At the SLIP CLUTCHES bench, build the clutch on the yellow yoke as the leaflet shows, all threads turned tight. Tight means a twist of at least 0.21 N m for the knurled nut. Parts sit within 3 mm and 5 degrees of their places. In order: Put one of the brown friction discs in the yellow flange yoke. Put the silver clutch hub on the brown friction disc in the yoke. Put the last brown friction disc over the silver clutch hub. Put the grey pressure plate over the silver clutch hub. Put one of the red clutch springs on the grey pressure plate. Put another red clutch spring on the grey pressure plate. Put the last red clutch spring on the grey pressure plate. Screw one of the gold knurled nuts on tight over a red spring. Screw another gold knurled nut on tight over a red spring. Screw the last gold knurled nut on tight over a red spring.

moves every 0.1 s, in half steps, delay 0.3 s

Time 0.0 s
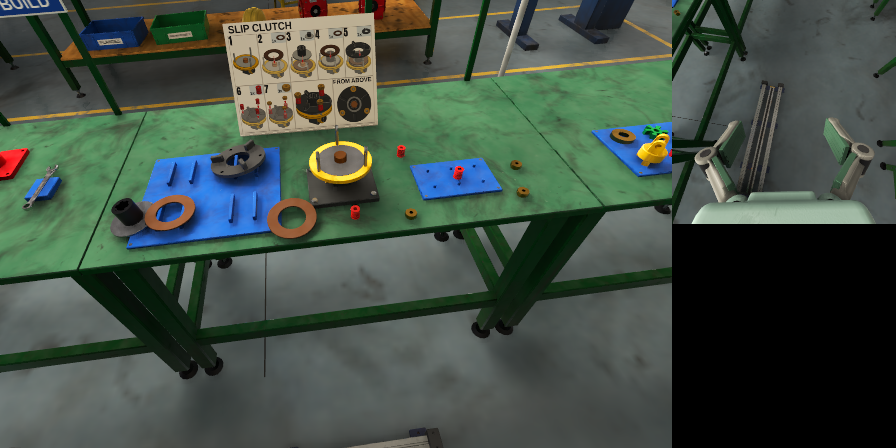C549 R419578198568571520531497405096e359542197

hold
B504500504
B515500515
B529500530
B544499545
B555497555
B561495562
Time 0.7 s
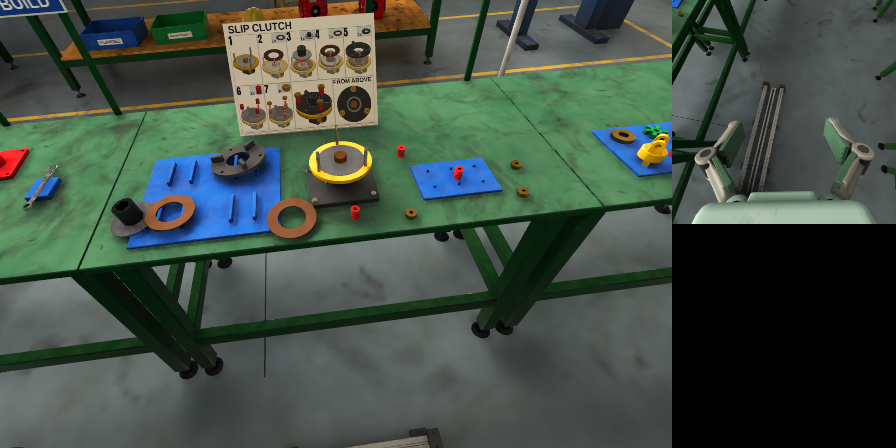C549 R429578209567571524537497407096e365542202

B563492564
B560489562
B553488556
B542489546
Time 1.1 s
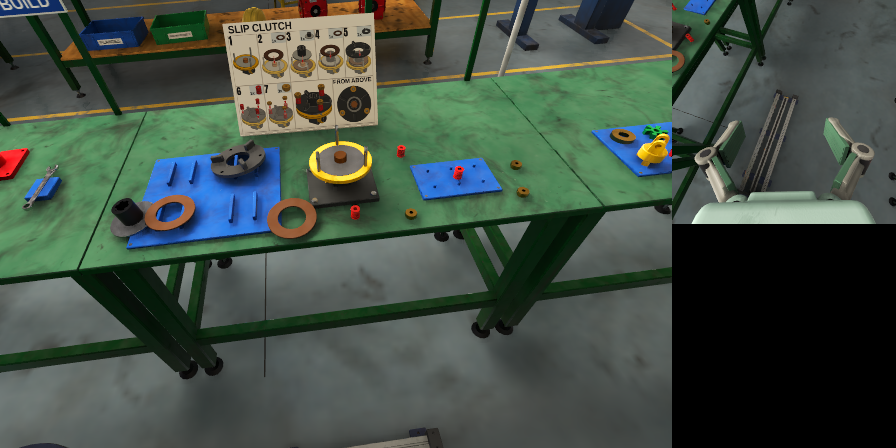C549 R453578238562571533550497414096e394542224

B529491532
B514495516
hold
hold
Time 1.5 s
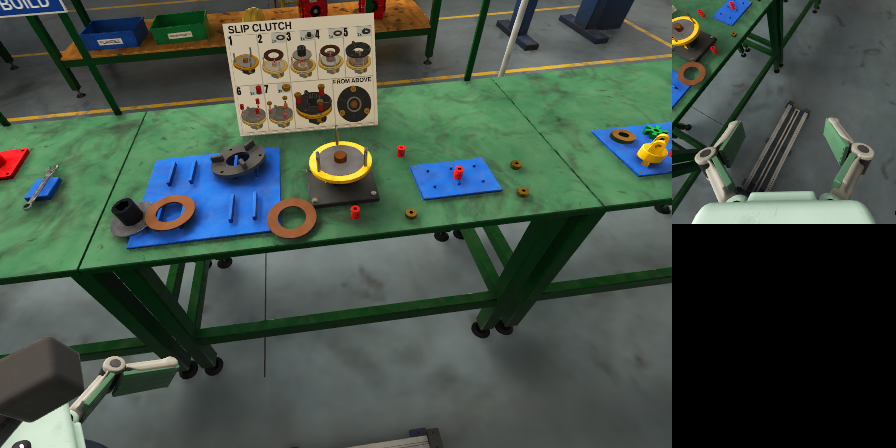C549 R472578265557571542562497421096e414542242

hold
hold
hold
hold
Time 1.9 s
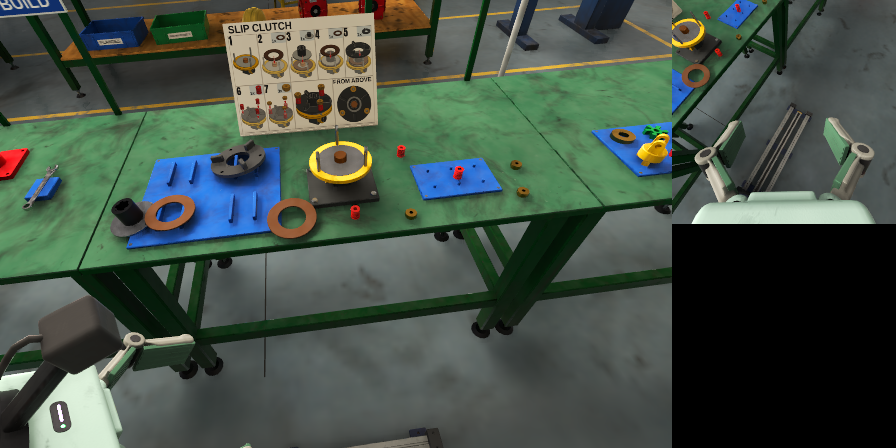C549 R472578265557571542562497422096e415542243

R497510517486484493500
R498518537472466483500
R494532560453444471500
R492540579439426462500
R490546590427410454500
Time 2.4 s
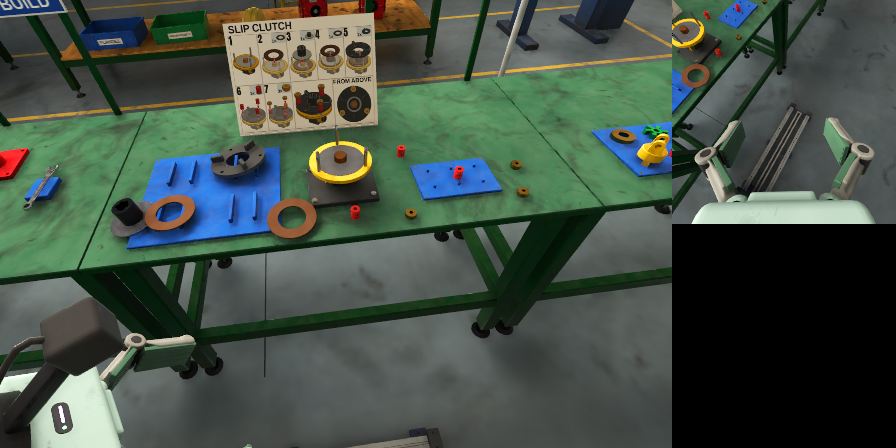C549 R472578266557571542564494424096e415543244

R490548596418400450500
R490550598414394449500
R490548596413390447500
R489548594414388449500
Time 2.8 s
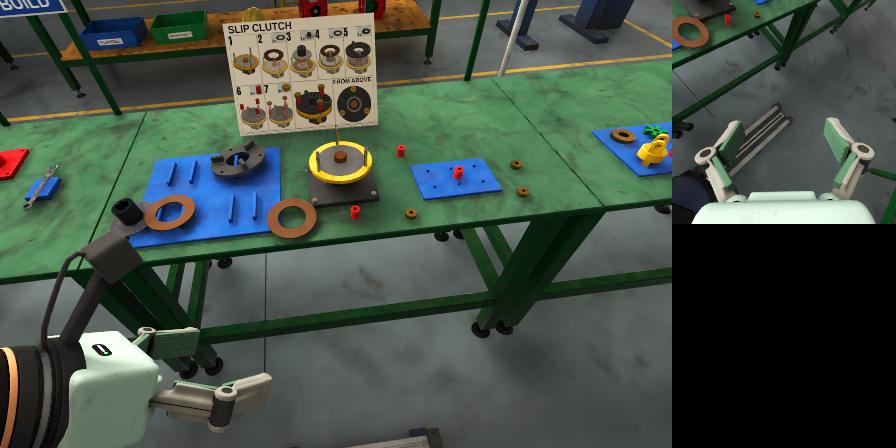C549 R471584278555573540583459462096e415547256

R491546592412386449460
R491546592412386451460
R490546590412386451460
R490544588412386453460
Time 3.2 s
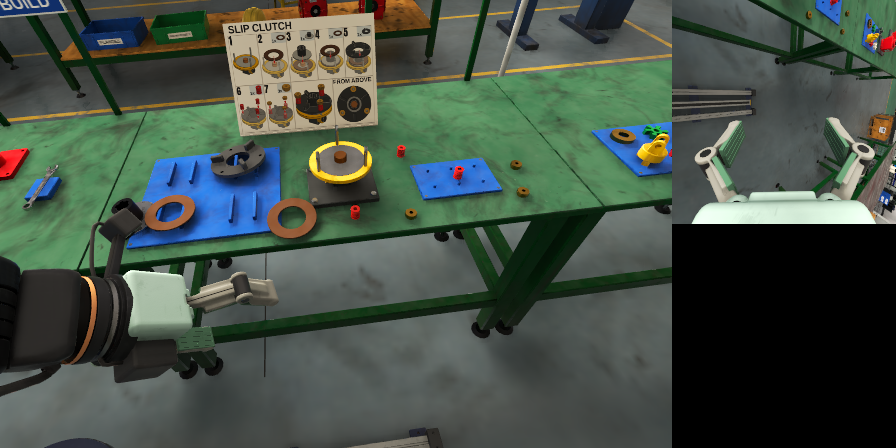C549 R469593295553576536563436544096e414552270

R492544588412386453476
R492544588413384455500
R492544588413384455500
R491542586413382457500
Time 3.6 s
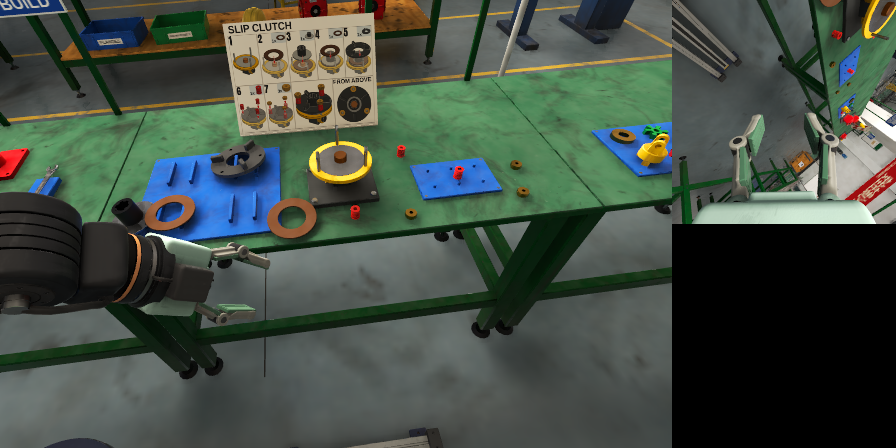C549 R468600309553579531504461592044e414556283

R491544586412382459500
R491542586412382461500
R491544586410384462500
R492544588411384464500
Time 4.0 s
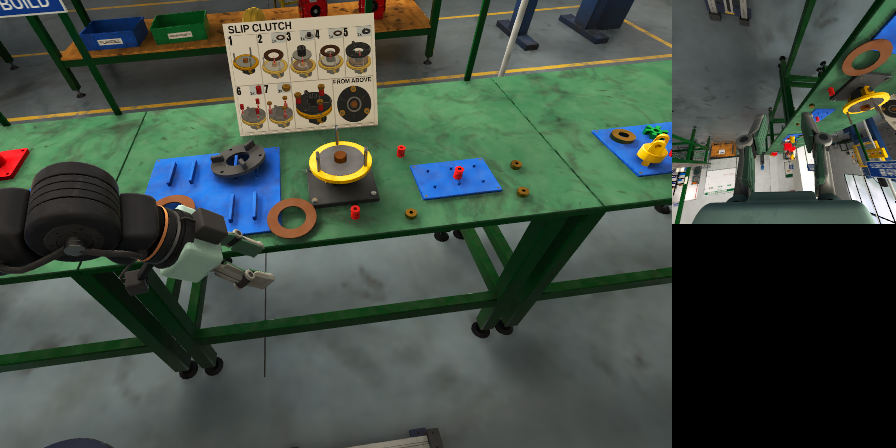C549 R466607322553580527443511581044e413561297

R492544588411382464500
R492546590411382466500
R491548592409382468500
R491548594410382470500
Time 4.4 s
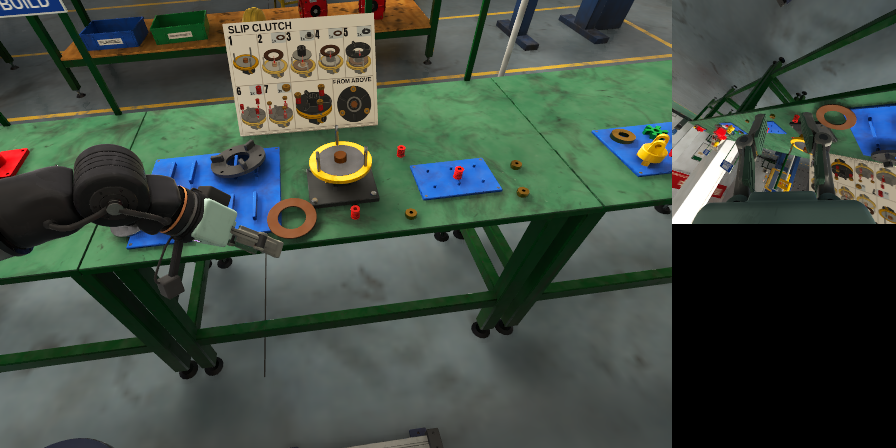C549 R465613334554581522417548528044e413567311

R490548596408382472500
R490550598408382472500
R490550600411386474500
R490548596417394476500
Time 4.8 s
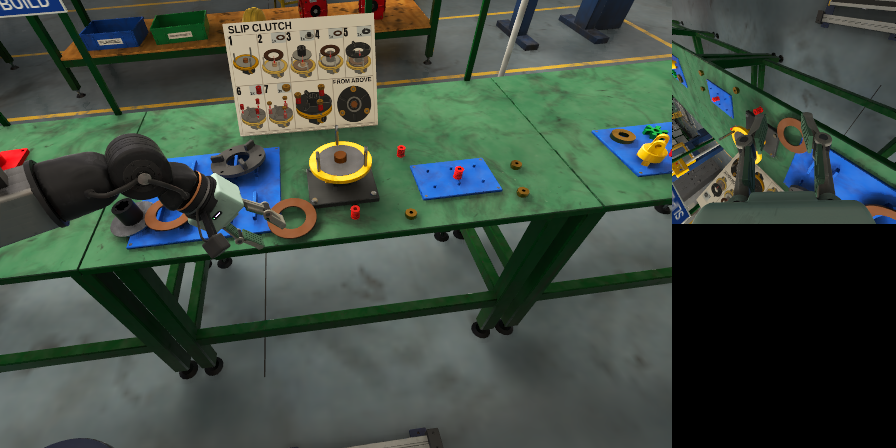C549 R464621348556581518434556450044e412573326

R492544588426406481500
R493536573440424486500
R493528557455444489500
R497518535472464494500
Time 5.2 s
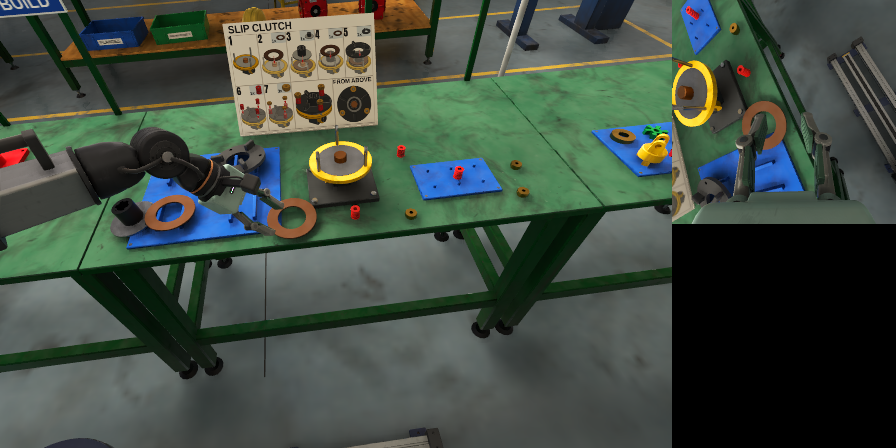C549 R463628364558581513486526404044e411580341

hold
hold
hold
hold
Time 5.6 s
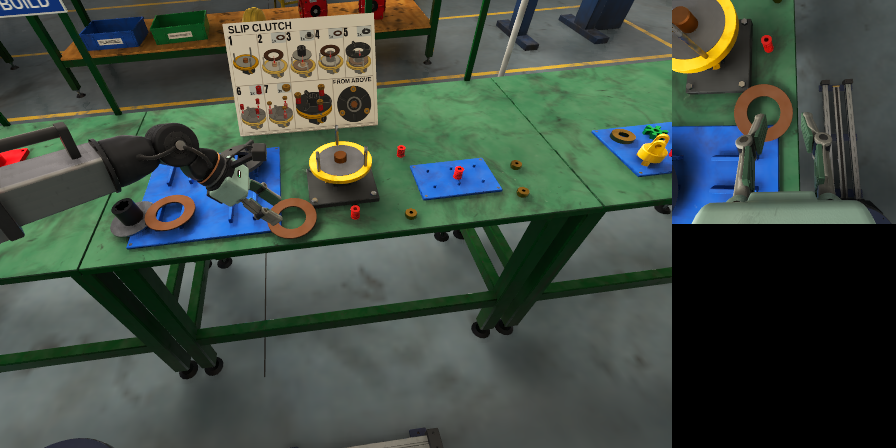C549 R462633372559580511517501402044e410583349

hold
R508510498504502501500
R518524496511502502500
R529540494515504501500
R533552493517504503500
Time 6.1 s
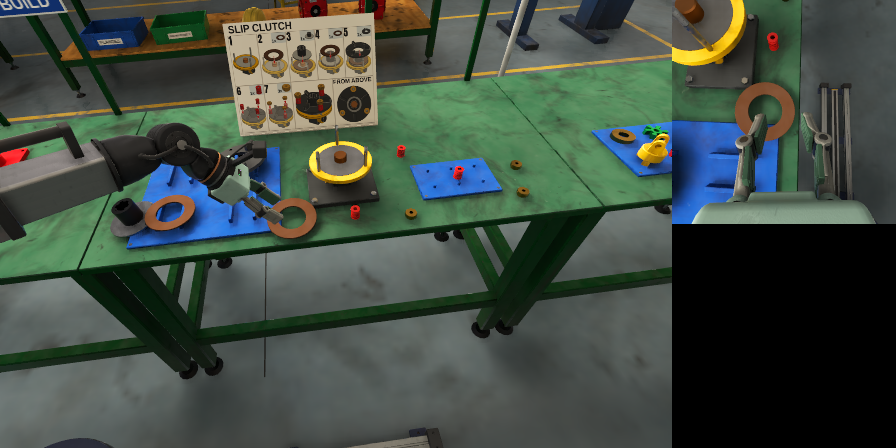C549 R462633373559580512519500402044e411584349

R532558495515502501500
R528560498513502501500
R520556500
R515548503
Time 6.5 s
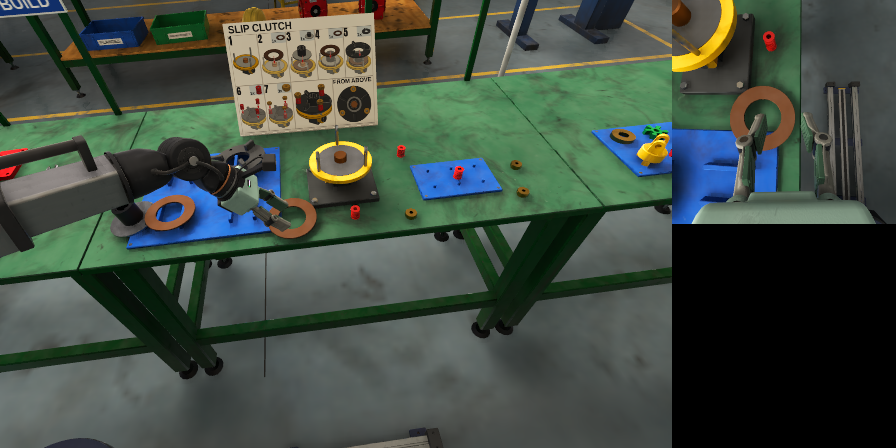C549 R467641372558579518517509402044e415590346

R509538502
R506528501
R504516501
R502508500
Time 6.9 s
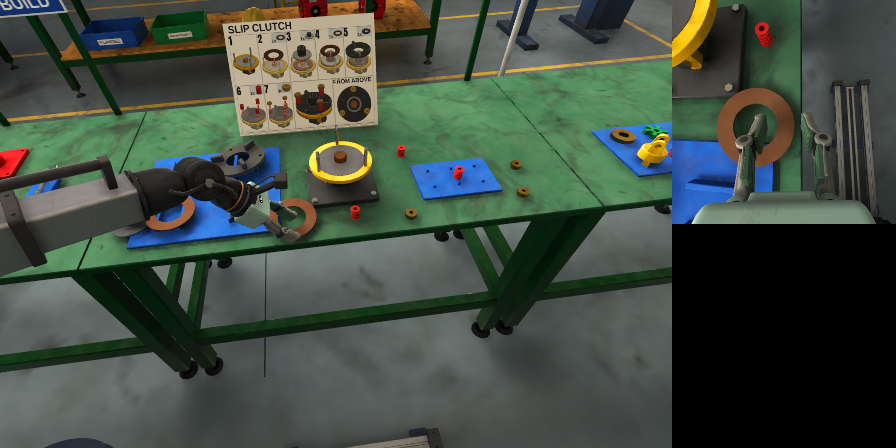C549 R469648372558579519517512402044e418597345

hold
R500502500500500500460
R500500500500500500460
R500500500500500500460
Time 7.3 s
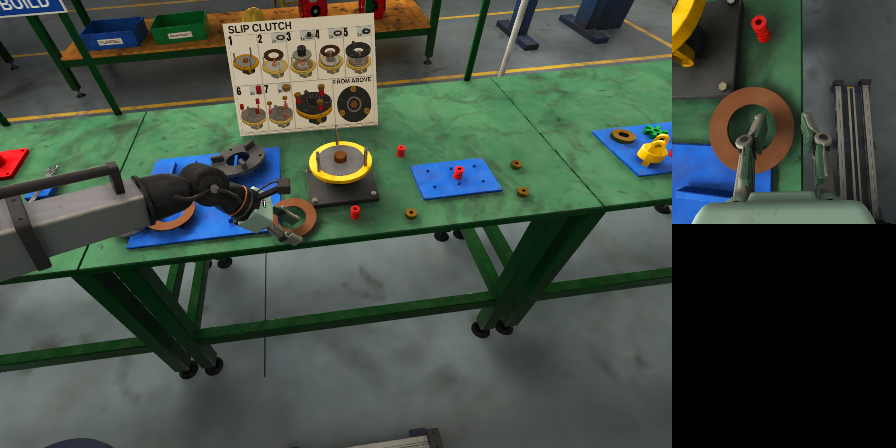C549 R470650372558579519517512402044e418599345

R500500500
R500500500500500500471
hold
hold
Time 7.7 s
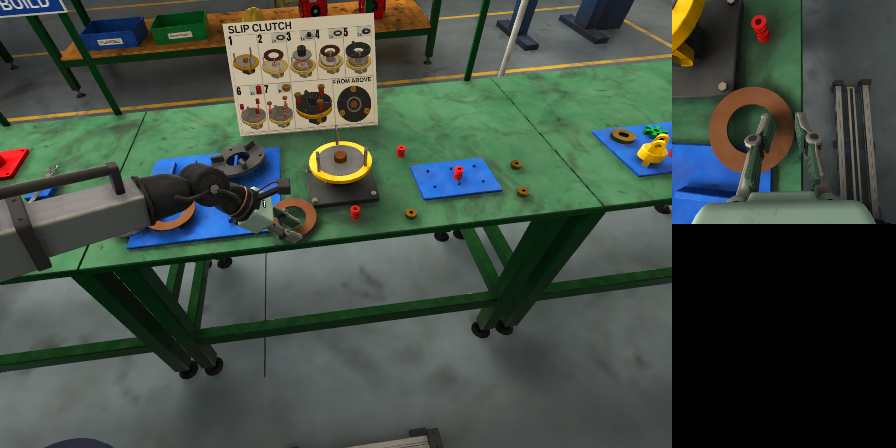C549 R470650372558579519517512402024e418599345

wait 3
R500476500
R500448500
R502410502498502500500
R503384504
R508366507494504499500
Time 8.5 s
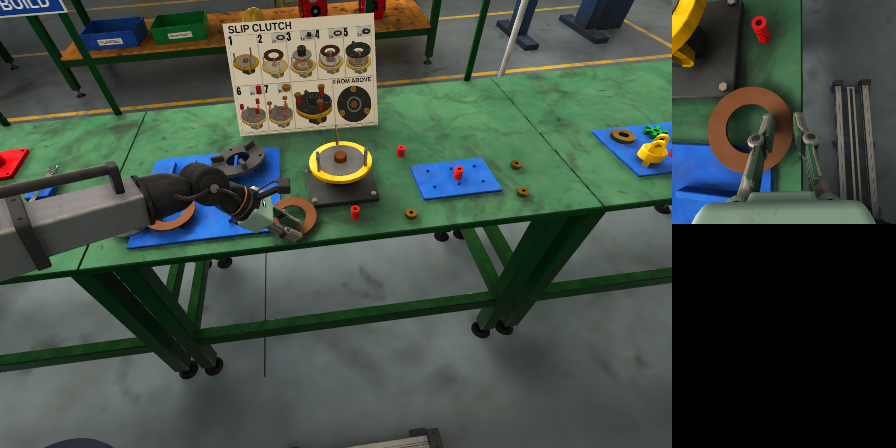C549 R470646372558579519517512402023e418597345

R513356514494504499500
R523356522493504497500
R534362536493504497500
R552382554491504498500
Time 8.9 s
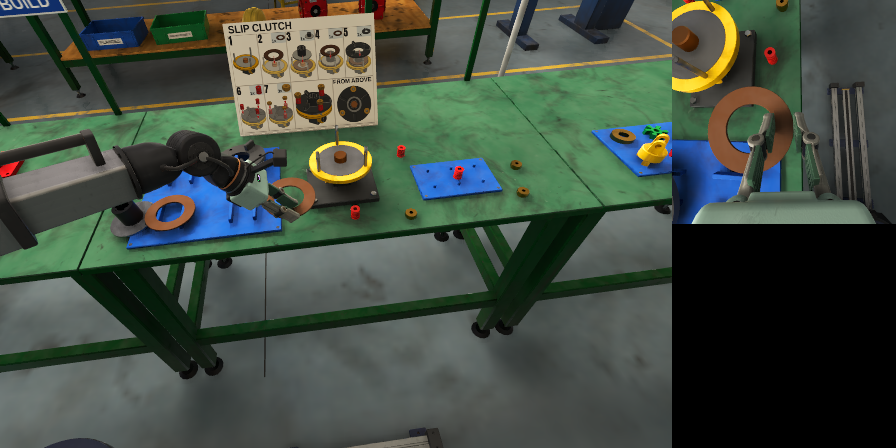C549 R471628373558580517515509402023e419580347

R570408573492504500500
R586452588492504500500
R596490596494502499500
R591524593494502499500
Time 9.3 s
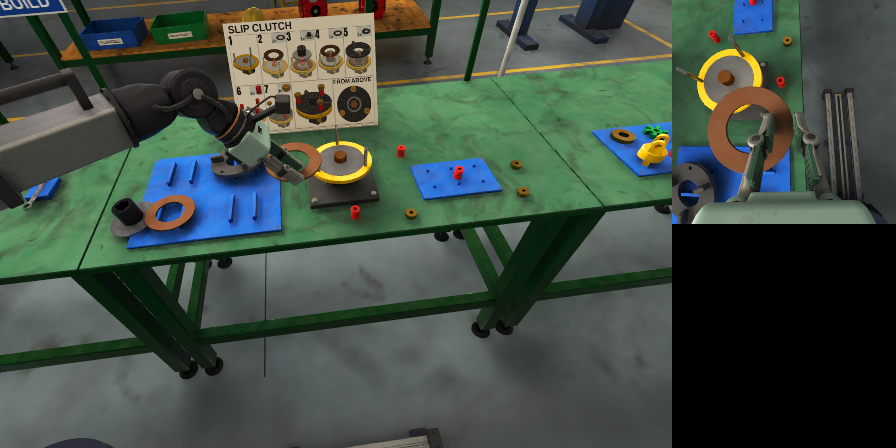C549 R479607382559580511513505401023e425563356

R583540585
R565542568496502499500
R548536551
R529522531
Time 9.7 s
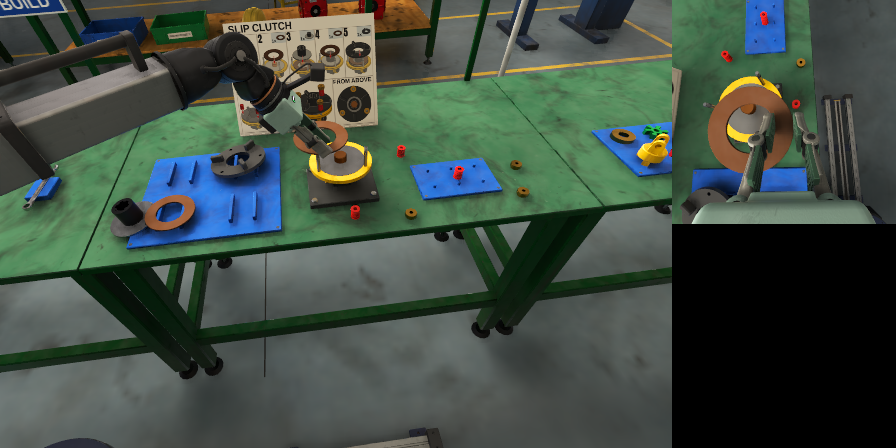C549 R493610396559580508512501401023e440563373

hold
hold
hold
hold
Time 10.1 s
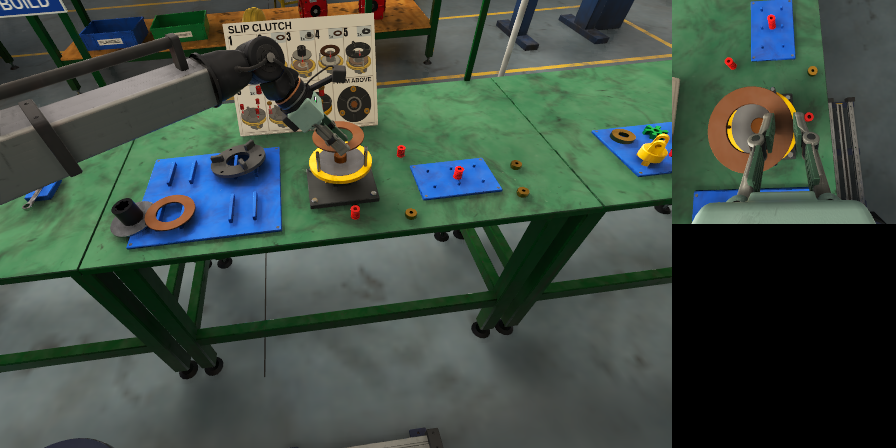C549 R498614401559580507511500401023e446567380

R500508502
R500518502500500498500
R500530502
R500542502
R500550502
R500554500
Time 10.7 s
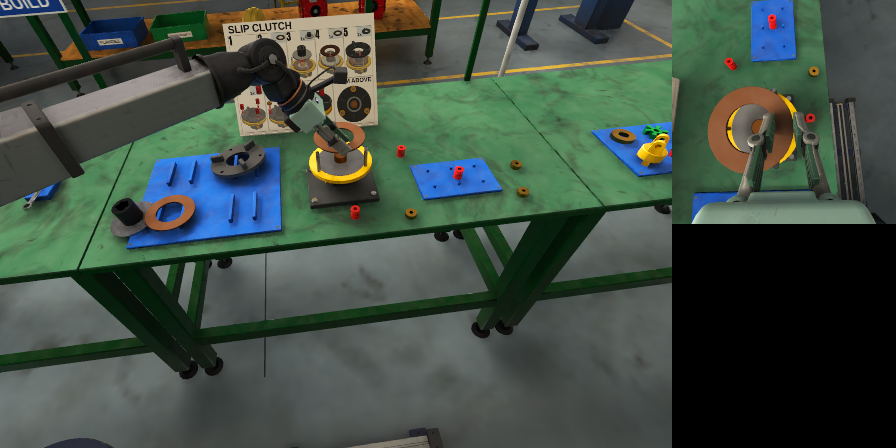C549 R498616401560580507511500401023e446570380

R500552500
R500548500
R500538500
R500528500
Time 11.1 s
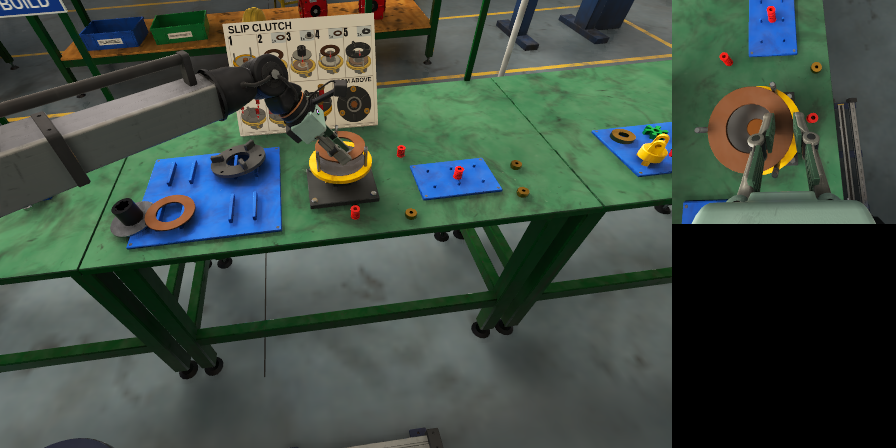C549 R498624401560580507511500401023e446577380

R500518500
hold
hold
R500502500498500500510
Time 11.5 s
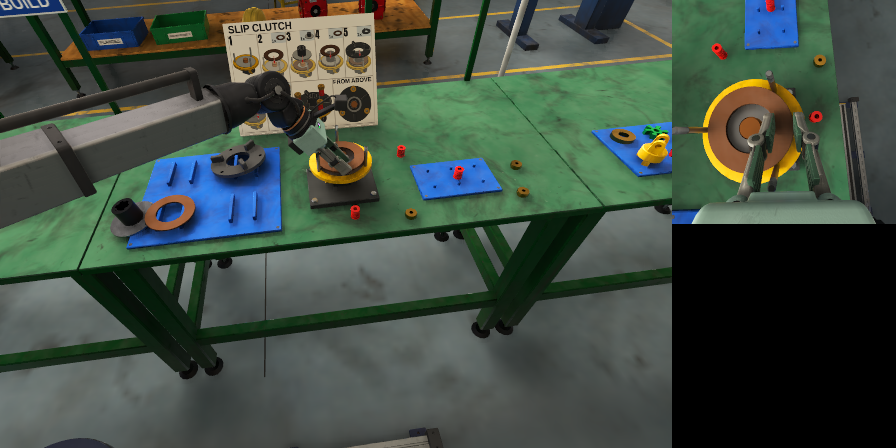C549 R498629401560580507511500401023e446582380

R500502500498500500508
hold
hold
hold
hold
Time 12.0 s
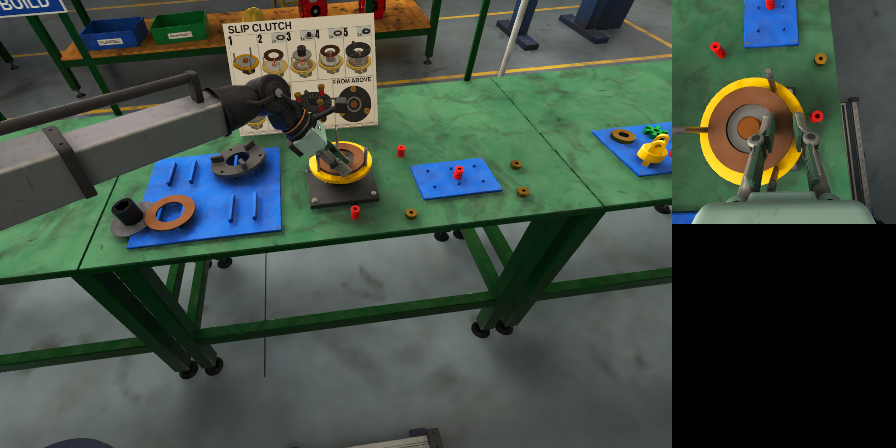C549 R498629401560580506511499401028e446582381

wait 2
R500478500
R498450500
R494412499
R479392496500498500500
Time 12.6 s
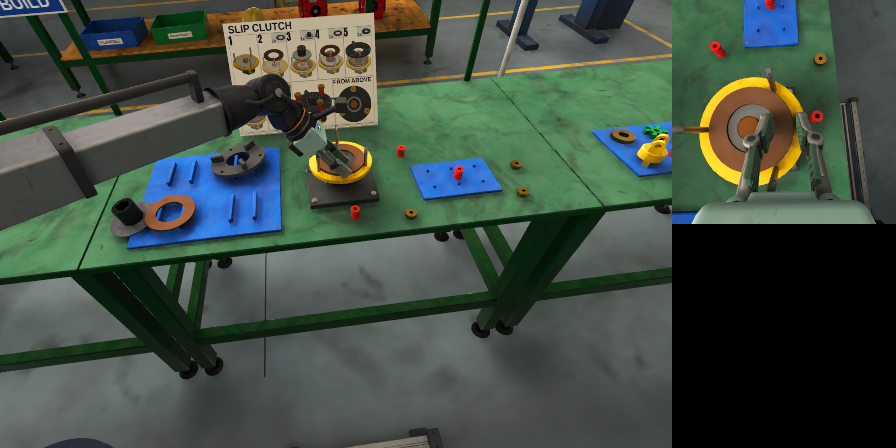C549 R498628401560580506511499401032e446581381

R443400493
R405424487500496498500
R374450484500494498500
R359470481499494496500
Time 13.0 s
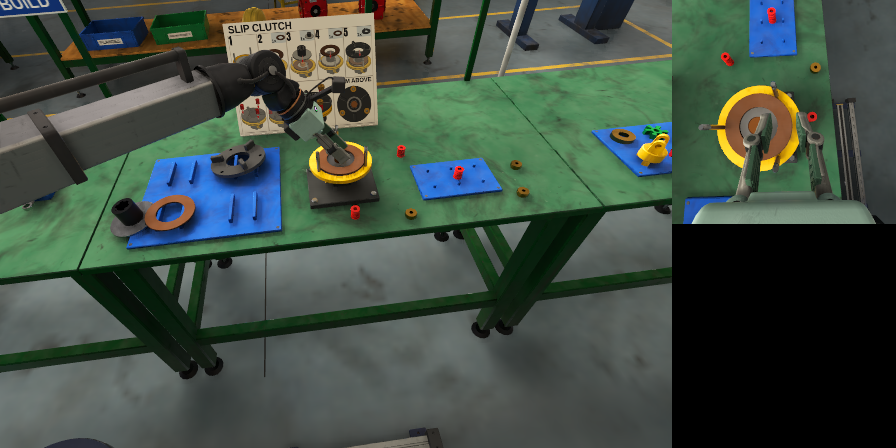C549 R496615401560580507512499401032e443569380

R353482482499492496500
R351492480497492496540
R349498483498492498540
R349502481500492498540
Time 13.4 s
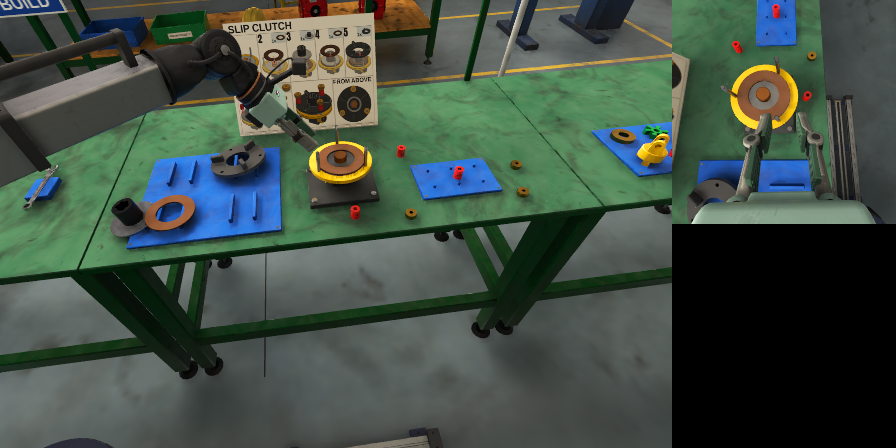C549 R475608398561579508515499401032e423563375

R349504481500492498540
R349506481499490496522
R351508480499490496500
R351510482499490496500
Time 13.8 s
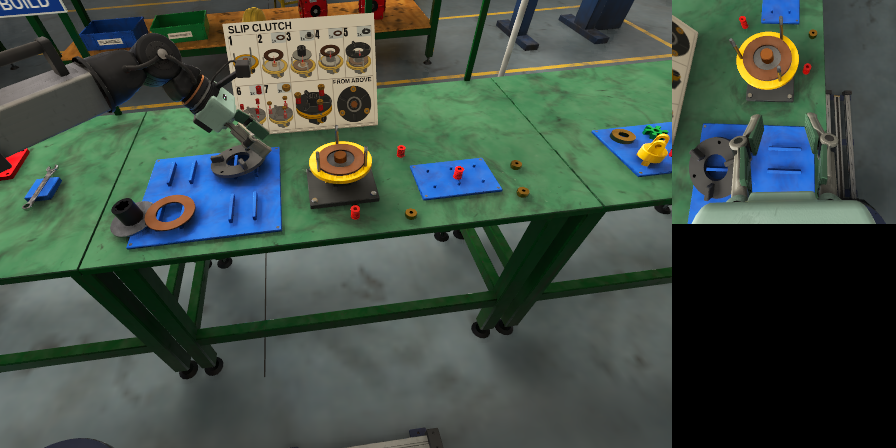C549 R451608395562578511519498402072e401564370

R351512482500488498500
R349514483500488498500
R351516480500486498500
R351518480500486498500
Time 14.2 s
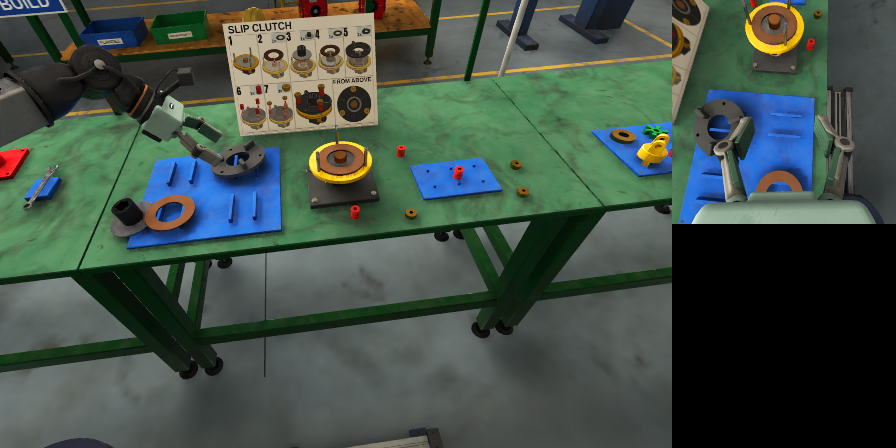C549 R428609393563576514525497403076e379565364

R351518480500484498500
R351520482499484496500
R351522482500484498500
R353526482500482498500
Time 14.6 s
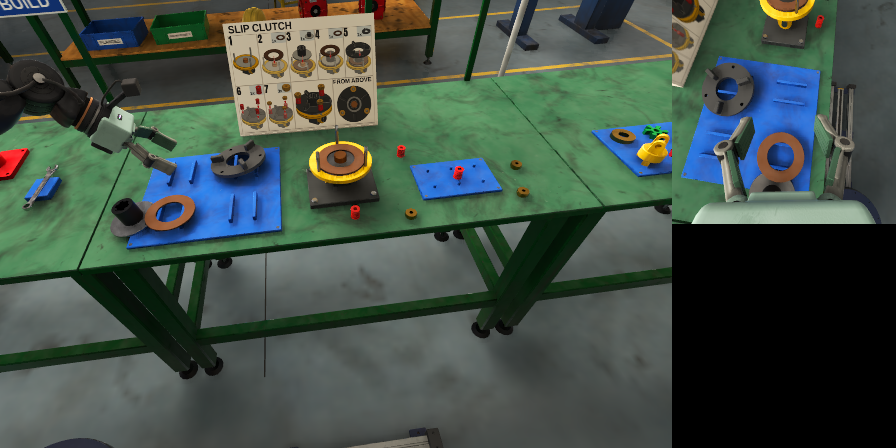C549 R402612389563575519533496406076e358568357

R362528484500482498500
R372530486500482498500
R399530488500486498500
R425530491500490500500
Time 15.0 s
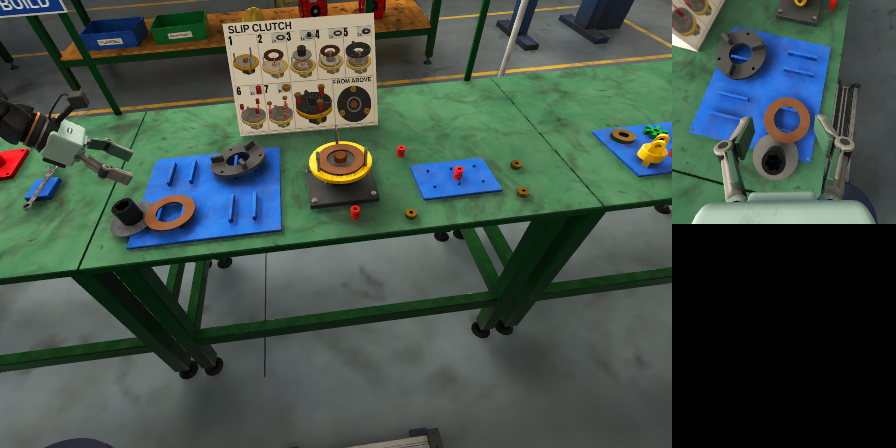C549 R381616387563574524540495409076e339571349

R456522495
R479514496500496502500
hold
hold
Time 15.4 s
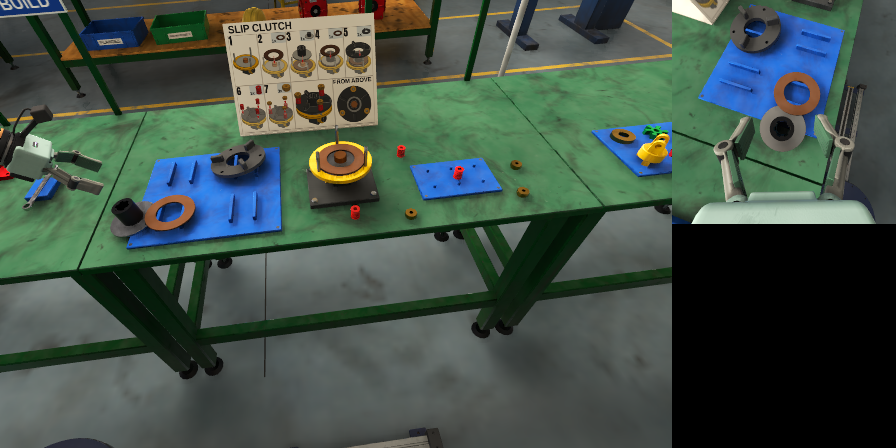C549 R368620385562573528546495411076e328575345

R500500500
hold
R500502502
R504516501500496500500
R507536503500492498500
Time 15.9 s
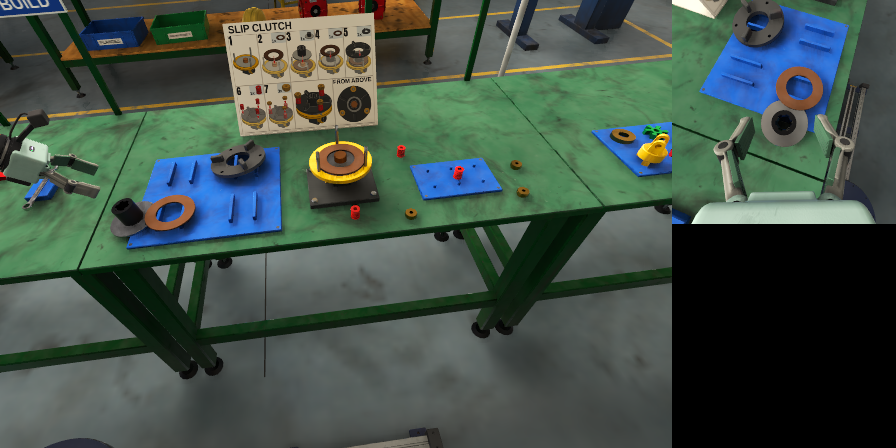C549 R367621385561574529547495412076e327575345

R513560503498488498500
R515578505498484498500
R518586507498484498500
R518588508
R516578507500492500500
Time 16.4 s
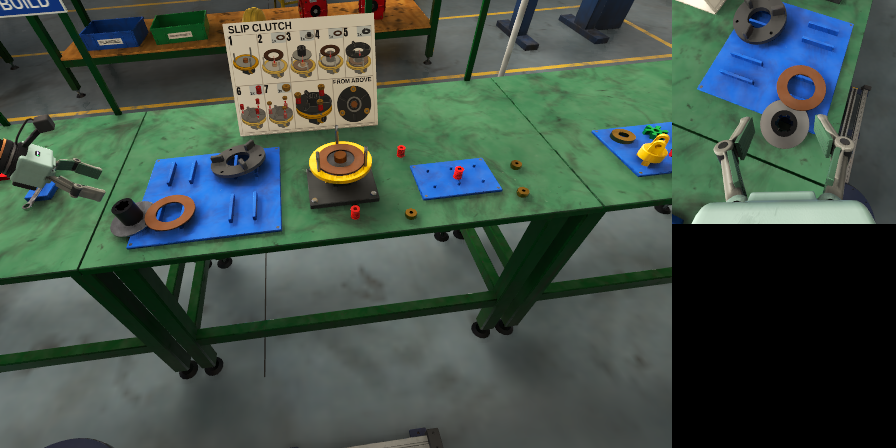C549 R368628386560574531552494414076e329581344

R514568507500496500500
R511552506
R507540505
R505526503
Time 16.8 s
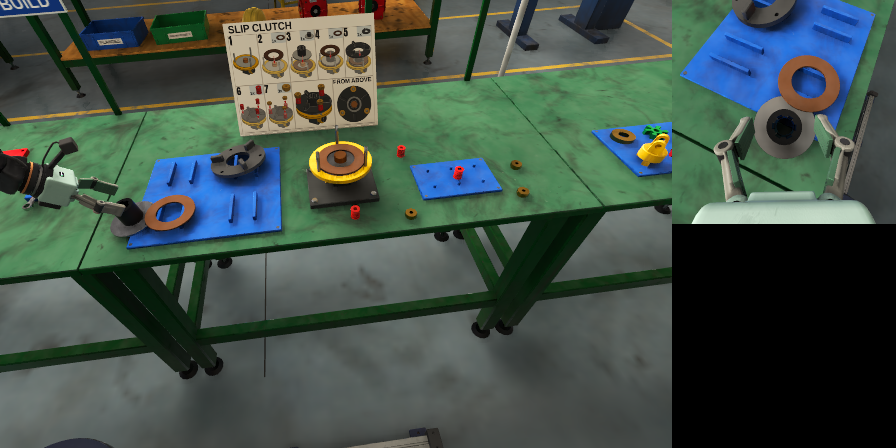C549 R371640387559573534556494417076e332592344

hold
hold
R500500500500500500460
R500500500500500500460
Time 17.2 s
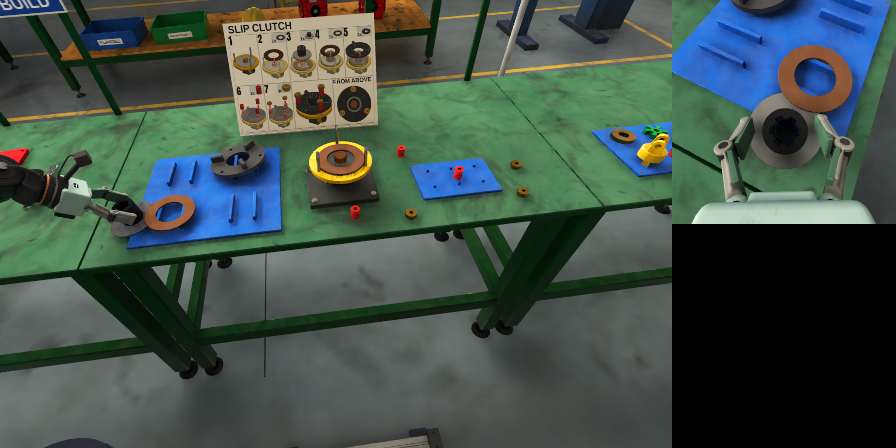C549 R372646388559573535556494418076e333596345

R500500500500500500460
R500500500500500500460
R500500500500500500490
R500500500500500500490
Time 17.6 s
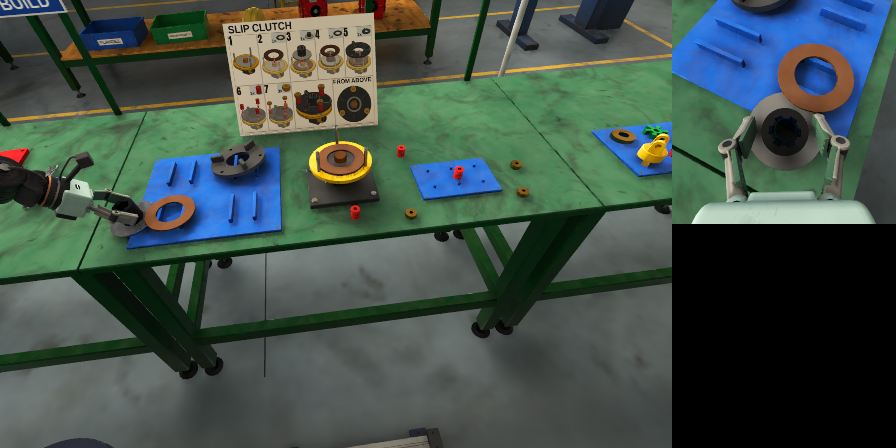C549 R372646387559573535556494418050e333596345

R500500500500500500490
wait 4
R496500501499500504500
R492498502498500509500
R488498501498500511500
R486496501499500513500
R485494499499500513500
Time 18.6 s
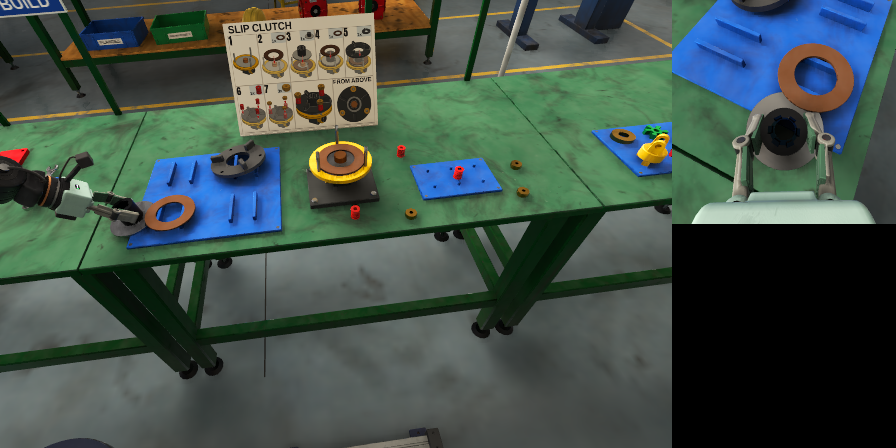C549 R372646387558574534557494418049e333596345

R484492499499500515500
R475490497499500513500
R469488496
R467482497499500506500
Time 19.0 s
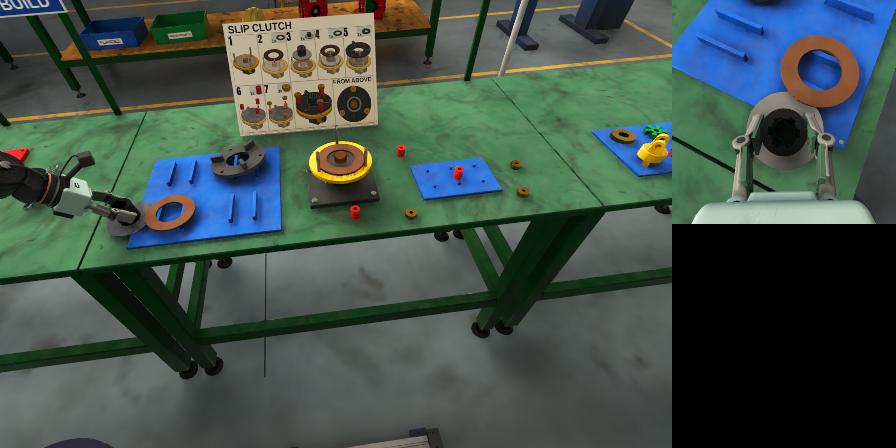C549 R370646388552579533557497418049e334594346

R469470498
R477448499501500504500
R487430499
R519416502500506502500
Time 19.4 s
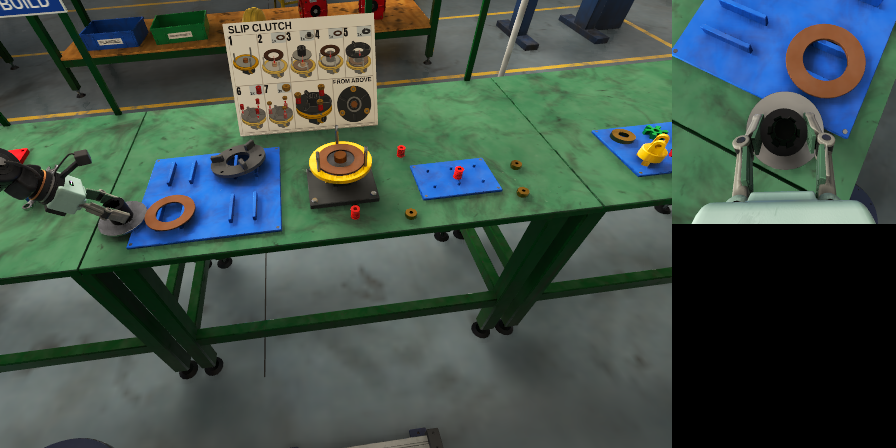C549 R365644387548581533557499418049e332591345

R553408509500514500500
R592414518500524500500
R617422522500528500500
R634434525500532498500
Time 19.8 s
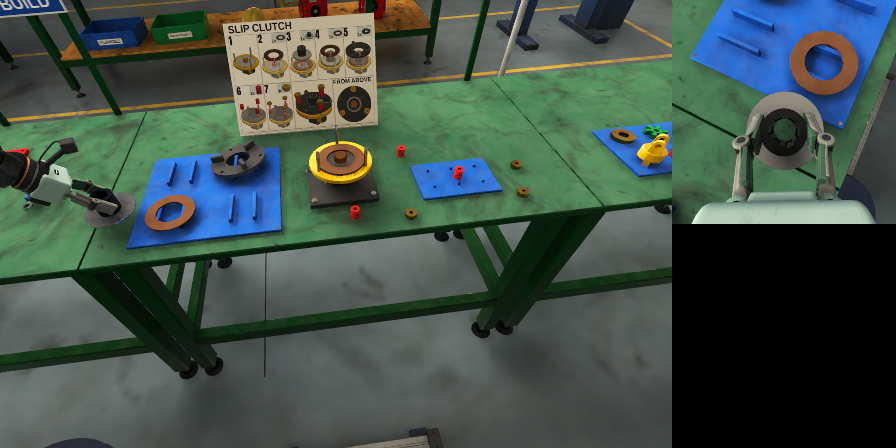C549 R366633388548582531555500416049e333582346

R640442526502532498500
R642448525502532498500
R644452525502532498500
R647456527500532498500
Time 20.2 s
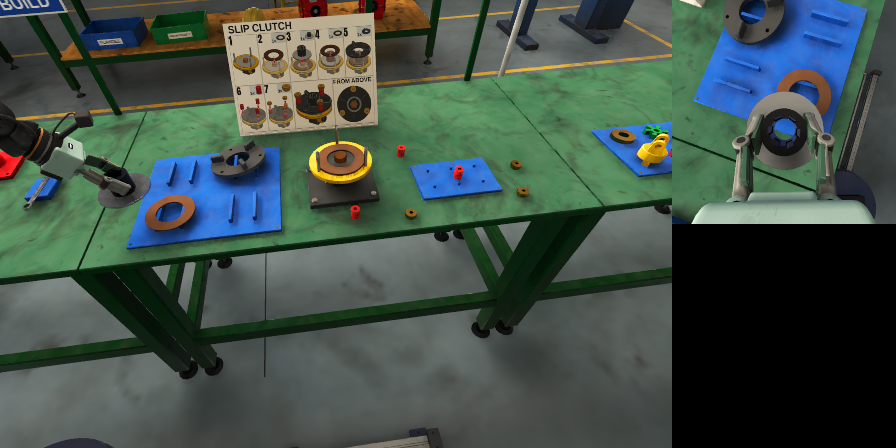C549 R385622391552582523541500409049e347573355

R647460527500532498500
R647462527500530500500
R647464527500530500500
R649466526500528500500
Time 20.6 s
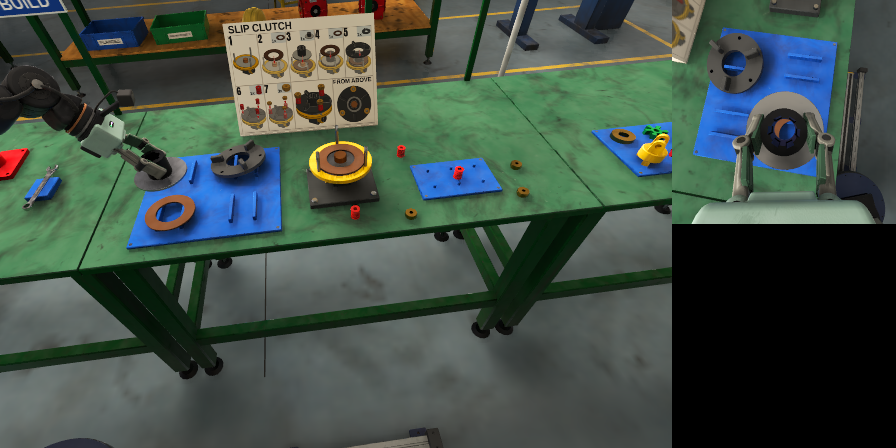C549 R408616396556582514525500403049e365568365

R649468528500528498500
R649470528500528498500
R649470528502528498500
R647474528500526498500
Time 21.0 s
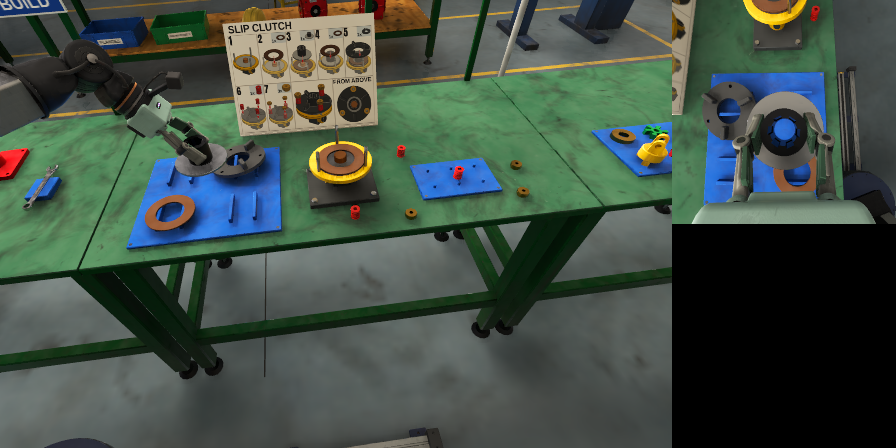C549 R428612399557582506511500401049e386564376

R649478528500526500500
R649480526500524500500
R649482528502524500500
R649486526502524498500
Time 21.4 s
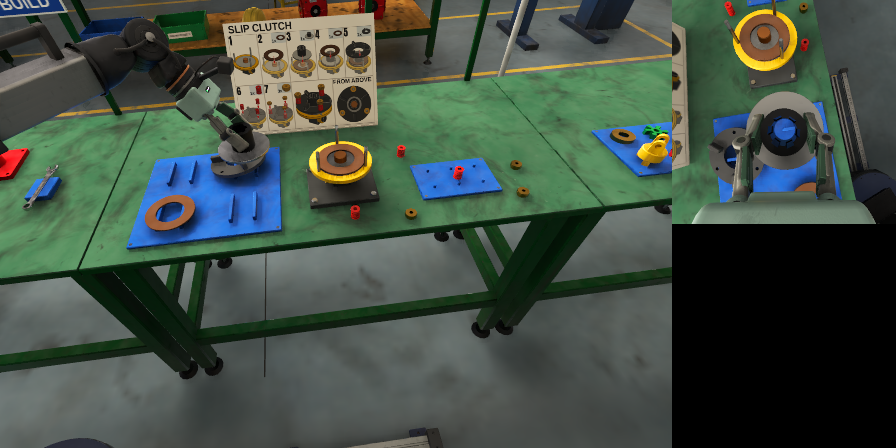C549 R455608404558582496494499400049e407561386

R647492528500522498500
R640500526500520498500
R626508525500516500500
R597518516500514500500
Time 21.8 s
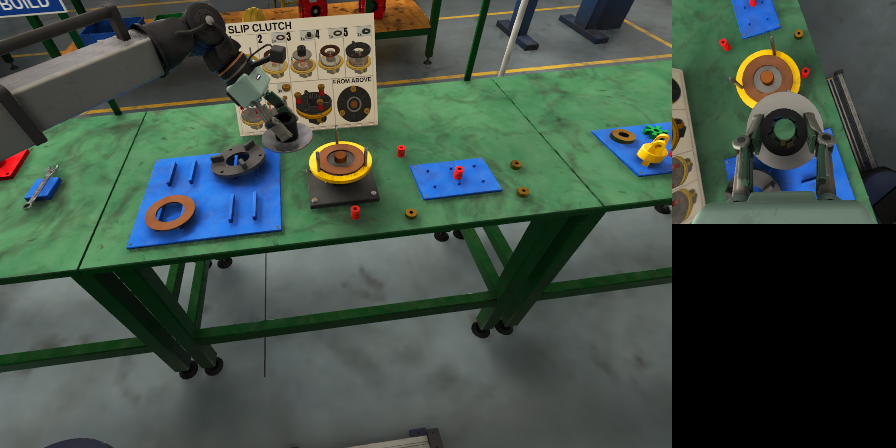C549 R475606408557582490483500402049e430560396

R566524513
R534518505
R515510503
hold
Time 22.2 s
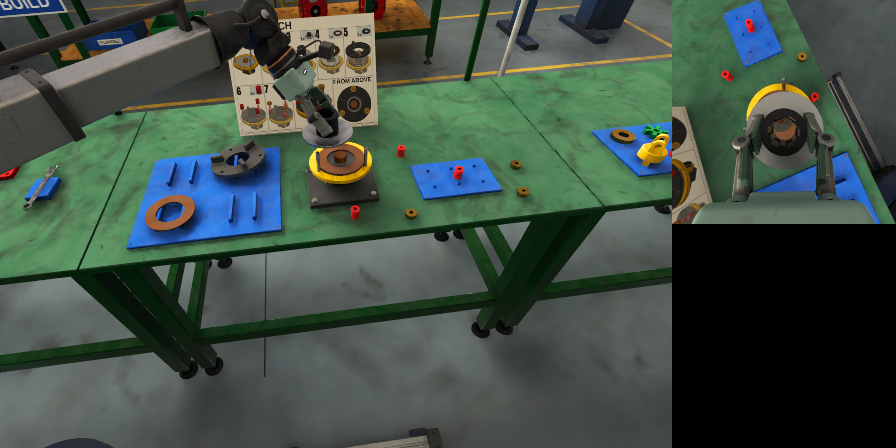C549 R495608412555582485474500404049e447562403

hold
hold
hold
hold
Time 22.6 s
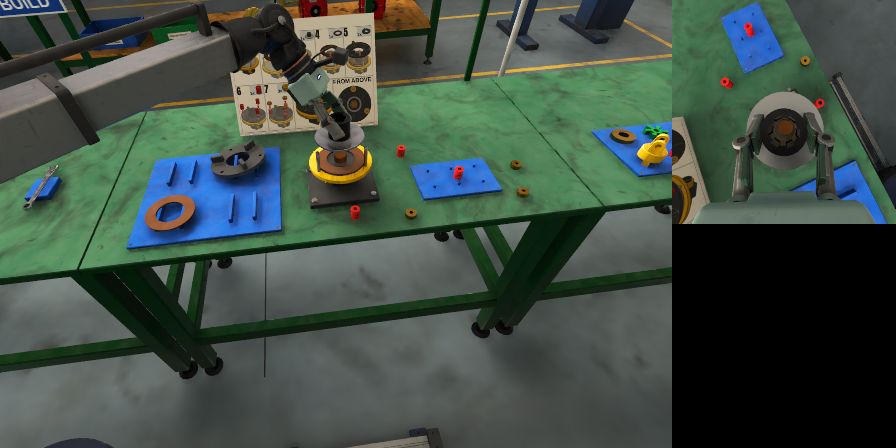C549 R498611412555582484473500404049e449564403

R496492499
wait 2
R498496498500502500500
R498502498
R499506496502502502500
R499508496
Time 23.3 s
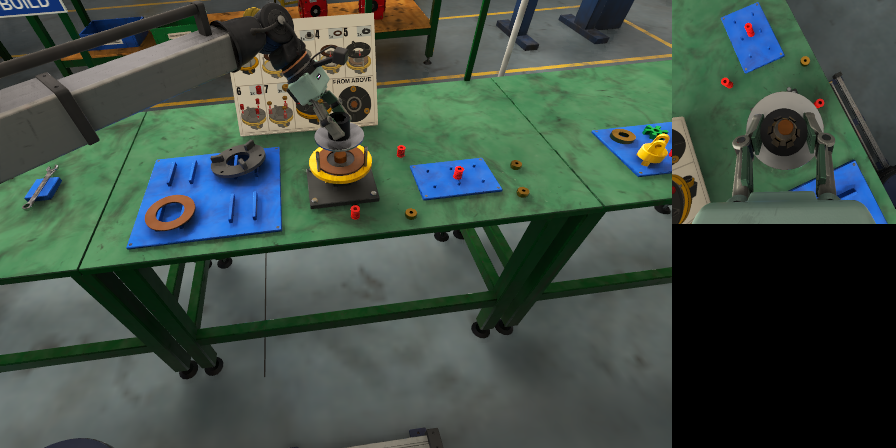C549 R498611412555582484473500404049e449564403

R499508496
R498508498
R498510500
R498510500
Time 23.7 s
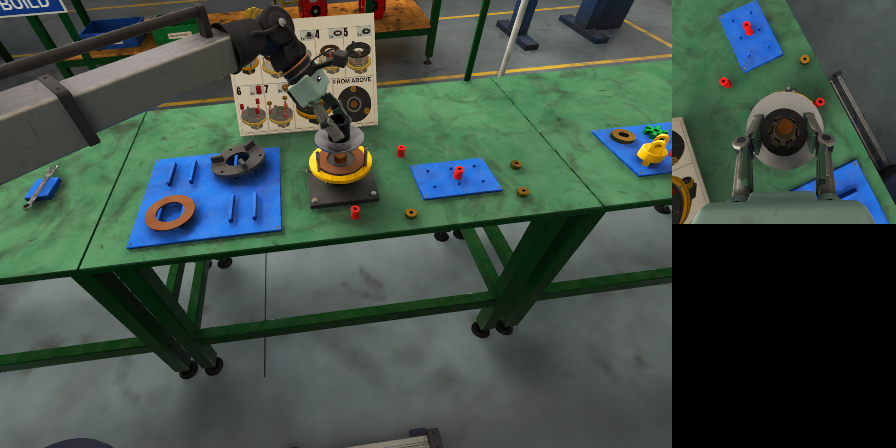C549 R498612412555582484472500404049e450565403

R498510500
R498510500
R498510498
R498510498
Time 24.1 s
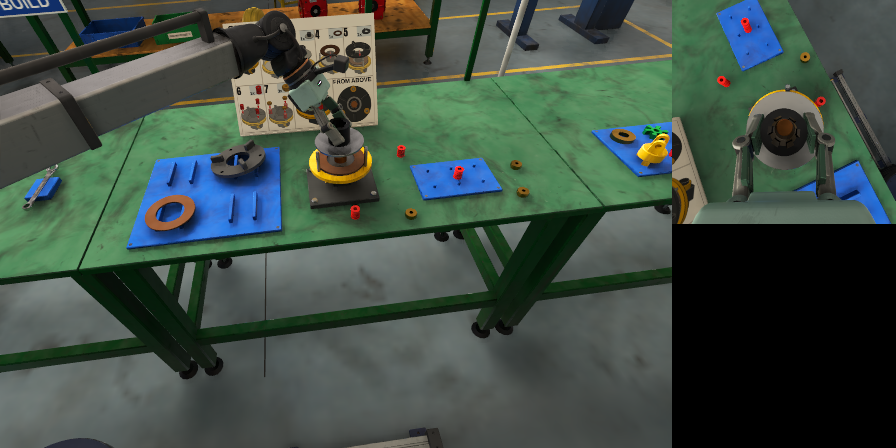C549 R498615412555582484472500404049e450567403

R498510498
R498510500
R498510500
R498508500
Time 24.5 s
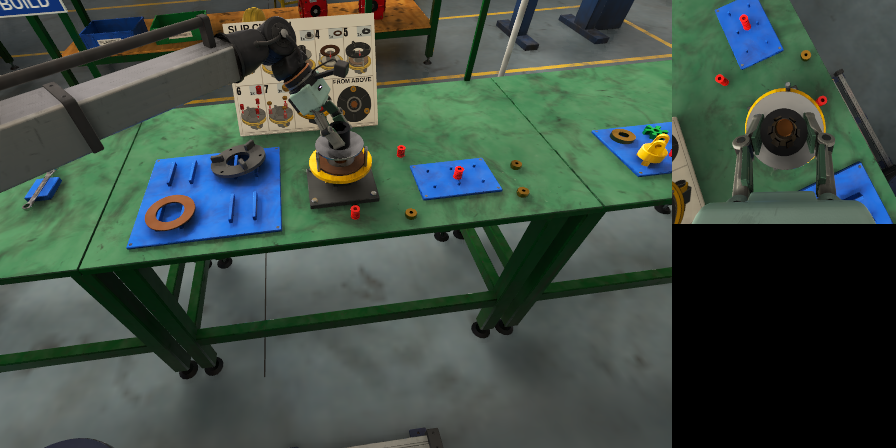C549 R498617412555582484472500404049e450569402

R498508500
R498508498
R500510500
R500510500
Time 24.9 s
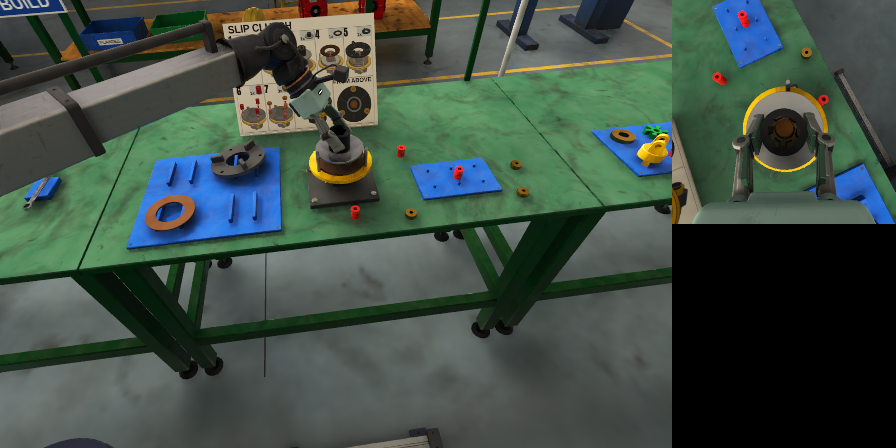C549 R498619412555582484472500404049e450571403

R500508500
R498508498
R498508498
R498510498
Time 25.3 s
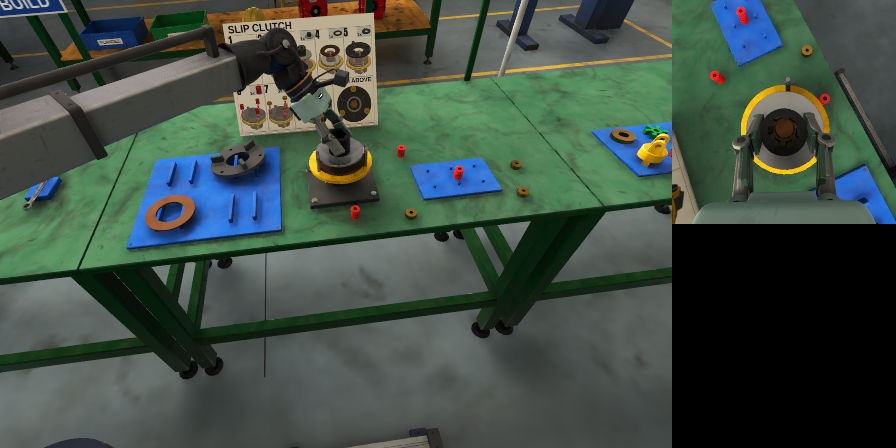C549 R498622412555582484472500404049e450573403

R498510500
R498510500
R498508500
hold
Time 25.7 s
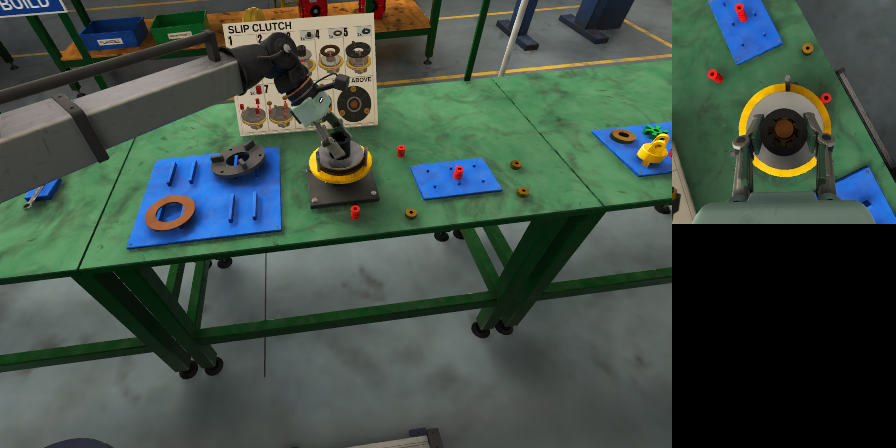C549 R498623412555582484472501404049e450575403

hold
hold
R498498498500500500515
hold
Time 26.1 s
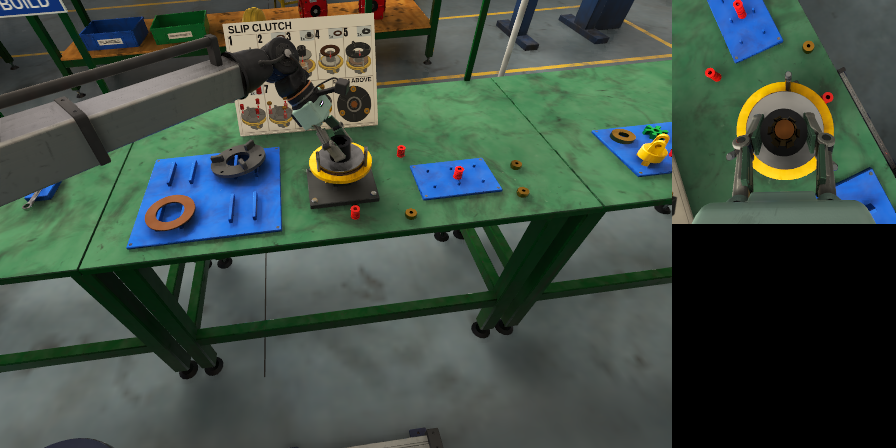C549 R498625412555582484472500404049e450577403

hold
hold
hold
hold
hold
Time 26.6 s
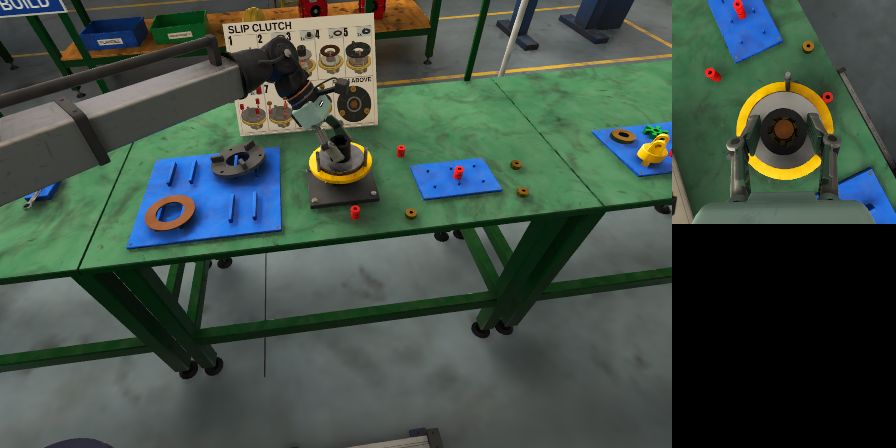C549 R498625412555582484472501404064e450576403

hold
hold
R500502500
hold
R502502502
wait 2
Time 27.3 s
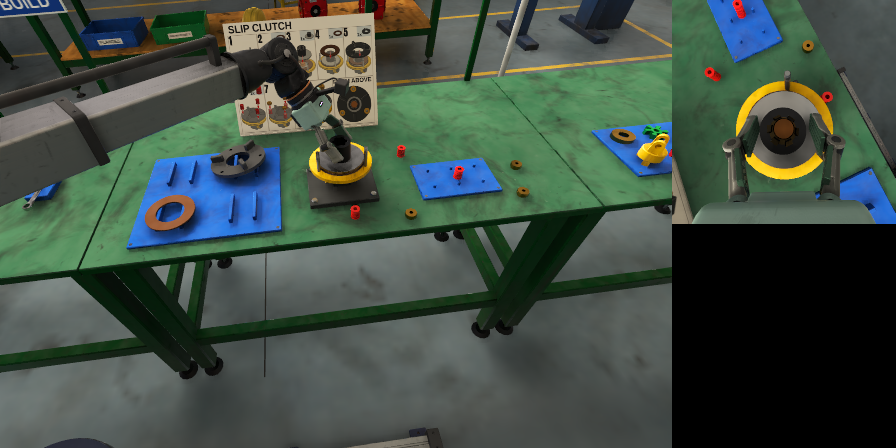C549 R498625412555582484472500404064e450577403

R500500500
hold
hold
R500476500
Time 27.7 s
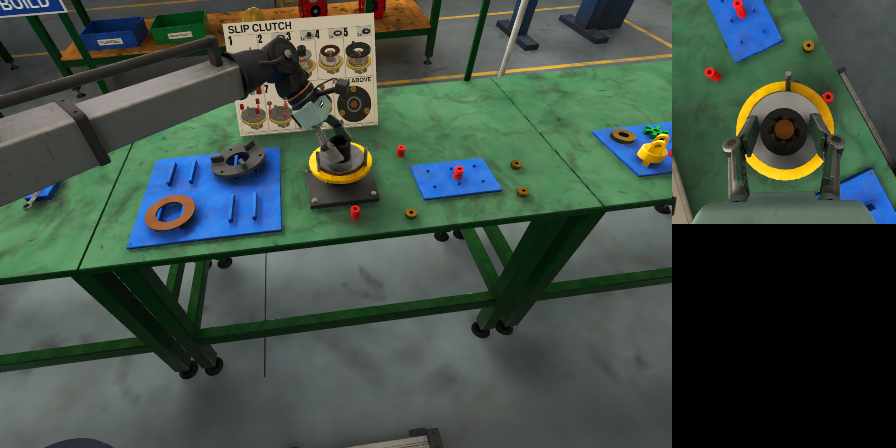C549 R498625412555582484472500404064e450577403

R498452498
R487424495
R469414488502496502500
R436434477502490502500
R403464465503486504500
R378494456503482504500
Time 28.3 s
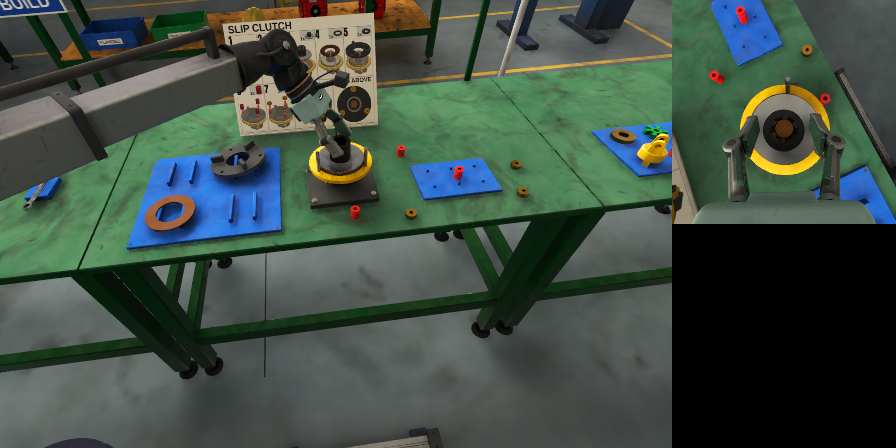C549 R497618412555582484472500404064e448569402

R369512452505480503480
R365520451505478503500
R365526451505476505500
R363528451505476505500
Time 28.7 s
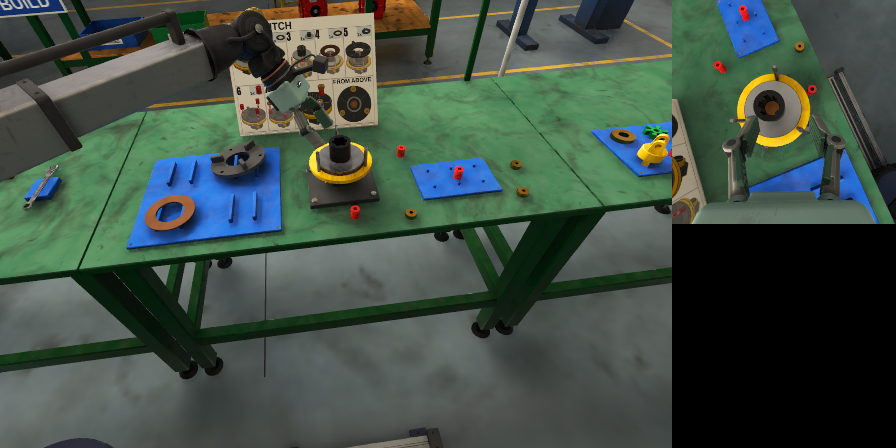C549 R480613405554584491480502402064e433565392

R365530451505474505500
R365530451505474505500
R365532453505474505500
R367532450505474505500
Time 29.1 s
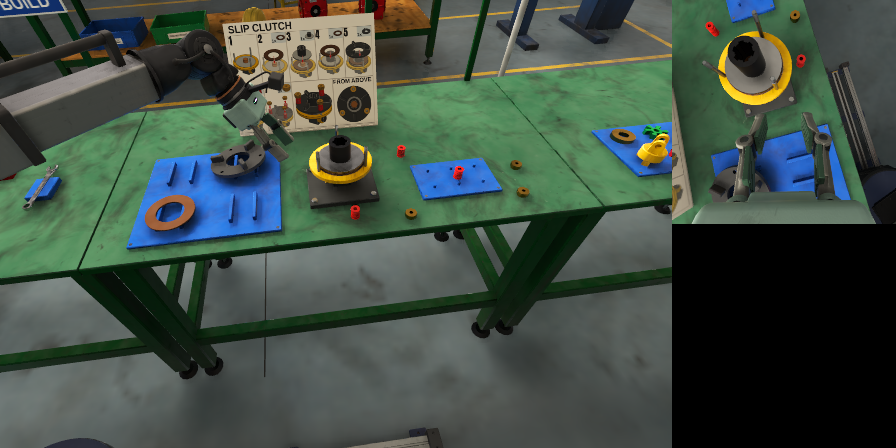C549 R459617398553585500493505400044e413568378

R367532450507474503500
R365534453507472503500
R365534451505472503500
R365534453505472503500
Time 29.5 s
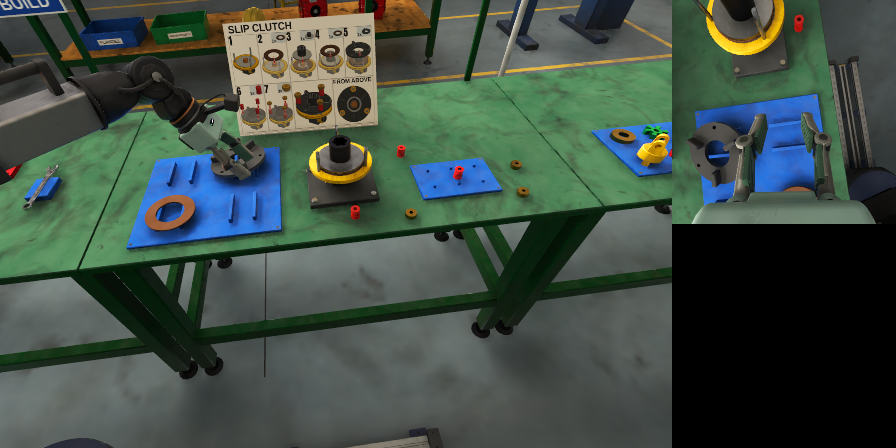C549 R438622390551586510507507401044e394571365

R367532452505472503500
R376532454505474503500
R387528458505476503500
R407524466503480504500
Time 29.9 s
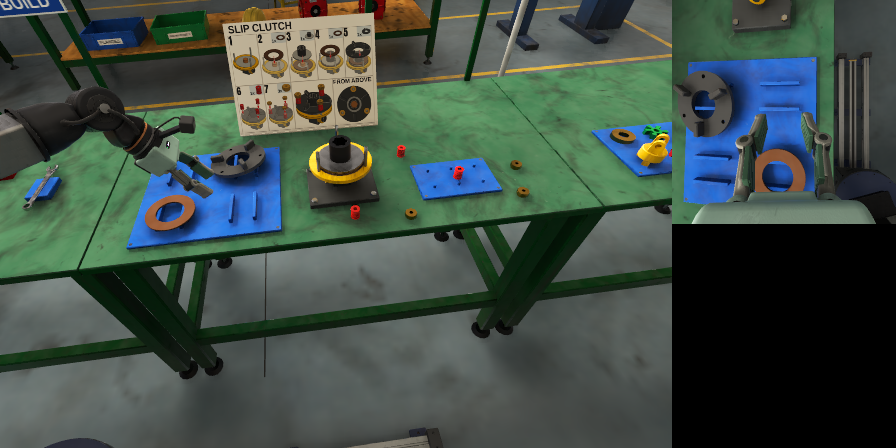C549 R419626384548586519520510403044e376575351

R427518474502486502500
R456512485500490502500
hold
hold
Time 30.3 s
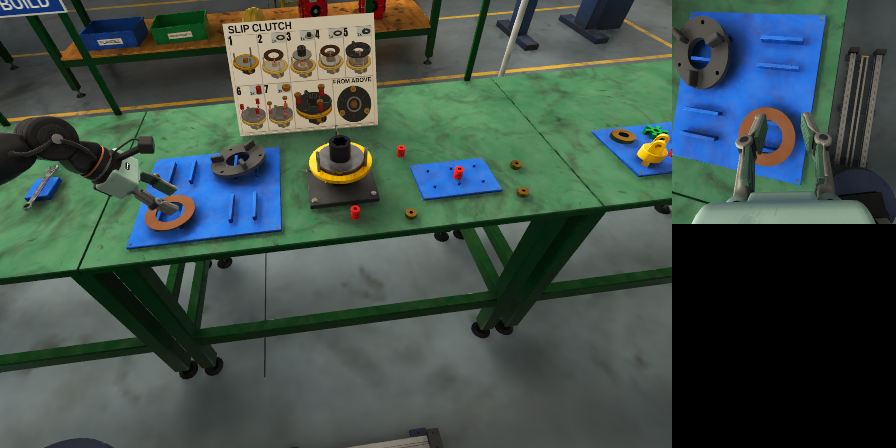C549 R402631377544586527532512406044e363578341

R498502498
hold
hold
R500516502
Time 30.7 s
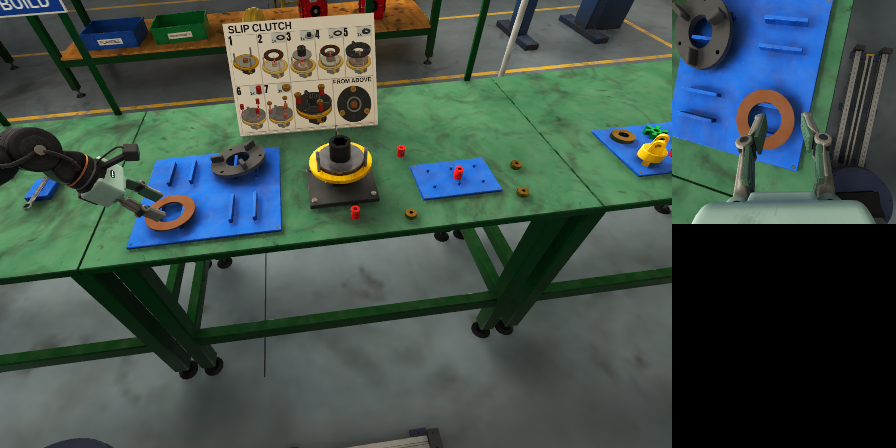C549 R398632376543586528535513407044e361579339

R503532504
R505550505
R507558505
R509560504
R507554505
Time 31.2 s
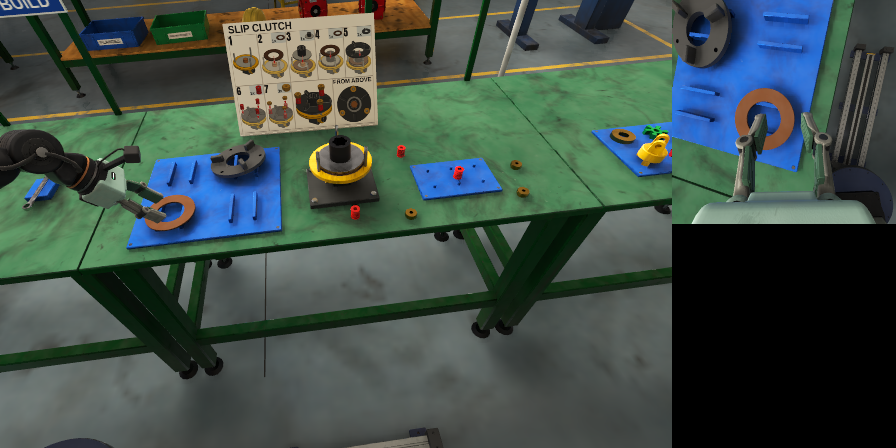C549 R398636376543586528535513407044e361582339

R507542505
R505530503
hold
hold
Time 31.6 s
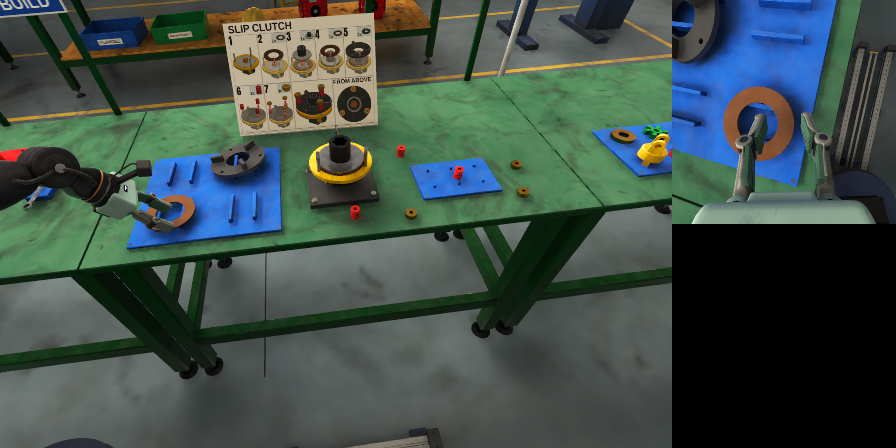C549 R400644377543586528535513407044e363589340

R500502500
R500500500500500500460
R500500500500500500460
R500500500500500500460
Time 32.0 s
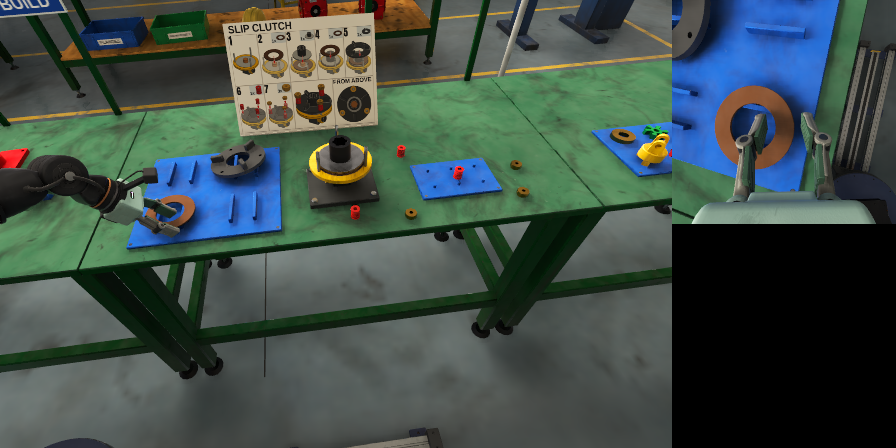C549 R400646377543586528535513407044e363591341

R500500500500500500476
hold
hold
hold
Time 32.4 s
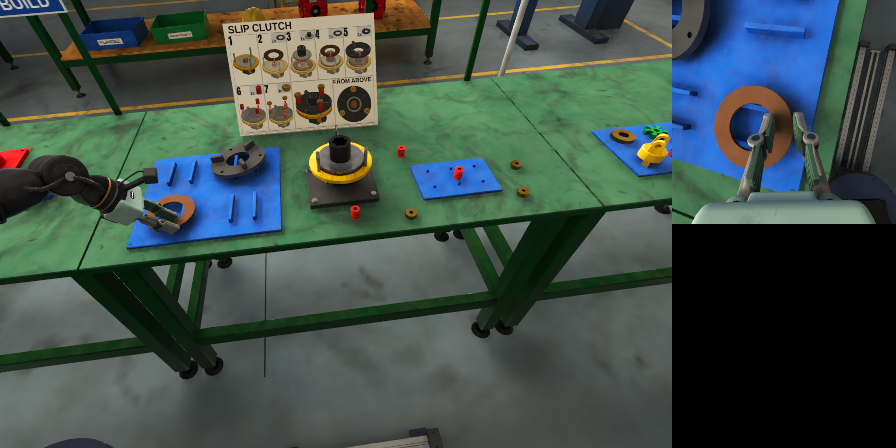C549 R400646377543586528535513407023e363591341

hold
R504478501
R513456503502502498500
R541436510503506495500
R573432515503508493500
R605434523504512489500
R622438528503512487500
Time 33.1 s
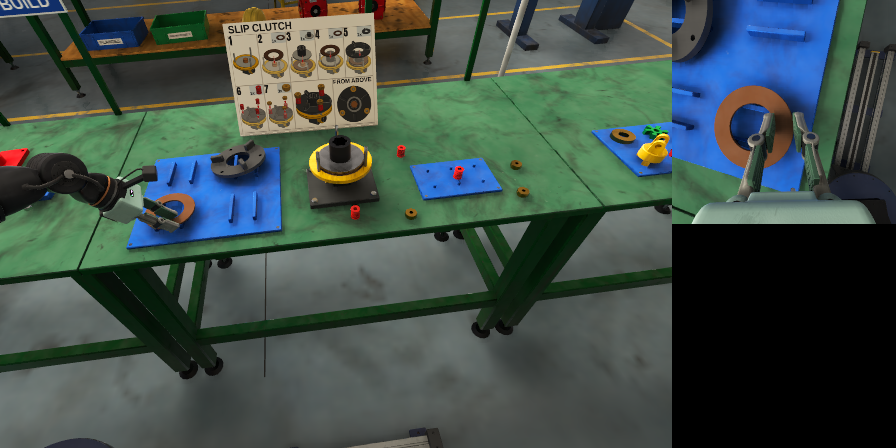C549 R401643378543586528535513407023e364587341

R633442529505512485500
R635444531505512485500
R637448529505512483500
R637448531505512483500
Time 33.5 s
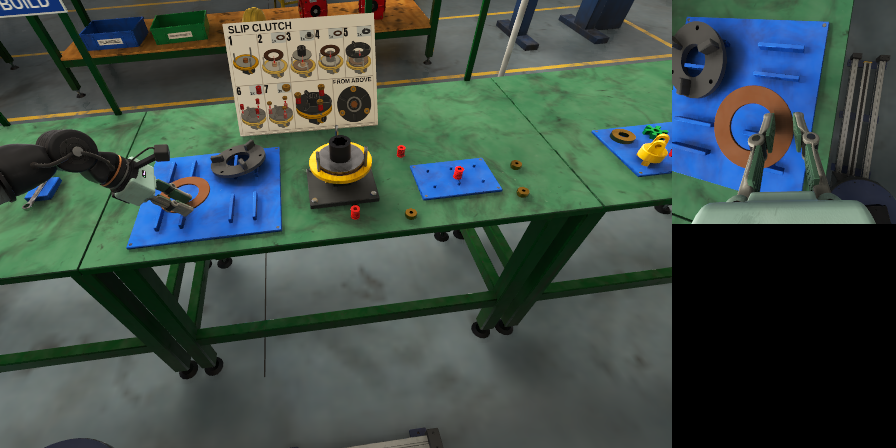C549 R419631382550582527530513405023e376581346

R637450531504510481500
R637452531505510483500
R639454530505510483500
R639456530505510483500
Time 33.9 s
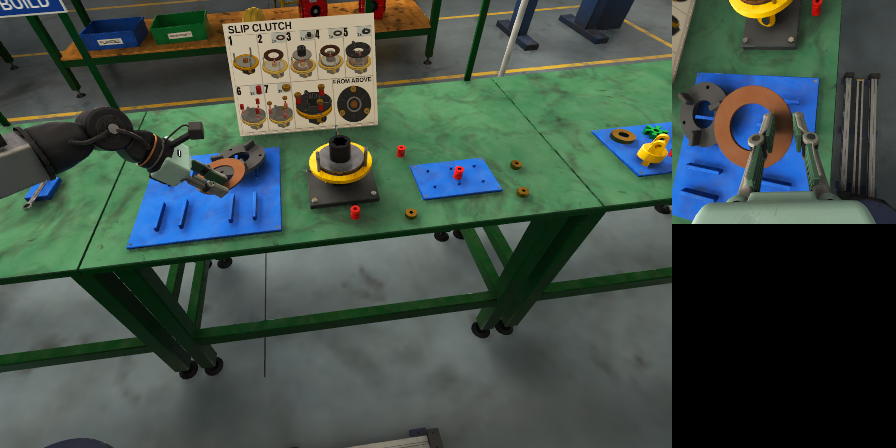C549 R440623386558577525525513404023e391577353

R639458530503508483500
R639460530503508483500
R639460530503508483500
R639464530503508483500
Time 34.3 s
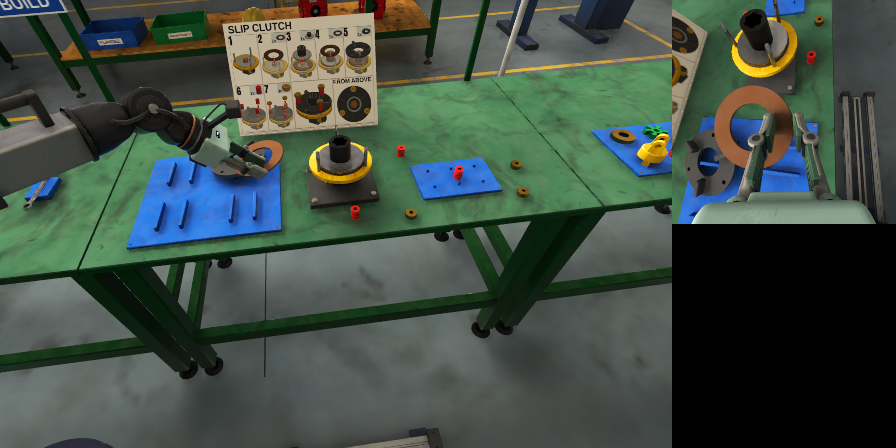C549 R459617390565572524521513403023e407574359

R631470530503506485500
R620478526501506487500
R594490521502504489500
R570500514
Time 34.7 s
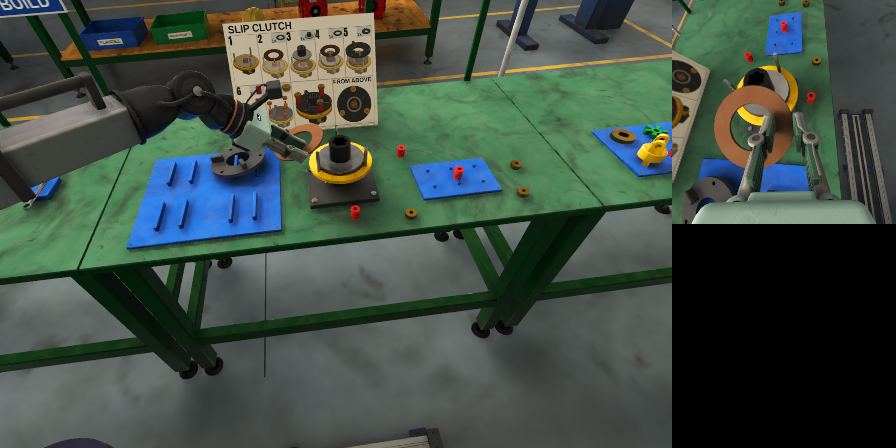C549 R481611395572566522518512402023e425572366

R541506510501502496500
R520504506
hold
hold
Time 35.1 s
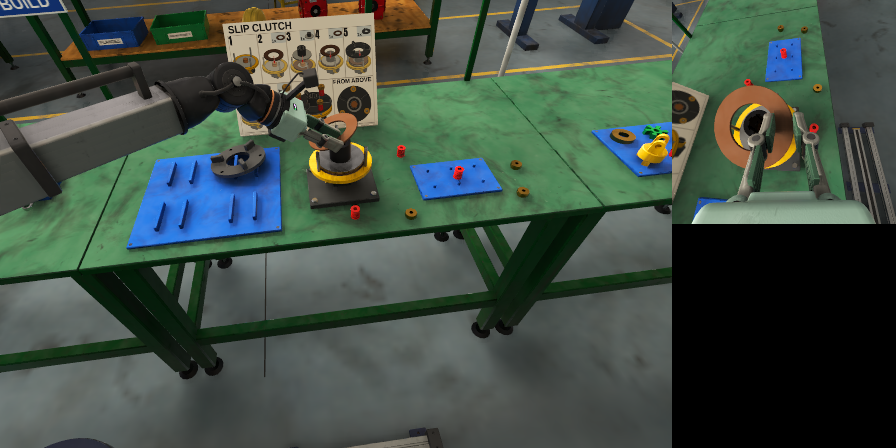C549 R496610398576562521517512402023e435573370

hold
R500506500
R500514498
R500526498502500498500
R500536500
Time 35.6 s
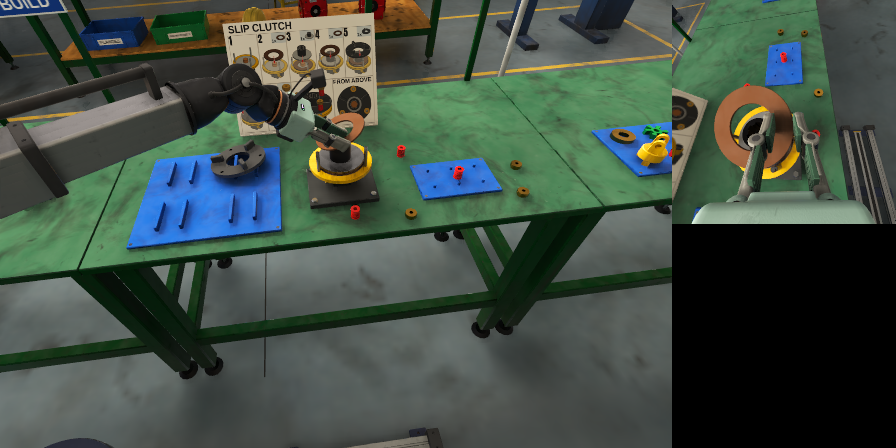C549 R498610399576561520516512402023e436574370

R498550500
R500558502500500502500
R500554500498500509500
R502542502497500517500
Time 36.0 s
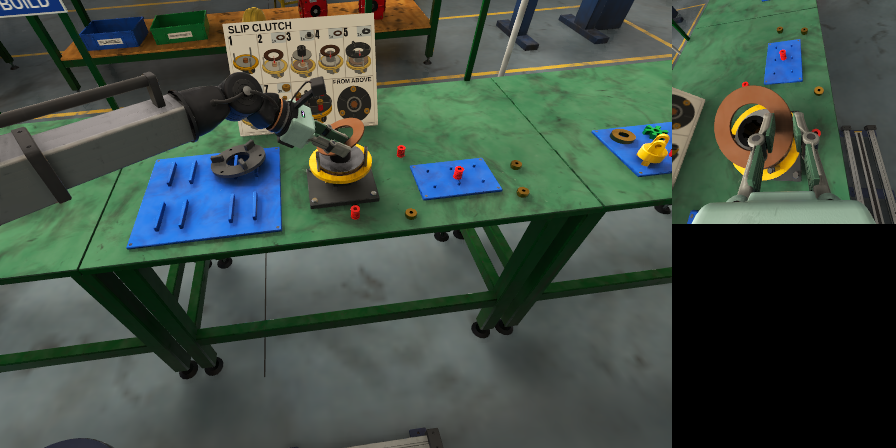C549 R498616399577560521517512402023e436578370

R502528502497500523500
R502520502497500525500
R502516502498500527500
R504514501497500525500
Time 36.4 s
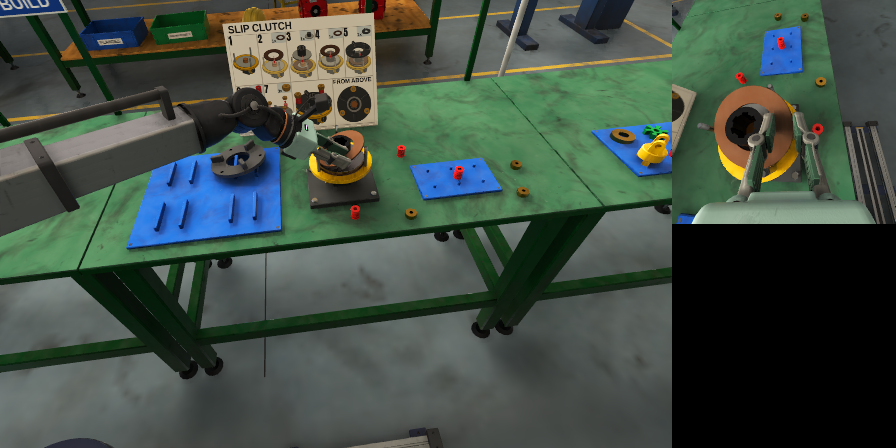C549 R498623399572567520515512402023e438583371

R504514499497500525500
R504514501497500525500
R502512502497500525500
R502512502497500523500
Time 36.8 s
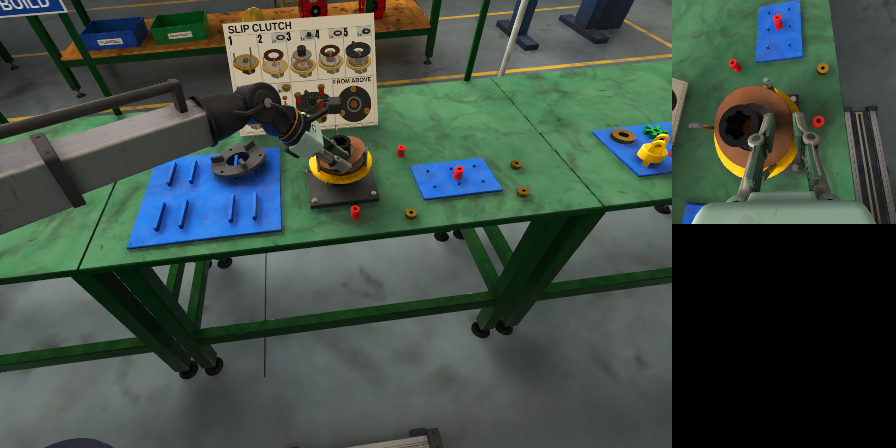C549 R498625399563575519514513402023e444580372

R500510500498500519500
R500508500499500516500
hold
R500502498499500506510
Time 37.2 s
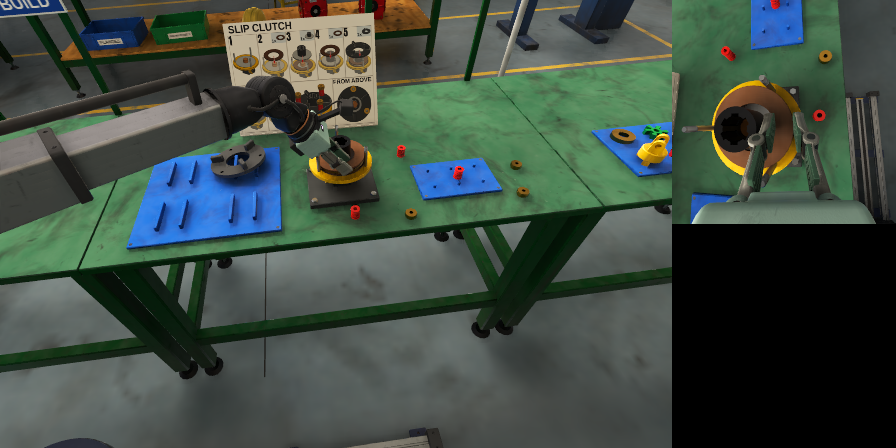C549 R499627400553583518512513402023e450578373

R500500498498500502506
R499500496
R500498502504500499500
R500496502508500500500
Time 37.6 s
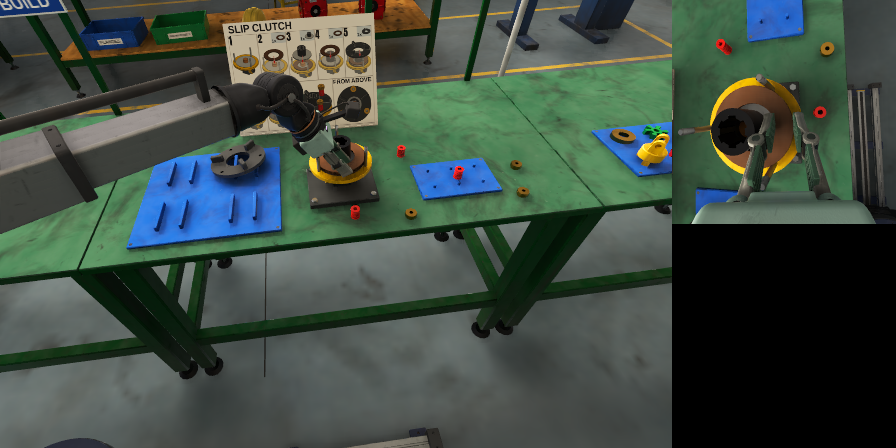C549 R499628399549585517512513402033e452577373

R502494500516500501500
R502492498523500501495
R502492498525500503500
R501494496521500502497
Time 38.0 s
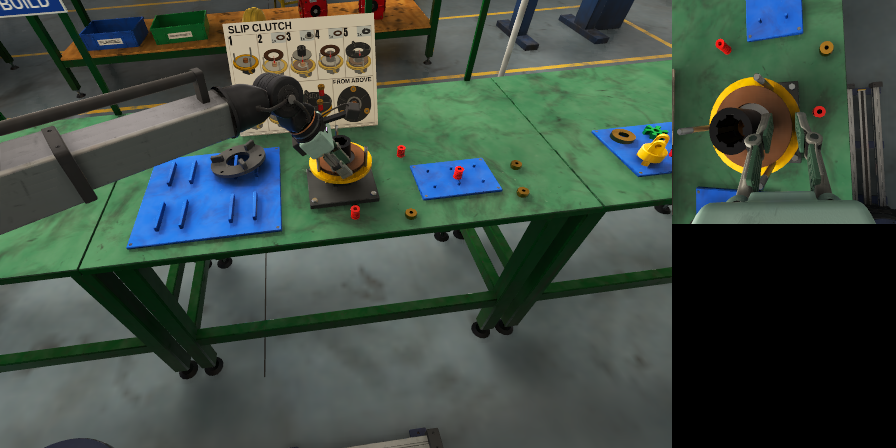C549 R499627399549585521512518402026e452577372

R500498500515500501500
R501502504
hold
R500502502
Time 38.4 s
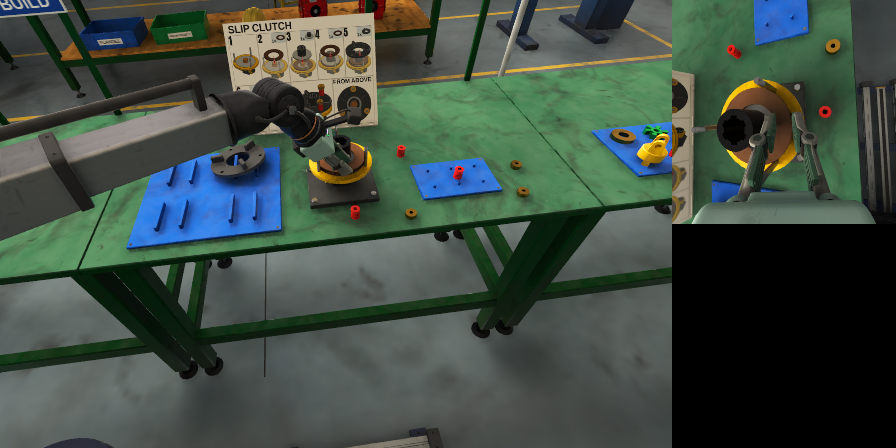C549 R499627399548582530511528405021e452577366

hold
hold
R500476500
R496450501
R477422509495496497500
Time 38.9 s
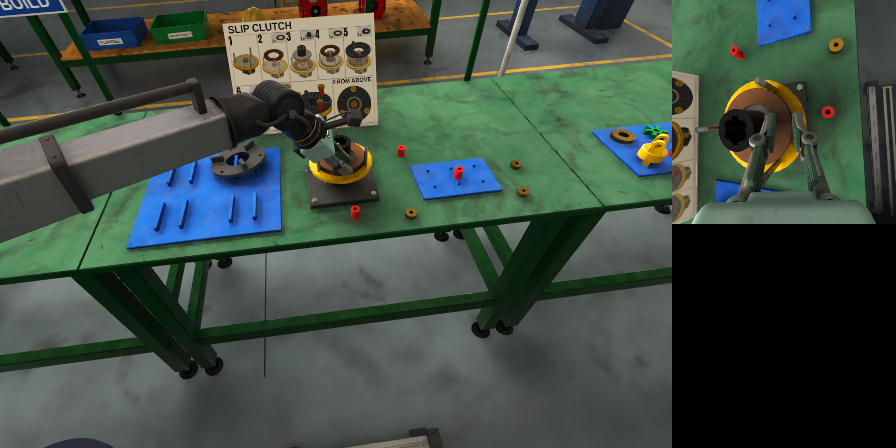C549 R499627399548582531511529405021e452578366

R452412516491492494500
R416426530486486491500
R390444539483482489529
R371470546481480488500
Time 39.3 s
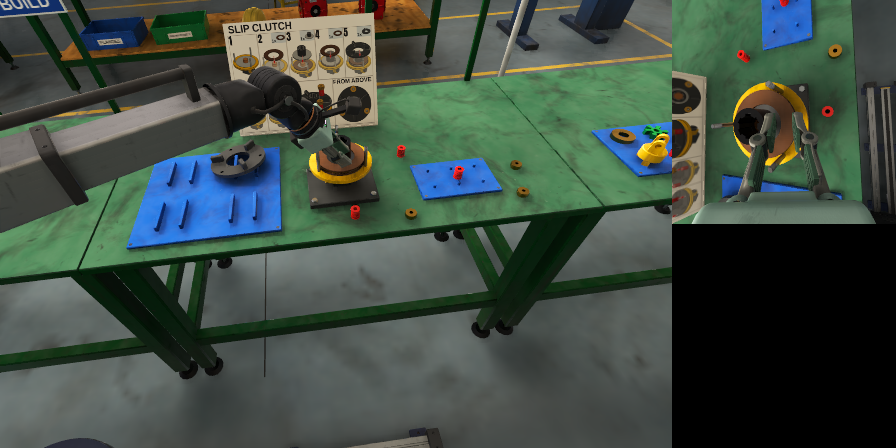C549 R495616401549582530514527405021e450570367

R363488549481478486500
R361502548478478484500
R359512550478478484500
R361518550478478484500
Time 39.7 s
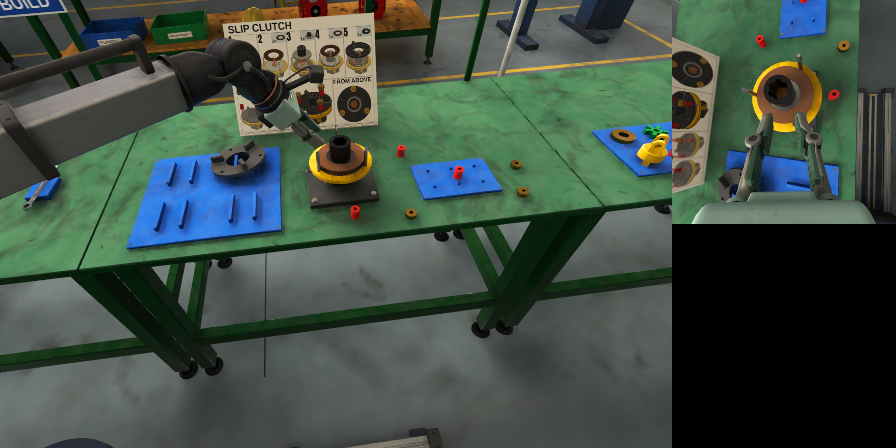C549 R476611407551581527526516405050e432564373

R361526550478478484500
R363534547478476484500
R367544546479476486500
R378552542481478488500
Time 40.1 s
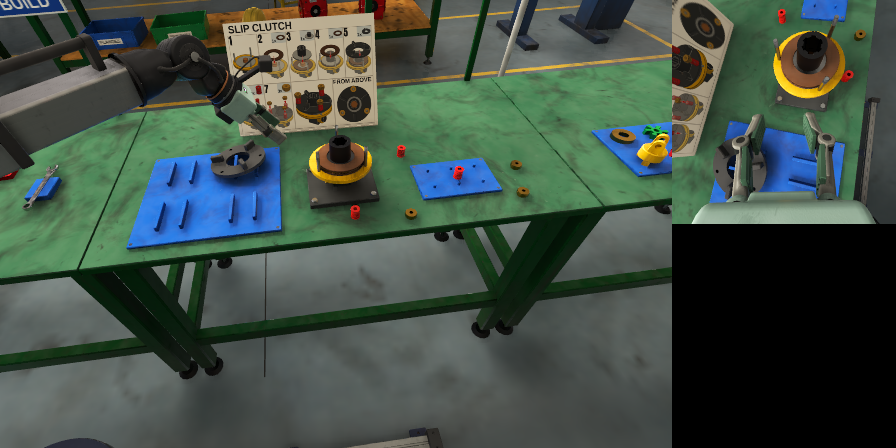C549 R454613415555580524538501407050e410567381

R396558538483482489500
R422560527488486490500
R449556519
R473538510495494497500
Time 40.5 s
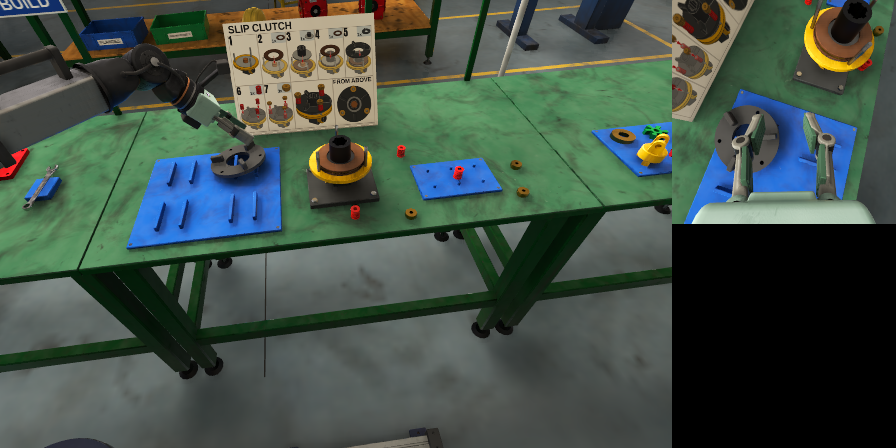C549 R435621422559578522548489413050e391574387

hold
hold
hold
hold
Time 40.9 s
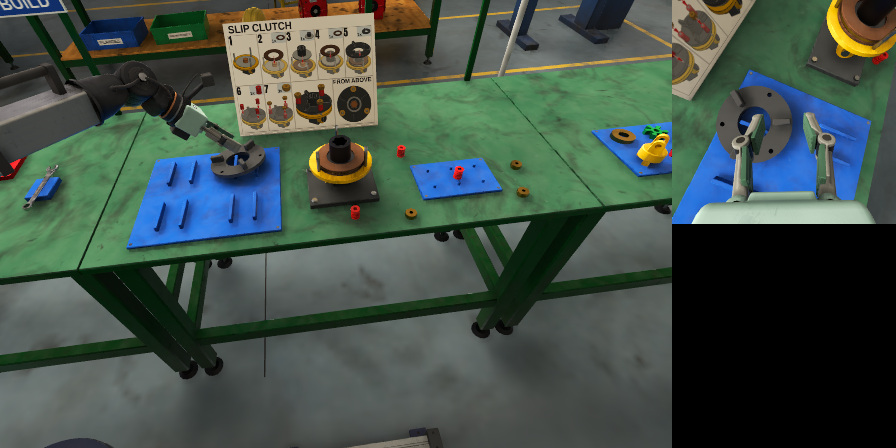C549 R430627423560577522550485415050e385580389

R504516501
R507532503
R511550504
R513560503498500498500
R513558503
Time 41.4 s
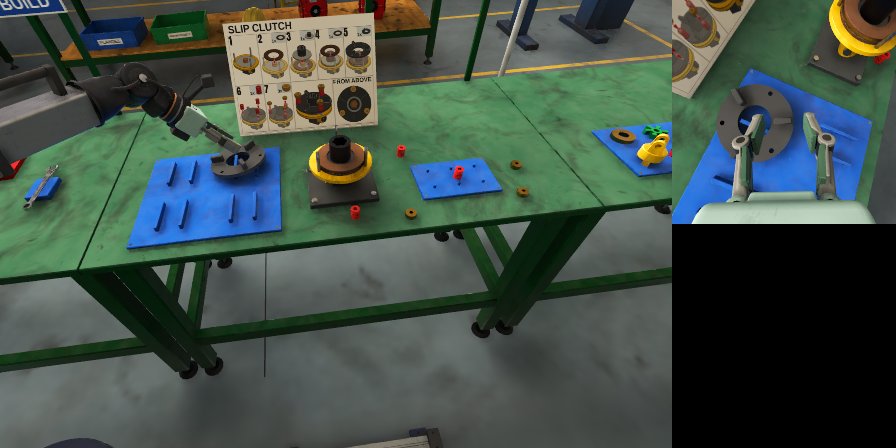C549 R431629424559577522551485415050e385582389

R513552503
R511542502
R507530503
R504518501
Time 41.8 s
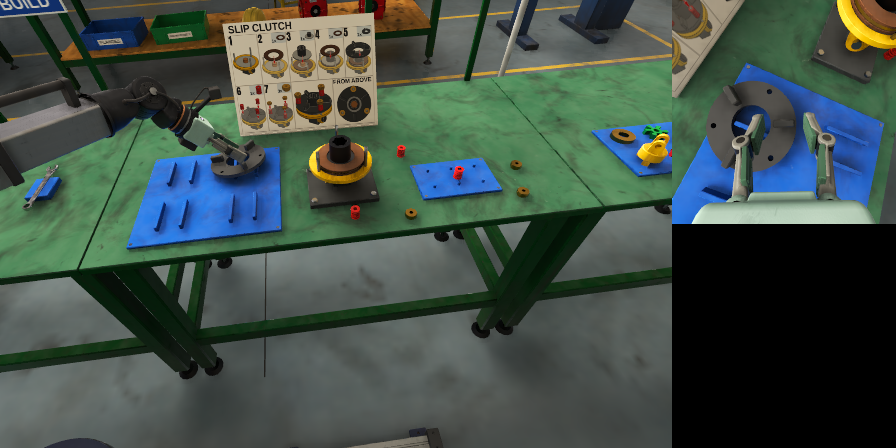C549 R433638424560577521550484415050e387590391

hold
hold
hold
R500500500500502500460
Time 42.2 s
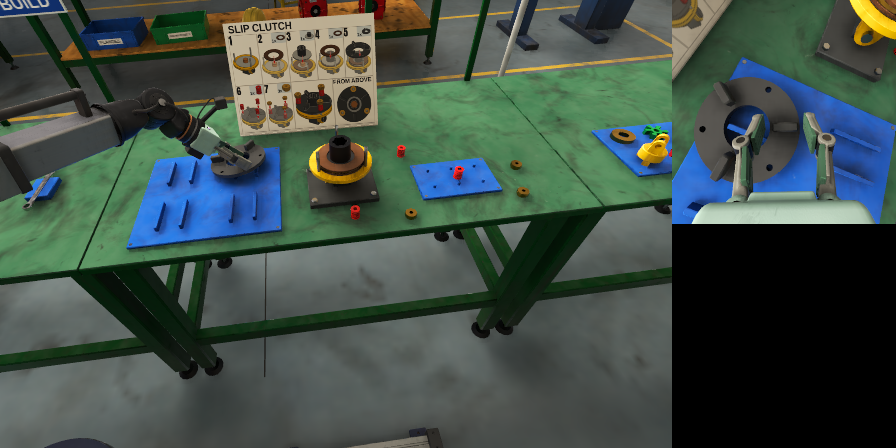C549 R434642425560577521551484415050e387593391

R500500500500502500460
R500500500500500500460
R500500500500500500460
R498500502500500502467
hold
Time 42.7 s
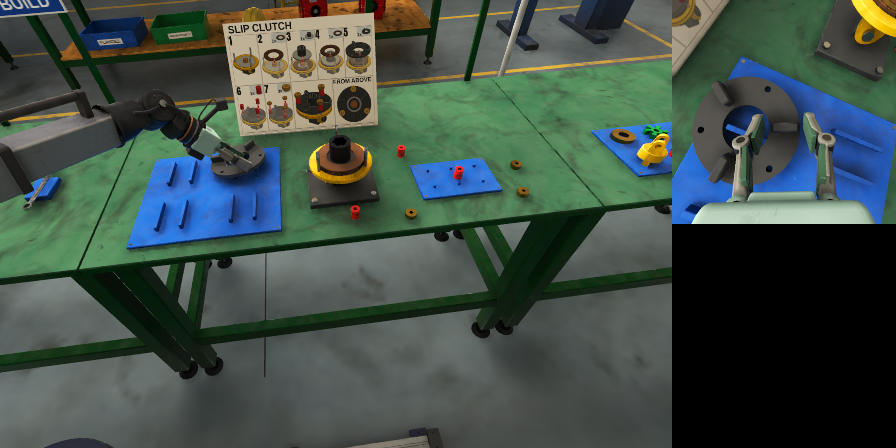C549 R434642424560577521550484415042e387593391

hold
hold
R498494502495500497500
R497486505491500494500
R494470509481500490500
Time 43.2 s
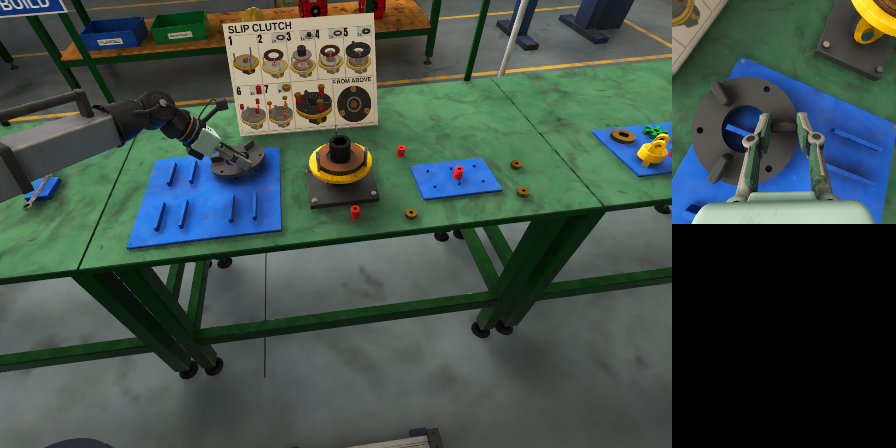C549 R434642424560577521550484415033e388593391

R496452511479500486500
R509422506481502488500
R530394498491506494500
R562382485498512498500
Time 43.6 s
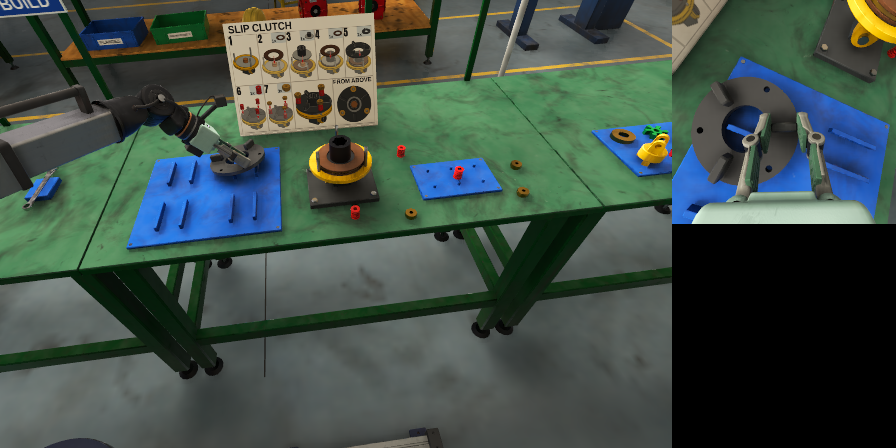C549 R433638426564576513549474417033e386591396

R587382476502518502500
R608398469502522502500
R617410465502524502500
R624422460503524504500
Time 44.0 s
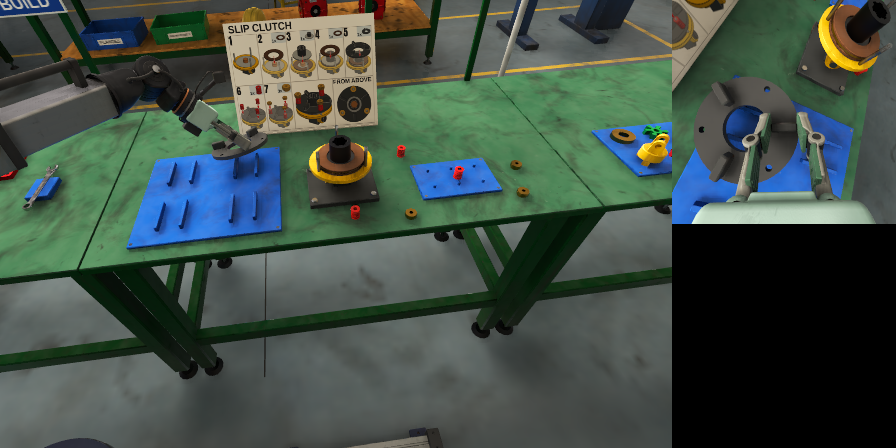C549 R440624424565576507544470416033e391578399

R626430457503524504500
R629434454503524504500
R629440451501526504500
R630444446502526502500
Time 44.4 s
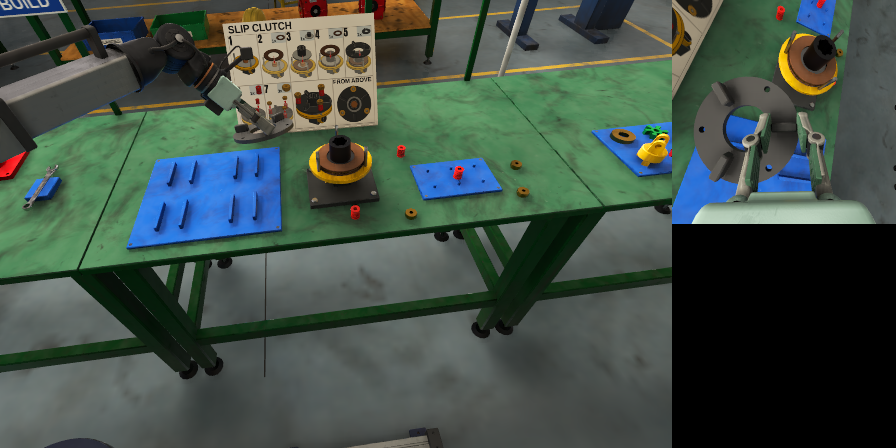C549 R462610418564577497532470410033e409567399

R629448444502524502500
R623458446502522502500
R612466450502520502500
R589482459502516502500
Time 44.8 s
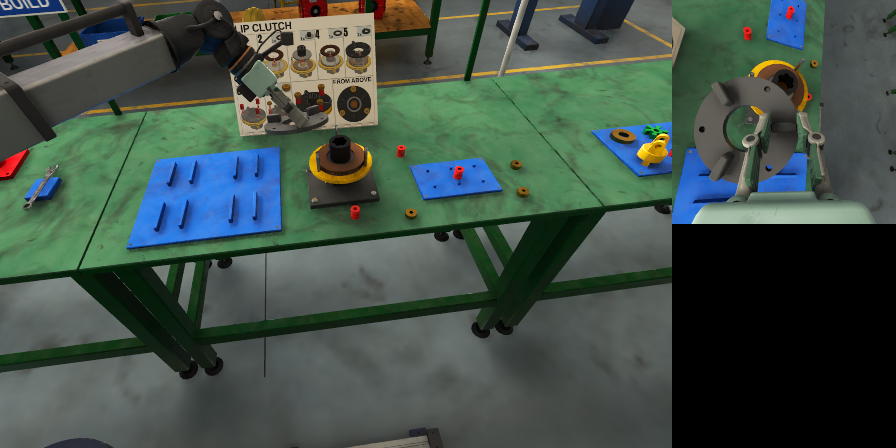C549 R483603410562578488520470407033e429560398

R563496468502512502500
R537500480
hold
hold
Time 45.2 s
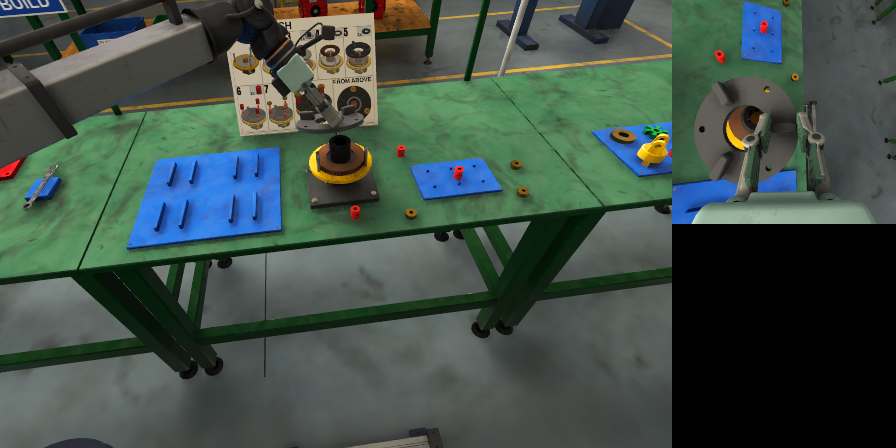C549 R497601403560578482512470406033e445557395

R498494498504500499500
hold
R498494498506500499500
hold
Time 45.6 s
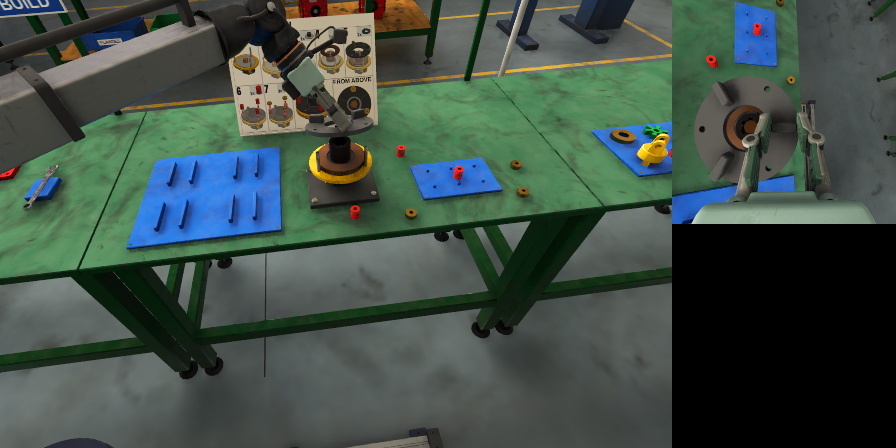C549 R498601403559578482511469405033e447557395

hold
R498496500506500501500
R496500501
R498504500507500503500
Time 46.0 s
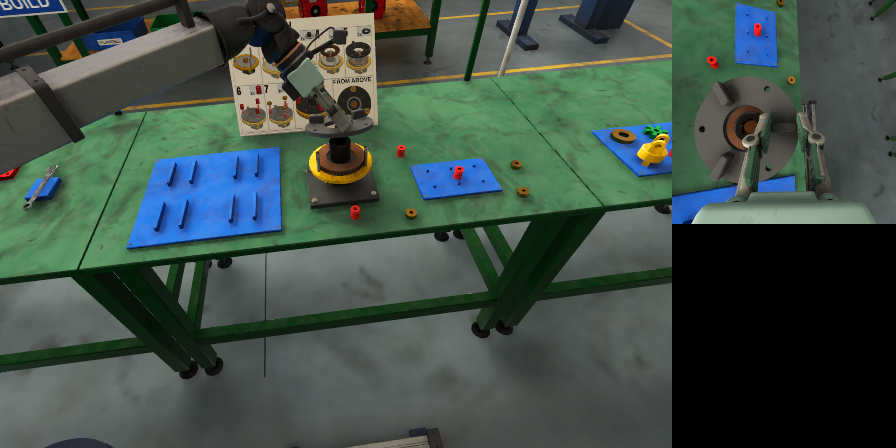C549 R499602403560578483511470405033e447557394

R498506500507500503500
R498506500
R498506500
R496506499
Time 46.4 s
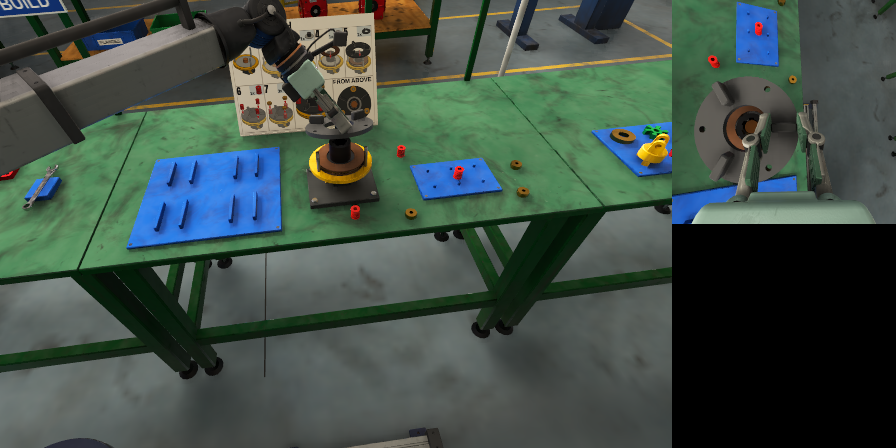C549 R499603403559579484512472405033e447558394

R496506499
R498504498
R498500498
R499500494506500501500
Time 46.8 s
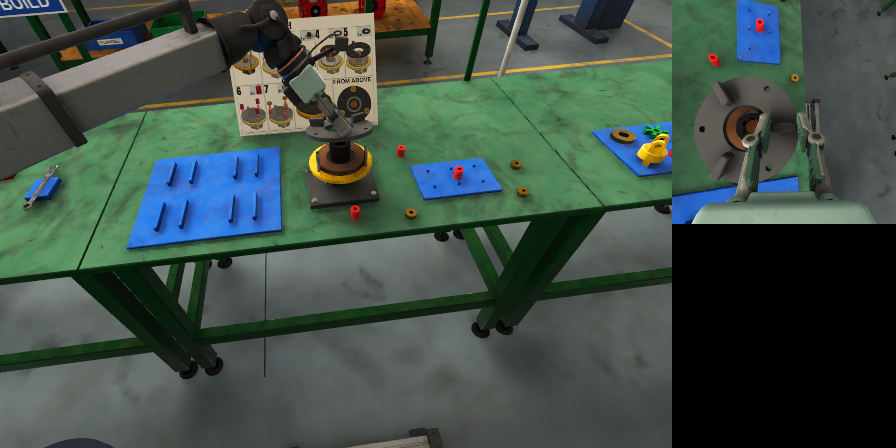C549 R498605403558580484512473404033e448560394

R498500490508500500500
R499508488513500501500
R497514486516500501500
R498516488521500502500
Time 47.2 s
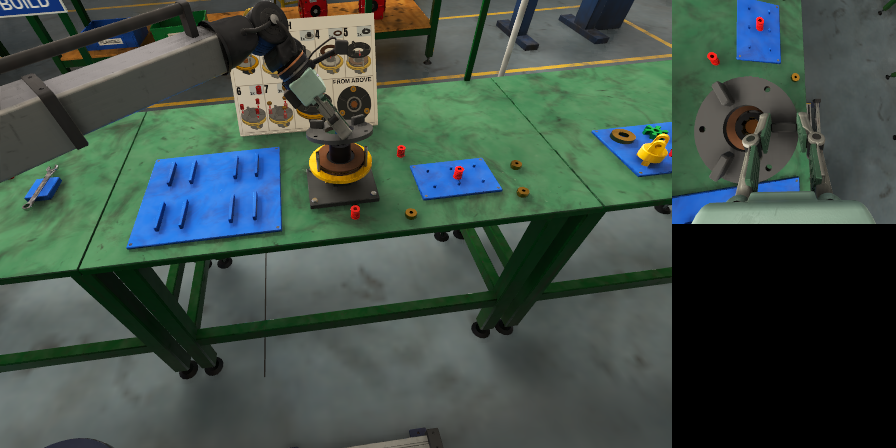C549 R499606402558580486512475404033e448561392

R498514488521500502500
R498512490521500502500
R498512492519500502500
R498512492517500503500
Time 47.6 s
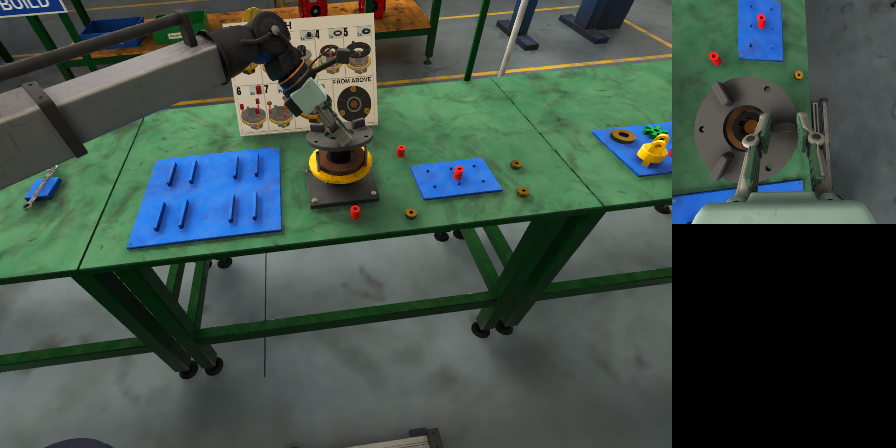C549 R499610400558582493512484402033e448563387

R499508494515500501500
R499508494515500501500
R499504494513500501500
R497504495511502502500
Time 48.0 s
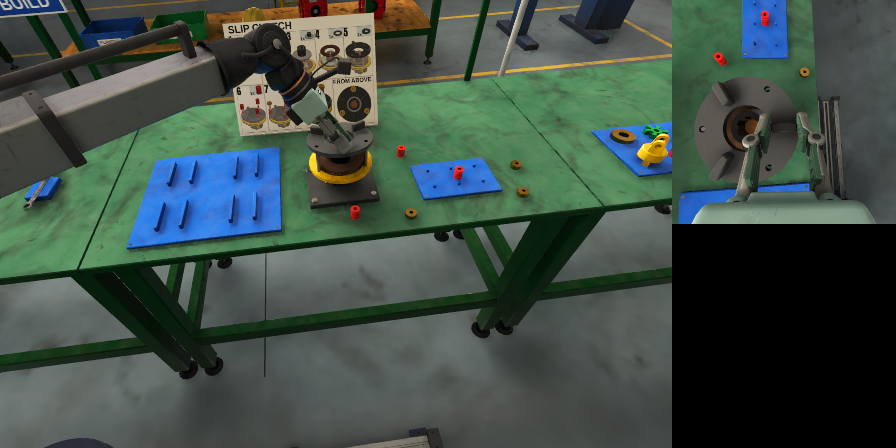C549 R499612399556583499512491401033e448565382

R497504495510502500500
R495500497
hold
hold
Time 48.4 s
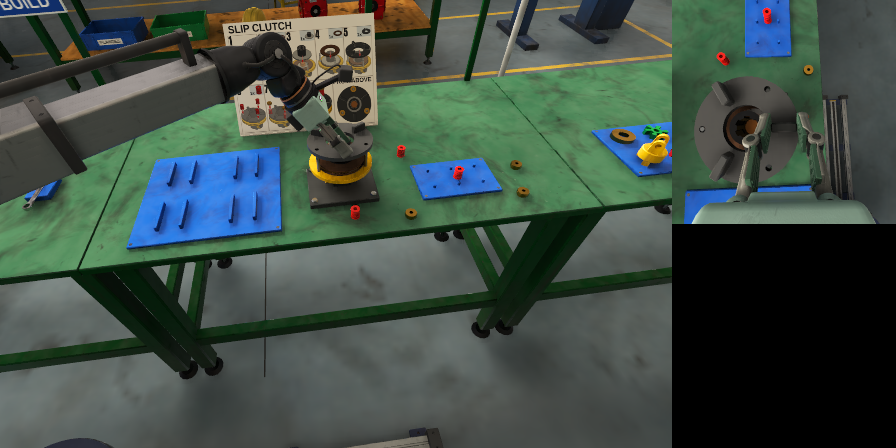C549 R499614399556583504512496401033e448566380

R498492498502500502500
hold
hold
hold
R498496500
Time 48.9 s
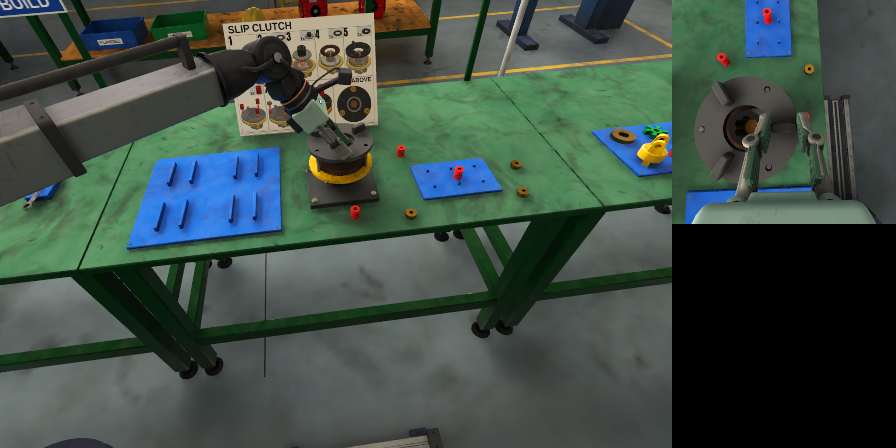C549 R499615399556583504512497401033e448567380

R498498502
R498504500506500499500
R498506500
R498508498508500500500
R497508496
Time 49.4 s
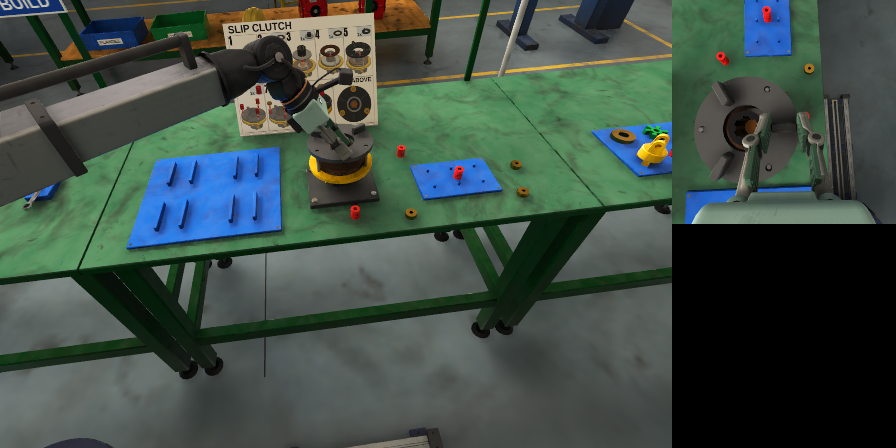C549 R499616399556583504512497401033e449567380

R497510496
R498510498
R498514498500500500500
R498514498
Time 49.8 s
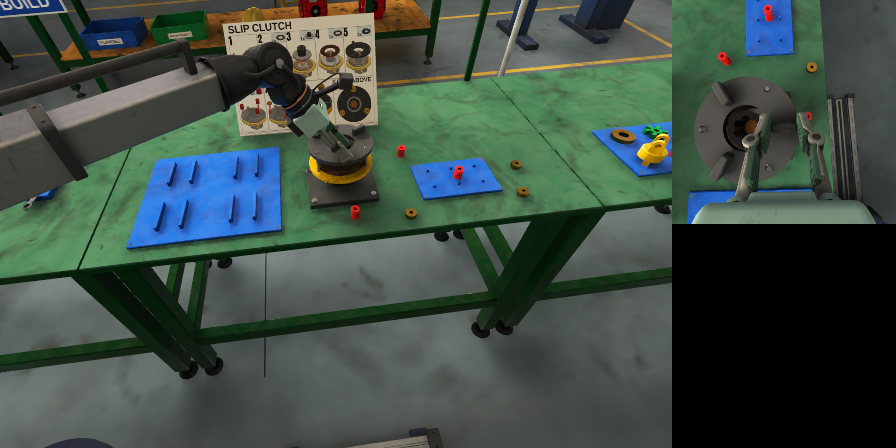C549 R499617399556583507512501401033e449569378

R498514498
R500514500
R500514500
R500516500
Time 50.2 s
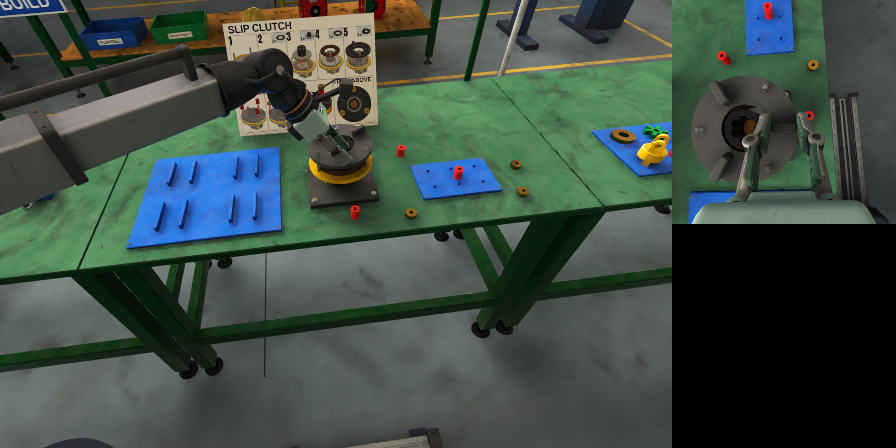C549 R499619398556583509511503401033e449571377

R500510500500500500500
R500504498508500498500
R500506498
R500510498508500498500
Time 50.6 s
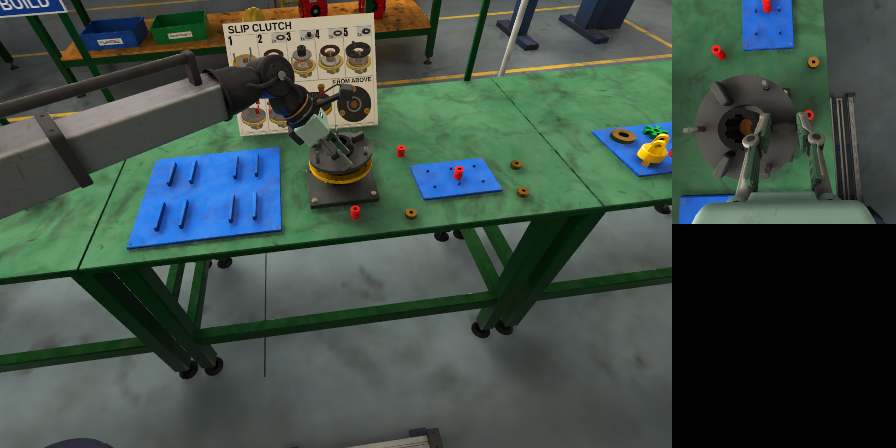C549 R499622399555583506512500401033e449573378

hold
hold
hold
hold
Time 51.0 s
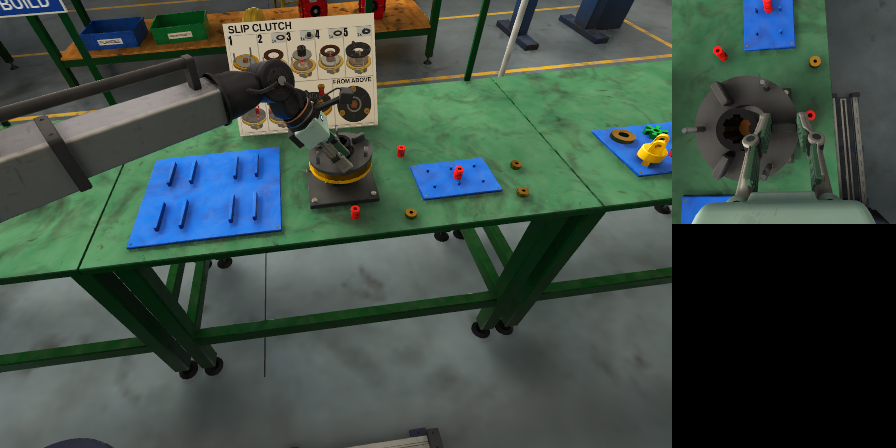C549 R499623398556583509512503401033e449574376

R500506498498500500510
R500506498500500500505
hold
hold
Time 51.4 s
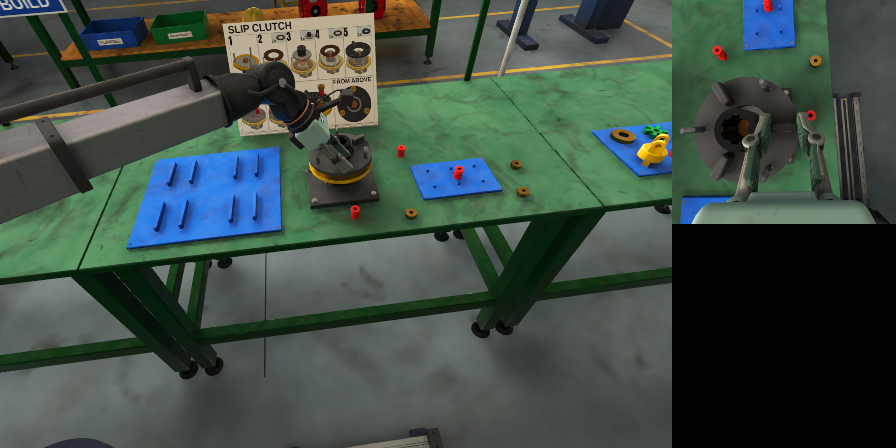C549 R499623398556583508512502401033e449575377

hold
hold
hold
R500504502
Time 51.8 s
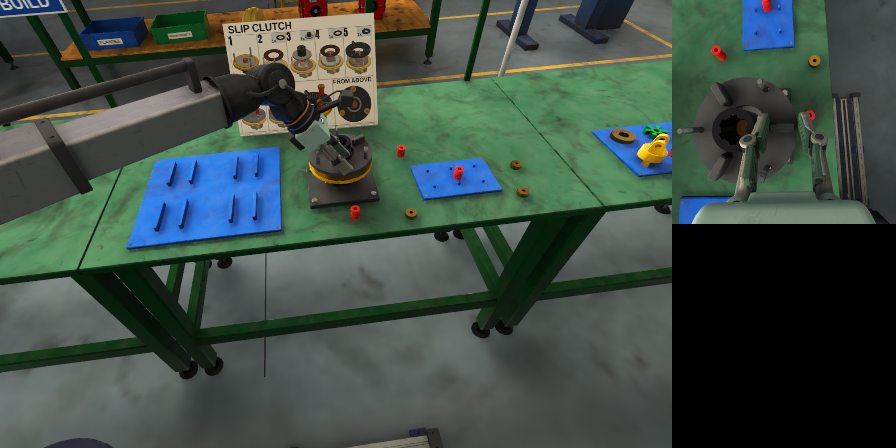C549 R499624398556583509512503401038e449575376

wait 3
R500476502
R502450498498498500500
R504426481500494498500
R508416460502486498495
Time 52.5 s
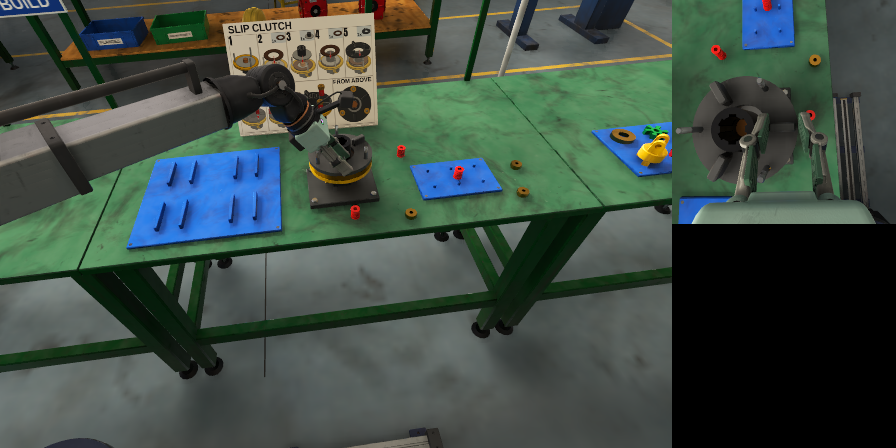C549 R499624398555583509512503401038e449575376

R511472434501476496500
R516540429499466496500
R514590438498462492500
R509610455498462492500
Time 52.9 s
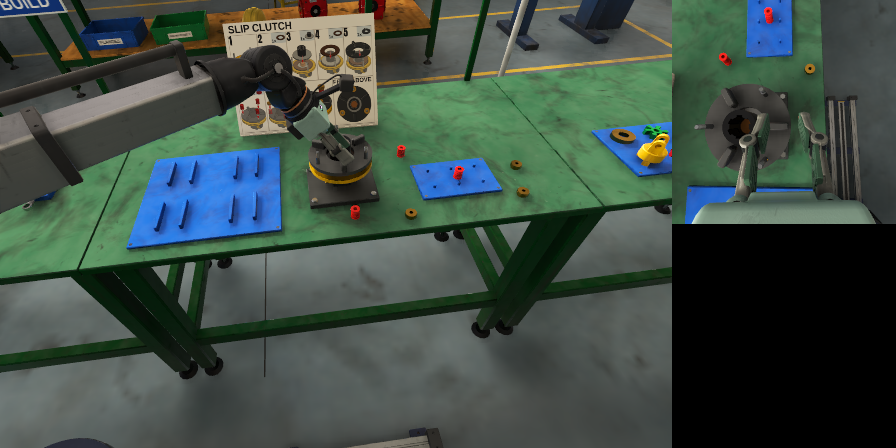C549 R500614393556582512518502402032e449566371

R505600474500468492500
R501580487501476494500
R501550494
R500526498500492498500
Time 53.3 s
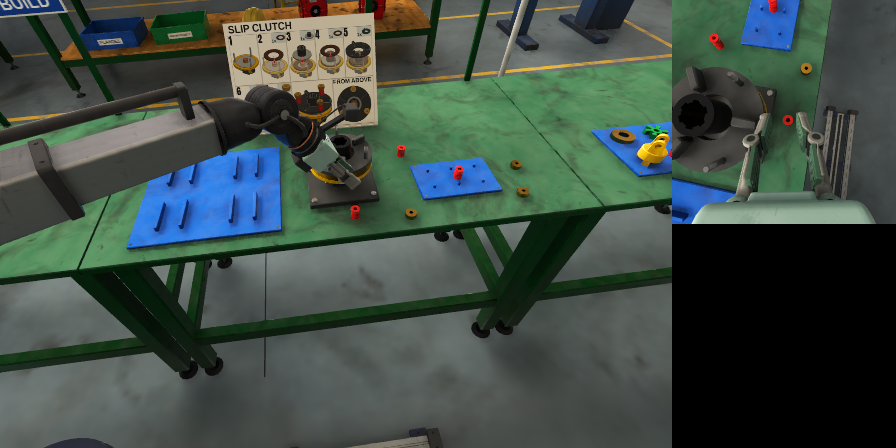C549 R502630385555580524539500408032e450580358

hold
hold
hold
hold
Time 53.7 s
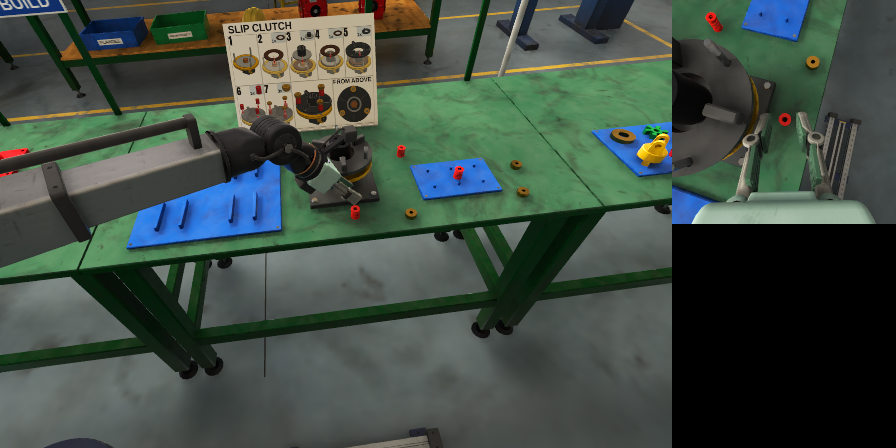C549 R502635384555579526543500410032e450586355

R504520501
R509540504
R514562507
R514572509
R511566506
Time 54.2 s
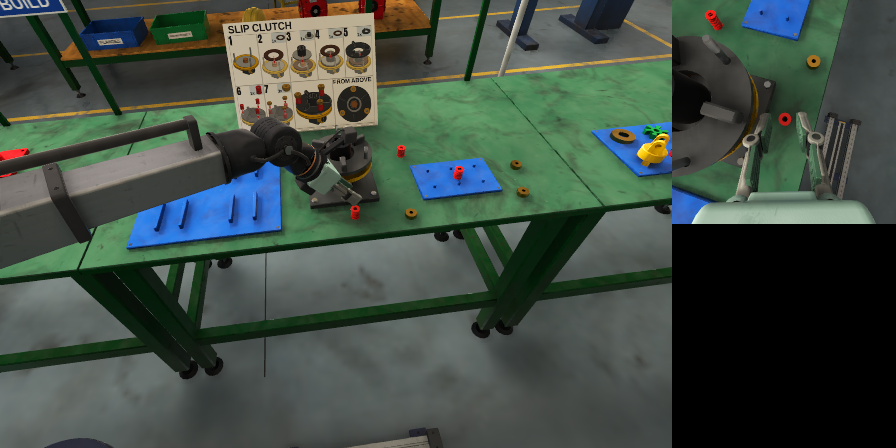C549 R502638385555579526543500410032e451588355

R509552504
R507532503
hold
hold
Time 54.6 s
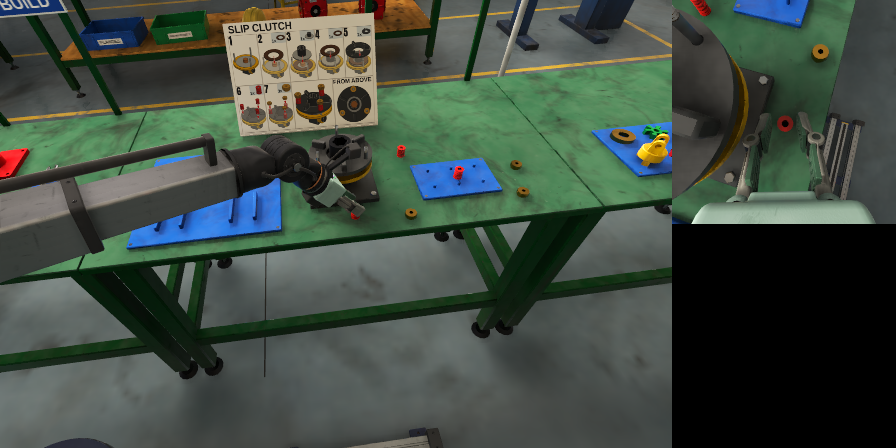C549 R504648386555579526543500410032e453597356

R500500500500500500468
hold
hold
R500500500
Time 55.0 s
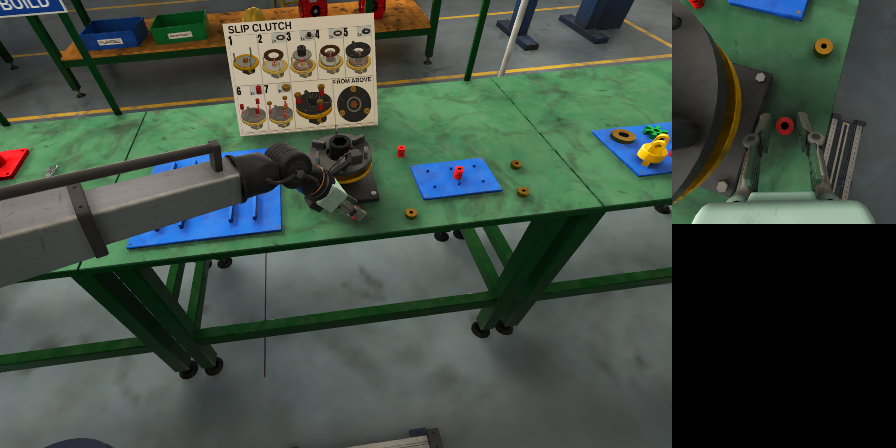C549 R505649386555579526543500410032e453599357

hold
hold
hold
hold
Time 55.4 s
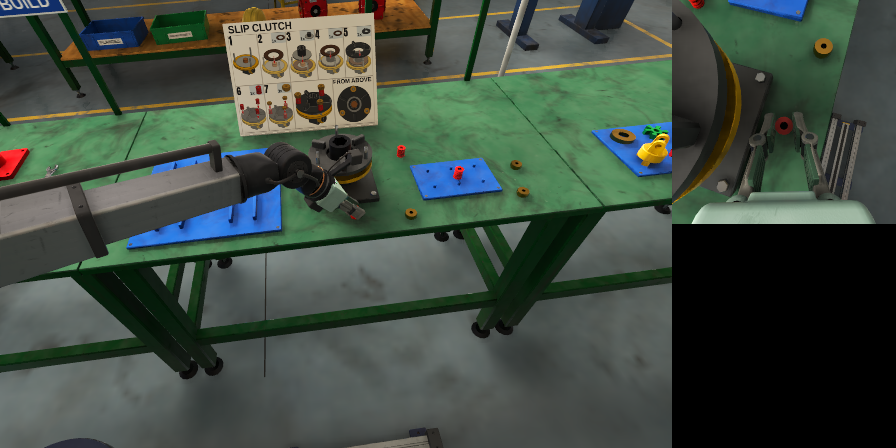C549 R504649386555579526543500410021e453599357

R500474500
R500446500
R500406500
R500380500
R500362502500502500500
R501354506500506500500
R508360527500510500500
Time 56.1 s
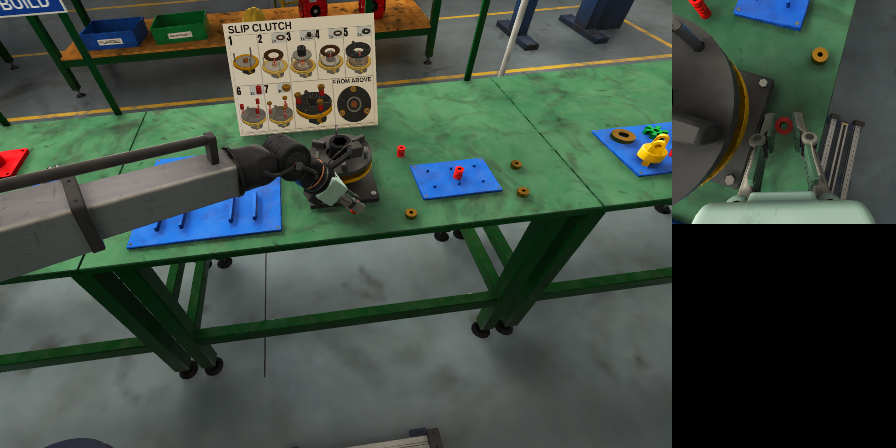C549 R505641386555579526543500410021e453589357

R517378554500516500500
R527418582500518500500
R535460599500516500500
R532492593500512500500
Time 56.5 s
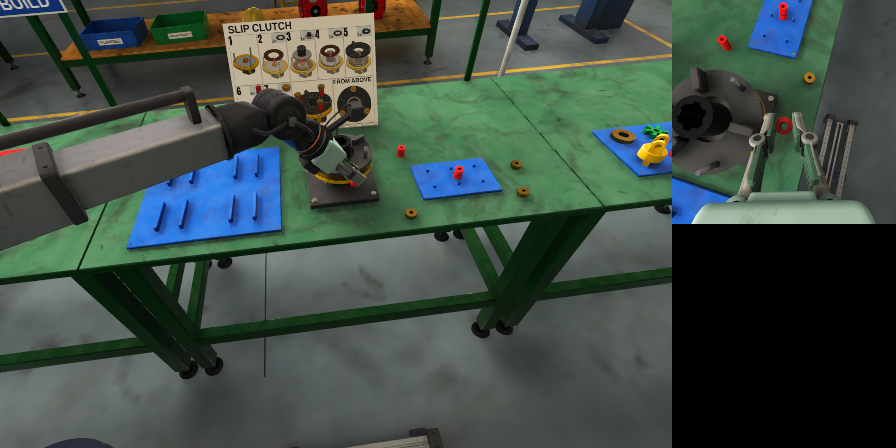C549 R505618388556579525540500408021e454570361

R526506574500508500500
R514506546
hold
R502502508
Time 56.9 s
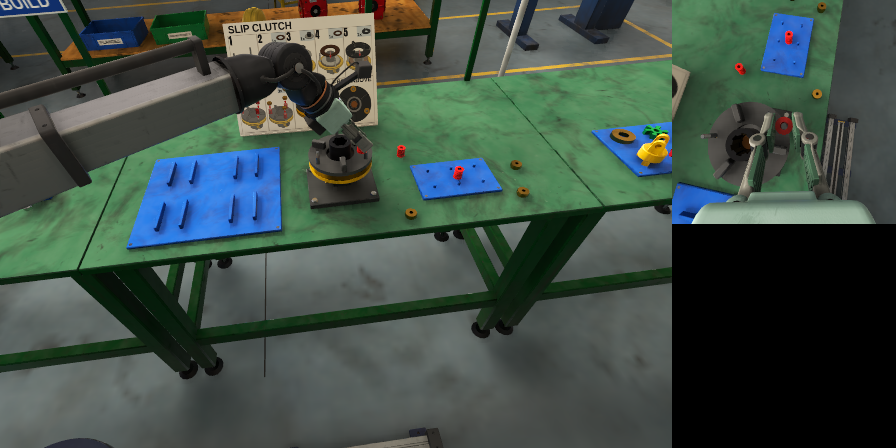C549 R510611402557580520532500405021e459566376

hold
hold
R500502500
R502506500
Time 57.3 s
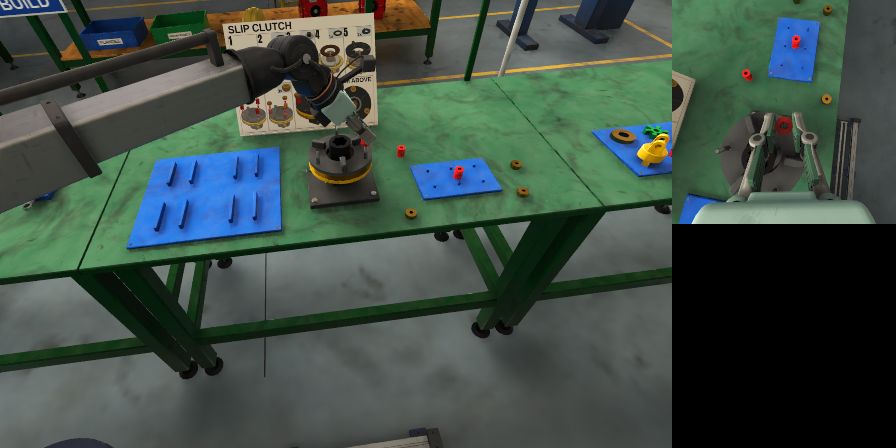C549 R511612406557580519531500405021e459566379

R502510500
R502514500
R500514500
R500514500
R500514500
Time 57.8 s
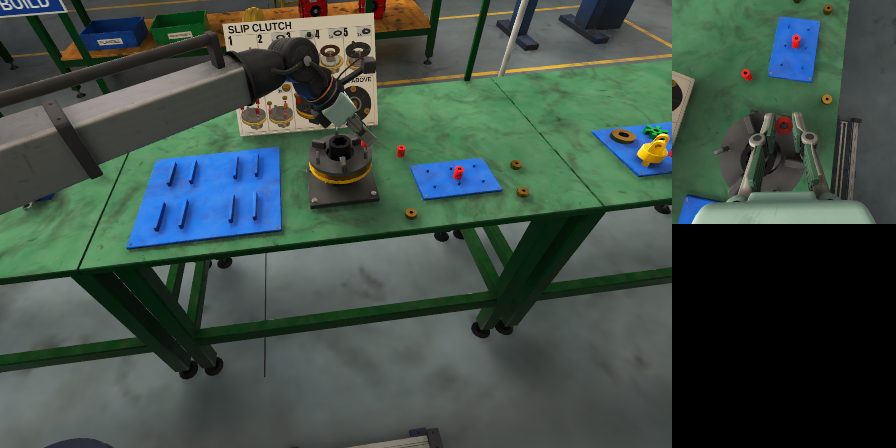C549 R511614406557580519531500405021e460567379

R500516500
R500516500
R500514500
R500514500
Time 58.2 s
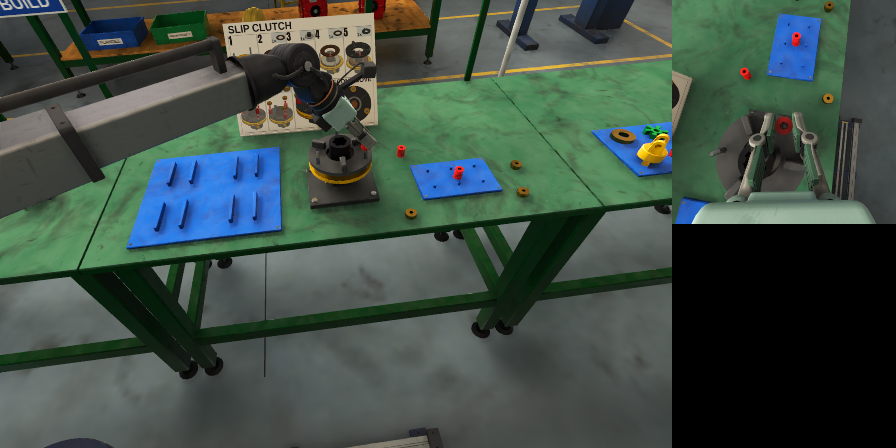C549 R511616406557580519531500405021e460569379

R500514500
R500514500
R500514500
R500512500
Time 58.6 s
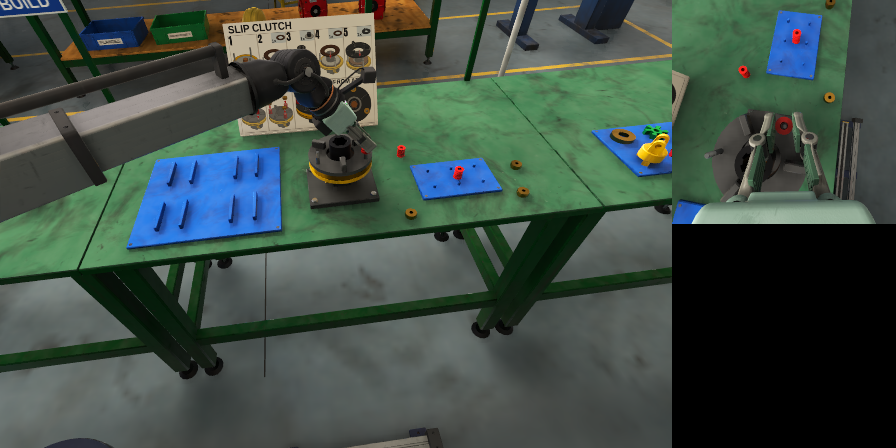C549 R511618406557580519531500405021e460571379

R500514500
R500514500
R500514500
R500510500
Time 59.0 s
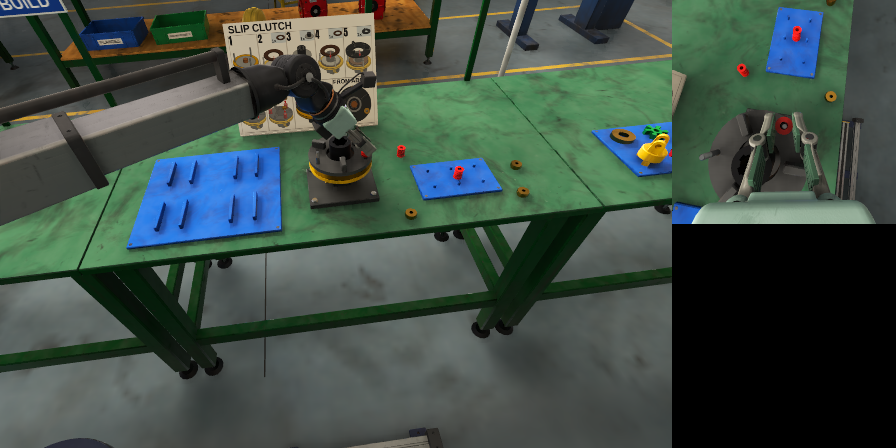C549 R511620406557580519531500405021e460573379

hold
hold
hold
R500502500500502500513
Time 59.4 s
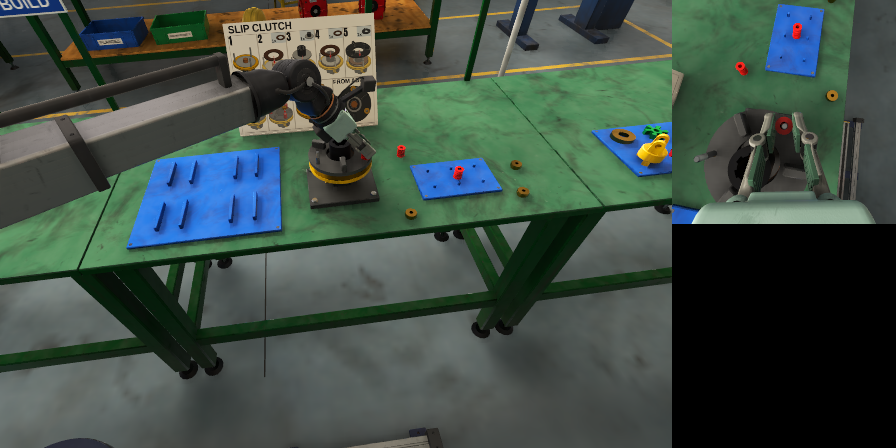C549 R511622406557580519531500405021e460575379

hold
hold
R500500500500500500500
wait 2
R500500500
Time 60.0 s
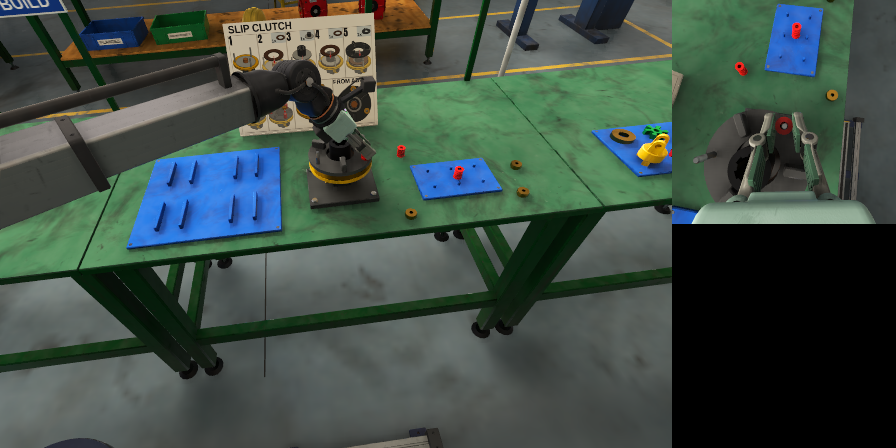C549 R511622406558580519531500405027e460575379

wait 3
R500478500
R500458500
R500444500
R500446500
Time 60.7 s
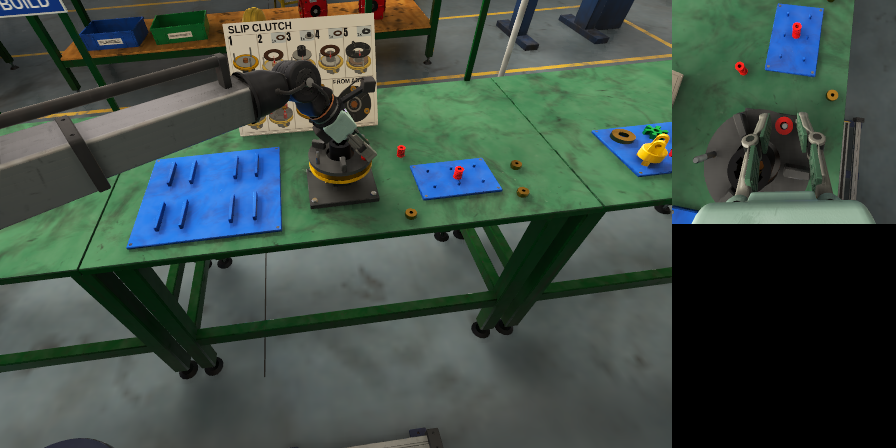C549 R511622406558580519531500405034e460575379

R500462500
hold
R500492500
hold
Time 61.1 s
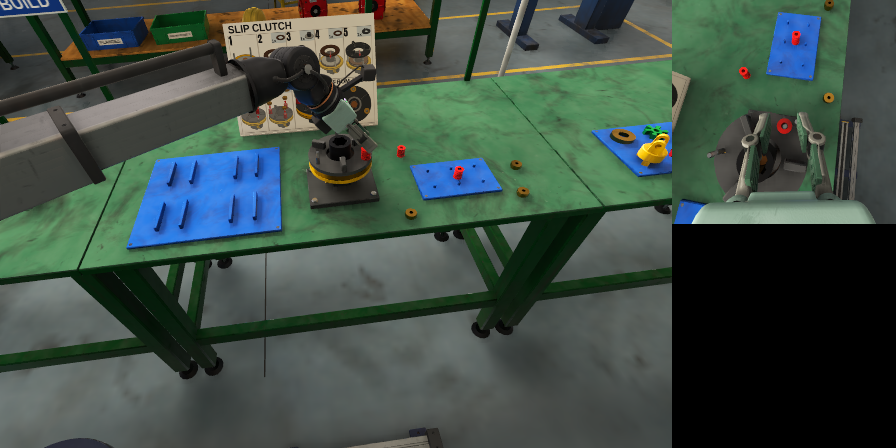C549 R511614406558580519531500405034e460568379

hold
hold
hold
B504499501
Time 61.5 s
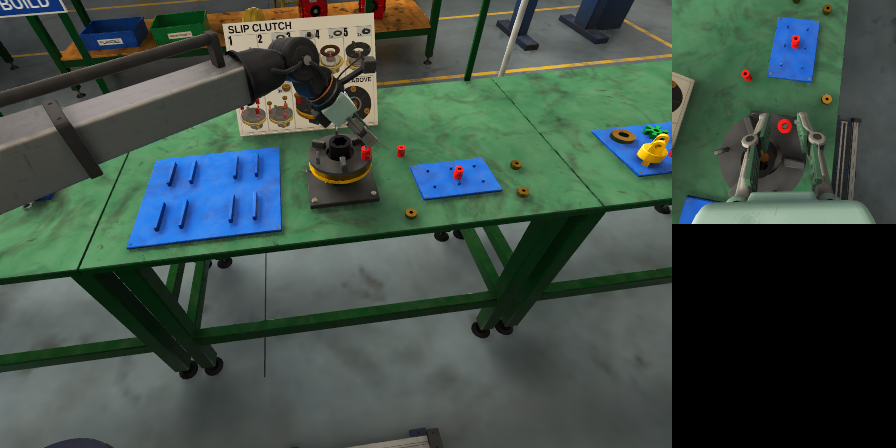C549 R511613406558580519531500405034e460567379

B511496504
B521492508
B530489511
B538486514
B545482517
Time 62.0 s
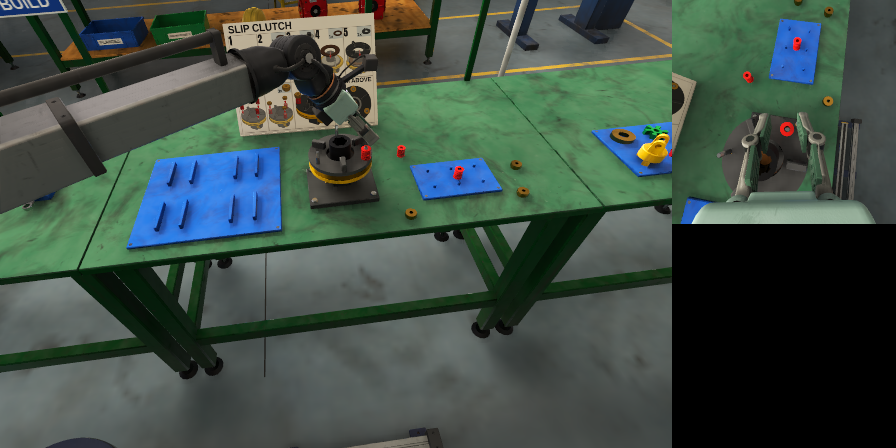C549 R515612410557579520532500405034e462567382

B551479520
B556476522
B560473523
B564471524
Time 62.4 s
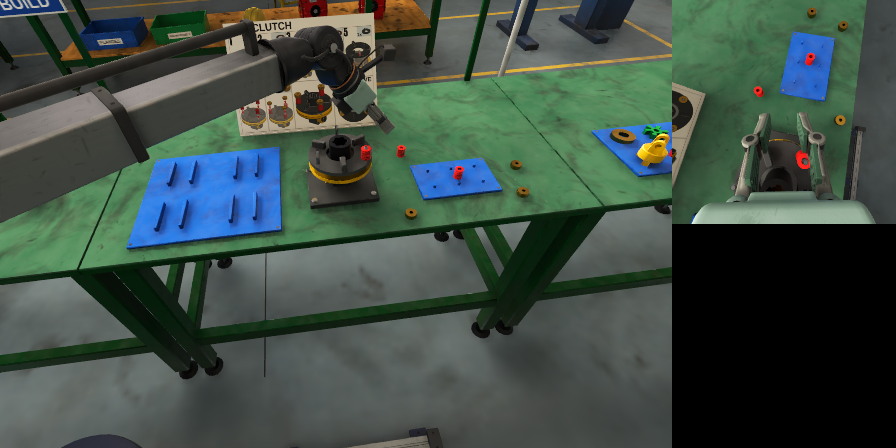C549 R526612423556580522537500407034e475567391

B566469525
B566466526
B565465527
B564465526
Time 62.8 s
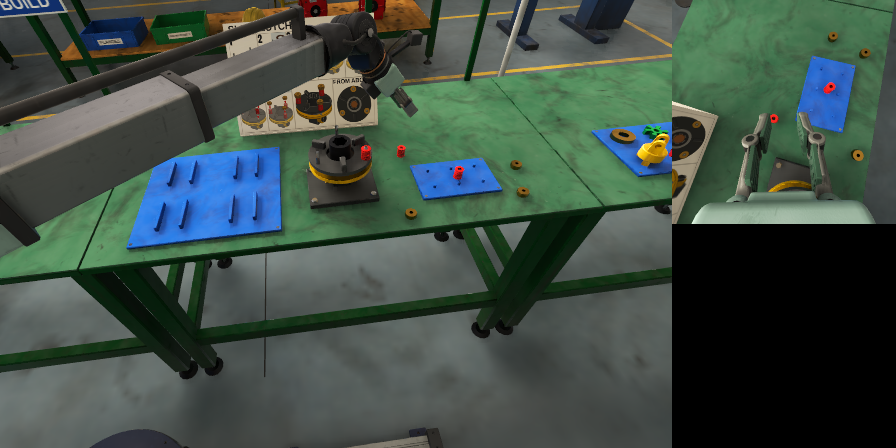C549 R540613438555580526542500409034e492567405

B561465525
B557466523
B552467522
B547469520
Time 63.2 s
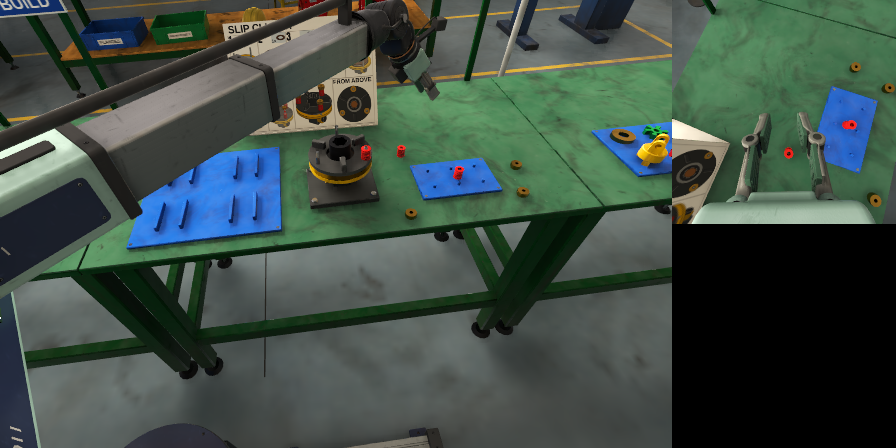C549 R558613457553580530550500413034e510567419

B541473518
B534477514
B526481511
B519486508
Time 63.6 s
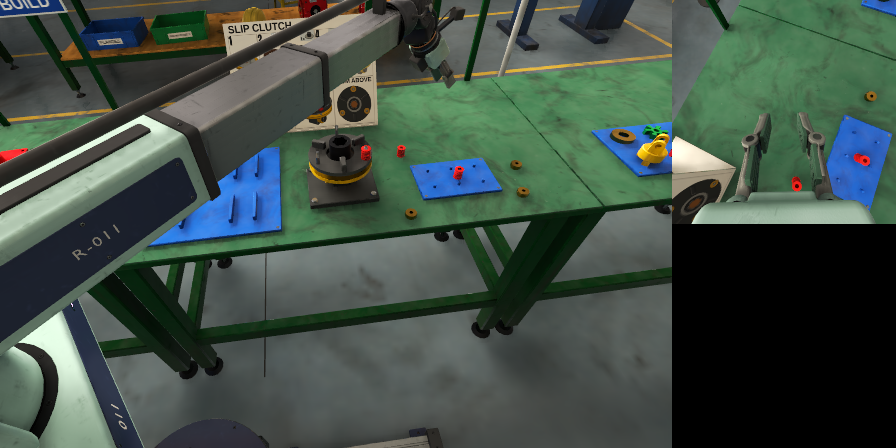C549 R568613469551580533554500416034e524567429

B512492505
hold
hold
hold
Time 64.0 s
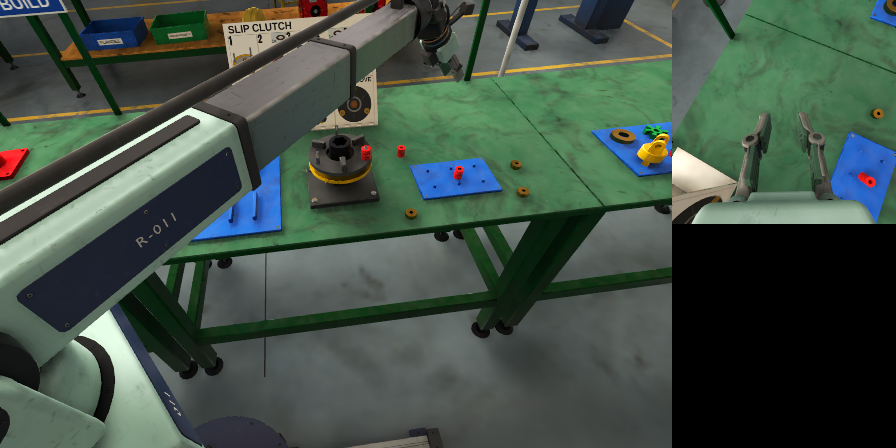C549 R573613474550580534556500417034e530567433

hold
hold
hold
R483510485500502500500
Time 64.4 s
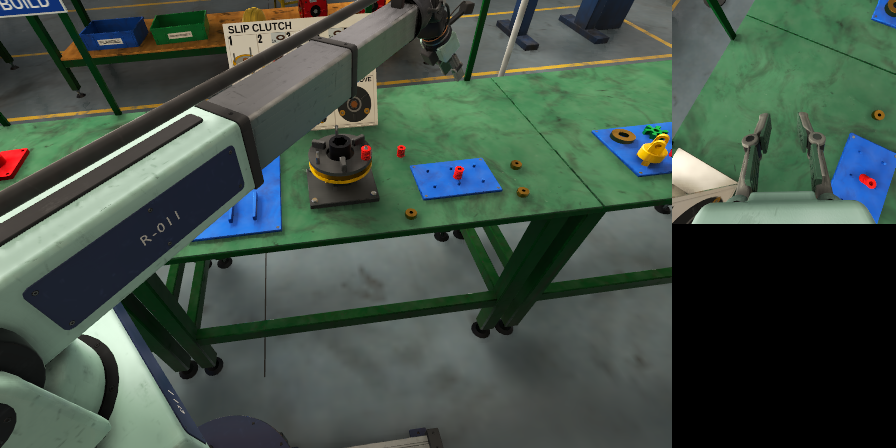C549 R572613473550580534556500417034e530567433

R465522471500506502500
R440536449498512502500
R423546434498516502506
R410554423498520502500
R403558416498522502500
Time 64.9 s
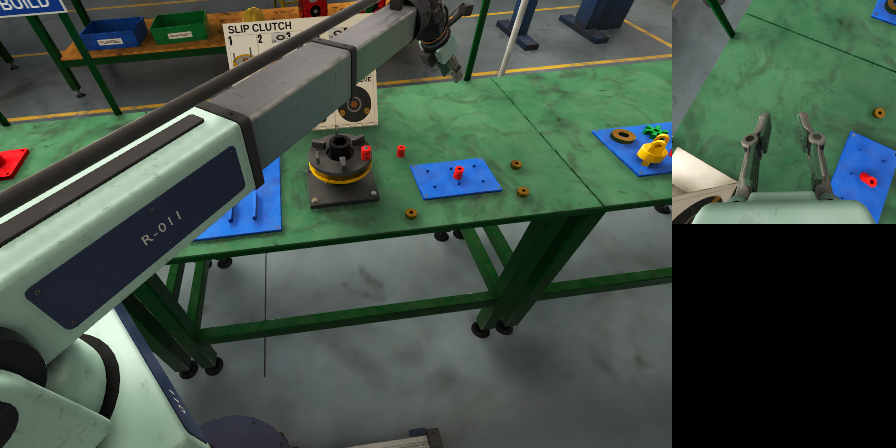C549 R569614471550580533555500416034e526569430

R400558413499522504500
R400560413497522505500
R405556418498520502500
R413552426498518502500
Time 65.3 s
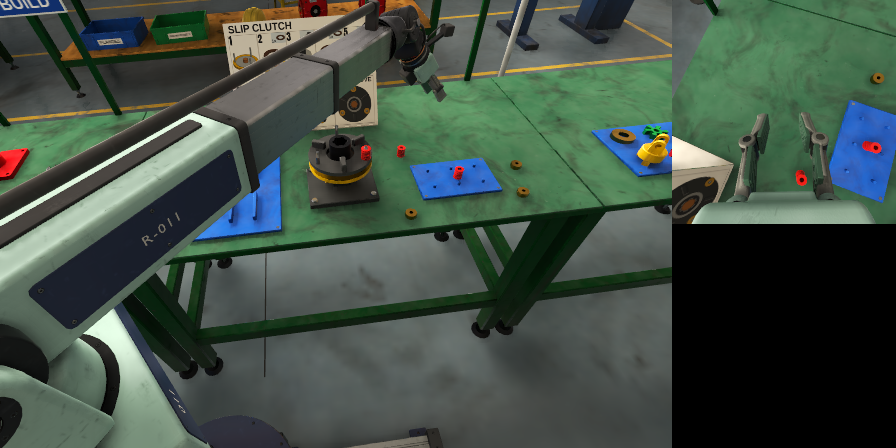C549 R554624457553581527544501410040e511576421

R430542439498514500500
R447532454498510500500
R468520472
hold
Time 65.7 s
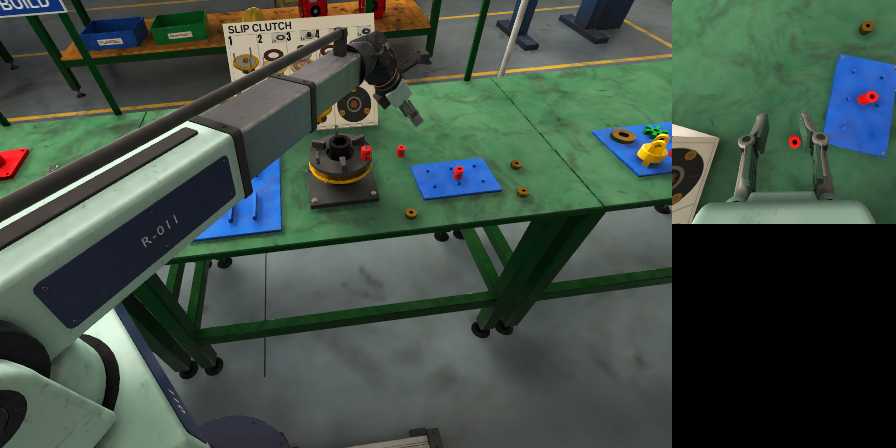C549 R540632445554582521535501406040e497582412

hold
R498500498
hold
hold
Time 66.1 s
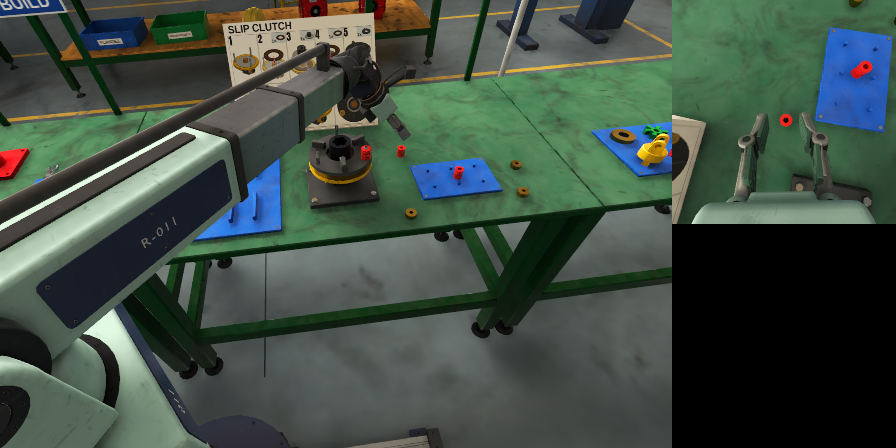C549 R536634442555582519533500406040e493585409

R500500500
R500504500
R504522501
R507542503
R511562504
R513572503500500502500
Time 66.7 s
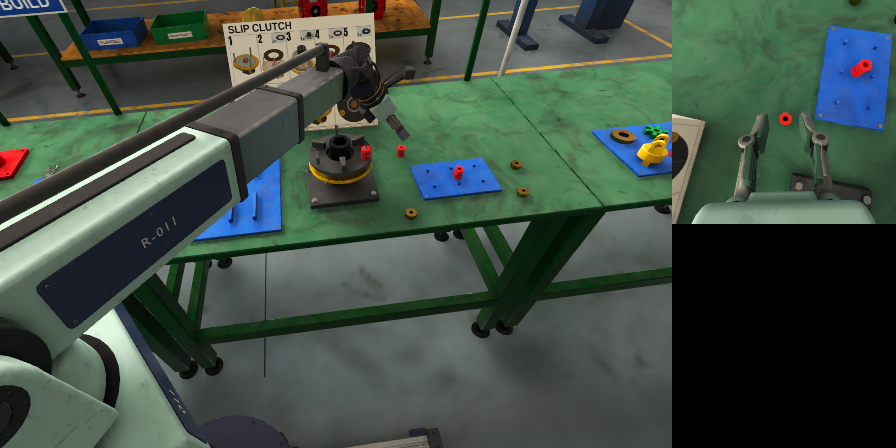C549 R536636442554582519533500406040e493585409

R511566502
R511552502
R506534501
hold
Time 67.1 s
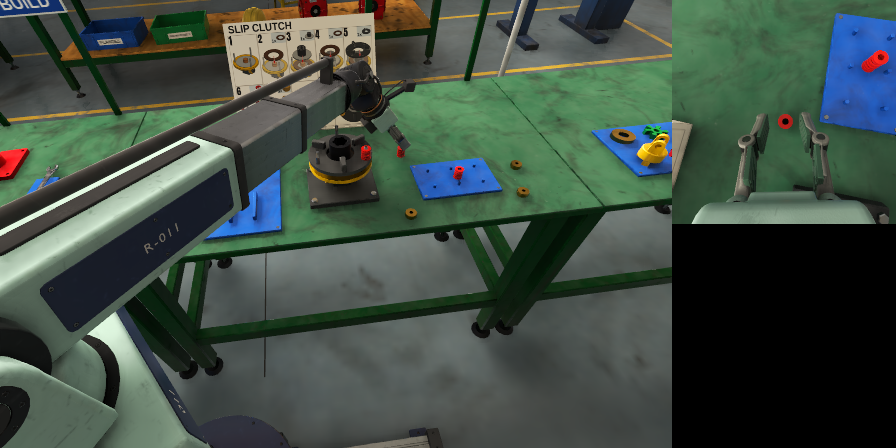C549 R538645442554582519533500406040e495594410

hold
R500502500500500500460
hold
hold
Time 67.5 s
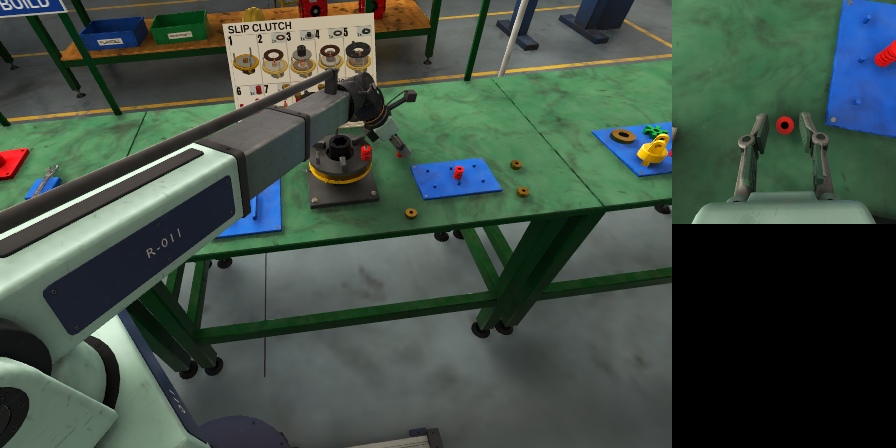C549 R538649442554582519533500406040e496597410

hold
hold
hold
hold
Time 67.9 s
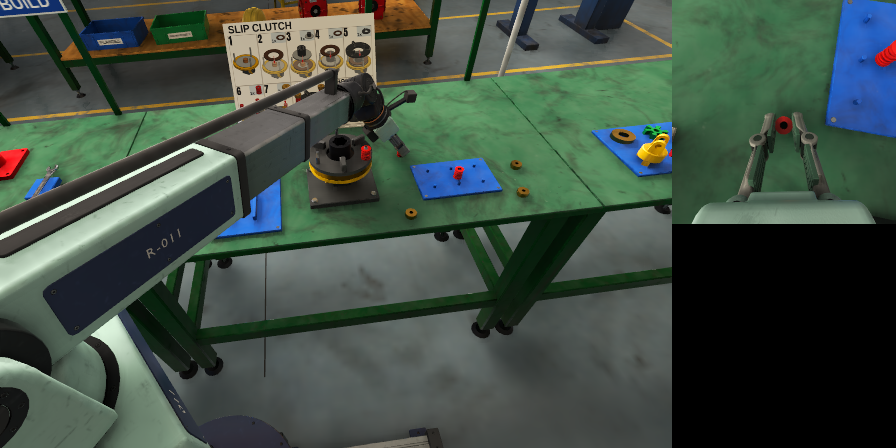C549 R538649442554582519533500406020e496597410

hold
R500474500
R498446500500496500500
R487408497500488500500
R474384491500478500500
R451374482500470502500
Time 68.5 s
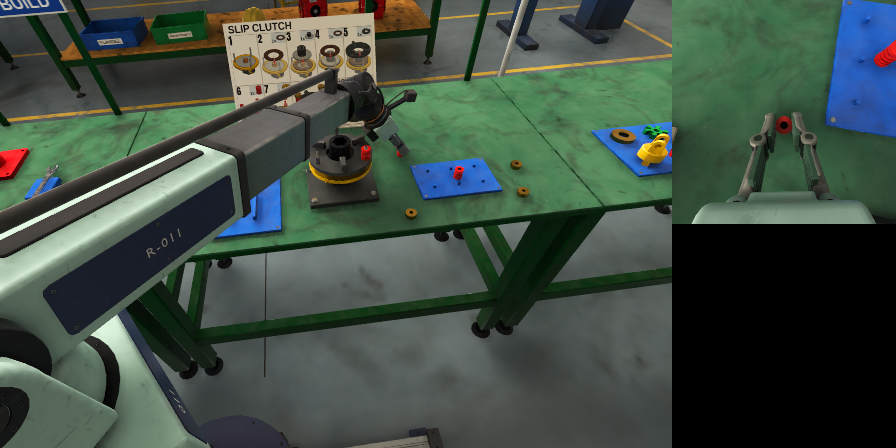C549 R538647443554582519533500406020e496595410

R430374476500464502500
R408386468500458502500
R392400463500454500500
R377418458500452500500
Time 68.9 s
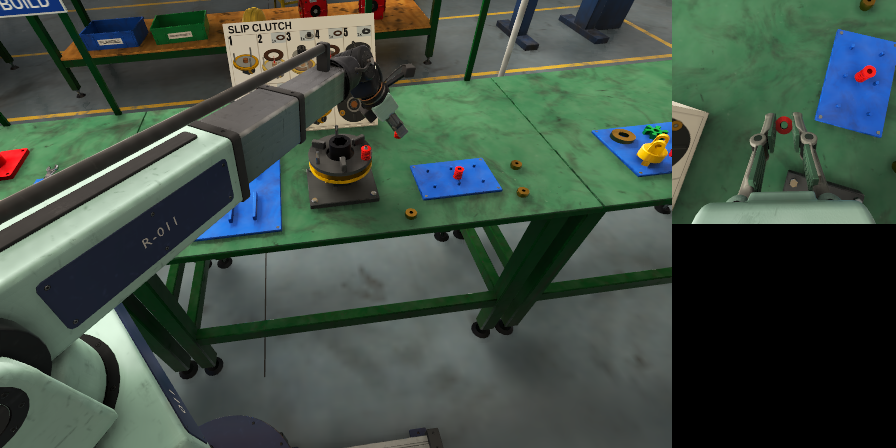C549 R532628440550583526546500411020e492579404

R370434456500452500500
R370452456502454500500
R379472458502458500500
R401492466502466500500
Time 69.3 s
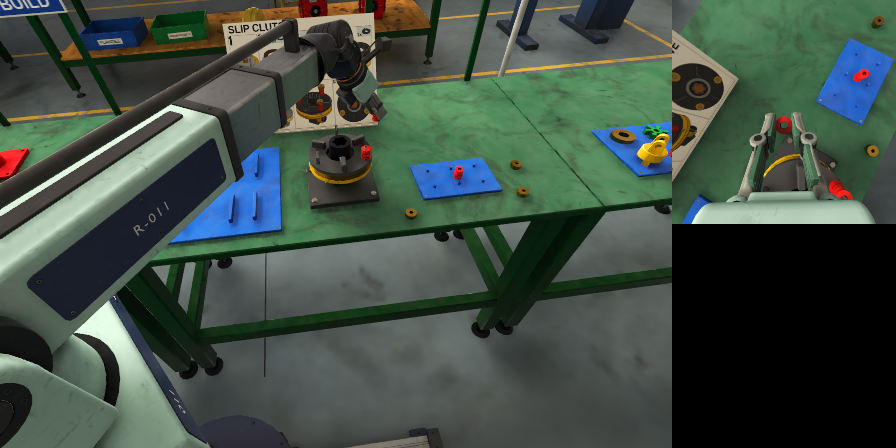C549 R512613433541583539568500427020e480566391

R430508476502476500500
R460514486500486500500
hold
R493504497
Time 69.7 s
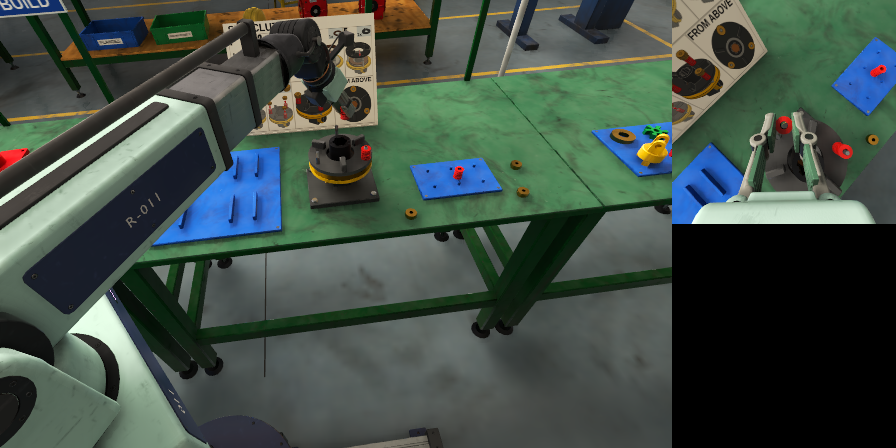C549 R497611428534582546580500441020e468564379

hold
hold
hold
R500502500
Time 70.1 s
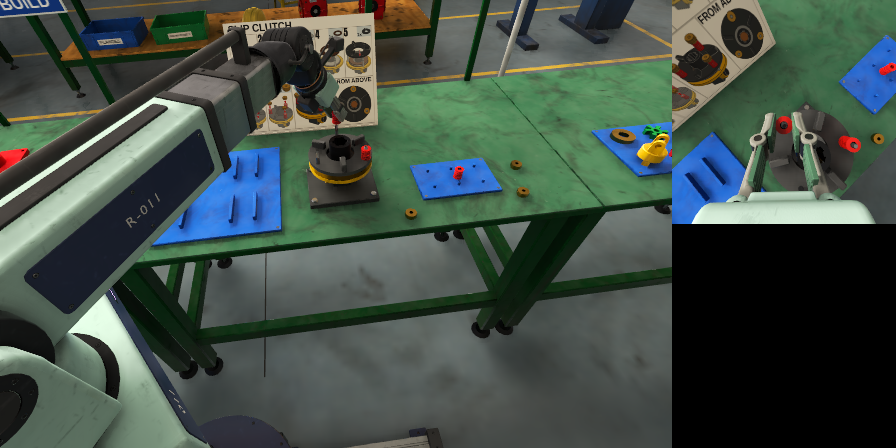C549 R495612428533582547581500442020e467565378

R500506500
R500510500
R500512500
R500514500
R500514500
R500514500
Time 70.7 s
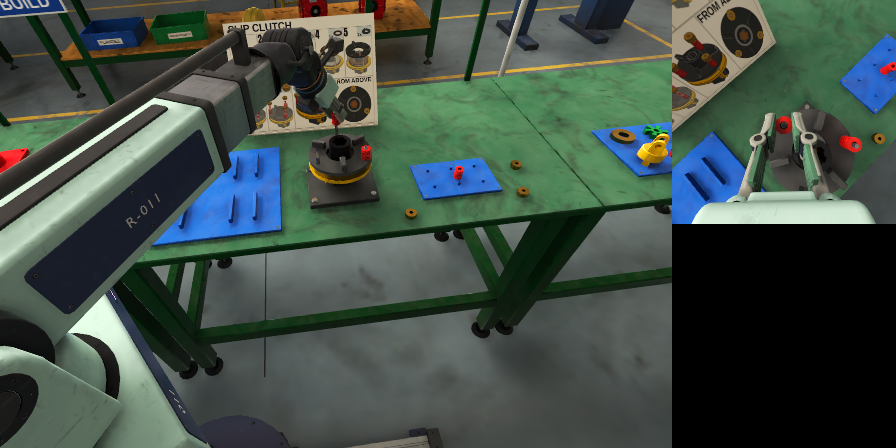C549 R495613428533582547581500442020e467566378

R500514500
R500514500
R500514500
R500514500
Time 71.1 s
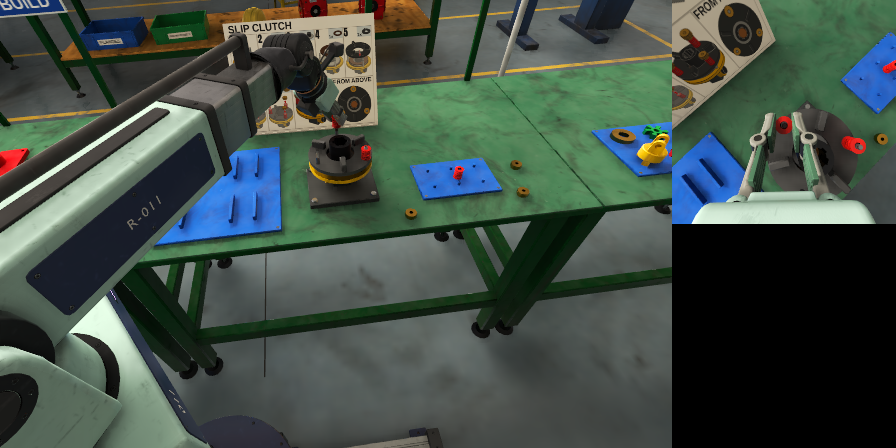C549 R495615428533582547581500442020e467568378

R500514500
R500514500
R500514500
R500516500
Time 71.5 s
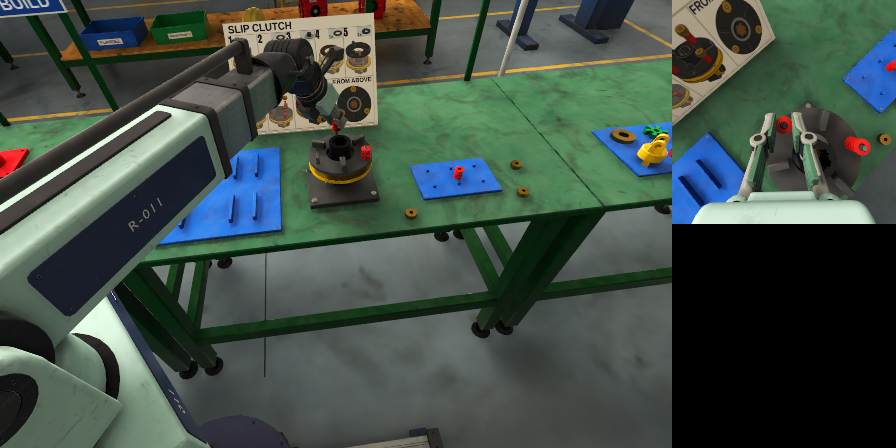C549 R495618428533582547581500442020e467569378

R500514500
R500514500
R500512500
R500512500
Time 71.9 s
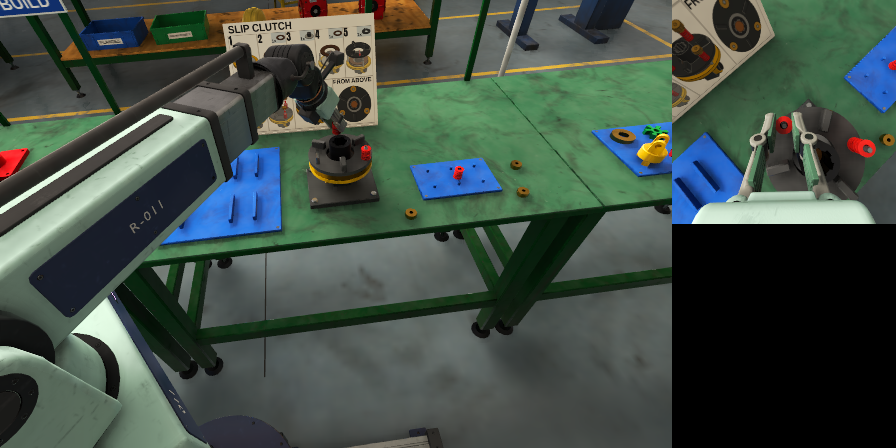C549 R495620428533582547581500442020e467571378

hold
R500506500
hold
hold
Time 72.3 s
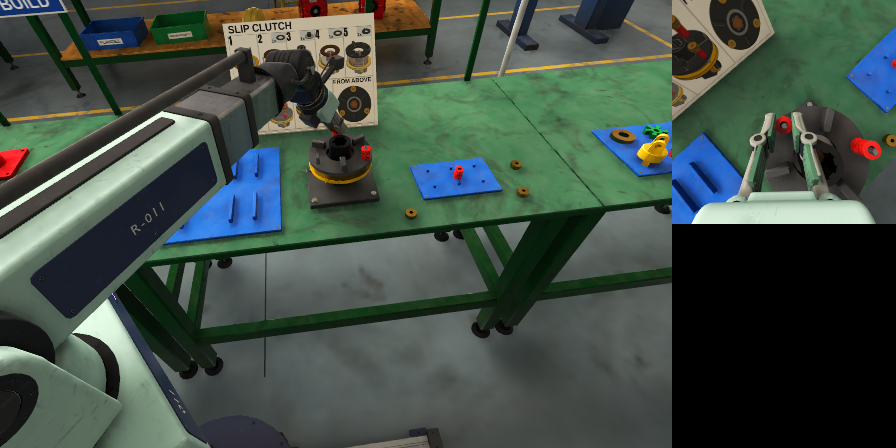C549 R495622428533582547581500442020e467573378

hold
R500500500500500500514
hold
hold
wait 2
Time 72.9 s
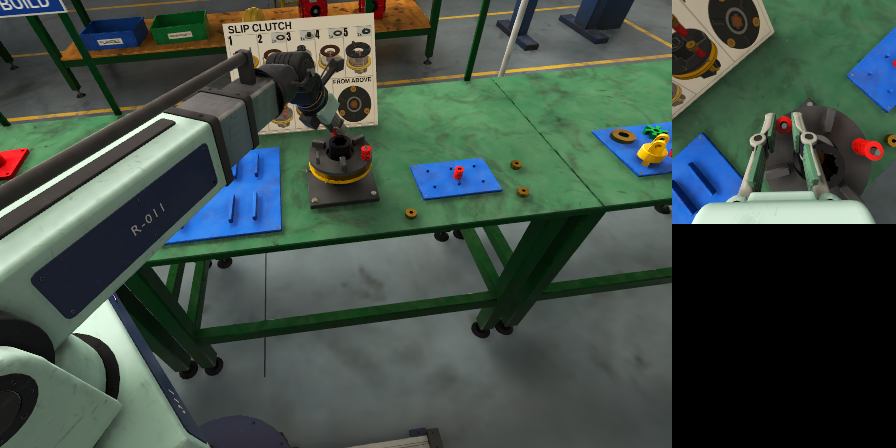C549 R495622428533582547581500442020e467573378

hold
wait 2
R500476500
R502452500502502502500
R514434497509522512500
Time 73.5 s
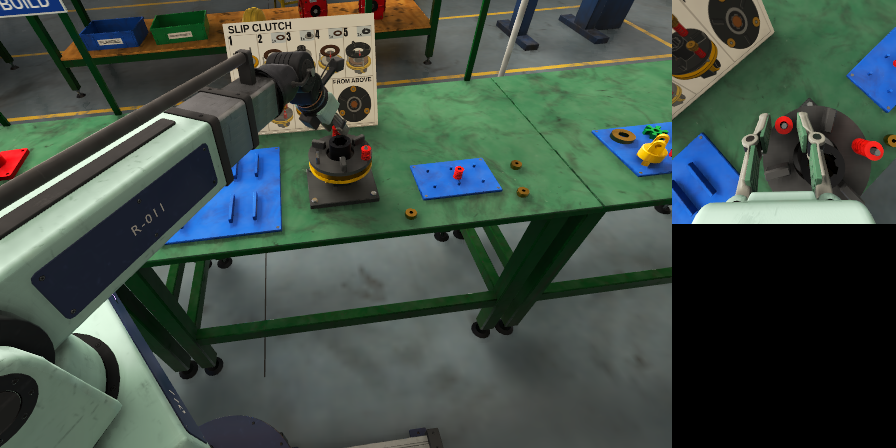C549 R495622428533582547581500442034e467573378

R529434494518546529500
R551454491530578547500
R567474488539600561500
R574492484543614569500
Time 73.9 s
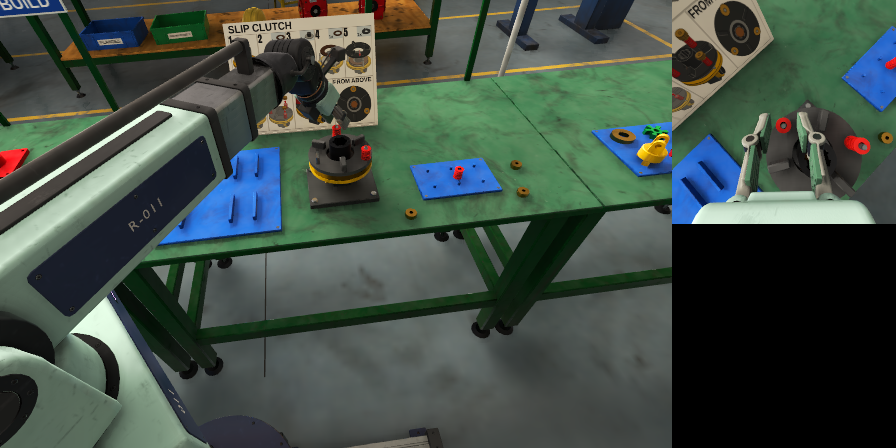C549 R497614427533582547576507435034e468566378

R576500484546620572500
R574506484546622574500
R573508487544622575506
R571510487544622575500
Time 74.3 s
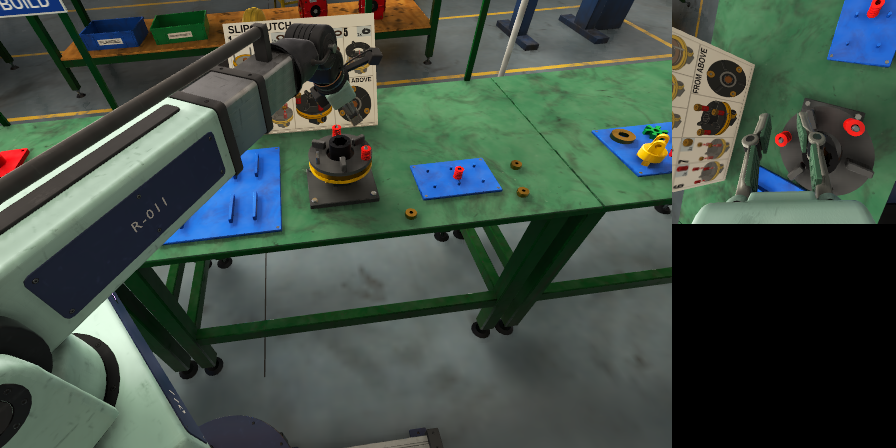C549 R509611425530583547513545412034e478563376

R569510486542622575500
R567512486542624575500
R565512486540624575500
R565512486541624577500
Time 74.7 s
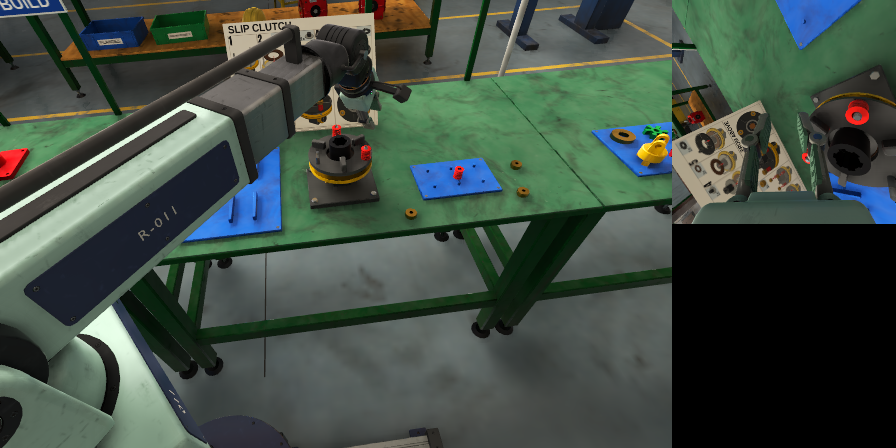C549 R520612423528583548440554440040e489564375

R565514486541624577500
R565514486539624578500
R563516487539624578500
R563516489537622578500
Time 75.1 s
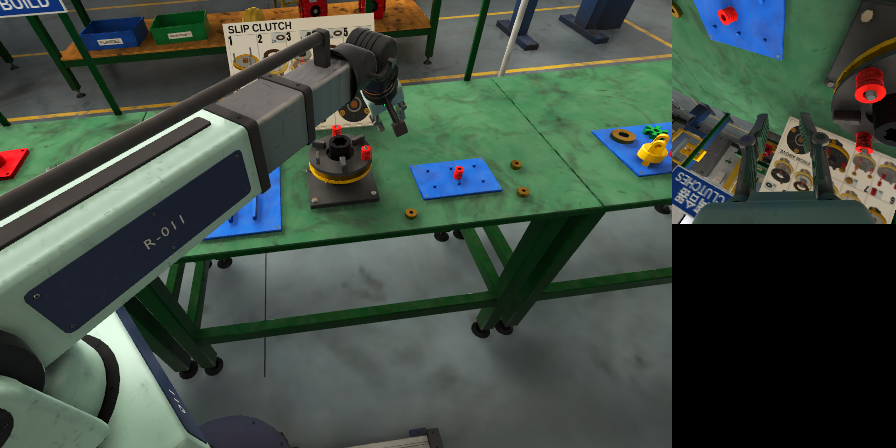C549 R529614421525584548405531496040e499566373

R563516487537622578500
R563516489535622579500
R563518487533624581500
R563520487533624581500
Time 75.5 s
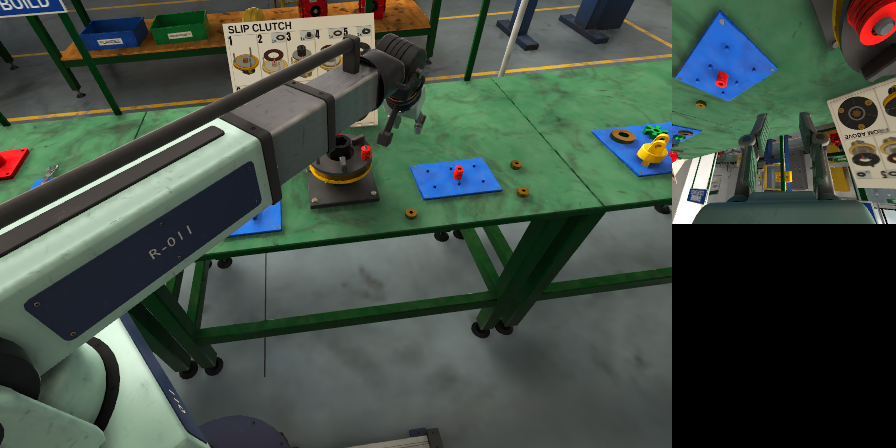C549 R540617419522584550427480565040e510568372

R565520486533624581500
R565522486531622581500
R565524488529622582500
R565528488530622584500
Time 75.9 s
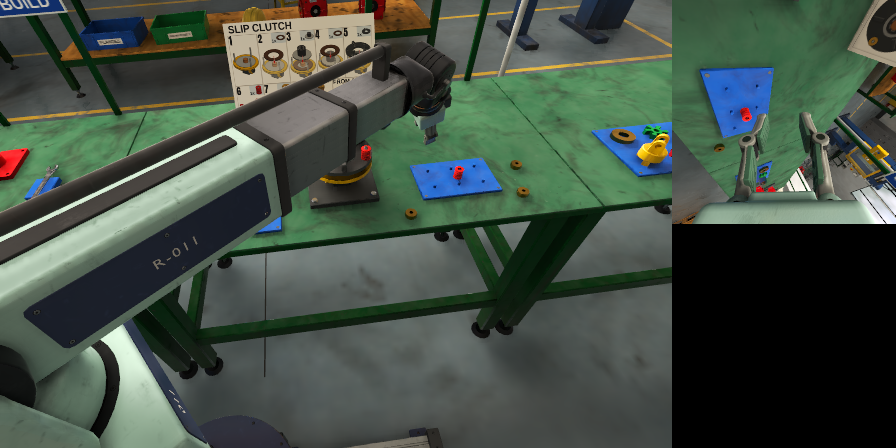C549 R550620417519584552497448585040e520570370

R567530486528622584500
R567534486528622584500
R567538486525618583500
R559542488522610577500
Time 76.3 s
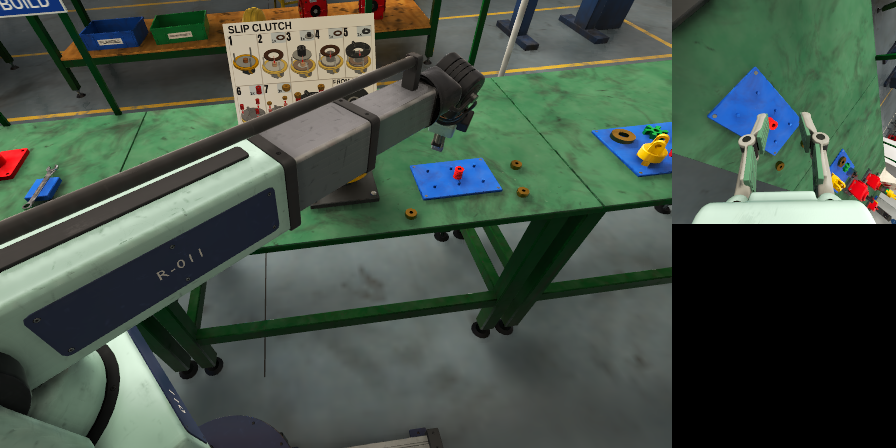C549 R559624415516583553561449561040e531574368

R549544490521596569500
R535540493516578556500
R522534495513558542500
R512524498507536525500
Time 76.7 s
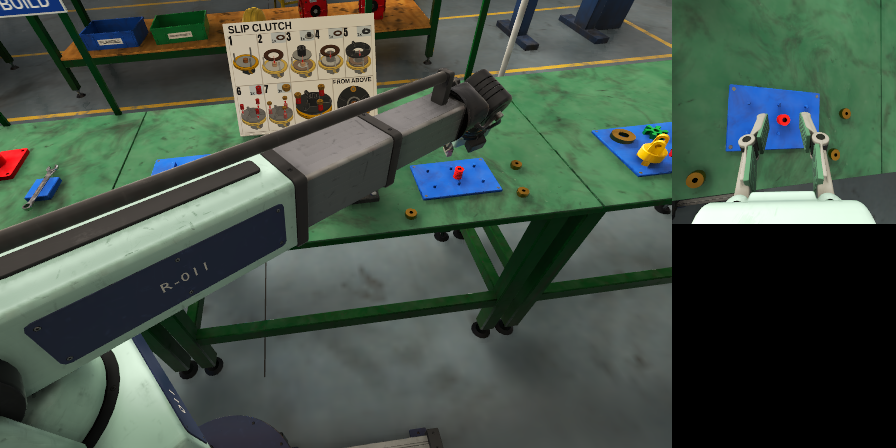C549 R569631413513582555599485499040e541580366

hold
hold
hold
hold
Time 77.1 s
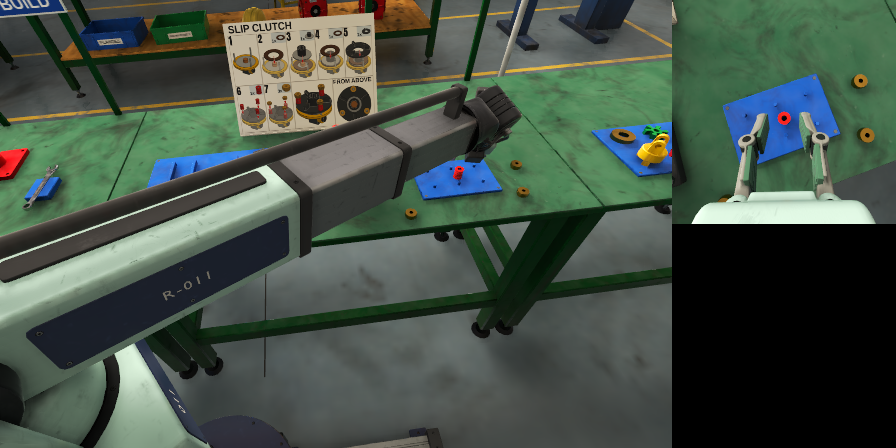C549 R571634412512582556598500479040e545584365

R501520504
R500542510
R501564514
R501574516
R503566514
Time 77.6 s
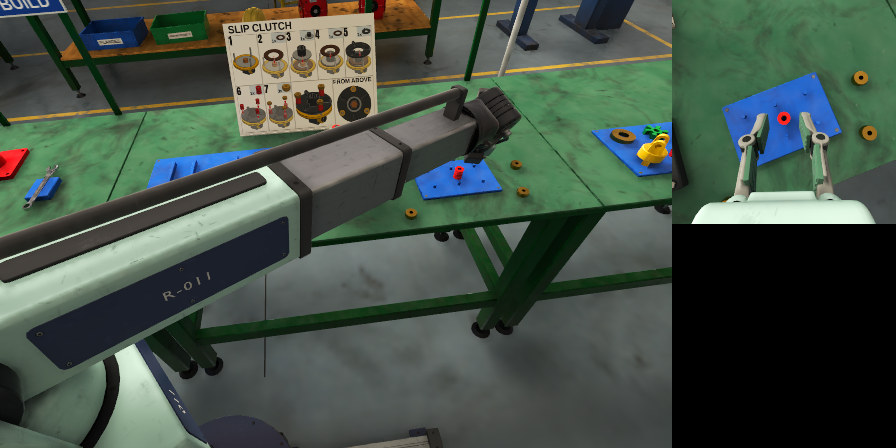C549 R571635413513582556598500478040e545586366

R502552510
R501532506
R500516502
hold
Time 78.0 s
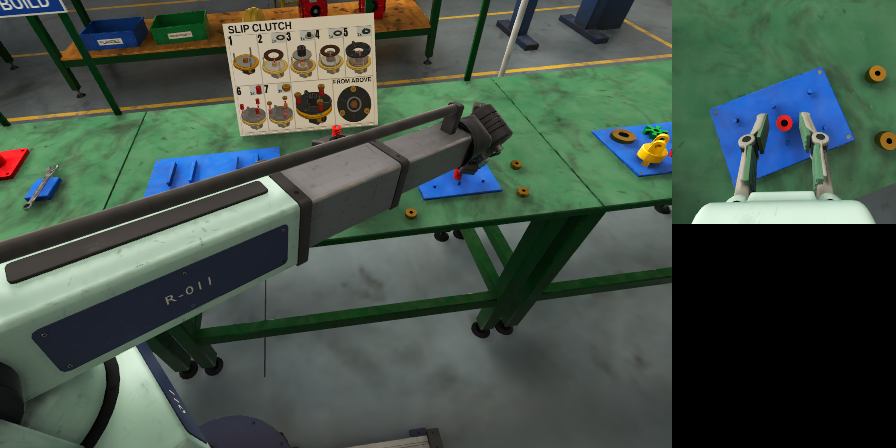C549 R571647415513582556598500478040e545595368

R500502500498500500460
hold
hold
hold
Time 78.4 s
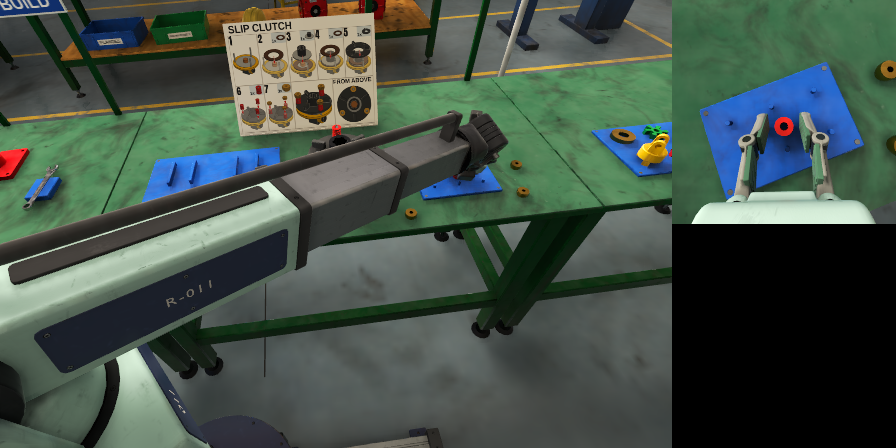C549 R571649416513582556598500478040e545597368

hold
hold
hold
hold
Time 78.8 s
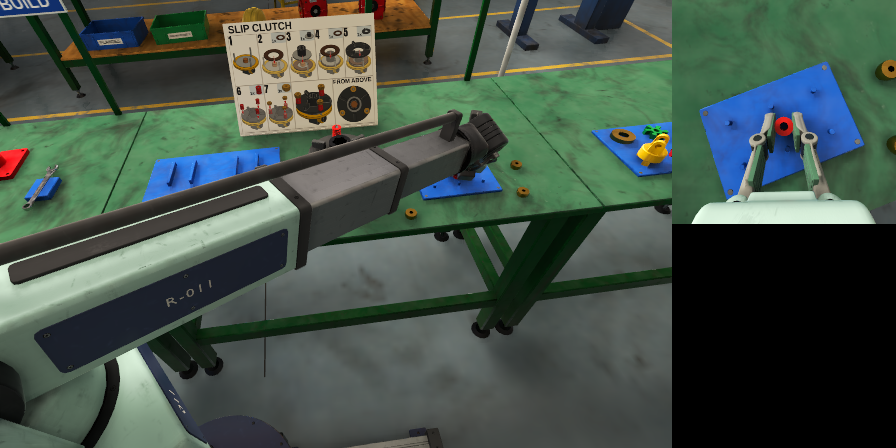C549 R571649416512582556598500478020e545597369

R498476500
R496452499
R483418497500498500500
R466400495500496500500
R441394492500494500500
R418396489502492500500
R397406485502490500500
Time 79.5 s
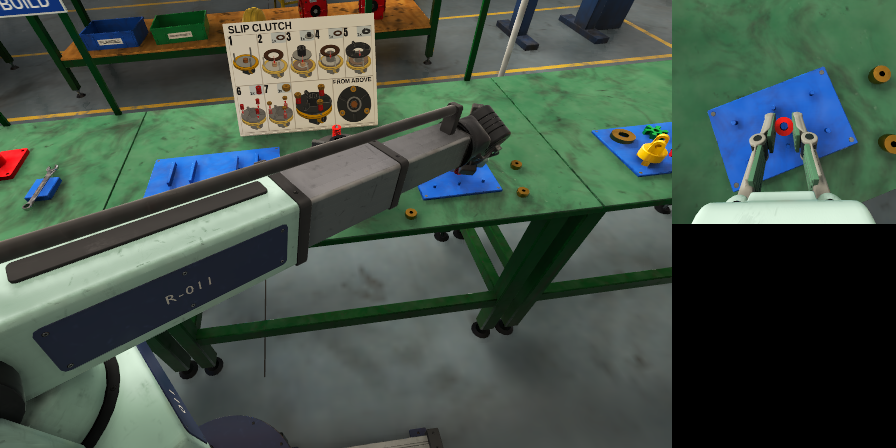C549 R570639415512582556598500479020e544588368

R384418483500488502500
R377428481500486502500
R371438480500484502500
R369444480500484500500
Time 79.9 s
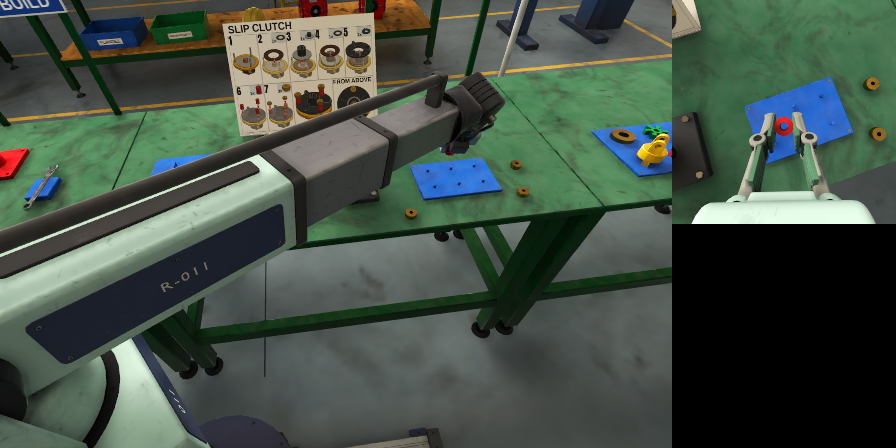C549 R555624413510582556599499484020e531575365

R365452479500484500500
R363458480500484500500
R361466478500482502500
R359472479500480502500
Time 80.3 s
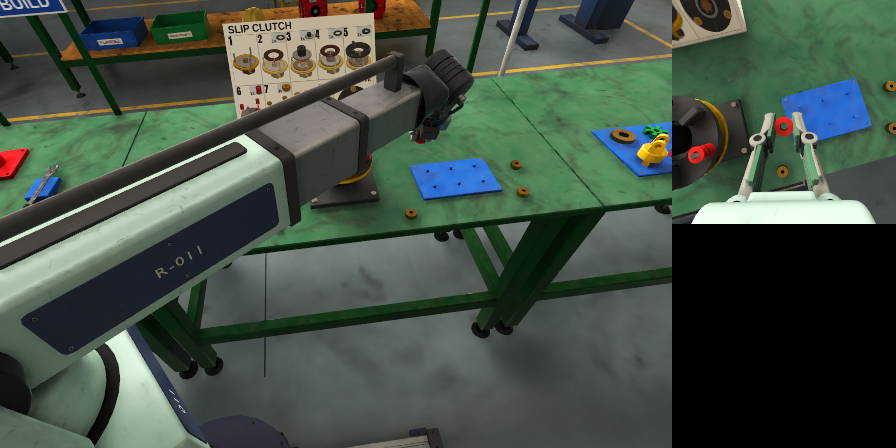C549 R538616411505582557600500491020e515567360

R359476479500480502500
R359484479500480500500
R359492479500478500500
R369506478500480500500
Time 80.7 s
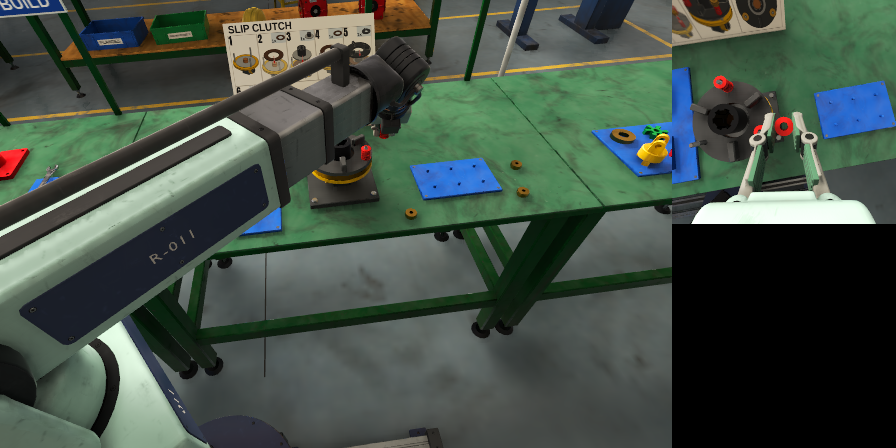C549 R513610407499582557600500502020e497563356

R384518481500480502500
R413528485500486502500
R443534492500490502500
R471526496
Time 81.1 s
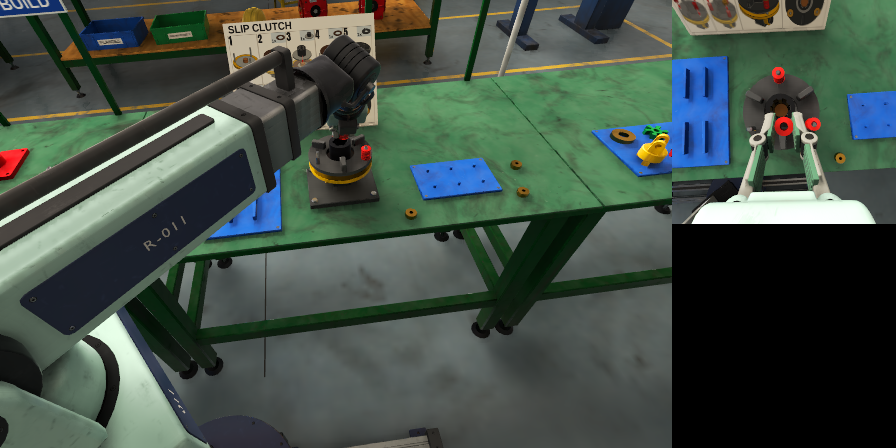C549 R492609404493582557599500512020e481563351

hold
R496506499
hold
hold
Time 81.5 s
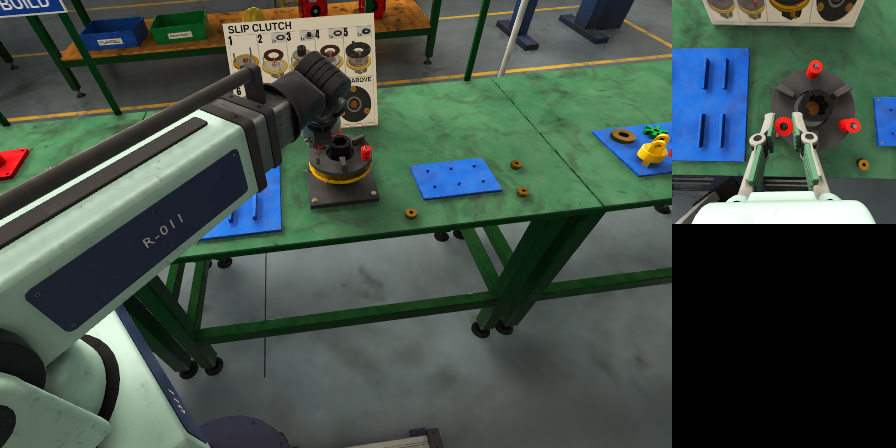C549 R485614403490582556599500516020e477566350

R500502500
R498506500
R498510502
R498512502500500498500
R500514502
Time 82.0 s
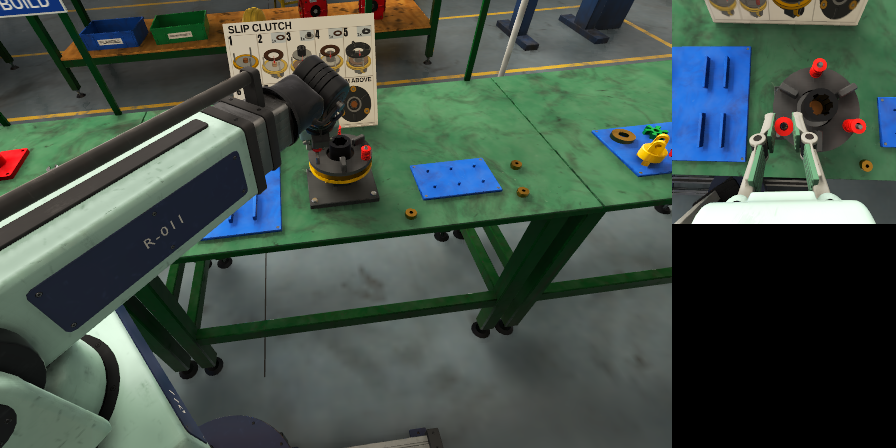C549 R485614403490582556599500517020e476566350

R500514500
R500514500
R500514498
R500514500
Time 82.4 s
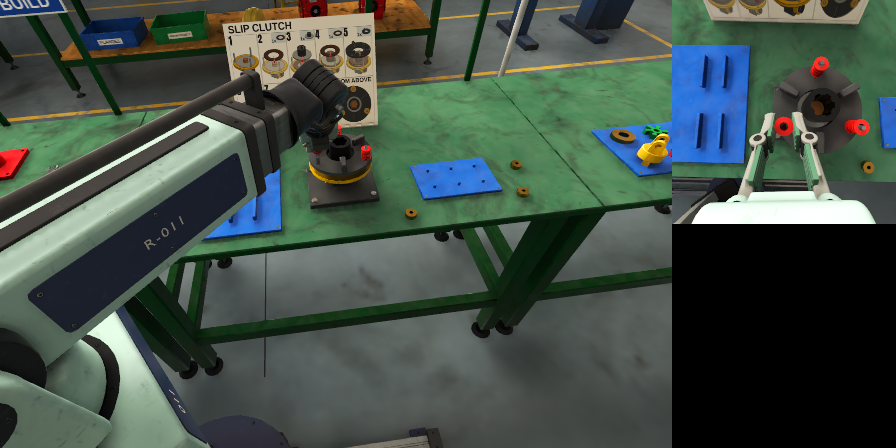C549 R485616403491582556599500517020e476568350

R500514500
R500514500
R500514500
R500514500
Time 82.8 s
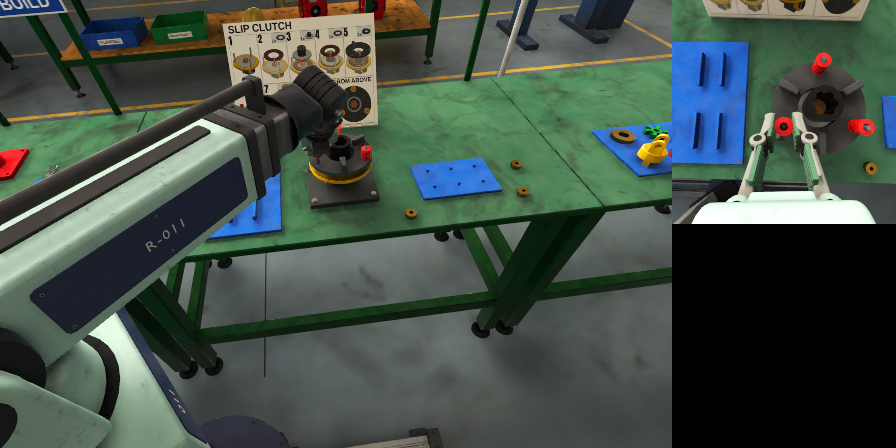C549 R485619403491582556599500517020e476570350

R500514500
R500516500
R500514500
R500514500
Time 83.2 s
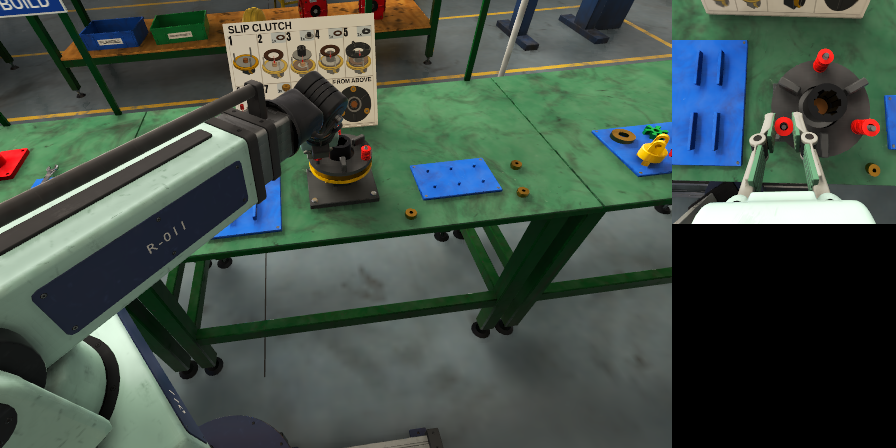C549 R485621403491582556599500517020e476572350

R500512500
R500510500
hold
hold
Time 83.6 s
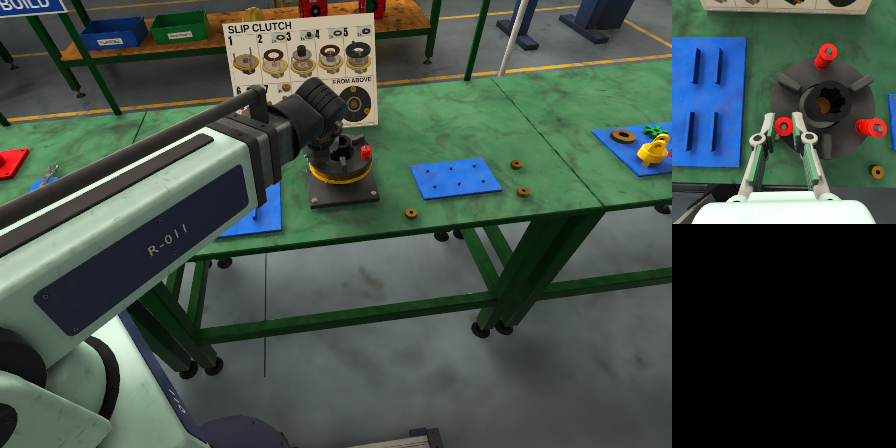C549 R485623403491582556599500517020e476573350

hold
R500502500500500500514
hold
hold
R500500500
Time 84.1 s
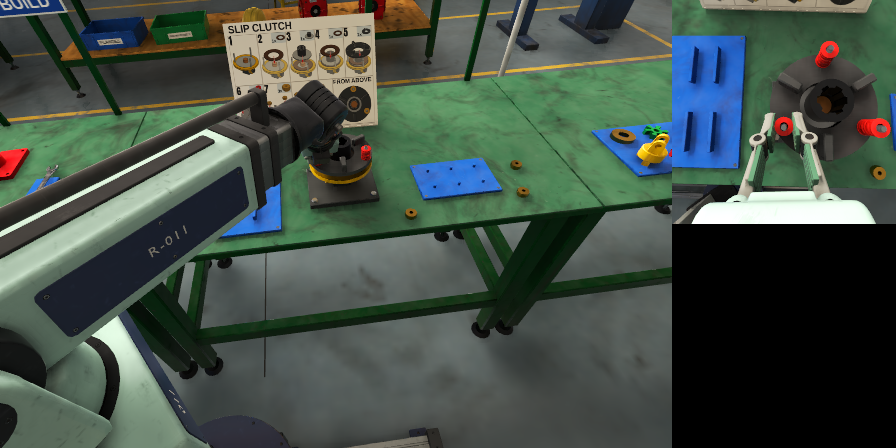C549 R485624403491582556599499517020e476574350

hold
hold
R500476500
R504452497500496498500
R517432494497484486500
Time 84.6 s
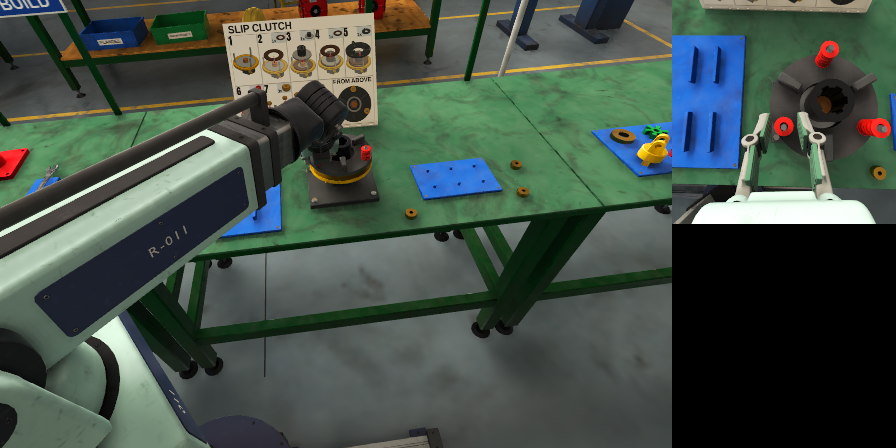C549 R485624403491582556599500517034e476574350

R538428488494466473500
R565448480489442455500
R586470474486424444512
R596494470483410438500
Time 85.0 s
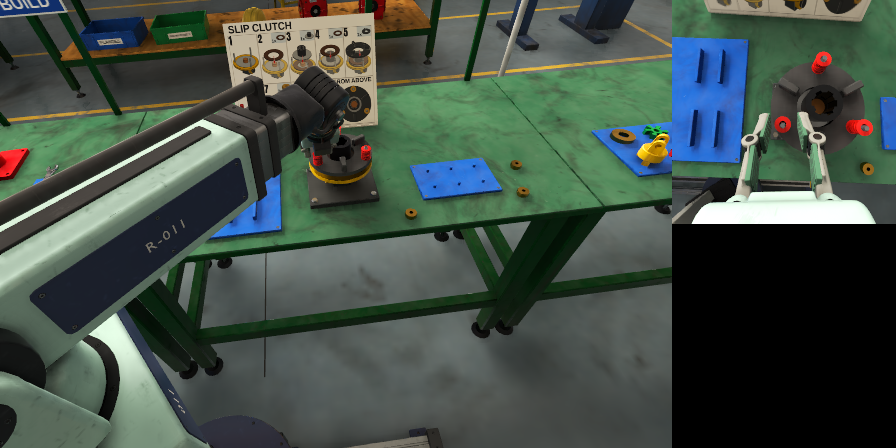C549 R488614402492584554596492527034e477567350

R597506467479402439500
R595514468477398441500
R591518469476394446500
R588522471475392450500
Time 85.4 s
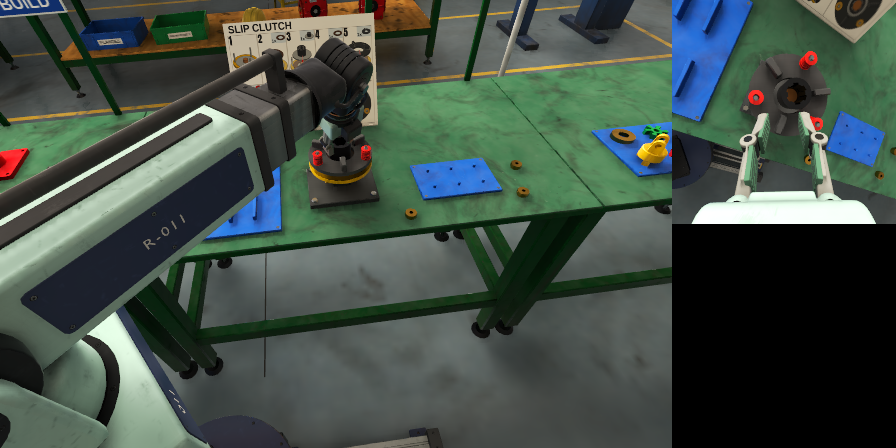C549 R502613397497590543566469568046e487562352

R584526472473390457500
R584532472471388461500
R582536473473386467500
R580542473471384471500
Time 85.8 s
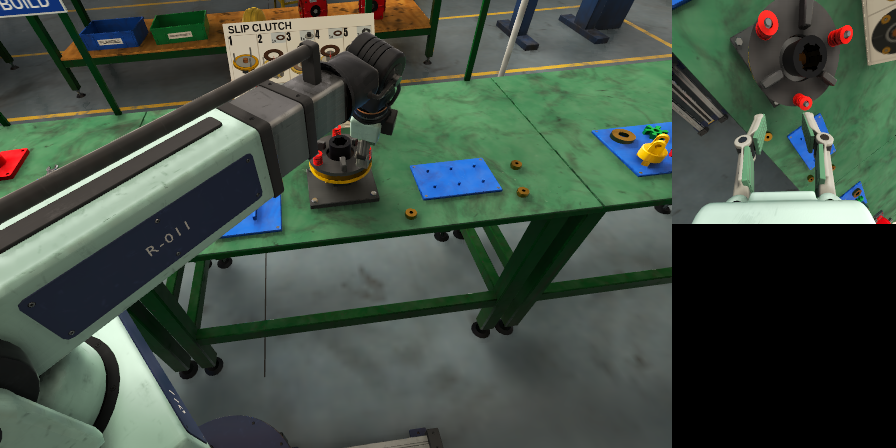C549 R516616392501595530509470595046e498562356

R576548474473384477500
R572558475474384481500
R565566478475386487500
R553570481476396491500
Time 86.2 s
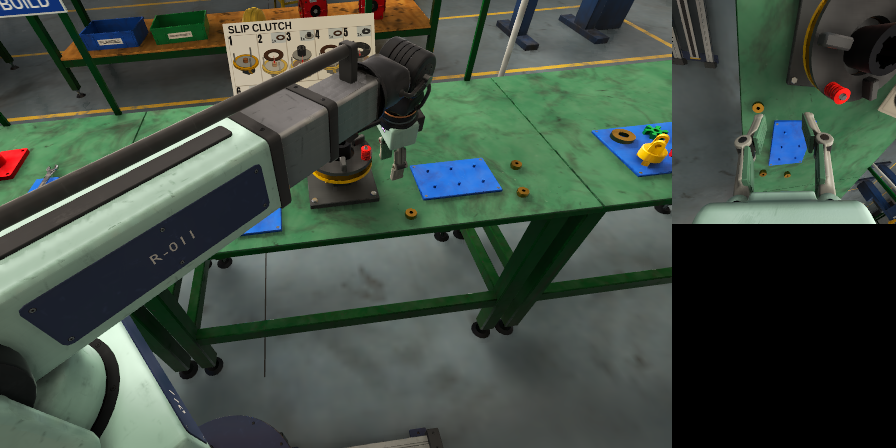C549 R527622389501598518454485588046e509565360

R540568486478408494500
R523560491483426497500
R513548495487444499500
R505532497494464499500
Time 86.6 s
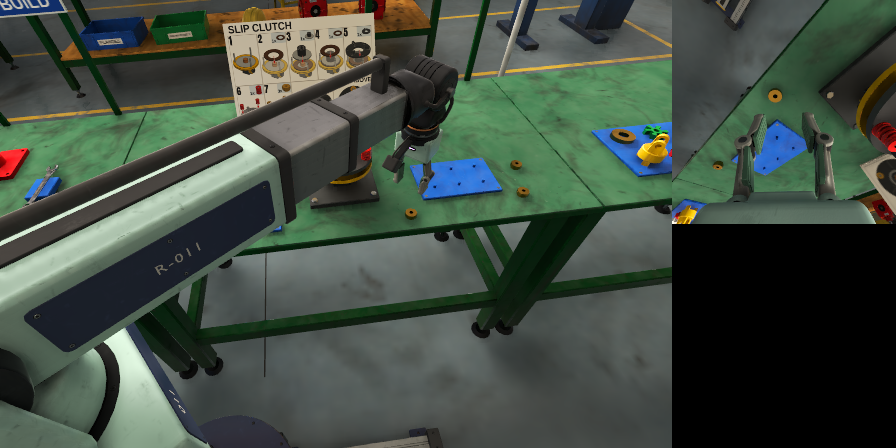C549 R536632385500600505413498549046e518573365

hold
hold
hold
hold
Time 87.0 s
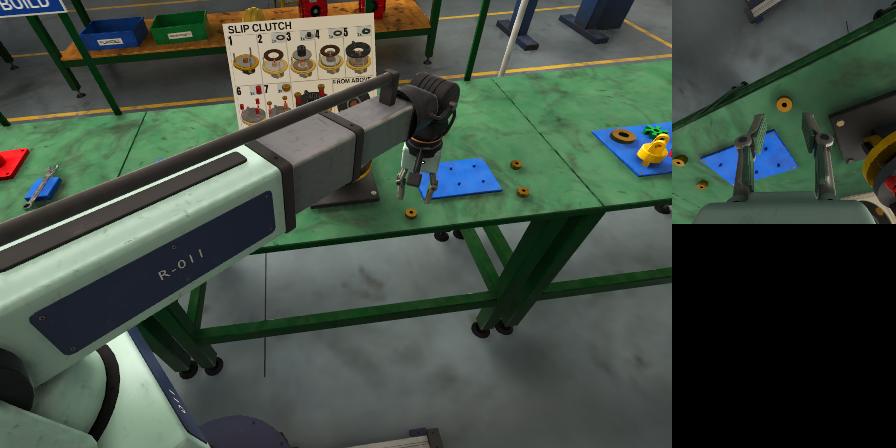C549 R538638385500600500403500525046e520579367

R500520500
R498540500
R498560500
R498568498
R498560500
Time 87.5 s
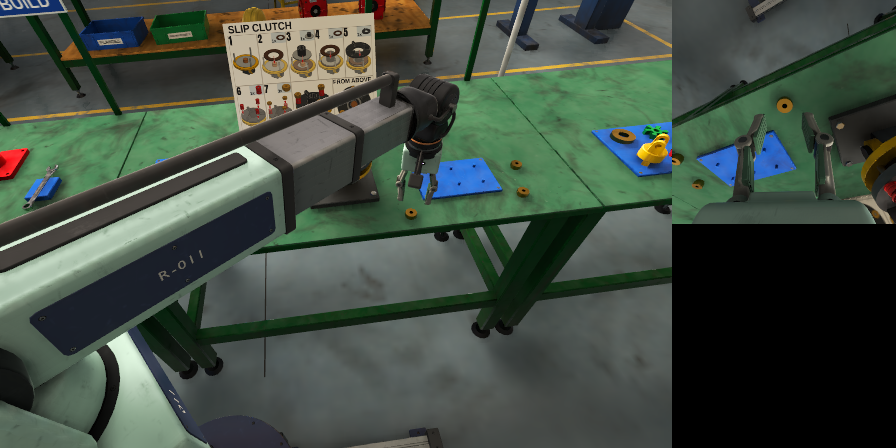C549 R538640385500600500403500525046e520580367

R498548498
R500528500
hold
R500506500
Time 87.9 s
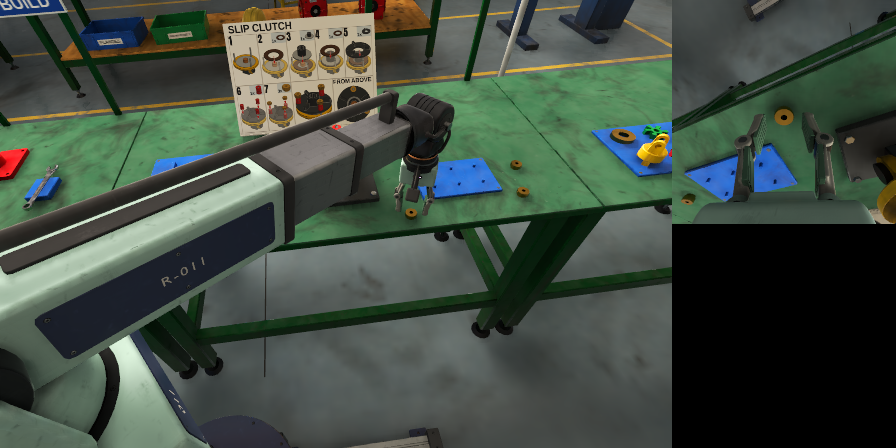C549 R537650385500600500403500525046e520589367

R500502500498500500460
R500500500498500500460
R500500500500500500460
R500500500500500500463
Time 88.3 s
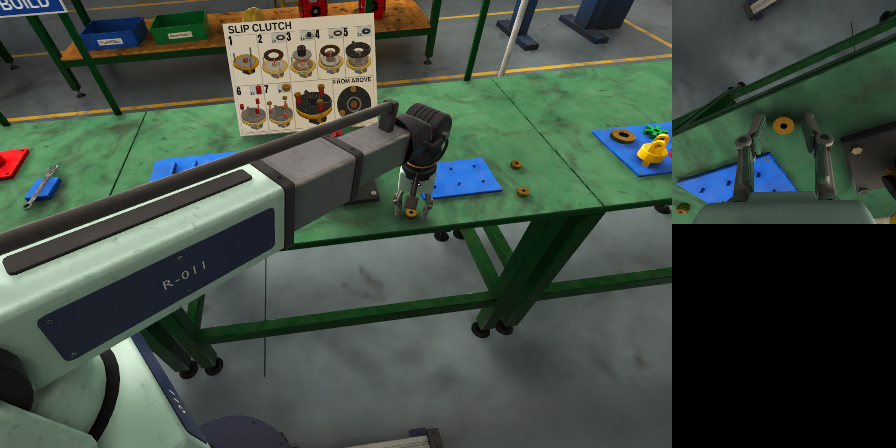C549 R537652385500600500403500525046e520590367

hold
hold
hold
hold
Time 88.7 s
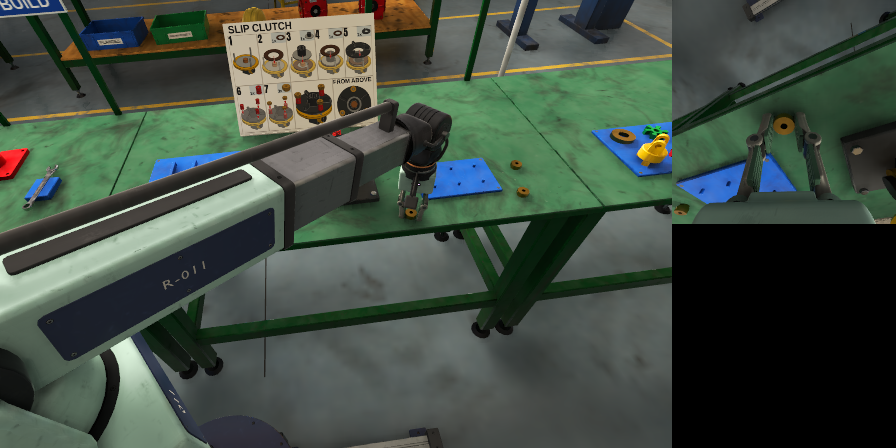C549 R537652385500600500403500525026e520590367

R500478500500496500500
R498456502500488500500
R489432508500464500500
R481420516500438500500
R472416522500412500500
R467414527500394500500
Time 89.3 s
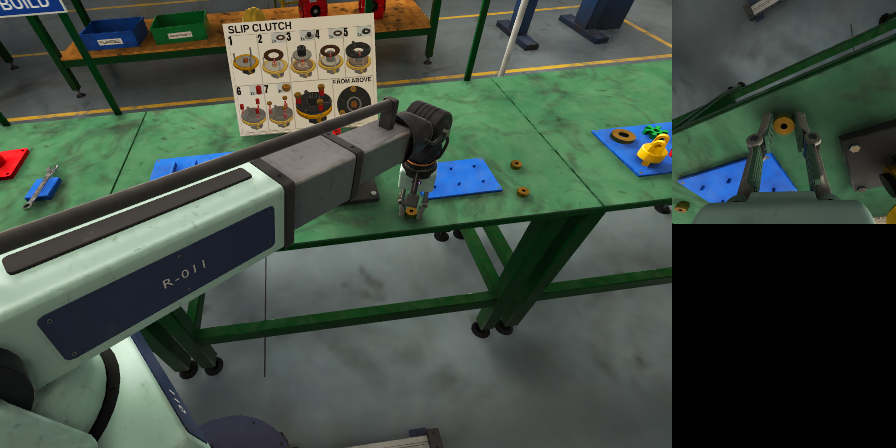C549 R537647385500600500402500519026e520586367

R465418530500386502500
R464420532500382502500
R462424533500382500500
R462426533500382500500
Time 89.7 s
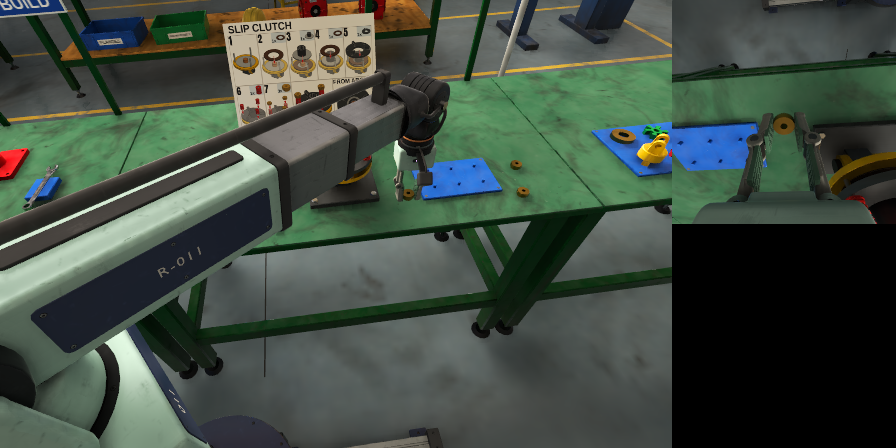C549 R533636388501600500403501476026e515575370

R460430533500382500500
R458430535498380500500
R457432538500380500500
R453434538500380500500
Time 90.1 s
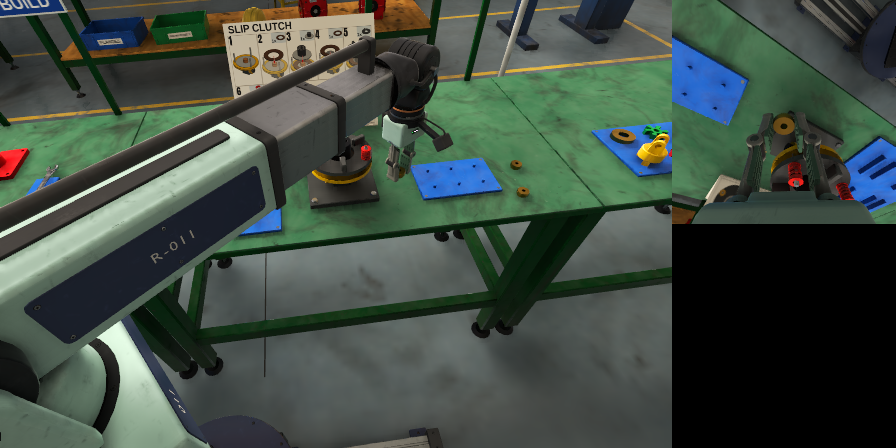C549 R526622394500600500442500418026e510565375

R449442541500382500500
R448452544500386502500
R452480543500396500500
R458508535500410502500
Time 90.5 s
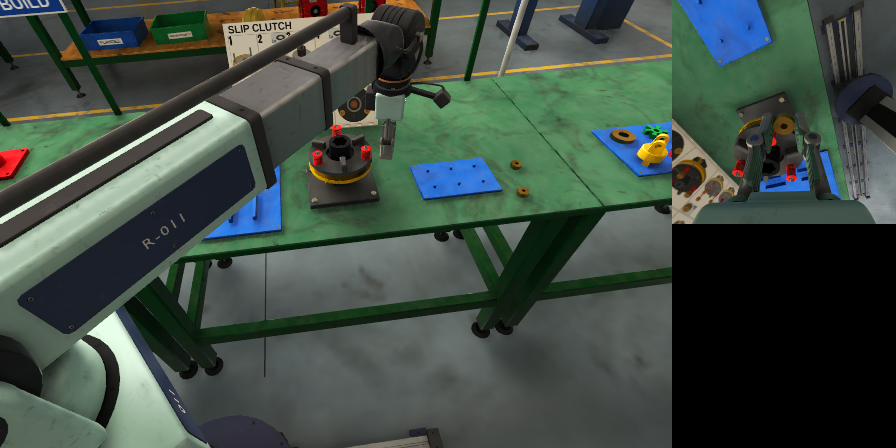C549 R519612400500600500503500400026e504556380

R472532522500428500500
R484538513500448500500
R493528506500468500500
hold
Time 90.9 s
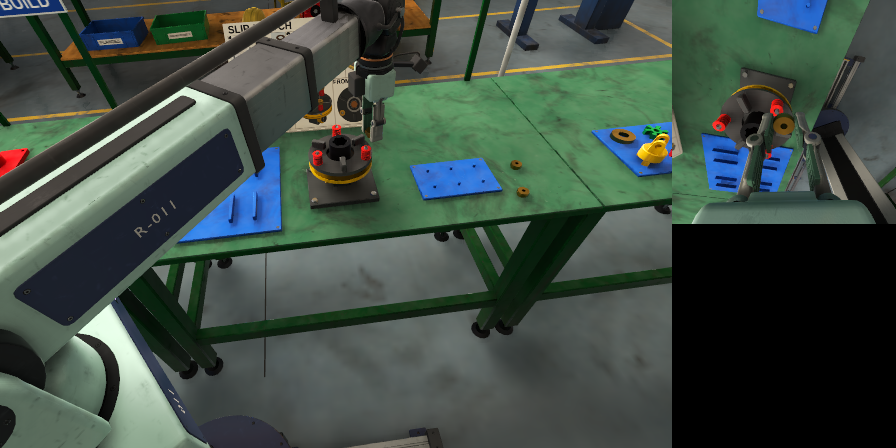C549 R513610405500600500548500412026e499555385

hold
hold
hold
R500504500500496500500
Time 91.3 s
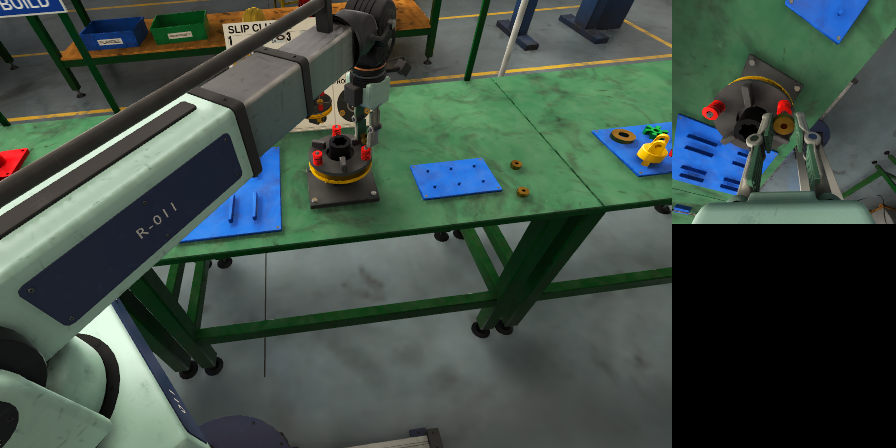C549 R512614406500600500564500423026e498558385

R500510500500490500500
R502514500500488500500
R502516502500488500500
R502514500500492500500
R500514500500502500500
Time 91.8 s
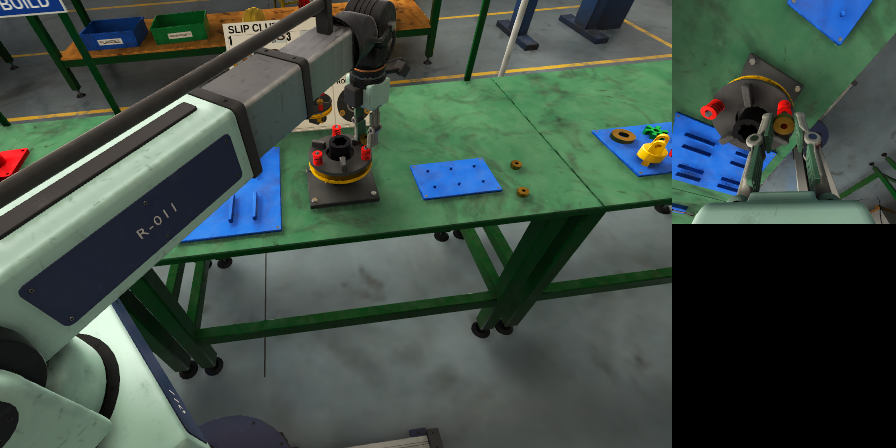C549 R512615406500600500567500425026e498559385

R500510500500544500500
R500506502502590500500
R500504502500628500500
R500504502502648500500
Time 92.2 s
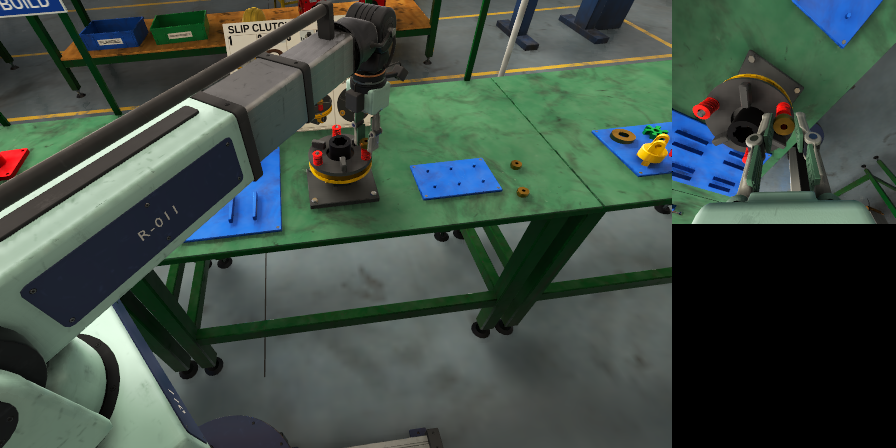C549 R512617406500600500566500425026e498561386

R500504502502654500500
R500504502500656500500
R500504502500656500500
R500504502500656500500
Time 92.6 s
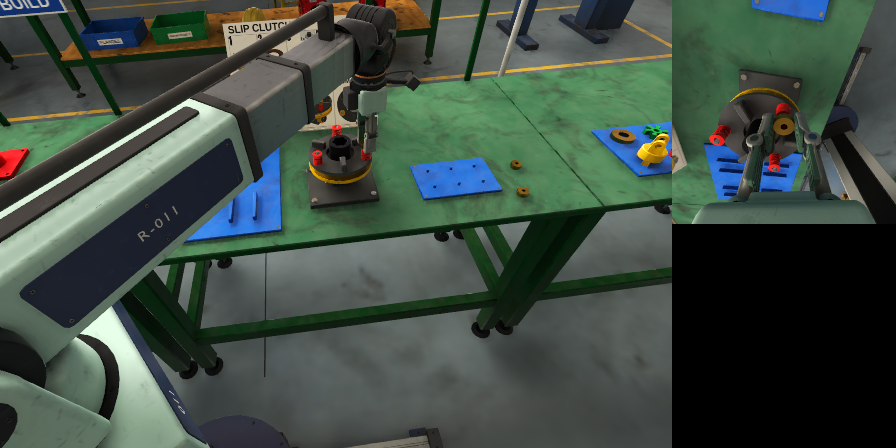C549 R512617406500600500511500401026e498561385

R500504502500656498500
R498504502500656498500
R498504502500656498500
R498504502500658500500
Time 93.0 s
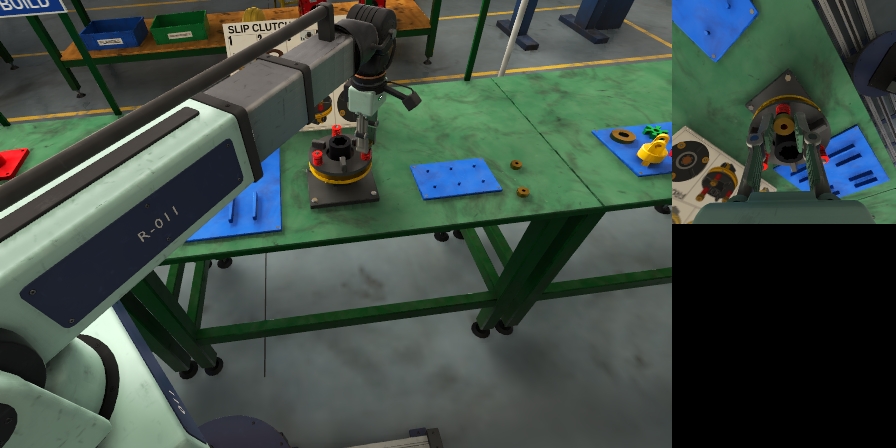C549 R512617406500600500426500432026e498561385

R498504502502658500500
R498504502502658500500
R498504502500656500500
R498504502500656500500
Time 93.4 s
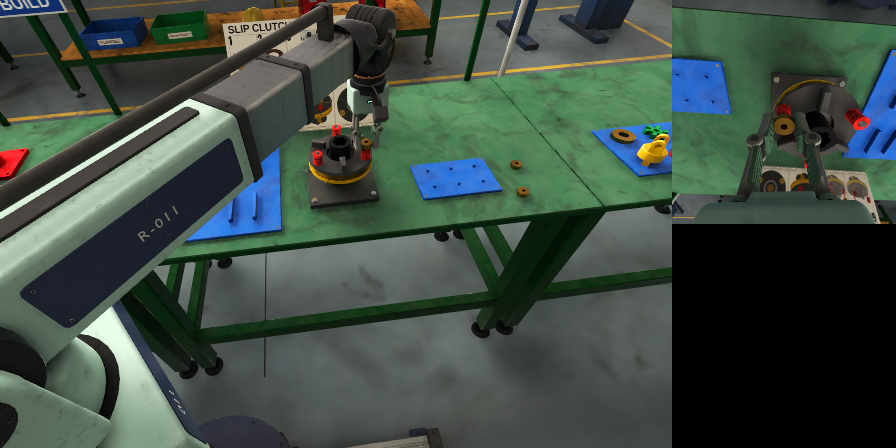C549 R512617406500600500400500499026e498561385

R498504502500656500500
R498504502500656498500
R499504504500656500500
R499504504500656500500
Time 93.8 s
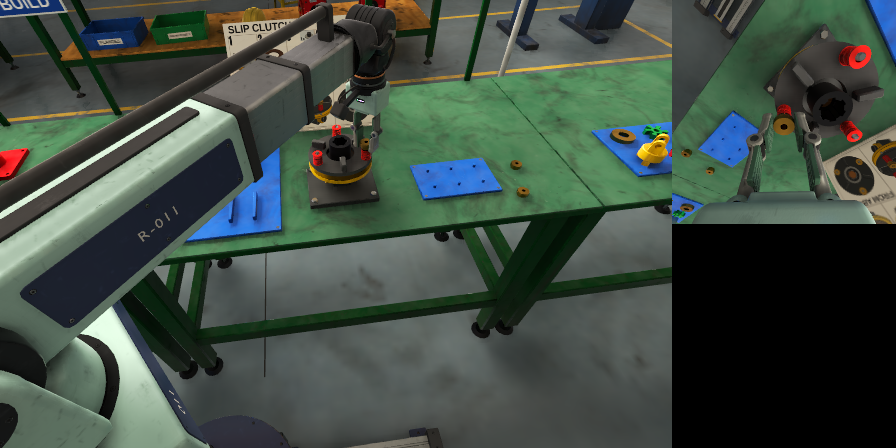C549 R512617406500600500440500580026e498561385

R501502504500656500500
R501502504500656500500
R501502504500656500500
R501502504500658500500
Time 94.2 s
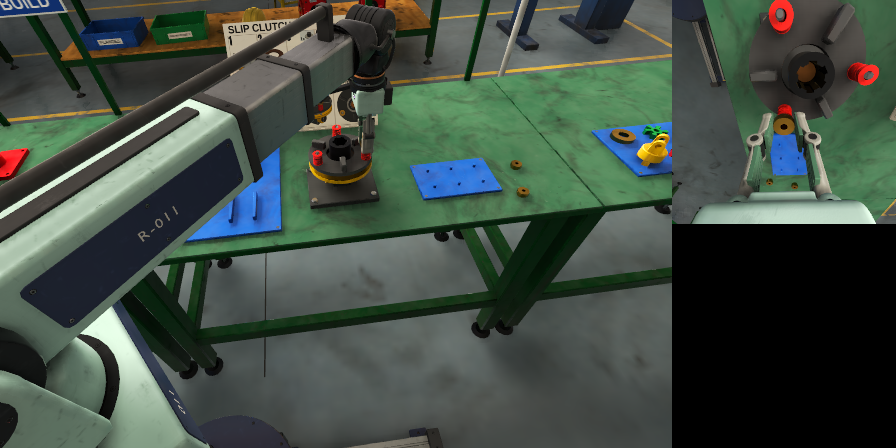C549 R512617406500600500508500600026e498561385

R501502504500658500500
R501502504500656500500
R500502502500656500500
R500502502500648500500
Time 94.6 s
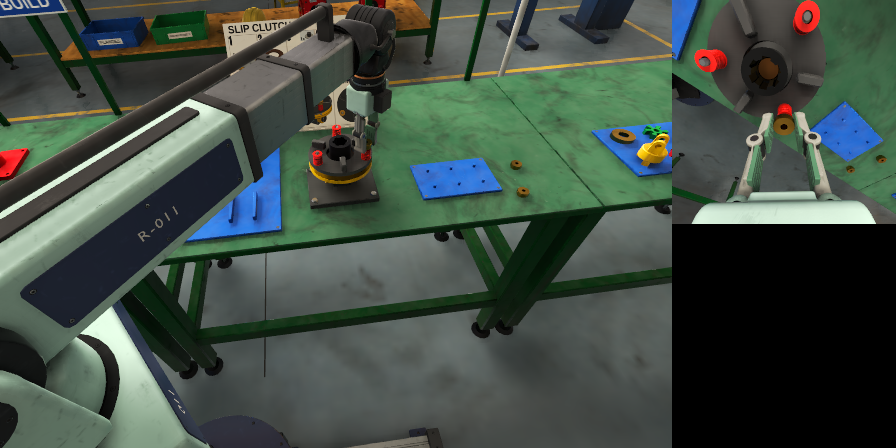C549 R512618406500600500585500552026e498561385

R500502502500610500500
R500502502500566500500
hold
hold
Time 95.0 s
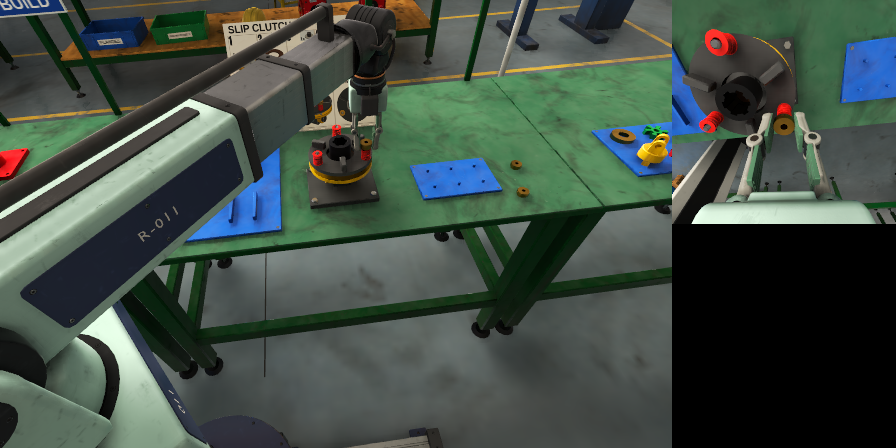C549 R512618406500600500597500477026e498561385

hold
hold
R500502502500480500510
R500502502500456500500
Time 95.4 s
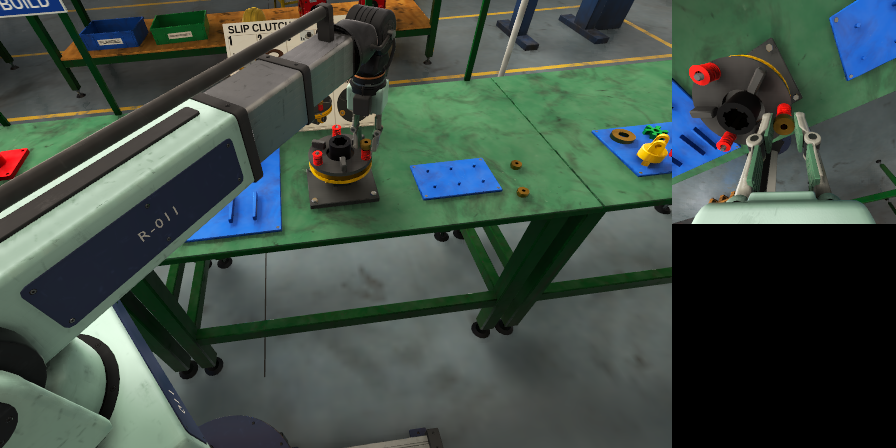C549 R512618406500600500594500465026e498561385

R498502502500418500500
R498502502500388500500
R498500500500366500500
R500500500500356500500
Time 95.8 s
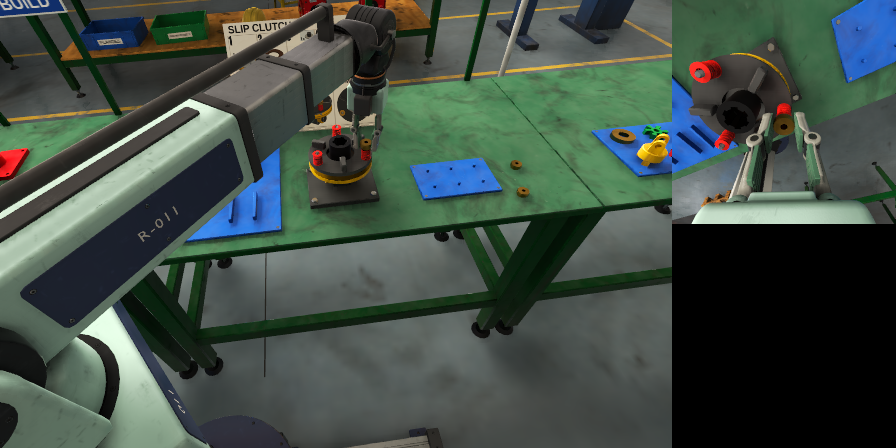C549 R512618406500600500599500483036e498561385

R500500500500352500500
R500500500500350500500
R500500498500350500500
R500500498500350500500
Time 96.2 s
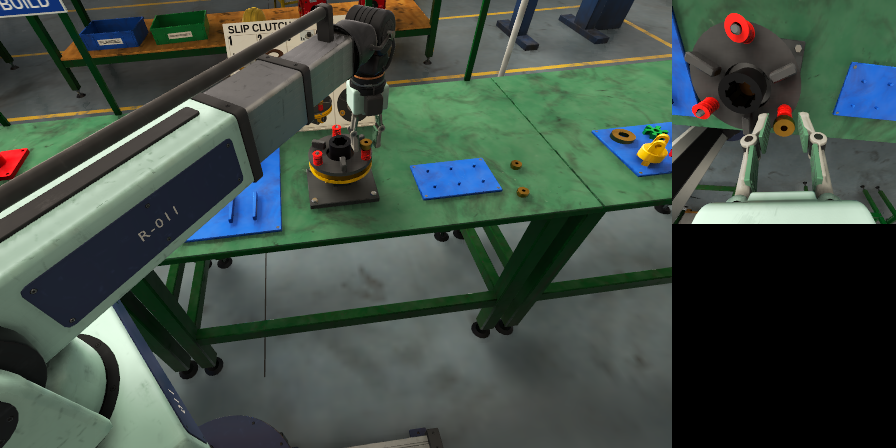C549 R512618407500600500589500545036e498561386

R500500498500350500500
R500500500500350500500
R500500500500350500500
R500500500500350500500
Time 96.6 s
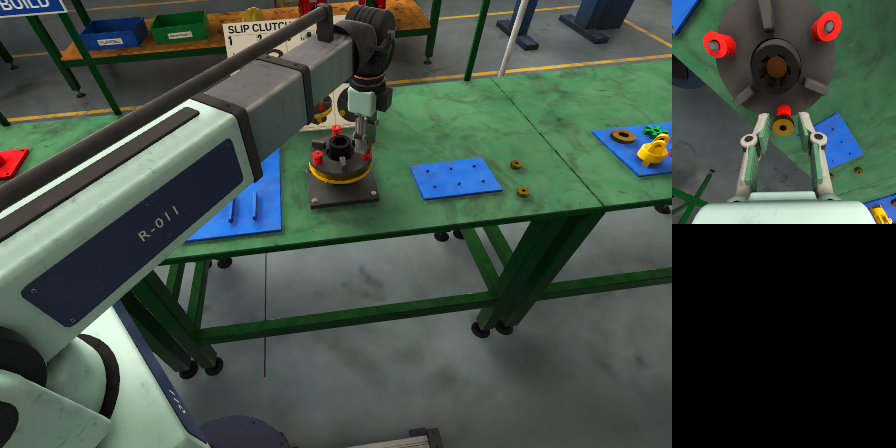C549 R511618406500600500520500598036e498561385

R500500498500348500500
R500500498500348500500
R502500500500350500500
R502500500500350500500
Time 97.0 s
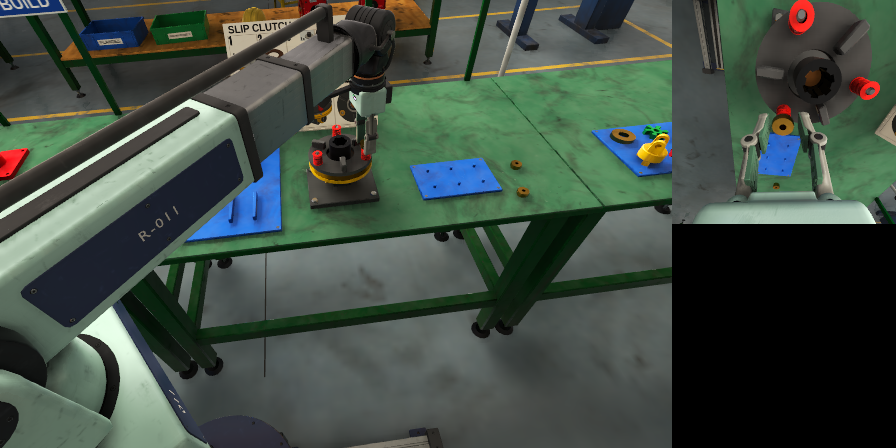C549 R511618406500600500442500582036e498561385

R502500500500350500500
R500500500500350500500
R500500500500350500500
R500500500500350500500
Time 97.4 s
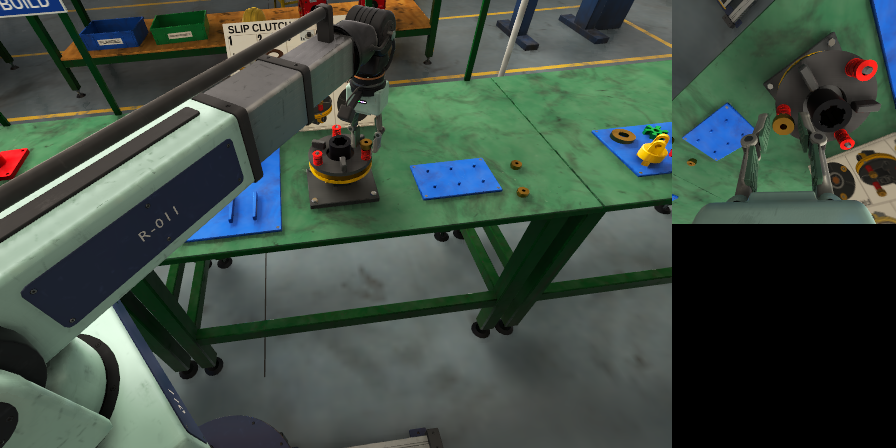C549 R512618406500600500403500525036e498561385

R500500502500350500500
R502500502500350500500
R500500502500350500500
R500500500500350500500
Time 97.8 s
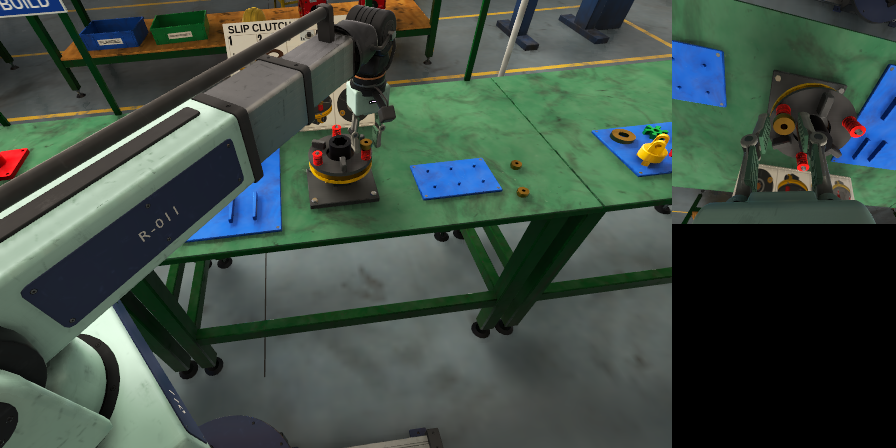C549 R512618406500600500421500439036e498561385

R500500500500350500500
R500500500500350500500
R500500502500350500500
R500500502500356500500
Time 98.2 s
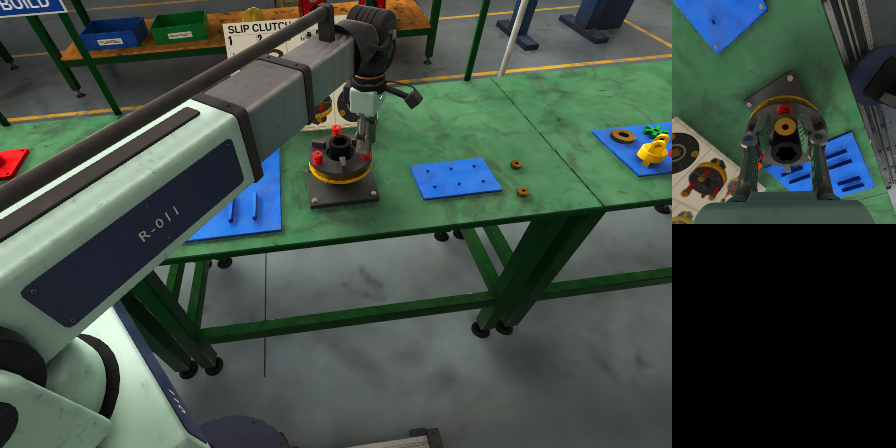C549 R512618406500600500490500401036e498561386

R500500500500394500500
R500500500500438500500
hold
hold
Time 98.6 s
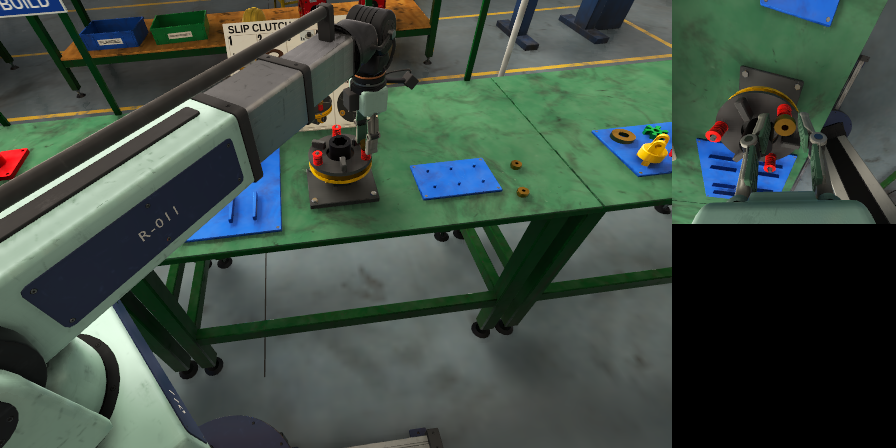C549 R512618407500600500561500421036e498561386

hold
hold
R500500500500520500464
R500500500500542500500
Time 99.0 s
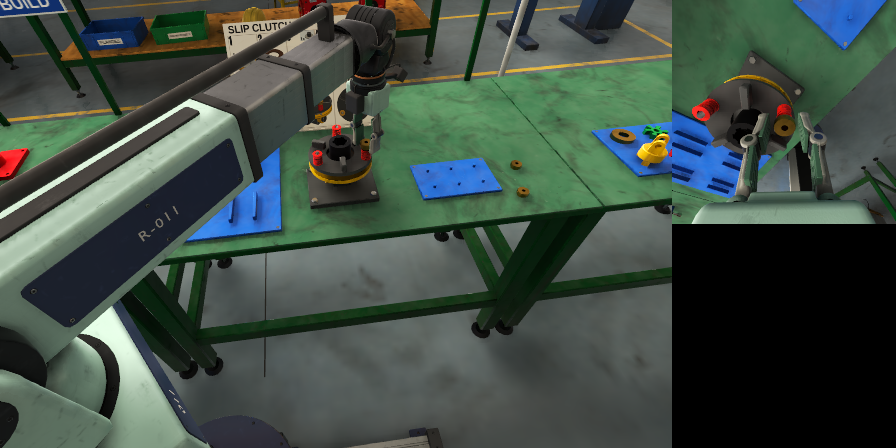C549 R512618406500600500570500428036e498561386

R500500500500580500500
R500500500500612500500
R498500500502636500500
R498500500502646500500
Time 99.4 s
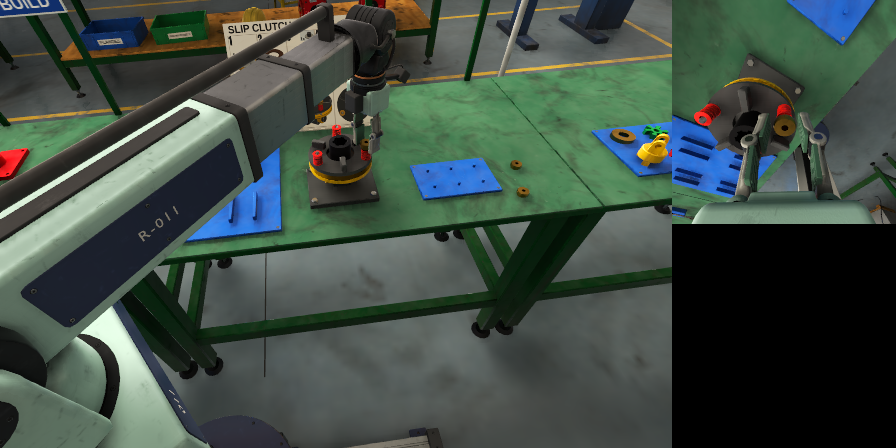C549 R512618406500600499550500413027e498561386

R498500500502650500500
R498500500500650500500
R498500502502650500500
R498500502502650500500
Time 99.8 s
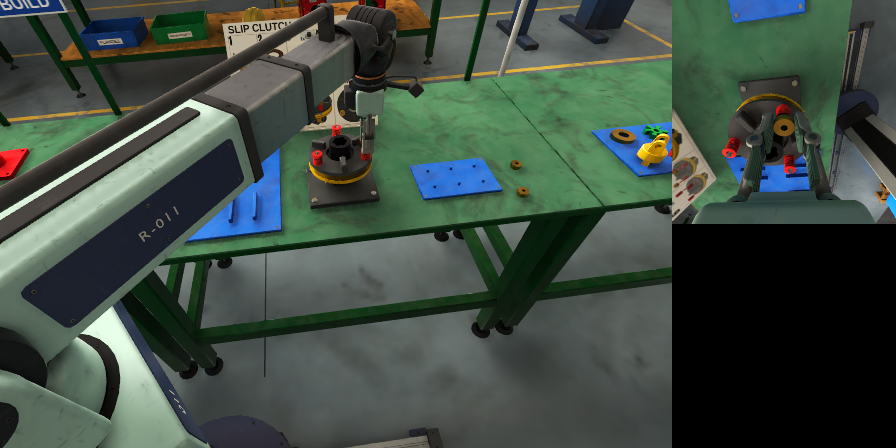C549 R512618406500600500485500401026e498561385

R498500502502652500500
R498500502500652500500
R498500502500652498500
R499500504500650498500
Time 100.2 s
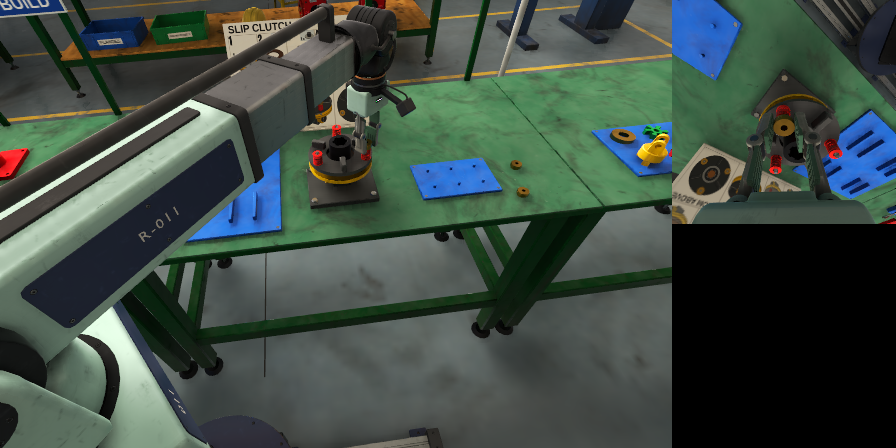C549 R512618406500600500418500442026e498561385

R499500504500650498500
R499500504502650498500
R499500504502652498500
R499500504500652498500
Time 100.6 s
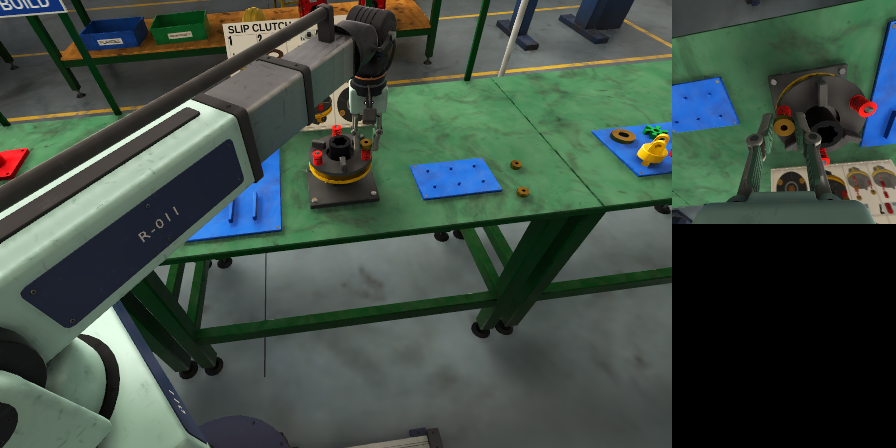C549 R512618406499600499402500519026e498561385

R501500504500652498500
R501500504500652500500
R501500504500650498500
R501500504500650498500
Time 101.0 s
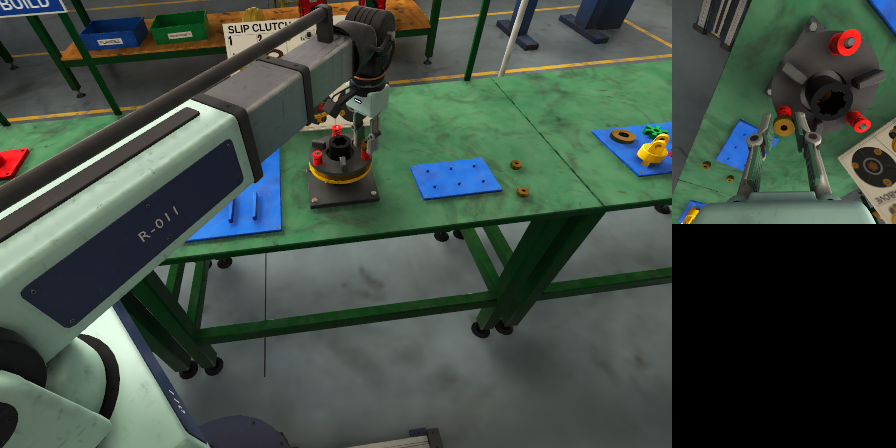C549 R511618406500600500455500589026e498561385

R501500504500650498500
R503500504500652500500
R503500504500652500500
R502500502500652500500
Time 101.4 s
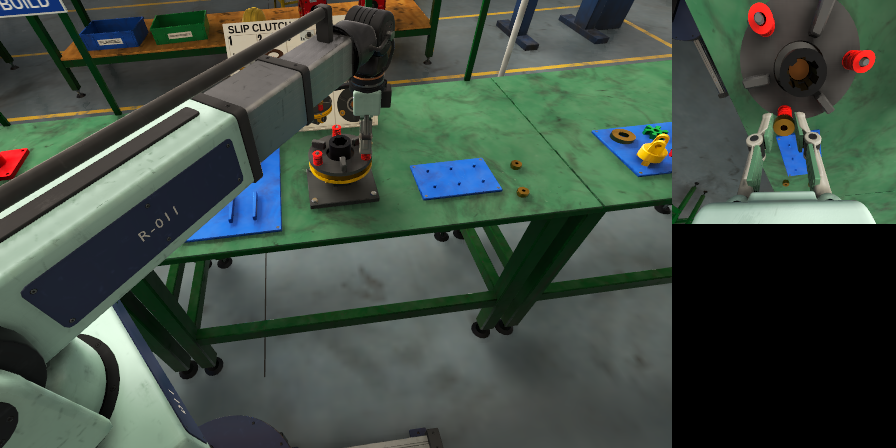C549 R511618406500600500534500594026e498561385

R502500502500650500500
R502500502500650500500
R502500502500650500500
R502498502500644500500
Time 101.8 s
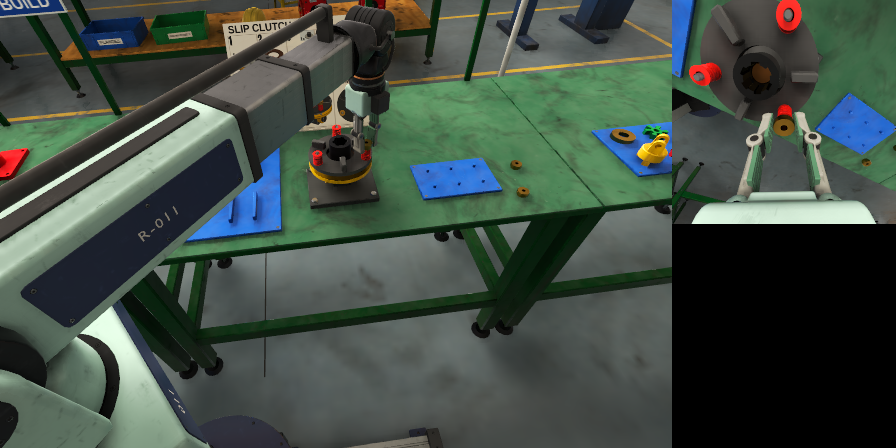C549 R512618406500600500592500540026e498561386

R500498500500606500500
R500498500500562500500
hold
hold
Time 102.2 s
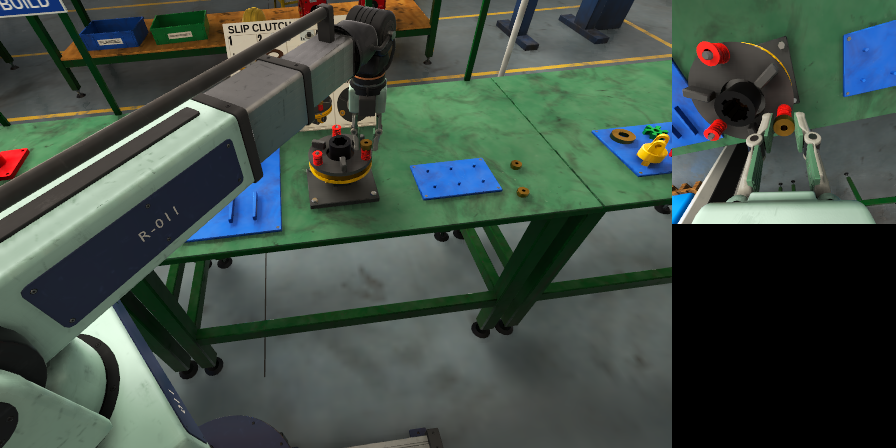C549 R512618406500600500597500475026e498561386

hold
hold
hold
hold
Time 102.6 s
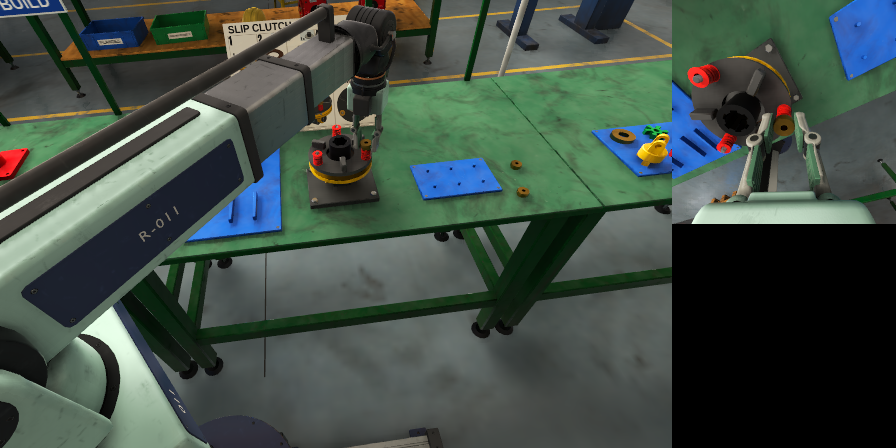C549 R512618406500600500594500465026e498561386

hold
R498496502
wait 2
R498496502500480500510
R498496502500458500509
R498496500500420500500
R500500498500388500500
R500500498500364500500
R498500500500354500500
R498500500500350500500
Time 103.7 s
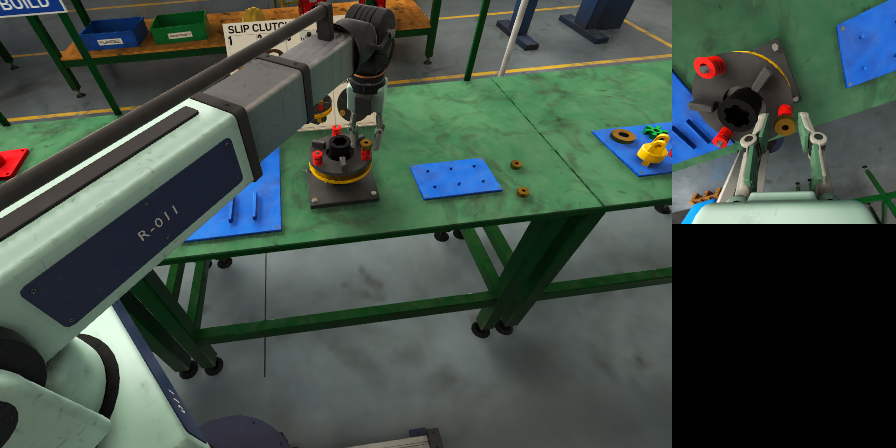C549 R512617407500600500599500489035e498561386

R500500500500350500500
R500500498500350500500
R500500498500350500500
R500500498500350500500
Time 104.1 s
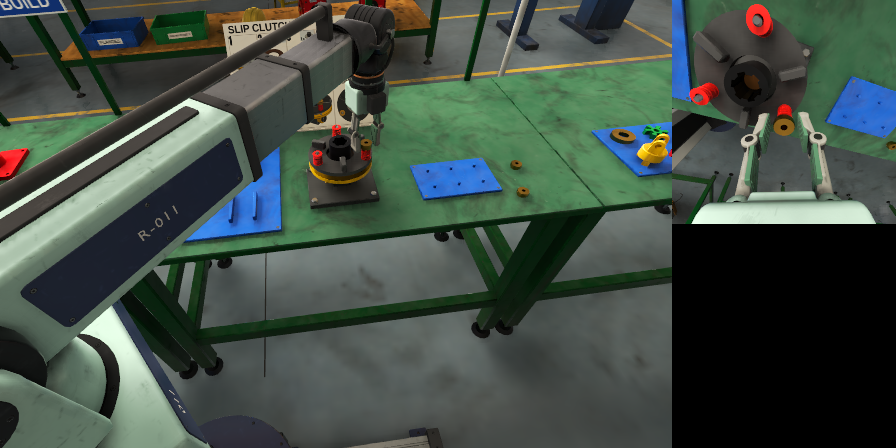C549 R511617407500600500572500569035e498561386

R500500500500350500500
R500500500500350500500
R500500500500350500500
R500500500498350500500
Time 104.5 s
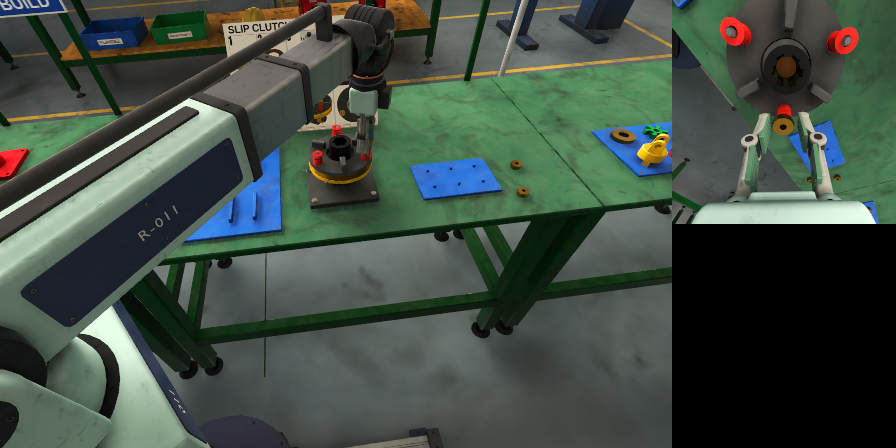C549 R511617406500600500500500600035e498561385

R502500500498350500500
R502500500498348500500
R502500500500348500500
R500500498500350500500
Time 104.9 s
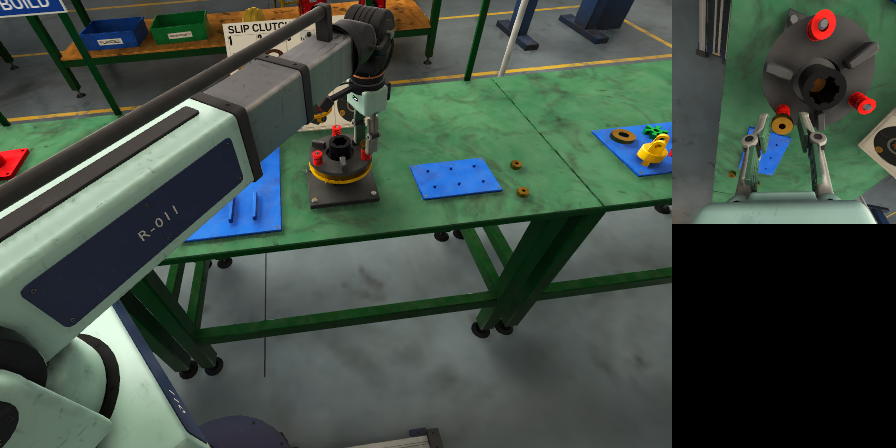C549 R511617406500600500435500576035e498561386

R500500500500350500500
R500500500500350500500
R502500500500350500500
R502500500500350500500
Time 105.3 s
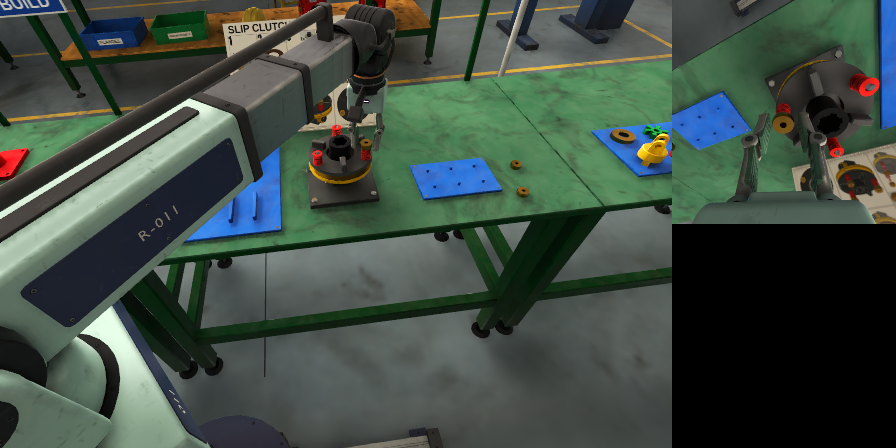C549 R511617406500600500400500505035e498561385

R500500500500350500500
R500500502500348500500
R500500502500348500500
R500500502500350500500
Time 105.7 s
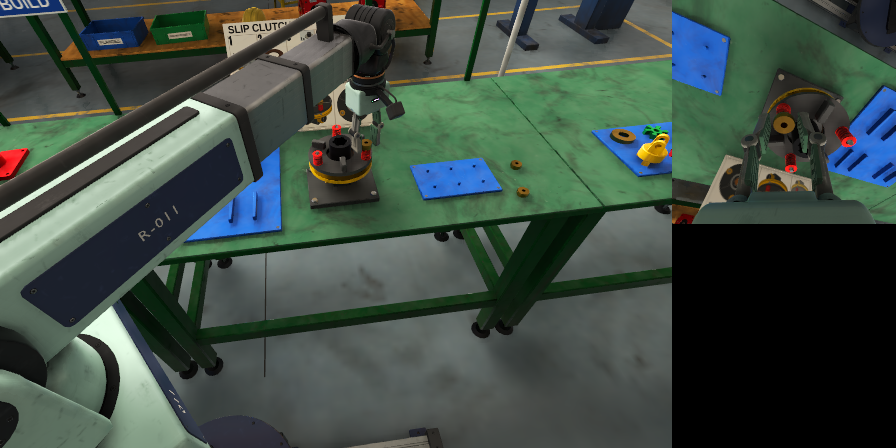C549 R512617406500600500428500431035e498561385

R500500500500350500500
R500500500500350500500
R500500500500356500500
R500500500500394500500
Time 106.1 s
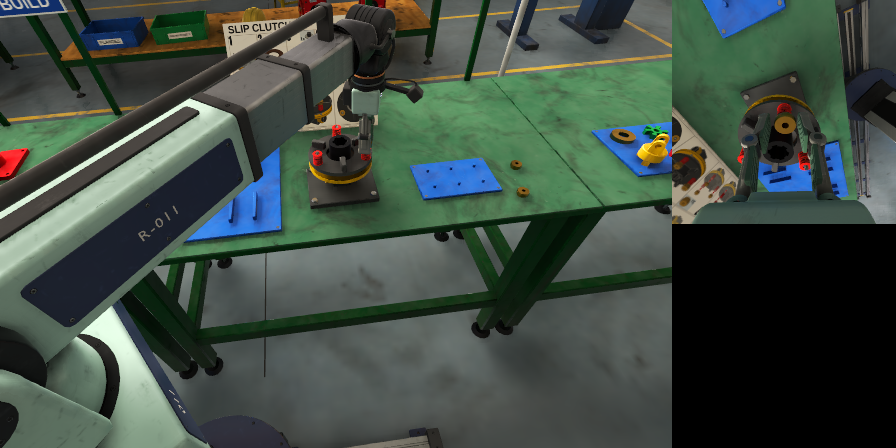C549 R512618406500600500510500401035e498561386

R500500500500438500500
hold
hold
hold
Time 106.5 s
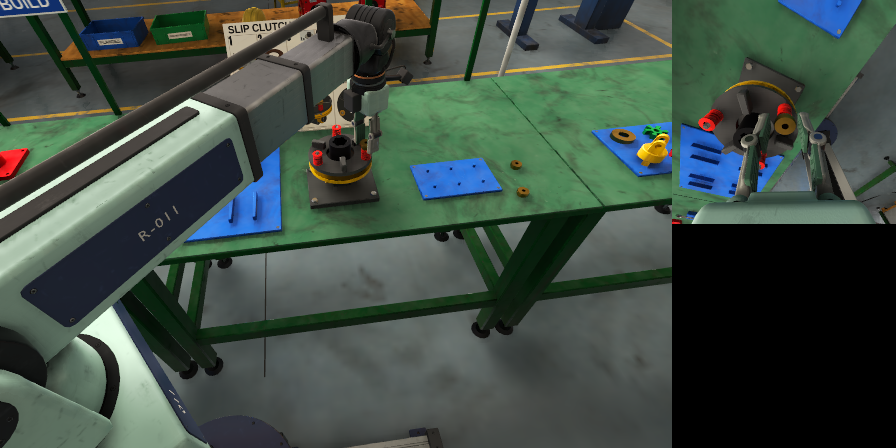C549 R512618406500600500567500426035e498561385

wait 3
R500502500
hold
hold
R500502500500520500465
R500500500500544500500
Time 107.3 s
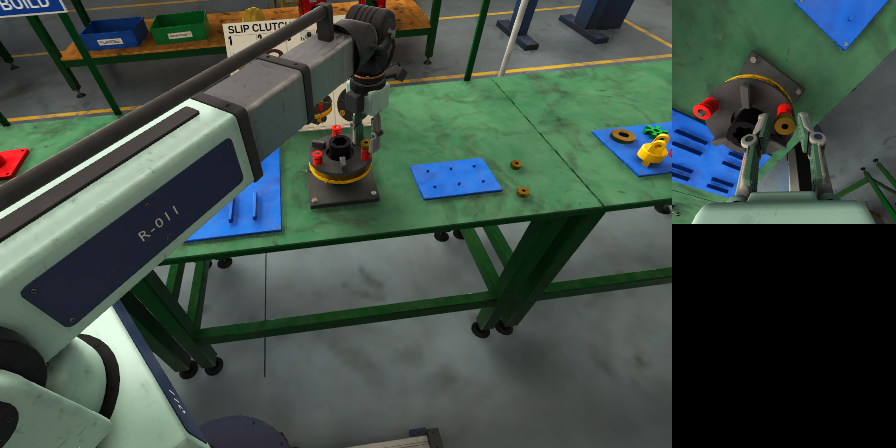C549 R512618406500600500570500429035e498561385

R500500500500580500500
R500500502500612500500
R500500502500634500500
R500500502500646500500
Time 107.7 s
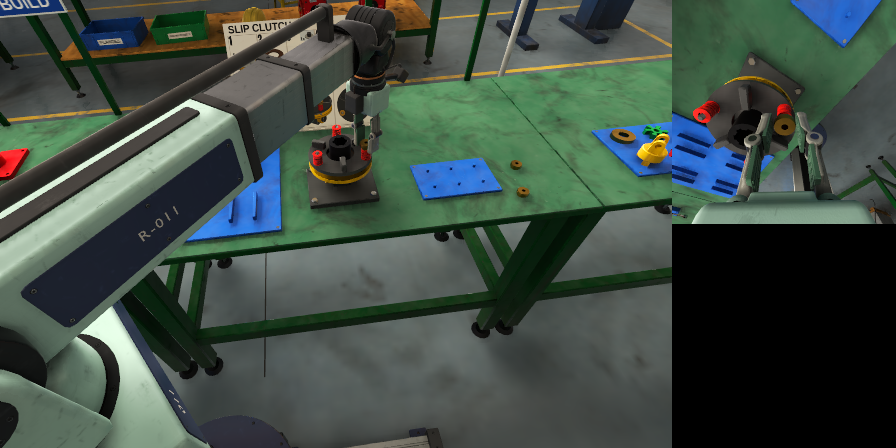C549 R512618406500600500561500420026e498561385

R498500502500650500500
R498500502500652500500
R498500502500652500500
R498500502500652500500
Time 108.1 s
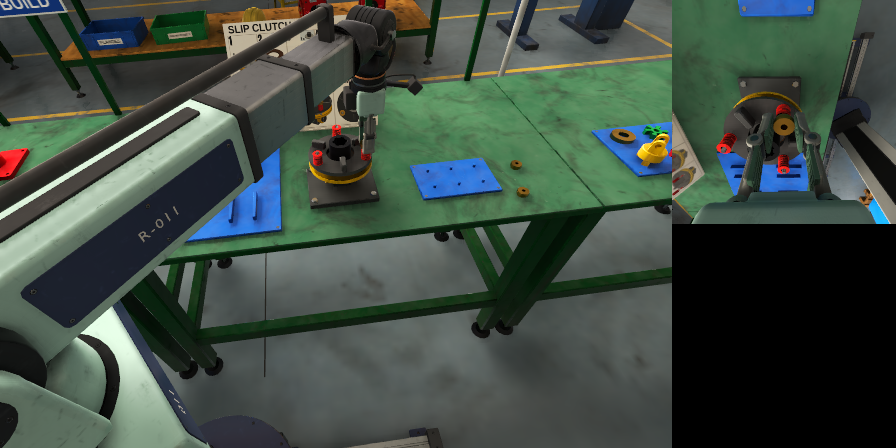C549 R512618406500600500496500400026e498561385

R498500502500652500500
R498500502500652500500
R498500502500652500500
R499500504500650500500
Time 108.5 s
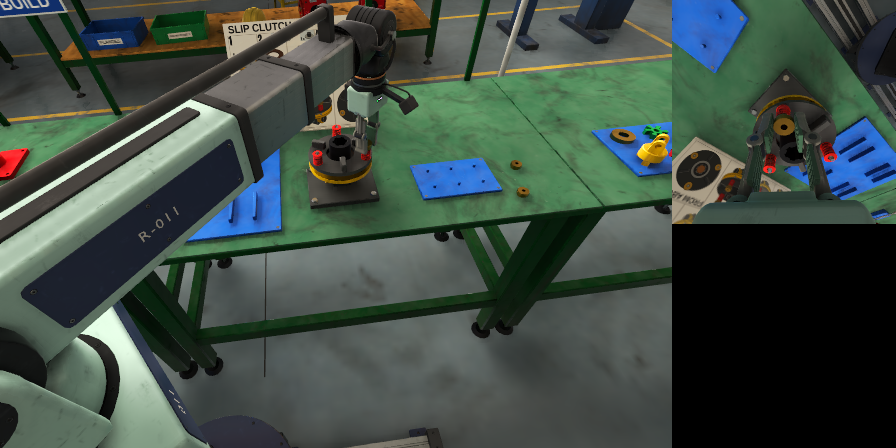C549 R512618406500600500425500434026e498561385

R499500504500650498500
R499500504500650498500
R499500504500652498500
R499500504502652498500
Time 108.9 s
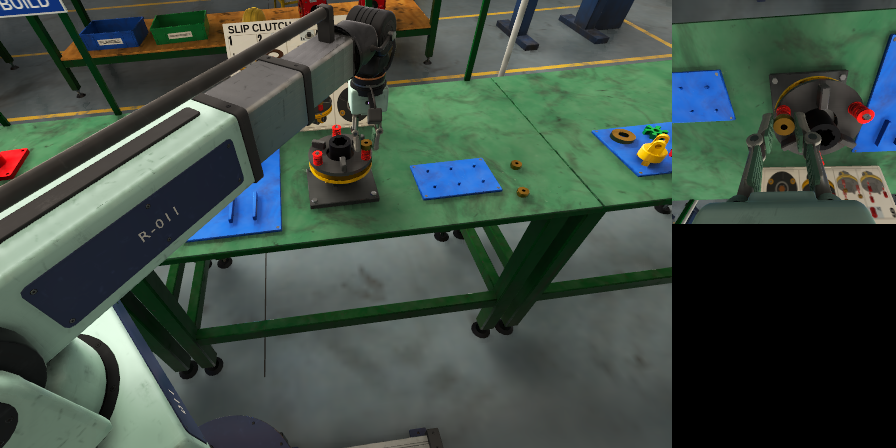C549 R512618406500600500400500509026e498561385

R499500504502652498500
R499500504500652498500
R499498504500652500500
R501498504500652500500
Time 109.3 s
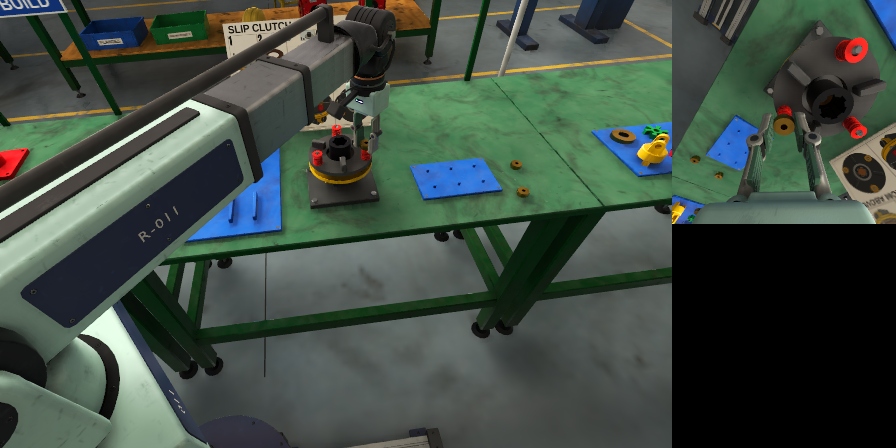C549 R511618406500600500446500584026e498561385

R501498504500652500500
R501498504500652500500
R501498504500652500500
R501498504500650500500
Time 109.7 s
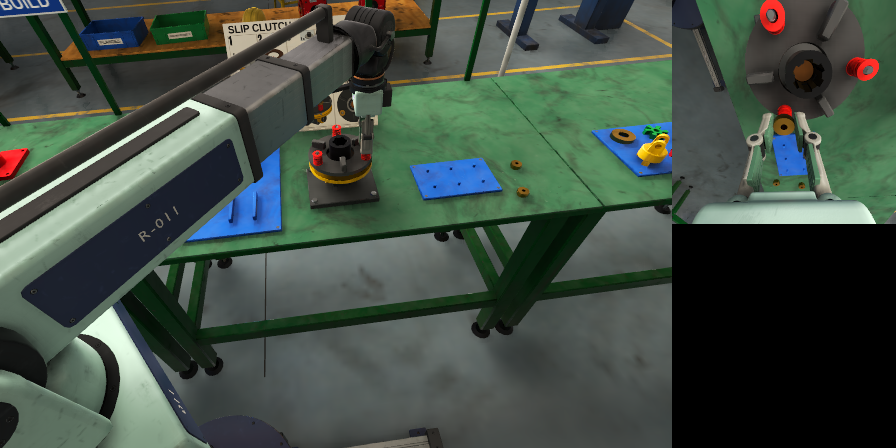C549 R511618406500600500524500597026e498561385

R501498504500650500500
R501498504500650500500
R500498502500652500500
R500498502500644498500
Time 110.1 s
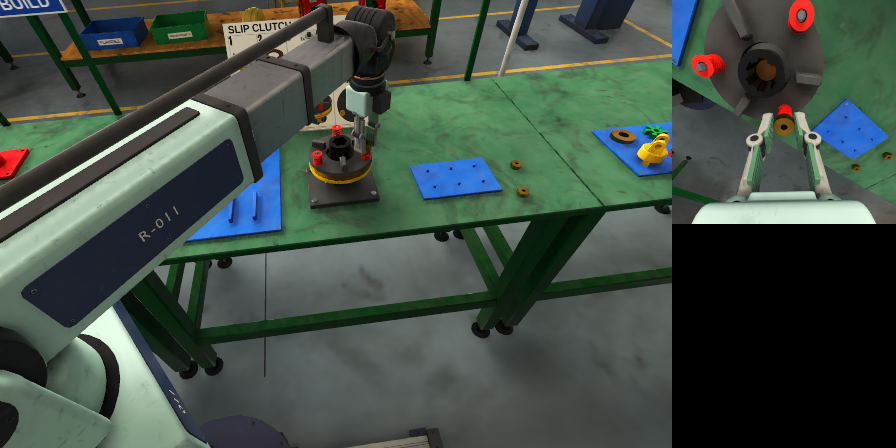C549 R512618406500600500582500558026e498561386

R500498502500608498500
hold
hold
hold
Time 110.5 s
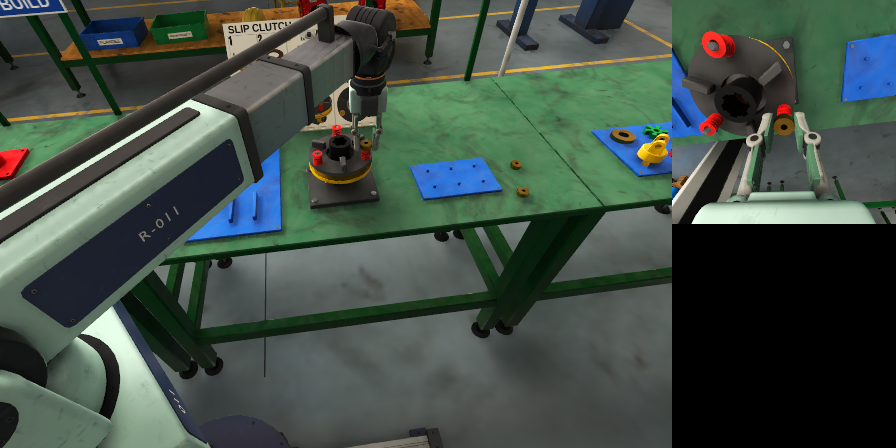C549 R512618406500600500598500483026e498561386

hold
hold
R498498502500482500510
R498498502500458500500
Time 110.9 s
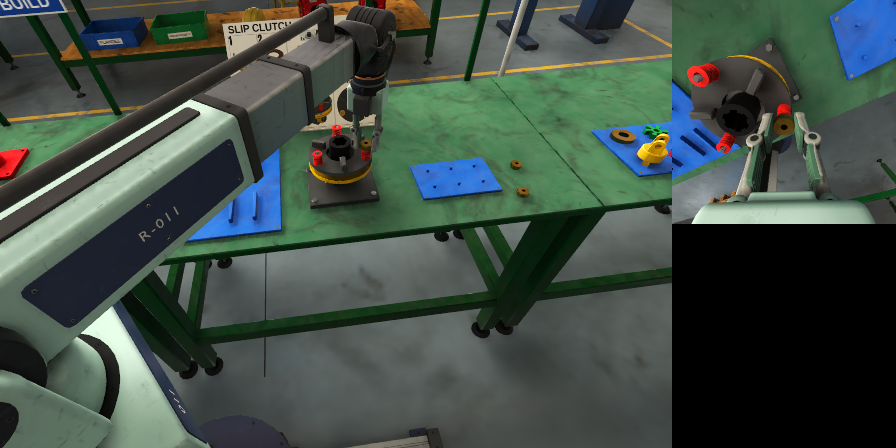C549 R512618406500600500594500465026e498561386

R498498502500420500500
R500500500500386500500
R500500500500364500500
R500500500500354500500
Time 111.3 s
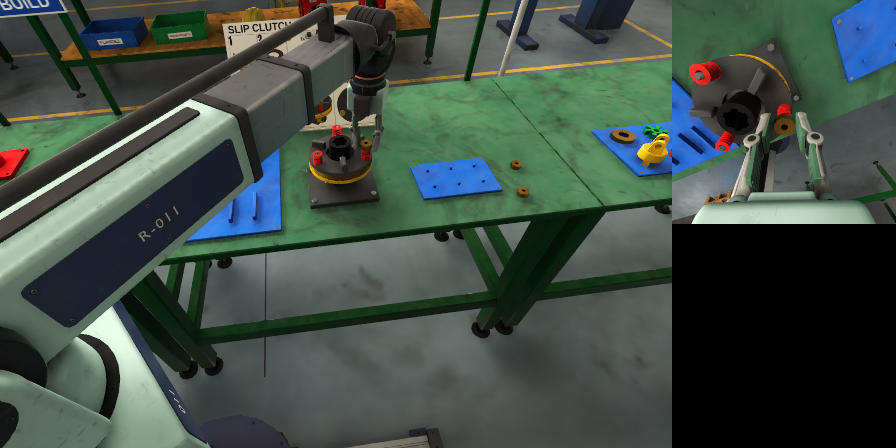C549 R512618407500600500598500482036e498561386

R500500500500352500500
R500500498500350500500
R500500498500350500500
R500500498500350500500
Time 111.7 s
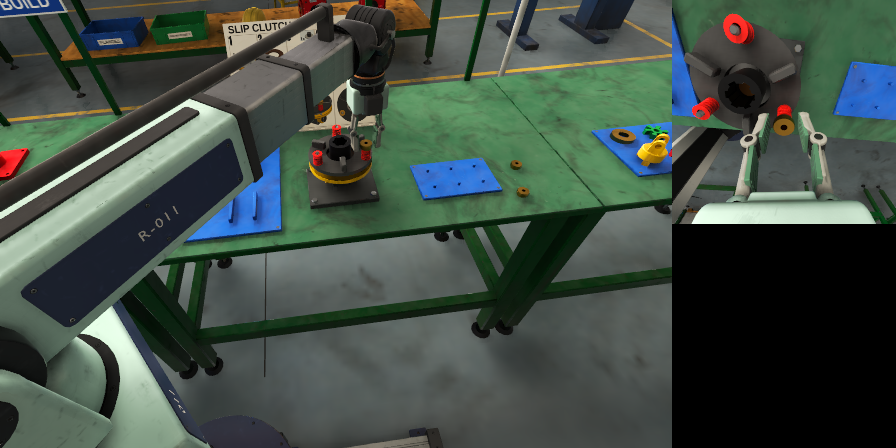C549 R512618407500600500585500553036e498561386

R500500500500350500500
R500500500500350500500
R500500500500350500500
R500500498500350500500
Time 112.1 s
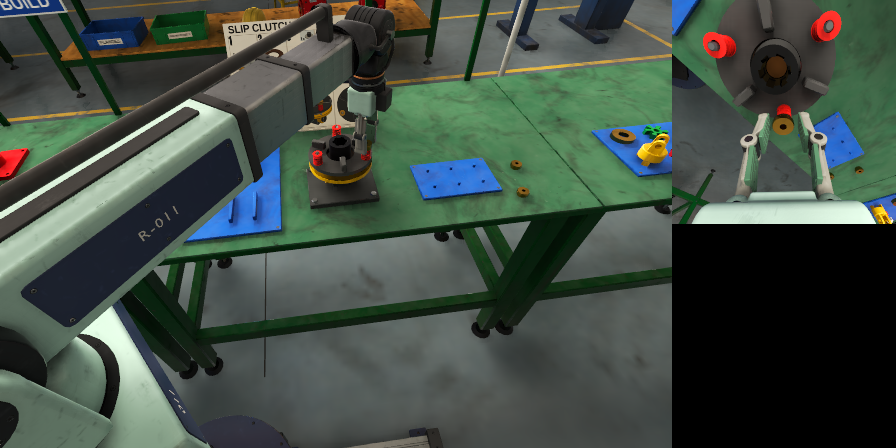C549 R511618406500600500530500595036e498561386

R500500498500350500500
R500500500498350500500
R500500500498348500500
R502500500498348500500
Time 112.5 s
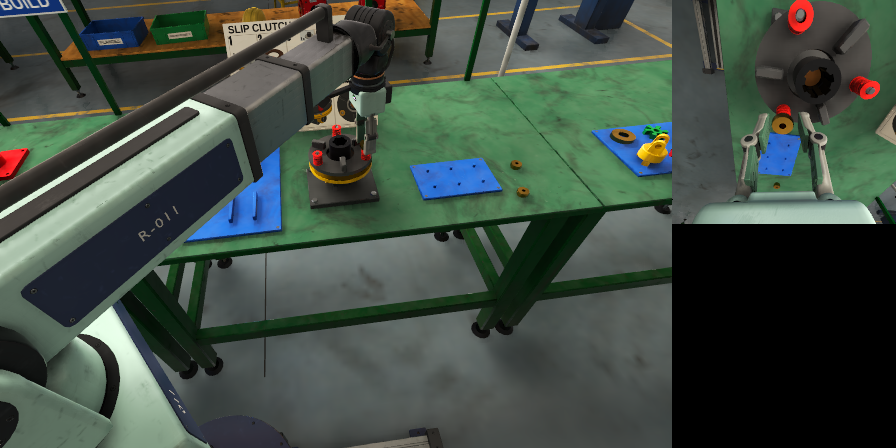C549 R511618406500600500452500588036e498561385

R502500500500348500500
R502500500500350500500
R500500500500350500500
R500500500500350500500
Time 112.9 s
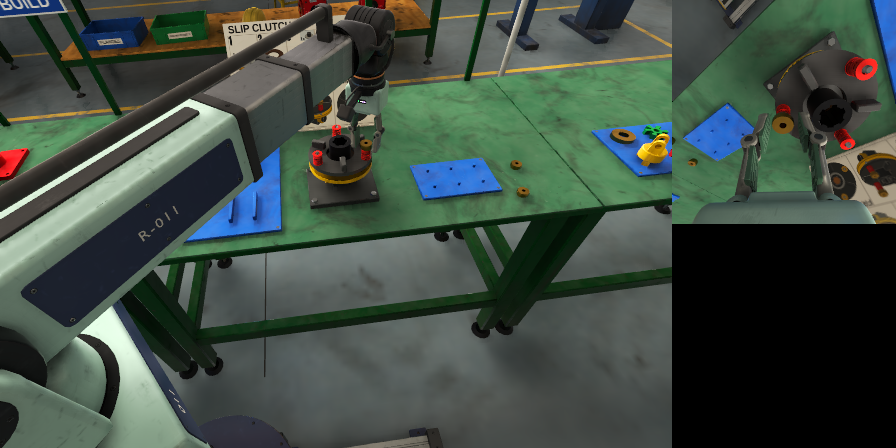C549 R512618406500600500403500525036e498561385

R500500500500350500500
R500500502500350500500
R500500502500350500500
R500500502500350500500
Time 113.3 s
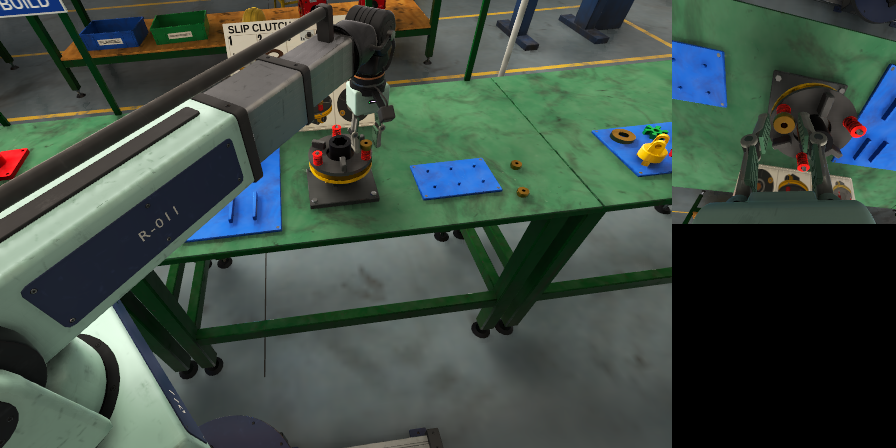C549 R512618406500600500415500447036e498561385

R500500500500350500500
R500500500500350500500
R500500500500350500500
R500500502500356500500
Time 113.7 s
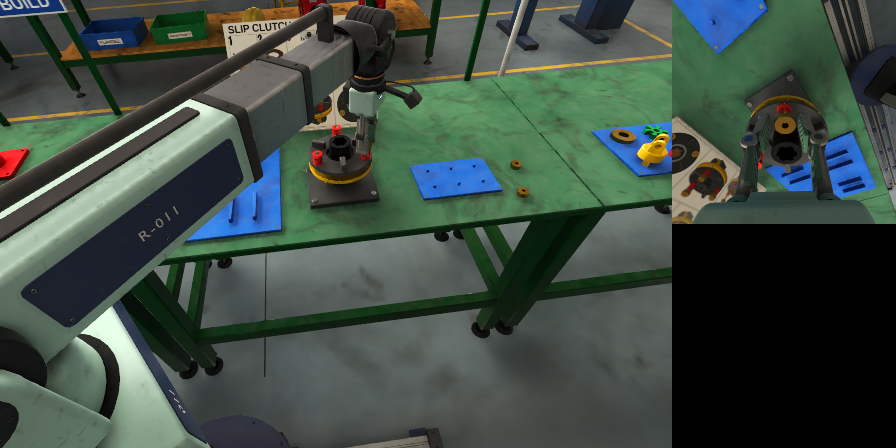C549 R512618406500600500480500402036e498561385

R500500502500394500500
R500500500500438500500
hold
hold
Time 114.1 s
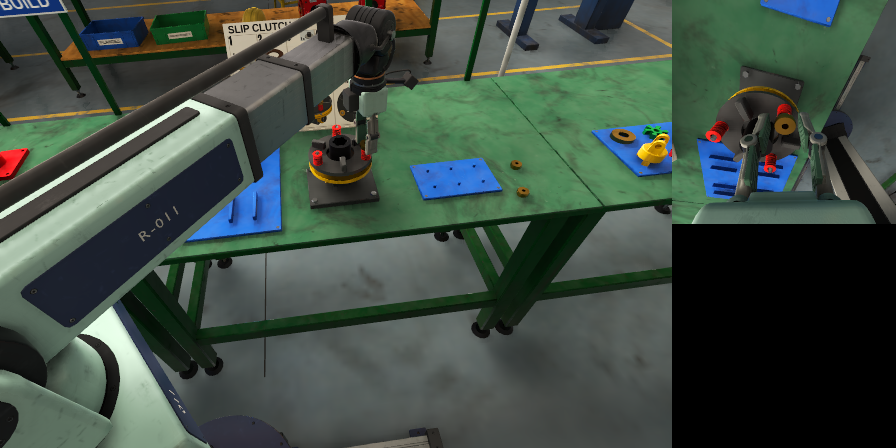C549 R512618407500600500561500421036e498561386

hold
hold
R500500500500520500464
R500500500500542500500
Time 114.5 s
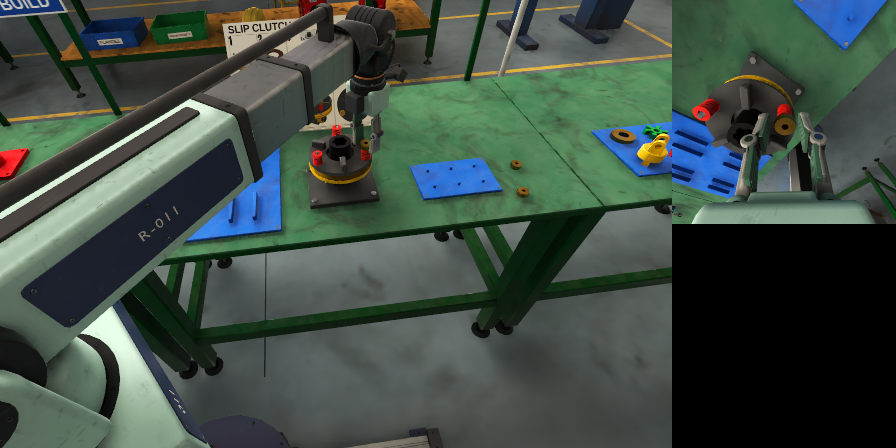C549 R512618406500600500570500428036e498561385

R500500500500580500500
R498500502500612500500
R498500502500636500500
R498500502500646500500
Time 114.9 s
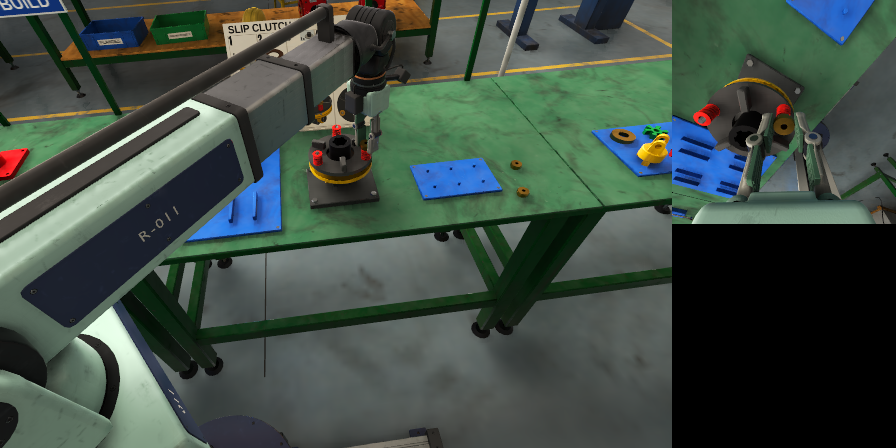C549 R512618406500600500556500417026e498561385

R498500502500650500500
R498500502500650500500
R498500502500652500500
R498500502500652500500
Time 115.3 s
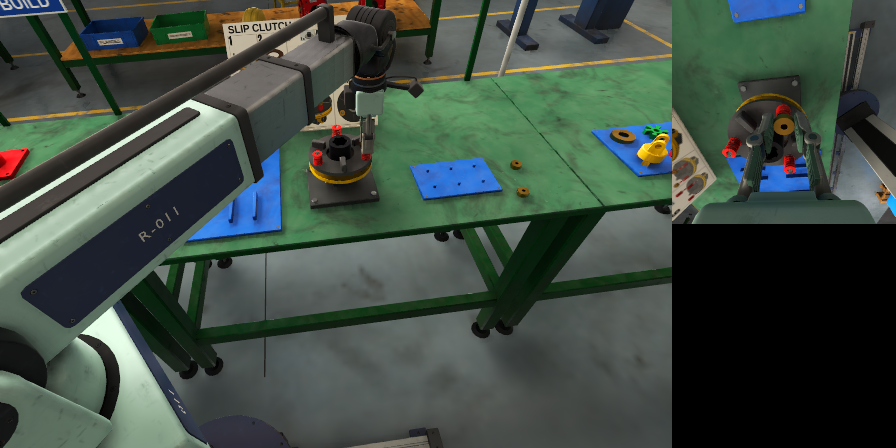C549 R512618406500600500485500401026e498561385

R498500502500652500500
R498500502500652500500
R497500505500650500500
R497500505502650500500
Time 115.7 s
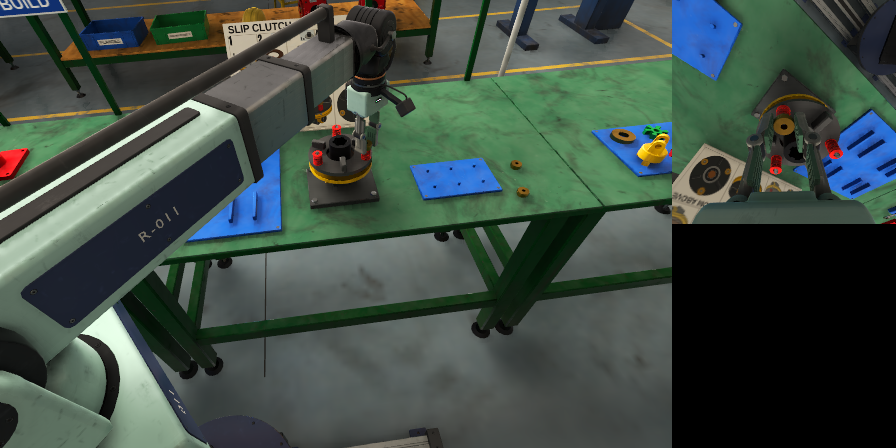C549 R512618406500600500413500451026e498561385

R499498504502650500500
R499498504502652498500
R499498504500652498500
R499498504500652498500
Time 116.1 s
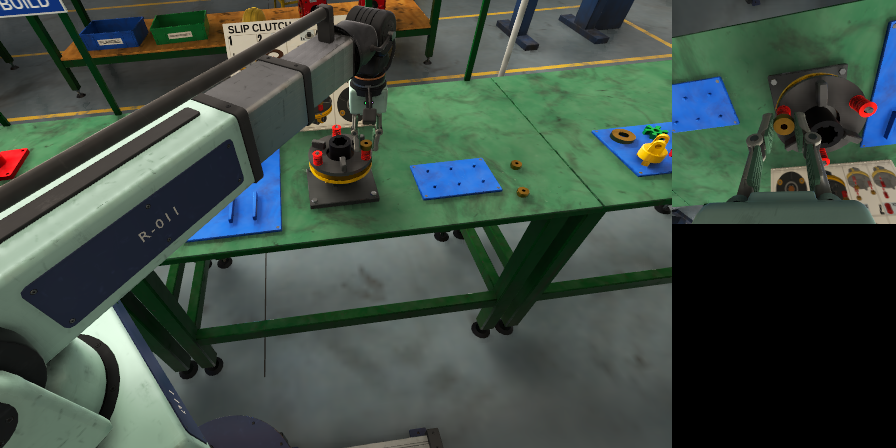C549 R512618406500600500402500519026e498561385

R499498504500652498500
R499498504500652498500
R501498504500652498500
R501498504500650500500
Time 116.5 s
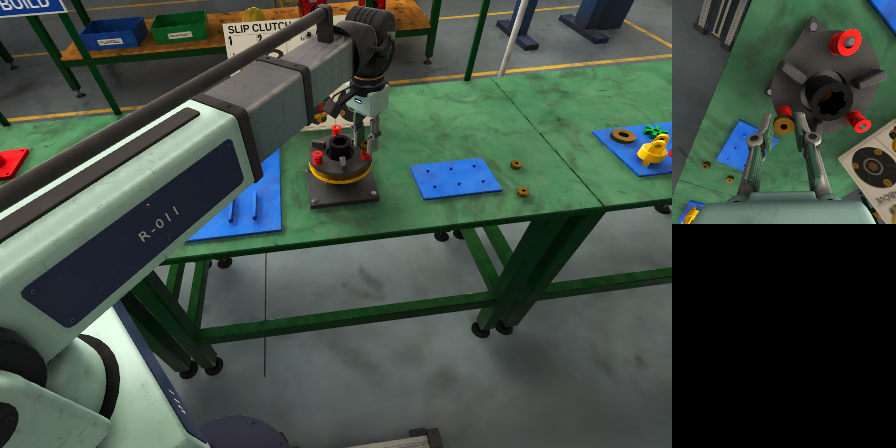C549 R511618406500600500455500589026e498561385

R501498504500650500500
R501498504500652500500
R501498504500652498500
R501498504500652498500
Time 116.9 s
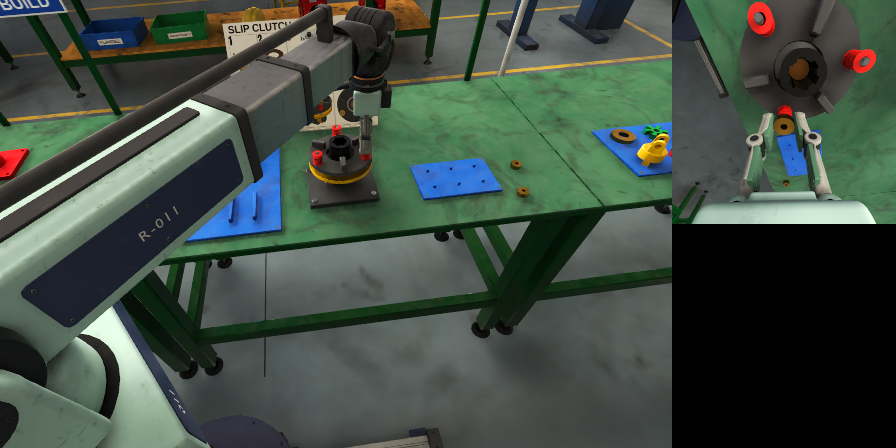C549 R511618406500600500524500597026e498561385

R501498504500652498500
R500498502502652500500
R500498502502652500500
R500498502502644498500
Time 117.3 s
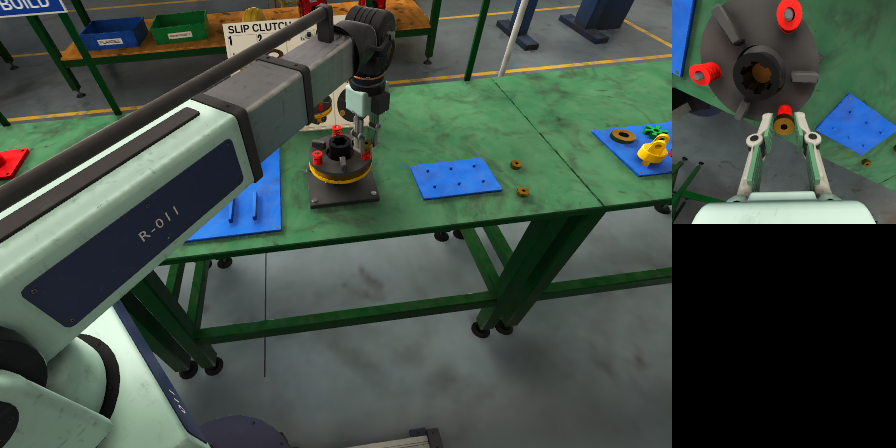C549 R512618406500600499592501540026e498561386

R500498502500606498500
hold
hold
hold
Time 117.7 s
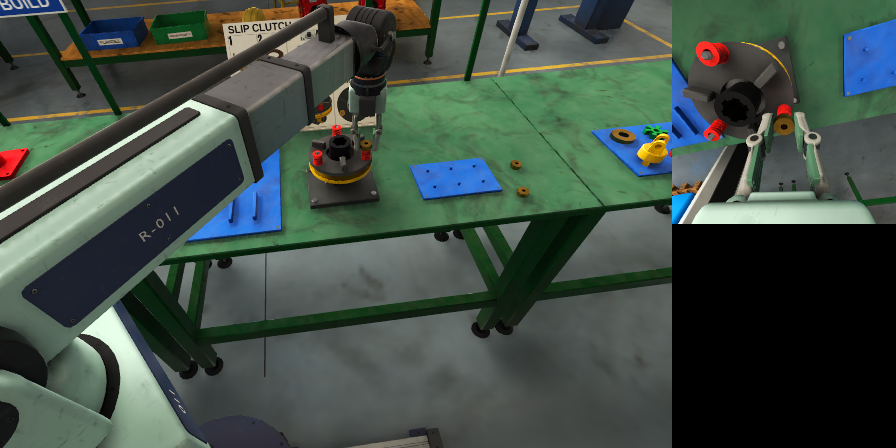C549 R512618406500600500596500471026e498561386

hold
hold
R498498502500480500510
R498498502500456500500
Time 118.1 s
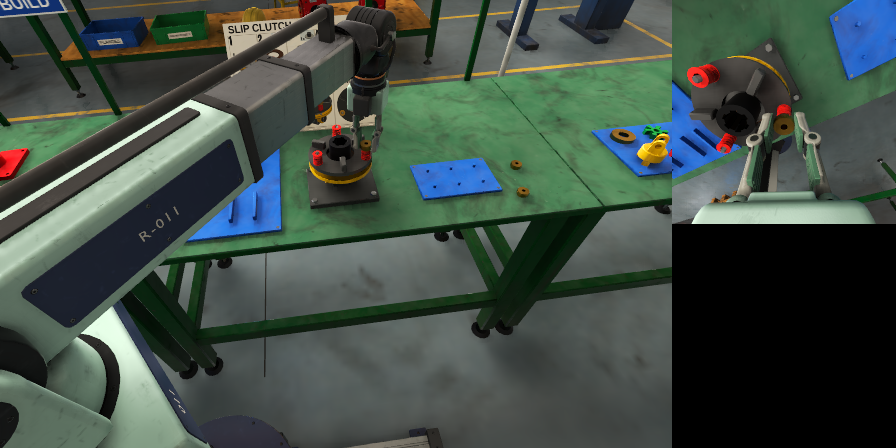C549 R512618406500600500594500465026e498561386

R498498502500418500500
R498498502500386500500
R500498500500364500500
R500500498500354500500
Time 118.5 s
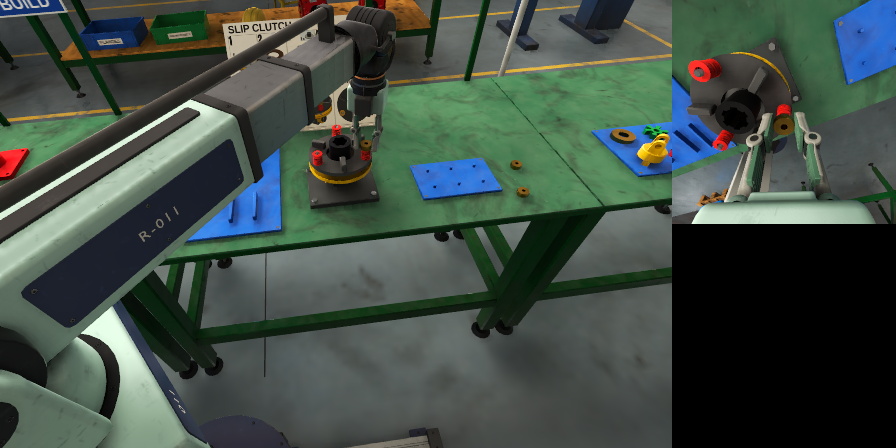C549 R512618407500600500598500482036e498561386

R500500498500352500500
R500500498500350500500
R500500500500350500500
R500500500500350500500
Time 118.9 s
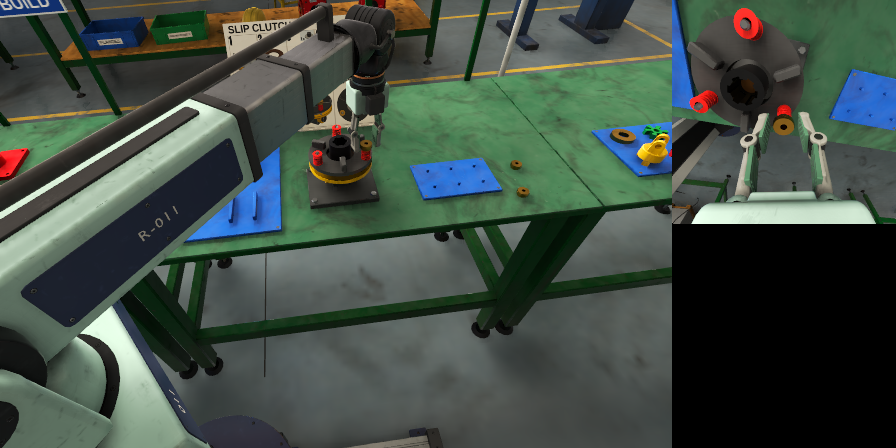C549 R511618407500600500584500554036e498561386

R500500500500350500500
R500500498500350500500
R500500498500350500500
R500500498500350500500
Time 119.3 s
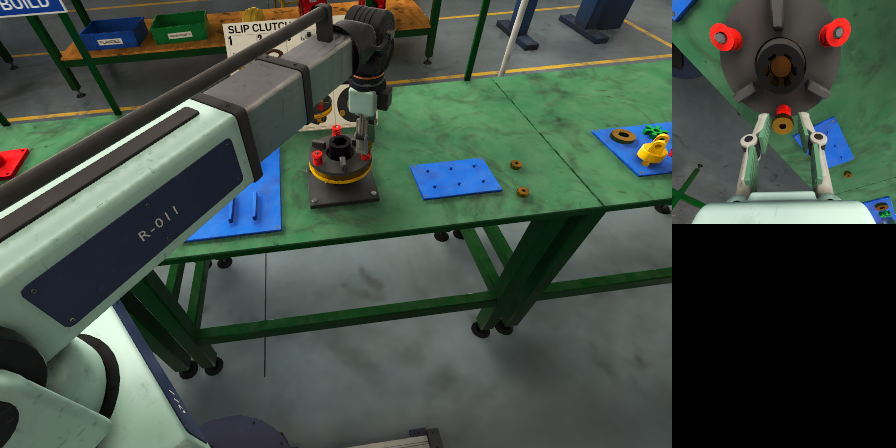C549 R511618406500600500520500598036e498561386

R500500500498350500500
R500500500498348500500
R500500500498348500500
R502500500500348500500
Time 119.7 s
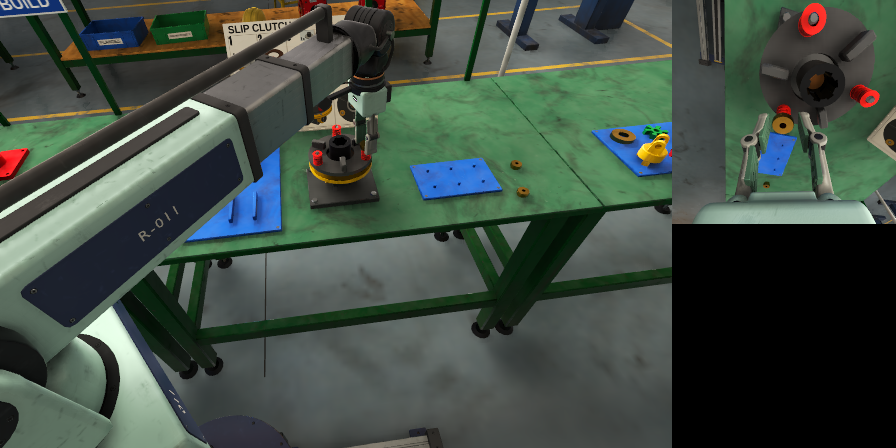C549 R511618406500600500435500576036e498561385

R502500500500350500500
R502500500500350500500
R500500500500350500500
R500500500500350500500
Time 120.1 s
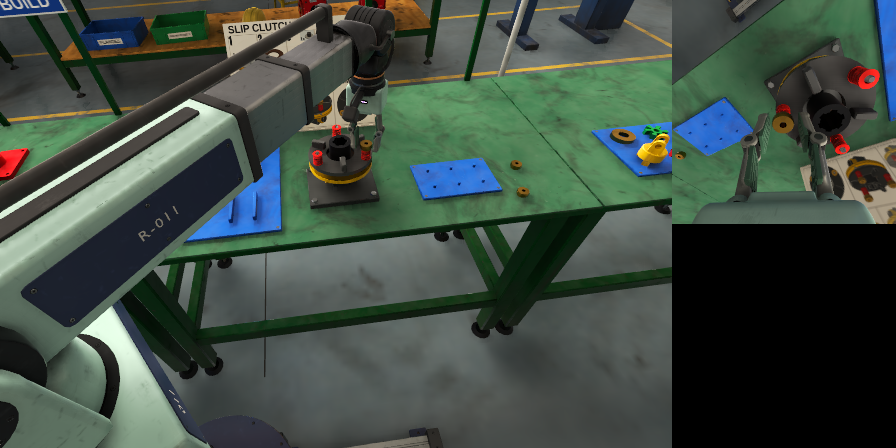C549 R512618406500600500400500505036e498561385

R500500500500350500500
R500500502500350500500
R500500502500350500500
R500500502500350500500
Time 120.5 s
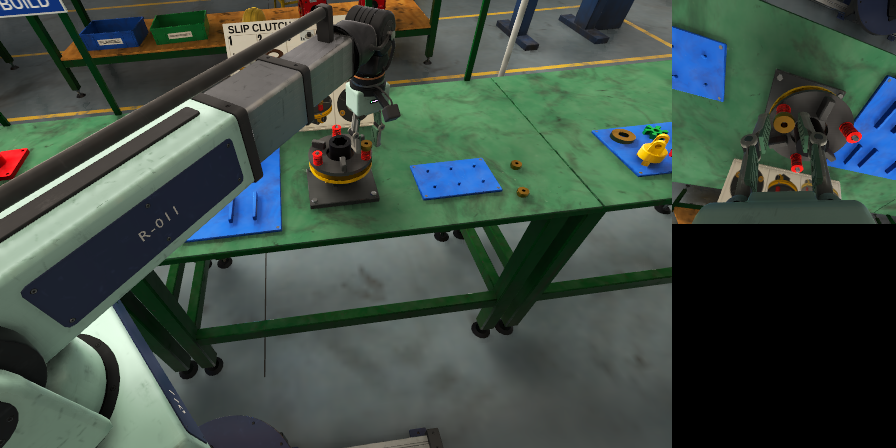C549 R512618406500600500421500439036e498561385

R500500500500350500500
R500500500500348500500
R500500500500348500500
R500500500500356500500
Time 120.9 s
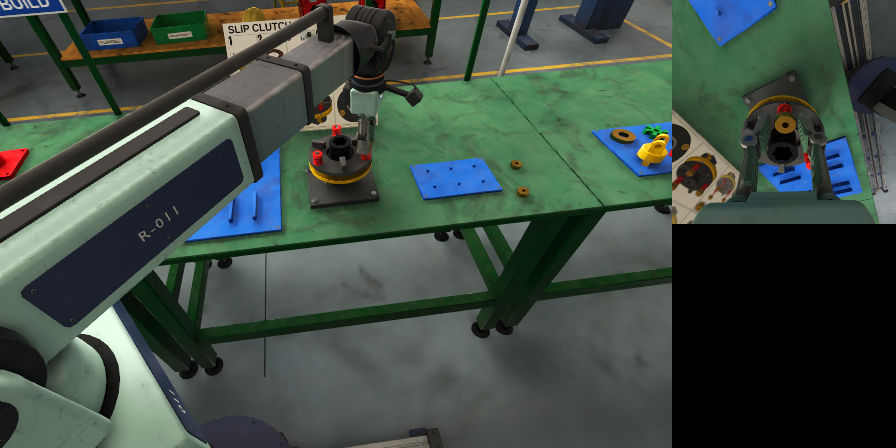C549 R512618406500600500500500400036e498561385

R500500500500394500500
hold
hold
hold
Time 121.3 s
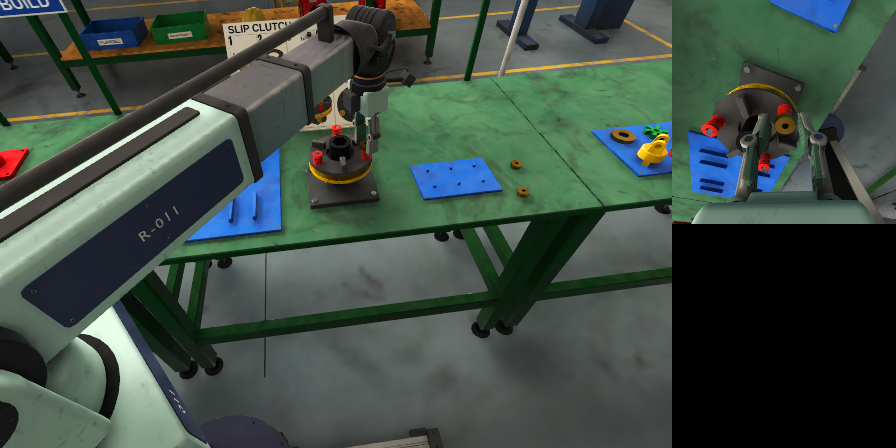C549 R512618406500600500562500421036e498561386

hold
hold
R500500500500518500464
R500500500500542500500
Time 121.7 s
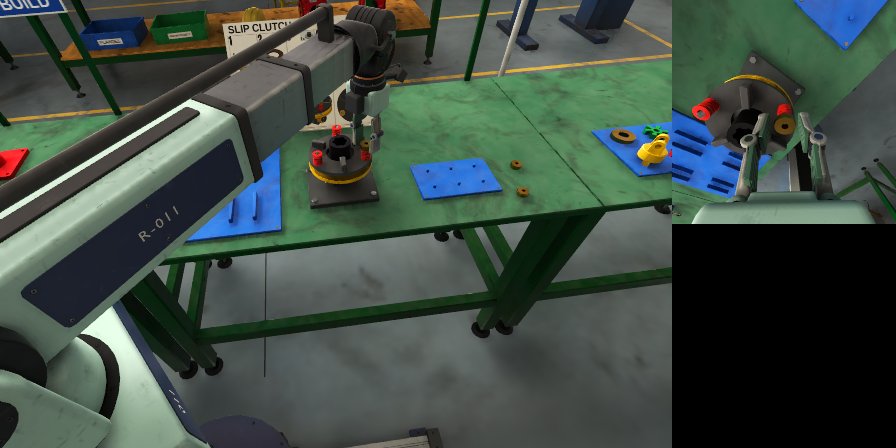C549 R512618406500600500570500428036e498561385

R500500500500580500500
R498500502500612500500
R498500502500636500500
R498500502500646500500
R498500502500650500500
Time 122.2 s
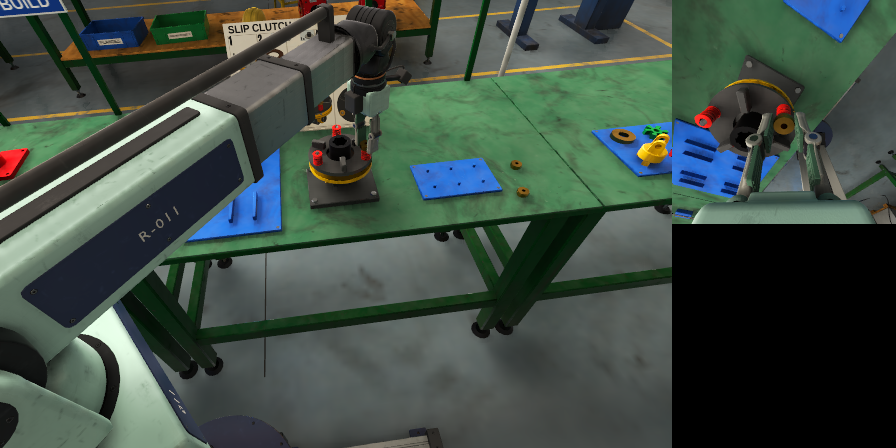C549 R512618406500600500543500410027e498561385

R498500502500652500500
R498500502500652500500
R498500502500652500500
R498500502500652500500
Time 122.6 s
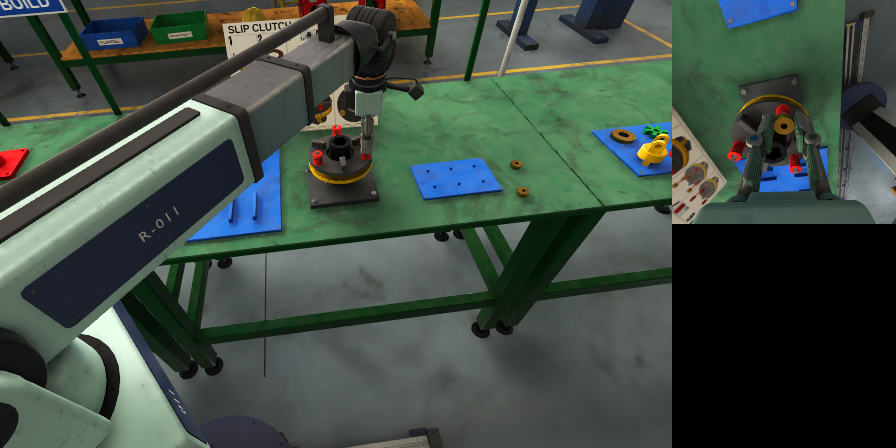C549 R512618406500600500476500403026e498561385

R498500502500652500500
R499498504500652500500
R499498504502652500500
R499498504502652500500
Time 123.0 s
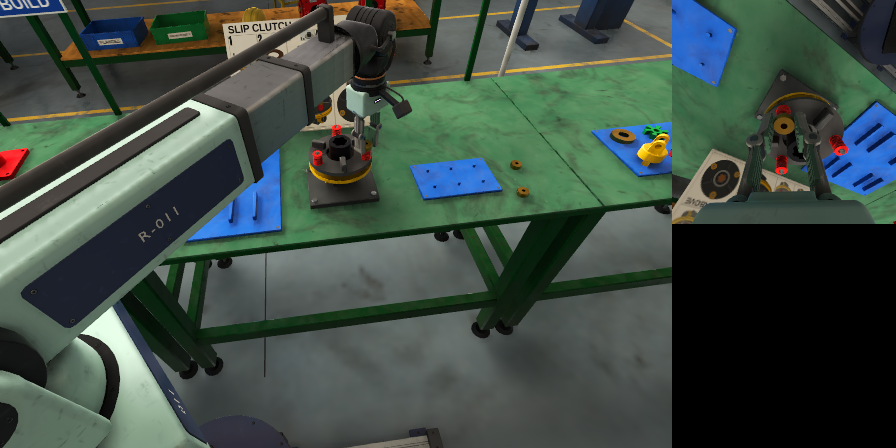C549 R512618406500600500413500451026e498561385

R499498504502652498500
R499498504500652498500
R500500500500500500500
hold
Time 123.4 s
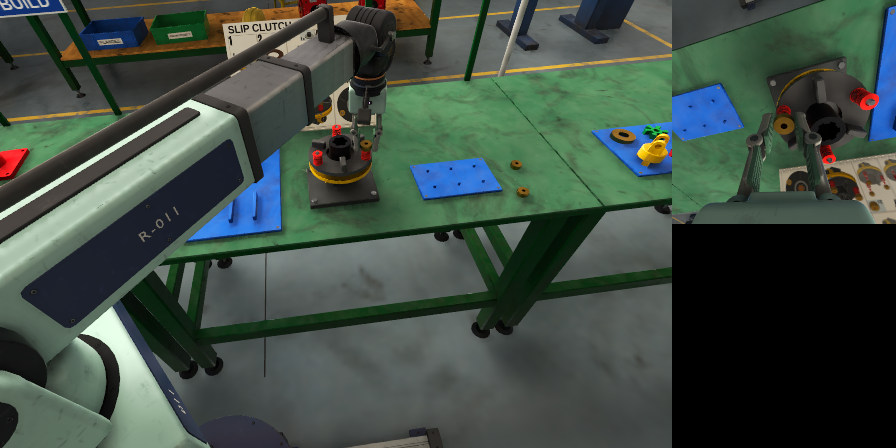C549 R512618406499600500404500529026e498561385

hold
hold
hold
R500500500500500500500
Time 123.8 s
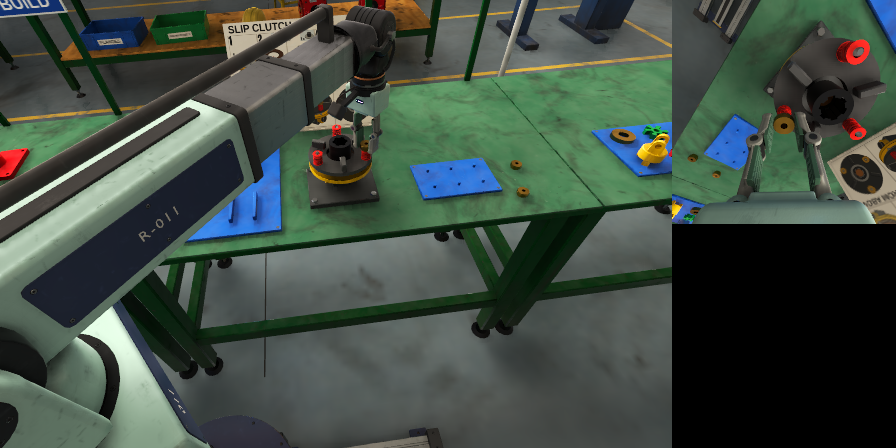C549 R512618406500600500411500546026e498561385

R500500500500532500500
R500500500500568500500
R498500500500600500500
R498500500500616500500
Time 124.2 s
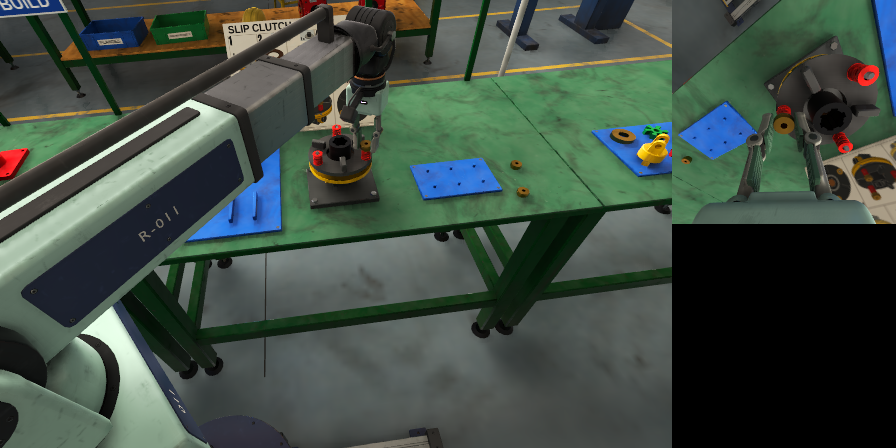C549 R512618406500600500409500541026e498561385

R498500500500620500500
R500500500500616500512
R500500500500586500500
R500500500500552500500
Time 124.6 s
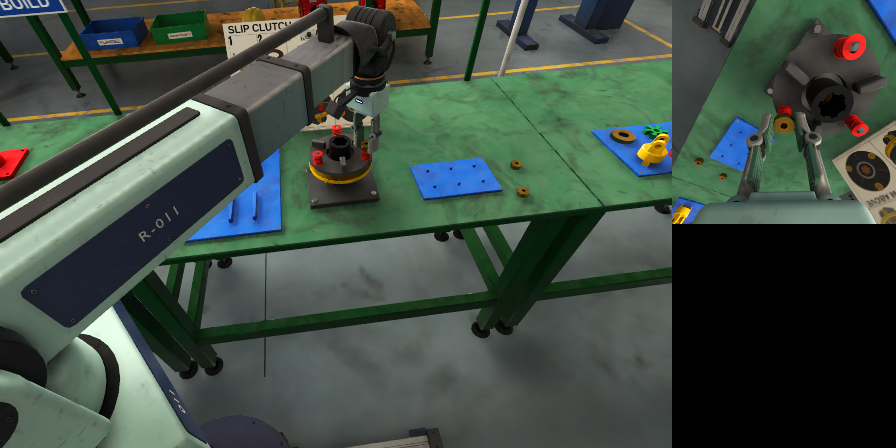C549 R511618406500600500437500578027e498561385

hold
hold
hold
hold
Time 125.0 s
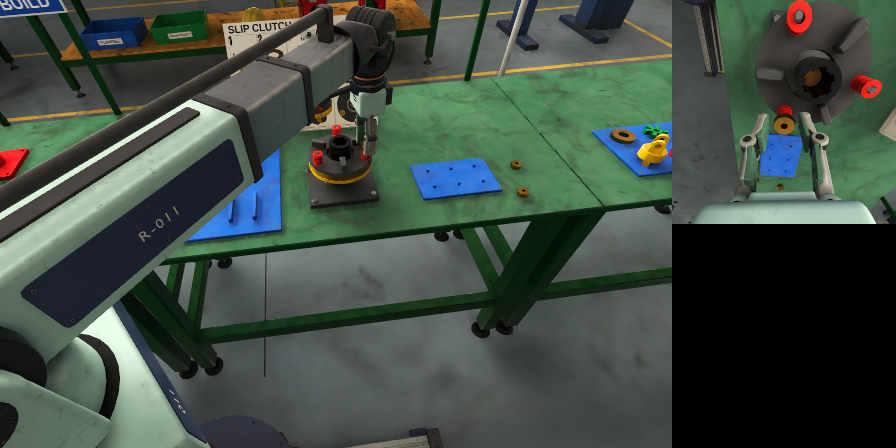C549 R511618406499600500477500597039e498561385

R504476501500498500500
R514456499500496500500
R551456500500490500500
R591476497500482500500
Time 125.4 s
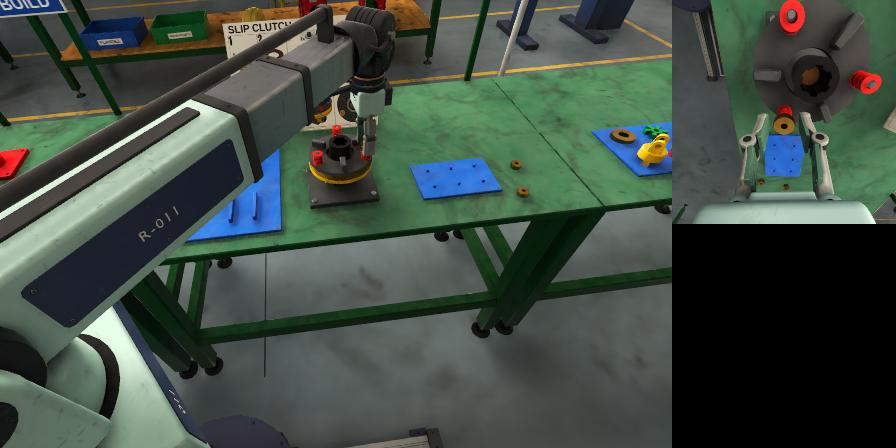C549 R511618406499600500479500598039e498561385

R628506496500474500500
R644524496500468500508
R650534495500462500500
R650540495500458500500
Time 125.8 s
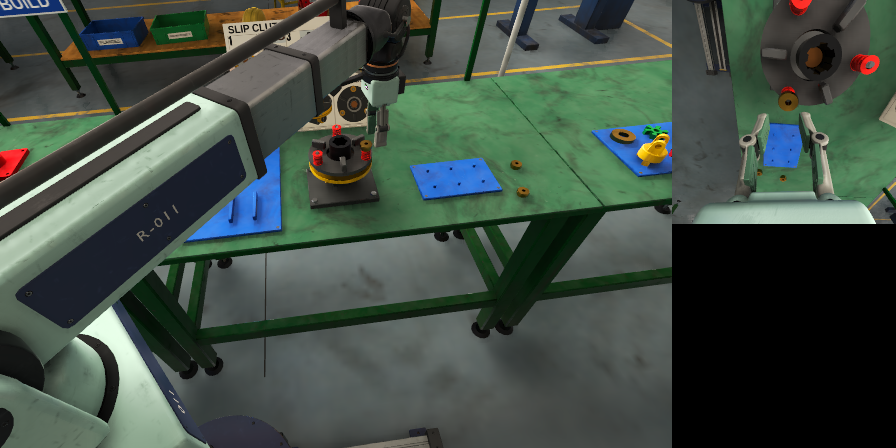C549 R522613406499600500471500596039e508557386

R650542495500456498500
R650544495500454498500
R648546496500452498500
R648548496500450500500
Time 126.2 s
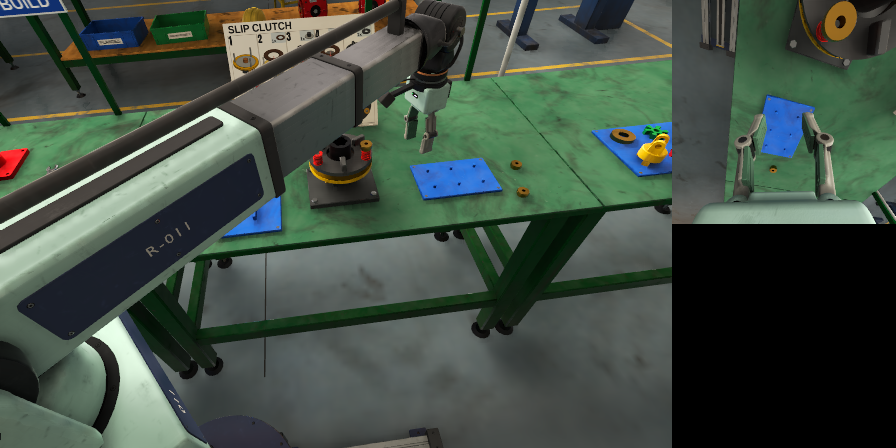C549 R549619405499600500449500586047e529561387

R648548496500450500500
R648548494500450500500
R648550496500452498500
R646548494502454498500
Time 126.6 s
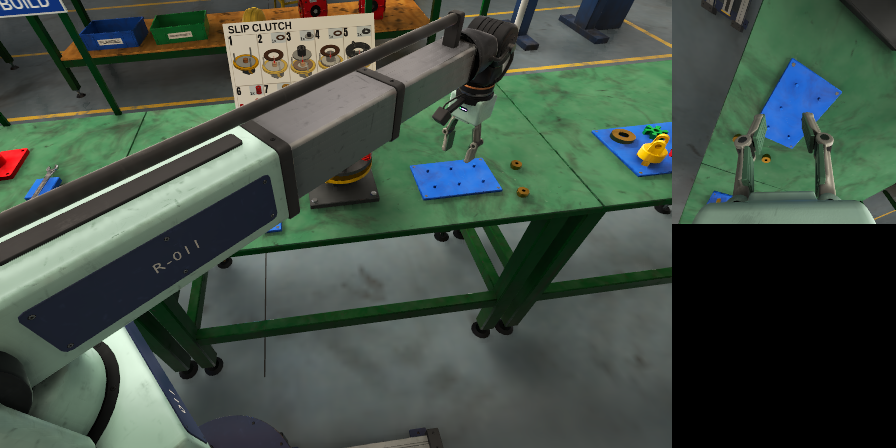C549 R569626404499600500430500572047e551568387

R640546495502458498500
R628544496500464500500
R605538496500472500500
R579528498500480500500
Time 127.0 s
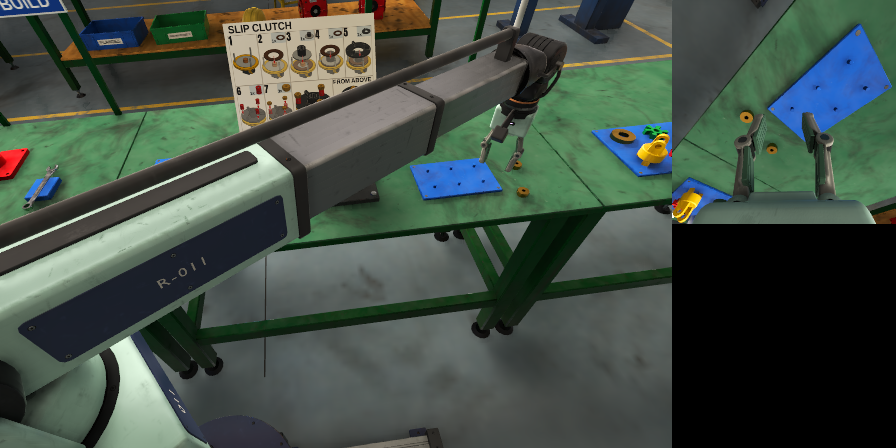C549 R594634403500600500413500549047e573575388

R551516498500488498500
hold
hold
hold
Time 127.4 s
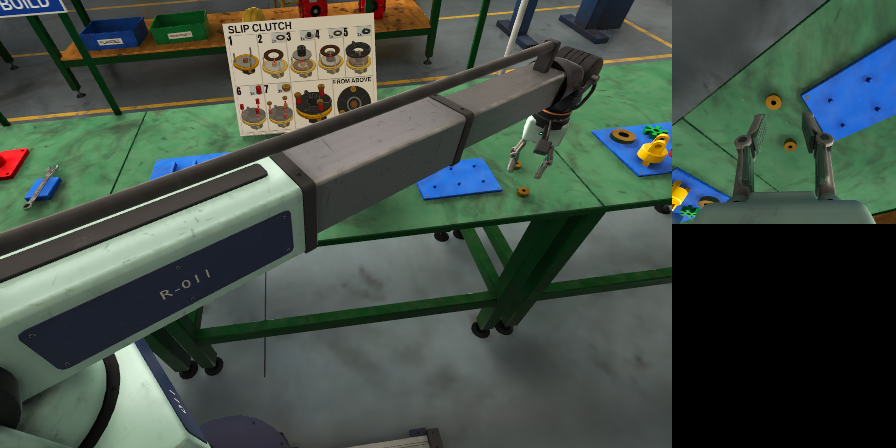C549 R607638403499600500408499540047e587579388

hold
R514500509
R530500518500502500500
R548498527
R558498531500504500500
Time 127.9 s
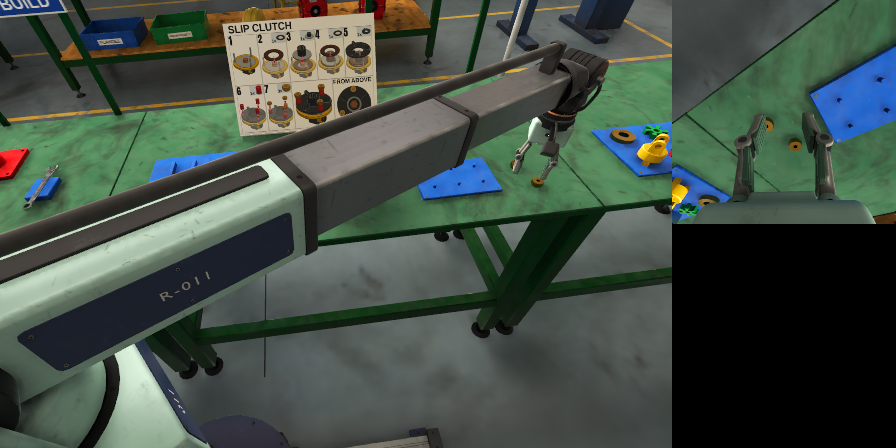C549 R608639403500600500408500539047e588580389

R553498530
R544500525
R528500517502502500500
hold
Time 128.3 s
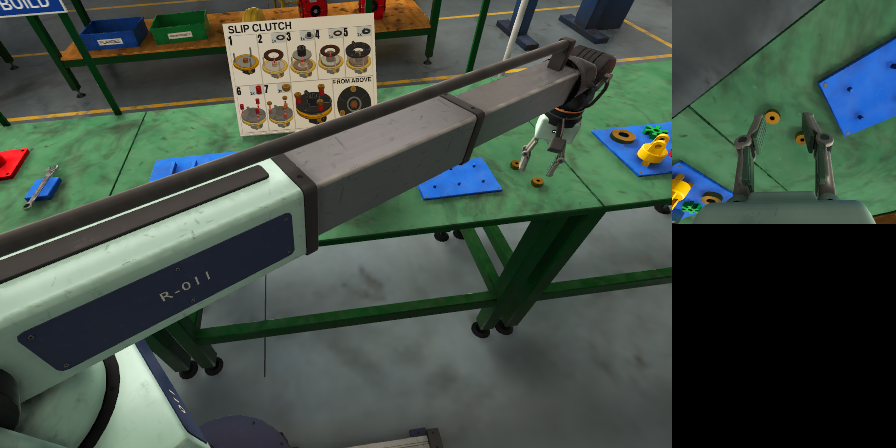C549 R616638407500600500409500540047e595579393

hold
R502500500500500500500
hold
hold
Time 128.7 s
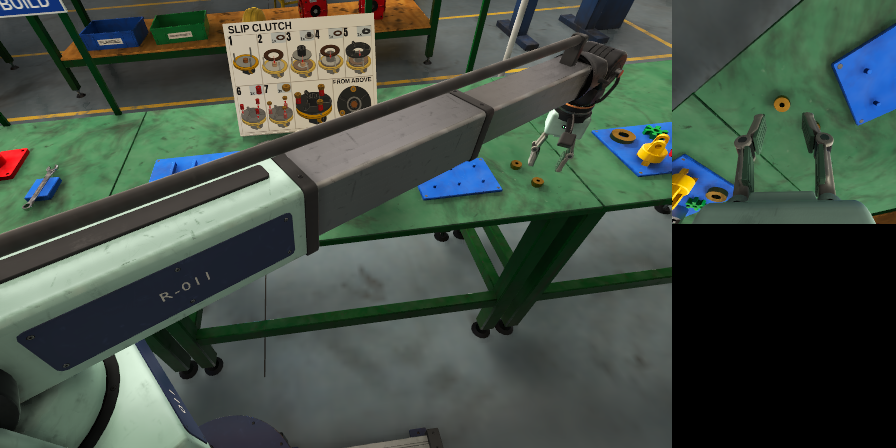C549 R619638409500600500409500541047e599580395

R500520498
R499540496
R499560494
R501568494
R499562496
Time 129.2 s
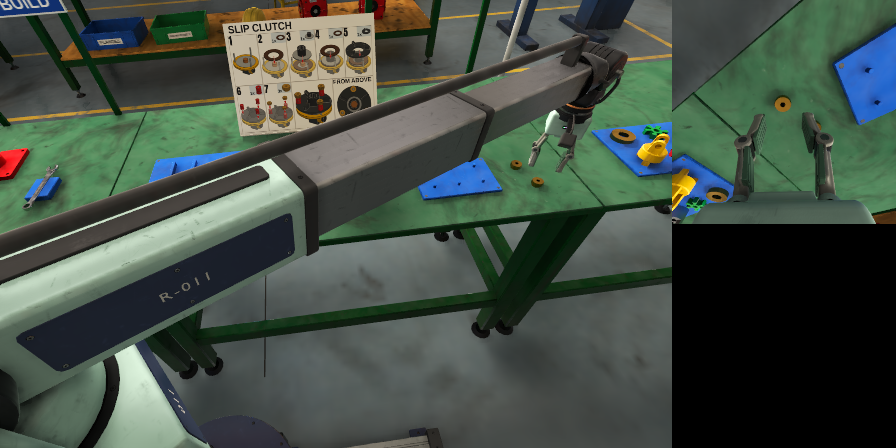C549 R619641409500600500409500541047e599581395

R500548498
R500530500
hold
hold
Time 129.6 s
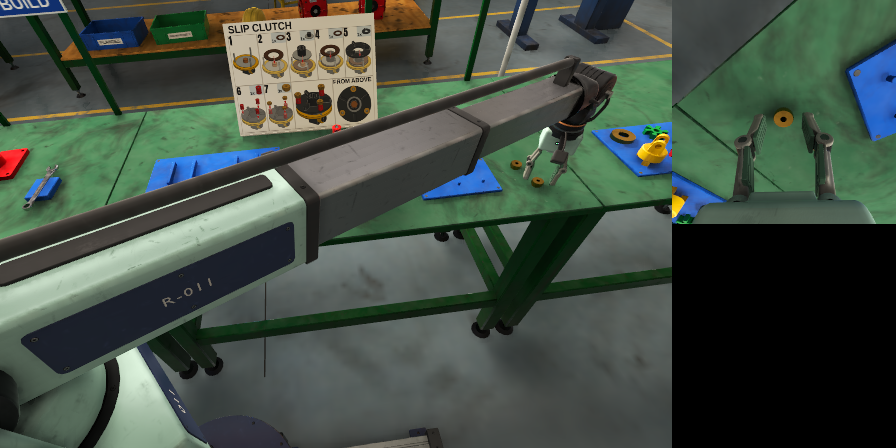C549 R619650408500600500409500541047e599590394

R500502498500500500460
R500500498500500500460
R500500500500500500460
R500500500500500500465
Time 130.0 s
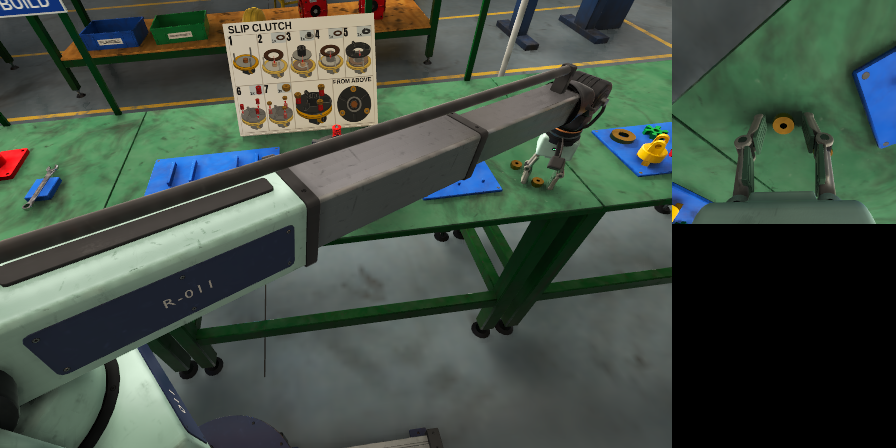C549 R619652408500600500409500541047e599592394

hold
hold
hold
hold
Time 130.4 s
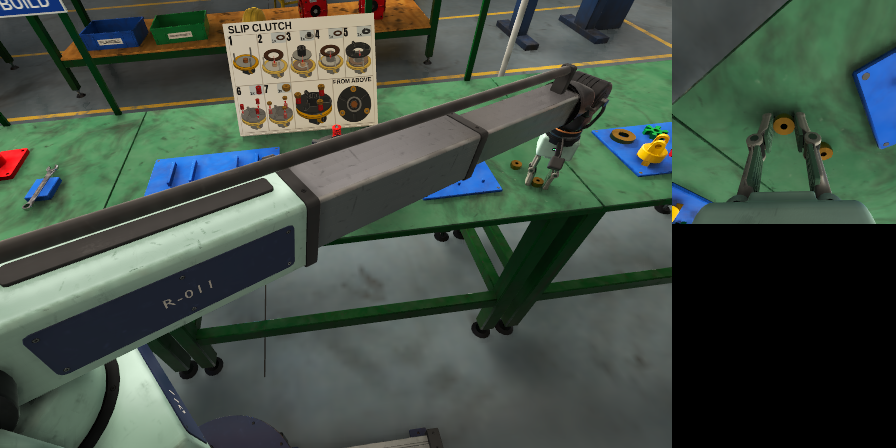C549 R619652408500600500409500541026e599592394

R496476501500498500500
R486452501500492500500
R456430503500476500500
R421424502500460500500
R393426504500442500500
R375428506500434500500
R368434505500428500500
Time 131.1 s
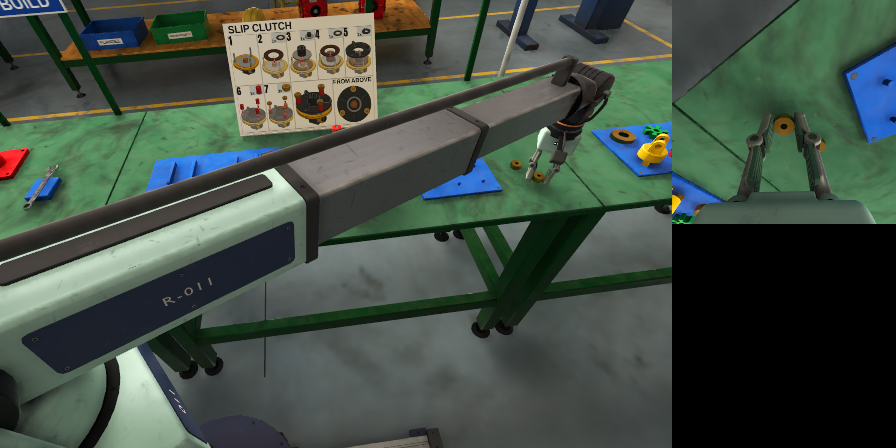C549 R616645409500600500406500535026e594584394

R368438505500426500500
R370444505500426500500
R374448502498426502500
R378452503498426502500
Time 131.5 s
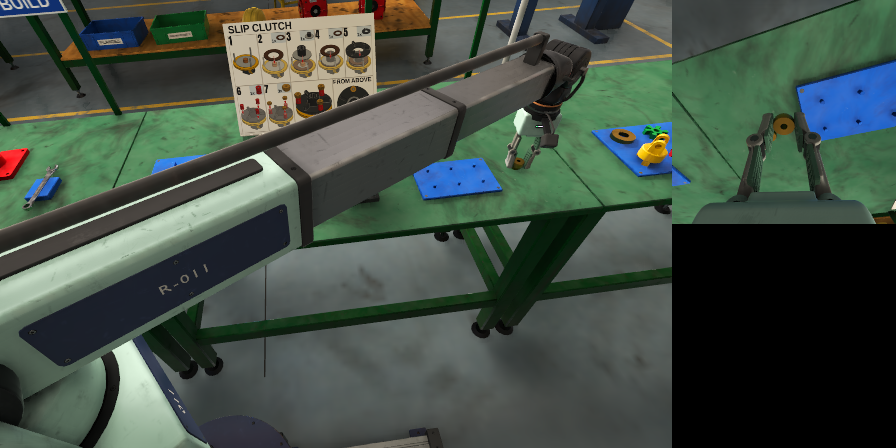C549 R594633410500600500400500496026e575574394

R380452501500424502500
R380456501500424500500
R382458500500426500500
R382460500500426500500
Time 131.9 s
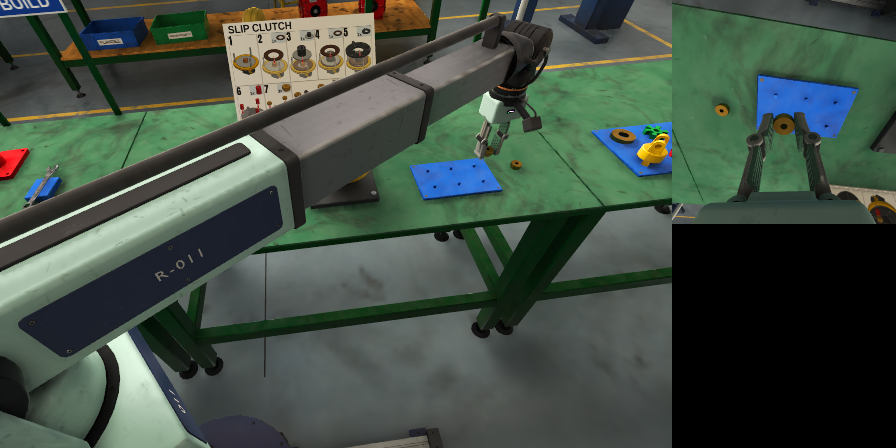C549 R575625410500600500410500457026e557567393

R384462500500426500500
R383464498500426502500
R383466498500426502500
R383468496500426502500
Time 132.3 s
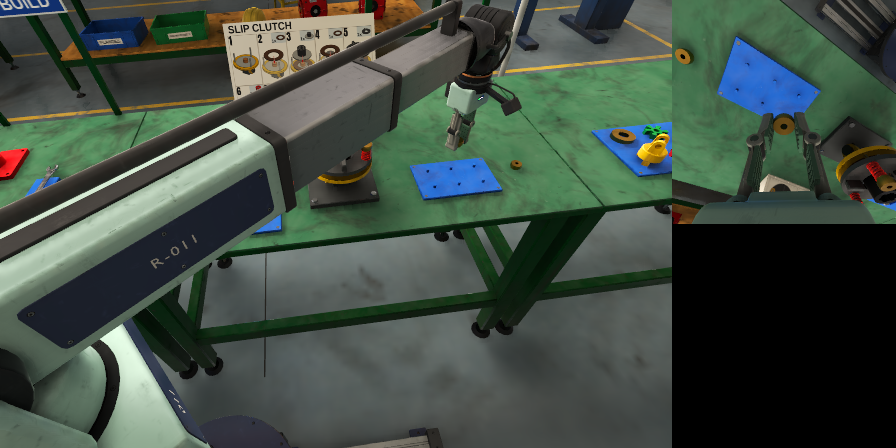C549 R556619410500600500434500424026e539562392

R382470494500424500500
R382472492500424500500
R382474492500424500500
R379474491500426500500
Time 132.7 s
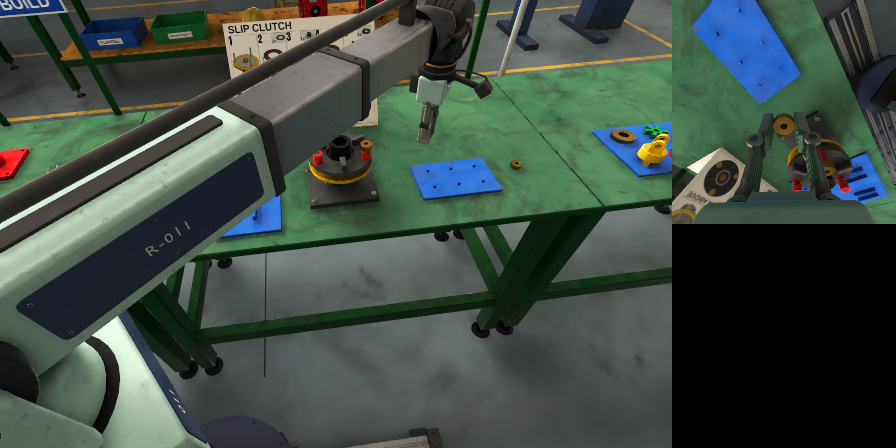C549 R540614410500600500465500406026e522557390

R378476491500426500500
R377480487500426500500
R374484485498426502500
R374490482498426502500
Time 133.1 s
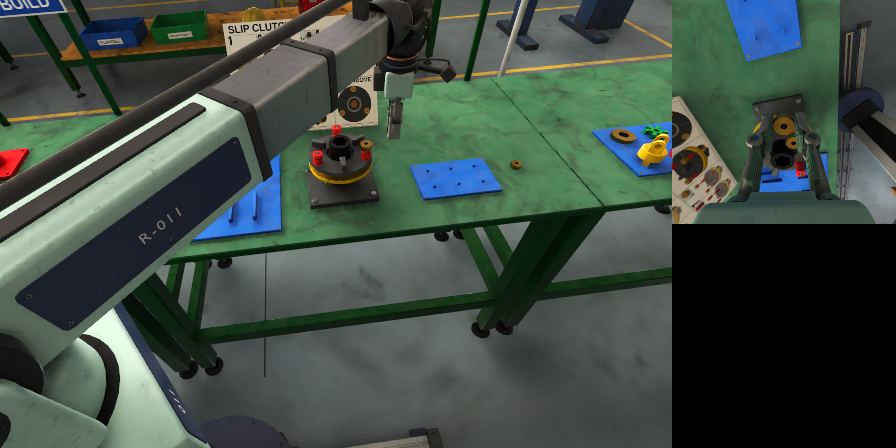C549 R522610408500600500505500400026e505554388

R373498480500428502500
R383510479500434500500
R398522481500442500500
R425534485500454500500
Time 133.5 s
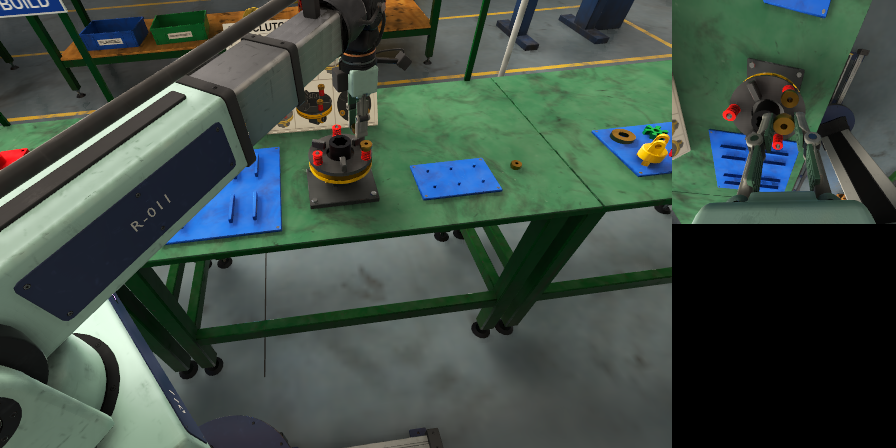C549 R502607406500600500544500410026e487552384

R451538490500466502500
R474530493500480502500
hold
hold
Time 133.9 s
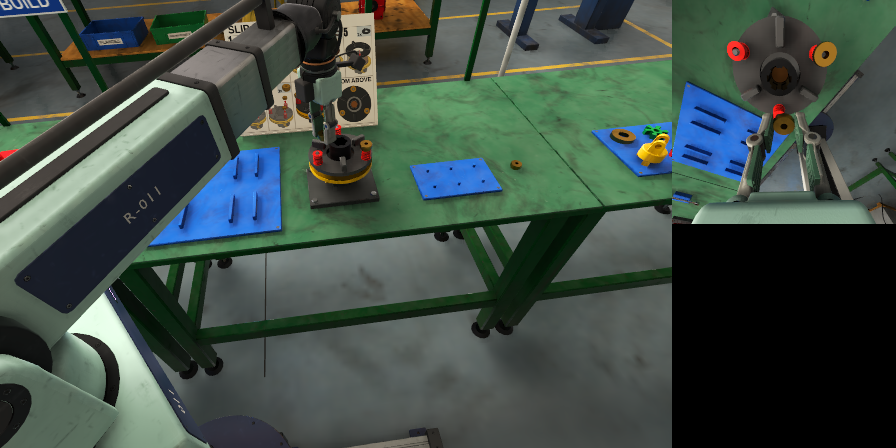C549 R486612403501600500571500429026e475556381

R500502500
hold
hold
hold
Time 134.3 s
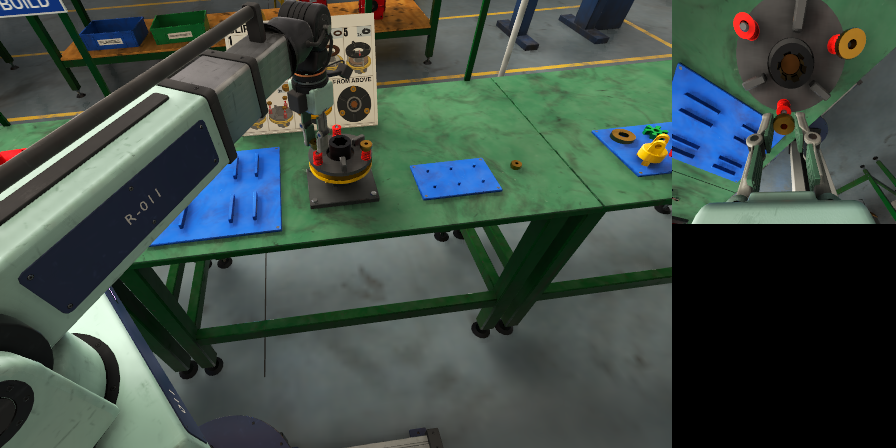C549 R484614403500600500574500432026e474558380

R500504502500496500500
R500510502500490500500
R500514502500486500500
R500516502500486500500
R500516502
R500514502500502500500
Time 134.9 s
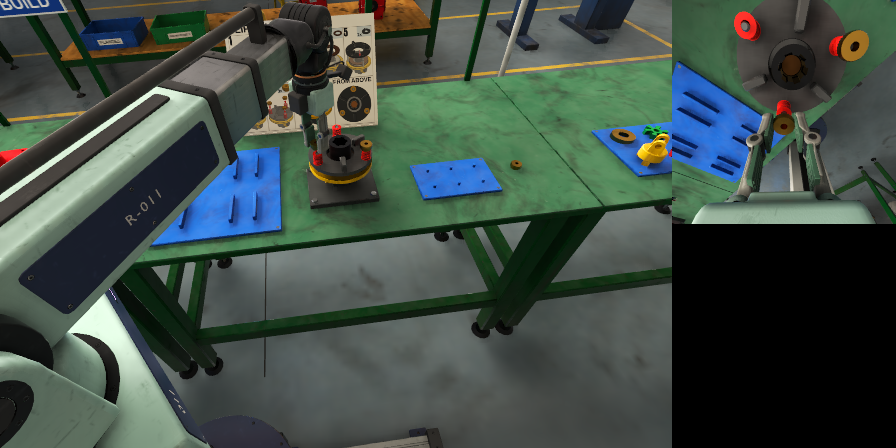C549 R485615403500600500576500435026e474559380

R500510500500544500500
R500506502500590500500
R500504502500628500500
R500504502500648500500
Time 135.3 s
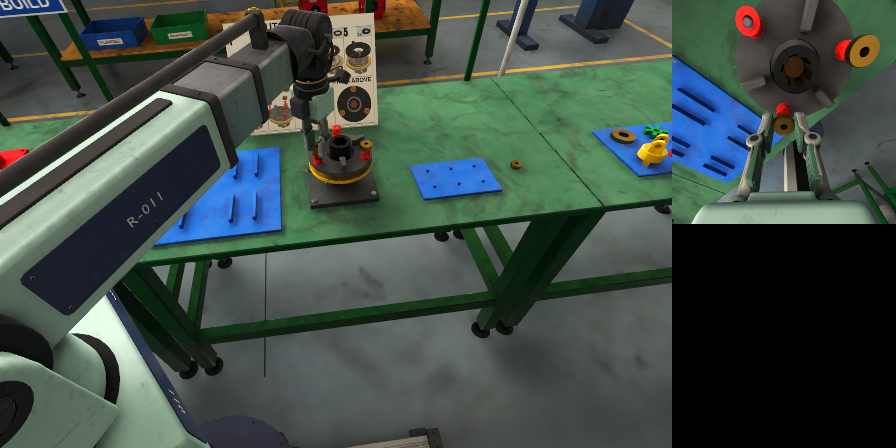C549 R485617403500600500576500434026e474561380

R500504502500654500500
R500504502500656500500
R500504500500656500500
R500504500500656500500
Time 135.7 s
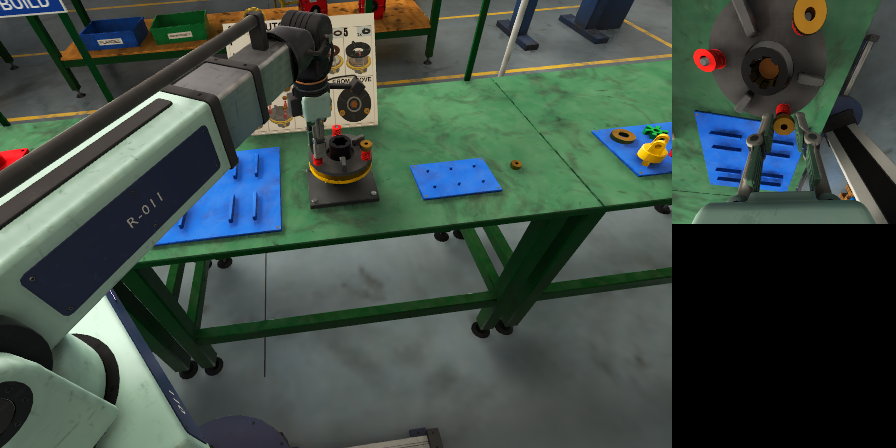C549 R485617403500600500504500400026e474561380

R500504500500656500500
R498504500500656500500
R498502502500656500500
R498502502500656500500
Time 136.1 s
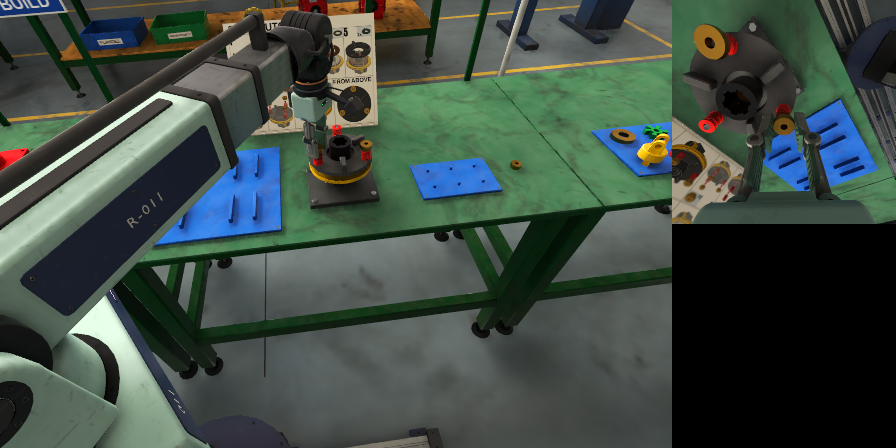C549 R485617403500600500429500430026e474561380

R498502502500656500500
R498502502500656500500
R498502502500656500500
R498502502500658500500
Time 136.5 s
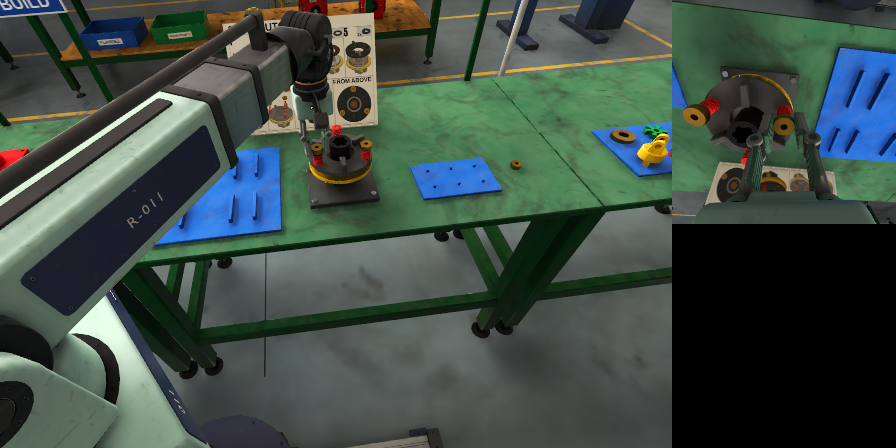C549 R485617403500600500400500505026e474561380

R498502502500658500500
R498502502500656500500
R498502502500656500500
R498502502500654500500
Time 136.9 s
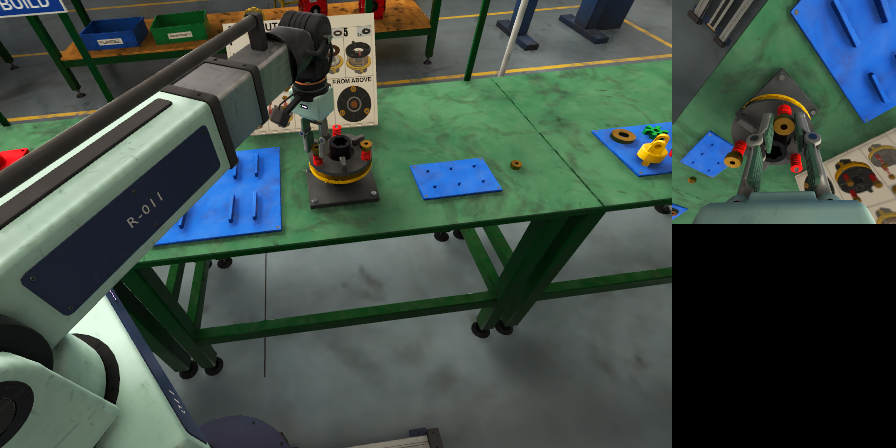C549 R484617403500600500429500571026e474561380

R499502504500656500500
R499502504500656500500
R499502504500656500500
R501502504500654500500
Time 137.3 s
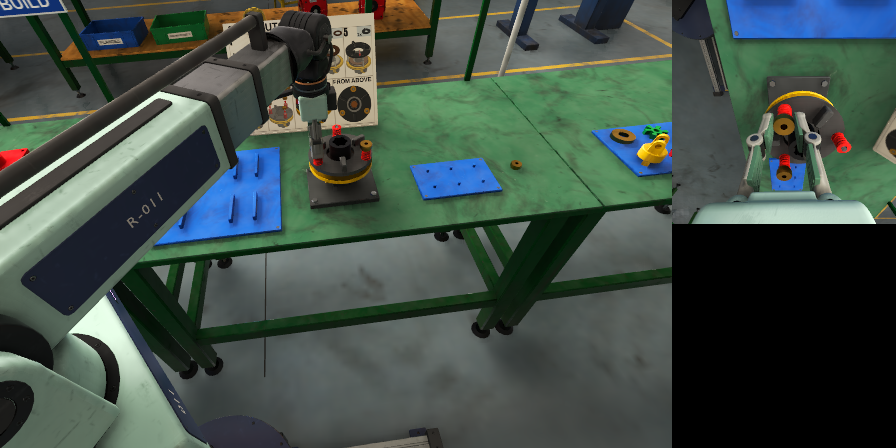C549 R484617403500600500505500600026e474561380

R501502504500654500500
R501502504500654500500
R501502504500654500500
R500502502500648500500
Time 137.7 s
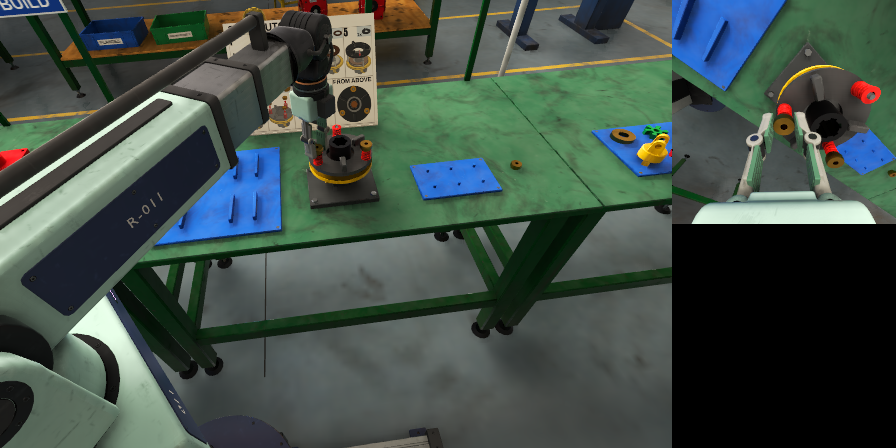C549 R484618403500600500584500555026e474561381

R500502502500610500500
hold
hold
hold
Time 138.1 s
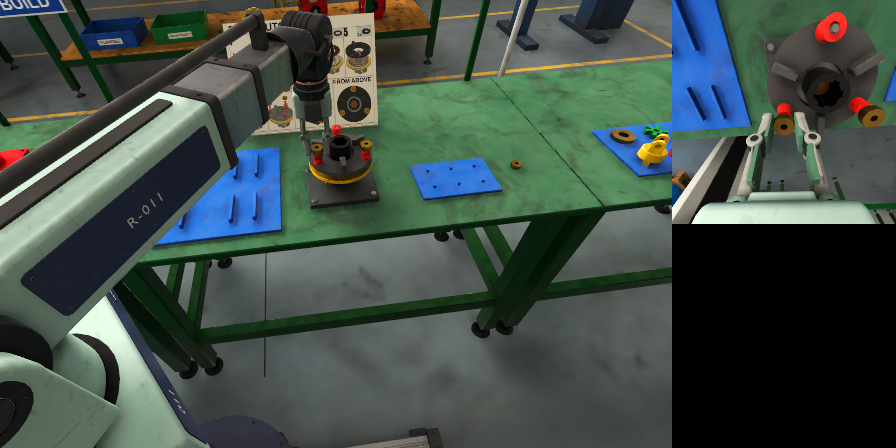C549 R485618403500600500600500490026e474561381

hold
hold
R500500500500500500500
hold
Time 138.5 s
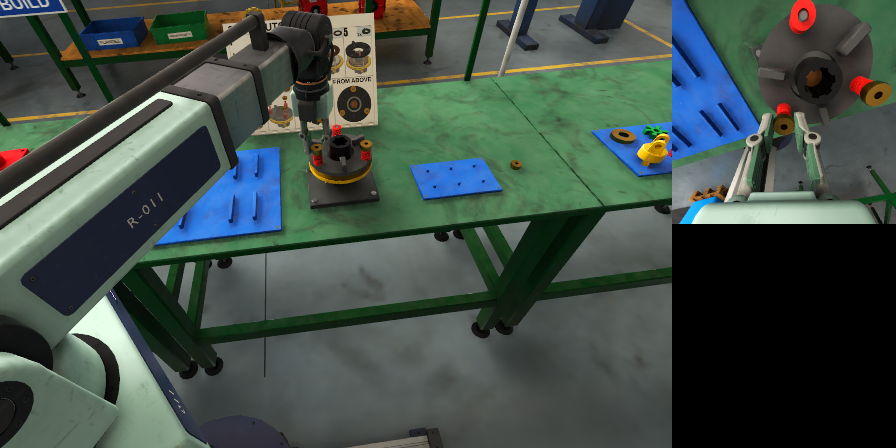C549 R485618403500600500598500479026e474561381

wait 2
R500500502500480500510
R498502502500456500500
R498502502500418500500
R498502500500388500500
R498500500500366500500
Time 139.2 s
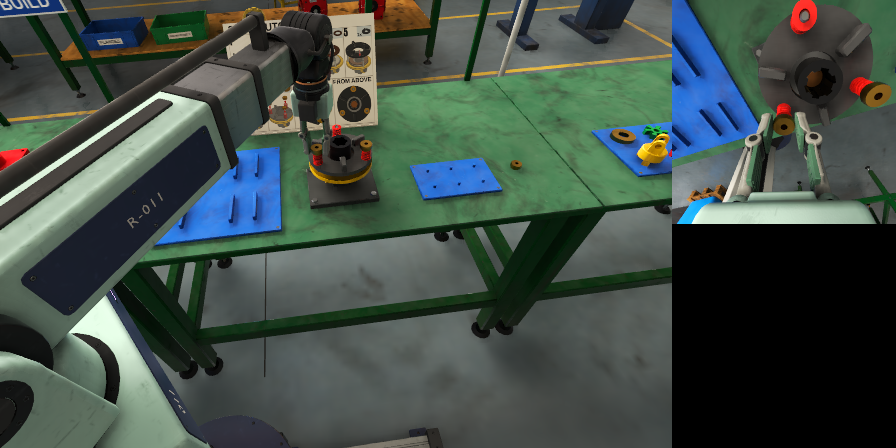C549 R485618403500600500600500491036e474561381

R500500500500356500500
R500500500500352500500
R500500498500350500500
R500500498500350500500
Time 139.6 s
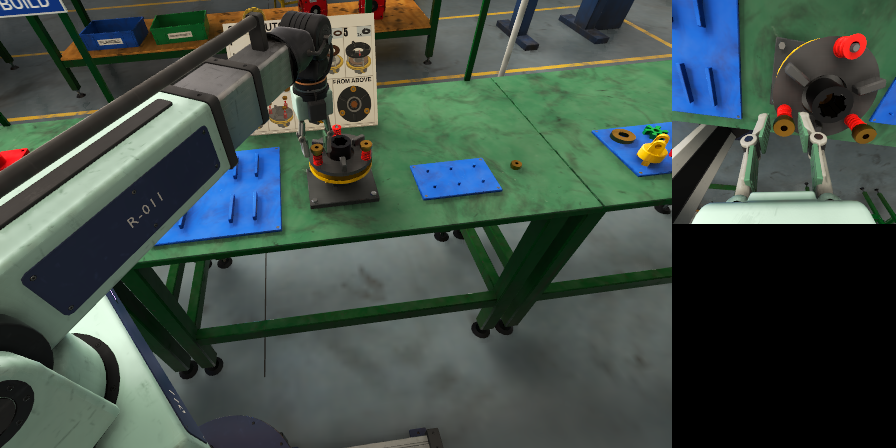C549 R484618403500600500587500549036e474561381

R500500498500350500500
R500500500500350500500
R500500500500350500500
R500500500500350500500
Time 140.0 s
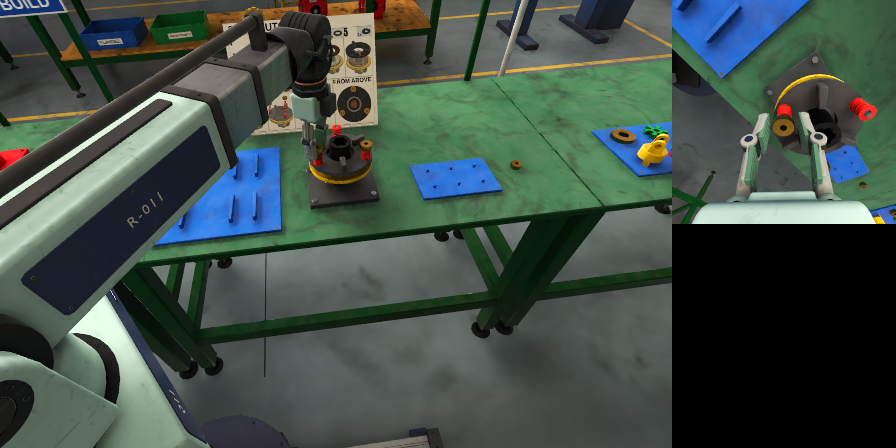C549 R484618403500600500525500597036e474561380

R500500498500350500500
R500500498500350500500
R502500498500348500500
R502500500500348500500
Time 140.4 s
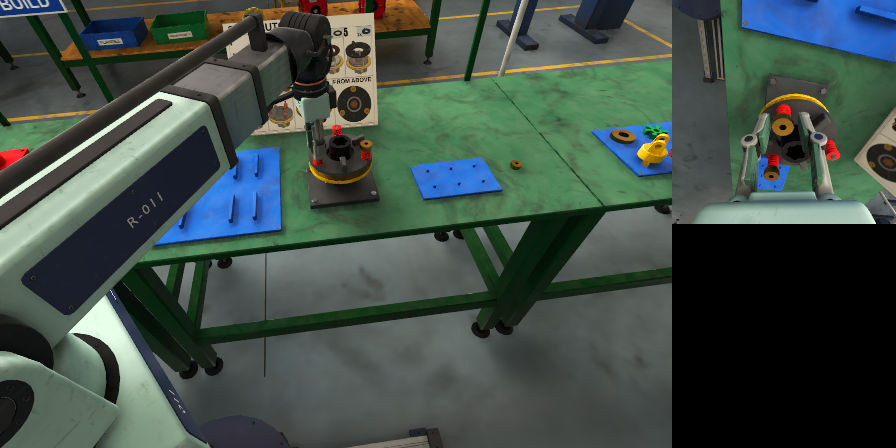C549 R484618403500600500439500580036e474561380

R502500500498350500500
R500500500498350500500
R500500500500350500500
R500500502500350500500
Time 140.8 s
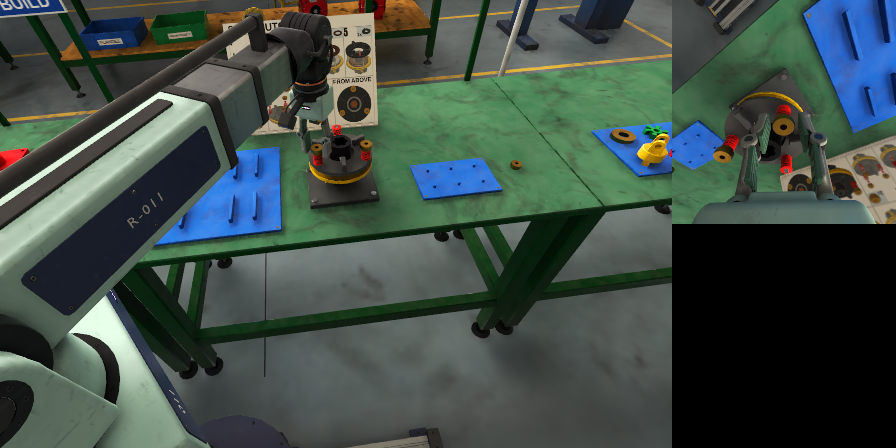C549 R484618403500600500402500520036e474561380

R502500502500350500500
R502500502500350500500
R502500502500350500500
R500500500500350500500
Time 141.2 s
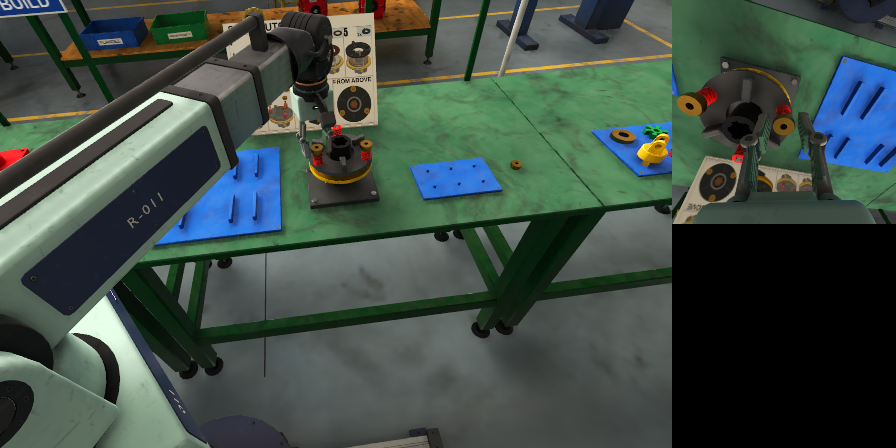C549 R485618403500600500417500444036e474561380

R500500500500350500500
R500500500500350500500
R500500502500350500500
R500500502500350500500
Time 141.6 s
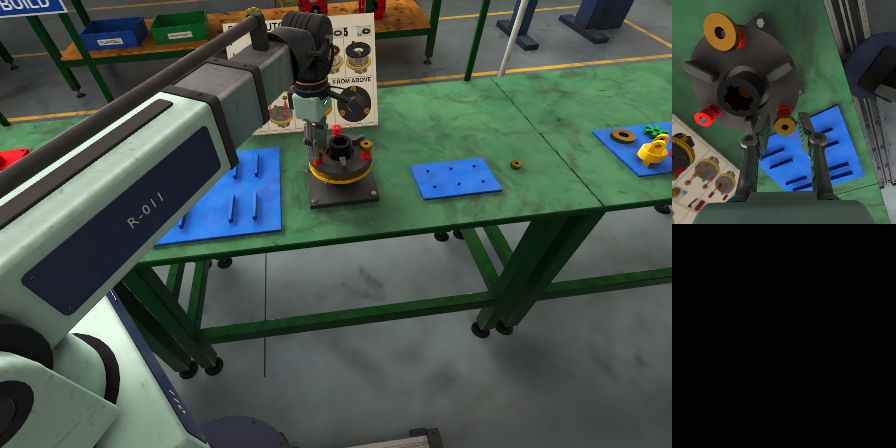C549 R485618403500600500494500400036e474561381

R498500502500356500500
R498500500500394500500
R498500500500438500500
R500500500
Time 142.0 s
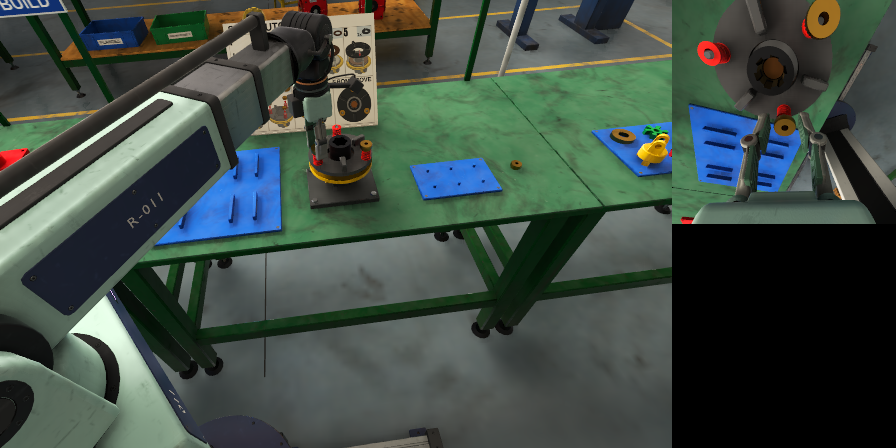C549 R485618403500600500567500426036e474561381

hold
hold
hold
R500500500500520500464
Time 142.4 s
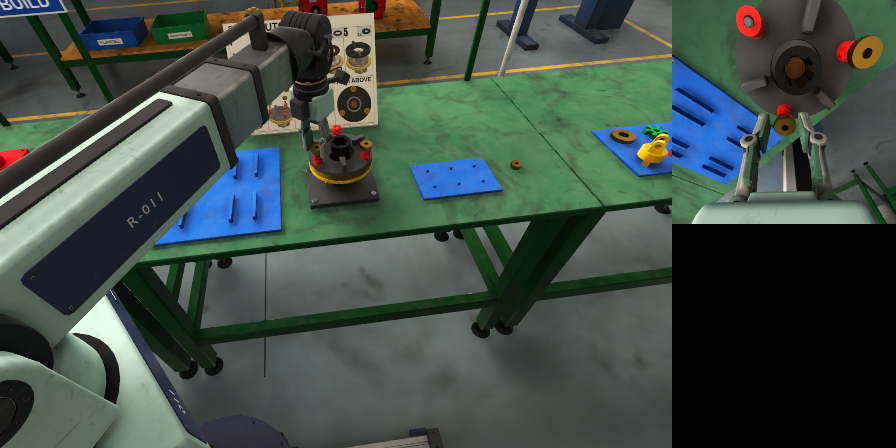C549 R485618403500600500579500439036e474561381

R500500500500544500500
R500500500500580500500
R498500500500612500500
R498500500500634500500
R498500500500646500500
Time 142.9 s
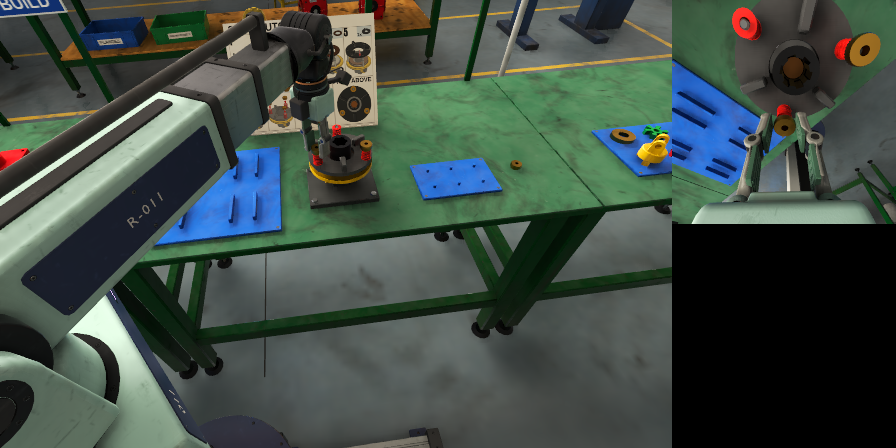C549 R485618403500600500571500430026e474561381

R498500500502650500500
R498500500502652500500
R498500500502652500500
R496500501500652500500
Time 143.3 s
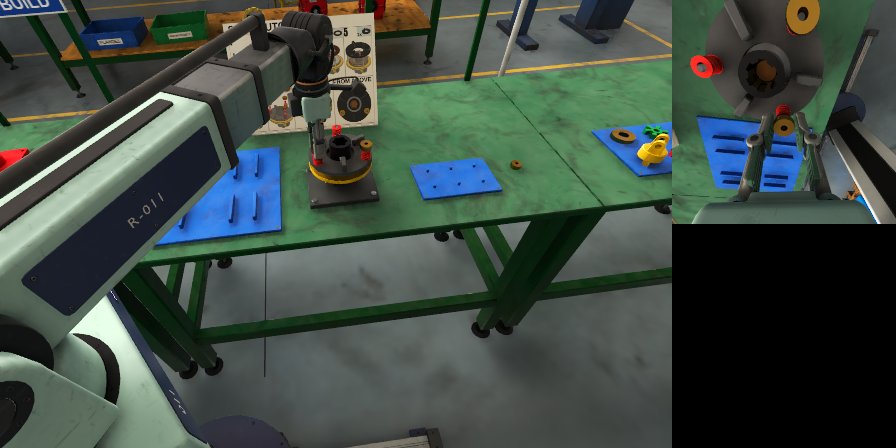C549 R485618403500600500500500400026e474561381

R496500503500652500500
R496500503502652500500
R496500503502650500500
R496500503502650500500
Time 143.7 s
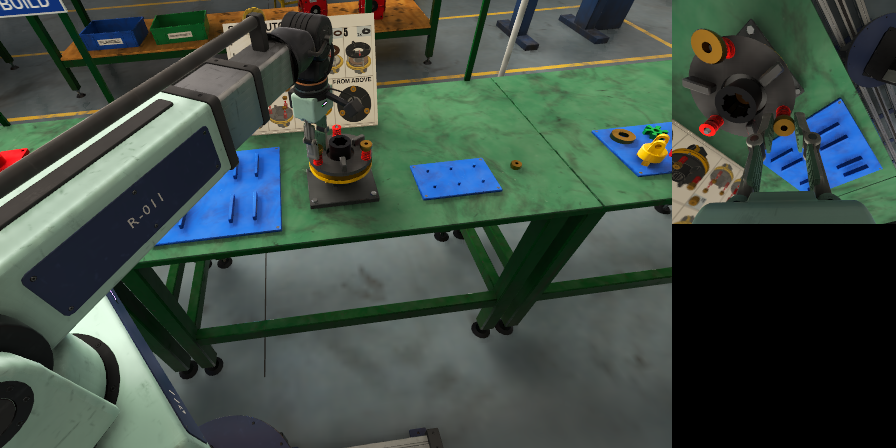C549 R485618402500600499427500432026e474561380

R497500505502650500500
R497500505502652500500
R499500504502652500500
R499500504502652500500
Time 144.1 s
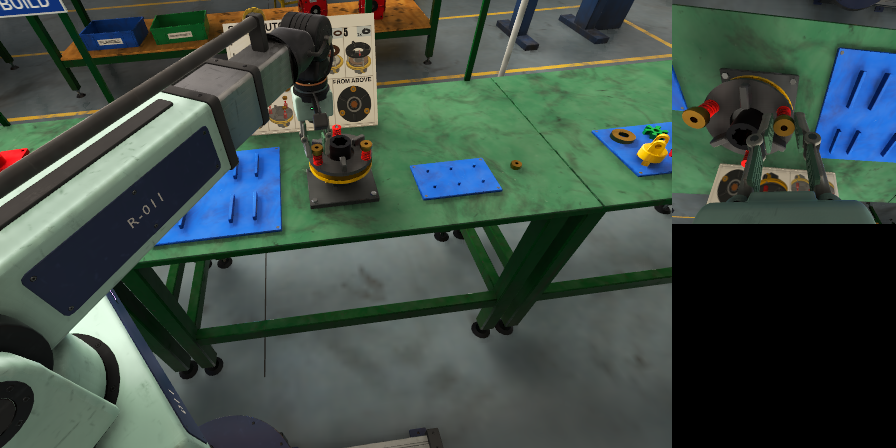C549 R485618402500600499400500495026e474561380

R499500504500652500500
R499500504500652498500
R501498504500652498500
R501498504500652498500
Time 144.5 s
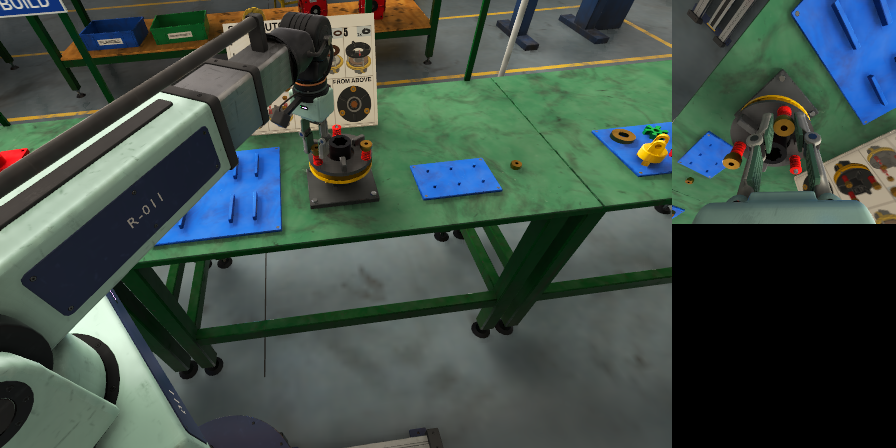C549 R484618402500600500435500576026e474561380

R501498504500652498500
R501498504500650498500
R501498504500650498500
R503498504500650500500
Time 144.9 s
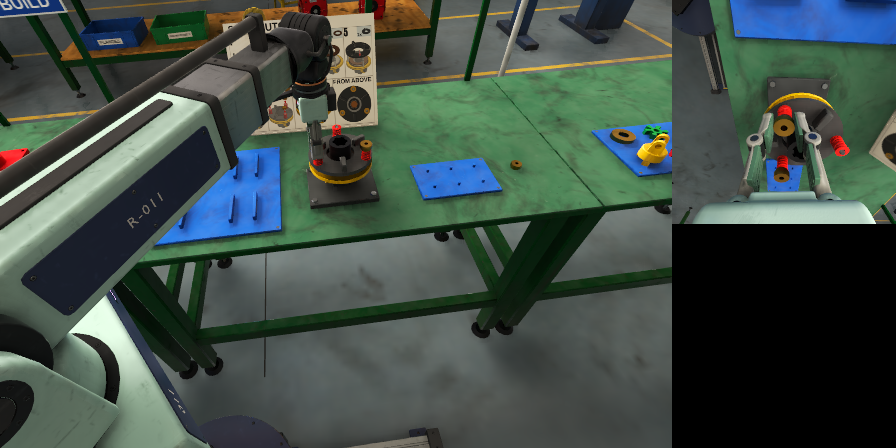C549 R484618403500600500511500599026e474561380

R502498502500650500500
R502498502500652500500
R502498502500652500500
R502498500500644500500
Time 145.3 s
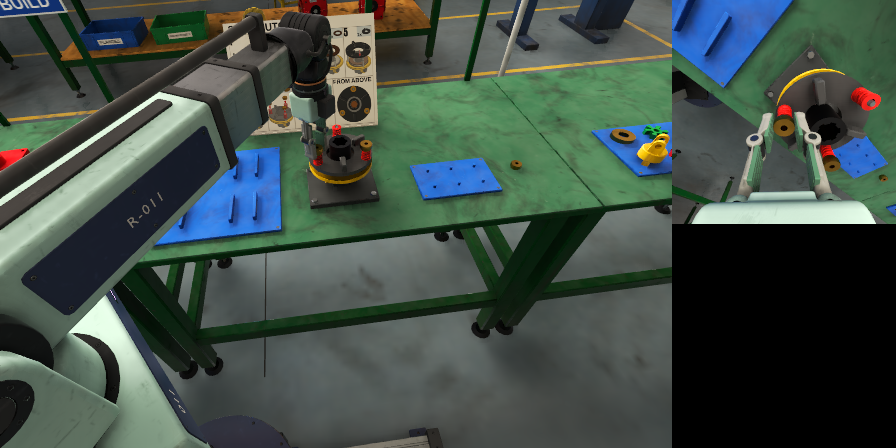C549 R484618403500600500573500569026e474561381

R500498500500606500500
R500498500
hold
R500498500500508500500
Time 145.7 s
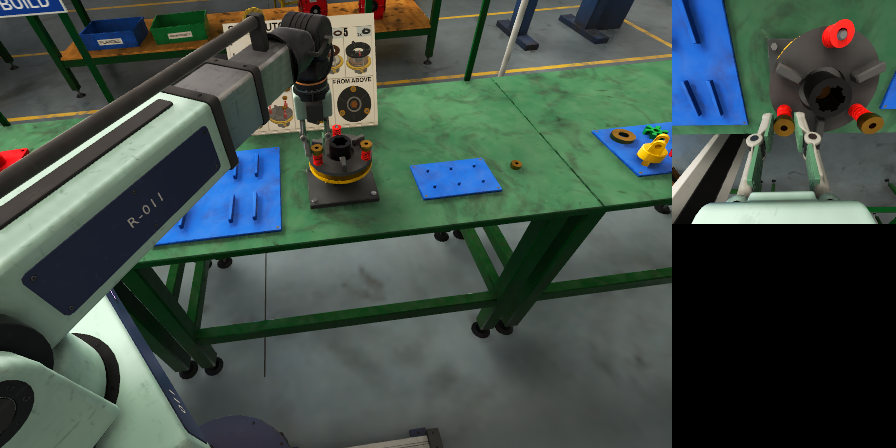C549 R485618403500600500600500496026e474561381

hold
hold
R498498500500480500510
R498498500500456500500
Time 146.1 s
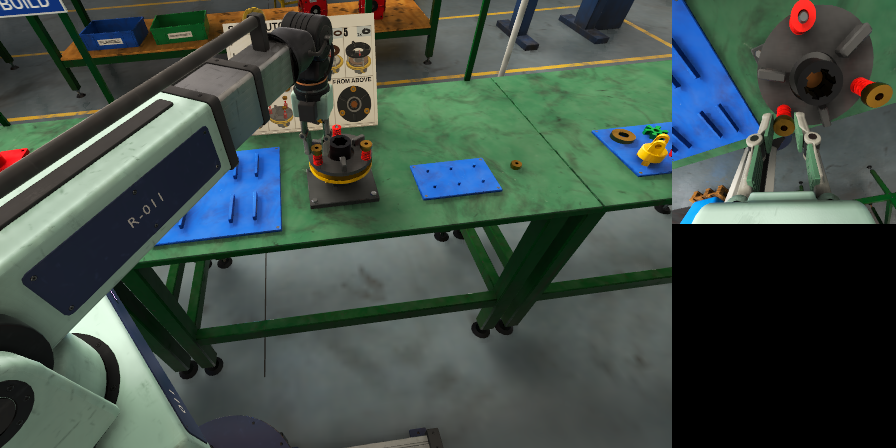C549 R485618403500600500598500478026e474561381

R498498500500418500500
R500500500500388500500
R500500500500366500500
R500500498500356500500
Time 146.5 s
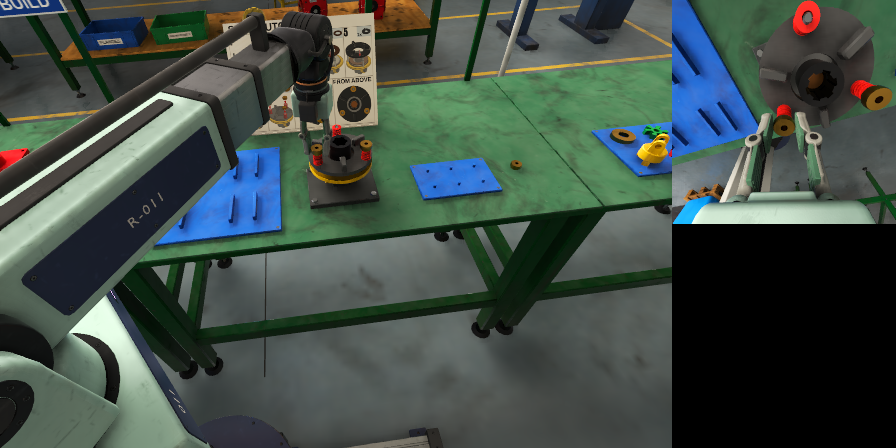C549 R484618403500600500600500496036e474561381

R498500498500352500500
R498500498500350500500
R500500500500350500500
R500500500500350500500
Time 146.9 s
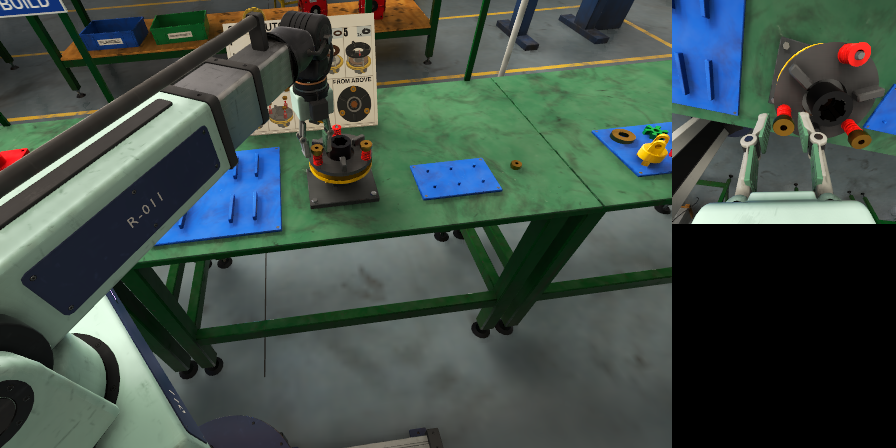C549 R484618403500600500582500557036e474561381

R500500500500350500500
R500500498500350500500
R500500498500350500500
R502500498500350500500
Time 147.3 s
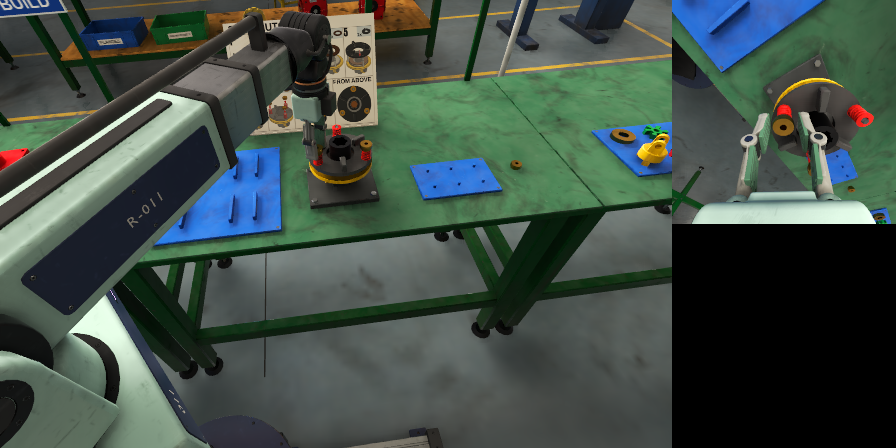C549 R484618403500600500516500599036e474561381

R502500500500350500500
R502500500500348500500
R500500500498348500500
R500500500498348500500
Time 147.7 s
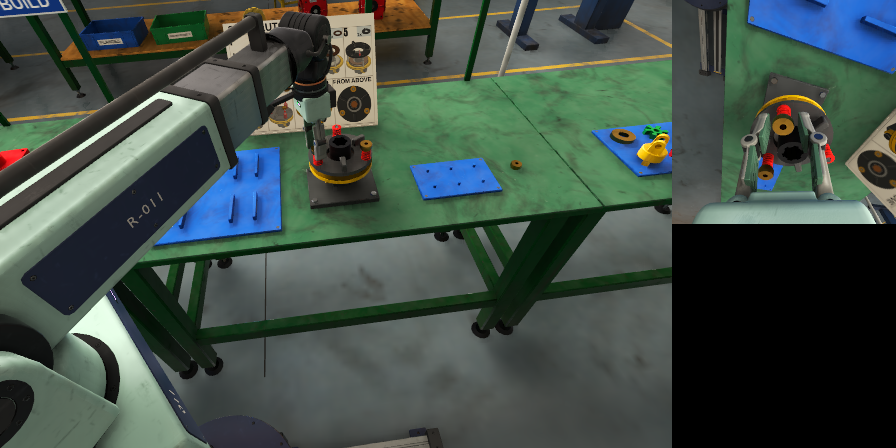C549 R484618403500600500432500573036e474561380

R500500500500350500500
R502500500500350500500
R502500500500350500500
R502500500500350500500
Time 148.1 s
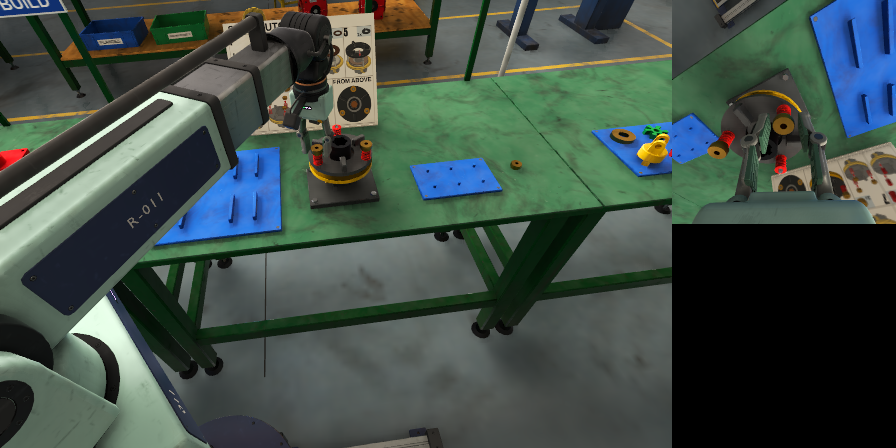C549 R484618403500600500401500511036e474561380

R500500502500350500500
R500500502500350500500
R500500502500350500500
R500500502500350500500
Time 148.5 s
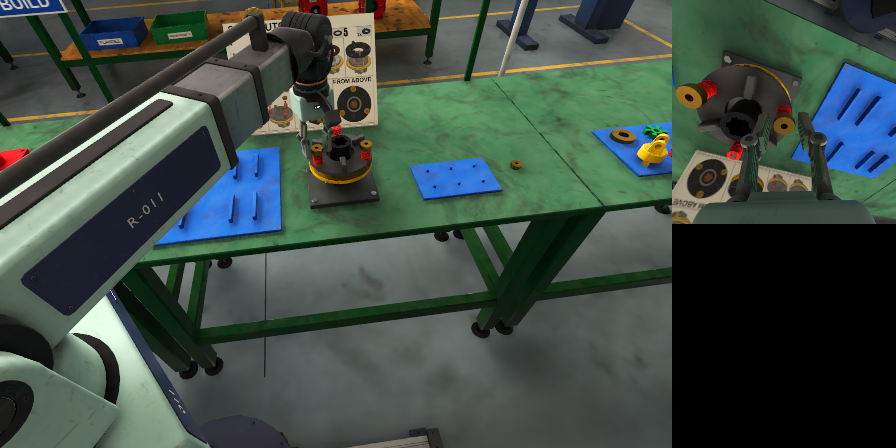C549 R485618403500600500423500436036e474561380

R500500500500350500500
R500500500500350500500
R500500500500350500500
R500500502500356500500
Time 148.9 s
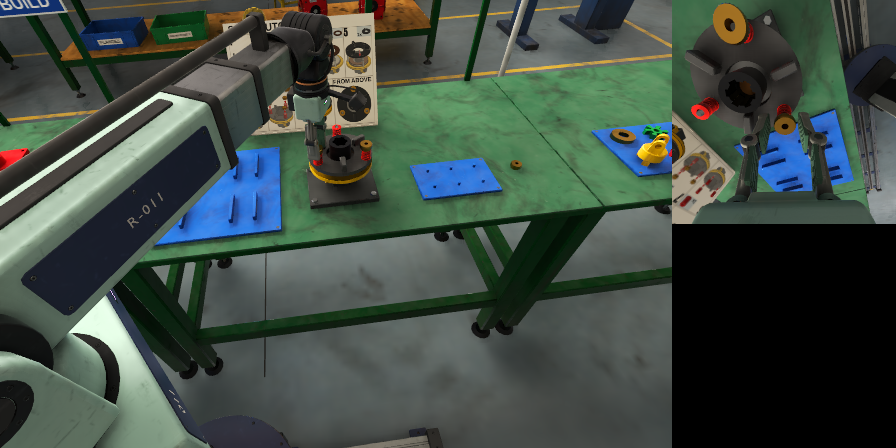C549 R485618403500600500493500400036e474561381

R500500502500394500500
R500500500500438500500
hold
hold
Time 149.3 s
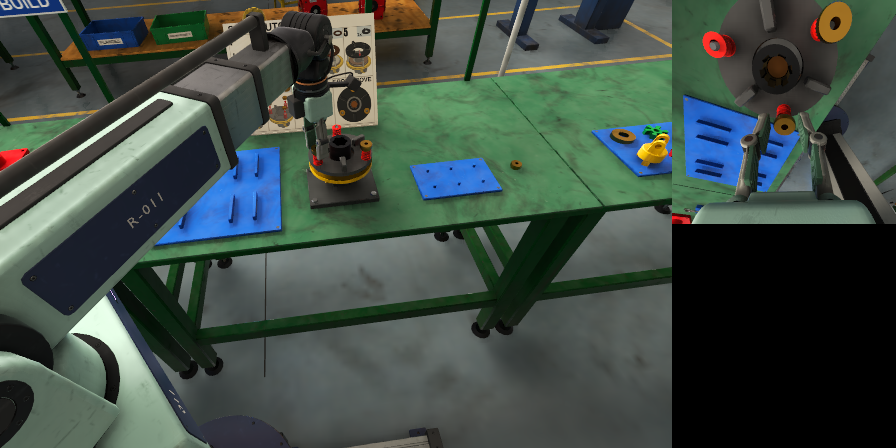C549 R485618403500600500567500425036e474561381

hold
hold
R500500500500520500464
R500500500500542500500
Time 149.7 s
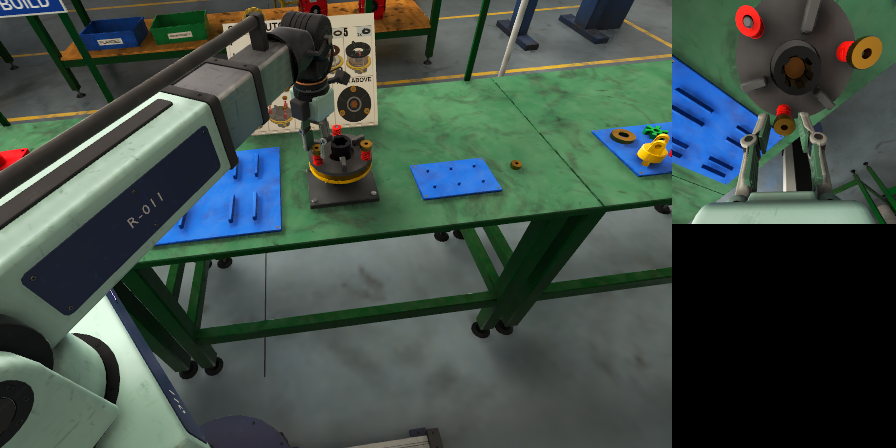C549 R485618403500600500579500439036e474561381

R500500500500580500500
R500500500500612500500
R500500500500636500500
R498500500500646500500
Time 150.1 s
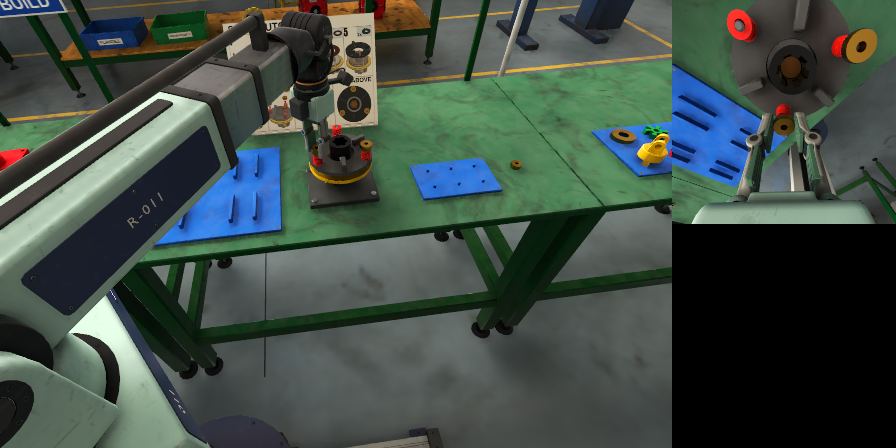C549 R485618403500600500567500426026e474561381

R498500500500650500500
R498500500500650500500
R498500500500650500500
R498500500500650500500
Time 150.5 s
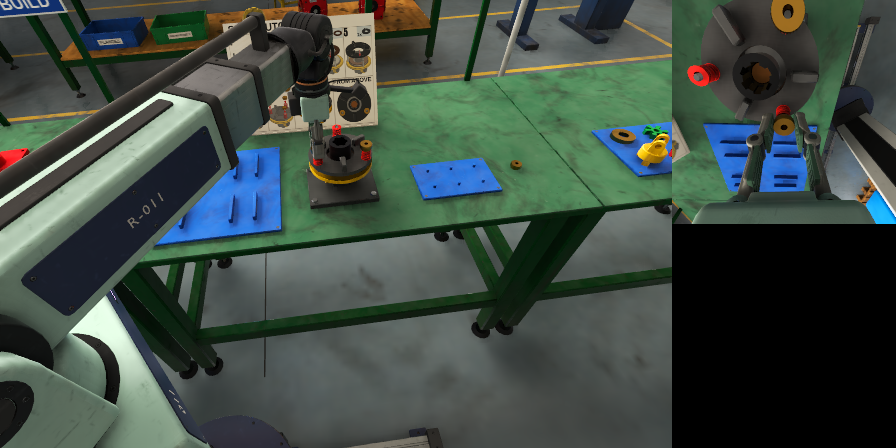C549 R485618403500600500489500401026e474561381

R498500502500650500500
R498500502500650500500
R496500503500650500500
R496500503500650500500
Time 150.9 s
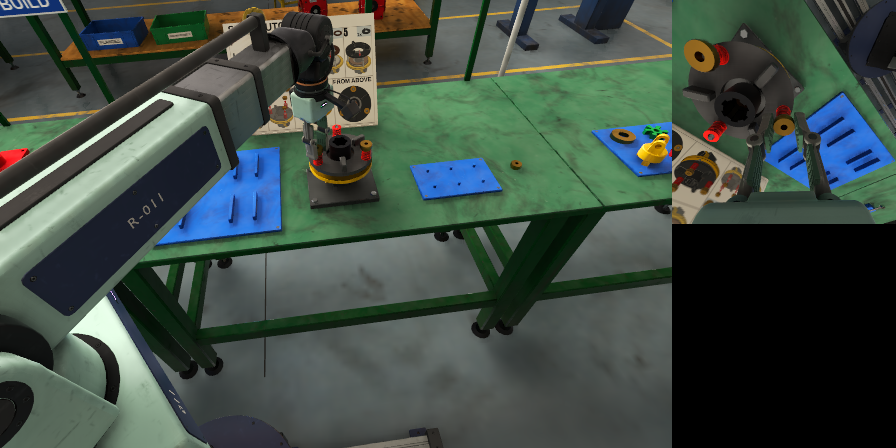C549 R485618402500600500420500440026e474561380

R496500503500652498500
R499498504500652498500
R499498504500652498500
R499498504502650498500
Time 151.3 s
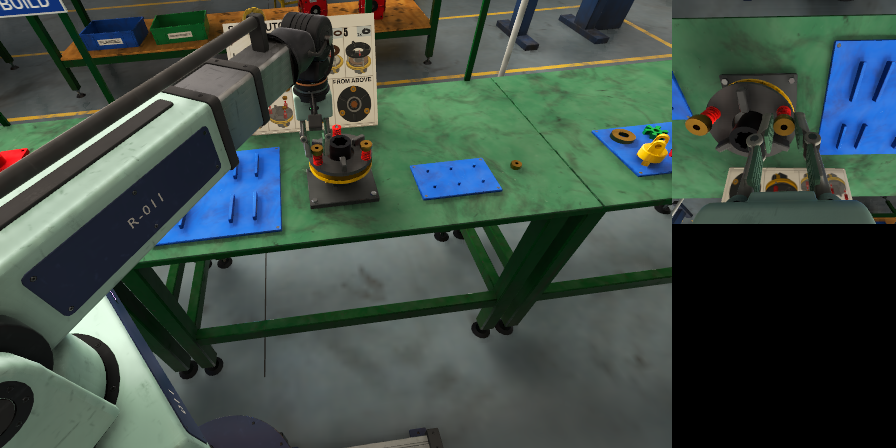C549 R485618402500600500401500516026e474561380

R499498504502650498500
R499498504502650498500
R499498504500650498500
R501498504500650500500
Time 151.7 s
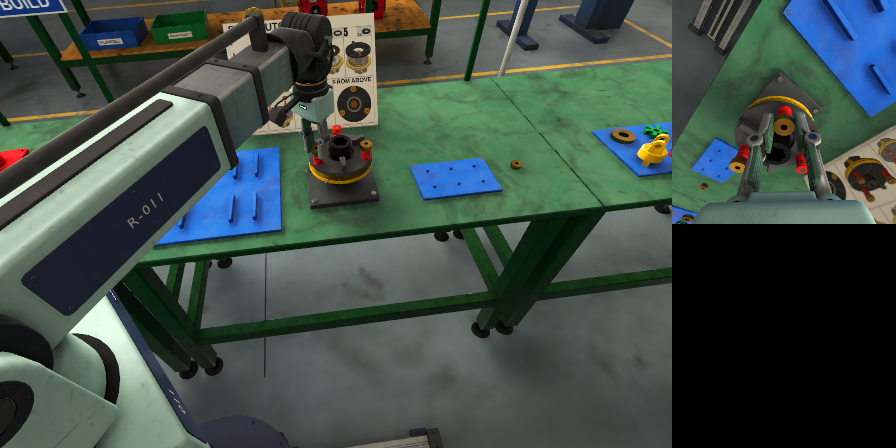C549 R484618403500600500444500583026e474561380

R501498504500650500500
R501498504500650500500
R501498504500652498500
R501498504500652498500
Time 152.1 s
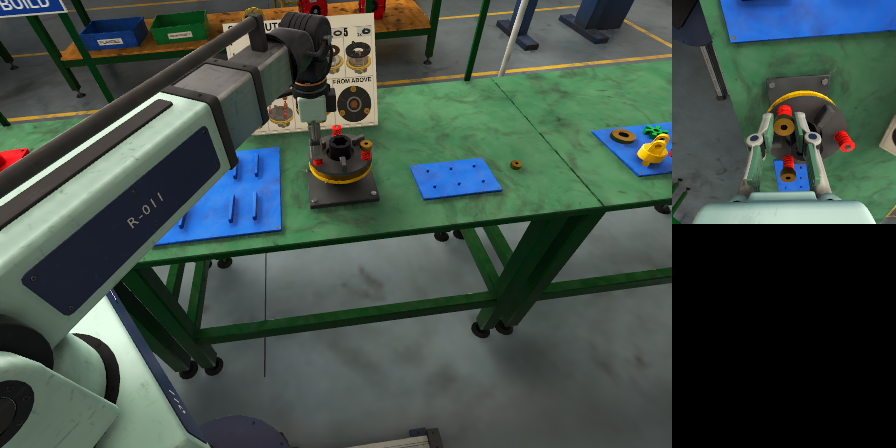C549 R484618403500600500521500598026e474561380

R500498502500652498500
R500498502500650500500
R502498502500650500500
R500498502500642500500
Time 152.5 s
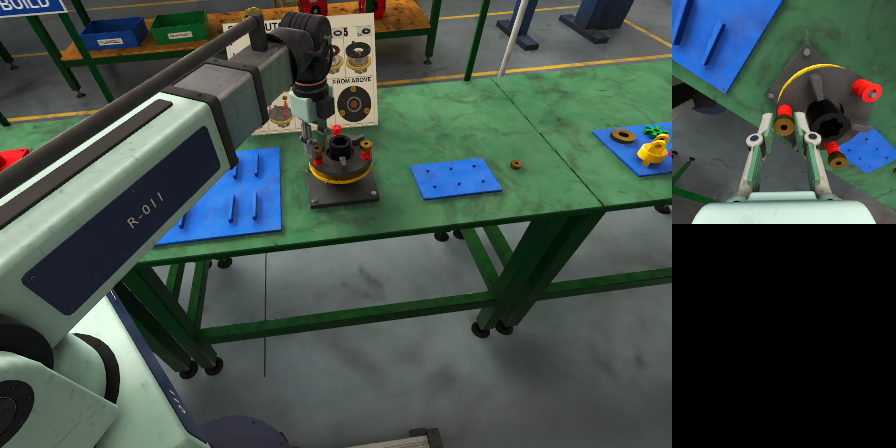C549 R484618403500600500580500560026e474561381

R500498502500606500500
hold
R500498500500526500500
hold
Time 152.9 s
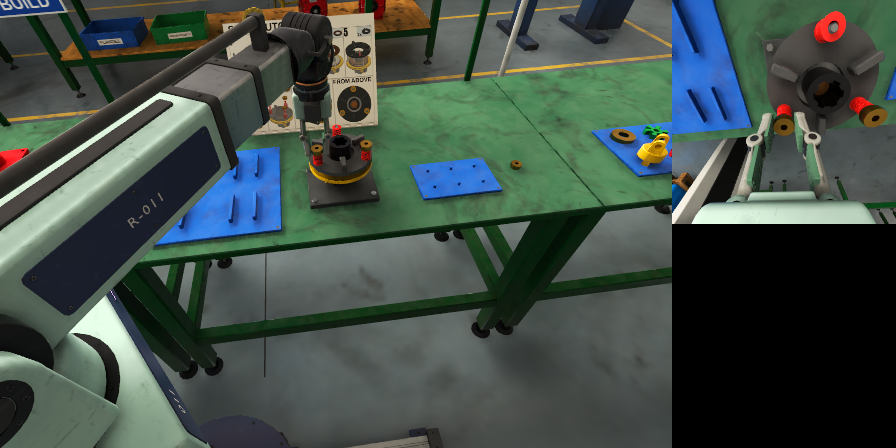C549 R485618403500600500599500485026e474561381

hold
hold
R498498500500480500510
R498498500500456500500
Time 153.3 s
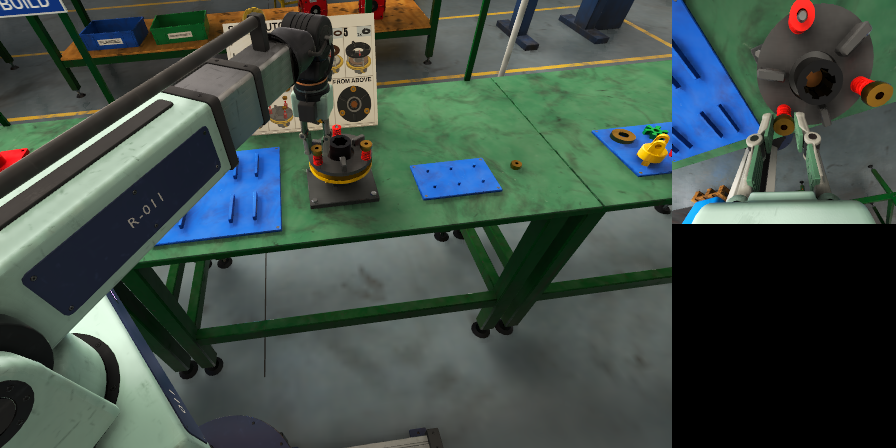C549 R485618403500600500598500478026e474561381

R498498500500418500500
R498498500500388500500
R500500500500366500500
R500500500500356500500
R500500500500350500500
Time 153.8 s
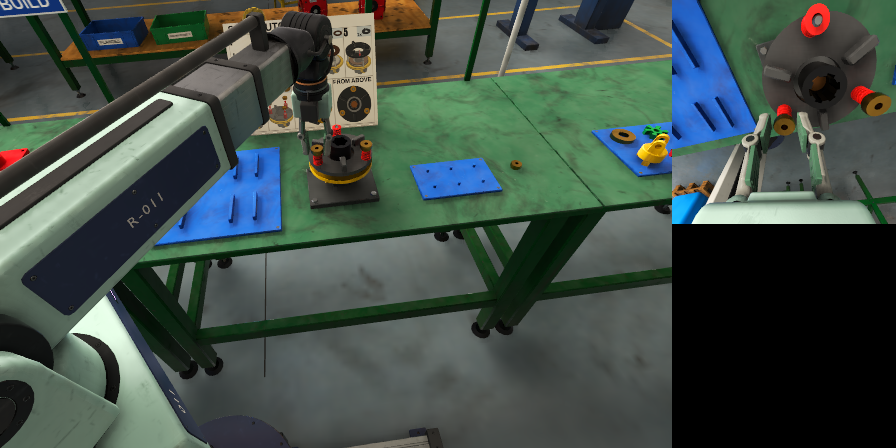C549 R484618403500600500599500512036e474561381

R500500498500350500500
R500500498500350500500
R500500498500350500500
R500500500500350500500
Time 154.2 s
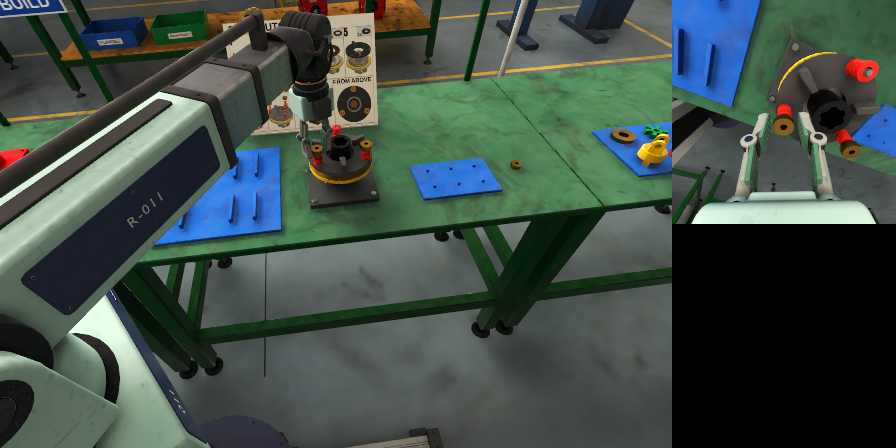C549 R484618403500600500562500579036e474561381

R500500500500350500500
R500500500500350500500
R500500498500348500500
R500500498498348500500
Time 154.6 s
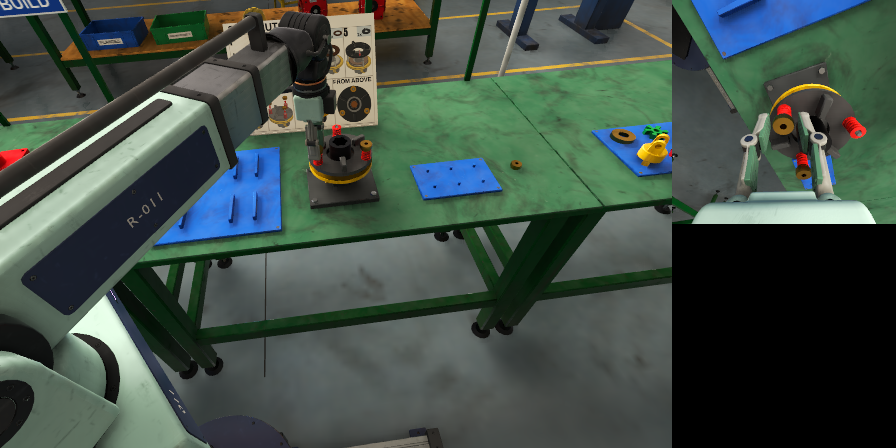C549 R484618403500600500486500599036e474561380

R502500498498348500500
R502500500498350500500
R502500500500350500500
R502500500500350500500
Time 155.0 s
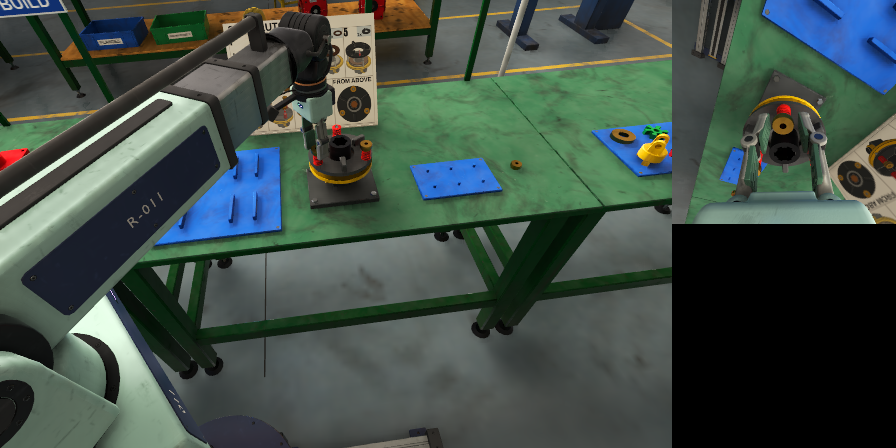C549 R484618403500600500425500566036e474561380

R500500500500350500500
R500500502500350500500
R500500502500350500500
R500500502500350500500
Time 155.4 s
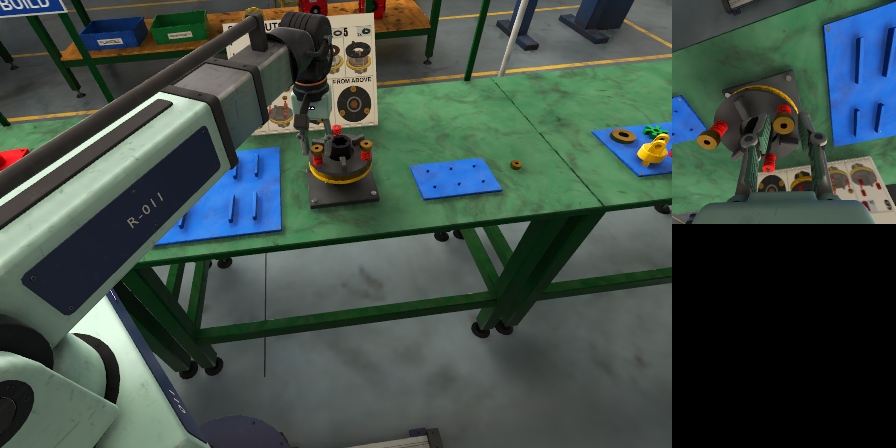C549 R485618403500600500402500481036e474561380

R500500500500350500500
R500500500500350500500
R500500500500348500500
R500500502500348500500
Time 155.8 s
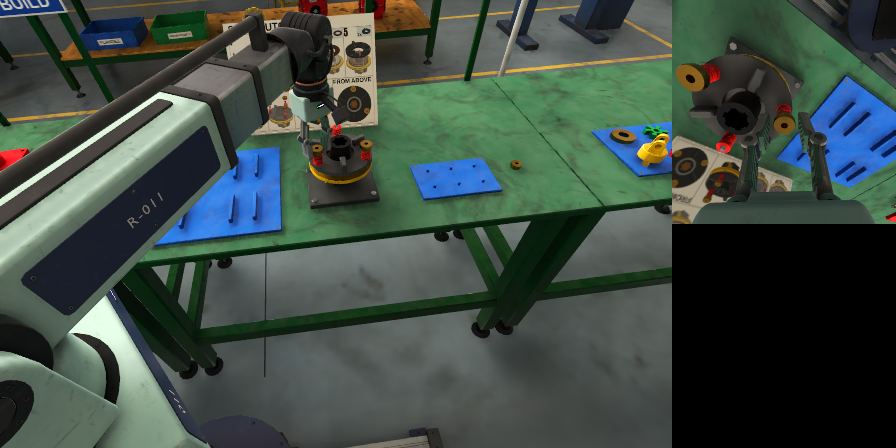C549 R485618403500600500438500422036e474561380

R500500502500350500500
R500500502500350500500
R500500500500358500500
R500500500500394500500
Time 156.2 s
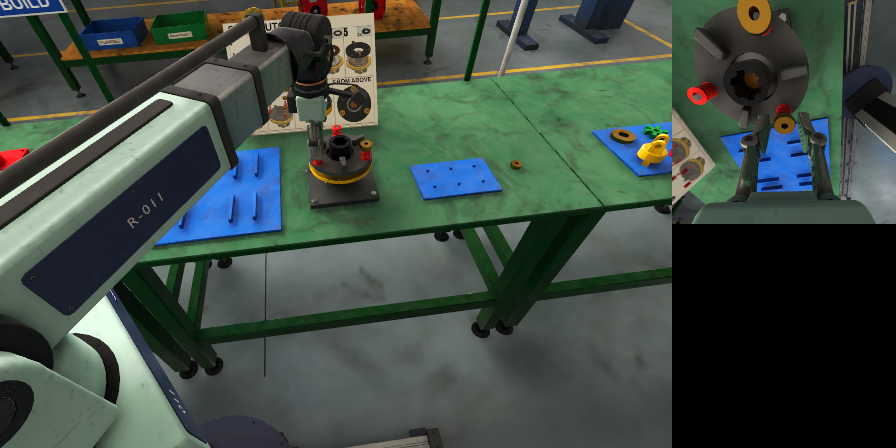C549 R485618403500600500524500403036e474561380

R500500500500438500500
hold
hold
hold
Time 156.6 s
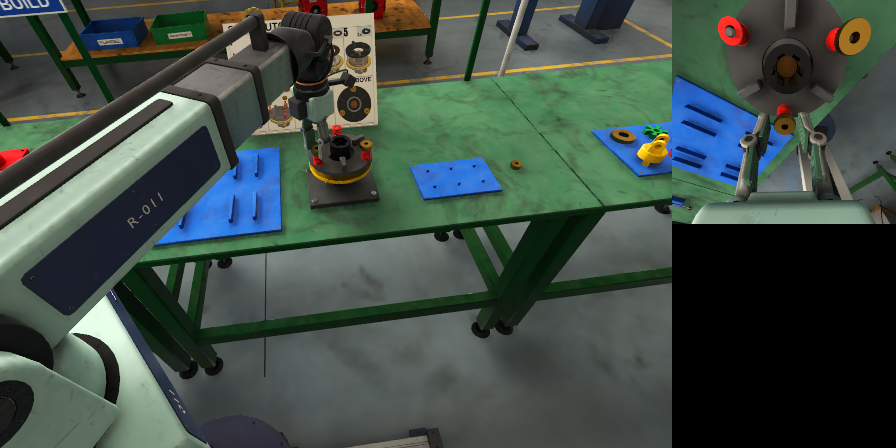C549 R485618403500600500575500434036e474561381

hold
R500500500500520500464
R500500500500544500500
R500500500500580500500
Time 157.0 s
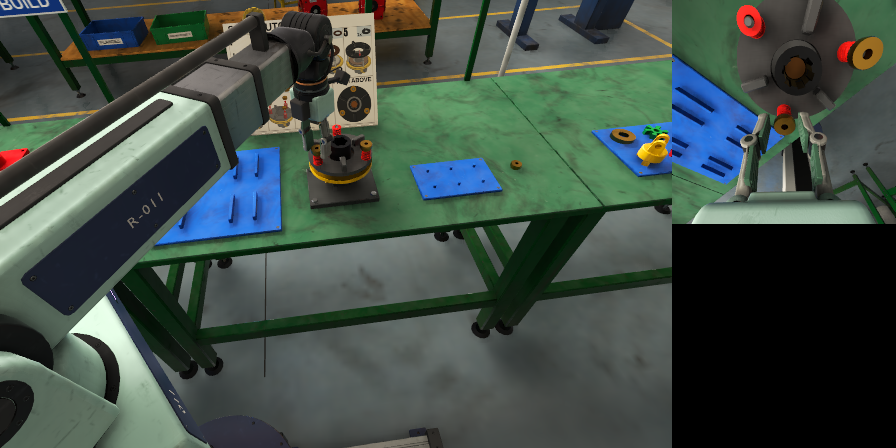C549 R485618403500600500579500439036e474561381

R500500500500612500500
R500500500500634500500
R498500500500646500500
R498500500500650500500
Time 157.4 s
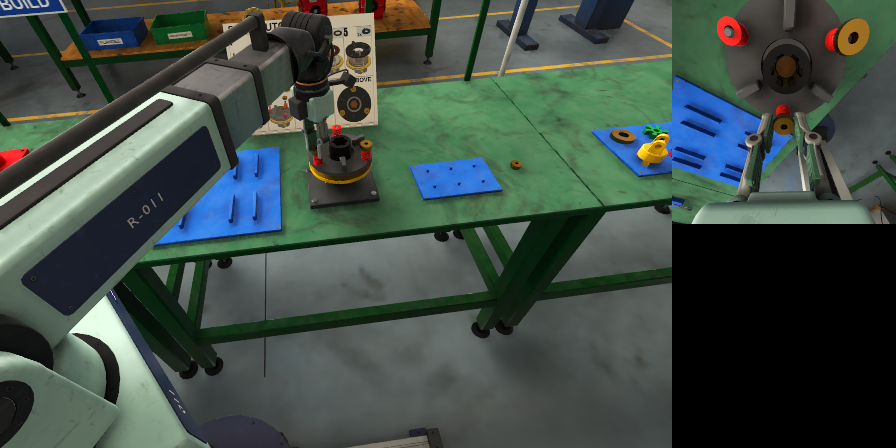C549 R485618403500600500547500412026e474561381

R498500500500650500500
R498500500500650500500
R498500500500650500500
R498500502500652500500
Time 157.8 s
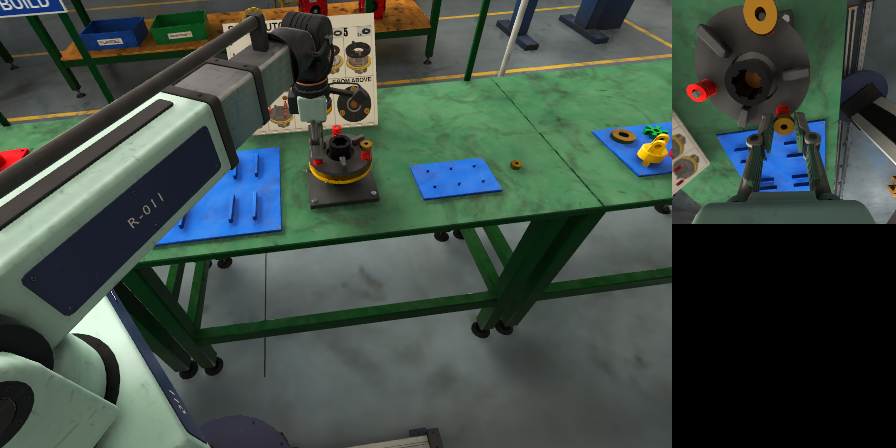C549 R485618403500600500469500405026e474561380

R498500502502652500500
R496498503502652500500
R496498503502650500500
R496498503500650500500
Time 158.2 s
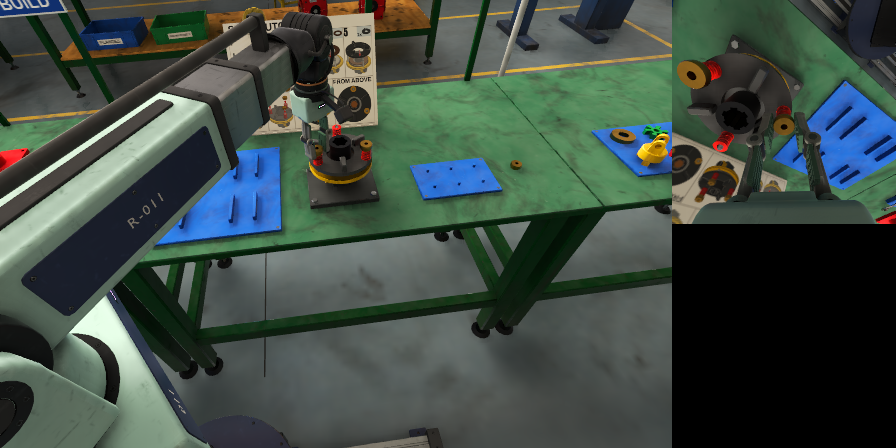C549 R485618402500600500410500457026e474561380

R499498504500650500500
R499498504500650500500
R499498504500650500500
R499498504500652498500
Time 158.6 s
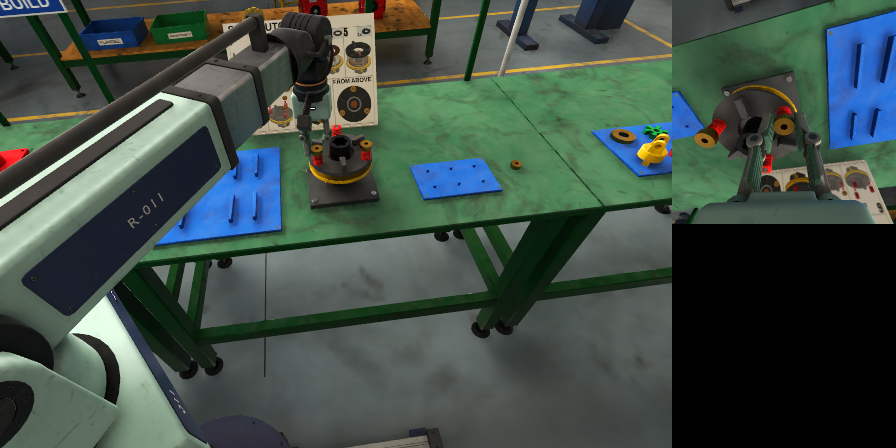C549 R484618402500600500406500535026e474561380

R499498504500652498500
R499498504500652498500
R501498504500650498500
R501498504502650498500
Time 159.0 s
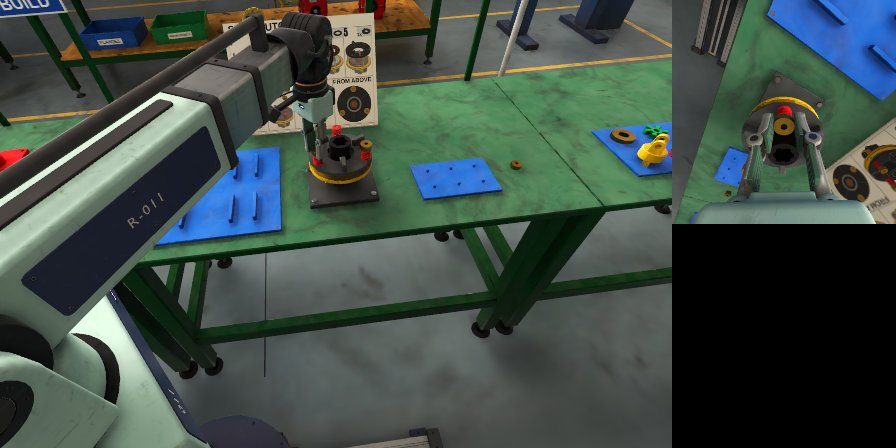C549 R484618403500600499461500592026e474561380

R501498504500650498500
R501498504500650500500
R501498504502650500500
R500498502502652500500
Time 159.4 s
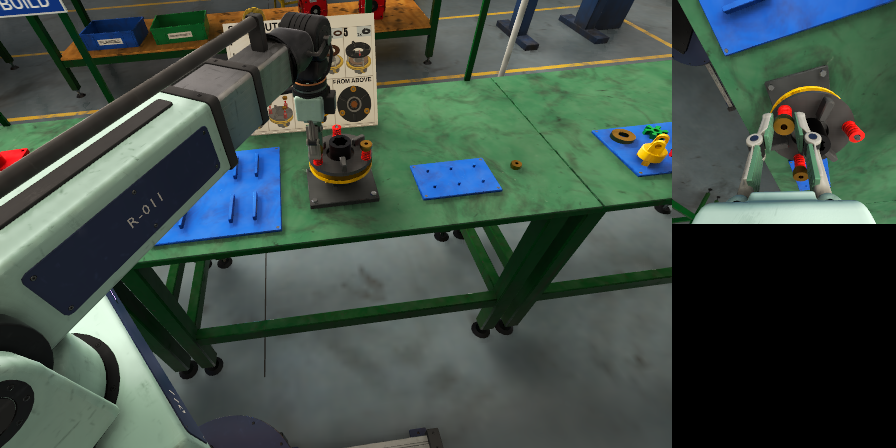C549 R484618403500600499540501592026e474561381

R502498502502652500500
R502498502500652498500
R502498502500644498500
R500498502500606498500
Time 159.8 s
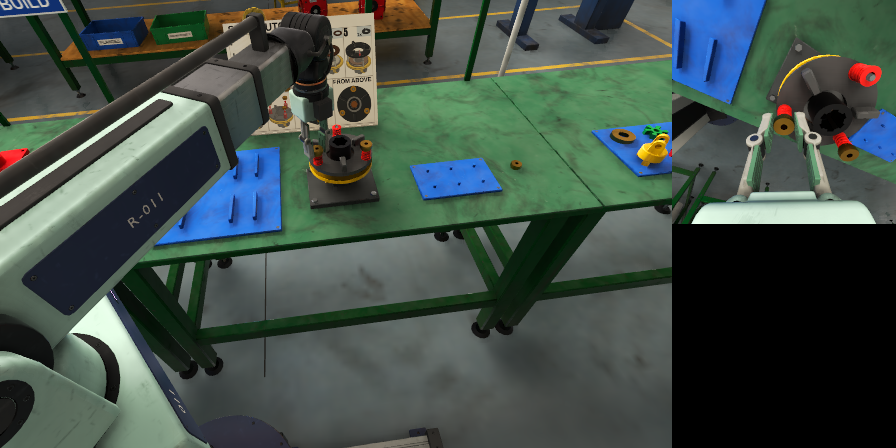C549 R484618403499600500594501534026e474561381

hold
hold
hold
hold
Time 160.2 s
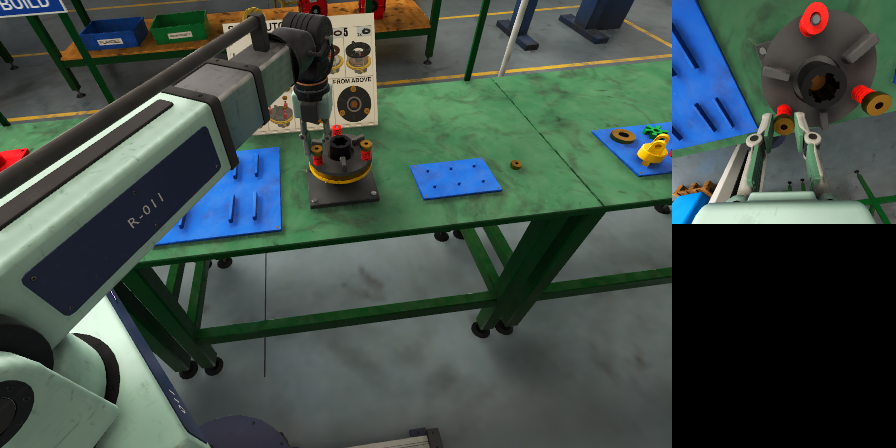C549 R485618403499600500598500480026e474561381

hold
R498496500500480500510
R498496500500456500509
R498498500500418500500
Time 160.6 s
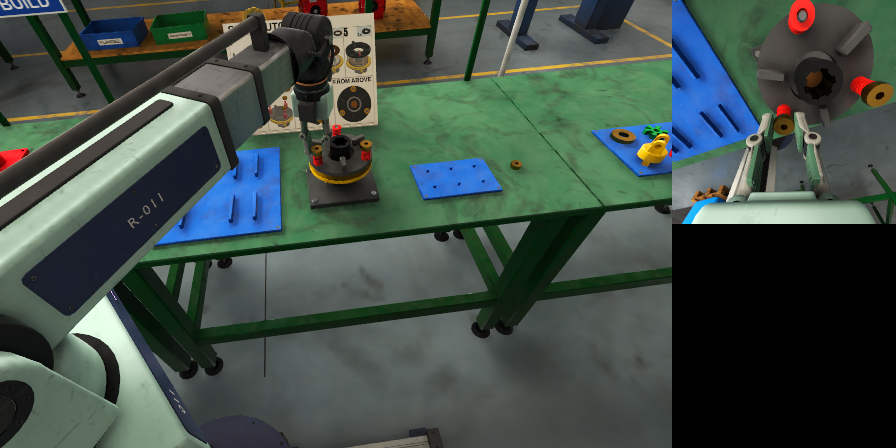C549 R485618403500600500598500478026e474561381

R500500500500388500500
R500500500500366500500
R500500498500356500500
R500500498500350500500
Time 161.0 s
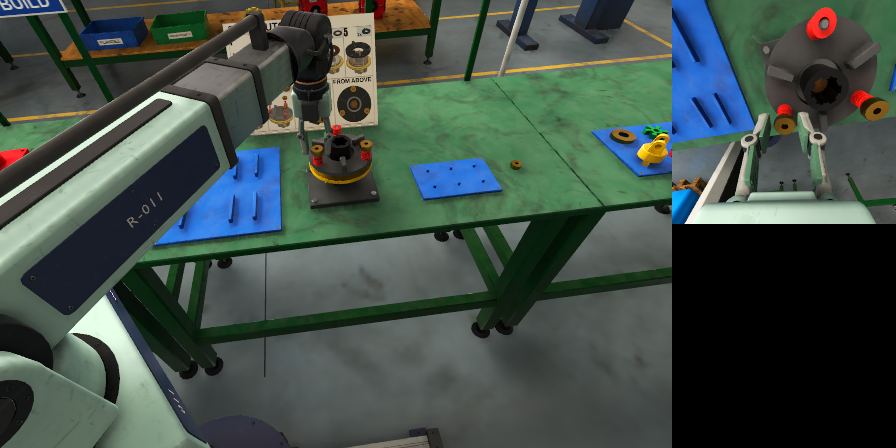C549 R484618403500600500598500521035e474561381

R500500498500350500500
R500500500500350500500
R500500500500350500500
R500500498500350500500
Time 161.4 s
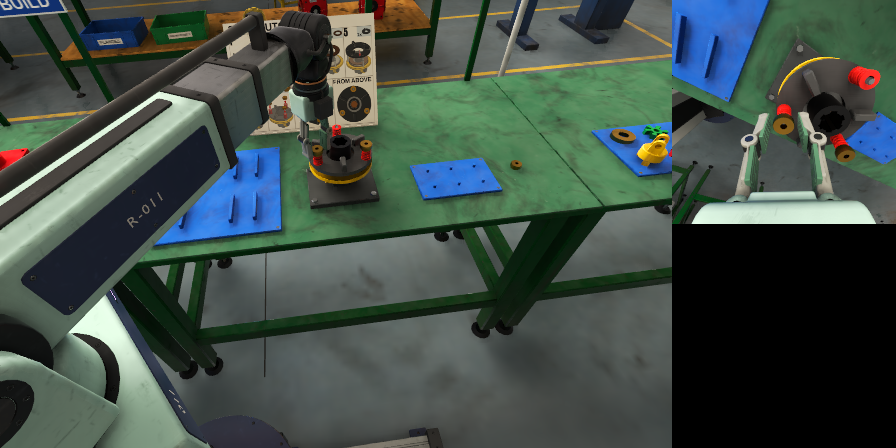C549 R484618403500600500554500584035e474561381

R500500498500348500500
R500500498500348500500
R500500500500350500500
R500500500498350500500
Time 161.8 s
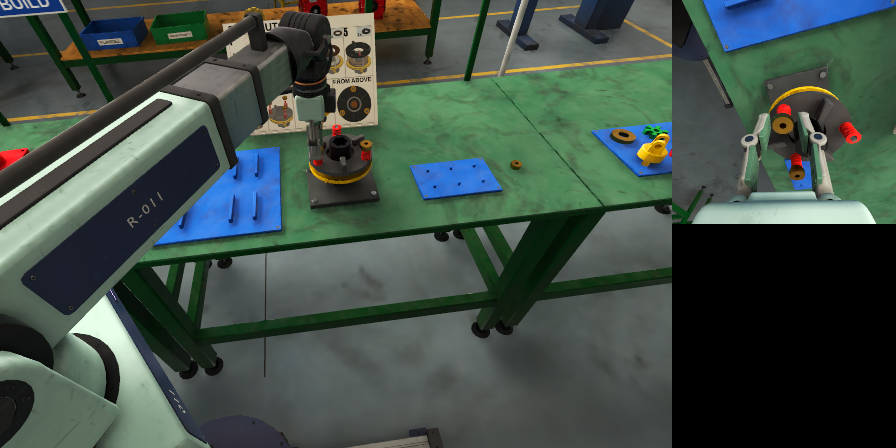C549 R484618403500600500476500597035e474561380

R500500500498350500500
R502500500498350500500
R502500500500350500500
R502500500500350500500
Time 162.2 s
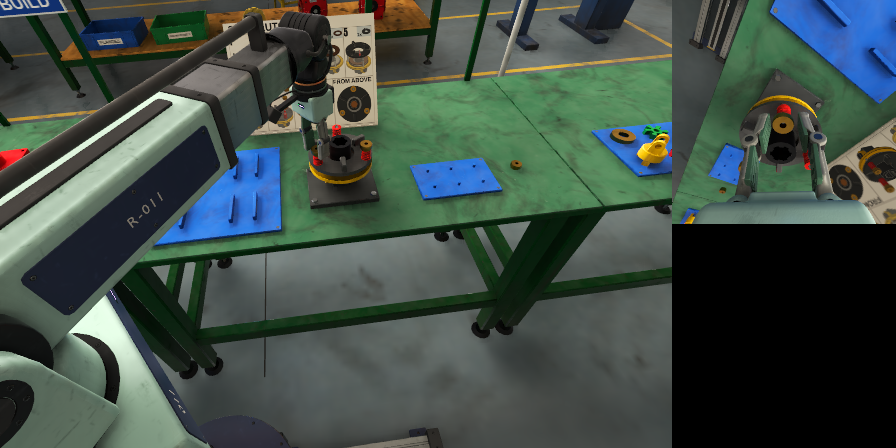C549 R484618403500600500413500549035e474561380

R500500500500348500500
R500500500500348500500
R500500500500350500500
R502500500500350500500
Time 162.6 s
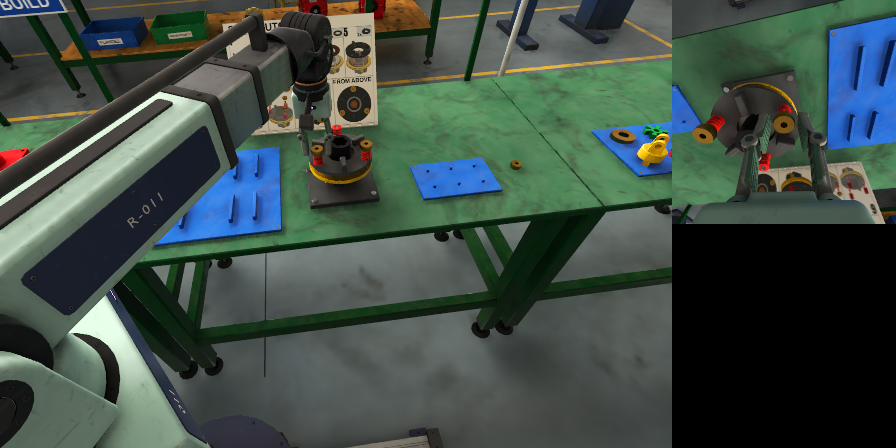C549 R485618403500600500402500481035e474561380

R502500502500350500500
R500500502500350500500
R500500502500350500500
R500500500500350500500
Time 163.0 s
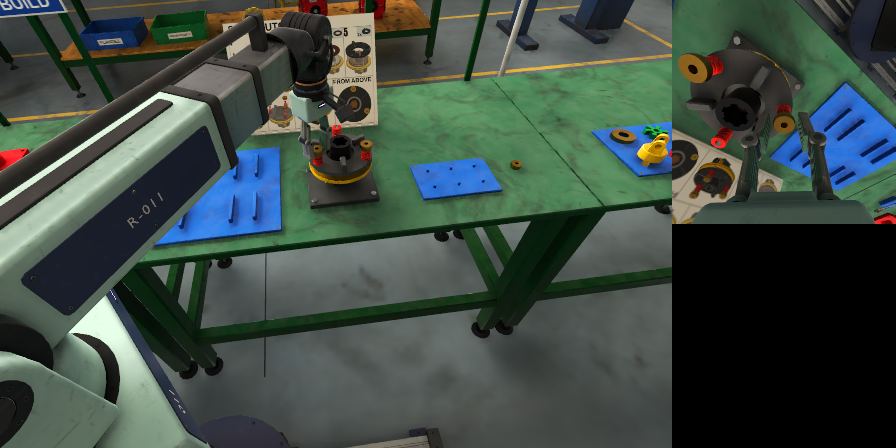C549 R485618403500600500455500411035e474561380

R500500500500348500500
R500500500500348500500
R498500502500356500500
R498500502500394500500
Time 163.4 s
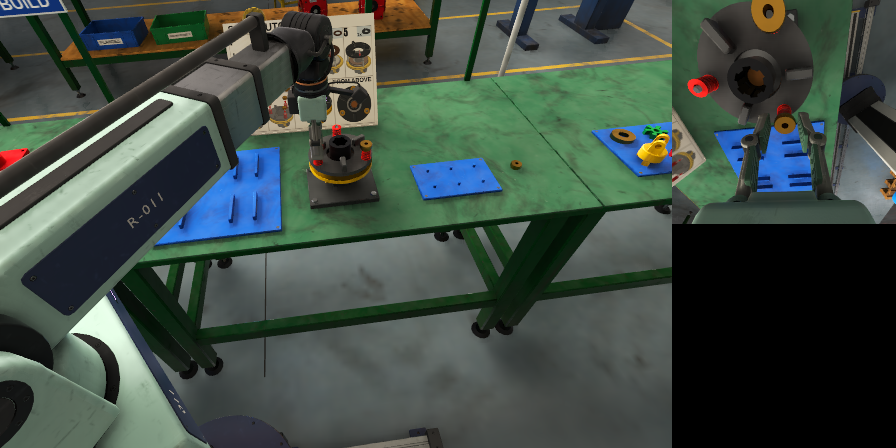C549 R485618403500600500534500406035e474561380

hold
R500500500
hold
hold
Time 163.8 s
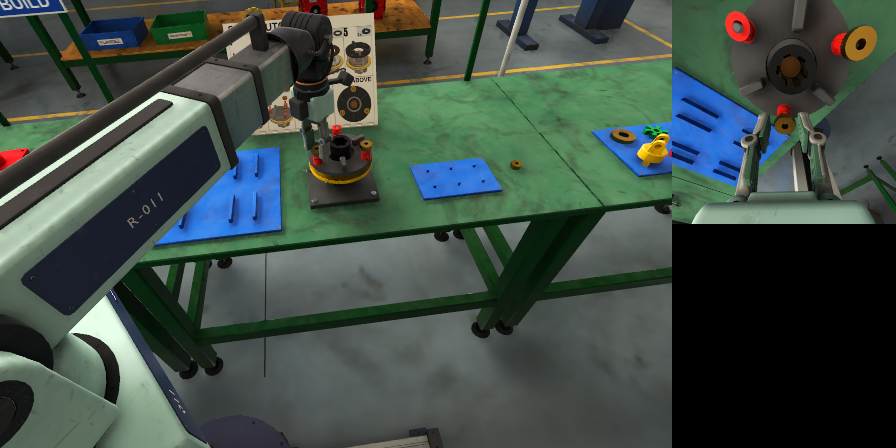C549 R485618403500600500577500436035e474561381

hold
R500500500500520500465
R500500500500542500500
R500500500500580500500
R500500500500612500500
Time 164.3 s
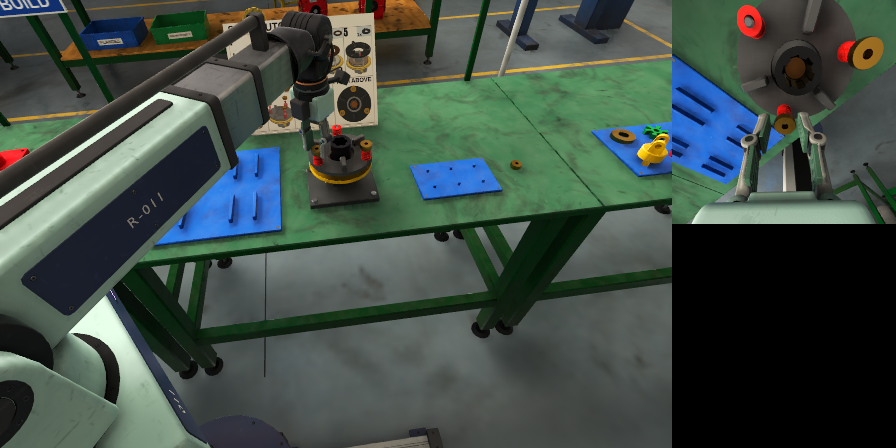C549 R485618403500600500578500438035e474561381

R498500500500636500500
R498500500500646500500
R498500500500650500500
R498500500500650500500
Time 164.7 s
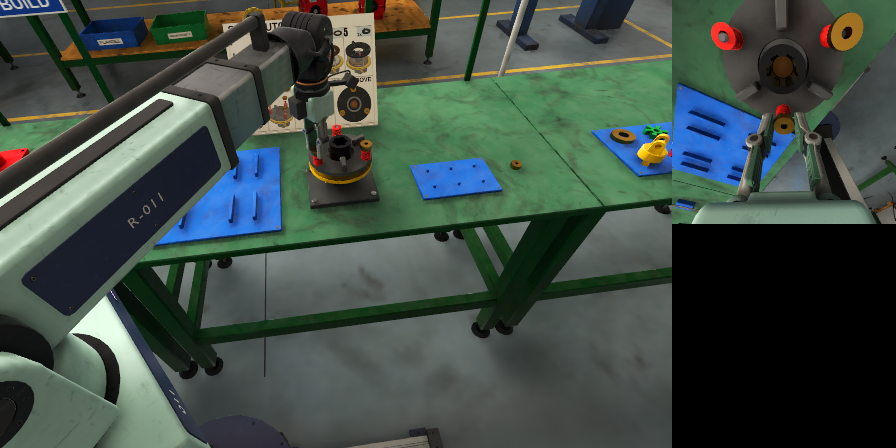C549 R485618403500600500538500408027e474561380

R498500500500652500500
R498500500500652500500
R496500503500652500500
R496500503500652500500
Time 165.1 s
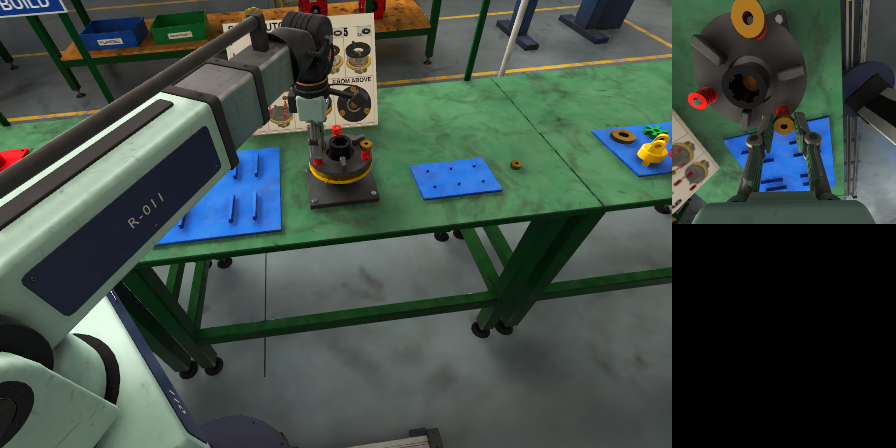C549 R485618403500600500470500405027e474561380

R496500503500652500500
R496500503502648500500
R500500500500486500500
hold
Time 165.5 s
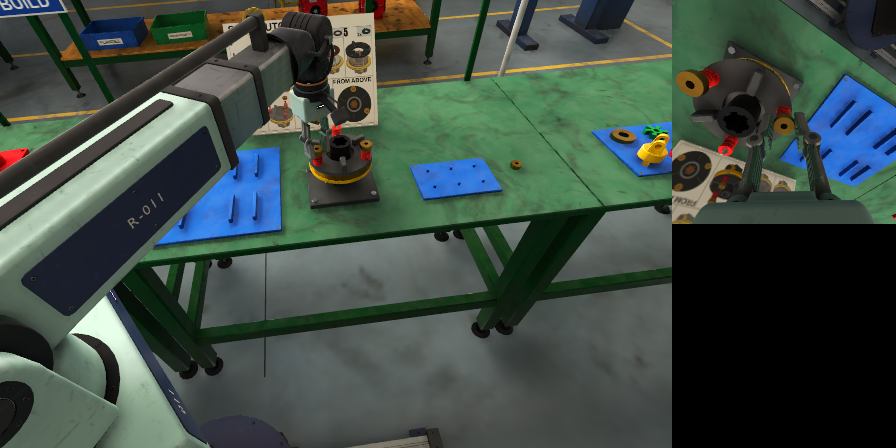C549 R485618402500600499410500456027e474561380

hold
hold
hold
R500500500500528500500
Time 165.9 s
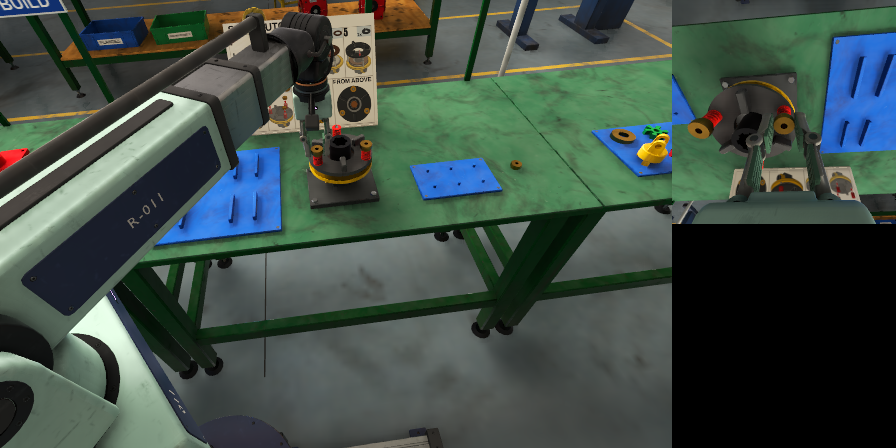C549 R485618403500600500403500475027e474561380

R500500500500568500500
R500500500500602500500
R500500500500616500500
R500500500500620500500
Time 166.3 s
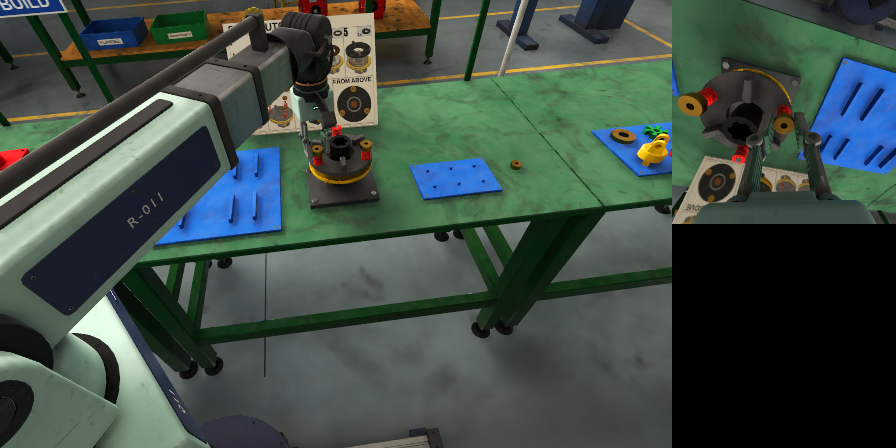C549 R485618403500600500406500465026e474561380

R500500500500616498512
R500500500500586498500
R500500500500552500500
R498500500500522500500
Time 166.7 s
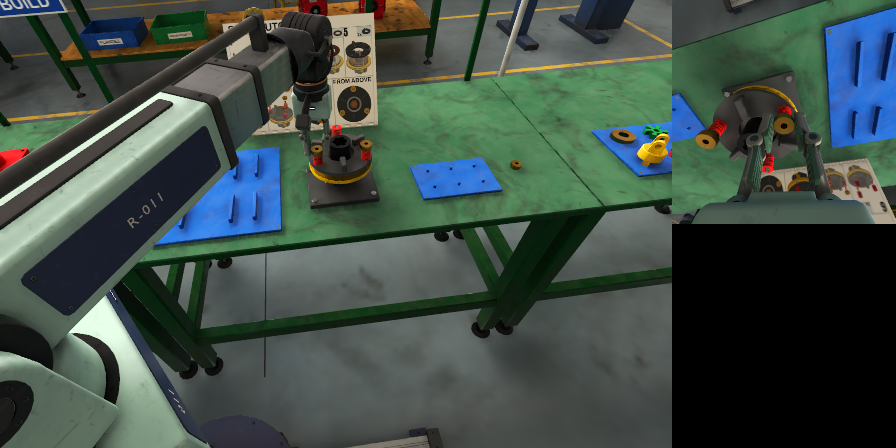C549 R485618402500600500403500524027e474561380

hold
hold
R500500500
hold
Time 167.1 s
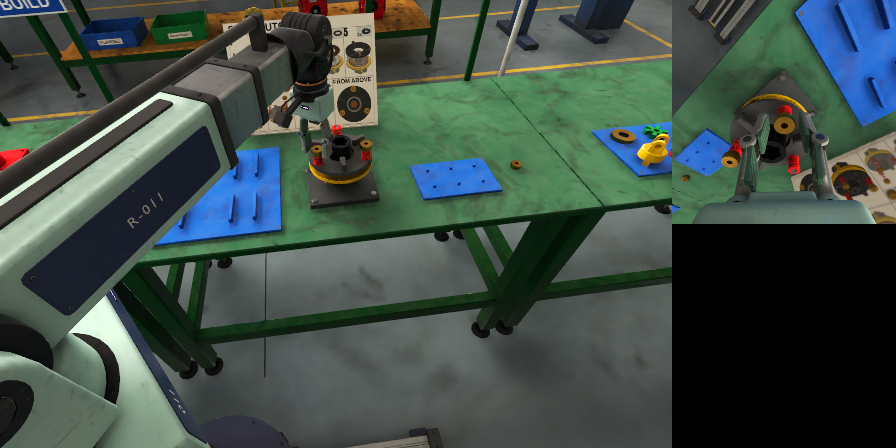C549 R485618403500600499414500552039e474561380

hold
R502474500
R511452504
R542440514
R579448528
R615468539
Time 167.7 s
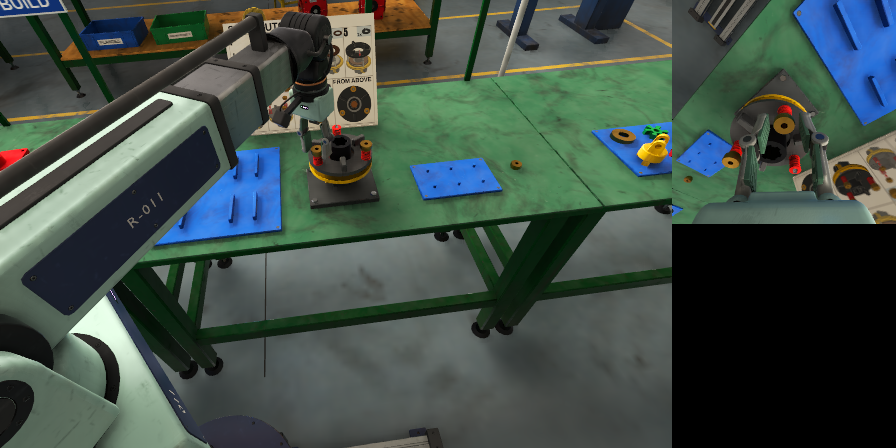C549 R485616403500600499414500552039e474559380

R636486545
R644502543500498500500
R648512543500496500508
R649518540
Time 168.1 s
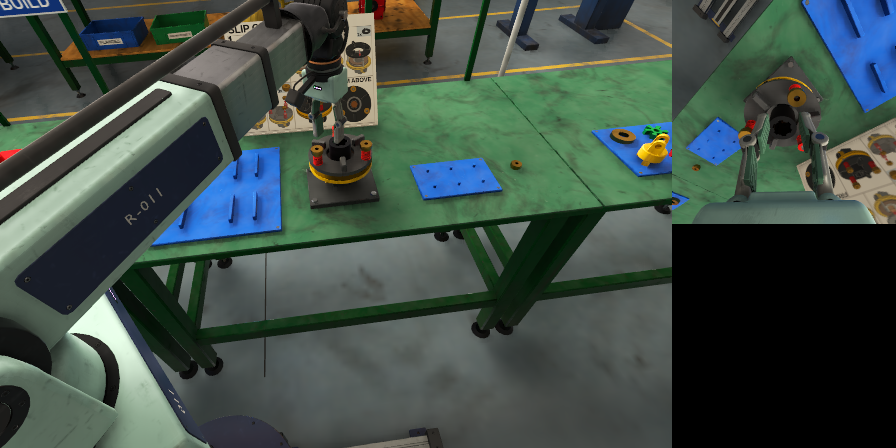C549 R496609407500600499414500552039e487553386

R649522538500494500500
R649524536500494500500
R648528534500492498500
R648530532502492498500
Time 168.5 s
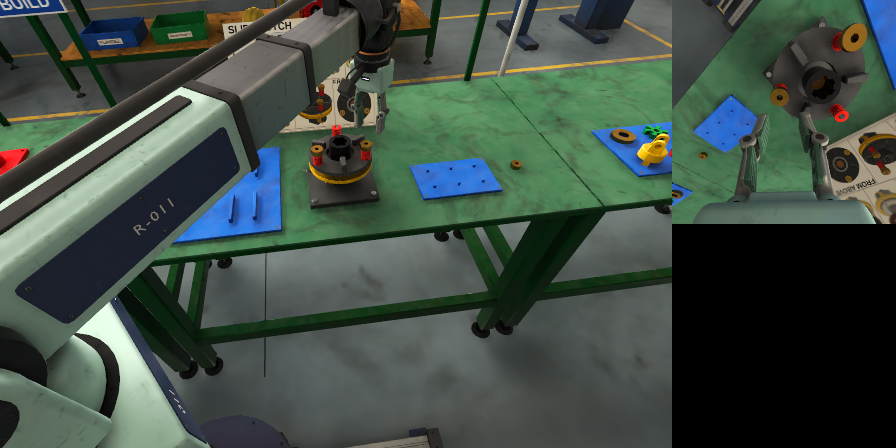C549 R522611414499600499413500550047e509555394

R650534532502490498500
R647536530502490500500
R649536530500490500500
R647538528500490500500
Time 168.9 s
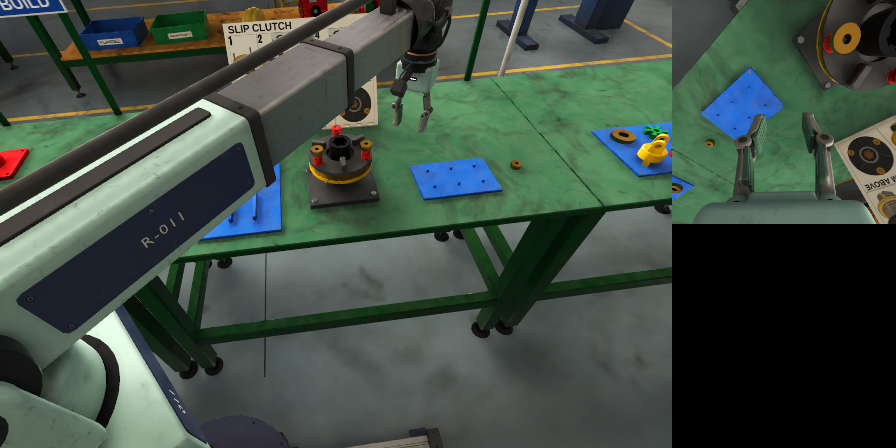C549 R545615419500600500411500546047e530559400

R647542528500488498500
R647544527500488498500
R647546527500488498500
R646548525500490500500
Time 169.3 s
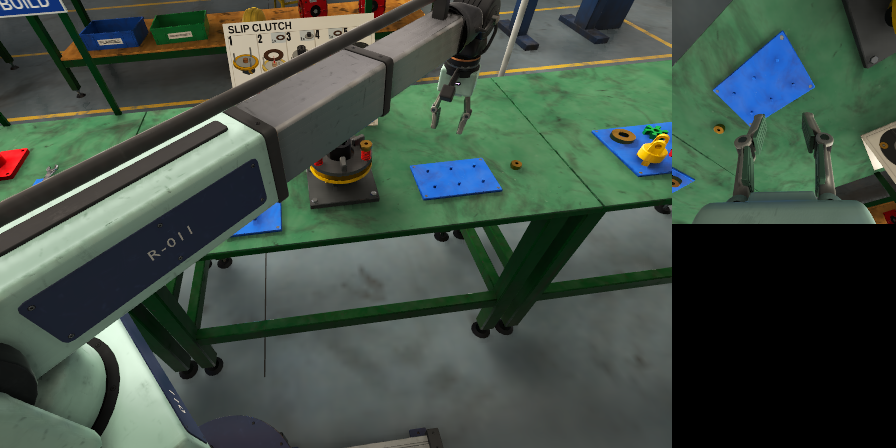C549 R569621424499600500409500541047e552564406

R642552523500490500500
R636554523500490500500
R621552522
R597548516502494498500
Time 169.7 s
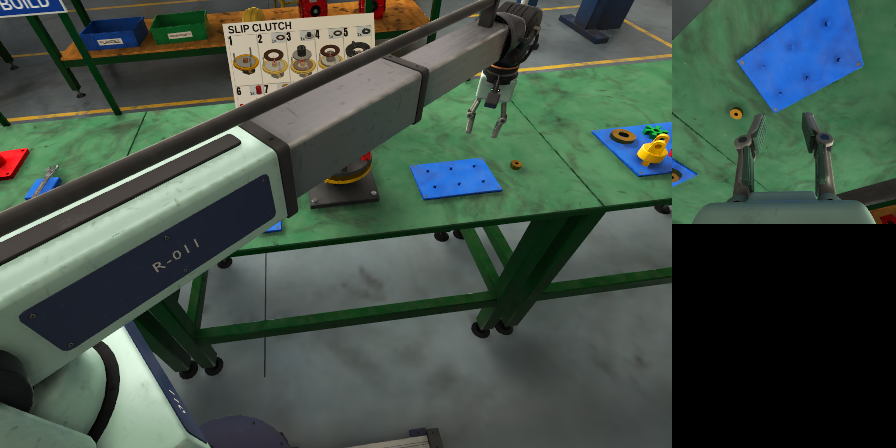C549 R589628428500600499407500536047e574571411

R570542510502494498500
R540530506
R519516502500498500500
hold
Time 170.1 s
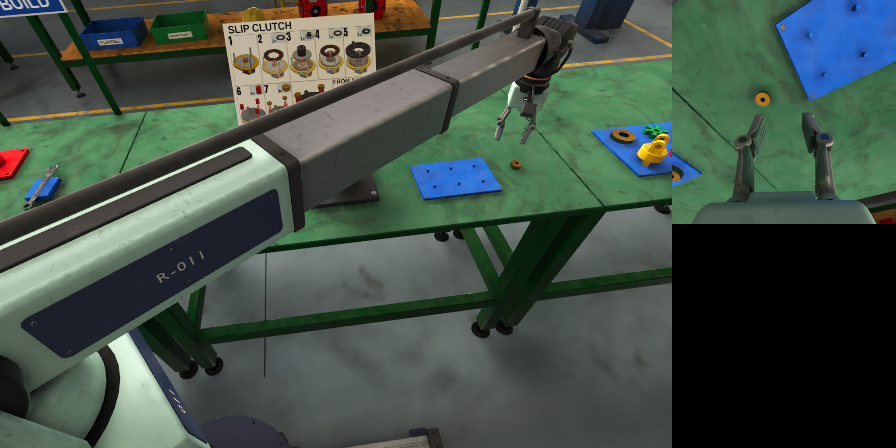C549 R608637431500600500405500531047e590578415

hold
hold
R502510489500502500500
R504520481500504500500
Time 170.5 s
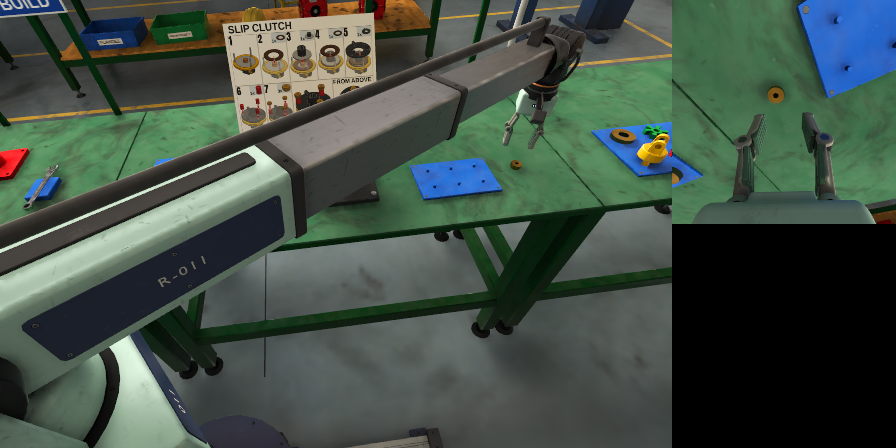C549 R611639431500600500405500531047e592580415

R506538472500506500500
R508550470502508498500
R505556476
R503556485
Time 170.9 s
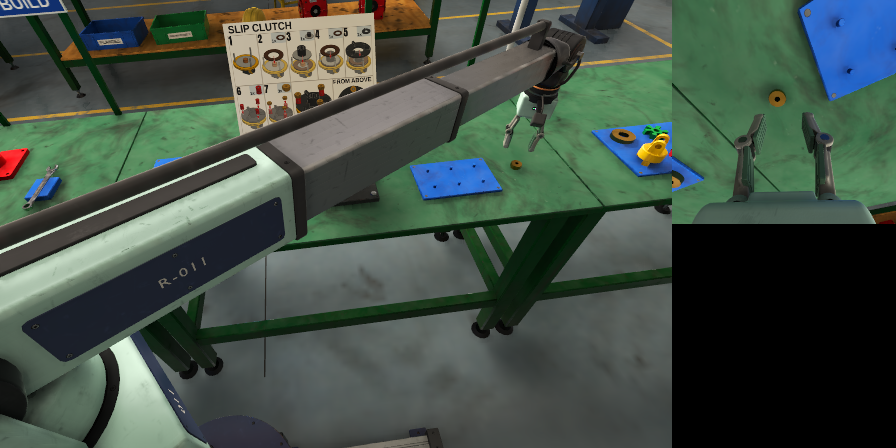C549 R611641429500600500405500532047e592582413

R501546494500502500500
R502534498
R500522498
hold
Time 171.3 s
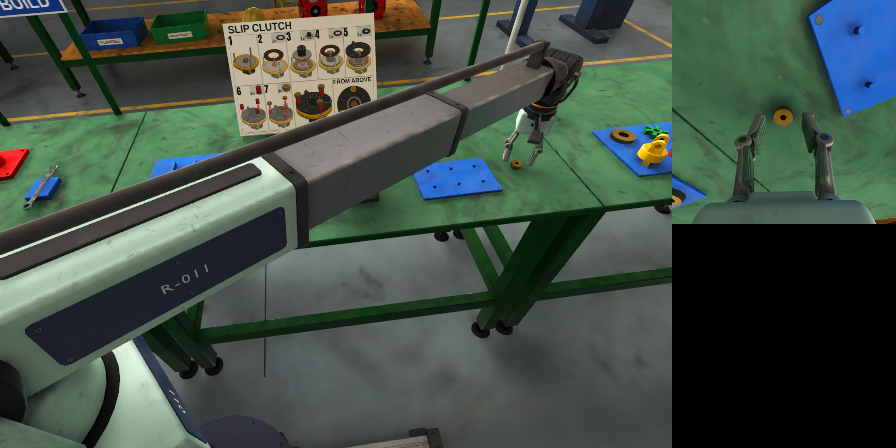C549 R612649426501600500406500535047e592590410

hold
R500500500500500500460
R500500502500500500460
R500500502500500500460
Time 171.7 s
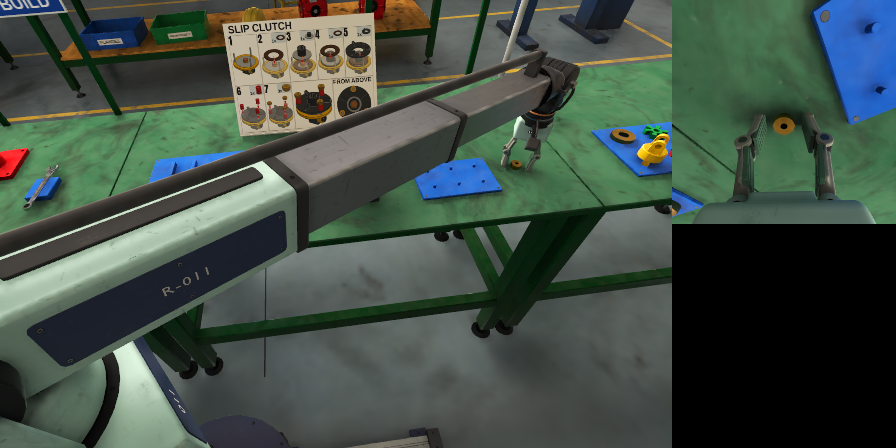C549 R612652426500600500406500535047e593592410

R500500500500500500460
R500500500500500500471
hold
hold
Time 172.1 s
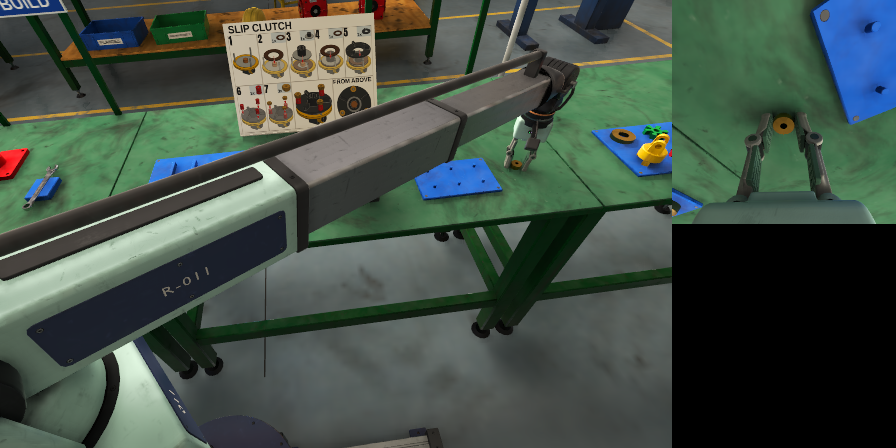C549 R612652426500600500406500535027e593592410

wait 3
R496476501500496500500
R484452501500488500500
R450432506500468500500
R410426511500446500500
R377428516500424500500
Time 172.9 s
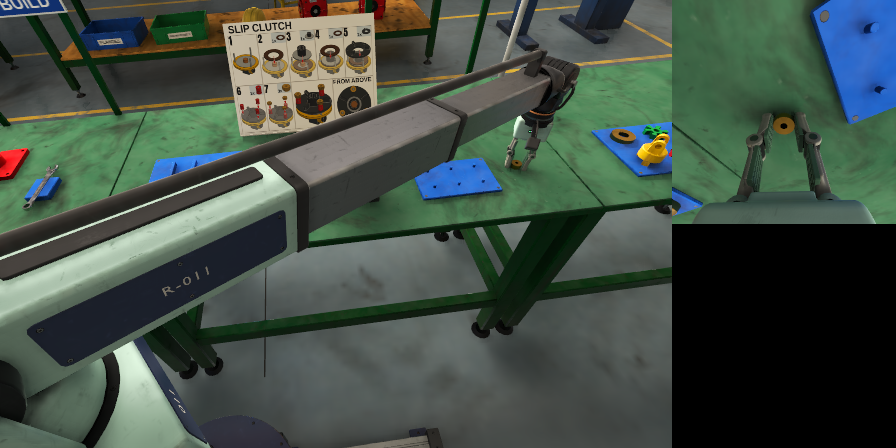C549 R611648426500600500405500532027e592590410

R356432516498410500500
R350440515498402500500
R350446515500398500500
R353450512500398500500
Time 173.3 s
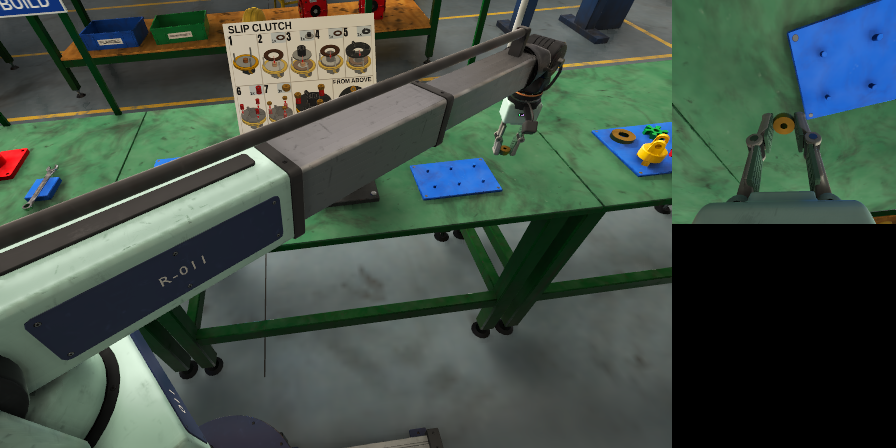C549 R592637428500600500400500493027e577580411

R357452510500398502500
R359456509498398500500
R359458509498398502500
R360460507500398500500
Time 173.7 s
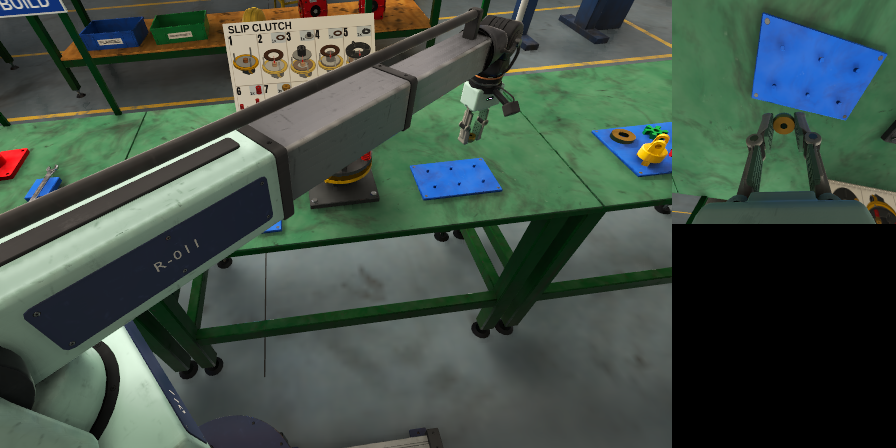C549 R572630430501600500415501447027e555572412

R360462505500396502500
R360462503500396500500
R359464501500398500500
R356464497500398500500
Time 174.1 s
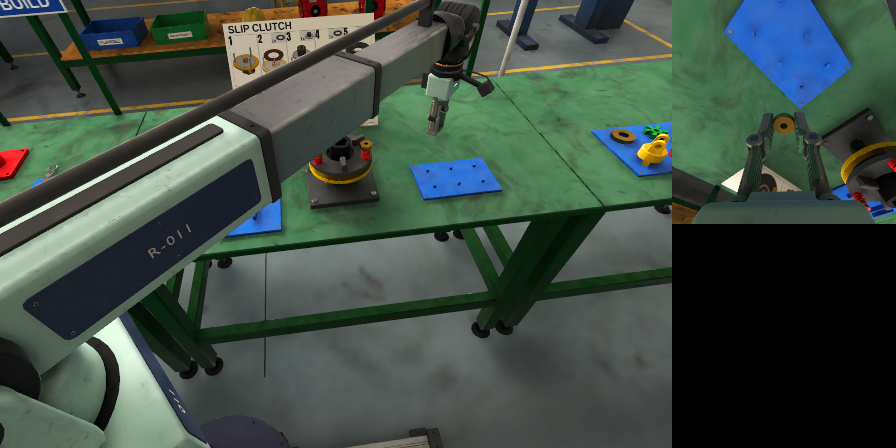C549 R550624431501600500455500411027e534566412

R354466494498398502500
R351468492498398502500
R351472490498400502500
R357476489500408500500
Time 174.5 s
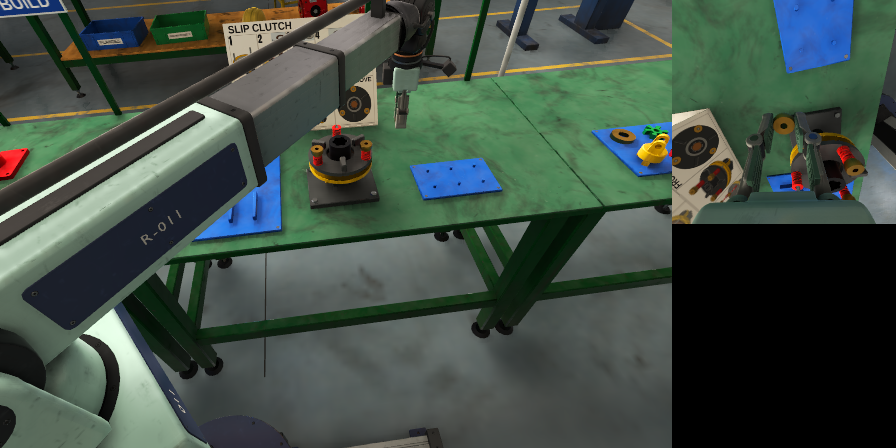C549 R528618431501600500509500400027e514561410

R370482486500418500500
R395492487500436500500
R424502489500452502500
R454506493500472502500
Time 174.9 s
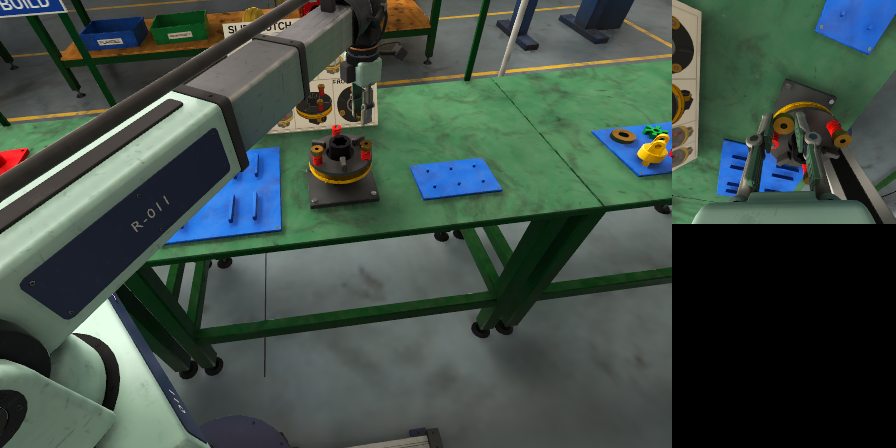C549 R503614429501600500561499421027e493558407

hold
hold
hold
hold
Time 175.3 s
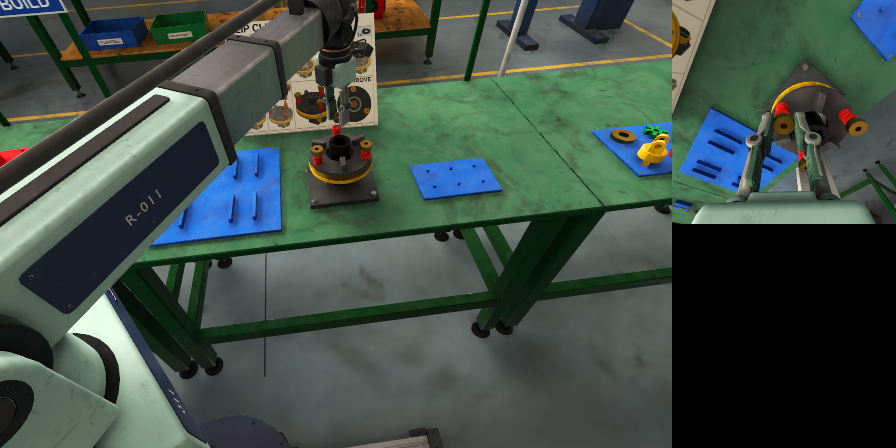C549 R496614428500600500573500432027e485558405

R500504500500494500500
R500510500500488500500
R500514500500486500500
R500514500500486500500
R500514500
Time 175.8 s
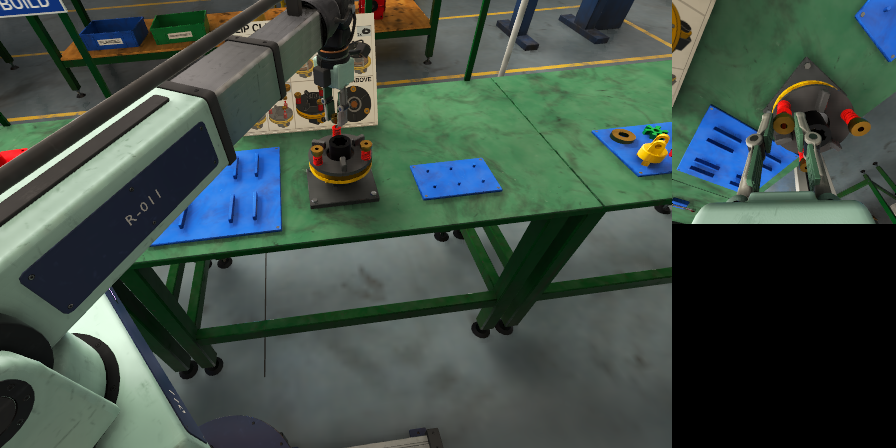C549 R495615428500600500576500435027e485559405

R500512500500502500500
R500510502500544500500
R500506502500590500500
R500506502500628500500
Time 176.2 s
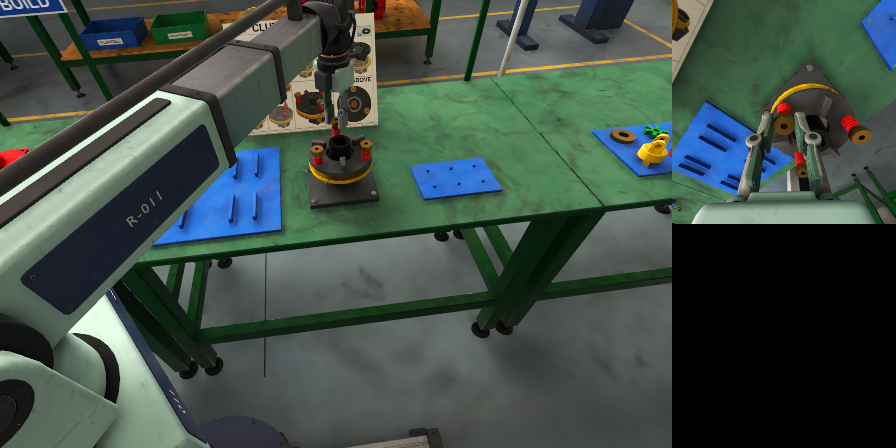C549 R495617428500600500578500437027e485561406

R500506502500646500500
R500506502500654500500
R500506502500656500500
R500504502500656498500
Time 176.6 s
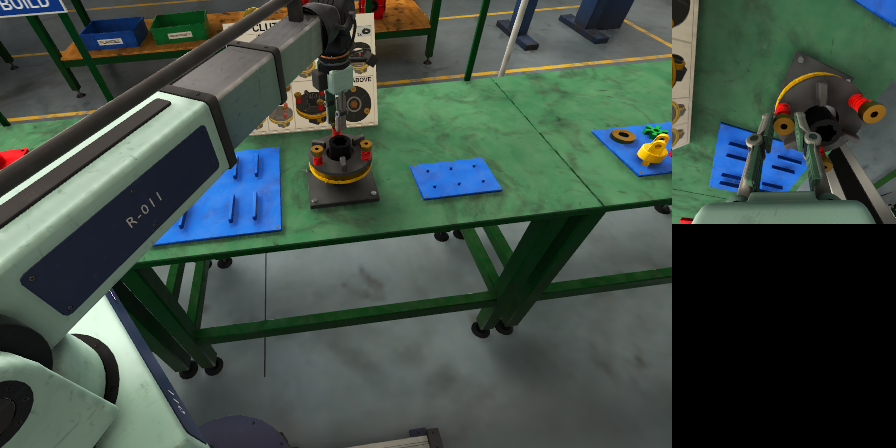C549 R495617428500600500525500403026e485561406

R500504502500656498500
R500504502500656498500
R500504502500658500500
R500504502502658500500
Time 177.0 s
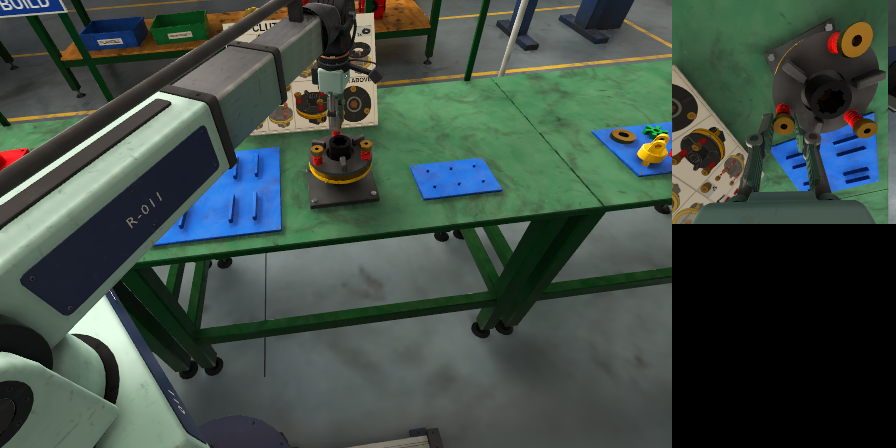C549 R495617428500600500455500411026e485561406

R500504502502658500500
R500504502500656500500
R500504502500656500500
R500504502500656498500
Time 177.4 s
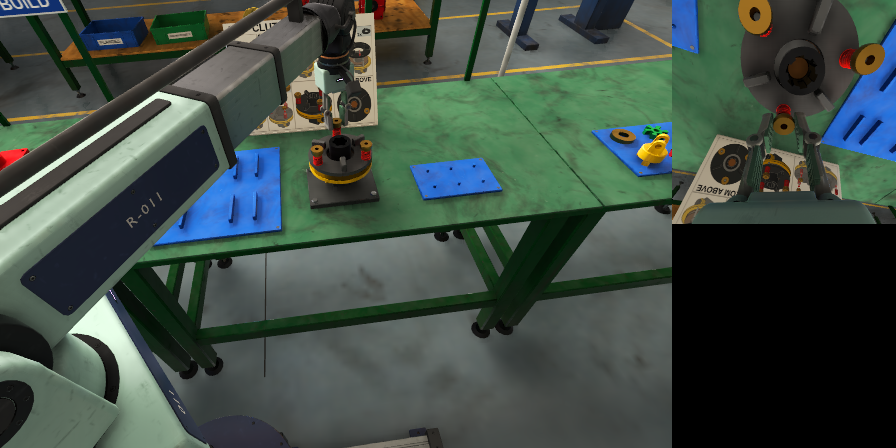C549 R495617428500600500401500484026e485561405

R500504502500656498500
R500504502500656498500
R500504502500656498500
R500504502500656498500
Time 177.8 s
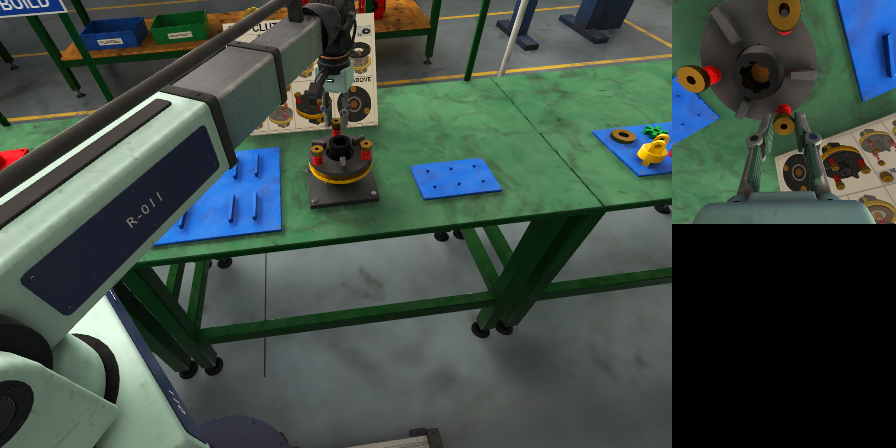C549 R495617428500600500422500562026e485561406

R500504502500658498500
R500504502500658498500
R500504502500658498500
R500504502500656498500
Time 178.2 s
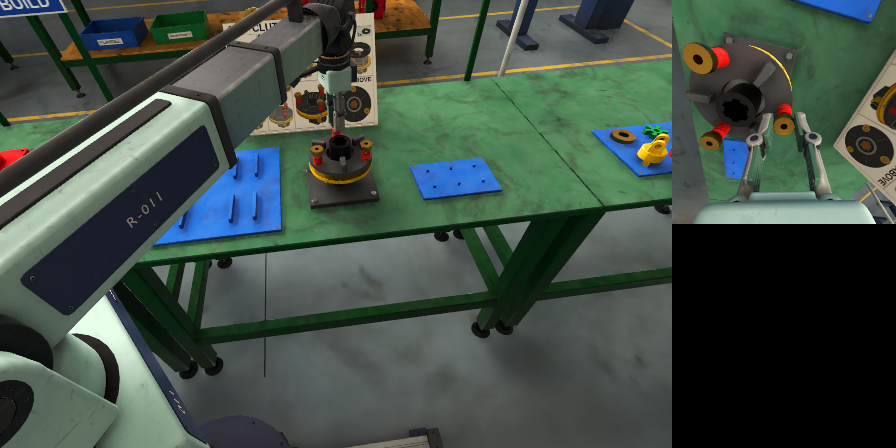C549 R495617428500600500483500599026e485561406

R500504502500656500500
R500504502502656500500
R500504502502656500500
R500504502500656498500
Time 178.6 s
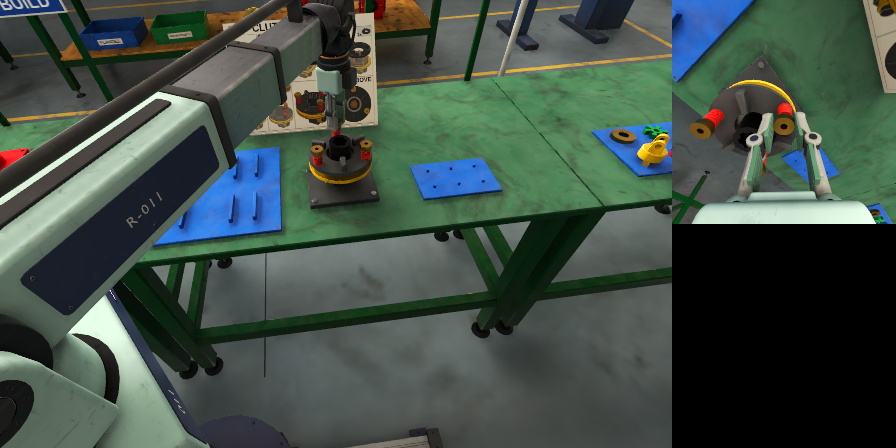C549 R495618428500600500570500572026e485561406

R500504502500648500500
R500502502500610498500
R500502502502566500500
hold
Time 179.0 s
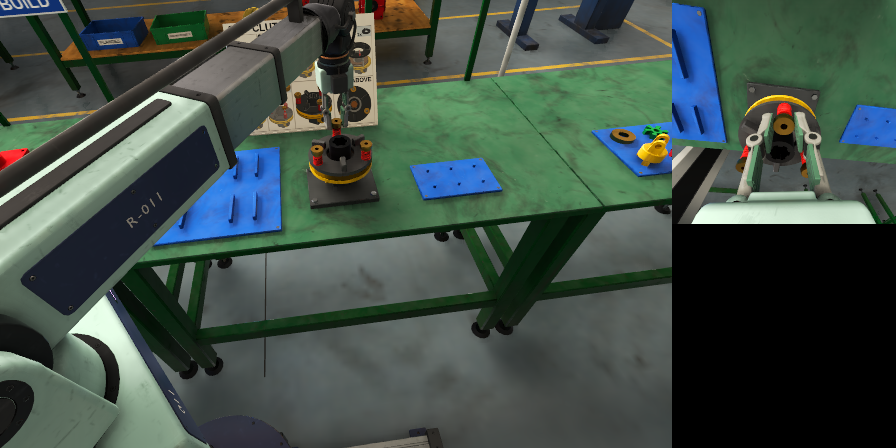C549 R495618428500600500600500499026e485561406

hold
hold
hold
R500504502500482498510
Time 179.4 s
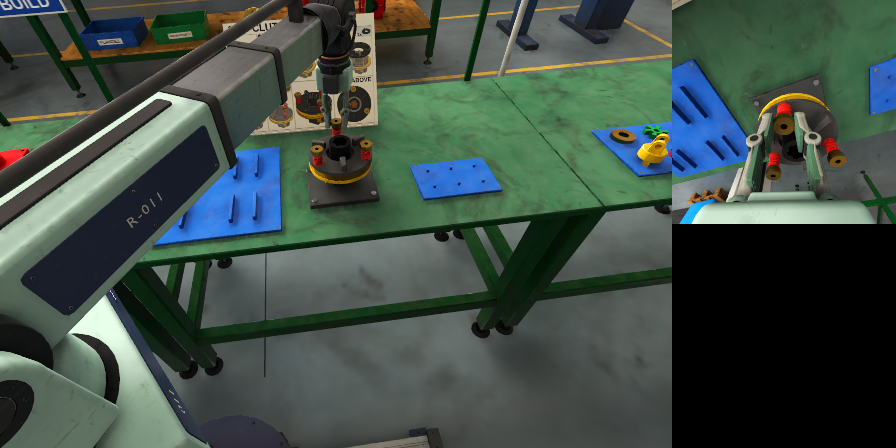C549 R495618428500600500598500480026e485561405

R500504502500458500509
R500504502500420500500
R500502502500386500500
R500500500500364500500
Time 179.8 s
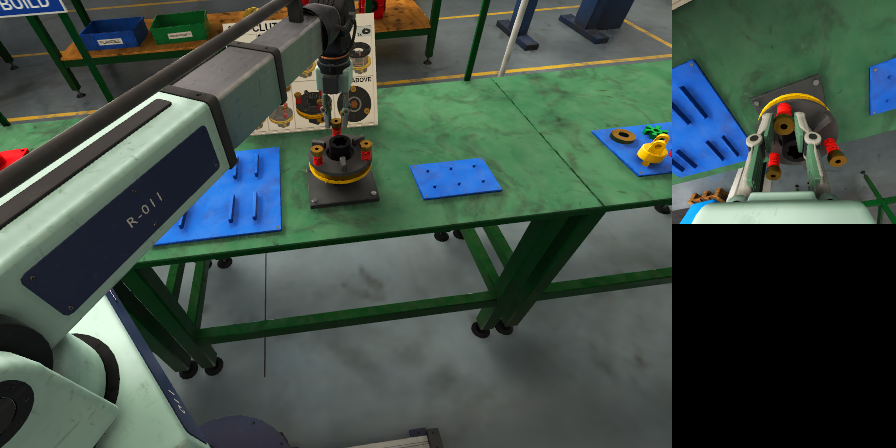C549 R495618428500600500600500491033e485561406

R498498500500354500500
R500500500500352500500
R500500500500350500500
R500500498500350500500
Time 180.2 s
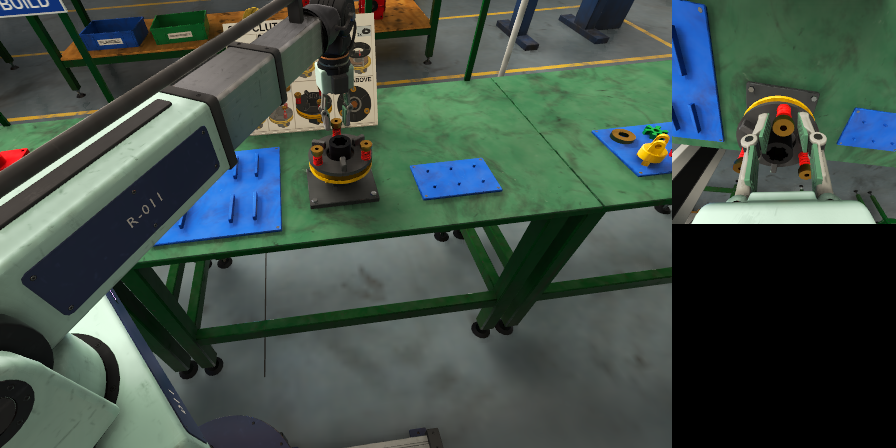C549 R495618428500600500587500549036e485561406

R500500498500350500500
R500500500500350500500
R500500500500350500500
R500500500498350500500
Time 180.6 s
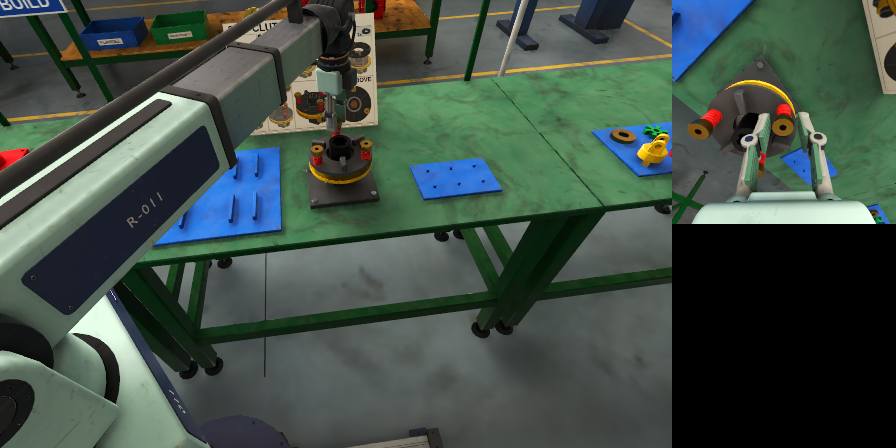C549 R495618428500600500525500597036e485561405

R500500500498350500500
R500500500498350500500
R500500500500350500500
R500500500500350500500
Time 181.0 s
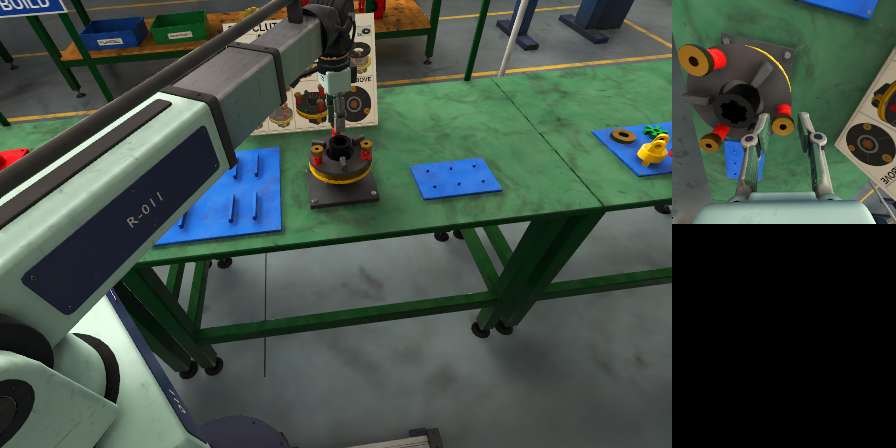C549 R495618428500600500447500585036e485561406

R500500500500350500500
R500500500500350500500
R502500500500350500500
R502500500498350500500
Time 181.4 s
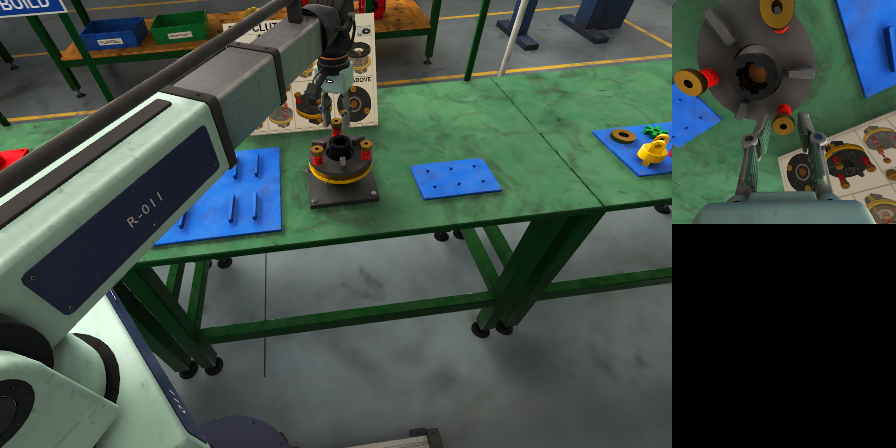C549 R495618428500600500401500510036e485561405

R502500500498350500500
R500500500498350500500
R500500500500350500500
R500500500500350500500
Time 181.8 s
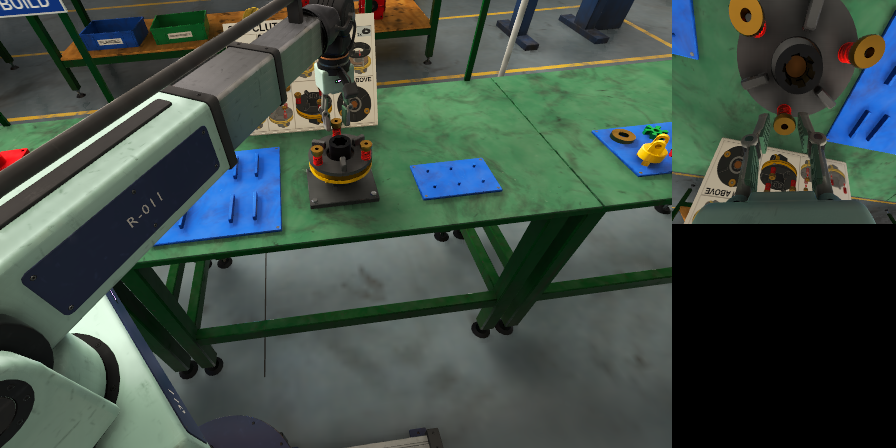C549 R496618428500600500424500435036e485561406

R500500500500350500500
R500500500500350500500
R500500500500350500500
R498500500500350500500
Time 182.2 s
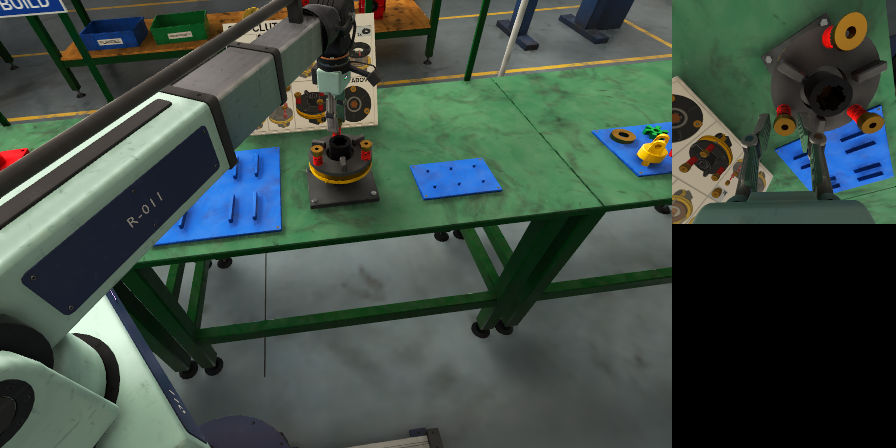C549 R496618428500600500494500400036e485561406

R500500502498356500500
R500500502498394500500
R500500500498438500500
hold
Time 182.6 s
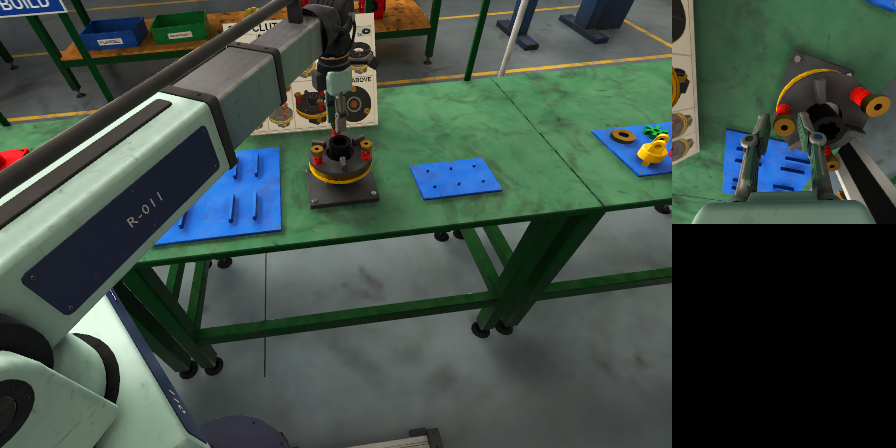C549 R495618428500600500560500420036e485561405

hold
hold
hold
R500500500500520500465
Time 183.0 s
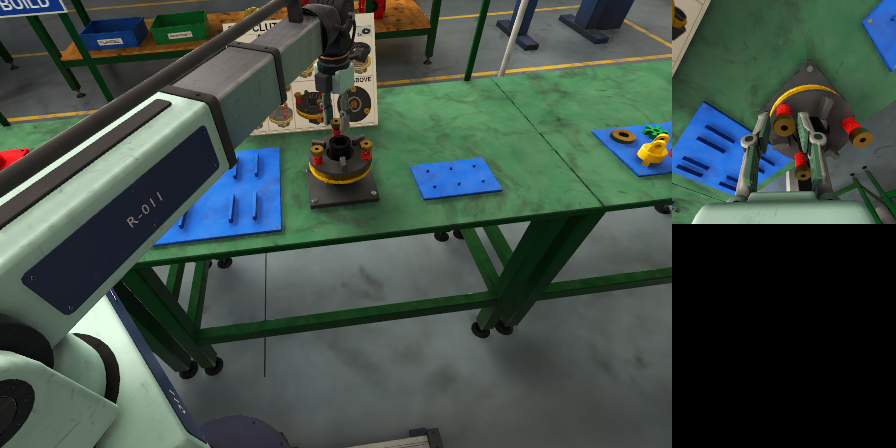C549 R495618428500600499579499439036e485561406

R500500500502544500500
R500500500502580500500
R500500500502612500500
R500500500500634500500
R500500500500646500500
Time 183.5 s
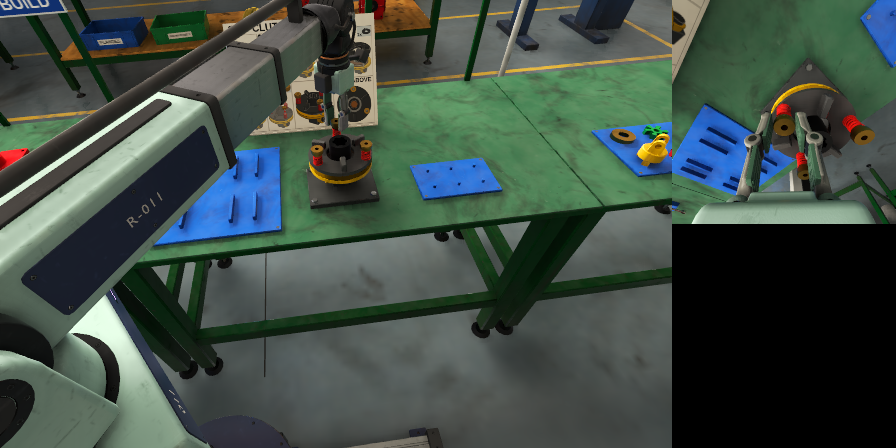C549 R496618428500600500567499426026e485561406

R500500502500650500500
R498500502502650500500
R498500502502650500500
R498500502502650500500
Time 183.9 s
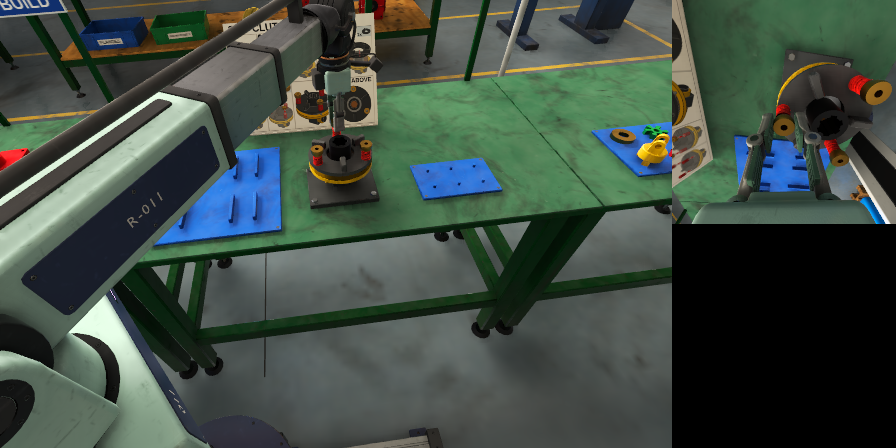C549 R496618428500600499509499400026e485561406

R498500502502650500500
R498500502502650500500
R498500502502650500500
R498500502502650500500
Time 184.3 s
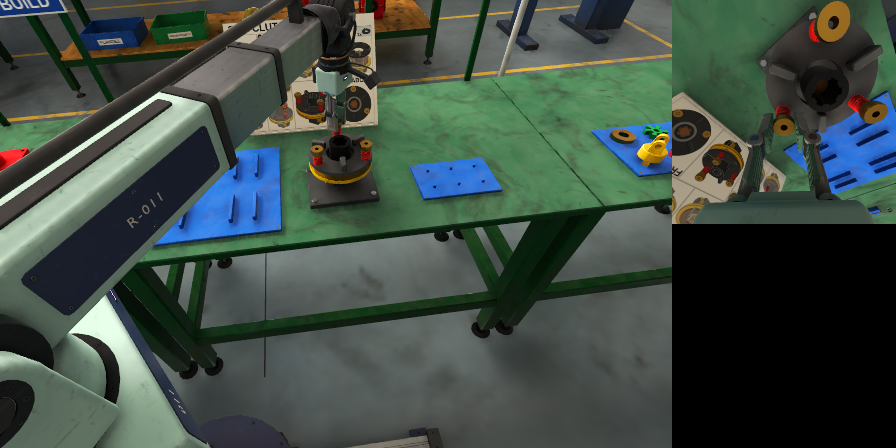C549 R496618428500600499434500424026e485561405

R499500504502652498500
R499500504500652498500
R501500504500650498500
R501500504502650500500
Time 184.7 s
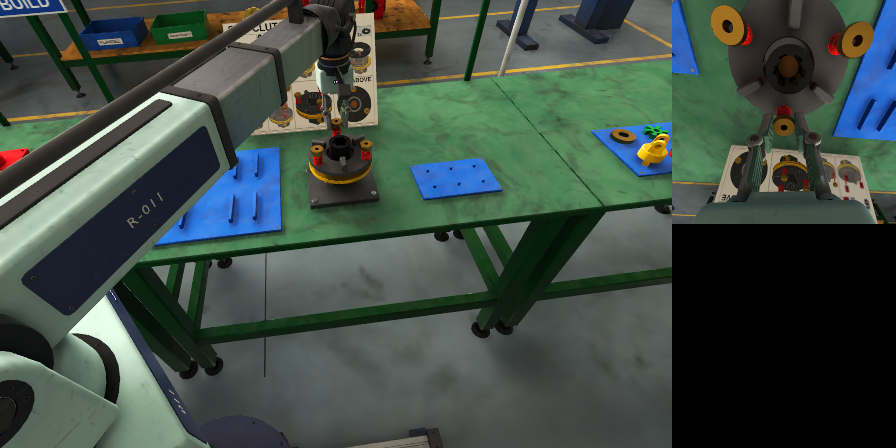C549 R495618428500600500400500495026e485561405

R501500504502650500500
R501500504502650498500
R501500504502650498500
R501500504500650498500
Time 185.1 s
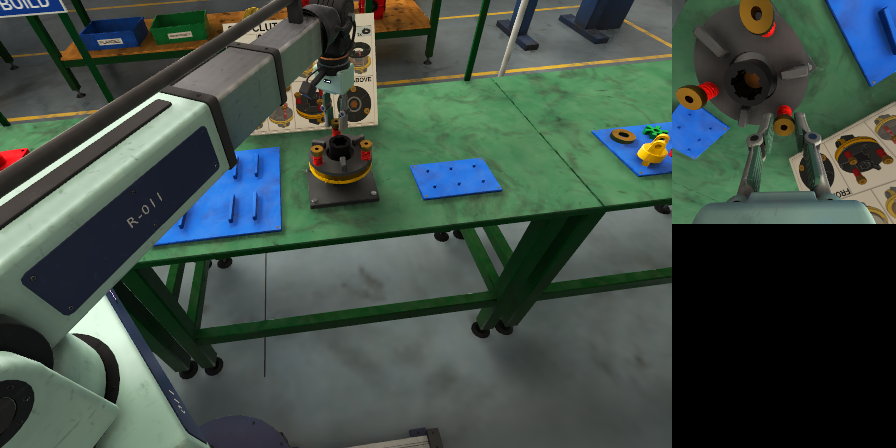C549 R495618428500600500435500576026e485561405

R501500504500652500500
R500500502500652500500
R500500502502652500500
R500498502500650498500
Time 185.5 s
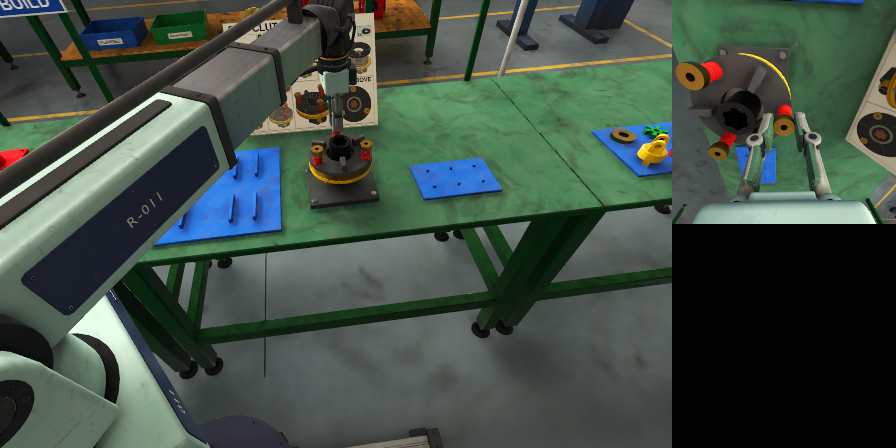C549 R495618428500600500500500600026e485561406

R500498502500650498500
R500498502500650498500
R500498502502650500500
R500498502502644500500
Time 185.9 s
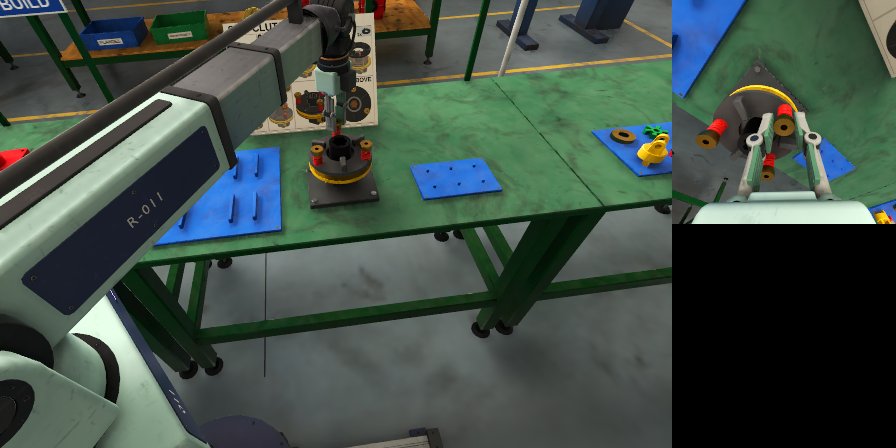C549 R495618428500600499579500561026e485561406

R500498502502606500500
hold
hold
R500498502500508498500
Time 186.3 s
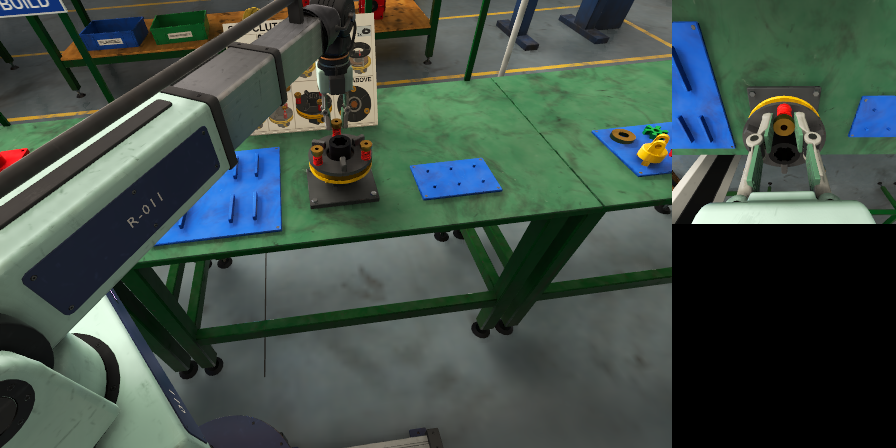C549 R495618428500600500600500497026e485561406

hold
hold
hold
R500498502502480500510
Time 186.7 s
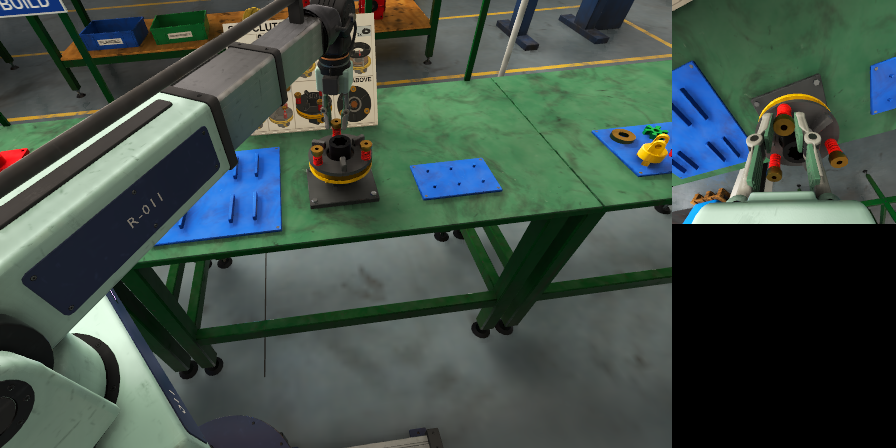C549 R495618428500600499598500479026e485561406

R500498502502456500500
R500498502500418500500
R500498500500386500500
R500500498500364500500
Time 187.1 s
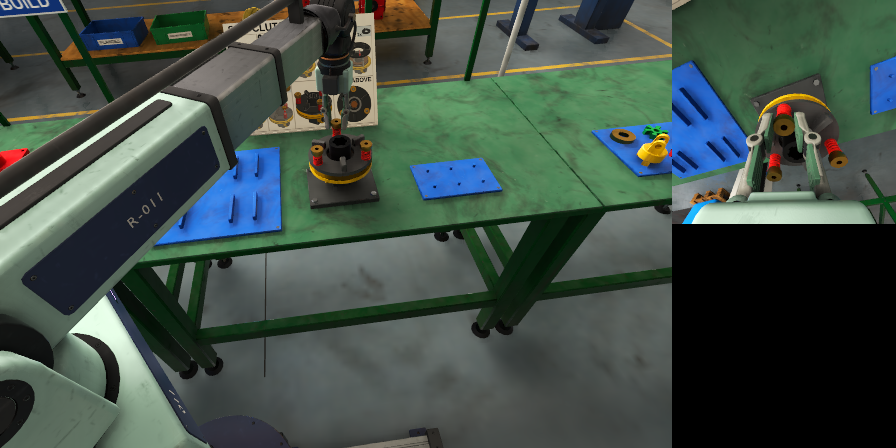C549 R495618428500600500599500485027e485561406

R500500498500354500500
R500500500500350500500
R498500500500350500500
R498500500500350500500
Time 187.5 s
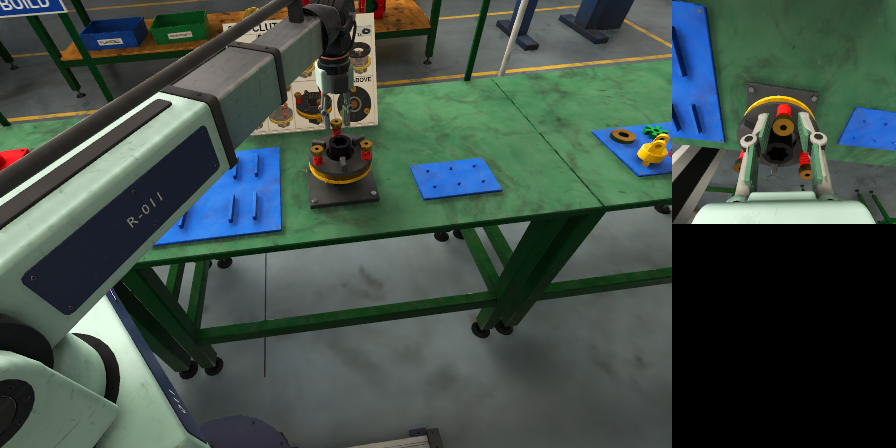C549 R495618428500600500587500548036e485561406

R500500500500350500500
R500500500500350500500
R500500500500348500500
R500500498498348500500
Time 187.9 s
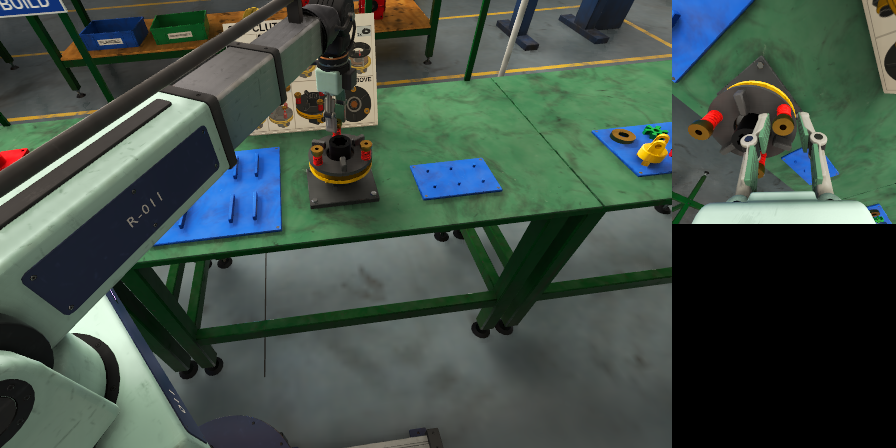C549 R495618428500600500515500599036e485561406

R500500498498348500500
R500500500498350500500
R502500500500350500500
R502500500500350500500
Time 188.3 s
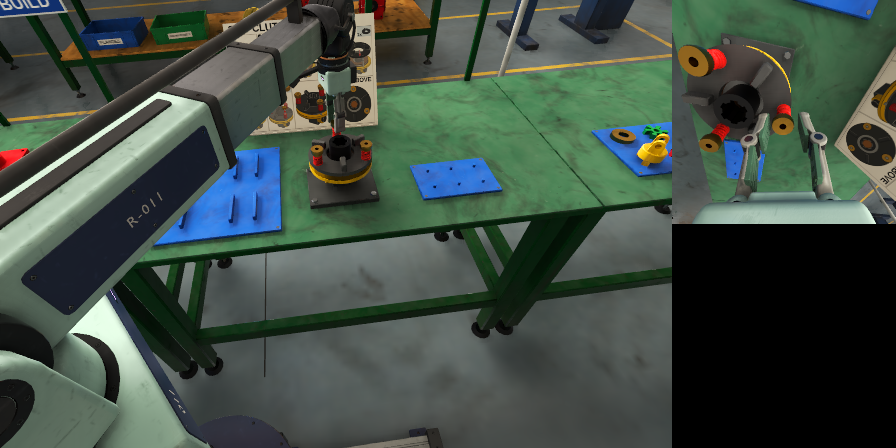C549 R495618428500600500447500585036e485561406

R502500500500350500500
R500500500500350500500
R500500500498350500500
R500500500498350500500
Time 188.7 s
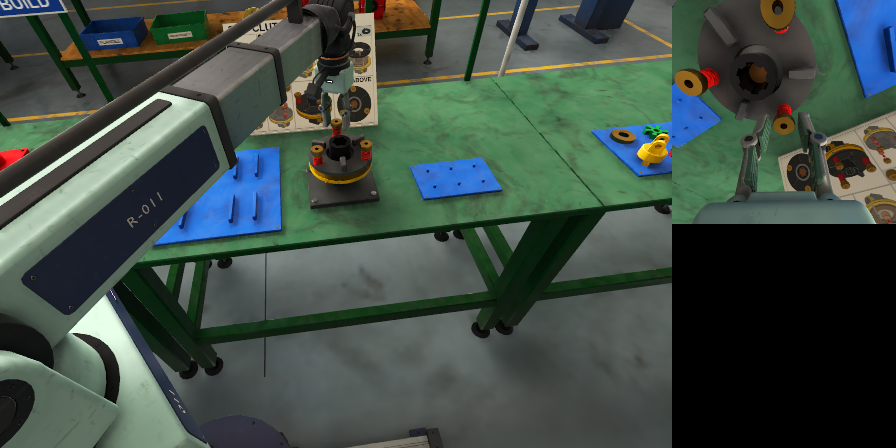C549 R495618428500600500402500520036e485561405

R500500500498350500500
R500500500500348500500
R500500500500348502500
R500500500500348502500
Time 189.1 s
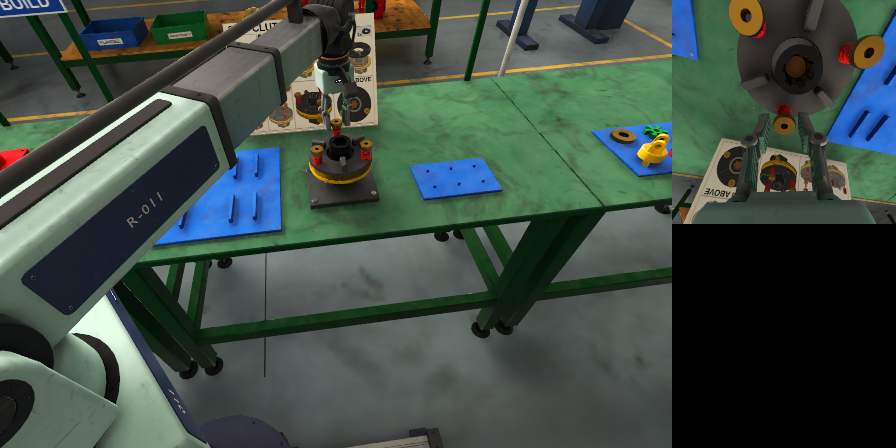C549 R495618428500600499424500435036e485561406

R500500502500350500500
R500500502500350500500
R500500502500350500500
R500500500500350500500
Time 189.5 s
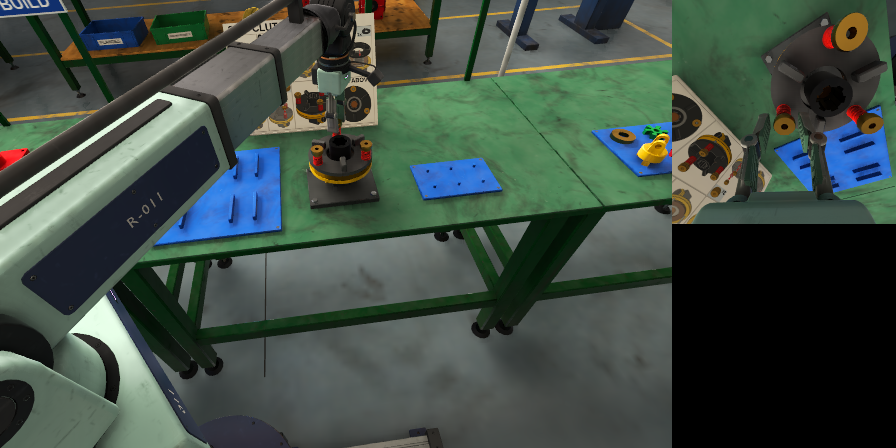C549 R496618428500600500495500400036e485561406

R500500500500358500500
R500500500500394500500
R500500500500438500500
hold
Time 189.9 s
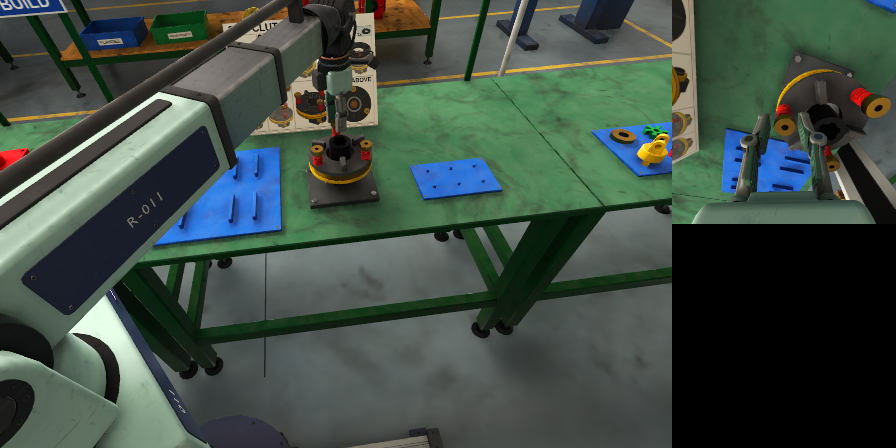C549 R496618428500600500561500420036e485561406

hold
hold
hold
R500500500500520500464
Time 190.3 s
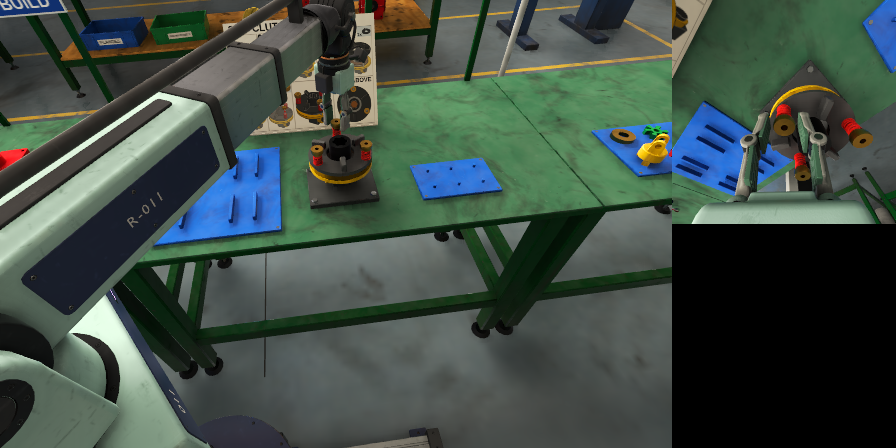C549 R496618428500600500580500440036e485561406

R500500500500544500500
R500500500500580500500
R498500500500612500500
R498500500500634500500
R498500500500646500500
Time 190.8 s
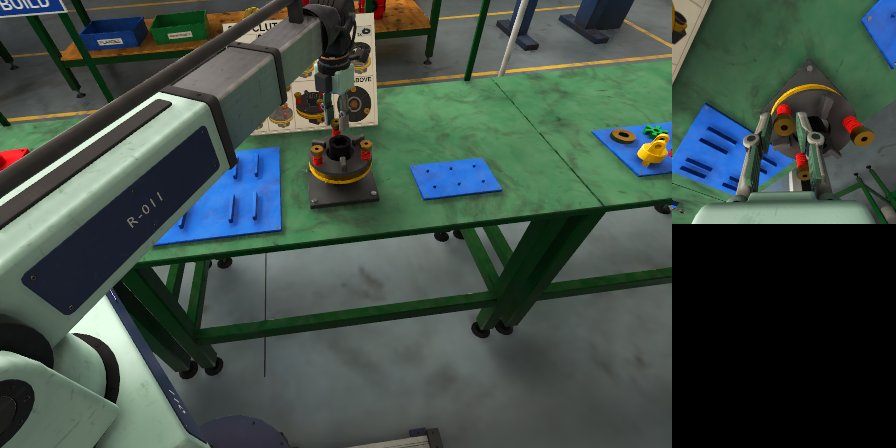C549 R496618428500600500567500426026e485561406

R498500500500650500500
R498500500500650500500
R498500502500650500500
R498500502500650500500
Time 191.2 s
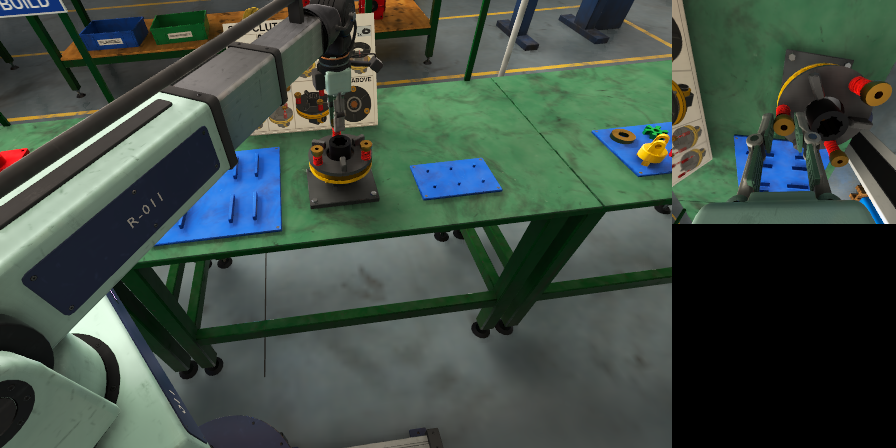C549 R496618428500600500510500401026e485561406

R498500502500652500500
R498500502500652498500
R499500504500652498500
R499500504500650498500
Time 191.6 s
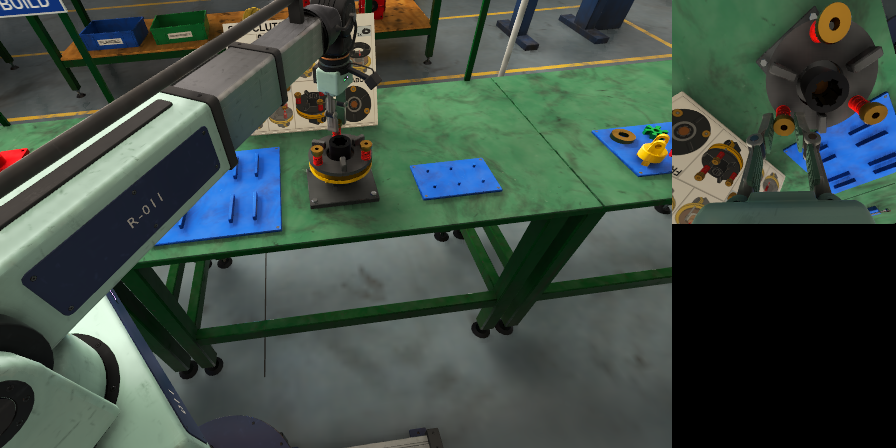C549 R496618428500600500428500431026e485561405

R499500504502650500500
R499500504502650498500
R499500504502650498500
R501500504502650498500
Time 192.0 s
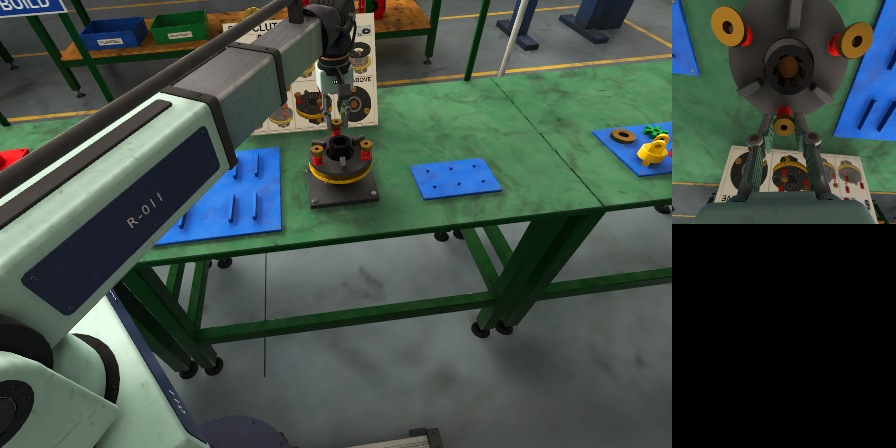C549 R495618427500600499400500495026e485561405

R501500504502650498500
R501500504502652498500
R501500504500652498500
R501500504500652498500
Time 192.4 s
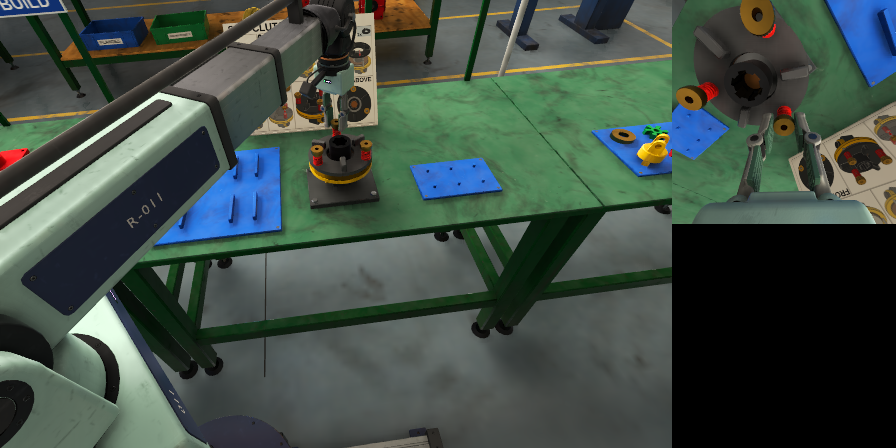C549 R495618428500600499427500569026e485561405

R503498504500650498500
R503498504500650498500
R502498502500650498500
R502498502500652498500
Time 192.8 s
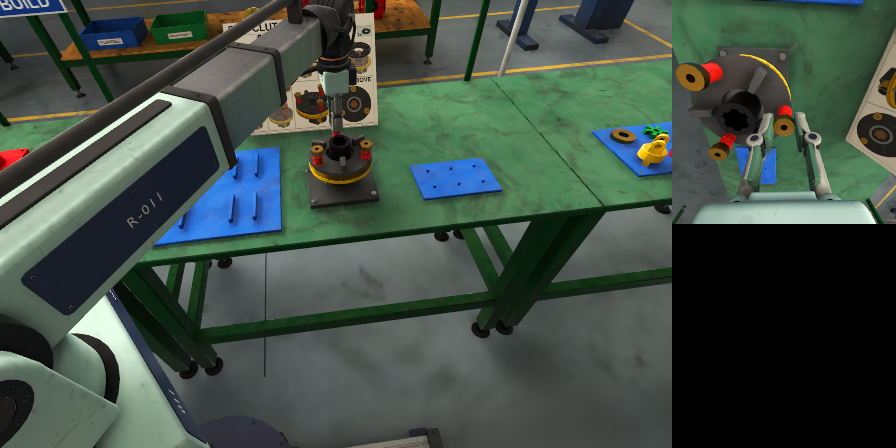C549 R495618428500600500510500599026e485561405

R502498502500652498500
R502498502500652498500
R502498502500650498500
R502498500500642498500
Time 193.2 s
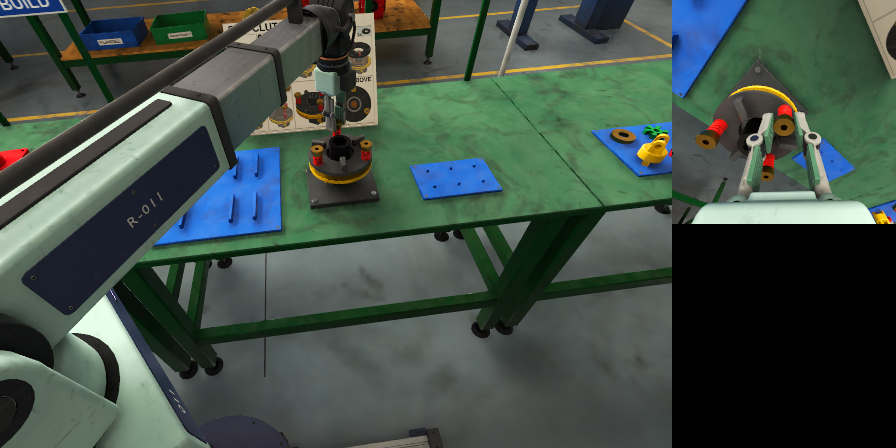C549 R495618428500600500573500569026e485561406

R502498500500606498500
hold
R500498500
hold
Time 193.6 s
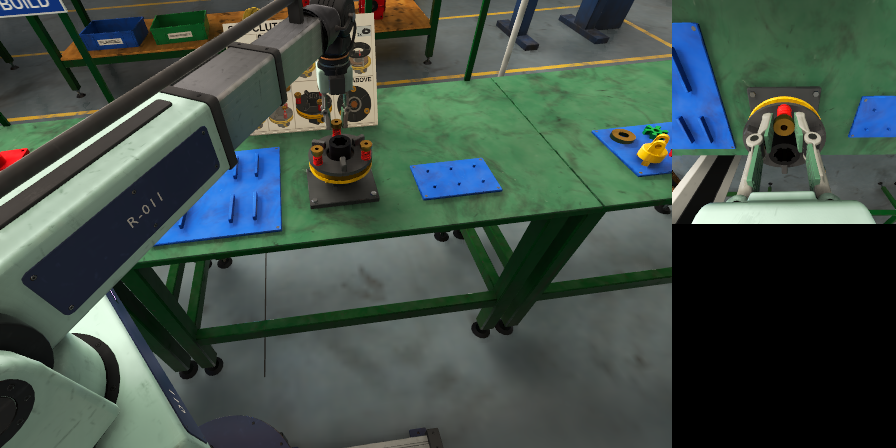C549 R495618428500600500599500490026e485561406

hold
hold
hold
hold
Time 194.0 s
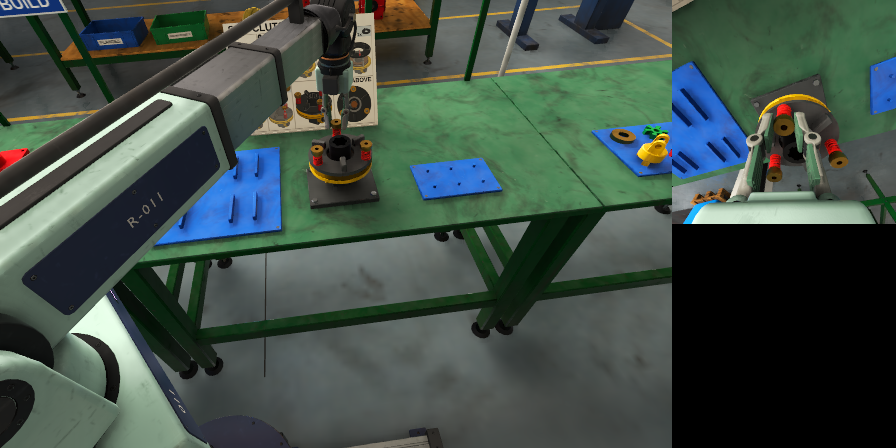C549 R495618428500600500598500479026e485561406

hold
R500496500
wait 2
R500496500500482500510
R500496500500458500500
R500496500500420500500
R500500500500388500500
R500500500500364500500
R500500500500354500500
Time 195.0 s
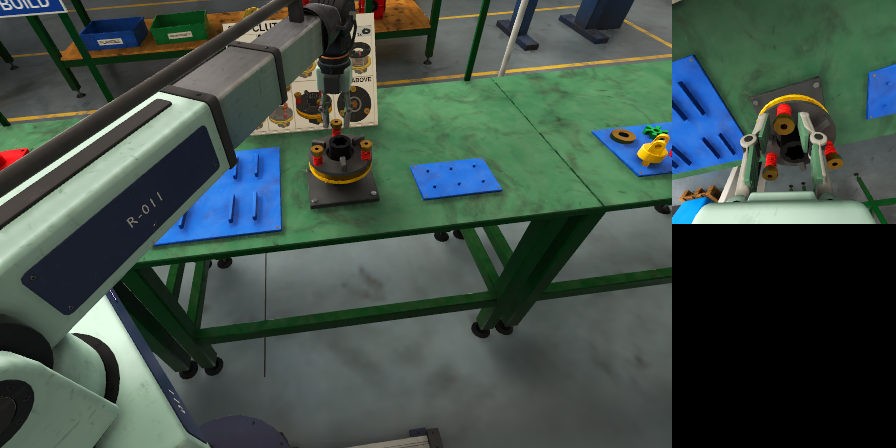C549 R495618428500600500600500504036e485561406

R500500500500350500500
R498500500500350500500
R498500498500350500500
R500500498500350500500
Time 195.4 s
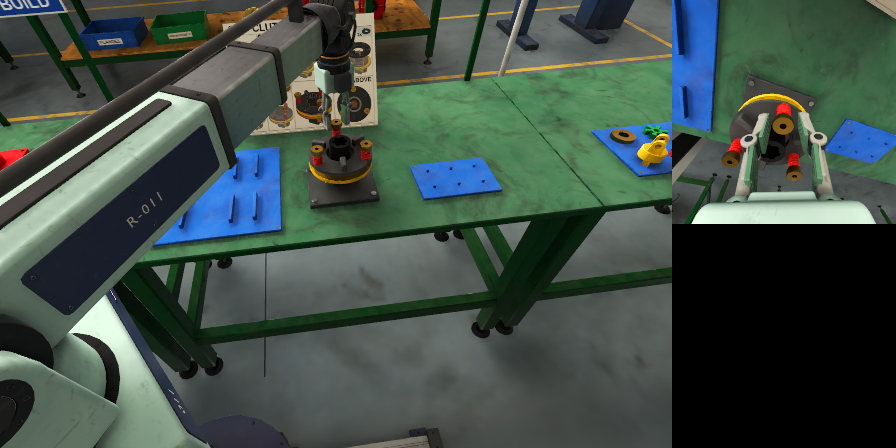C549 R495618428500600500569500572036e485561406

R500500498500350500500
R502500500500350500500
R500500500498350500500
R500500500498350500500
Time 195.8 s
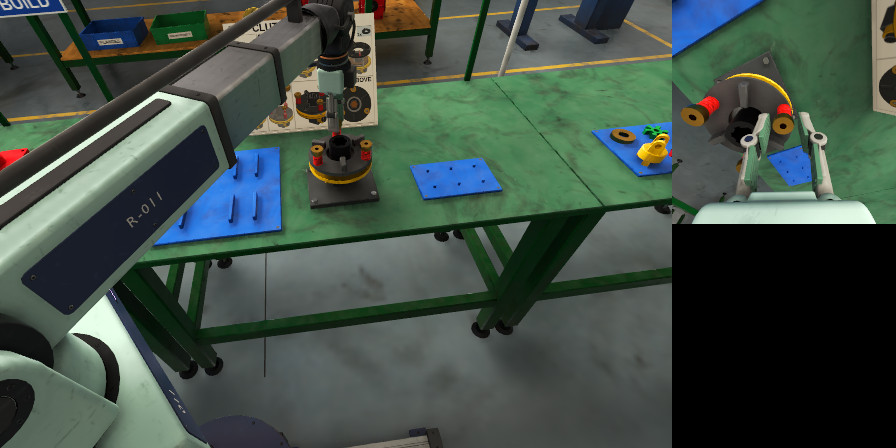C549 R495618428500600500495500600036e485561405

R500500500498350500500
R500500500500350500500
R500500500500350500500
R500500500500350500500
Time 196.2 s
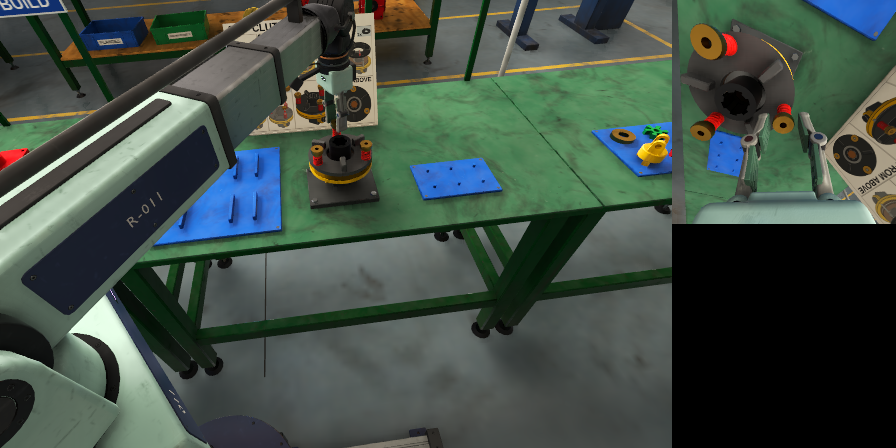C549 R495618428500600500425500566036e485561406

R500500500498350500500
R502500500498348500500
R502500500498348500500
R500500500500350502500
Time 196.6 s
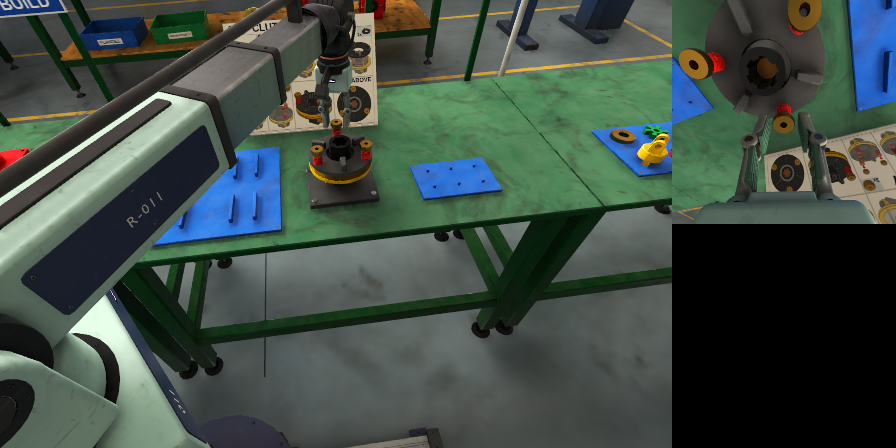C549 R495618428500600500400500491036e485561405

R500500500500350502500
R500500500500350500500
R500500500500350500500
R500500502500350500500
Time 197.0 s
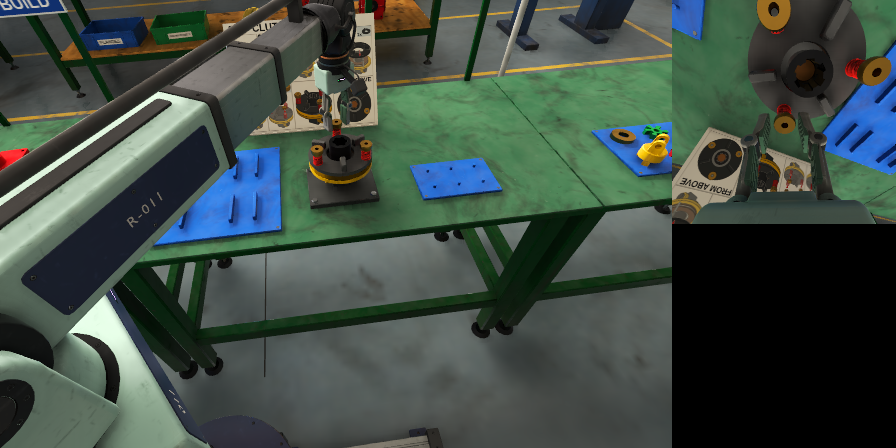C549 R495618428500600500438500421036e485561406

R500500502500350500500
R500500502500350500500
R500500500500350500500
R500500500500356500500
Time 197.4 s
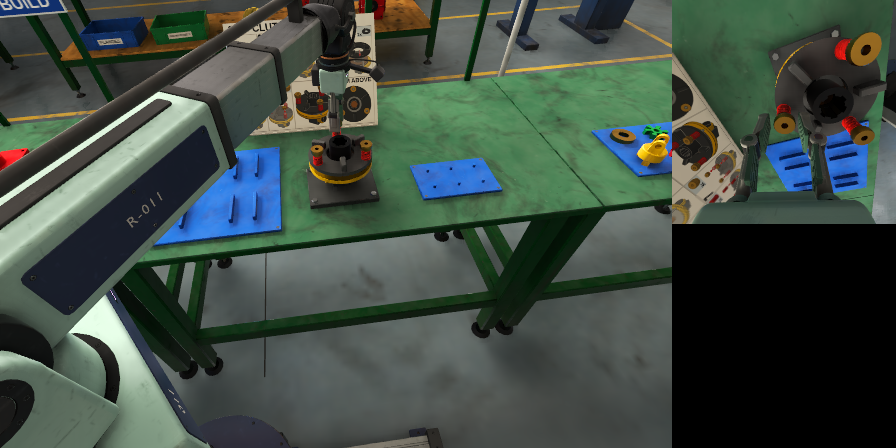C549 R496618428500600500514500401036e485561406

R500500500500394500500
R500500500500438500500
hold
hold
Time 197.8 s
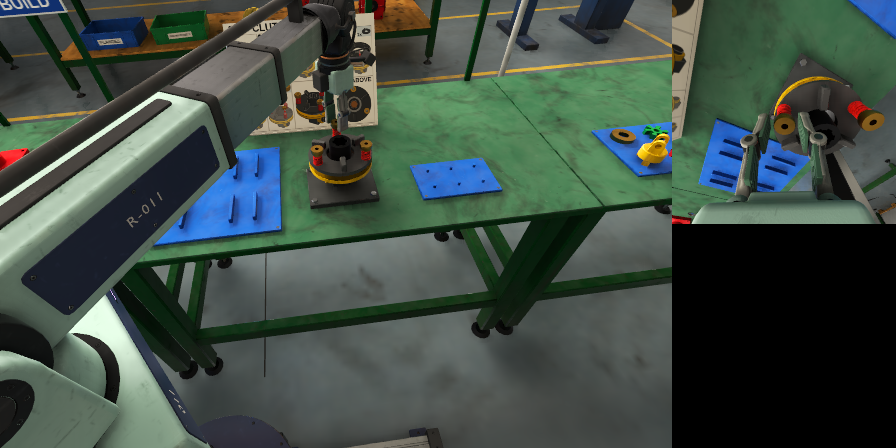C549 R496618428500600500575500434036e485561406

hold
hold
hold
hold
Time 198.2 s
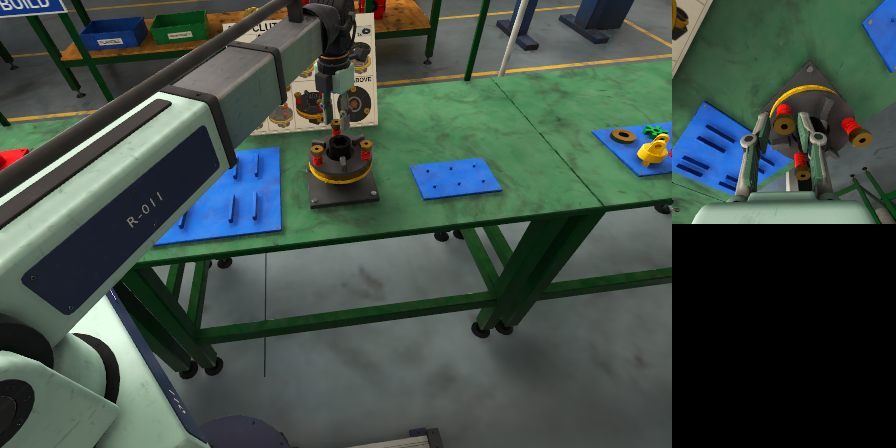C549 R495618428500600500579500439036e485561406

R500502500
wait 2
R500502500500518500464
R500500500500542500500
R500500500500580500500
R500500500500612500500
R500500500500636500500
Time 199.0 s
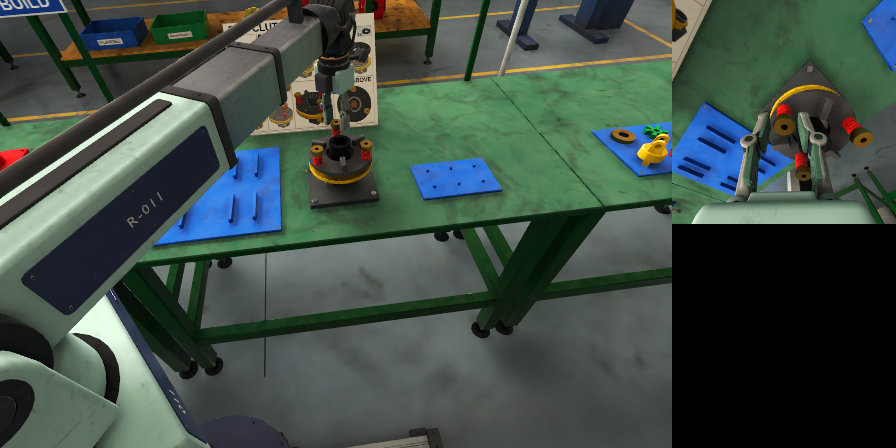C549 R496618428500600500574500433032e485561406

R500500500500646500500
R498500500500650500500
R498500502500650500500
R498500502500650500500
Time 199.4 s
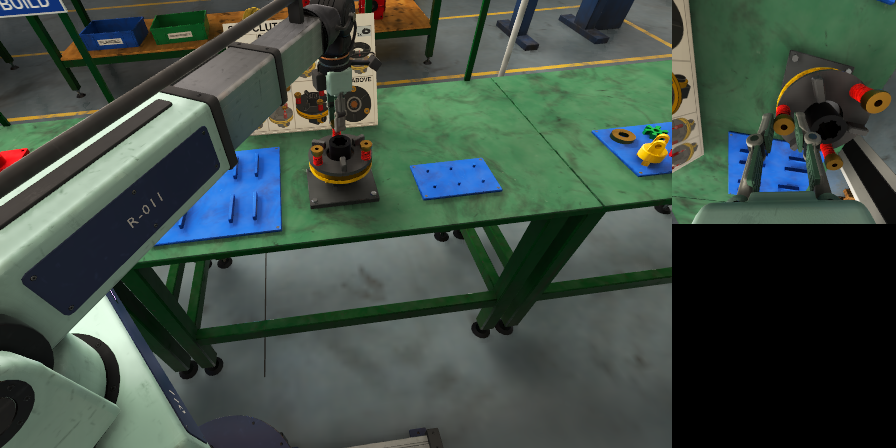C549 R496618428500600500519500402026e485561406

R498500502502650500500
R498500502502650498500
R499500504500650498500
R499500504500650498500
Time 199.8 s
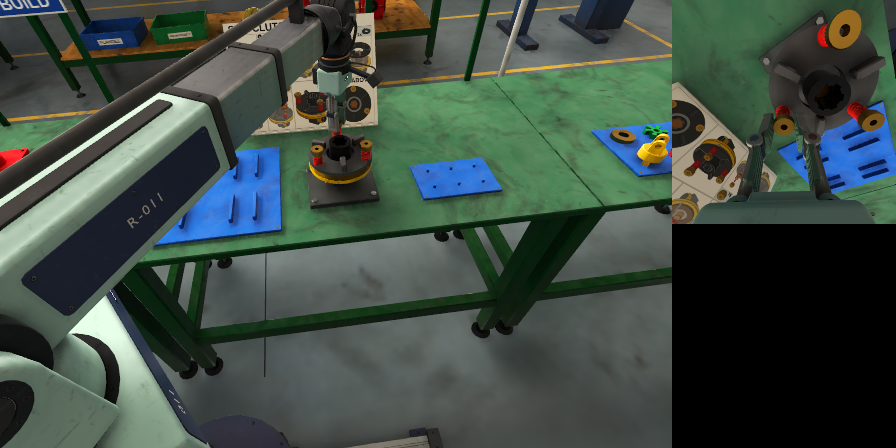C549 R496618428500600500434500424026e485561405

R499500504502650500500
R499500504502650500500
R499498504502652498500
R501498506502652498500
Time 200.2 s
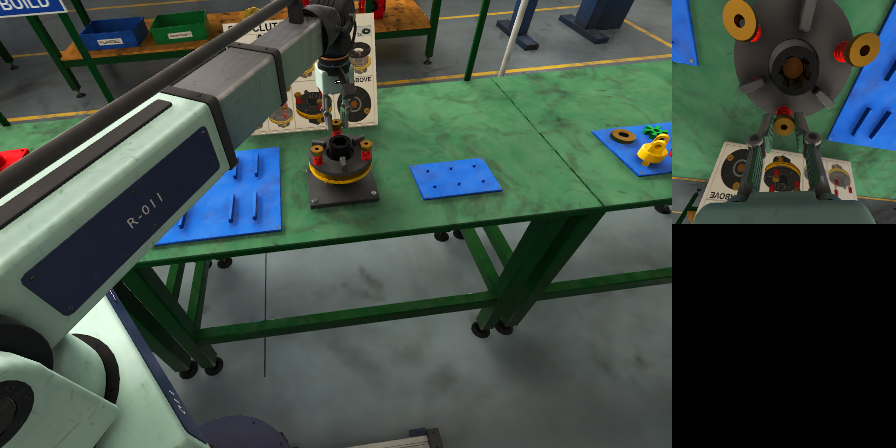C549 R495618427500600499400500495026e485561405

R501498506502652498500
R501498506502650498500
R501498506502650498500
R503498504500650498500
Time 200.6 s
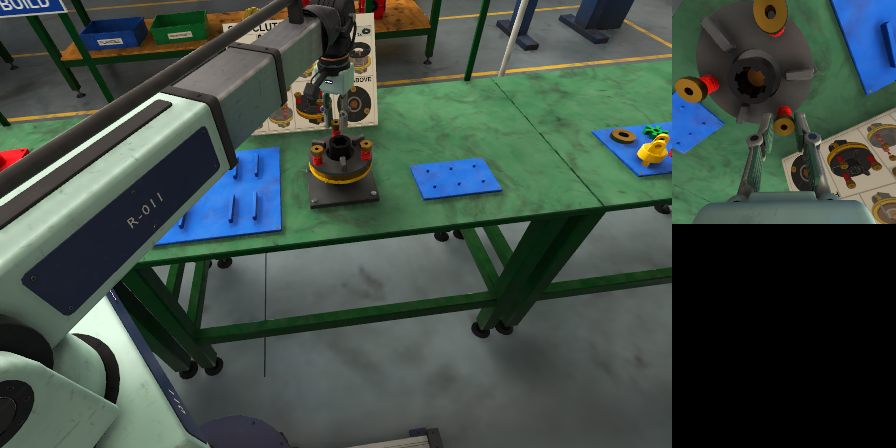C549 R495618428499600499428500569026e485561405

R503498504500650498500
R503498504500650498500
R503498504500650498500
R503498504500650498500
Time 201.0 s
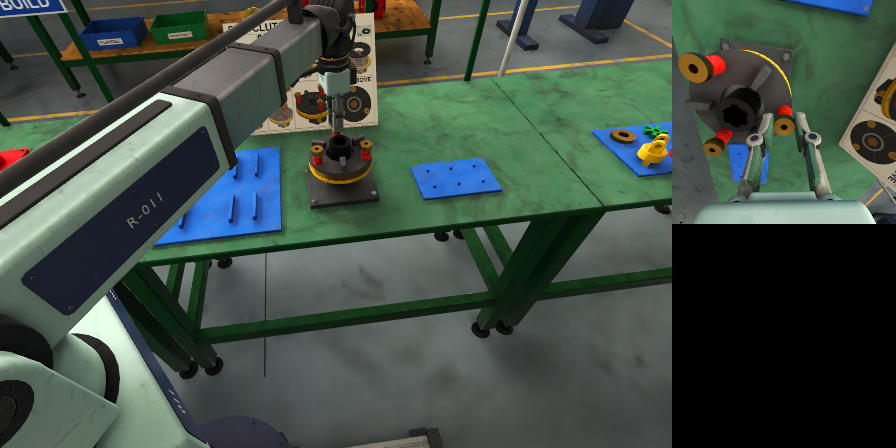C549 R495618428499600500500500600026e485561405

R502498502500652498500
R502498502500652498500
R502498502500652498500
R502498502500650498500
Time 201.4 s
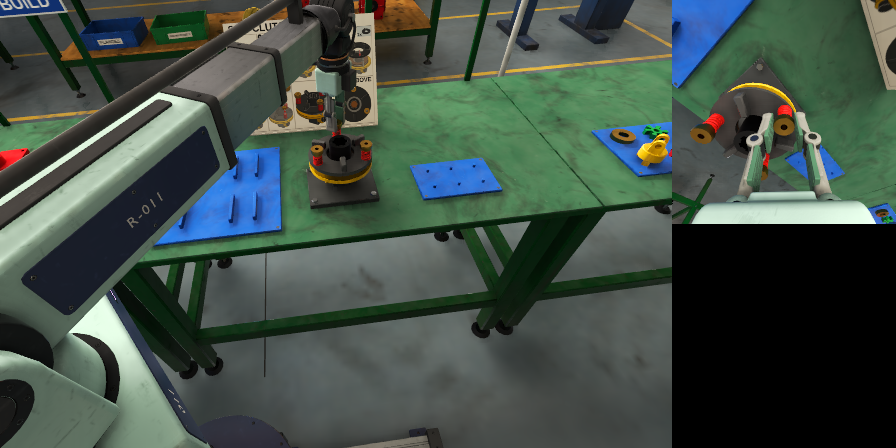C549 R495618428500600500565500576026e485561405

R502498500500642498500
R502498500500606498500
hold
hold
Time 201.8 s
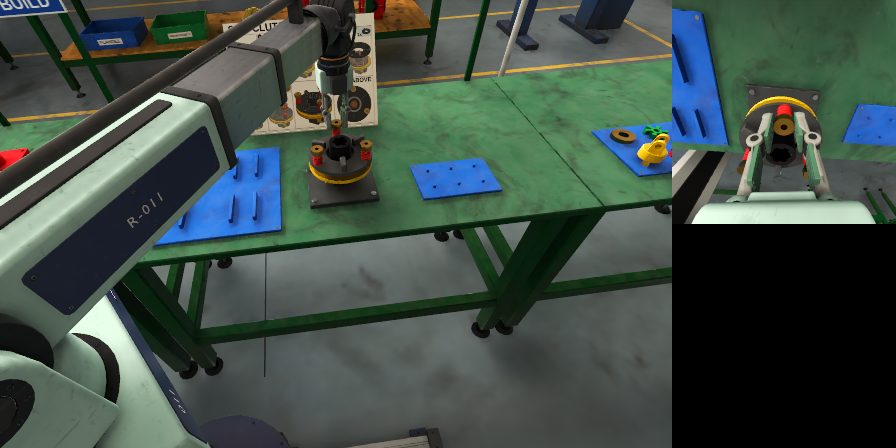C549 R495618428500600500600500497026e485561406

hold
hold
hold
hold
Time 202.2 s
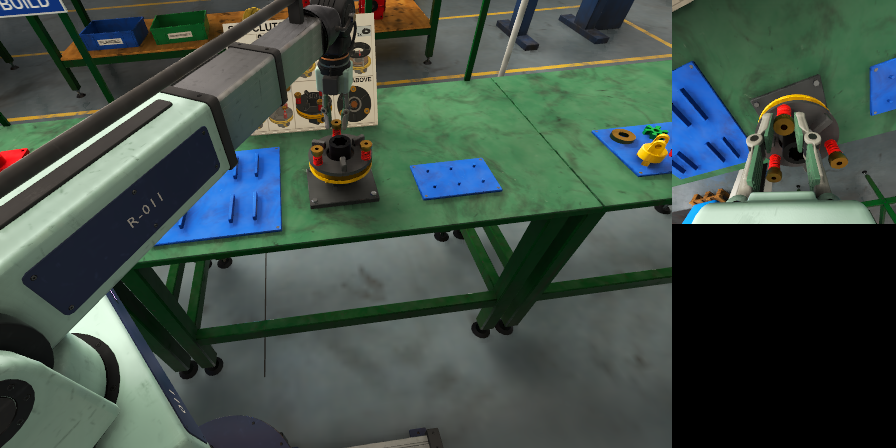C549 R495618428500600500598500479026e485561406

hold
R500496500
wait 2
R500496500500482500510
R500496500500458500500
R500496500500420500500
R500496500500388500500
R500500500500364500500
R500500500500354500500
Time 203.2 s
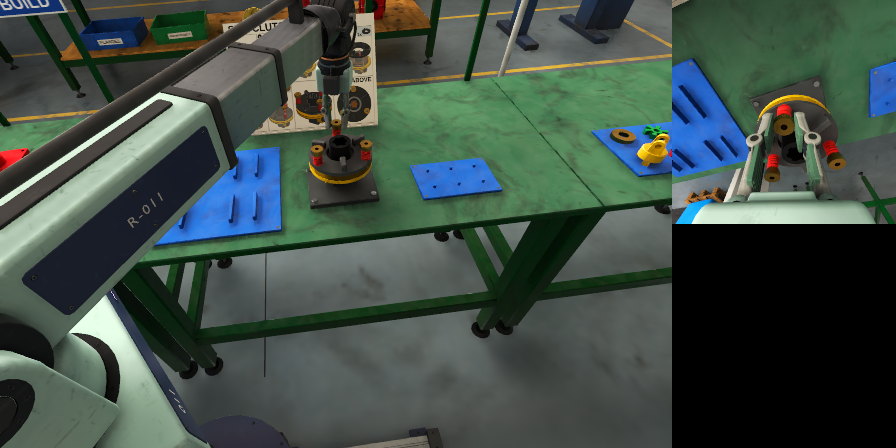C549 R495618428500600500600500490035e485561406

R500500498500350500500
R500500498500350500500
R500500500500350500500
R500500500500350500500
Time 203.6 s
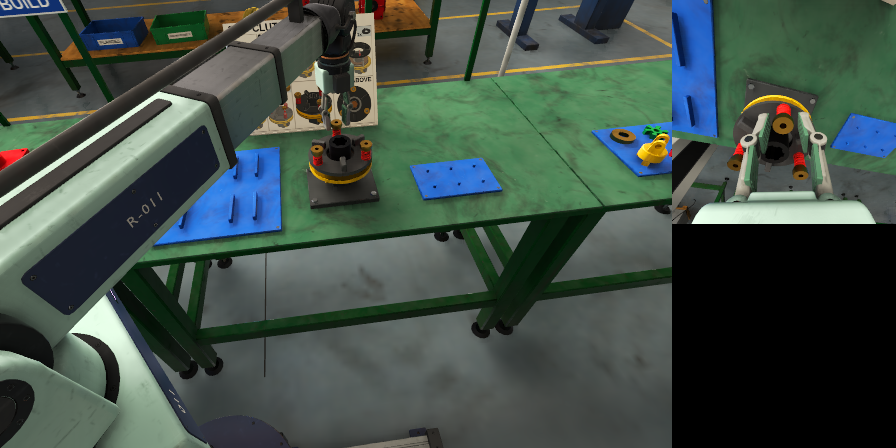C549 R495618428500600500582500557036e485561406

R500500500500350500500
R500500500500350500500
R500500500500350500500
R500500500498350500500
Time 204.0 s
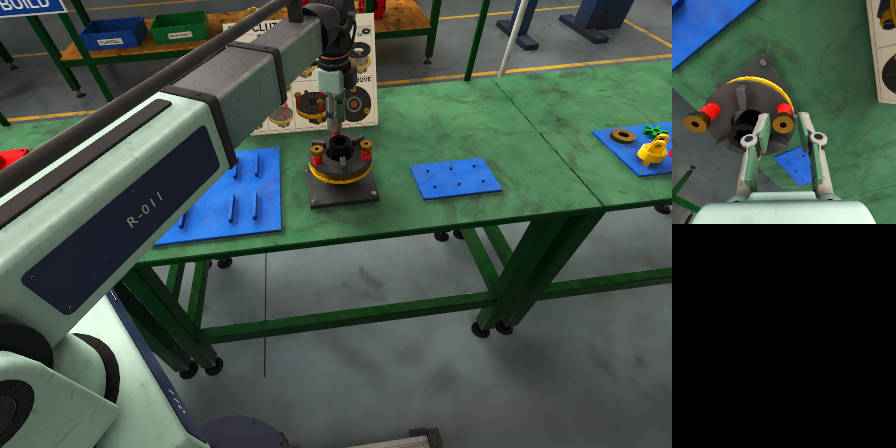C549 R495618428500600500505500600036e485561405

R500500500498350500500
R500500500498350500500
R500500500500350500500
R500500500500350500500
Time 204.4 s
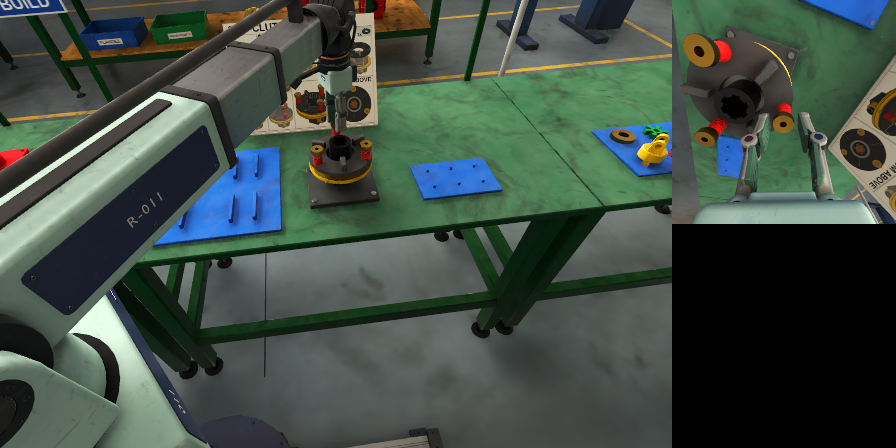C549 R495618428500600500432500573036e485561406

R500500500500350500500
R500500500500348500500
R500500500500348500500
R500500500500350500500
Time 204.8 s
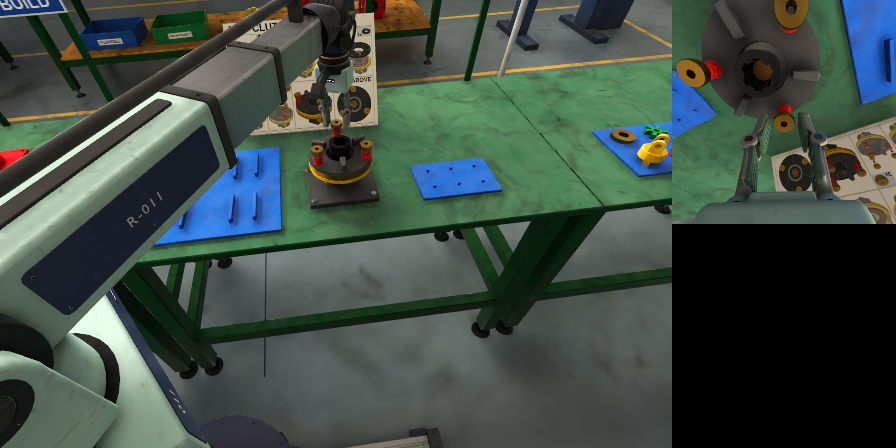C549 R495618428500600500400500501036e485561406

R502500500500350500500
R502500500500350500500
R500500500498350500500
R500500500498350500500
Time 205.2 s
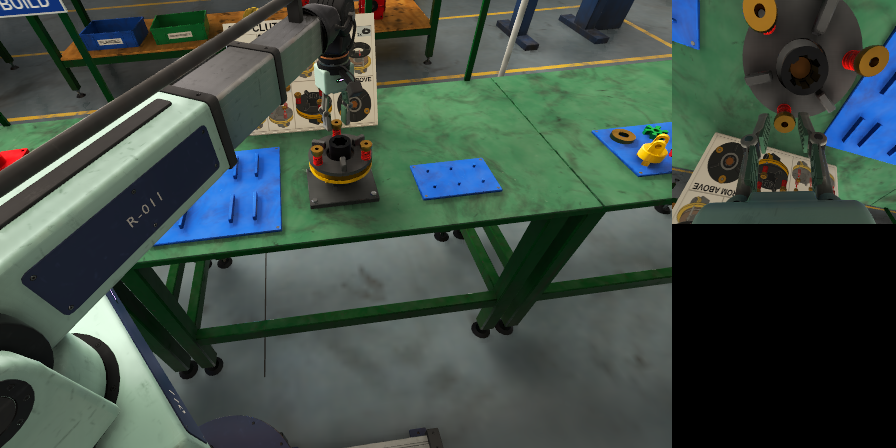C549 R495618428500600500431500428036e485561405

R500500500498350500500
R500500500500350500500
R500500500500350500500
R500500500500356500500
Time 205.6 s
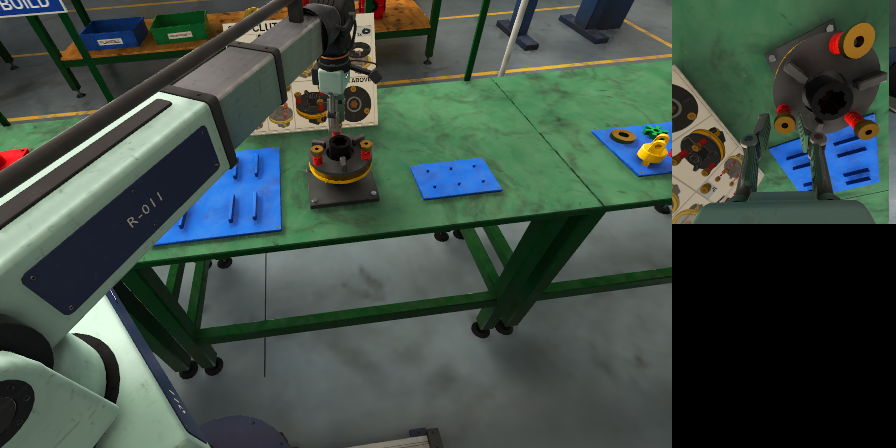C549 R496618428500600499504499400036e485561406

R500500500500394500500
R500500500500438500500
hold
hold
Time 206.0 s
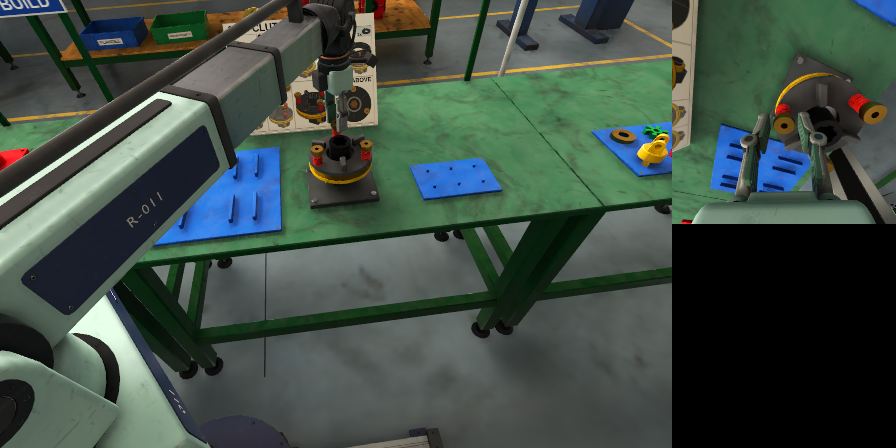C549 R496618428500600500572499431036e485561406

hold
hold
hold
hold
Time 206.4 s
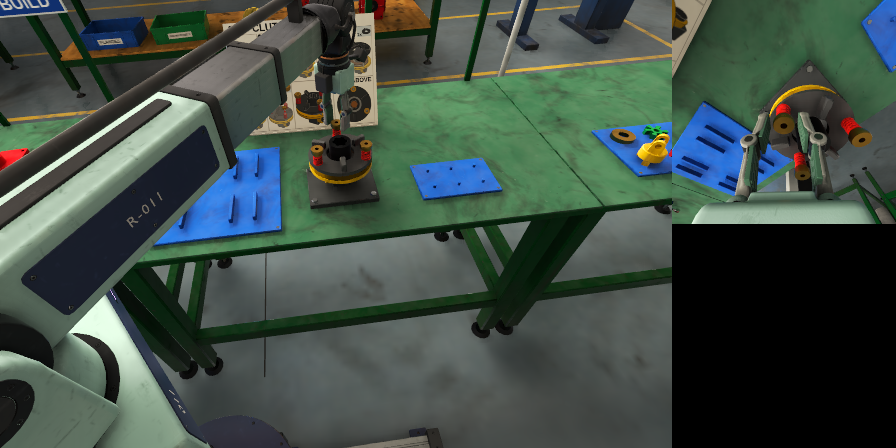C549 R496618428501600500579500439036e485561406

hold
R500502500
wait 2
R500500502500518500464
R500500500500542500500
R500500500500580500500
R500500500500612500500
R500500500500636500500
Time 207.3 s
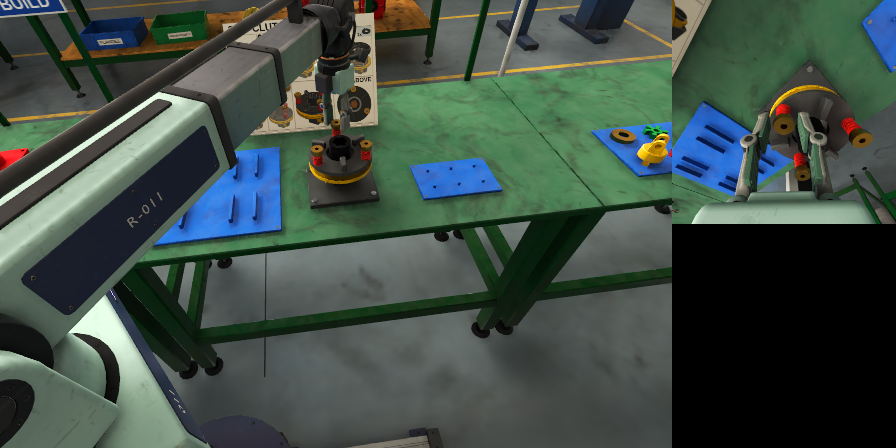C549 R496618428500600500574500433027e485561406

R498500500500646500500
R498500500500650500500
R498500500502650500500
R498500502502650500500
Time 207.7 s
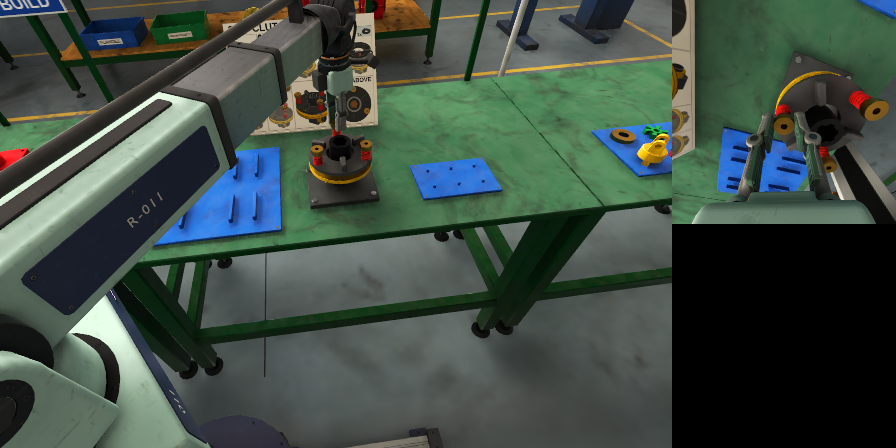C549 R496618428500600500519499402026e485561406

R498500502502650500500
R498500502502650500500
R499500504502650500500
R499500504502650498500
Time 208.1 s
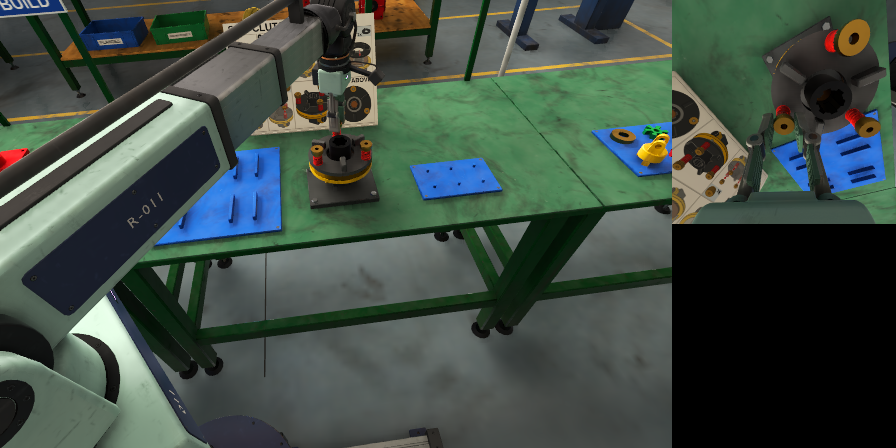C549 R496618428500600499451499413026e485561405

R499500504502650498500
R499500504502652498500
R499500506502648498500
R501500506502622500500
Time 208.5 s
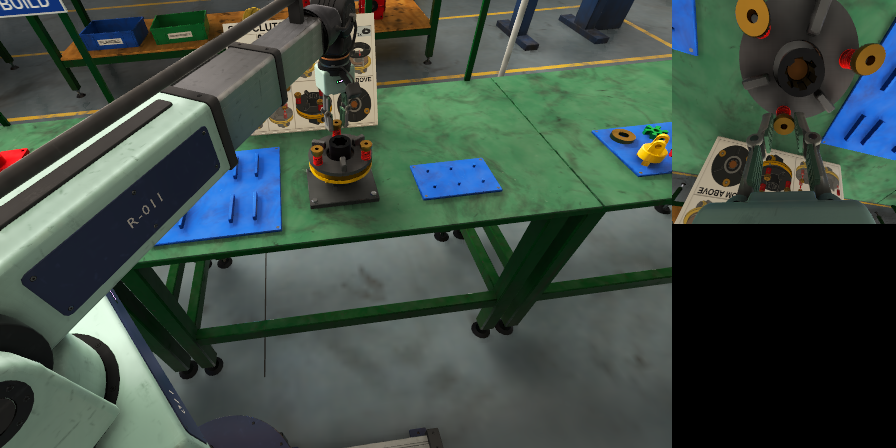C549 R495618427500600499403500475026e485561405

R500500500500464500500
hold
hold
hold
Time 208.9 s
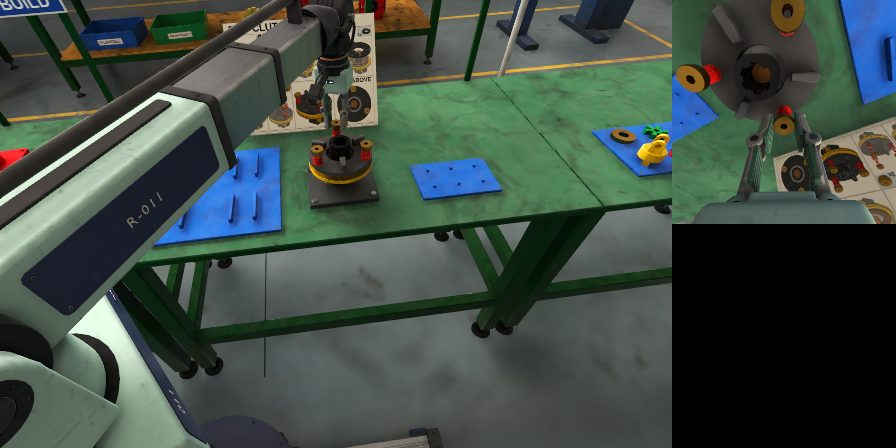C549 R495618428500600499411500546027e485561405

hold
R500498498498528500500
R500498498500568500500
R500498498500602500500
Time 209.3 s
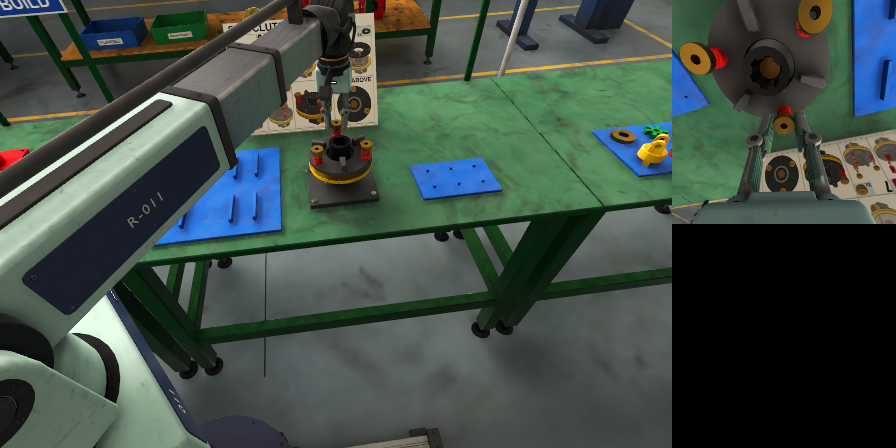C549 R495618428500600500401500510026e485561405

R500498498500616500500
R500498498500620500500
R500498500500616498511
R502498500500586500500
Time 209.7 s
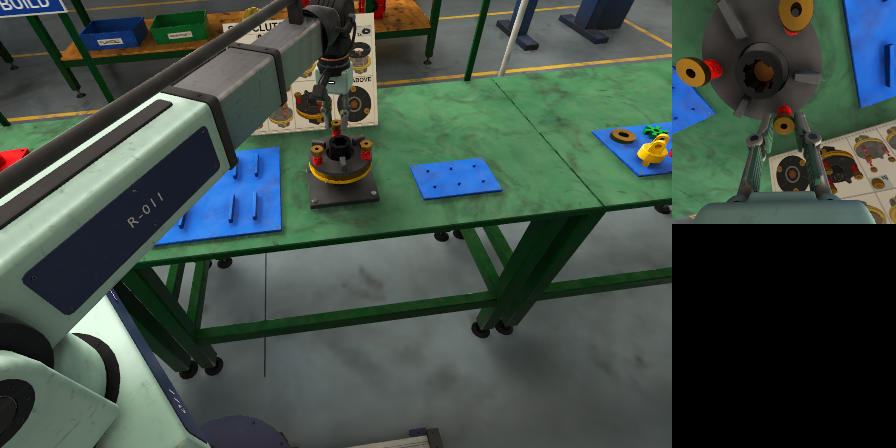C549 R495618428500600500409500541027e485561405

hold
R502500500500522500500
hold
hold
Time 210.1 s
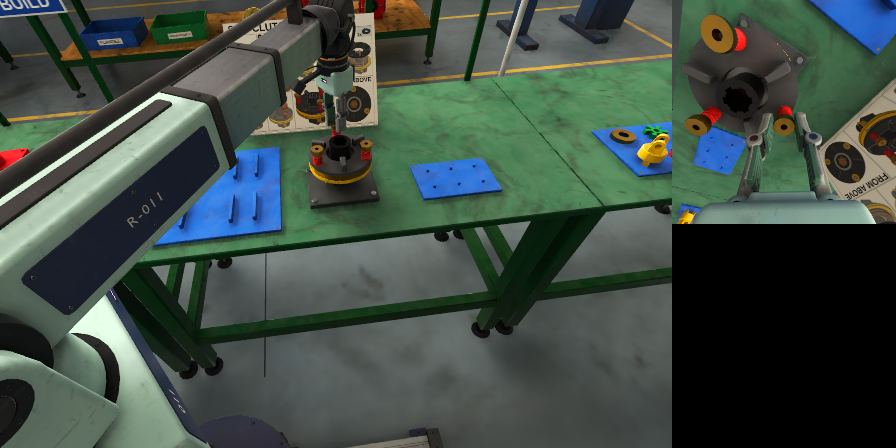C549 R495618427500600500445500584037e485561405

R498500500
hold
hold
hold
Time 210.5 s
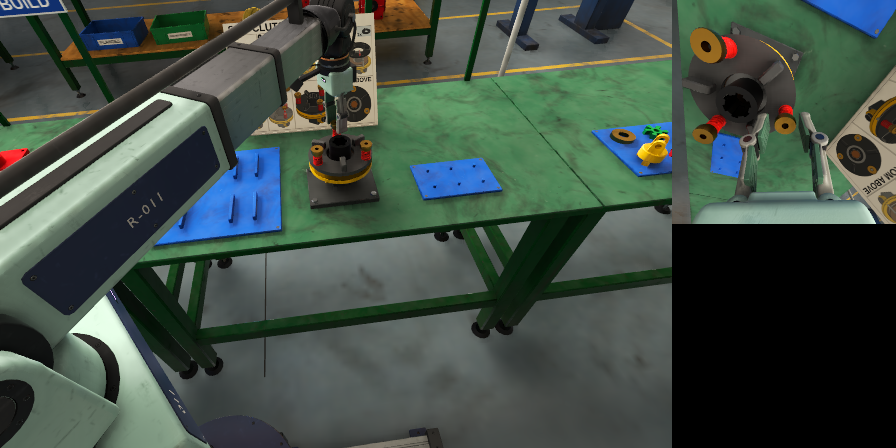C549 R495618427500600499450500587038e485561405

R500478500
R500456500504500499500
R499432494513500495500
R495420487525500491500
R491418475536500486500
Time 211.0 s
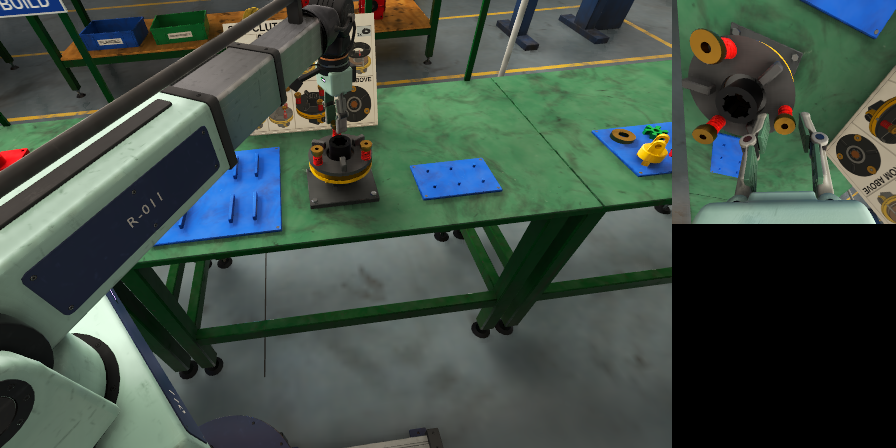C549 R495616428500600500450500587038e485559405

R488420470542500485500
R486426462544500485500
R485432458543500483500
R484440452541500483500
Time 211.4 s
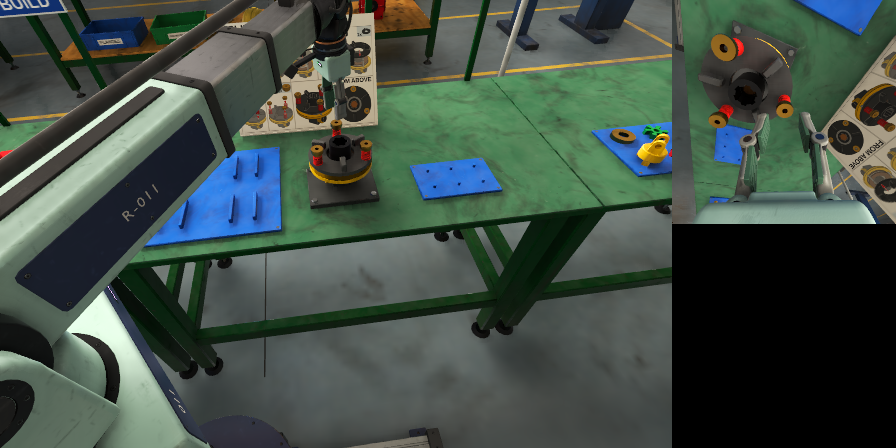C549 R494605426505599512450492586038e480549394

R482448451538500486500
R482462453530498490500
R486474460523500491500
R490488473513500495500
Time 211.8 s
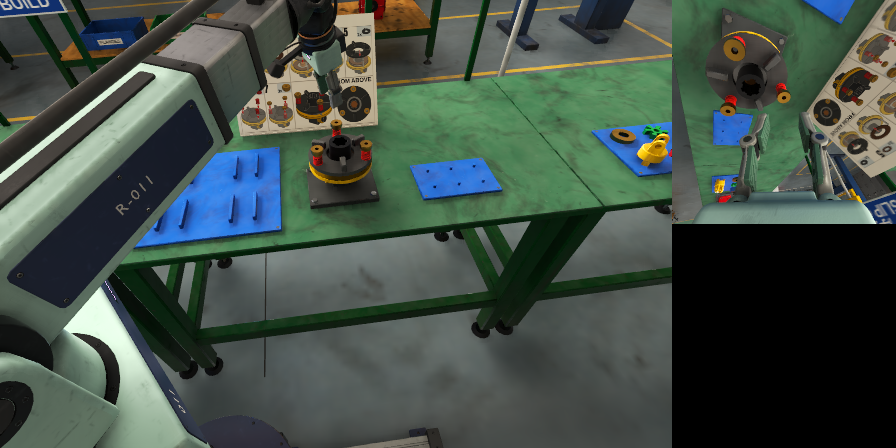C549 R492593418514592537448475582038e473545375

hold
hold
R500500498
hold
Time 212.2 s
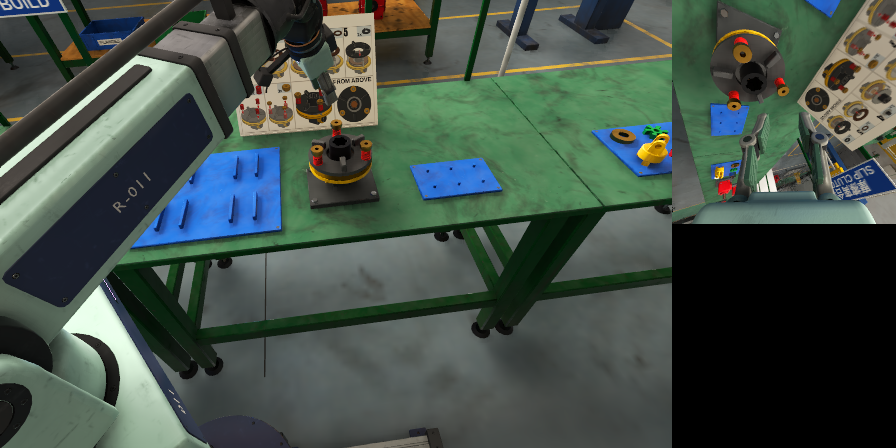C549 R490590413517587546447469579038e469544365

hold
hold
hold
hold
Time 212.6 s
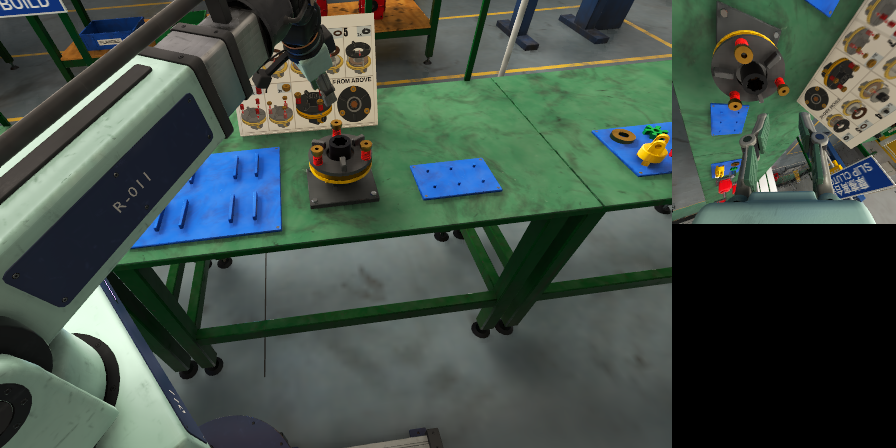C549 R490590413517587546447469579038e469545364

hold
hold
hold
hold
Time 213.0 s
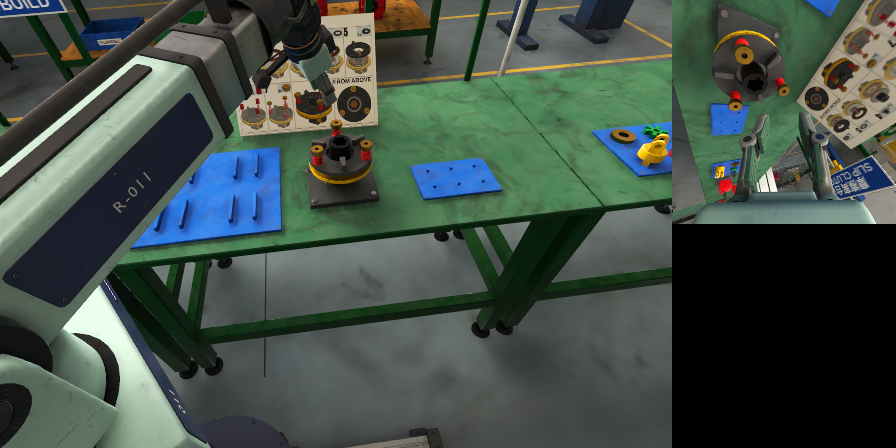C549 R490590412517587546447469579038e469545364

done
